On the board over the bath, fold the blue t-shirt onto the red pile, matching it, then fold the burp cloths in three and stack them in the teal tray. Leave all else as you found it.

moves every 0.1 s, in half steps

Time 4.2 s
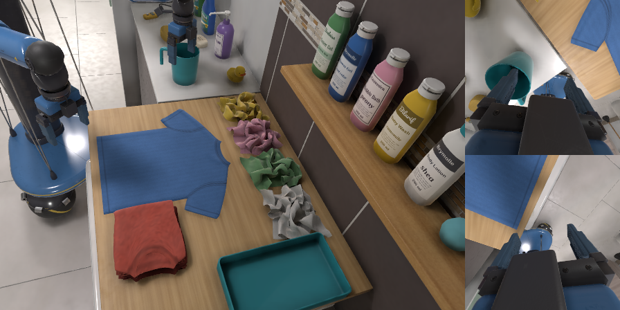C548 R406676414500600500444500417094e343628463 L474669511500600500444500417094e409626554

hold
E491503
E468512
E436524
E404537
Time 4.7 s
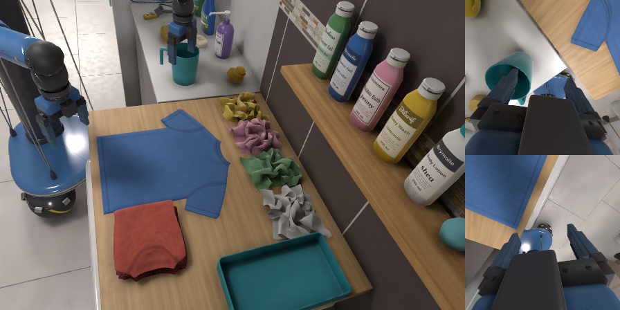C548 R406676414500600500444500417094e343628463 L474669511500600500444500417094e409626554

E379547
E364552
E363553
E375548
E400539
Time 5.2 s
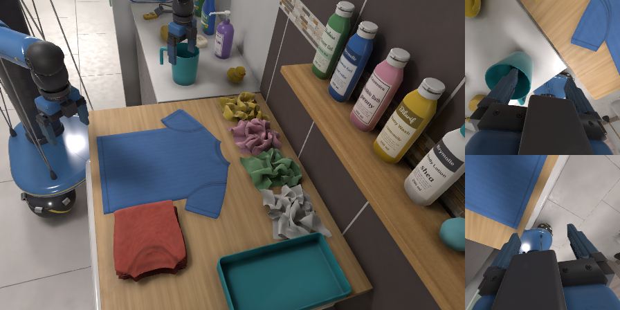C548 R406676414500600500444500417094e343628463 L474669511500600500444500417094e409626554

E434525
hold
hold
hold
hold
hold
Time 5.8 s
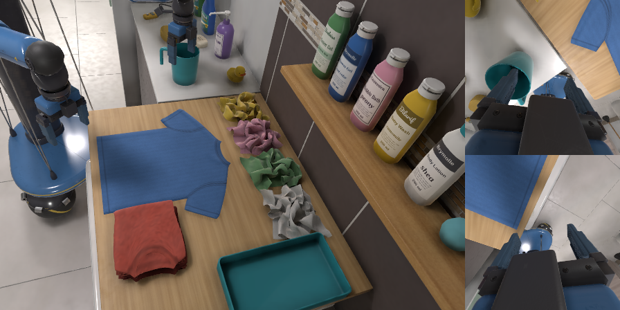C548 R406676414500600500444500417094e343628463 L474669511500600500444500417094e409626554

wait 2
E508499
E530496
E562491
E594485
E620481
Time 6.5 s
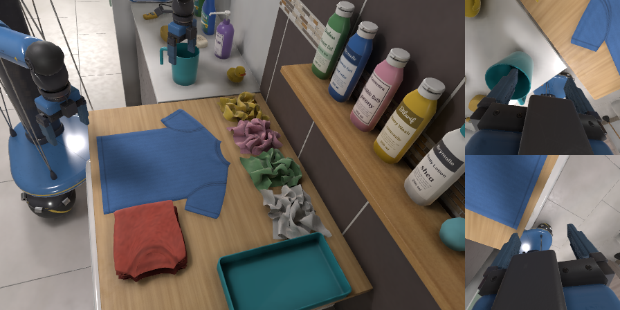C548 R406676414500600500444500417094e343628463 L474669511500600500444500417094e409626554

E637478
E643478
E636479
E618482
E589486
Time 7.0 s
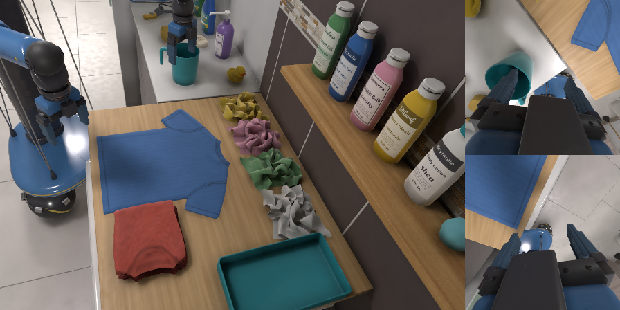C548 R406676414500600500444500417094e343628463 L474669511500600500444500417094e409626554

E554491
hold
hold
hold
hold
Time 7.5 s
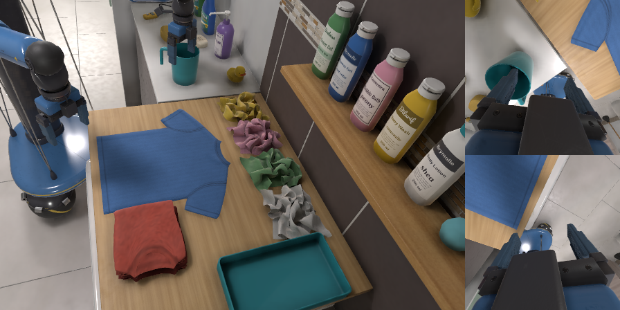C548 R406676414500600500444500417094e343628463 L474669511500600500444500417094e409626554

hold
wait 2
B501495502
B502487507
B503477512
B504467517
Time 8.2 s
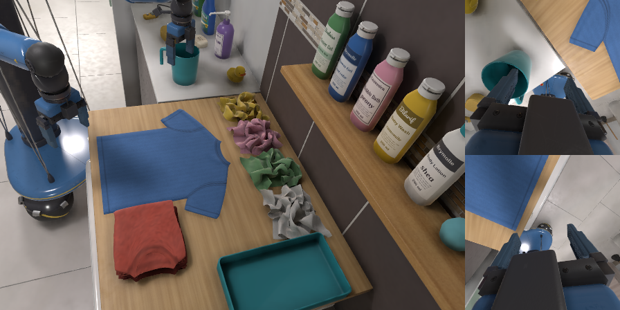C548 R407675411500600500447500415094e343628459 L473669509500600500446500416094e406626551

R496502493 B505458521
B506451525
L498498497 B507446528
B509441531
B509438532
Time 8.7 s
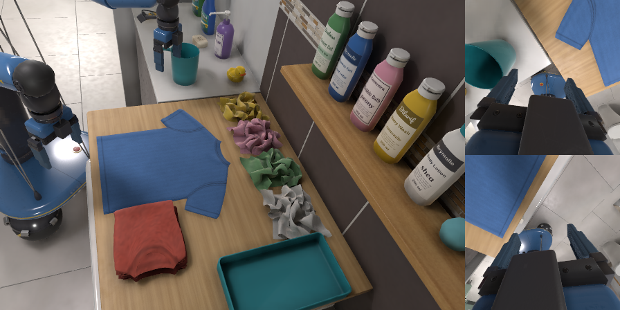C548 R408675393500600500456500410094e340628436 L463669498500600500456500410094e394626534

B509437533
B509438532
B509440531
B508443530
B507448527
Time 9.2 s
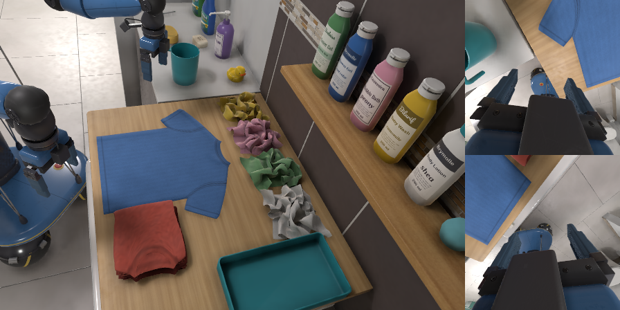C548 R412676373500600500467500406094e339628408 L454669484500600500467500406094e381626512

B506455523
B505463519
B504471515
B503481510
B501491505
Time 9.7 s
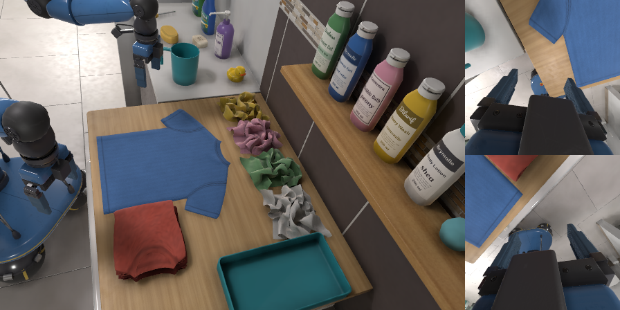C548 R415676364500600501473501404094e341628392 L451669477500600500472500404094e375626498

B501495504
B504490510
B508481518
B512472526
B516464533
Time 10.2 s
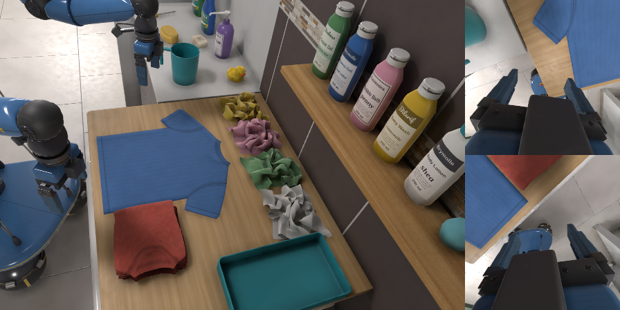C548 R423675363500600500479500402094e346628386 L451669479500600500479500402094e374626494

B519457540
B522451547
B525447552
B527444556
B528442558
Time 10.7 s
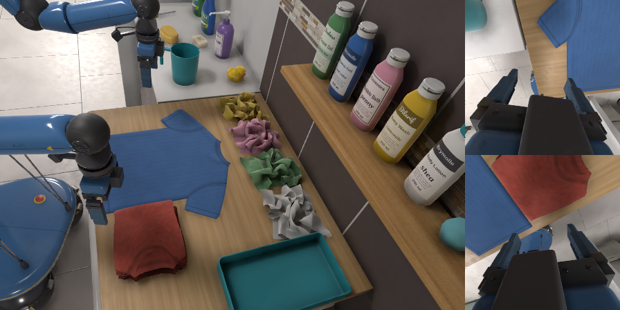C548 R447675359500600500499500400094e366628367 L452669478500600500498500400094e373626479

B528440558
B528440558
B527442556
B526445553
B524449549
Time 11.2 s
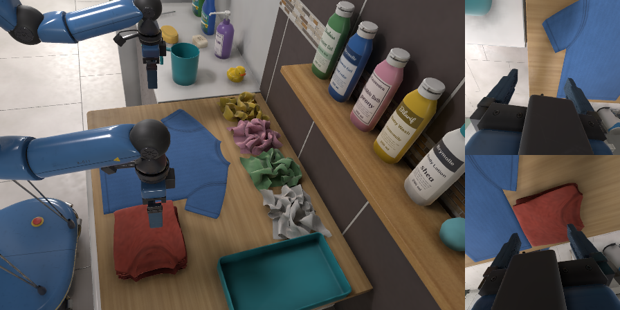C548 R474676360500600500520500402094e393628351 L454669476500600500520500402094e376626461

B521455544
B517462538
B514469530
B510477522
B506486514
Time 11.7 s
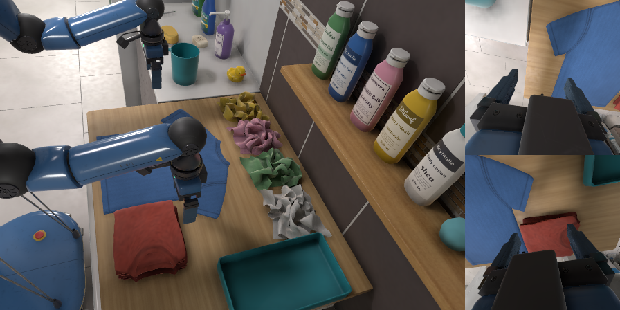C548 R489676363500600500532501405094e412628344 L455669477500600500532500405094e380626451

B502494506
hold
hold
hold
hold
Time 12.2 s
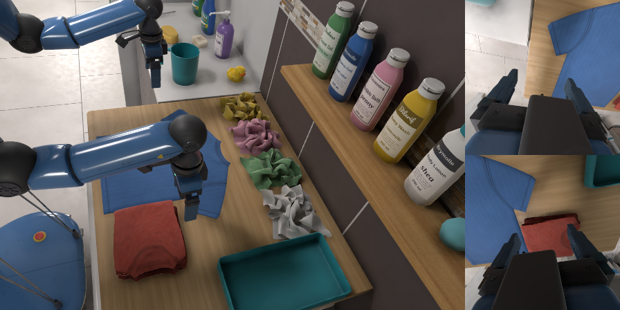C548 R489675364500600500532500405094e413628344 L454669477500600500532500405094e380626451

hold
hold
hold
hold
R497480533501494496493 L466488476503500492493
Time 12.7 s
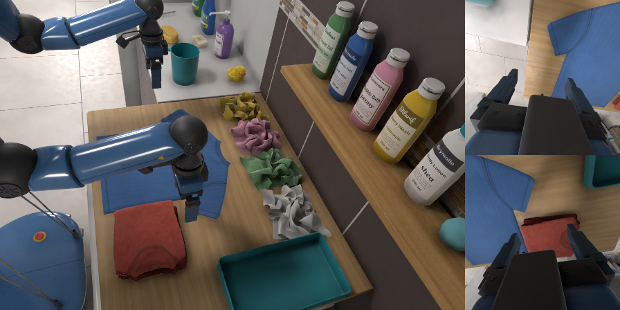C548 R489675365500600500533500406094e413628344 L454669476501600500532500405094e380626451

R496460566505490491486 L435476448505500485486
R493454576506488489500 L424474438506502483500
R491456575505488491478 L425474440506502483478
R492460578505488491500 L432476445506502483500
R494464578506488489488 L441480450503500484493
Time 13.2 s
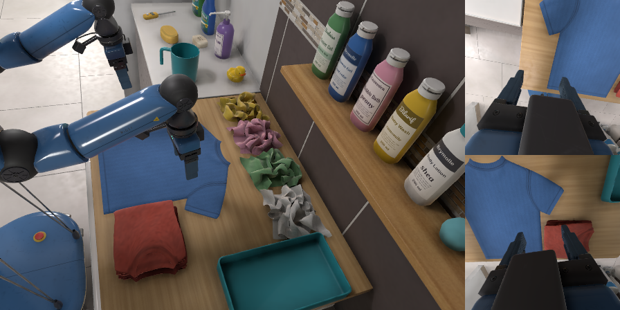C548 R488664386509599506544501410066e412627351 L434662461518598506531500405066e356638440

R494470578506488489500 L450482455503500484500
R492474580505488491494 L457484460505502485493
R488482578505488491500 L466488465505502485500
R488488578505488491497 L476490471505500487497
R487492580504488495500 L481492475503500492500
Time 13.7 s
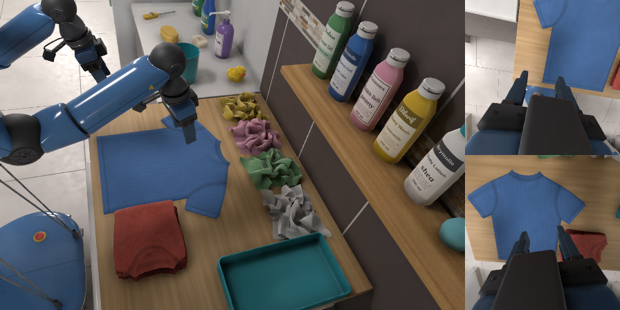C548 R485658408517598511554501416056e411625359 L424658451531594510530500405056e338641435

R487494580504488495496 L485494476499500497497
R487494580504490495500 L489496477
R485496581504490495497 L488498479500500500496
R485494581506488496500 L488496479
R483494581505488498497 L490494480500500500497
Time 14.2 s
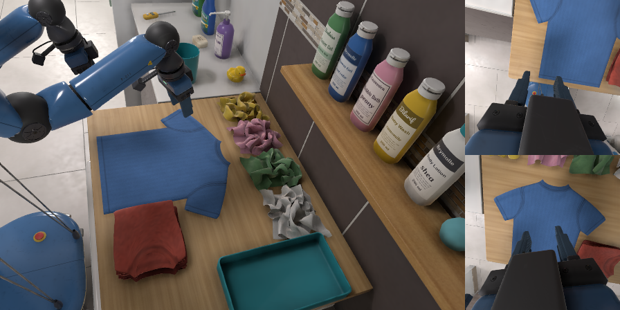C548 R481657431519597517563501422046e411620369 L421657445532594510530500405046e333641434

R483494581503490497500 L490496480
R482496583504490495496 L491496482500500500497
R482498583504488495500 L494498485
R482498583504488495497 L496498488500502500497
R482496583504490495500 L496498488
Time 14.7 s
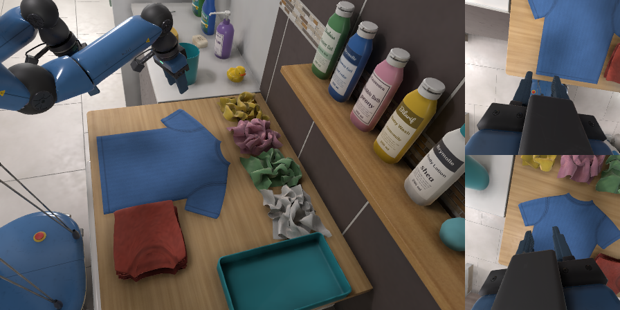C548 R476656454521595521571500429039e411612381 L419656440532594510530500404040e332641434

R480496584504490495497 L498498489501500498496
R480496584504488495500 L498498493
R480496578504488495500 L498498495
R486498548
R495500515
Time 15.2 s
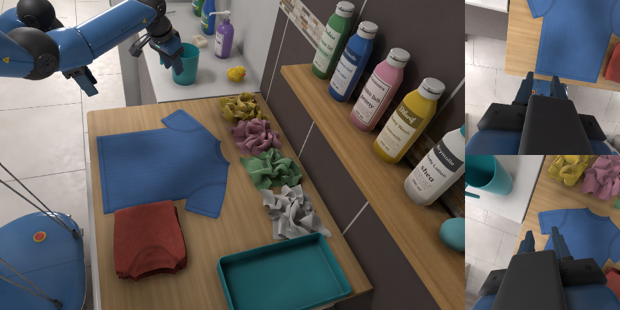C548 R472656473523594525576499435036e411601393 L419656439533594510530500405036e331641434

R501500498502500501500
hold
hold
R500500500
hold
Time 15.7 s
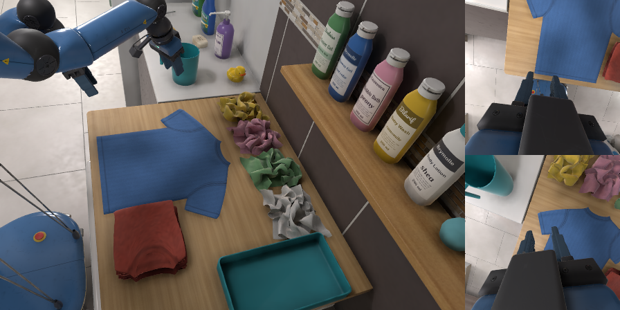C548 R472656472522594526576500435036e411601393 L419656439533594510530500405036e331641434

R500502500 L500502500
R500510500e500512500 L501510498e500512500
R501524498e500526500 L501524498e500526500
R500536500e500536500 L500536500e500536500
R500544500e500540500 L500544500e496540501
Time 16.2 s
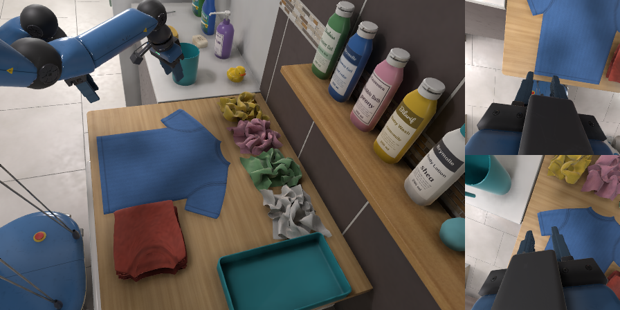C548 R472663472522594526576500435036e411606393 L419663439533594510530500405036e331646434

R500550500e500540500 L500550500e494540500
R500544500e500540500 L500544500e496540501
R500538500e500540500 L498538499e500540500
R500538500e500540500 L498538499e500540500
R500540500e500540500 L500540500e500540500
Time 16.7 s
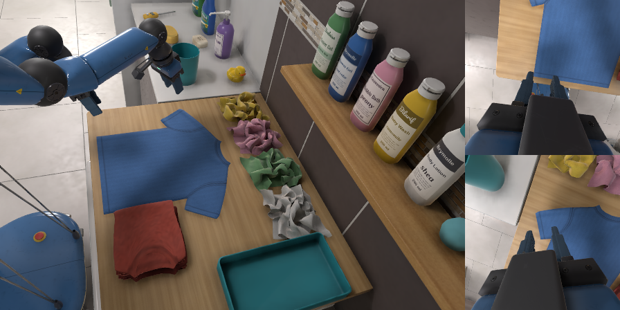C548 R472675472522594526576500435036e412617393 L419675439533594510530500405036e330658434

R500538500e500540500 L500540500e500540500
R500538500e500540500 L500540500e500540500
R498540499e500540500 L500538500e500540500
R498538499e500540500 L500536500e500540500
R500538500e500540500 L500538500e500540500
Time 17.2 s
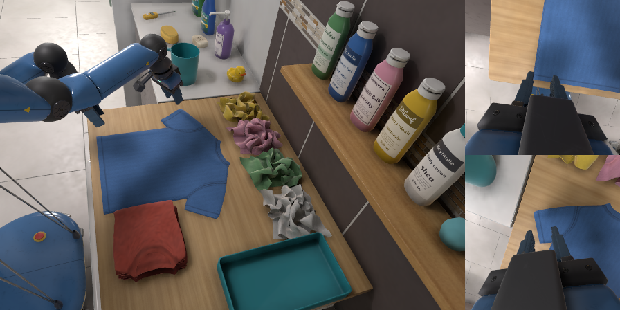C548 R472686472522594526576500435036e411628393 L419686439533594510530500405036e330669434

R500536500e500540500 L500538500e500540500
R500538500e500540500 L500538500e500540500
R500538500e500540500 L500536500e500540500
R500530500e500540500 L500530500e504540499
R500516500e500530500 L500518500e506530500
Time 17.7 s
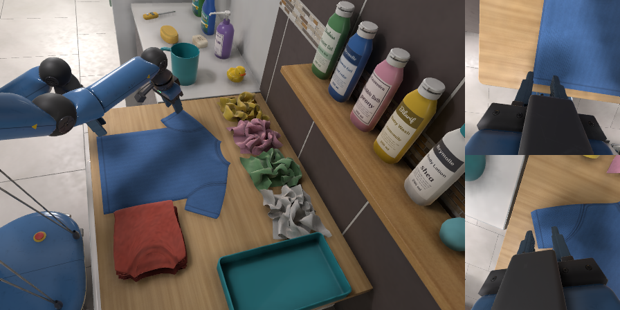C548 R472696472522594526576500435036e411639393 L419696439533594510530500405036e330680434

hold
hold
hold
hold
hold
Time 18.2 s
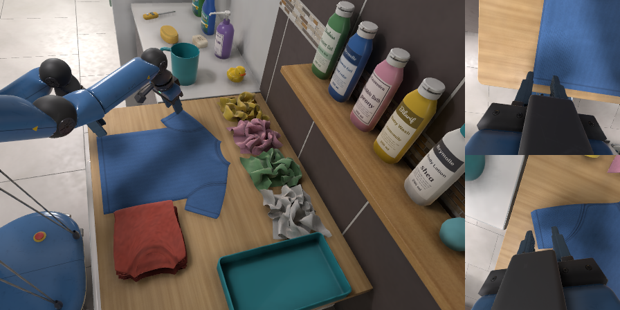C548 R472696472522594526576500435036e411641393 L419696439533594510530500405036e331681434

R500516500 L497514497
R500528500 L495528496
R500532500 L495532496
R500528500 L497530497498500499500
R500518500 L497518497
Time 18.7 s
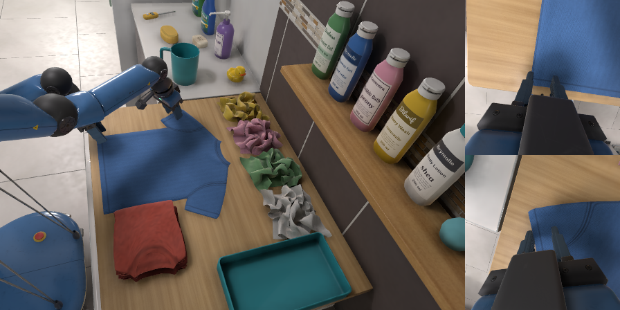C548 R472703472522594526576500435036e412640393 L418703438533594510530500405036e327681434

hold
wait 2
L500500500
R500502500
R500506500 L500502500
R500506500
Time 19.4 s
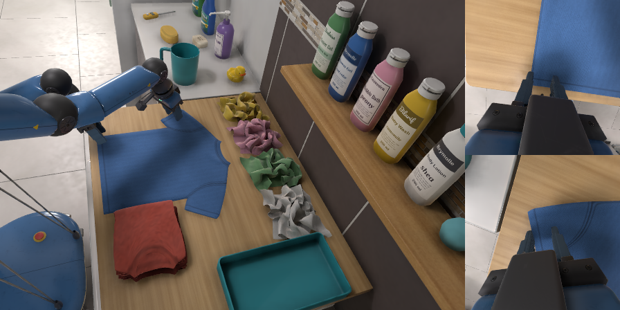C548 R472704472522594526576500435036e412640393 L418703438533594510530499405036e326681434

R500506500 L500502500
R500506500 L500502500
R500506500 L500502500
R500506500 L500502500
R500506500
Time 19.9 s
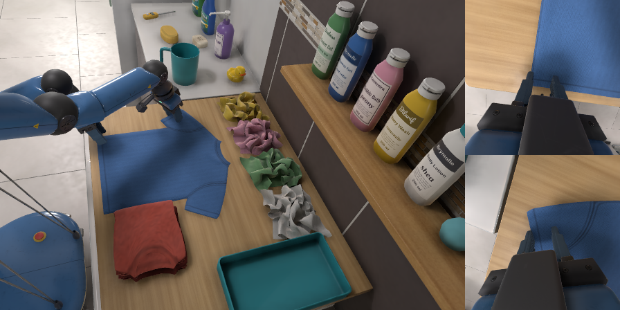C548 R472706473522594526576500435036e412639394 L418704438533594510530499405036e326681434

hold
hold
L500502500
R499502497 L500504500
R499504497 L499506497
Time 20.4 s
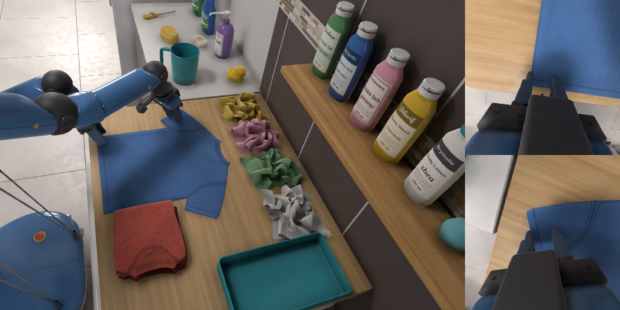C548 R472706472522594526576500435036e412639393 L418705438533594510530499405036e325681434

R500504500 L499506497
L500506500
hold
R500504500 L500504500
L500504500
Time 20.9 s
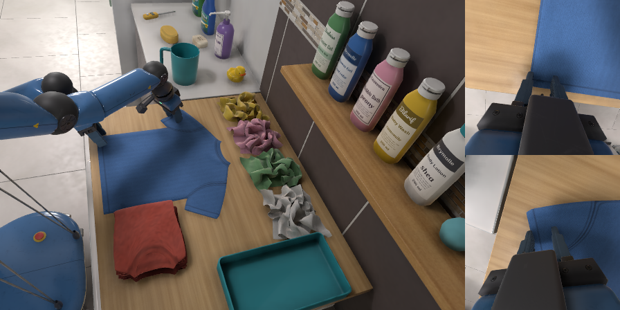C548 R472706472522594526576500435036e412639394 L418706438533594510530499405036e325681434

L500504500
R500506500
L500502500
hold
L500504500
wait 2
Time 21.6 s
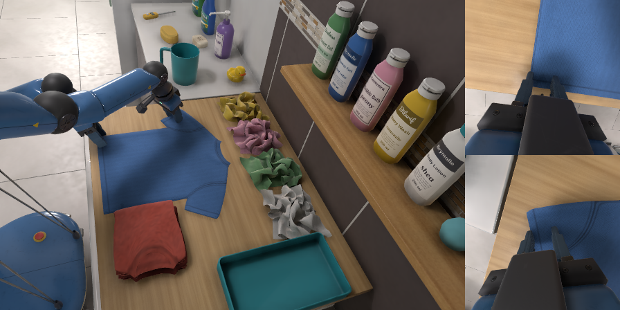C548 R472706473522594526576500435036e412639394 L418706437533594510530499405036e324681434

R499504497
hold
hold
R500504500500500500495 L500504500500500500495
R500506500
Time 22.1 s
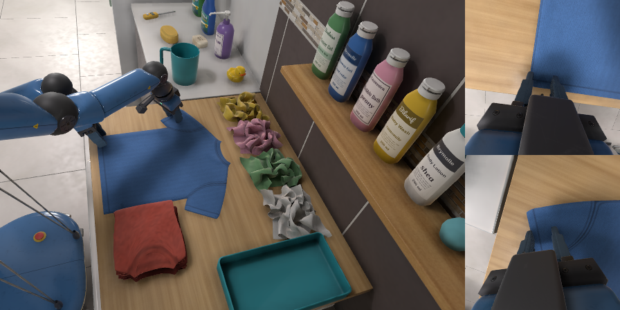C548 R472706472523594526576500435036e412639393 L418706437533594510530499405036e324681434

hold
hold
hold
hold
R501508498499500502495 L502504501499500502496
hold
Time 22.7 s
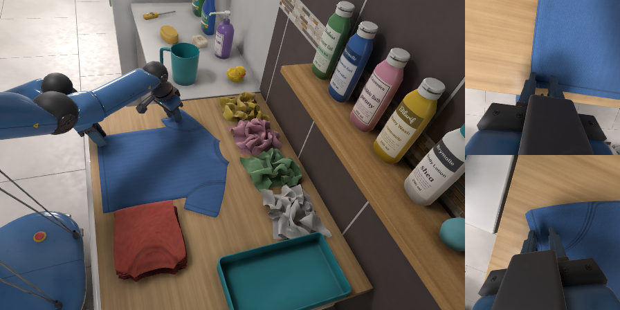C548 R472706473522594527576501435026e412639394 L418706437533594509530499405027e325681434

R503508497498500499496 L503504499502500501495
R504506495 L503504497
R504508495500500500495 L501504496500500500495
R504508495 L502504494
R504506495497500501495 L502504494500500500496
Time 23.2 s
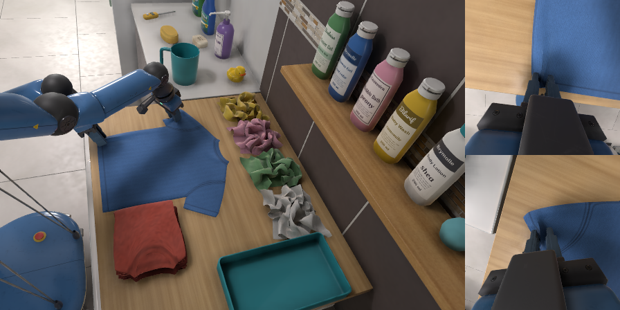C548 R473706472522594527576501435013e413639393 L418706436533594510530500405013e325681434

R504508495
R504508495500500500497 L503504497499500502496
R504506495
R504508495498500499497 L504504495500500500497
R504508495
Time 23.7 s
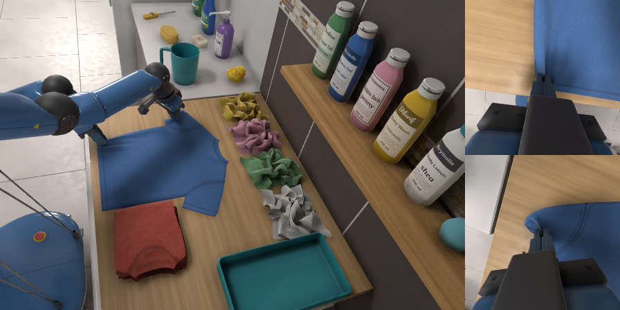C548 R474706471522594526576500435005e413639393 L419706436533594510530500405004e325681434

R504508495500500500495 L501504496
R504508495 L502504494
R504508495
R504508495 L504504495
R504508495
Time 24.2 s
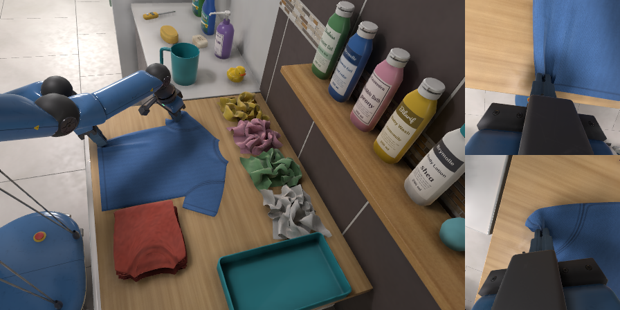C548 R474706471522594527576501435003e413639392 L419706435533594510530500405004e326681434

L503506497
hold
R501510496 L501504498
hold
hold
R502490494502504505500 L503498499504500501500
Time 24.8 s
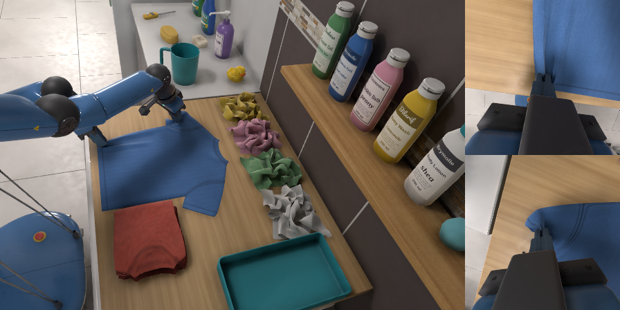C548 R475706470522594527576501435003e413640392 L419706434533594511530500405004e326681434

R503470491505508510500 L503492497508500503500
R506458489509510511500 L503488497511500504500
R505458487509510510500 L501486496512500502500
R504460482509510510500 L500486494510500501500
R505464479509510510500 L501486492509500503500
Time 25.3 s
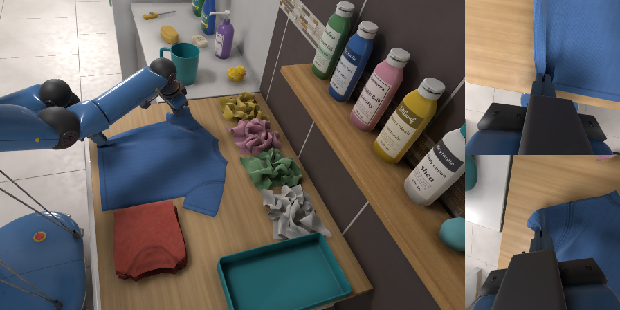C548 R476695466516593533568514428003e414644387 L419703433531593520530511405004e329681434

R508468475511510512500 L503488492511500504500
R510470472509510511500 L503490492512500502500
R511472468509510510500 L503492491510500501500
R509474467509510510500 L503492491509500503500
R510480465509508510500 L503492491509500503500
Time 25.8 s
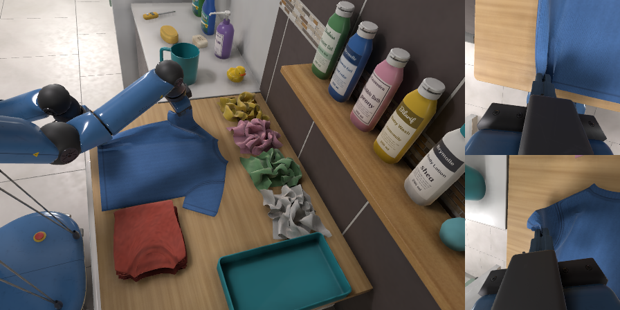C548 R478688459511591540560526424003e416649380 L420701431528591529529520407004e334681433

R510484463509508510500 L503492491509502503500
R511488462507510509500 L503494491509500503500
R514488460507510509500 L504496489510500501500
R514492460509508511500 L502496488510500501500
R512496460509508511500 L502496488509500503500
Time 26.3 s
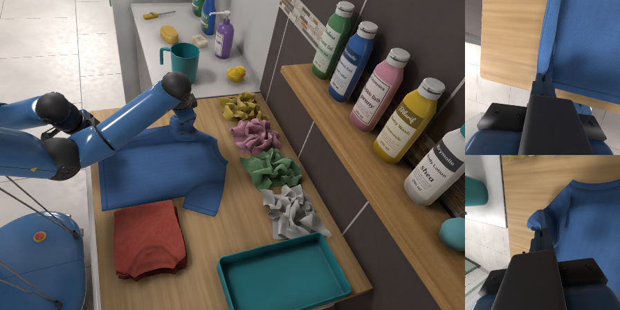C548 R482685447505588547550539422003e418654372 L421699428526589538529530409004e338681432

R512500460509510510500 L504500489509500503500
R512504460509510510500 L503500491509500503500
R511506462507510509500 L504500489510502501500
R511508462507510509500 L504500489510502501500
R510514463509510510500 L501502490509500503500
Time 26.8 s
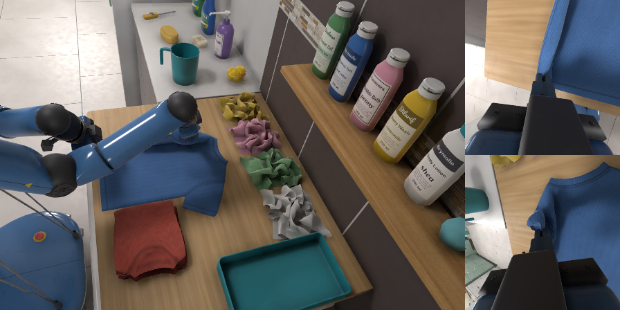C548 R485686437503585553539548422003e418658364 L422699425525586545527539412004e341681429

R512518466509508510500 L503504491509500503500
R512522466509508511500 L503506491510500501500
R509524467509510511500 L503506492510500501500
R508530471509512510500 L503508492511500504500
R507532475511512510500 L500508494511500504500
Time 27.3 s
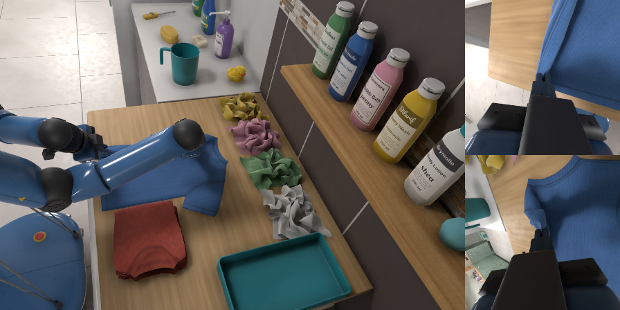C548 R488693427500579562525560424003e417661357 L423701422522581555526549417004e344680427

R505534480511510510500 L500510494510500501500
R503538484509510510500 L501510496510500501500
R504540489509510510500 L501512498509502503500
R503538492509510510500 L501512498509502503500
R499524496506506506500 L501508498508500503500
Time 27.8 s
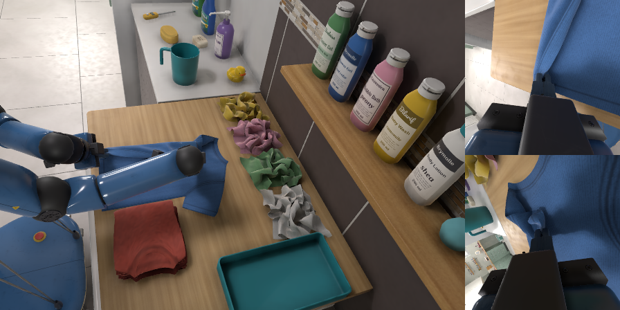C548 R489704424499573569513568428003e416664353 L423704421521576562524558422004e345680426

hold
hold
hold
R497478516494494494500 L499494504491500497500
R492460529487490487500 L498490506483500494500
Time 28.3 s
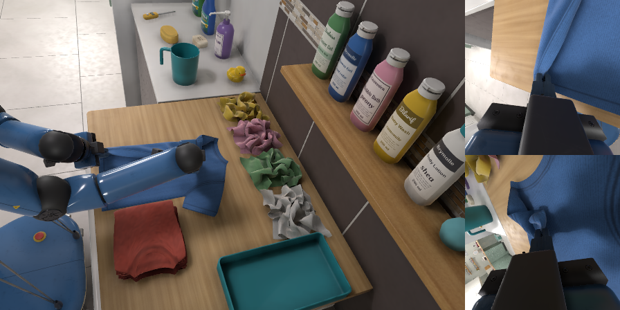C548 R488701426499575567517566427003e416664353 L423703422522578559525554420004e345680426

R488456534484488486500 L495488509481500493500
R488462536484486486500 L495490509479500493500
R489466538486486485500 L497492508479500493500
R488474540486488485500 L499494508481500493500
R489480545486488485500 L497496509483500494500
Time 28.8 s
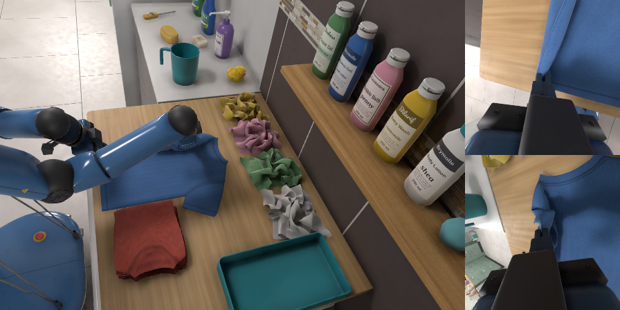C548 R485692436503583555534551421003e417660362 L422701424527586543528536411004e340681430

R488484547486488487500 L496496511483500494500
R485488550486488487500 L496496511481500493500
R484490552486488485500 L496498511481500493500
R487492550488488485500 L496500511481500493500
R486496548487488487500 L496500511483500494500
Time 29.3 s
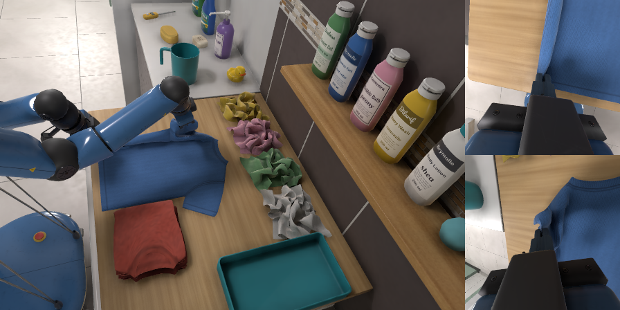C548 R482689450509589545550535421003e417654373 L421701427532591527529518406004e334681433

R486504546487488487500 L496500511487500495500
R486512546487490487500 L497500509491500497500
R487520544489490488500 L497502509491500497500
R487526544489490488500 L497504509491500497500
R486536542489490488500 L495506509492500497500
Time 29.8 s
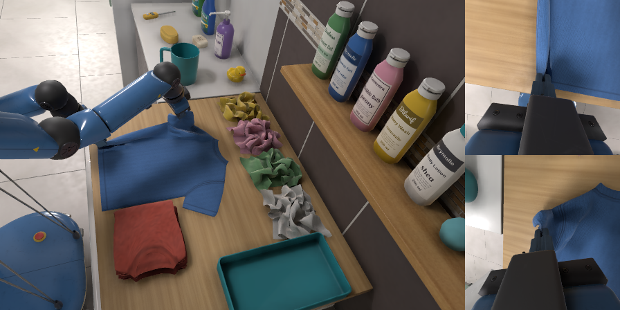C548 R478695463515592535561520423003e415648383 L420702430535592518530508405004e329681434

R487538538489490488500 L497506508492500497500
R492522523494494492500
L499500502
R501500498
hold
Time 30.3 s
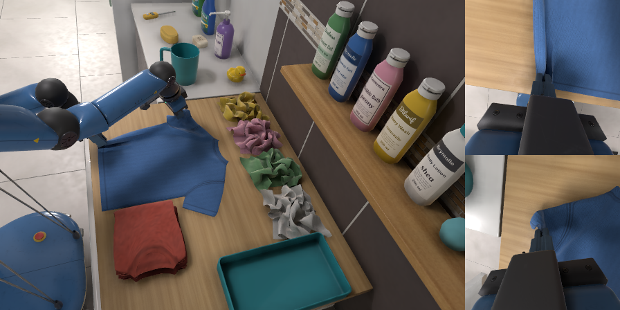C548 R476699467518593533564514425003e414645387 L420702431536592516530505405004e327681434

hold
hold
R501498498
R505486487505506504500 L499496496506500502500
R508476475511514510500 L501494492511500504500
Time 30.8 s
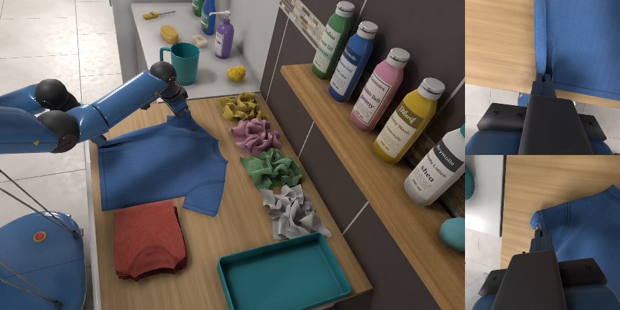C548 R477697465517592535561518423003e414646386 L420702431535592519530508405004e328681434

R511476468515518512500 L503492491513500505500
R514478467515518512500 L503492491513500505500
R511484468514518513500 L503494492513500505500
R510488470514518513500 L503496492515500505500
R513492469513518511500 L503498492513498505500
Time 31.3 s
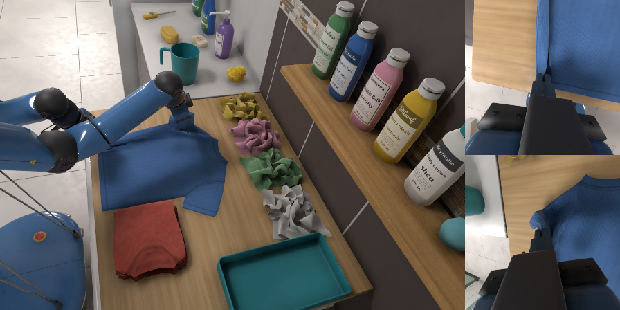C548 R480692456514588545544535417003e415653377 L421700428531590531529522407004e334681433

R514498467514516509500 L501498490511498504500
R514502465514516509500 L503500491511500504500
R515504463513516511500 L503500491513500505500
R515506463511514510500 L501500490513500505500
R514506465511514510500 L503502491511500504500
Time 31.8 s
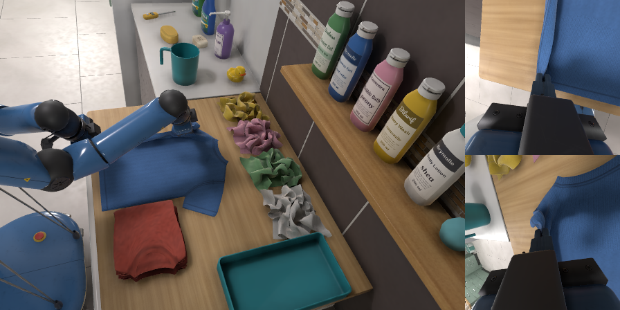C548 R484693446513584553528549417003e414659368 L422701426527587542529534410004e338681431

R512508466513516511500 L503502492511500504500
R514508467514516509500 L501502492511500504500
R511512468513516511500 L503504492511500504500
R510514470513516511500 L503504491513500505500
R510520472513518511500 L501506492513500505500
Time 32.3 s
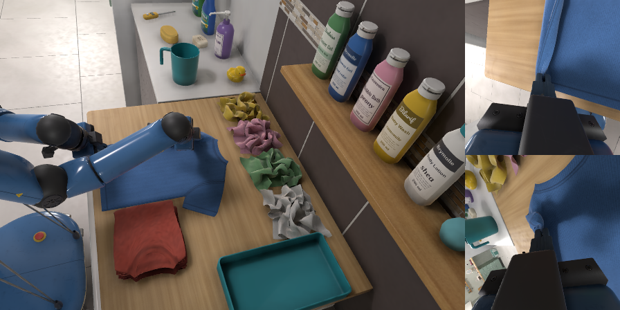C548 R488696438514578561511560421003e413663360 L423701424524583551527545415004e342681429

R509524474513518511500 L503508492513500505500
R509528474514516509500 L503510492513500505500
R508528475514516509500 L501508492511500504500
R505518485508510507500 L502504494
L501502498502500501500
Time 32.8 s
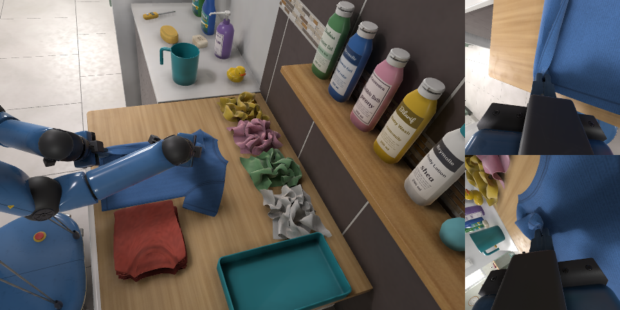C548 R490703431516572568494569428003e410667355 L423704422522578559526554420004e344680426

hold
R497500501
hold
R503502492
R505502487500500500515 L500498500500500500508
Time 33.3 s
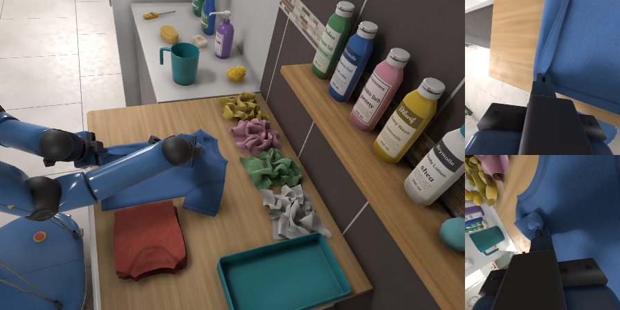C548 R490703430516572567494569428003e410667354 L423704422522577559526554420004e344680426

R503500492500500500509 L499498504
R501496503500500500521 L497496508500500500520
R501492509 L497494509
R501490509500500500514 L497492509500500500512
R500494506
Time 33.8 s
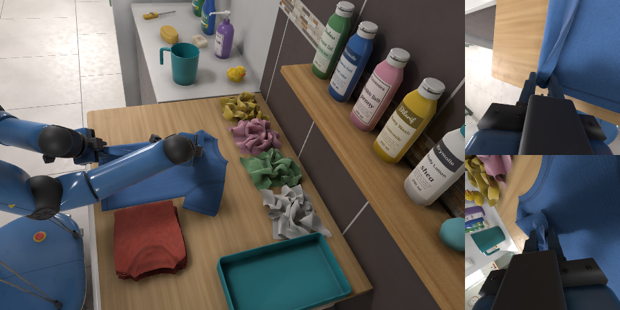C548 R491702431516572567494569428027e411667355 L423702424522578559525554420027e344680427

R499498502
L500500500
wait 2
R500500500500500500503 L500500500500500500503
R499498496 L501498496499502497500
R502496488 L504496489496504492500
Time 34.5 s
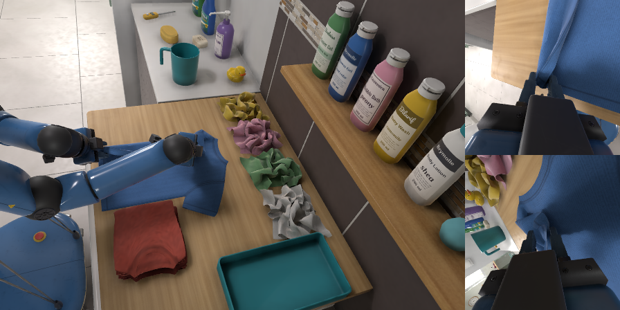C548 R491701431516572567494569428030e411667355 L423702423523578559525553419027e343680427

R503492473 L506492477495506490500
R504488459 L509488469496506488500
R506486451 L509486469496506488500
R504484451 L507484473494506487500
R501484454491498495500 L506484483491504490500
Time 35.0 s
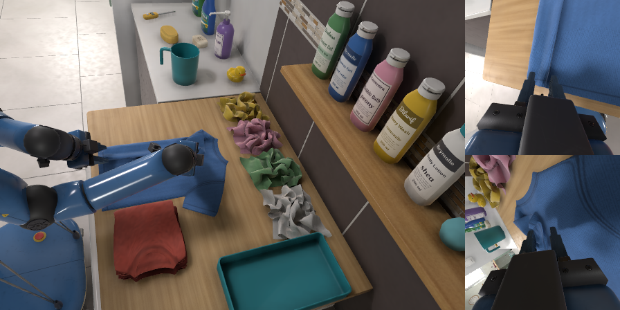C548 R492698419516573567495568427030e410669350 L425699415535577553526546415030e342681427

R500486456481494489500 L504486493486502493500
R498484457475492487500 L503486499484500492500
R492482455473490486503 L504484501484500492503
R488480454473490486500 L506482500483500494500
R488480454473492486500 L506482502483500494500
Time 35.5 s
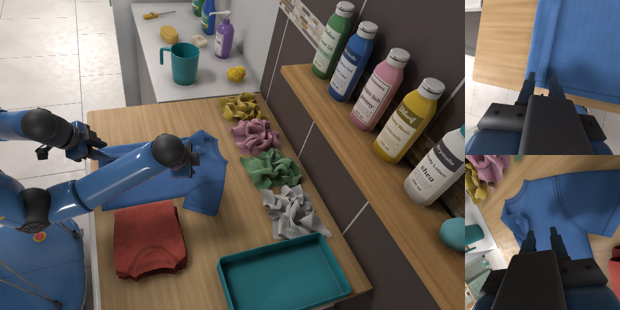C548 R490693406522584550509549413033e408670348 L426694415540582540529530409030e341681428

R485478452473492486500 L507480504484500492500
R481474451471490486500 L506480508486500493500
R478472452471490486500 L507478511485502495500
R476472452473490486500 L508476513483502494500
R475470451473490486500 L509476518484500492500
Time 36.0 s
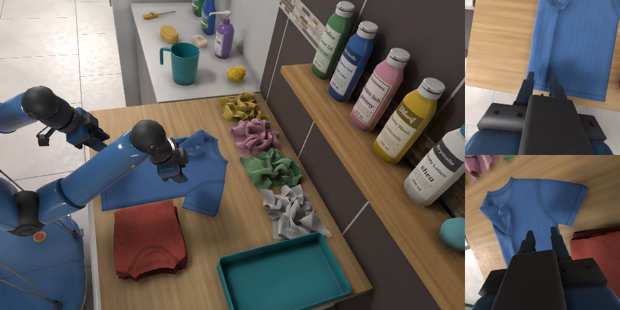C548 R485686394529590531521525406033e403672348 L428689418545585527529515405033e340681430

R473466450472492484503 L507476522484500492503
R468464451472492484500 L507472528483500494500
R468464453475492487500 L507472530485500495500
R479478469484494492500 L504484520491500495500
hold
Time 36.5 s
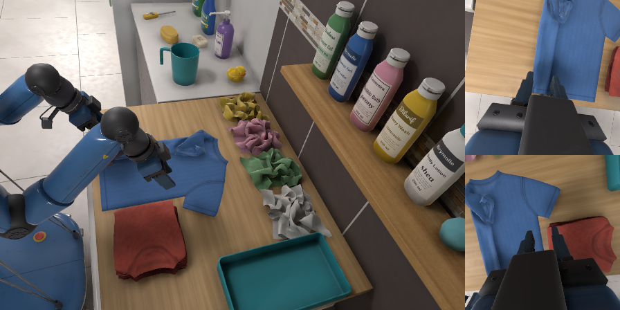C548 R477678381540591513530500405036e398674347 L430683424550585515529500404036e339681432

R500500500 L500500500500500500500
hold
hold
hold
R473510499499500502500 L532504507498502506500
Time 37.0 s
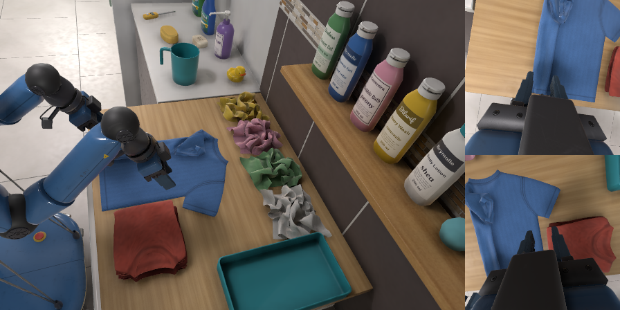C548 R477678382539591513530500405036e398674347 L431683424550585515529500404036e339681432

R448522497499500504500 L564510511497504509500
R442526495 L576510512499506510500
R442526495499500504500 L576510512499506510500
R440526496 L574510513497506509500
R440524496499500504500 L572510512497506509500
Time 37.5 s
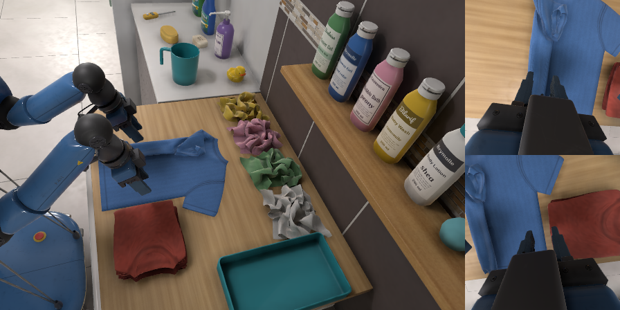C548 R460685380537592512530500405036e385679342 L452686428541590510524500403036e359677430

R440524496 L573510510499506510500
R440526496499500504500 L575510511499506510500
R442526497 L574510513497506509500
R442524497499500504500 L574508513497506509500
R440526496499500504500 L572508512497506509500
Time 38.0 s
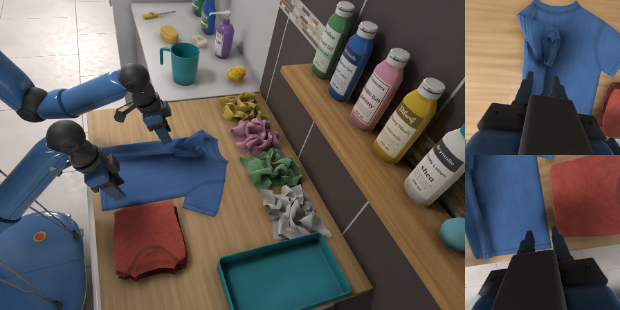C548 R443692380534594510530500404036e371681335 L473689431532595506518500402036e379668431

R444524496499498504500 L568508511497506509500
R467514497 L542506506
R490504499499500502500 L513500500500502500500
hold
hold
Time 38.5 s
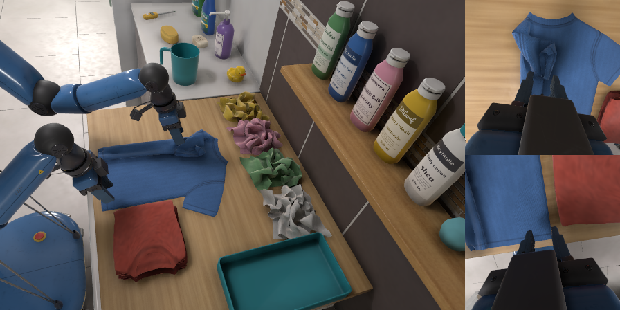C548 R438695379532594510530500405036e365681331 L480690432529596505516500401036e388662432

L508508513499500502490
R500500500 L519516525500500506479
L520520528500500506500
L517520523498500506478
L509522516498500506500
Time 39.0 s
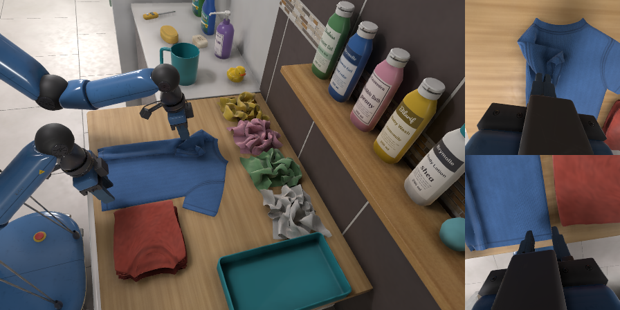C548 R438695379532594510530500405036e365681331 L484695438524597504516500401004e392659434

L505522510501500504500
L502528505501500504500
L502532501
L501530498
L499524496
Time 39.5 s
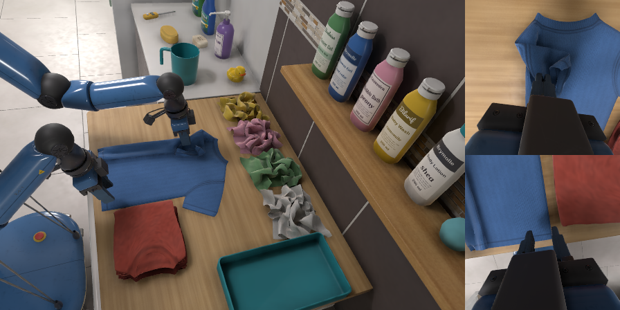C548 R438695379532594510530500405036e365681331 L485703439521598504516500401004e393658435

L502514488
L505504480500500500497
L507500473
L507500467
L509498463500500500508
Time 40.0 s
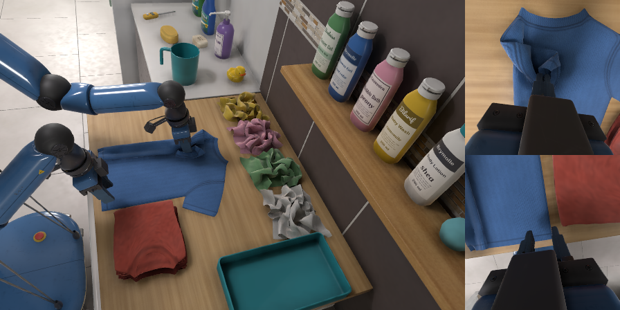C548 R438695379532594510530500405036e366681331 L486705433521598504516500401002e394657432

L507498462
L505500468
L504500470
L503498472
L506498470
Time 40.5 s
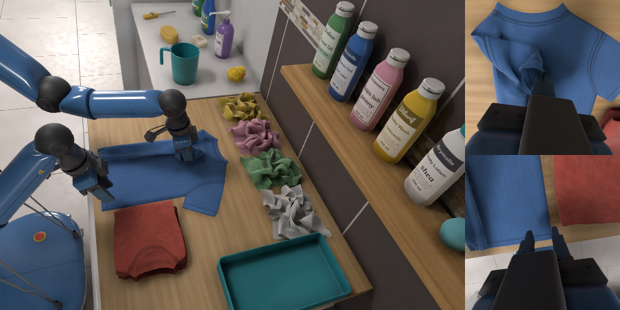C548 R438695379532594510530500405036e366681331 L488704424521598504516501401002e396655428

L507500468499502497500
L509498463499504497509
L514486452500514494500
L524472443500522487516
L528466436499526485500
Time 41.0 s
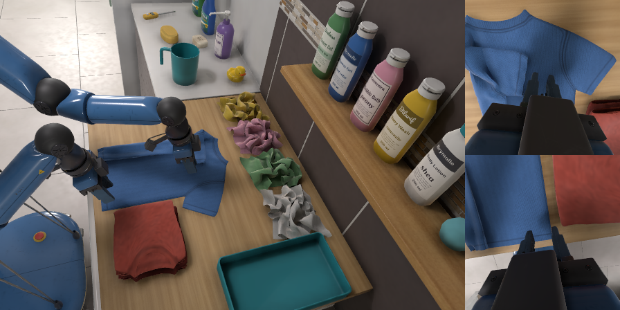C548 R438695379532594510530500405036e366681331 L493701410528596500503499400018e397653423

L530466430499528485504
L530478430498524487500
L530494432498520489504
L530502432499518489500
L530506432499516489504
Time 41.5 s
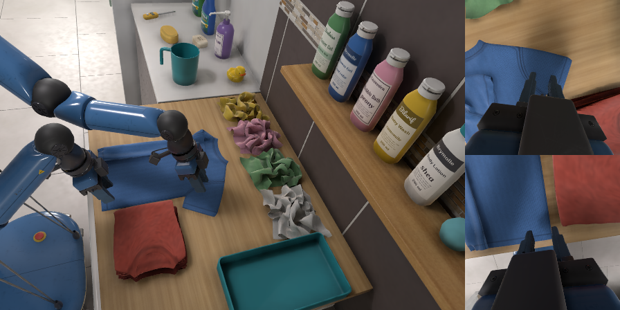C548 R438695379532594510530500405036e366681331 L501697390538592493482500402030e401647416

L534514433499514491500
L532518437499514491500
L519512462500510494500
L505504487
hold
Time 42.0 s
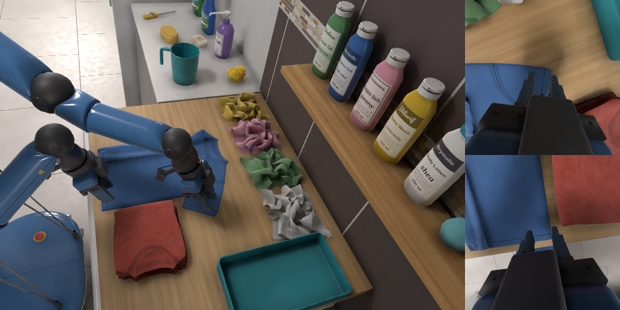C548 R438695379532594510530500405036e366681331 L506700379542590489474501404030e406638410

hold
hold
hold
R497514501 L500508500
R495528502 L501514503
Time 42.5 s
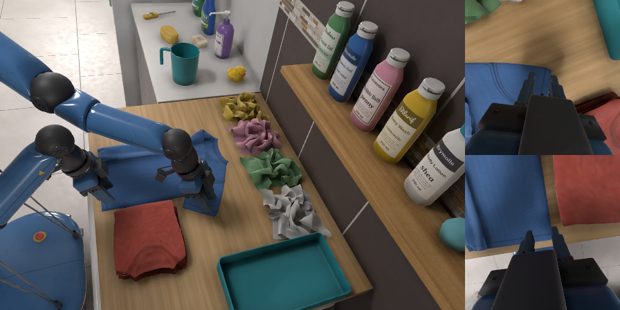C548 R437697379532594510530500405036e365681330 L506702380542590489474500403030e406638410

R495532502 L501516503
R497532503501500498500 L500514500498500499500
R497532501 L500514500
R496530501 L502514501
R497518501 L502506501
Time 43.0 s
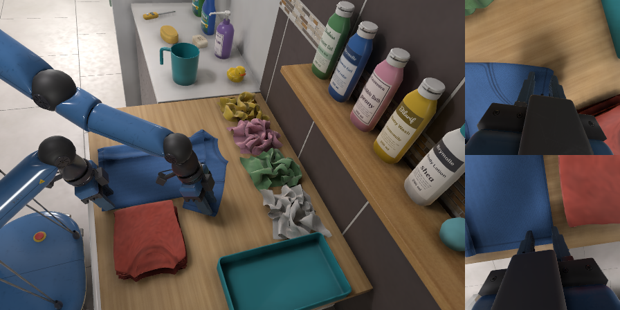C548 R436706380533594510530500405036e361681327 L507706380542590488474500403030e407636410

L500502500
hold
hold
hold
R498502499 L498502499
R498504499 L498504499
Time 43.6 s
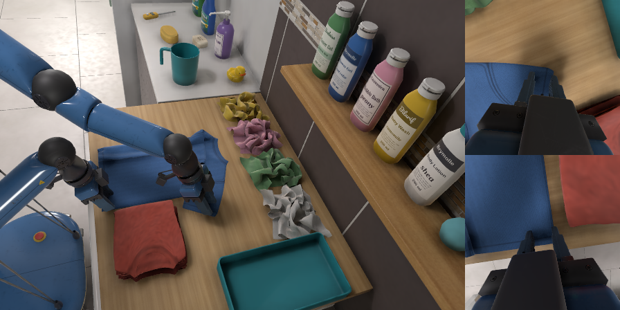C548 R436706380533594510530500405036e360681326 L507706380542590488474500403030e407636410

R500504500 L500504500
R500504500 L500506500
hold
R500504500
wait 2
R500506500 L497508501
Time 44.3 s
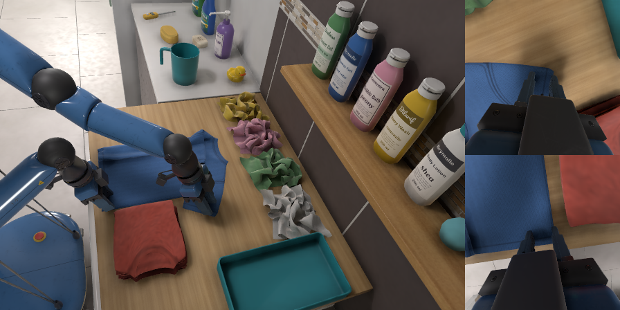C548 R436706380533594510530500405036e360681326 L507706380542590488474500403030e408635410

hold
R500504500 L500508500
hold
hold
R500504500500500500495 L497508501499498502495
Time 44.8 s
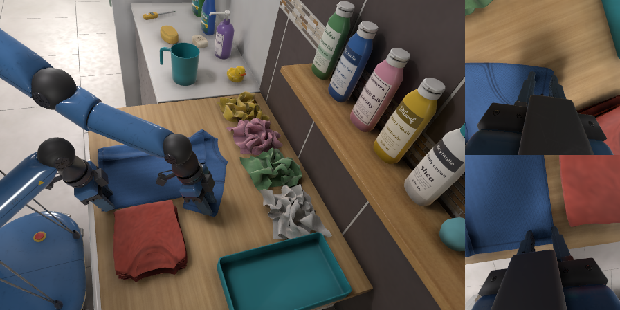C548 R436706380533594510530500405036e360681326 L507706380543590488474500403030e408635410

hold
R500506500
R500506500499500502500
R503504499
L500508500
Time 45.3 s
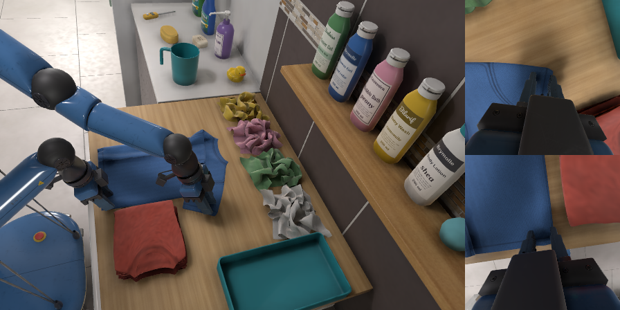C548 R436706380533594511530500405031e360681326 L507706380542590488475499403026e408635410

R500504500500500500495 L500508500502500501496
L499508502
R501504503498500499496 L499510504499500502497
R501504504
R501504504499500502495 L500508506502500501495
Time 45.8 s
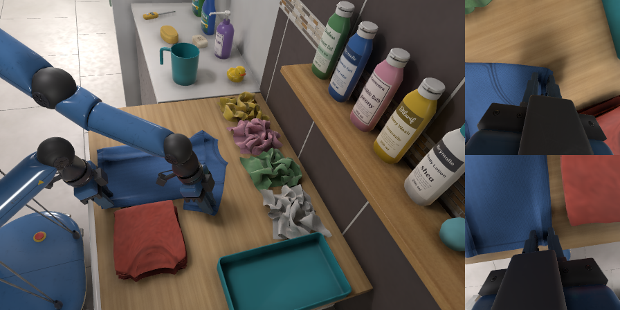C548 R436706380533594510530500405022e360681326 L507706380542590488474499403019e408635410

R501506504 L500508506
R501506504500500500496 L500510506500500500497
R501504504 L500510506
R501506504500500500496 L500510506501500503497
R501506504 L500510506
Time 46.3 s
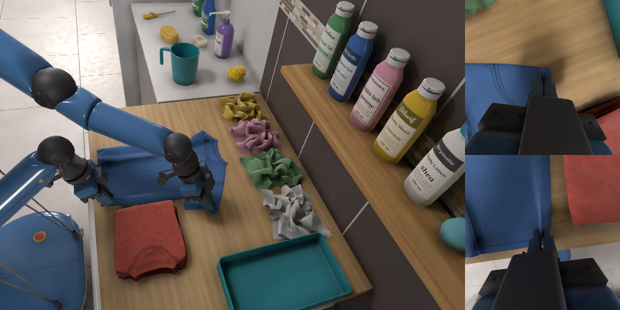C548 R436706381533594511530500405009e361681326 L507706381543590488474499403007e408635410

R499506504499500502497 L500508506502500501497
R500506506 L499508508
R500506506 L499510508
hold
R499506504 L500510506
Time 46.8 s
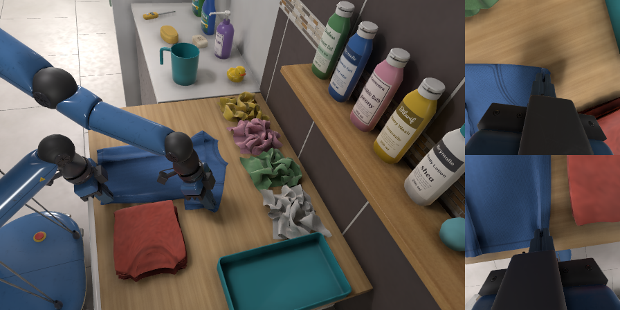C548 R435706382533594510530500405005e361681327 L507706382543590488474500403004e408635411

R500506506500500500490 L500510506499500502490
R500504506 L499510508
hold
L499508504
hold
hold
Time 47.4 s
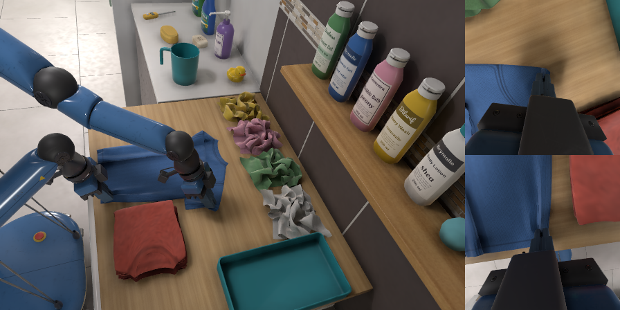C548 R435706383533594510530500405004e361681327 L507706382542590488474499403003e408635411

R500496506494500498500 L496488511492492504500
R499486510489498496500 L495468521482484504500
R498482512487498495500 L495458526478482503500
R496484511485500495500 L492460525478482503500
R497488509487500494500 L490464528480482504500
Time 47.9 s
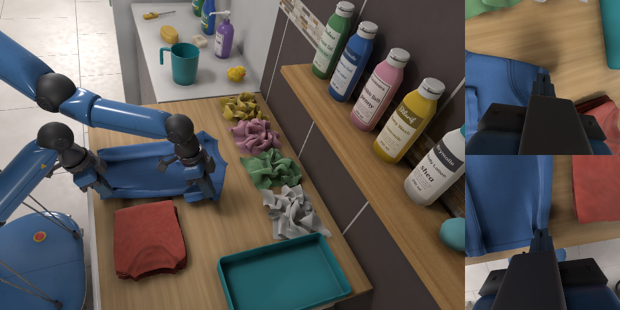C548 R435703386536593501530490405004e365681330 L506698388542589480487484402003e403644417

R497490509489500494500 L490470530482484504500
R496492511489500494500 L489472537482484504500
R498494512489500496500 L488474540482484504500
R496496511489500496500 L488478542482484504500
R496496511489500494500 L487482544480484502500
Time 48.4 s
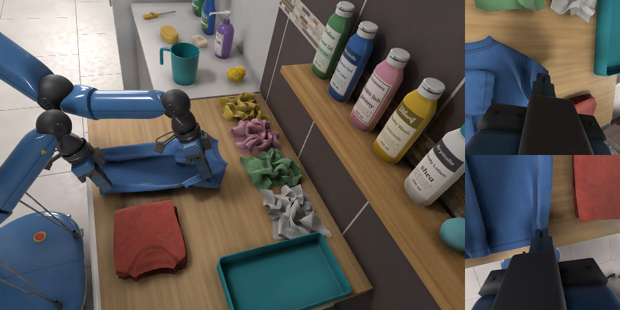C548 R434701389541591492530478407003e368681334 L503691398542586471504467406003e399651425

R496496511489498494500 L487490544482484502500
R494498511489498496500 L488496542482484504500
R497500509489500496500 L488500542482484504500
R497500509489500494500 L487506544482486502500
R497500509489500494500 L486508546482486502500
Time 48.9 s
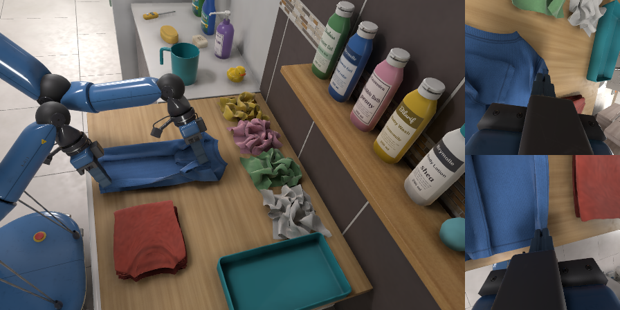C548 R433701392545587483529467410003e370681338 L499690410545581463518451415003e394657433

R497502509489500496500 L484510545482484502500
R497502509489498496500 L487510544484486503500
R497502508489498494500 L488512542484486503500
R497504508489500494500 L488514540482484504500
R497504509489500496500 L487518538482484504500
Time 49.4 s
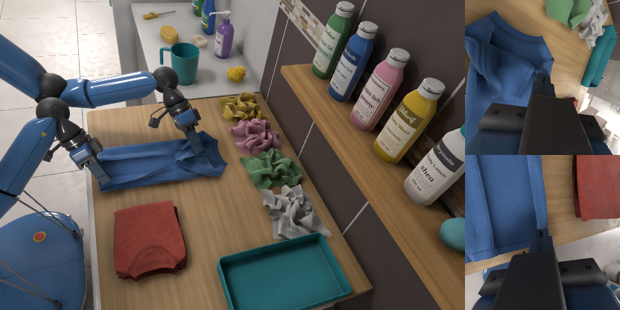C548 R432702394550583474528456414003e371681341 L496693422548576457532439428003e389661440

R497506509489500496500 L488524536482484502500
R497508508489500494500 L488530534480484502500
R496510507489500494500 L489532532480484504500
R496510507489498496500 L490532530482484504500
R499506504492498497500 L494520517
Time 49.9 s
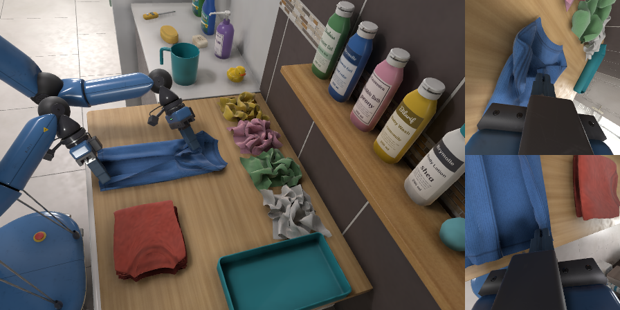C548 R431704396553577465526446420003e372680345 L493701432553569451544428446003e383665444

L498506506498496499500
L500500500500498500500
hold
R500500500500500500515 L501500498500500500514
R501496498500502500509 L501498498500500500508
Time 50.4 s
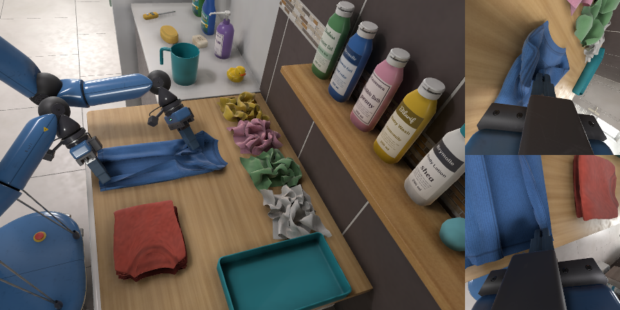C548 R431704396554577465526445420003e372680345 L492702432554569451545428447003e383665444

R503492492500502500521 L503492499500500500520
R503492491500500500500 L504490499
R503494491500500500514 L503492499500500500513
R502494494
hold
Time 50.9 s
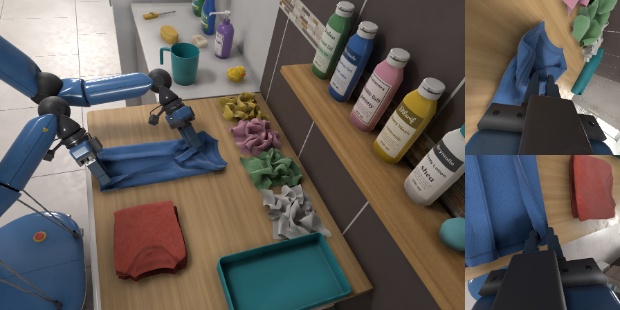C548 R432703394553577465525446420028e372680344 L493700432554569451545428447023e383665444

hold
hold
hold
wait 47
R499498504503498499500 L497500503504500501500
R496496511508496496500 L492500510508500503500
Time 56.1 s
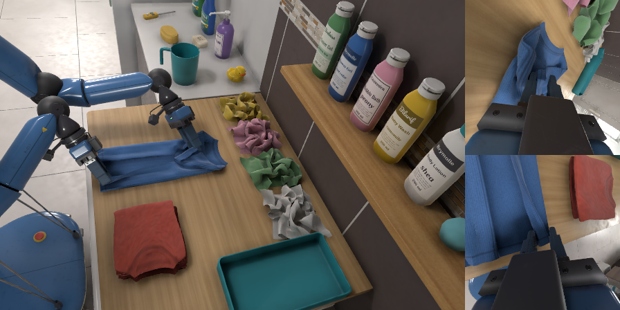C548 R432702395554577466526447419028e372680344 L493700433553570453545429446024e383665444

R492494523510496495500 L486500523511500504500
R489490532513496494500 L478502535513500505500
R489486532515494494500 L474502538513502505500
R492486525515494494500 L477500536514504503500
R497486516515492499500 L483498532515508501500
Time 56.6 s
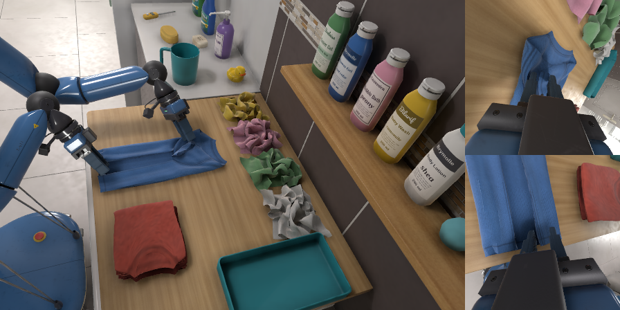C548 R429699403560577479527456415028e371680344 L487701442550577461546438436024e381666446

R502484507514490503500 L487498525515516499503
R508482501513490505500 L488494521516522497500
R513482500513490506500 L488490521515524494500
R516480501513488506500 L491488520515524494500
R519478500513488506500 L492486518516522497503
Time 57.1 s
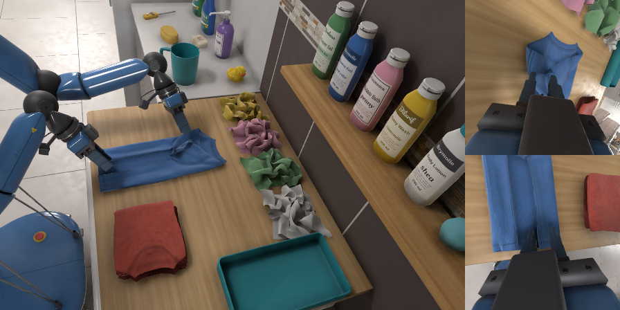C548 R432695403557582494537468413028e370681340 L484699448546580462530446421027e381666448

R522478497513490506500 L492484518516522497500
R527480496513490505500 L490484516514522496500
R528482497513490505500 L493486514514522496500
R530482498514490507500 L494486513516522497500
R532486498514488507500 L495484509516524497503
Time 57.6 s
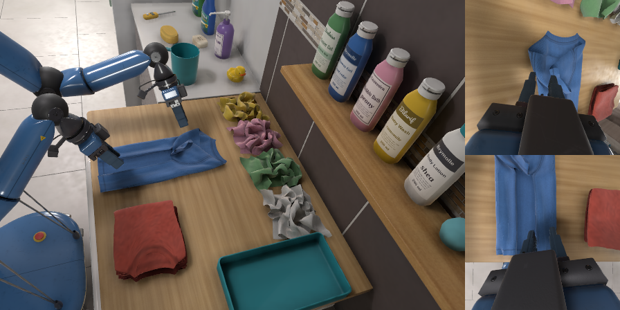C548 R440689403551585513549483414028e372681339 L482694452540585465508459409031e383664450

R532490498513488505500 L496486505514524496500
R535494497509488505500 L499488504515520494500
R539496497504486508500 L501490503516518497500
R547498497502482507500 L503490503516518497500
R556500498500482506500 L505492504516516497500
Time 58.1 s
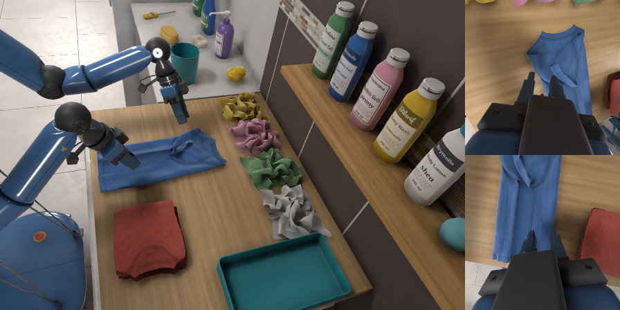C548 R452688402543587525562492422028e377680341 L482691454537588471488473404031e386662449

R564500499497482508500 L505492504515514499500
R570498499497482508500 L507492504513516498500
R578498500499482508500 L511492504514516496500
R585500500499482508500 L513492505516516497500
R589500499500482506500 L514492503516516497500
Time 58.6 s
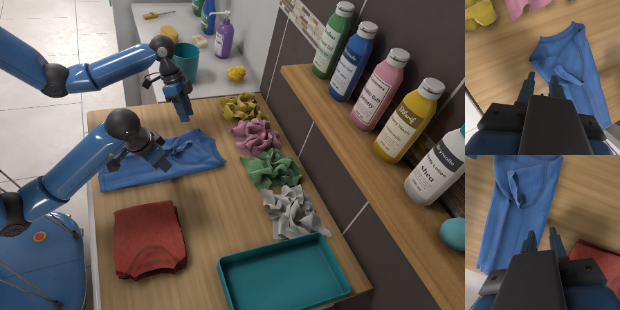C548 R471688402532590529574496433028e394676348 L484689455536591477475486404031e389660449

R596498499498482506500 L514492503516514497500
R599498500498482506500 L516492503516514497500
R602498499500482506500 L518492502514516496500
R577498499500488506500 L512496502511512498500
R532498498499496502500 L504498501
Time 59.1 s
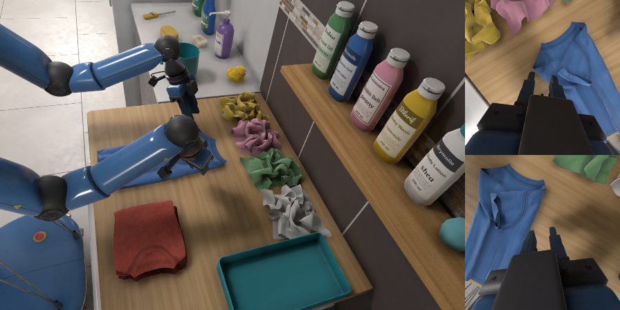C548 R498688401520592533584501446028e417663353 L489688455536592485461500408031e393657447

hold
R497498501
hold
R500500500500500500494
R491506526497502503500 L502504511497502501500
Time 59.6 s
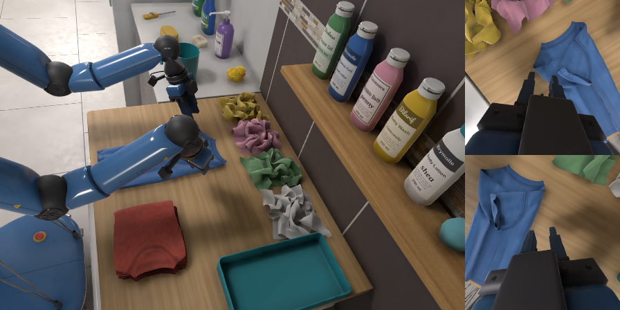C548 R497688402521592533584500446028e417663353 L489688455536592485461500408031e393657447

R475516567492506506485 L503508528496504501503
R466520586487508506500 L502508539494506500500
R466522581487508506479 L500508536494506500505
R473524565489506507500 L501506528494506500500
R481524544489506509500 L502504518494506500500
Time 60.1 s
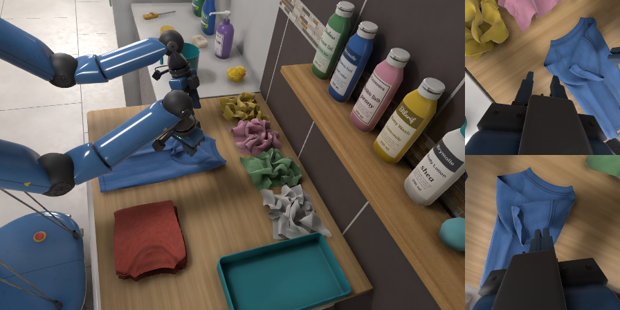C548 R489694422516597521580500440004e416659365 L489690464534591477456494410036e394654453

R485526526491506507500 L502502507496506501500
R489532513494504504500
R494532506
R495528502
R490520505
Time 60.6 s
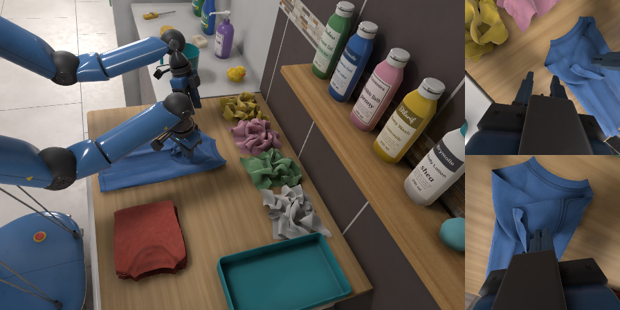C548 R487703425513598517579500438004e416657368 L489690465533591475454493411036e395653455

R483508511
R478500516
R473498518
R471500522
R471500524
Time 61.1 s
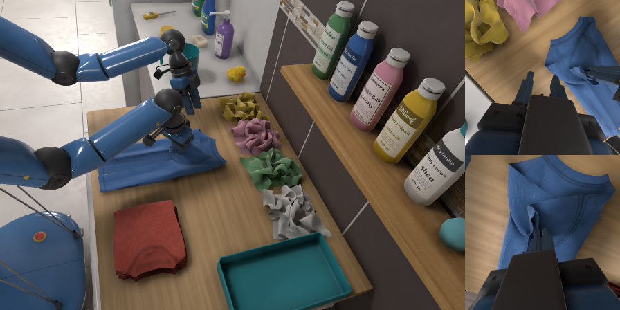C548 R480703430513598517579500438004e413659370 L489690465533591475454493411036e395653455

R469498523
R468498525
R471498522
R475496519500500500504
R487488508
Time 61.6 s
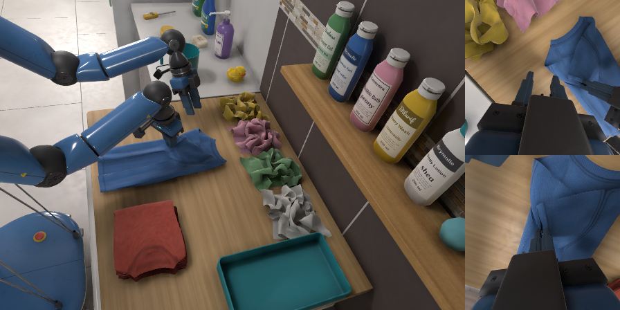C548 R473702436514598517579500438004e409660372 L489690465533591475454493411036e395653455

R503474497500500500506
R524462485
R540454476500500500506
R549462475504498499500 L501500498
R552482478509492499507 L501502496
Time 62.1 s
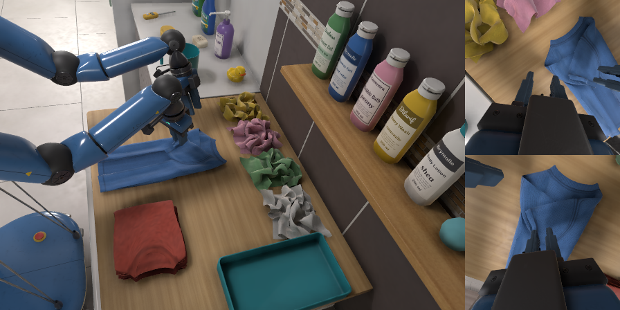C548 R481693432514597518579500439016e414657371 L489690465534591475454493411036e395653455

R558498480511490498500 L504506489
R562502481514490496506 L507508481
R568504481514488496500 L508512475
R574506483514488496507 L510516470
R580510483514488496500 L514518465
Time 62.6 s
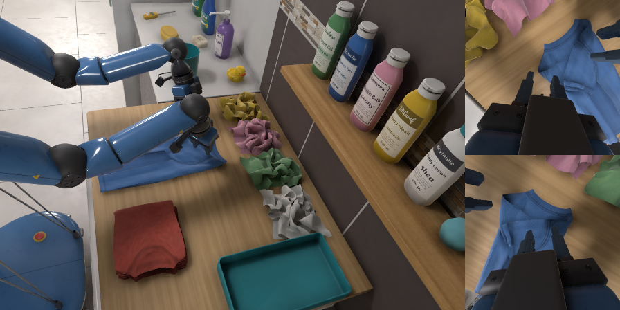C548 R501694426513593533586506449036e424652367 L492694458533591475454493411036e396653452

R584516483514488496500 L516520461
R563512488510492497500 L510514470
R527504495 L505506487
hold
hold
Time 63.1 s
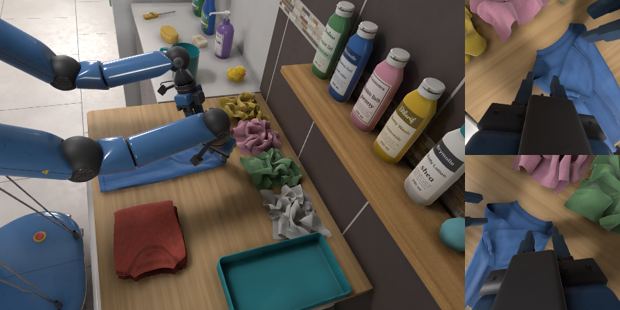C548 R512696424513591539588507454036e433643365 L494697453533591475454493411036e397652449

hold
R498502499 L500502500
R501514498502500501500 L499512502
R501522496 L499520504
R501526496 L499524504
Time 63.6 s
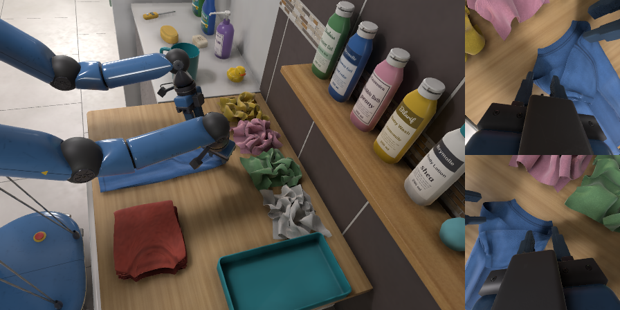C548 R512700424513591539588507454036e433644365 L494700454533591475454493411036e397653449

R499526496 L497526503499500502500
R499526496 L499526504
R501524496 L499524504
R501514498
L498504499
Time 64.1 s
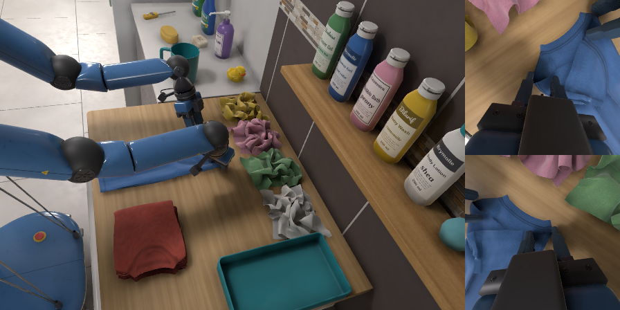C548 R512706423513591539588507454036e433643365 L494705454533591475454492411036e397653450

hold
hold
hold
R500502500 L500502500
R498506499 L500504500
R497506501 L500506500
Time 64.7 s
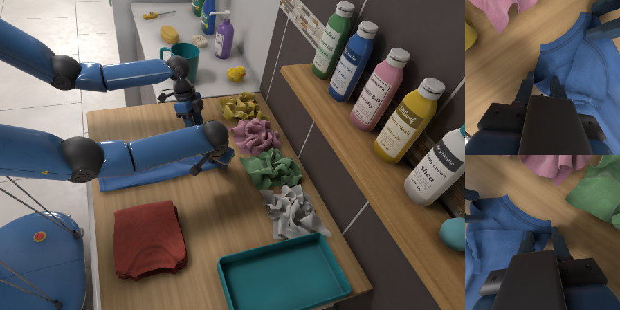C548 R512706423513591540588507454036e433643365 L493706454533591475454492411036e397653450

R497508501 L500508500
L500508500
L500510500
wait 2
R498510499 L500510500500500500500
hold
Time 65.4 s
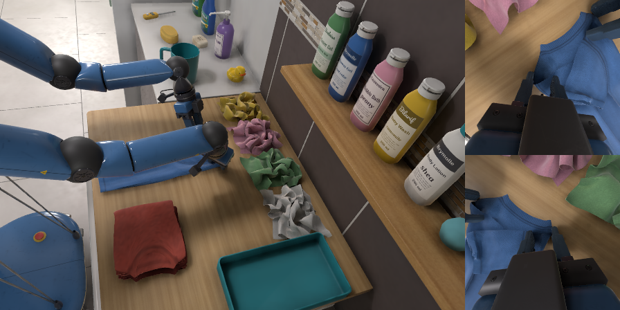C548 R512706423513591540588507454036e433643365 L493706454533591475454492411036e397652450

hold
R500510500500500500495 L500510500500500500495
R500508500
hold
R500510500
hold
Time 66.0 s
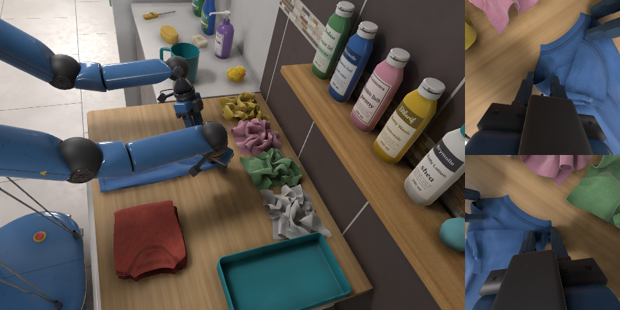C548 R512706423513591540588507454031e433643364 L493706454533591474454492412036e397652450

hold
hold
hold
R500510500497500501495 L499510502502500501495
L500510500
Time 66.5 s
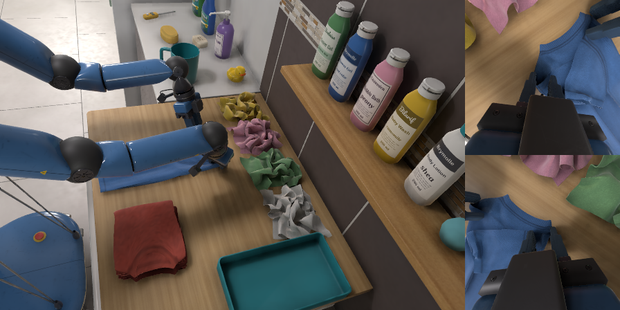C548 R512706423513591540588508454030e433643365 L493706454533591474454492412026e396653450

R497510501500500500490 L501510498502500501496
R497510501 L499510497
R497510501498500499497 L499512497500500500495
R496512501497500501500 L499510497
R497512501499500502495 L498510499501500503495
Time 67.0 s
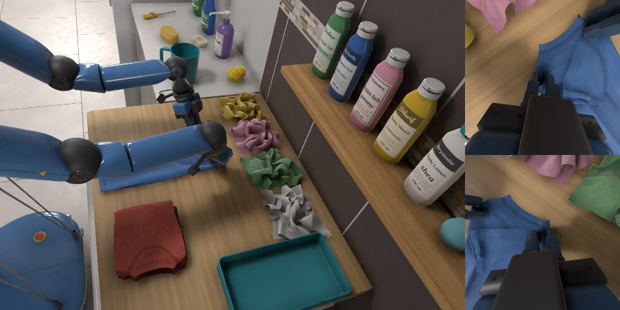C548 R511706424513591540588508454014e432644365 L493706453534591474454492412013e396653449

R497510503 L499510497
R497510501498500499496 L499510497502500501496
R497510501 L499510497
R497510501499500502497 L499510497499500502497
R497510501499500502500
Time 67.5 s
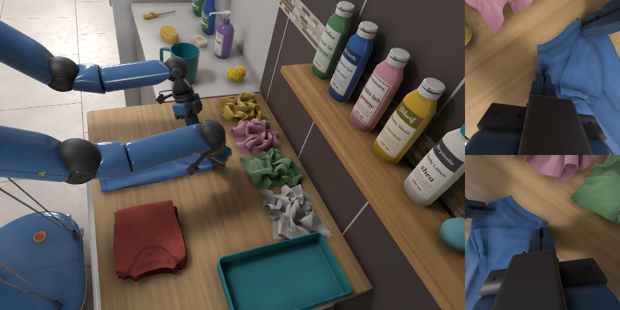C548 R510706424513591540588508454006e432645365 L493706453533591474454492412006e396654449

R497510501 L499512497
R495508502 L497512497
L498510495
R495510502 L498510495500500500490
hold
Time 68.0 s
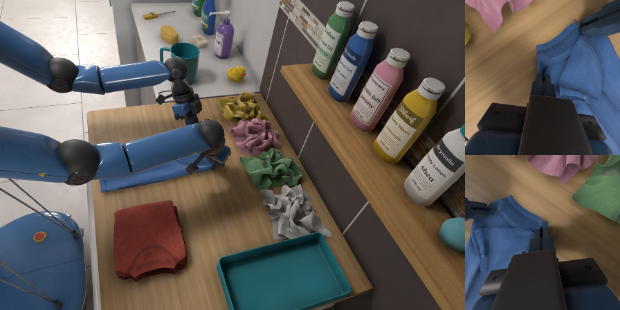C548 R509706424513591540588507454005e431646365 L492706452534591475454493411005e395654449

R497508501 L497510497
hold
hold
R494486500501500496500 L495492496501500498500
R490462499503500491500 L491474495503500492500
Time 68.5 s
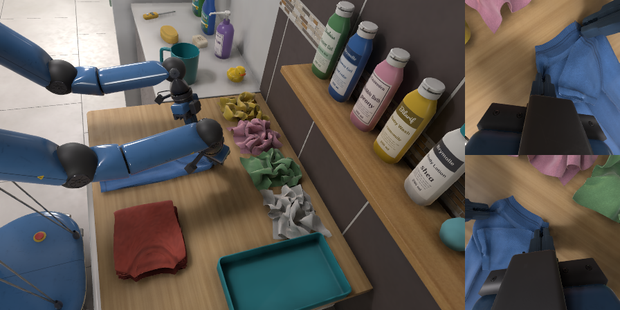C548 R509704424515590541588506454005e429648364 L492704452535590475454494411005e394656448

R487450495505500487495 L489462494504500489500
R481450493504500489500 L485460495504502489500
R477454492503500491500 L481462493504502489500
R474458491503500491500 L480464491504500489500
R470464488503500491500 L479470488503500491500
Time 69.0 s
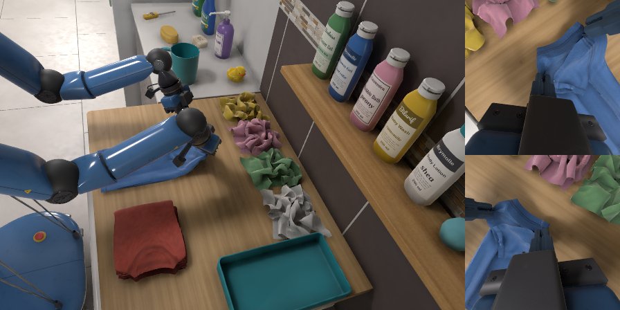C548 R503691422525586544589498454004e420658360 L487694450545587479454502411004e386663446

R467464486502500488500 L474472489501500490500
R465466486502500488500 L470472488501500490500
R463470485503500491500 L470474488503500491500
R461472484503500492500 L469476485503500491500
R459476484503500492500 L469480485503500492500
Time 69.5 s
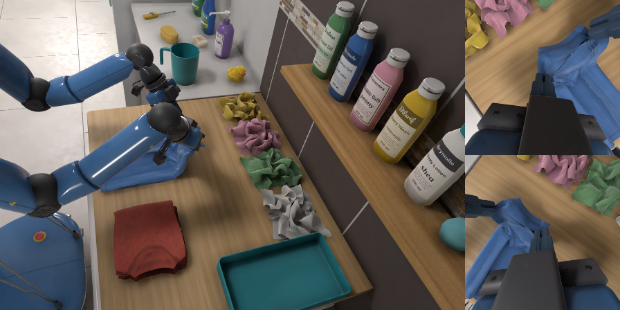C548 R492682418533583546588491453004e410666356 L479687446553583481455509411004e377669443

R459478484503500492500 L469482487503502492500
R457482483503500492500 L467484486503502492500
R457484483503500491500 L465484484503500491500
R455486482503500491500 L465486484503500491500
R453486482503500492500 L465488486503500492500
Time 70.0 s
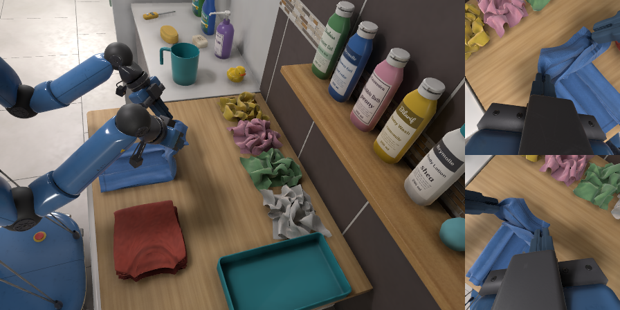C548 R480677413540578548587485453004e399673351 L469682442559579483455515412004e366674440

R455488482501500492500 L465490486503500492500
R455492482501498492500 L463492483503500492500
R455496482503498492500 L463496483503500492500
R453500482503500492500 L463498485503500491500
R453502482503500492500 L463500485503502491500
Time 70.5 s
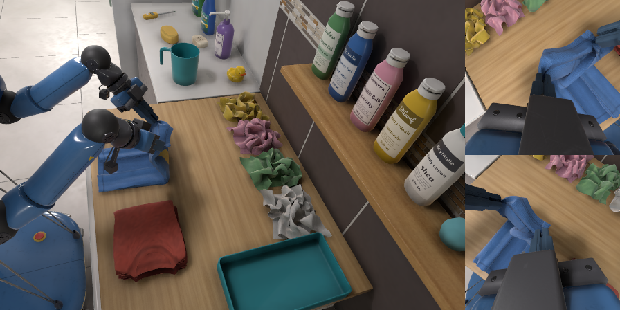C548 R467676408545574550586479453004e387678344 L459681438566574485457521412004e354679437

R453502482503500491500 L463500483503502492500
R453502482503500491500 L463500483503500492500
R456504481503500492500 L465502486503500491500
R456508481503500492500 L465504486503500491500
R455512482501500490500 L465508486503500491500
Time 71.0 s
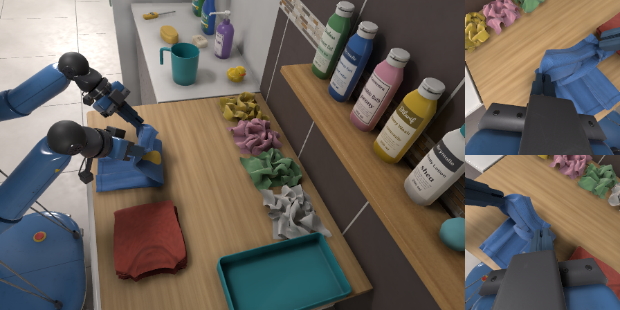C548 R454677403551568552584474452004e372681335 L449682434571569487458527413004e340681434

R455516482501500490500 L465512486503500491500
R457520483503500491500 L467514486503500491500
R459522484504500489500 L467516486503500491500
R461526484504500489500 L469520487503500491500
R463528485503500491500 L470522488504500489500
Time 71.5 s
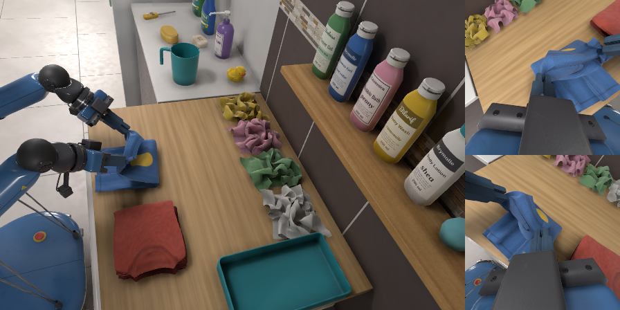C548 R443683398558562554581467451004e354680321 L440686430577562489461533414004e322681433

R467532486503500491500 L474524489504500489500
R472538488504500489500 L476528490502500488500
R478542490502500488500 L482532492504500489500
R481542493502500488500 L485534495504500489500
R485544495505500487500 L489536496504500489500
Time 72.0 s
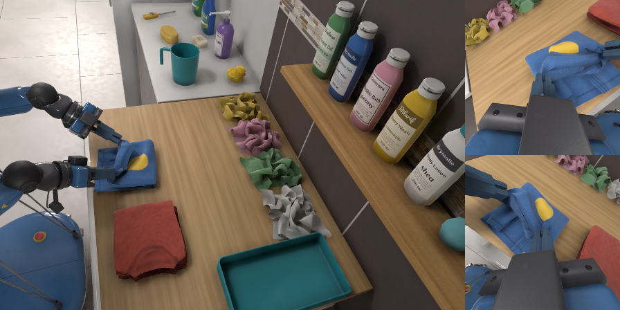C548 R436694396564553555577460450004e343675308 L434695428584554491465539415004e307678434

R489544494504500489500 L491536497504500489500
R495528496502500494500 L494522498
R498510499501500498500 L498508499501500498500
hold
hold
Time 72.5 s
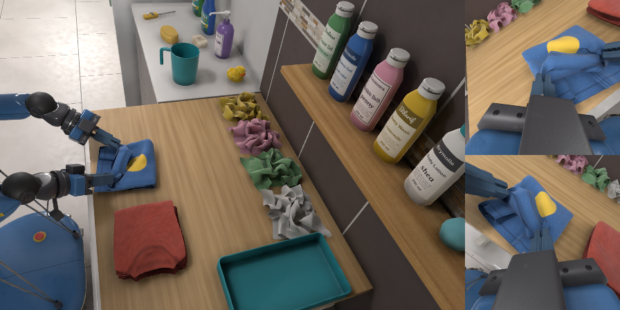C548 R435699395566550556575458449004e341673305 L433699427586550491467542416004e303677434

hold
hold
R503494499494490492500 L502494501510510497500
R503490499488480485500 L502490501517520493500
R503490499486478485500 L502490501519524494500
R503490497487478483500 L501490503519524494500
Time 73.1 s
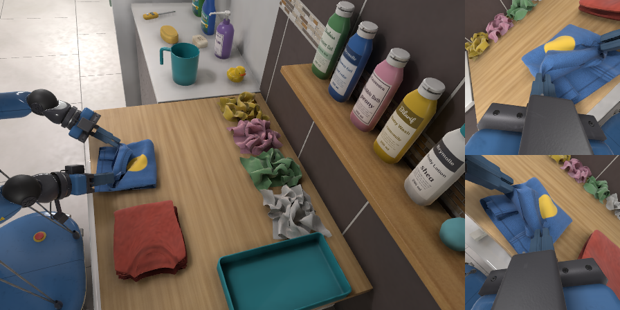C548 R435698395563549560576448462004e339673307 L434698427586549486458551425004e303677432

R503492497487478483500 L502492501519524494500
R501492498487478483500 L502494501520524492500
R501494498487478483500 L502494501520524492500
R501496498486478485500 L500496500519524494500
R501496498486476485500 L500498500519524494500
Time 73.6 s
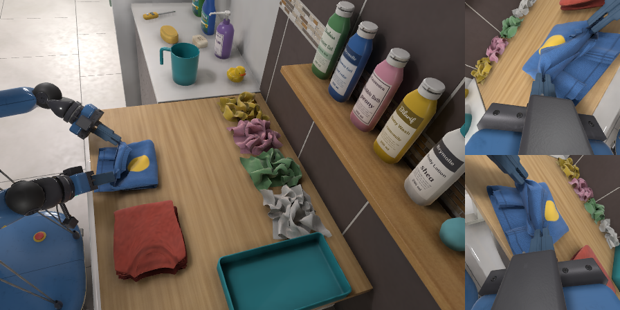C548 R436696394557547567573433485004e336673311 L434696427585547474447566447004e306677429

R501496498487476483500 L500498500519522494500
R501498498487478483500 L501498498519522494500
R501500498487478483500 L501498498519524494500
R501500498487478483500 L501500498519524494500
R501502498486478485500 L501502498520524492500
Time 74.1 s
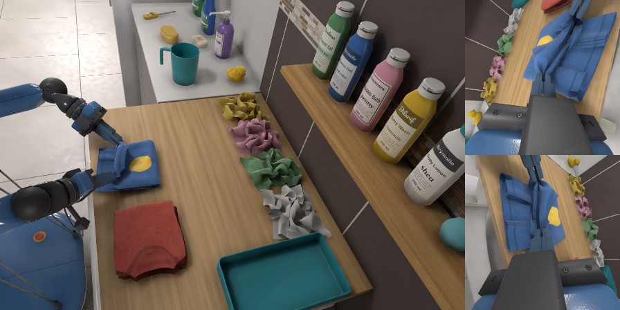C548 R436696394549547573561422509004e335674316 L434696427581547464443577472004e310678428

R498502499486478485500 L501502498520524492500
R498504499487478483500 L501504498521524495500
R501506498485478482500 L501506498521522495500
R501506498486478485500 L501504498519522494500
R498506499486476485500 L499506497519524494500
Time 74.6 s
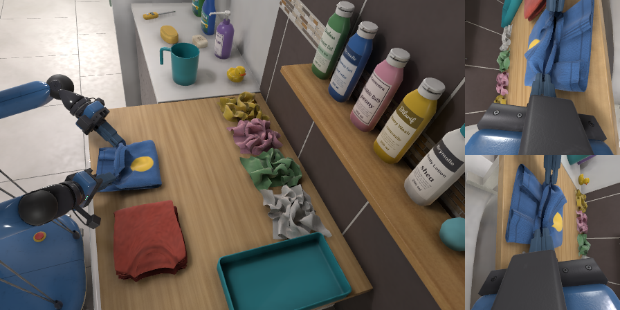C548 R436697394541550576544416531004e337676320 L434697427575549456445584501004e315680428

R498508499487476483500 L499508497519524494500
R499510497487478483500 L498510499519524494500
R499508497488480485500 L498510499516522495500
R500506500493488491500 L501504498511514498500
R500502500
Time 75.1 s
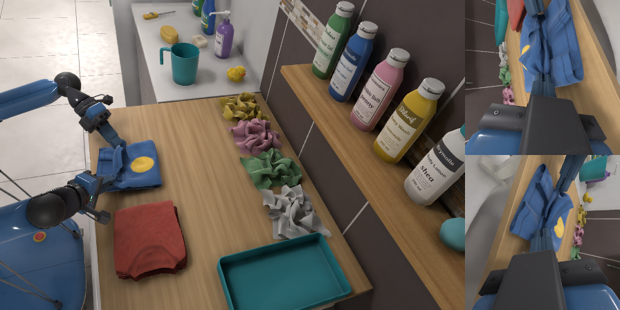C548 R435699393533553578525415547004e340677323 L434699426568553450452584524004e320680429

L500500500
hold
hold
hold
R492502497 L490502499
R486502493 L482504498
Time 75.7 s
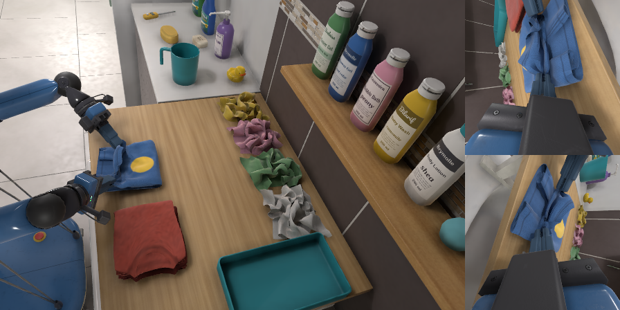C548 R435699393533553578525415547004e340677323 L433699426568554450452584525004e319680429

R486502493 L482502496
R489500494500500500515 L489498496501500498514
R496496499500500500508 L496496499500500500507
R501494503500498500520 L503494499500500500519
R502492505 L507492498
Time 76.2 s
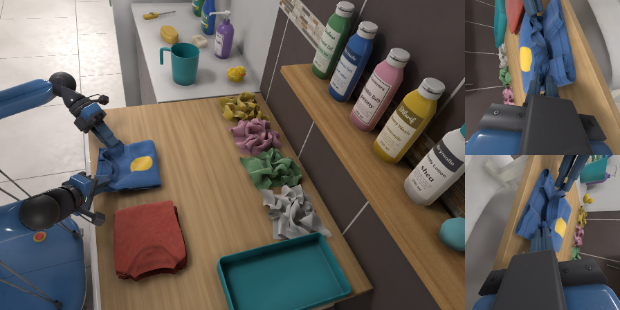C548 R433699392533553578525415547010e337676322 L431699425568553450452584525011e316680428

R502490505 L505492498500500500513
hold
L501498498
hold
hold
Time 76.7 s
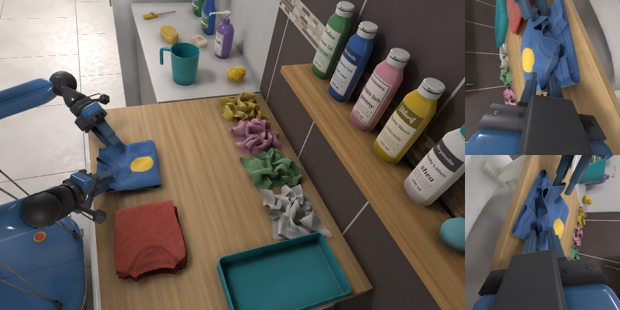C548 R433698393533553578525415547024e338676322 L432698425568553450452584525024e317680428

hold
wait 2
L497498501
R494498487 L489498509
R488496473500500500503 L477496517
R482494460 L464494526
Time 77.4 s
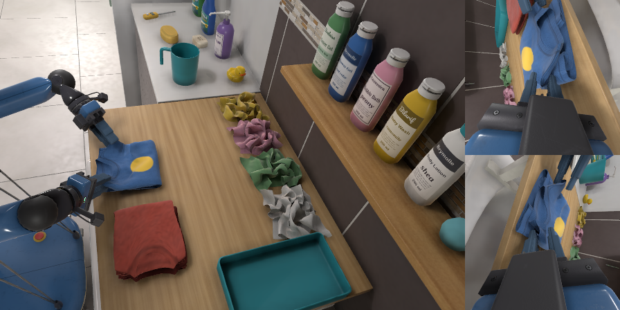C548 R432698390533553578525415547024e336676323 L429697427568553450452584525024e316680427

R482492454500502500500 L460492529500498500503
R488492468501508504500 L473494522495494502500
R496494486503516510500 L489494513492488506500
R502494494506522515500 L497494509490482509500
R503494497507526517500 L499494508488478511500
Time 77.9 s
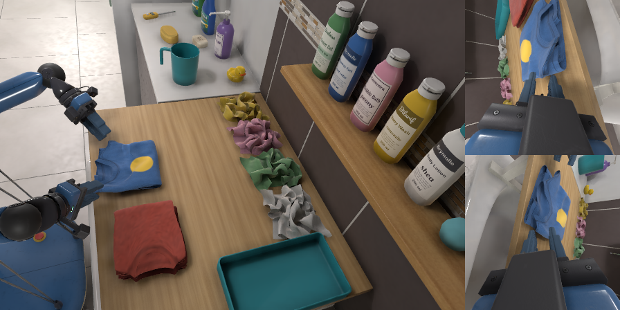C548 R429696383538554575536416542027e329673325 L423695432570553453447583516027e312679423

R503494499506526519500 L500496506488476511500
R503494499506526519504 L500494506488476511503
R503494499507526517500 L499494508486476510500
R503494499505526516500 L499496508487476508500
R503496497504528518500 L500496506489478509500
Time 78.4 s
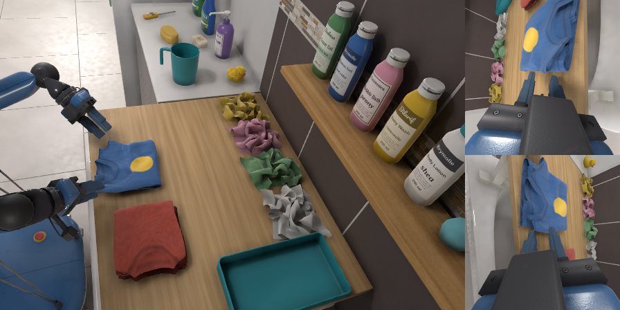C548 R430694382545556569557422526027e327671319 L423694434574555462439579494030e308677422

R505494498507528517506 L500494506488478511500
R504494499507526517500 L498494506488476511500
R504496499506526519500 L499496504488476511503
R505496498506528519500 L501496504488478511500
R505496498507528517500 L500494506486478510504
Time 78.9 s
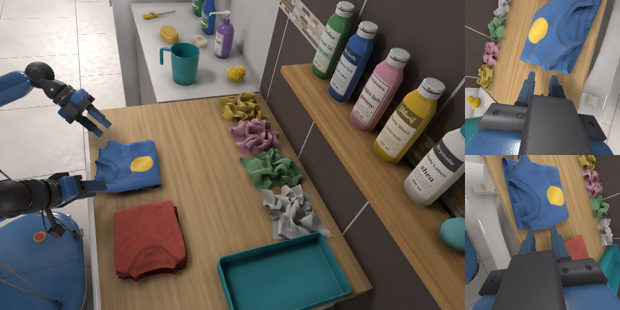C548 R431693382552562558575434502033e329671314 L423693436576559473435569469030e306677423

R504496499507526517500 L500496506486476510500
R504494499506526519503 L501496504488476511500
R505494498506526519500 L501496504489478509500
R506496500507526517504 L501496504489478509500
R506496500505528516500 L499496504488476511500
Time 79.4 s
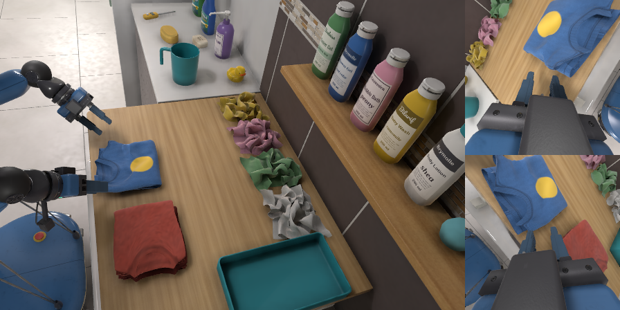C548 R432692381555568549583449478033e335673312 L423692437575564483438558446034e305677426

R507496498504528518505 L499496504488476511504
R508496501506526519500 L499496504486478510500
R508496501506526519506 L501496504486478510505
R508496501506526519500 L501496503488476511500
R510496501507526517507 L499498502488476511500
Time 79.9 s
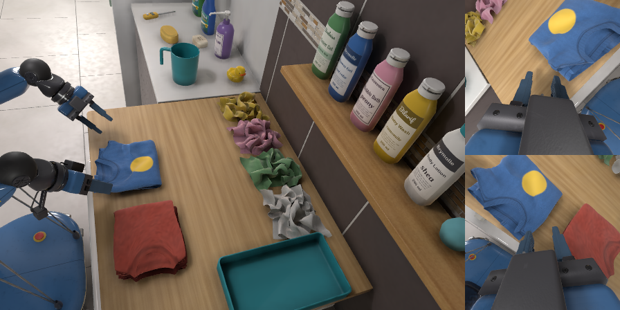C548 R435691381553575539582465454039e344677315 L423691438571569491448544427039e307678429

R512496502507526517500 L499496502486478510500
R510496501505526516500 L499496502488480511500
R506498500502516511500 L500498500494486506500
hold
hold
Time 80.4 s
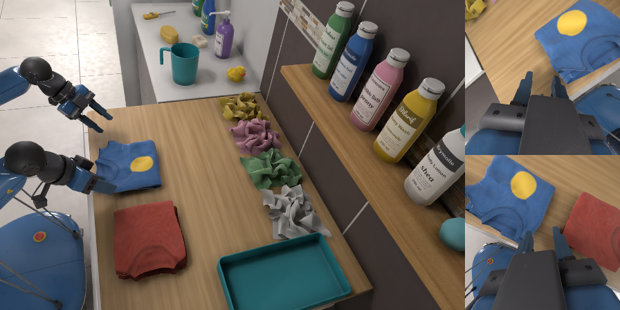C548 R437690382551580533576477439040e350679319 L423690439568574496457534416039e310679430

hold
R501500509502510505500 L507502492494492506503
R505502516504518512503 L516504484487480513500
R506504519506520515500 L521504482487476514500
R507504517505522516500 L519504481487478514505
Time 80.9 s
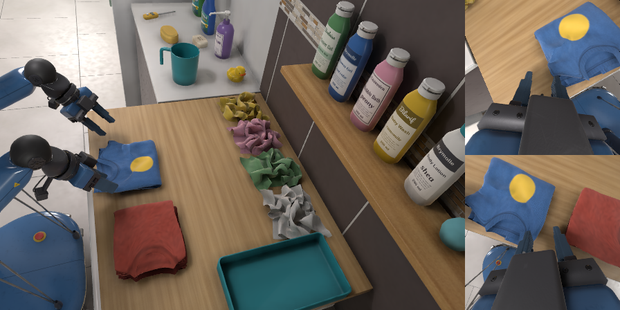C548 R437691384548582529570484430043e355680322 L425691436562578498466525410042e317680433

R506502515505522516500 L515504482485478514500
R504502514504522514500 L515502482485476514500
R502504513504522514500 L514504484487476514500
R502506513506522515503 L512506485487478514500
R502506511506522515500 L511506487485478514500
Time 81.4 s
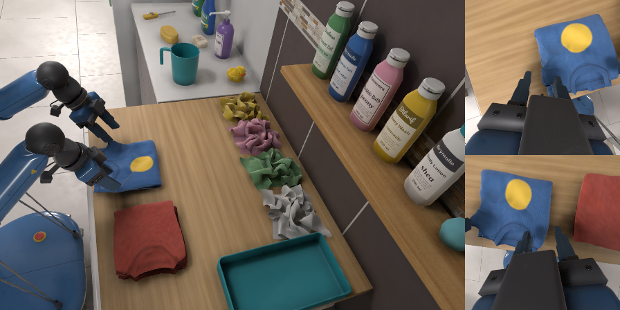C548 R439692388542588524555497416046e363681328 L429692431551586500485509402044e329681434

R501506509506520515500 L508504488485478514504
R501506509506520515500 L506506489486478516500
R500508506505522516503 L505506491486476516505
R500508506505522516500 L503508492485476514500
R499508504504520514500 L502508494485478512500
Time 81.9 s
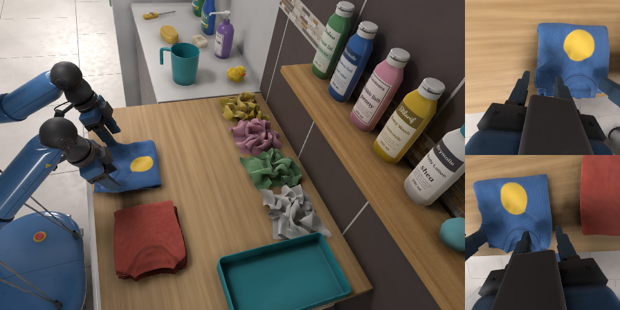C548 R439694390534592521538507408049e369681333 L431694429540592498505495400049e339681433

R497508501503516510500 L499508496490482511500
R498510499502512507500 L499508497493488508500
R498514499501506504500 L498514499
R500520500 L500520500
R500524500 L500524500500500500500
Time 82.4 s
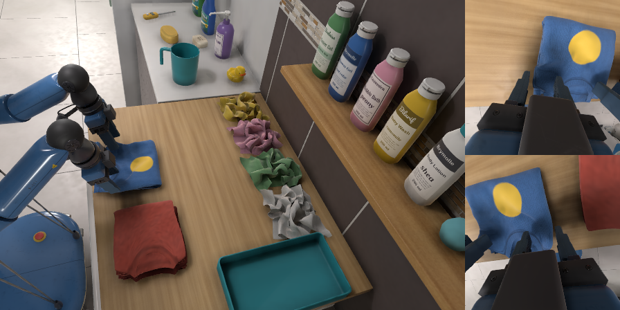C548 R439698391529594519526511404049e369681334 L431698428534594496518489402049e341681433

R500526500 L500526500
R500528500 L500528500
R500528500 L498528499
R500518500 L498518499
hold
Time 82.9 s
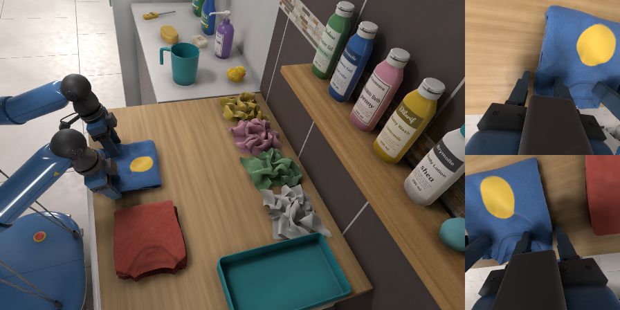C548 R439705391529594519526511404049e367681331 L431705428534594496518489402049e338681433

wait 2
L500500500
R498502499 L500502500
hold
R500502500 L500502500
L500502500
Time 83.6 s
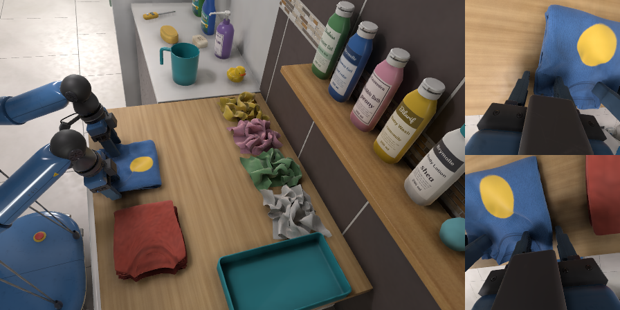C548 R439705391529594519526511404049e366681331 L431705428534594496518489402049e337681433

R499502502 L500504500
R499502502
R500502500
R500502500 L500502500
R500504500 L500504500
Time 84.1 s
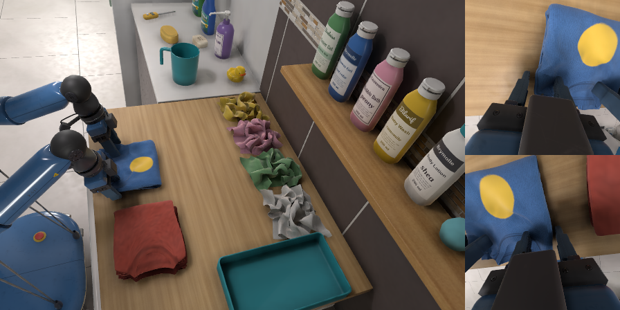C548 R439706391529594519526511404049e366681331 L431706428534594495518489402049e337681433

hold
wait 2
R500502500500500500497 L502502501500500500497
L500504500
R500502500500500500492 L500504500500500500492
R499502502 L501504498
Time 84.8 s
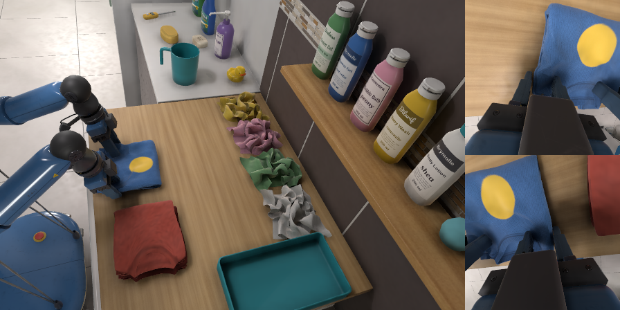C548 R438706391529594520526512404042e366681331 L431706428534594495517488402041e337681433

R501502503500500500495 L501504498502500501496
R501502504 L501504498
R499504502497500501496 L503504499502500501495
R499504502 L501504498
R501504504498500499495 L501504498502500501495
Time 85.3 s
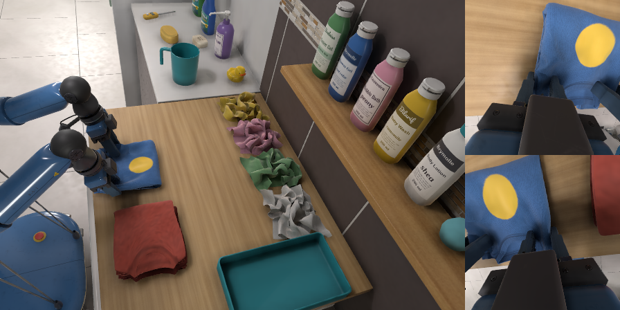C548 R438706392529594520526512404029e366681331 L431706427534594495517488402029e337681433

L503504497
R499504502500500500496 L503506499499500502496
R501504503 L501504498
R501504503497500501496 L501504498502500501495
R501504504 L503506497
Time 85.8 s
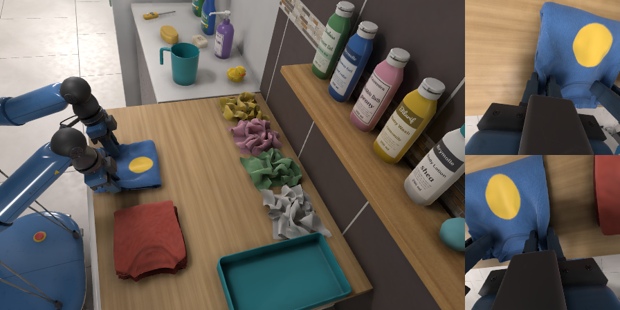C548 R438706393529594519526512404021e367681332 L431706426534594495517488402021e338681433

R499504504498500499495 L503506499502500501495
L501506496
R501506503500500500495 L501506496500500500495
R501504504
R499504504499500502496 L501506498500498500496
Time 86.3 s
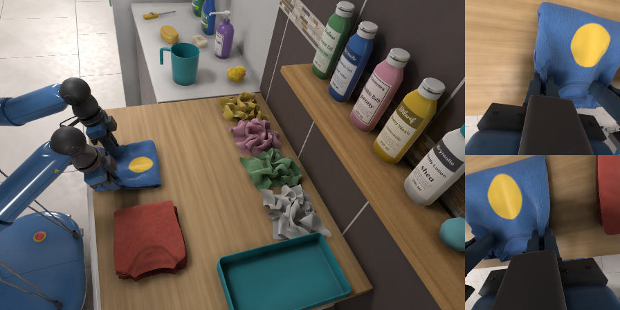C548 R438706394529594519526512404010e367681332 L432706425534594495517488402010e338681433

R501506504 L501506496
R501506504500500500497 L501506496501500503497
R499506504 L503506497
R499506504 L503506497
R501506504 L501506496
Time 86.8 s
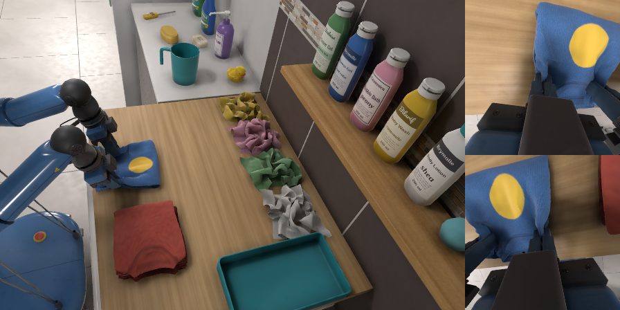C548 R438706395529594520526512404007e367681332 L432705424534594496518489402007e339681433

R500504506 L501506496
L501506496
R501504504 L501506496
hold
R499504502 L501504498
hold
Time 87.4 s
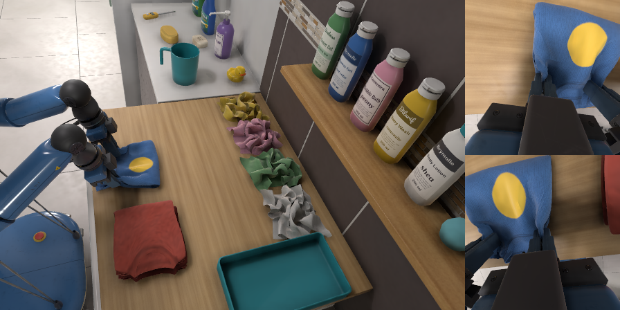C548 R437706396529594519526512404007e368681333 L432705423534594496518489402007e339681433

hold
hold
R504492501 L504494501498502499500
R506480502502498501500 L506482502
R508474503 L508474503496500499500
R508472501504500501500 L508472503496500499500
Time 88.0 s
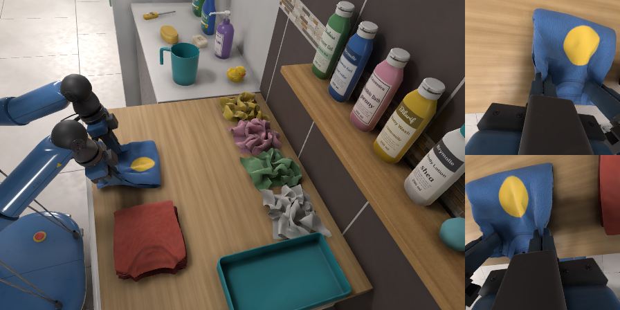C548 R439701396529593521527513405007e369681334 L433701423534594493517487402007e341681433

R508472501504500501500 L505472504
R506472500502498501500 L505470504498502499500
R506472502502498501500 L508470503496502499500
R506474502 L508474503
R504484501502500501500 L503486503497500501500
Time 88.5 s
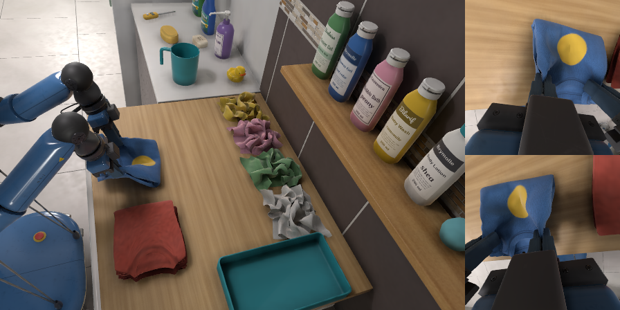C548 R440694397528593523528516405007e373681337 L435694424535593491516484403007e346680433

R502494501
L498498499
hold
hold
hold
R500492500e500492500 L500492500e498492499
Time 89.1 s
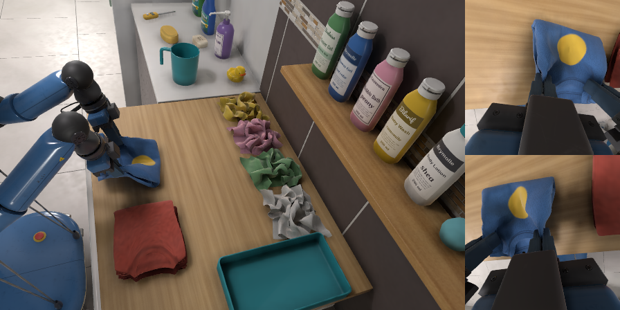C548 R441694397528593524528516405007e374681338 L435694424534593490516484403007e346680433

R500478500e500478500 L500478500e498478499
R500462500e500464500 L500464500e500464500
R498452499e502458501 L500452500e502458501
R498448499e503458503 L500448500e504458499
R500454500e502460501 L500454500e502460501
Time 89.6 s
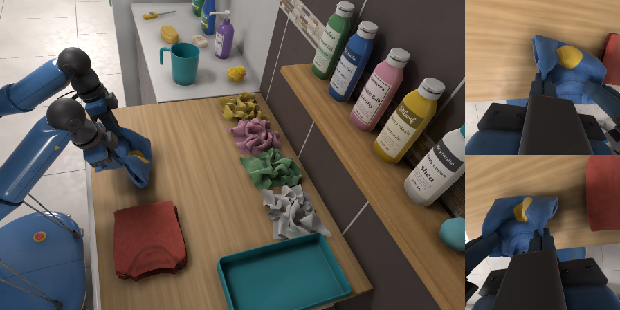C548 R440683397528593524528516405007e374672338 L435683424535593490516484403007e347671433

R500458500e502460501 L500458500e500460500
R500460500e500460500 L500460500e498460499
R500458500e500460500 L500460500e498460499
R500458500e500460500 L498460499e498460499
R500462500e498460499 L498462499e498460499
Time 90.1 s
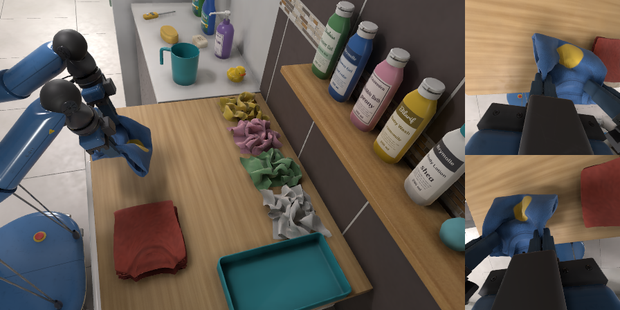C548 R440671397528593524528516405007e374660338 L435671424534593490516484403007e347660433

R500462500e498460499 L500460500e498460499
R500464500e497460497 L500464500e496460501
R500474500e494464494 L500474500e492464499
hold
hold
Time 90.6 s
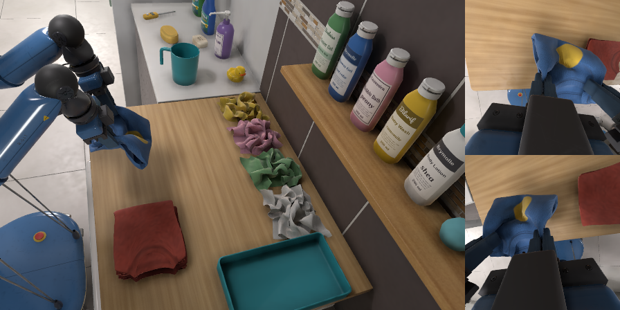C548 R441664397528593524528516405007e373651338 L435664424534593490516484403007e346650433

hold
hold
hold
hold
hold
hold
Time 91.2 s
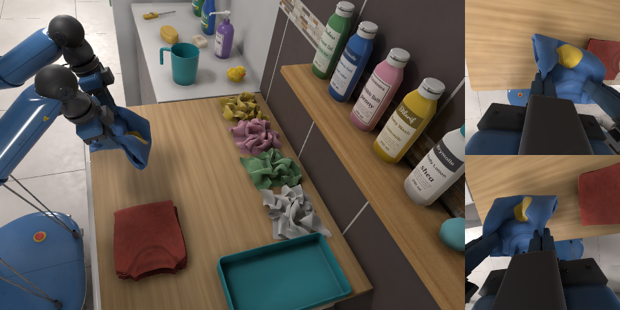C548 R440664397528593524528516405007e373651338 L435664424534593490516484403007e346650433

hold
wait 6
B500499500
B499495502
B498490504
B496484506
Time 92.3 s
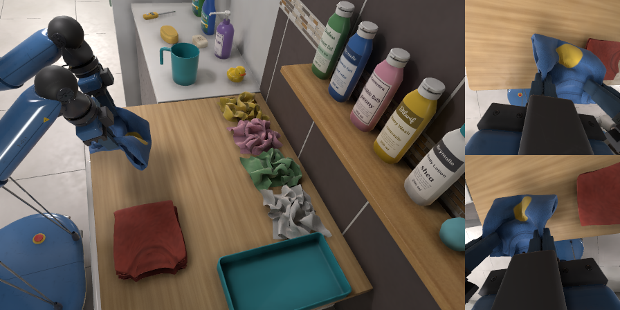C548 R441664395527593524528516405007e374651336 L435664423535593490517484403007e346650431

B495479507
B494474509
B493470511
B492466513
B492462514
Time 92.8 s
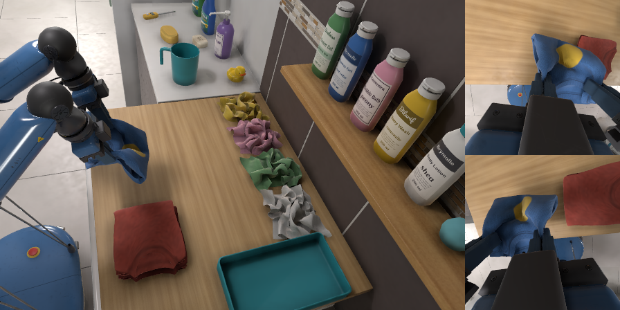C548 R442664383526593525532516407007e377651322 L435664410535593492521484404007e346650416

B491458515
B490455517
B490452518
B489450518
B488448519
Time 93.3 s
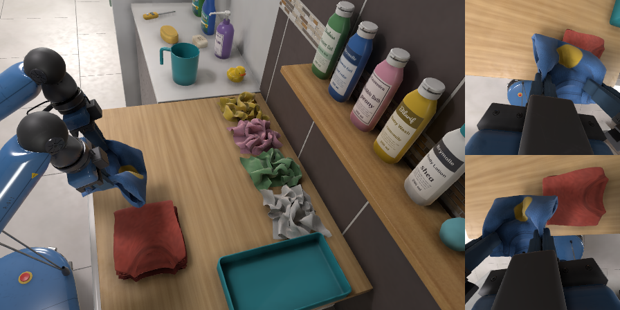C548 R445664363525593527538516409007e384651299 L436664390535593494527484405007e347650391

B488447519
B489446520
B489446520
B489447520
B489448519
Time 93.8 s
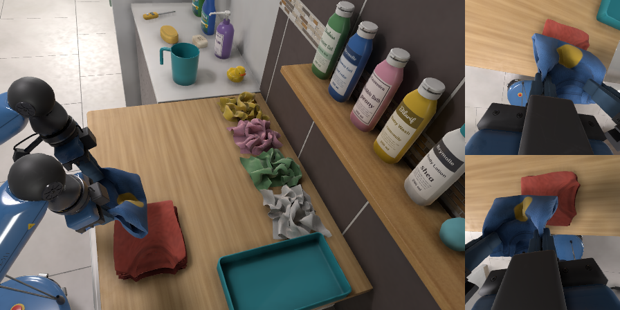C548 R449664341522593529545516412007e394651273 L439664367536593497535484408007e350650362

B489449518
B489451518
B489454517
B490456516
B491460515
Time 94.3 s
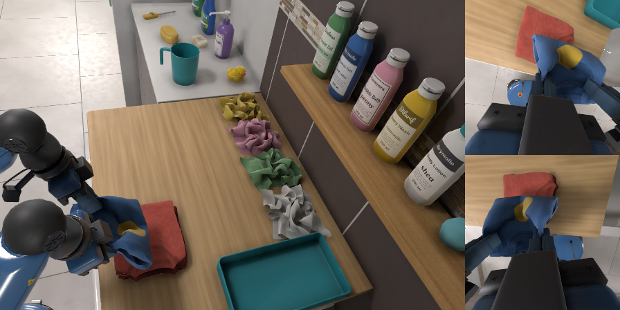C548 R455664323520593530551516416007e404651250 L442664348536593500541484410007e354650336

B492464513
B493468511
B494472510
B495477509
B496483507
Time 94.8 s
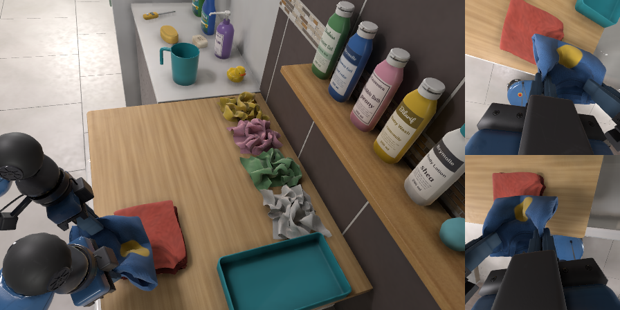C548 R459664312519593531554516418007e412651236 L445664336536593501544484412007e358650320

B497488505
B498493503
hold
hold
hold
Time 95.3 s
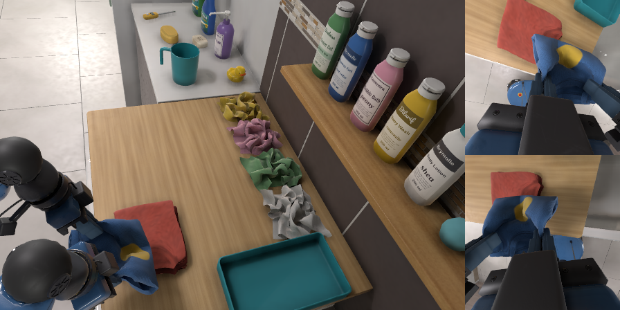C548 R459664310519593531555516418007e413651234 L446664335536593501545484412007e359650316

hold
hold
hold
hold
R508500516500488500500 L498500509500488500500
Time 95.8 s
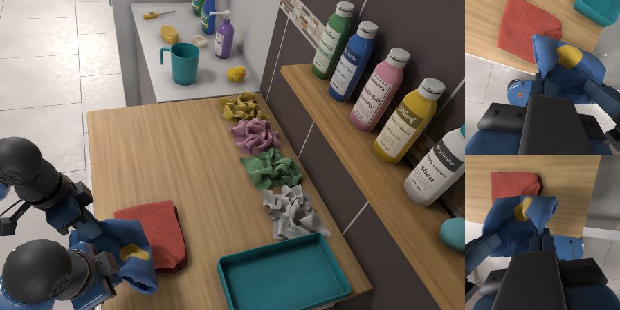C548 R460664310519593531556516419007e413651234 L446664335536593502546484413007e359650316

R519500532500476500500 L498500516498476499500
R524500535500472500500 L498500519498474499500
R522500534500472500500 L500502517498474499500
R520500533500474500500 L501502516501472498500
R519502532500474500500 L500502513501472498500
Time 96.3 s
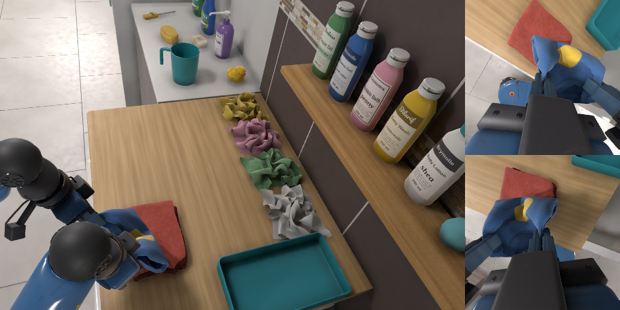C548 R466664320510593535575516436007e420649242 L446664340535593510567483428007e358650316

R518502533501472498500 L500502513498474499500
R518502533501472498500 L500502513498474499500
R519502532500472500500 L503504512500474500500
R517504530500472500500 L504504511500472500500
R516504532500474500500 L504504511500472497500
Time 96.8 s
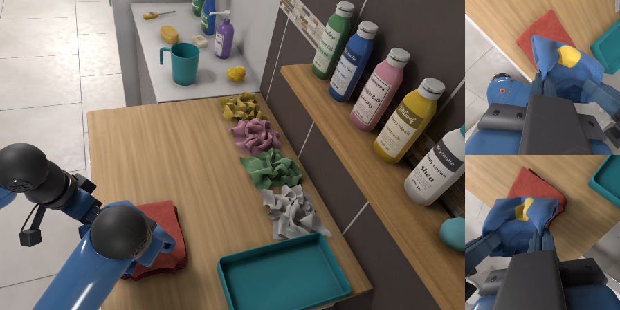C548 R470665328501593536589516456007e427646250 L446665343533593518582482445007e360650316

R517504530500474500500 L504504508500474497500
R516504529500472500500 L504506505498474499500
R514504531500472500500 L506506505498474499500
R516506532500474500500 L508506506501474498500
R515508534500474500500 L509506504501474498500
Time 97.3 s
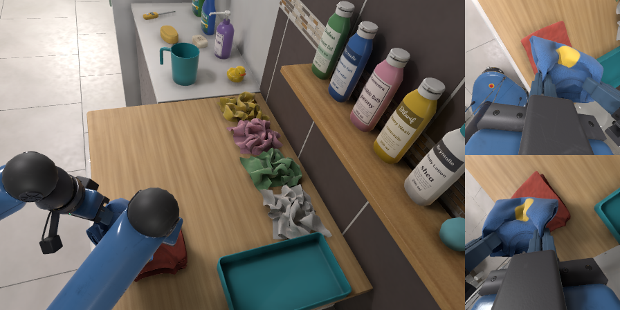C548 R475667338490593535597516483007e434642258 L448667345528592526593480470007e362650316

R516508535501472498500 L510510503500474497500
R515510536501472498500 L512512504500472497500
R514514535500474500500 L515514504498472499500
R515516534500474500500 L514516501498474499500
R514518531500474500500 L514518501501474498500
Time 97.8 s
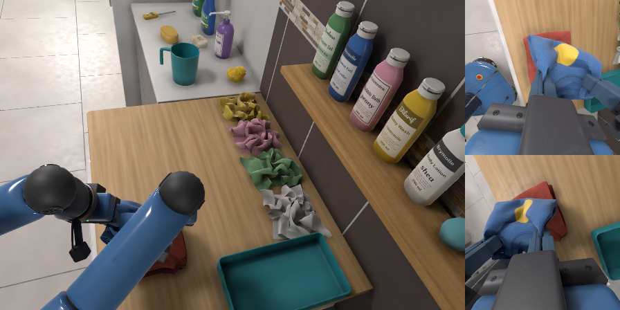C548 R480671348482593531598516509007e441635267 L452671346522592532597478496007e366649316

R512518527502472501500 L513520500501474498500
R508520519502472501500 L510520500500474497500
R509522512501474498500 L508522499500474497500
R506528505501482498500 L508528496501482498500
R506532502501490498500 L506532495500490500500
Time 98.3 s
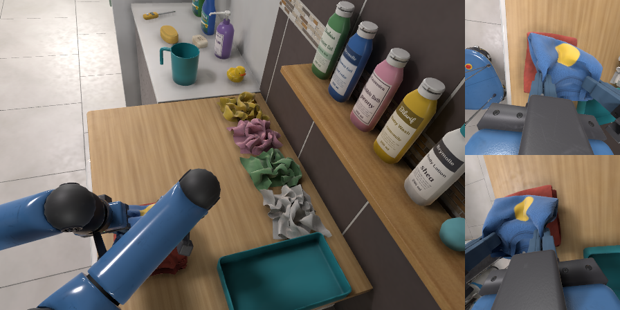C548 R482679352475593527594516531007e447628274 L455679345516592537596477516007e369648315

R505538496500492500500 L504538491500492500500
R504538495500494500500 L504540491500494500500
R501526496 L502526494
hold
hold
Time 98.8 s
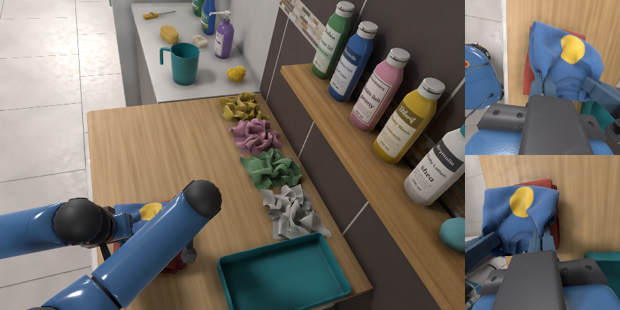C548 R483685351474593526593516534007e448627274 L456685344515592537595477520007e369648315

R500498500
L500500500
hold
hold
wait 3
R500508497 L500508497
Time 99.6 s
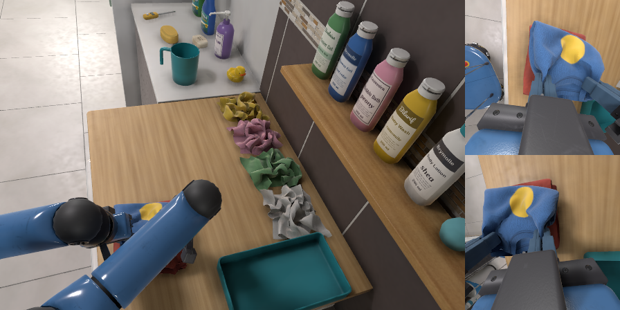C548 R483685351474593526593516534007e448627274 L456685344515592537595477520007e369648315

R501518496 L501518496
R502522494 L502522494498500499500
R504520495 L502522494
R501522496498500499500 L501522496
R501522496 L501522496
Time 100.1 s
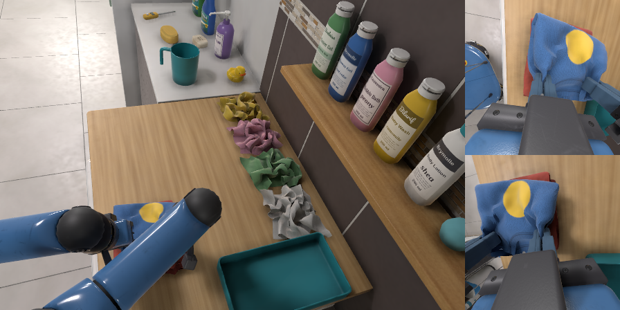C548 R483691350474593526593516534007e448627273 L456691342515592536595476520007e368648314

R501522496 L501522496
R501522496 L501522496
R501522496 L501522496
R501522496 L500522497
R500518497 L501518498
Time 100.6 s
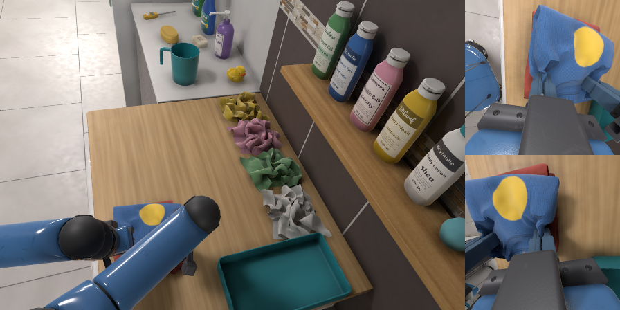C548 R484696349475593526593516534007e449627274 L457696341516592537595476520007e368648314

L500518500
hold
hold
R498512499 L500514500
R498508499500500500503 L500510500499500502503
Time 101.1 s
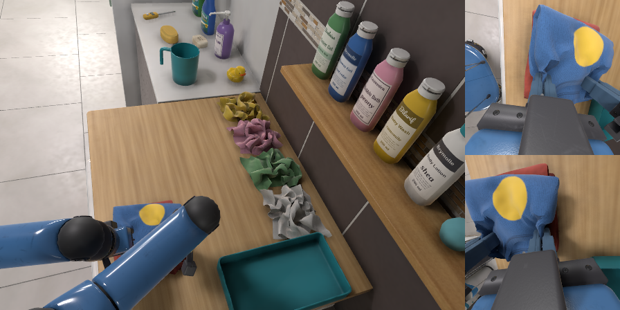C548 R484696349475593526593516534007e449627274 L456695341516591537595475520007e368648314

R503506500 L500508500
R504506501499500502514 L496506499499500502514
R509504502 L491504498
R510502503500500500517 L490500497499500502511
R510500503 L488498496
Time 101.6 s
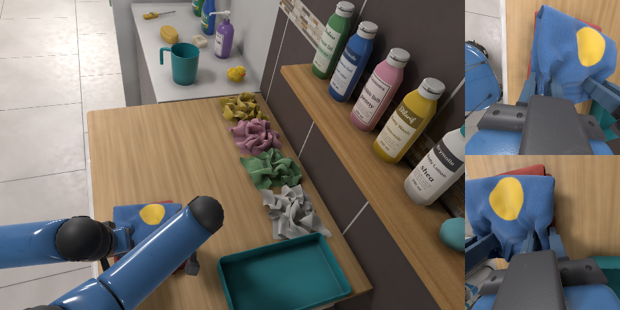C548 R485696349474593526593516534031e450626274 L455695341516592537595476520031e367649314

R510500503498500499511 L485498496500500500510
R510498503 L487496498
R508498503 L490496497500500500503
R508496503
R506496502 L498496499
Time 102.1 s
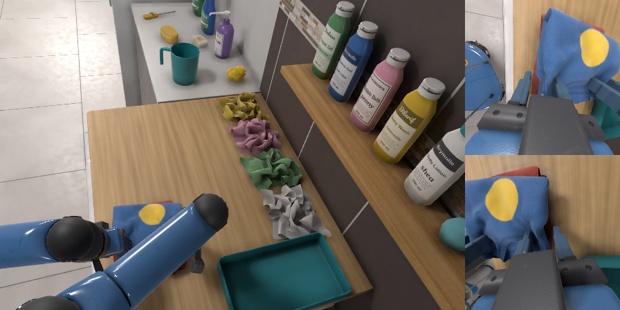C548 R488695350475593525593516534042e452623276 L452695340516592537595476520044e364650314

R503496500 L498494499
R503496500500500500503 L498494499
R503490500 L495490496
R504482498 L496484492
R509470492 L495472484
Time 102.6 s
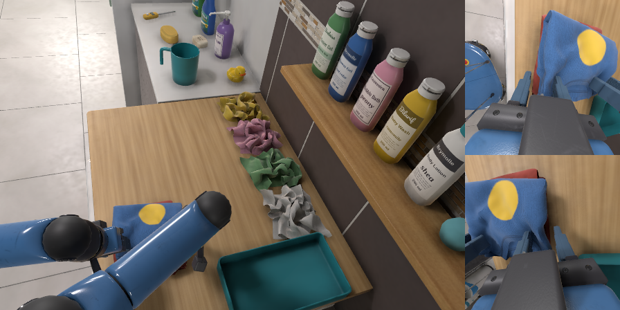C548 R489693350475593525593516534045e452623276 L452692339516592537595476520044e363650313

R512460487 L494462478
R512454484 L492458477
R510456480500502500500 L493460480499502502500
R509462474500514500500 L493462482499514502500
R508466469500526500500 L495466486500526500500
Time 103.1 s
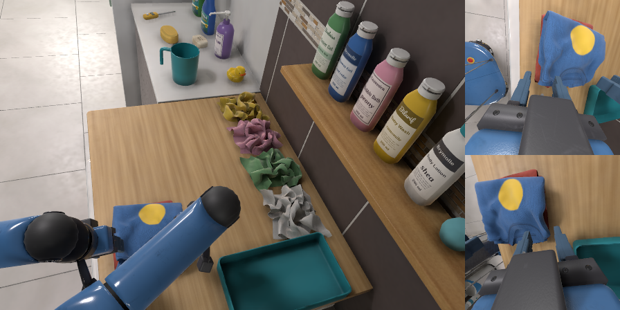C548 R492681345476593527594515529045e451627271 L450681333517592535596476515044e363650313

R504468458500530500500 L494470488500530500500
R501470448500532500500 L493470490500532500500
R500472440500532500500 L494470491500532500500
R499472434499532502500 L494472491500532500500
R498474426499532502500 L494474491500532500500
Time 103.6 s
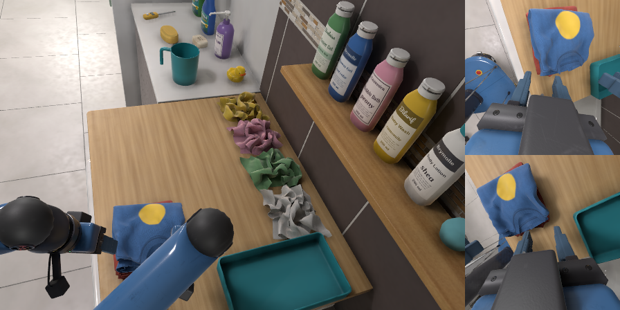C548 R493673330486594532599515499045e444638258 L448673331527592528596476486044e359651313

R495478426500530500500 L495478494500528500500
R495488454500518500500 L496486495500518500500
hold
R500500500
hold
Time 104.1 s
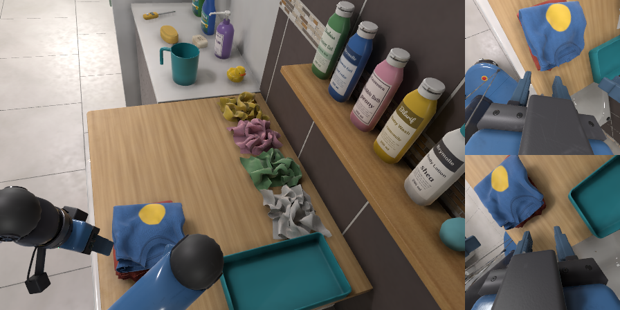C548 R492669320491593534598515485045e440642252 L447670329531592524593476472044e357651313

R502500501
hold
B500502499
B501507497
L499500502 B503515495
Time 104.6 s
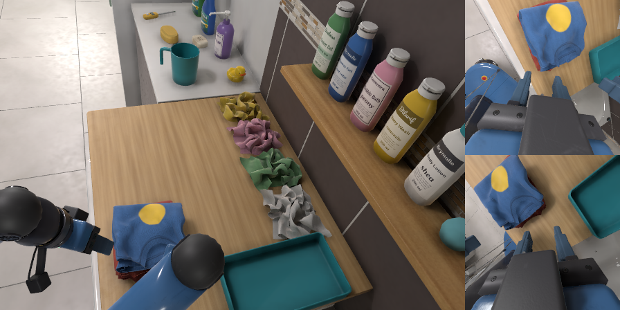C548 R492670320490593534598515485045e439642253 L447670330531592524593476472044e357651314

B505523492
B507530489
B509536487
B510543484
B511549482
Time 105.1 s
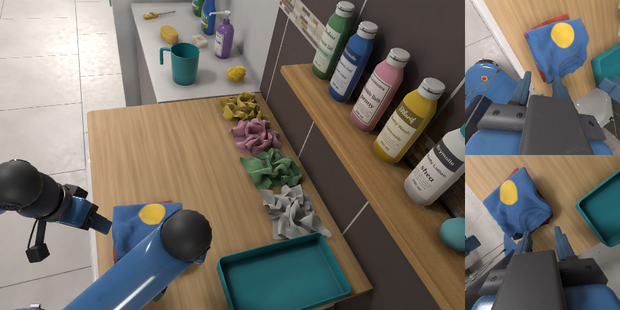C548 R487670331492593535597515481045e432642266 L443670343532592523592476468044e352651331

B512553480
B514557478
B515562477
B515565476
B515566475
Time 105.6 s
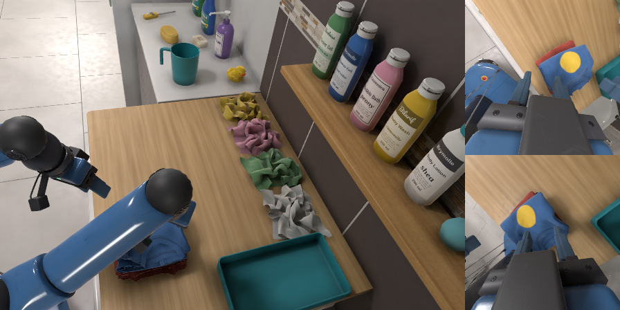C548 R480670351495593535595515473045e420642291 L438670367534592520588476460044e346651363

B516567475
B516567475
B516566475
B516564476
B515562477
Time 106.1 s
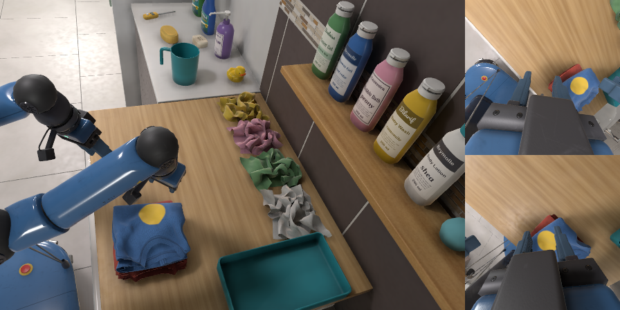C548 R475669375499594535592515463045e409642321 L434670395536592517584476452044e342651399

B513559478
B512555479
B512550481
B510544484
B509538486
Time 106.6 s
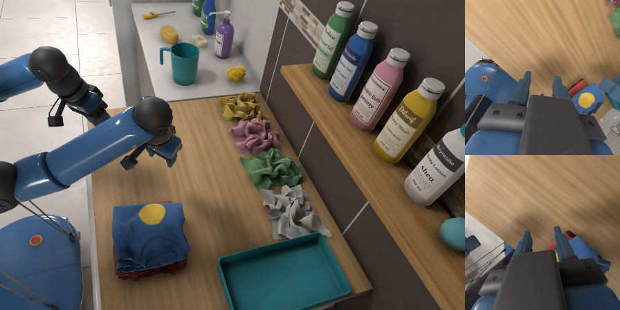C548 R472669394501594535589515456045e402642345 L433670417537592514580476445044e342651428

B507531488
B505524491
B503517494
B502509496
hold
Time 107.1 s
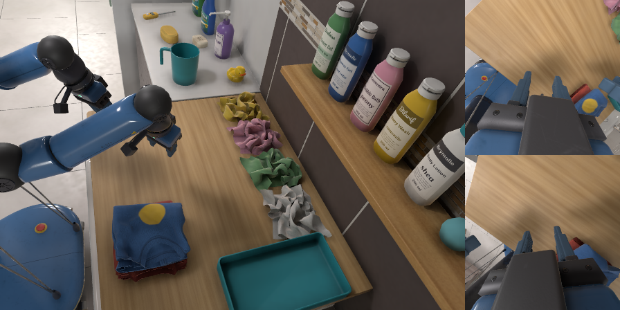C548 R471670402502594535587515454045e400642355 L433670426537592512578476443044e342651440

hold
hold
hold
hold
hold
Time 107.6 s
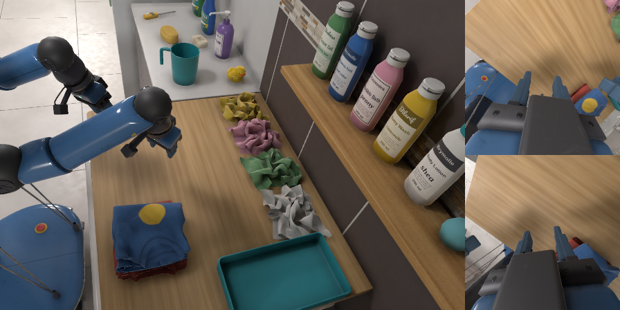C548 R472670401502594535587515454045e400642355 L433670425537592513578476443044e342651440

hold
hold
hold
R522486511501508498497 L535486517504510499500
R544472526500516494500 L567470533506518500497
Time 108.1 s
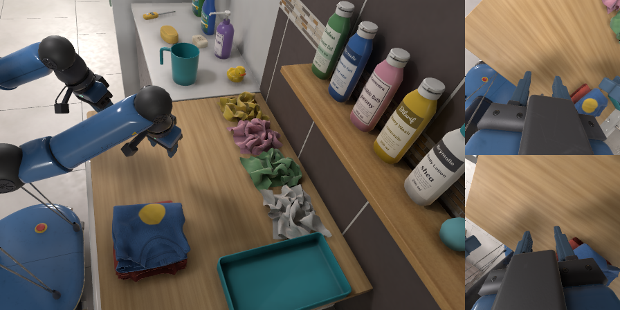C548 R473668402504593536586515452045e401641355 L436669427538592513576477440044e345650440

R553466531500518494500 L580466539508522500500
R551468530500518494500 L579468541509522499500
R552468529500518492497 L578466539509522499497
R550466528500518492497 L577464536509522499497
R548464527500518492500 L576464538509520499500
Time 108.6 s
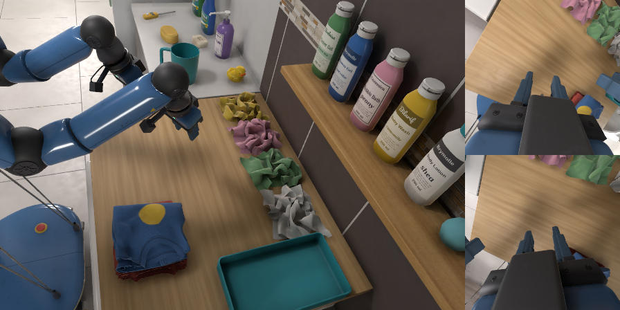C548 R488659410516593534577509437039e410634362 L458659438541591511562482423038e365645440

R548466527500518492500 L576466538509520499500
R550466528500518494500 L578466539509522499500
R550466528500518494497 L578466539509522499500
R550466528500518492500 L578466539509522499500
R550466528500518492500 L576466538509522499496
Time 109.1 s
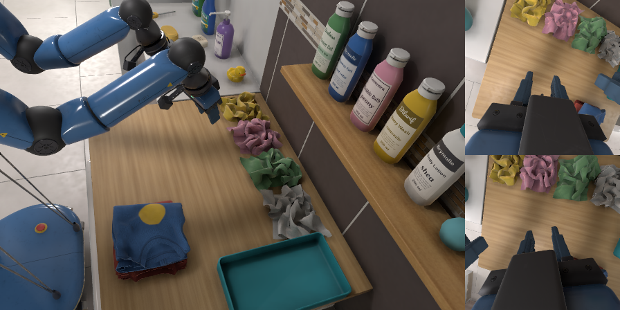C548 R502650418528591530565505425036e419626368 L480650448543590510544489411038e384634443

R548466527502518492500 L576464538509520499500
R548466527502518492497 L577464536509520497495
R549466525500520494500 L577466536509522499500
R548466527500520494500 L576466538509522499500
R550466528500518492500 L576466538509522499500
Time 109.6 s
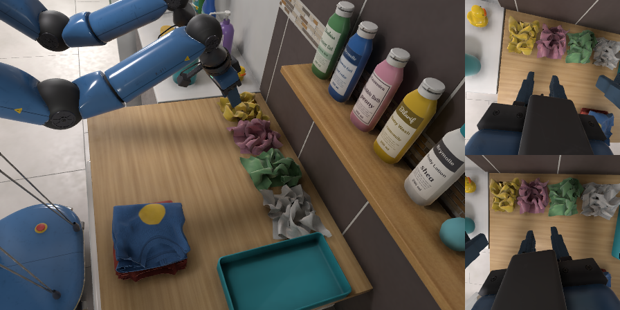C548 R516641426538589524551502414033e427613376 L502641459546588508525496403033e401618449

R547468525500516492500 L571468534509520499500
R527478515 L542480519505512497500
R507492504501502498500 L513492506
hold
hold
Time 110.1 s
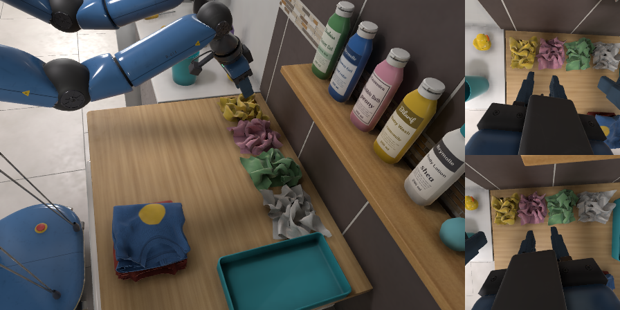C548 R523637429543588521544500410033e430606379 L512637464547588507515500401033e408608452

hold
hold
R500502500 L500504500
R500510500e500510500 L500510500e500510500
R498520499e499522502 L499520497e500520500
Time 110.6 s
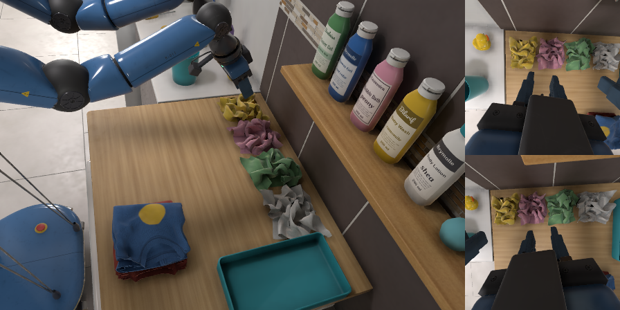C548 R523637429543588521544500410033e430607379 L512637464548588507515500401033e408609452

R498528499e499532502 L499528497e500530500
R500536500e499538502 L500538500e500536500
R500548500e498542499 L499548502e500542500
R500550500e498542499 L499548502e498542499
R500542500e500540500 L500542500e500540500
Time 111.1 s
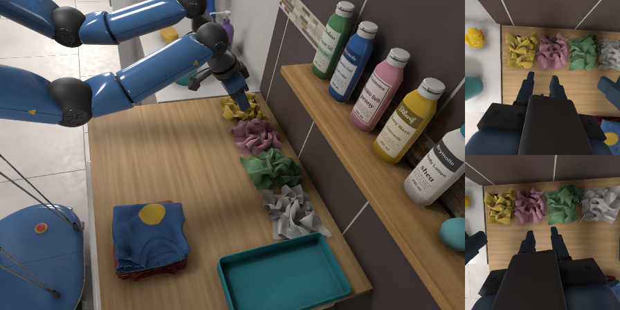C548 R523649429543588521544500410033e430618379 L512649464547588507515500401033e407619452

R500536500e499540502 L498538499e500540500
R498536499e499540502 L498538499e500540500
R498536499e499538502 L498536499e500538500
R500534500e499536502 L500534500e502536501
R500536500e500538500 L500536500e502538501
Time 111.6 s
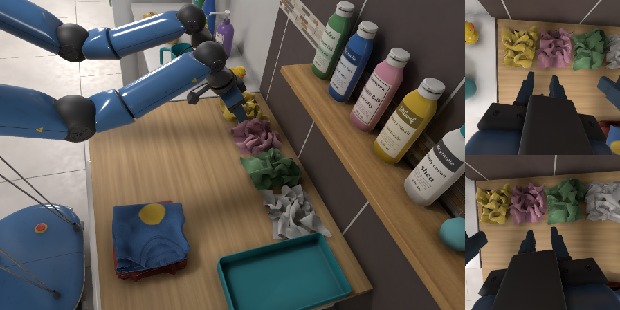C548 R523660429543588521544500410033e430629379 L512660464548588507515500401033e407630452

R500538500e500540500 L500538500e500538500
R500540500e500540500 L498538499e500538500
R500536500e499538502 L498536499e500538500
R498536499e499540502 L500538500e500538500
R498538499e499540502 L500538500e500538500
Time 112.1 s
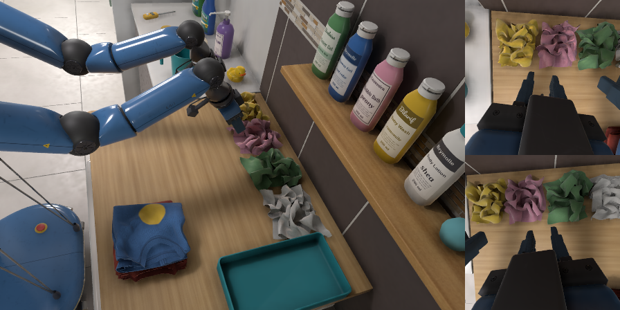C548 R523671429543588521544500410033e430639379 L512671464547588507515500401033e407641452

R500540500e500540500 L500538500e500538500
R500536500e499538502 L498536499e500538500
R500536500e500538500 L498536499e500538500
R498536499e499538502 L500536500e500538500
R498538499e500540500 L500538500e500538500
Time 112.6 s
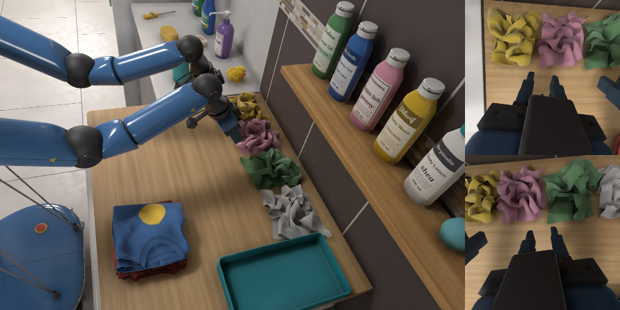C548 R523682429543588521544500410033e430650379 L512681464547588507515500401033e407652452

R500536500e499538502 L500538500e500538500
R500532500e501536503 L498532499e502536501
R500522500e501532503 L498522499e504532499
R500510500e501518503 L500510500e503518499
hold
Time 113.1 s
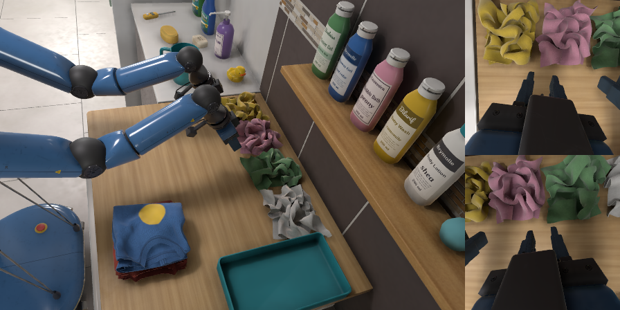C548 R523689429543588521544500410033e430659379 L512689464547588507515500401033e408661452

hold
hold
R498502499
hold
R503506509506498500500 L508508496501502498497
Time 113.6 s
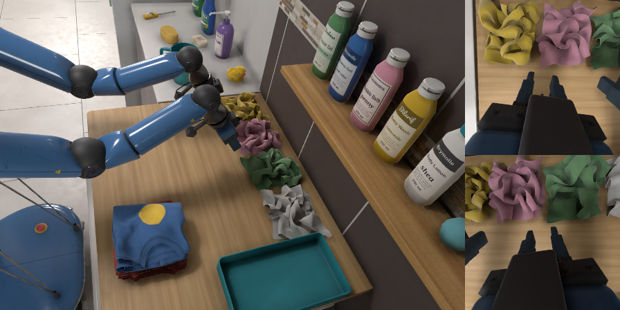C548 R523689429543588521544500410033e430659379 L512689464548588507515500401033e408661452

R511516531517492499500 L523520493500504492500
R517522541524488497500 L534526492502504488500
R517524541526488498500 L533528494502506486500
R516524536528488498500 L529526494502506486497
R514520529528488498500 L524524497500506485500
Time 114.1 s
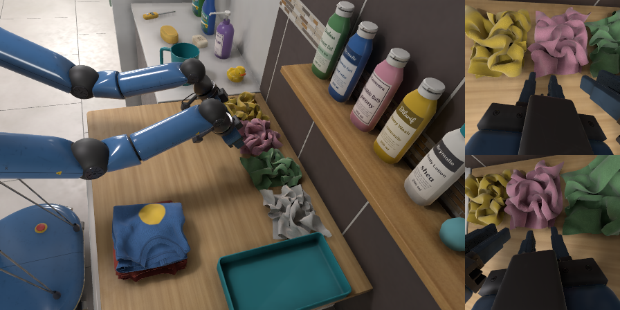C548 R527695439541580543553518417033e432658377 L520696462556582506511500401027e408660451

R511518520522490496500 L519522500502504488500
R511518512511494497500 L514524502502502494500
R511522505 L511524504
R511520504 L509522505
R508522502 L508520502
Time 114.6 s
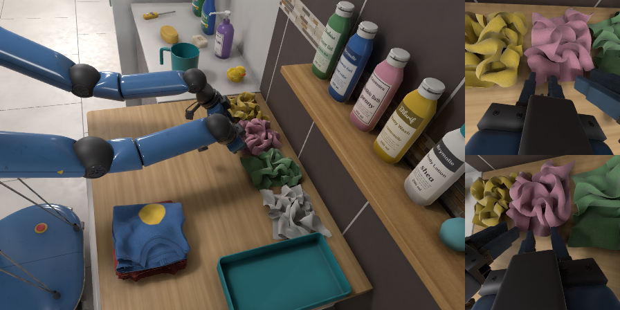C548 R530701442540575553557525422033e435654376 L524703463561579505509500400027e409659451

R504518501 L506518502
R500514500 L502514501
R500506500
hold
hold
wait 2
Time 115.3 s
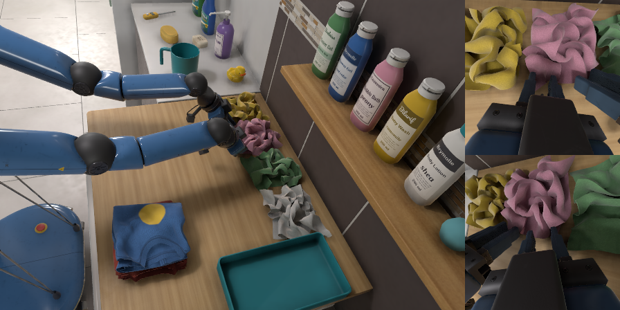C548 R530704443540575553557525422033e436652377 L525706463561579505509500400027e409658452

R499502502 L500502500
R499506502 L500504500
R497508501
R497508501 L500504500
L500506500
hold
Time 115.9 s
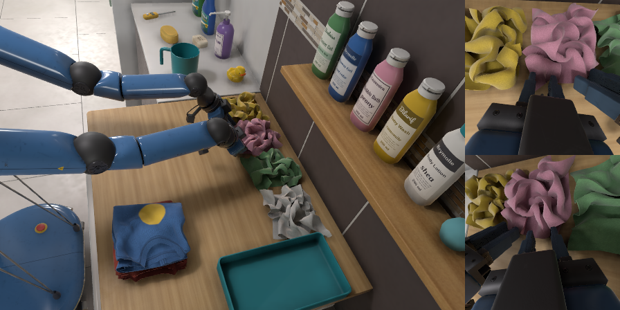C548 R530704443540575553557525422033e436652377 L525706463561579506509501400027e409658452

hold
hold
L500508500
hold
hold
L500508500497500501494
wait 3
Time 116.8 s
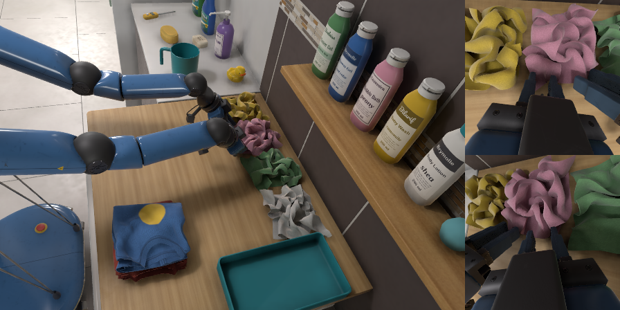C548 R530704443540575553557525422033e436652377 L525706463561579505509500400022e409658452

hold
hold
L500508500499500502496
L501508498
hold
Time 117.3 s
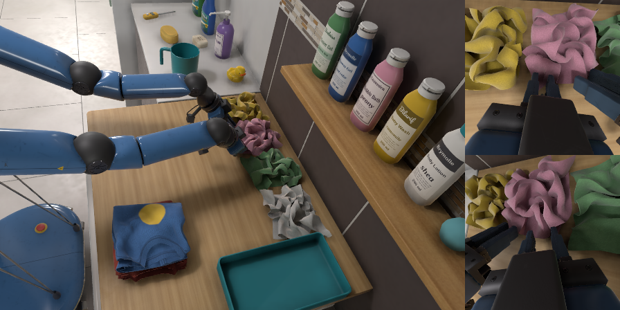C548 R530704443540575553557525422033e436652377 L525706463561579505509500400018e410657452

hold
L501508498500500500495
hold
hold
hold
L501510498497500501496
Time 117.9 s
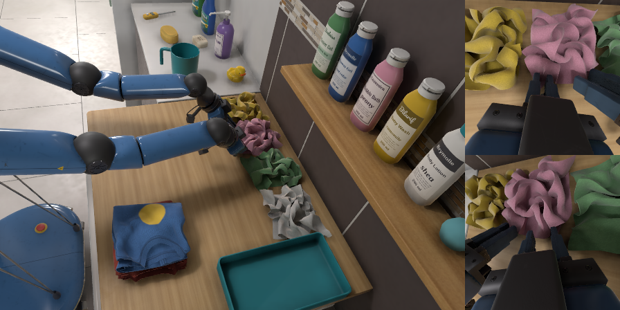C548 R530704443540575553557525422033e436652377 L525706463561579506509501400013e409658452

L503508499
hold
hold
L501508498499500502497
hold
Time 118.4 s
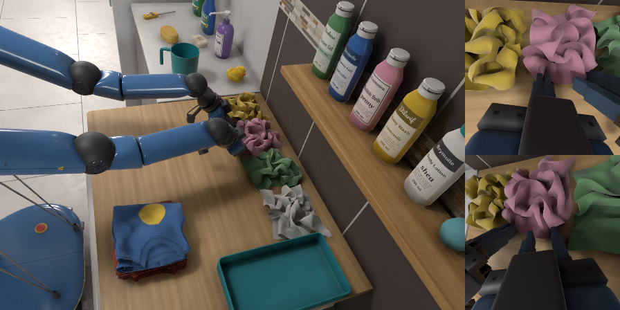C548 R530704443540575553557525422033e436652377 L525706463561579505509500400003e410657452

L501508498499500502505
hold
L501510498499500502495
hold
R500510500 L501510498
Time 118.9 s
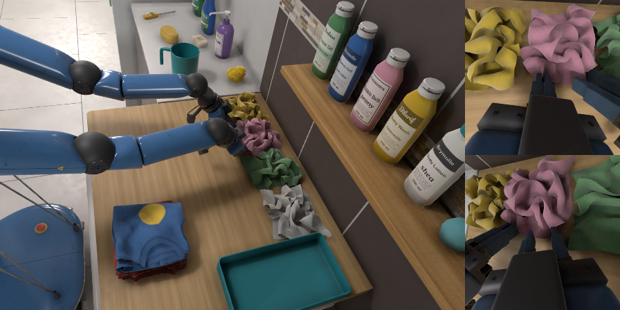C548 R530704443540575553557525422033e436652377 L525706462561579506509500400002e410657451

hold
L501508498
L503508499
hold
hold
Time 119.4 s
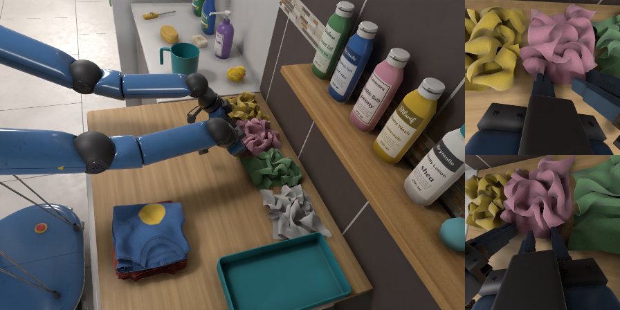C548 R530704443540575553557525422033e436651377 L525706462561579506509500400002e410656451

hold
hold
L492498506
L483488514
L482480517
L482480517
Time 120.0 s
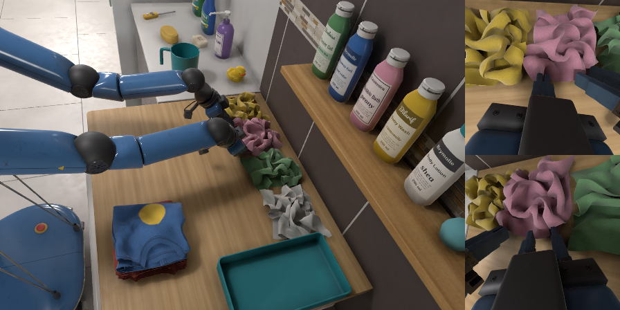C548 R531704443540575553557525422033e436651377 L522702465561579505509500400002e407661452

L481486519
L481490521
L479492521
L479494521
L478494523
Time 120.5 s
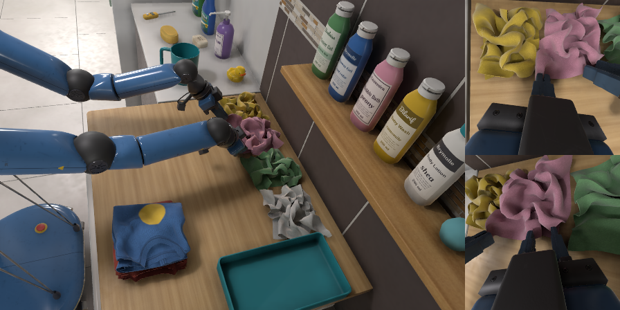C548 R531704443540575553557525422033e436651377 L516700471561579505509500400002e403667455

L478494525
L478498525
L480500523
R498508499501500503497 L487500515
hold
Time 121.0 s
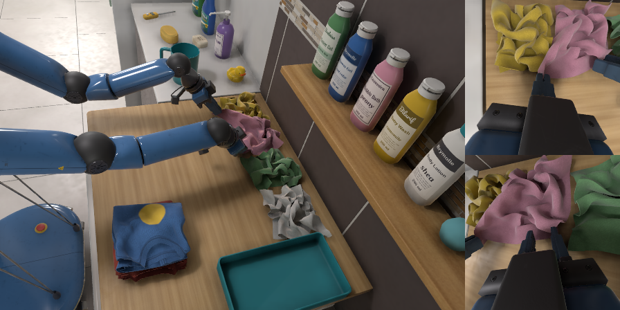C548 R531704443540575553557525422033e436651377 L510699476561579505509500400002e399671458

hold
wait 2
R497508501
hold
hold
R498510499492506498500
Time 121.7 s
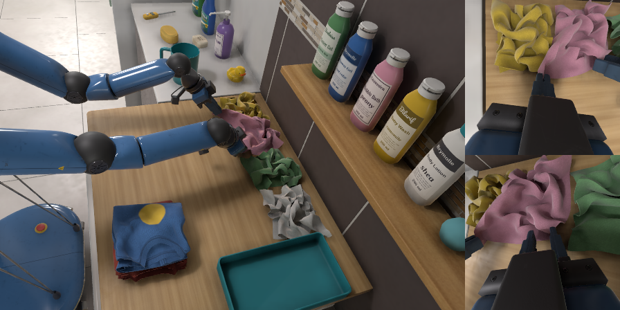C548 R531704443541575552556525421030e436651377 L511699476561579505509500400002e399671457

R500512500487512496500
R499512502485512495500
R497512501483512495500
R500512500483514495500
R500512500485514495500
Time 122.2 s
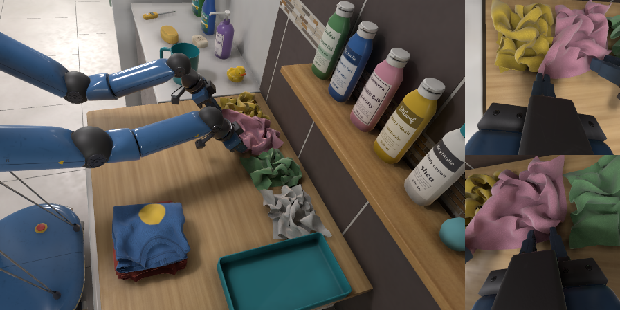C548 R531705444551578535547509412030e433652382 L511699476561579505509500400002e399671458

R498512499485512495500
R498510499485512495500
R498510499490508497500
hold
hold
hold
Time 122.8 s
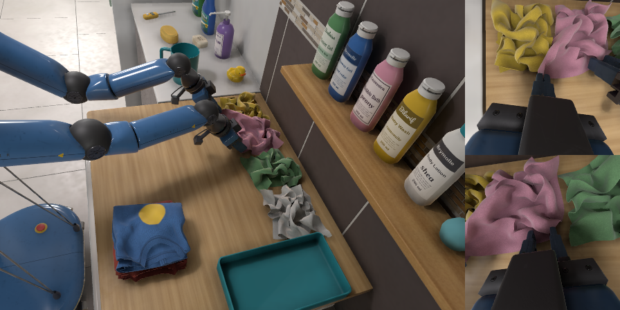C548 R531706444556579526541500409030e432650386 L511699476561579505509500400002e399671457

hold
R499508497
hold
R499506497
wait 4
R498506499497500501495
hold
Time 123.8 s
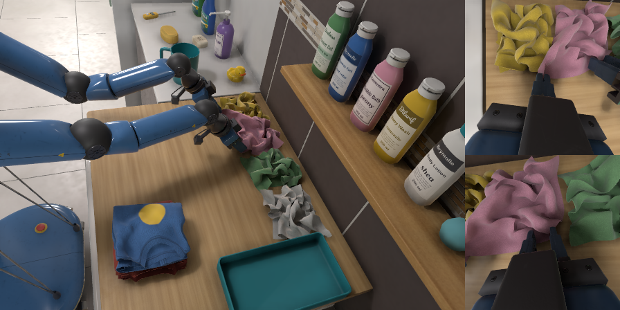C548 R531706444556579525541500409030e432650386 L511699476561579505509500400002e399671458

hold
hold
R499504497500500500496
hold
hold
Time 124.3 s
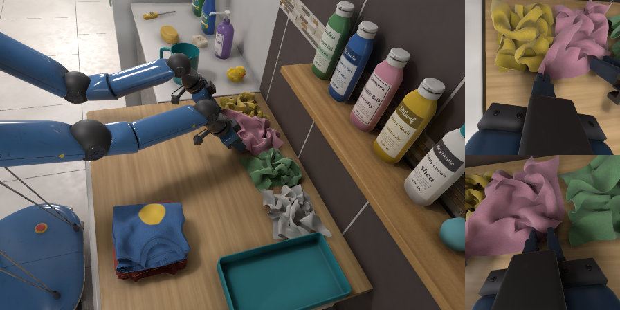C548 R531706444556579526541500409021e431650386 L511699476560579505509500400002e399671458

R498504499
R498504499499500502496
hold
hold
hold
R500506500498500499495
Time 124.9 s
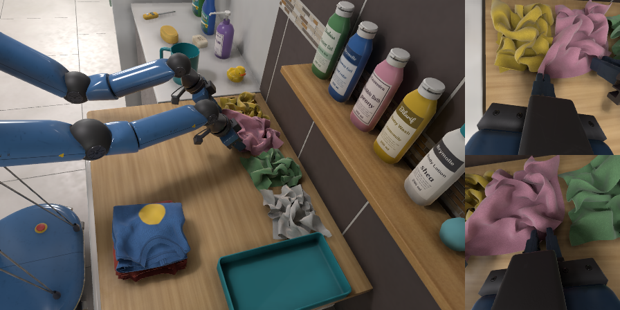C548 R531706444556579526541500409017e432650386 L511699476560579505509500400002e399671458

hold
R498504499
hold
R500506500499500502497
R498506499499500502505
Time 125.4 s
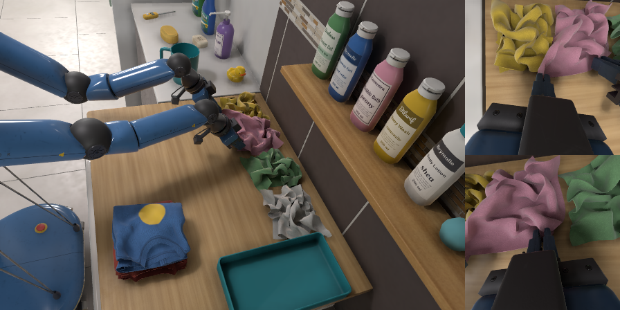C548 R531706444556579525541500409009e432649386 L511699476560579505509500400002e399671457

R498506499500500500509
hold
R498506499499500502497
hold
hold
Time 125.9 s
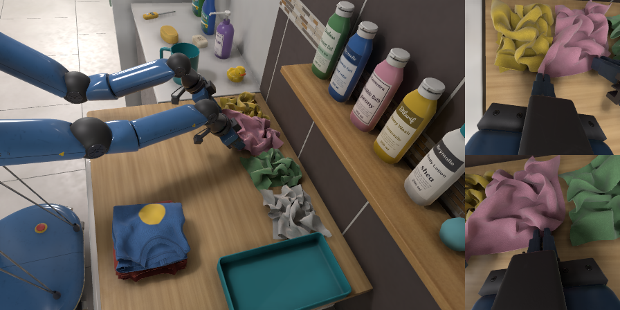C548 R531706444556579525541500409008e432649386 L511699476561579505509500400002e399671458

R497506501500500500505
hold
hold
hold
R498504499
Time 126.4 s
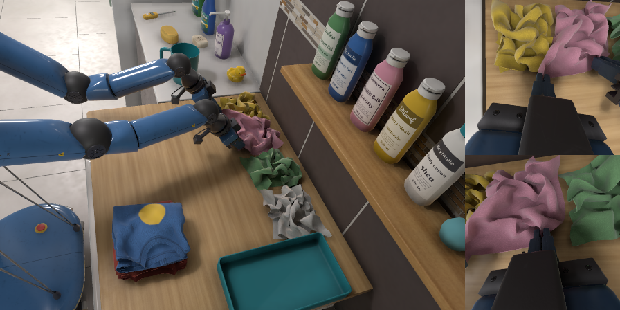C548 R531706444556579525541500409005e432650386 L511699476561579505509500400002e399671457

R498506499497500501509
hold
R498506499500500500490
hold
hold
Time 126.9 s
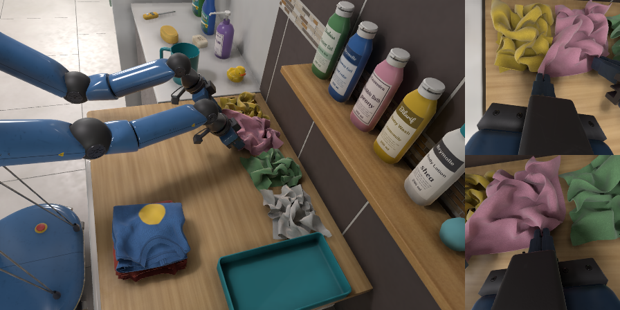C548 R531706444556579525541500409005e431650386 L511699476561579505509500400002e399671458

hold
hold
hold
hold
R499506497
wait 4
R488486490497500503500 L495488496500498500500
R476466484 L490476493500494500500
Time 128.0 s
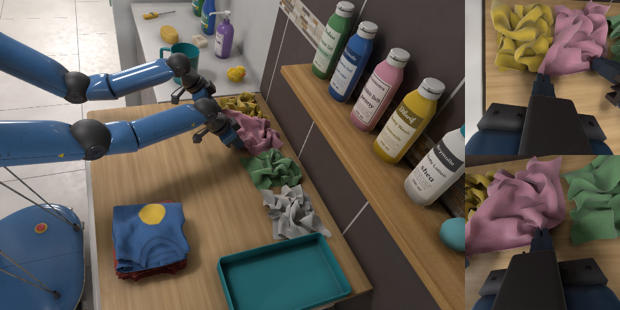C548 R530704444555580525541500409002e430652386 L510698476561579505509500400002e399672457

R472452481499502502500 L485468489501492503500
R471448478499502502500 L483466486501492503500
R471448478497502503500 L483466486499492502500
R472450481497502503500 L483466488499492504500
R472450481497502503500 L483464488499492504500
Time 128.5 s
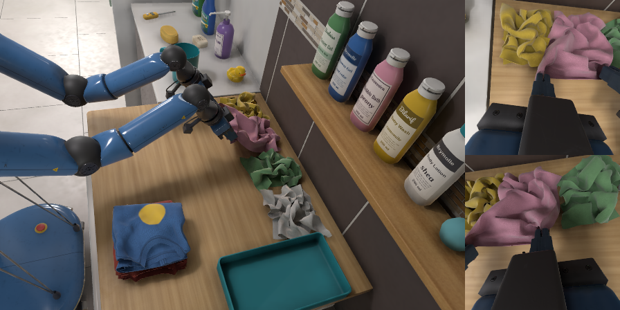C548 R522691439554581523540500408002e425663383 L506689472558581510517500401002e399672455

R472450481 L483462486499494502500
R472448481 L481458486
R473448479 L481456486
R473448479 L481456486
R473448479 L479454485
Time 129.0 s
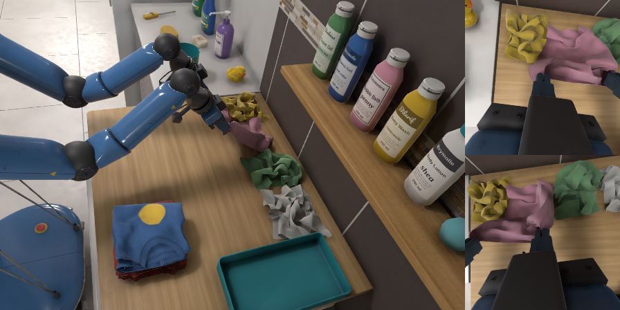C548 R514677434553582523540500408002e424666382 L501677468558581511519500402002e399672453

R473448479 L479450485502498501500
R473450479 L479448485
R475450480 L478446485
R475448480 L476446484
R475448480 L476444484
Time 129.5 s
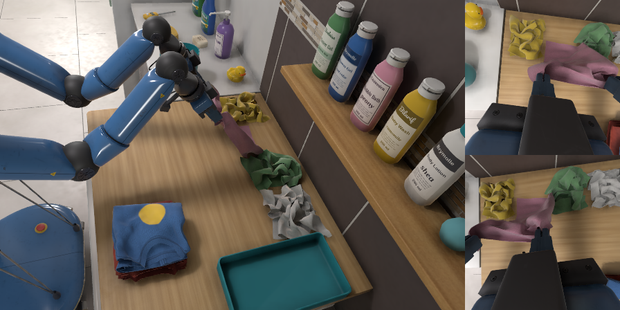C548 R506663429553582523540500408002e424665382 L495663464557581512520500402002e402669451

R475450480 L478444485
R485468487 L486464491
R495488494 L494488498
L501498503500500500500
L501500503
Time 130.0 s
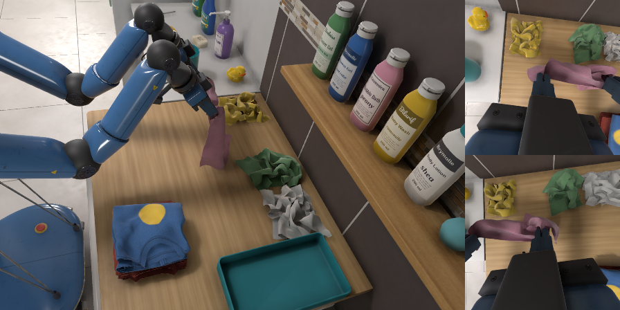C548 R503656427553582523540500408002e424664382 L491655461557581512520500402002e404667450

R501498498
R501492498e502492501 L499492502e500494500
R501480498e500480500 L499480502e500480500
R501468498e500466500 L499468502e500466500
R499456497e502458501 L499456502e502458501
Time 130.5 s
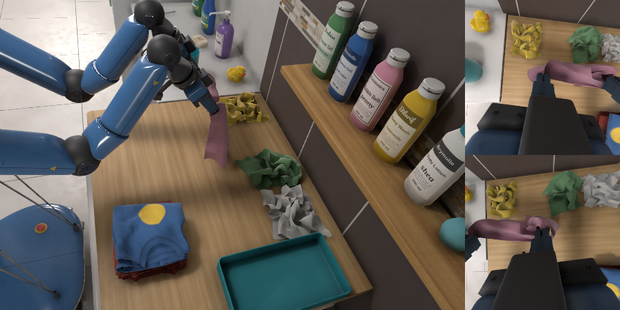C548 R503652427553582523540500408002e425660382 L491651461557581511520500402002e404662450

R499446497e506452502 L499448502e506452500
R501452498e504454501 L499452502e504456501
R501460498e500458500 L501460503e500460500
R501460498e500458500 L501460503e500458500
R501458498e500458500 L499460502e500458500
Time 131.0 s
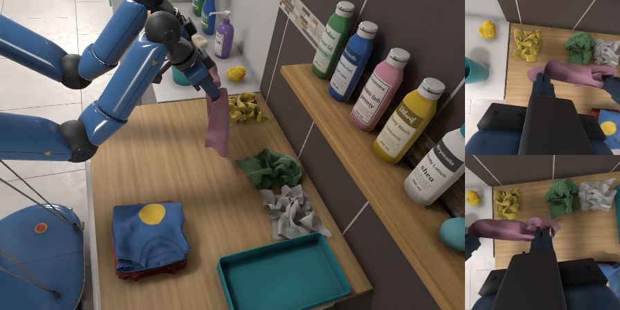C548 R503639427553582523540500408002e425648382 L492638461557581511520500402002e405650450

R501458498e502458501 L499458502e500460500
R501460498e500460500 L499462502e500462500
R501460498e500460500 L499460502e500460500
R501462498e500460500 L499462502e500460500
R501464498e500462500 L499464502e498462499
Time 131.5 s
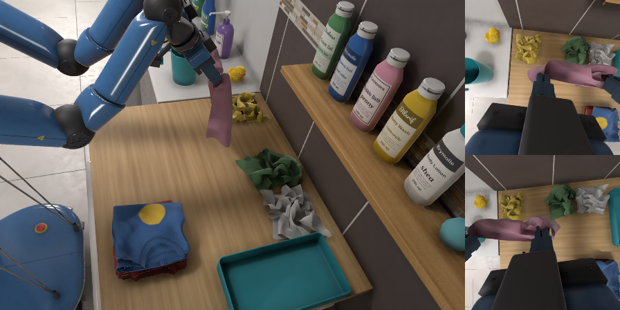C548 R503627427553582523540500408002e425636383 L491627461557581511520500402002e405639450

R501470498e497466497 L499472502e496468501
R501484498e497478497 L499484502e496480501
hold
hold
hold
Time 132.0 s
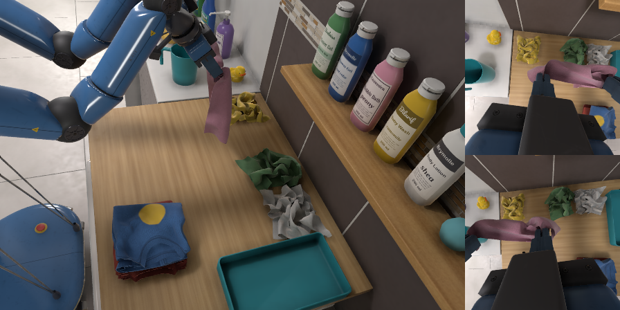C548 R503623426553582523540500408002e424632382 L491623461557581511520500402002e404634450

R501498498
hold
hold
hold
hold
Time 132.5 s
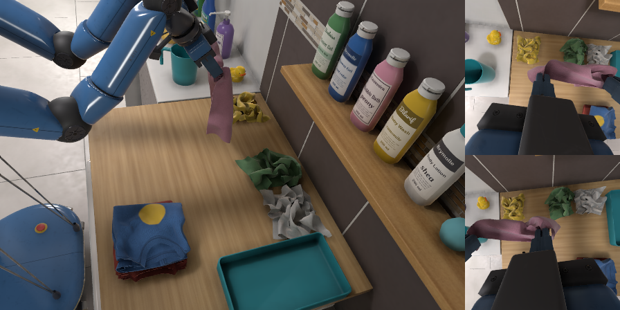C548 R503623426553582523540500408002e424632382 L491623461557581511520500402002e404634450

hold
hold
hold
hold
hold
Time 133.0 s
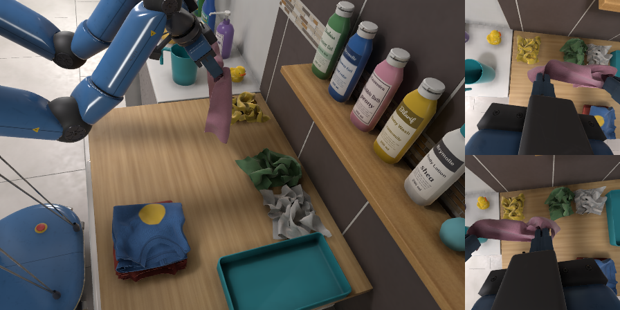C548 R503623426553582523540500408002e424632382 L491623461557581511520500402002e404634450

hold
hold
hold
hold
hold
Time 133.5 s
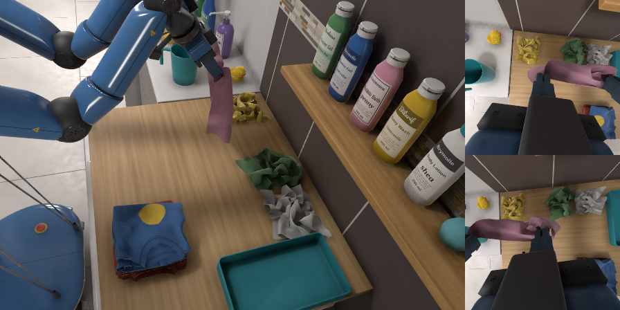C548 R503623426553582523540500408002e424632382 L491623461557581511520500402002e404634450

hold
hold
hold
hold
hold
hold
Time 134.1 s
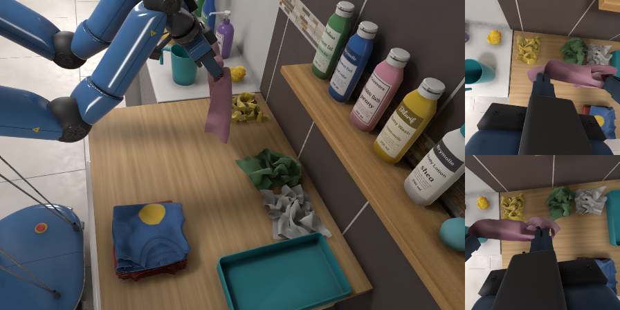C548 R503623426553582523540500408002e424632382 L491623461557581511520500402002e404634450

R503510499500502500500 L505498504
R506520502 L508496502
R508526502 L510494503
R506526502 L510494503
R506526502 L510494503
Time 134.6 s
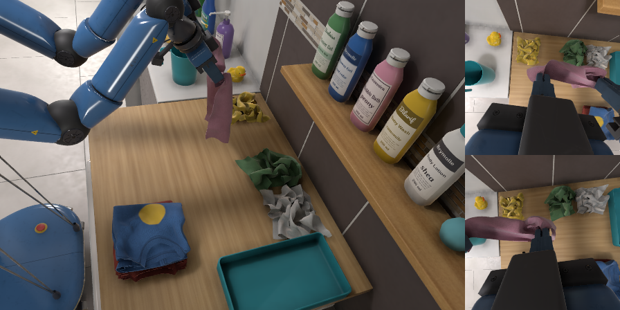C548 R504628427553582523539500408002e423634381 L493622461557581511520500402002e405632450

R504524501 L508494502500498500500
R503514499
L501498503
hold
hold
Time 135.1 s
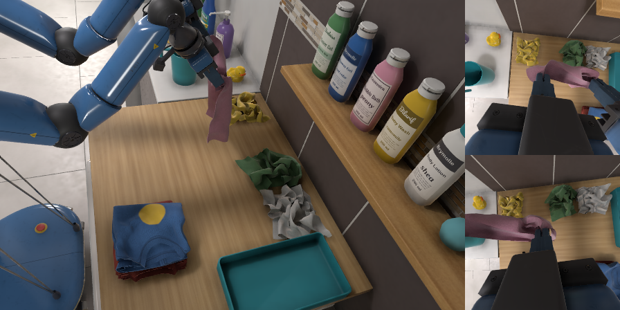C548 R505631428553582523539500408002e422635381 L494621461557582511520500402002e406631450

hold
hold
hold
hold
hold
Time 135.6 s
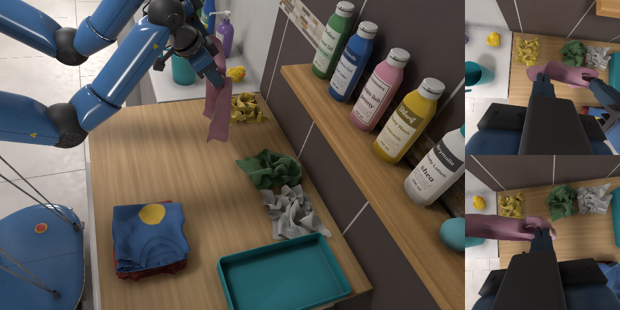C548 R505631428553582523539500408002e422635381 L494621461557582511520500402002e406631450

hold
hold
hold
hold
hold
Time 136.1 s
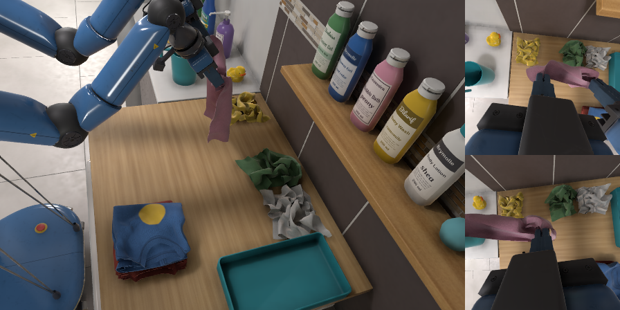C548 R505631428553582523539500408002e422635381 L494621461557582511520500402002e406631450

hold
hold
hold
hold
hold
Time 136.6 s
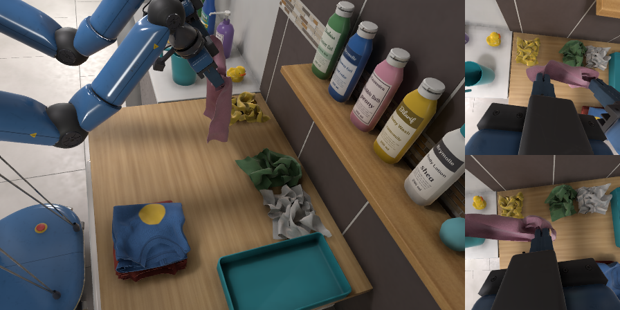C548 R505631428553582523539500408002e422635381 L494621461557582511520500402002e406631450

hold
hold
hold
hold
hold
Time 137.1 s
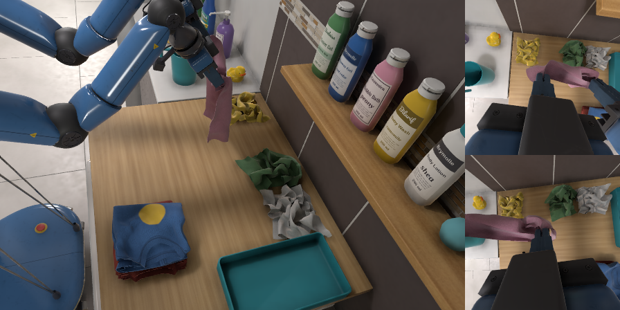C548 R505631428553582523539500408002e422635381 L494621461557582511520500402002e406631450

hold
hold
hold
R525520480 L526516485
R547536462 L547534469
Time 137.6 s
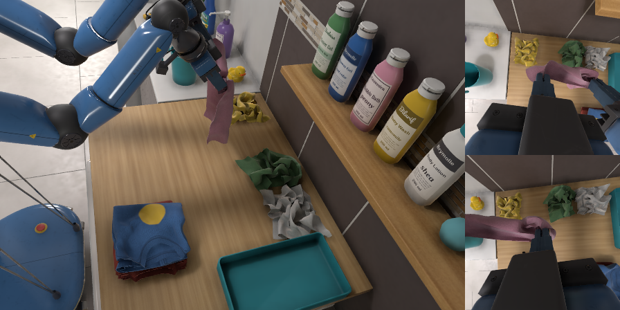C548 R508634425553582522539500408002e423635380 L498624459557582511520499402002e406631449

R551542457501500498500 L551540463
R546544460 L545540468
R535542469 L535538475503498499500
R526538477 L524536482
R518538483 L516536490
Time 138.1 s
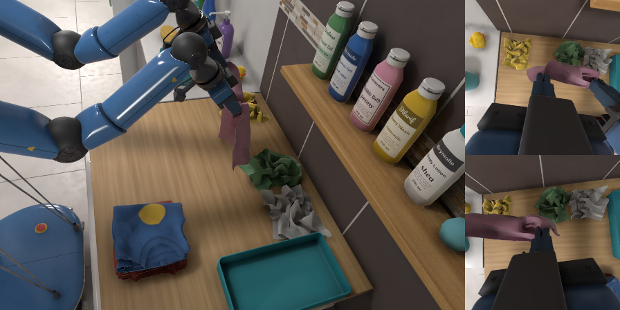C548 R518645417554581523539500408002e425637373 L508635451556582512520500402002e407630444

R509540490 L508538496
R499540497 L499538504
R488540505 L488538513
R477540514 L476536522
R466540521 L464536529
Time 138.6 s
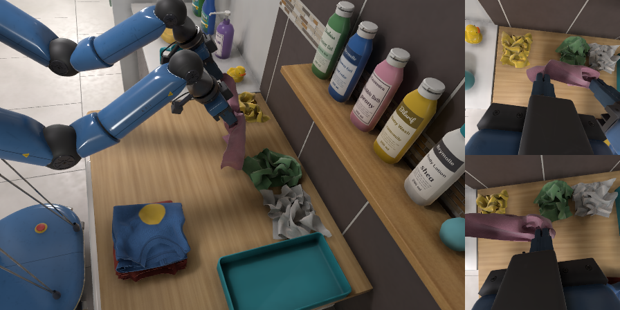C548 R515656419554581523539500408002e421642372 L505646453557581512520500402002e403636444

R458538527 L456536533
R454538528 L452536533
R452538525 L450538533
R454538519 L450538526
R459538512 L452536519
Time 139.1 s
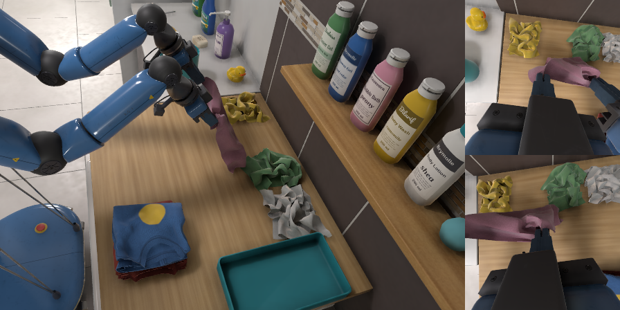C548 R503666426554581523539500408002e411650373 L491656460557581512520500402002e391648448

R462538507 L457538512
R464538501497502503500 L460540507501498503500
R465540500496502505500 L460540502501498504500
R467540498498502506500 L458540500500496506500
R468540496498502506500 L459540498498496506500
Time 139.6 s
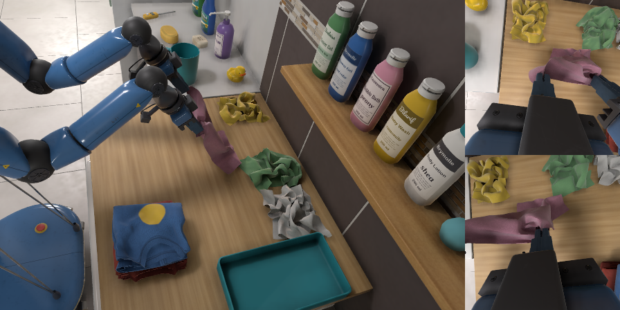C548 R494675427552583521538500408002e404655371 L481666460554583512522501402002e380657448

R466538494496502505500 L458540495499496504500
R464538493497502503500 L455542497501498504500
R464538493497504503500 L456542495500498506500
R464536493498504506500 L456540493498496506500
R464536493498502506500 L454540492498496506500
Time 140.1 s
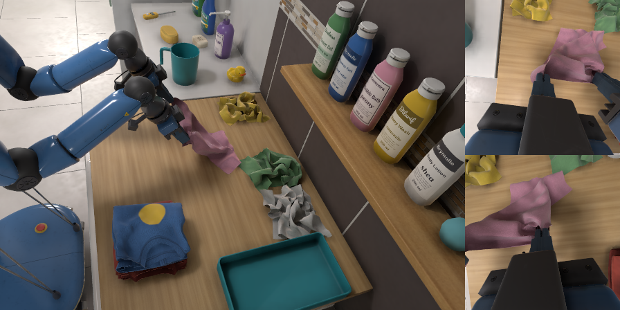C548 R484686426548586518535500406002e397660368 L468678458550586512524500403002e369663446

R465534491496502505500 L455540490500498506500
R464530489 L455538488501498504500
R464528489499502504500 L455536488499498504500
R464526489 L454534488
R462524488 L454532486
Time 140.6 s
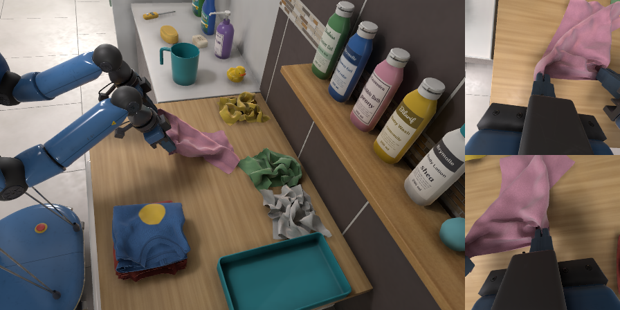C548 R474694423545588517534500406002e389664364 L456688455547588512525500403002e356668445

R460524488 L456532486
R462522486 L454532486
R460520486 L452532485
R458518487 L452530485
R458516487 L452526485
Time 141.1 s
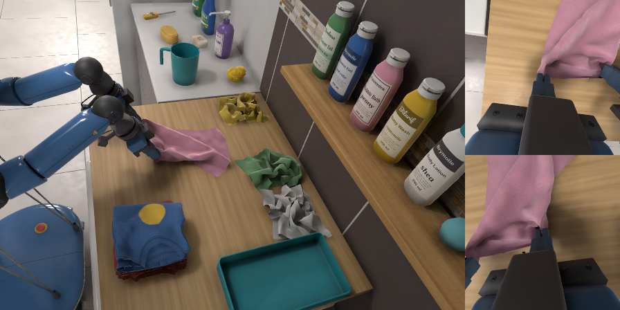C548 R462700419545588517534500406002e380668357 L443697451547587513525500403002e341671444

R456514486 L452522485
R452512485 L450518485
R453510483 L448516484
R451508483 L448514484
R448506484 L449514482
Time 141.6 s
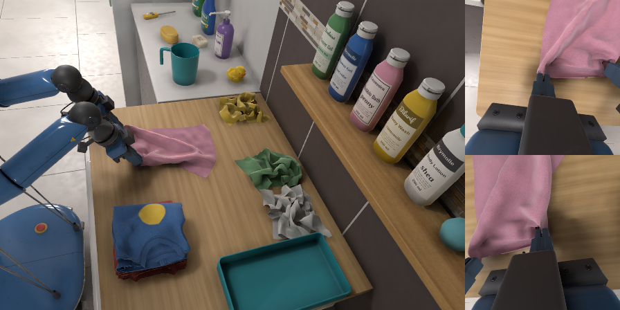C548 R449703415545588517534500406002e370671350 L429702447547587513525500403002e326671444

R446506483 L446512483
R450504485 L450508485
R469502491 L469504491
R490500497
hold
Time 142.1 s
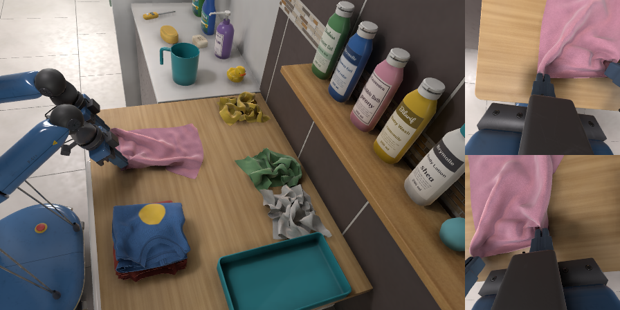C548 R440703412545588517534500406002e364671343 L420703444547587513525500403002e315670445

hold
hold
hold
R500502492500500500515
R504504487500500500522
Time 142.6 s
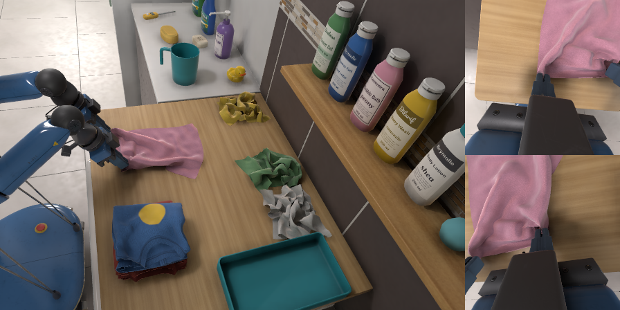C548 R441704411545588517534500406002e364672343 L420703444547588512525500403002e316670445

R505502485
R505502485498500499534
R504500489
R504498493500500500516
R502498494
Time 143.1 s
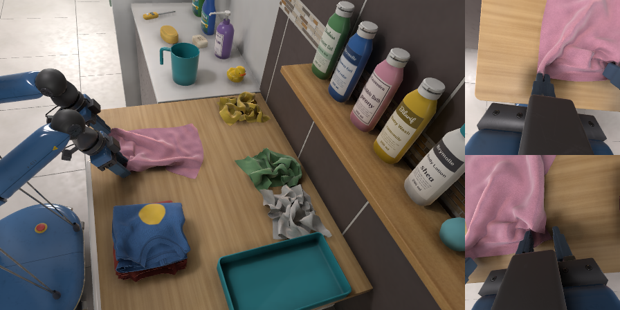C548 R442704408545588516534500406040e363672342 L420703444547588513525501403002e316670445

R502498494
R500496494
R497492495499500502496
R494484492499500504500
R493476489498500506494
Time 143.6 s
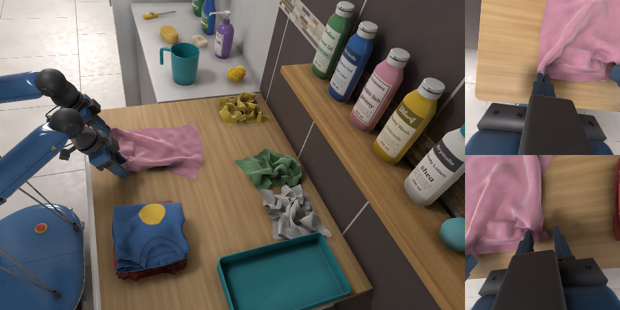C548 R441701406543589516535500406040e362672341 L420703444547588513525501403002e316670445

R487470488498500506500
R484464485496500505494
R481456481496500507500
R479452481498500506500
R486470490499500504500
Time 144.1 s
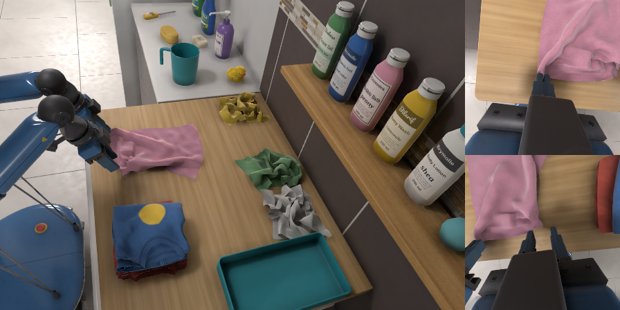C548 R436691402539591514535500406032e363672342 L420703444547588513525501403002e316670445

R495492496
hold
hold
R503512509497506510500
R507522519494510521497
R508524521492512527500
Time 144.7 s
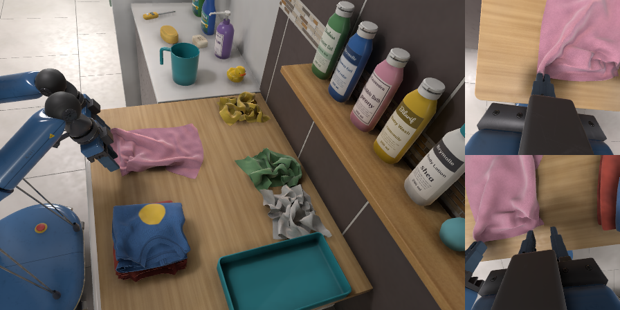C548 R436693404531594510531500405032e367671346 L420703444547587513525501403002e316670445

R507524519494512527500
R504524514494512525500
R501522509493512523500
R500522506495508515500
R502522507
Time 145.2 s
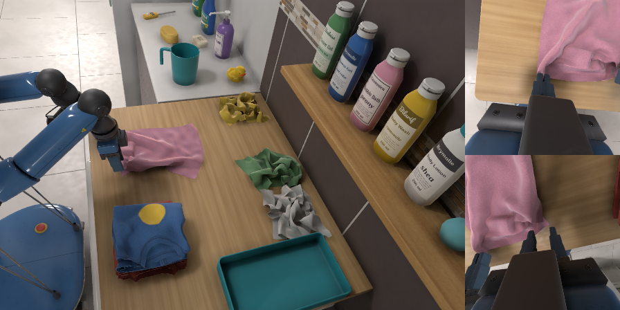C548 R438700407511599502521500402029e377669355 L420703444547588513525501403002e316670445

R503522505
R503522503500500500500
R501522503
R501522503
hold
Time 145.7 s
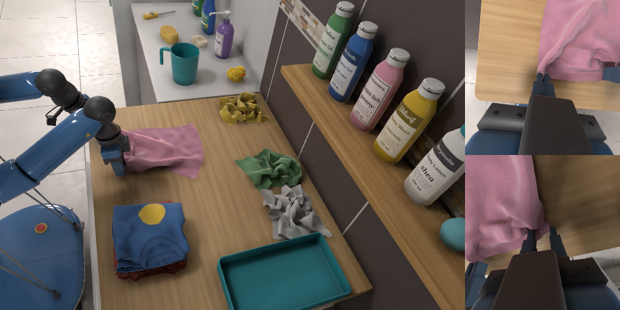C548 R438706408510599502520500402029e377669355 L420703444547588513525501403002e316670445

hold
R498500499
hold
R500500500
hold
R500502500
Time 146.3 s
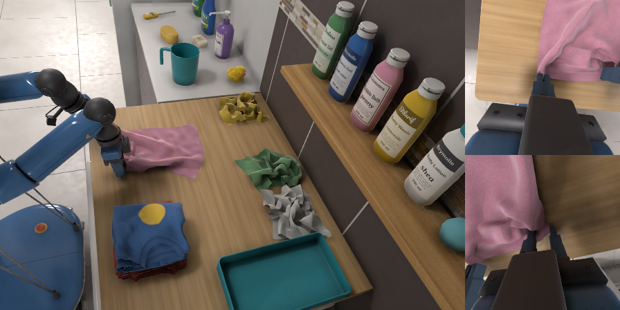C548 R438707408510599502520500402029e376669354 L420703444547588513525501403002e316670445

hold
R500502500
hold
R500502500
hold
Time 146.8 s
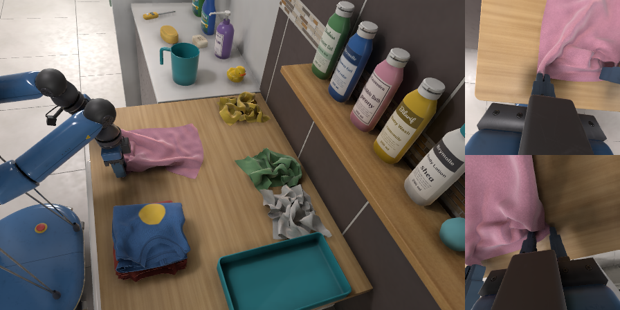C548 R438707408510599502520500402029e376669354 L420703444547588513525501403002e316670445

R500502500
hold
hold
R500502500500500500495
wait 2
R501504498
R501504498500500500496
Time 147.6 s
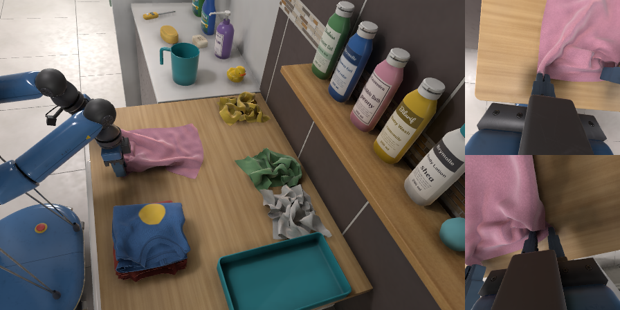C548 R438707409510599502521500402024e376669354 L420703444547588513525501403002e316670445

R500504500
R500504500498500499496
hold
hold
hold
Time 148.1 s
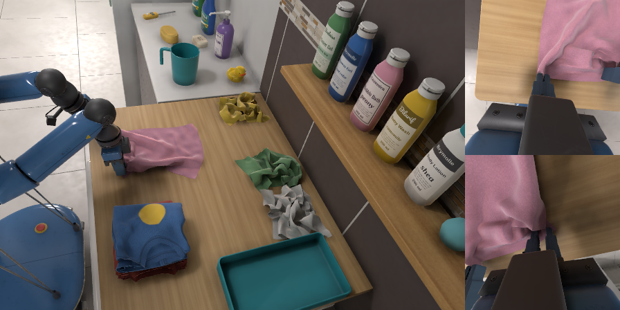C548 R438707409510599502521500402016e376669354 L420703444547588513525500403002e316670445

R500504500500500500496
hold
hold
hold
R501504498498500499497
R500506500498500499497
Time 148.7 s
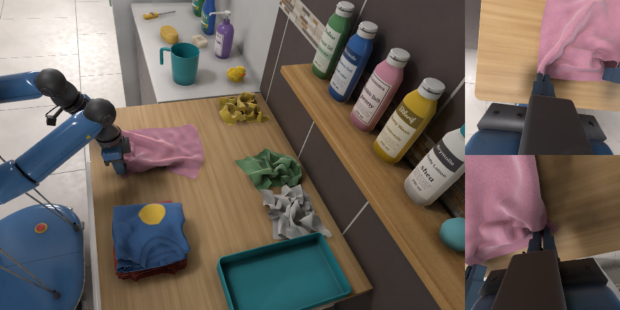C548 R438707409510599502521500402009e376669354 L420703444547588512525500403002e316670445

R499506497500500500497
hold
R501504498497500501505
R501506498
R499506497498500499495
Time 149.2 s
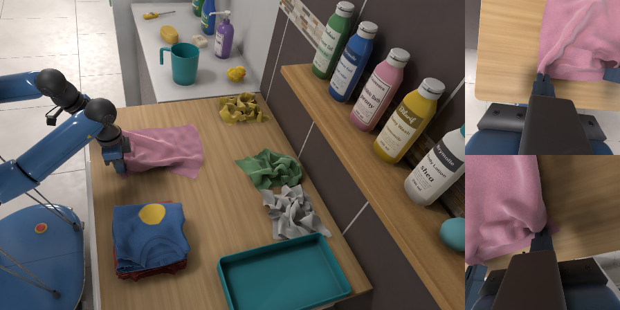C548 R438707409510600502521500402004e377669355 L420703444547588512525500403002e316670445

R499504497
hold
R500506500500500500500
hold
hold
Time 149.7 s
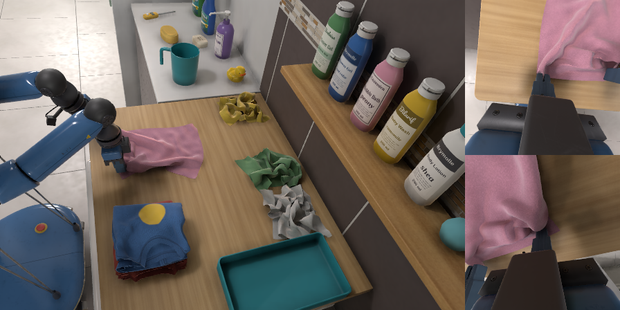C548 R438707409510599503520500402000e376669355 L420703444547587513525500403002e316670445

R499504497
hold
R500504500
hold
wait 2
R499494496500508494514
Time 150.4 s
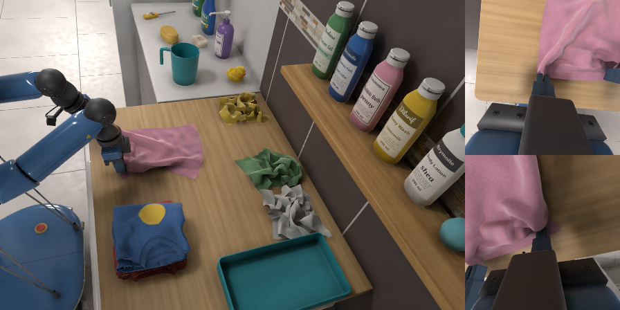C548 R438707409510599503520500402000e376669355 L420703444547588513525500403002e316670445

R498484493500516485519
R496476492501518482500
R497472491501516482526
R497474491501516484500
R498476493503516484500
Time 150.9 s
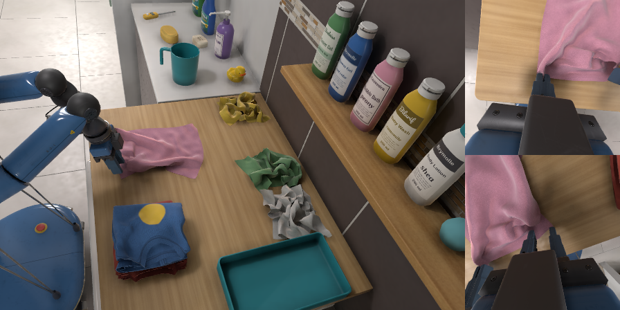C548 R437701407525597501505499400028e371670351 L420703444547588513525501403002e316670445

R499486497501510490500 L500500500
hold
hold
R504500501501486496500
R508500502502472492500
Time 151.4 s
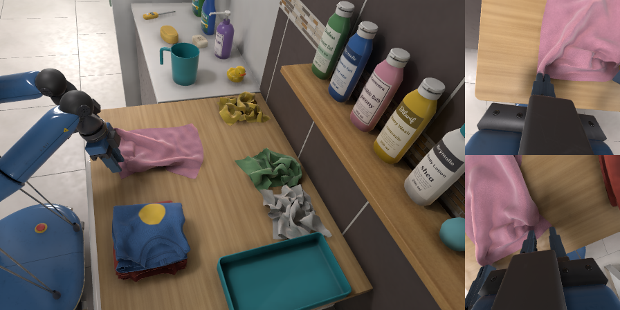C548 R438700407531595502505500400028e370671350 L420703444547588513525500403002e316670445

R506502502502468492500
R505502504502468492500
R505504504502468492500
R503506503502470492500
R503506505502470492500
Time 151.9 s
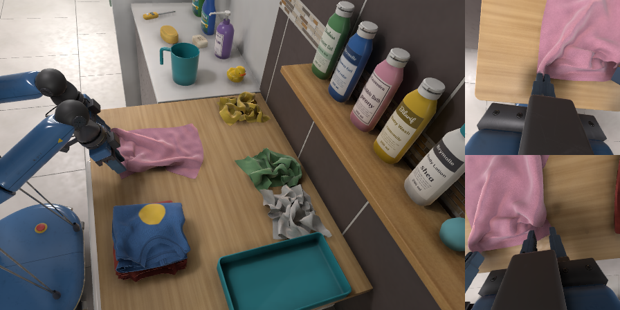C548 R439701408536592514535501406028e366671345 L420703444547588513525501403002e316670445

R503506503502470492500
R501508503502476492500
R499514502502482494500
R500522500
R500524500
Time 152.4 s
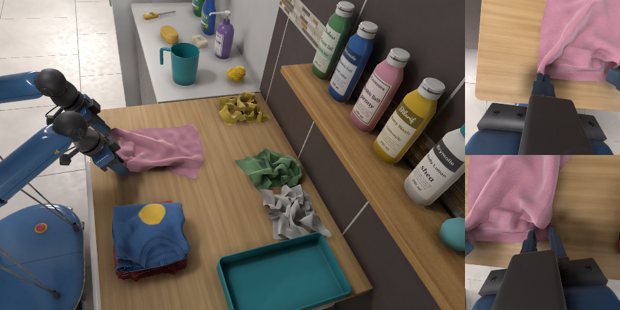C548 R440704408537590522553500415028e363672341 L420703444547588513525501403002e316670445

R498516499
hold
R500500500500500500497
hold
hold
R500502500500500500509
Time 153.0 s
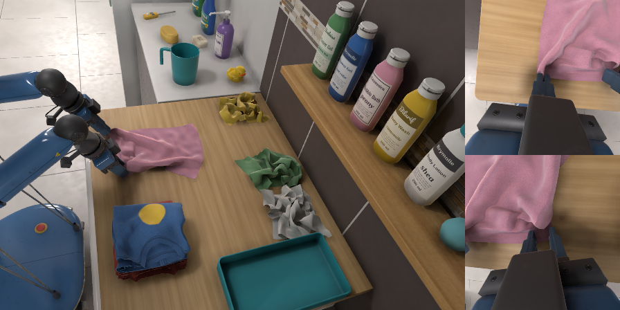C548 R440706408537590522552500415028e362672341 L420703444547588513525501403002e316670445

hold
hold
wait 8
R500504500
hold
hold
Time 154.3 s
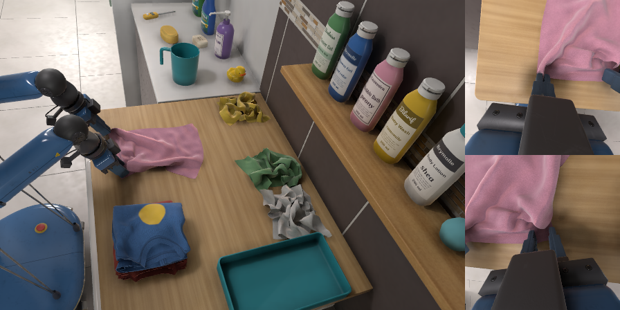C548 R440706409537590523552500415027e362672341 L420703444547588513525501403002e316670445

hold
hold
R500506500
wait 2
R500506500499500502495
hold
R500506500500500500500
hold
R500504500500500500496
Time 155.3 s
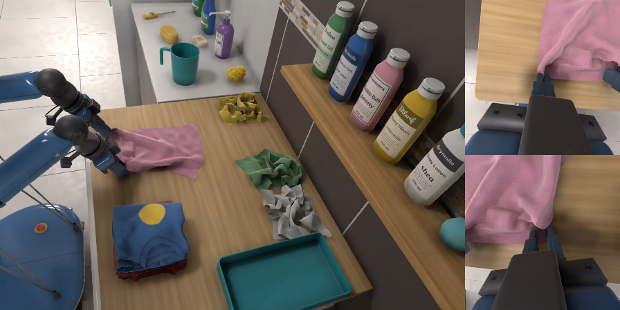C548 R440706409537590523553500415022e362672341 L420703444547588513525500403002e316670445

hold
R500506500
hold
R498506499497500501495
hold
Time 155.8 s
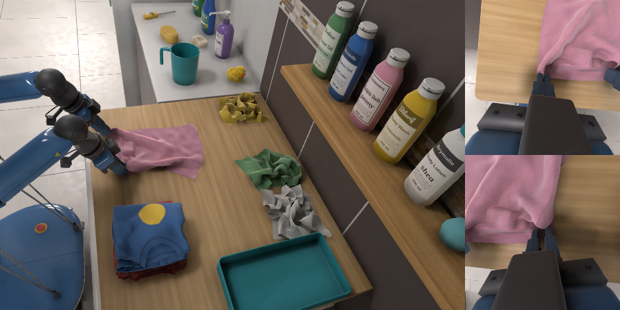C548 R439706409537590523553500415014e362672341 L420703444547587513525500403002e316670445

R500504500500500500500
hold
R500506500500500500496
hold
R498504499499500502497
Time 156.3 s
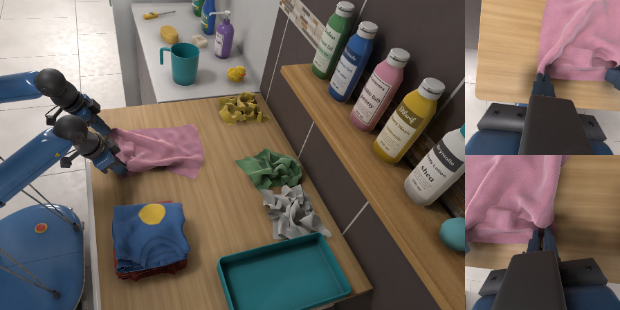C548 R439706409537590523553500415005e362672341 L420703444547587513525500403002e316670445

hold
hold
R500504500
R500506500500500500495
hold
hold
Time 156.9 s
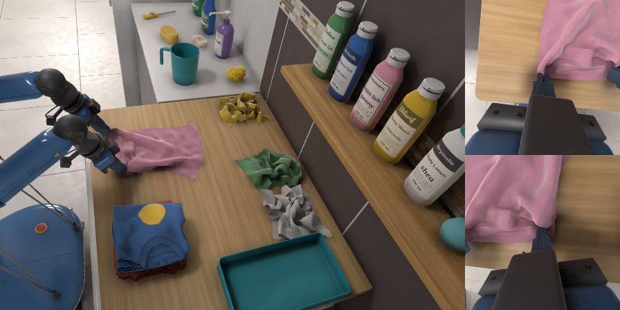C548 R439706409537590523553500415000e362672341 L420703444547588513525501403002e316670445

hold
hold
R499506502
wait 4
R498492499
R497478497497500501515
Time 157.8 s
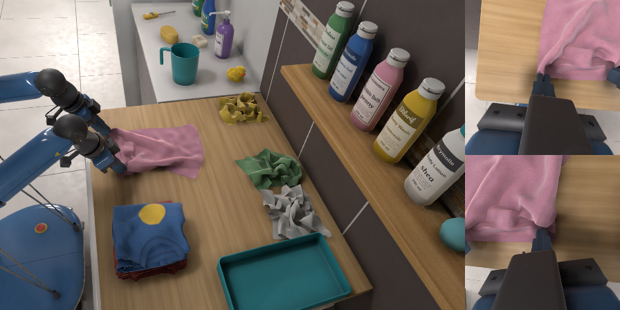C548 R439706409537590523553500415000e362672341 L420703444547588513525501403002e316670445

R496474499494504506500
R492478498492508512531
R492480498493508515500
R493482496493508515540
R493486496491508516528
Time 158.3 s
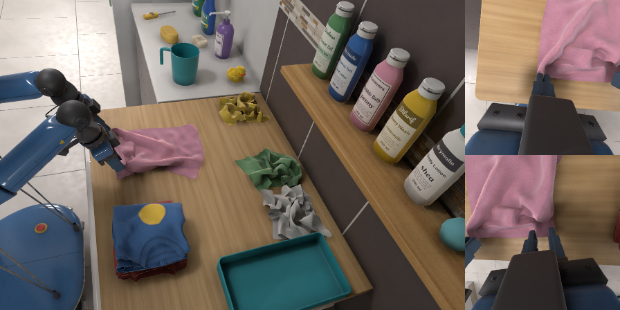C548 R437700408528595515547500412032e367671346 L420703444547588513525501403002e316670445

R492490498491508514500
R496496499495506509500
hold
R500500500
hold
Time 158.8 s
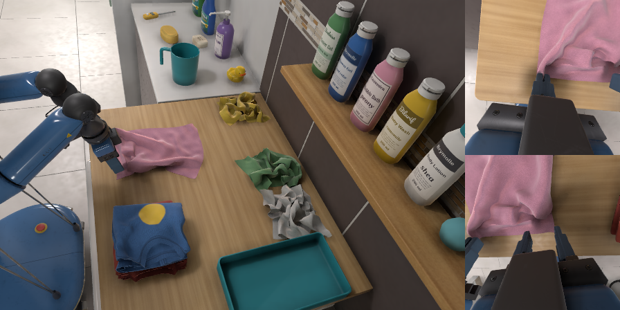C548 R436698408522597511544500410046e371671349 L420703444547588513525501403002e316670445

R499500502499500502500
R504508508495504509500
R507514513490510518500
R504516514489512522500
R503518509492512520500
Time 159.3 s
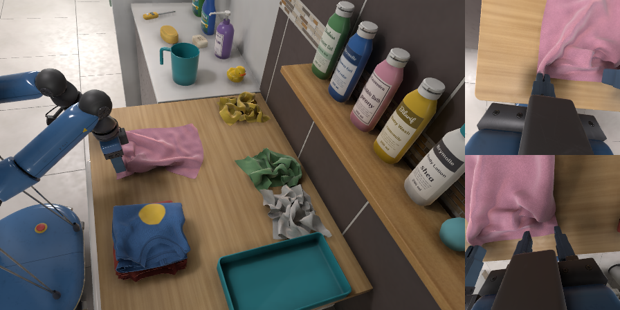C548 R437702410509600503537499407046e377669355 L420703444547588513525501403002e316670445

R501518504495508515500
R497518501498504508500
R498520499
R498520499
R500512500
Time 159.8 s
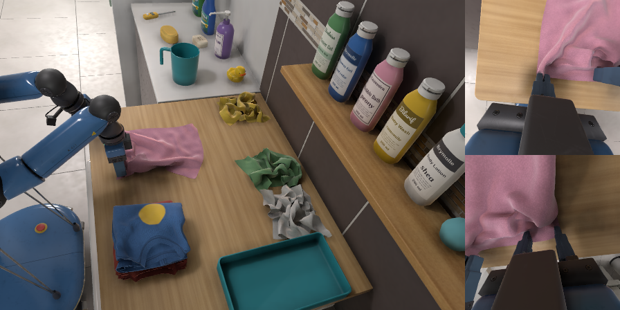C548 R437707411504600501534500406046e379668357 L420703444547588513525501403002e316670445

hold
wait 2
R498502499
R500504500
R500506500
R500506500
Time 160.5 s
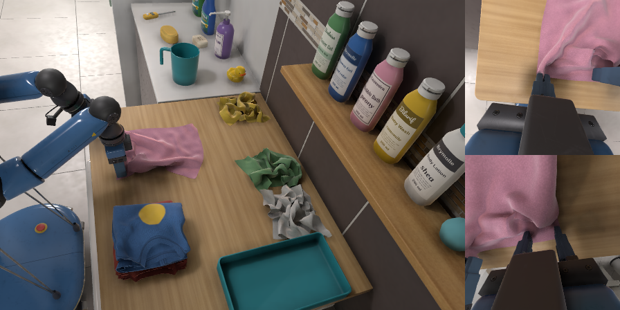C548 R437708411504600501535500406046e379668357 L420703444547588513525501403002e316670445

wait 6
R500506500500500500497
hold
R500506500498500499497
hold
R500506500500500500497
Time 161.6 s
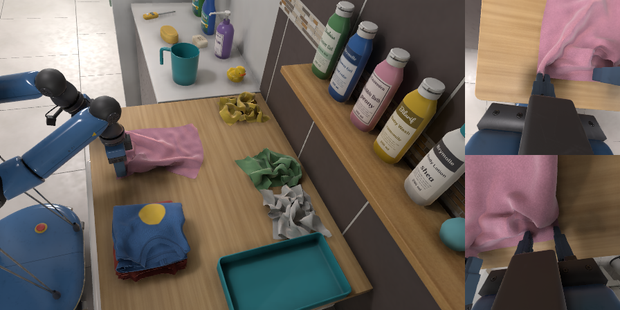C548 R437708411504600501535500406043e379668357 L420703444547588513525501403002e316670445

R501504498
hold
R501506498
hold
hold
hold
hold
hold
hold
hold
hold
hold
R501508498
hold
R501506498
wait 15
R501508498
hold
R501506498
hold
hold
hold
hold
hold
hold
hold
hold
hold
hold
hold
hold
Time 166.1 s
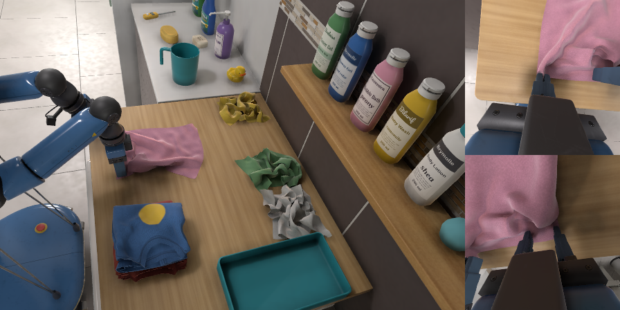C548 R437708411503600502535500406043e379668357 L420703444547588513525500403002e316670445

R500506500498500499496
hold
hold
hold
R500506500500500500496
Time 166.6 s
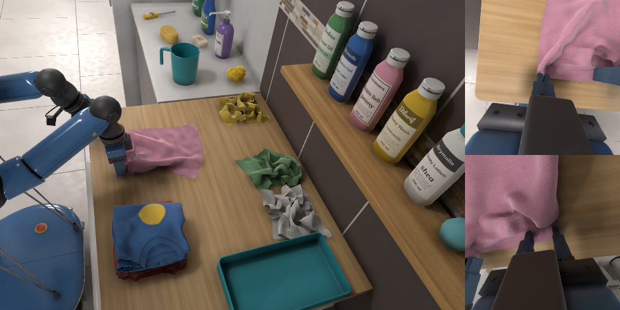C548 R437708411503600501535500406035e379668357 L420703444547588513525500403002e316670445

hold
R500506500499500497496
hold
R500508500500500500500
R500506500
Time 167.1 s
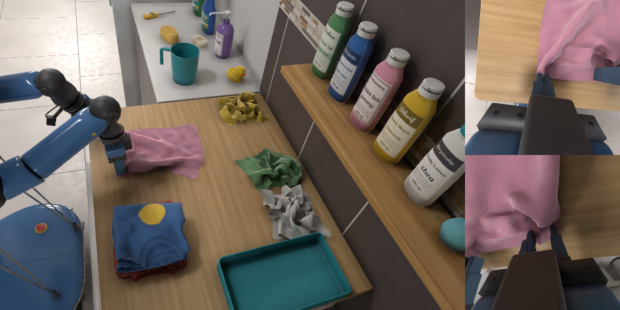C548 R437708411504600502535500406031e379668357 L420703444547587512525500403002e316670445

R500506500498500499497
hold
R500506500
R499508502500500500500
hold
hold
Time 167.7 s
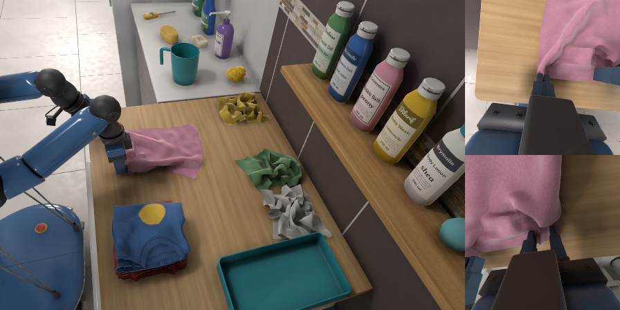C548 R437708412504600501535500406028e379668357 L420703444547587513525500403002e316670445

R500508500498500499495
hold
R500506500
hold
R501506498500500500496
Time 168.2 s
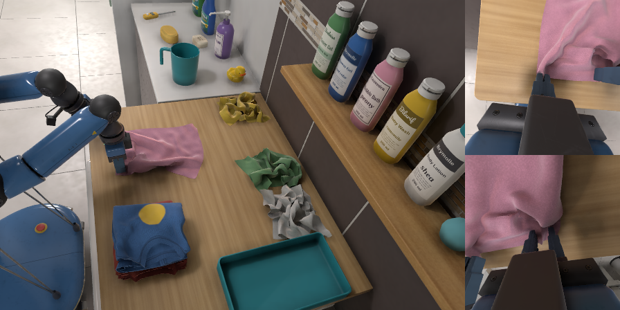C548 R437708412504600501535500406024e379668358 L420703444547588512525500403002e316670445

hold
R501508498498500499495
R500506500
R500506500498500499495
R500506500
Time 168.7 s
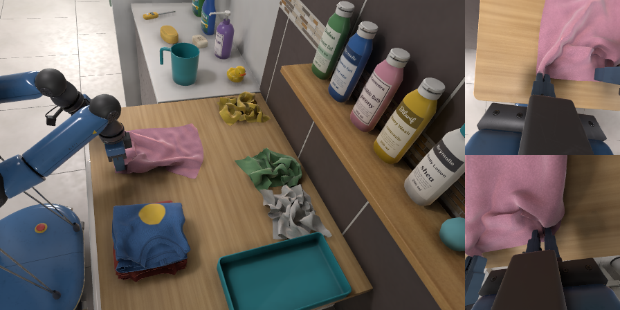C548 R437708413503600501535500406012e379668358 L420703443547588512525500403002e316670445

R500506500498500499497 L499500504502498501500
hold
R501506498500500500496
R500506500
R501508498
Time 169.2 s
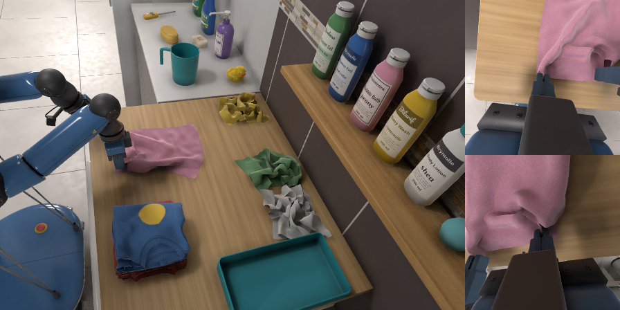C548 R436707414503600502535501406005e379668358 L420703443547587512525500403002e316670445

R501508498
R501506498
R500506500
hold
R501506498498500499495
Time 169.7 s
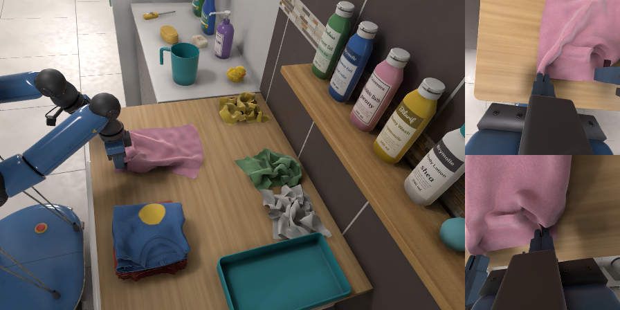C548 R436707414503600502535501406004e379668358 L420703444547587512525500403002e316670445

R501506498
hold
hold
hold
hold
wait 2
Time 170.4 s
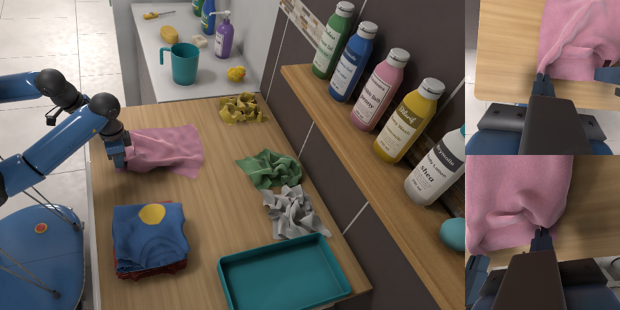C548 R436707414504600502535501406003e379668358 L420703444547587512525500403002e316670446

R508478496502502486500 L511476504
R513448498508502473500 L522452505501498496500
R517436499509500469500 L525444506
R520436498509500469500 L530444505503498497500
R521440500508500473500 L532446506503500497500
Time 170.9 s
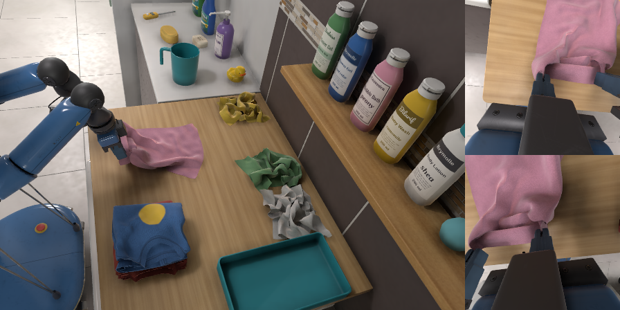C548 R439695414525596509535500406003e375669355 L426692444549586513526500403002e324671444

R523444501506500479500 L533448508501500496500
R529446503505500485500 L537450509501498496500
R532448504503502490500 L539452508501498496500
R536450505502502494500 L541452509501500496500
R542452507502500494500 L545452510503500497500
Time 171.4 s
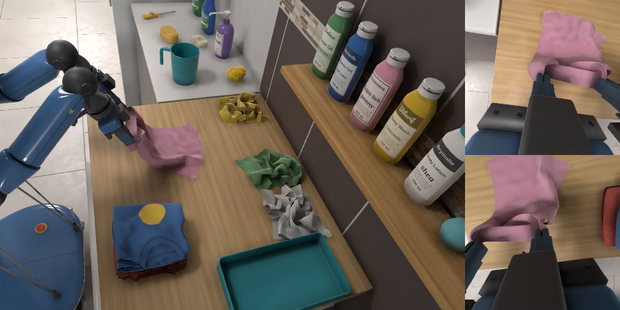C548 R447680415537592513534500406003e379668359 L437678446552584514525500403002e338671443

R546452508502500494500 L547452510
R548454508502500494500 L546454512501498496500
R549456511500500492500 L546456512
R549456511500500492500 L548456513501500496500
R548456513502500494500 L548456515501500496500
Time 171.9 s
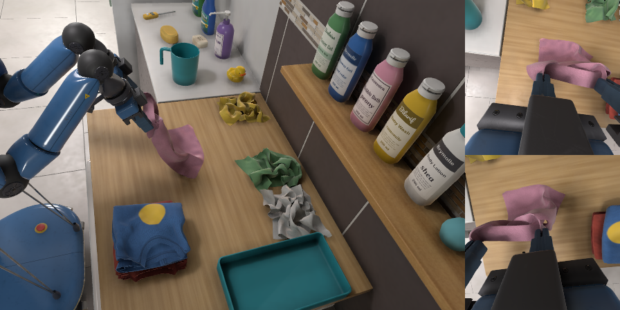C548 R461667418543589515534499406003e389663366 L450666449555583515525500403002e356668443

R548458513502500494500 L548458515
R548460513 L547460517
R546460514 L547460517
R546462514 L547460517501498498500
R548462515 L547462517
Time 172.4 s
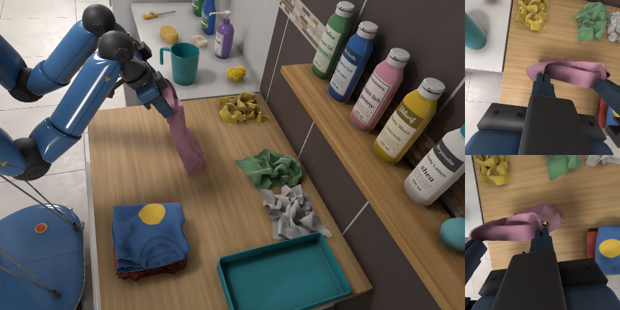C548 R474656422545588516535499406003e401656374 L463654453555582515526500403002e372661444

R548462515 L549464517
R546466512 L547466517
R529480507 L528480511
L509494505
hold
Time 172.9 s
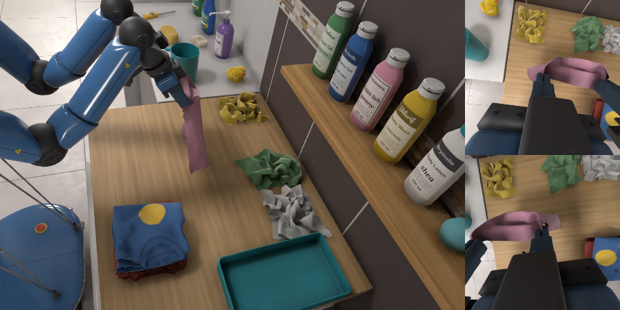C548 R484650425545588516535499406003e409649378 L473648456556582515526500403002e382655445

hold
hold
hold
hold
hold
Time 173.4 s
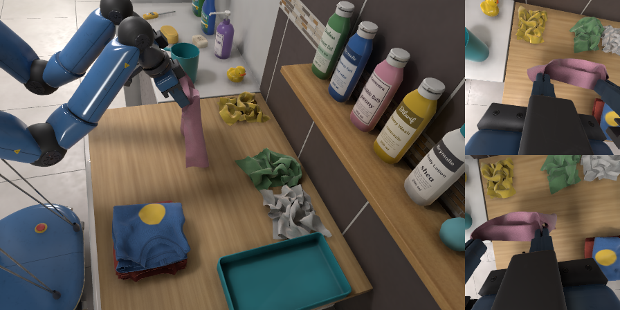C548 R483649425545588516535499406003e409649378 L473648456556582515526500403002e382655445

L497500501
hold
hold
hold
hold
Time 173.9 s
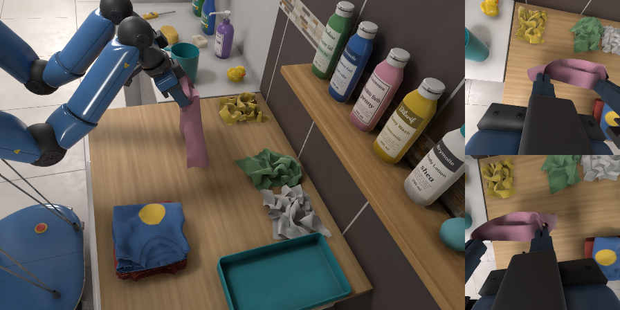C548 R483649425545588516535499406003e409649378 L473648456556582515526500403002e382655445

hold
hold
hold
hold
hold
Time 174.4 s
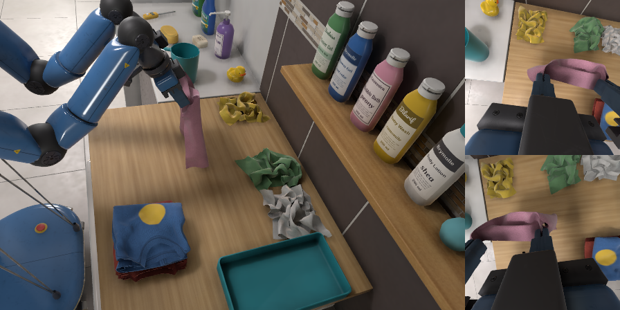C548 R483649425545588516535499406003e409649378 L473648456556582515526500403002e382655445

hold
hold
hold
R519476491501500498500 L519474493502502501500
R540452485501498496500 L542448486
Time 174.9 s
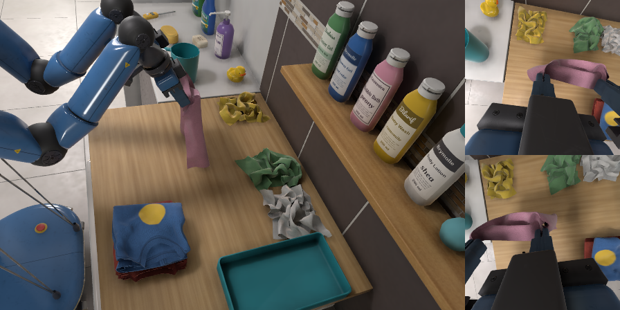C548 R485647425545588516535499406003e410648378 L474645455556582515525500403002e385654445

R546448479504496495500 L550444480500502500500
R548458475504496495500 L549454475501504498500
R545466470502496494500 L547462470501504498500
R541474469501496496500 L544472467501504498500
R541486462501498496500 L543484463
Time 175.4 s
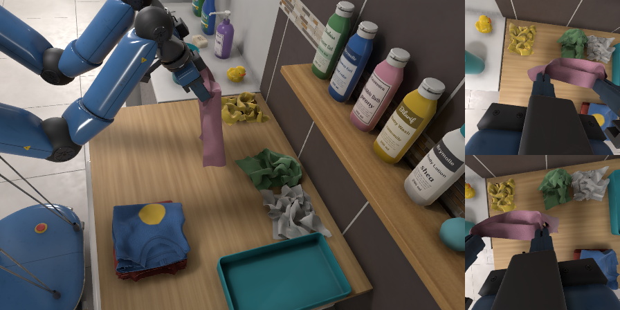C548 R498636418548585520538500408003e420641376 L488634448557581513521501402002e398642442

R545496457501498496500 L545494457500502500500
R548506448 L548504446
R548514439 L548512439
R539518447 L537518449
R524522463 L524520463
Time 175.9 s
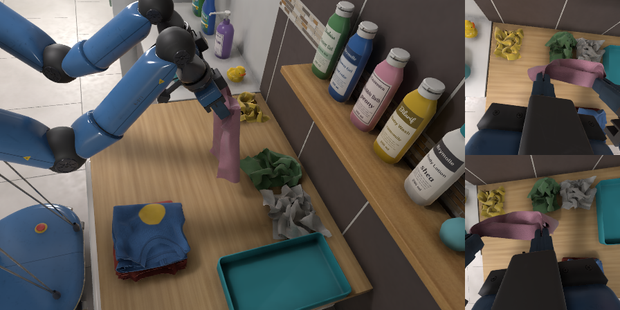C548 R510639404549584521539500408003e425640368 L500635435556582512520501402002e403635435

R502530488 L504526489
R483536507 L483534507
R468542522 L468546522
R458550527 L458552527
R452556527 L451556529
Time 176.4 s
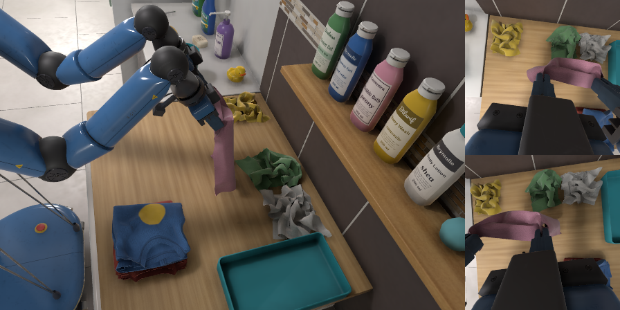C548 R505650406549584521539500408002e418648366 L495646436557581512520500402002e396643436

R451554524 L450556526
R453550523499500502500 L452552525
R456548520 L454548521499498502500
R455546517499502502500 L454546519499496504500
R453544517499504504500 L455546517501496504500
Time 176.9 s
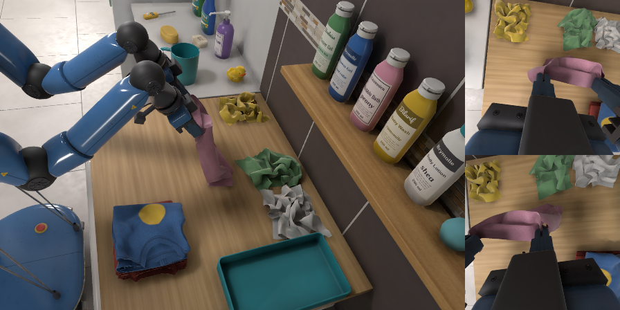C548 R492664412549585520538500408002e405656366 L482660443556582512521500402002e382655440

R454542515 L453544517501496504500
R452542514497502503500 L451542516
R452542514497502503500 L449542516499498504500
R452540514499502504500 L449542516499496504500
R452540514499502504500 L450542514499496504500
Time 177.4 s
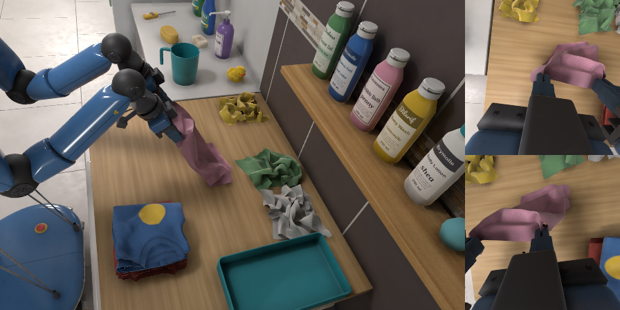C548 R479676417546587518536500407002e394662364 L469672447553584513524500403002e369663442

R452540512499504504500 L450542514501496504500
R450540512498502506500 L450542514
R450538514498500508500 L450540514499500502500
R452538514495500509500 L450540514
R450538514495500509500 L449540516
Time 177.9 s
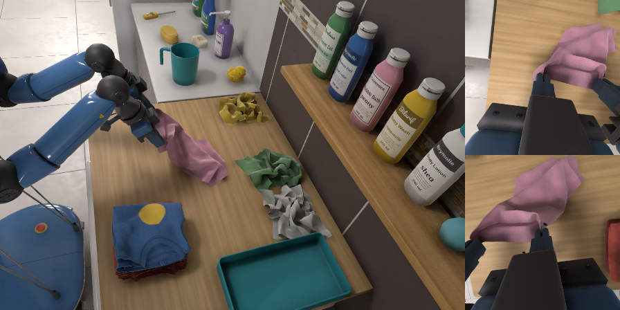C548 R465687421542590515534500406002e386665363 L455684451551585513525500403002e353669444

R450538514497500510500 L448538513
R450536512497500510500 L446538511
R449532509497500510500 L446534511
R449528509497500510500 L446532511
R447528509497500510500 L443530510500498500500
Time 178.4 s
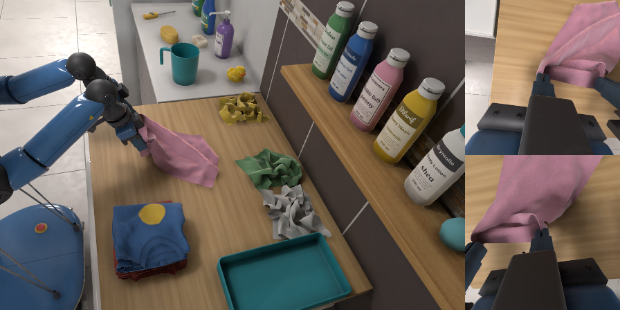C548 R451697424534593512534500406002e380667361 L440694454551585513525500403002e335671444

R445526508497500510500 L441528507500496500500
R444522506498500508500 L441526507500494500500
R444520504498500508500 L439522506502494501500
R443518503497500510500 L436520503502496501500
R445514502495500509500 L441518503500496500500
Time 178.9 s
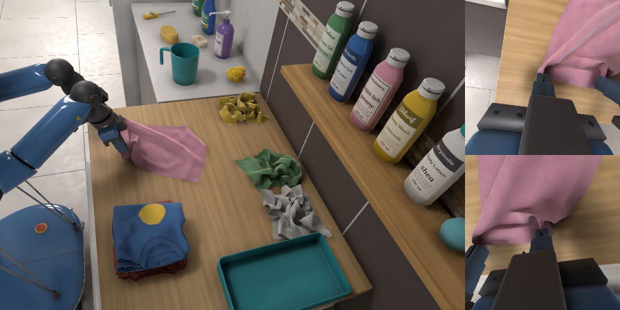C548 R435703426526596510534500406002e375669358 L423701456550585515528501404002e316670443

R466508500 L464510501500496500500
L489504501
L499502502
hold
hold
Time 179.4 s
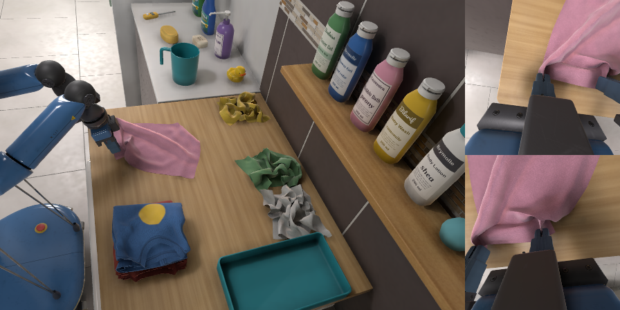C548 R431704426524597509534500406003e373669358 L418703456550585516530500405002e311669443

hold
R490498486501500498500 L489498488
R479498473 L481498473499500502500
R477496468501500496500 L480498469
R477496466501500496500 L478498468499498502500
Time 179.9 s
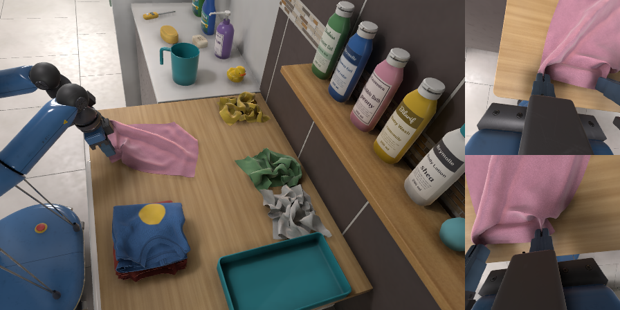C548 R428704422525596510534500406002e370670353 L415703452549586515530500404002e308669444

R477498468501500496500 L478498470499498502500
R476498470501500496500 L480498471499500504500
R476498470501500496500 L480498471
R477498468501500496500 L478498468499500502500
R477498468 L478498468499500502500
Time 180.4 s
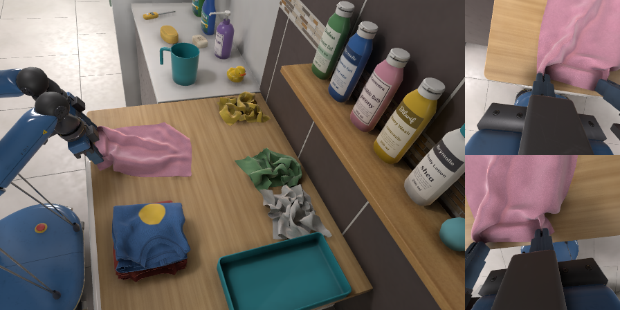C548 R421703413529595511535501406002e363672342 L409702443548587515530500405002e304668449

R477498468501500496500 L478498470499500504500
R477498468 L480498471
R478498470499500496500 L482498471499498502500
R487498481 L489498482
R495500494500500500500 L495500494
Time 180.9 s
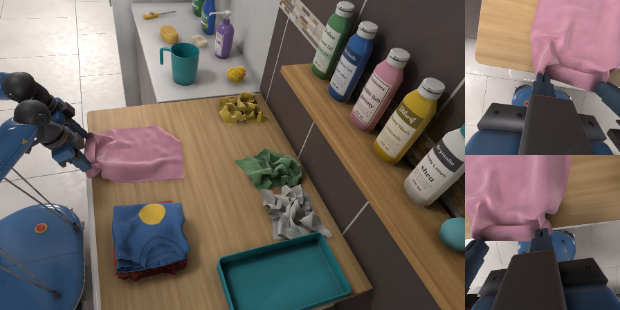C548 R415702405532594512535500406002e357671333 L404701436546588515530500405002e304667453

hold
hold
R524478503502500494500 L524476503501502498500
R546454506504500489500 L548452507502502494500
R555448504504500489500 L556446507502502492500
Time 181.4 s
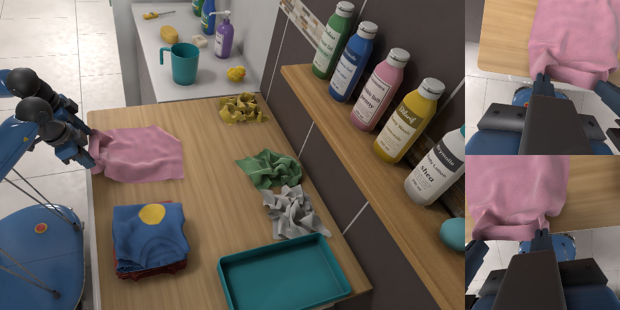C548 R418699406535593513535500406002e358671335 L408698436547587514529500404002e308669451

R557448505504500489500 L559446506503502490500
R555448506504500489500 L557446505503502490500
R553446506504500487500 L555446506503502490500
R553446504504500487500 L553444506503502490500
R553448504504500489500 L553444504502502492500
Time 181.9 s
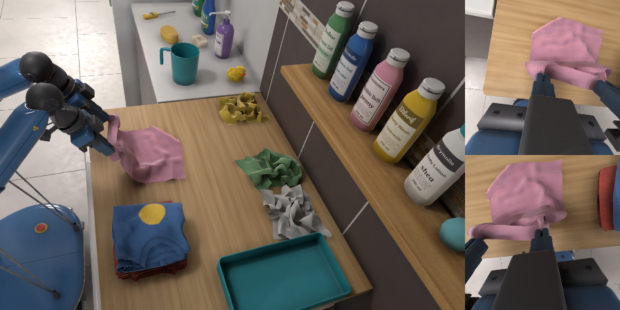C548 R435683407546587517535500406002e364671344 L425681438556582515527500404002e324671445

R553448504504500489500 L555446504502502492500
R553446504503500490500 L555446504502502492500
R551442503502500492500 L553442504
R549442503 L549440503501502498500
R547442502501498498500 L548438500
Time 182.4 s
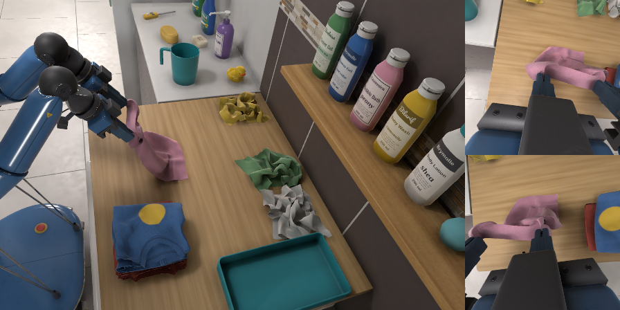C548 R450668408552583519535500406002e375670354 L440665439560579515524500403002e344670441

R548440500501498498500 L548438500501502498500
R546438500501498496500 L550438501
R546438500 L550436501501502498500
R548438500501498498500 L548438500501502498500
R548440500501498498500 L548440500501502498500
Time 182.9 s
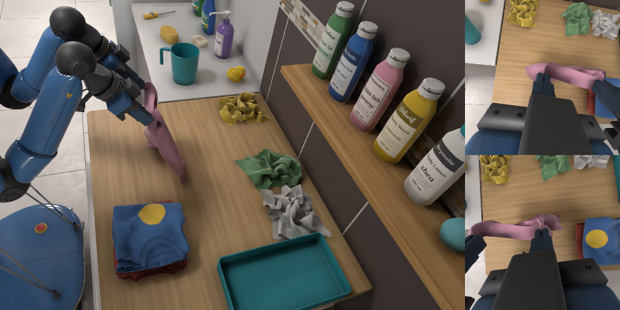C548 R463651408553582521537500407002e391663364 L454648439561578514522500403002e367664438

R550442501 L550442501
R550446501501498496500 L550444501501502498500
R552452501 L552448501
R554456500 L554454500501502498500
R556458501501498498500 L556460501
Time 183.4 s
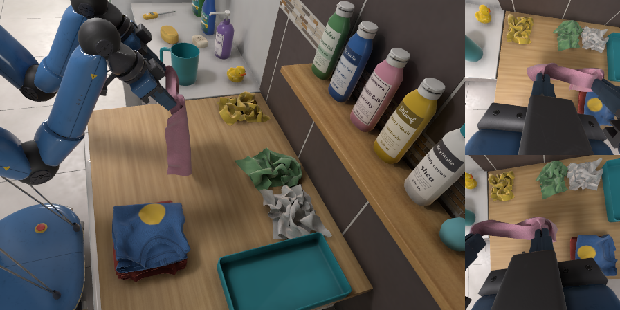C548 R478636408554581522538500408002e407654370 L468633439562577513521500402002e385653437

R559464499 L558464501
R561468500499500502500 L563466501499500502500
R563472501499500504500 L565470501499500504500
R565474501499500504500 L566474502
R568474502499500504500 L568474502499500502500
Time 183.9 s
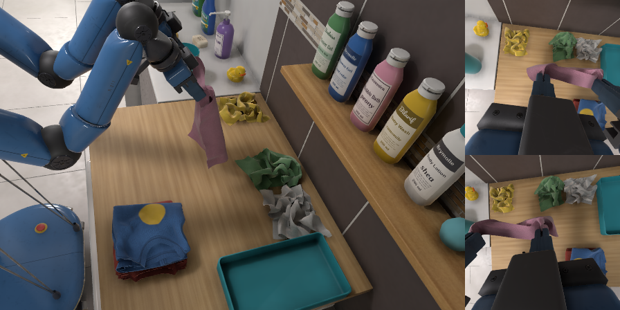C548 R495628409552582522539500408002e421642372 L486625439560579513521500402002e399640437

R571476501499500504500 L569476500499500504500
R573480502499500504500 L571478501499500504500
R575482500 L575482502499500504500
R571486501497500501500 L571486501
R542492500 L542492500
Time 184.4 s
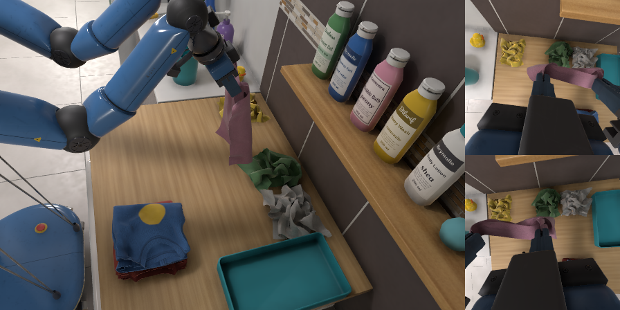C548 R516623409549585521539500408002e433627373 L506620439557581512521500402002e411622437

R513496500500500500500 L513496500500500500500
hold
L496498501
hold
hold
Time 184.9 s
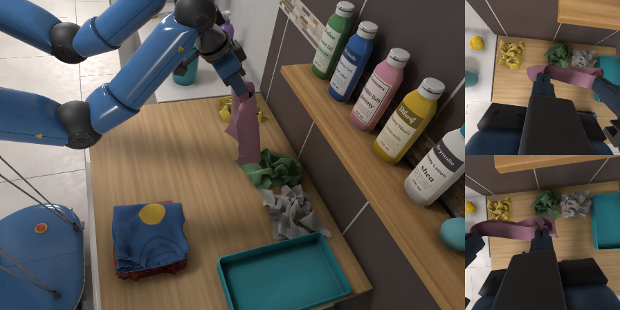C548 R517622409549585521539500408002e434626373 L508619439557581512520500402002e412621437

L502502501
hold
hold
hold
hold
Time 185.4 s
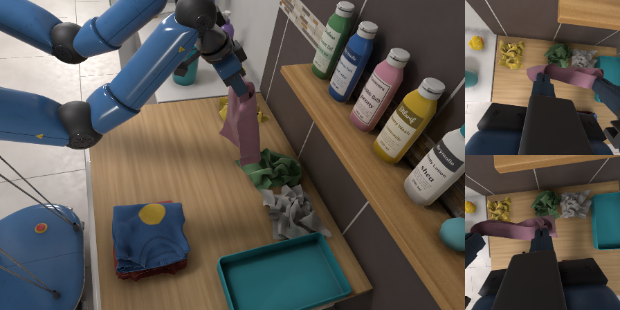C548 R518622409549585521539500408002e434626373 L508619439557582512520500402002e412621437

hold
hold
hold
hold
hold
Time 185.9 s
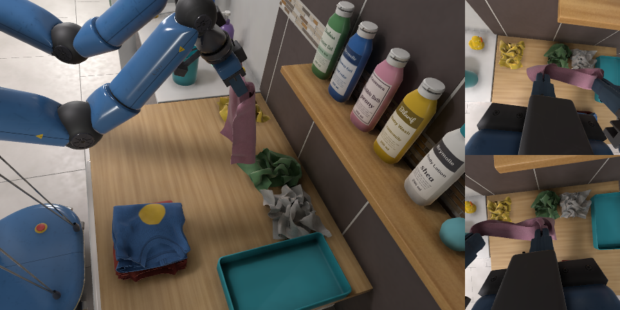C548 R518622409549585521539500408002e434626373 L508619439557582512520500402002e412621437

hold
hold
hold
hold
hold
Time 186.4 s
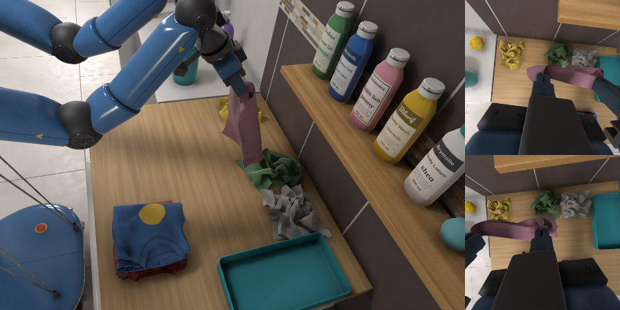C548 R518622409549585521539500408002e434626373 L508619439557582512520500402002e412621437

hold
hold
hold
hold
hold
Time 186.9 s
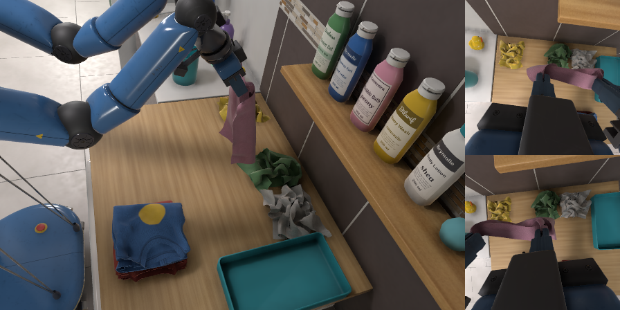C548 R518622409549585521539500408002e434626373 L508619439557581512520500402002e412621437

hold
hold
hold
hold
hold
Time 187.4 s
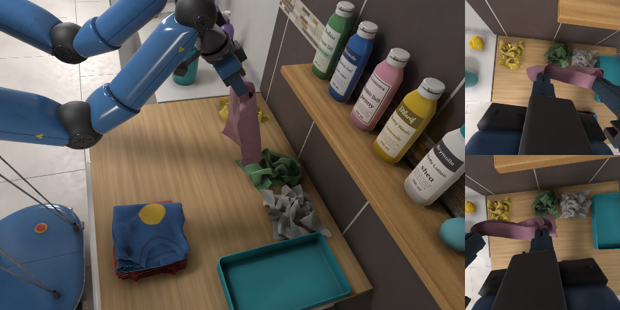C548 R518622409549585521539500408002e434626373 L508619439557581512520500402002e412621437

hold
hold
hold
R492526500 L492522500
R484552497 L484544497
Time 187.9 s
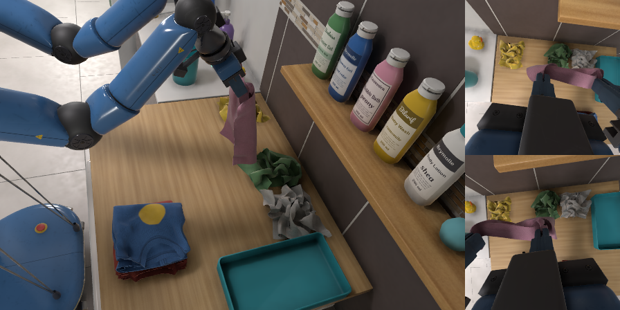C548 R517625409549585521539500408002e433627372 L508621439557582512520500402002e411622437

R480560496 L480554496
R478554495 L478550497498500499500
R476552497 L475548499
R475550499 L475548501
R473548500 L471548499
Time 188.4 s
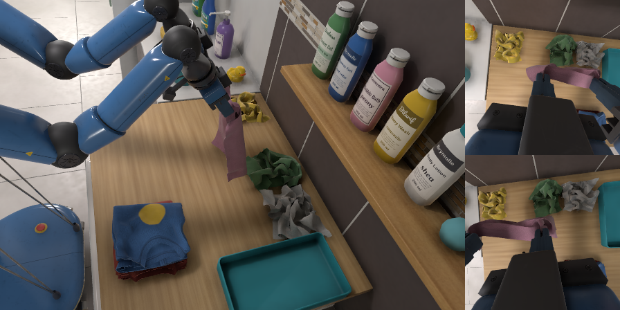C548 R511640408549585521539500408002e425639370 L501636439557581511520499402002e403635438

R468548501 L468546503
R465546506 L464544508
R462542509 L463542512
R459542512 L460542513
R459542512 L458542514
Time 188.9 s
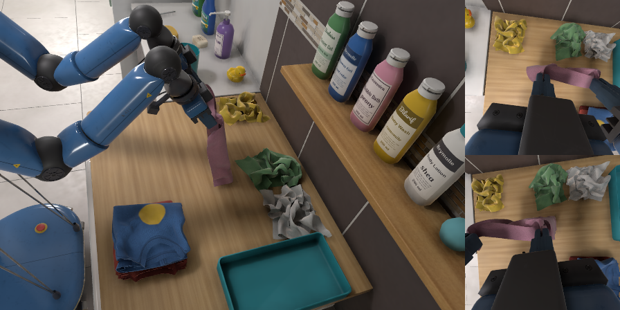C548 R501653410549585521539500408002e414650368 L492648441557581511520499402002e393647439

R456540514 L456542514
R456540514 L456542514
R457540512 L456542514
R457540510499500502500 L457542512
R457540510 L457540510501498503500
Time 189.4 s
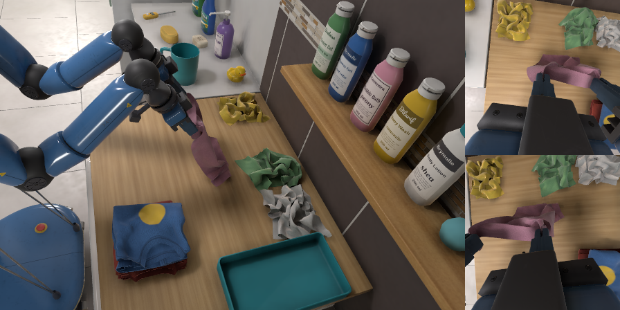C548 R489664414549585521539500408002e403657366 L479660444557581511520499402002e380657441

R457540510499502504500 L457540510501498504500
R455538509499502504500 L457540512499498504500
R455538509499502504500 L457540512499496504500
R455538509 L455540509499496504500
R455538509497502501500 L455538509499498504500
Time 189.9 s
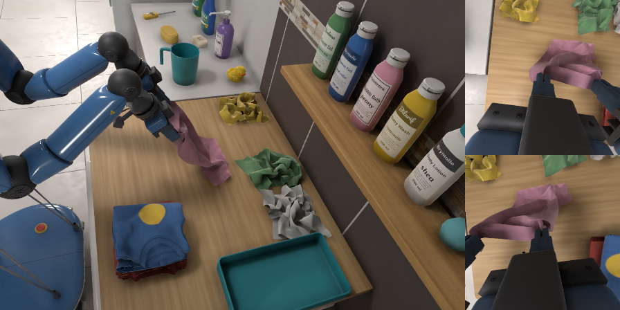C548 R477675417547586519538500407002e393663364 L467672447554584512523499403002e367664442

R455536511499504504500 L455538511499498504500
R455536509 L453538511
R455536509499502504500 L453538509501496504500
R455534509497502503500 L453536509
R455534509496500505500 L453536511
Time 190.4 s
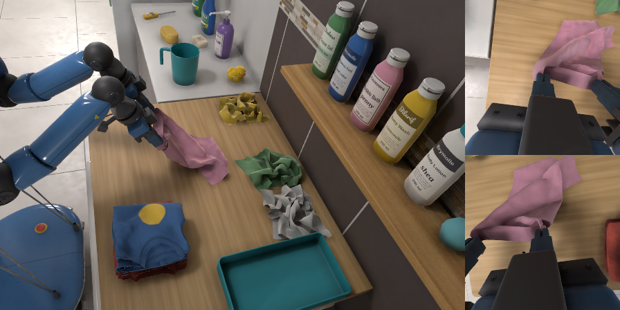C548 R464686420545588516535500406002e384666361 L454682450551585513525500403002e353669443

R455534511498500508500 L452536512
R454534513497500510500 L452536512
R452534512497500510500 L450536512
R453532511497500510500 L451534510
R452530506497500510500 L450532507
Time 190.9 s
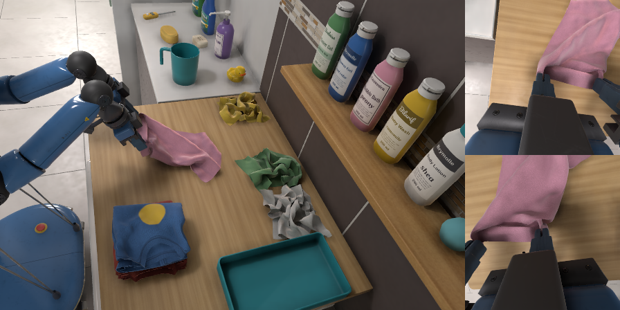C548 R451695423538592514535500406002e379668359 L441693453551585513525500403002e337671444

R451526504497500510500 L449528503
R452522500497500510500 L450526499499498502500
R447520494498500508500 L447524494499496504500
R445518489498500508500 L443524489498494506500
R443514487498500508500 L441520486498494506500
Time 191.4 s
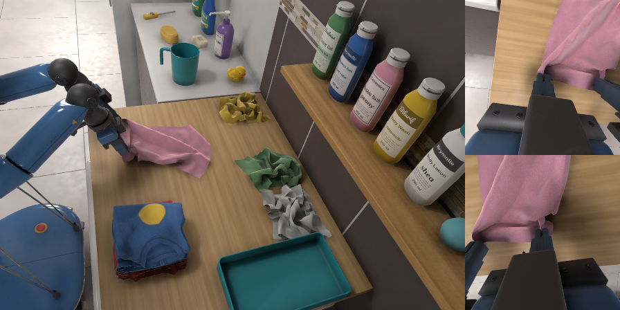C548 R437702422530595511535500406002e373670355 L426700452548587514527500404002e321671444

R444510485498500506500 L444514485498494506500
R449506476 L452508479
R456504466 L459504469
R464502453 L467502456
R470500449 L474502450
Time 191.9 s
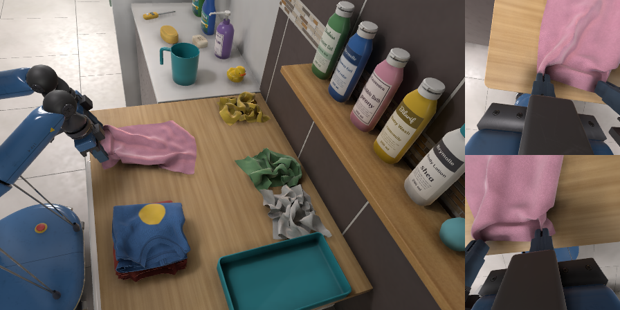C548 R424703414528595511535501406002e365671345 L413702445546588514530500405002e309669447

R483500466 L485502468
R495502488
L502500501
hold
hold
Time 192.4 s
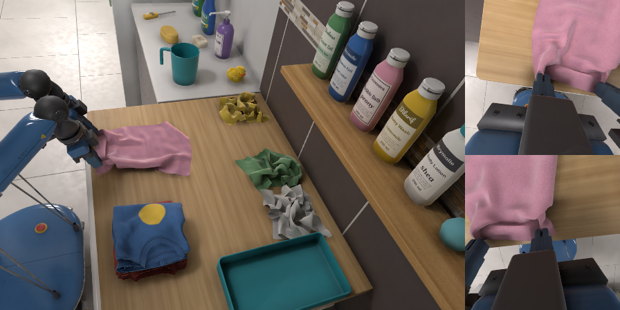C548 R421703410528596511535500406002e362672341 L412703441546588514530500405002e308669448

hold
hold
R504502495500500500514 L500502506500500500514
R507504492500500500525 L500504513500500500523
R508504488 L500504515
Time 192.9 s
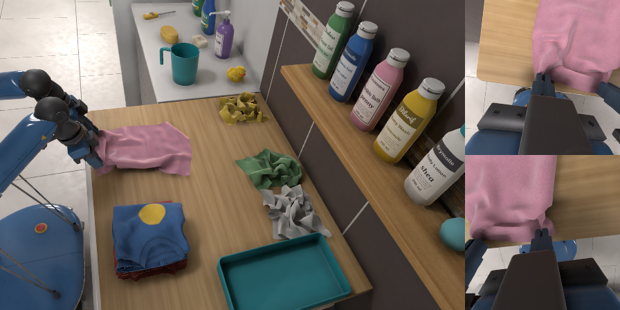C548 R422704409528596511535500406002e362672341 L412703442546588514529500404011e308669448

R506502487498500499539 L498502512500500500526
R505500489 L499502510
R505500489500500500526 L499500510
R505498489 L497498510500498500503
R505494489500498500500 L498494508500500500504
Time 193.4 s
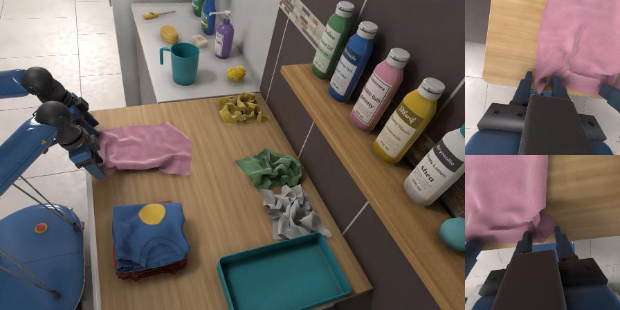C548 R424704406528596510535500406046e361672339 L411703445546588514530499405040e307668447

R506488487501490498500 L499488510502510501500
R508482488500482494500 L500482513503520503500
R514474488499476491500 L506476514505526504500
R521466488499474491500 L511470518507530504503
R527464487499472491500 L516466522507530504500
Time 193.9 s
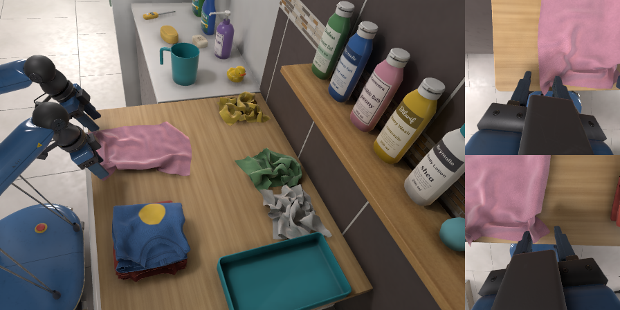C548 R427698402531594515551497414046e359672338 L412698449546589508511504401044e309669444

R530464490499472491500 L520466523505530504500
R530468490499472491500 L522470524505530504500
R530474490499472491500 L523474522507530504500
R528480490497472495500 L521482519506530506500
R528486492494472498500 L522488517506530508500
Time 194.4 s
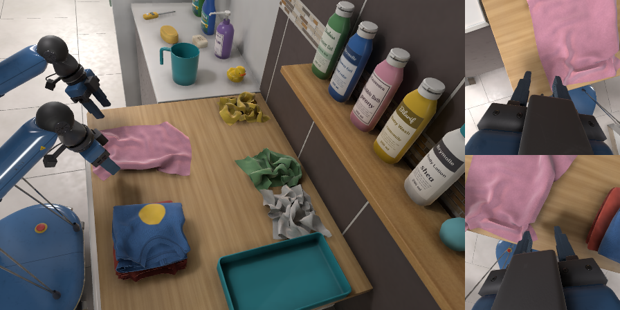C548 R435691400533592522570492429046e362672340 L418690454544590501484509402044e322671442

R528490492492472500500 L522490515508528509500
R528492490489472501500 L522492515508528509500
R530492490489470503500 L522492515508530509500
R531494493489470503500 L522494517508528509500
R531494493491472501500 L524494516508528509500
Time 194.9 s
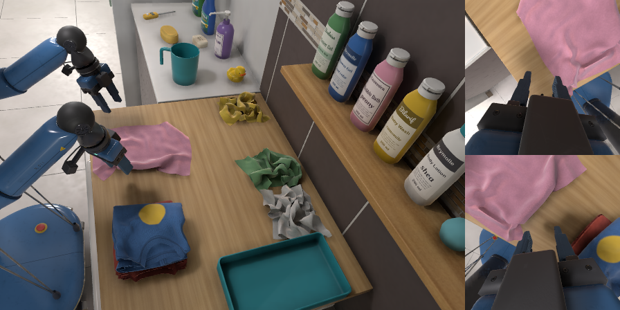C548 R444688397524594522589487456046e370671346 L424688459535594495454513412044e336671445

R531494493491472501500 L526494516508530509500
R533494494489472503500 L526494516508530509500
R535494494489472503500 L527494515506528508500
R535496494491470501500 L529496515506528508500
R537498497491470501500 L531498516508528507500
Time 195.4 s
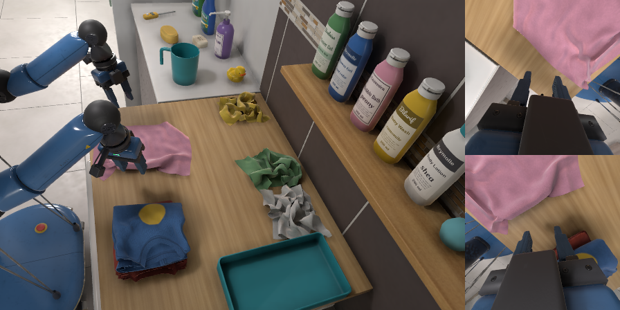C548 R453687395516597519598487483046e382669351 L432687464525597493430513430044e350669449

R539498495489472501500 L531498514508528507500
R537498497489474501500 L530498511508528509500
R521498498494484500500 L517498507505518506500
hold
R498498499500500500500 L498498499
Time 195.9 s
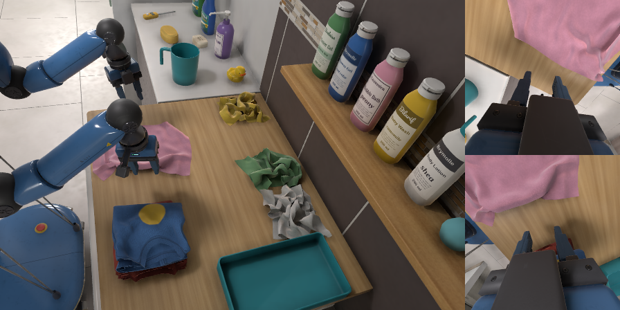C548 R461687395512598515599487503046e390666354 L438687466518598494417512446044e359667451

hold
hold
hold
R463514512496492499490 L477514478504506501491
R425526521492486498479 L453526456508514500481
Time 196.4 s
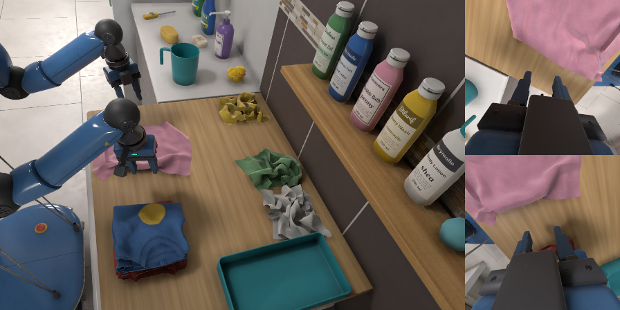C548 R457688396512598514599487505046e387667354 L436688464518598495416513447044e356668450

R414528522491484495500 L444528449510516501500
R419526519491484495469 L448526452510516503471
R430526518492484498500 L456526459510516503500
R443528516492484498483 L464528466510516503480
R457528512490484497500 L472528475510516503500
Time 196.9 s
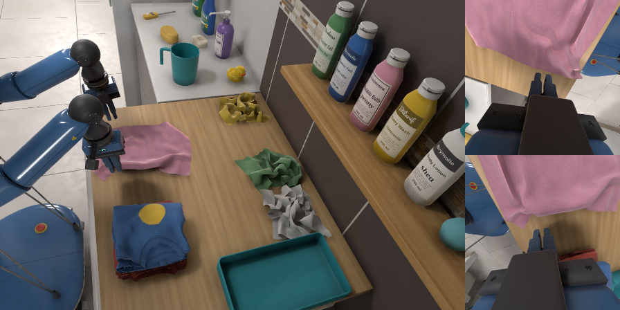C548 R436695401514599508596484521005e372670350 L423696452516599502409516462005e341671445

R464526508492484498500 L476526482508516502500
R471524506496490499500 L481524488506510502500
R478524504498496499500 L486524491
R485524502 L490524493
R487524500 L492524493
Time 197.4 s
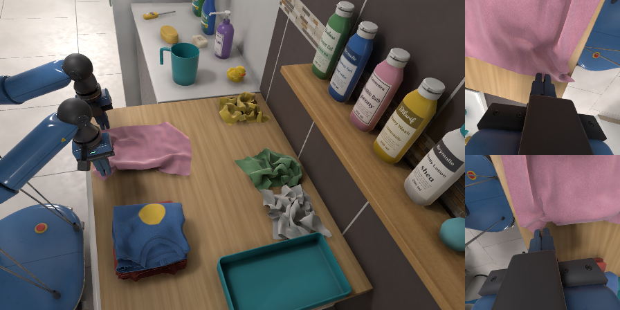C548 R429703402515599505594484530005e367671346 L418703449515599505406516470005e334672444

R491522501 L493524496
R493520502 L495520496
R497512501 L496510499
R500504500
L500500500500500500497
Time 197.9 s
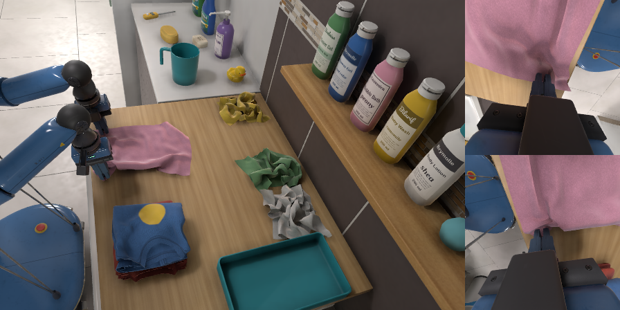C548 R428707403515599505594484530005e366671345 L417707448515599505406516470005e331672444

hold
hold
L500500500500500500509
hold
hold
hold
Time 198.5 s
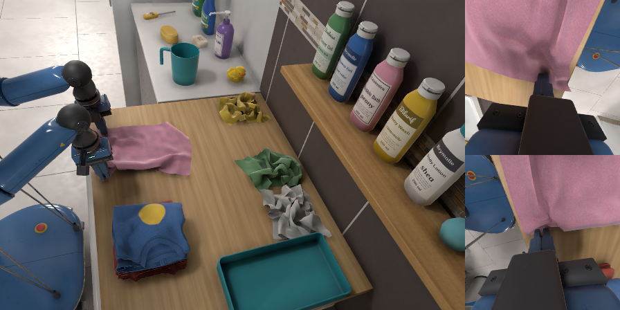C548 R428707403515599505594484530005e366671345 L417707448515599505406516470003e331672444

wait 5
L500498500
hold
hold
hold
hold
R500502500 L500504500
R500504500 L500506500
R500504500 L500506500
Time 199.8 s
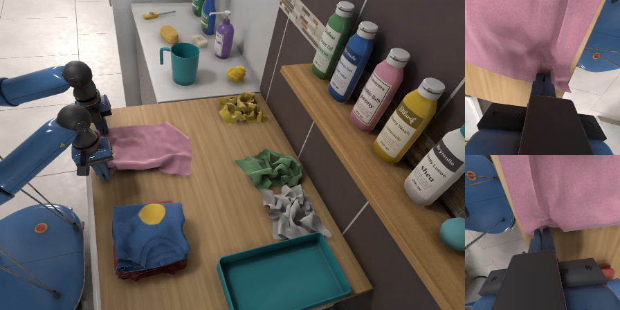C548 R428707403515599505594484530005e366671345 L417707448515599505406516470004e331672444

R500506500 L500506500
hold
hold
hold
R501506496
R501506490
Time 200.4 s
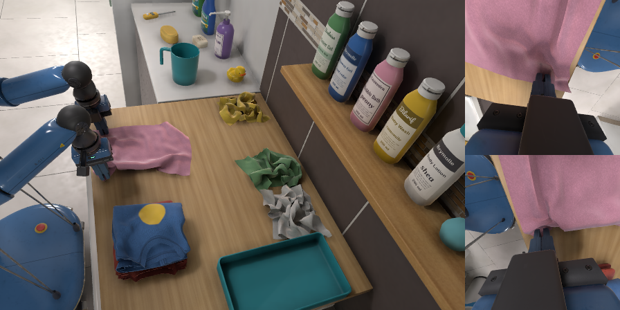C548 R428707402515599505594484530005e366671345 L417707448515599505406516470004e331672444

R503506484 L501506503
R503506482
R503506482
R501506482
R501506482 L501504504
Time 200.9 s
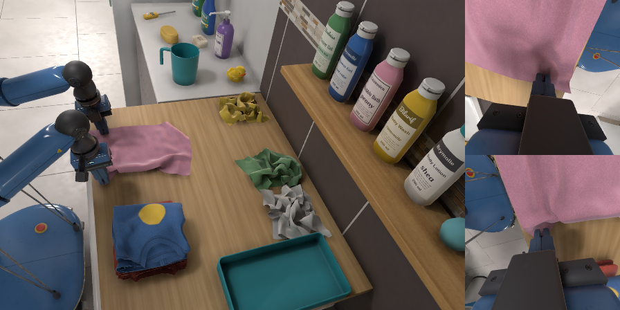C548 R428707398515599505594484530005e364672343 L417707448515599505406516470004e331672444

R501506482 L501506504
R503506482
R503506482
R501506482 L501506504
R501504482
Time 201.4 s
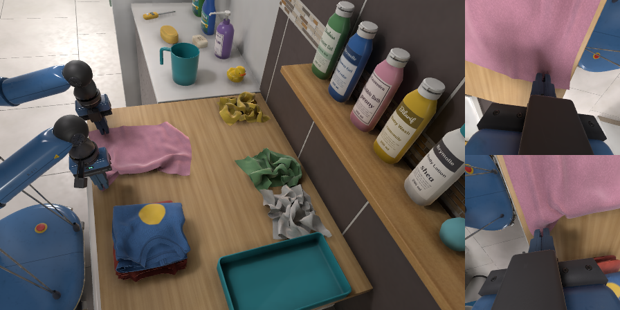C548 R429707394515599505594484529005e362672341 L417707449515599505406516470004e332672444

R502504486
hold
hold
R501504498498500499497
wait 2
R501504498499500502509
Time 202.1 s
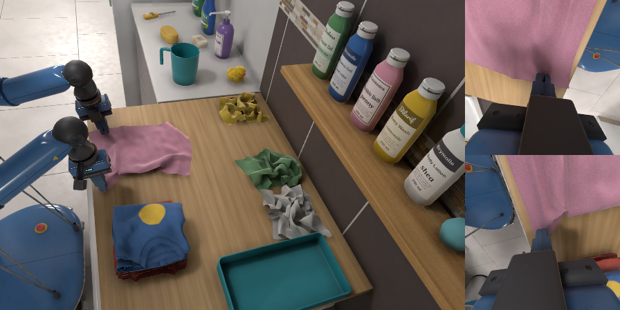C548 R429707392516599505594484529000e361672340 L417707449515599505406516470004e332672444

hold
hold
hold
hold
hold
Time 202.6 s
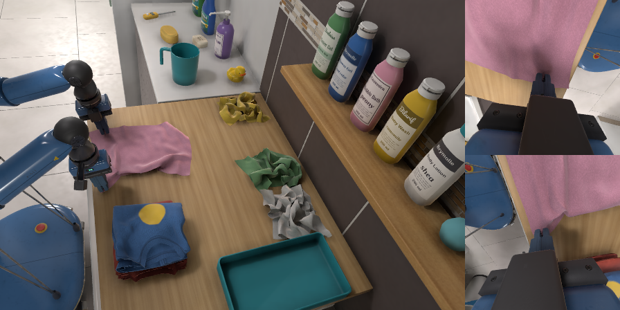C548 R429707392515599505594484529004e362672340 L417707449515599505406516470004e332672444

L501486503500500500495
L503466503
L508462500501502498500
L511466499501506498500
L521474492501512498500
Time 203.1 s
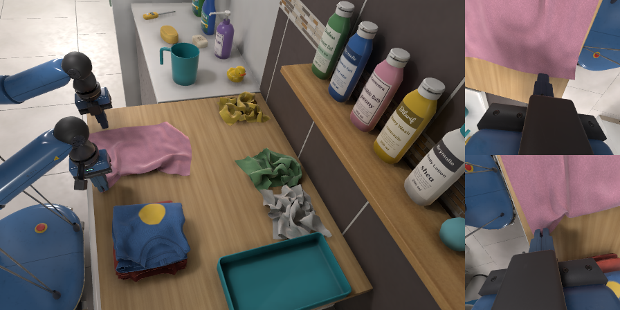C548 R429707392515599505594484529004e362672340 L419700449516599505405517472000e335671444

L539480483499516496500
L556484473500518494500
L569486465500520492500
L581488456500520492500
L588488452500520494500
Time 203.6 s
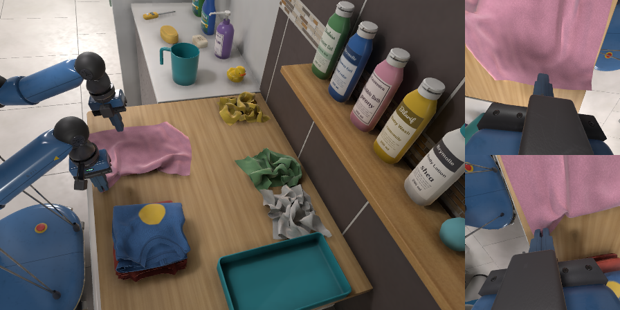C548 R429707392515599505594484529004e362672340 L435696441523597502403523489000e348670443

L591490451500520494500
L591492451500520492500
L586494451500518492500
L579496455500518494500
L571500461500514494500
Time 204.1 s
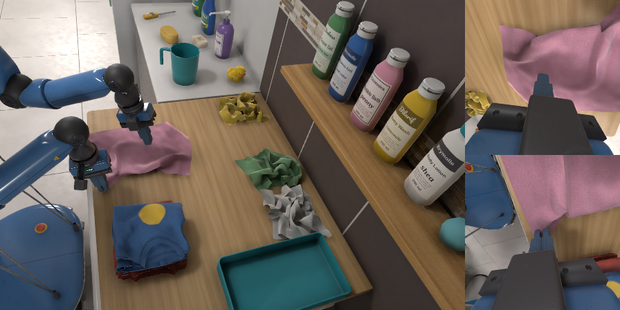C548 R429707392515599505594484529004e362672340 L459694427528596497404528507000e368663439

L566504464499510496500
L564512463499508496500
L562516463499508496500
L556520467501508496500
L549522471501506498500
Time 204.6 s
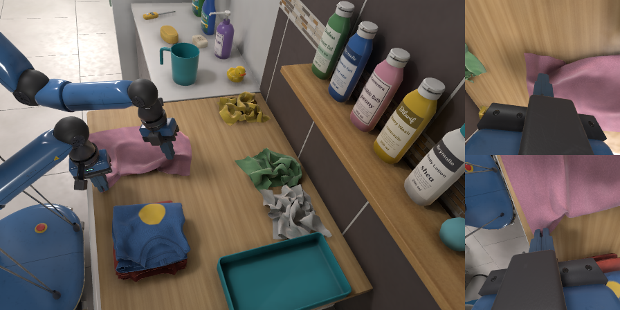C548 R429707392515599505594484529004e362672340 L476697417531595495406531516000e381656434

L536524480499504497500
L523524488499504496500
R498504499 L510524495
L504522499
L502524501
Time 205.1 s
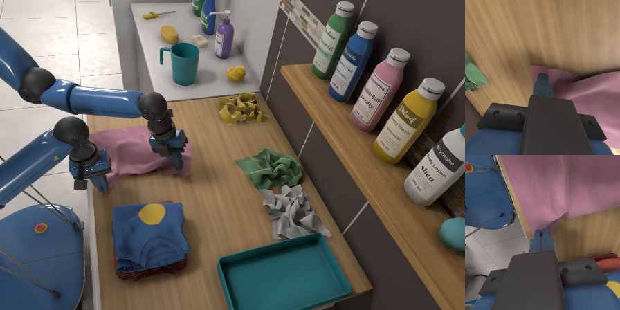C548 R429707392515599505594484529004e361672340 L482704414532595494407533518000e385653433

L502524501
L500514500
hold
hold
L500502500
L500506500
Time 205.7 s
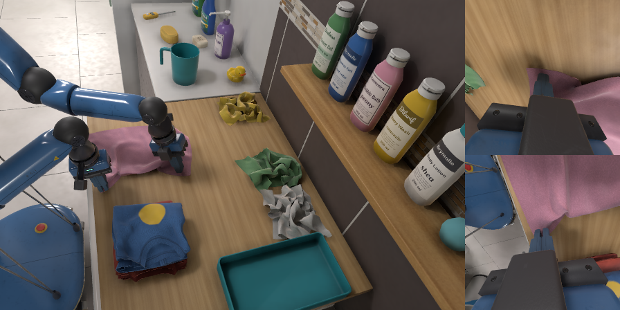C548 R429707392515599505594484529004e361672340 L482707414532594494407533518000e385653433

L500508500
L500510500
hold
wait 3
L504510499
L515510500
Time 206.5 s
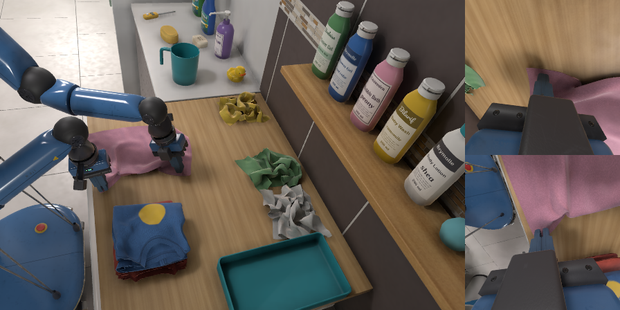C548 R429707392515599505594484529004e361672340 L483707413532594494407533518000e385652433

L521510500
L522510503
L522510503
L522510503
L522510503
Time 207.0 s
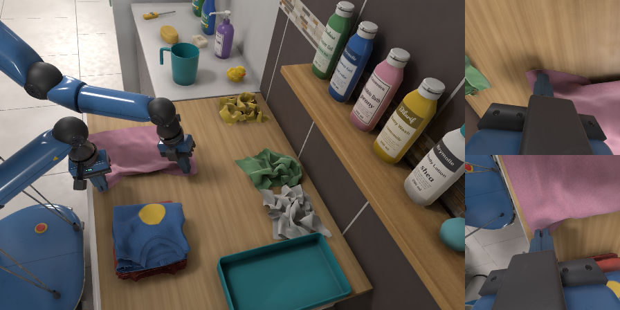C548 R429707392515599505594484529004e361672340 L488707413532594494407533518000e391647432

L524510503
L524510503
L522510503
L522510503
L524510503
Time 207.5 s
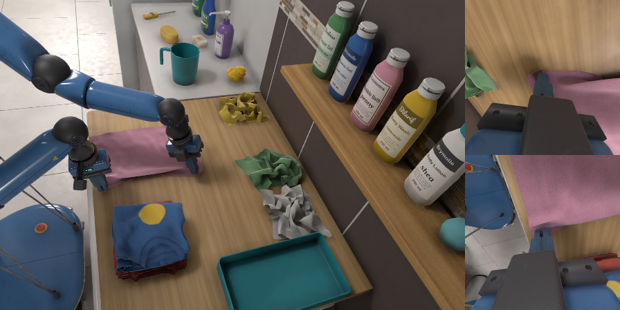C548 R429707392515599505594484529004e361672340 L494707414532594494407533518000e398640431

L524510503
L524510503
L518510501
L510510501
hold
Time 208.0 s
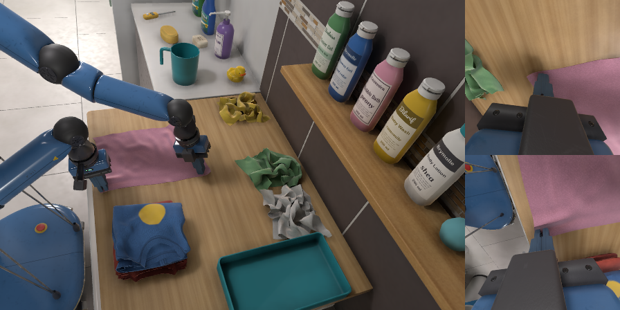C548 R429707392515599505594484529004e361672340 L499707414532595494407532518000e404632431

hold
R503488499501500498495 L501492504
R504472499 L496474507
R506466502501498496500 L491464508500500500500
R508470500499500496515 L484462510501498503514
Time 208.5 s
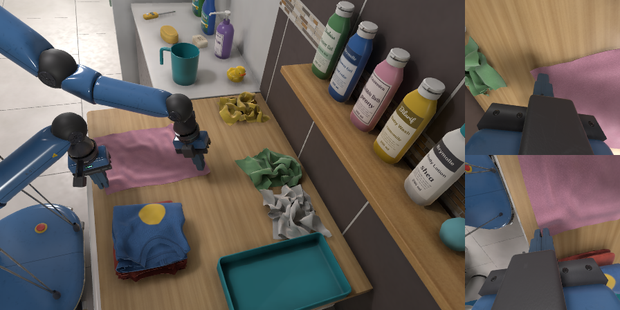C548 R430703392517598506594482530004e362672341 L498702415532595494407532518000e401637432

R517476499499500496505 L475466521500490508509
R529480501501500498516 L464470535498482512516
R543482503 L455472551500478515500
R554484502500500500516 L446474565499476516509
R561488504 L442476574499478516500
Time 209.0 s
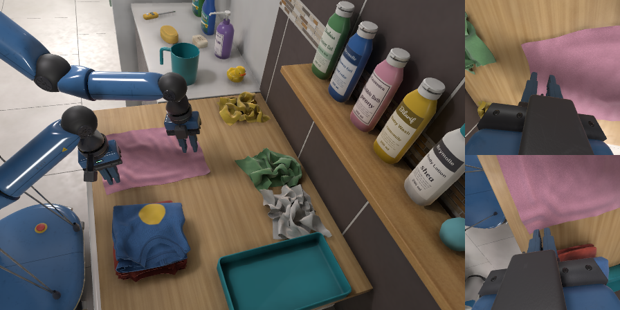C548 R440697392519598506593480530008e369671346 L487694426522597498403522502023e395644436

R565488506500500500522 L438480577499478516507
R567488508 L441486576499478516500
R567492508499500502527 L447492571500478515506
R566494510498500508500 L452500567500482513500
R567494512496500513521 L457504566501486511505
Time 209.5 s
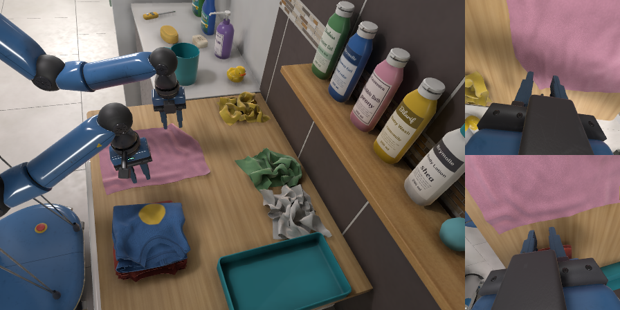C548 R458695394516599505594484530034e385667354 L472690446510600500402509483036e389650445

R571494516493500515500 L459508565499488510500
R574494517493500515506 L462510563499488510505
R578496518495500515500 L462514563499486510500
R574498517496500513500 L465516560500488508500
R545498512498500508500 L478510537501494504500
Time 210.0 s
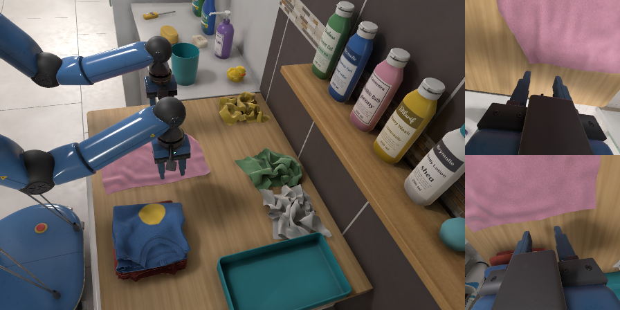C548 R479694399500600500595500531046e410654365 L462693464501600500404501471046e384653452

hold
hold
R499498497
hold
hold
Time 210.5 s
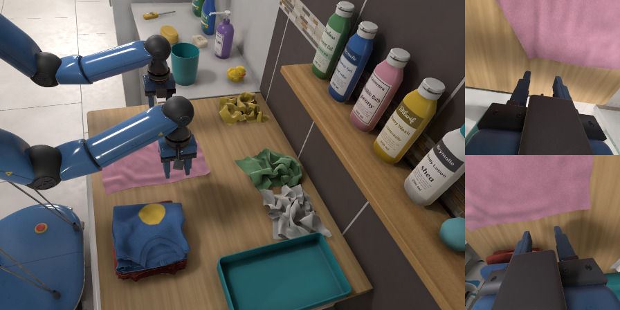C548 R481693399499600500595501530046e411653365 L461694465500600500404500471046e384654453

L502502501
R499500502 L502502501
R499500502
hold
hold
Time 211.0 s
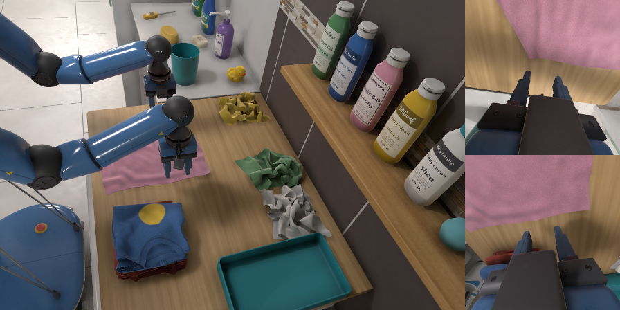C548 R481694400500600500595500530046e411653365 L461694465500600500404500471046e384654453

R500500500
Re498494499 Le500494500
Re496488499 Le498486499
Re496480499 L500502500e496480499
R498502499e494476498 L498502499e496476499
Re494472498 Le494472498
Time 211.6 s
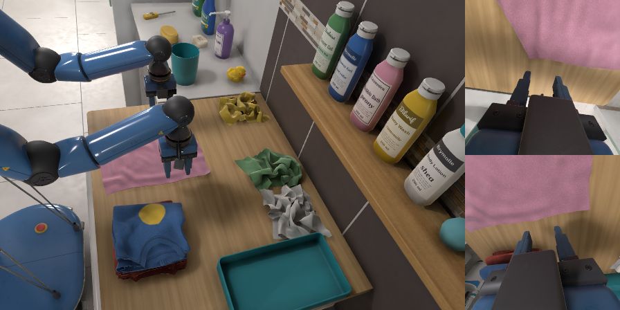C548 R481694400499600500595501530046e411649365 L461694466500600500404500471046e383649453

Re494468498 Le494468498
Re496466499 Le496464499
Re496464499 Le496464499
Re496464499 Le498464499
Re498466499 Le498464499
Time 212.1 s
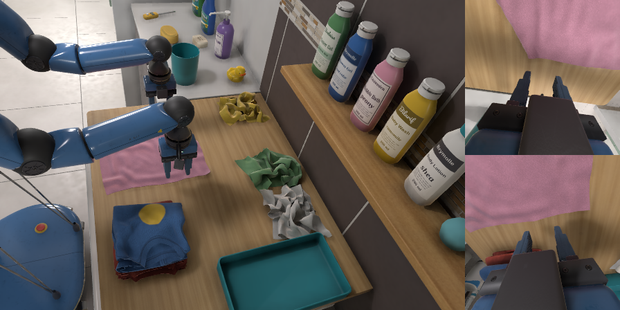C548 R481694400499600500595501530046e410639365 L461694466500600500404500471046e382640452

R500498500e498468499 Le498468499
Re498474499 L500498500e500472500
Re500480500 Le500478500
hold
Re500494500 Le500492500
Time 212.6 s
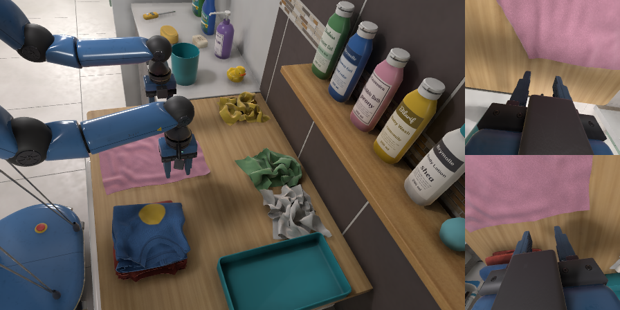C548 R481694400500600500595500530046e410632365 L461694466500600500404500471046e382633452

hold
hold
hold
R499500502 L499500497
R500514515500498500500 L501512477500496500500
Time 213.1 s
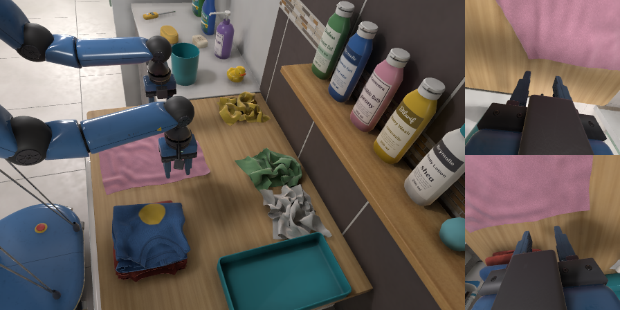C548 R481694400500600500595501530046e410631365 L461695465500600500405500470046e382633452

R499528529500496500500 L505526458500494500500
R499532529500496500500 L507532456500494500500
R501530523501496498500 L504530466500496500500
R500528513 L502528480500496500500
R498524506501498498500 L500526492
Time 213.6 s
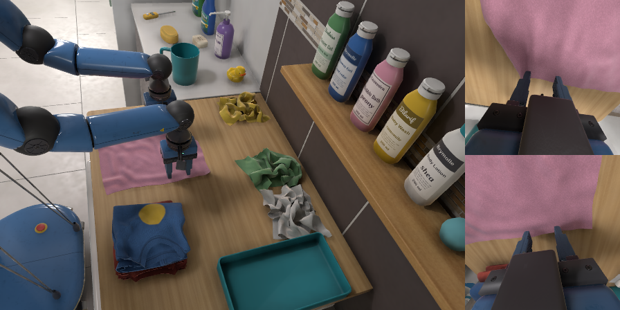C548 R481703406500600500594500533046e412628369 L462703456500600500406500466046e383632449

R499522502 L501522498
R500520500 L498518499
R500512500 L499510502
L499504502
L500500500
hold
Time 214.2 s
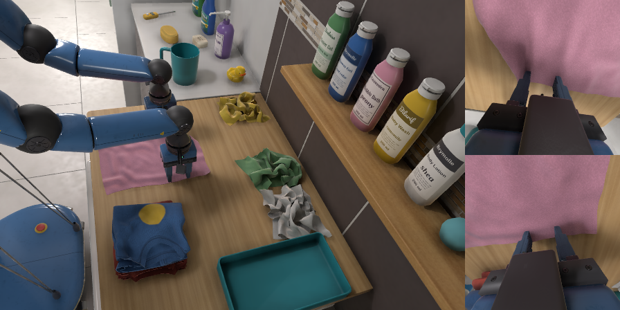C548 R481707406501600500594500534046e413627369 L462707456500600500406500466046e384631449

hold
hold
R498498499
L498498499
hold
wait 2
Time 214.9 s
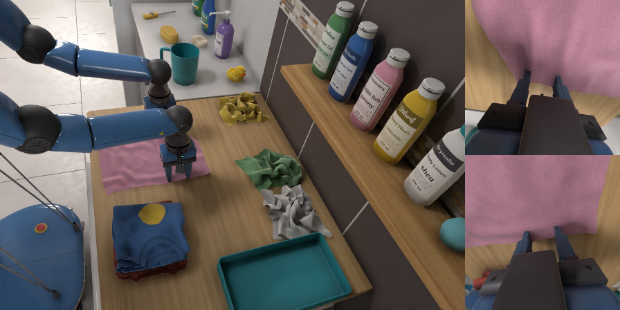C548 R481707406501600500594499534046e413628369 L462707456500600500406500466046e384632449

R500502500 L500500500
R500504500 L500506500
R500506500 L500510500
R500508500 L500510500
R500508500 L498512499
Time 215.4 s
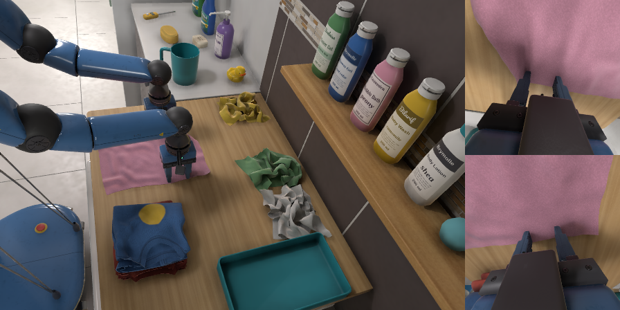C548 R481708406501600500594499534046e414627369 L462708456501600500406501466046e384631449

R500508500 L498514499499500502500
L498512499
R500510500
hold
hold
R500510500499500502495 L498512499499500502496
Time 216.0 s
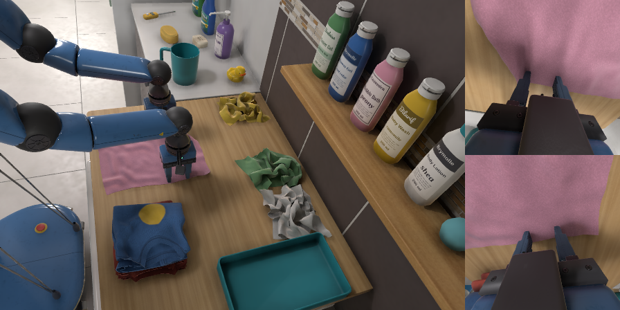C548 R481708406501600500594499534046e414627370 L462708456501600500406501466046e385631449

hold
hold
L498514499
hold
L498512499
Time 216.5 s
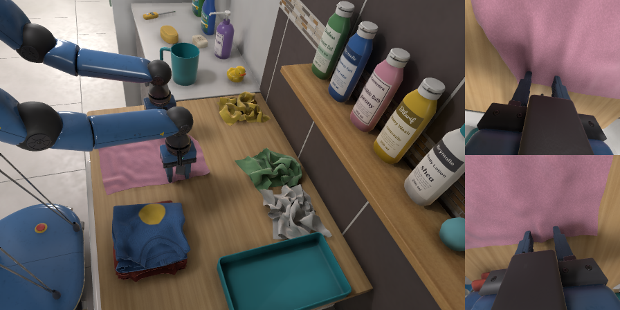C548 R481708406500600500594500534042e414626370 L462708456501600500406501466042e385631449

R501508498500500500496 L498512499499500502496
L498514499
hold
R500510500
R500510500500500500496 L498512499499500502496
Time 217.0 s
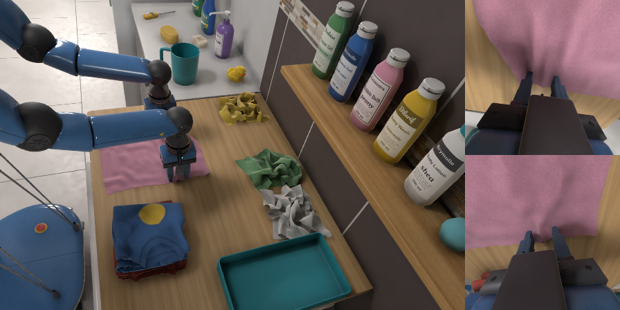C548 R481708407500600500594500534038e414626370 L462708456501600500406501466038e385631449

hold
L496514499
hold
R501510498499500502496 L496514499501500503495
hold
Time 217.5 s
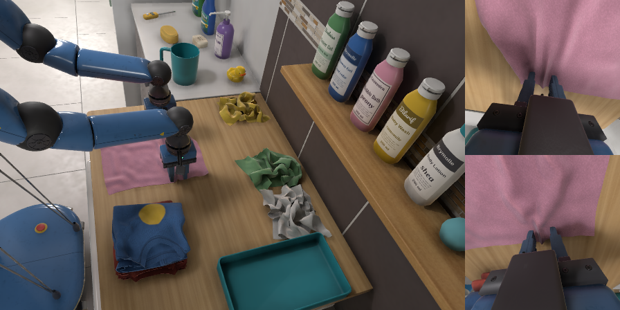C548 R481708407500600500594500534030e414626370 L462708456501600501406501465030e385631449

R501510498500500500500
hold
R501510498500500500496 L497514501499500504496
hold
L496514501499500502500
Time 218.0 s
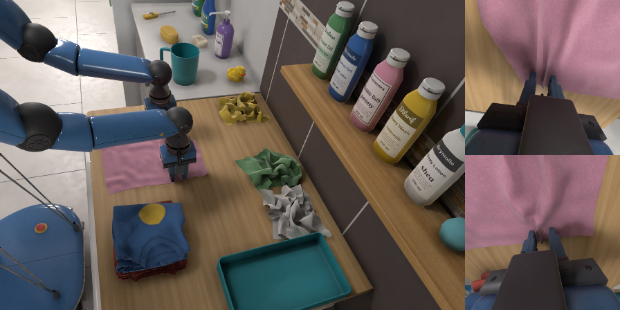C548 R481708406500600500594500534026e414626370 L463708456501600500406501465026e385630449

hold
R500510500500500500496 L496512501499500502496
hold
hold
L496514499
R501510498499500502496 L496514499501500504496
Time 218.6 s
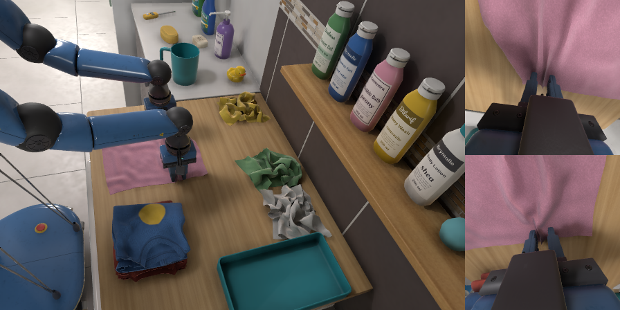C548 R481708406501600500594499534023e414627370 L463708456501600500406501465022e385631449

hold
R500508500500500500500 L496514501499500502500
hold
R500510500500500500496 L496512501499500502496
hold
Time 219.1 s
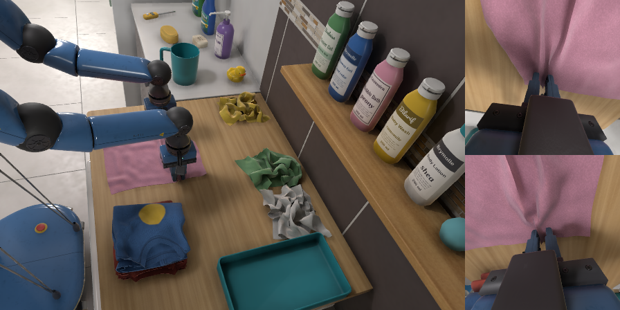C548 R481708406500600500594499534015e414627370 L463708456501600500406501465015e385631449

hold
L496514501
R499508497500500500496 L496514501501500504496
hold
R500510500
R500510500499500502500 L496512501
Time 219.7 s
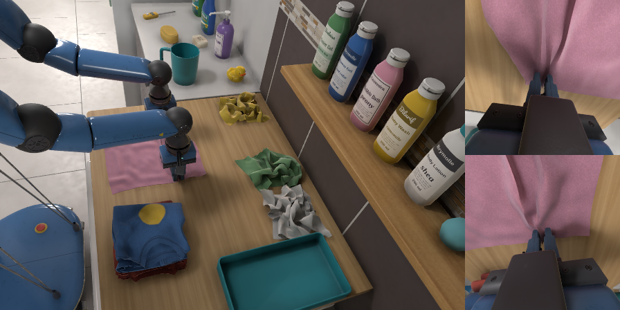C548 R481708406501600500594499534012e414627369 L463708456501600500406501465012e385631449

R500510500499500502497 L496512501499500502497
L496514501
hold
hold
R500508500500500500497 L496514499501500504497
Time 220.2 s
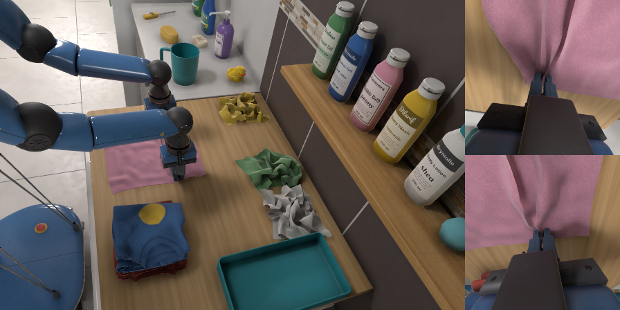C548 R481708406500600500594500534003e414626370 L463708456501600500406501465004e385631449

hold
R500508500500500500504 L497514501499500502500
R500510500 L497512501
R500510500499500502495
hold
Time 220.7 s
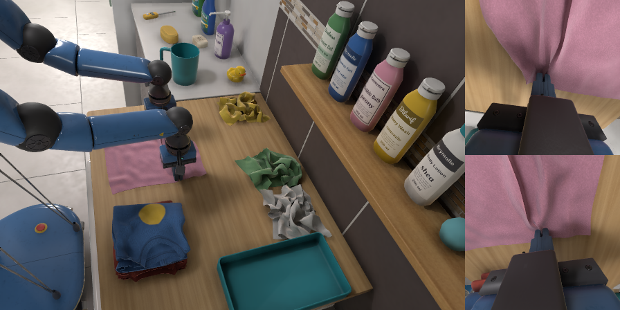C548 R481708406500600500594500534004e414627370 L462708456501600500406501465003e385631449

R501508498
hold
R500510500
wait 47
R501512498
hold
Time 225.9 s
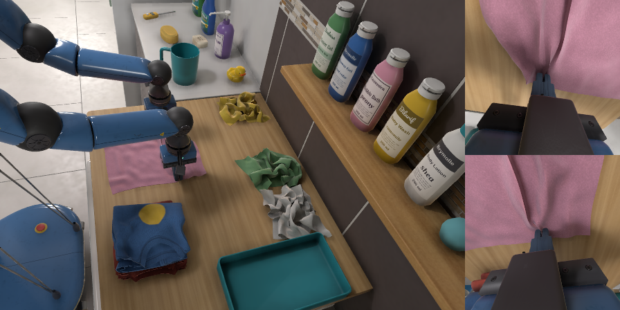C548 R481708406500600500594500534002e414626370 L462708456501600500406501465003e385631449

hold
hold
R495492496499500502500 L492492500
R487472494499500504500 L487472496500502506500
R483458495498500506500 L483458493498502508500
R477454493498500508500 L480454492498500508500
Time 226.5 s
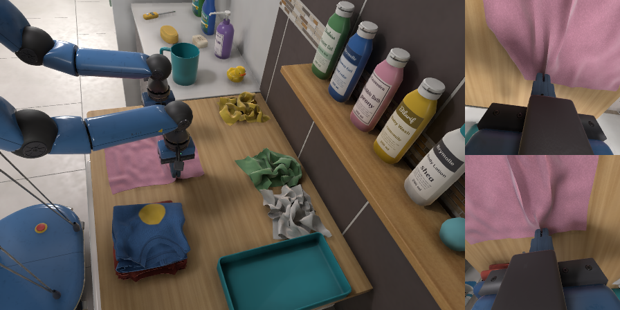C548 R479703406498600499594502534002e411630368 L460702455497600499406497466003e383633448

R474456490497500510500 L473456492497500510500
R472458489495500511500 L472458489497500510500
R472462489495500511500 L472462489497500510500
R472466489497500510500 L472466489496500511500
R468468488497500510500 L468468488496500511500
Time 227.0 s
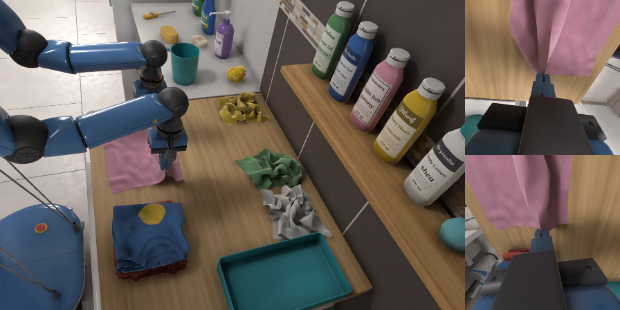C548 R471690402489599496593512534002e408632366 L452690452488599496407487466003e379635448

R464468487496500511500 L464470487495500509500
R460470486496500511500 L460470486495500509500
R462474486495500509500 L464476487497500510500
R477486493 L480488492
R492498498499500504500
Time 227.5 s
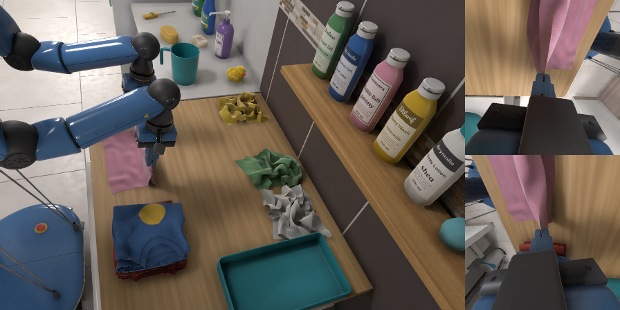C548 R462684400482598493592519533002e404635364 L444684449481598494408480467003e376637447

R500500500 L500500500499500502500
hold
hold
hold
hold
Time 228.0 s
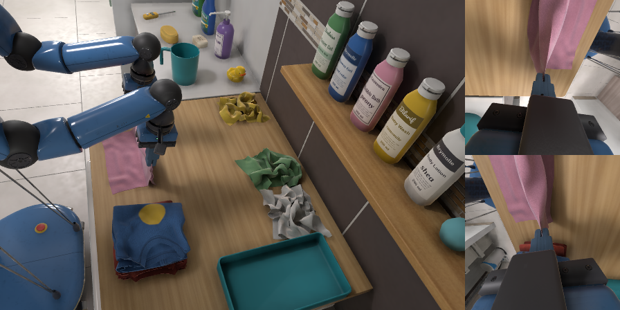C548 R462684400481598493592520533002e404635365 L444684449481598494408480467003e376637447

R498498499501500498500 L498498499501500498500
R495490496503500490500 L494490498503500490500
R489480495507500485500 L489480496505500483500
R485474493508500481500 L482472497506500481500
R483472493506500479500 L480468496508500481500
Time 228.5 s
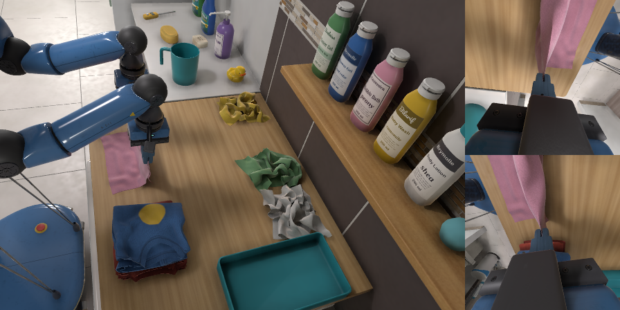C548 R460679398494600498594507534002e398639361 L441679448493600497406493466003e369641446

R485472493506500479500 L483470495508498481500
R489476495508500481500 L485474495506498481500
R495486496 L492486498504500489500
L498496499
R500500500
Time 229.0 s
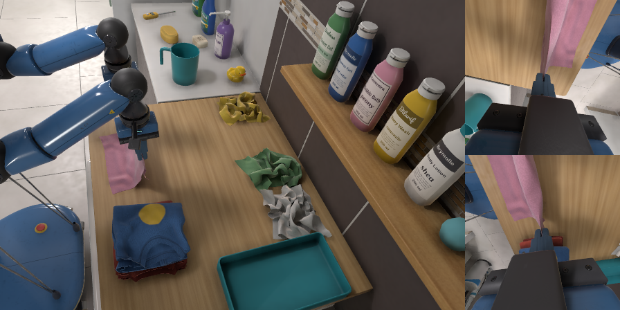C548 R458675397504600502594496534002e391643358 L438675447504600501406505465003e361644445

hold
R500500500501500498500
hold
hold
hold
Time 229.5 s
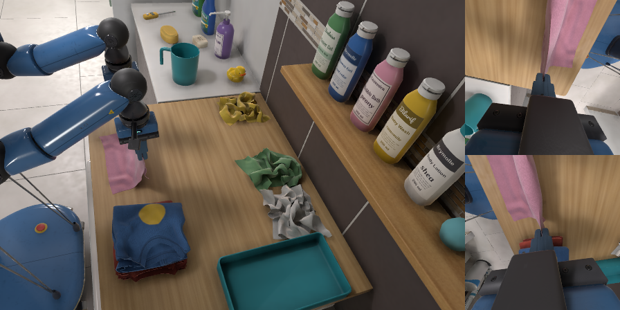C548 R458675397505600502594495534002e390643358 L439675447504600501406504465003e361644445

hold
hold
hold
hold
R500502500 L500502500
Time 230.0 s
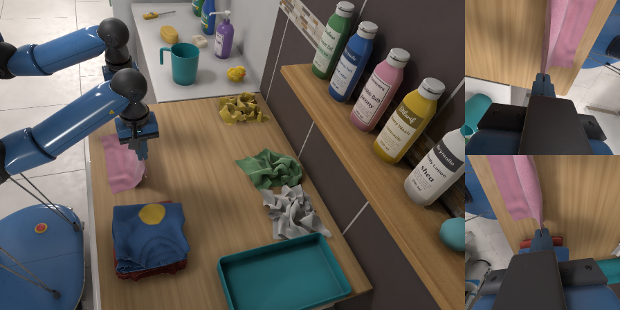C548 R458675397505600502594495534002e390643358 L439675447504600501406504465003e361644445

R503514503497500503500 L503516503499500504500
R509528505495500509500 L509530505497500510500
R515532507497500510500 L515532505496500511500
R519528506497500510500 L519530506497502510500
R519524506497500510500 L520524508496502507500
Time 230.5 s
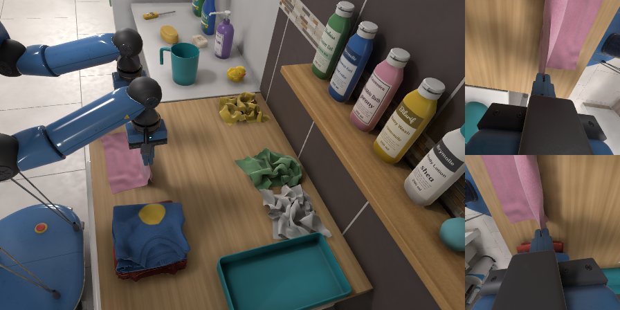C548 R462683399496600498594504534002e395641360 L442683449495600499406495466003e366642445

R522520509498500508500 L520520508496500507500
R526516510498500506500 L524516510498500508500
R528514511496500505500 L530516511498500506500
R530516511496500505500 L532516512498500506500
R532516512499500504500 L530516511498500506500
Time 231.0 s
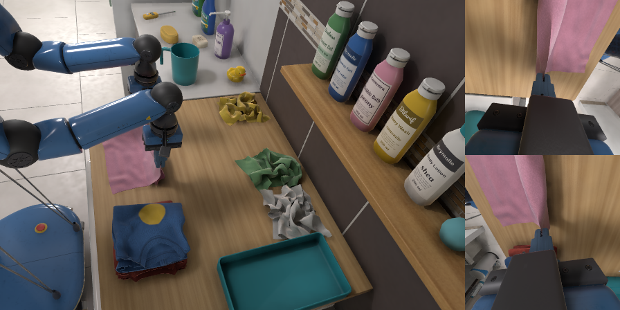C548 R469688402490599496593511534002e405635365 L450688452489599496407488467003e376637447

R530516511499500502500 L531516509
R528516511499500502500 L529516509499500502500
R528516511499500502500 L528516511
R528516511499500502500 L528518511
R528518511 L528520511500500500500
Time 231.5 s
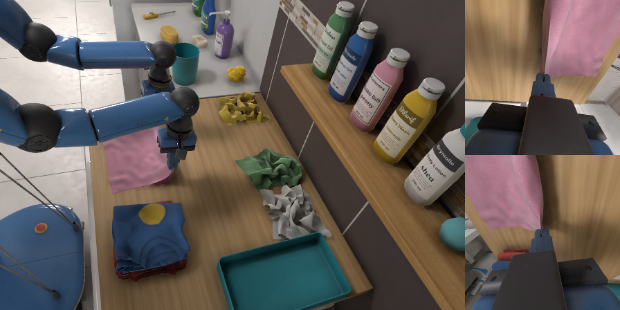C548 R477693405487599495593514534002e414627369 L458693455487599496407486467003e386630449

R528520511 L528522511
R528524511501500496500 L527522508501500498500
R526526510502500494500 L525524508502500494500
R522526509504500495500 L523526507502500494500
R520528508504500495500 L521528506502500494500
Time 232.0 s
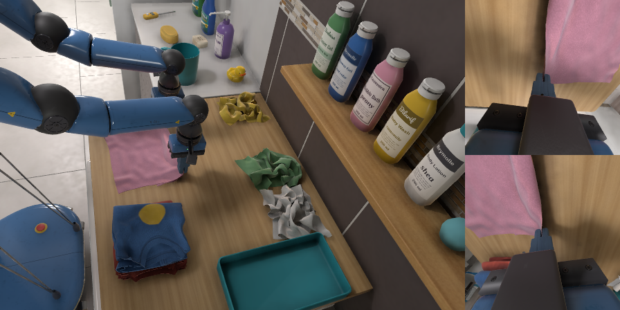C548 R485700408490599497593510534002e423617374 L465700457489599496406489467003e394623451

R519530506503500490500 L519530508503500490500
R515530505504500489500 L515530507504500489500
R507518504502500492500 L508520502502500492500
R501504503
hold
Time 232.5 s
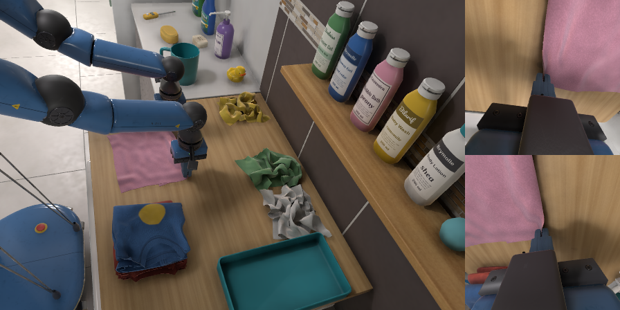C548 R487705409496600498594504534002e426613375 L468706458495600498406495466003e396621451

hold
R500500500500500500514 L500500500500500500505
R500500500500500500506
R500500500
hold
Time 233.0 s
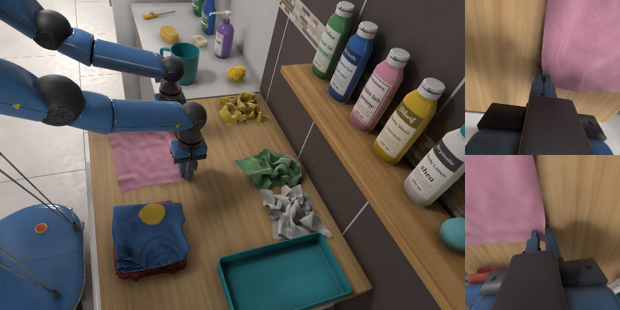C548 R487705409496600498594504534016e426613375 L468706458495600498406495466006e396621451

R500500500500500500497 L500498500500500500507
hold
R502498501
hold
R500500500500500500507 L500500500500500500506
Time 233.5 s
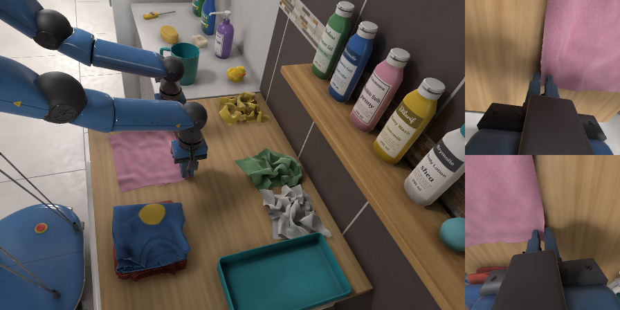C548 R488705409496600498594504534019e426611376 L468706458495600498406495466018e396621451

R500500500
R502498501 L502498501
R508498502501498498500 L508498502501498496500
R511498504503498497500 L513498504504498495503
R515494505504498495500e511482504 L515496505504498495500
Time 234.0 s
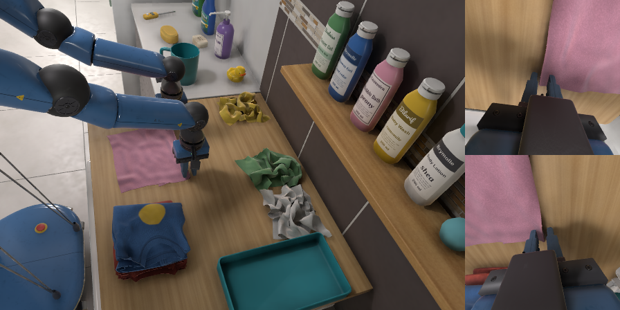C548 R489705409498600499594502535020e429608377 L470705459497600500406498465022e396620451

R514492502501498496512e504492501 L517492505502498494510
R510482503e480530490 L506482502501498496500
R498476499501500498500e460564479 L494474498
R487472496501500498519 L487472496501500498506
R471480491 L474480490
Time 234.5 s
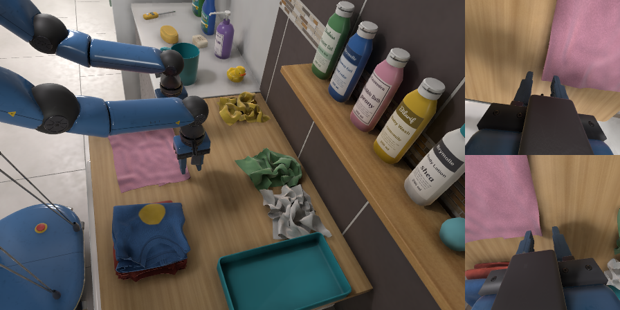C548 R489700409500600500593500536039e423617373 L470700459501600501407501464038e393624450

R458490487500500500504 L459490485500500500504
R443496482 L443496480
R434500477500500500503 L434500476499500502504
R432500477 L432500475
R435504480 L438504477
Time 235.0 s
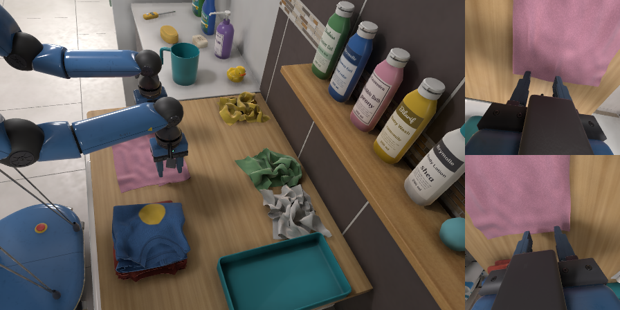C548 R473699404501600500593499536046e405634365 L454699453500600500407500464046e376637447

R446518483 L447518482
R460526488 L460526488
R479518494 L479518494
hold
R500500500
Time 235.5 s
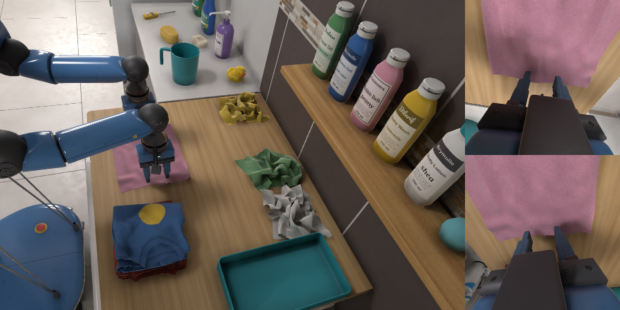C548 R466703402500600500593500536046e397639361 L447703450500600500407500464046e367641446

hold
R498500499500500500503 L500500500500500500503
R500506500 L499506502
R502514501499500502504 L501514503500500500504
R503516503 L504518501
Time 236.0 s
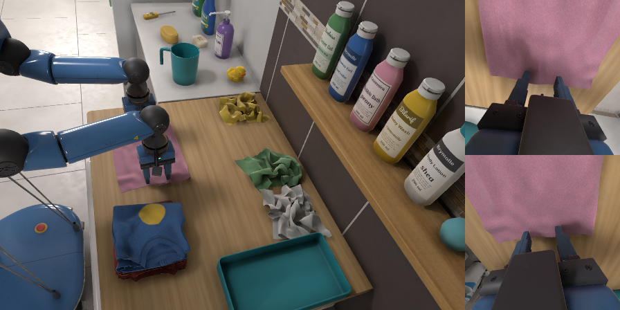C548 R466705402499600500593501536050e398639362 L447705451500600500407500464050e367641446

R501514503 L504514501
R500508500 L500508500
hold
hold
hold
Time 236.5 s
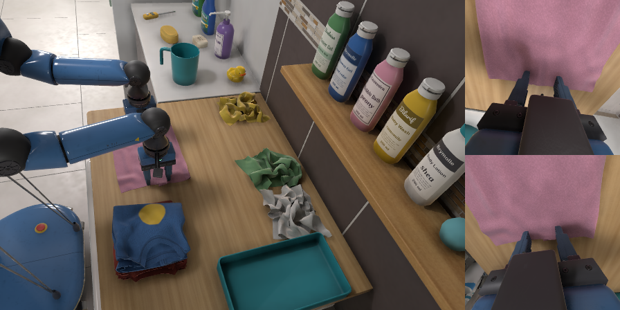C548 R467706402499600500593501536050e398638362 L447707451500600500407500464050e368641446

hold
hold
hold
R500502500 L500504500
R500506500 L500506500
R500508500 L500508500
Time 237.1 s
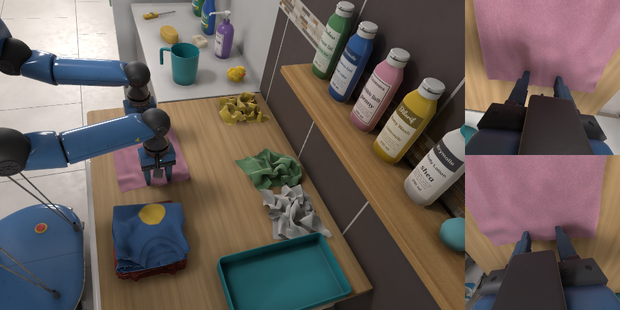C548 R467707402499600500593501536050e398638362 L447707451500600500407500464050e368641446

R500508500 L500508500
R498508499 L498510499
R500510500
L500510500
hold
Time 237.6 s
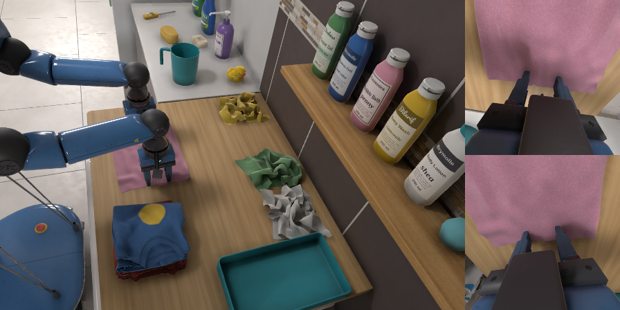C548 R467708402501600500593499536049e399638362 L447708451501600501407501464050e368641446

hold
R498508499501500503496 L500510500497500501496
hold
R500510500
hold
R498512499499500502496 L498512499499500502495
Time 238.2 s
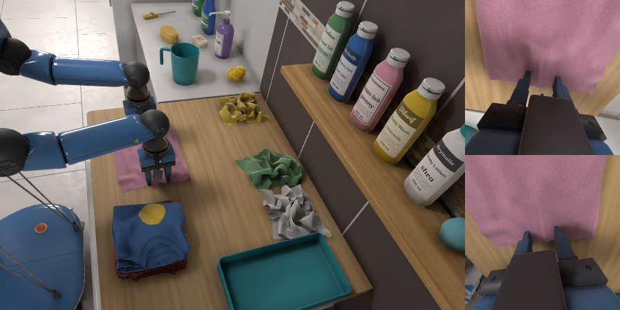C548 R467708402501600501593499536045e398638362 L448708451501600500407501464046e368641446

R498510499
R496510499499500504496 L496512499499500504496
hold
R498510499499500504495 L496510501499500504495
hold
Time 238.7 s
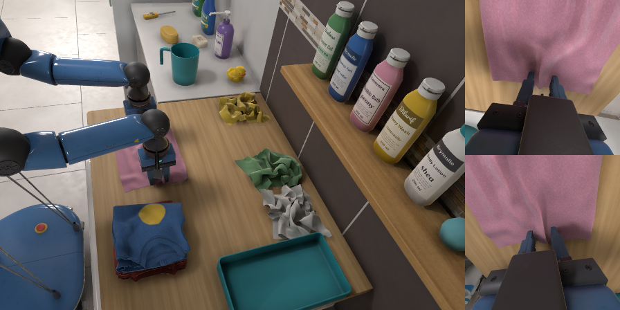C548 R467708402501600501593499536033e399638362 L448708451501600501407501464033e368641446

R496510499499500502496 L496512499499500502496
hold
R497510497499500504495 L496512499497500503495
hold
R496508499499500502495 L496512501499500502496
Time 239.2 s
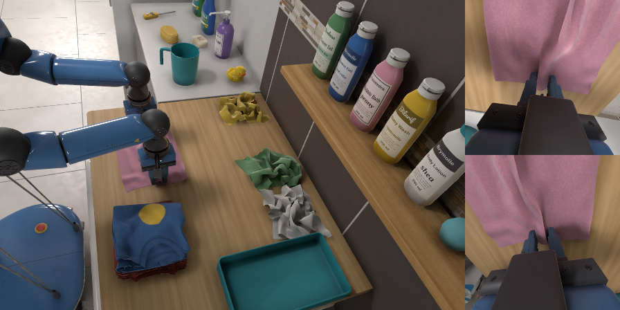C548 R467708402500600500593499536025e399638362 L448708451501600500407501464024e368641446

hold
R497510497499500502496 L494512498499500504495
hold
R498508499499500502494 L496512501499500504495
hold
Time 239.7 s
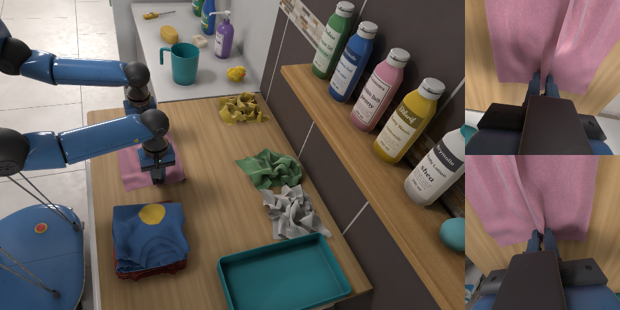C548 R467707402501600500593499536012e398639362 L448707451501600500407501464014e368641446

R500510500499500502497 L496512501499500502495
hold
R500508500499500502495 L497512501499500502494
R500508500499500502495 L497514501499500502494
L497514501499500502495
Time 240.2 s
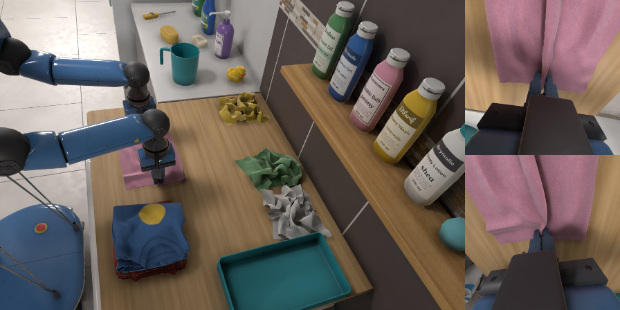C548 R467707402500600500593500536006e399638362 L448707451501600501407501464011e368641446

L497512501499500502495
L497512501499500502495
hold
hold
hold
hold
hold
hold
R498506499
hold
R500508500
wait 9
R500506500
hold
R500508500499500502490
hold
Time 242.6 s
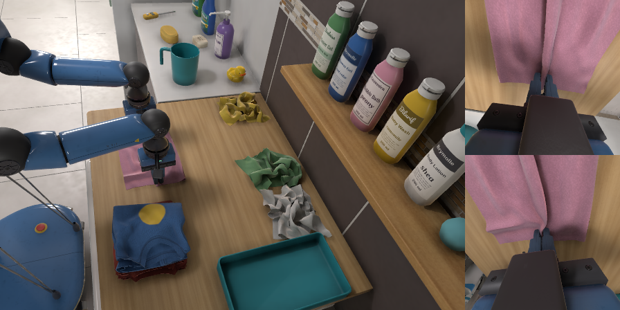C548 R467707402500600500593500536004e399638362 L447707451501600501407501464011e368641446

hold
R498506499
hold
R500508500
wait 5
R504490501500502500500 L503496503499500504500
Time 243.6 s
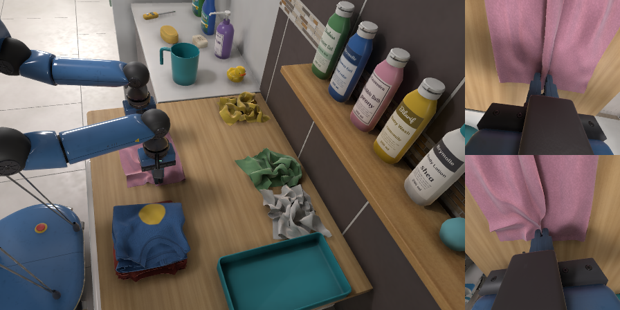C548 R467707402500600500593500536003e399638362 L447707451501600500407501464010e368641446

R508472502501502498500 L507478504
R515462505501500496500 L515464507500500500500
R517460505501500496500 L519460508501500496500
R517460505501500496500 L518460510
R519460506501500496500 L518460510501500496500
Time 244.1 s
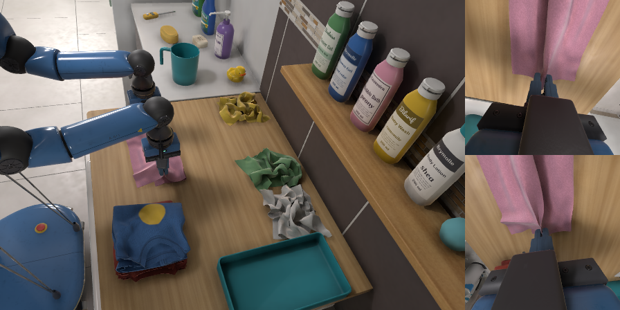C548 R471697404503600501593497535003e400638363 L452697453502600501407502464010e371640447

R523462507501500496500 L522462509502502494500
R523464507502500494500 L522464509502502494500
R523464507502500492500 L522464509502500494500
R523464507502500492500 L522464509504500495500
R523464507502500494500 L522464511504500493500
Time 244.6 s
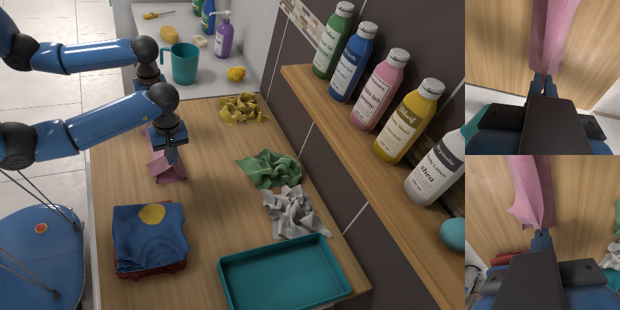C548 R477687406509600503593491535003e403636364 L458687455507600503407508465010e374638447

R522464509502500492500 L522462509502500492500
R524462510502500492500 L524464510502500492500
R523466507502500492500 L522468511502500494500
R515480505 L515480507501500496500
hold
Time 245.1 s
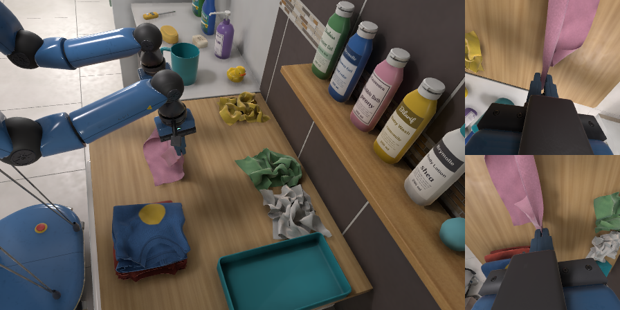C548 R483679408514599505592485535003e406634366 L464680457513599504407514465010e377636448

hold
hold
hold
hold
hold
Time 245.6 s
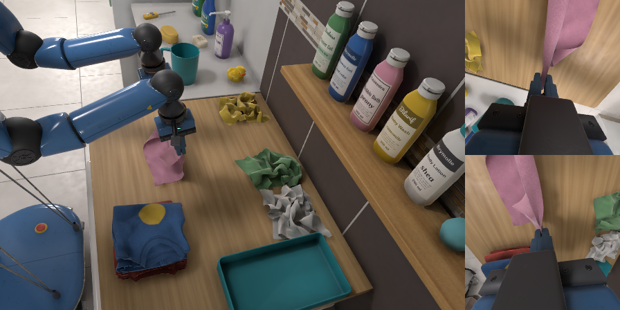C548 R483679408514599505592485535003e406634366 L463680457513599504407514465010e377636448

hold
hold
hold
hold
hold
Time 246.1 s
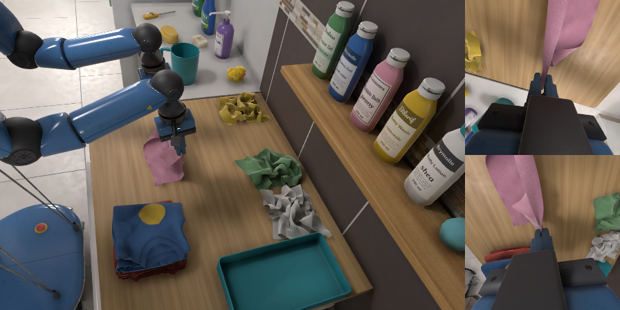C548 R483679408514599505592485535003e406634366 L463680457513599504407514465010e377636448

hold
hold
R498496499 L498496499
R493478496499502491500 L492478498504500493500
R489460495496502484500 L485458495506498487500
R483452493493502481500 L481448494507498485500
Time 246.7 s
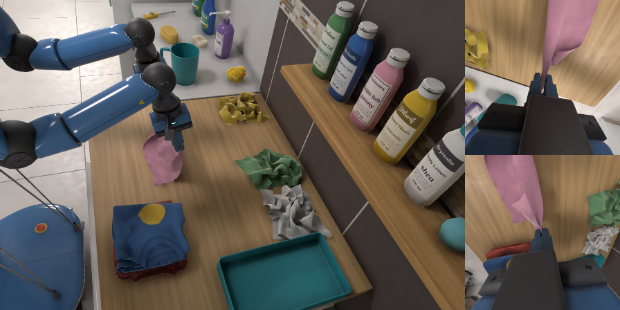C548 R481673407522598503591479534003e403635365 L461673457519598507409521465010e374638447

R483450493493504481500 L481448494507500485500
R483452493495504482500 L483450495507500485500
R485452493495504482500 L485450495506500487500
R485454493495504482500 L485452495506500487500
R486452491495504482500 L483450495507500485500
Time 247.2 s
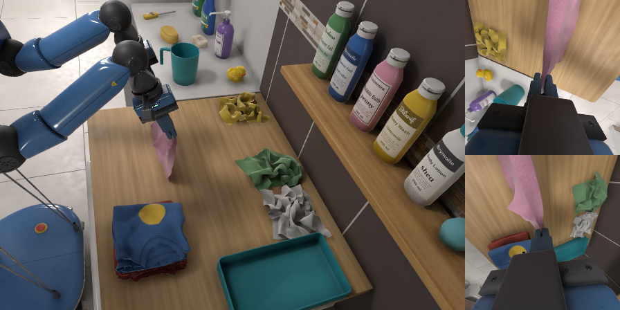C548 R477659405539592498587464533003e396639364 L457659455533593513413536467010e367641445

R484450491495504482500 L481450494505500485500
R484452491496504484500 L483454495504500487500
R489472495497502491500 L488472498504500493500
hold
hold
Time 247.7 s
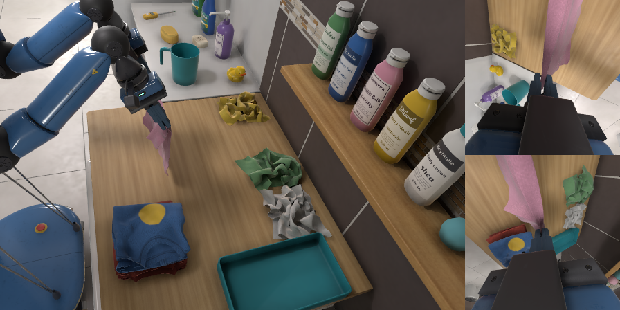C548 R474651404547588495584457532003e392640364 L454651454541590516416544468010e363643444

hold
hold
hold
hold
hold
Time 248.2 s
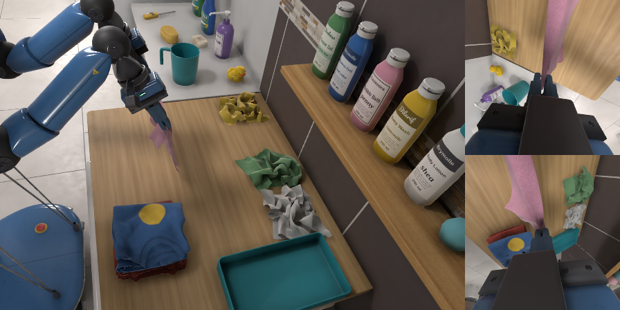C548 R474651404547588495584457532003e392640364 L454651454541590516416544468010e363643444

hold
R503500499
hold
hold
hold
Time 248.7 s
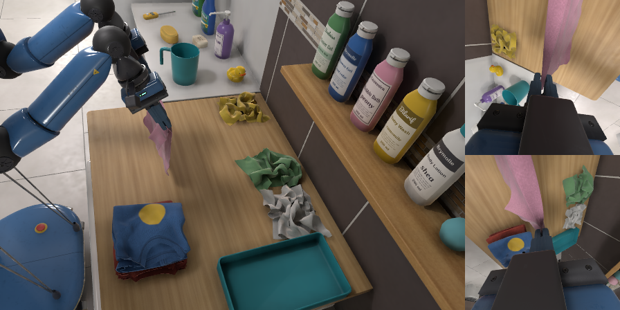C548 R474651404547588495584457532003e392640364 L454651454541590516416544468010e363643444

hold
hold
hold
hold
hold
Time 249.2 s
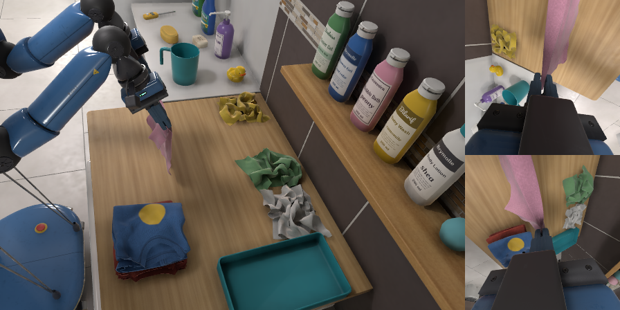C548 R474651404547588495584457532003e392640364 L454651454541590516416544468010e363643444

hold
hold
hold
hold
hold
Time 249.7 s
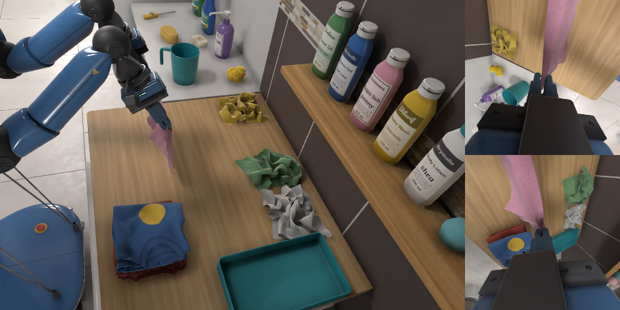C548 R474651404547588495584457532003e392640364 L454651454541590516416544468010e363643444

hold
hold
hold
hold
hold
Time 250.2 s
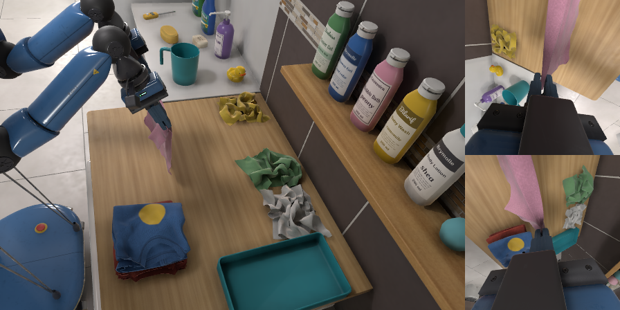C548 R474651404547588495584457532003e392640364 L454651454541590516416544468010e363643444

hold
hold
hold
hold
hold
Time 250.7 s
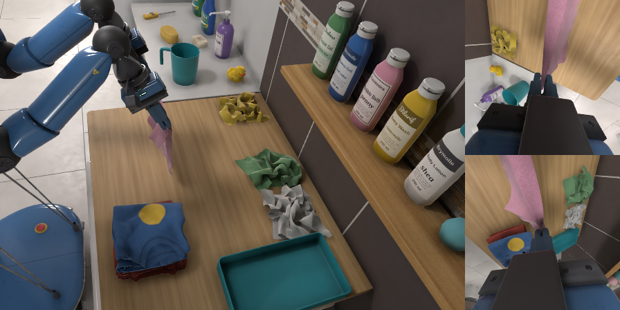C548 R474651404547588495584457532003e392640364 L454651454541590516416544468010e363643444

hold
hold
hold
hold
R502520501501500496500 L504518501501500498500
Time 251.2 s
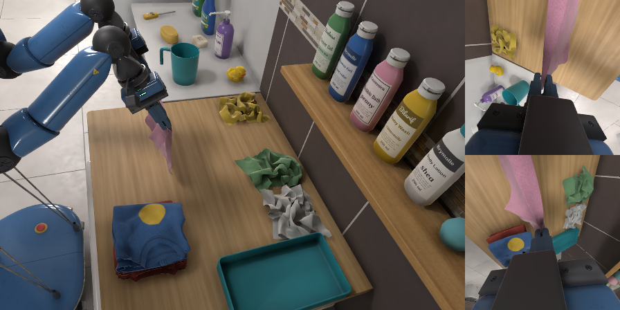C548 R474651404547588495584457532003e392640364 L454651454541590516416544468010e363643444

R506538502 L506536502
R508540500499500496500 L507540504501500496500
R512534502502500494500 L511536505
R519530506502500494500 L519530508501500496500
R527528508501500496500 L526526512502500494500
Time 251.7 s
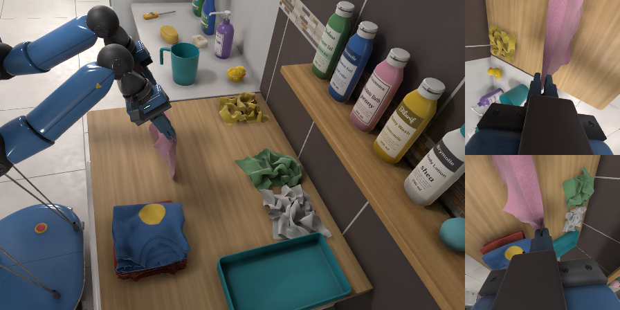C548 R477661405551586496582452531003e389642362 L458661455544588517418547469010e360644444

R534524513501500496500 L533524514
R538522514501500496500 L535524515503500497500
R536524511502500494500 L535524515504500495500
R532526510502500494500 L531524514502500494500
R531524509502500494500 L529524513501500496500
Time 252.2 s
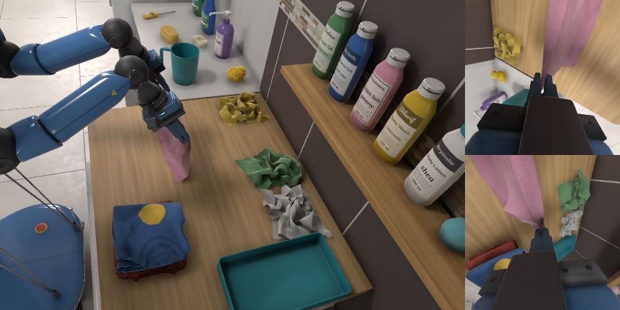C548 R487668409555584497580449531003e393640364 L467668459548586518420551469010e363643445

R531524509502500494500 L529526513502500494500
R531526509502500494500 L529526513502500494500
R530528511502500494500 L527526513504498495500
R530528511504500495500 L527526513504498495500
R529528509504500495500 L527528513502500494500
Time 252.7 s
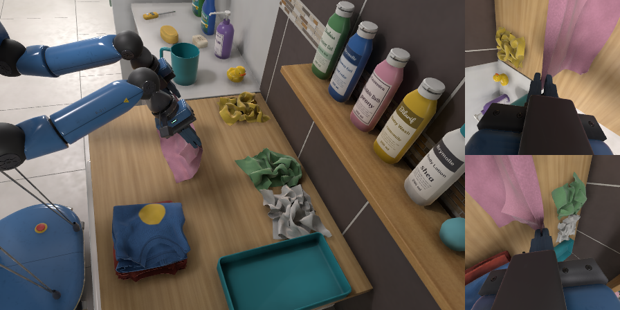C548 R495675412559581499577444530003e396639366 L475675462552583520423556470010e366642446

R527530508502500494500 L526530512502500494500
R525528508502502494500 L522528511
R515516505 L514516509501500498500
R504506499 L505506504
hold
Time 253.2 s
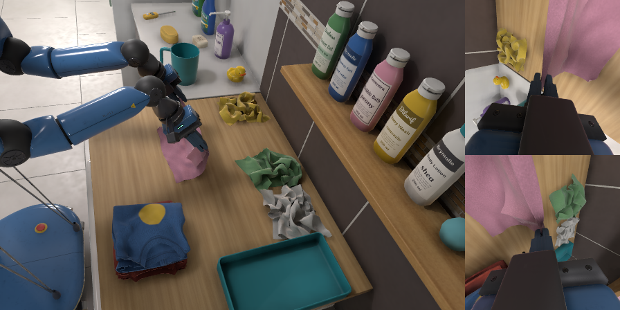C548 R499679413561579500576442529003e398637367 L479680464554582521424558471010e368641446

hold
hold
hold
hold
hold
hold
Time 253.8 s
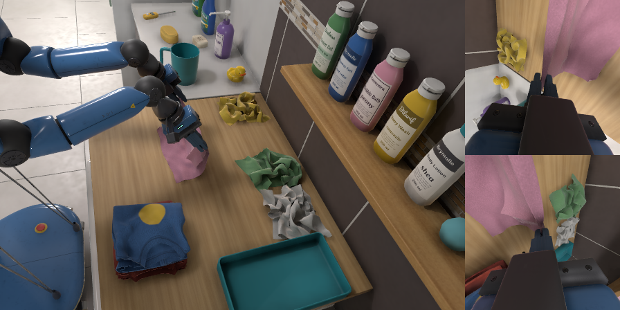C548 R499679413561579500576442529003e398637367 L479680464554582521424558471010e368641446

hold
R515512505501500498500 L512512508501500498500
R529524509501500496500 L526522512503500497500
R521528506 L520526510503500497500
R504528499501500498500 L501526503501500496500
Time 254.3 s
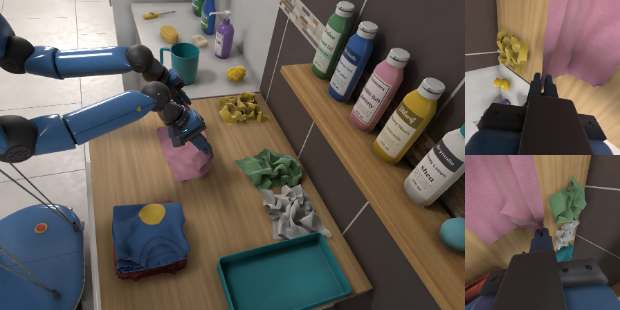C548 R503684415562578500575440529003e401635368 L483684465556580522425560472010e370640447

R484524491 L480524496
R469522486 L468522490
R465520485 L464520489
R467520486502500501500 L464520489
R469522486502498501500 L468522488
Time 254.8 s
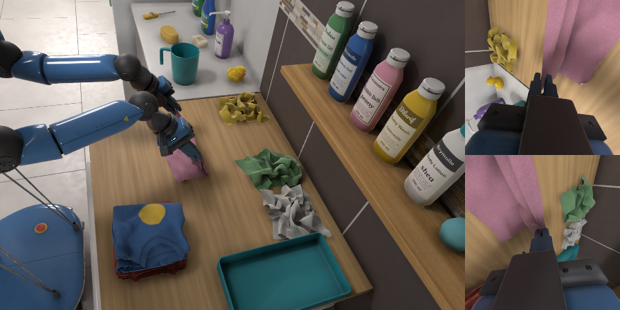C548 R495689412563578501574439528003e394640364 L475689462557579522426561472010e362643445

R469522486 L468522488
R469522486502500501500 L468520488
R469522486502500501500 L468520488
R468524488502498501500 L468522488
R470526489504496501500 L469526491
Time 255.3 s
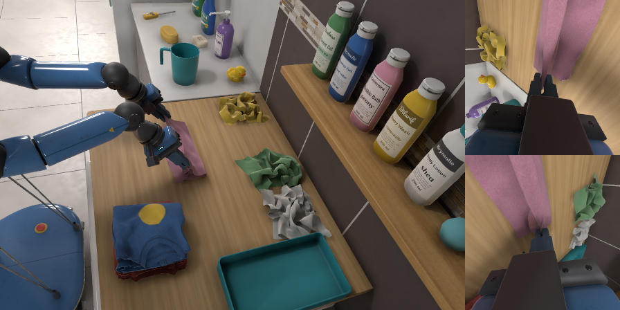C548 R486696409562578504574439529003e386644359 L466696459557579522426561472010e354646444

R473528487505496504500 L473528492
R476528489506496502500 L476528490
R480530492506496502500 L478532491
R481530492508494502500 L481530492
R489520496506496502500 L489518495
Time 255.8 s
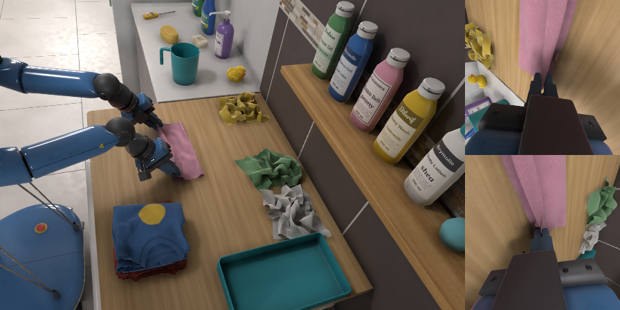C548 R480703406560579512574439529003e380646354 L460704456557580522426561472010e348647444

hold
L500500500
hold
R500500500500500500514 L500500500500500500508
R500498500500500500506
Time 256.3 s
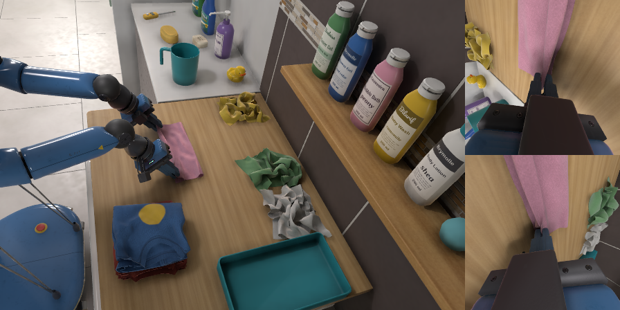C548 R480704407560579512574439528004e380646354 L460704456557579522426561472010e347647444

L498498499
hold
hold
hold
R500500500500500500506 L500500500500500500514
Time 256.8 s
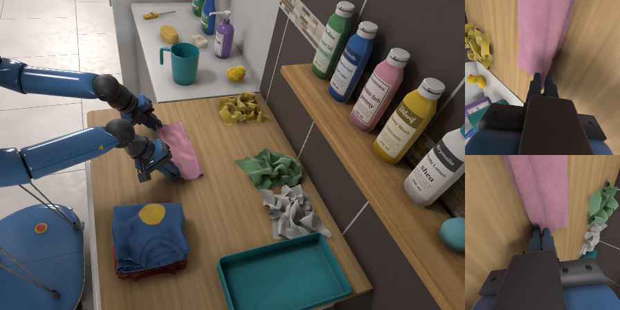C548 R480704407560579512574439528007e380646354 L460704456557579522426561472018e347647444

L500498500500500500506
R498498499500500500513
R496496499 L498496499
R494494498500500500506 L494494498500500500503
R483490495 L485492495
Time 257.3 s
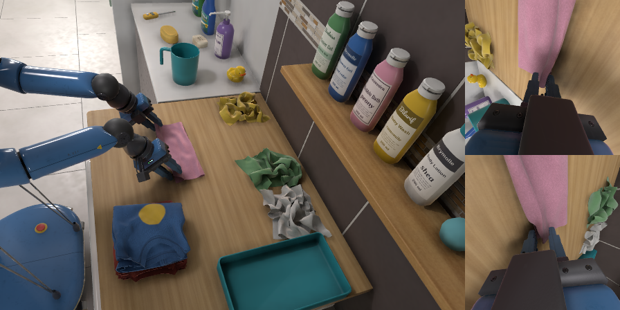C548 R479703406560579512574439528026e379646353 L459703456557579522426561472017e347648444

R473486492500498500506 L473488492500500500515
R473482492497494501500 L471482491
R481478494495488503503 L477478493500500500518
R492474498492480506500 L485476500
R504472501489474507504 L492474506500500500504
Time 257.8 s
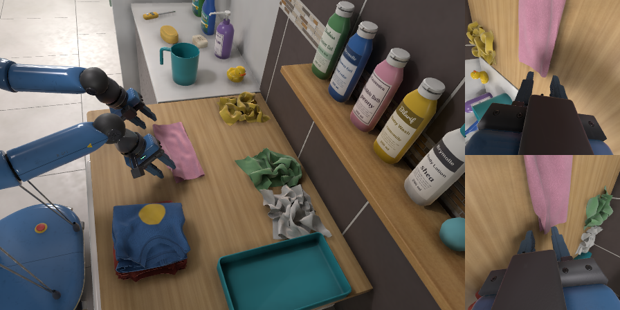C548 R474697405556582515572443540039e375647350 L453697455557579522426561472039e340649444

R508472500489470507500 L495476511
R506478500489470509500 L495476509
R506486502487470509500 L496480507499500502500
R505494504487470507500 L496484505499500504500
R505500504487470507500 L498488506499500504500
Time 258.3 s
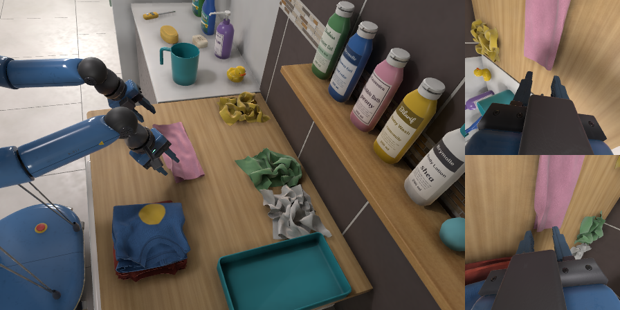C548 R476693405545587520562453563039e381646352 L452692457555580521425559471039e339649444

R507500504489470507504 L498490506499500504503
R505502504489472509500 L498490506499500504500
R507502504487472507500 L498490506499500504500
R507502504487470507500 L496490505498500506500
R506500506489470509505 L496490505498500506500
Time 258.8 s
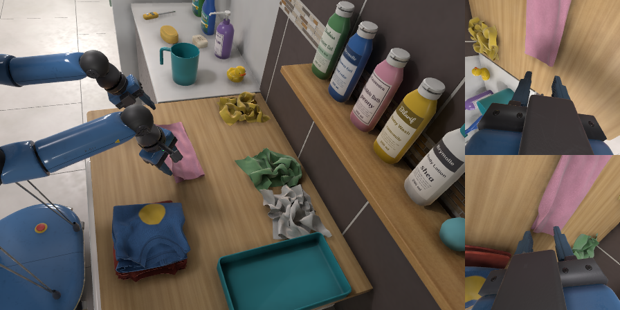C548 R478693406532592521541467585045e388644355 L451689458552583520422555471042e341648444

R506500506489470509500 L499490504499500504500
R507500504487470507500 L499492504499500504500
R509500505487472507500 L498492506499500504500
R510502507489472507500 L498492506496500505500
R510502507489470507500 L499494504
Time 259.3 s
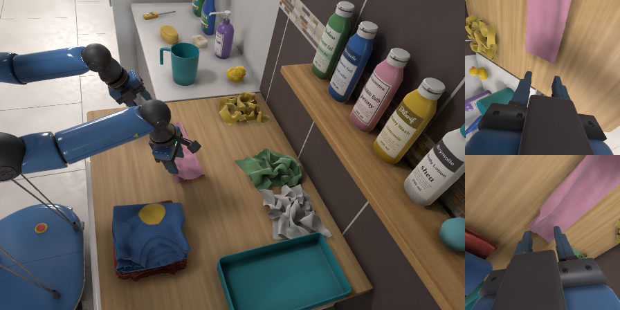C548 R480694408521596518519478596045e397640360 L451687460549585518420552470042e343648444

R509500505487470507503 L499494504499500504503
R510500507487470507500 L497494503498500506500
R512502508487470509500 L499494502
R512500508489470509500 L501496503499500504500
R512500510489472507500 L499496504498500506500
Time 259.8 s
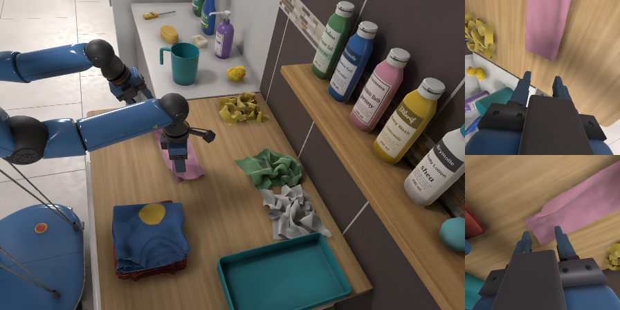C548 R483694410508599510489491599048e408632366 L451686460545588517418548469045e345648445

R512502510487472507500 L499498504498500506500
R514502509487470507500 L499498502499500504500
R515502511489470507503 L499498502499500504500
R514502510489472507500 L501498503499500504500
R506500506492484504500 L502500501
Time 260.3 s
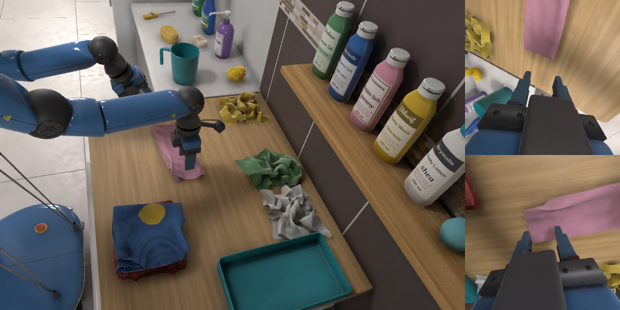C548 R487695413499600500463499593048e419621373 L451685461541590516416544468045e348647445

hold
hold
R501498498
hold
hold
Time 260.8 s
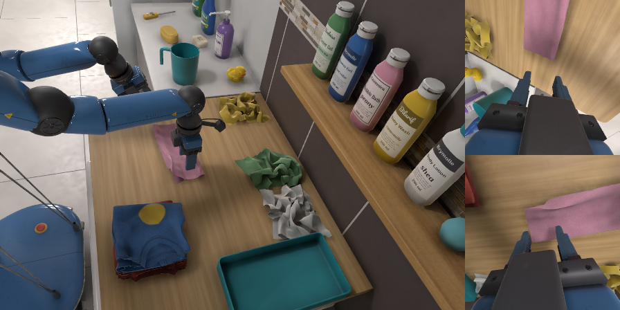C548 R487695413499600500463500593051e420619374 L451685461541590516416544468045e348647445

hold
R497520501
R497540503500502500500
R498546506501504498500
R499542504501504498500
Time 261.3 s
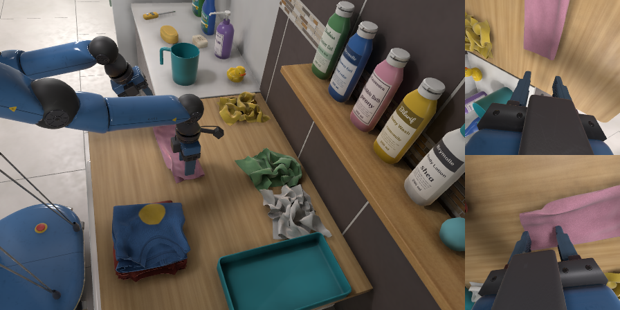C548 R487704414500600500465500594051e422616376 L451685461541590516416544468045e348647445

R499524502
hold
R500500500
hold
hold
R500500500
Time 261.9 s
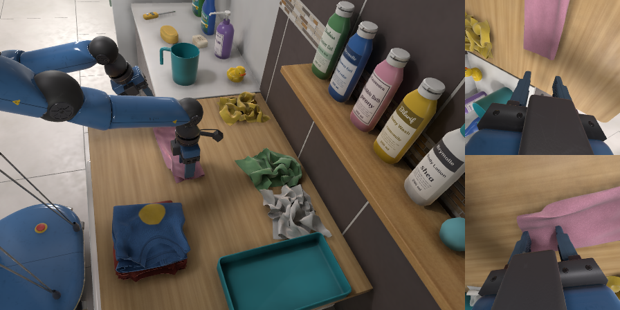C548 R487706414500600500465500594051e425612378 L451685461541590516416544468045e348647445

R500504500
R500504500
R500502500
R498504499
R500504500
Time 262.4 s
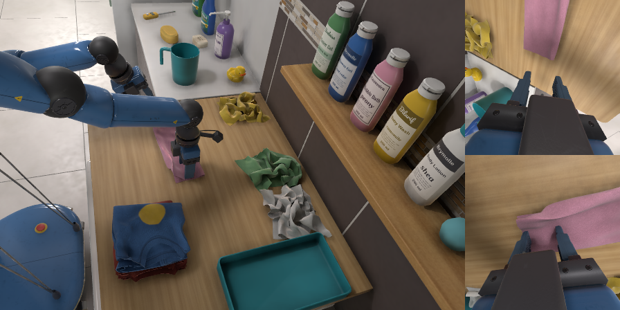C548 R487707414500600500465500594051e426610378 L451685461541590516416544468045e348647445

R498504499
R498504499
hold
hold
R498502499500500500496
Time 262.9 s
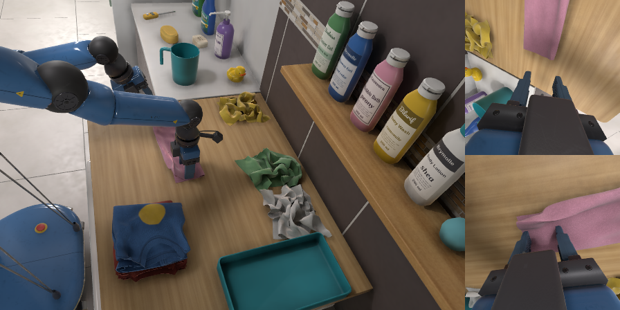C548 R487707414500600500465500594051e427608379 L451685461541590516416544468045e348647445

R496504499
R496506499
hold
hold
hold
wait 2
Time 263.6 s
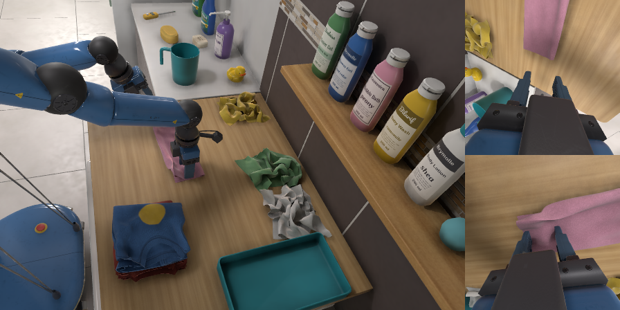C548 R487707414501600500465500594047e427609379 L451685461541590516416544468045e348647445

R497492501499500502490
R497476503499500502490
R499466504502500501490
R497462501
R497462501499500502500
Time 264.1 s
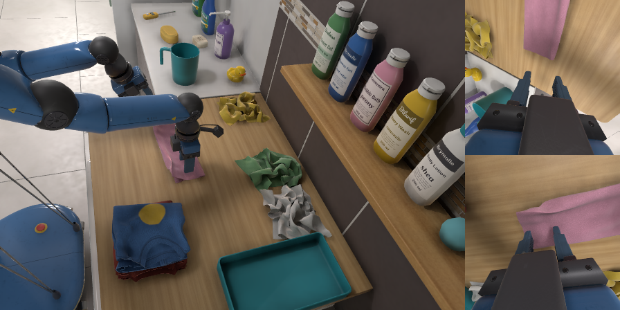C548 R487702415500600501465500594042e421618376 L451685461541590516416544468045e348647445

R499466504499502502463
R499480504
hold
R500498500
hold
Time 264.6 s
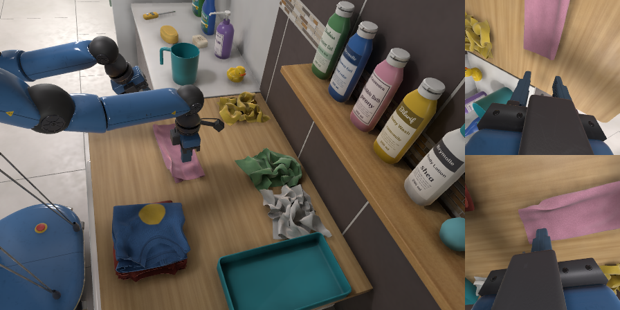C548 R486696415499600500466499594000e420619375 L451685461541590516416544468045e348647445

R500498500500498500507 L500498500498498499500
R500500500 L510498503492488498500
R501502498500500500509 L521496506489476495500
L526496510487472494500
R501500498500500500505 L526496510485472493500
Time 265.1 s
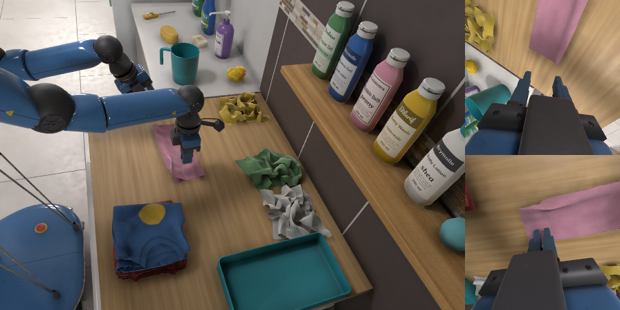C548 R487696415499600500465499594008e420619375 L455685462542590515423544453045e352646446

R500500500 L525496508485472493500
R500500500498500499504 L525494508485472493500
R501500498 L524494510486472491500
R501500498500500500505 L526496510486472491500
L525496508485472493500
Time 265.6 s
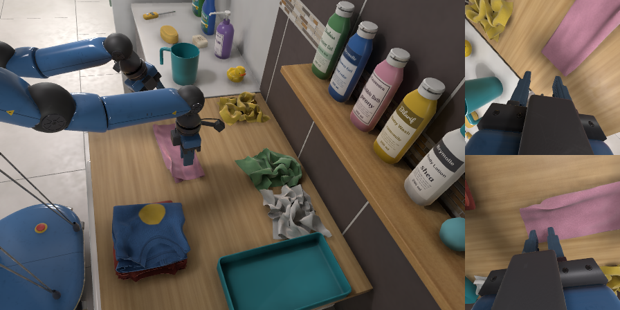C548 R487697415499600500465500594022e420618375 L462684465544589514443540428045e358645447

R500500500500500500504 L525494508485472493500
L525494508485472493500
R501500498500500500504 L525496508485472493500
L524496510485472493500
R499502497500500500505 L524496510485472493500
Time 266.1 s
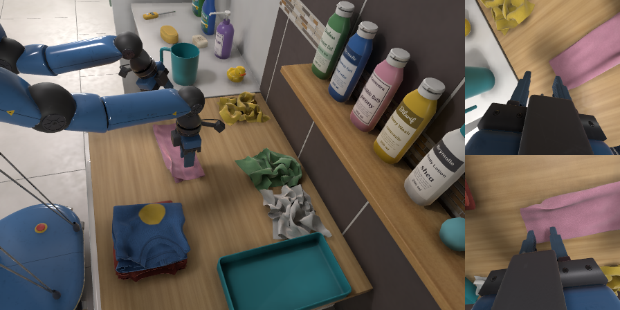C548 R487697414499600500465500594030e421618375 L469683467545588514467531411045e364643448

L527494508486472491500
R500500500500500500504 L525494508486472491500
R500500500 L524494510485472493500
R501500498500500500504 L524496510485472493500
L527496508485472493500
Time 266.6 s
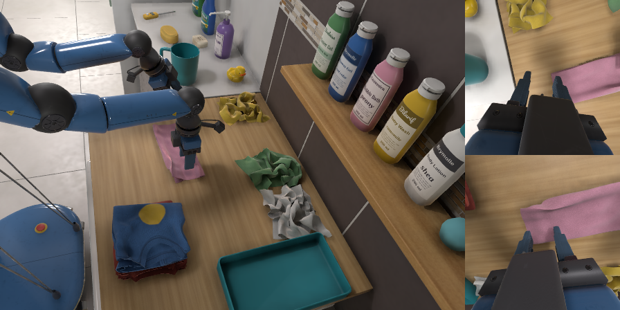C548 R487697414499600500465500594043e421618375 L476682470548587514495518402045e370640450

R501500498500500500505 L525496508485472493500
L524494510485472493500
R498500499501500498504 L524494510485472493500
R498500499 L524494510486472491500
R501500498500500500500 L522496509487474494500
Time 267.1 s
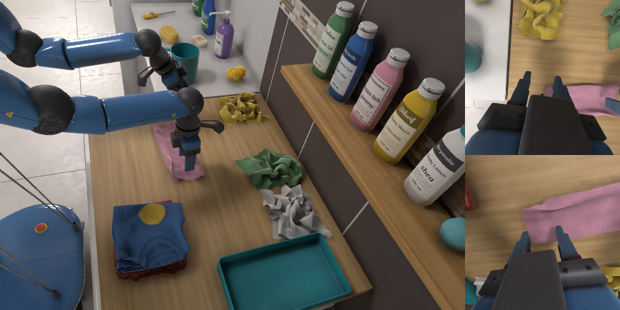C548 R487698414500600500465500594052e420619375 L483681472549586515521505402045e376637451

L513498504493484496500
R500500500 L504498501
hold
hold
hold
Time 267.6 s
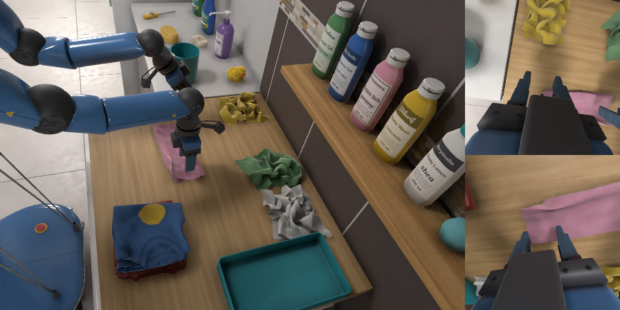C548 R487698414500600500465500594052e420619375 L485680473550585516530500405045e377636451

hold
hold
R500498500 L500498500
Re498514499 Le502508501
Re496524499 Le504516501
Re495528496 Le504520501
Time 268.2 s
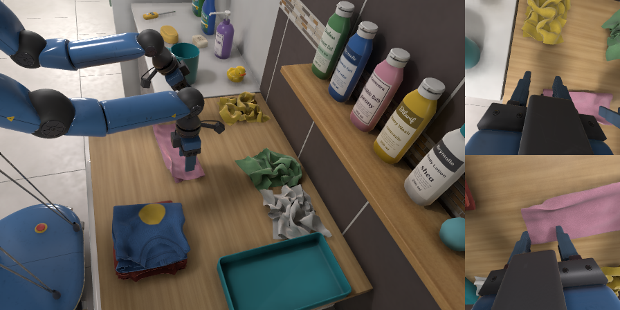C548 R487697414500600500465500594052e420621375 L485680473550585516530500405045e377638451

Re497530497 Le504522501
Re497534497 Le504526501
R500498500e496536499 Le506528502
Re496538499 Le508530502
Re498540499 Le508532500
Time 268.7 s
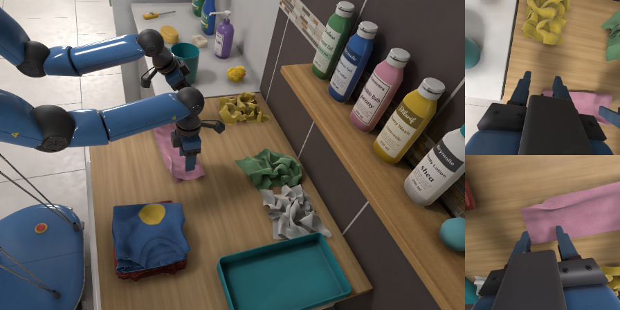C548 R487697414500600500465500594052e418631374 L485680473550585516530500405045e378645451

Re498540499 Le510532501
Re500538500 Le510532501
Re502538501 L500498500e510532501
Re502538501 Le512532502
Re504536501 Le512532502
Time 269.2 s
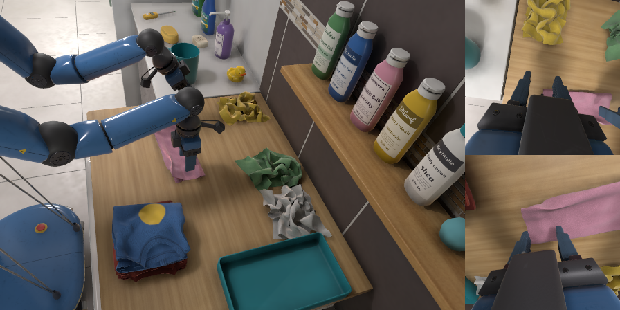C548 R487697414500600500465500594052e418642374 L485680473550585516530500405045e381654452

Re503536503 Le512530502
Re503534503 Le514530502
Re505534504 Le514530502
R500500500e505534504 Le514530502
Re505532504 L500500500e514530502
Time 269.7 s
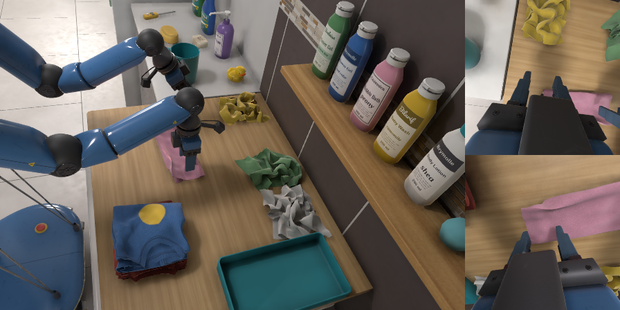C548 R487697414500600500465500594052e419652374 L485680473550585516530500405045e384663452

Re507532504 Le514528502
Re505528504 Le514524502
Re505520504 Le512518502
R500500500e503514503 Le508512502
Re504510501 Le506510502
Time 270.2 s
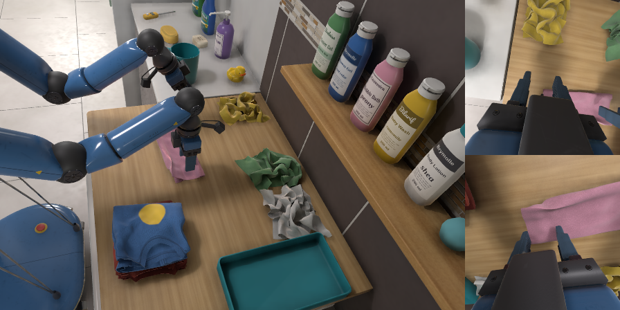C548 R487697414500600500465500594052e420659375 L485680473550585516530500405045e387669453

hold
L500502500
hold
hold
hold
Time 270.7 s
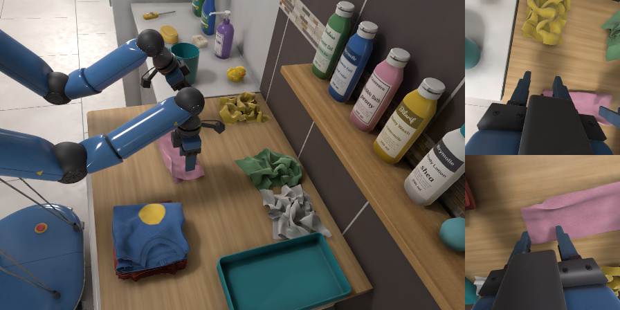C548 R487697414500600500465500594052e421660375 L485680473550585516530500405045e387670453

R498518499
R498534499
R498538499
R499534502
R498520499
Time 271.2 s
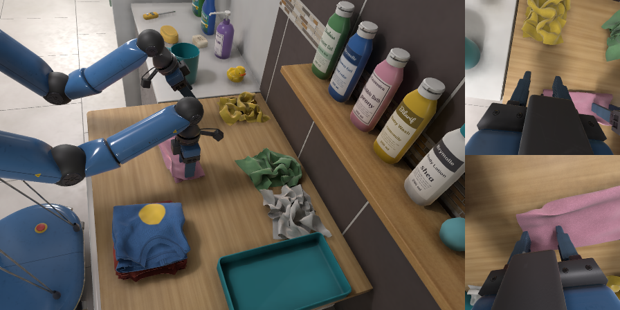C548 R487706414500600500465500594052e419661374 L485680473550585516530500405045e387670453

R498506499
hold
hold
R500502500
R500504500
R500504500
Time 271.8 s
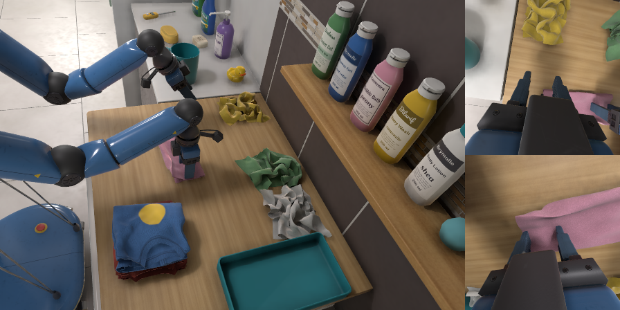C548 R487707414500600500465500594052e419662374 L485680473550585516530500405045e387670453

R500506500
R500506500
R498508499
hold
R500508500 L500500500
hold
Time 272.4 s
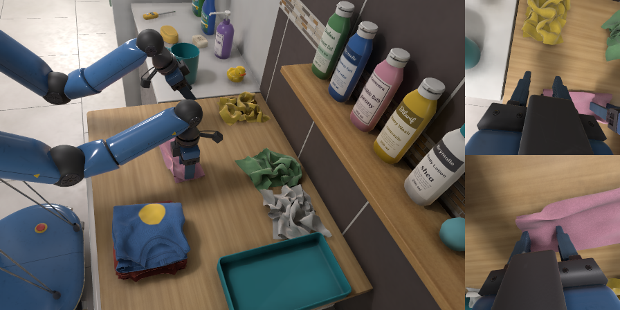C548 R487707414500600500465500594052e419662374 L485680473550585516530500405045e387670453

hold
R498508499500502500495
hold
R500510500
hold
hold
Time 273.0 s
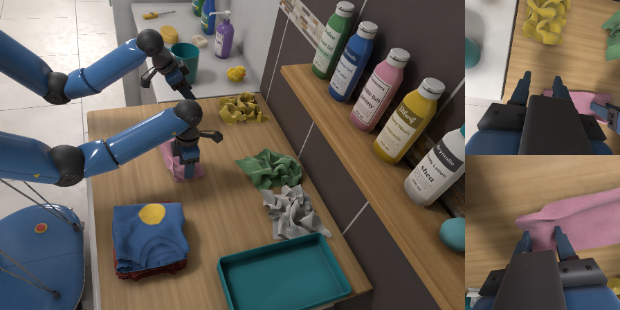C548 R487707414501600500466501594047e419662374 L485680473550585516530500405045e387670453

R498512499
R498512499499500502495
R498510499
R498510499501500503495
hold
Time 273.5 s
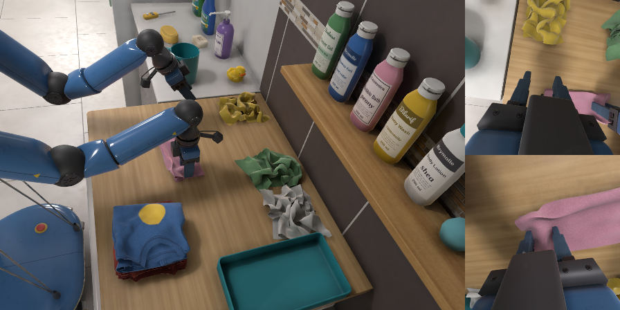C548 R487707414500600500466500594038e419662374 L485680473550585516530500405045e387670453

R498510499500500500495
hold
R498510499499498502496
hold
R498510499502500501494
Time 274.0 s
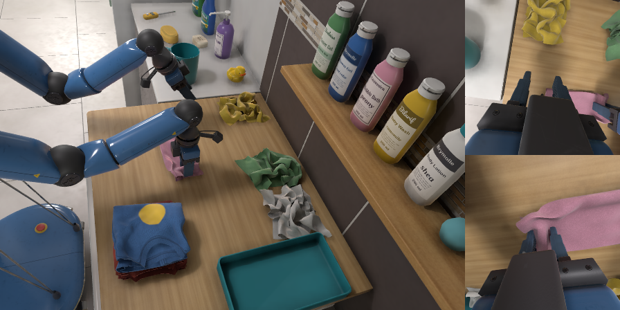C548 R487707414500600500465500594025e419662374 L485680473550585516530500405045e387670453

hold
R498510499499500502496
hold
R498510499499500502495
hold
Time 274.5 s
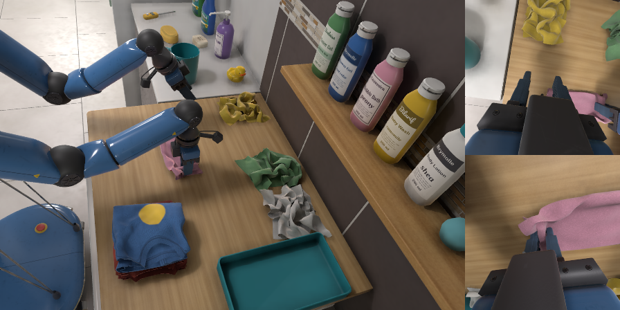C548 R487707414500600500465500594017e419662374 L485680473550585516530500405045e387670453

R498510499500500500494
hold
R497510501501500503495
hold
R498508499499500502494
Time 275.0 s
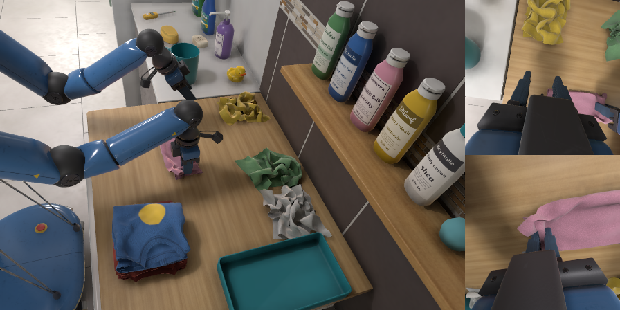C548 R487707414500600500465500594012e419662374 L485680473550585516530500405045e387670453

R498508499500500500494
R498510499500500500494
hold
R498508499
hold
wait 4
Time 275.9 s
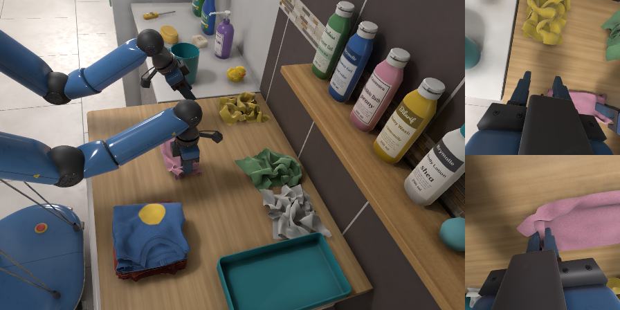C548 R487707414501600500465500594011e419662374 L485680473550585516530500405045e387670453

R499492502499500502500
R498476506
R498464506503506499500
R498460506504510495500
R498460506502512492500
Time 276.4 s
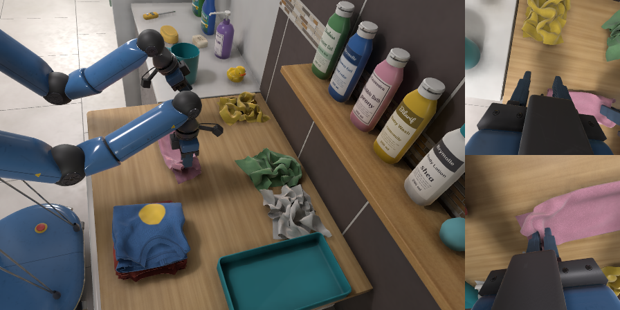C548 R487699415503600501470499595011e419662375 L485680473550585516530500405045e387670453

R496462505502514492500
R496462505502514492500
R499464504502512492500
R499478502
hold
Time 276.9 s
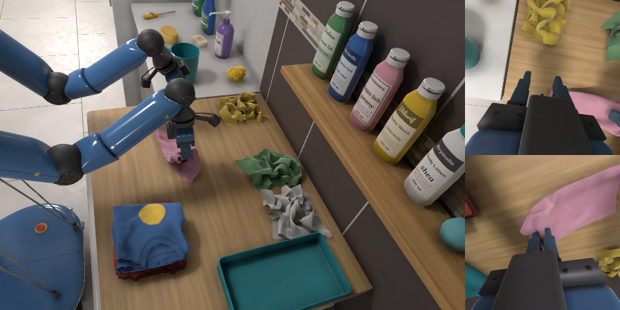C548 R486691416509600503479499598011e418662375 L485680473550585516530500405045e387670453

hold
hold
R503514497499494504500
R504528495498486508500
R502534494497484510500
R502534494497486510500
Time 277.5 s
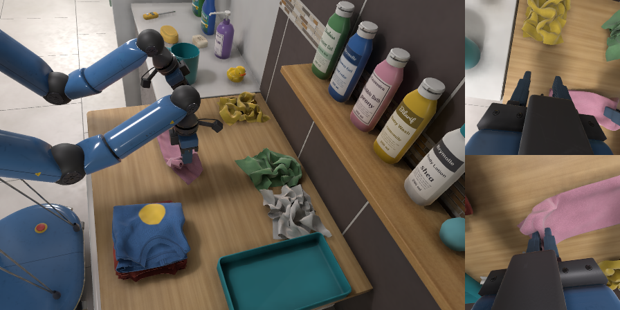C548 R487698415502600501470500595011e419661375 L485680473550585516530500405045e387670453

R502532494498488506500
R499532496499492504500
R499532496
R502530494
R501520496
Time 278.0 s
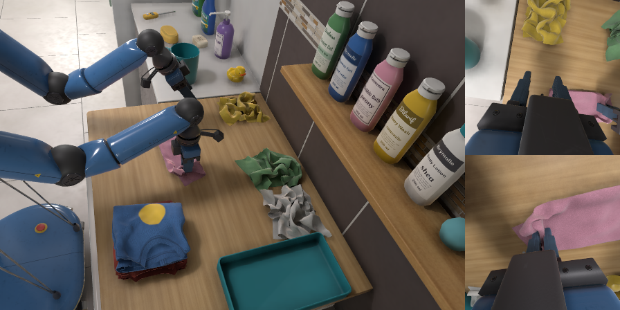C548 R487706414500600500466499594011e419661374 L485680473550585516530500405045e387670453

hold
hold
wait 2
R500500500
R500502500500500500515
R500500500500500500505
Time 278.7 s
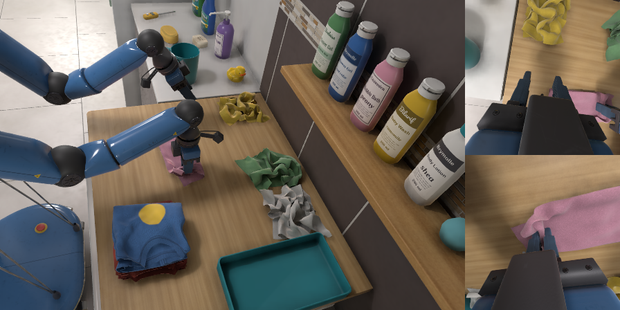C548 R487707414500600500466499594011e419662374 L485680473550585516530500405045e387670453

hold
hold
hold
R500502500500500500497
R500504500500500500508
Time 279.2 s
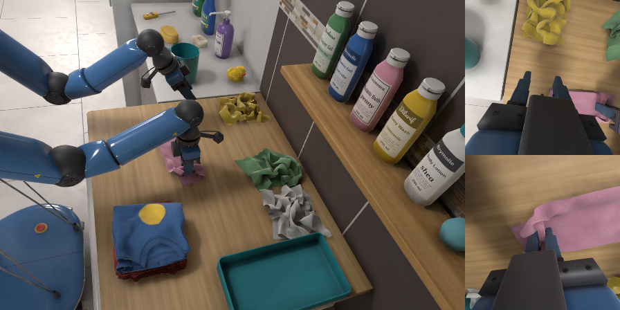C548 R487707414500600500466499594016e419662374 L485680473550585516530500405045e387670453

hold
R498504499
hold
R500504500500500500508
hold
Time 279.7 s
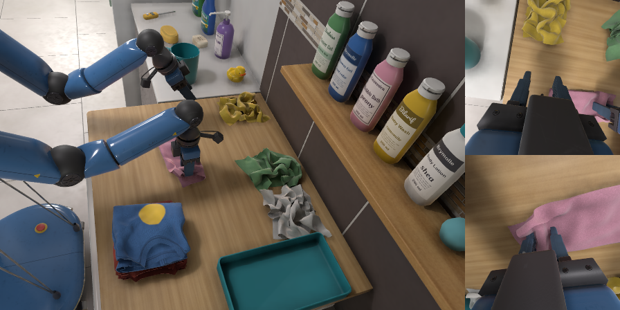C548 R487707414500600501466499594032e419662374 L485680473550585516530500405045e387670453

R499504497500500500509
hold
R501504498500500500507
hold
R499504497500500500505
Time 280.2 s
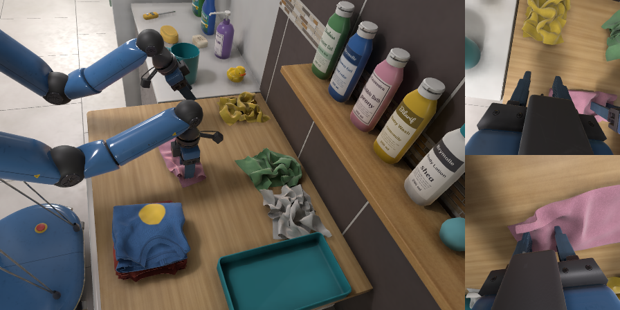C548 R487707414500600501466500594052e419662374 L485680473550585516530500405045e387670453

hold
R500504500
hold
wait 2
R500466500497498501500
R501432498497500501497
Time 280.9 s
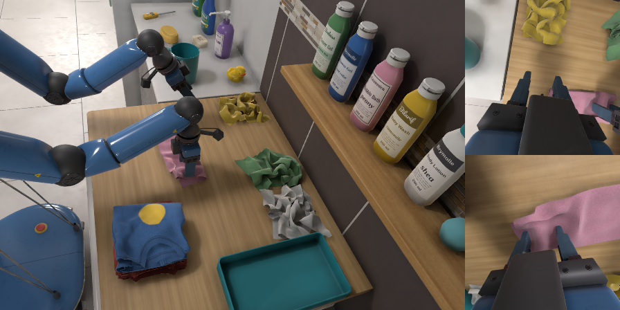C548 R487702414500600500465500594052e419661374 L485680473550585516530500405045e387670453

R508434494501512496500
R514454488505524491500
R524464478507528490500
R532470466507528490500
R538476457507528490500
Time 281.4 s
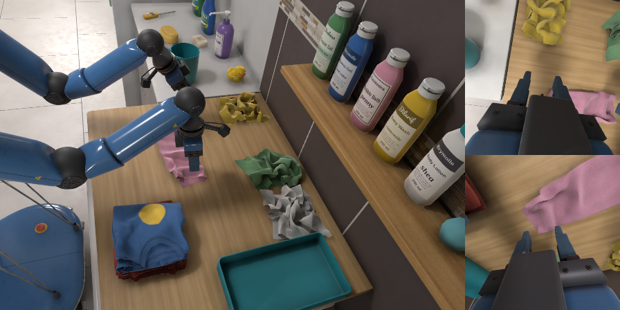C548 R493691408509600504487497599048e421661372 L485680473550585516530500405045e387670453

R540478452506528487497
R537482447506528487500
R534488445505530489500
R528492444506530494500
R523492444506530495497
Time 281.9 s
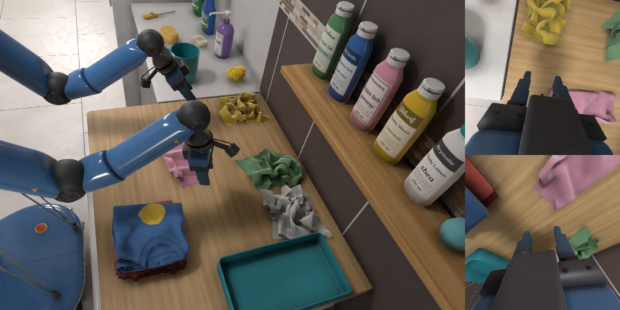C548 R503687393519598506515491598042e423662364 L485680473550585516530500405045e387670453

R520496443506530500500
R518496443506530502500
R518496441506530502500
R519496437506532502500
R520498435505532504500
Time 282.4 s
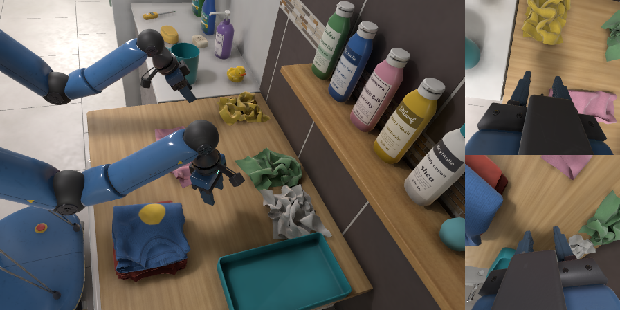C548 R508686376520598506544486589042e425662357 L485680473550585516530500405045e387670453

R522498436505530504496
R522498436506530502500
R521498433506530502495
R519496431506530502500
R522496429506532502500
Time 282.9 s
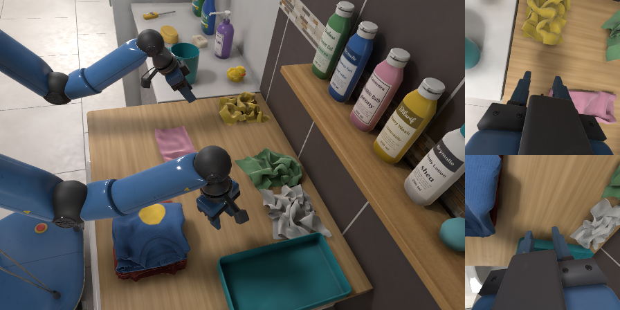C548 R514686357519598506568482571037e429660348 L485680473550585516530500405045e387670453

R522498429505532504500
R520500429503530505500
R518502428500528508500
R513506424498528512500
R508510421497528516500
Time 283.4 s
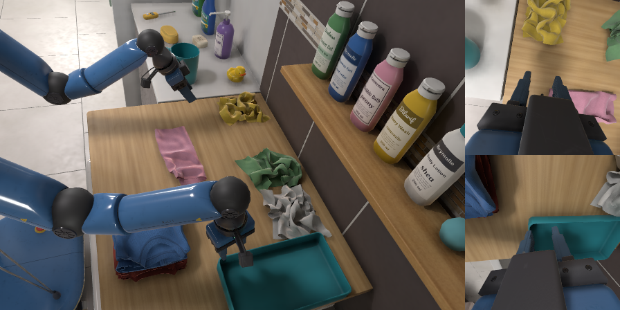C548 R519687336512599503587489548037e435653339 L485680473550585516530500405045e387670453

R503514417497526516500
R501516415497526516500
R501516421497524516500
R500508452497516510500
hold
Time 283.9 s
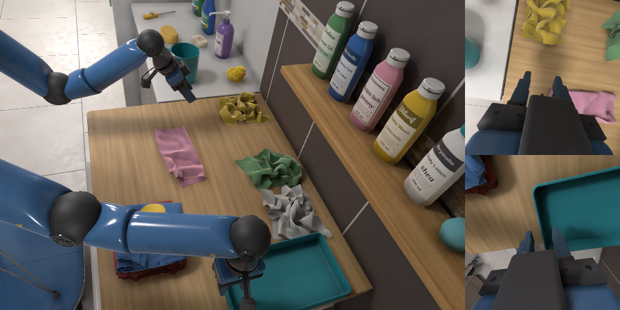C548 R519690318499600500595501530037e441642330 L485680473550585516530500405045e387670453

hold
hold
R500500500
hold
R499514497501500498494
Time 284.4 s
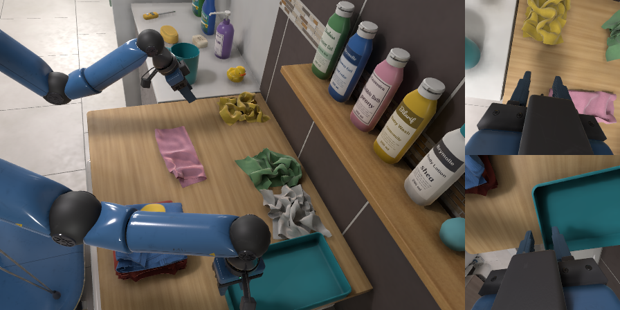C548 R519691318500600499595501530037e441642330 L485680473550585516530500405045e387670453

R497540497
R495558496503500499487
R497562497
R498548499
R499522502
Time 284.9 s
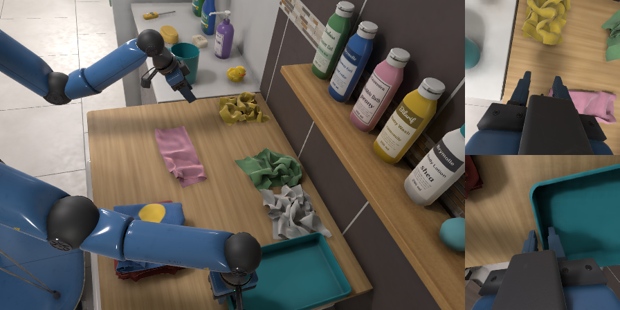C548 R518705318500600501595500530024e439646329 L485680473550585516530500405045e387670453

hold
hold
hold
R500500500500500500476
hold
hold
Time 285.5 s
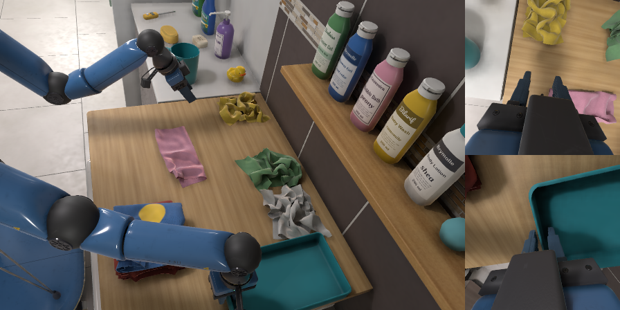C548 R519705318500600500595500530016e439646329 L485680473550585516530500405045e387670453

hold
hold
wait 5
R498496499
R498490499
R500486500
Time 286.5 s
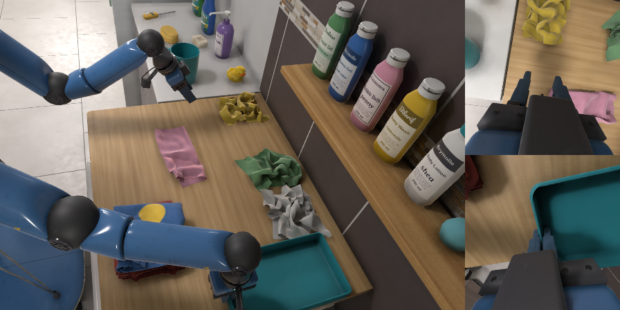C548 R518704318500600500595500530008e439646329 L485680473550585516530500405045e387670453

R500486500
R500486500
R500486500
R500486500
R500486500
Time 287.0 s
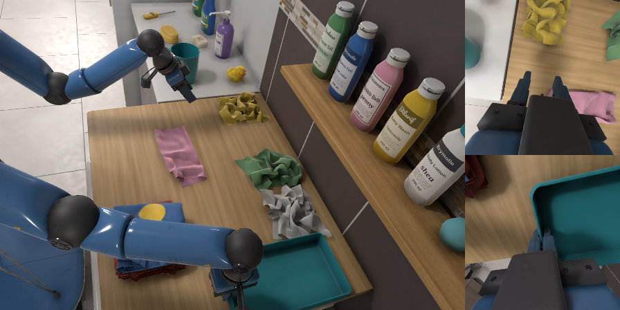C548 R518701318500600500595500530008e439645329 L485680473550585516530500405045e387670453

R500486500
R500490500499500497500
hold
hold
R500496500501500496500
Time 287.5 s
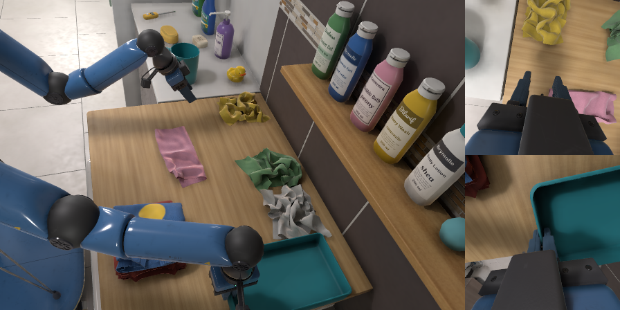C548 R518699318500600500595500530008e439646330 L485680473550585516530500405045e387670453

R498484499502500492500
R498472499506500487500
R498466499507500485500
R496468499504500487500
R497480501
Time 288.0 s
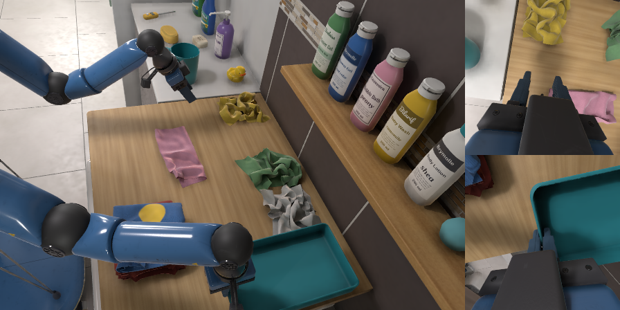C548 R518692318510599503595490530008e435652329 L485680473550585516530500405045e387670453

hold
R500498500
hold
R500496500501500496500
R500490500 L498492499
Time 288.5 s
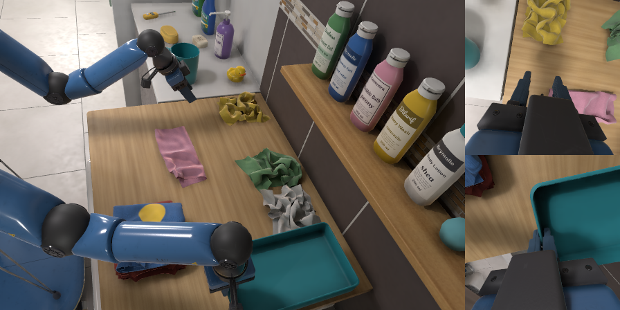C548 R518692318510599503595490530008e435652329 L485680473550585516530500405045e387670453

R500480500e501486498 L498482499e504484501
R500468500e501470498 L500470500e502470501
R500458500e500460500 L500460500e502460501
R498450499e501456498 L497452501e502456501
R498442499e503454499 L497442501e506452502
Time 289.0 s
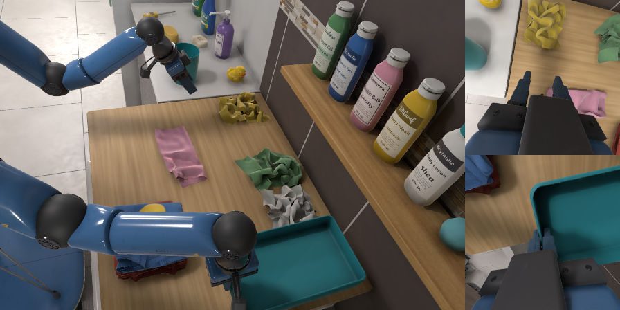C548 R518682318510599503595490530008e435644329 L485670473550585516530500405045e388661453

R500444500e503454499 L498446499e504454501
R500452500e500456500 L498456499e502456501
R500454500e500458500 L498456499e502456501
R500454500e500458500 L498456499e502456501
R500452500e500456500 L498454499e502456501
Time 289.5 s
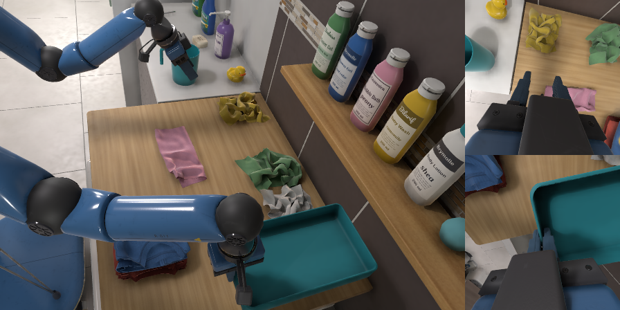C548 R518669318510599503595490530008e435631328 L485656473550585516530500405045e388649453

R497454501e500458500 L497456501e502456501
R497454501e500458500 L499456502e502456501
R500454500e500456500 L500456500e502456501
R500452500e501456498 L498454499e502456501
R500452500e500456500 L498454499e502456501
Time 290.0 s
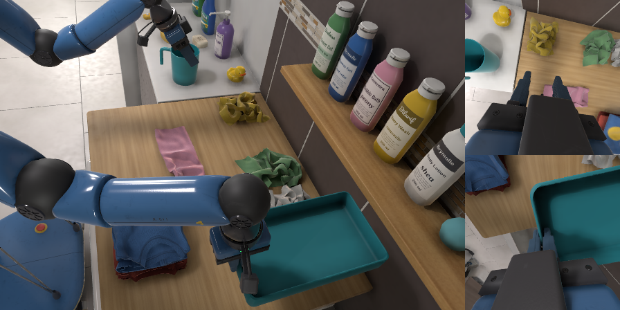C548 R518656318510599503595490530008e435618328 L485644473550585516530500405045e388636453

R500454500e500458500 L498456499e500456500
R500460500e498458499 L498462499e498458499
R497472501e498466499 L497474501e496466501
R497484501 L499486502
L500494500
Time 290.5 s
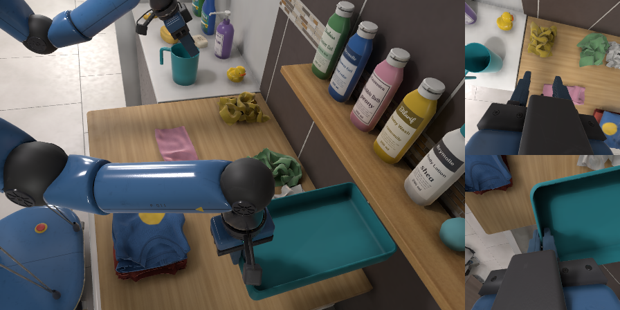C548 R517649318510599503595490530008e435609329 L485637473550585516530500405045e387627453

hold
hold
hold
hold
R483508520501488498500
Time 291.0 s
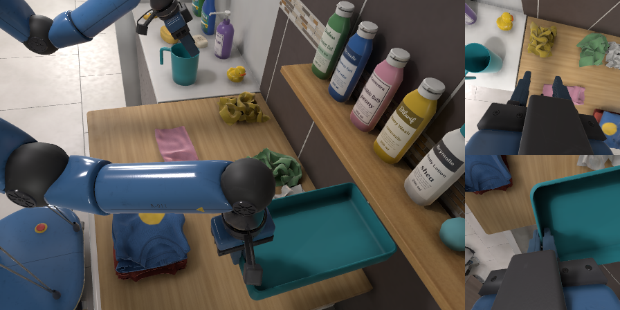C548 R517649318510599503595490531008e435609329 L485637473550585516530500405045e388627453

R467522540501478498500
R461528546501474498500
R461524545501474498500
R461524545501476498500
R461526545501476498500
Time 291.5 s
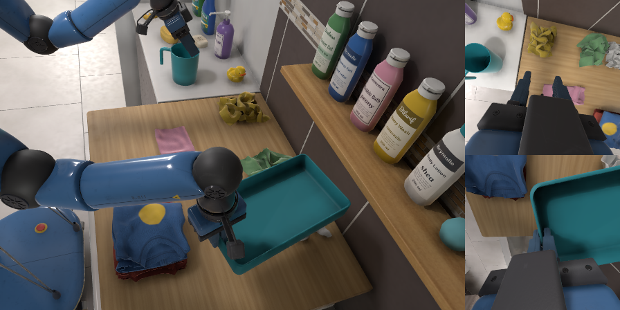C548 R507657331509599505584489553008e426621334 L485637473550585516530500405045e388627453

R462524543501476498500
R462522543503474499500
R462522543502474501500
R462522543500476500500
R462520543501476498500
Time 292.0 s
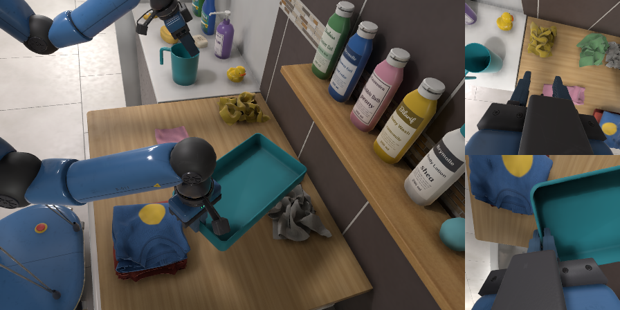C548 R496664343507600507568490573008e417629339 L485637473550585516530500405045e388627453

R460518542503476499500
R460516540503476499500
R462516541503474499500
R463516539503474499500
R463514539501476498500
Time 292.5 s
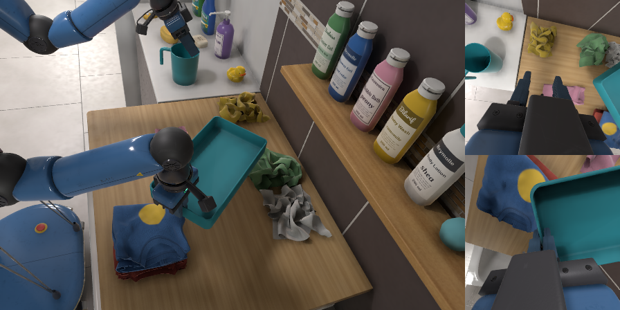C548 R485669354506599508548490587008e407635343 L485637473550585516530500405045e388627453

R463512539501476498500
R462512541502476501500
R462512541502476501500
R463514539503474499500
R463514537503474499500
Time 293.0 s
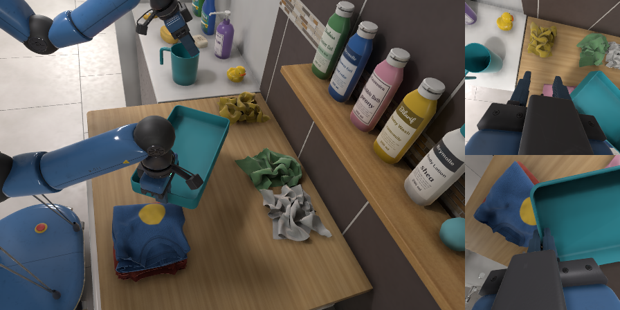C548 R475674365503600509525491596008e399639347 L485637473550585516530500405045e388627453

R462514536503476499500
R460516536502476501500
R460516536502476501500
R458518533502476501500
R456520533504474499500
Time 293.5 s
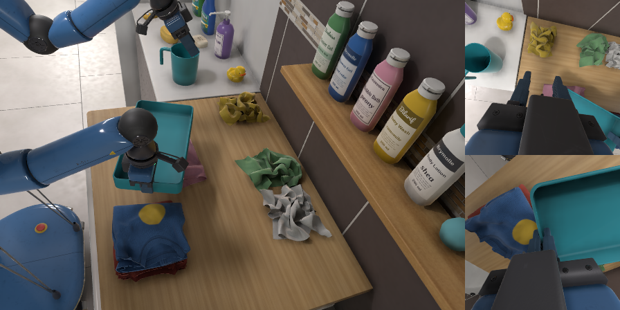C548 R464679375501600509501491600008e390642348 L485637473550585516530500405045e388627453

R452522533504474499500
R446526532502476501500
R442530530502476501500
R441534528502476501500
R452540521502478501500
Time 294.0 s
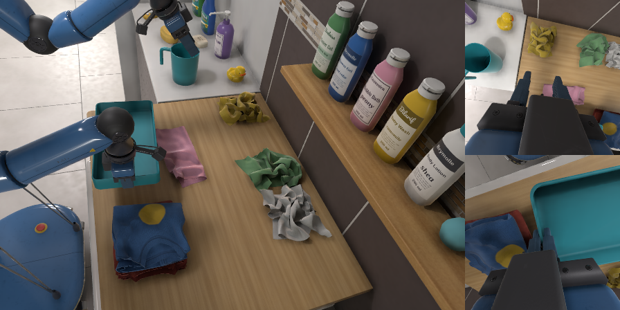C548 R449688383499600509477491597008e379646348 L485637473550585516530500405045e388627453

R467548513502480501500
R482562505
R491568501502498501500
R496542501
R497510501
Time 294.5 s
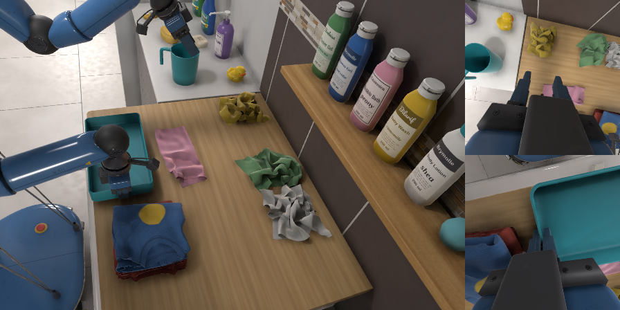C548 R445702384498600508470492595008e374647346 L485637473550585516530500405045e388627453

hold
hold
R500508500499500502500
R500516500496498501500
R502510501494498500500
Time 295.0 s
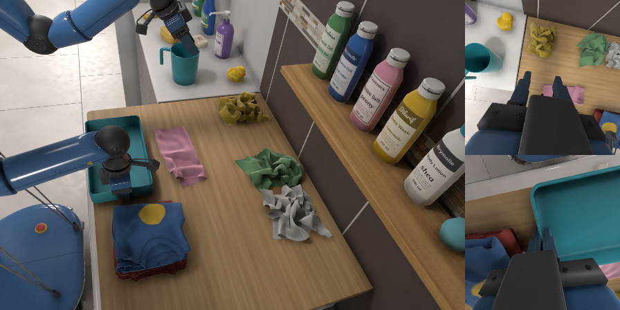C548 R445704384498600505470495595008e374646347 L485637473550585516530500405045e388627453

R499502502494500498500
hold
hold
hold
R500502500496500501514 L498500499
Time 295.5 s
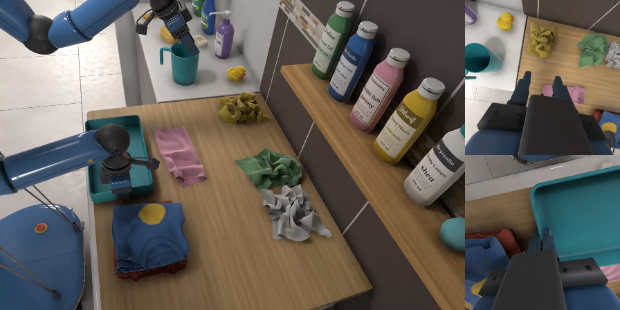C548 R445704384499600502470497595008e374646347 L485637473550585516530500405045e388627453

L498504499
R500500500498500499500 L496508499
R498498499498500499520 L494510498
R498492499 L492516498501506503500
R500480500 L492528493503514505500
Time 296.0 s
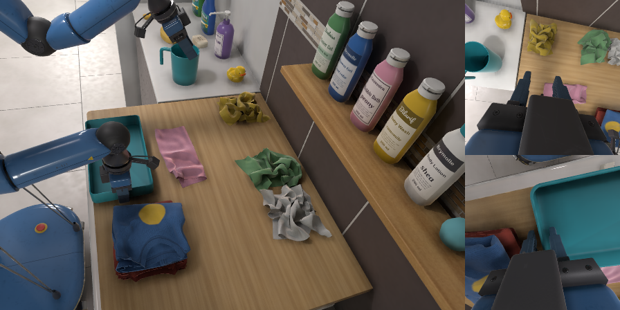C548 R445703384499600500470500595028e375646347 L484640472549586515527501404045e386628453

R500452500 L487550488503522509500
R500430500498502499503 L484568483505528512500
R501444503501510498500 L484566483505530510500
R505470504501518498500 L484558483505530510500
R511486504501526498500 L483552482505528510500
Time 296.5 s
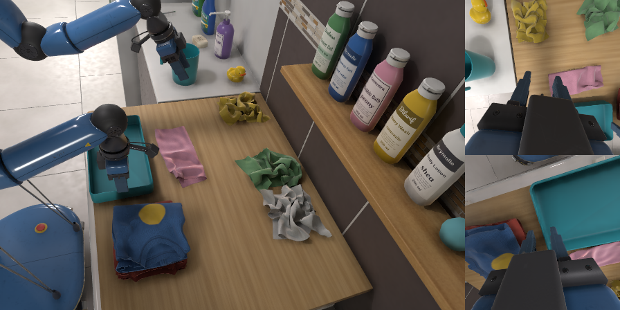C548 R446691385501600500479500598031e376646348 L480657468543590507500507400045e381632452

R517492507503532497500 L483550482503528511500
R524494510504534495500 L483546482503528511500
R528496511504532495503 L483544482505528510500
R532496512503532497500 L483542482505528510500
R535496515501532496504 L482538484505528512500
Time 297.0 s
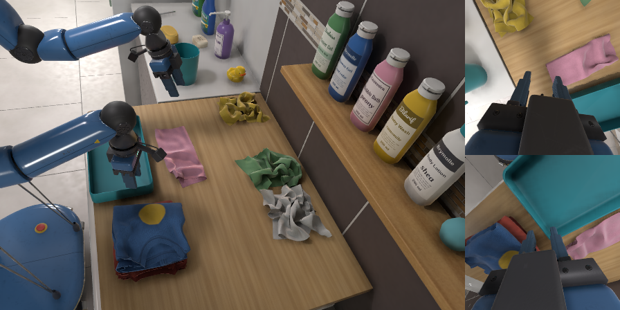C548 R454690388505600502511497599031e380645350 L475670463534594500472510404045e378634451

R535496515502532494500 L482536484505528512500
R533498514504532495504 L482536484505528510500
R532498512503532497500 L482534484505528510500
R530498511501534498500 L482532484505528510497
R528500511500534500500 L484528485503528509497
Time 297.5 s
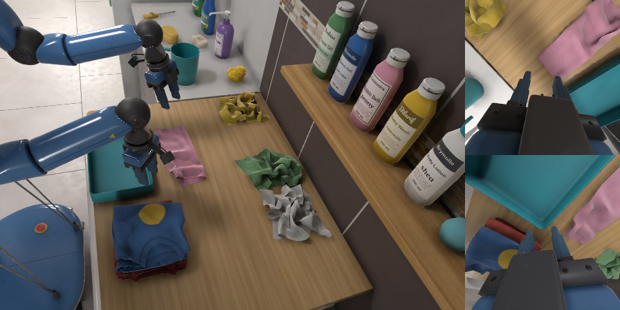C548 R463689391508600501542495591036e387643354 L470679458524597497446511416045e377634450

R527502513501532503500 L485528487503526509500
R527504513501532504500 L485528487505526510500
R527506513501532504503 L485528487505526510500
R527506513499532502500 L487526488503526509500
R527506513499532502500 L487524488503526509500
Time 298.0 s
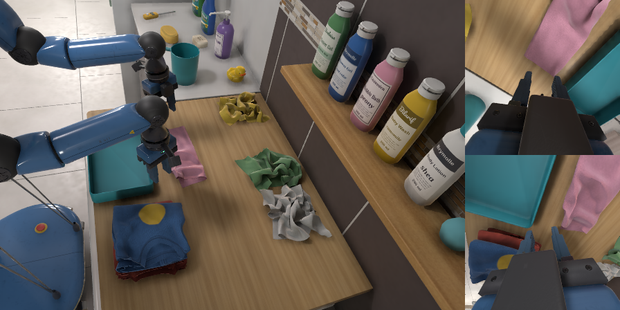C548 R471691395505600499568497573039e396639358 L466687455514599496426507433042e378634449

R527508515501532503500 L485522487505526510500
R527510515501532504500 L485522489505526510500
R529510513501534504500 L486520490505526510500
R529510513501534503500 L486520490505526510497
R529512515499532502500 L486518490503526509500
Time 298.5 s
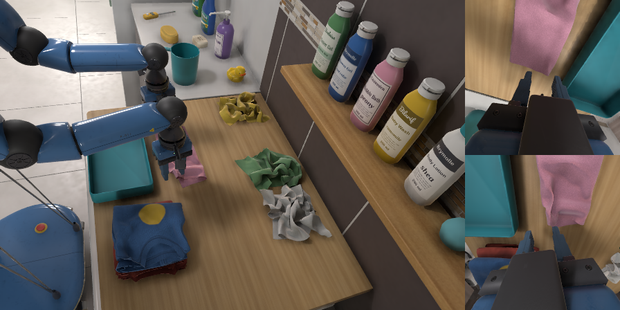C548 R479694399501600499588499547039e406633363 L462694452503600498411502455042e380633447

R527512515499530504500 L488514492503522509500
R516506509499518502500 L493508496503514505500
hold
hold
hold
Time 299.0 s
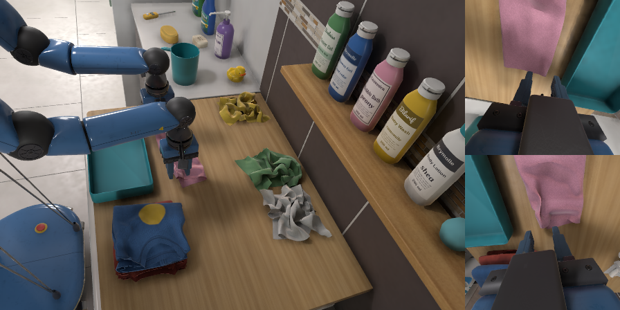C548 R482696400500600498593501537039e411629366 L461695451500600500407500463039e381632447

hold
hold
hold
R500514506502500501503 L499514497
R498528514502500501505 L495528496502500501497
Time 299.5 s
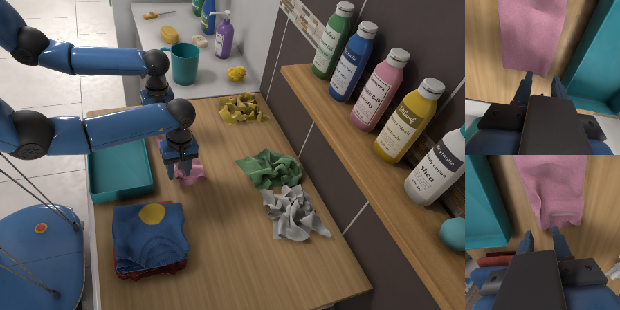C548 R482698401499600499593501537040e411628366 L461697451500600500407500463039e381632447

R495530517 L495532496
R495530515503500499500 L497530497
R495530515 L495530496
R495528515 L495530496
R497516510 L497518497
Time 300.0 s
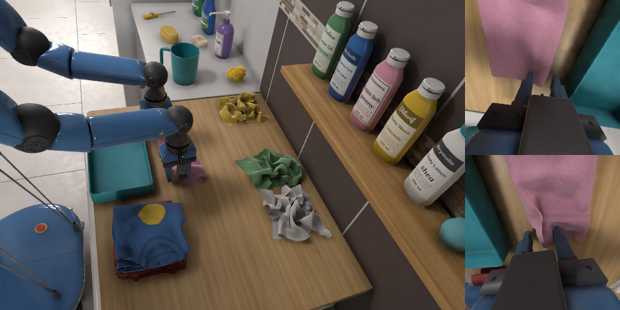C548 R481706406500600500593500538044e413626369 L460706450500600500407500463036e381632446

R499504502500500500503
R500498500501500498503
R500498500501500498503
R498500499
L500500500
hold
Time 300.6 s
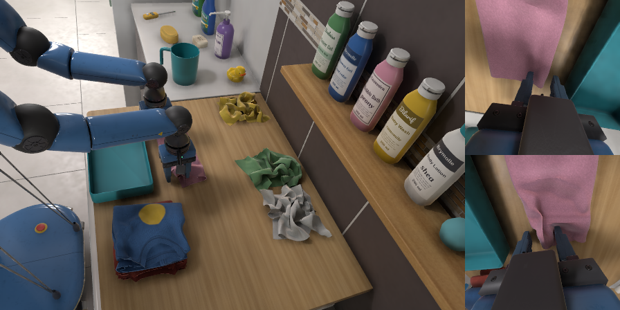C548 R481706406501600500593499537047e413627369 L460706450500600500407500463036e381632446

hold
hold
hold
R502500501500500500489
R504500501500500500479
R504498501
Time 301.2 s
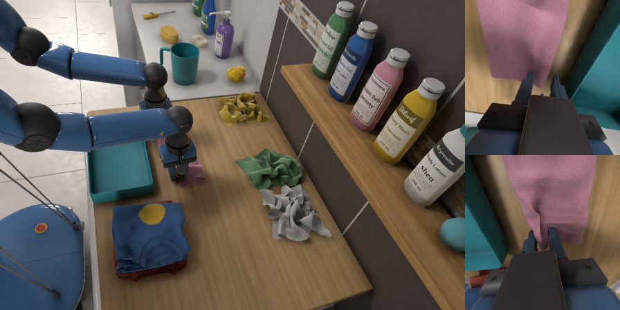C548 R481706406501600500593499538026e413626369 L460706450500600500407500463036e381632446

R504498501500500500490
R504500501
R504500501500500500492
R506498502
hold
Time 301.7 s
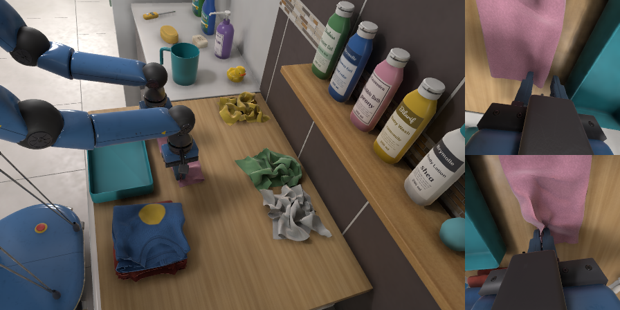C548 R483706406500600500593499538007e415624370 L460706450500600500407500463036e381632446

hold
R500500500
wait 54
L500502500
L500504500
L500506500
L500508500
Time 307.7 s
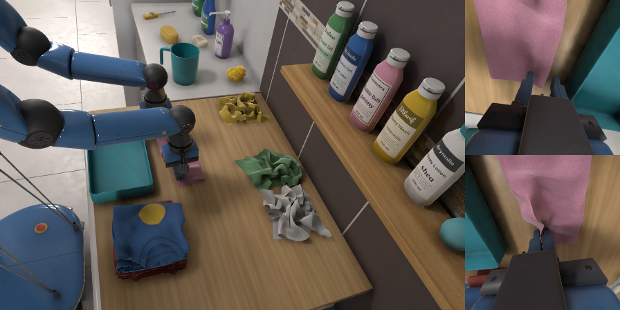C548 R483706406500600500593499538007e415624370 L460707450500600500407500463036e382632446

L500508500
L498510499
L498510499
hold
hold
L498510499499500502496
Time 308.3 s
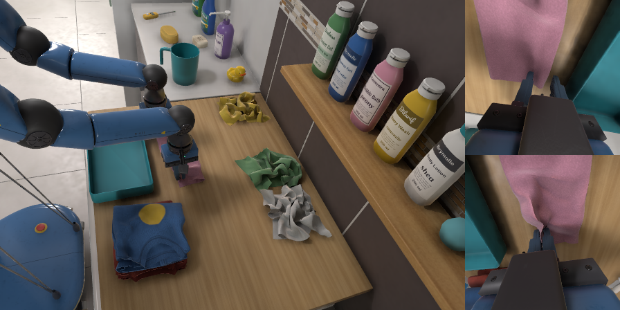C548 R482706406501600500593499538007e415624370 L460707450501600501407501462036e382632446

hold
L500508500499500502492
L501508503
L501508503497500501490
L499508502
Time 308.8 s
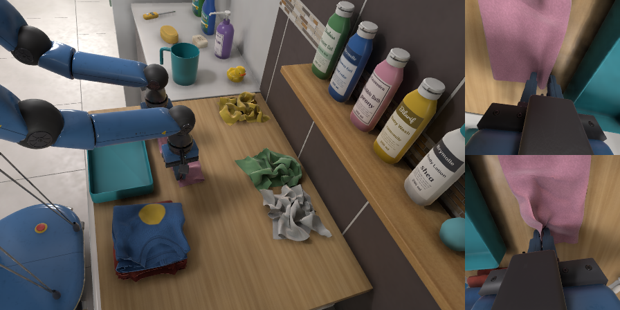C548 R483706406501600500593499538007e415624370 L461707450501600500407501462023e382631446

L499510502499500502496
L501510503
L502510501499500502496
L503510503
L501510503499500502496
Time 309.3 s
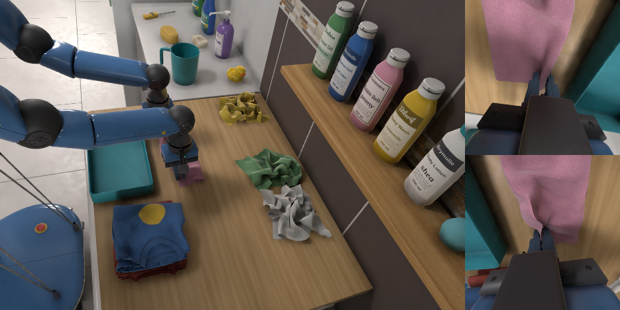C548 R482706406501600500593499538007e415624370 L462707450500600500407501462012e384630446

L501510503
L501510503499500502497
L503510503
L501508503500500500495
L503510503500500500495
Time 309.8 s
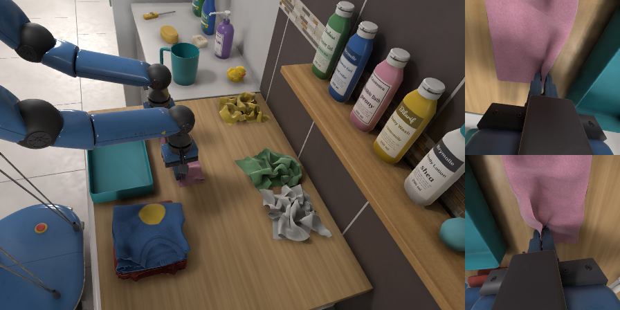C548 R482706406501600500593499538007e415624370 L463707451500600501407501462009e385629447

L506510502499500502495
L505510504499500502495
L505508504
L501510503
hold
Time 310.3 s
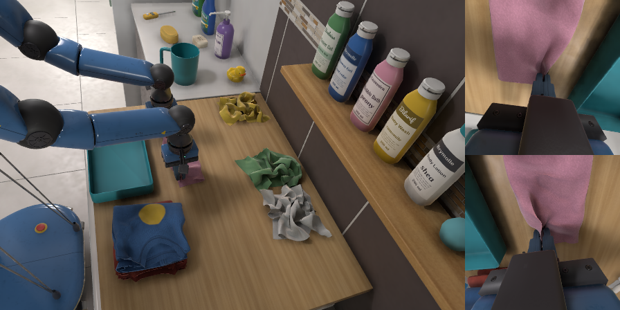C548 R482706406501600500593499538007e415624370 L464707451500600500407500462003e387627447

hold
R504484501499500502500 L499488502
R506466500 L501466503498502499500
R506456500501502498500 L505452504499502496500
R504454499500502492500 L505448506502502492500
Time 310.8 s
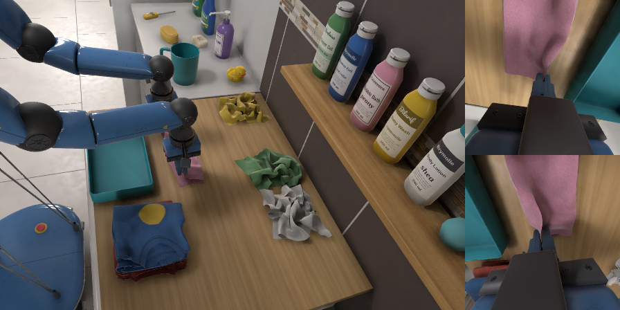C548 R484699406502600500593498537007e414625369 L465700452502600500407502463003e385629447

R504450499500502487500 L506446506505502489500
R506448500500502487500 L508448507505502489500
R508448500502502488500 L508450507504502489500
R508450500502502488500 L508452509504500489500
R506450500500502487500 L506450508505500489500
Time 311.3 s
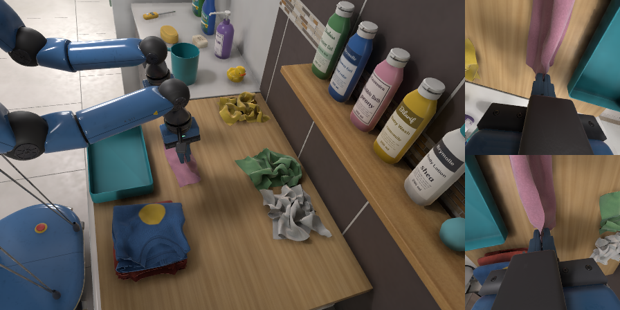C548 R486684406514599501593486535007e408630367 L467685454513599505408514465003e380633447

R502450501500502485500 L502450507506502487500
R498448499500504485500 L499450504504502487500
R496448499500504485500 L497448503504502487500
R496448499501504484500 L497448503506502487500
R494450498499504483500 L497448503506502487500
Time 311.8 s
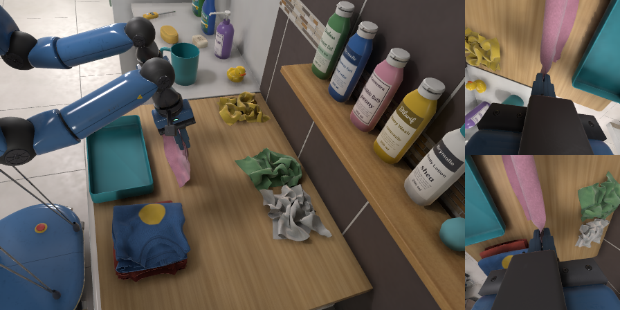C548 R485670406529596501591472532007e403634366 L467671455526596509410527467003e375636446

R492450500498502485500 L497450503504502487500
R492450500500502485500 L495450503505502485500
R490450497501504484500 L493450502507504485500
R487450496501506484500 L491452501507504485500
R485452495501506484500 L489450501505502485500
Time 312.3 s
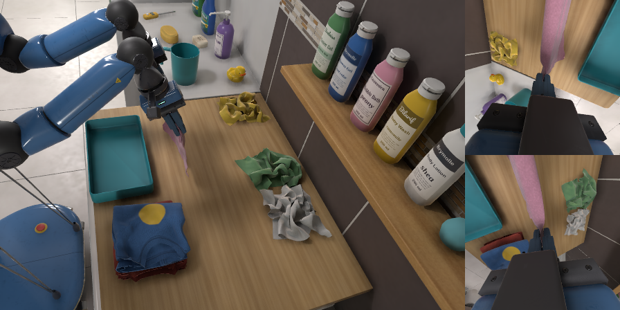C548 R482656405543590500587458528007e398636365 L465657456540591513414542472003e370638445

R485452495501504484500 L487452500505502485500
R482452497501504484500 L486452498505502485500
R482456497500504485500 L486456498504502487500
R490472499 L490474499502500492500
R496492499499502497500 L498492499501500496500
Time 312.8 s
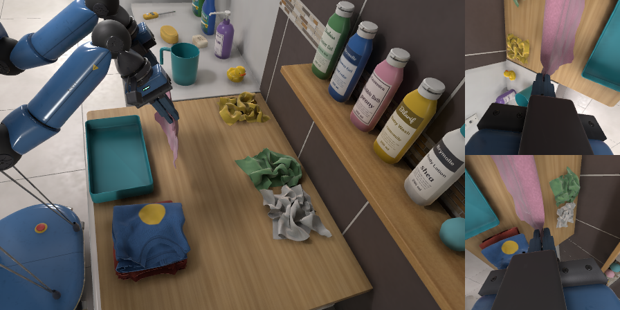C548 R478645405554584499582448526007e393638365 L462646455550586515418552474003e366640445

L502500501
hold
hold
hold
hold
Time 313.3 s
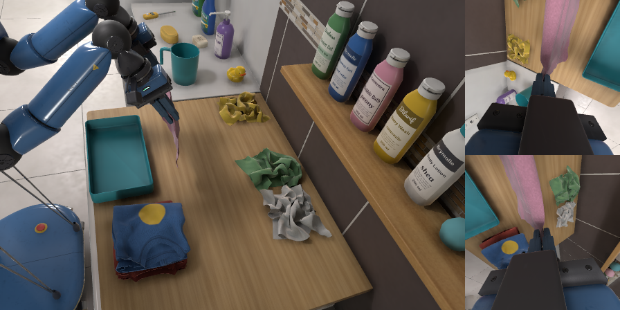C548 R478646405554584498582448525007e393638365 L462647456550585515419552475003e366640445

hold
hold
hold
hold
hold
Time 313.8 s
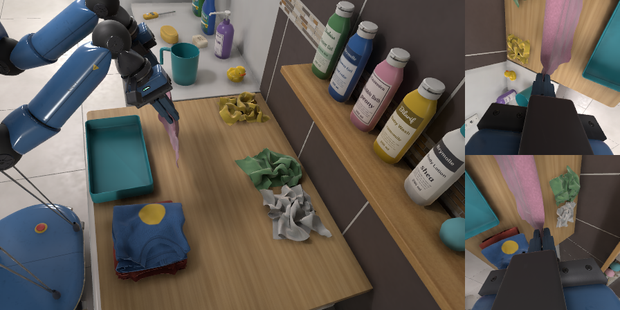C548 R478646405554584498582448525007e393638365 L462647456550585515419552475003e366640445

hold
hold
hold
R476500495502498501500 L476500495499500502500
R453502490503498503500 L453500490
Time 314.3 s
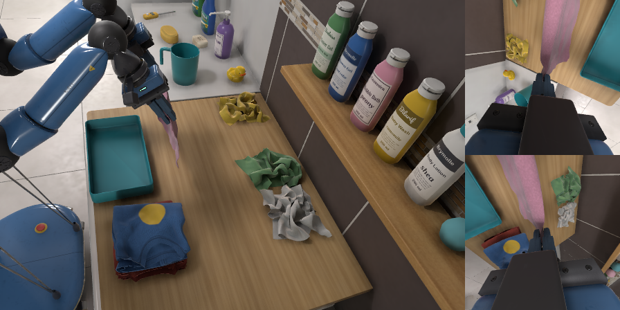C548 R475646404553585499582449525007e392639364 L459647455549586515418551474003e364641445

R443504487503498503500 L443502487501500504500
R443506487503496503500 L444502485
R446508485503496505500 L448504486499500504500
R450510487503498505500 L452508487
R454512488503498505500 L454510488499500504500
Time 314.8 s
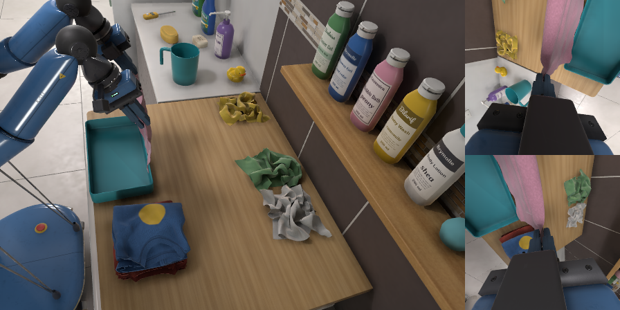C548 R460648400550586503583451526007e382644357 L444648451547587515417549474003e353645444

R454512488503498505500 L454510486499498504500
R452512485501498504500 L454510486499498504500
R453516483 L452514485499500504500
R454518486499500504500 L454518486499500504500
R456520486 L456520486499500504500
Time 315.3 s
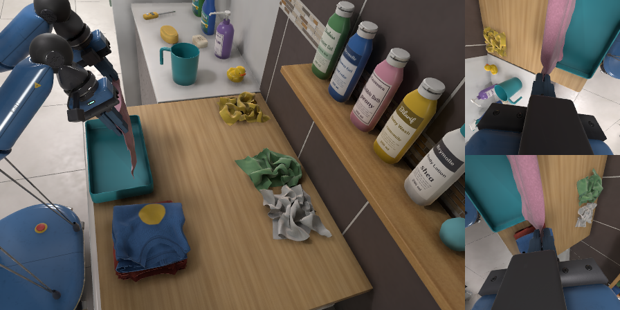C548 R447652397547588504584454527007e372646350 L431652447544589514415546473003e342647443

R460520488499500504500 L458520487499500504500
R462520488498500506500 L462520488499500504500
R464520489 L464520489499500504500
R466518487499500504500 L466516487499500504500
R466514487499500504500 L466514487498500506500
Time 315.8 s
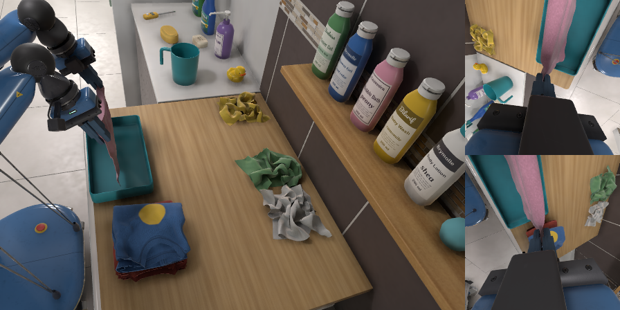C548 R437658393544590503586457527007e364647343 L421657444540591513414542472003e331647444

R468514490499500504500 L468514490498500506500
R473514492498500506500 L473514492499500504500
R479514494498500506500 L479516494499500504500
R489518496 L489518496499502504500
R496522499 L496522499
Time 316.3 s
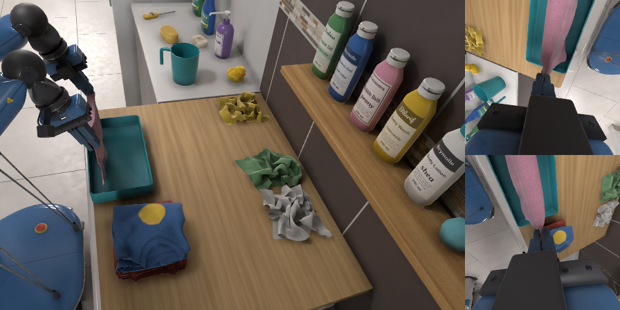C548 R431662391541591502587460528007e360647339 L415662442537592512412539473003e324647445

R502524501 L502524501
R508524502 L508524502
R519522506 L517522507
R529520509501500498500 L528520511501500498500
R534520511 L534522511
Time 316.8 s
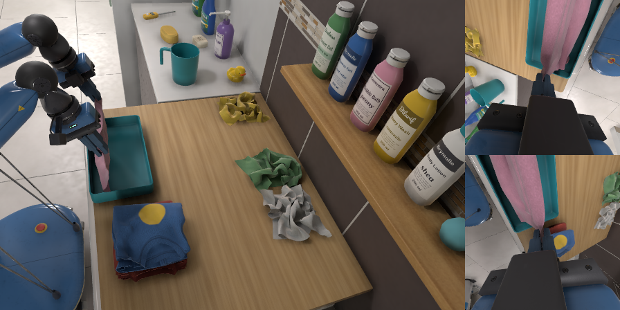C548 R436669393541591502587460528007e360647339 L420669444538592512412539473003e325647444

R534522511501500498500 L534522511501500496500
R532522510501500496500 L532522510502500494500
R529522509502500494500 L531522509502500494500
R527524508502500492500 L529522509502500494500
R527524508502500492500 L527524508502500492500
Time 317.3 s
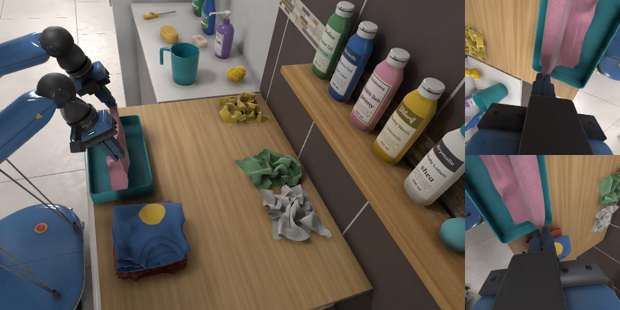C548 R445676396545589503585456527007e363647341 L429675446542590513414544473003e328647444

R529524509504500493500 L526524510502500492500
R529526509505500491500 L526526510503500490500
R527526508504500489500 L527526508504500489500
R523524507503500490500 L523526507503500490500
R511514504502500494500 L511514505502500494500
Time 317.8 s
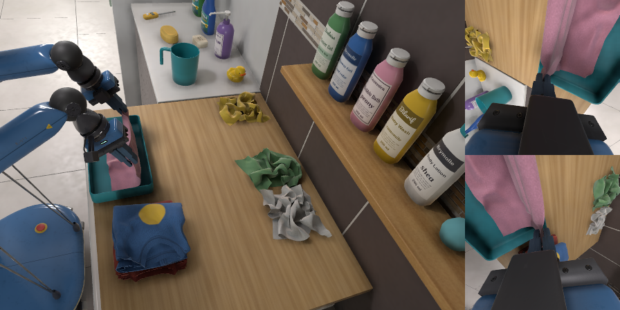C548 R452683398552585506582448525007e363647342 L436683449549586515418551475003e328647444

R504504501
L498500499
hold
L500500500
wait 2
R517506507501500496500 L517506505501498496500
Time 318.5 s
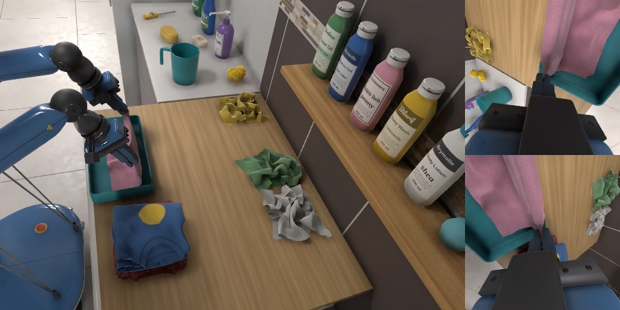C548 R452683398553585506581447525007e363647342 L436683449550585516419552475003e328647444

R532514512502500492500 L532514510502498492500
R525518508502500494500 L525518508502500492500
R506520502 L506520502
R487520496 L485522495
R471522491499500502500 L472520489499500502500
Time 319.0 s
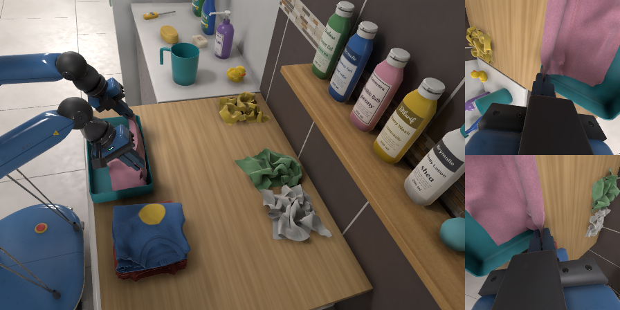C548 R455689399555583507580445525007e364647342 L438689449552583517420555475003e328647444

R468522490499500504500 L466520487499500504500
R469520491498500506500 L468520490498500506500
R471520491498500506500 L469520491498500506500
R471520491498500506500 L471520491498500506500
R470522489500498508500 L471522491498500508500
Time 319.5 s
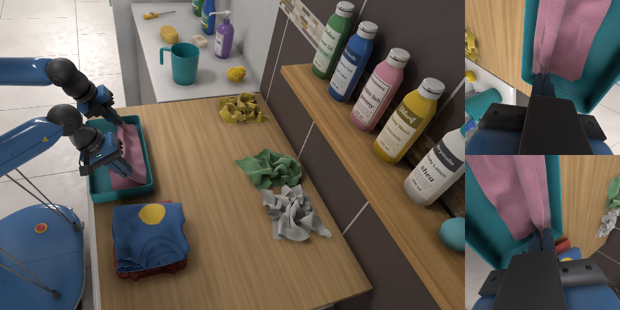C548 R446694396551586506582450526007e359647338 L429694447548586516418550474003e322647444

R471524491501498509500 L469524491498500508500
R473526492501498509500 L471524491498500506500
R473526492501496509500 L475526492498500506500
R478528491502496507500 L477530493498500508500
R481528494503498505500 L481530494498500506500
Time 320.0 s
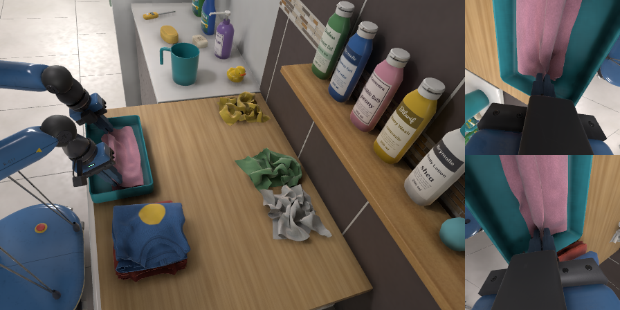C548 R439702394544589509585456527007e355647335 L422702444542590514415544473003e318647445

R489518496503500505500 L490518497
R498504499501500503500 L496504499
hold
R500500500
L500500500499500502505
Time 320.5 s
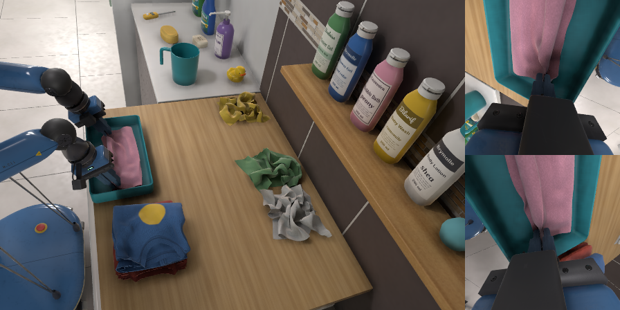C548 R438703394543590509586457527007e355647334 L421703444542590514414544473003e317647445

hold
R500500500500500500505 L500498500500500500509
R500498500
R500498500500500500511 L500498500498502499506
R500498500
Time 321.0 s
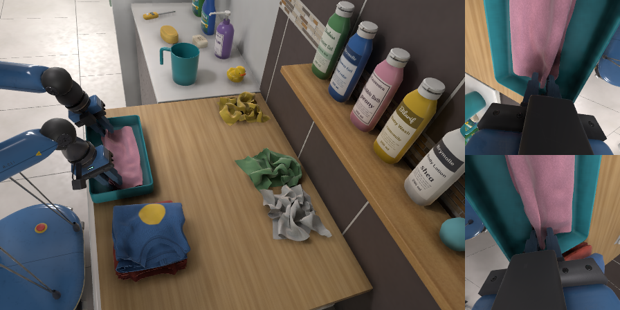C548 R438703394543590509586457527018e355647334 L421703444542590513414543473018e318647445

R500498500500500500503 L500498500500500500503
R498494499 L496494499
R492488498 L493488496
R485480495 L485480495
R481470492502500501506 L481470494499500502506
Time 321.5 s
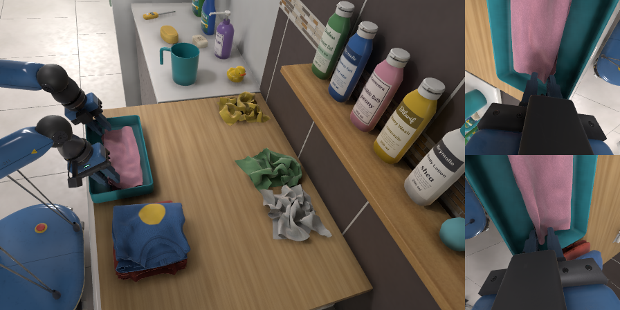C548 R436700393543590510586457527027e354647333 L419700443541590513414543473027e316646446

R483460493504498501500 L485458495
R489454496504498501506 L490454497500500500506
R496456501 L496456499
R504460501502498501507 L504460501500500500507
R517464505 L519464506
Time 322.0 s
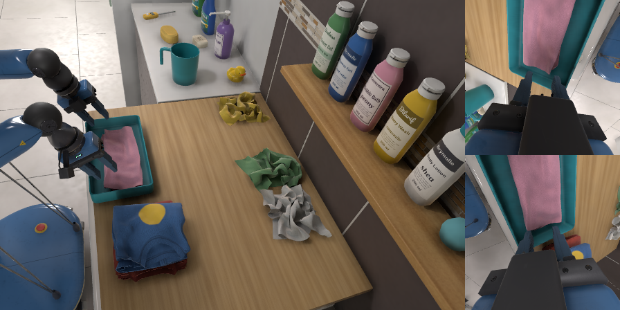C548 R434689393542590513586456527040e352646331 L417689443541590513414543473040e315646446

R529470509500500500506 L532470510500500500506
R541474515 L548476515
R548480515 L554480517
R532488510 L536488513
R511496504
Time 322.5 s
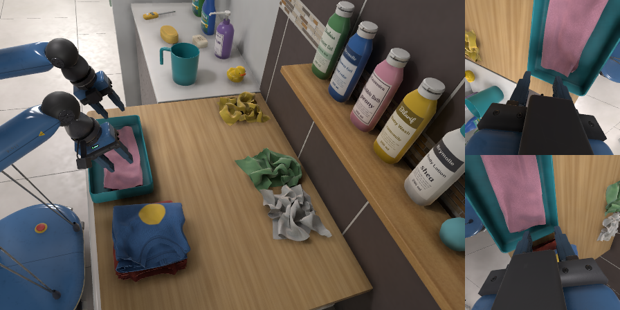C548 R444683396542590513586457527046e359647338 L429683447541590513414543473046e326647444

hold
hold
hold
hold
R537500501501500496494 L538500493501504496494
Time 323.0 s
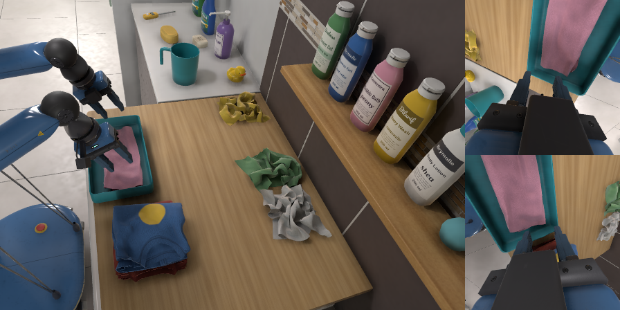C548 R445683396542590513585456527046e359647339 L429683446542590513414544473046e326647444

R573500502502500492489 L574500485502508492489
R585500501502500492500 L587500483501508490500
R585500501503500490483 L585498482501508490483
R583498503503500490500 L583498482501508490500
R581496502503500490494 L581496481501508490494
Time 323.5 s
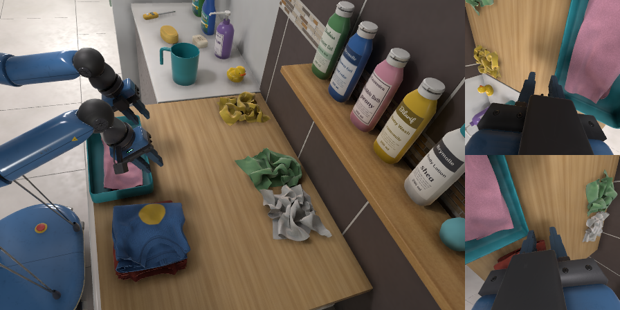C548 R469683396549586515582448526023e371647346 L453683441550586510416551481023e343647443

R582496500503500490500 L581496483503508490500
R582498500503500490495 L583498484503508490494
R583498503503500490500 L583498482501508490500
R583498503503500490494 L583498482501508490495
R583498503503500490500 L583498484501508490500
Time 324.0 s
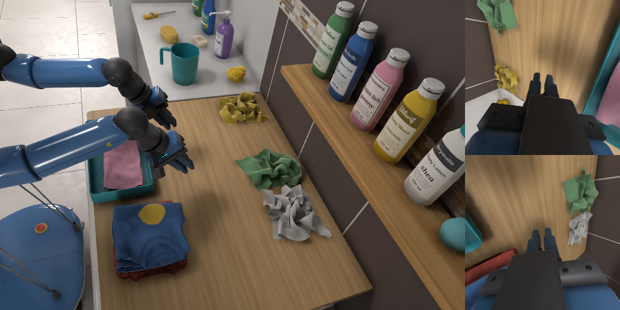C548 R492682396557581518577441524012e385644352 L476682436558581508420559488012e361642440

R581496502504500489496 L583496484501508490496
R581496502504500489500 L581496481502508488500
R581498502503500490494 L581496481502508488494
R582498500505500491500 L581498483503508490500
R577496501505500491500 L576498484503508490500
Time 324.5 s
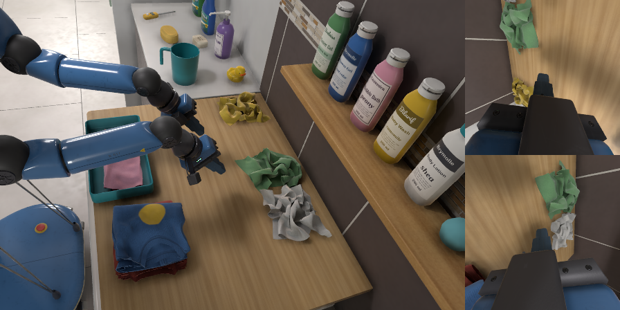C548 R515682397564574520571433522000e401637356 L499682431566575505426567495000e379633438

R546498502 L547498489
R513498500
hold
hold
hold
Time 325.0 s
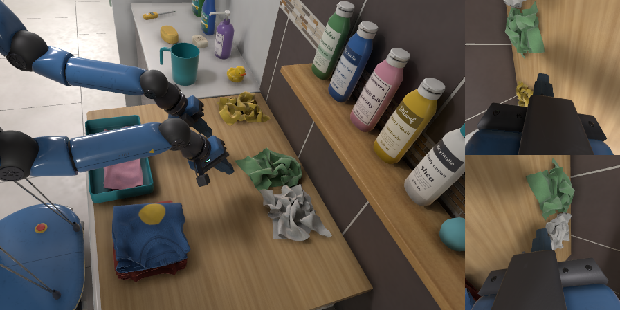C548 R519681397565573521570432522000e406634357 L503682431568573504427568496000e384630437

hold
R501502503 L502502501
R501502503 L502502501
hold
hold
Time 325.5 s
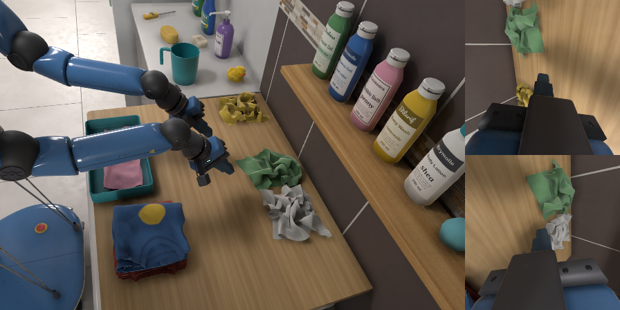C548 R519682397565573521570432522000e406634357 L503682431568573504427568496000e384630437

hold
hold
hold
Re500506500 Le499506502
Re498512499 L500498500e499514502
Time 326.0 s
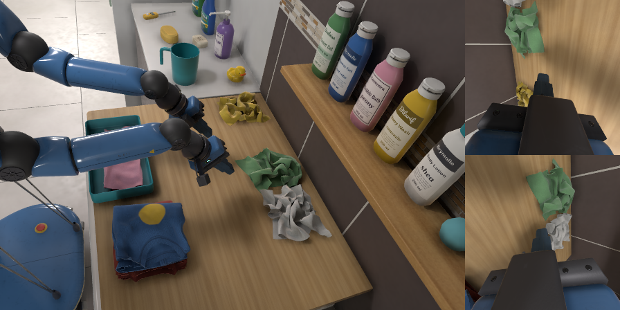C548 R519682397565573521570432522000e406635357 L503682431568573504427568496000e384630437

Re498518499 Le497518501
Re500518500 Le499520502
Re500522500 Le499522502
Re500524500 Le499526502
R500498500e500528500 Le500528500
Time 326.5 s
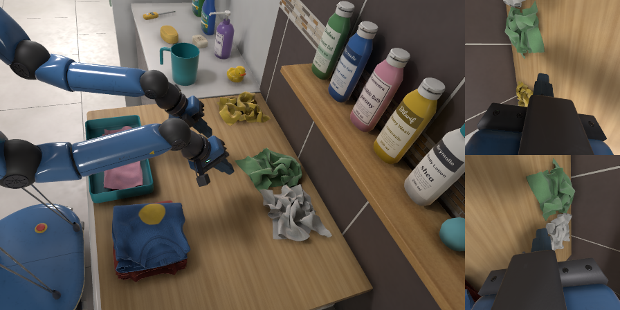C548 R519682397565573521570432522000e406641357 L503682431568573504427568496000e384636438

Re501530503 Le500530500
Re501532503 Le502534501
Re503534503 Le502534501
Re503536503 Le502536501
Re505536504 Le504538501
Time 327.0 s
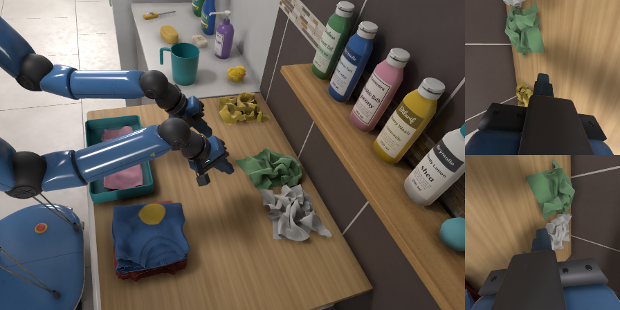C548 R519682397565573521570432522000e406650357 L503682431568573504427568496000e384646437

Re505536504 Le504538499
Re507536504 Le506536500
Re507534504 L500498500e506536500
Re509534505 Le508534500
Re509534505 Le508534500
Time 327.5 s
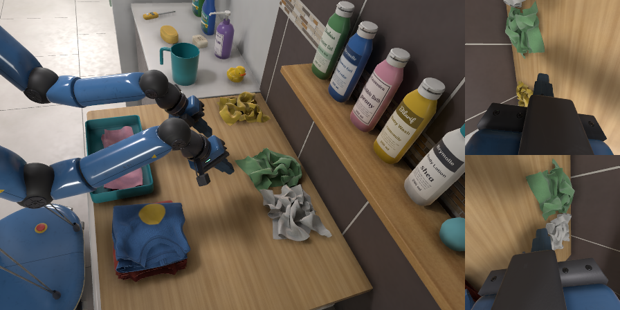C548 R519682397565573521570432522000e408660358 L503682431568573504427568496000e385656437

Re509534505 Le508534500
Re511532505 Le511534499
Re511532505 L500500500e511532499
Re511532505 Le511532499
Re513532506 Le511532499
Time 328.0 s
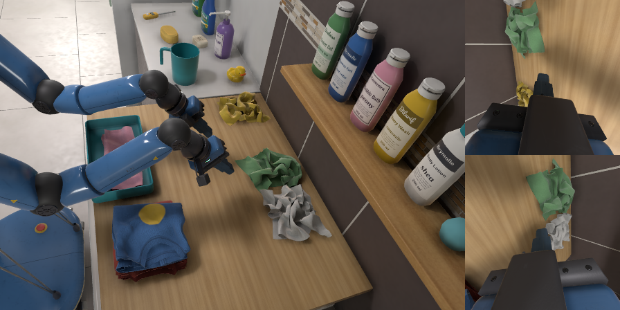C548 R519682397565573521570432522000e411669359 L503682431568573504427568496000e388665437

Re513530506 Le513532500
Re513530506 Le513530500
Re513528506 L500500500e513530500
Re515528507 Le513528500
Re513526506 Le513526500
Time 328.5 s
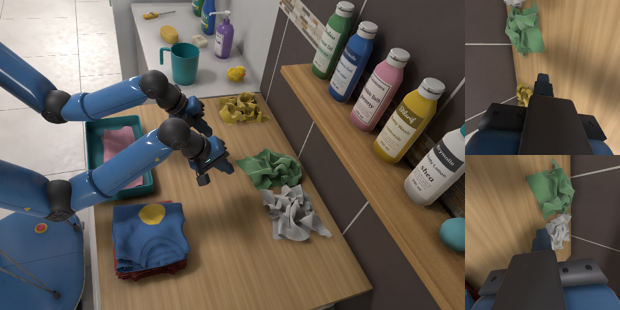C548 R519682397565573521570432522000e415678360 L503682431568573504427568496000e392674437

R500500500e511522505 Le511522499
Re509516505 Le508516500
Re507514504 Le506514500
hold
Re503510503 L500502500e504510501
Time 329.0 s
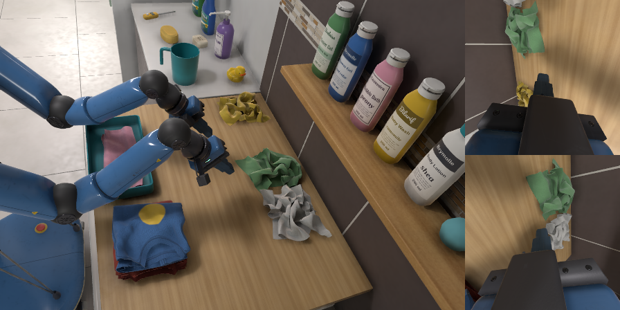C548 R519682397565573521570432522000e418682361 L503682431568573504427568496000e394678436

R500500500 Le504510501
hold
hold
hold
hold
R520516502501500498500 L521514494499502497500
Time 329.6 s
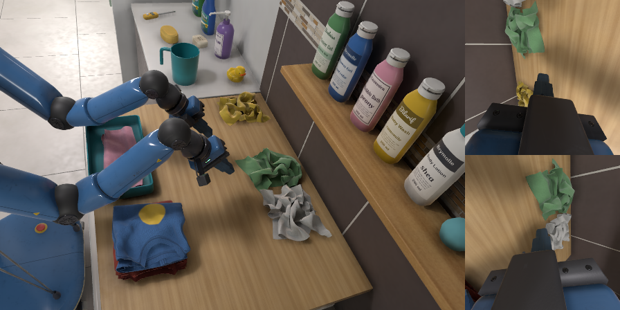C548 R519682397565573521570432522000e418683362 L503682431568573504427568496000e395679436

R542530505 L546528487499504497500
R550534507499500496500 L555534485501504498500
R552532508 L555532485501502496500
R551532505501502496500 L550532486499502496500
R549530505 L550530486499504496500
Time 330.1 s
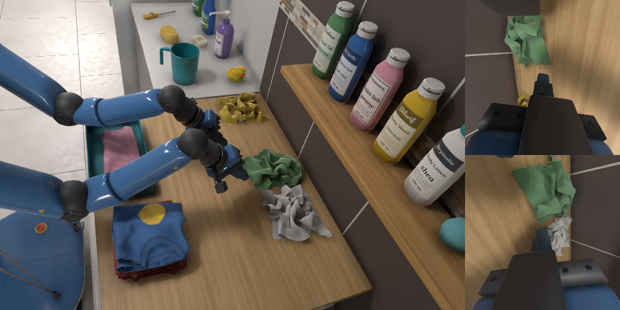C548 R532691399567572521568430521000e423679362 L517691427570572502428570498000e400673435

R549530505501500496500 L552530487499504496500
R546528506502500494500 L548528488499504496500
R529518503 L530518492
hold
hold
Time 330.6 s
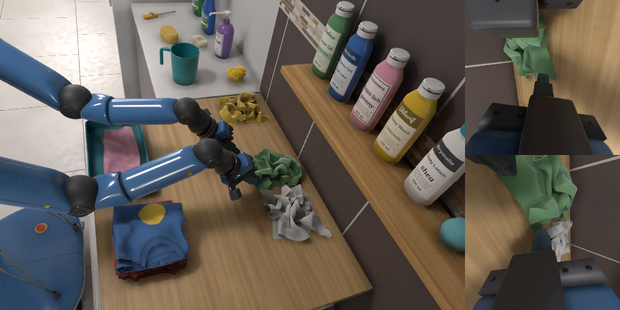C548 R541697400568570521567428520000e427674363 L527697424571570500430571500000e406665434

hold
hold
hold
R506512502 L506512500
R511522504500498500500 L509522499
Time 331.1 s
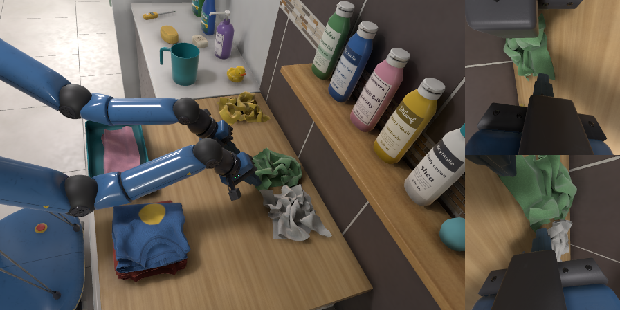C548 R542698400569570521567428520000e427674363 L527698424572570500430572500000e406665434

R514524502 L511524499
R512524502 L511522499501498498500
R512524502 L511524499
R512522502 L509524499
R508512500 L504512499
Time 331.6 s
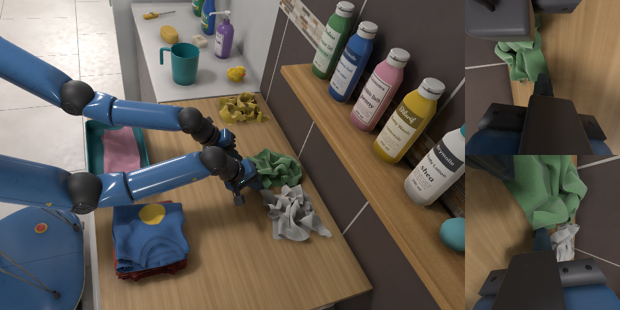C548 R545705400568570522566428521000e430671363 L530705424572569500431572499000e409661434

hold
hold
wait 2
L500500500
hold
R498498499
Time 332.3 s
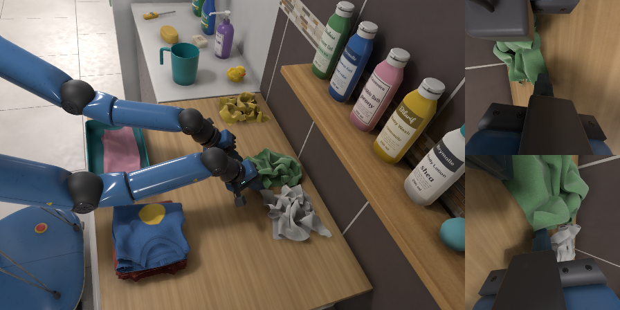C548 R546705400568570522566428521000e430671363 L530705424572569500431572499000e409660434

hold
hold
hold
L500500500
R502500501 L502500501
L502502501
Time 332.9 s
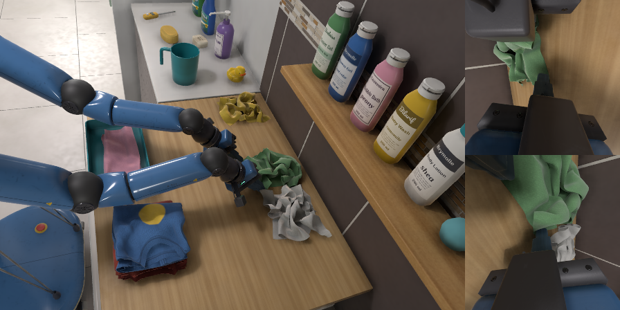C548 R546705400569570522566428521000e430671363 L531705424572569500431572499000e409660434

R502502501 L502502501
L502502501
L502500501
R500500500 L502500501
hold
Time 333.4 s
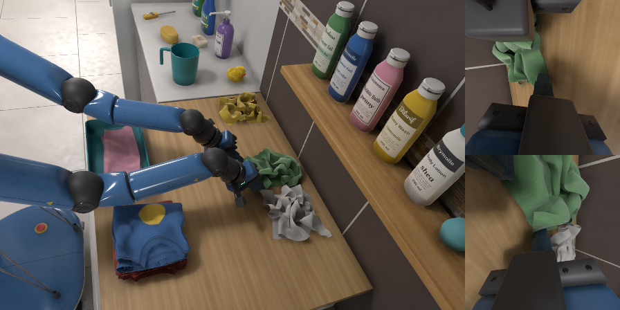C548 R546705400568570521566428521000e430671363 L531706424572569500431572499000e410659434

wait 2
R500500500
R502502501 L501502498
R504502501 L503502499
R504502501 L502502501
R502502501 L502504501
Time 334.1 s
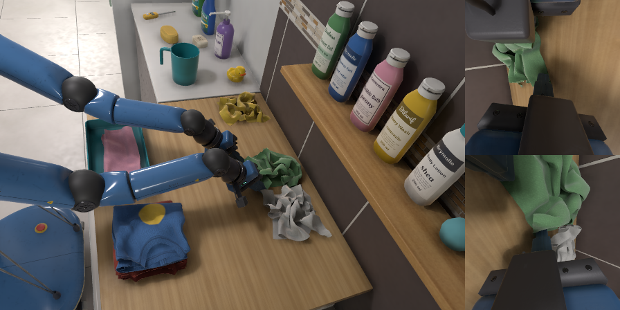C548 R547706401568570522566428521000e431670363 L532706424572569500431572499000e410657434

R502502501 L502504501
R502504501
R502504501
hold
hold
L502504501501500503500
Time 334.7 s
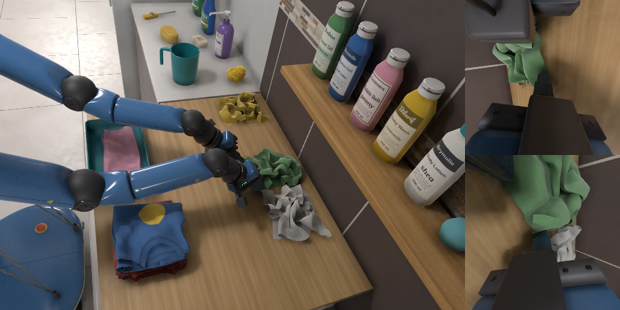C548 R547706401569569522566428521000e431669363 L532706424572569501431572499000e411657434

R502506501499500502500 L502506501
R500508500499500504500 L497508501501500504500
R496510499498500508500 L493508502500500508500
R490510499496500511500 L491510503499498510500
R484512499496500511500 L486512506500496513500
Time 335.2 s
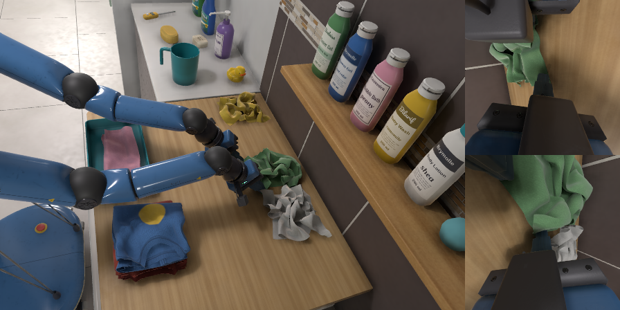C548 R546706401565573521570432522000e432668364 L531706425569573501427569499000e412654434

R481514500496500511500 L479514508500496513500
R477518501496500511500 L476516511500496513500
R472520502496500513500 L473518513500496513500
R470522503496500513500 L471522514500498515500
R468526503496500513500 L469526513500498515500
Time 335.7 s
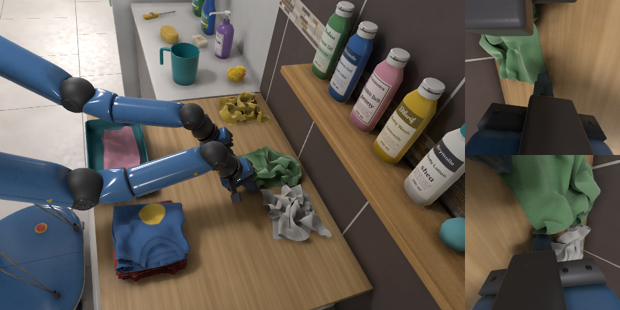C548 R540706401560578519575438523000e430670364 L524706427562578503422562497000e410659434

R466528500495500515500 L466528515500496515500
R466532500495500515500 L466532515500496515500
R466534500495498515500 L466534515499496516500
R465536500495498517500 L464536514499496518500
R462536501495500517500 L462538515499494518500
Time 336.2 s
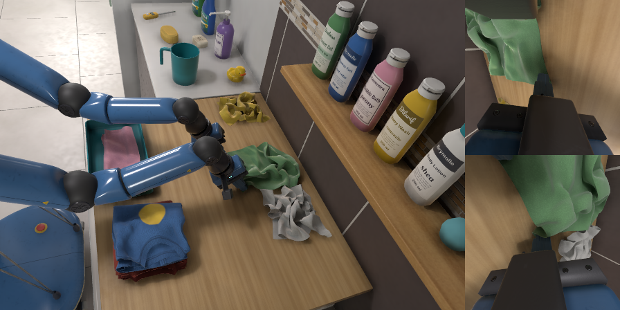C548 R531707401553583517579445525000e428673365 L516706430555583504417555493000e406665436

R460538500495500517500 L459540517499494518500
R458540500494500519500 L457540518499494518500
R456540499494500519500 L457542518500494521500
R454542500494500519500 L455542517500494521500
R454542498494500521500 L452542519498494520500
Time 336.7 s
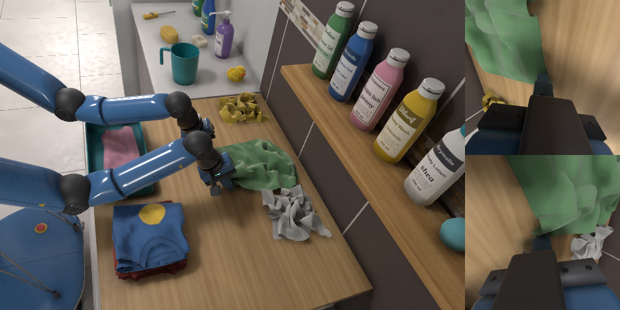C548 R520707401545588514584453526000e424677365 L505707434547588506413547488000e402671437

R453542498494500521500 L452542519498496520500
R454542500494498519500 L452542519498496520500
R454540500495498517500 L452542519499494518500
R454540498495500515500 L455540517499494516500
R454538498 L455540517498494514500
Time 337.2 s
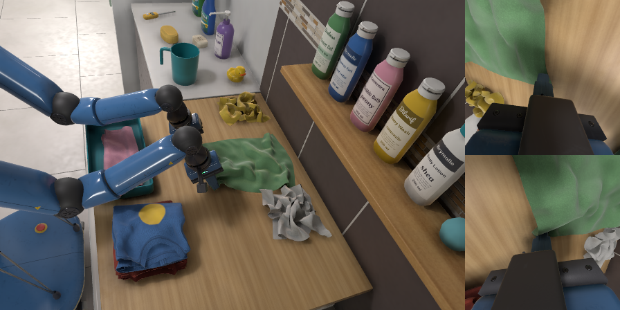C548 R509707401538592512588460527000e419681365 L494707438539592507410540484000e397677439

R456538499496500511500 L455538517498494512500
R456538499 L455538516
R456536499 L457536516499496510500
R456536499 L455536517499494510500
R456534499496500511500 L457536518499494510500
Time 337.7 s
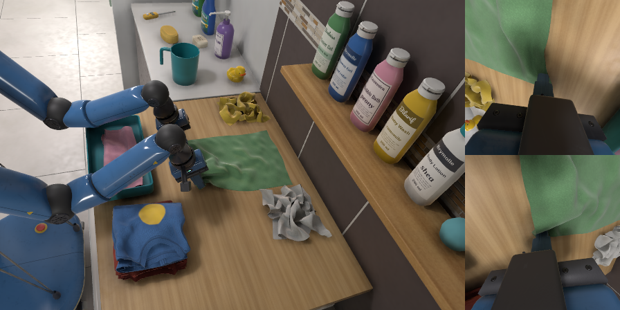C548 R498707401536592512588462528000e412687364 L483707441537592508410538479000e389684441

R457534497 L457534516499494510500
R459534498 L457534516499494510500
R456532499 L455534516499496510500
R456532499497498510500 L455532516499496510500
R458532500 L455532516499494510500
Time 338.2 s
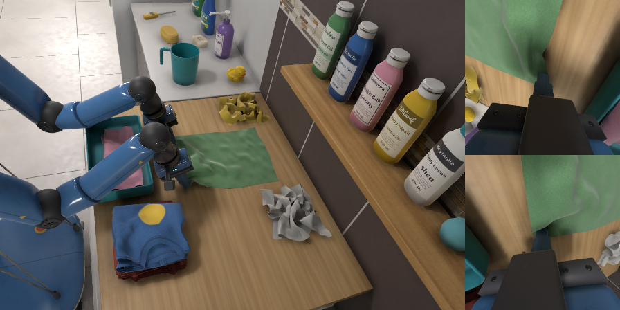C548 R487707400534593511589464528000e406691363 L472707445535593509410536475000e383689442

R458532500495500509500 L457532516500494508500
R456530499 L457530516500496508500
R465530500497500510500 L464530514499496510500
R482530499
hold
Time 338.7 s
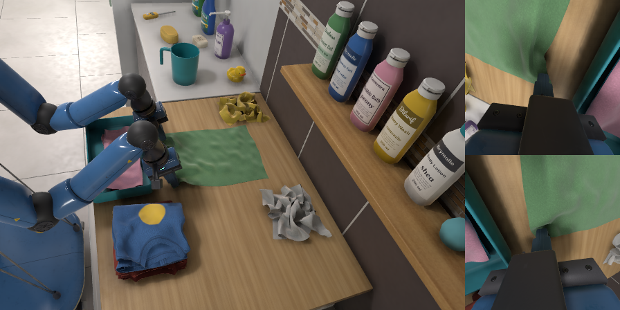C548 R480707400533594510590465528000e401694362 L465707447533594510410534472000e377693443

hold
hold
hold
R500514500498500506514 L501514504500500506514
R506498502 L505500506
R518492503498500508500 L514492509498500506500
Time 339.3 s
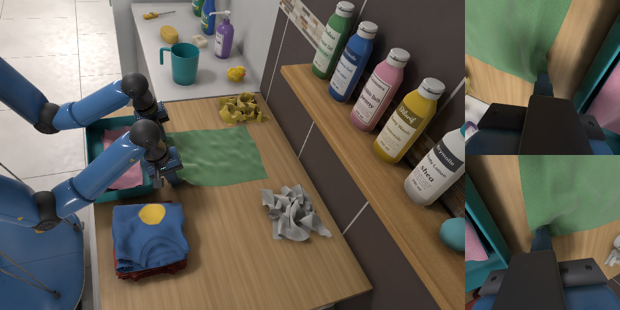C548 R481707401530595510590468528008e402694363 L466707448530595510409531472000e379692443

R526488504497498510523 L524488512498500508524
R536490505496498511500 L534488513497498510500
R548492507496500511510 L543490516496498511521
R555496506495500509500 L547496517496500511500
R555500506495500509507 L547500517496500511507
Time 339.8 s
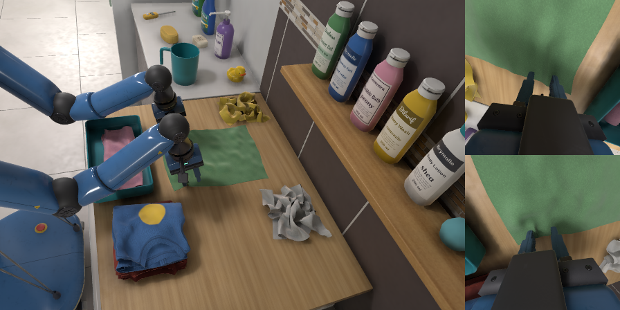C548 R493705402520598506593479530040e415684367 L477705452520598507407521471039e391683445

R544502507495500517500 L540502514495500515500
R534504506493500523506 L530504511494500521506
R528508504492500527500 L525508508492500527500
R524510503492500527500 L521510506492500527500
R514506502495500515500 L511508504495500515500
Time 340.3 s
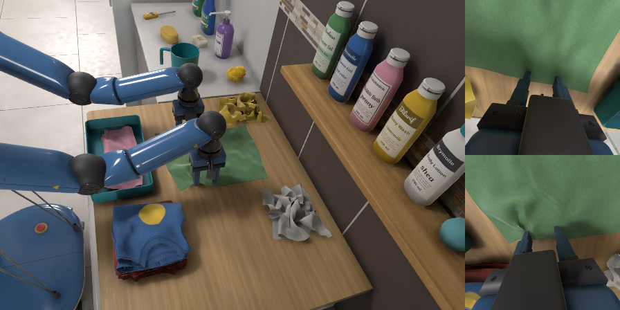C548 R502706403497600499595503531046e431665372 L485706454498600500405498470046e407664449

hold
L496500499500500500500
hold
L500500500
hold
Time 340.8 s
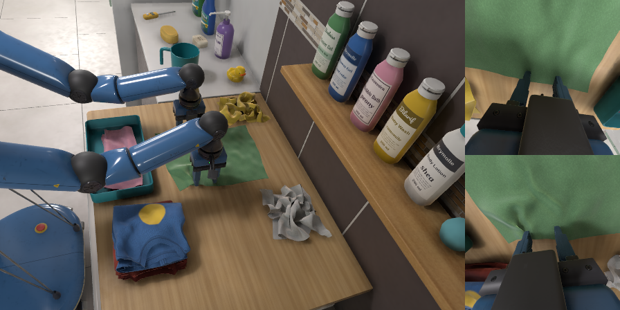C548 R502706403497600499595503531046e432664372 L485706454497600500405498470046e408663449

R500502500
hold
hold
L496498499
hold
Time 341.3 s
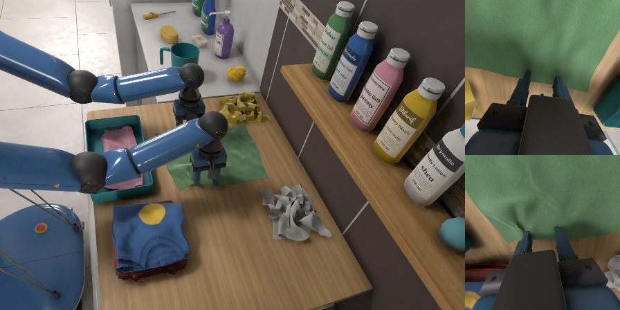C548 R502707403498600499595503531046e432664372 L484706454497600500405498470046e408663449

hold
hold
R502484501501502496500
R504470501504502489500
R497472501505502483500
R484482497506500479500
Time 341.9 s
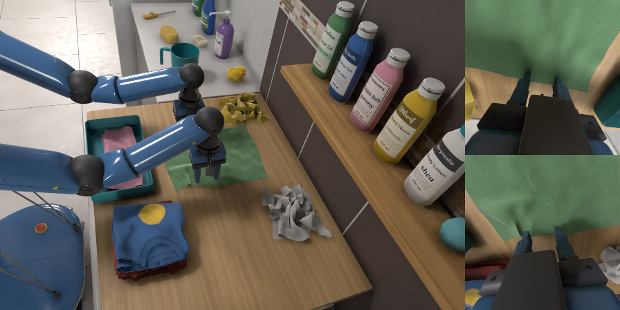C548 R502702404505600502595494529046e429667371 L484706454497600500405498470046e407663449

R470488495507500477500
R463492493507500477500
R467500492505500483500
R476508495503500490500
R485522495501500496500
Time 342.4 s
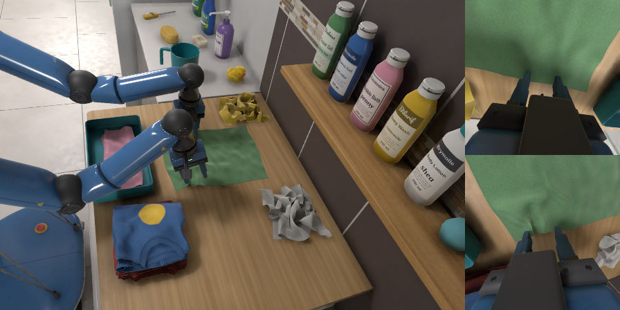C548 R494701402523597507593476529046e417682367 L484706454497600500405498470046e407663449

R489530496
R494522498
hold
hold
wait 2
R500500500
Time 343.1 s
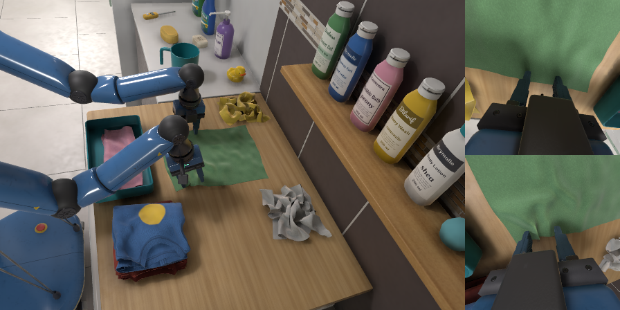C548 R493705402523597507593476529046e415684366 L484706454497600500405498470046e407663449

R500502500
hold
R500502500
R500502500
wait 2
R495502496
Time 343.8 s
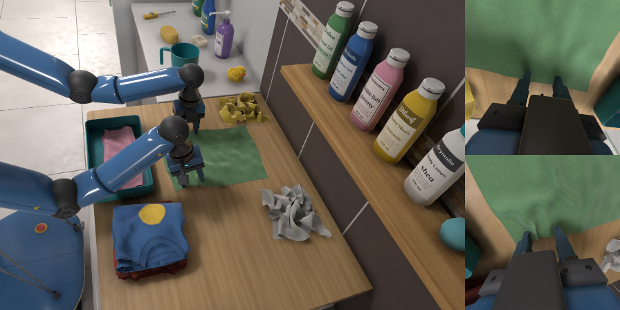C548 R493706402523597507593476529046e415684366 L484706454497600500405498470046e407663449

R487502494
R482504490
R482504490
R482506490
R482508490
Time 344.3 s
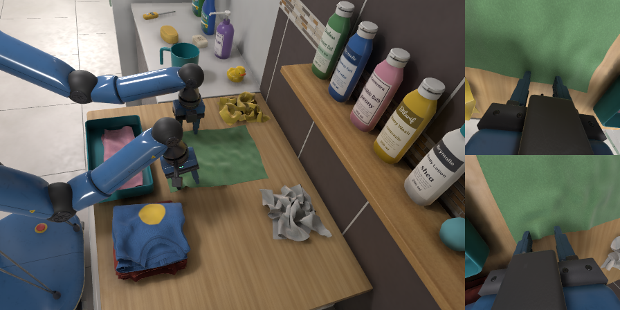C548 R489706400524597507593475528046e412687365 L484706454497600500405498470046e407663449

R480508490
R480510490
R484510491
hold
hold
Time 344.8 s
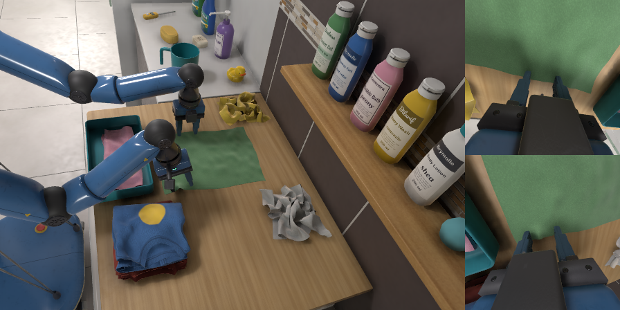C548 R485706398524597507593475528046e409689363 L484706454497600500405498470046e407663449

hold
R498506499 L502496501
R498492499e496486499 L500482500e499482502
R500476500e496470499 L500468500e499468502
R500466500e498464499 L500464500e500462500
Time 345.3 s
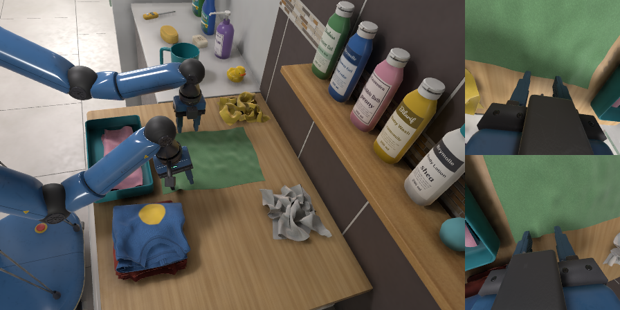C548 R485702398523597507593476529046e409686363 L484701454497600500405498470046e408659449

R498472499e498472499 L498472499e500472500
R500484500
hold
hold
hold
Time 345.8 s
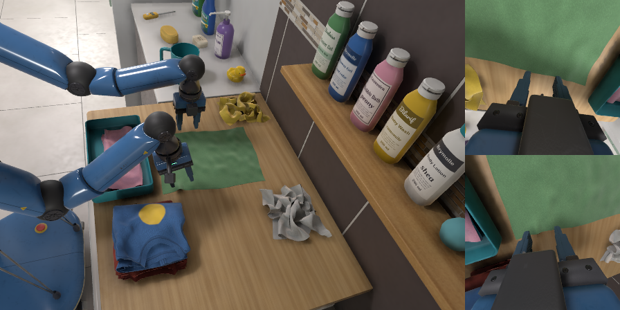C548 R485700398523597507593476529046e409682363 L484699454497600500405497470046e407656449

hold
R520500504498502508500 L492498493499502497500
R541502509496502513500 L483500486
R543502511495504517500 L485506487501504498500
R533504508497504518500 L489508488501504498500
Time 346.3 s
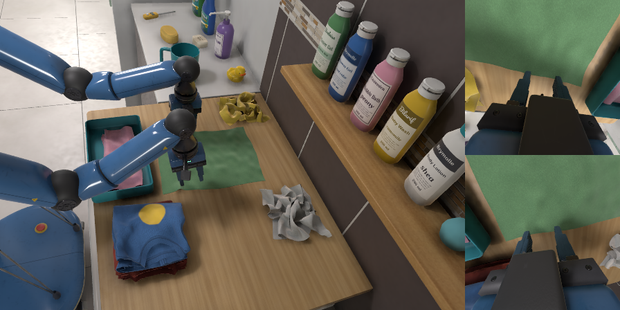C548 R492700399513599503595487527046e417675366 L482700452499600500404499472046e405660448

R524506505497502516500 L492510491499504497500
R512512502496502513500 L495516496
R504524501496502511500 L498524499
R502532501497500510500 L500532500
R502520501498500506500 L500522500
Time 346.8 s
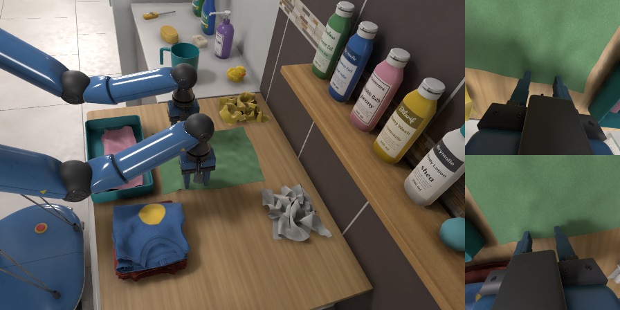C548 R495706400500600500597499526046e424668368 L481706451500600500404500473046e403663447

hold
hold
hold
hold
hold
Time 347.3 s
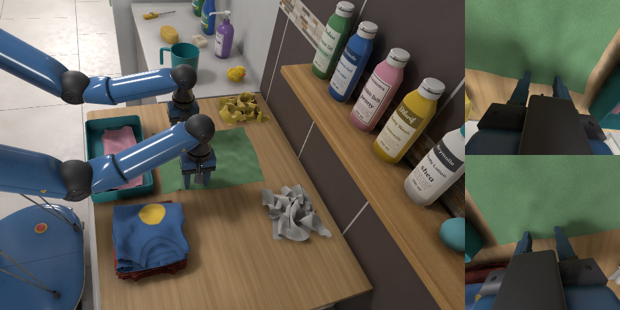C548 R495706400500600500597500526046e424668368 L481706451500600500404500473046e402663447

R500502500 L500502500
R500504500 L500506500
R498506499 L500510500
L500510500
R500502500 L498510499
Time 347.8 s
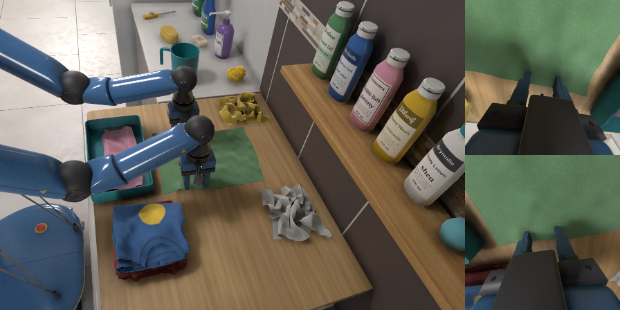C548 R495707400500600500597500526046e424668368 L481708451500600500404500473046e402663447

R502502501 L498512499
R502504501
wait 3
R500502500500500500495 L498512499500500500495
R500504500
R502506501
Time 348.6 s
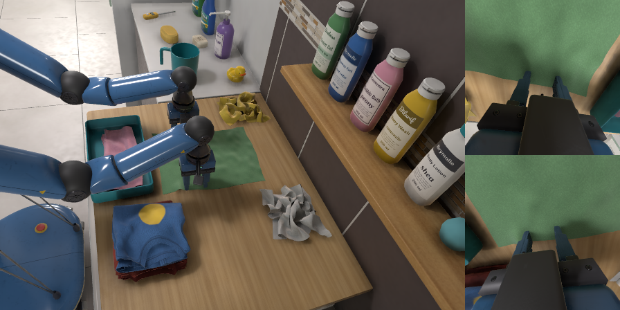C548 R495708400501600500597499526046e424668368 L481708451500600500404500473046e402663447

R502508501
L500512500
hold
R502508501500500500496 L500512500499500502496
hold
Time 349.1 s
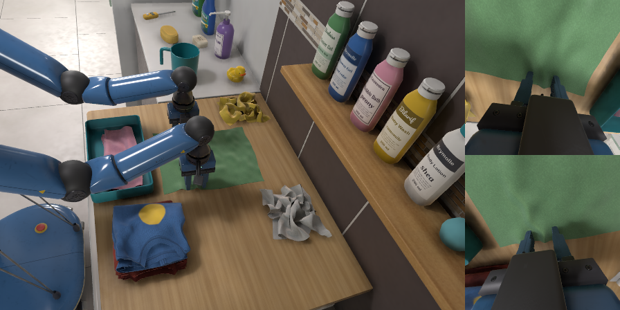C548 R495708400500600500597499526038e424668368 L481708451500600500404500473037e402663447

L500512500500500500500
hold
R502510501500500500495 L500512500500500500496
hold
L502514501
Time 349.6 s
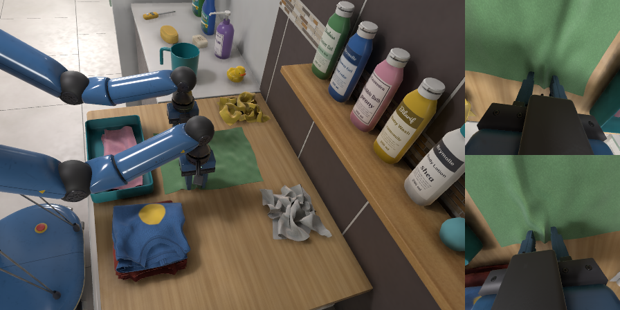C548 R495708400501600500597499526033e424668368 L481708451500600500404500473033e402664447

hold
R502508501500500500496 L502512501499500502495
hold
R502510501
L500514500
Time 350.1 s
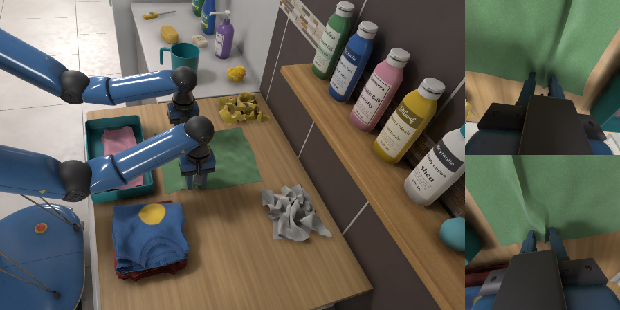C548 R495708400501600500597499526029e424668368 L481708451500600500404500473028e403663447

R502510501499500502495 L500514500500500500496
hold
R502510501500500500500
hold
R502508501500500500496 L500514500500500500495
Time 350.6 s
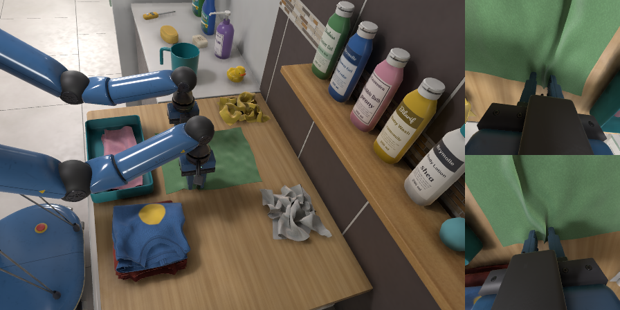C548 R495708400500600500597500526020e424668368 L481708451500600500404500473020e402663447

hold
R502510501
hold
R502510501500500500496 L500514500497500501496
hold
hold
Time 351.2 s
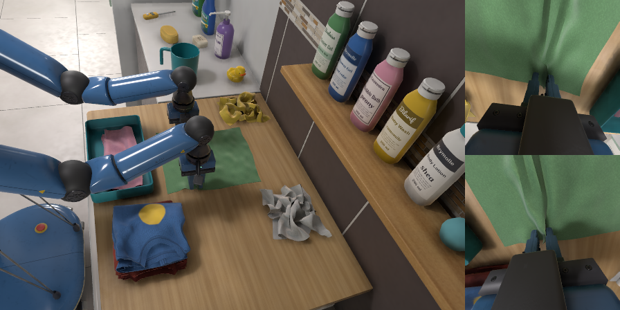C548 R495708400501600500597499526017e424668368 L481708451500600499404500473017e402663447

hold
R502510501499500502495 L500516500500500500495
hold
hold
L502514501
R502510501500500500496 L502514501499500502496
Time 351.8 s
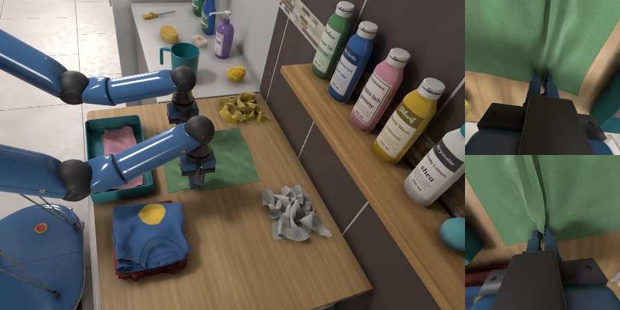C548 R495708400500600500597500526013e424668368 L481708451501600500404500473012e402663447

hold
hold
hold
R502510501500500500495
R502510501500500500495
hold
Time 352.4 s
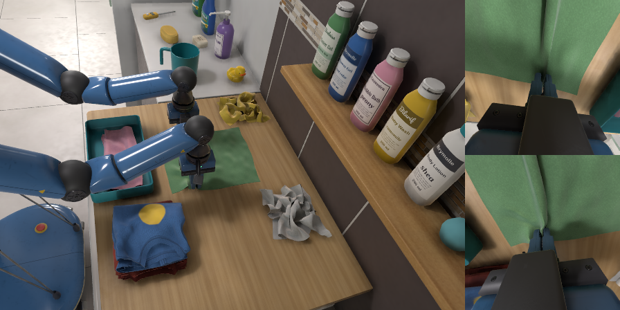C548 R495708400501600500597499526007e424668368 L481708451500600500404500473008e402663447

L499516502
hold
R502512501
L500514500
hold
L502516501499500502495
R501512498
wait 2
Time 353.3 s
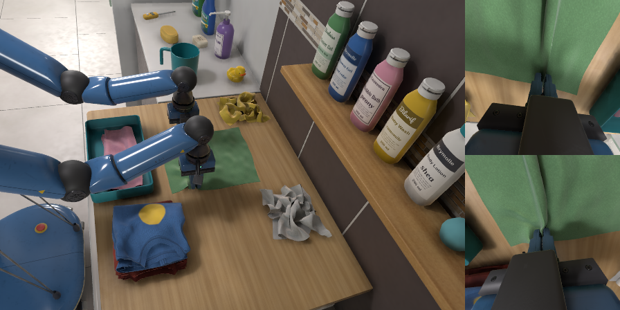C548 R495708400501600500597499526007e424668368 L481708451500600500404500473008e403663447

R502512501499500502500 L499514502
hold
hold
L502516501
hold
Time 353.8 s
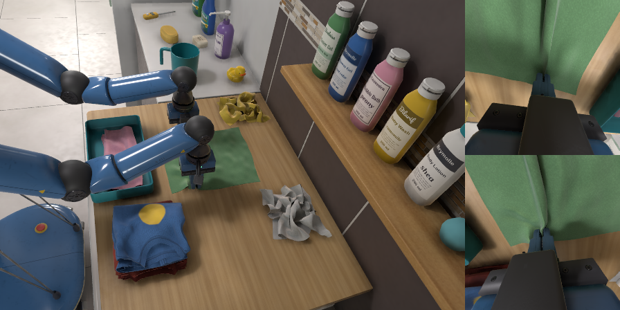C548 R495708400500600500597499526007e424668368 L481708451500600500404500473002e403663447

hold
L501516503500502500500
hold
hold
hold
R503508499e496496499 L501510503e496498499
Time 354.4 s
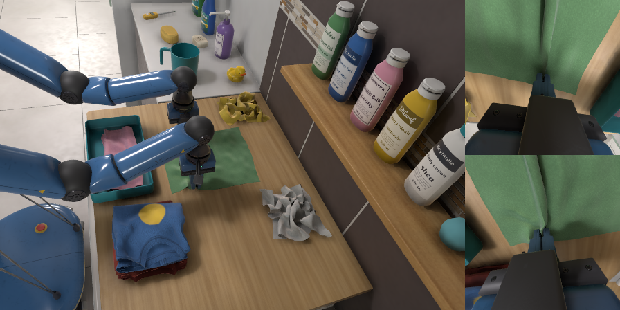C548 R495708400501600500597499526007e424668368 L481708451500600500403500474002e402663447

R503498499e496488499 L501500503e496488499
R501484498e498476499 L500486500e498476499
R498470499e498466499 L500468500e498464499
R498456499e500458500 L500454500e500458500
R498446499e502456501 L498446499e502456501
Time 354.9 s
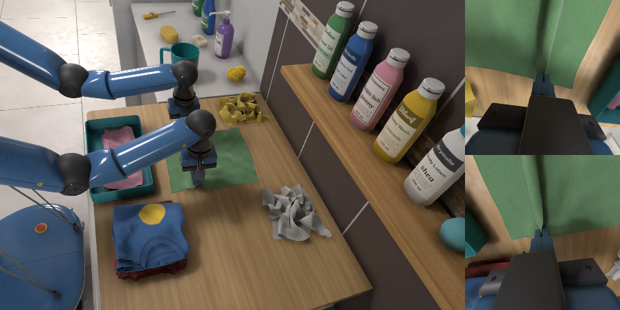C548 R495701400500600500597500526003e424660368 L481702451500600500403500474002e402656447

R500448500e502458501 L498448499e502458501
R500458500e500460500 L500456500e500460500
R500462500e500460500 L500462500e500460500
R500464500e500460500 L500464500e500460500
R500462500e500460500 L498462499e500460500
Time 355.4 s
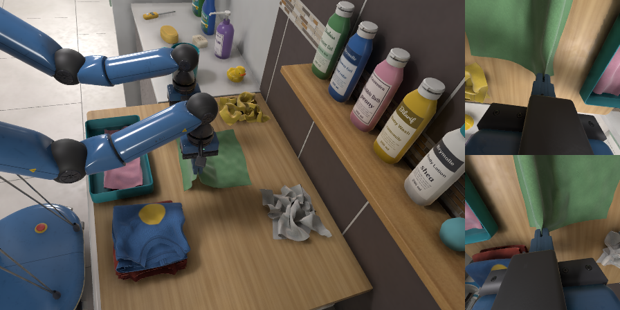C548 R495689400500600500597500526003e424649368 L481689451500600500403500474002e402644447

R498458499e500460500 L498458499e500460500
R498460499e500460500 L500460500e500460500
R500460500e500460500 L500462500e500460500
R500460500e500460500 L500460500e500460500
R500458500e500460500 L500458500e500460500
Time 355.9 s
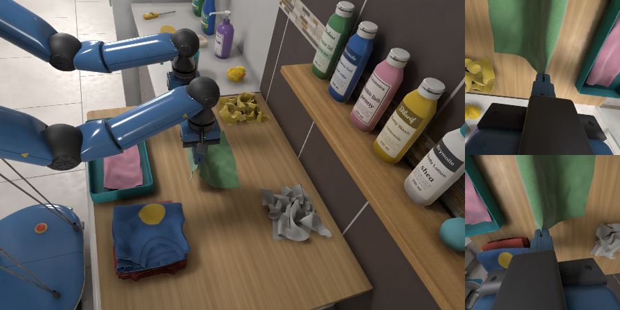C548 R495678400500600500597500526003e424637368 L481679451500600500403500474002e402633447

R498460499e500460500 L498460499e500460500
R498462499e500460500 L498462499e500460500
R500462500e500460500 L498460499e500460500
R500458500e500460500 L500458500e500460500
R500458500e500460500 L500460500e500460500
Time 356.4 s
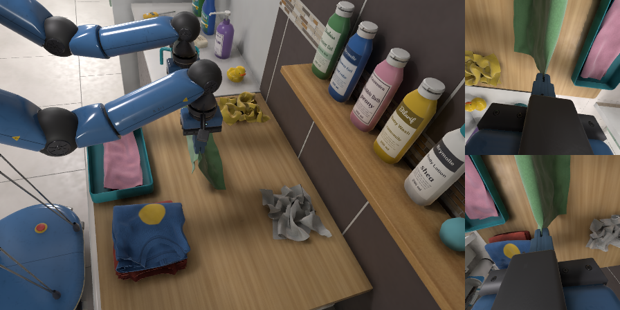C548 R495666400500600500597500526003e424626368 L481666451500600500403500474002e402622447

R500462500e500460500 L500462500e500460500
R500466500e498462499 L500466500e500462500
R498474499e498464499 L500474500e498464499
R498486499e498478499 L500484500e498478499
hold
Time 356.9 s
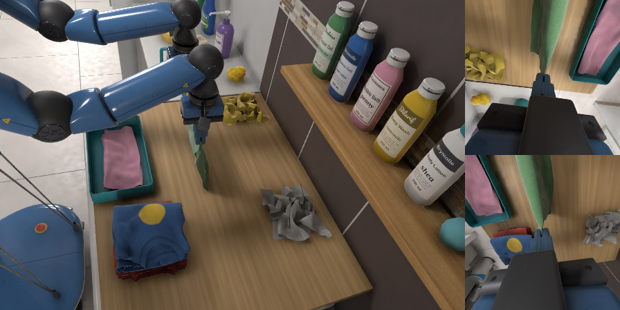C548 R495658400500600500597500526003e424617368 L481658451500600500403500474002e402612447

R500498500
L500498500
hold
hold
R493482502501498490500 L491482501505498491500
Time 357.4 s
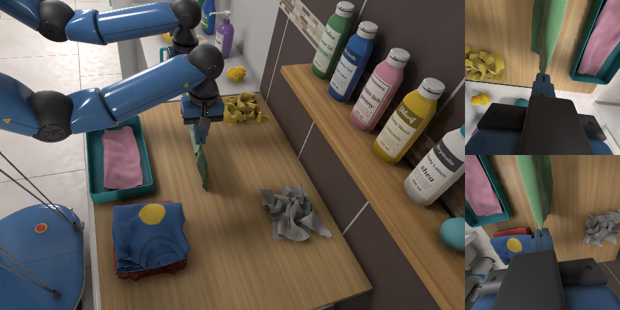C548 R495658400500600500597500526003e424617368 L481659451500600500403500474002e402613447

R486466504503498482500 L484464504508498481500
R480462504505500478500 L478462504508498480500
R478464504503500478500 L475464505508498481500
R476470503502498480500 L474470504510498482500
R478474504502498480500 L474474504510498482500
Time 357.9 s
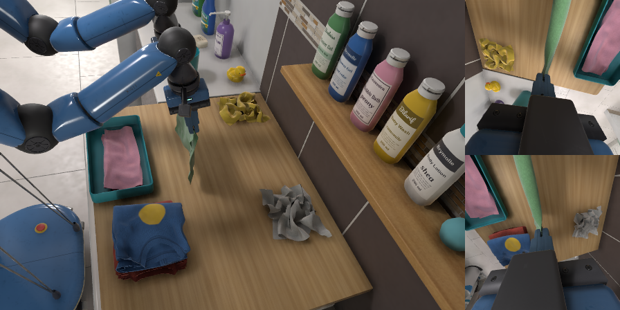C548 R490649401520598503594480527003e414626367 L475649452518598508406520473002e392624446

R476478503503498482500 L474478504507498483500
R472480504502500486500 L472480504506498487500
R470482503502500488500 L468482503505498489500
R468484503502500488500 L464482501505498489500
R465486504502498488500 L461484503505498489500
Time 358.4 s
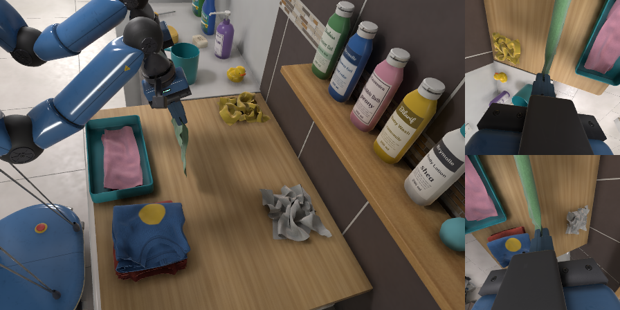C548 R482644402534594506590466527003e405633365 L467644453531594514410534473002e381632444

R463486503502498488500 L461486505505498489500
R461488503502500488500 L460490502506498487500
R461492503502500488500 L460494502505498489500
R477496501 L474496502504498495500
hold
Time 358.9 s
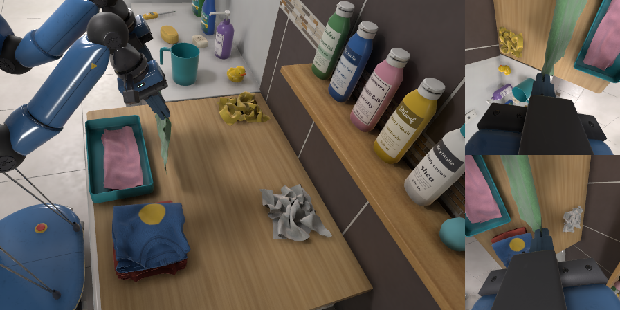C548 R473641403543590507586456527003e396638363 L457641454540590519414543473002e371638443

hold
L504502499500500500500
hold
hold
hold
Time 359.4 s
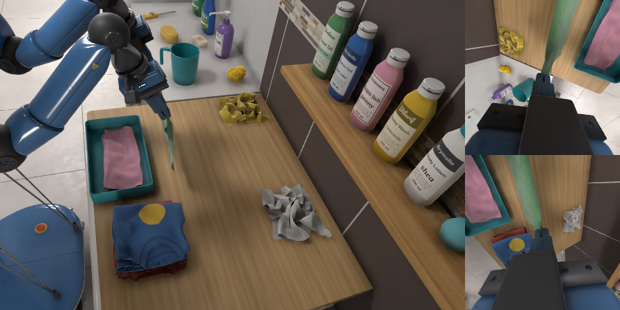C548 R473641403543590507586457527003e396638364 L457641454539590519414543473002e371638443

hold
hold
R500500500
hold
hold
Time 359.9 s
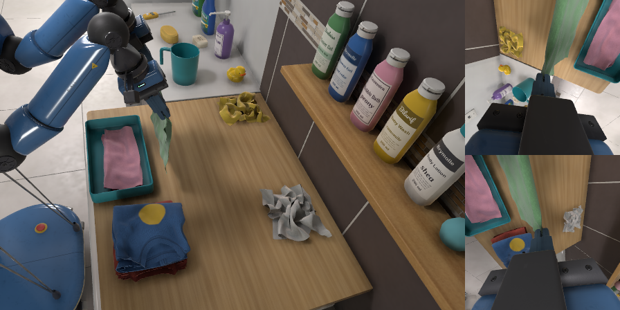C548 R473641403543590507586457527003e396638364 L457641454539590519414543473002e371638443

L498498499
hold
hold
hold
hold
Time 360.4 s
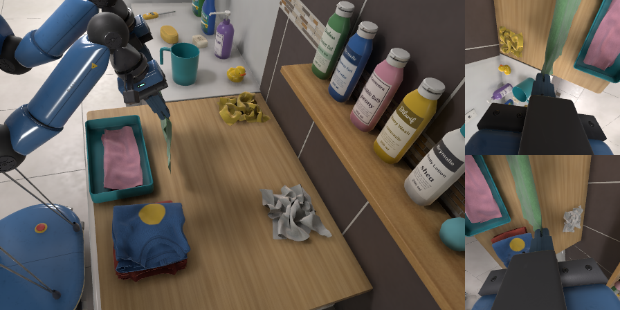C548 R473641403543590507586457527003e396638364 L457641454539590519414543473002e371638443

hold
hold
hold
hold
hold
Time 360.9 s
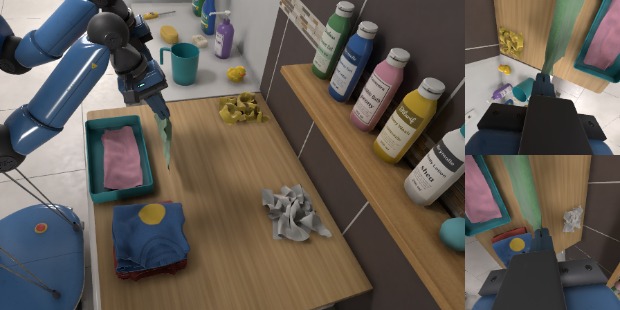C548 R473641403543590507586457527003e396638364 L457641454539590519414543473002e371638443

hold
hold
hold
hold
hold
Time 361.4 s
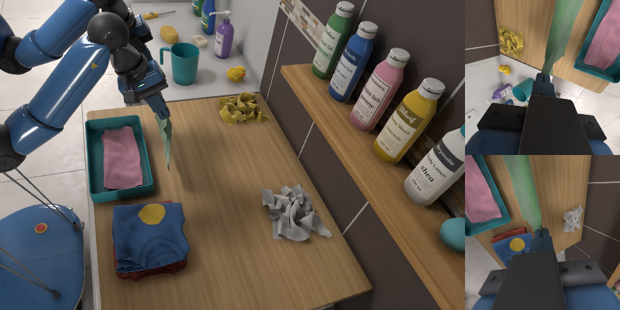C548 R473641403543590507586457527003e396638364 L457641454539590519414543473002e371638443

hold
hold
hold
R500490500e498490499 L500490500e498490499
R500474500e498476499 L500474500e498474499
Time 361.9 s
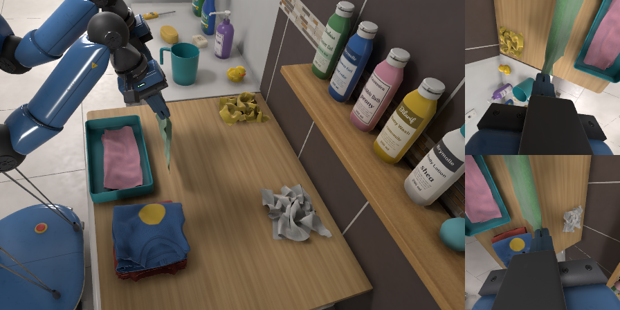C548 R473641403543590507586457527003e396637364 L457641454539590519414543473002e371637443

R498460499e500462500 L498460499e500462500
R498456499e500460500 L498456499e500460500
R498460499e498460499 L500460500e498460499
R500472500e497470497 L500472500e497470501
hold
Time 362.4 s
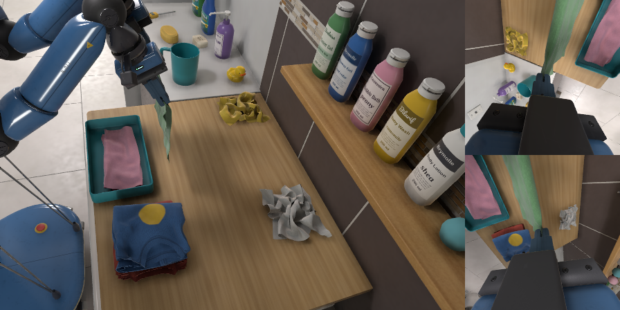C548 R473630403543590507586457527003e396626364 L457630454539590519414543473002e371627443

hold
hold
hold
hold
R494500498 L496500499
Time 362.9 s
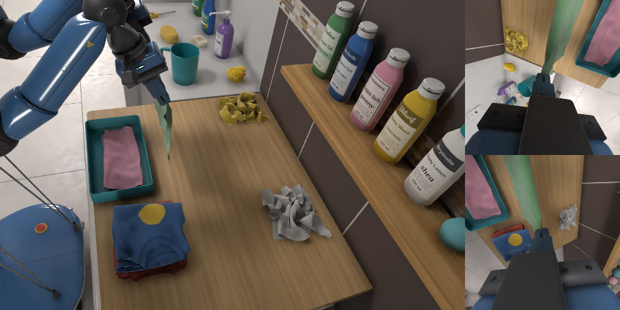C548 R473630403543590507586457527003e396626364 L457630454539590519414543473002e371627443

R478512495 L478512495
R461526490502500501500 L459526491
R451530489 L451530489498502499500
R449526488503500499500 L451526489
R452524487 L453524490
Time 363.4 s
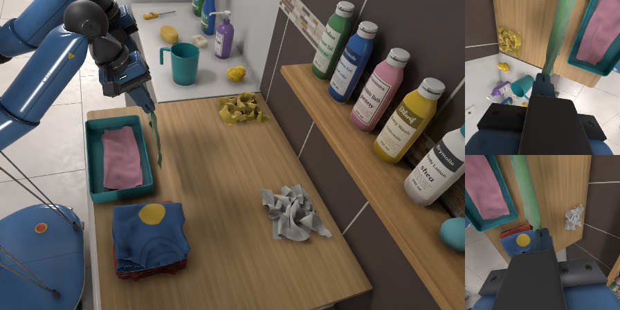C548 R465636401543590508586456527003e386631358 L449636452540590518414543473002e360631443

R455522488 L455522488498500499500
R457518489501500503500 L455518488
R458516487 L458514487
R456512486 L458512487
R454508486499500502500 L456508486499500502500
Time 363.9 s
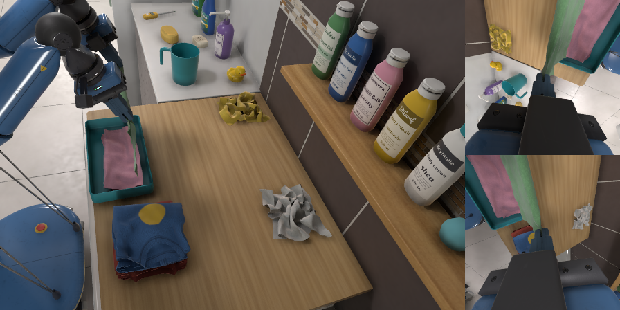C548 R451641397542590509586457526003e375635351 L435641449540590517414543473002e346635443

R454506486 L454506486
R459506485499498502500 L456506486499500504500
R460506488499498504500 L460506488
R464508489 L464506487
R468508490 L468508488499500502500
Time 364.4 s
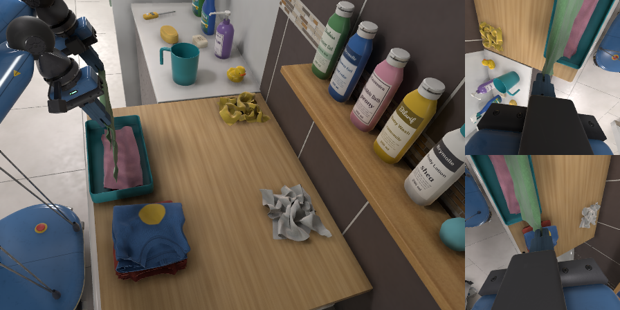C548 R439643394540591509587459527003e367636345 L423643445538591516413542472002e336636443

R469508491 L469508491
R471508491 L471508491
R473508492 L475510492
R481510494 L481512494
R489514495 L487512496
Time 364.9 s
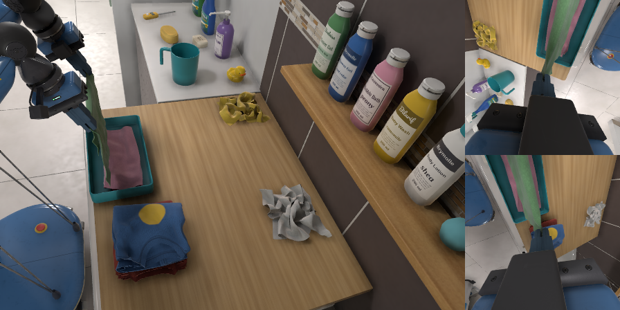C548 R432646391540591509587459528003e361636339 L416646443538591516413541472002e328636444

R496516499 L494516498
R500520500 L502520501
R506522502 L506522502
R510522503 L510522503501500498500
R517522505501500498500 L517522505
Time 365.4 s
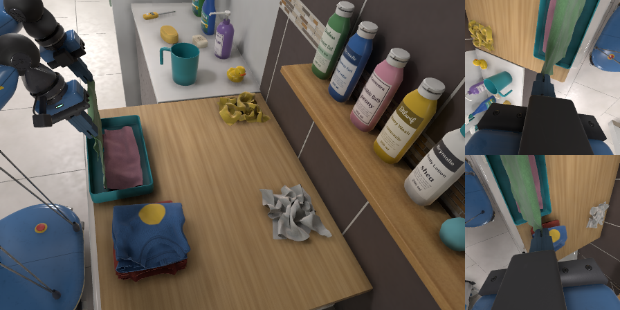C548 R433651392540591509587459527003e359636337 L416651443538591516413541472002e325636445

R527524508 L526522510501500498500
R532524510501500498500 L532524510
R534524511 L534526511501500496500
R531524509501500496500 L532524510
R528524511 L529522509501500496500
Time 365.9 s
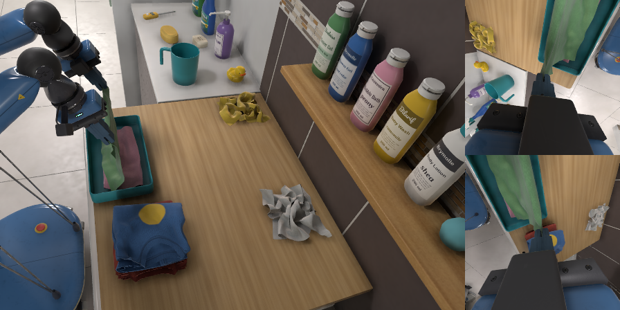C548 R441658394542590509586457527003e361636340 L425658445540590517414543473002e328636444

R526524510501500496500 L525524508501500496500
R527524508502500494500 L525526508502500494500
R525524508502500494500 L527526508
R525526508501500496500 L527524508501500496500
R527528508501500496500 L527526508502500494500
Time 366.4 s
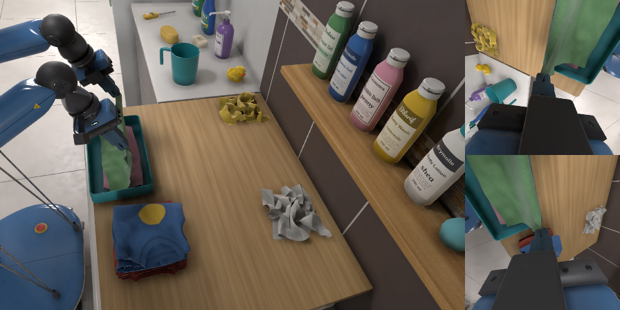C548 R448666396545589510585454527003e363636342 L432666448543589518415546473002e331636444

R525528508502500494500 L524528510502500494500
R523526507502500494500 L522528509
R521524506 L521524506501502496500
R513514504503500499500 L513514504
R504504501 L504504501501500498500
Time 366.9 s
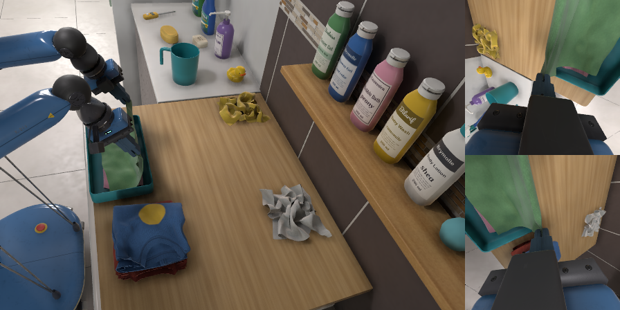C548 R455672398548587511583451526003e365636343 L438673450546587519417549474002e333636444

hold
hold
hold
hold
R502502501499500497500 L502502501
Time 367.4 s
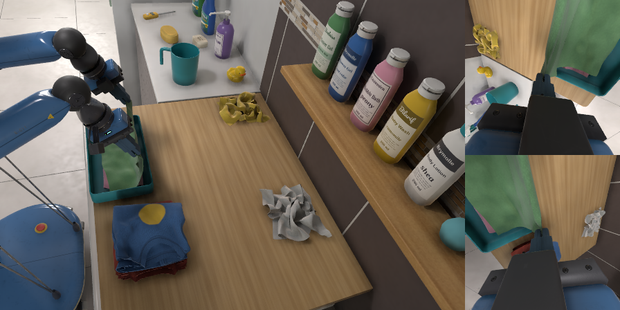C548 R454672398548587512583450526003e364636343 L438673450546587519417550474002e333636444

R510514503 L506514502501500498500
R515528505501500496500 L510526503501500496500
R511534504501500496500 L506534502501500496500
R502536501501500496500 L500536500499500496500
R494532498501500498500 L494532498
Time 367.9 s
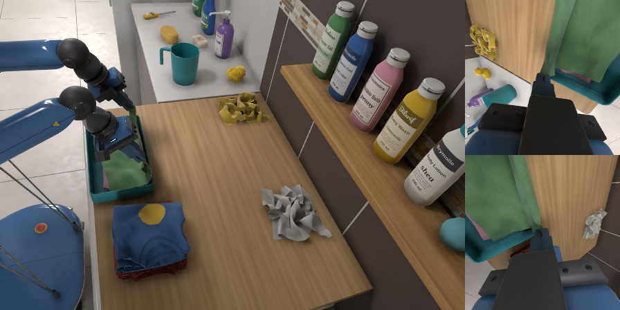C548 R457680399551585512581448526003e364636343 L440680450548585519418552474002e332636444

R487528496 L485528495500500500500
R475524492499500502500 L473524492
R468520490499500504500 L466520489499500504500
R465520491499500504500 L464520489
R465522491499500504500 L466520489499500504500
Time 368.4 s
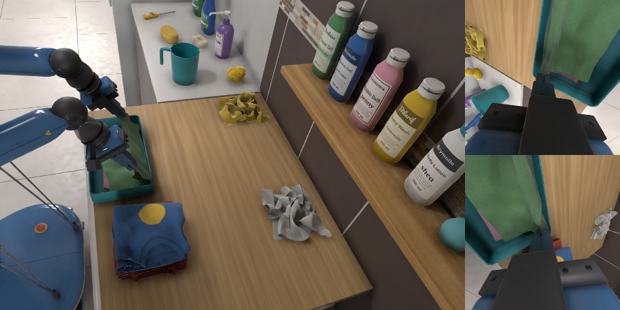C548 R450687397549586511583450526003e360636339 L433687448547586519418550474002e325636444

R468522490498500506500 L466522489498500506500
R469522491498500506500 L468522490498500508500
R469522491498500506500 L469524492498500508500
R469524491498500508500 L469524492498500506500
R469524492498500508500 L468522490498500506500
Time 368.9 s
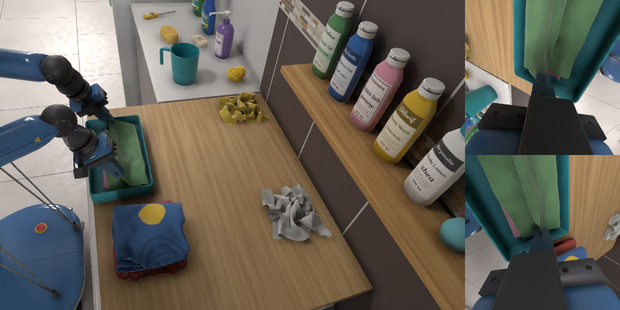C548 R441693395544589509585455527003e356636336 L424693445542589517415545473002e320635445

R469524492498500506500 L468524490498500508500
R471524491498500508500 L469524491498500508500
R475522492498500508500 L473524492498500508500
R485514495 L484514497
L494504500
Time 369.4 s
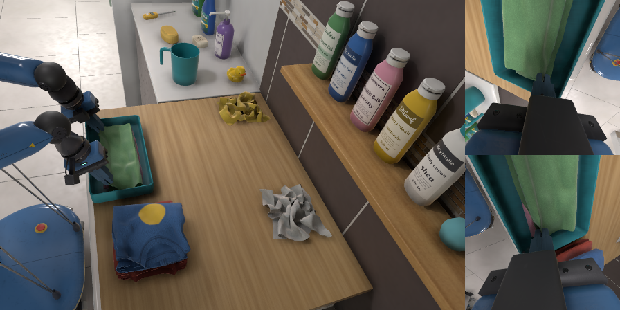C548 R434699393539592508588460527003e354636333 L416699443536592515412539472002e316635446

hold
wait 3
R500500500500500500505 L501500498500500500514
R500500500500500500509 L503500499500500500509
R500498500 L502498501
R500498500499500502514 L499498502500500500515
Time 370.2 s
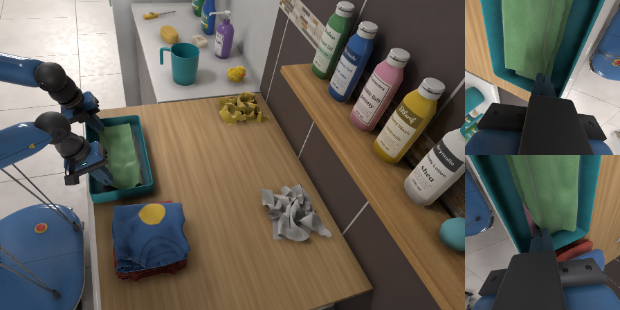C548 R434699393539592508588460527008e354636333 L416699443536592515412539472002e317635446

R497498501 L498498499
R497496501500500500503 L498496499500500500509
R494490498 L494492498
R489486495500500500503 L490486497500500500511
R489476496 L490476497
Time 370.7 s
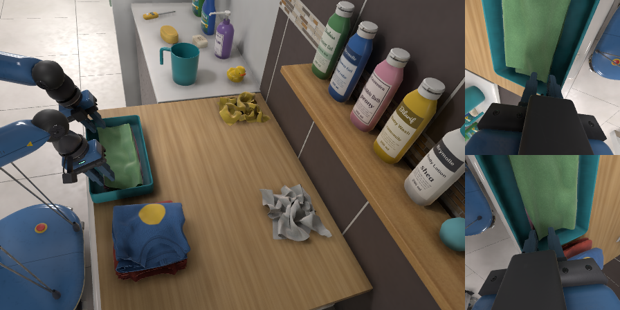C548 R433697392538592507588461528023e353635332 L415697443536592515412539472022e315635446

R492466498 L490466497501500498500
R498458499501500498500 L496458499
R504452501503500497497 L504452501501500498497
R513456504503498497500 L515456505499500496500
R521464506503498499500 L525464508499500496492
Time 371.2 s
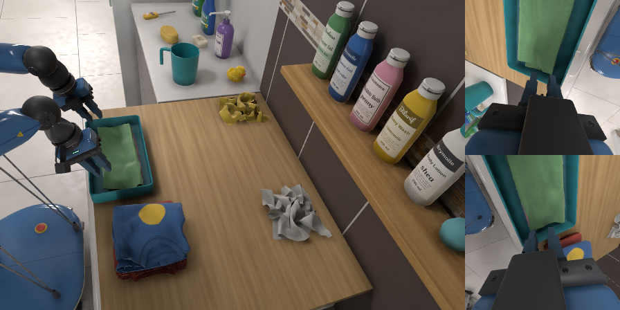C548 R433686392540591509587459528022e352635331 L415686443539591515413541472022e314635446

R532470512503500499493 L536470511499502497500
R541474515503500499490 L548474515499502497496
R552480516503498499500 L559480518499500497500
R555486517504498499500 L561486519497502497500
R534492511503500499500 L538492514
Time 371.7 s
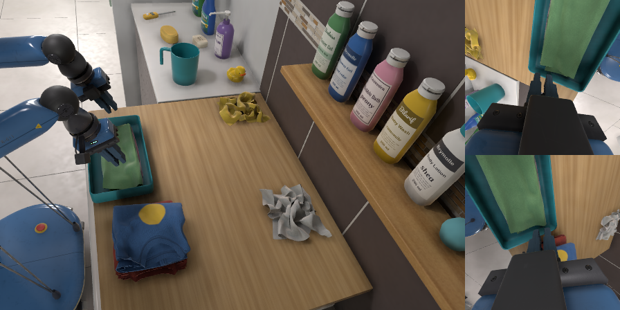C548 R445680396541590513586457527010e360636339 L429680447541590513414543473010e325636444

L511496505501500498500
R498498499
hold
hold
hold
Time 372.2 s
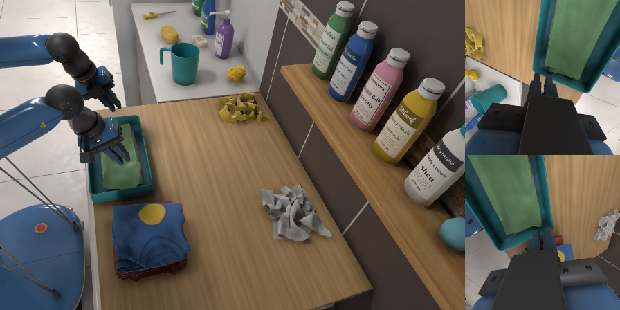C548 R446679397541590513586457527010e360636340 L430679448542590513414544473010e326636444

L504502499
hold
hold
hold
B500501500
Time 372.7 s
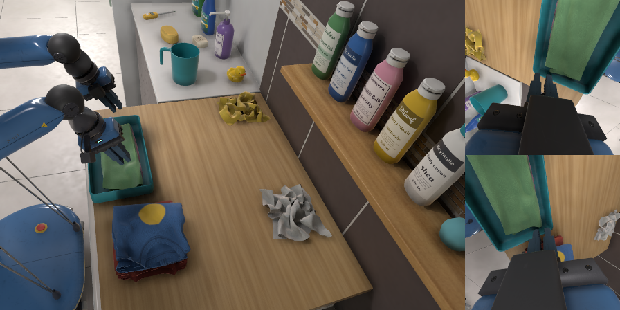C548 R446679397541590513586457527010e360636340 L431679448542590513414544473010e327636444

B500509501
B500521502
B500533502
B501538502
B501535502
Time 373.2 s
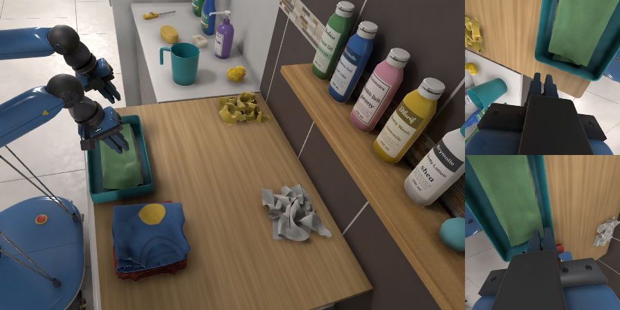C548 R443679409541590513586457527010e357636352 L427679460542590514414544473010e323636456

B500525502
hold
hold
hold
hold
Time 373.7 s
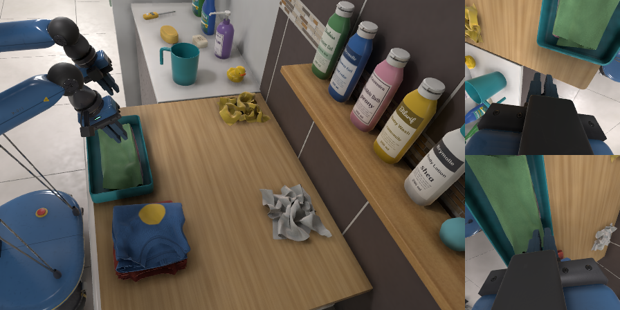C548 R441679415541590513586457528010e355636358 L425679466542590514415544472010e321636462

hold
hold
hold
hold
hold
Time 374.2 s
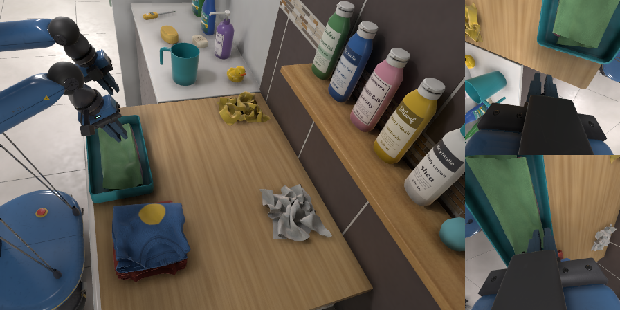C548 R441679417541590513586457528010e355636358 L424679468542590513415544472010e321636462

hold
R532500517503494497500 L534500507501498496503
R561502538504488493503 L566502517502494492500
R574502545505486491503 L577504520504492493500
R575504541505486491503 L578504519505494491500
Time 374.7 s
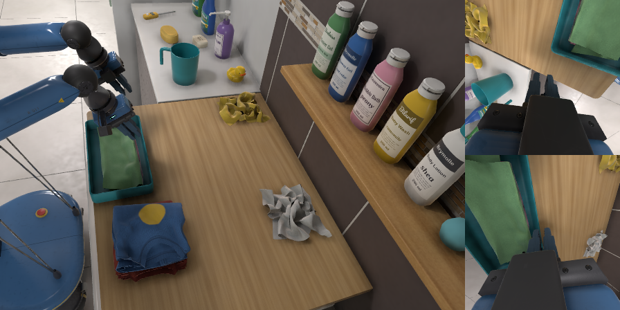C548 R452680422544588518582452533010e362636363 L436680469545588517417548470013e330636462

R573502540505486491503 L577502516503494490495
R572500538505486491495 L574500513505494491494
R570500537505486491500 L574498513505494491500
R569500539505486491494 L572500517503494490500
R571500541507486492500 L574502519503494490500
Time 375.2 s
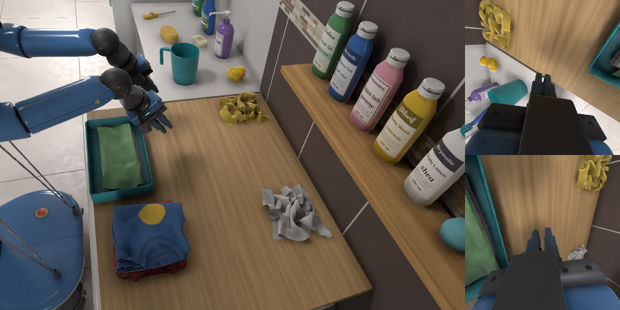C548 R472680433548583528573444541010e377633373 L458680474551583523424556467005e348633462

R573502542507486492500 L576502518505494491500
R573502540505486491500 L577500516505492491500
R571502540505486491495 L575500515503492490495
R569500539505484491500 L573500515503494490500
R569500541505484491500 L573500515505494491500
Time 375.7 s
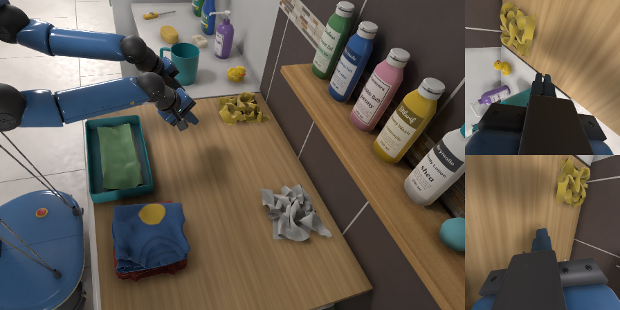C548 R491681443549578538563438546000e395625381 L477681478555578529430562465005e367626462

R571500541507486492500 L575500515505494491500
R566502538507488492500 L569502514503494490500
R539500521504492495500 L541500509
R511498506 L512498502
hold
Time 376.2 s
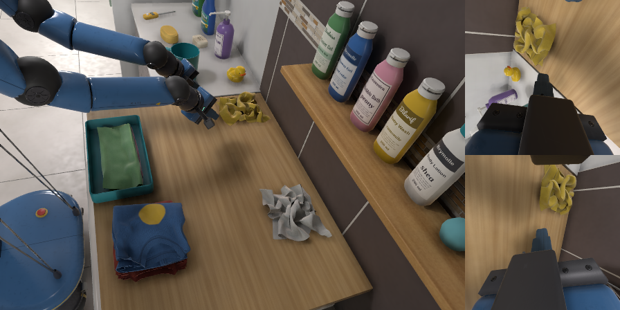C548 R506682452549573547554432550000e410613388 L493682482559573534436568464000e381616462

hold
hold
hold
R499502502 L499502502
L497502501
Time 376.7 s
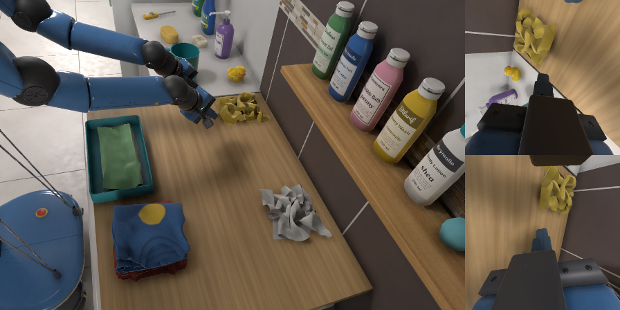C548 R506681452550573547554432550000e410613388 L493681481559573533436568464000e381617462

hold
hold
hold
hold
L500498500
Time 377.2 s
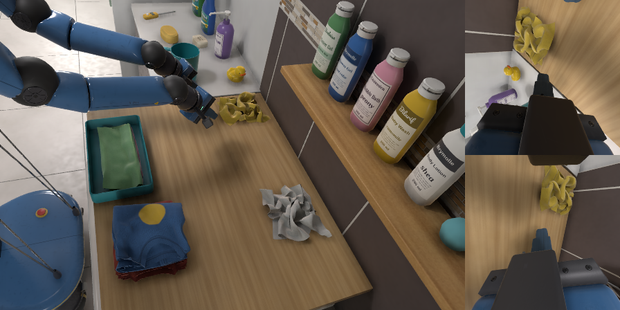C548 R505681452550573547554432550000e410613388 L492681481559573533436568464000e380617462

hold
R499498502e496512499 Le496512499
Re494520498 L500498500
Re492524498 Le496520499
Re494522498 Le496522499
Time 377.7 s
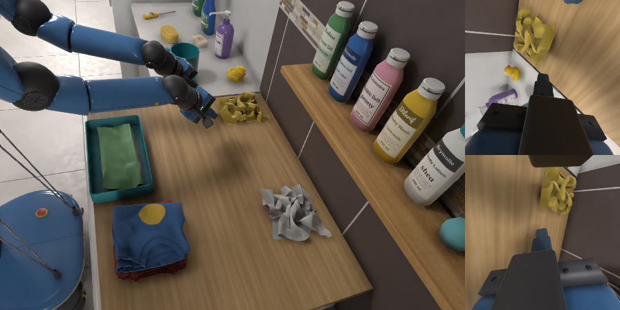C548 R505681452550573547554432550000e409617388 L492681481559573534436568464000e380620462

Re495526496 Le494524500
Re495528496 Le494528500
Re495532496 Le494530500
Re495534496 Le494532498
R500498500e494536498 Le496534499
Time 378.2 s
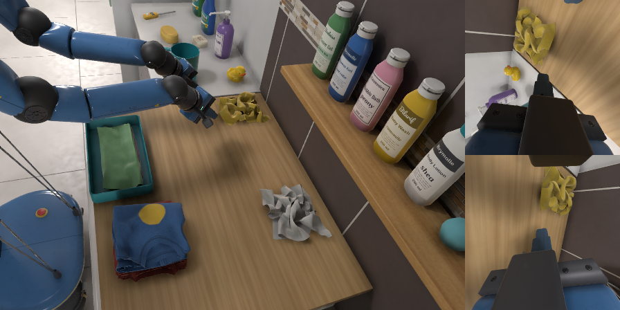C548 R505681452549573547554432550000e407625387 L492681481559573533436568464000e378628462

Re496538499 Le496536499
Re496540499 Le498538499
Re496540499 Le498538499
Re498540499 Le500540500
Re500540500 L500498500e500540500
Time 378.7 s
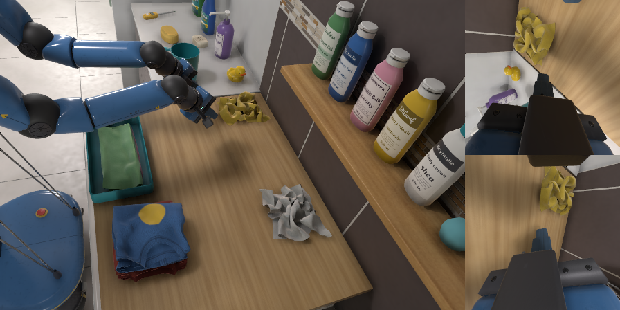C548 R505681452550573547554432550000e406636386 L492681481559573533436568464000e378639462

R500498500e500540500 Le503540499
Re502540501 Le503538499
Re502538501 L500498500e504538499
Re503538503 Le504536499
Re503536503 Le506536500
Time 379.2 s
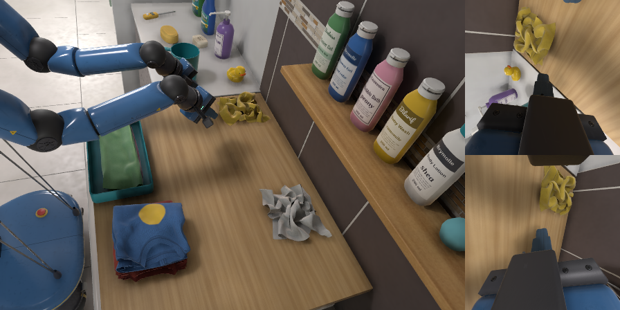C548 R505681452550573547554432550000e407647386 L492681481559573533436568464000e378650462

Re505536504 Le506536500
Re505536504 Le506536500
Re507536504 Le509534499
Re507534504 Le509534499
R500500500e507534504 Le509532499
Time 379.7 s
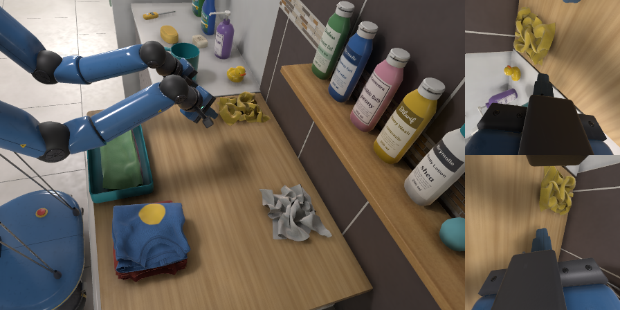C548 R505681452550573547554432550000e408657387 L492681481559573533436568464000e380660462

Re507532504 Le511532499
Re509532505 Le511532499
Re509532505 Le511532499
Re509532505 Le513530500
Re509530505 Le513530500
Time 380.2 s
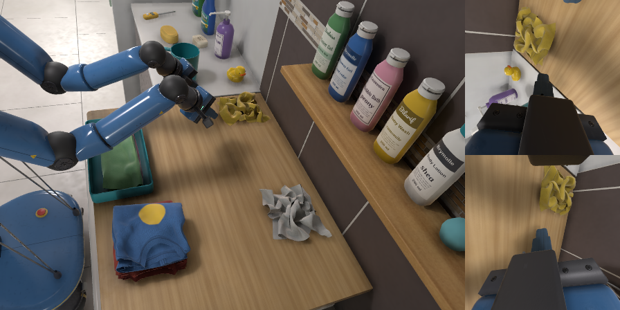C548 R505681452550573547554432550000e411666389 L492681481559573533436568464000e384668462

R500500500e510530507 Le513530500
Re510528507 L500500500e513528500
Re509524505 Le511524499
R500500500e507520504 Le509520499
Re507516504 Le509516499
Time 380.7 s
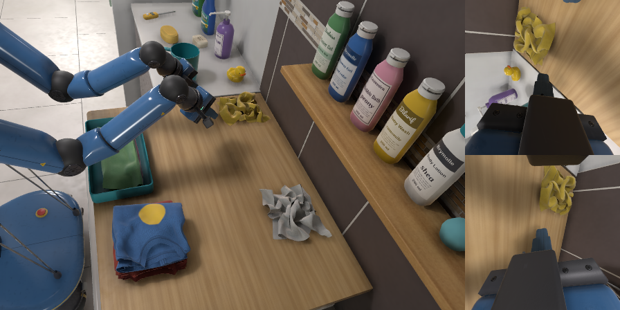C548 R506681452550573547554432550000e413674390 L492681481559573533436568464000e387676462

Re505514504 Le506514500
Re503512503 Le506512500
Re503510503 Le504510499
hold
R500500500e501506503 L500500500e503506499
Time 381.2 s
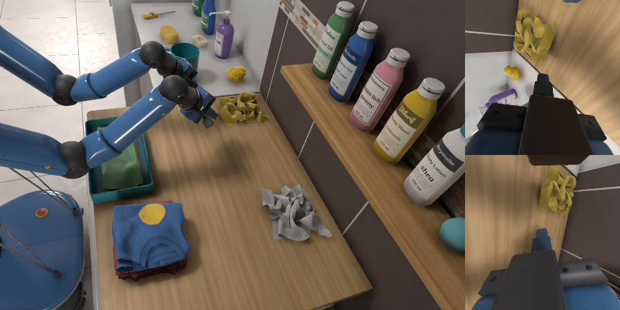C548 R506681452549573547554432550000e415676391 L492681481559573533436568464000e389678462

Re501508503 Le503508499
hold
hold
hold
hold
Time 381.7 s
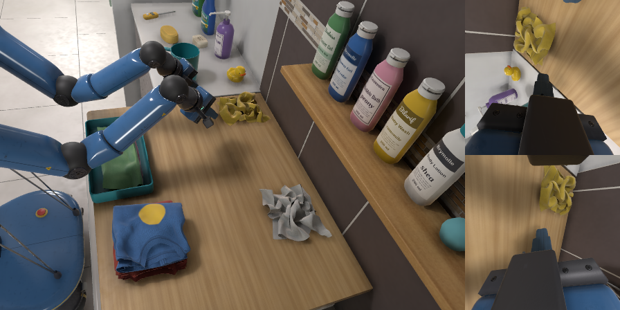C548 R506681452550573547554432550000e415677391 L492681481559573533436568464000e389679462

R510516516501500498500 L515516513503498499500
R523530533501498498500 L529530526503498497500
R528534538501496498500 L534534532501496496500
R528534538503496497500 L535534534501496496500
R526532538 L534534532
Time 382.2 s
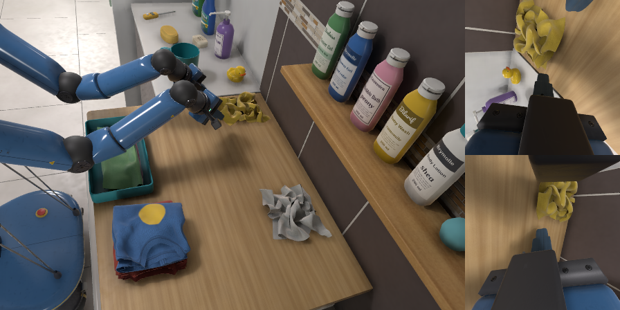C548 R512690461550572549551430550000e417674394 L501689489560571536439570463000e391677464

R526530538503498497500 L532532531503498497500
R526530538501496496500 L532532531503496497500
R524530535501496496500 L531530529501496496500
R514518521 L519518519
R505506506
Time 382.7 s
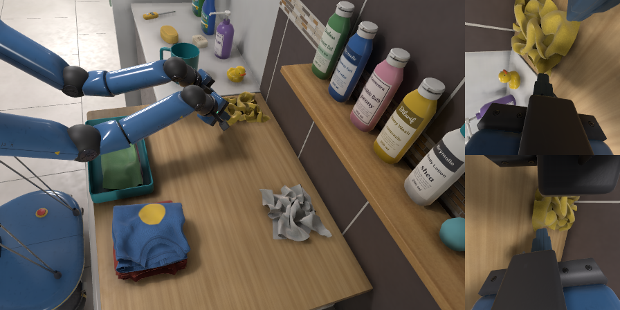C548 R518697469550570551549429550000e421667398 L508697496560570539441572463000e394673467

hold
hold
hold
hold
L502500501
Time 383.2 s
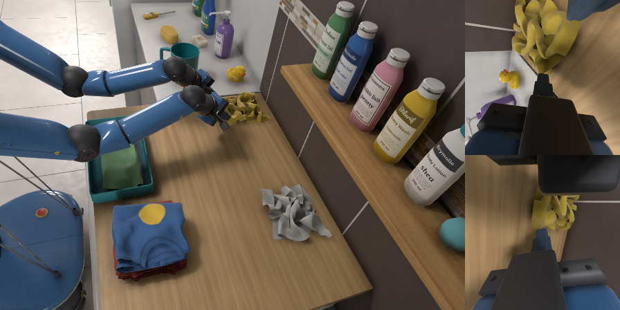C548 R518697468550570551549429550000e421667398 L508696495561569539441572463000e394673467

R502500501 L502498501
L502498501
R500498500
hold
hold
R503512505 L503512505
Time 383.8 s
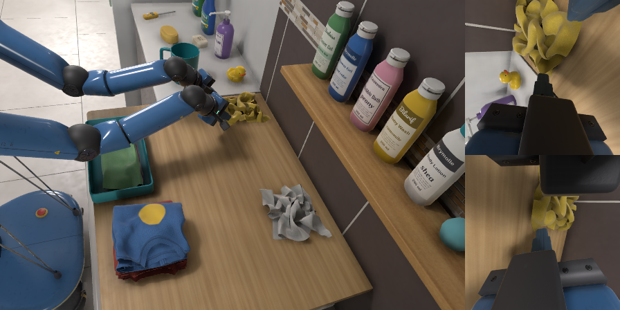C548 R518697469550570551549429550000e421667398 L508696496561569539441572463000e395673467

R508522509 L505524510
R511526512 L507526511
R511526512502500501500 L507526511
R509526511 L507526511
R508524509 L507524511500498500500
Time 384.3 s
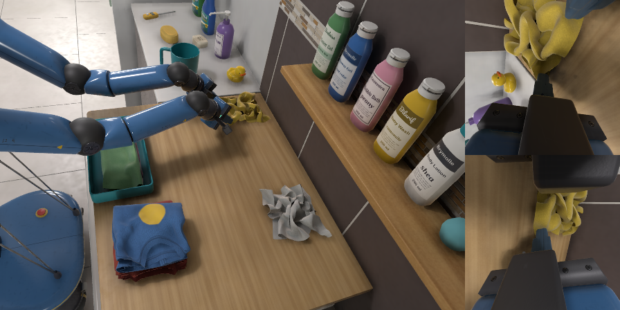C548 R521704471550570551549428550000e423662400 L510704499561570539441572463000e395672469

R505512506 L505514506
hold
hold
L498498499
R500500500
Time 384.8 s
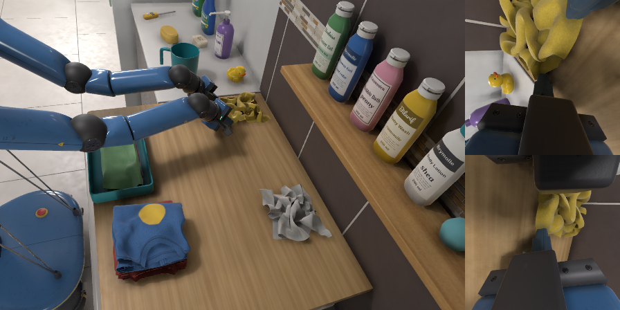C548 R522705472550570552549428550000e424660400 L511706499560569539442572462000e396671469

hold
L500500500
R502500501 L502502501
R501502503 L504502501
R501502503 L503502503
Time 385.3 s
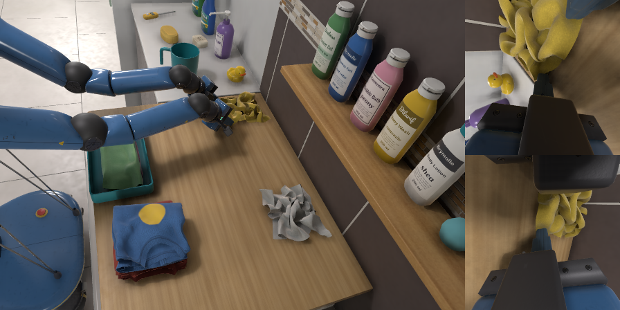C548 R522706472550570551549428550000e425659401 L511706500560569539442572462000e396670469

R501502503 L501502503
R501504503 L501504503
R501504503 L504506501
R501506503 L503506503
hold
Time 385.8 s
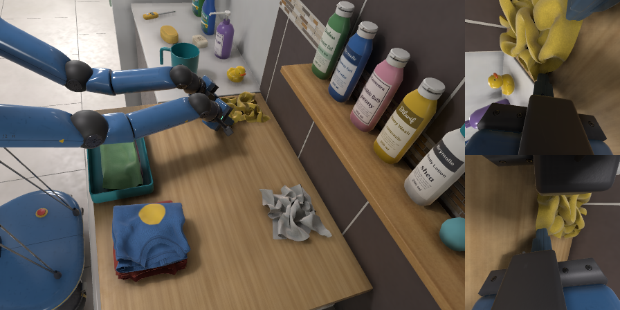C548 R522706473550569552549428550000e425657401 L512706500561569539442572462000e397669469

hold
L502506501
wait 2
R499506497497500501500 L498506499499502504500
R494508494494502505500 L493508496496502507500
R490510491493502508500 L489508494493502510500
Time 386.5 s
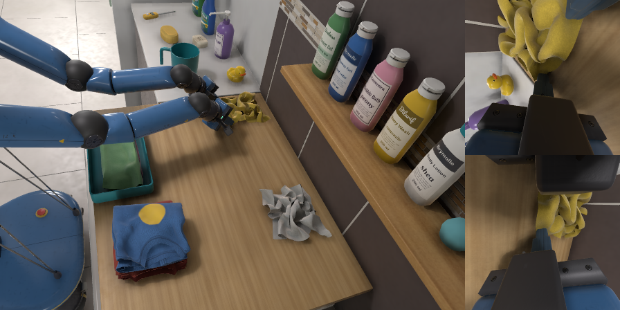C548 R522706473550571550549429550000e425658401 L512706500560571538440571462000e397669469

R488512486491502510500 L486510491494502513500
R488514484491504510500 L485510489494502511500
R488516484491504510500 L485512487493502510500
R487518481490504512500 L485514487492502512500
R488520479490504512500 L483516486491504514500
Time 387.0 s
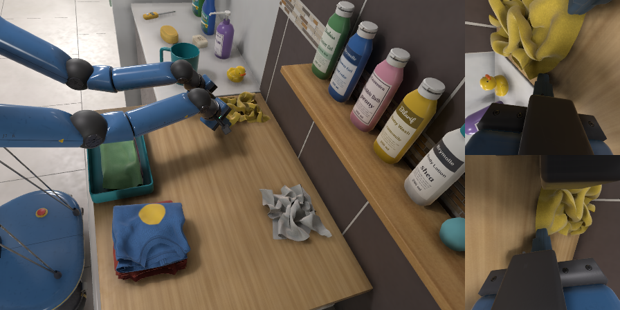C548 R520706469546577544556436553000e425658402 L509707498554577533434563460000e398668470

R486522477489506513500 L482516484493504515500
R486524472488508513500 L483518482493504515500
R486526470488506513500 L481520481491504514500
R484526470489506513500 L481522479491504516500
R484528465489508515500 L482524477493504517500
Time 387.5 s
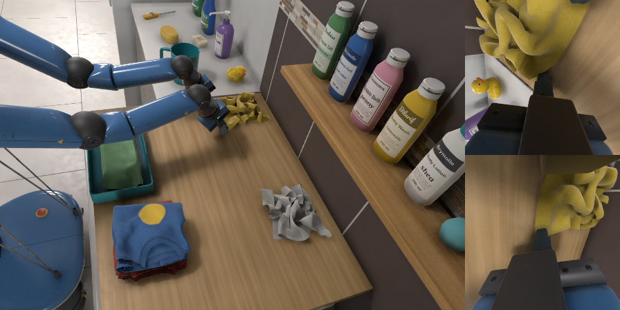C548 R516707464542584536564445554000e424659401 L505707495547584527427554459000e399667470

R484530464489508515500 L481526475491504516500
R485530462487508515500 L478530472490504518500
R484530459487508515500 L478532470492504518500
R488530467490506512500 L479532472493504515500
R492530479493502508500 L485532476
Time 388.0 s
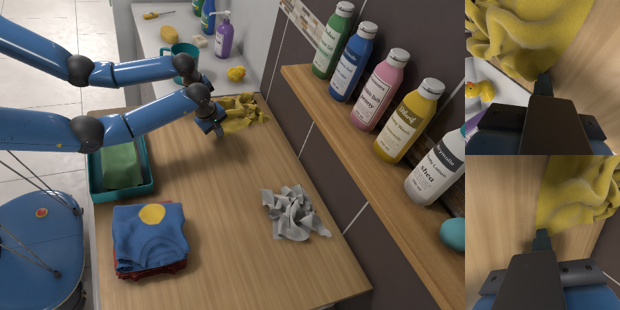C548 R513707456537589527571454553000e424662400 L502707491541588522422547459000e400666470

L489532482494502511500
hold
hold
R495528482496502507500 L488530477494504511500
R489526467493506510500 L479530466491506514500
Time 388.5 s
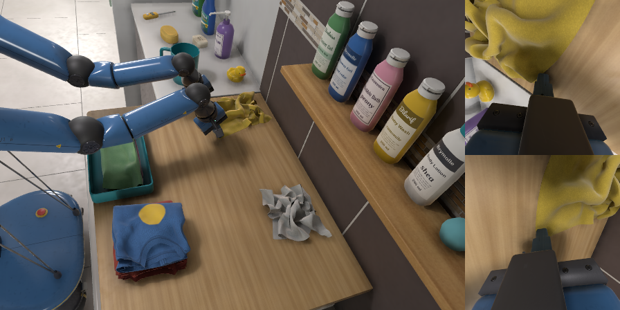C548 R512707455536590526572456553000e424662399 L501707491540589522421545459000e400666470

R487526456491510514500 L474530458490506518500
R486526451491510514500 L472532457489508520500
R484526451491508514500 L472532455490508518500
R483526455491508514500 L470532455492508518500
R483526455491510514500 L470532455492508518500
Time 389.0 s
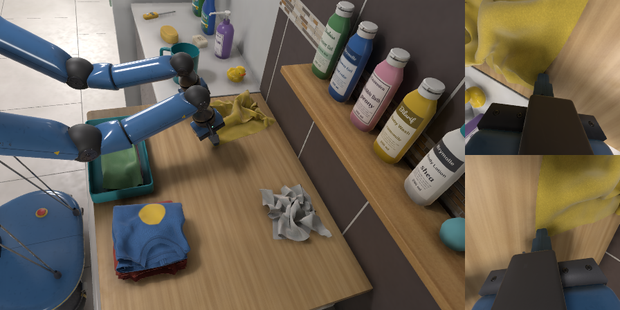C548 R509707445529594519580465550000e423666396 L496707484532593516415536461000e399666468

R482524452491510514500 L470532457490506518500
R482524452491510514500 L470530457489506520500
R480522456491510514500 L468530456491508520500
R480522456492508512500 L465528457490508518500
R480520456492508512500 L465528457491508516500
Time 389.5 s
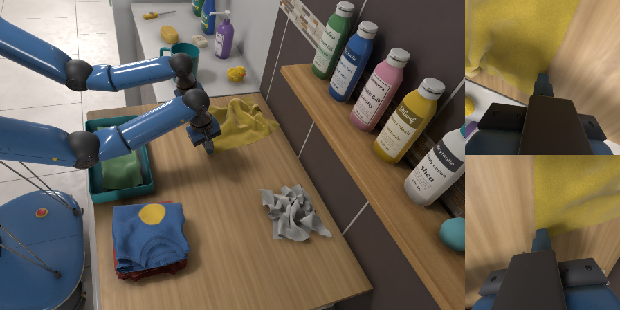C548 R504707435522597511586475544000e422669392 L490708477523597510411525463000e399667466

R479520455493510510500 L467526460493508517500
R480518456496510507500 L467524460494506513500
R482516457498508506500 L468522461495506509500
R483516455499508504500 L470522461
R481516454497508501500 L470520463496506507500
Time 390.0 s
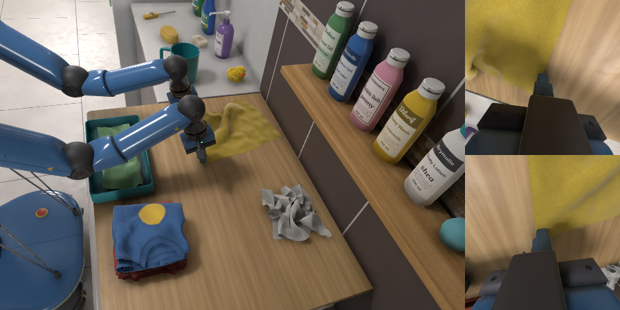C548 R499707425519598508590480538000e419675388 L484708471519598507408520466000e396672464

R480516456497508501500 L470520463
R478514457497508503500 L469520465496506505500
R477514459497508503500 L469518467
R475514465499508502500 L465518470496506505500
R473514473499508502500 L465518472
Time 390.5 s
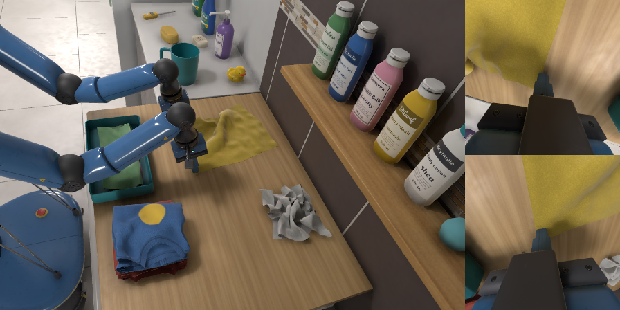C548 R493707414520598506593480531000e414682383 L477708464519598506407520471000e391678461

R469514478 L463518478496504505500
R468514483498502499500 L462518482497502503500
R464514487501502498500 L459518483497500501500
R462514488501500498500 L457520484497500501500
R462516488501500498500 L457520484499500502500
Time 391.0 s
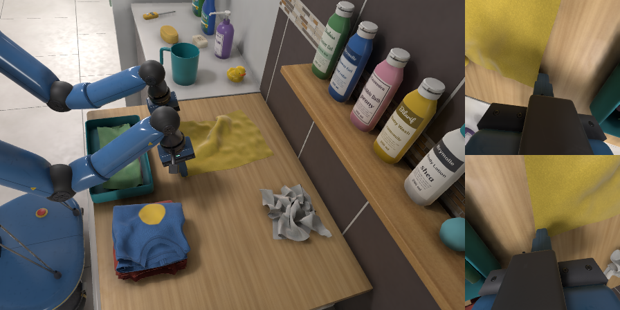C548 R485707410523597506593476528000e407688380 L469708460523597506407523473000e384684460

R462516488501500498500 L455520484499500502500
R460516487501500498500 L452520485497498501500
R459516485499500497500 L450522484
R464518487 L458524487498500506500
L471524491498500506500
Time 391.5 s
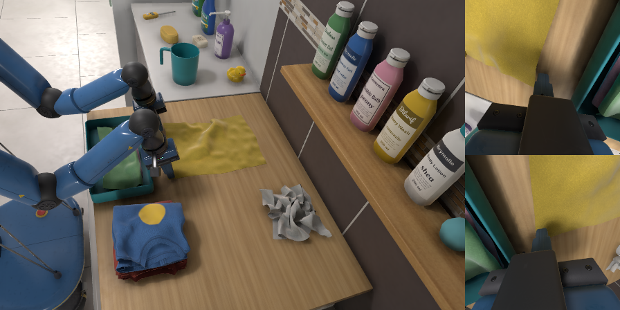C548 R475707408527596507592472528000e398694377 L461707457527596507408528473000e375690458

R492518498
R495518496499500504500
hold
hold
hold
hold
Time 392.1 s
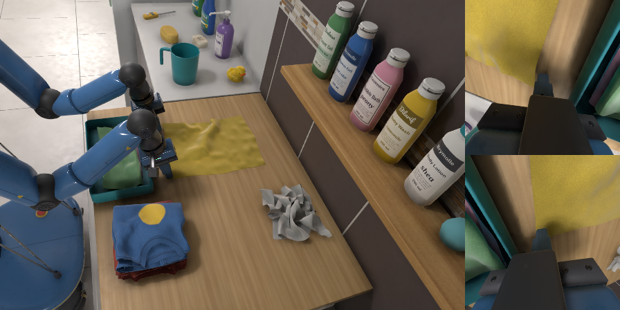C548 R475707408527596508592472528000e397695377 L460707457528596507408529473000e375691458

R496510499e494494498 L487516496e493496502
R496496499e494480498 L487500496e493482502
R499478497e494468498 L489484496e494468500
R499466497e498464499 L494470498e497464501
R498474499e498474499 L498476499e500474500
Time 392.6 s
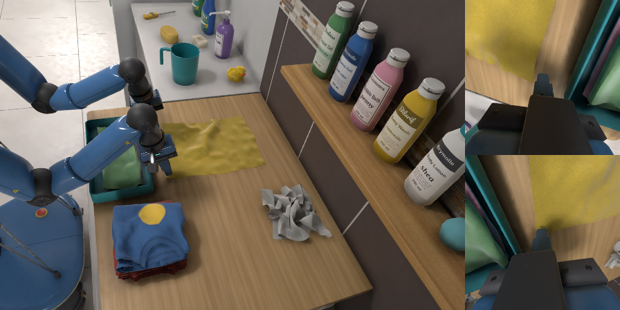C548 R474703407526596507592473528000e397689376 L458704457525597506407525472000e373685458

L500492500
hold
hold
hold
hold
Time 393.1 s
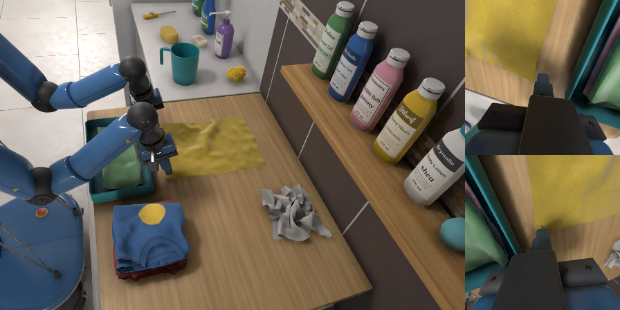C548 R474702407526596507592473528000e397687377 L458703457524597506407525472000e374684458

R516492503499502502514 L522490505499504502514
R535488509501506504516 L544484508499506504516
R541490511501506504500 L552484508501508504500
R539492510499506504521 L551488510501508504524
R534492511499506504500 L547490511499508504500
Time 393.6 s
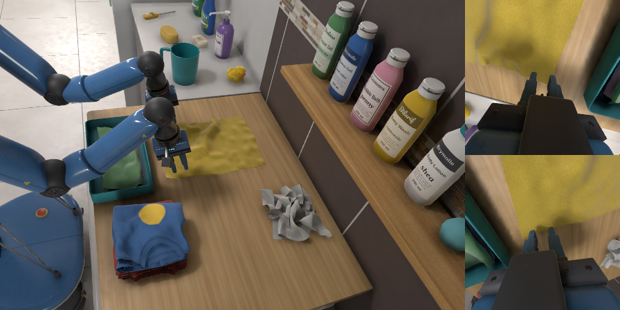C548 R483699410522597505594477524024e405682379 L470700459521598504405521478024e384676459

R532494510501506503508 L543494510499508502509
R532498510501506503500 L543496510501506503500
R535500509499506504507 L543498510501506504506
R533504508496504511500 L541504509499506510500
R529508509496502520507 L537508510497504516507
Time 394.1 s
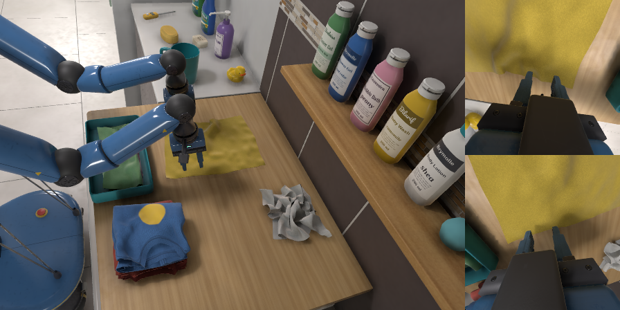C548 R493700412515599503597485519046e414674383 L482700461513599503402514484045e395665461

R523514507497500522500 L530512510496502520500
R519518506497500522500 L525518508496500520500
R513516504496500518500 L515516505497500516500
R506506502 L506508502
hold
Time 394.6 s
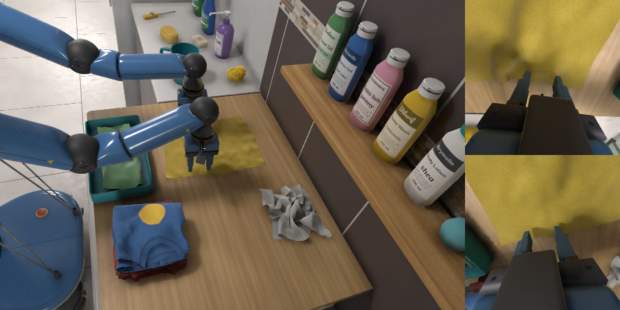C548 R497703414500600500598500520046e424663385 L487703463500600500401500485046e407646462

hold
hold
hold
R498508499 L499508502
R496514499 L497514503500498500500
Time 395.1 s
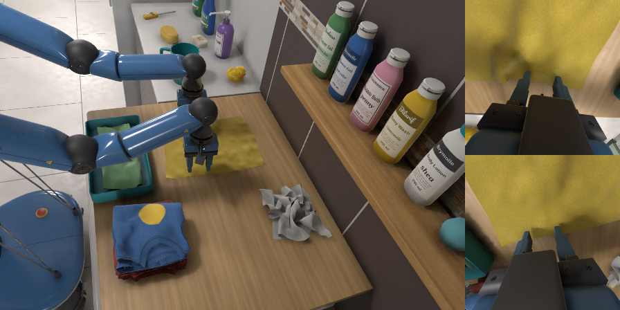C548 R496704413500600500598500520046e424663385 L487704463500600500401500484046e407647463

R496516501 L497516503
R496514501 L497514501
R496508499
R498502499 L500502500
L500500500
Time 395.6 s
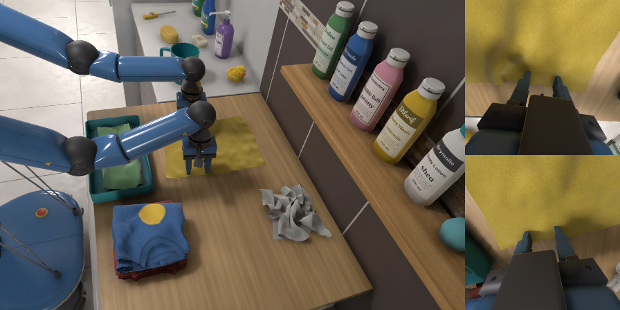C548 R495707413500600500598500520046e423665385 L486707464500600500401500484046e406648463

hold
R500500500
hold
R500500500 L500502500
R500504500 L500506500
R500506500 L500508500
R498506499 L500510500
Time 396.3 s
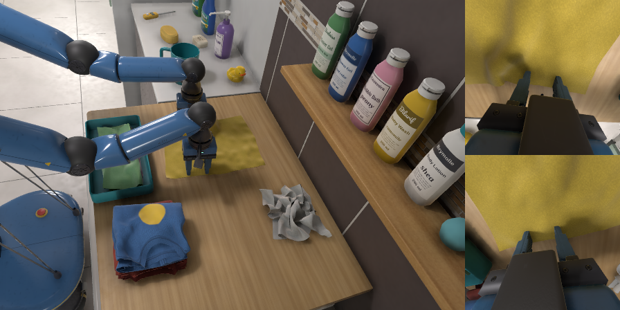C548 R496708414500600500598500520046e422665385 L486708464500600500401500484046e406647463

R498506499 L498512499
R500508500
hold
L500512500
hold
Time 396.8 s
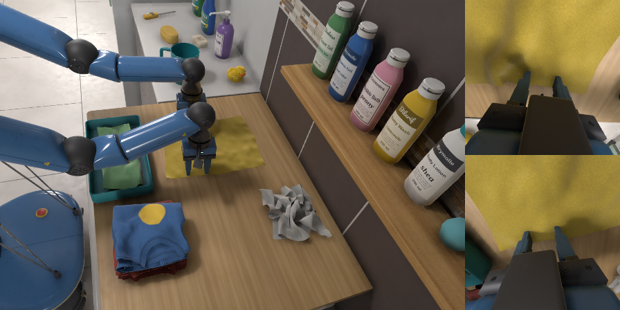C548 R495708413500600500598500520046e422665385 L486708464500600500401500484046e407647463

hold
R502508501497500501495 L500512500500500500495
hold
R500510500500500500500
hold
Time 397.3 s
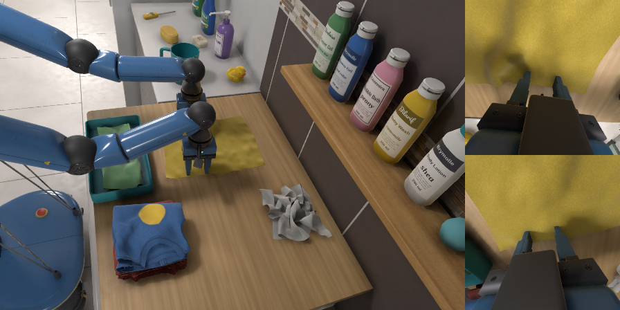C548 R495708414500600500598500520046e423665385 L486708464500600500401500484046e407647463

hold
hold
R502510501500500500496 L500512500499500502496
hold
hold
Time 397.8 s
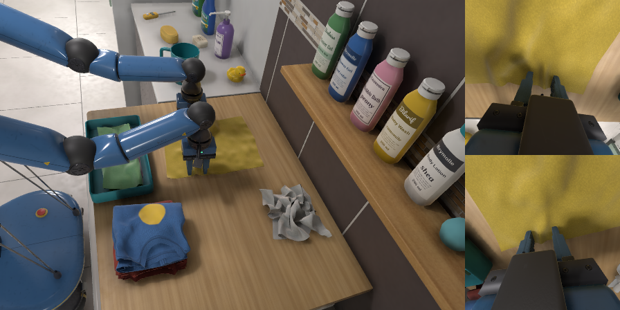C548 R495708414500600500598500520038e423665385 L486708463500600500401500484037e407646463

hold
R502512501500500500495 L500512500498500499495
hold
hold
hold
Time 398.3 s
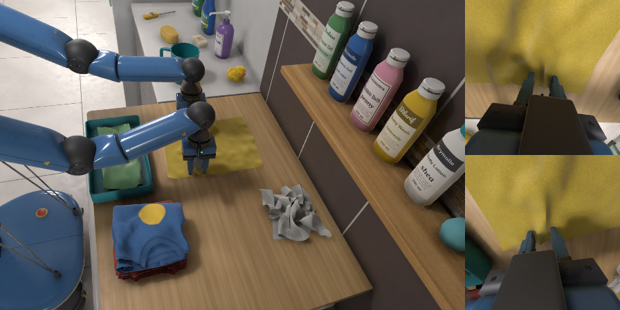C548 R495708414500600500598500520033e423665385 L486708463500600500401500484032e407647463

R503512499500500500496 L500512500500500500496
hold
L502514501
hold
R500512500499500502495 L502514501499500502496
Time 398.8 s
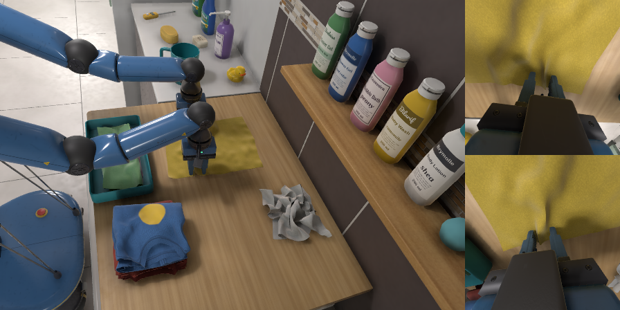C548 R495708414501600500598499520029e423665385 L486708463501600500401501484029e406647463

hold
R502512501 L502512501500500500500
R502512501500500500500
R502512501500500500496 L500512500500500500495
hold
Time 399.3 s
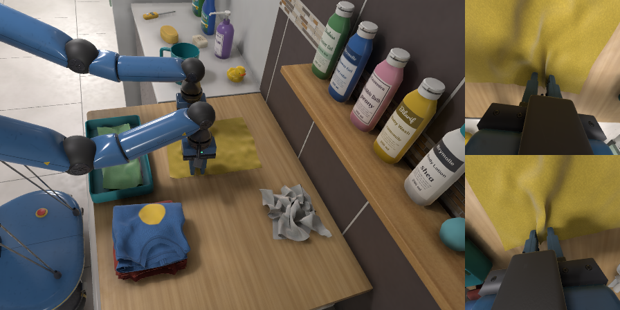C548 R495708414500600500598500520021e423665385 L486708463500600500401500484020e407647463

L502514501
hold
R503512499500500500495 L500514500500500500496
hold
L499514502499500502500
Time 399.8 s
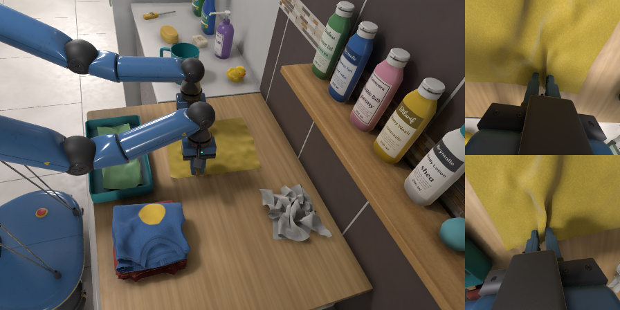C548 R495708414501600500598499520016e423665385 L486708463501600500401501484017e406647463

hold
R500510500499500502496 L502514501499500502495
hold
R502512501 L499514502500500500500
hold
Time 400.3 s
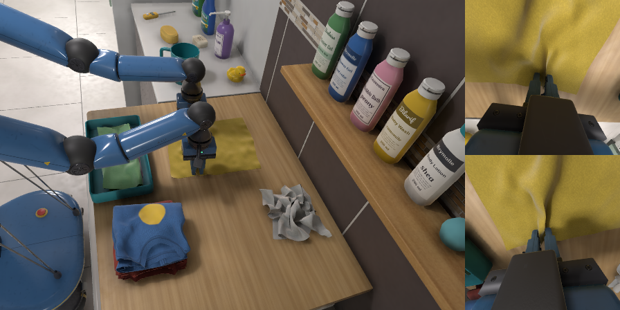C548 R495708414500600500598500520013e423665385 L486708463500600500401500484012e407647463

R501512498500500500496 L500512500500500500496
hold
hold
L501514503
R502512501499500502494 L501514503499500502495
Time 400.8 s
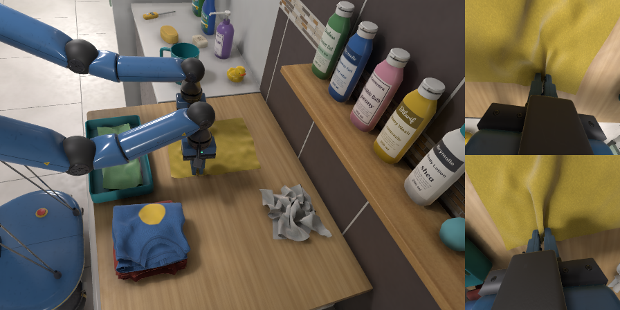C548 R495708414501600500598499520010e422665385 L486708463500600500401500484003e406647463

R502514501499500502494
R500514500500500500495 L502512501
R500512500500500500495
hold
L500514500
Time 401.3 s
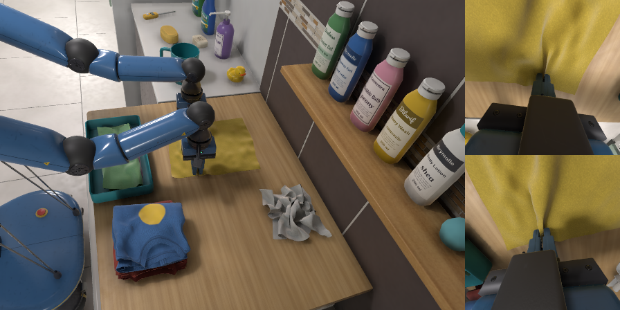C548 R495708414501600500598499520008e422665385 L486708463500600500401500484002e407646463

hold
hold
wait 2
R500510500 L500510500
R500504500e501492498 L500504500e497496501
R500494500e501482498 L500496500e498484499
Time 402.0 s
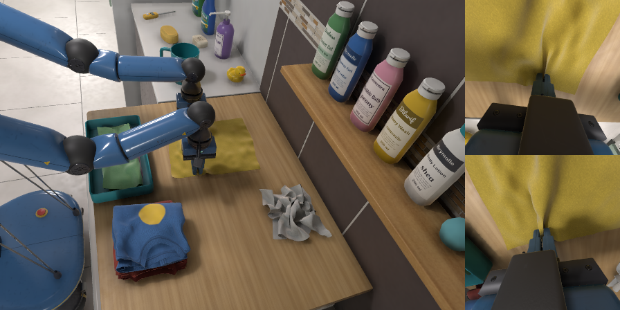C548 R496707414501600500598499520005e422664385 L486708463500600500401500484002e406646463

R500482500e501474498 L500482500e500474500
R499476497e501468498 L500468500e500468500
R501460498e503460499 L500458500e500462500
R498452499e502458501 L498452499e500460500
R498450499e502456501 L498450499e500460500
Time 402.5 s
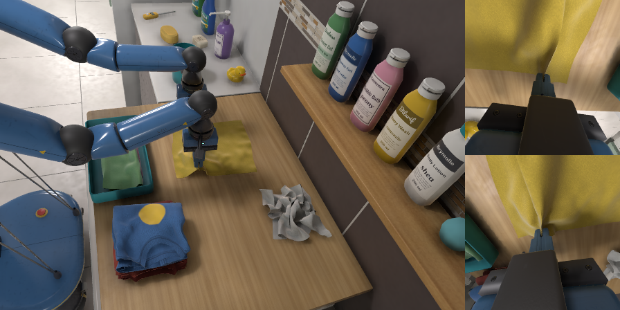C548 R495697413500600500598500520003e422655385 L486697463500600500401500484002e406637463

R500454500e502456501 L500454500e500460500
R500458500e502458501 L500460500e500460500
R500460500e500460500 L500462500e500460500
R500460500e500460500 L500460500e500462500
R498462499e500460500 L500460500e500462500
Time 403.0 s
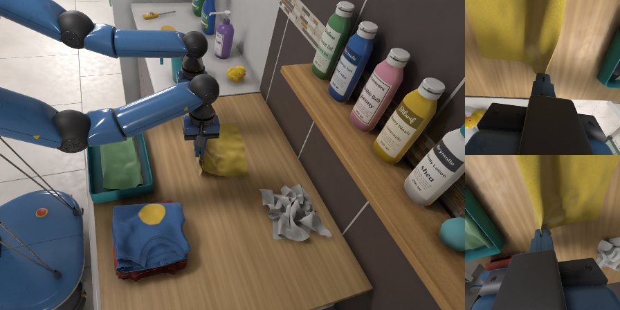C548 R496685413500600500598500520003e422644385 L486685463500600500401500484002e406626463

R498460499e500460500 L500460500e500462500
R500462500e500460500 L500462500e500462500
R500462500e500460500 L500462500e500464500
R500462500e500460500 L500462500e500464500
R500464500e500462500 L498464499e500464500
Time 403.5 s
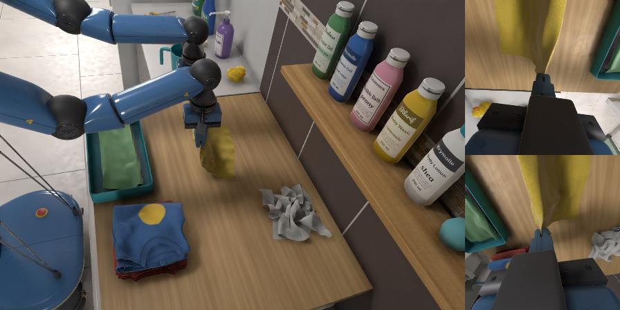C548 R496675413500600500598500520003e422633385 L487675464500600500401500484002e406615463

R498464499e500462500 L498464499e500464500
R498460499e500460500 L500460500e500462500
R500458500e500460500 L500458500e500462500
R500462500e500460500 L497462501e500464500
R498460499e500460500 L498462499e500462500
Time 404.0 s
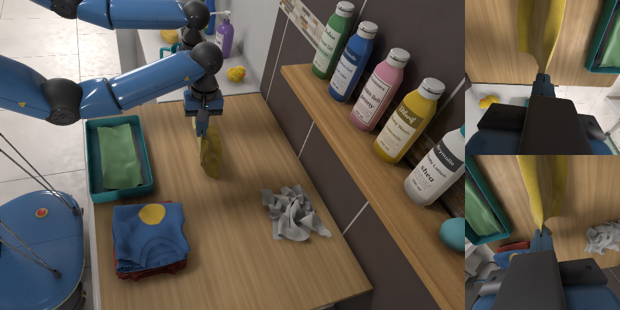C548 R496664413500600500598500520003e422622385 L486664464500600500401500484002e406605463

R498458499e500458500 L500458500e500460500
R500458500e502458501 L500458500e500460500
R500464500e500460500 L500462500e500460500
R498462499e500460500 L500462500e500462500
R498462499e500460500 L500460500e500462500
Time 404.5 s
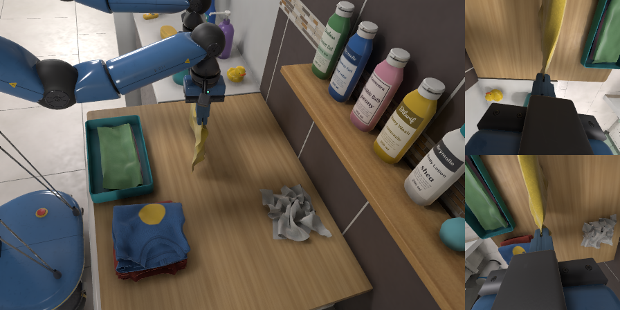C548 R496653413500600500598500520003e422611385 L487653464500600500401500484002e406593463

R500460500e500460500 L498460499e500462500
R500460500e502458501 L498460499e500462500
R500460500e500460500 L500462500e500460500
R498460499e500460500 L500462500e500462500
R498464499e500462500 L500462500e500462500
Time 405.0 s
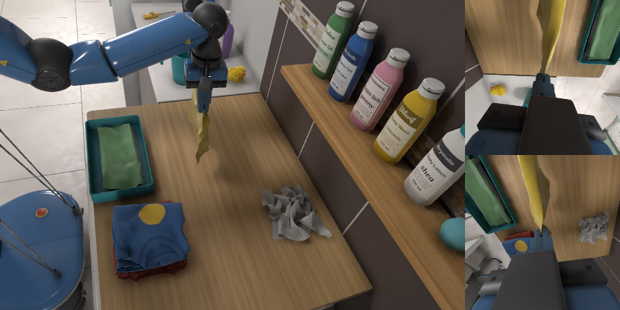C548 R496642413500600500598500520003e422600385 L486642464500600500401500484002e406582463

R500470500e500462500 L500468500e500462500
R500480500e500468500 L500478500e500468500
R498488499e500482500 L498488499e500482500
hold
L500498500
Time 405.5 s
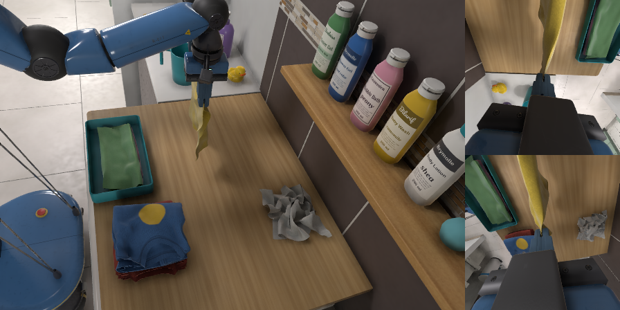C548 R495638413500600500598500520003e422594385 L486638463500600500401500484002e406576463

hold
hold
hold
R490496497502498494500 L489496496502498492500
R483494495502498486500 L475496492505494485500
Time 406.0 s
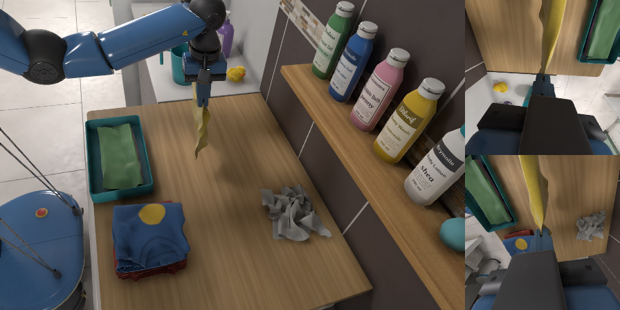C548 R495638413504600501598496521003e421596384 L485638463504600501402504482002e404580462

R478492491502498482500 L465496491505494483500
R474492490502496480500 L461492490506494481500
R472494489504496480500 L462496488506492481500
R472496489504496482500 L462498488506492481500
R472498489503496484500 L462498488505494483500
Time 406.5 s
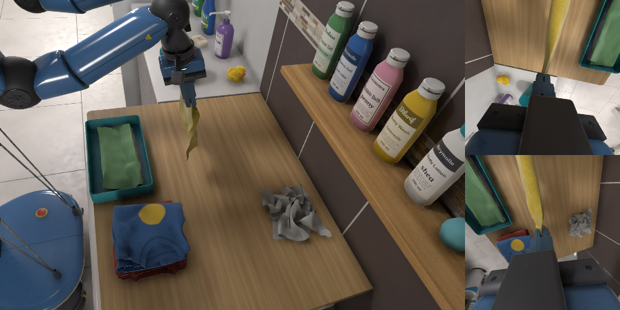C548 R487637410522598504595478523003e407609380 L475637460522597507406523477002e387602460

R472500489502496486500 L462500488506496487500
R471498491502498486500 L463500490506496489500
R470498490502498486500 L461498490504496487500
R468498488502496486500 L462498488504496487500
R468498488502496486500 L462498488506496487500
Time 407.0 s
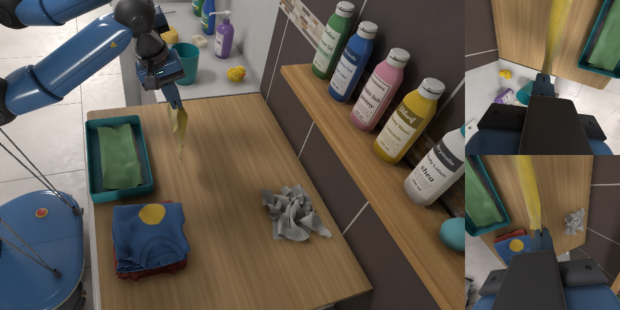C548 R479636407535593507590464526003e394617375 L464636457534593513410536474002e373613457

R468498488502498488500 L462498488506496487500
R468498488502498488500 L461500490504496487500
R476500490501498490500 L471500491503496490500
R489500496 L487500496
hold
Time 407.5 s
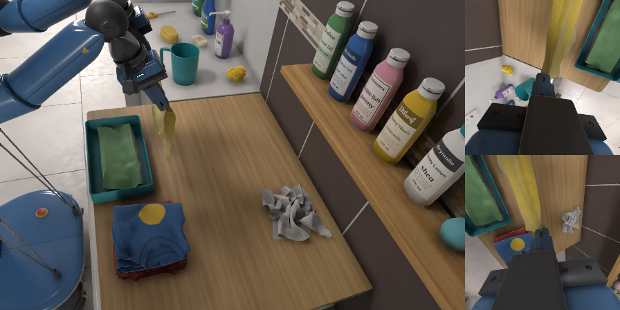C548 R473636405542590509586457526003e384622372 L457636455541590517414544473002e362619456

hold
hold
hold
hold
R496498499 L496496499
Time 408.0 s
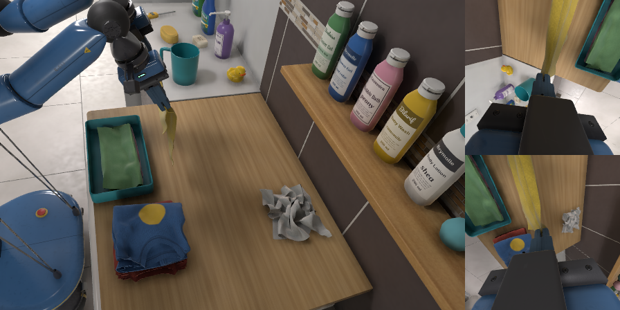C548 R473636405542590509586457526003e385622372 L457636455540590517414544473002e363619456

hold
hold
hold
R501498498
hold
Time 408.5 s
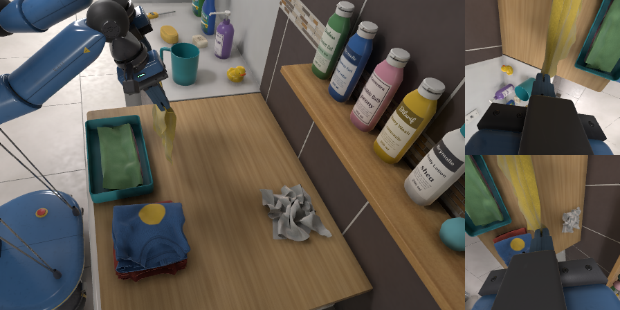C548 R473636405542590509587457526003e384622372 L457636455540590517414544473002e362619456

hold
hold
hold
R500500500
hold
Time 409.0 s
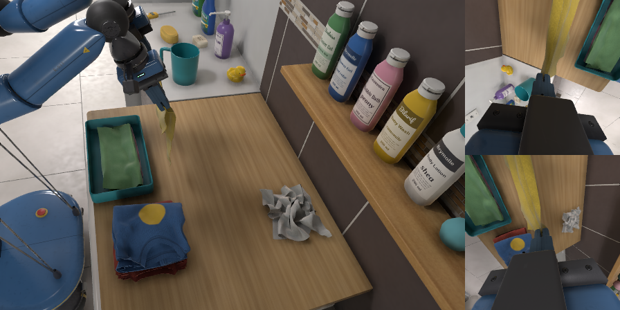C548 R473636405542590509586457526003e384622372 L457636455540590517414544473002e363619456

hold
hold
hold
hold
hold
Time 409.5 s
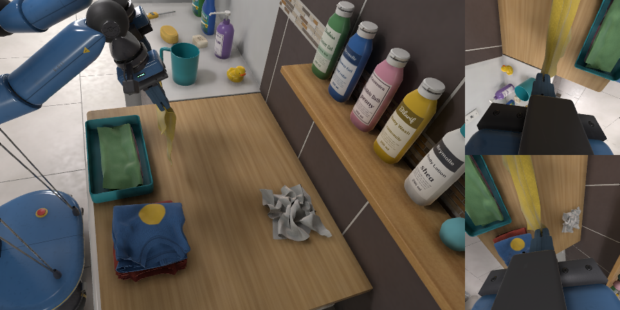C548 R473636405542590509586457526003e384622372 L457636455540590517414544473002e363619456

hold
hold
hold
hold
hold
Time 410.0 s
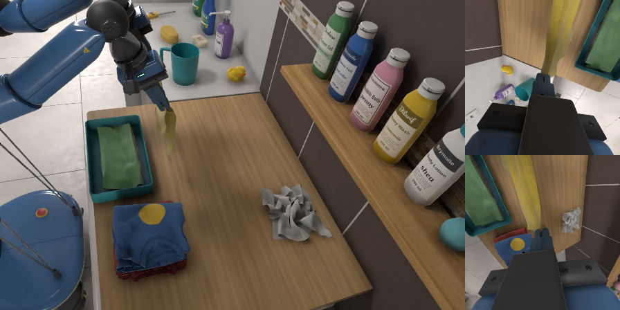C548 R473636405542590509586457526003e384622372 L457636455540590517414544473002e363619456

hold
hold
hold
hold
hold
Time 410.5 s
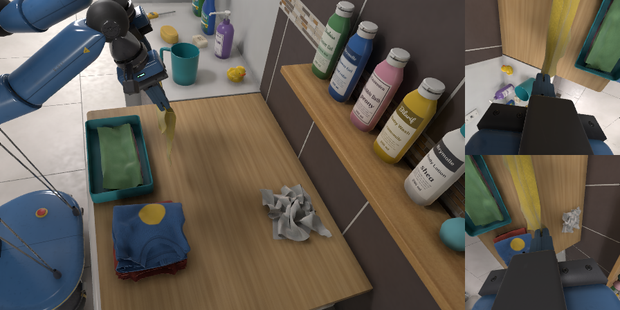C548 R473636405542590509586457526003e384622372 L457636455540590517414544473002e363619456

hold
hold
R477504495501500498500 L477504495
R454510487 L453510489
R444512484 L443510488
R444510484 L445508489
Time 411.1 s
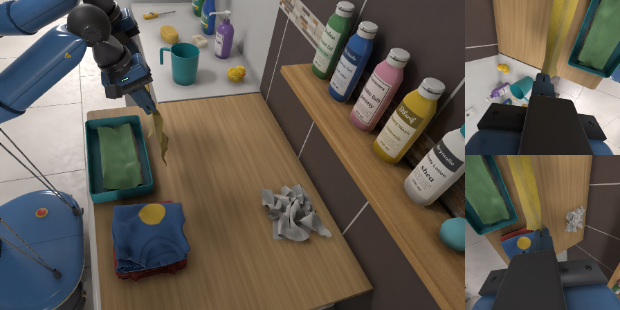C548 R465638403543590509586457526003e377624368 L449638453541590517414544473002e355622456

R448510485 L449510488
R452510487500498500500 L452512487
R456512486 L454512487501502503500
R456510486 L456510488
R454508485 L456508488499500502500
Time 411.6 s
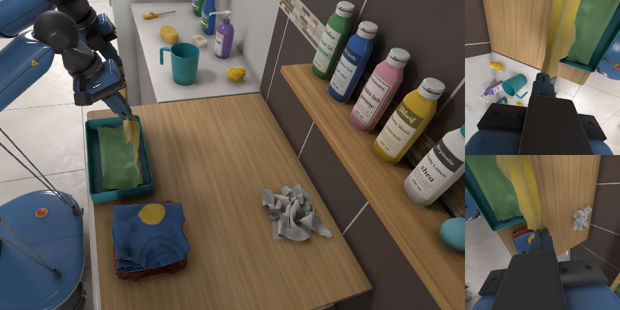C548 R450641399543590510586456527003e363627363 L435641449540590517414543474002e343625457

R455508484499500502500 L454506485
R457508484499500504500 L456506486499500502500
R458508487 L457508489
R462508488 L461508490499500502500
R466508489497502501500 L465508491499500504500
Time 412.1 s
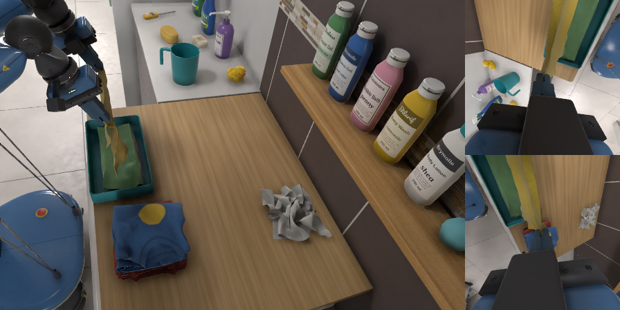C548 R439643395541591509586458527003e353627357 L424643446539591516413542474002e334627459

R470508490 L470508490
R470508488 L471508491
R472510489 L471510491
R475510492 L473510493
R481510494 L480510496
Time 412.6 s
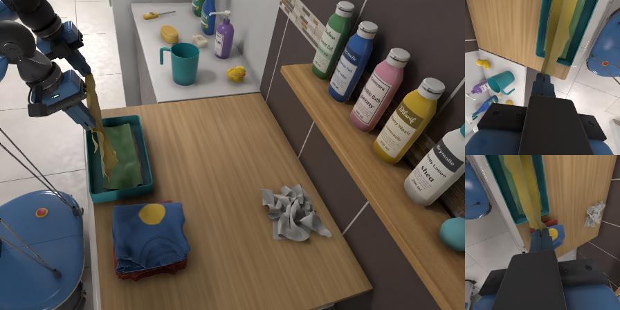C548 R431646393541591508587459527003e345626352 L415646443538591515413541474002e327627461

R489512496 L489512496
R498516499 L496516499
R503520499 L503520503
R508520501 L509520505
R513520504 L513520504501498498500
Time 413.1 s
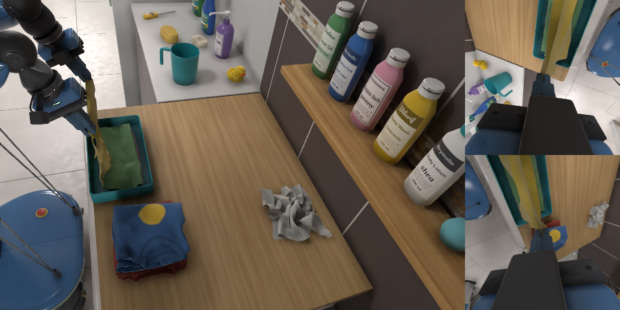C548 R431651393541591508587459527003e342626351 L415651443538591515413541473002e325627462

R521520507501498498500 L521520507
R530518510 L530518512503500499500
R536518512501500498500 L536518512
R537520510 L536520512501500496500
R533522508501500496500 L534522511
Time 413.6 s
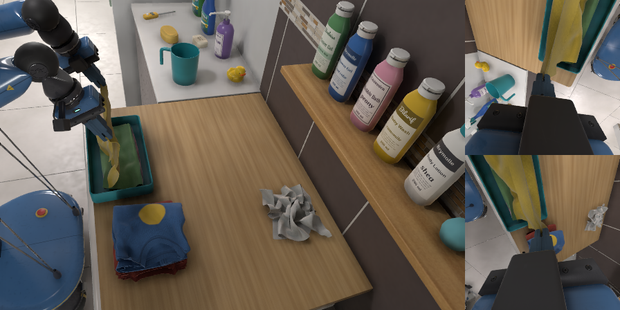C548 R440657395542590509586457527003e347627354 L424657446539590517413543474002e328627461

R529522509 L528524511501500496500
R527524509501500496500 L527524509501500496500
R527524509502500494500 L525526508502500494500
R525526508 L525526508
R525528508501500496500 L525528508501500496500
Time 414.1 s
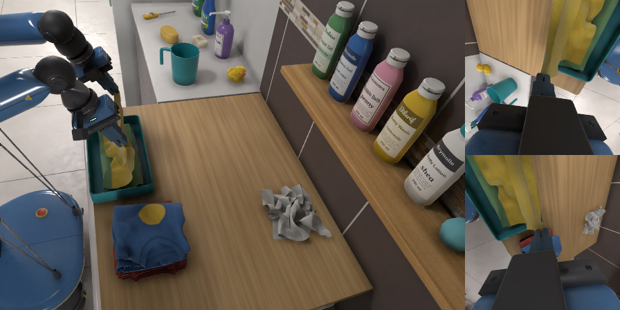C548 R447664398545589510585454527003e351627356 L432664448542589517415546474002e331627460

R527528509502500494500 L527528509502500494500
R525528508502500494500 L525528508502500494500
R523528507501500496500 L523526507502500494500
R521526507501500496500 L521524507
R511514504 L513516506
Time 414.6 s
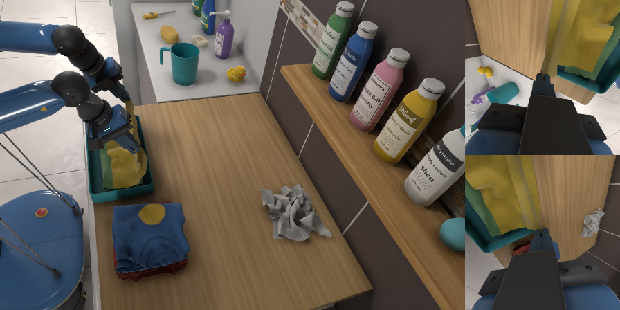C548 R454672400548587511583450526003e354627358 L438672450546587519417549475002e334627460

R504504499 L504506501501500498500
L498500499
R498498499
hold
hold
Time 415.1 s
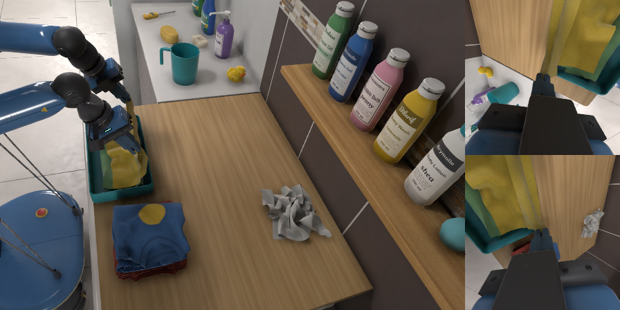C548 R454672400548587512583450526003e354627358 L438672450546587519417550475002e334627460

hold
hold
hold
hold
hold
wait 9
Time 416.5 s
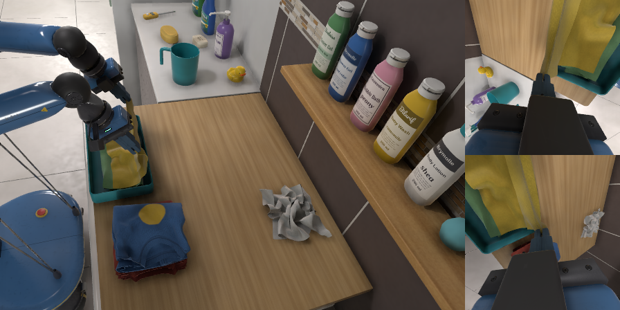C548 R454672400548587512583450526003e354627358 L438672450546587519417550475002e334627460

R513510504499502496500 L513510504501500498500
R524522510 L523520507
R517530507501500496500 L517528505501500496500
R506532502 L504532501
R492532498 L490530497
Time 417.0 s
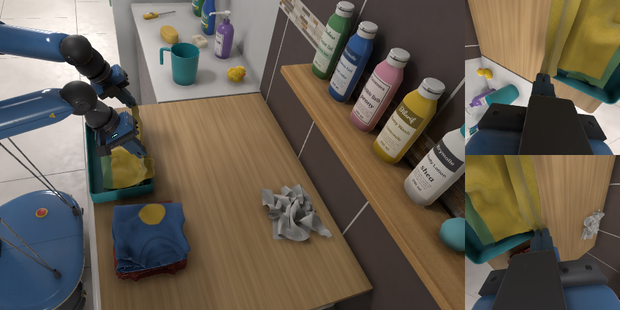C548 R458678401551585511582448525003e356627359 L442678451548586519418551475002e336626459

R483526495 L483526495
R471522491499500502500 L473522491497500501500
R466518489499500504500 L464520488497500503500
R466518489499500504500 L464520488499500504500
R468522490499500504500 L468520490499500504500
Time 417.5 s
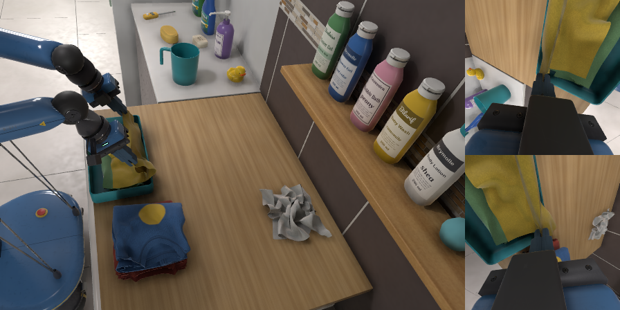C548 R450684399549586511583450526003e351627356 L434685449546587518417550474002e330627460

R468522490498500506500 L468520490498500506500
R468522490498500508500 L470522490498500506500
R470522490498500506500 L469522492498500508500
R470524490498500506500 L468522490498500508500
R470524490498500506500 L470522490498500506500
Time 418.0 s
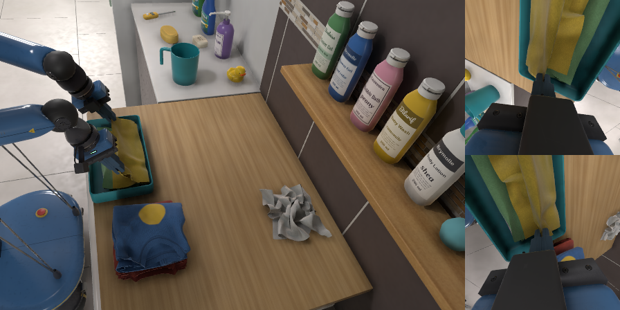C548 R441691396544589509585455526003e346626353 L425691446541590517414544474002e326627462

R471522491498500506500 L470524490498500506500
R471524491498500508500 L470526490498500508500
R473524491498500508500 L471524491498500508500
R483514495 L483514495
R494504498
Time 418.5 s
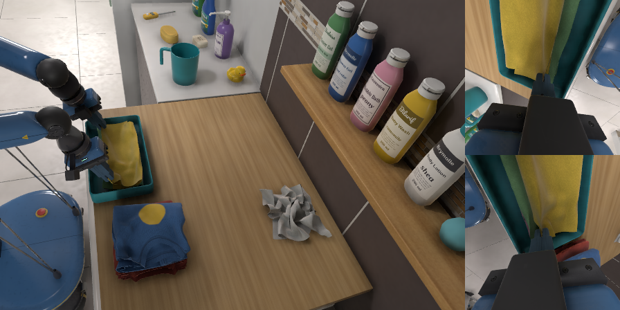C548 R434697394539592508588460527003e343626352 L418697444536592515412539473002e323627463

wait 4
R502500501 L502500501
hold
hold
hold
R494498498 L496500499
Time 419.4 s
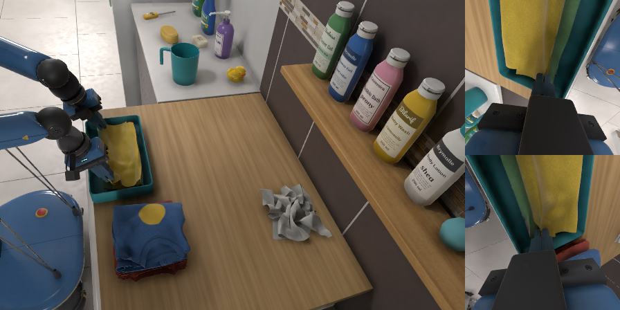C548 R435697394539592508588460527003e344626352 L418697444536592515412539473002e323627462

R489500494499500502500 L494500498
R487500494 L494500498
R489500496499500502505 L496500499500500500515
L498500499500498500505
R498500499500500500508 L498500499500498500509
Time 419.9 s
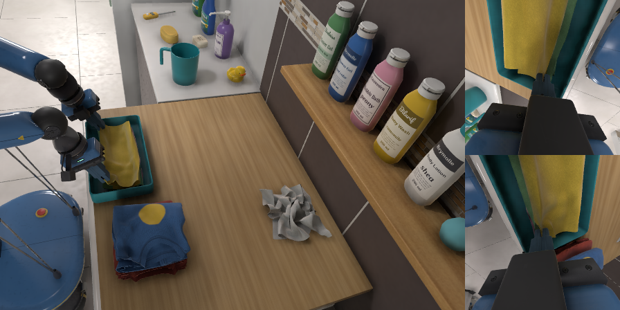C548 R432697393538592507588462527003e342626351 L417697443536592515412539472002e323627463

hold
L500498500
R500498500
hold
hold
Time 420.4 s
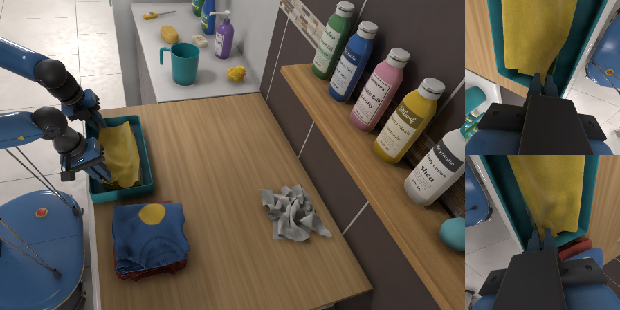C548 R432697393538592507588461527011e342626351 L417697443536592515412539472011e323627463

R500500500500500500506 L500500500500500500506
hold
R500496500500500500503 L500496500500500500503
R496490499 L494492498
R490486497500500500503 L488486498
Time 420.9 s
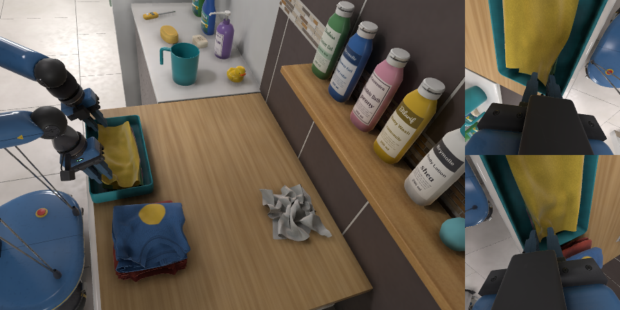C548 R432696393538592507588462527020e341625350 L417696443536592515412539472020e322627463

R489476496 L488476498
R490466497501500498500 L492466498500502500504
R496458499501500496500 L498456499501500498500
R506452502501500496496 L504452501501500496495
R515456505503500499500 L514456502
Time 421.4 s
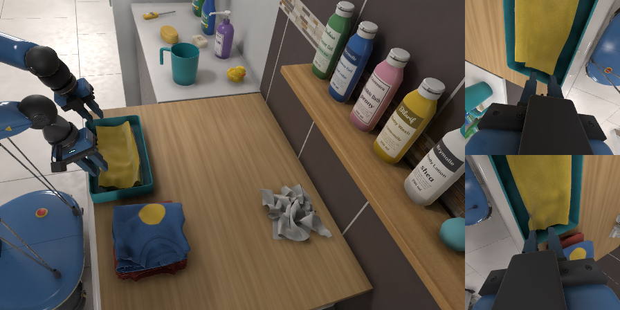C548 R430686393540591508587459527023e338625348 L415686443538591515413540473024e319627464

R525464508503500499492 L525464506499502497490
R538470512503498499500 L538470512
R550474516504498499487 L548474515499500497485
R559482519504500499500 L557480518497500495500
R563486520503500499500 L561488519497502495500
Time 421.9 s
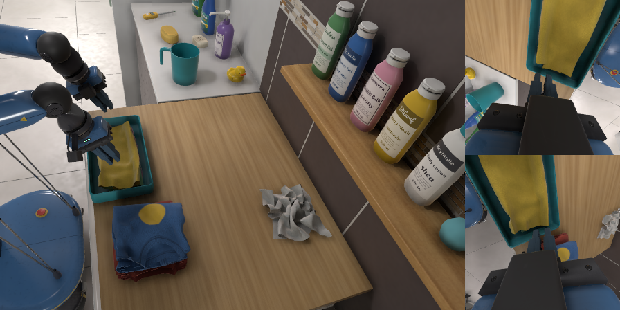C548 R442678396541590512587457526010e346626354 L426678446540591514414543473009e326627462

R540492513 L540494513
hold
hold
L496496499
R498498499
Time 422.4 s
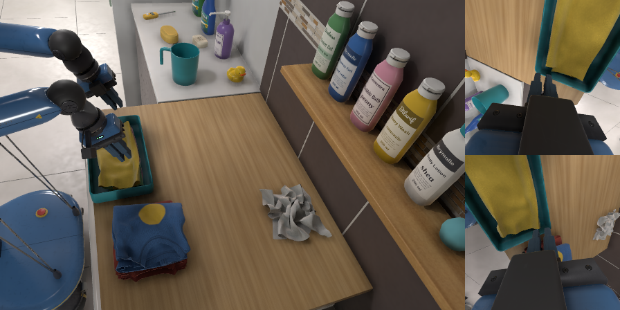C548 R447677398541590512586457526010e351627356 L432677448541590513414543473009e330627461

hold
B500499500
B500493500
B500483500
B500474500
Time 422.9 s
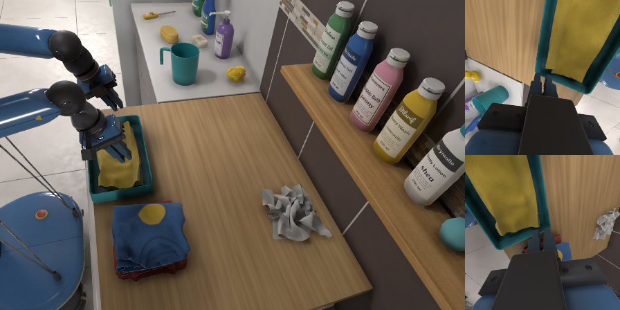C548 R448677396541590511586457526010e352627353 L432677446542590512414543473009e331627457

B500467500
B500460499
B500455499
B500451500
B500448500
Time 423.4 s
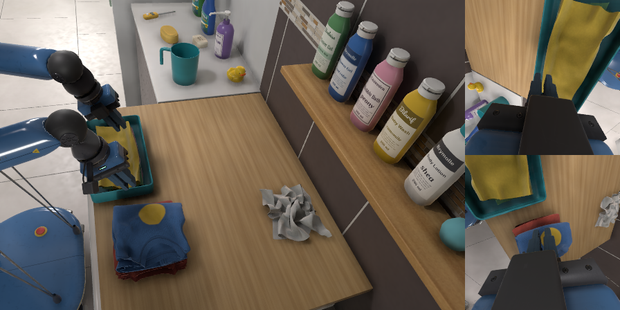C548 R455677373541590512586457526010e359627331 L440677423541590513414543473009e338627436

B500446500
B500447499
B500448499
B501450500
B501454500
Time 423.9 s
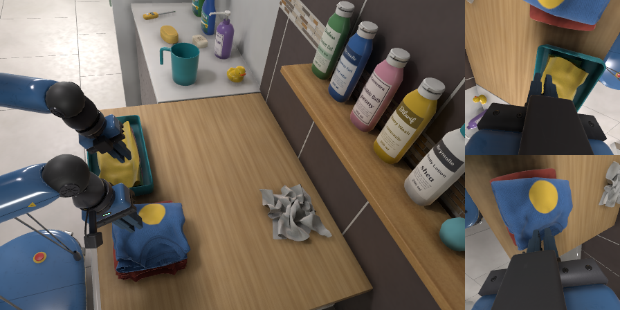C548 R464677344541590512587457526010e367627303 L448677394541590513414543474009e347627408

B500460499
B500468500
B500475500
B500483500
B500491500
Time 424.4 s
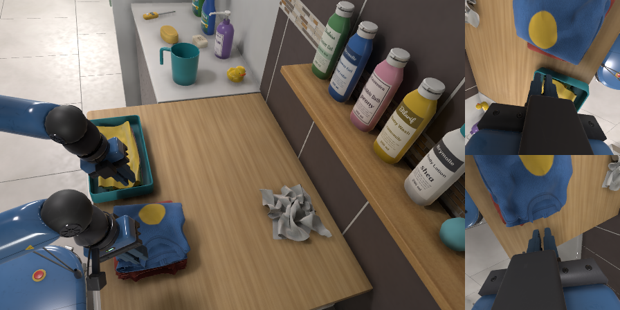C548 R469677328541590512587457526010e372627287 L454677378541590513414543474009e352627392

hold
hold
hold
hold
hold
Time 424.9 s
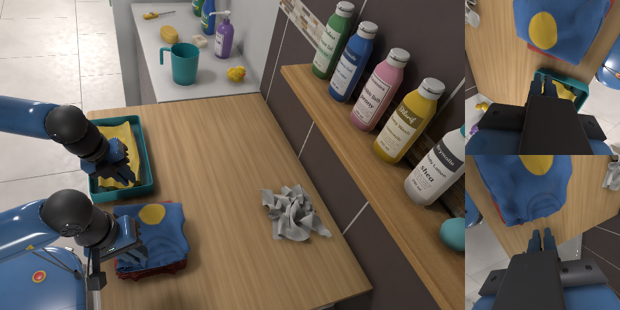C548 R469677328541590512587457526010e373627287 L454677378542590512414543474009e352627391

R504500499 L505500497
R530500512501500496500 L534500506501504496500
R557500524503498490503 L565500514500508492500
R568502530503498490503 L576502518501508490500
R570502530503498490503 L579502516502508488503
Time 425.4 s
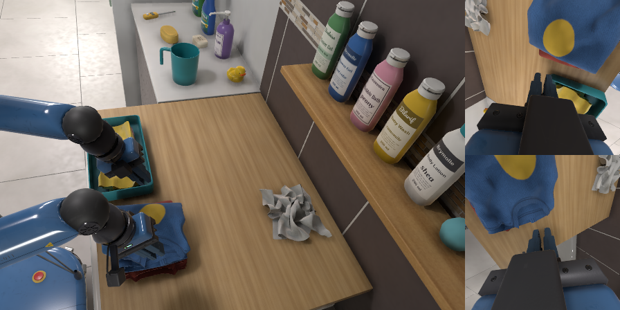C548 R479677332546588514584452526010e380627290 L465677380547588511415548478009e360626390

R568500530504498489503 L577500514502508488503
R567498527506498489495 L575498513504508489503
R567498527506498489500 L575498513504508489503
R566498529504498489494 L575498513501508490495
R566500531503498490500 L575498515501508490500
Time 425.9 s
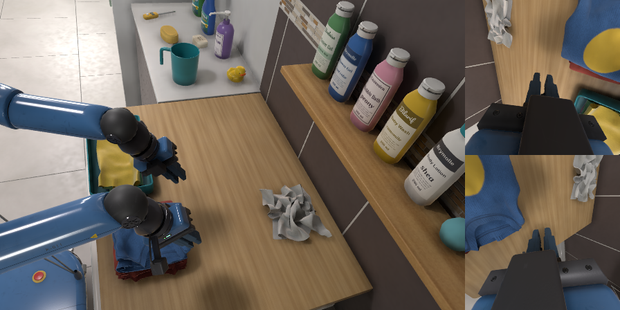C548 R499677340554582518578443525004e394625297 L487678384556582509419557485012e375623389

R568500530503498490500 L577500516502508488494
R568498530504498489500 L577500516502508488500
R566498529504498489495 L575498513502510488495
R564498529504496489500 L575498513503510490500
R565498527503496490500 L575500513503508490500
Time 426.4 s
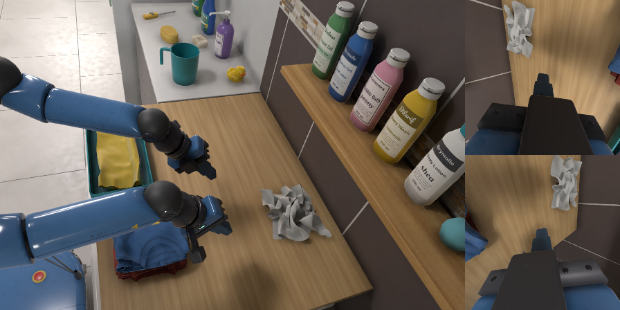C548 R518678349562576522571435526000e410621303 L509678388565576505424565493000e393615390

R565500527505498491500 L574500513502508488500
R562500528505498491500 L569500513501508490500
R538498518502500494500 L544498507
hold
R496498499501500498500 L496498499501500498500
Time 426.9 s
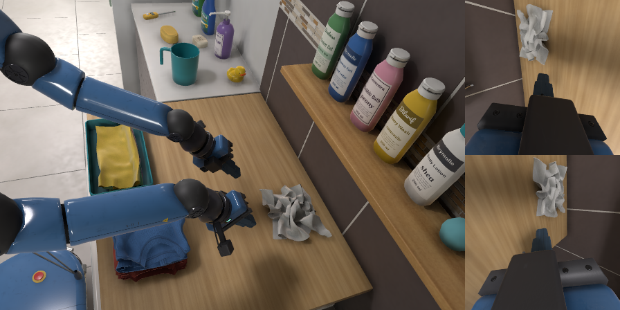C548 R531678354566572524567430524000e421614308 L523678391570572503428570498000e409603391

hold
hold
hold
hold
R502502501 L502502501
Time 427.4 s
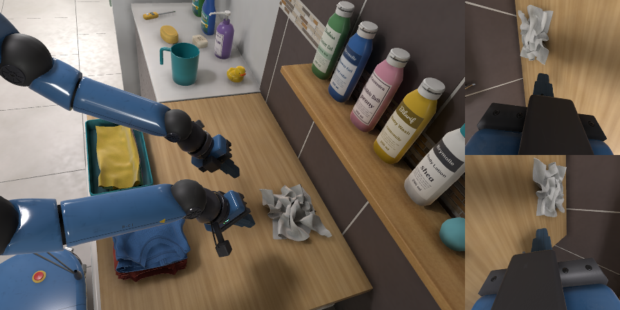C548 R530678354566571524567430524000e421614308 L523678390570571503429570498000e408603391

R502502501 L502502501
hold
hold
hold
hold
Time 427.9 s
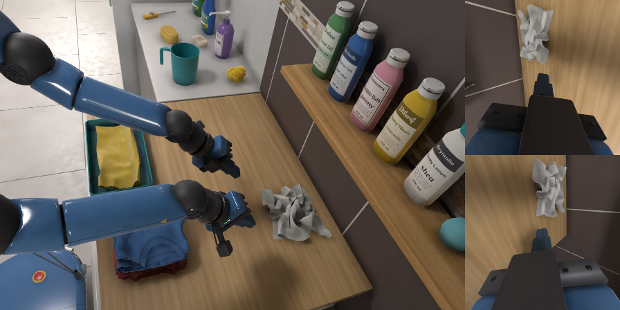C548 R531678354566571524567429524000e421614308 L523678391570571503429570498000e409602391

hold
hold
Le496510501
Le494518500
Re496516499 Le491522501
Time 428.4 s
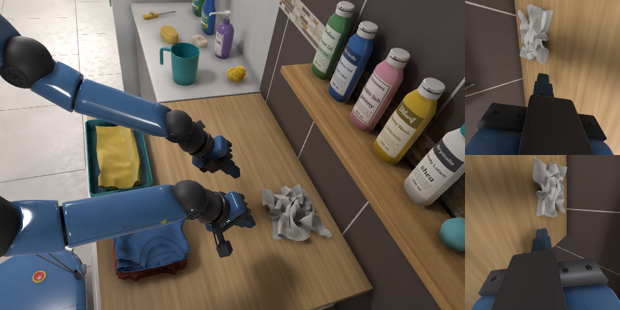C548 R531678354566571524567429524000e421616308 L523678391570571503429570498000e408604391

Re496516499 Le491524501
Re496520499 Le489528501
Re496524499 L500498500e489530501
R500498500e496526499 Le489532501
Re496528499 Le489534501
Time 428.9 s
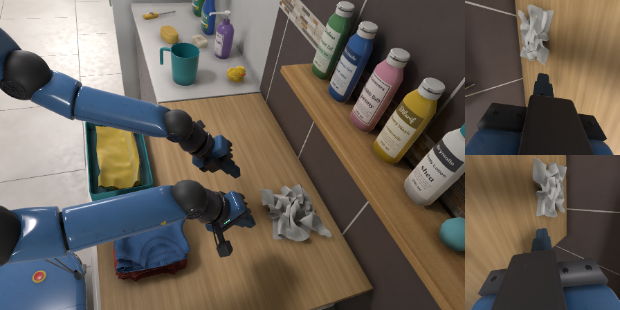C548 R531678354566571524567430524000e420621308 L523678391570571503429570498000e405612391

Re496532499 Le489538501
R500498500e496534499 Le491540501
Re498536499 Le492540500
Re498536499 Le494542500
Re498538499 Le494542500
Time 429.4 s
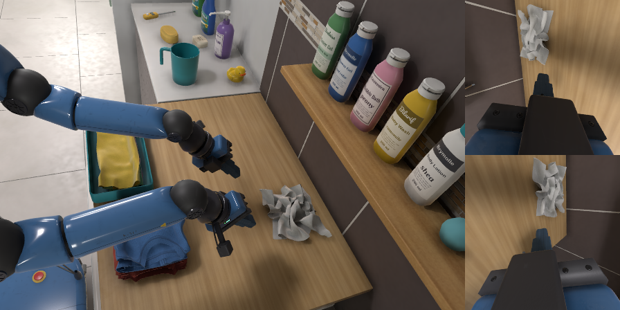C548 R531678354566571524567430524000e419631307 L523678391570571503429570498000e403623391

Re500538500 Le496542501
Re502538501 Le497542501
Re502538501 Le498540499
Re504538501 Le500540500
Re504538501 Le500540500
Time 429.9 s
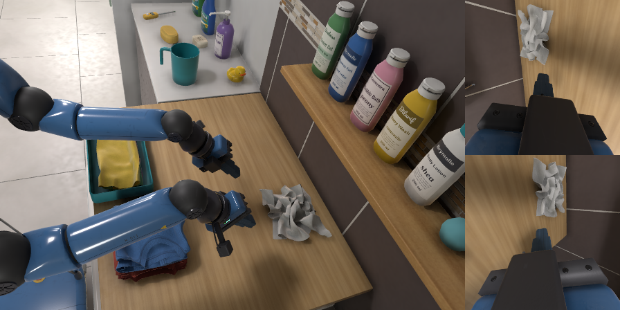C548 R531678354566571524567430524000e419642307 L523678391570571503429570498000e402635391

Re506538502 Le502538501
Re506536502 Le502538501
Re508536502 Le504536499
Re508534502 Le504536499
Re508534502 Le506534500
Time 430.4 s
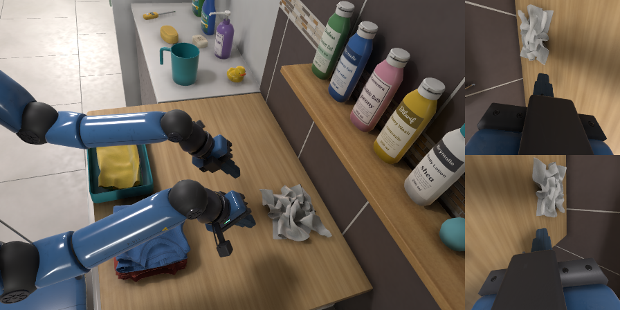C548 R531678354566571525567430524000e420652308 L523678391570571503429570498000e402646391

Re510534503 Le506534500
Re510534503 Le508534500
Re511534506 Le508534500
Re511534506 Le508534500
Re511532506 Le508532500
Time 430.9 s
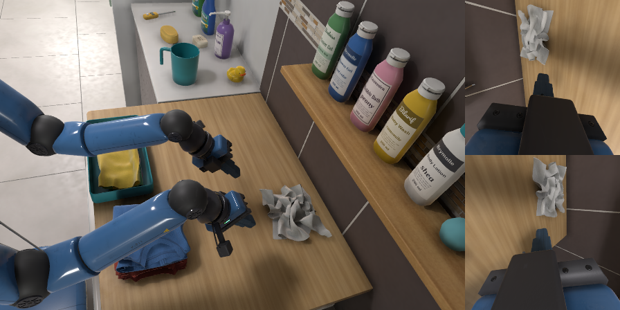C548 R531678354566571525567430524000e422662309 L523678391570571503429570498000e404655391

Re513530506 Le511530499
Re513530506 Le511530499
Re513530506 Le511530499
Re513530506 Le511530499
Re515530507 Le513530500
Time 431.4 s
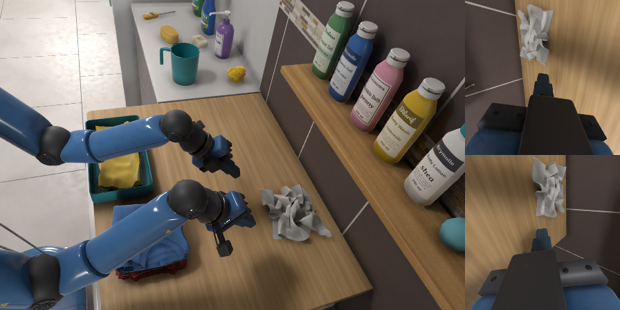C548 R531678354566571525567430524000e426670310 L523678391570571503429570498000e406664391

Re515530507 Le513530500
R500500500e515528507 L500500500e513528500
Re513522506 Le511522499
Re511518504 Le510518501
Re510516503 Le508516500
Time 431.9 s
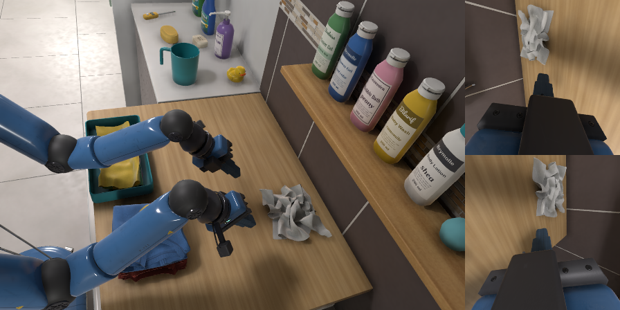C548 R531678354566571525567430525000e429677312 L523678391570571503429570498000e410671391

Re508514502 Le506514500
Re508512502 Le506512500
R500502500 L500500500
Re504508501 Le504508499
hold
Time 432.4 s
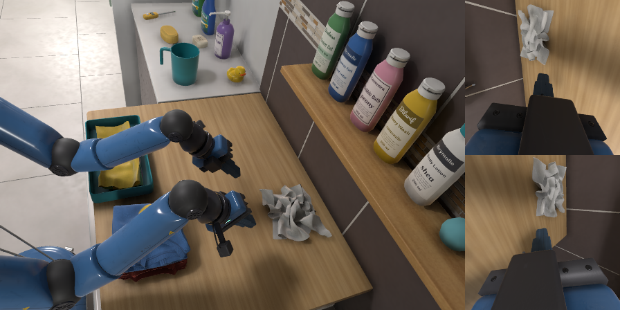C548 R531678354566571525567430525000e431680313 L523678391570571503429570498000e411674391

L498502499
hold
hold
hold
R511512504 L515512500
R525524508 L529524503500502500500
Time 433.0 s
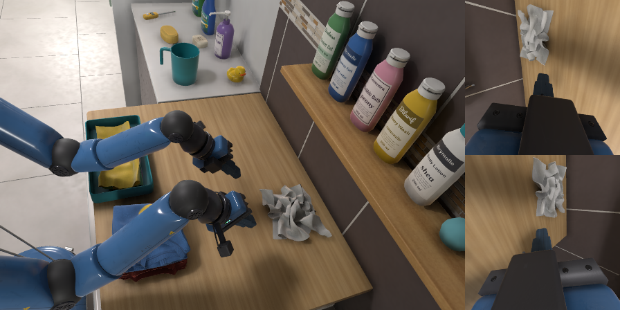C548 R532679354566571525567430525000e431680313 L524679391570571503429570498000e412674391

R530528512 L535528503
R528528511 L533526502
R526526510501500498500 L531524501499502497500
R526524510 L530526503
R526524510 L532524504
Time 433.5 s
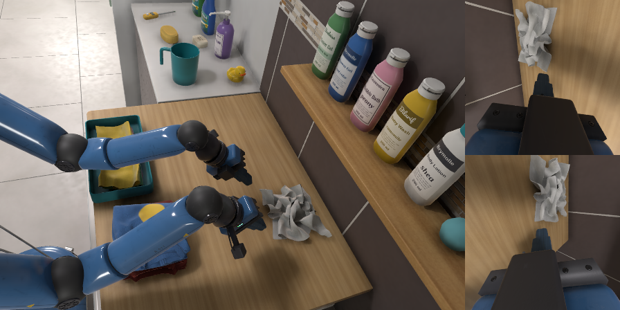C548 R539686357566571525566429524000e434678314 L533686391571571501429571499000e416669392

R528526511 L531526501
R528526511501500498500 L531526501501502498500
R528526511 L531526501
R526526510 L533524502
R524522510 L529524503
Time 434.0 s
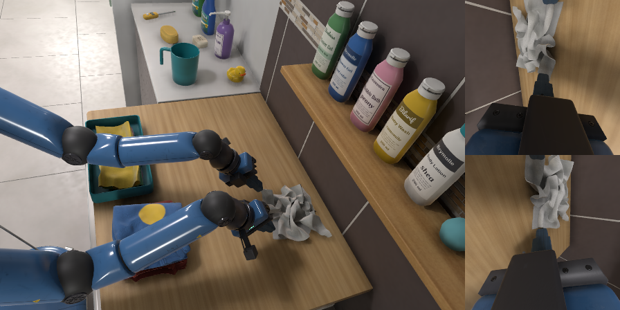C548 R548694360567570525566429524000e438674315 L543694392571570501430571499000e421662392

R515514505 L516514501
L504502499499502497500
hold
L497498501500500500500
hold
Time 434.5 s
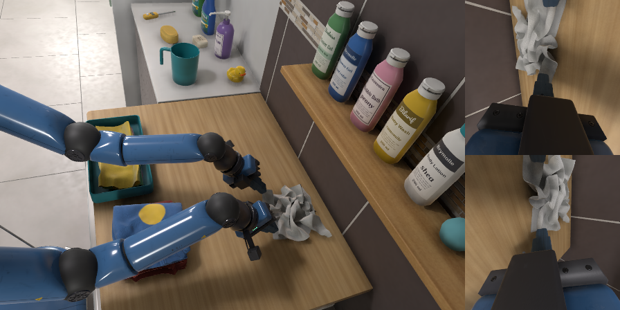C548 R550696361567570525566429524000e439673316 L545696392572570500430572500000e423660392

hold
R498498499
L498498499
hold
hold
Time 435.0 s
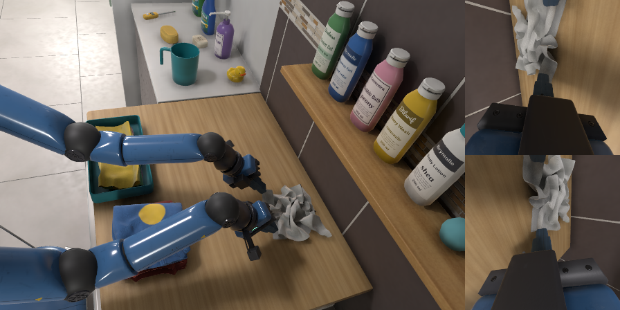C548 R549696361567570525566429524000e439673316 L545696392572570500430572499000e423660392

hold
R505510504500502500500 L504508499
R509522505501504498500 L510518501
R511524506501504498500 L510520503
R511522506500504500500 L508520502
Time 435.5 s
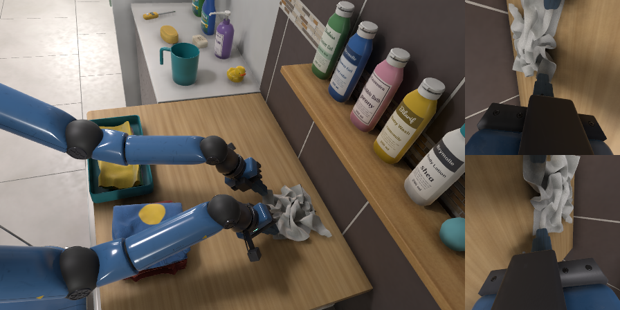C548 R552700362568570523566428522000e439672316 L547700392572570500430572499000e424658392

R509516505500504500500 L506518502
R508516502 L506516502
R508514502500502500500 L504514501
R508512502 L502514501
R505512504 L502514501
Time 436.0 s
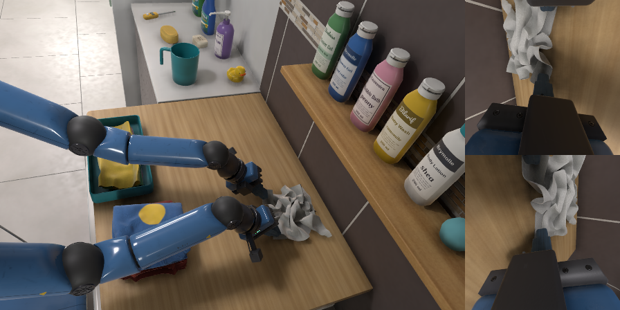C548 R554705363568570522566428521000e441670318 L548704393572570500430572500000e426654393

R506510502 L503512499
hold
hold
hold
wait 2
R500500500 L500502500
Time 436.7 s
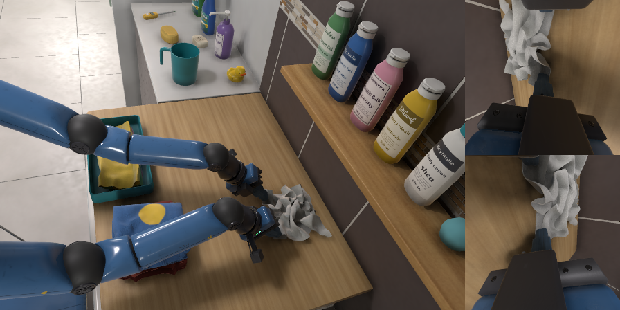C548 R555706363568570522566428521000e442669318 L548705392572570500430572499000e427653392

R502502501 L502502501
R504502501 L502500501
R504502501 L502500501
R502502501 L502502501
R502504501
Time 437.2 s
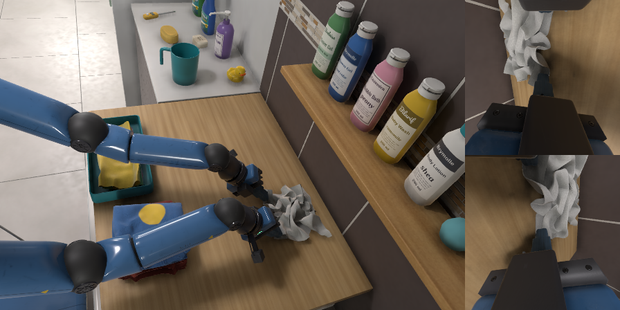C548 R555706363569570522566428521000e442668318 L549706393572570500430572500000e428651392

hold
R502506501 L503502499
hold
hold
L500502500
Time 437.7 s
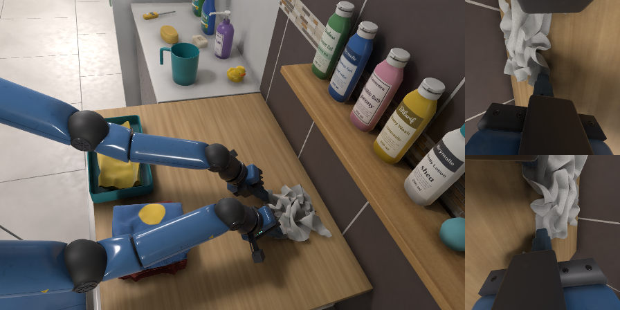C548 R556706363569569522566428521000e443668318 L549706392572570500430572499000e428650392

hold
hold
hold
R500508500499500502500 L502504501501500503500
R500510500499500504500 L501506503
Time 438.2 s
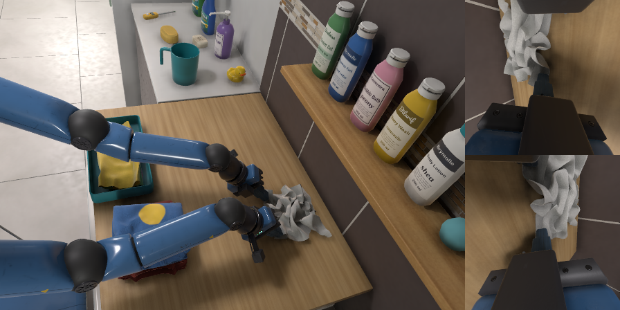C548 R556706363569570522566428521000e443668318 L549706393571570500430571500000e429649392

R497510501498500506500 L499508504501498504500
R495512503498500508500 L494508505500498508500
R491512503497500510500 L489508507499498510500
R486514504496500511500 L487510508501498511500
R483516507496500511500 L484512512501498509500
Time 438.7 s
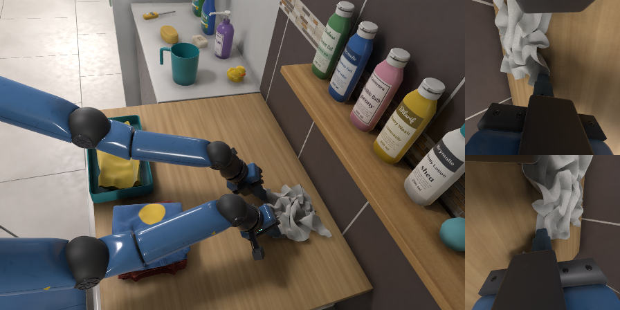C548 R554706364564574520570433522000e444666319 L547706394567574502426567499000e430647393

R482516509497500510500 L483514514499498510500
R481518509496500511500 L481518513499498510500
R482520509496500511500 L481520515501498511500
R482520509496500511500 L480522517500498513500
R480522510496500513500 L479524519500496515500
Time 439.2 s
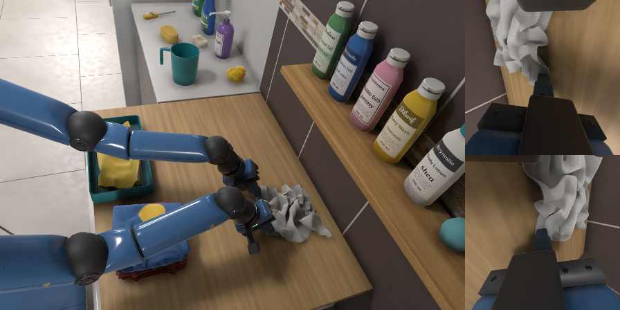C548 R550706366559578518575438523000e443665321 L543706397562578502422562497000e428652394

R480524510496498513500 L479526521500496515500
R479524512496498513500 L476526522500496515500
R479526514495500515500 L474528523499496516500
R479526514495500515500 L474530523499496516500
R476526516495500515500 L473530527499496516500
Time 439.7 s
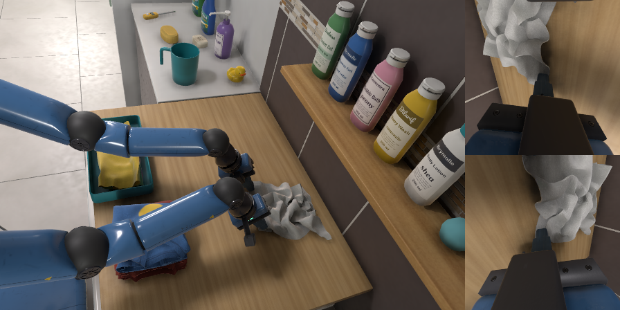C548 R545707369552584516580445525000e444663323 L537707401555584504417555494000e426654396

R474526517495500515500 L470530528499496516500
R474526517495500515500 L470530530499496516500
R474526517497500516500 L470532530499496516500
R473526519497500516500 L467532532499496516500
R473526519495500515500 L467532532499496516500
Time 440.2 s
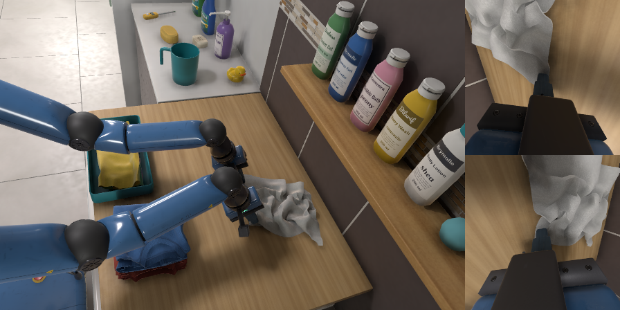C548 R538707374544589514585454526000e444662326 L530707408547588504412547491000e424657399

R481526513 L478530523500498513500
hold
hold
hold
R495520503499498502500 L491524508500498506500
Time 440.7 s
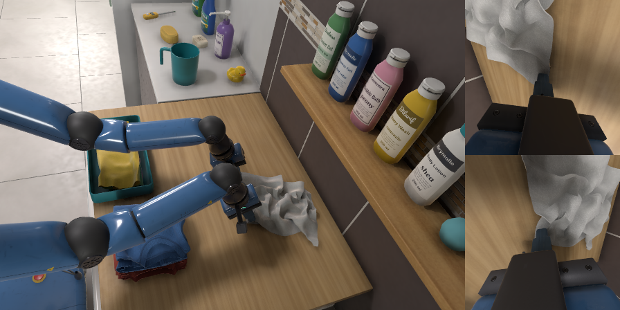C548 R537707375543589513585455527000e444661327 L529707410545589505411545491000e424658400

R486510504502498492500 L481512513500498508500
R483508507505500485500 L476510516499498510500
R485512508507500483500 L478514516500498508500
R484514510507498483500 L478516516500498506500
R482516509505500483500 L476516517500498508500
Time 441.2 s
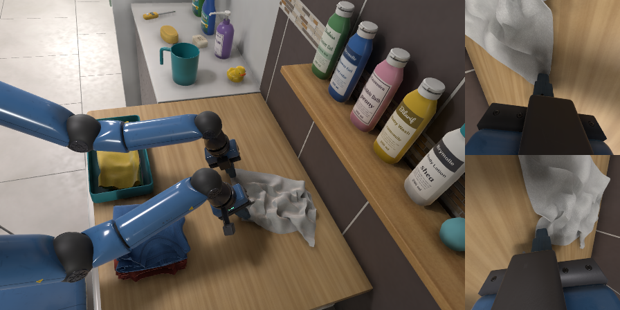C548 R533706376556581518577441524000e435673325 L523707413540591505409541489000e421661401

R484518512505500483500 L477518520500496508500
R484520512504500487500 L481518521500496508500
R483522514503500490500 L481520521
R483522515503498490500 L480520523500498508500
R483524515504498495500 L478520524500496508500
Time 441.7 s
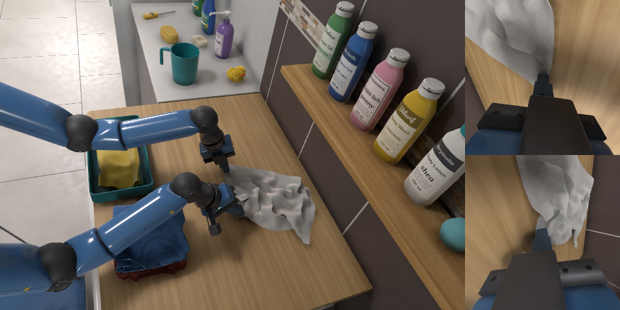C548 R529706379568570522567429521000e426681322 L518707418536593506408536487000e419664403

R484526516 L480520523500496508500
R483526515498500506500 L480520523500496508500
R483528515497500510500 L480520523500496508500
R483528515496500511500 L478522524500496508500
R483528515496500511500 L478520524500498508500
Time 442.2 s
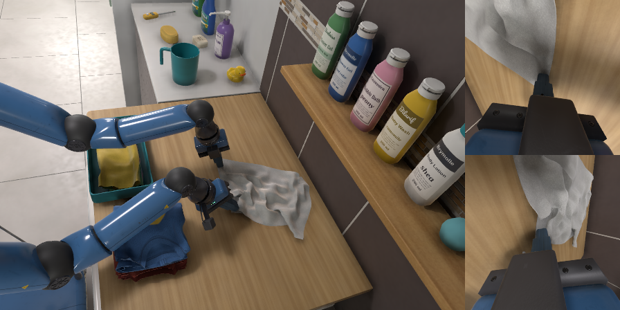C548 R525706383567571521568430521000e424681324 L513707423532594506407533484000e417666405

R486528512496500511500 L483520520500498508500
R491528508 L492520512
hold
hold
R497526503
R491518501495498515500 L496512507
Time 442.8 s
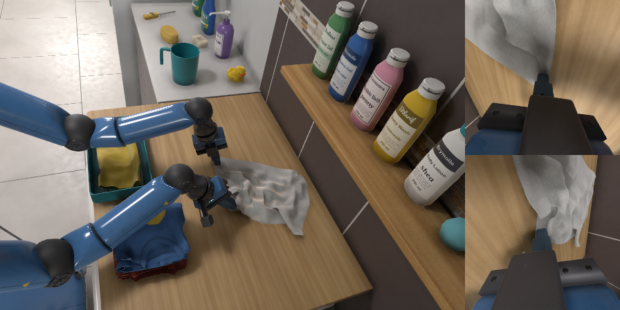C548 R524706384566572521569431522000e424681325 L511707424531595506407531483000e417666406

R487510502492498527500 L493506510499498504500
R486510504490500531500 L492508512
R486514506492500531500 L489510513
R481514509493500529500 L482512517499498504500
R477516512492500525500 L477512520498496506500
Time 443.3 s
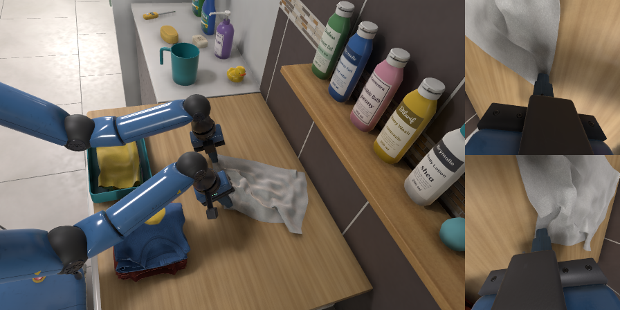C548 R520707385547587516583451526000e431673329 L509707427529595506406530481000e415668408

R476516516492500525500 L473514525500496506500
R473516519492500525500 L471514531500496508500
R473516521492500525500 L468516534497494510500
R470516522492500525500 L466516533498494508500
R470516522494498519500 L465516533500496508500
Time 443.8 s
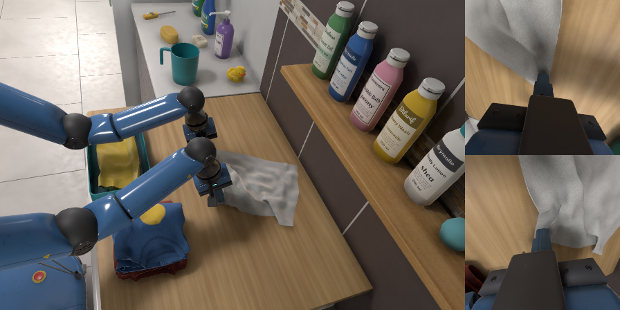C548 R514707389530595510590468528000e436664335 L502707434525597506406525477000e412670411

R471514520496498513500 L465516531500496506500
R469514520497500510500 L465516531499496504500
R469514520498500508500 L465516533499496504500
R468514521498500506500 L465516533501496504500
R467514519 L463516532501496504500
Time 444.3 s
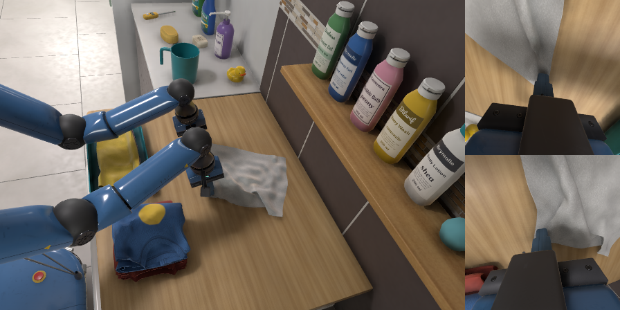C548 R506707395522597507593477530000e434662339 L492707442522597506406523474000e407674414

R466514514498500506500 L462518528499496504500
R467514513 L463518524499496504500
R466514508498500506500 L464518516499496504500
R468514502 L464518508501496504500
R468514496499500502500 L466518502
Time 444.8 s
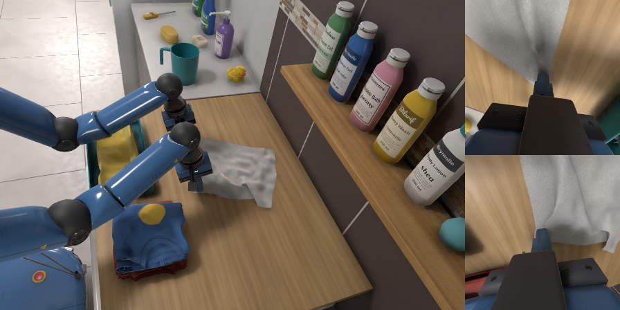C548 R497707398520598506593479530000e430666340 L483707447521597507407522471000e402679415

R469514492500500500500 L466518496500498500500
R468516490501500498500 L465518491501500498500
R466516489501500498500 L463518490501500498500
R464518489501500498500 L461520490501500498500
R462518486501500498500 L461520490500500500500
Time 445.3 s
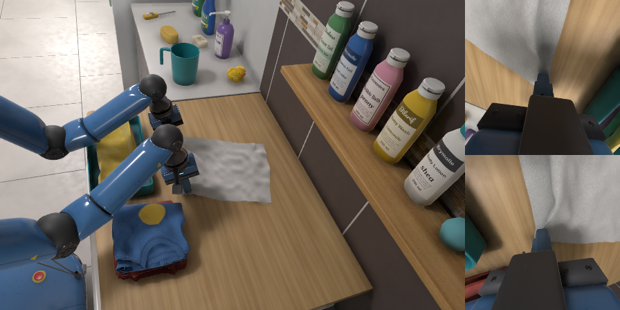C548 R488707395524597508592475529000e422675336 L474707445526596509408527471000e393686412

R461518485501500498500 L460522487500500500500
R462520486501500498500 L460522487500500500500
R473520492 L471522493499500502500
hold
R498520499497500503500
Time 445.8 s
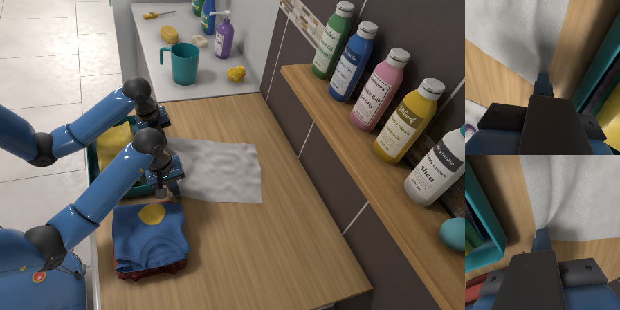C548 R481707393527596510591471529000e416681332 L466707442528595510409530471000e386690409

hold
hold
R498512499 L497514501
R498498499e499484497 L497500501e494484498
R500482500e499470497 L499486502e494470498
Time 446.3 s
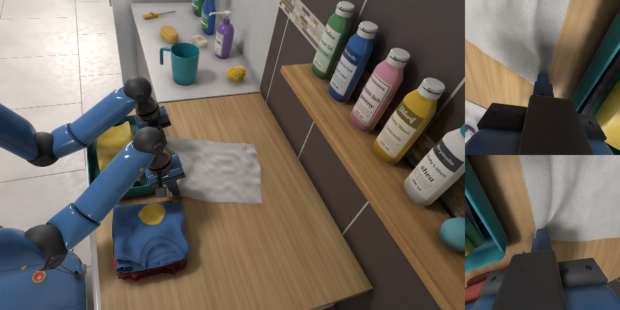C548 R481707393526596508592473529000e416680332 L466707442527596509409528471000e386689409

R502474501e501468498 L500476500e496470499
R499484497e501484498 L499482497e498484499
hold
L500500500
hold
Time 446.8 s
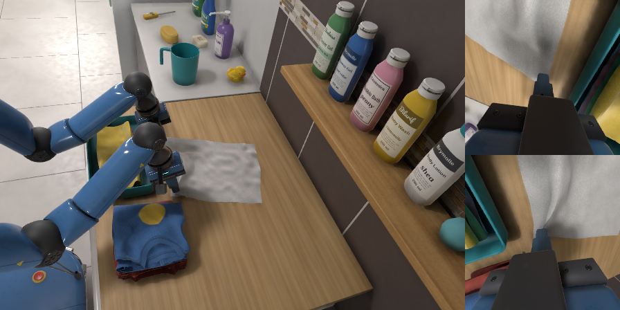C548 R481703393526596509592473529000e416675332 L466704442526596509408528471000e386685409

hold
R509494499498506506514 L516494501499506504514
R518488497499514510521 L531488501497514510523
R523486499498516512500 L537486503498516514500
R523488499498516514531 L539486504498516514534
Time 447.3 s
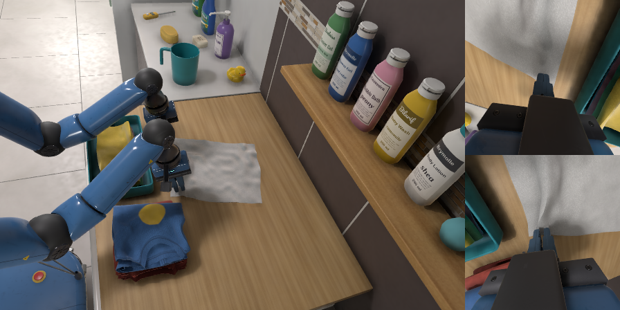C548 R484702393521598506595478523008e421671335 L471702443522597506405523477000e394680412

R523488499496516511500 L539486504496514511500
R521486498496516511513 L537486503496514511525
R520486498498516512500 L535484503498516512500
R520486498499514510500 L532484504499514510500
R513492498498508506500 L520492502498508506500
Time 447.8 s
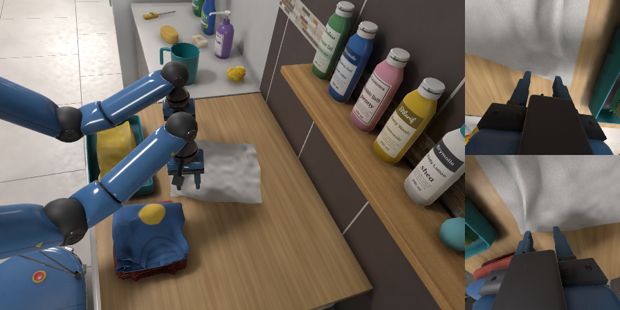C548 R491698392509600501599491507042e430661339 L482698444509600501401509492045e407668416

L506498500499504502500
hold
hold
hold
R502510501501506504500 L515510500501502504500
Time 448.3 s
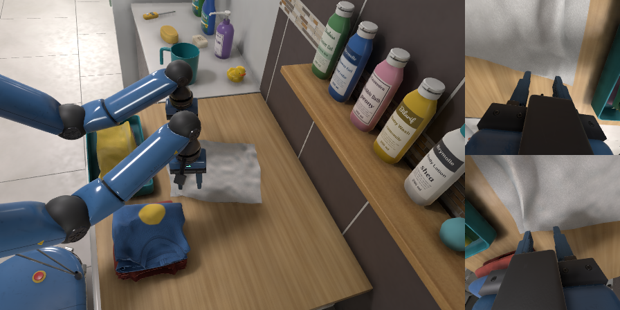C548 R491698392508600500599492507042e430661339 L483698444508600500401508494045e408667416

R504520501501512509500 L530518503500504506500
R506524502501514509500 L530520503500506508500
R502522501500514508500 L522520503500506508500
R500518500500512506500 L513520500500504506500
R500516500501508504500 L504518499
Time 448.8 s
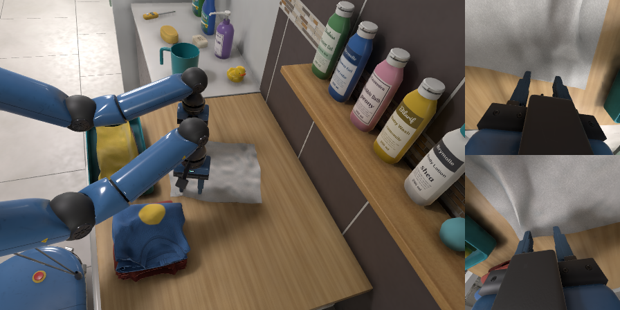C548 R492703392501600500600499494042e433658339 L489703444501600500400501498045e415659417

R498516499 L500518500499502502500
R498516499 L500516500500502500500
L500510500
hold
hold
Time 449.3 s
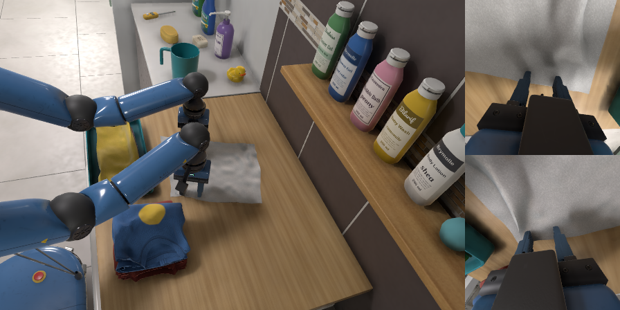C548 R492707392500600500600500493042e433658339 L489707444500600500400500499045e415659417

L500498500
R500500500 L500500500
R500504500 L500504500
R500508500 L500508500
R498508499 L500510500
R500508500 L498510499
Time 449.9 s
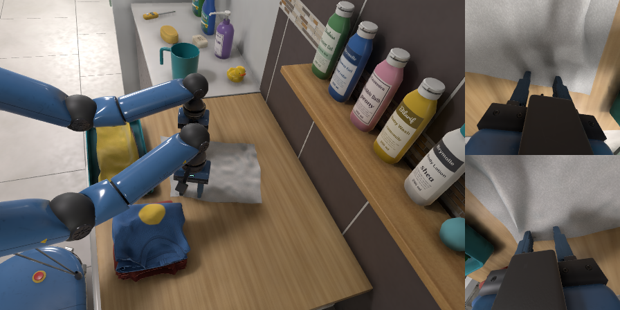C548 R492707392500600500600500493042e433658339 L490708444500600500400500499045e415659417

R500510500 L498514499
R500510500
hold
hold
R500510500498502499496 L500514500499500502496
hold
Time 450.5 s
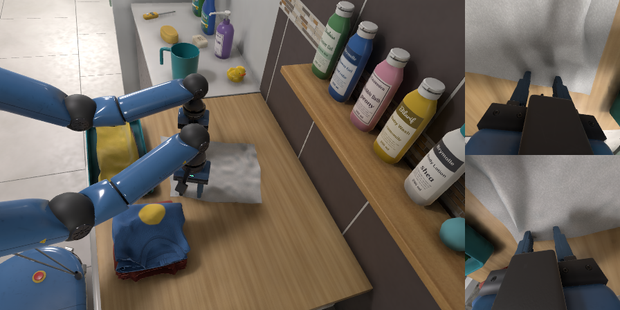C548 R492707392500600500600501492042e433657339 L490708444500600500400500499045e415659417

R500510500500500500500
hold
L498512499
hold
R502510501498500499496 L500514500500500500496
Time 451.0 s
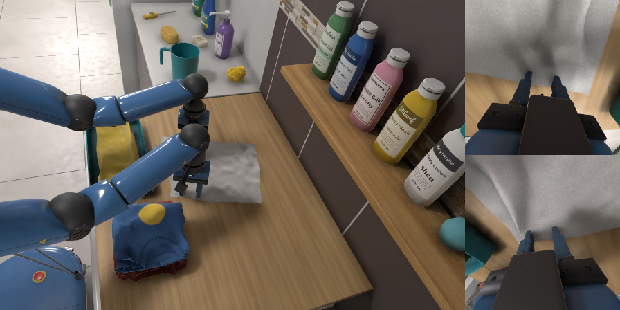C548 R491707392499600501600501492038e433658339 L490708444500600501400500499041e415659417

hold
R504508501
L500512500
R504508501501500498496 L500512500497500501495
hold
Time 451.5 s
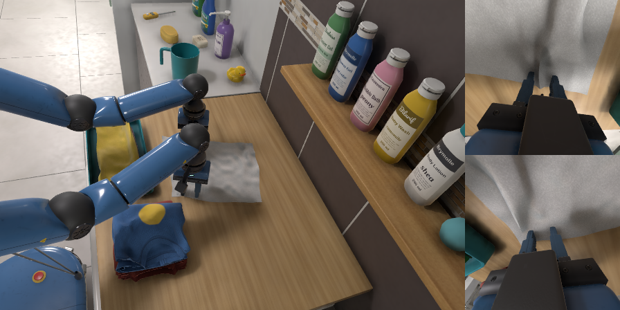C548 R491707392499600500600501492031e433657339 L489708444500600500400500499033e415659417

L500514500500500500500
hold
R503508499498500499496 L500512500500500500496
hold
L500514500
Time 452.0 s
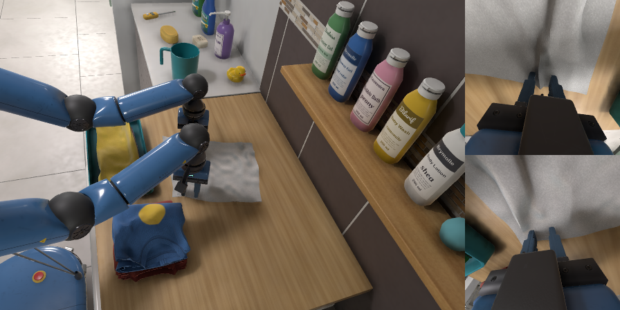C548 R491707392499600500600501492027e433657339 L489708444500600501400500499029e415659417

hold
R502510501501500498496 L500512500497500501495
hold
R504508501 L500514500500500500500
hold
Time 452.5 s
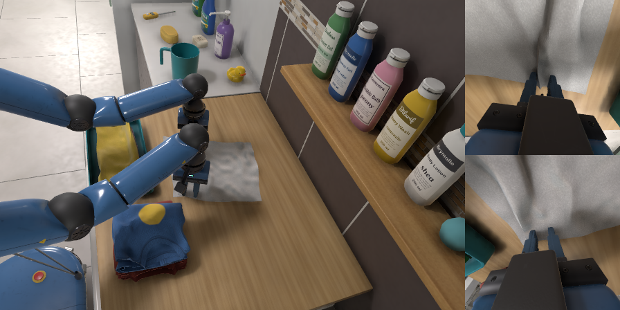C548 R491707392500600501600501492023e433658339 L489708444500600500400500499025e415659417

R504510501500500500496 L500514500500500500495
hold
R503510499
hold
R504510499498500499496 L500514500499500502496
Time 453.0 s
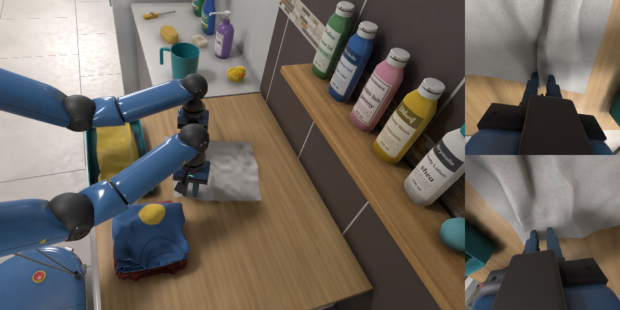C548 R491707392499600501600501492015e433658339 L489708444501600501400501499016e415660417

hold
hold
R502510501
R502510501500500500496 L500516500498500499495
hold
R504508499 L500514500499500502500
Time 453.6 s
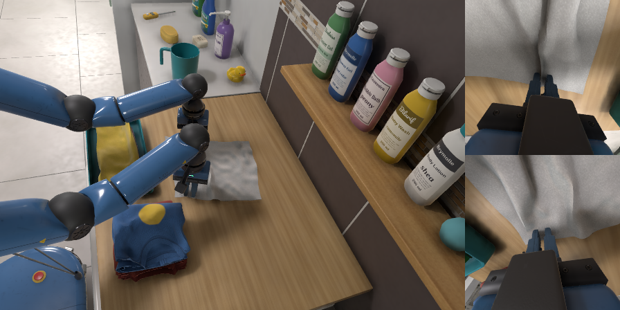C548 R491707392499600501600501492012e433657339 L489708444501600500400501499012e415660417

hold
R504510501499500497497 L500514500499500502496
hold
L500514500
R502510501500500500500
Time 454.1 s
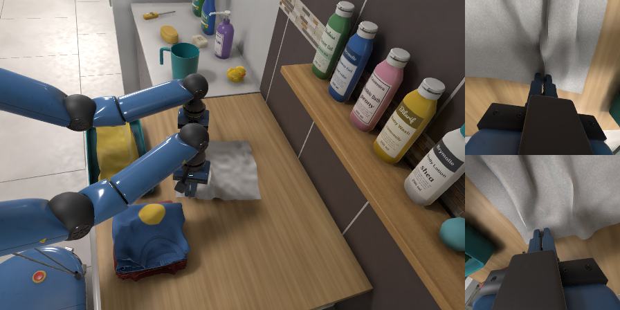C548 R491707392500600500600500492007e433657339 L490708444500600501400500499008e415659417

R503510499500500500495
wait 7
R502512501
hold
hold
R504510499
hold
hold
R502510501
hold
hold
hold
hold
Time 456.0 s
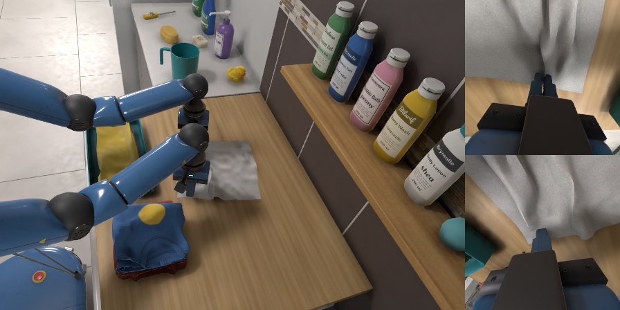C548 R491707392500600500600500492000e433658339 L490708444500600501400500499008e415659417

hold
hold
R502512501
hold
hold
R502510501
hold
hold
hold
L500512500
hold
L500514500
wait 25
R502496501500498500500
R502484501500498500510
R502484501498496499500
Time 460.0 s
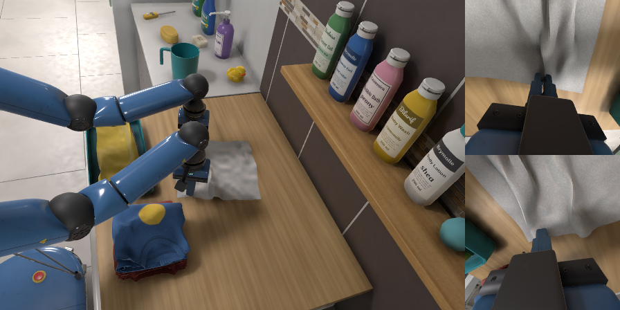C548 R491705392500600500600500494000e433658339 L490708444500600500400500499008e415659417

R499492502498494499527
R495498503500494500500
R494500500500492500535
R496502499500492500500
hold
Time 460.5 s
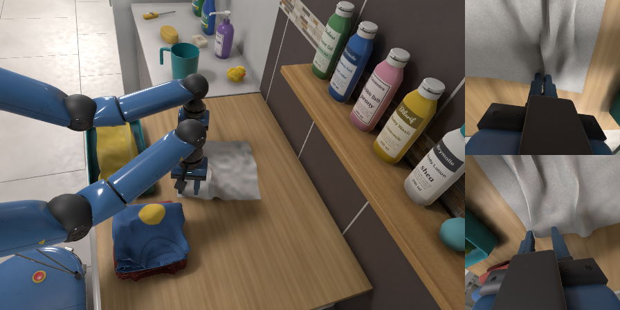C548 R490704392500600500600500500035e432659339 L490708444500600500400500499008e415659417

R499506502500498500500
R499508502
R500512500
R502512501
R502510501
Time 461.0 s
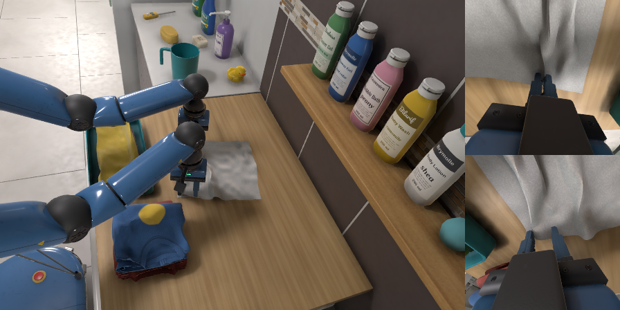C548 R490706392500600500600500501035e432660339 L490708444500600501400500499008e415659417

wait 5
R503502503
hold
hold
hold
R502504501
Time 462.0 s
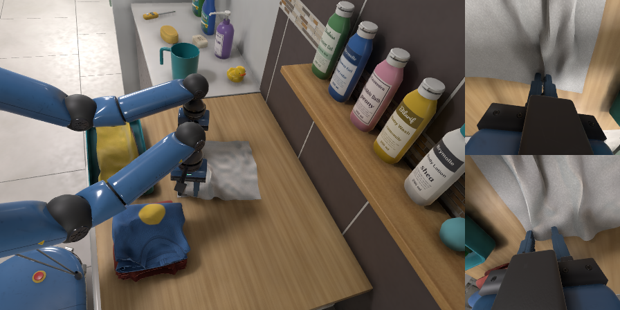C548 R490707392500600500600500501035e432659339 L490708444500600500400500499008e415659417

R502508501
R502510501
R502510501
R502510501
R502512501
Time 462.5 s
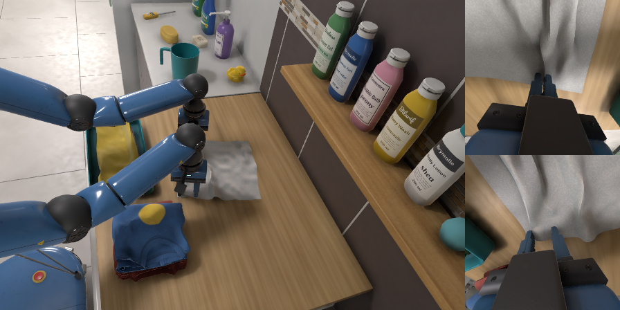C548 R490708392500600500600500501036e432659339 L490708444500600501400500499008e415659417

hold
hold
R502510501500500500506
hold
hold
R502508501
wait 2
R500508500
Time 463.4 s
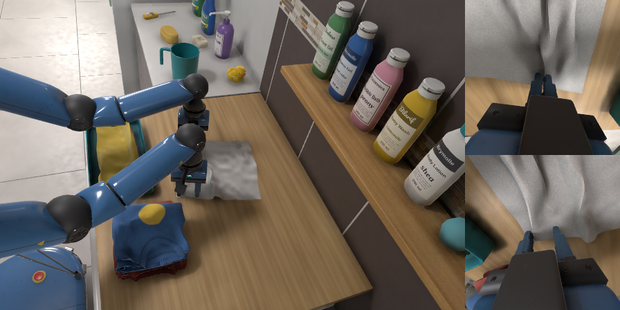C548 R490708392501600501600499501041e432659339 L490708444500600501400500499008e415659417

hold
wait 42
R500508500497500501506
R498508499
R496508499500500500512
R496508499500500500500
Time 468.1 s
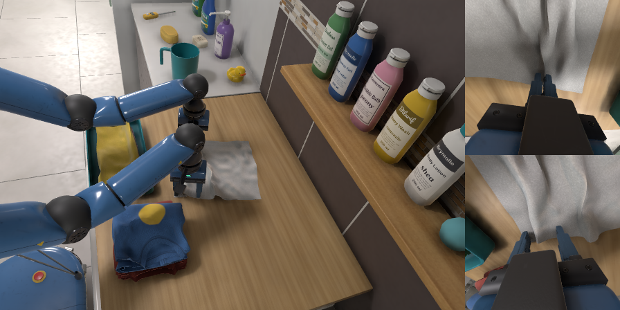C548 R489708392501600501600499501053e431660339 L490708444500600501400500499008e415659417

R496508499498500499506
R496510501
R496510501499500502506
R494510498
R496510499500500500506
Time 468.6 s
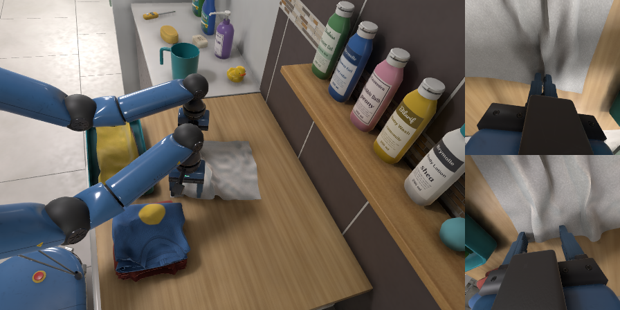C548 R488708392500600500600500501070e431661338 L490708444500600501400500499008e415659417

R496510499
R494510498498500499507
R494510498
R496510499500500500506
R494510498
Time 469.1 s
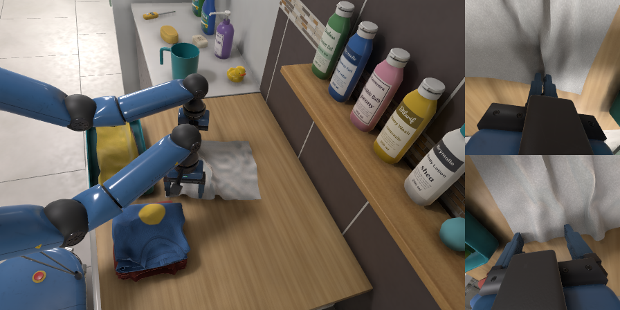C548 R487708392500600501600500500083e430662338 L490708444500600501400500499008e415659417

R494510498
R496510499
R496510499
hold
hold
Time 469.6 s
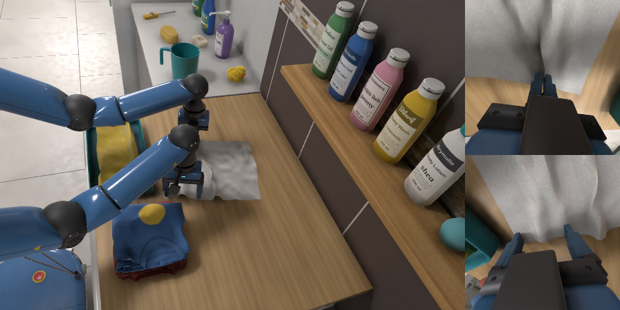C548 R486708391500600501600500500083e429663337 L490708444500600501400500499008e415659417

R500492500497500501500
R502476501497500501490
R509472505498498499491
R513482504498498499478
R522492503
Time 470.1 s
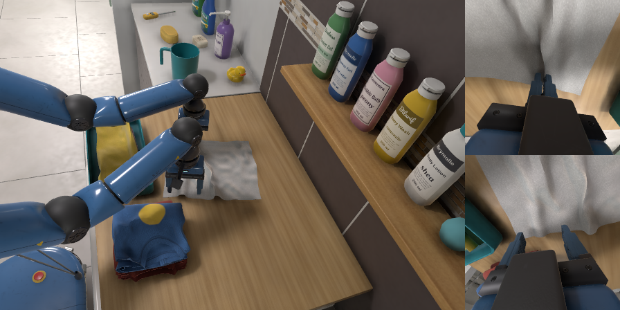C548 R488703392500600499600500501073e431660339 L490708444500600500400500499008e415659417

R529496503500502500474
R532496504
R530498503500500500471
R527506502
R520512502
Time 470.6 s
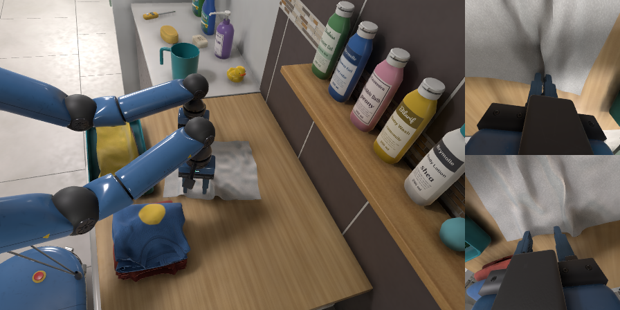C548 R495702392500600499600500501044e436654340 L490708444500600501400500499008e415659417

R514516502
R508520500
R504520501
R502518501
hold
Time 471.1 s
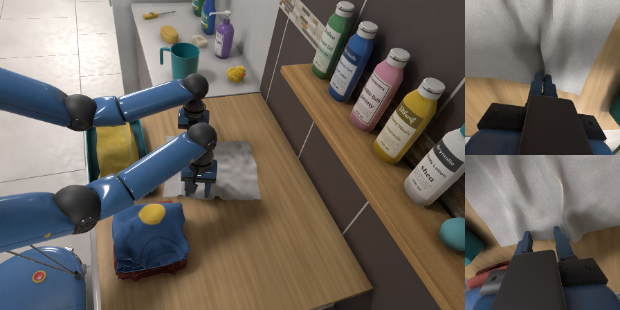C548 R496707392500600499600500501044e437652340 L490708444500600500400500499008e415659417

R502504501
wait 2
R501504503
R501508503
R502510501
R502510501
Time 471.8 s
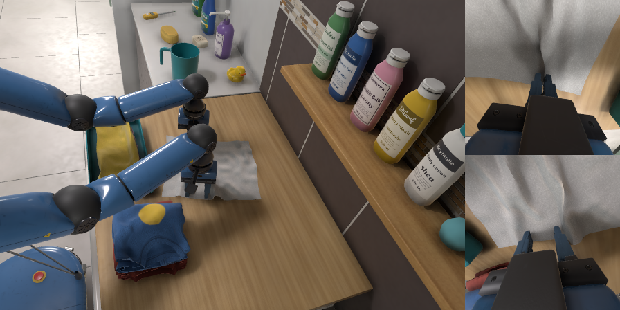C548 R497708392500600499600500501044e437653340 L490708444500600501400500499008e415659417

R502512501
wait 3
R502512501500500500495
hold
R502510501500500500495
hold
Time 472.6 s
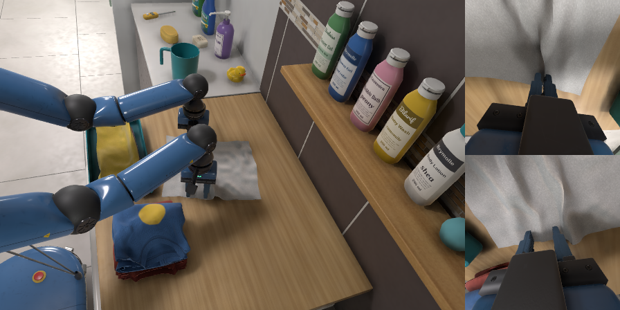C548 R497708392500600500600500501040e437653340 L490708444500600501400500499008e415659417

hold
hold
R502512501500500500495
hold
hold
R502510501
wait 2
R502512501497500501495
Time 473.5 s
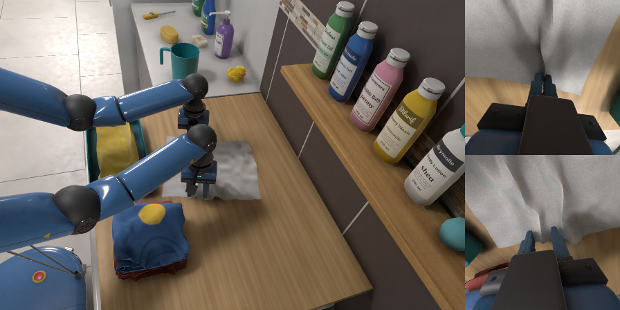C548 R497708392500600500600500501035e437653340 L490708444500600501400500499008e415659417

hold
R500510500500500500500
hold
R502510501500500500496
hold
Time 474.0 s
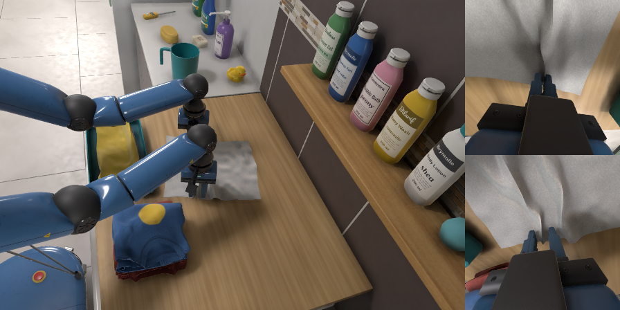C548 R497708392500600500600500501026e437652340 L490708444500600501400500499008e415659417

hold
hold
R501512498499500502495
R501510498
hold
hold
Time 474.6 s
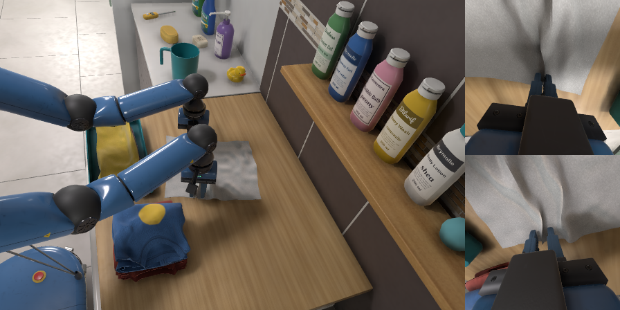C548 R497708392500600500600500501021e437652340 L490708444500600500400500499008e415659417

R502512501498500499495
hold
hold
hold
R500512500499500502495
hold
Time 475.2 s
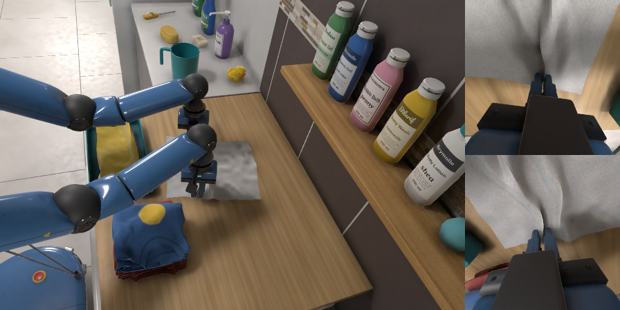C548 R497708392500600499600500501012e437652341 L490708444500600501400500499008e415659417

R503510499500500500500
hold
R500512500500500500497
R500512500499500502505
hold
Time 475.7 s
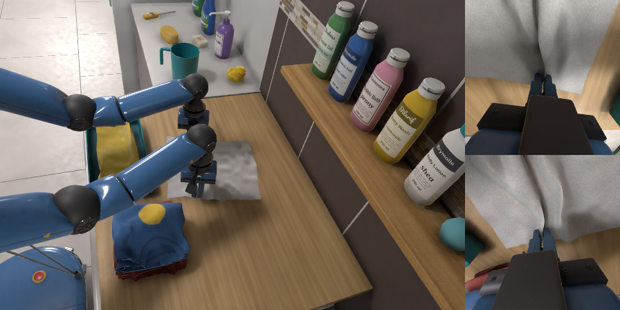C548 R496708392500600500600500501008e437652340 L490708444500600501400500499008e415659417

R503512499500500500514
R503512499500500500495
hold
R503512499497500501495
R500512500497500501490
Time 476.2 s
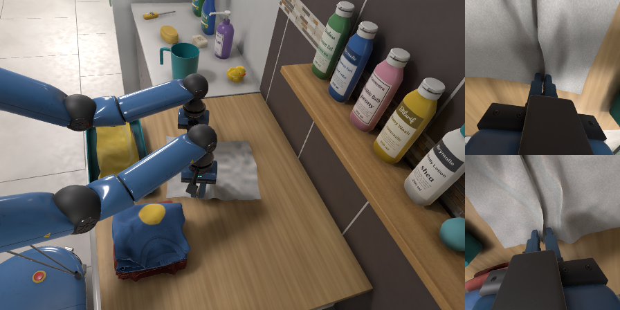C548 R497708392500600499600500501008e437652340 L490708444500600501400500499008e415659417

R500512500500500500495
R500510500
hold
R500510500499500502494
hold
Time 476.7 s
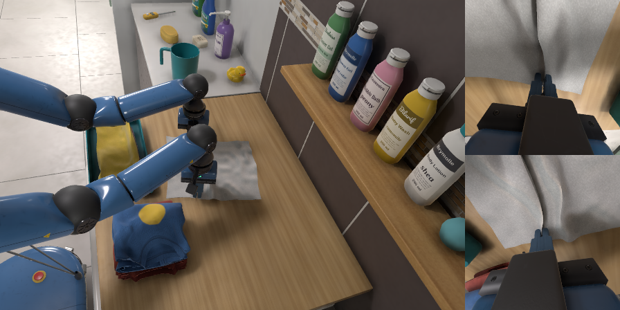C548 R497708392500600500600500501003e437653340 L490708444500600501400500499008e415659417

hold
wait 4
L500512500
R500504500e498494499 L500506500e496496499
R500494500e498484499 L500496500e496488499
R500480500e500474500 L498484499500500500495e496476499
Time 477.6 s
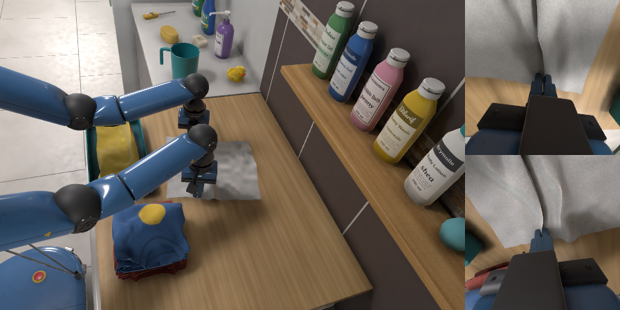C548 R497707392500600499600500501003e437651340 L490707444500600500400500499007e415658417

R498466499e500464500 L498468499e498468499
R498458499e500460500 L498456499e500460500
R498452499e500460500 L498450499e502458501
R500448500e500460500 L500448500e502458501
R500456500e500460500 L500456500e500460500
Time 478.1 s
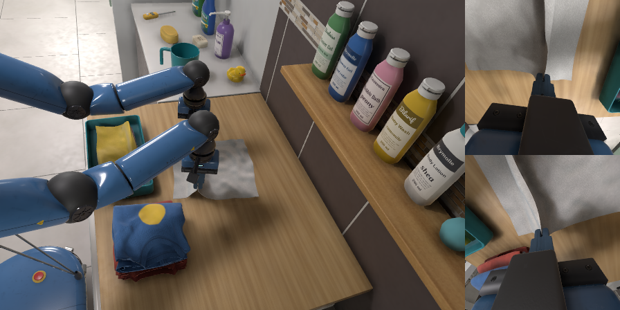C548 R497695392500600500600500501003e437640340 L489695444500600500400500499002e415647417

R500460500e500460500 L500460500e500460500
R500462500e500460500 L500462500e500460500
R500460500e500460500 L498462499e500460500
R499458497e500460500 L498460499e500460500
R499458497e500460500 L500458500e500458500
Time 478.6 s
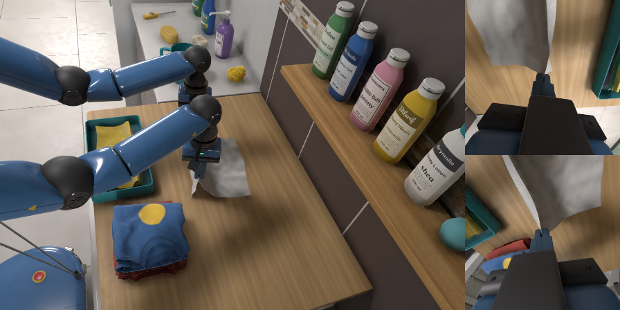C548 R497684392500600499600500501003e437629340 L489684444500600500400500499002e415636417

R500462500e500460500 L500460500e500458500
R500460500e499458502 L500458500e500460500
R500460500e499460502 L498460499e500460500
R500458500e500460500 L498458499e500460500
R498460499e500460500 L498460499e500460500
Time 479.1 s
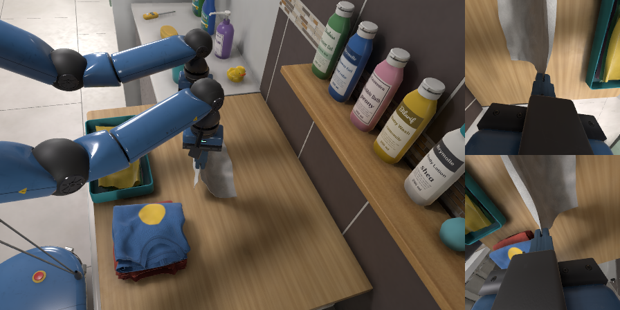C548 R497673392500600499600500501003e437618340 L489673444500600500400500499002e415625417

R498458499e500460500 L500458500e500458500
R500460500e499460502 L500462500e500458500
R500460500e499460502 L500460500e500460500
R500462500e500460500 L500462500e500460500
R500460500e500460500 L500460500e500460500
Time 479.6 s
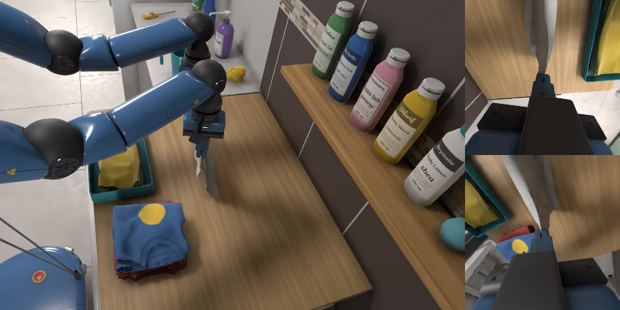C548 R497661392500600499600500501003e437606340 L490662444500600500400500499002e415613417

R498460499e500460500 L498460499e500460500
R498458499e500460500 L498458499e500458500
R498458499e500458500 L498458499e500458500
R500456500e500458500 L500456500e500458500
R500458500e500460500 L500458500e500460500
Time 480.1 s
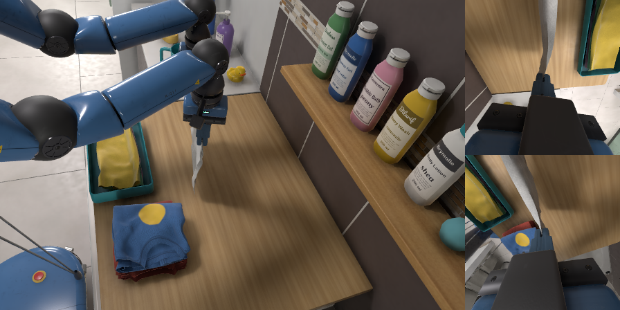C548 R497650392500600499600500501003e437595340 L489650444500600500400500499002e415602417

R500460500e500460500 L500460500e500460500
R500462500e500460500 L501462498e500460500
R500466500e500460500 L499466497e500462500
R498474499e500464500 L498474499e498464499
R498482499e498476499 L500482500e499476502
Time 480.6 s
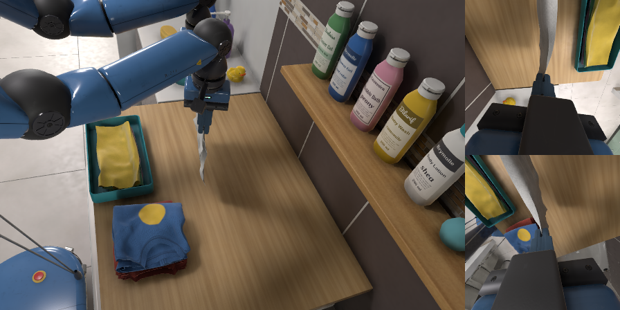C548 R497641392500600500600500501003e437584340 L490641444500600500400500499002e415591417

hold
L500496500
hold
hold
hold
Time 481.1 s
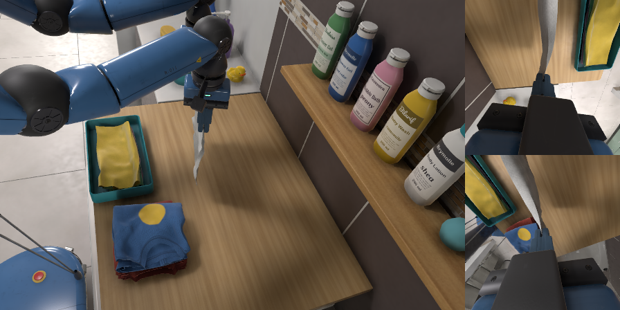C548 R497640392500600499600500501003e437583340 L490640444500600500400500499002e415590417

hold
hold
hold
R501498498
hold
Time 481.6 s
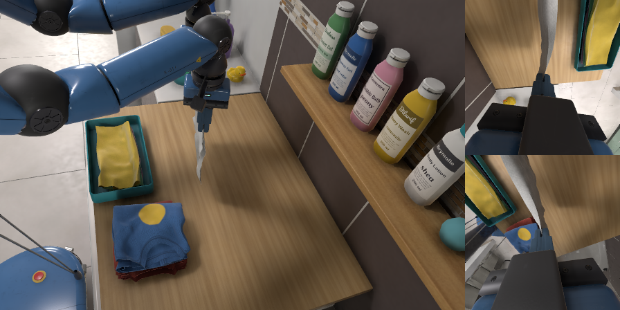C548 R497639392500600499600500501003e437583340 L490640444500600500400500499002e415590417

hold
hold
hold
hold
hold
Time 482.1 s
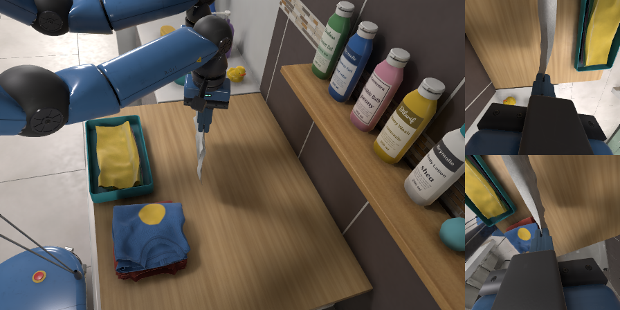C548 R497639392500600499600500501003e437583340 L490640444500600500400500499002e415590417

hold
hold
hold
hold
hold
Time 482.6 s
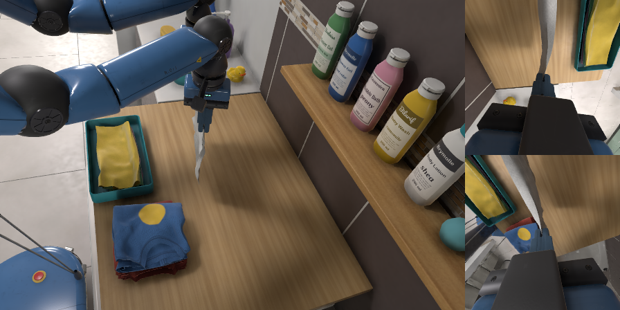C548 R497639392500600499600500501003e437583340 L490640444500600500400500499002e415590417

hold
R486496506500496492500 L482498505500496492500
R471494512500492485500 L463496511502490486500
R464494514501490484500 L452494512503488484500
R464492514501488484500 L452492512505488485500
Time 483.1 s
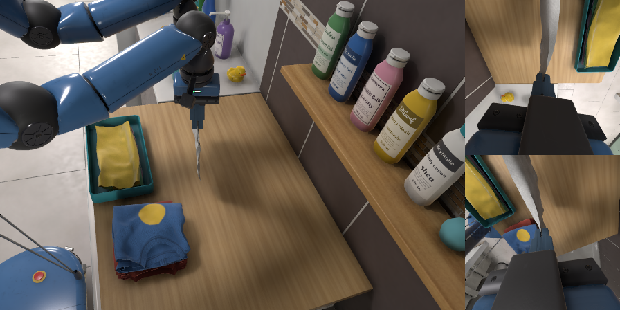C548 R492639394508600500599492506003e430591339 L484639446509600502401509493002e406600416

R465494512501488484500 L453494510505490485500
R467494511502490482500 L455494511503490484500
R469496511501490484500 L457496511503488484500
R469496513501490484500 L458496512505488485500
R469494513501490484500 L457494511505490485500
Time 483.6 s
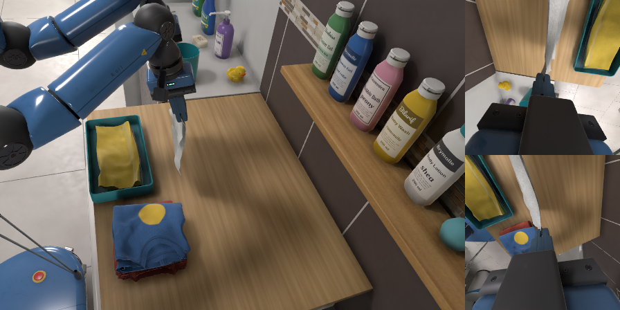C548 R484637397523597503596477515003e419601337 L472637449522597507404523484002e390612413

R466494514501490484500 L455492511503490484500
R466494514501490484500 L455492511503488484500
R467494513501490484500 L457494511505488485500
R469494513501488484500 L456494513505488485500
R471494512501490484500 L461494511505490485500
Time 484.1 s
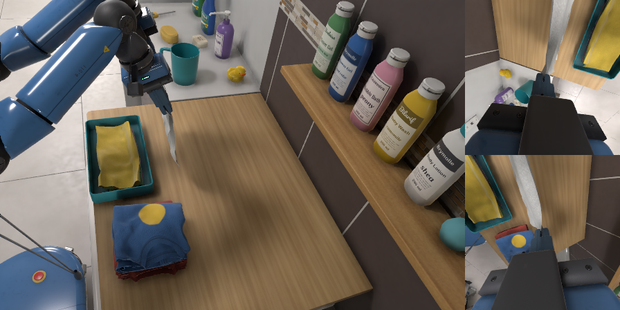C548 R474635402539592507588460525003e409608335 L458635453537592515412540475002e376619409

R481496507501494490500 L475496507503494490500
hold
hold
hold
hold
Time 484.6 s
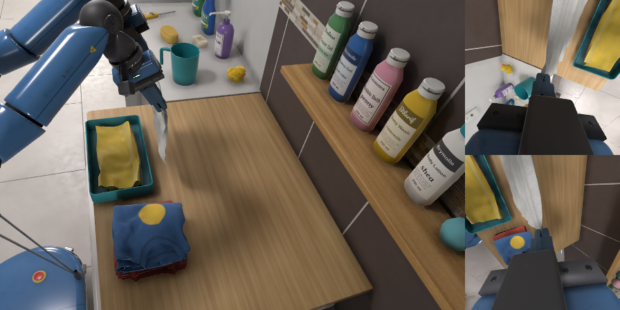C548 R472635403543590509586456527003e406609334 L455635454540590517414544473002e372621408

hold
R497496497
hold
hold
hold
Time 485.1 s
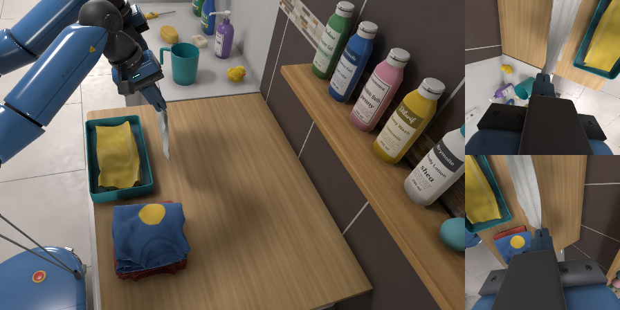C548 R471635402543590509586456527003e406609334 L455635454540590517414544473002e372621408

hold
hold
hold
hold
hold
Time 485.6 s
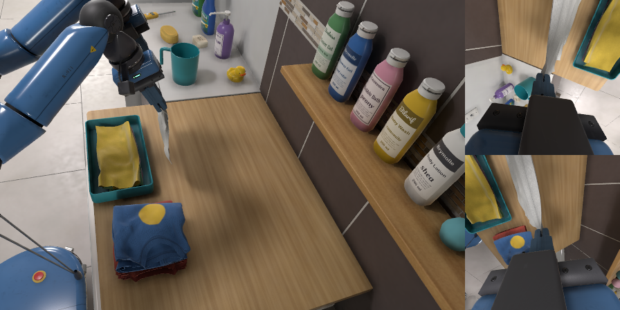C548 R471635402543590509586456527003e406609334 L455635454540590517414544473002e372621408

hold
hold
hold
hold
hold
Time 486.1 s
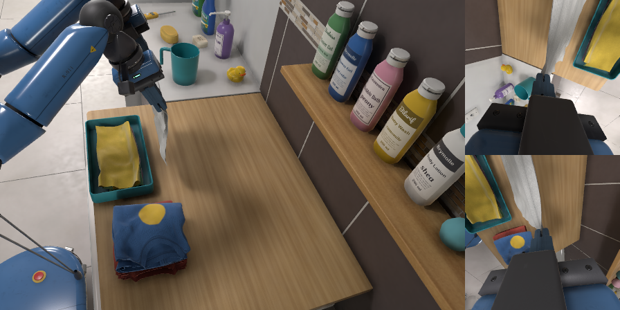C548 R471635402543590509586456527003e406609334 L455635454540590517414544473002e372621408

hold
hold
hold
hold
hold
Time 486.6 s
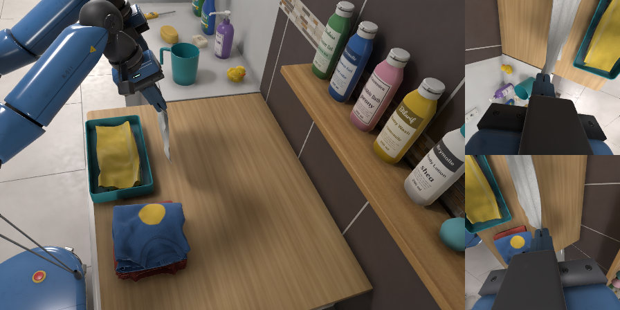C548 R471635402543590509586456527003e406609334 L455635454540590517414544473002e372621408

hold
hold
hold
hold
hold
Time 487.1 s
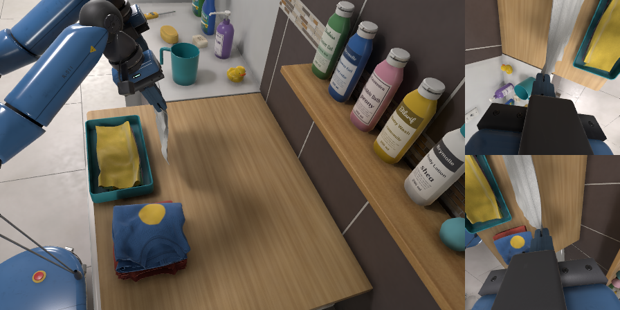C548 R471635402543590509586456527003e406609334 L455635454540590517414544473002e372621408

hold
hold
hold
hold
hold
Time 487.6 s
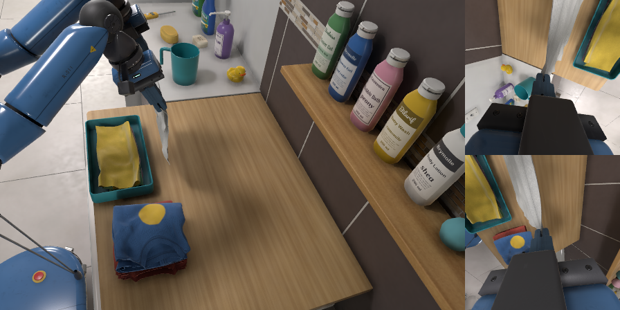C548 R471635402543590509586456527003e406609334 L455635454540590517414544473002e372621408

hold
hold
R477504493 L477506493
R452508485 L452510485
R443508482 L443510482
R445506483 L445508481
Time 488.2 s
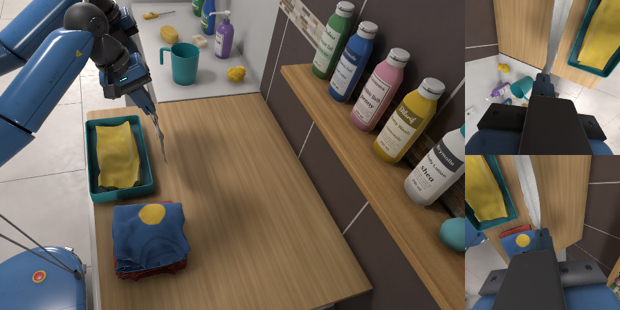C548 R463636400543590509586456527003e401613330 L447637451540590517414544473002e364623404

R448508484 L448510484
R452510485499500502500 L452512485
R456510486 L454510486499500502500
R456510486499500504500 L456510486
R454508486 L456508486499500502500
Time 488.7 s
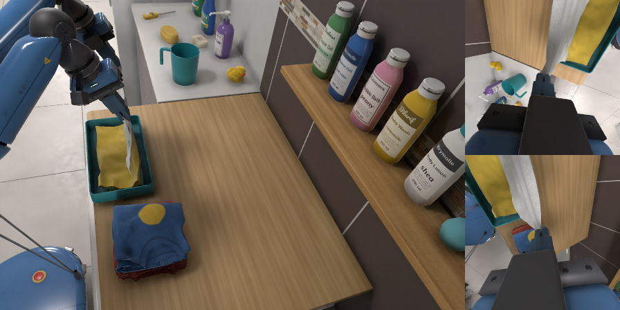C548 R450639396542590509586458527003e394617324 L434640447540590517414543473002e353625397

R454508486 L454508486499500504500
R458508487499502502500 L457508484
R462508488 L462508486499500502500
R464510489499500502500 L466508489
R468510490 L469510490
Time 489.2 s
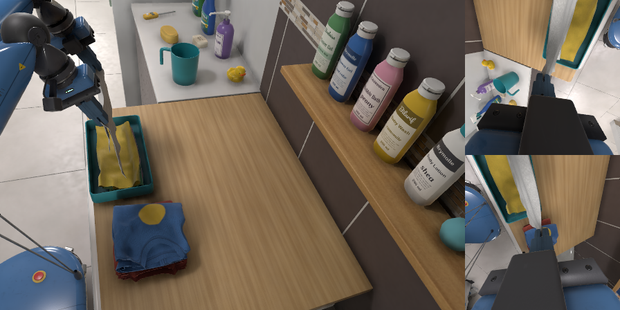C548 R439641393541591508587459527003e389620319 L423642444538591516413541473002e344626390

R469510490499500502500 L469510490
R471508491 L469508490
R473510492 L473508492
R480512491 L479510493
R489512496 L489514496
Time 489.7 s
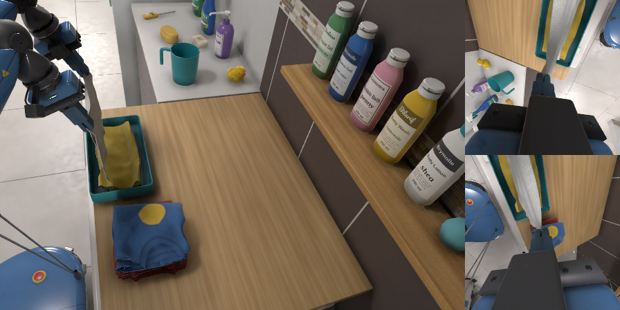C548 R431644390540591508587459527003e386622315 L415645441538591516413541473002e337625384

R496514499 L496516499
R502520501 L502520501
R504522501 L504522501
R510522503 L510522503
R515522505501500498500 L515522505
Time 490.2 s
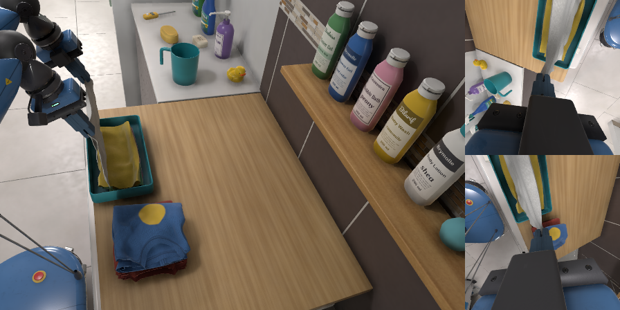C548 R431650390540591508587460527003e386622313 L415651441538591516413541473002e336625383

R525524508 L527522508501500498500
R532524510501500498500 L532524510501500496500
R536524511501498498500 L534524511
R534524511501498496500 L534524511501500496500
R531524510502500494500 L531524510501500496500
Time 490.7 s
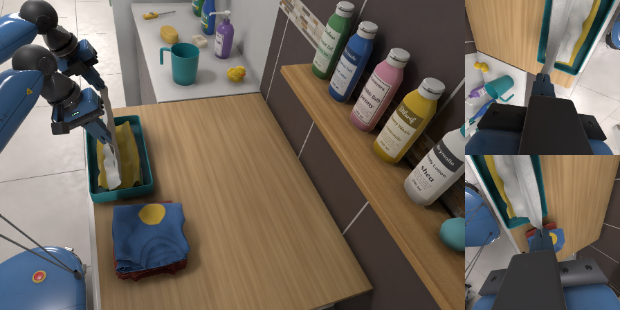C548 R440657393542590509586457528003e388622315 L424658444540590517414543473002e339625387

R529524509 L529524509502500494500
R529522509504500495500 L529524509502500494500
R529524509504500493500 L529524509502500494500
R529526509502500492500 L529524509502500492500
R527522508502500494500 L527524508502500492500
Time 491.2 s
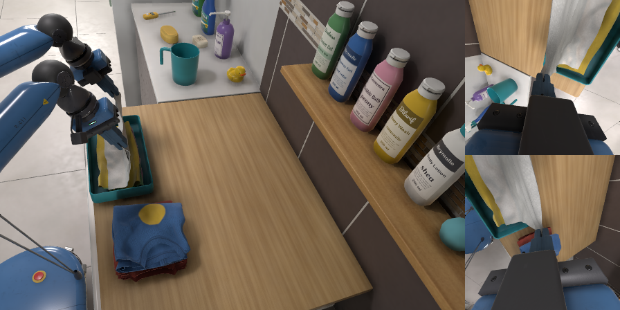C548 R448664396547588510584452526003e390621316 L432665447545588518416548474002e342626389

R515514505501500496500 L515514505
hold
R500498500
hold
L500500500
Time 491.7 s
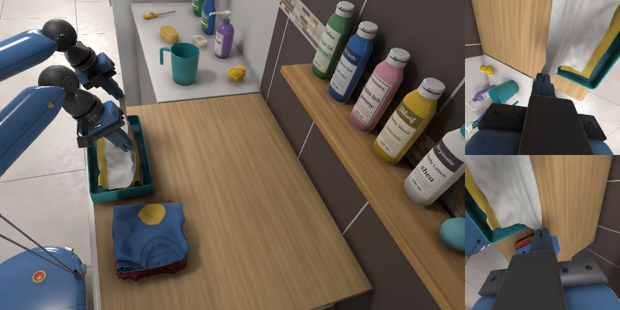C548 R450666396548587511583451526003e390621317 L434667447546587518417549474002e343626390

hold
hold
hold
hold
hold
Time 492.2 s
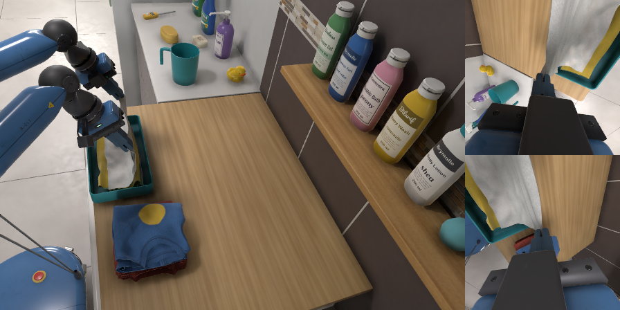C548 R450666396548587511583451526003e390621317 L434667447546587518417549474002e343626390

R515506498501500498500 L515500500501498496500
R529514501502500494500 L529504501
R527524500 L529512501501500496500
R517530499 L518520502
R504530499 L504526499
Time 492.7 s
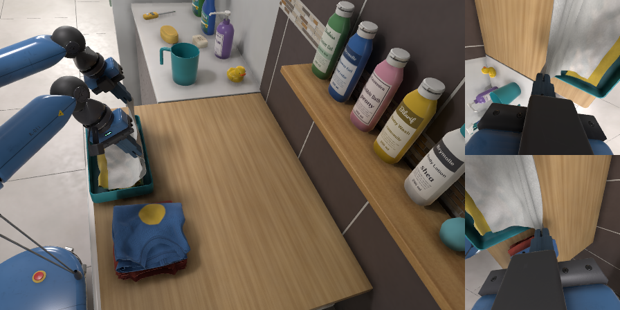C548 R456671396550586511582449526003e392620317 L440670448548586519418552474002e345626392

R492526498 L490524497
R477524493 L477522493499500502500
R467520492499498502500 L467522492
R465520491499498504500 L467522492499500502500
R467522492498500506500 L467524492499500504500
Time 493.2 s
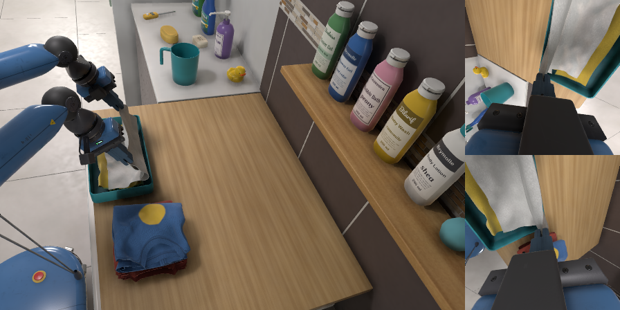C548 R450677395549586511582450526003e389621315 L434676446547586519418550474002e341625389

R471522493 L471524493500500506500
R475524494498500506500 L475526494498500506500
R475526494498500506500 L477528495498500506500
R475524494498500506500 L475528494498500506500
R473524494498500506500 L471526493498500506500
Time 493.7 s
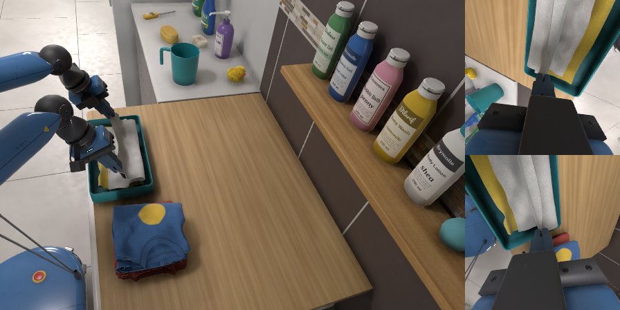C548 R442685393544589510585455527003e387622313 L426685444542589517415545473002e338625386

R471524493498500506500 L471526493498500506500
R471524491498500506500 L473526494498500506500
R473524492498500506500 L473526492498500506500
R475526492498500506500 L475528492498498506500
R479526493498500506500 L479526493498498506500
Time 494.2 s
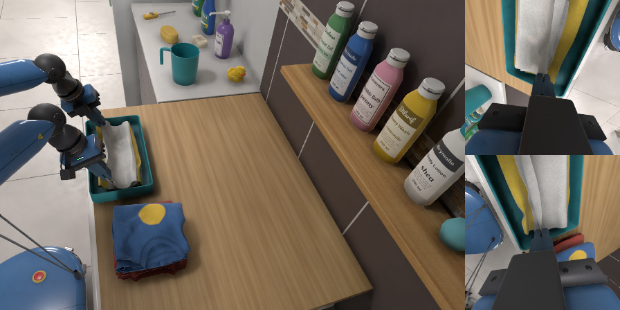C548 R434692391539592508587460528003e386623312 L418692442537592516413540472002e335625383

R489518496 L487516496
hold
hold
R500498500
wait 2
R494500498 L496500499500502500500
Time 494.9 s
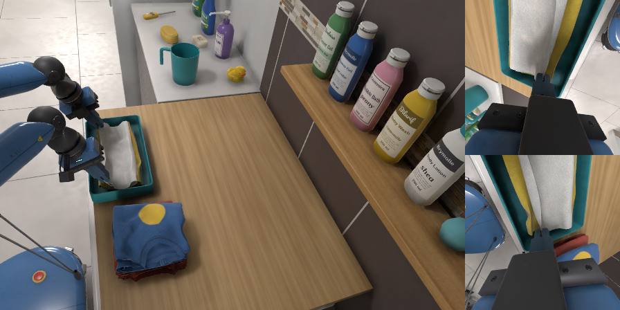C548 R433693391539592508588461528003e386623312 L417694442536592515412539472002e335624383

R490502497500500500505 L492500498500502500514
L492500498500502500505
R498500499500500500508 L496500499500500500509
R500498500 L500498500
hold
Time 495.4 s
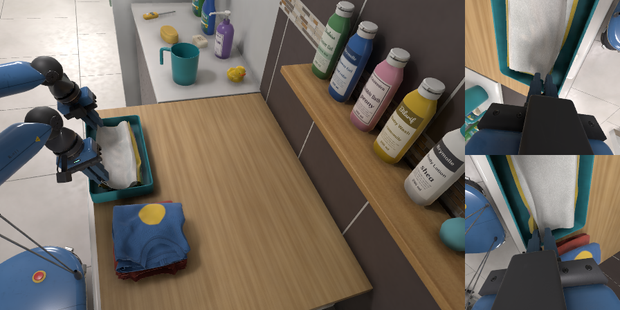C548 R432694390539592508588461528011e385623311 L416693441536592515412539473011e334624382

hold
R500498500500500500506 L500500500500500500505
hold
R498498499500500500503 L498496499500500500504
R494492498 L494492498
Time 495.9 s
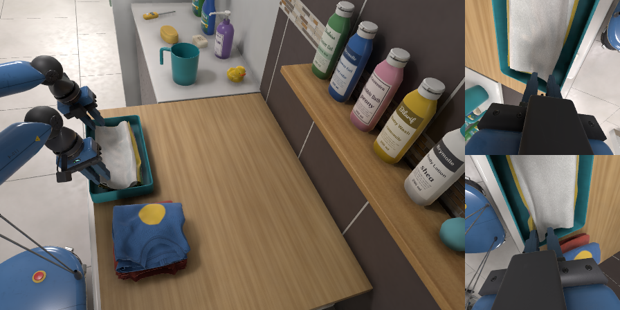C548 R432693390538592508588461528020e385623311 L416693441536592515412539473020e334624382

R490486497500500500503 L490488497
R490478497 L489478496
R490468497 L490466497501500498505
R496458499501498498500 L496456499
R502456501501496498500 L502454501501500496500
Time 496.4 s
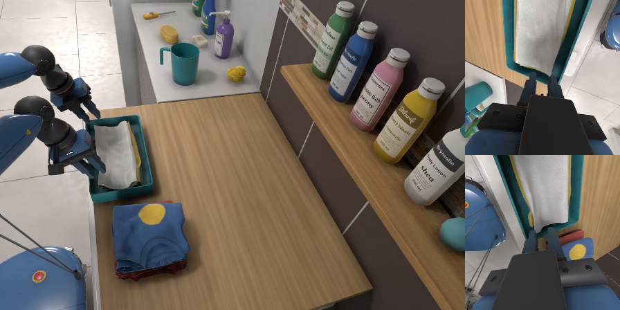C548 R430684390539592509587460529023e384623309 L414684441537592516413540473025e332624380

R502472501 L502470501
R502490501500500500503
L502500501
L502500501
R500500500
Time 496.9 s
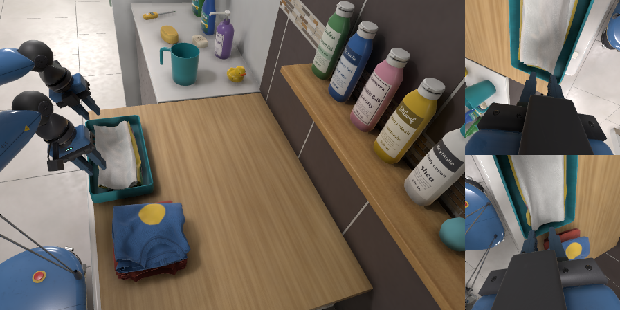C548 R430682390539592509587460529026e384624308 L414682441538591516413541473025e331623379

hold
hold
R503496499496486501500 L501488503499500502500
R507492498491474503500 L503480505
R511490497487472507497 L504478508499502502500
R511492497487470507500 L503482511497502501503
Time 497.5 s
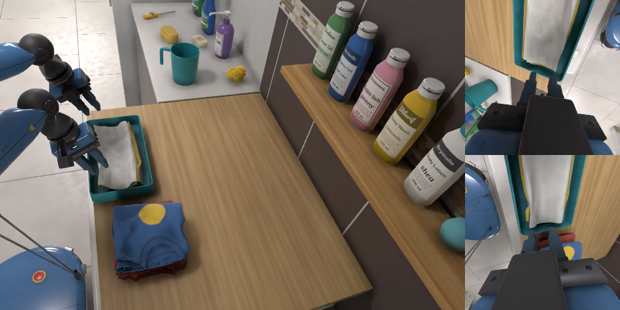C548 R432680389534593509581466547026e385623308 L415678442537592515412540473025e333624380

R514492496490470505500 L502484513497500501500
R514494494490472505500 L502486515497500503500
R515494492489472507500 L501486517
R517496493489470507500 L500488519497500501500
R516496495490470505500 L500486519497500501500
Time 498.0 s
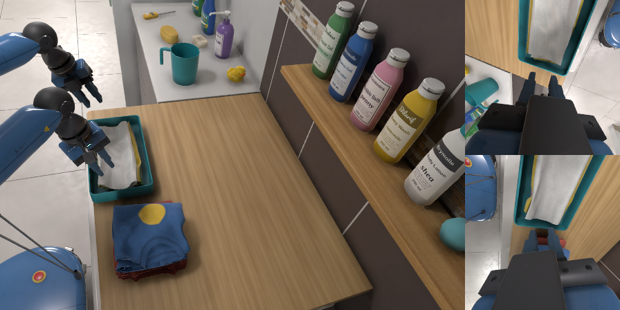C548 R436679388526596508565476572023e387623310 L415674447535593513412538472028e337625383

R516498495490472505500 L500486519497502501500
R514500494489472507500 L502484521
R512500495491470508500 L502480521499500504503
R511500497492470506500 L502478521
R511502497494470505500 L501476523499500502505
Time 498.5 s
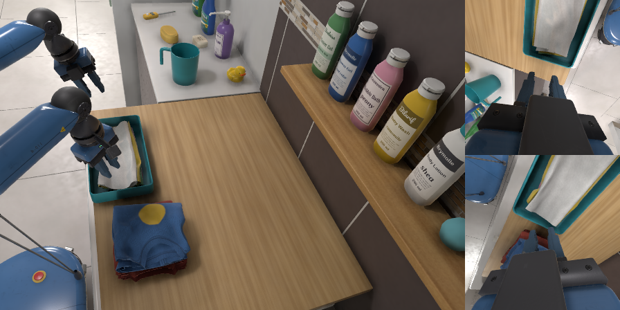C548 R440679386518598506543486589023e391622312 L415669453534594511411535472033e342625387

R509502497494470505500 L499476525499500502500
R509504497494470506500 L499474525499500502500
R509506497494470506500 L500474527499500504500
R509506497496470505500 L501472530
R509508497494470505500 L499472531499500502500
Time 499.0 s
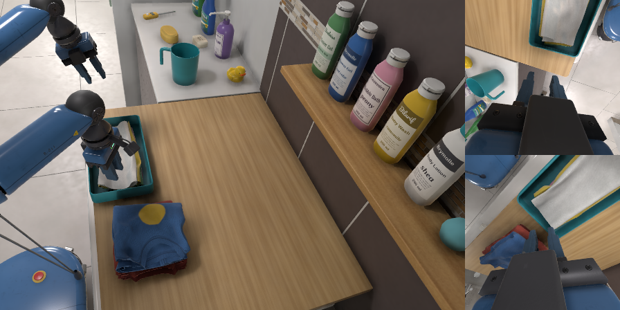C548 R443681385511599506516492598023e394621314 L415662460532594510410533472033e347626393

R509508497494470506497 L498470533499500502504
R508510496494470506500 L498470533499500504500
R509510497494470505500 L498470533499500504505
R508512496496468507500 L497468535
R507512498496468507500 L499466537499500502500
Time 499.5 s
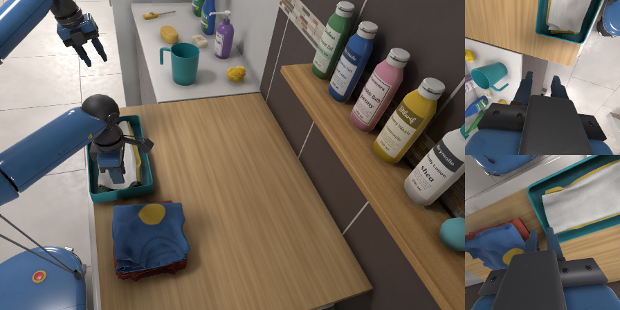C548 R445684385503600503486498599020e397619317 L415653470530595509409531472038e353625402

R509514499494470505500 L498464539
R508514496494472505500 L499466537499500502500
R505508497497484503500 L499480523
hold
R498500499500500500500
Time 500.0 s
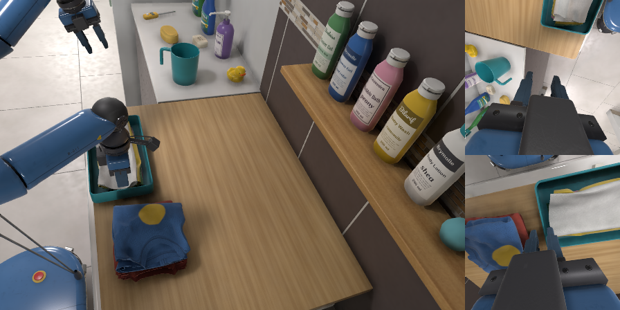C548 R446687384500600500470500595020e400618320 L415648477528595509409530472038e358623410

hold
hold
hold
R500502500
R501506498
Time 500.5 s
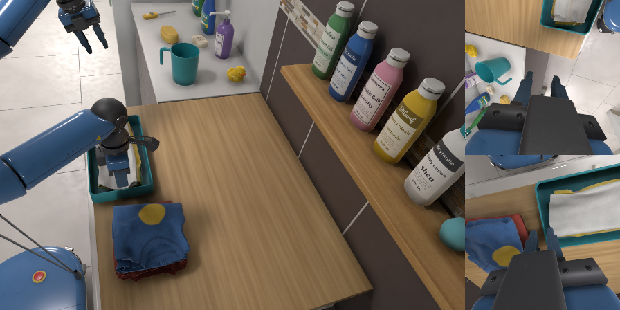C548 R446687384500600500470500595020e400618320 L415648476528595509409530472038e358623410

R501510496
R501510496
R499510497
R499510497
R501510498
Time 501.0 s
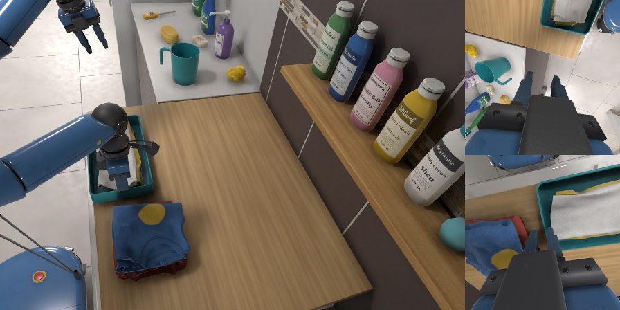C548 R446690383500600500470500595020e400618320 L415648476528595509409530472038e358623410

R501510498
R501510498
R499510497
R501510498
R501510498
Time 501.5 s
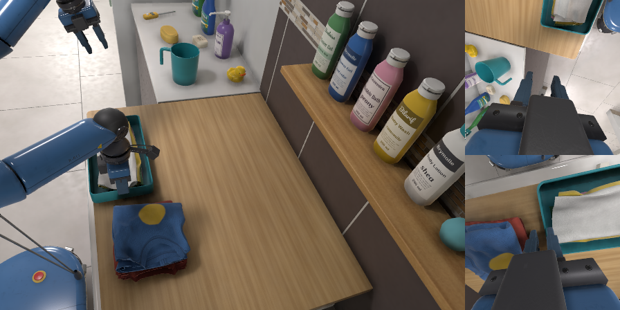C548 R446693383500600500470500595020e400618320 L415648476528595509409530472038e358623410

R500510500
R500510500
R500510500
R500510500
R500510500
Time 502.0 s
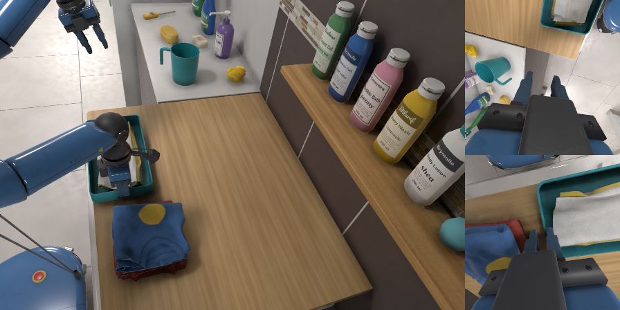C548 R446696383500600500470500595020e401617320 L415648476528595509409530472038e358623410

R500510500
R500510500
R500510500
R500510500
R498512499
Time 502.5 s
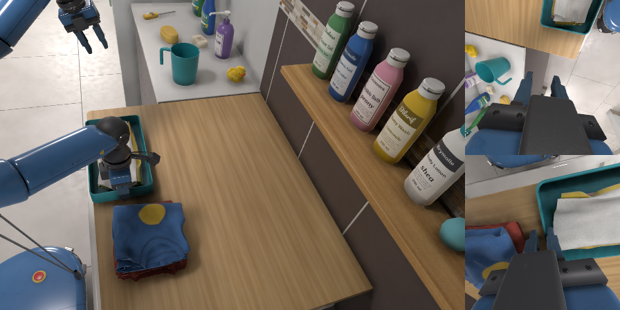C548 R446699383500600500470500595020e401617321 L415648476528595509409530472038e358623410

R498512499
R500510500
R501510498
R500510500
R500510500
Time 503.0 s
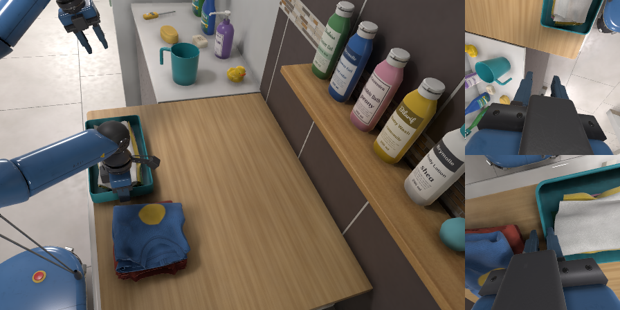C548 R446703383500600500470500595020e402616322 L415648476528595509409530472038e358623410

R500510500
R500510500
R500500500
hold
hold
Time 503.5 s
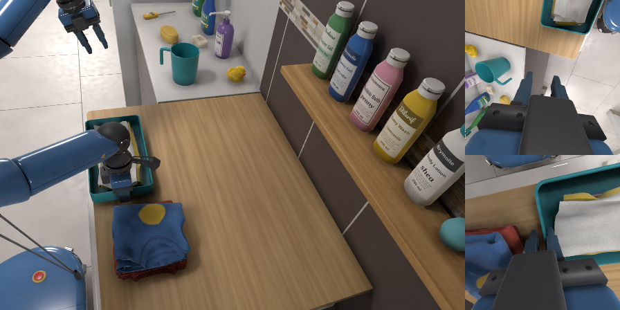C548 R446703383500600500470500595020e402616323 L415648476528595509409530472038e358623410

hold
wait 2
R500502500500500500497
R498506499502500501491
R497506501
R499502502499500502482
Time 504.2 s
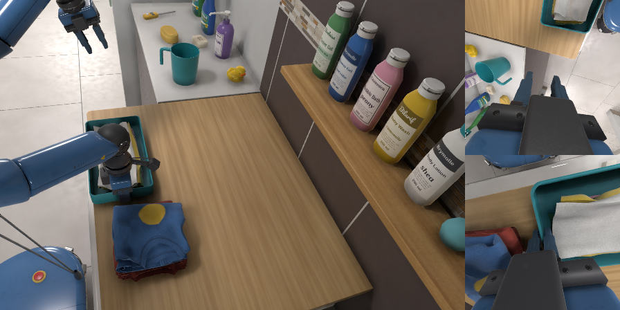C548 R446704383500600501470499595008e402616323 L414648476528595509409530472038e358623410

R499500502
R499500502500500500500
R499500504
hold
hold
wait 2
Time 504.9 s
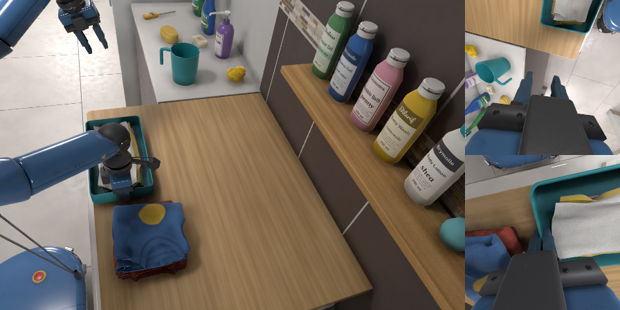C548 R446704384500600500470500595008e403615323 L415648476528595509409530472038e358623409

hold
hold
R499498502504500501500
R499496502508500502500
R499492502508500502500
R500488500508500502500
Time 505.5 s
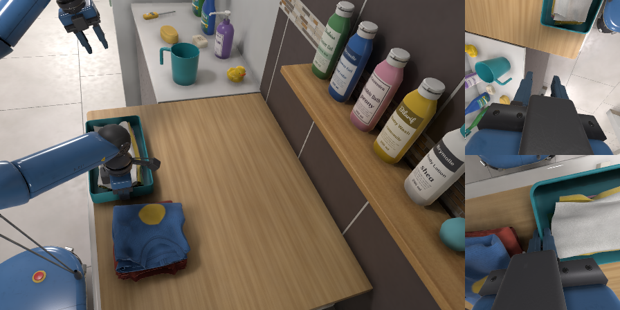C548 R446703384498600505470495595008e402616322 L415648476528595509409530472038e358623410

R500482500508500502500
R501478498506502502500
R502470501
R504460501506502502500
R505454504506502502500
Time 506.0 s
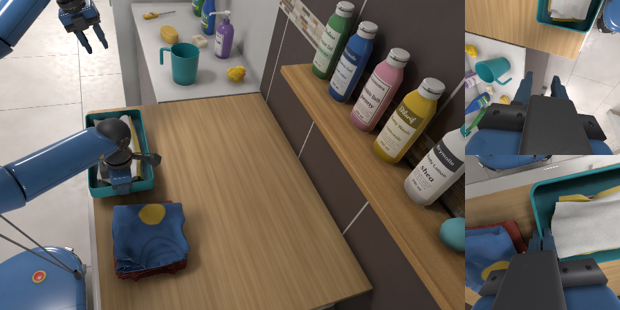C548 R447697384498600507471492595008e400618318 L415648476528595509409530472038e358623410

R506450502506502502500
R506446502506502502500
R506446502506502502500
R504466501
R500488500
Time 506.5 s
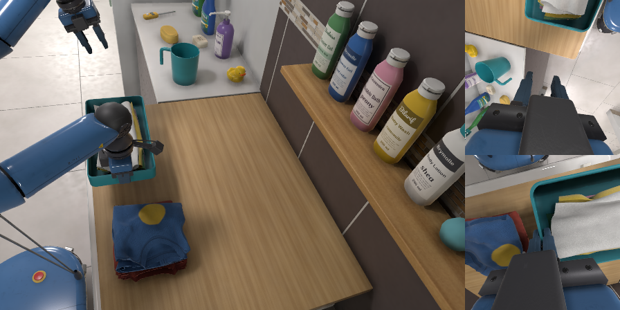C548 R448684384497599510472490596008e400619316 L415648476528595509409530472038e358623410

hold
R499498502504500501500
hold
R504494499506502502500
R519484491506510502500
R535476484504518501500
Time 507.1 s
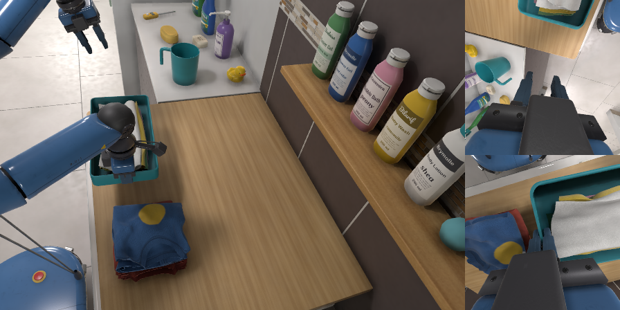C548 R451682383497599511478489597008e400619316 L415648476528595509409530472038e358623410

R542472480504522501500
R542474480504522501500
R540478479504520501500
R538482478504520501500
R536488478504520501500
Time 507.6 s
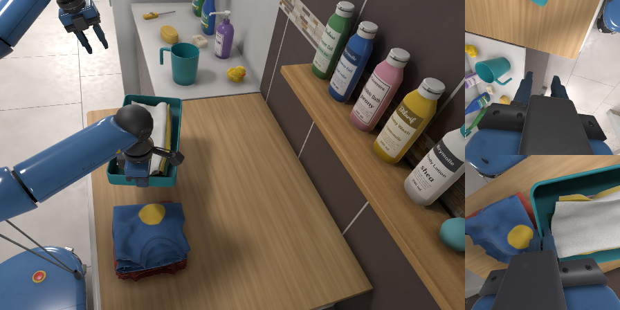C548 R463677377499599512499488599008e405618315 L415648476528595509409530472038e358623410

R535492475504520499500
R534496473504520499500
R532496472502520501500
R532496470502520501500
R532496470504520499500
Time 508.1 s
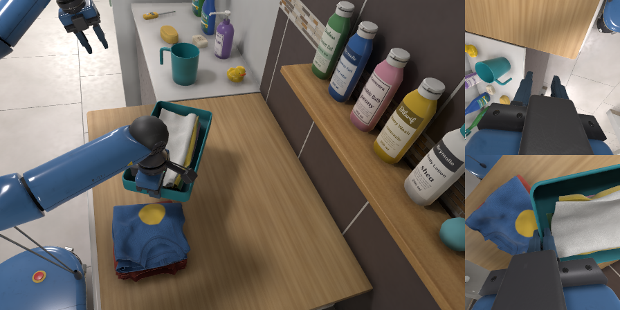C548 R472676369501599512519488597008e408618313 L415648476528595509409530472038e358623410

R532496470504520499500
R532496470503520499500
R530496470503520499500
R531496468503520499500
R531496468503520499500
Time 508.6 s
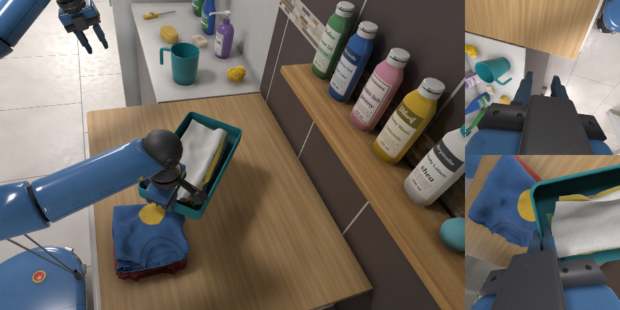C548 R481676360503599512538488592008e411617310 L415648476528595509409530472038e358623410

R531496468503520499500
R529498467503520499500
R529496467503520499500
R531496468503520499500
R532496466503520499500
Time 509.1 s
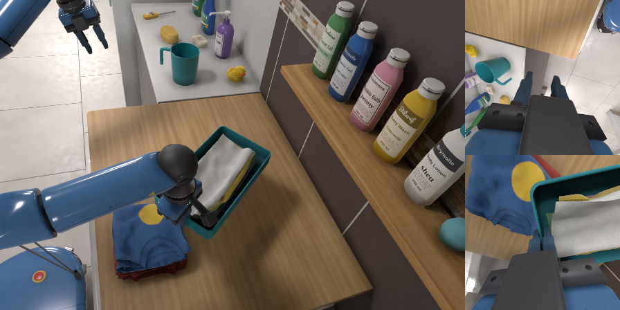C548 R489676351505599511555488582008e415616308 L415648476528595509409530472038e358623410

R532498466503520499500
R531498468503520499500
R531498468503520499500
R531496468503520497500
R532498466503520497500
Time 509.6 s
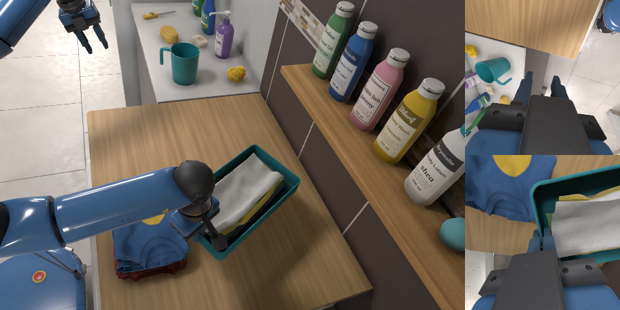C548 R498676341507599510571488570008e419614306 L415648476528595509409530472038e358623410

R532500466503520499500
R532498466503520499500
R531498468501520496500
R532500466501520496500
R534500467501520496500
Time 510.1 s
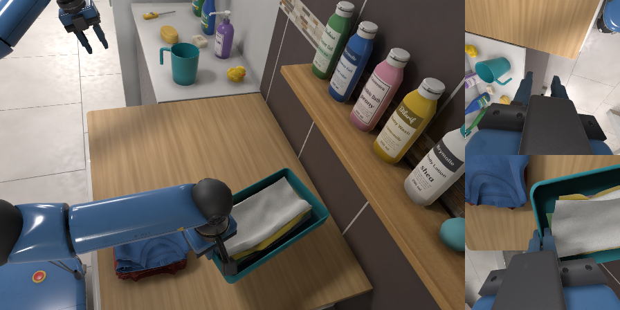C548 R507677331508599508583489554008e425611304 L415648476528595509409530472038e358623410

R532500464503520499500
R532500464503520499500
R532500464501522496500
R532500466501520496500
R532500466501520496500
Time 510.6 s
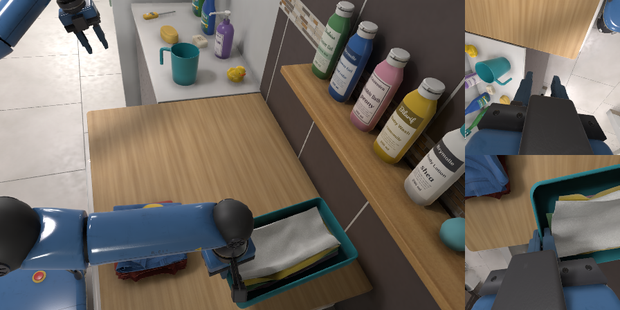C548 R516678321509599506593490536008e433606302 L415648476528595509409530472038e358623410

R529500467501518496500
R517500480501510496500
hold
hold
hold
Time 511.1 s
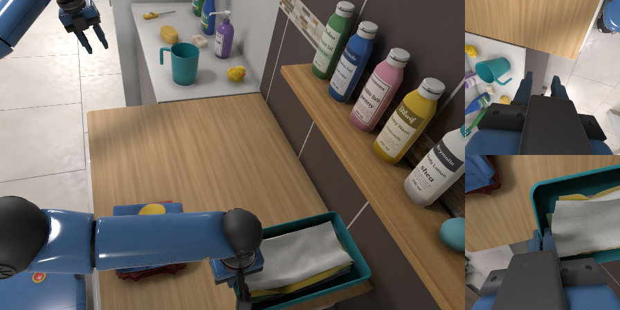C548 R519679318509599506595489529008e436604300 L415648476528595509409530472038e358623409

R500496500499500496500
hold
R500502500 L498502499
R500512500e499516502 L498514499e500514500
R499526502e499532502 L500530500e500530500
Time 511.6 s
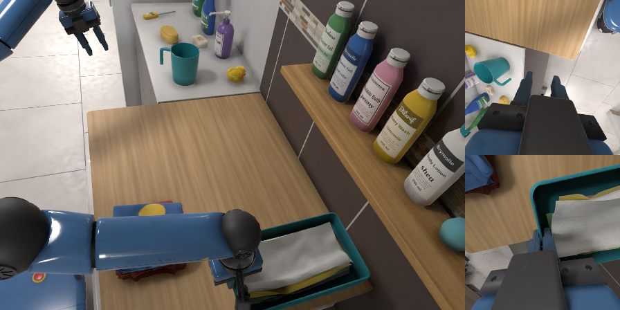C548 R519681318510599505595489530008e436605300 L415650476528595509409530472038e358624409

R499540502e499540502 L500542500e499540497
R502544501e500538500 L500546500e499540497
R502538501e500538500 L498540499e498538499
R502532501e496540499 L498534499e500536500
R500528500e496542501 L498530499e501536503
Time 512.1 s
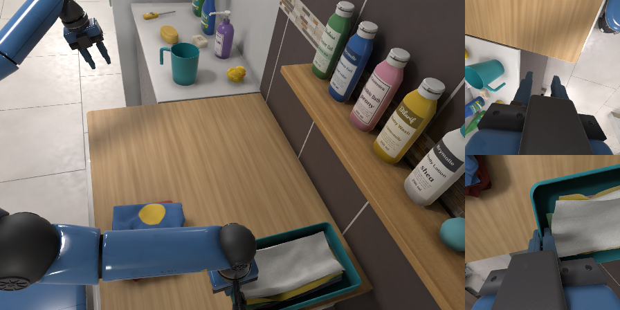C548 R519693318510599505595489530008e437614301 L415662476528596509409530472038e357635409

R498530499e496542499 L498534499e502538501
R500534500e496540499 L499536502e500538500
R500532500e498540499 L500534500e501538503
R502530501e496540499 L500530500e501538503
R500524500e494544500 L498524499e503536503
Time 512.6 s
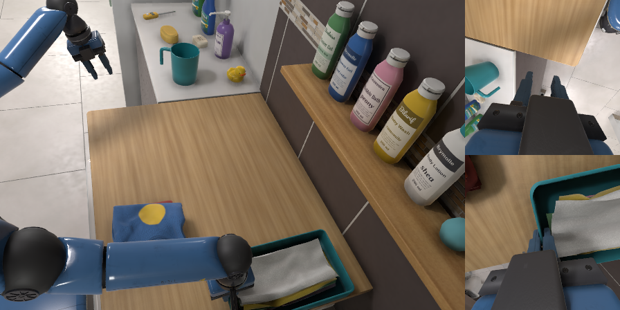C548 R519702318510599505595489530008e437625301 L415671476528595509409530472038e357645409

Re494532500 L498512499e503526505
Re496514499 Le501510503
Re498506499
Re498508499
Re498508499
Re496508499
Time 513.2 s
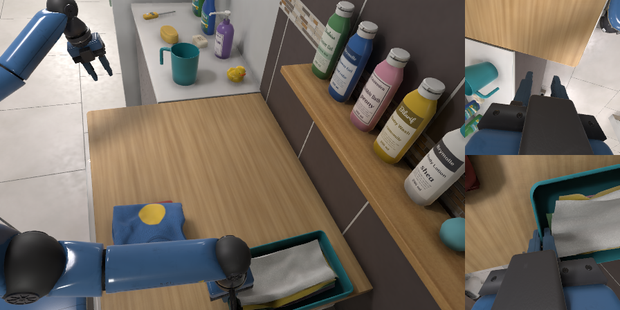C548 R519703318510599505595489530008e436628300 L415672476528595509409530472038e358647409

hold
hold
R502500501499500497500
R502504501498500499500
R504504501497500503500
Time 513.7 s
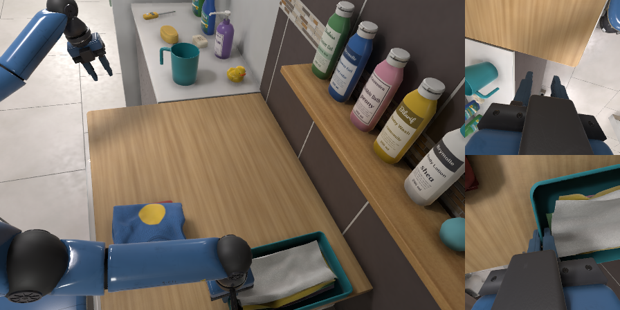C548 R519704318509600504595491530008e438627301 L415672476528595509409530472038e358647409

R504504501497500503500
R502504501497500503500
R498504499496500507500
R498506499496500507500e527478508
Re515488505
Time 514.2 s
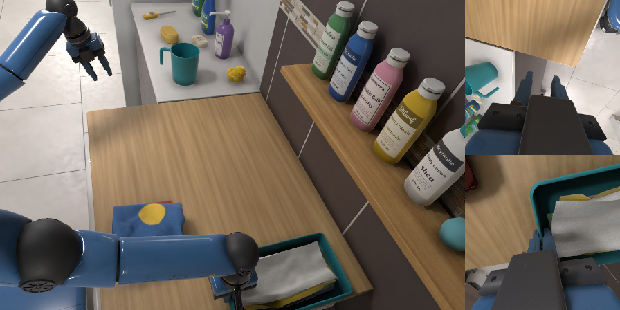C548 R520704318503600501595497530008e443621303 L414672476529595509409530472038e358647409

L502500501
hold
R500506500500500500507
R498506499
R496506499499500502515
R496506499499500504504
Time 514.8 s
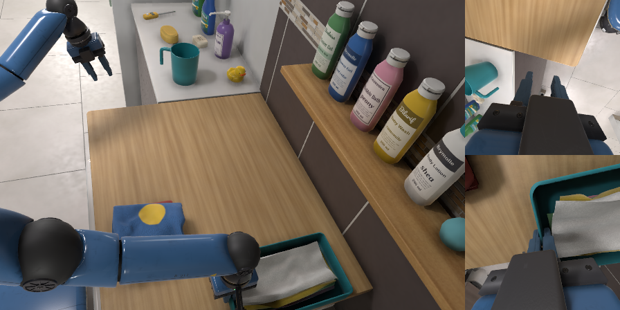C548 R519704318502600500595498530012e443621303 L414672476528595509409530472038e358647409

R494506500499500504509
hold
R496498499
R496492499
R498484499
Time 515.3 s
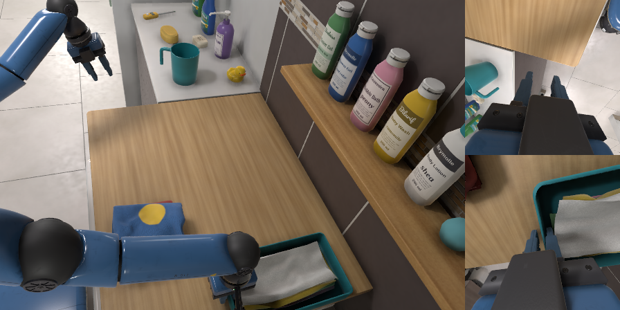C548 R518704318501600500595499530017e443621303 L415672476528595509409530472038e358647409

R500476500
R500468500
R500462500501498498500
R498458499501498498503
R498454499503500497500
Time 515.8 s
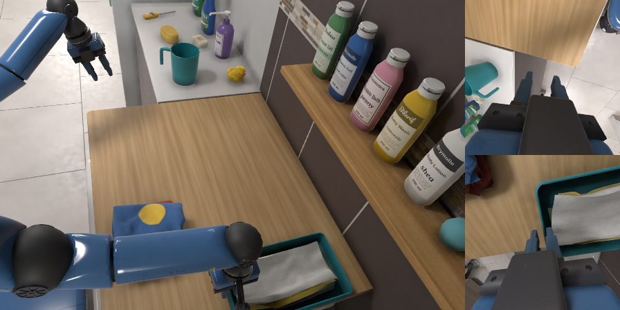C548 R518694318503600501595497531017e439625302 L415672476528595509409530472038e358647409

R498454499504502495511
R495454496502500494500
R490454491502500492510
R481454486504500489500
R472452481504500489507
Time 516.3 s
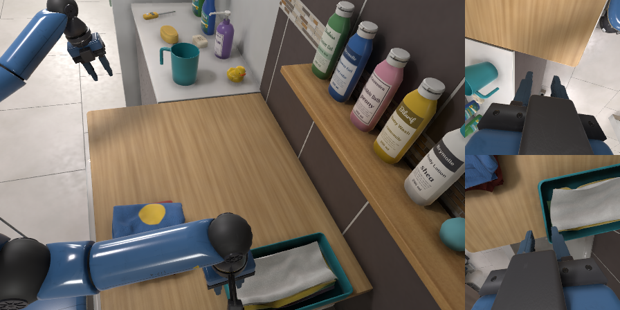C548 R516682316510599503595489530035e432632299 L415672476528595509409530472038e358647409

R466452475504500489500
R461450471504500489508
R456450467503500490500
R453450464503500490500
R463464472502500492500
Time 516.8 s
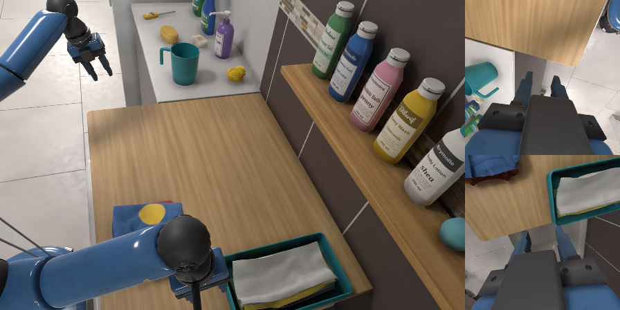C548 R503667307522597507593477529050e418640295 L415672476528595509409530472038e358647409

R483486488
R497498497
hold
hold
hold
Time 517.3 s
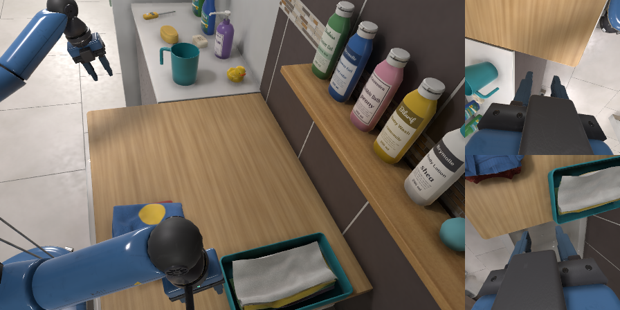C548 R502666306522597507593476529050e417641294 L415672476528595509409530472038e358647409

hold
hold
hold
hold
hold
hold
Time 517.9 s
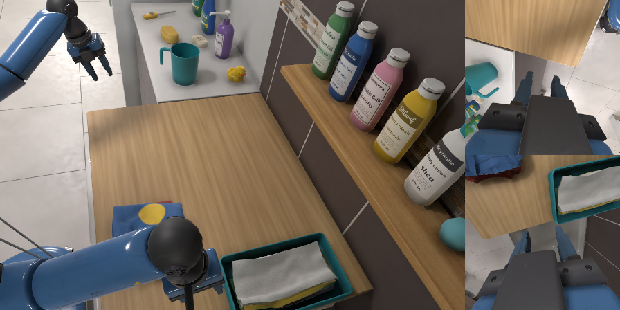C548 R502666306522597507593476529050e417641294 L415672476528595509409530472038e358647409

hold
hold
hold
hold
hold
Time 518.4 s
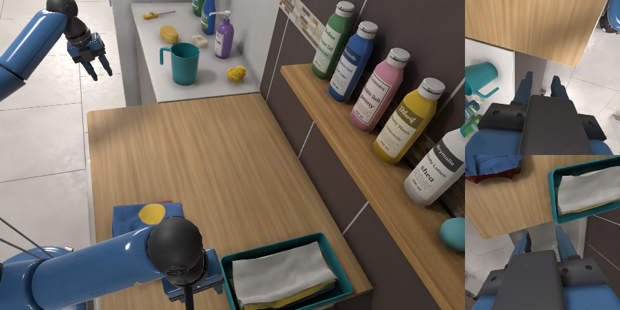C548 R502666306522597507593476529050e417641294 L415672476528595509409530472038e358647409

hold
hold
hold
hold
hold
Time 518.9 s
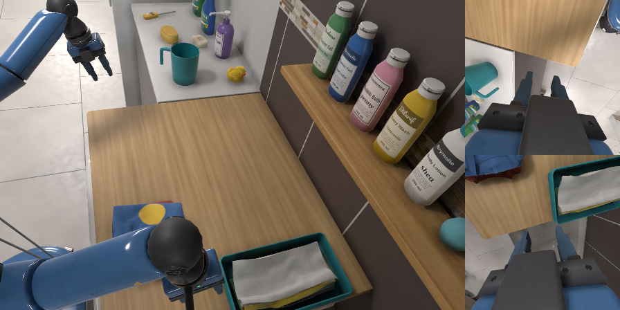C548 R502666306522597507593476529050e417641294 L415672476528595509409530472038e358647409

done
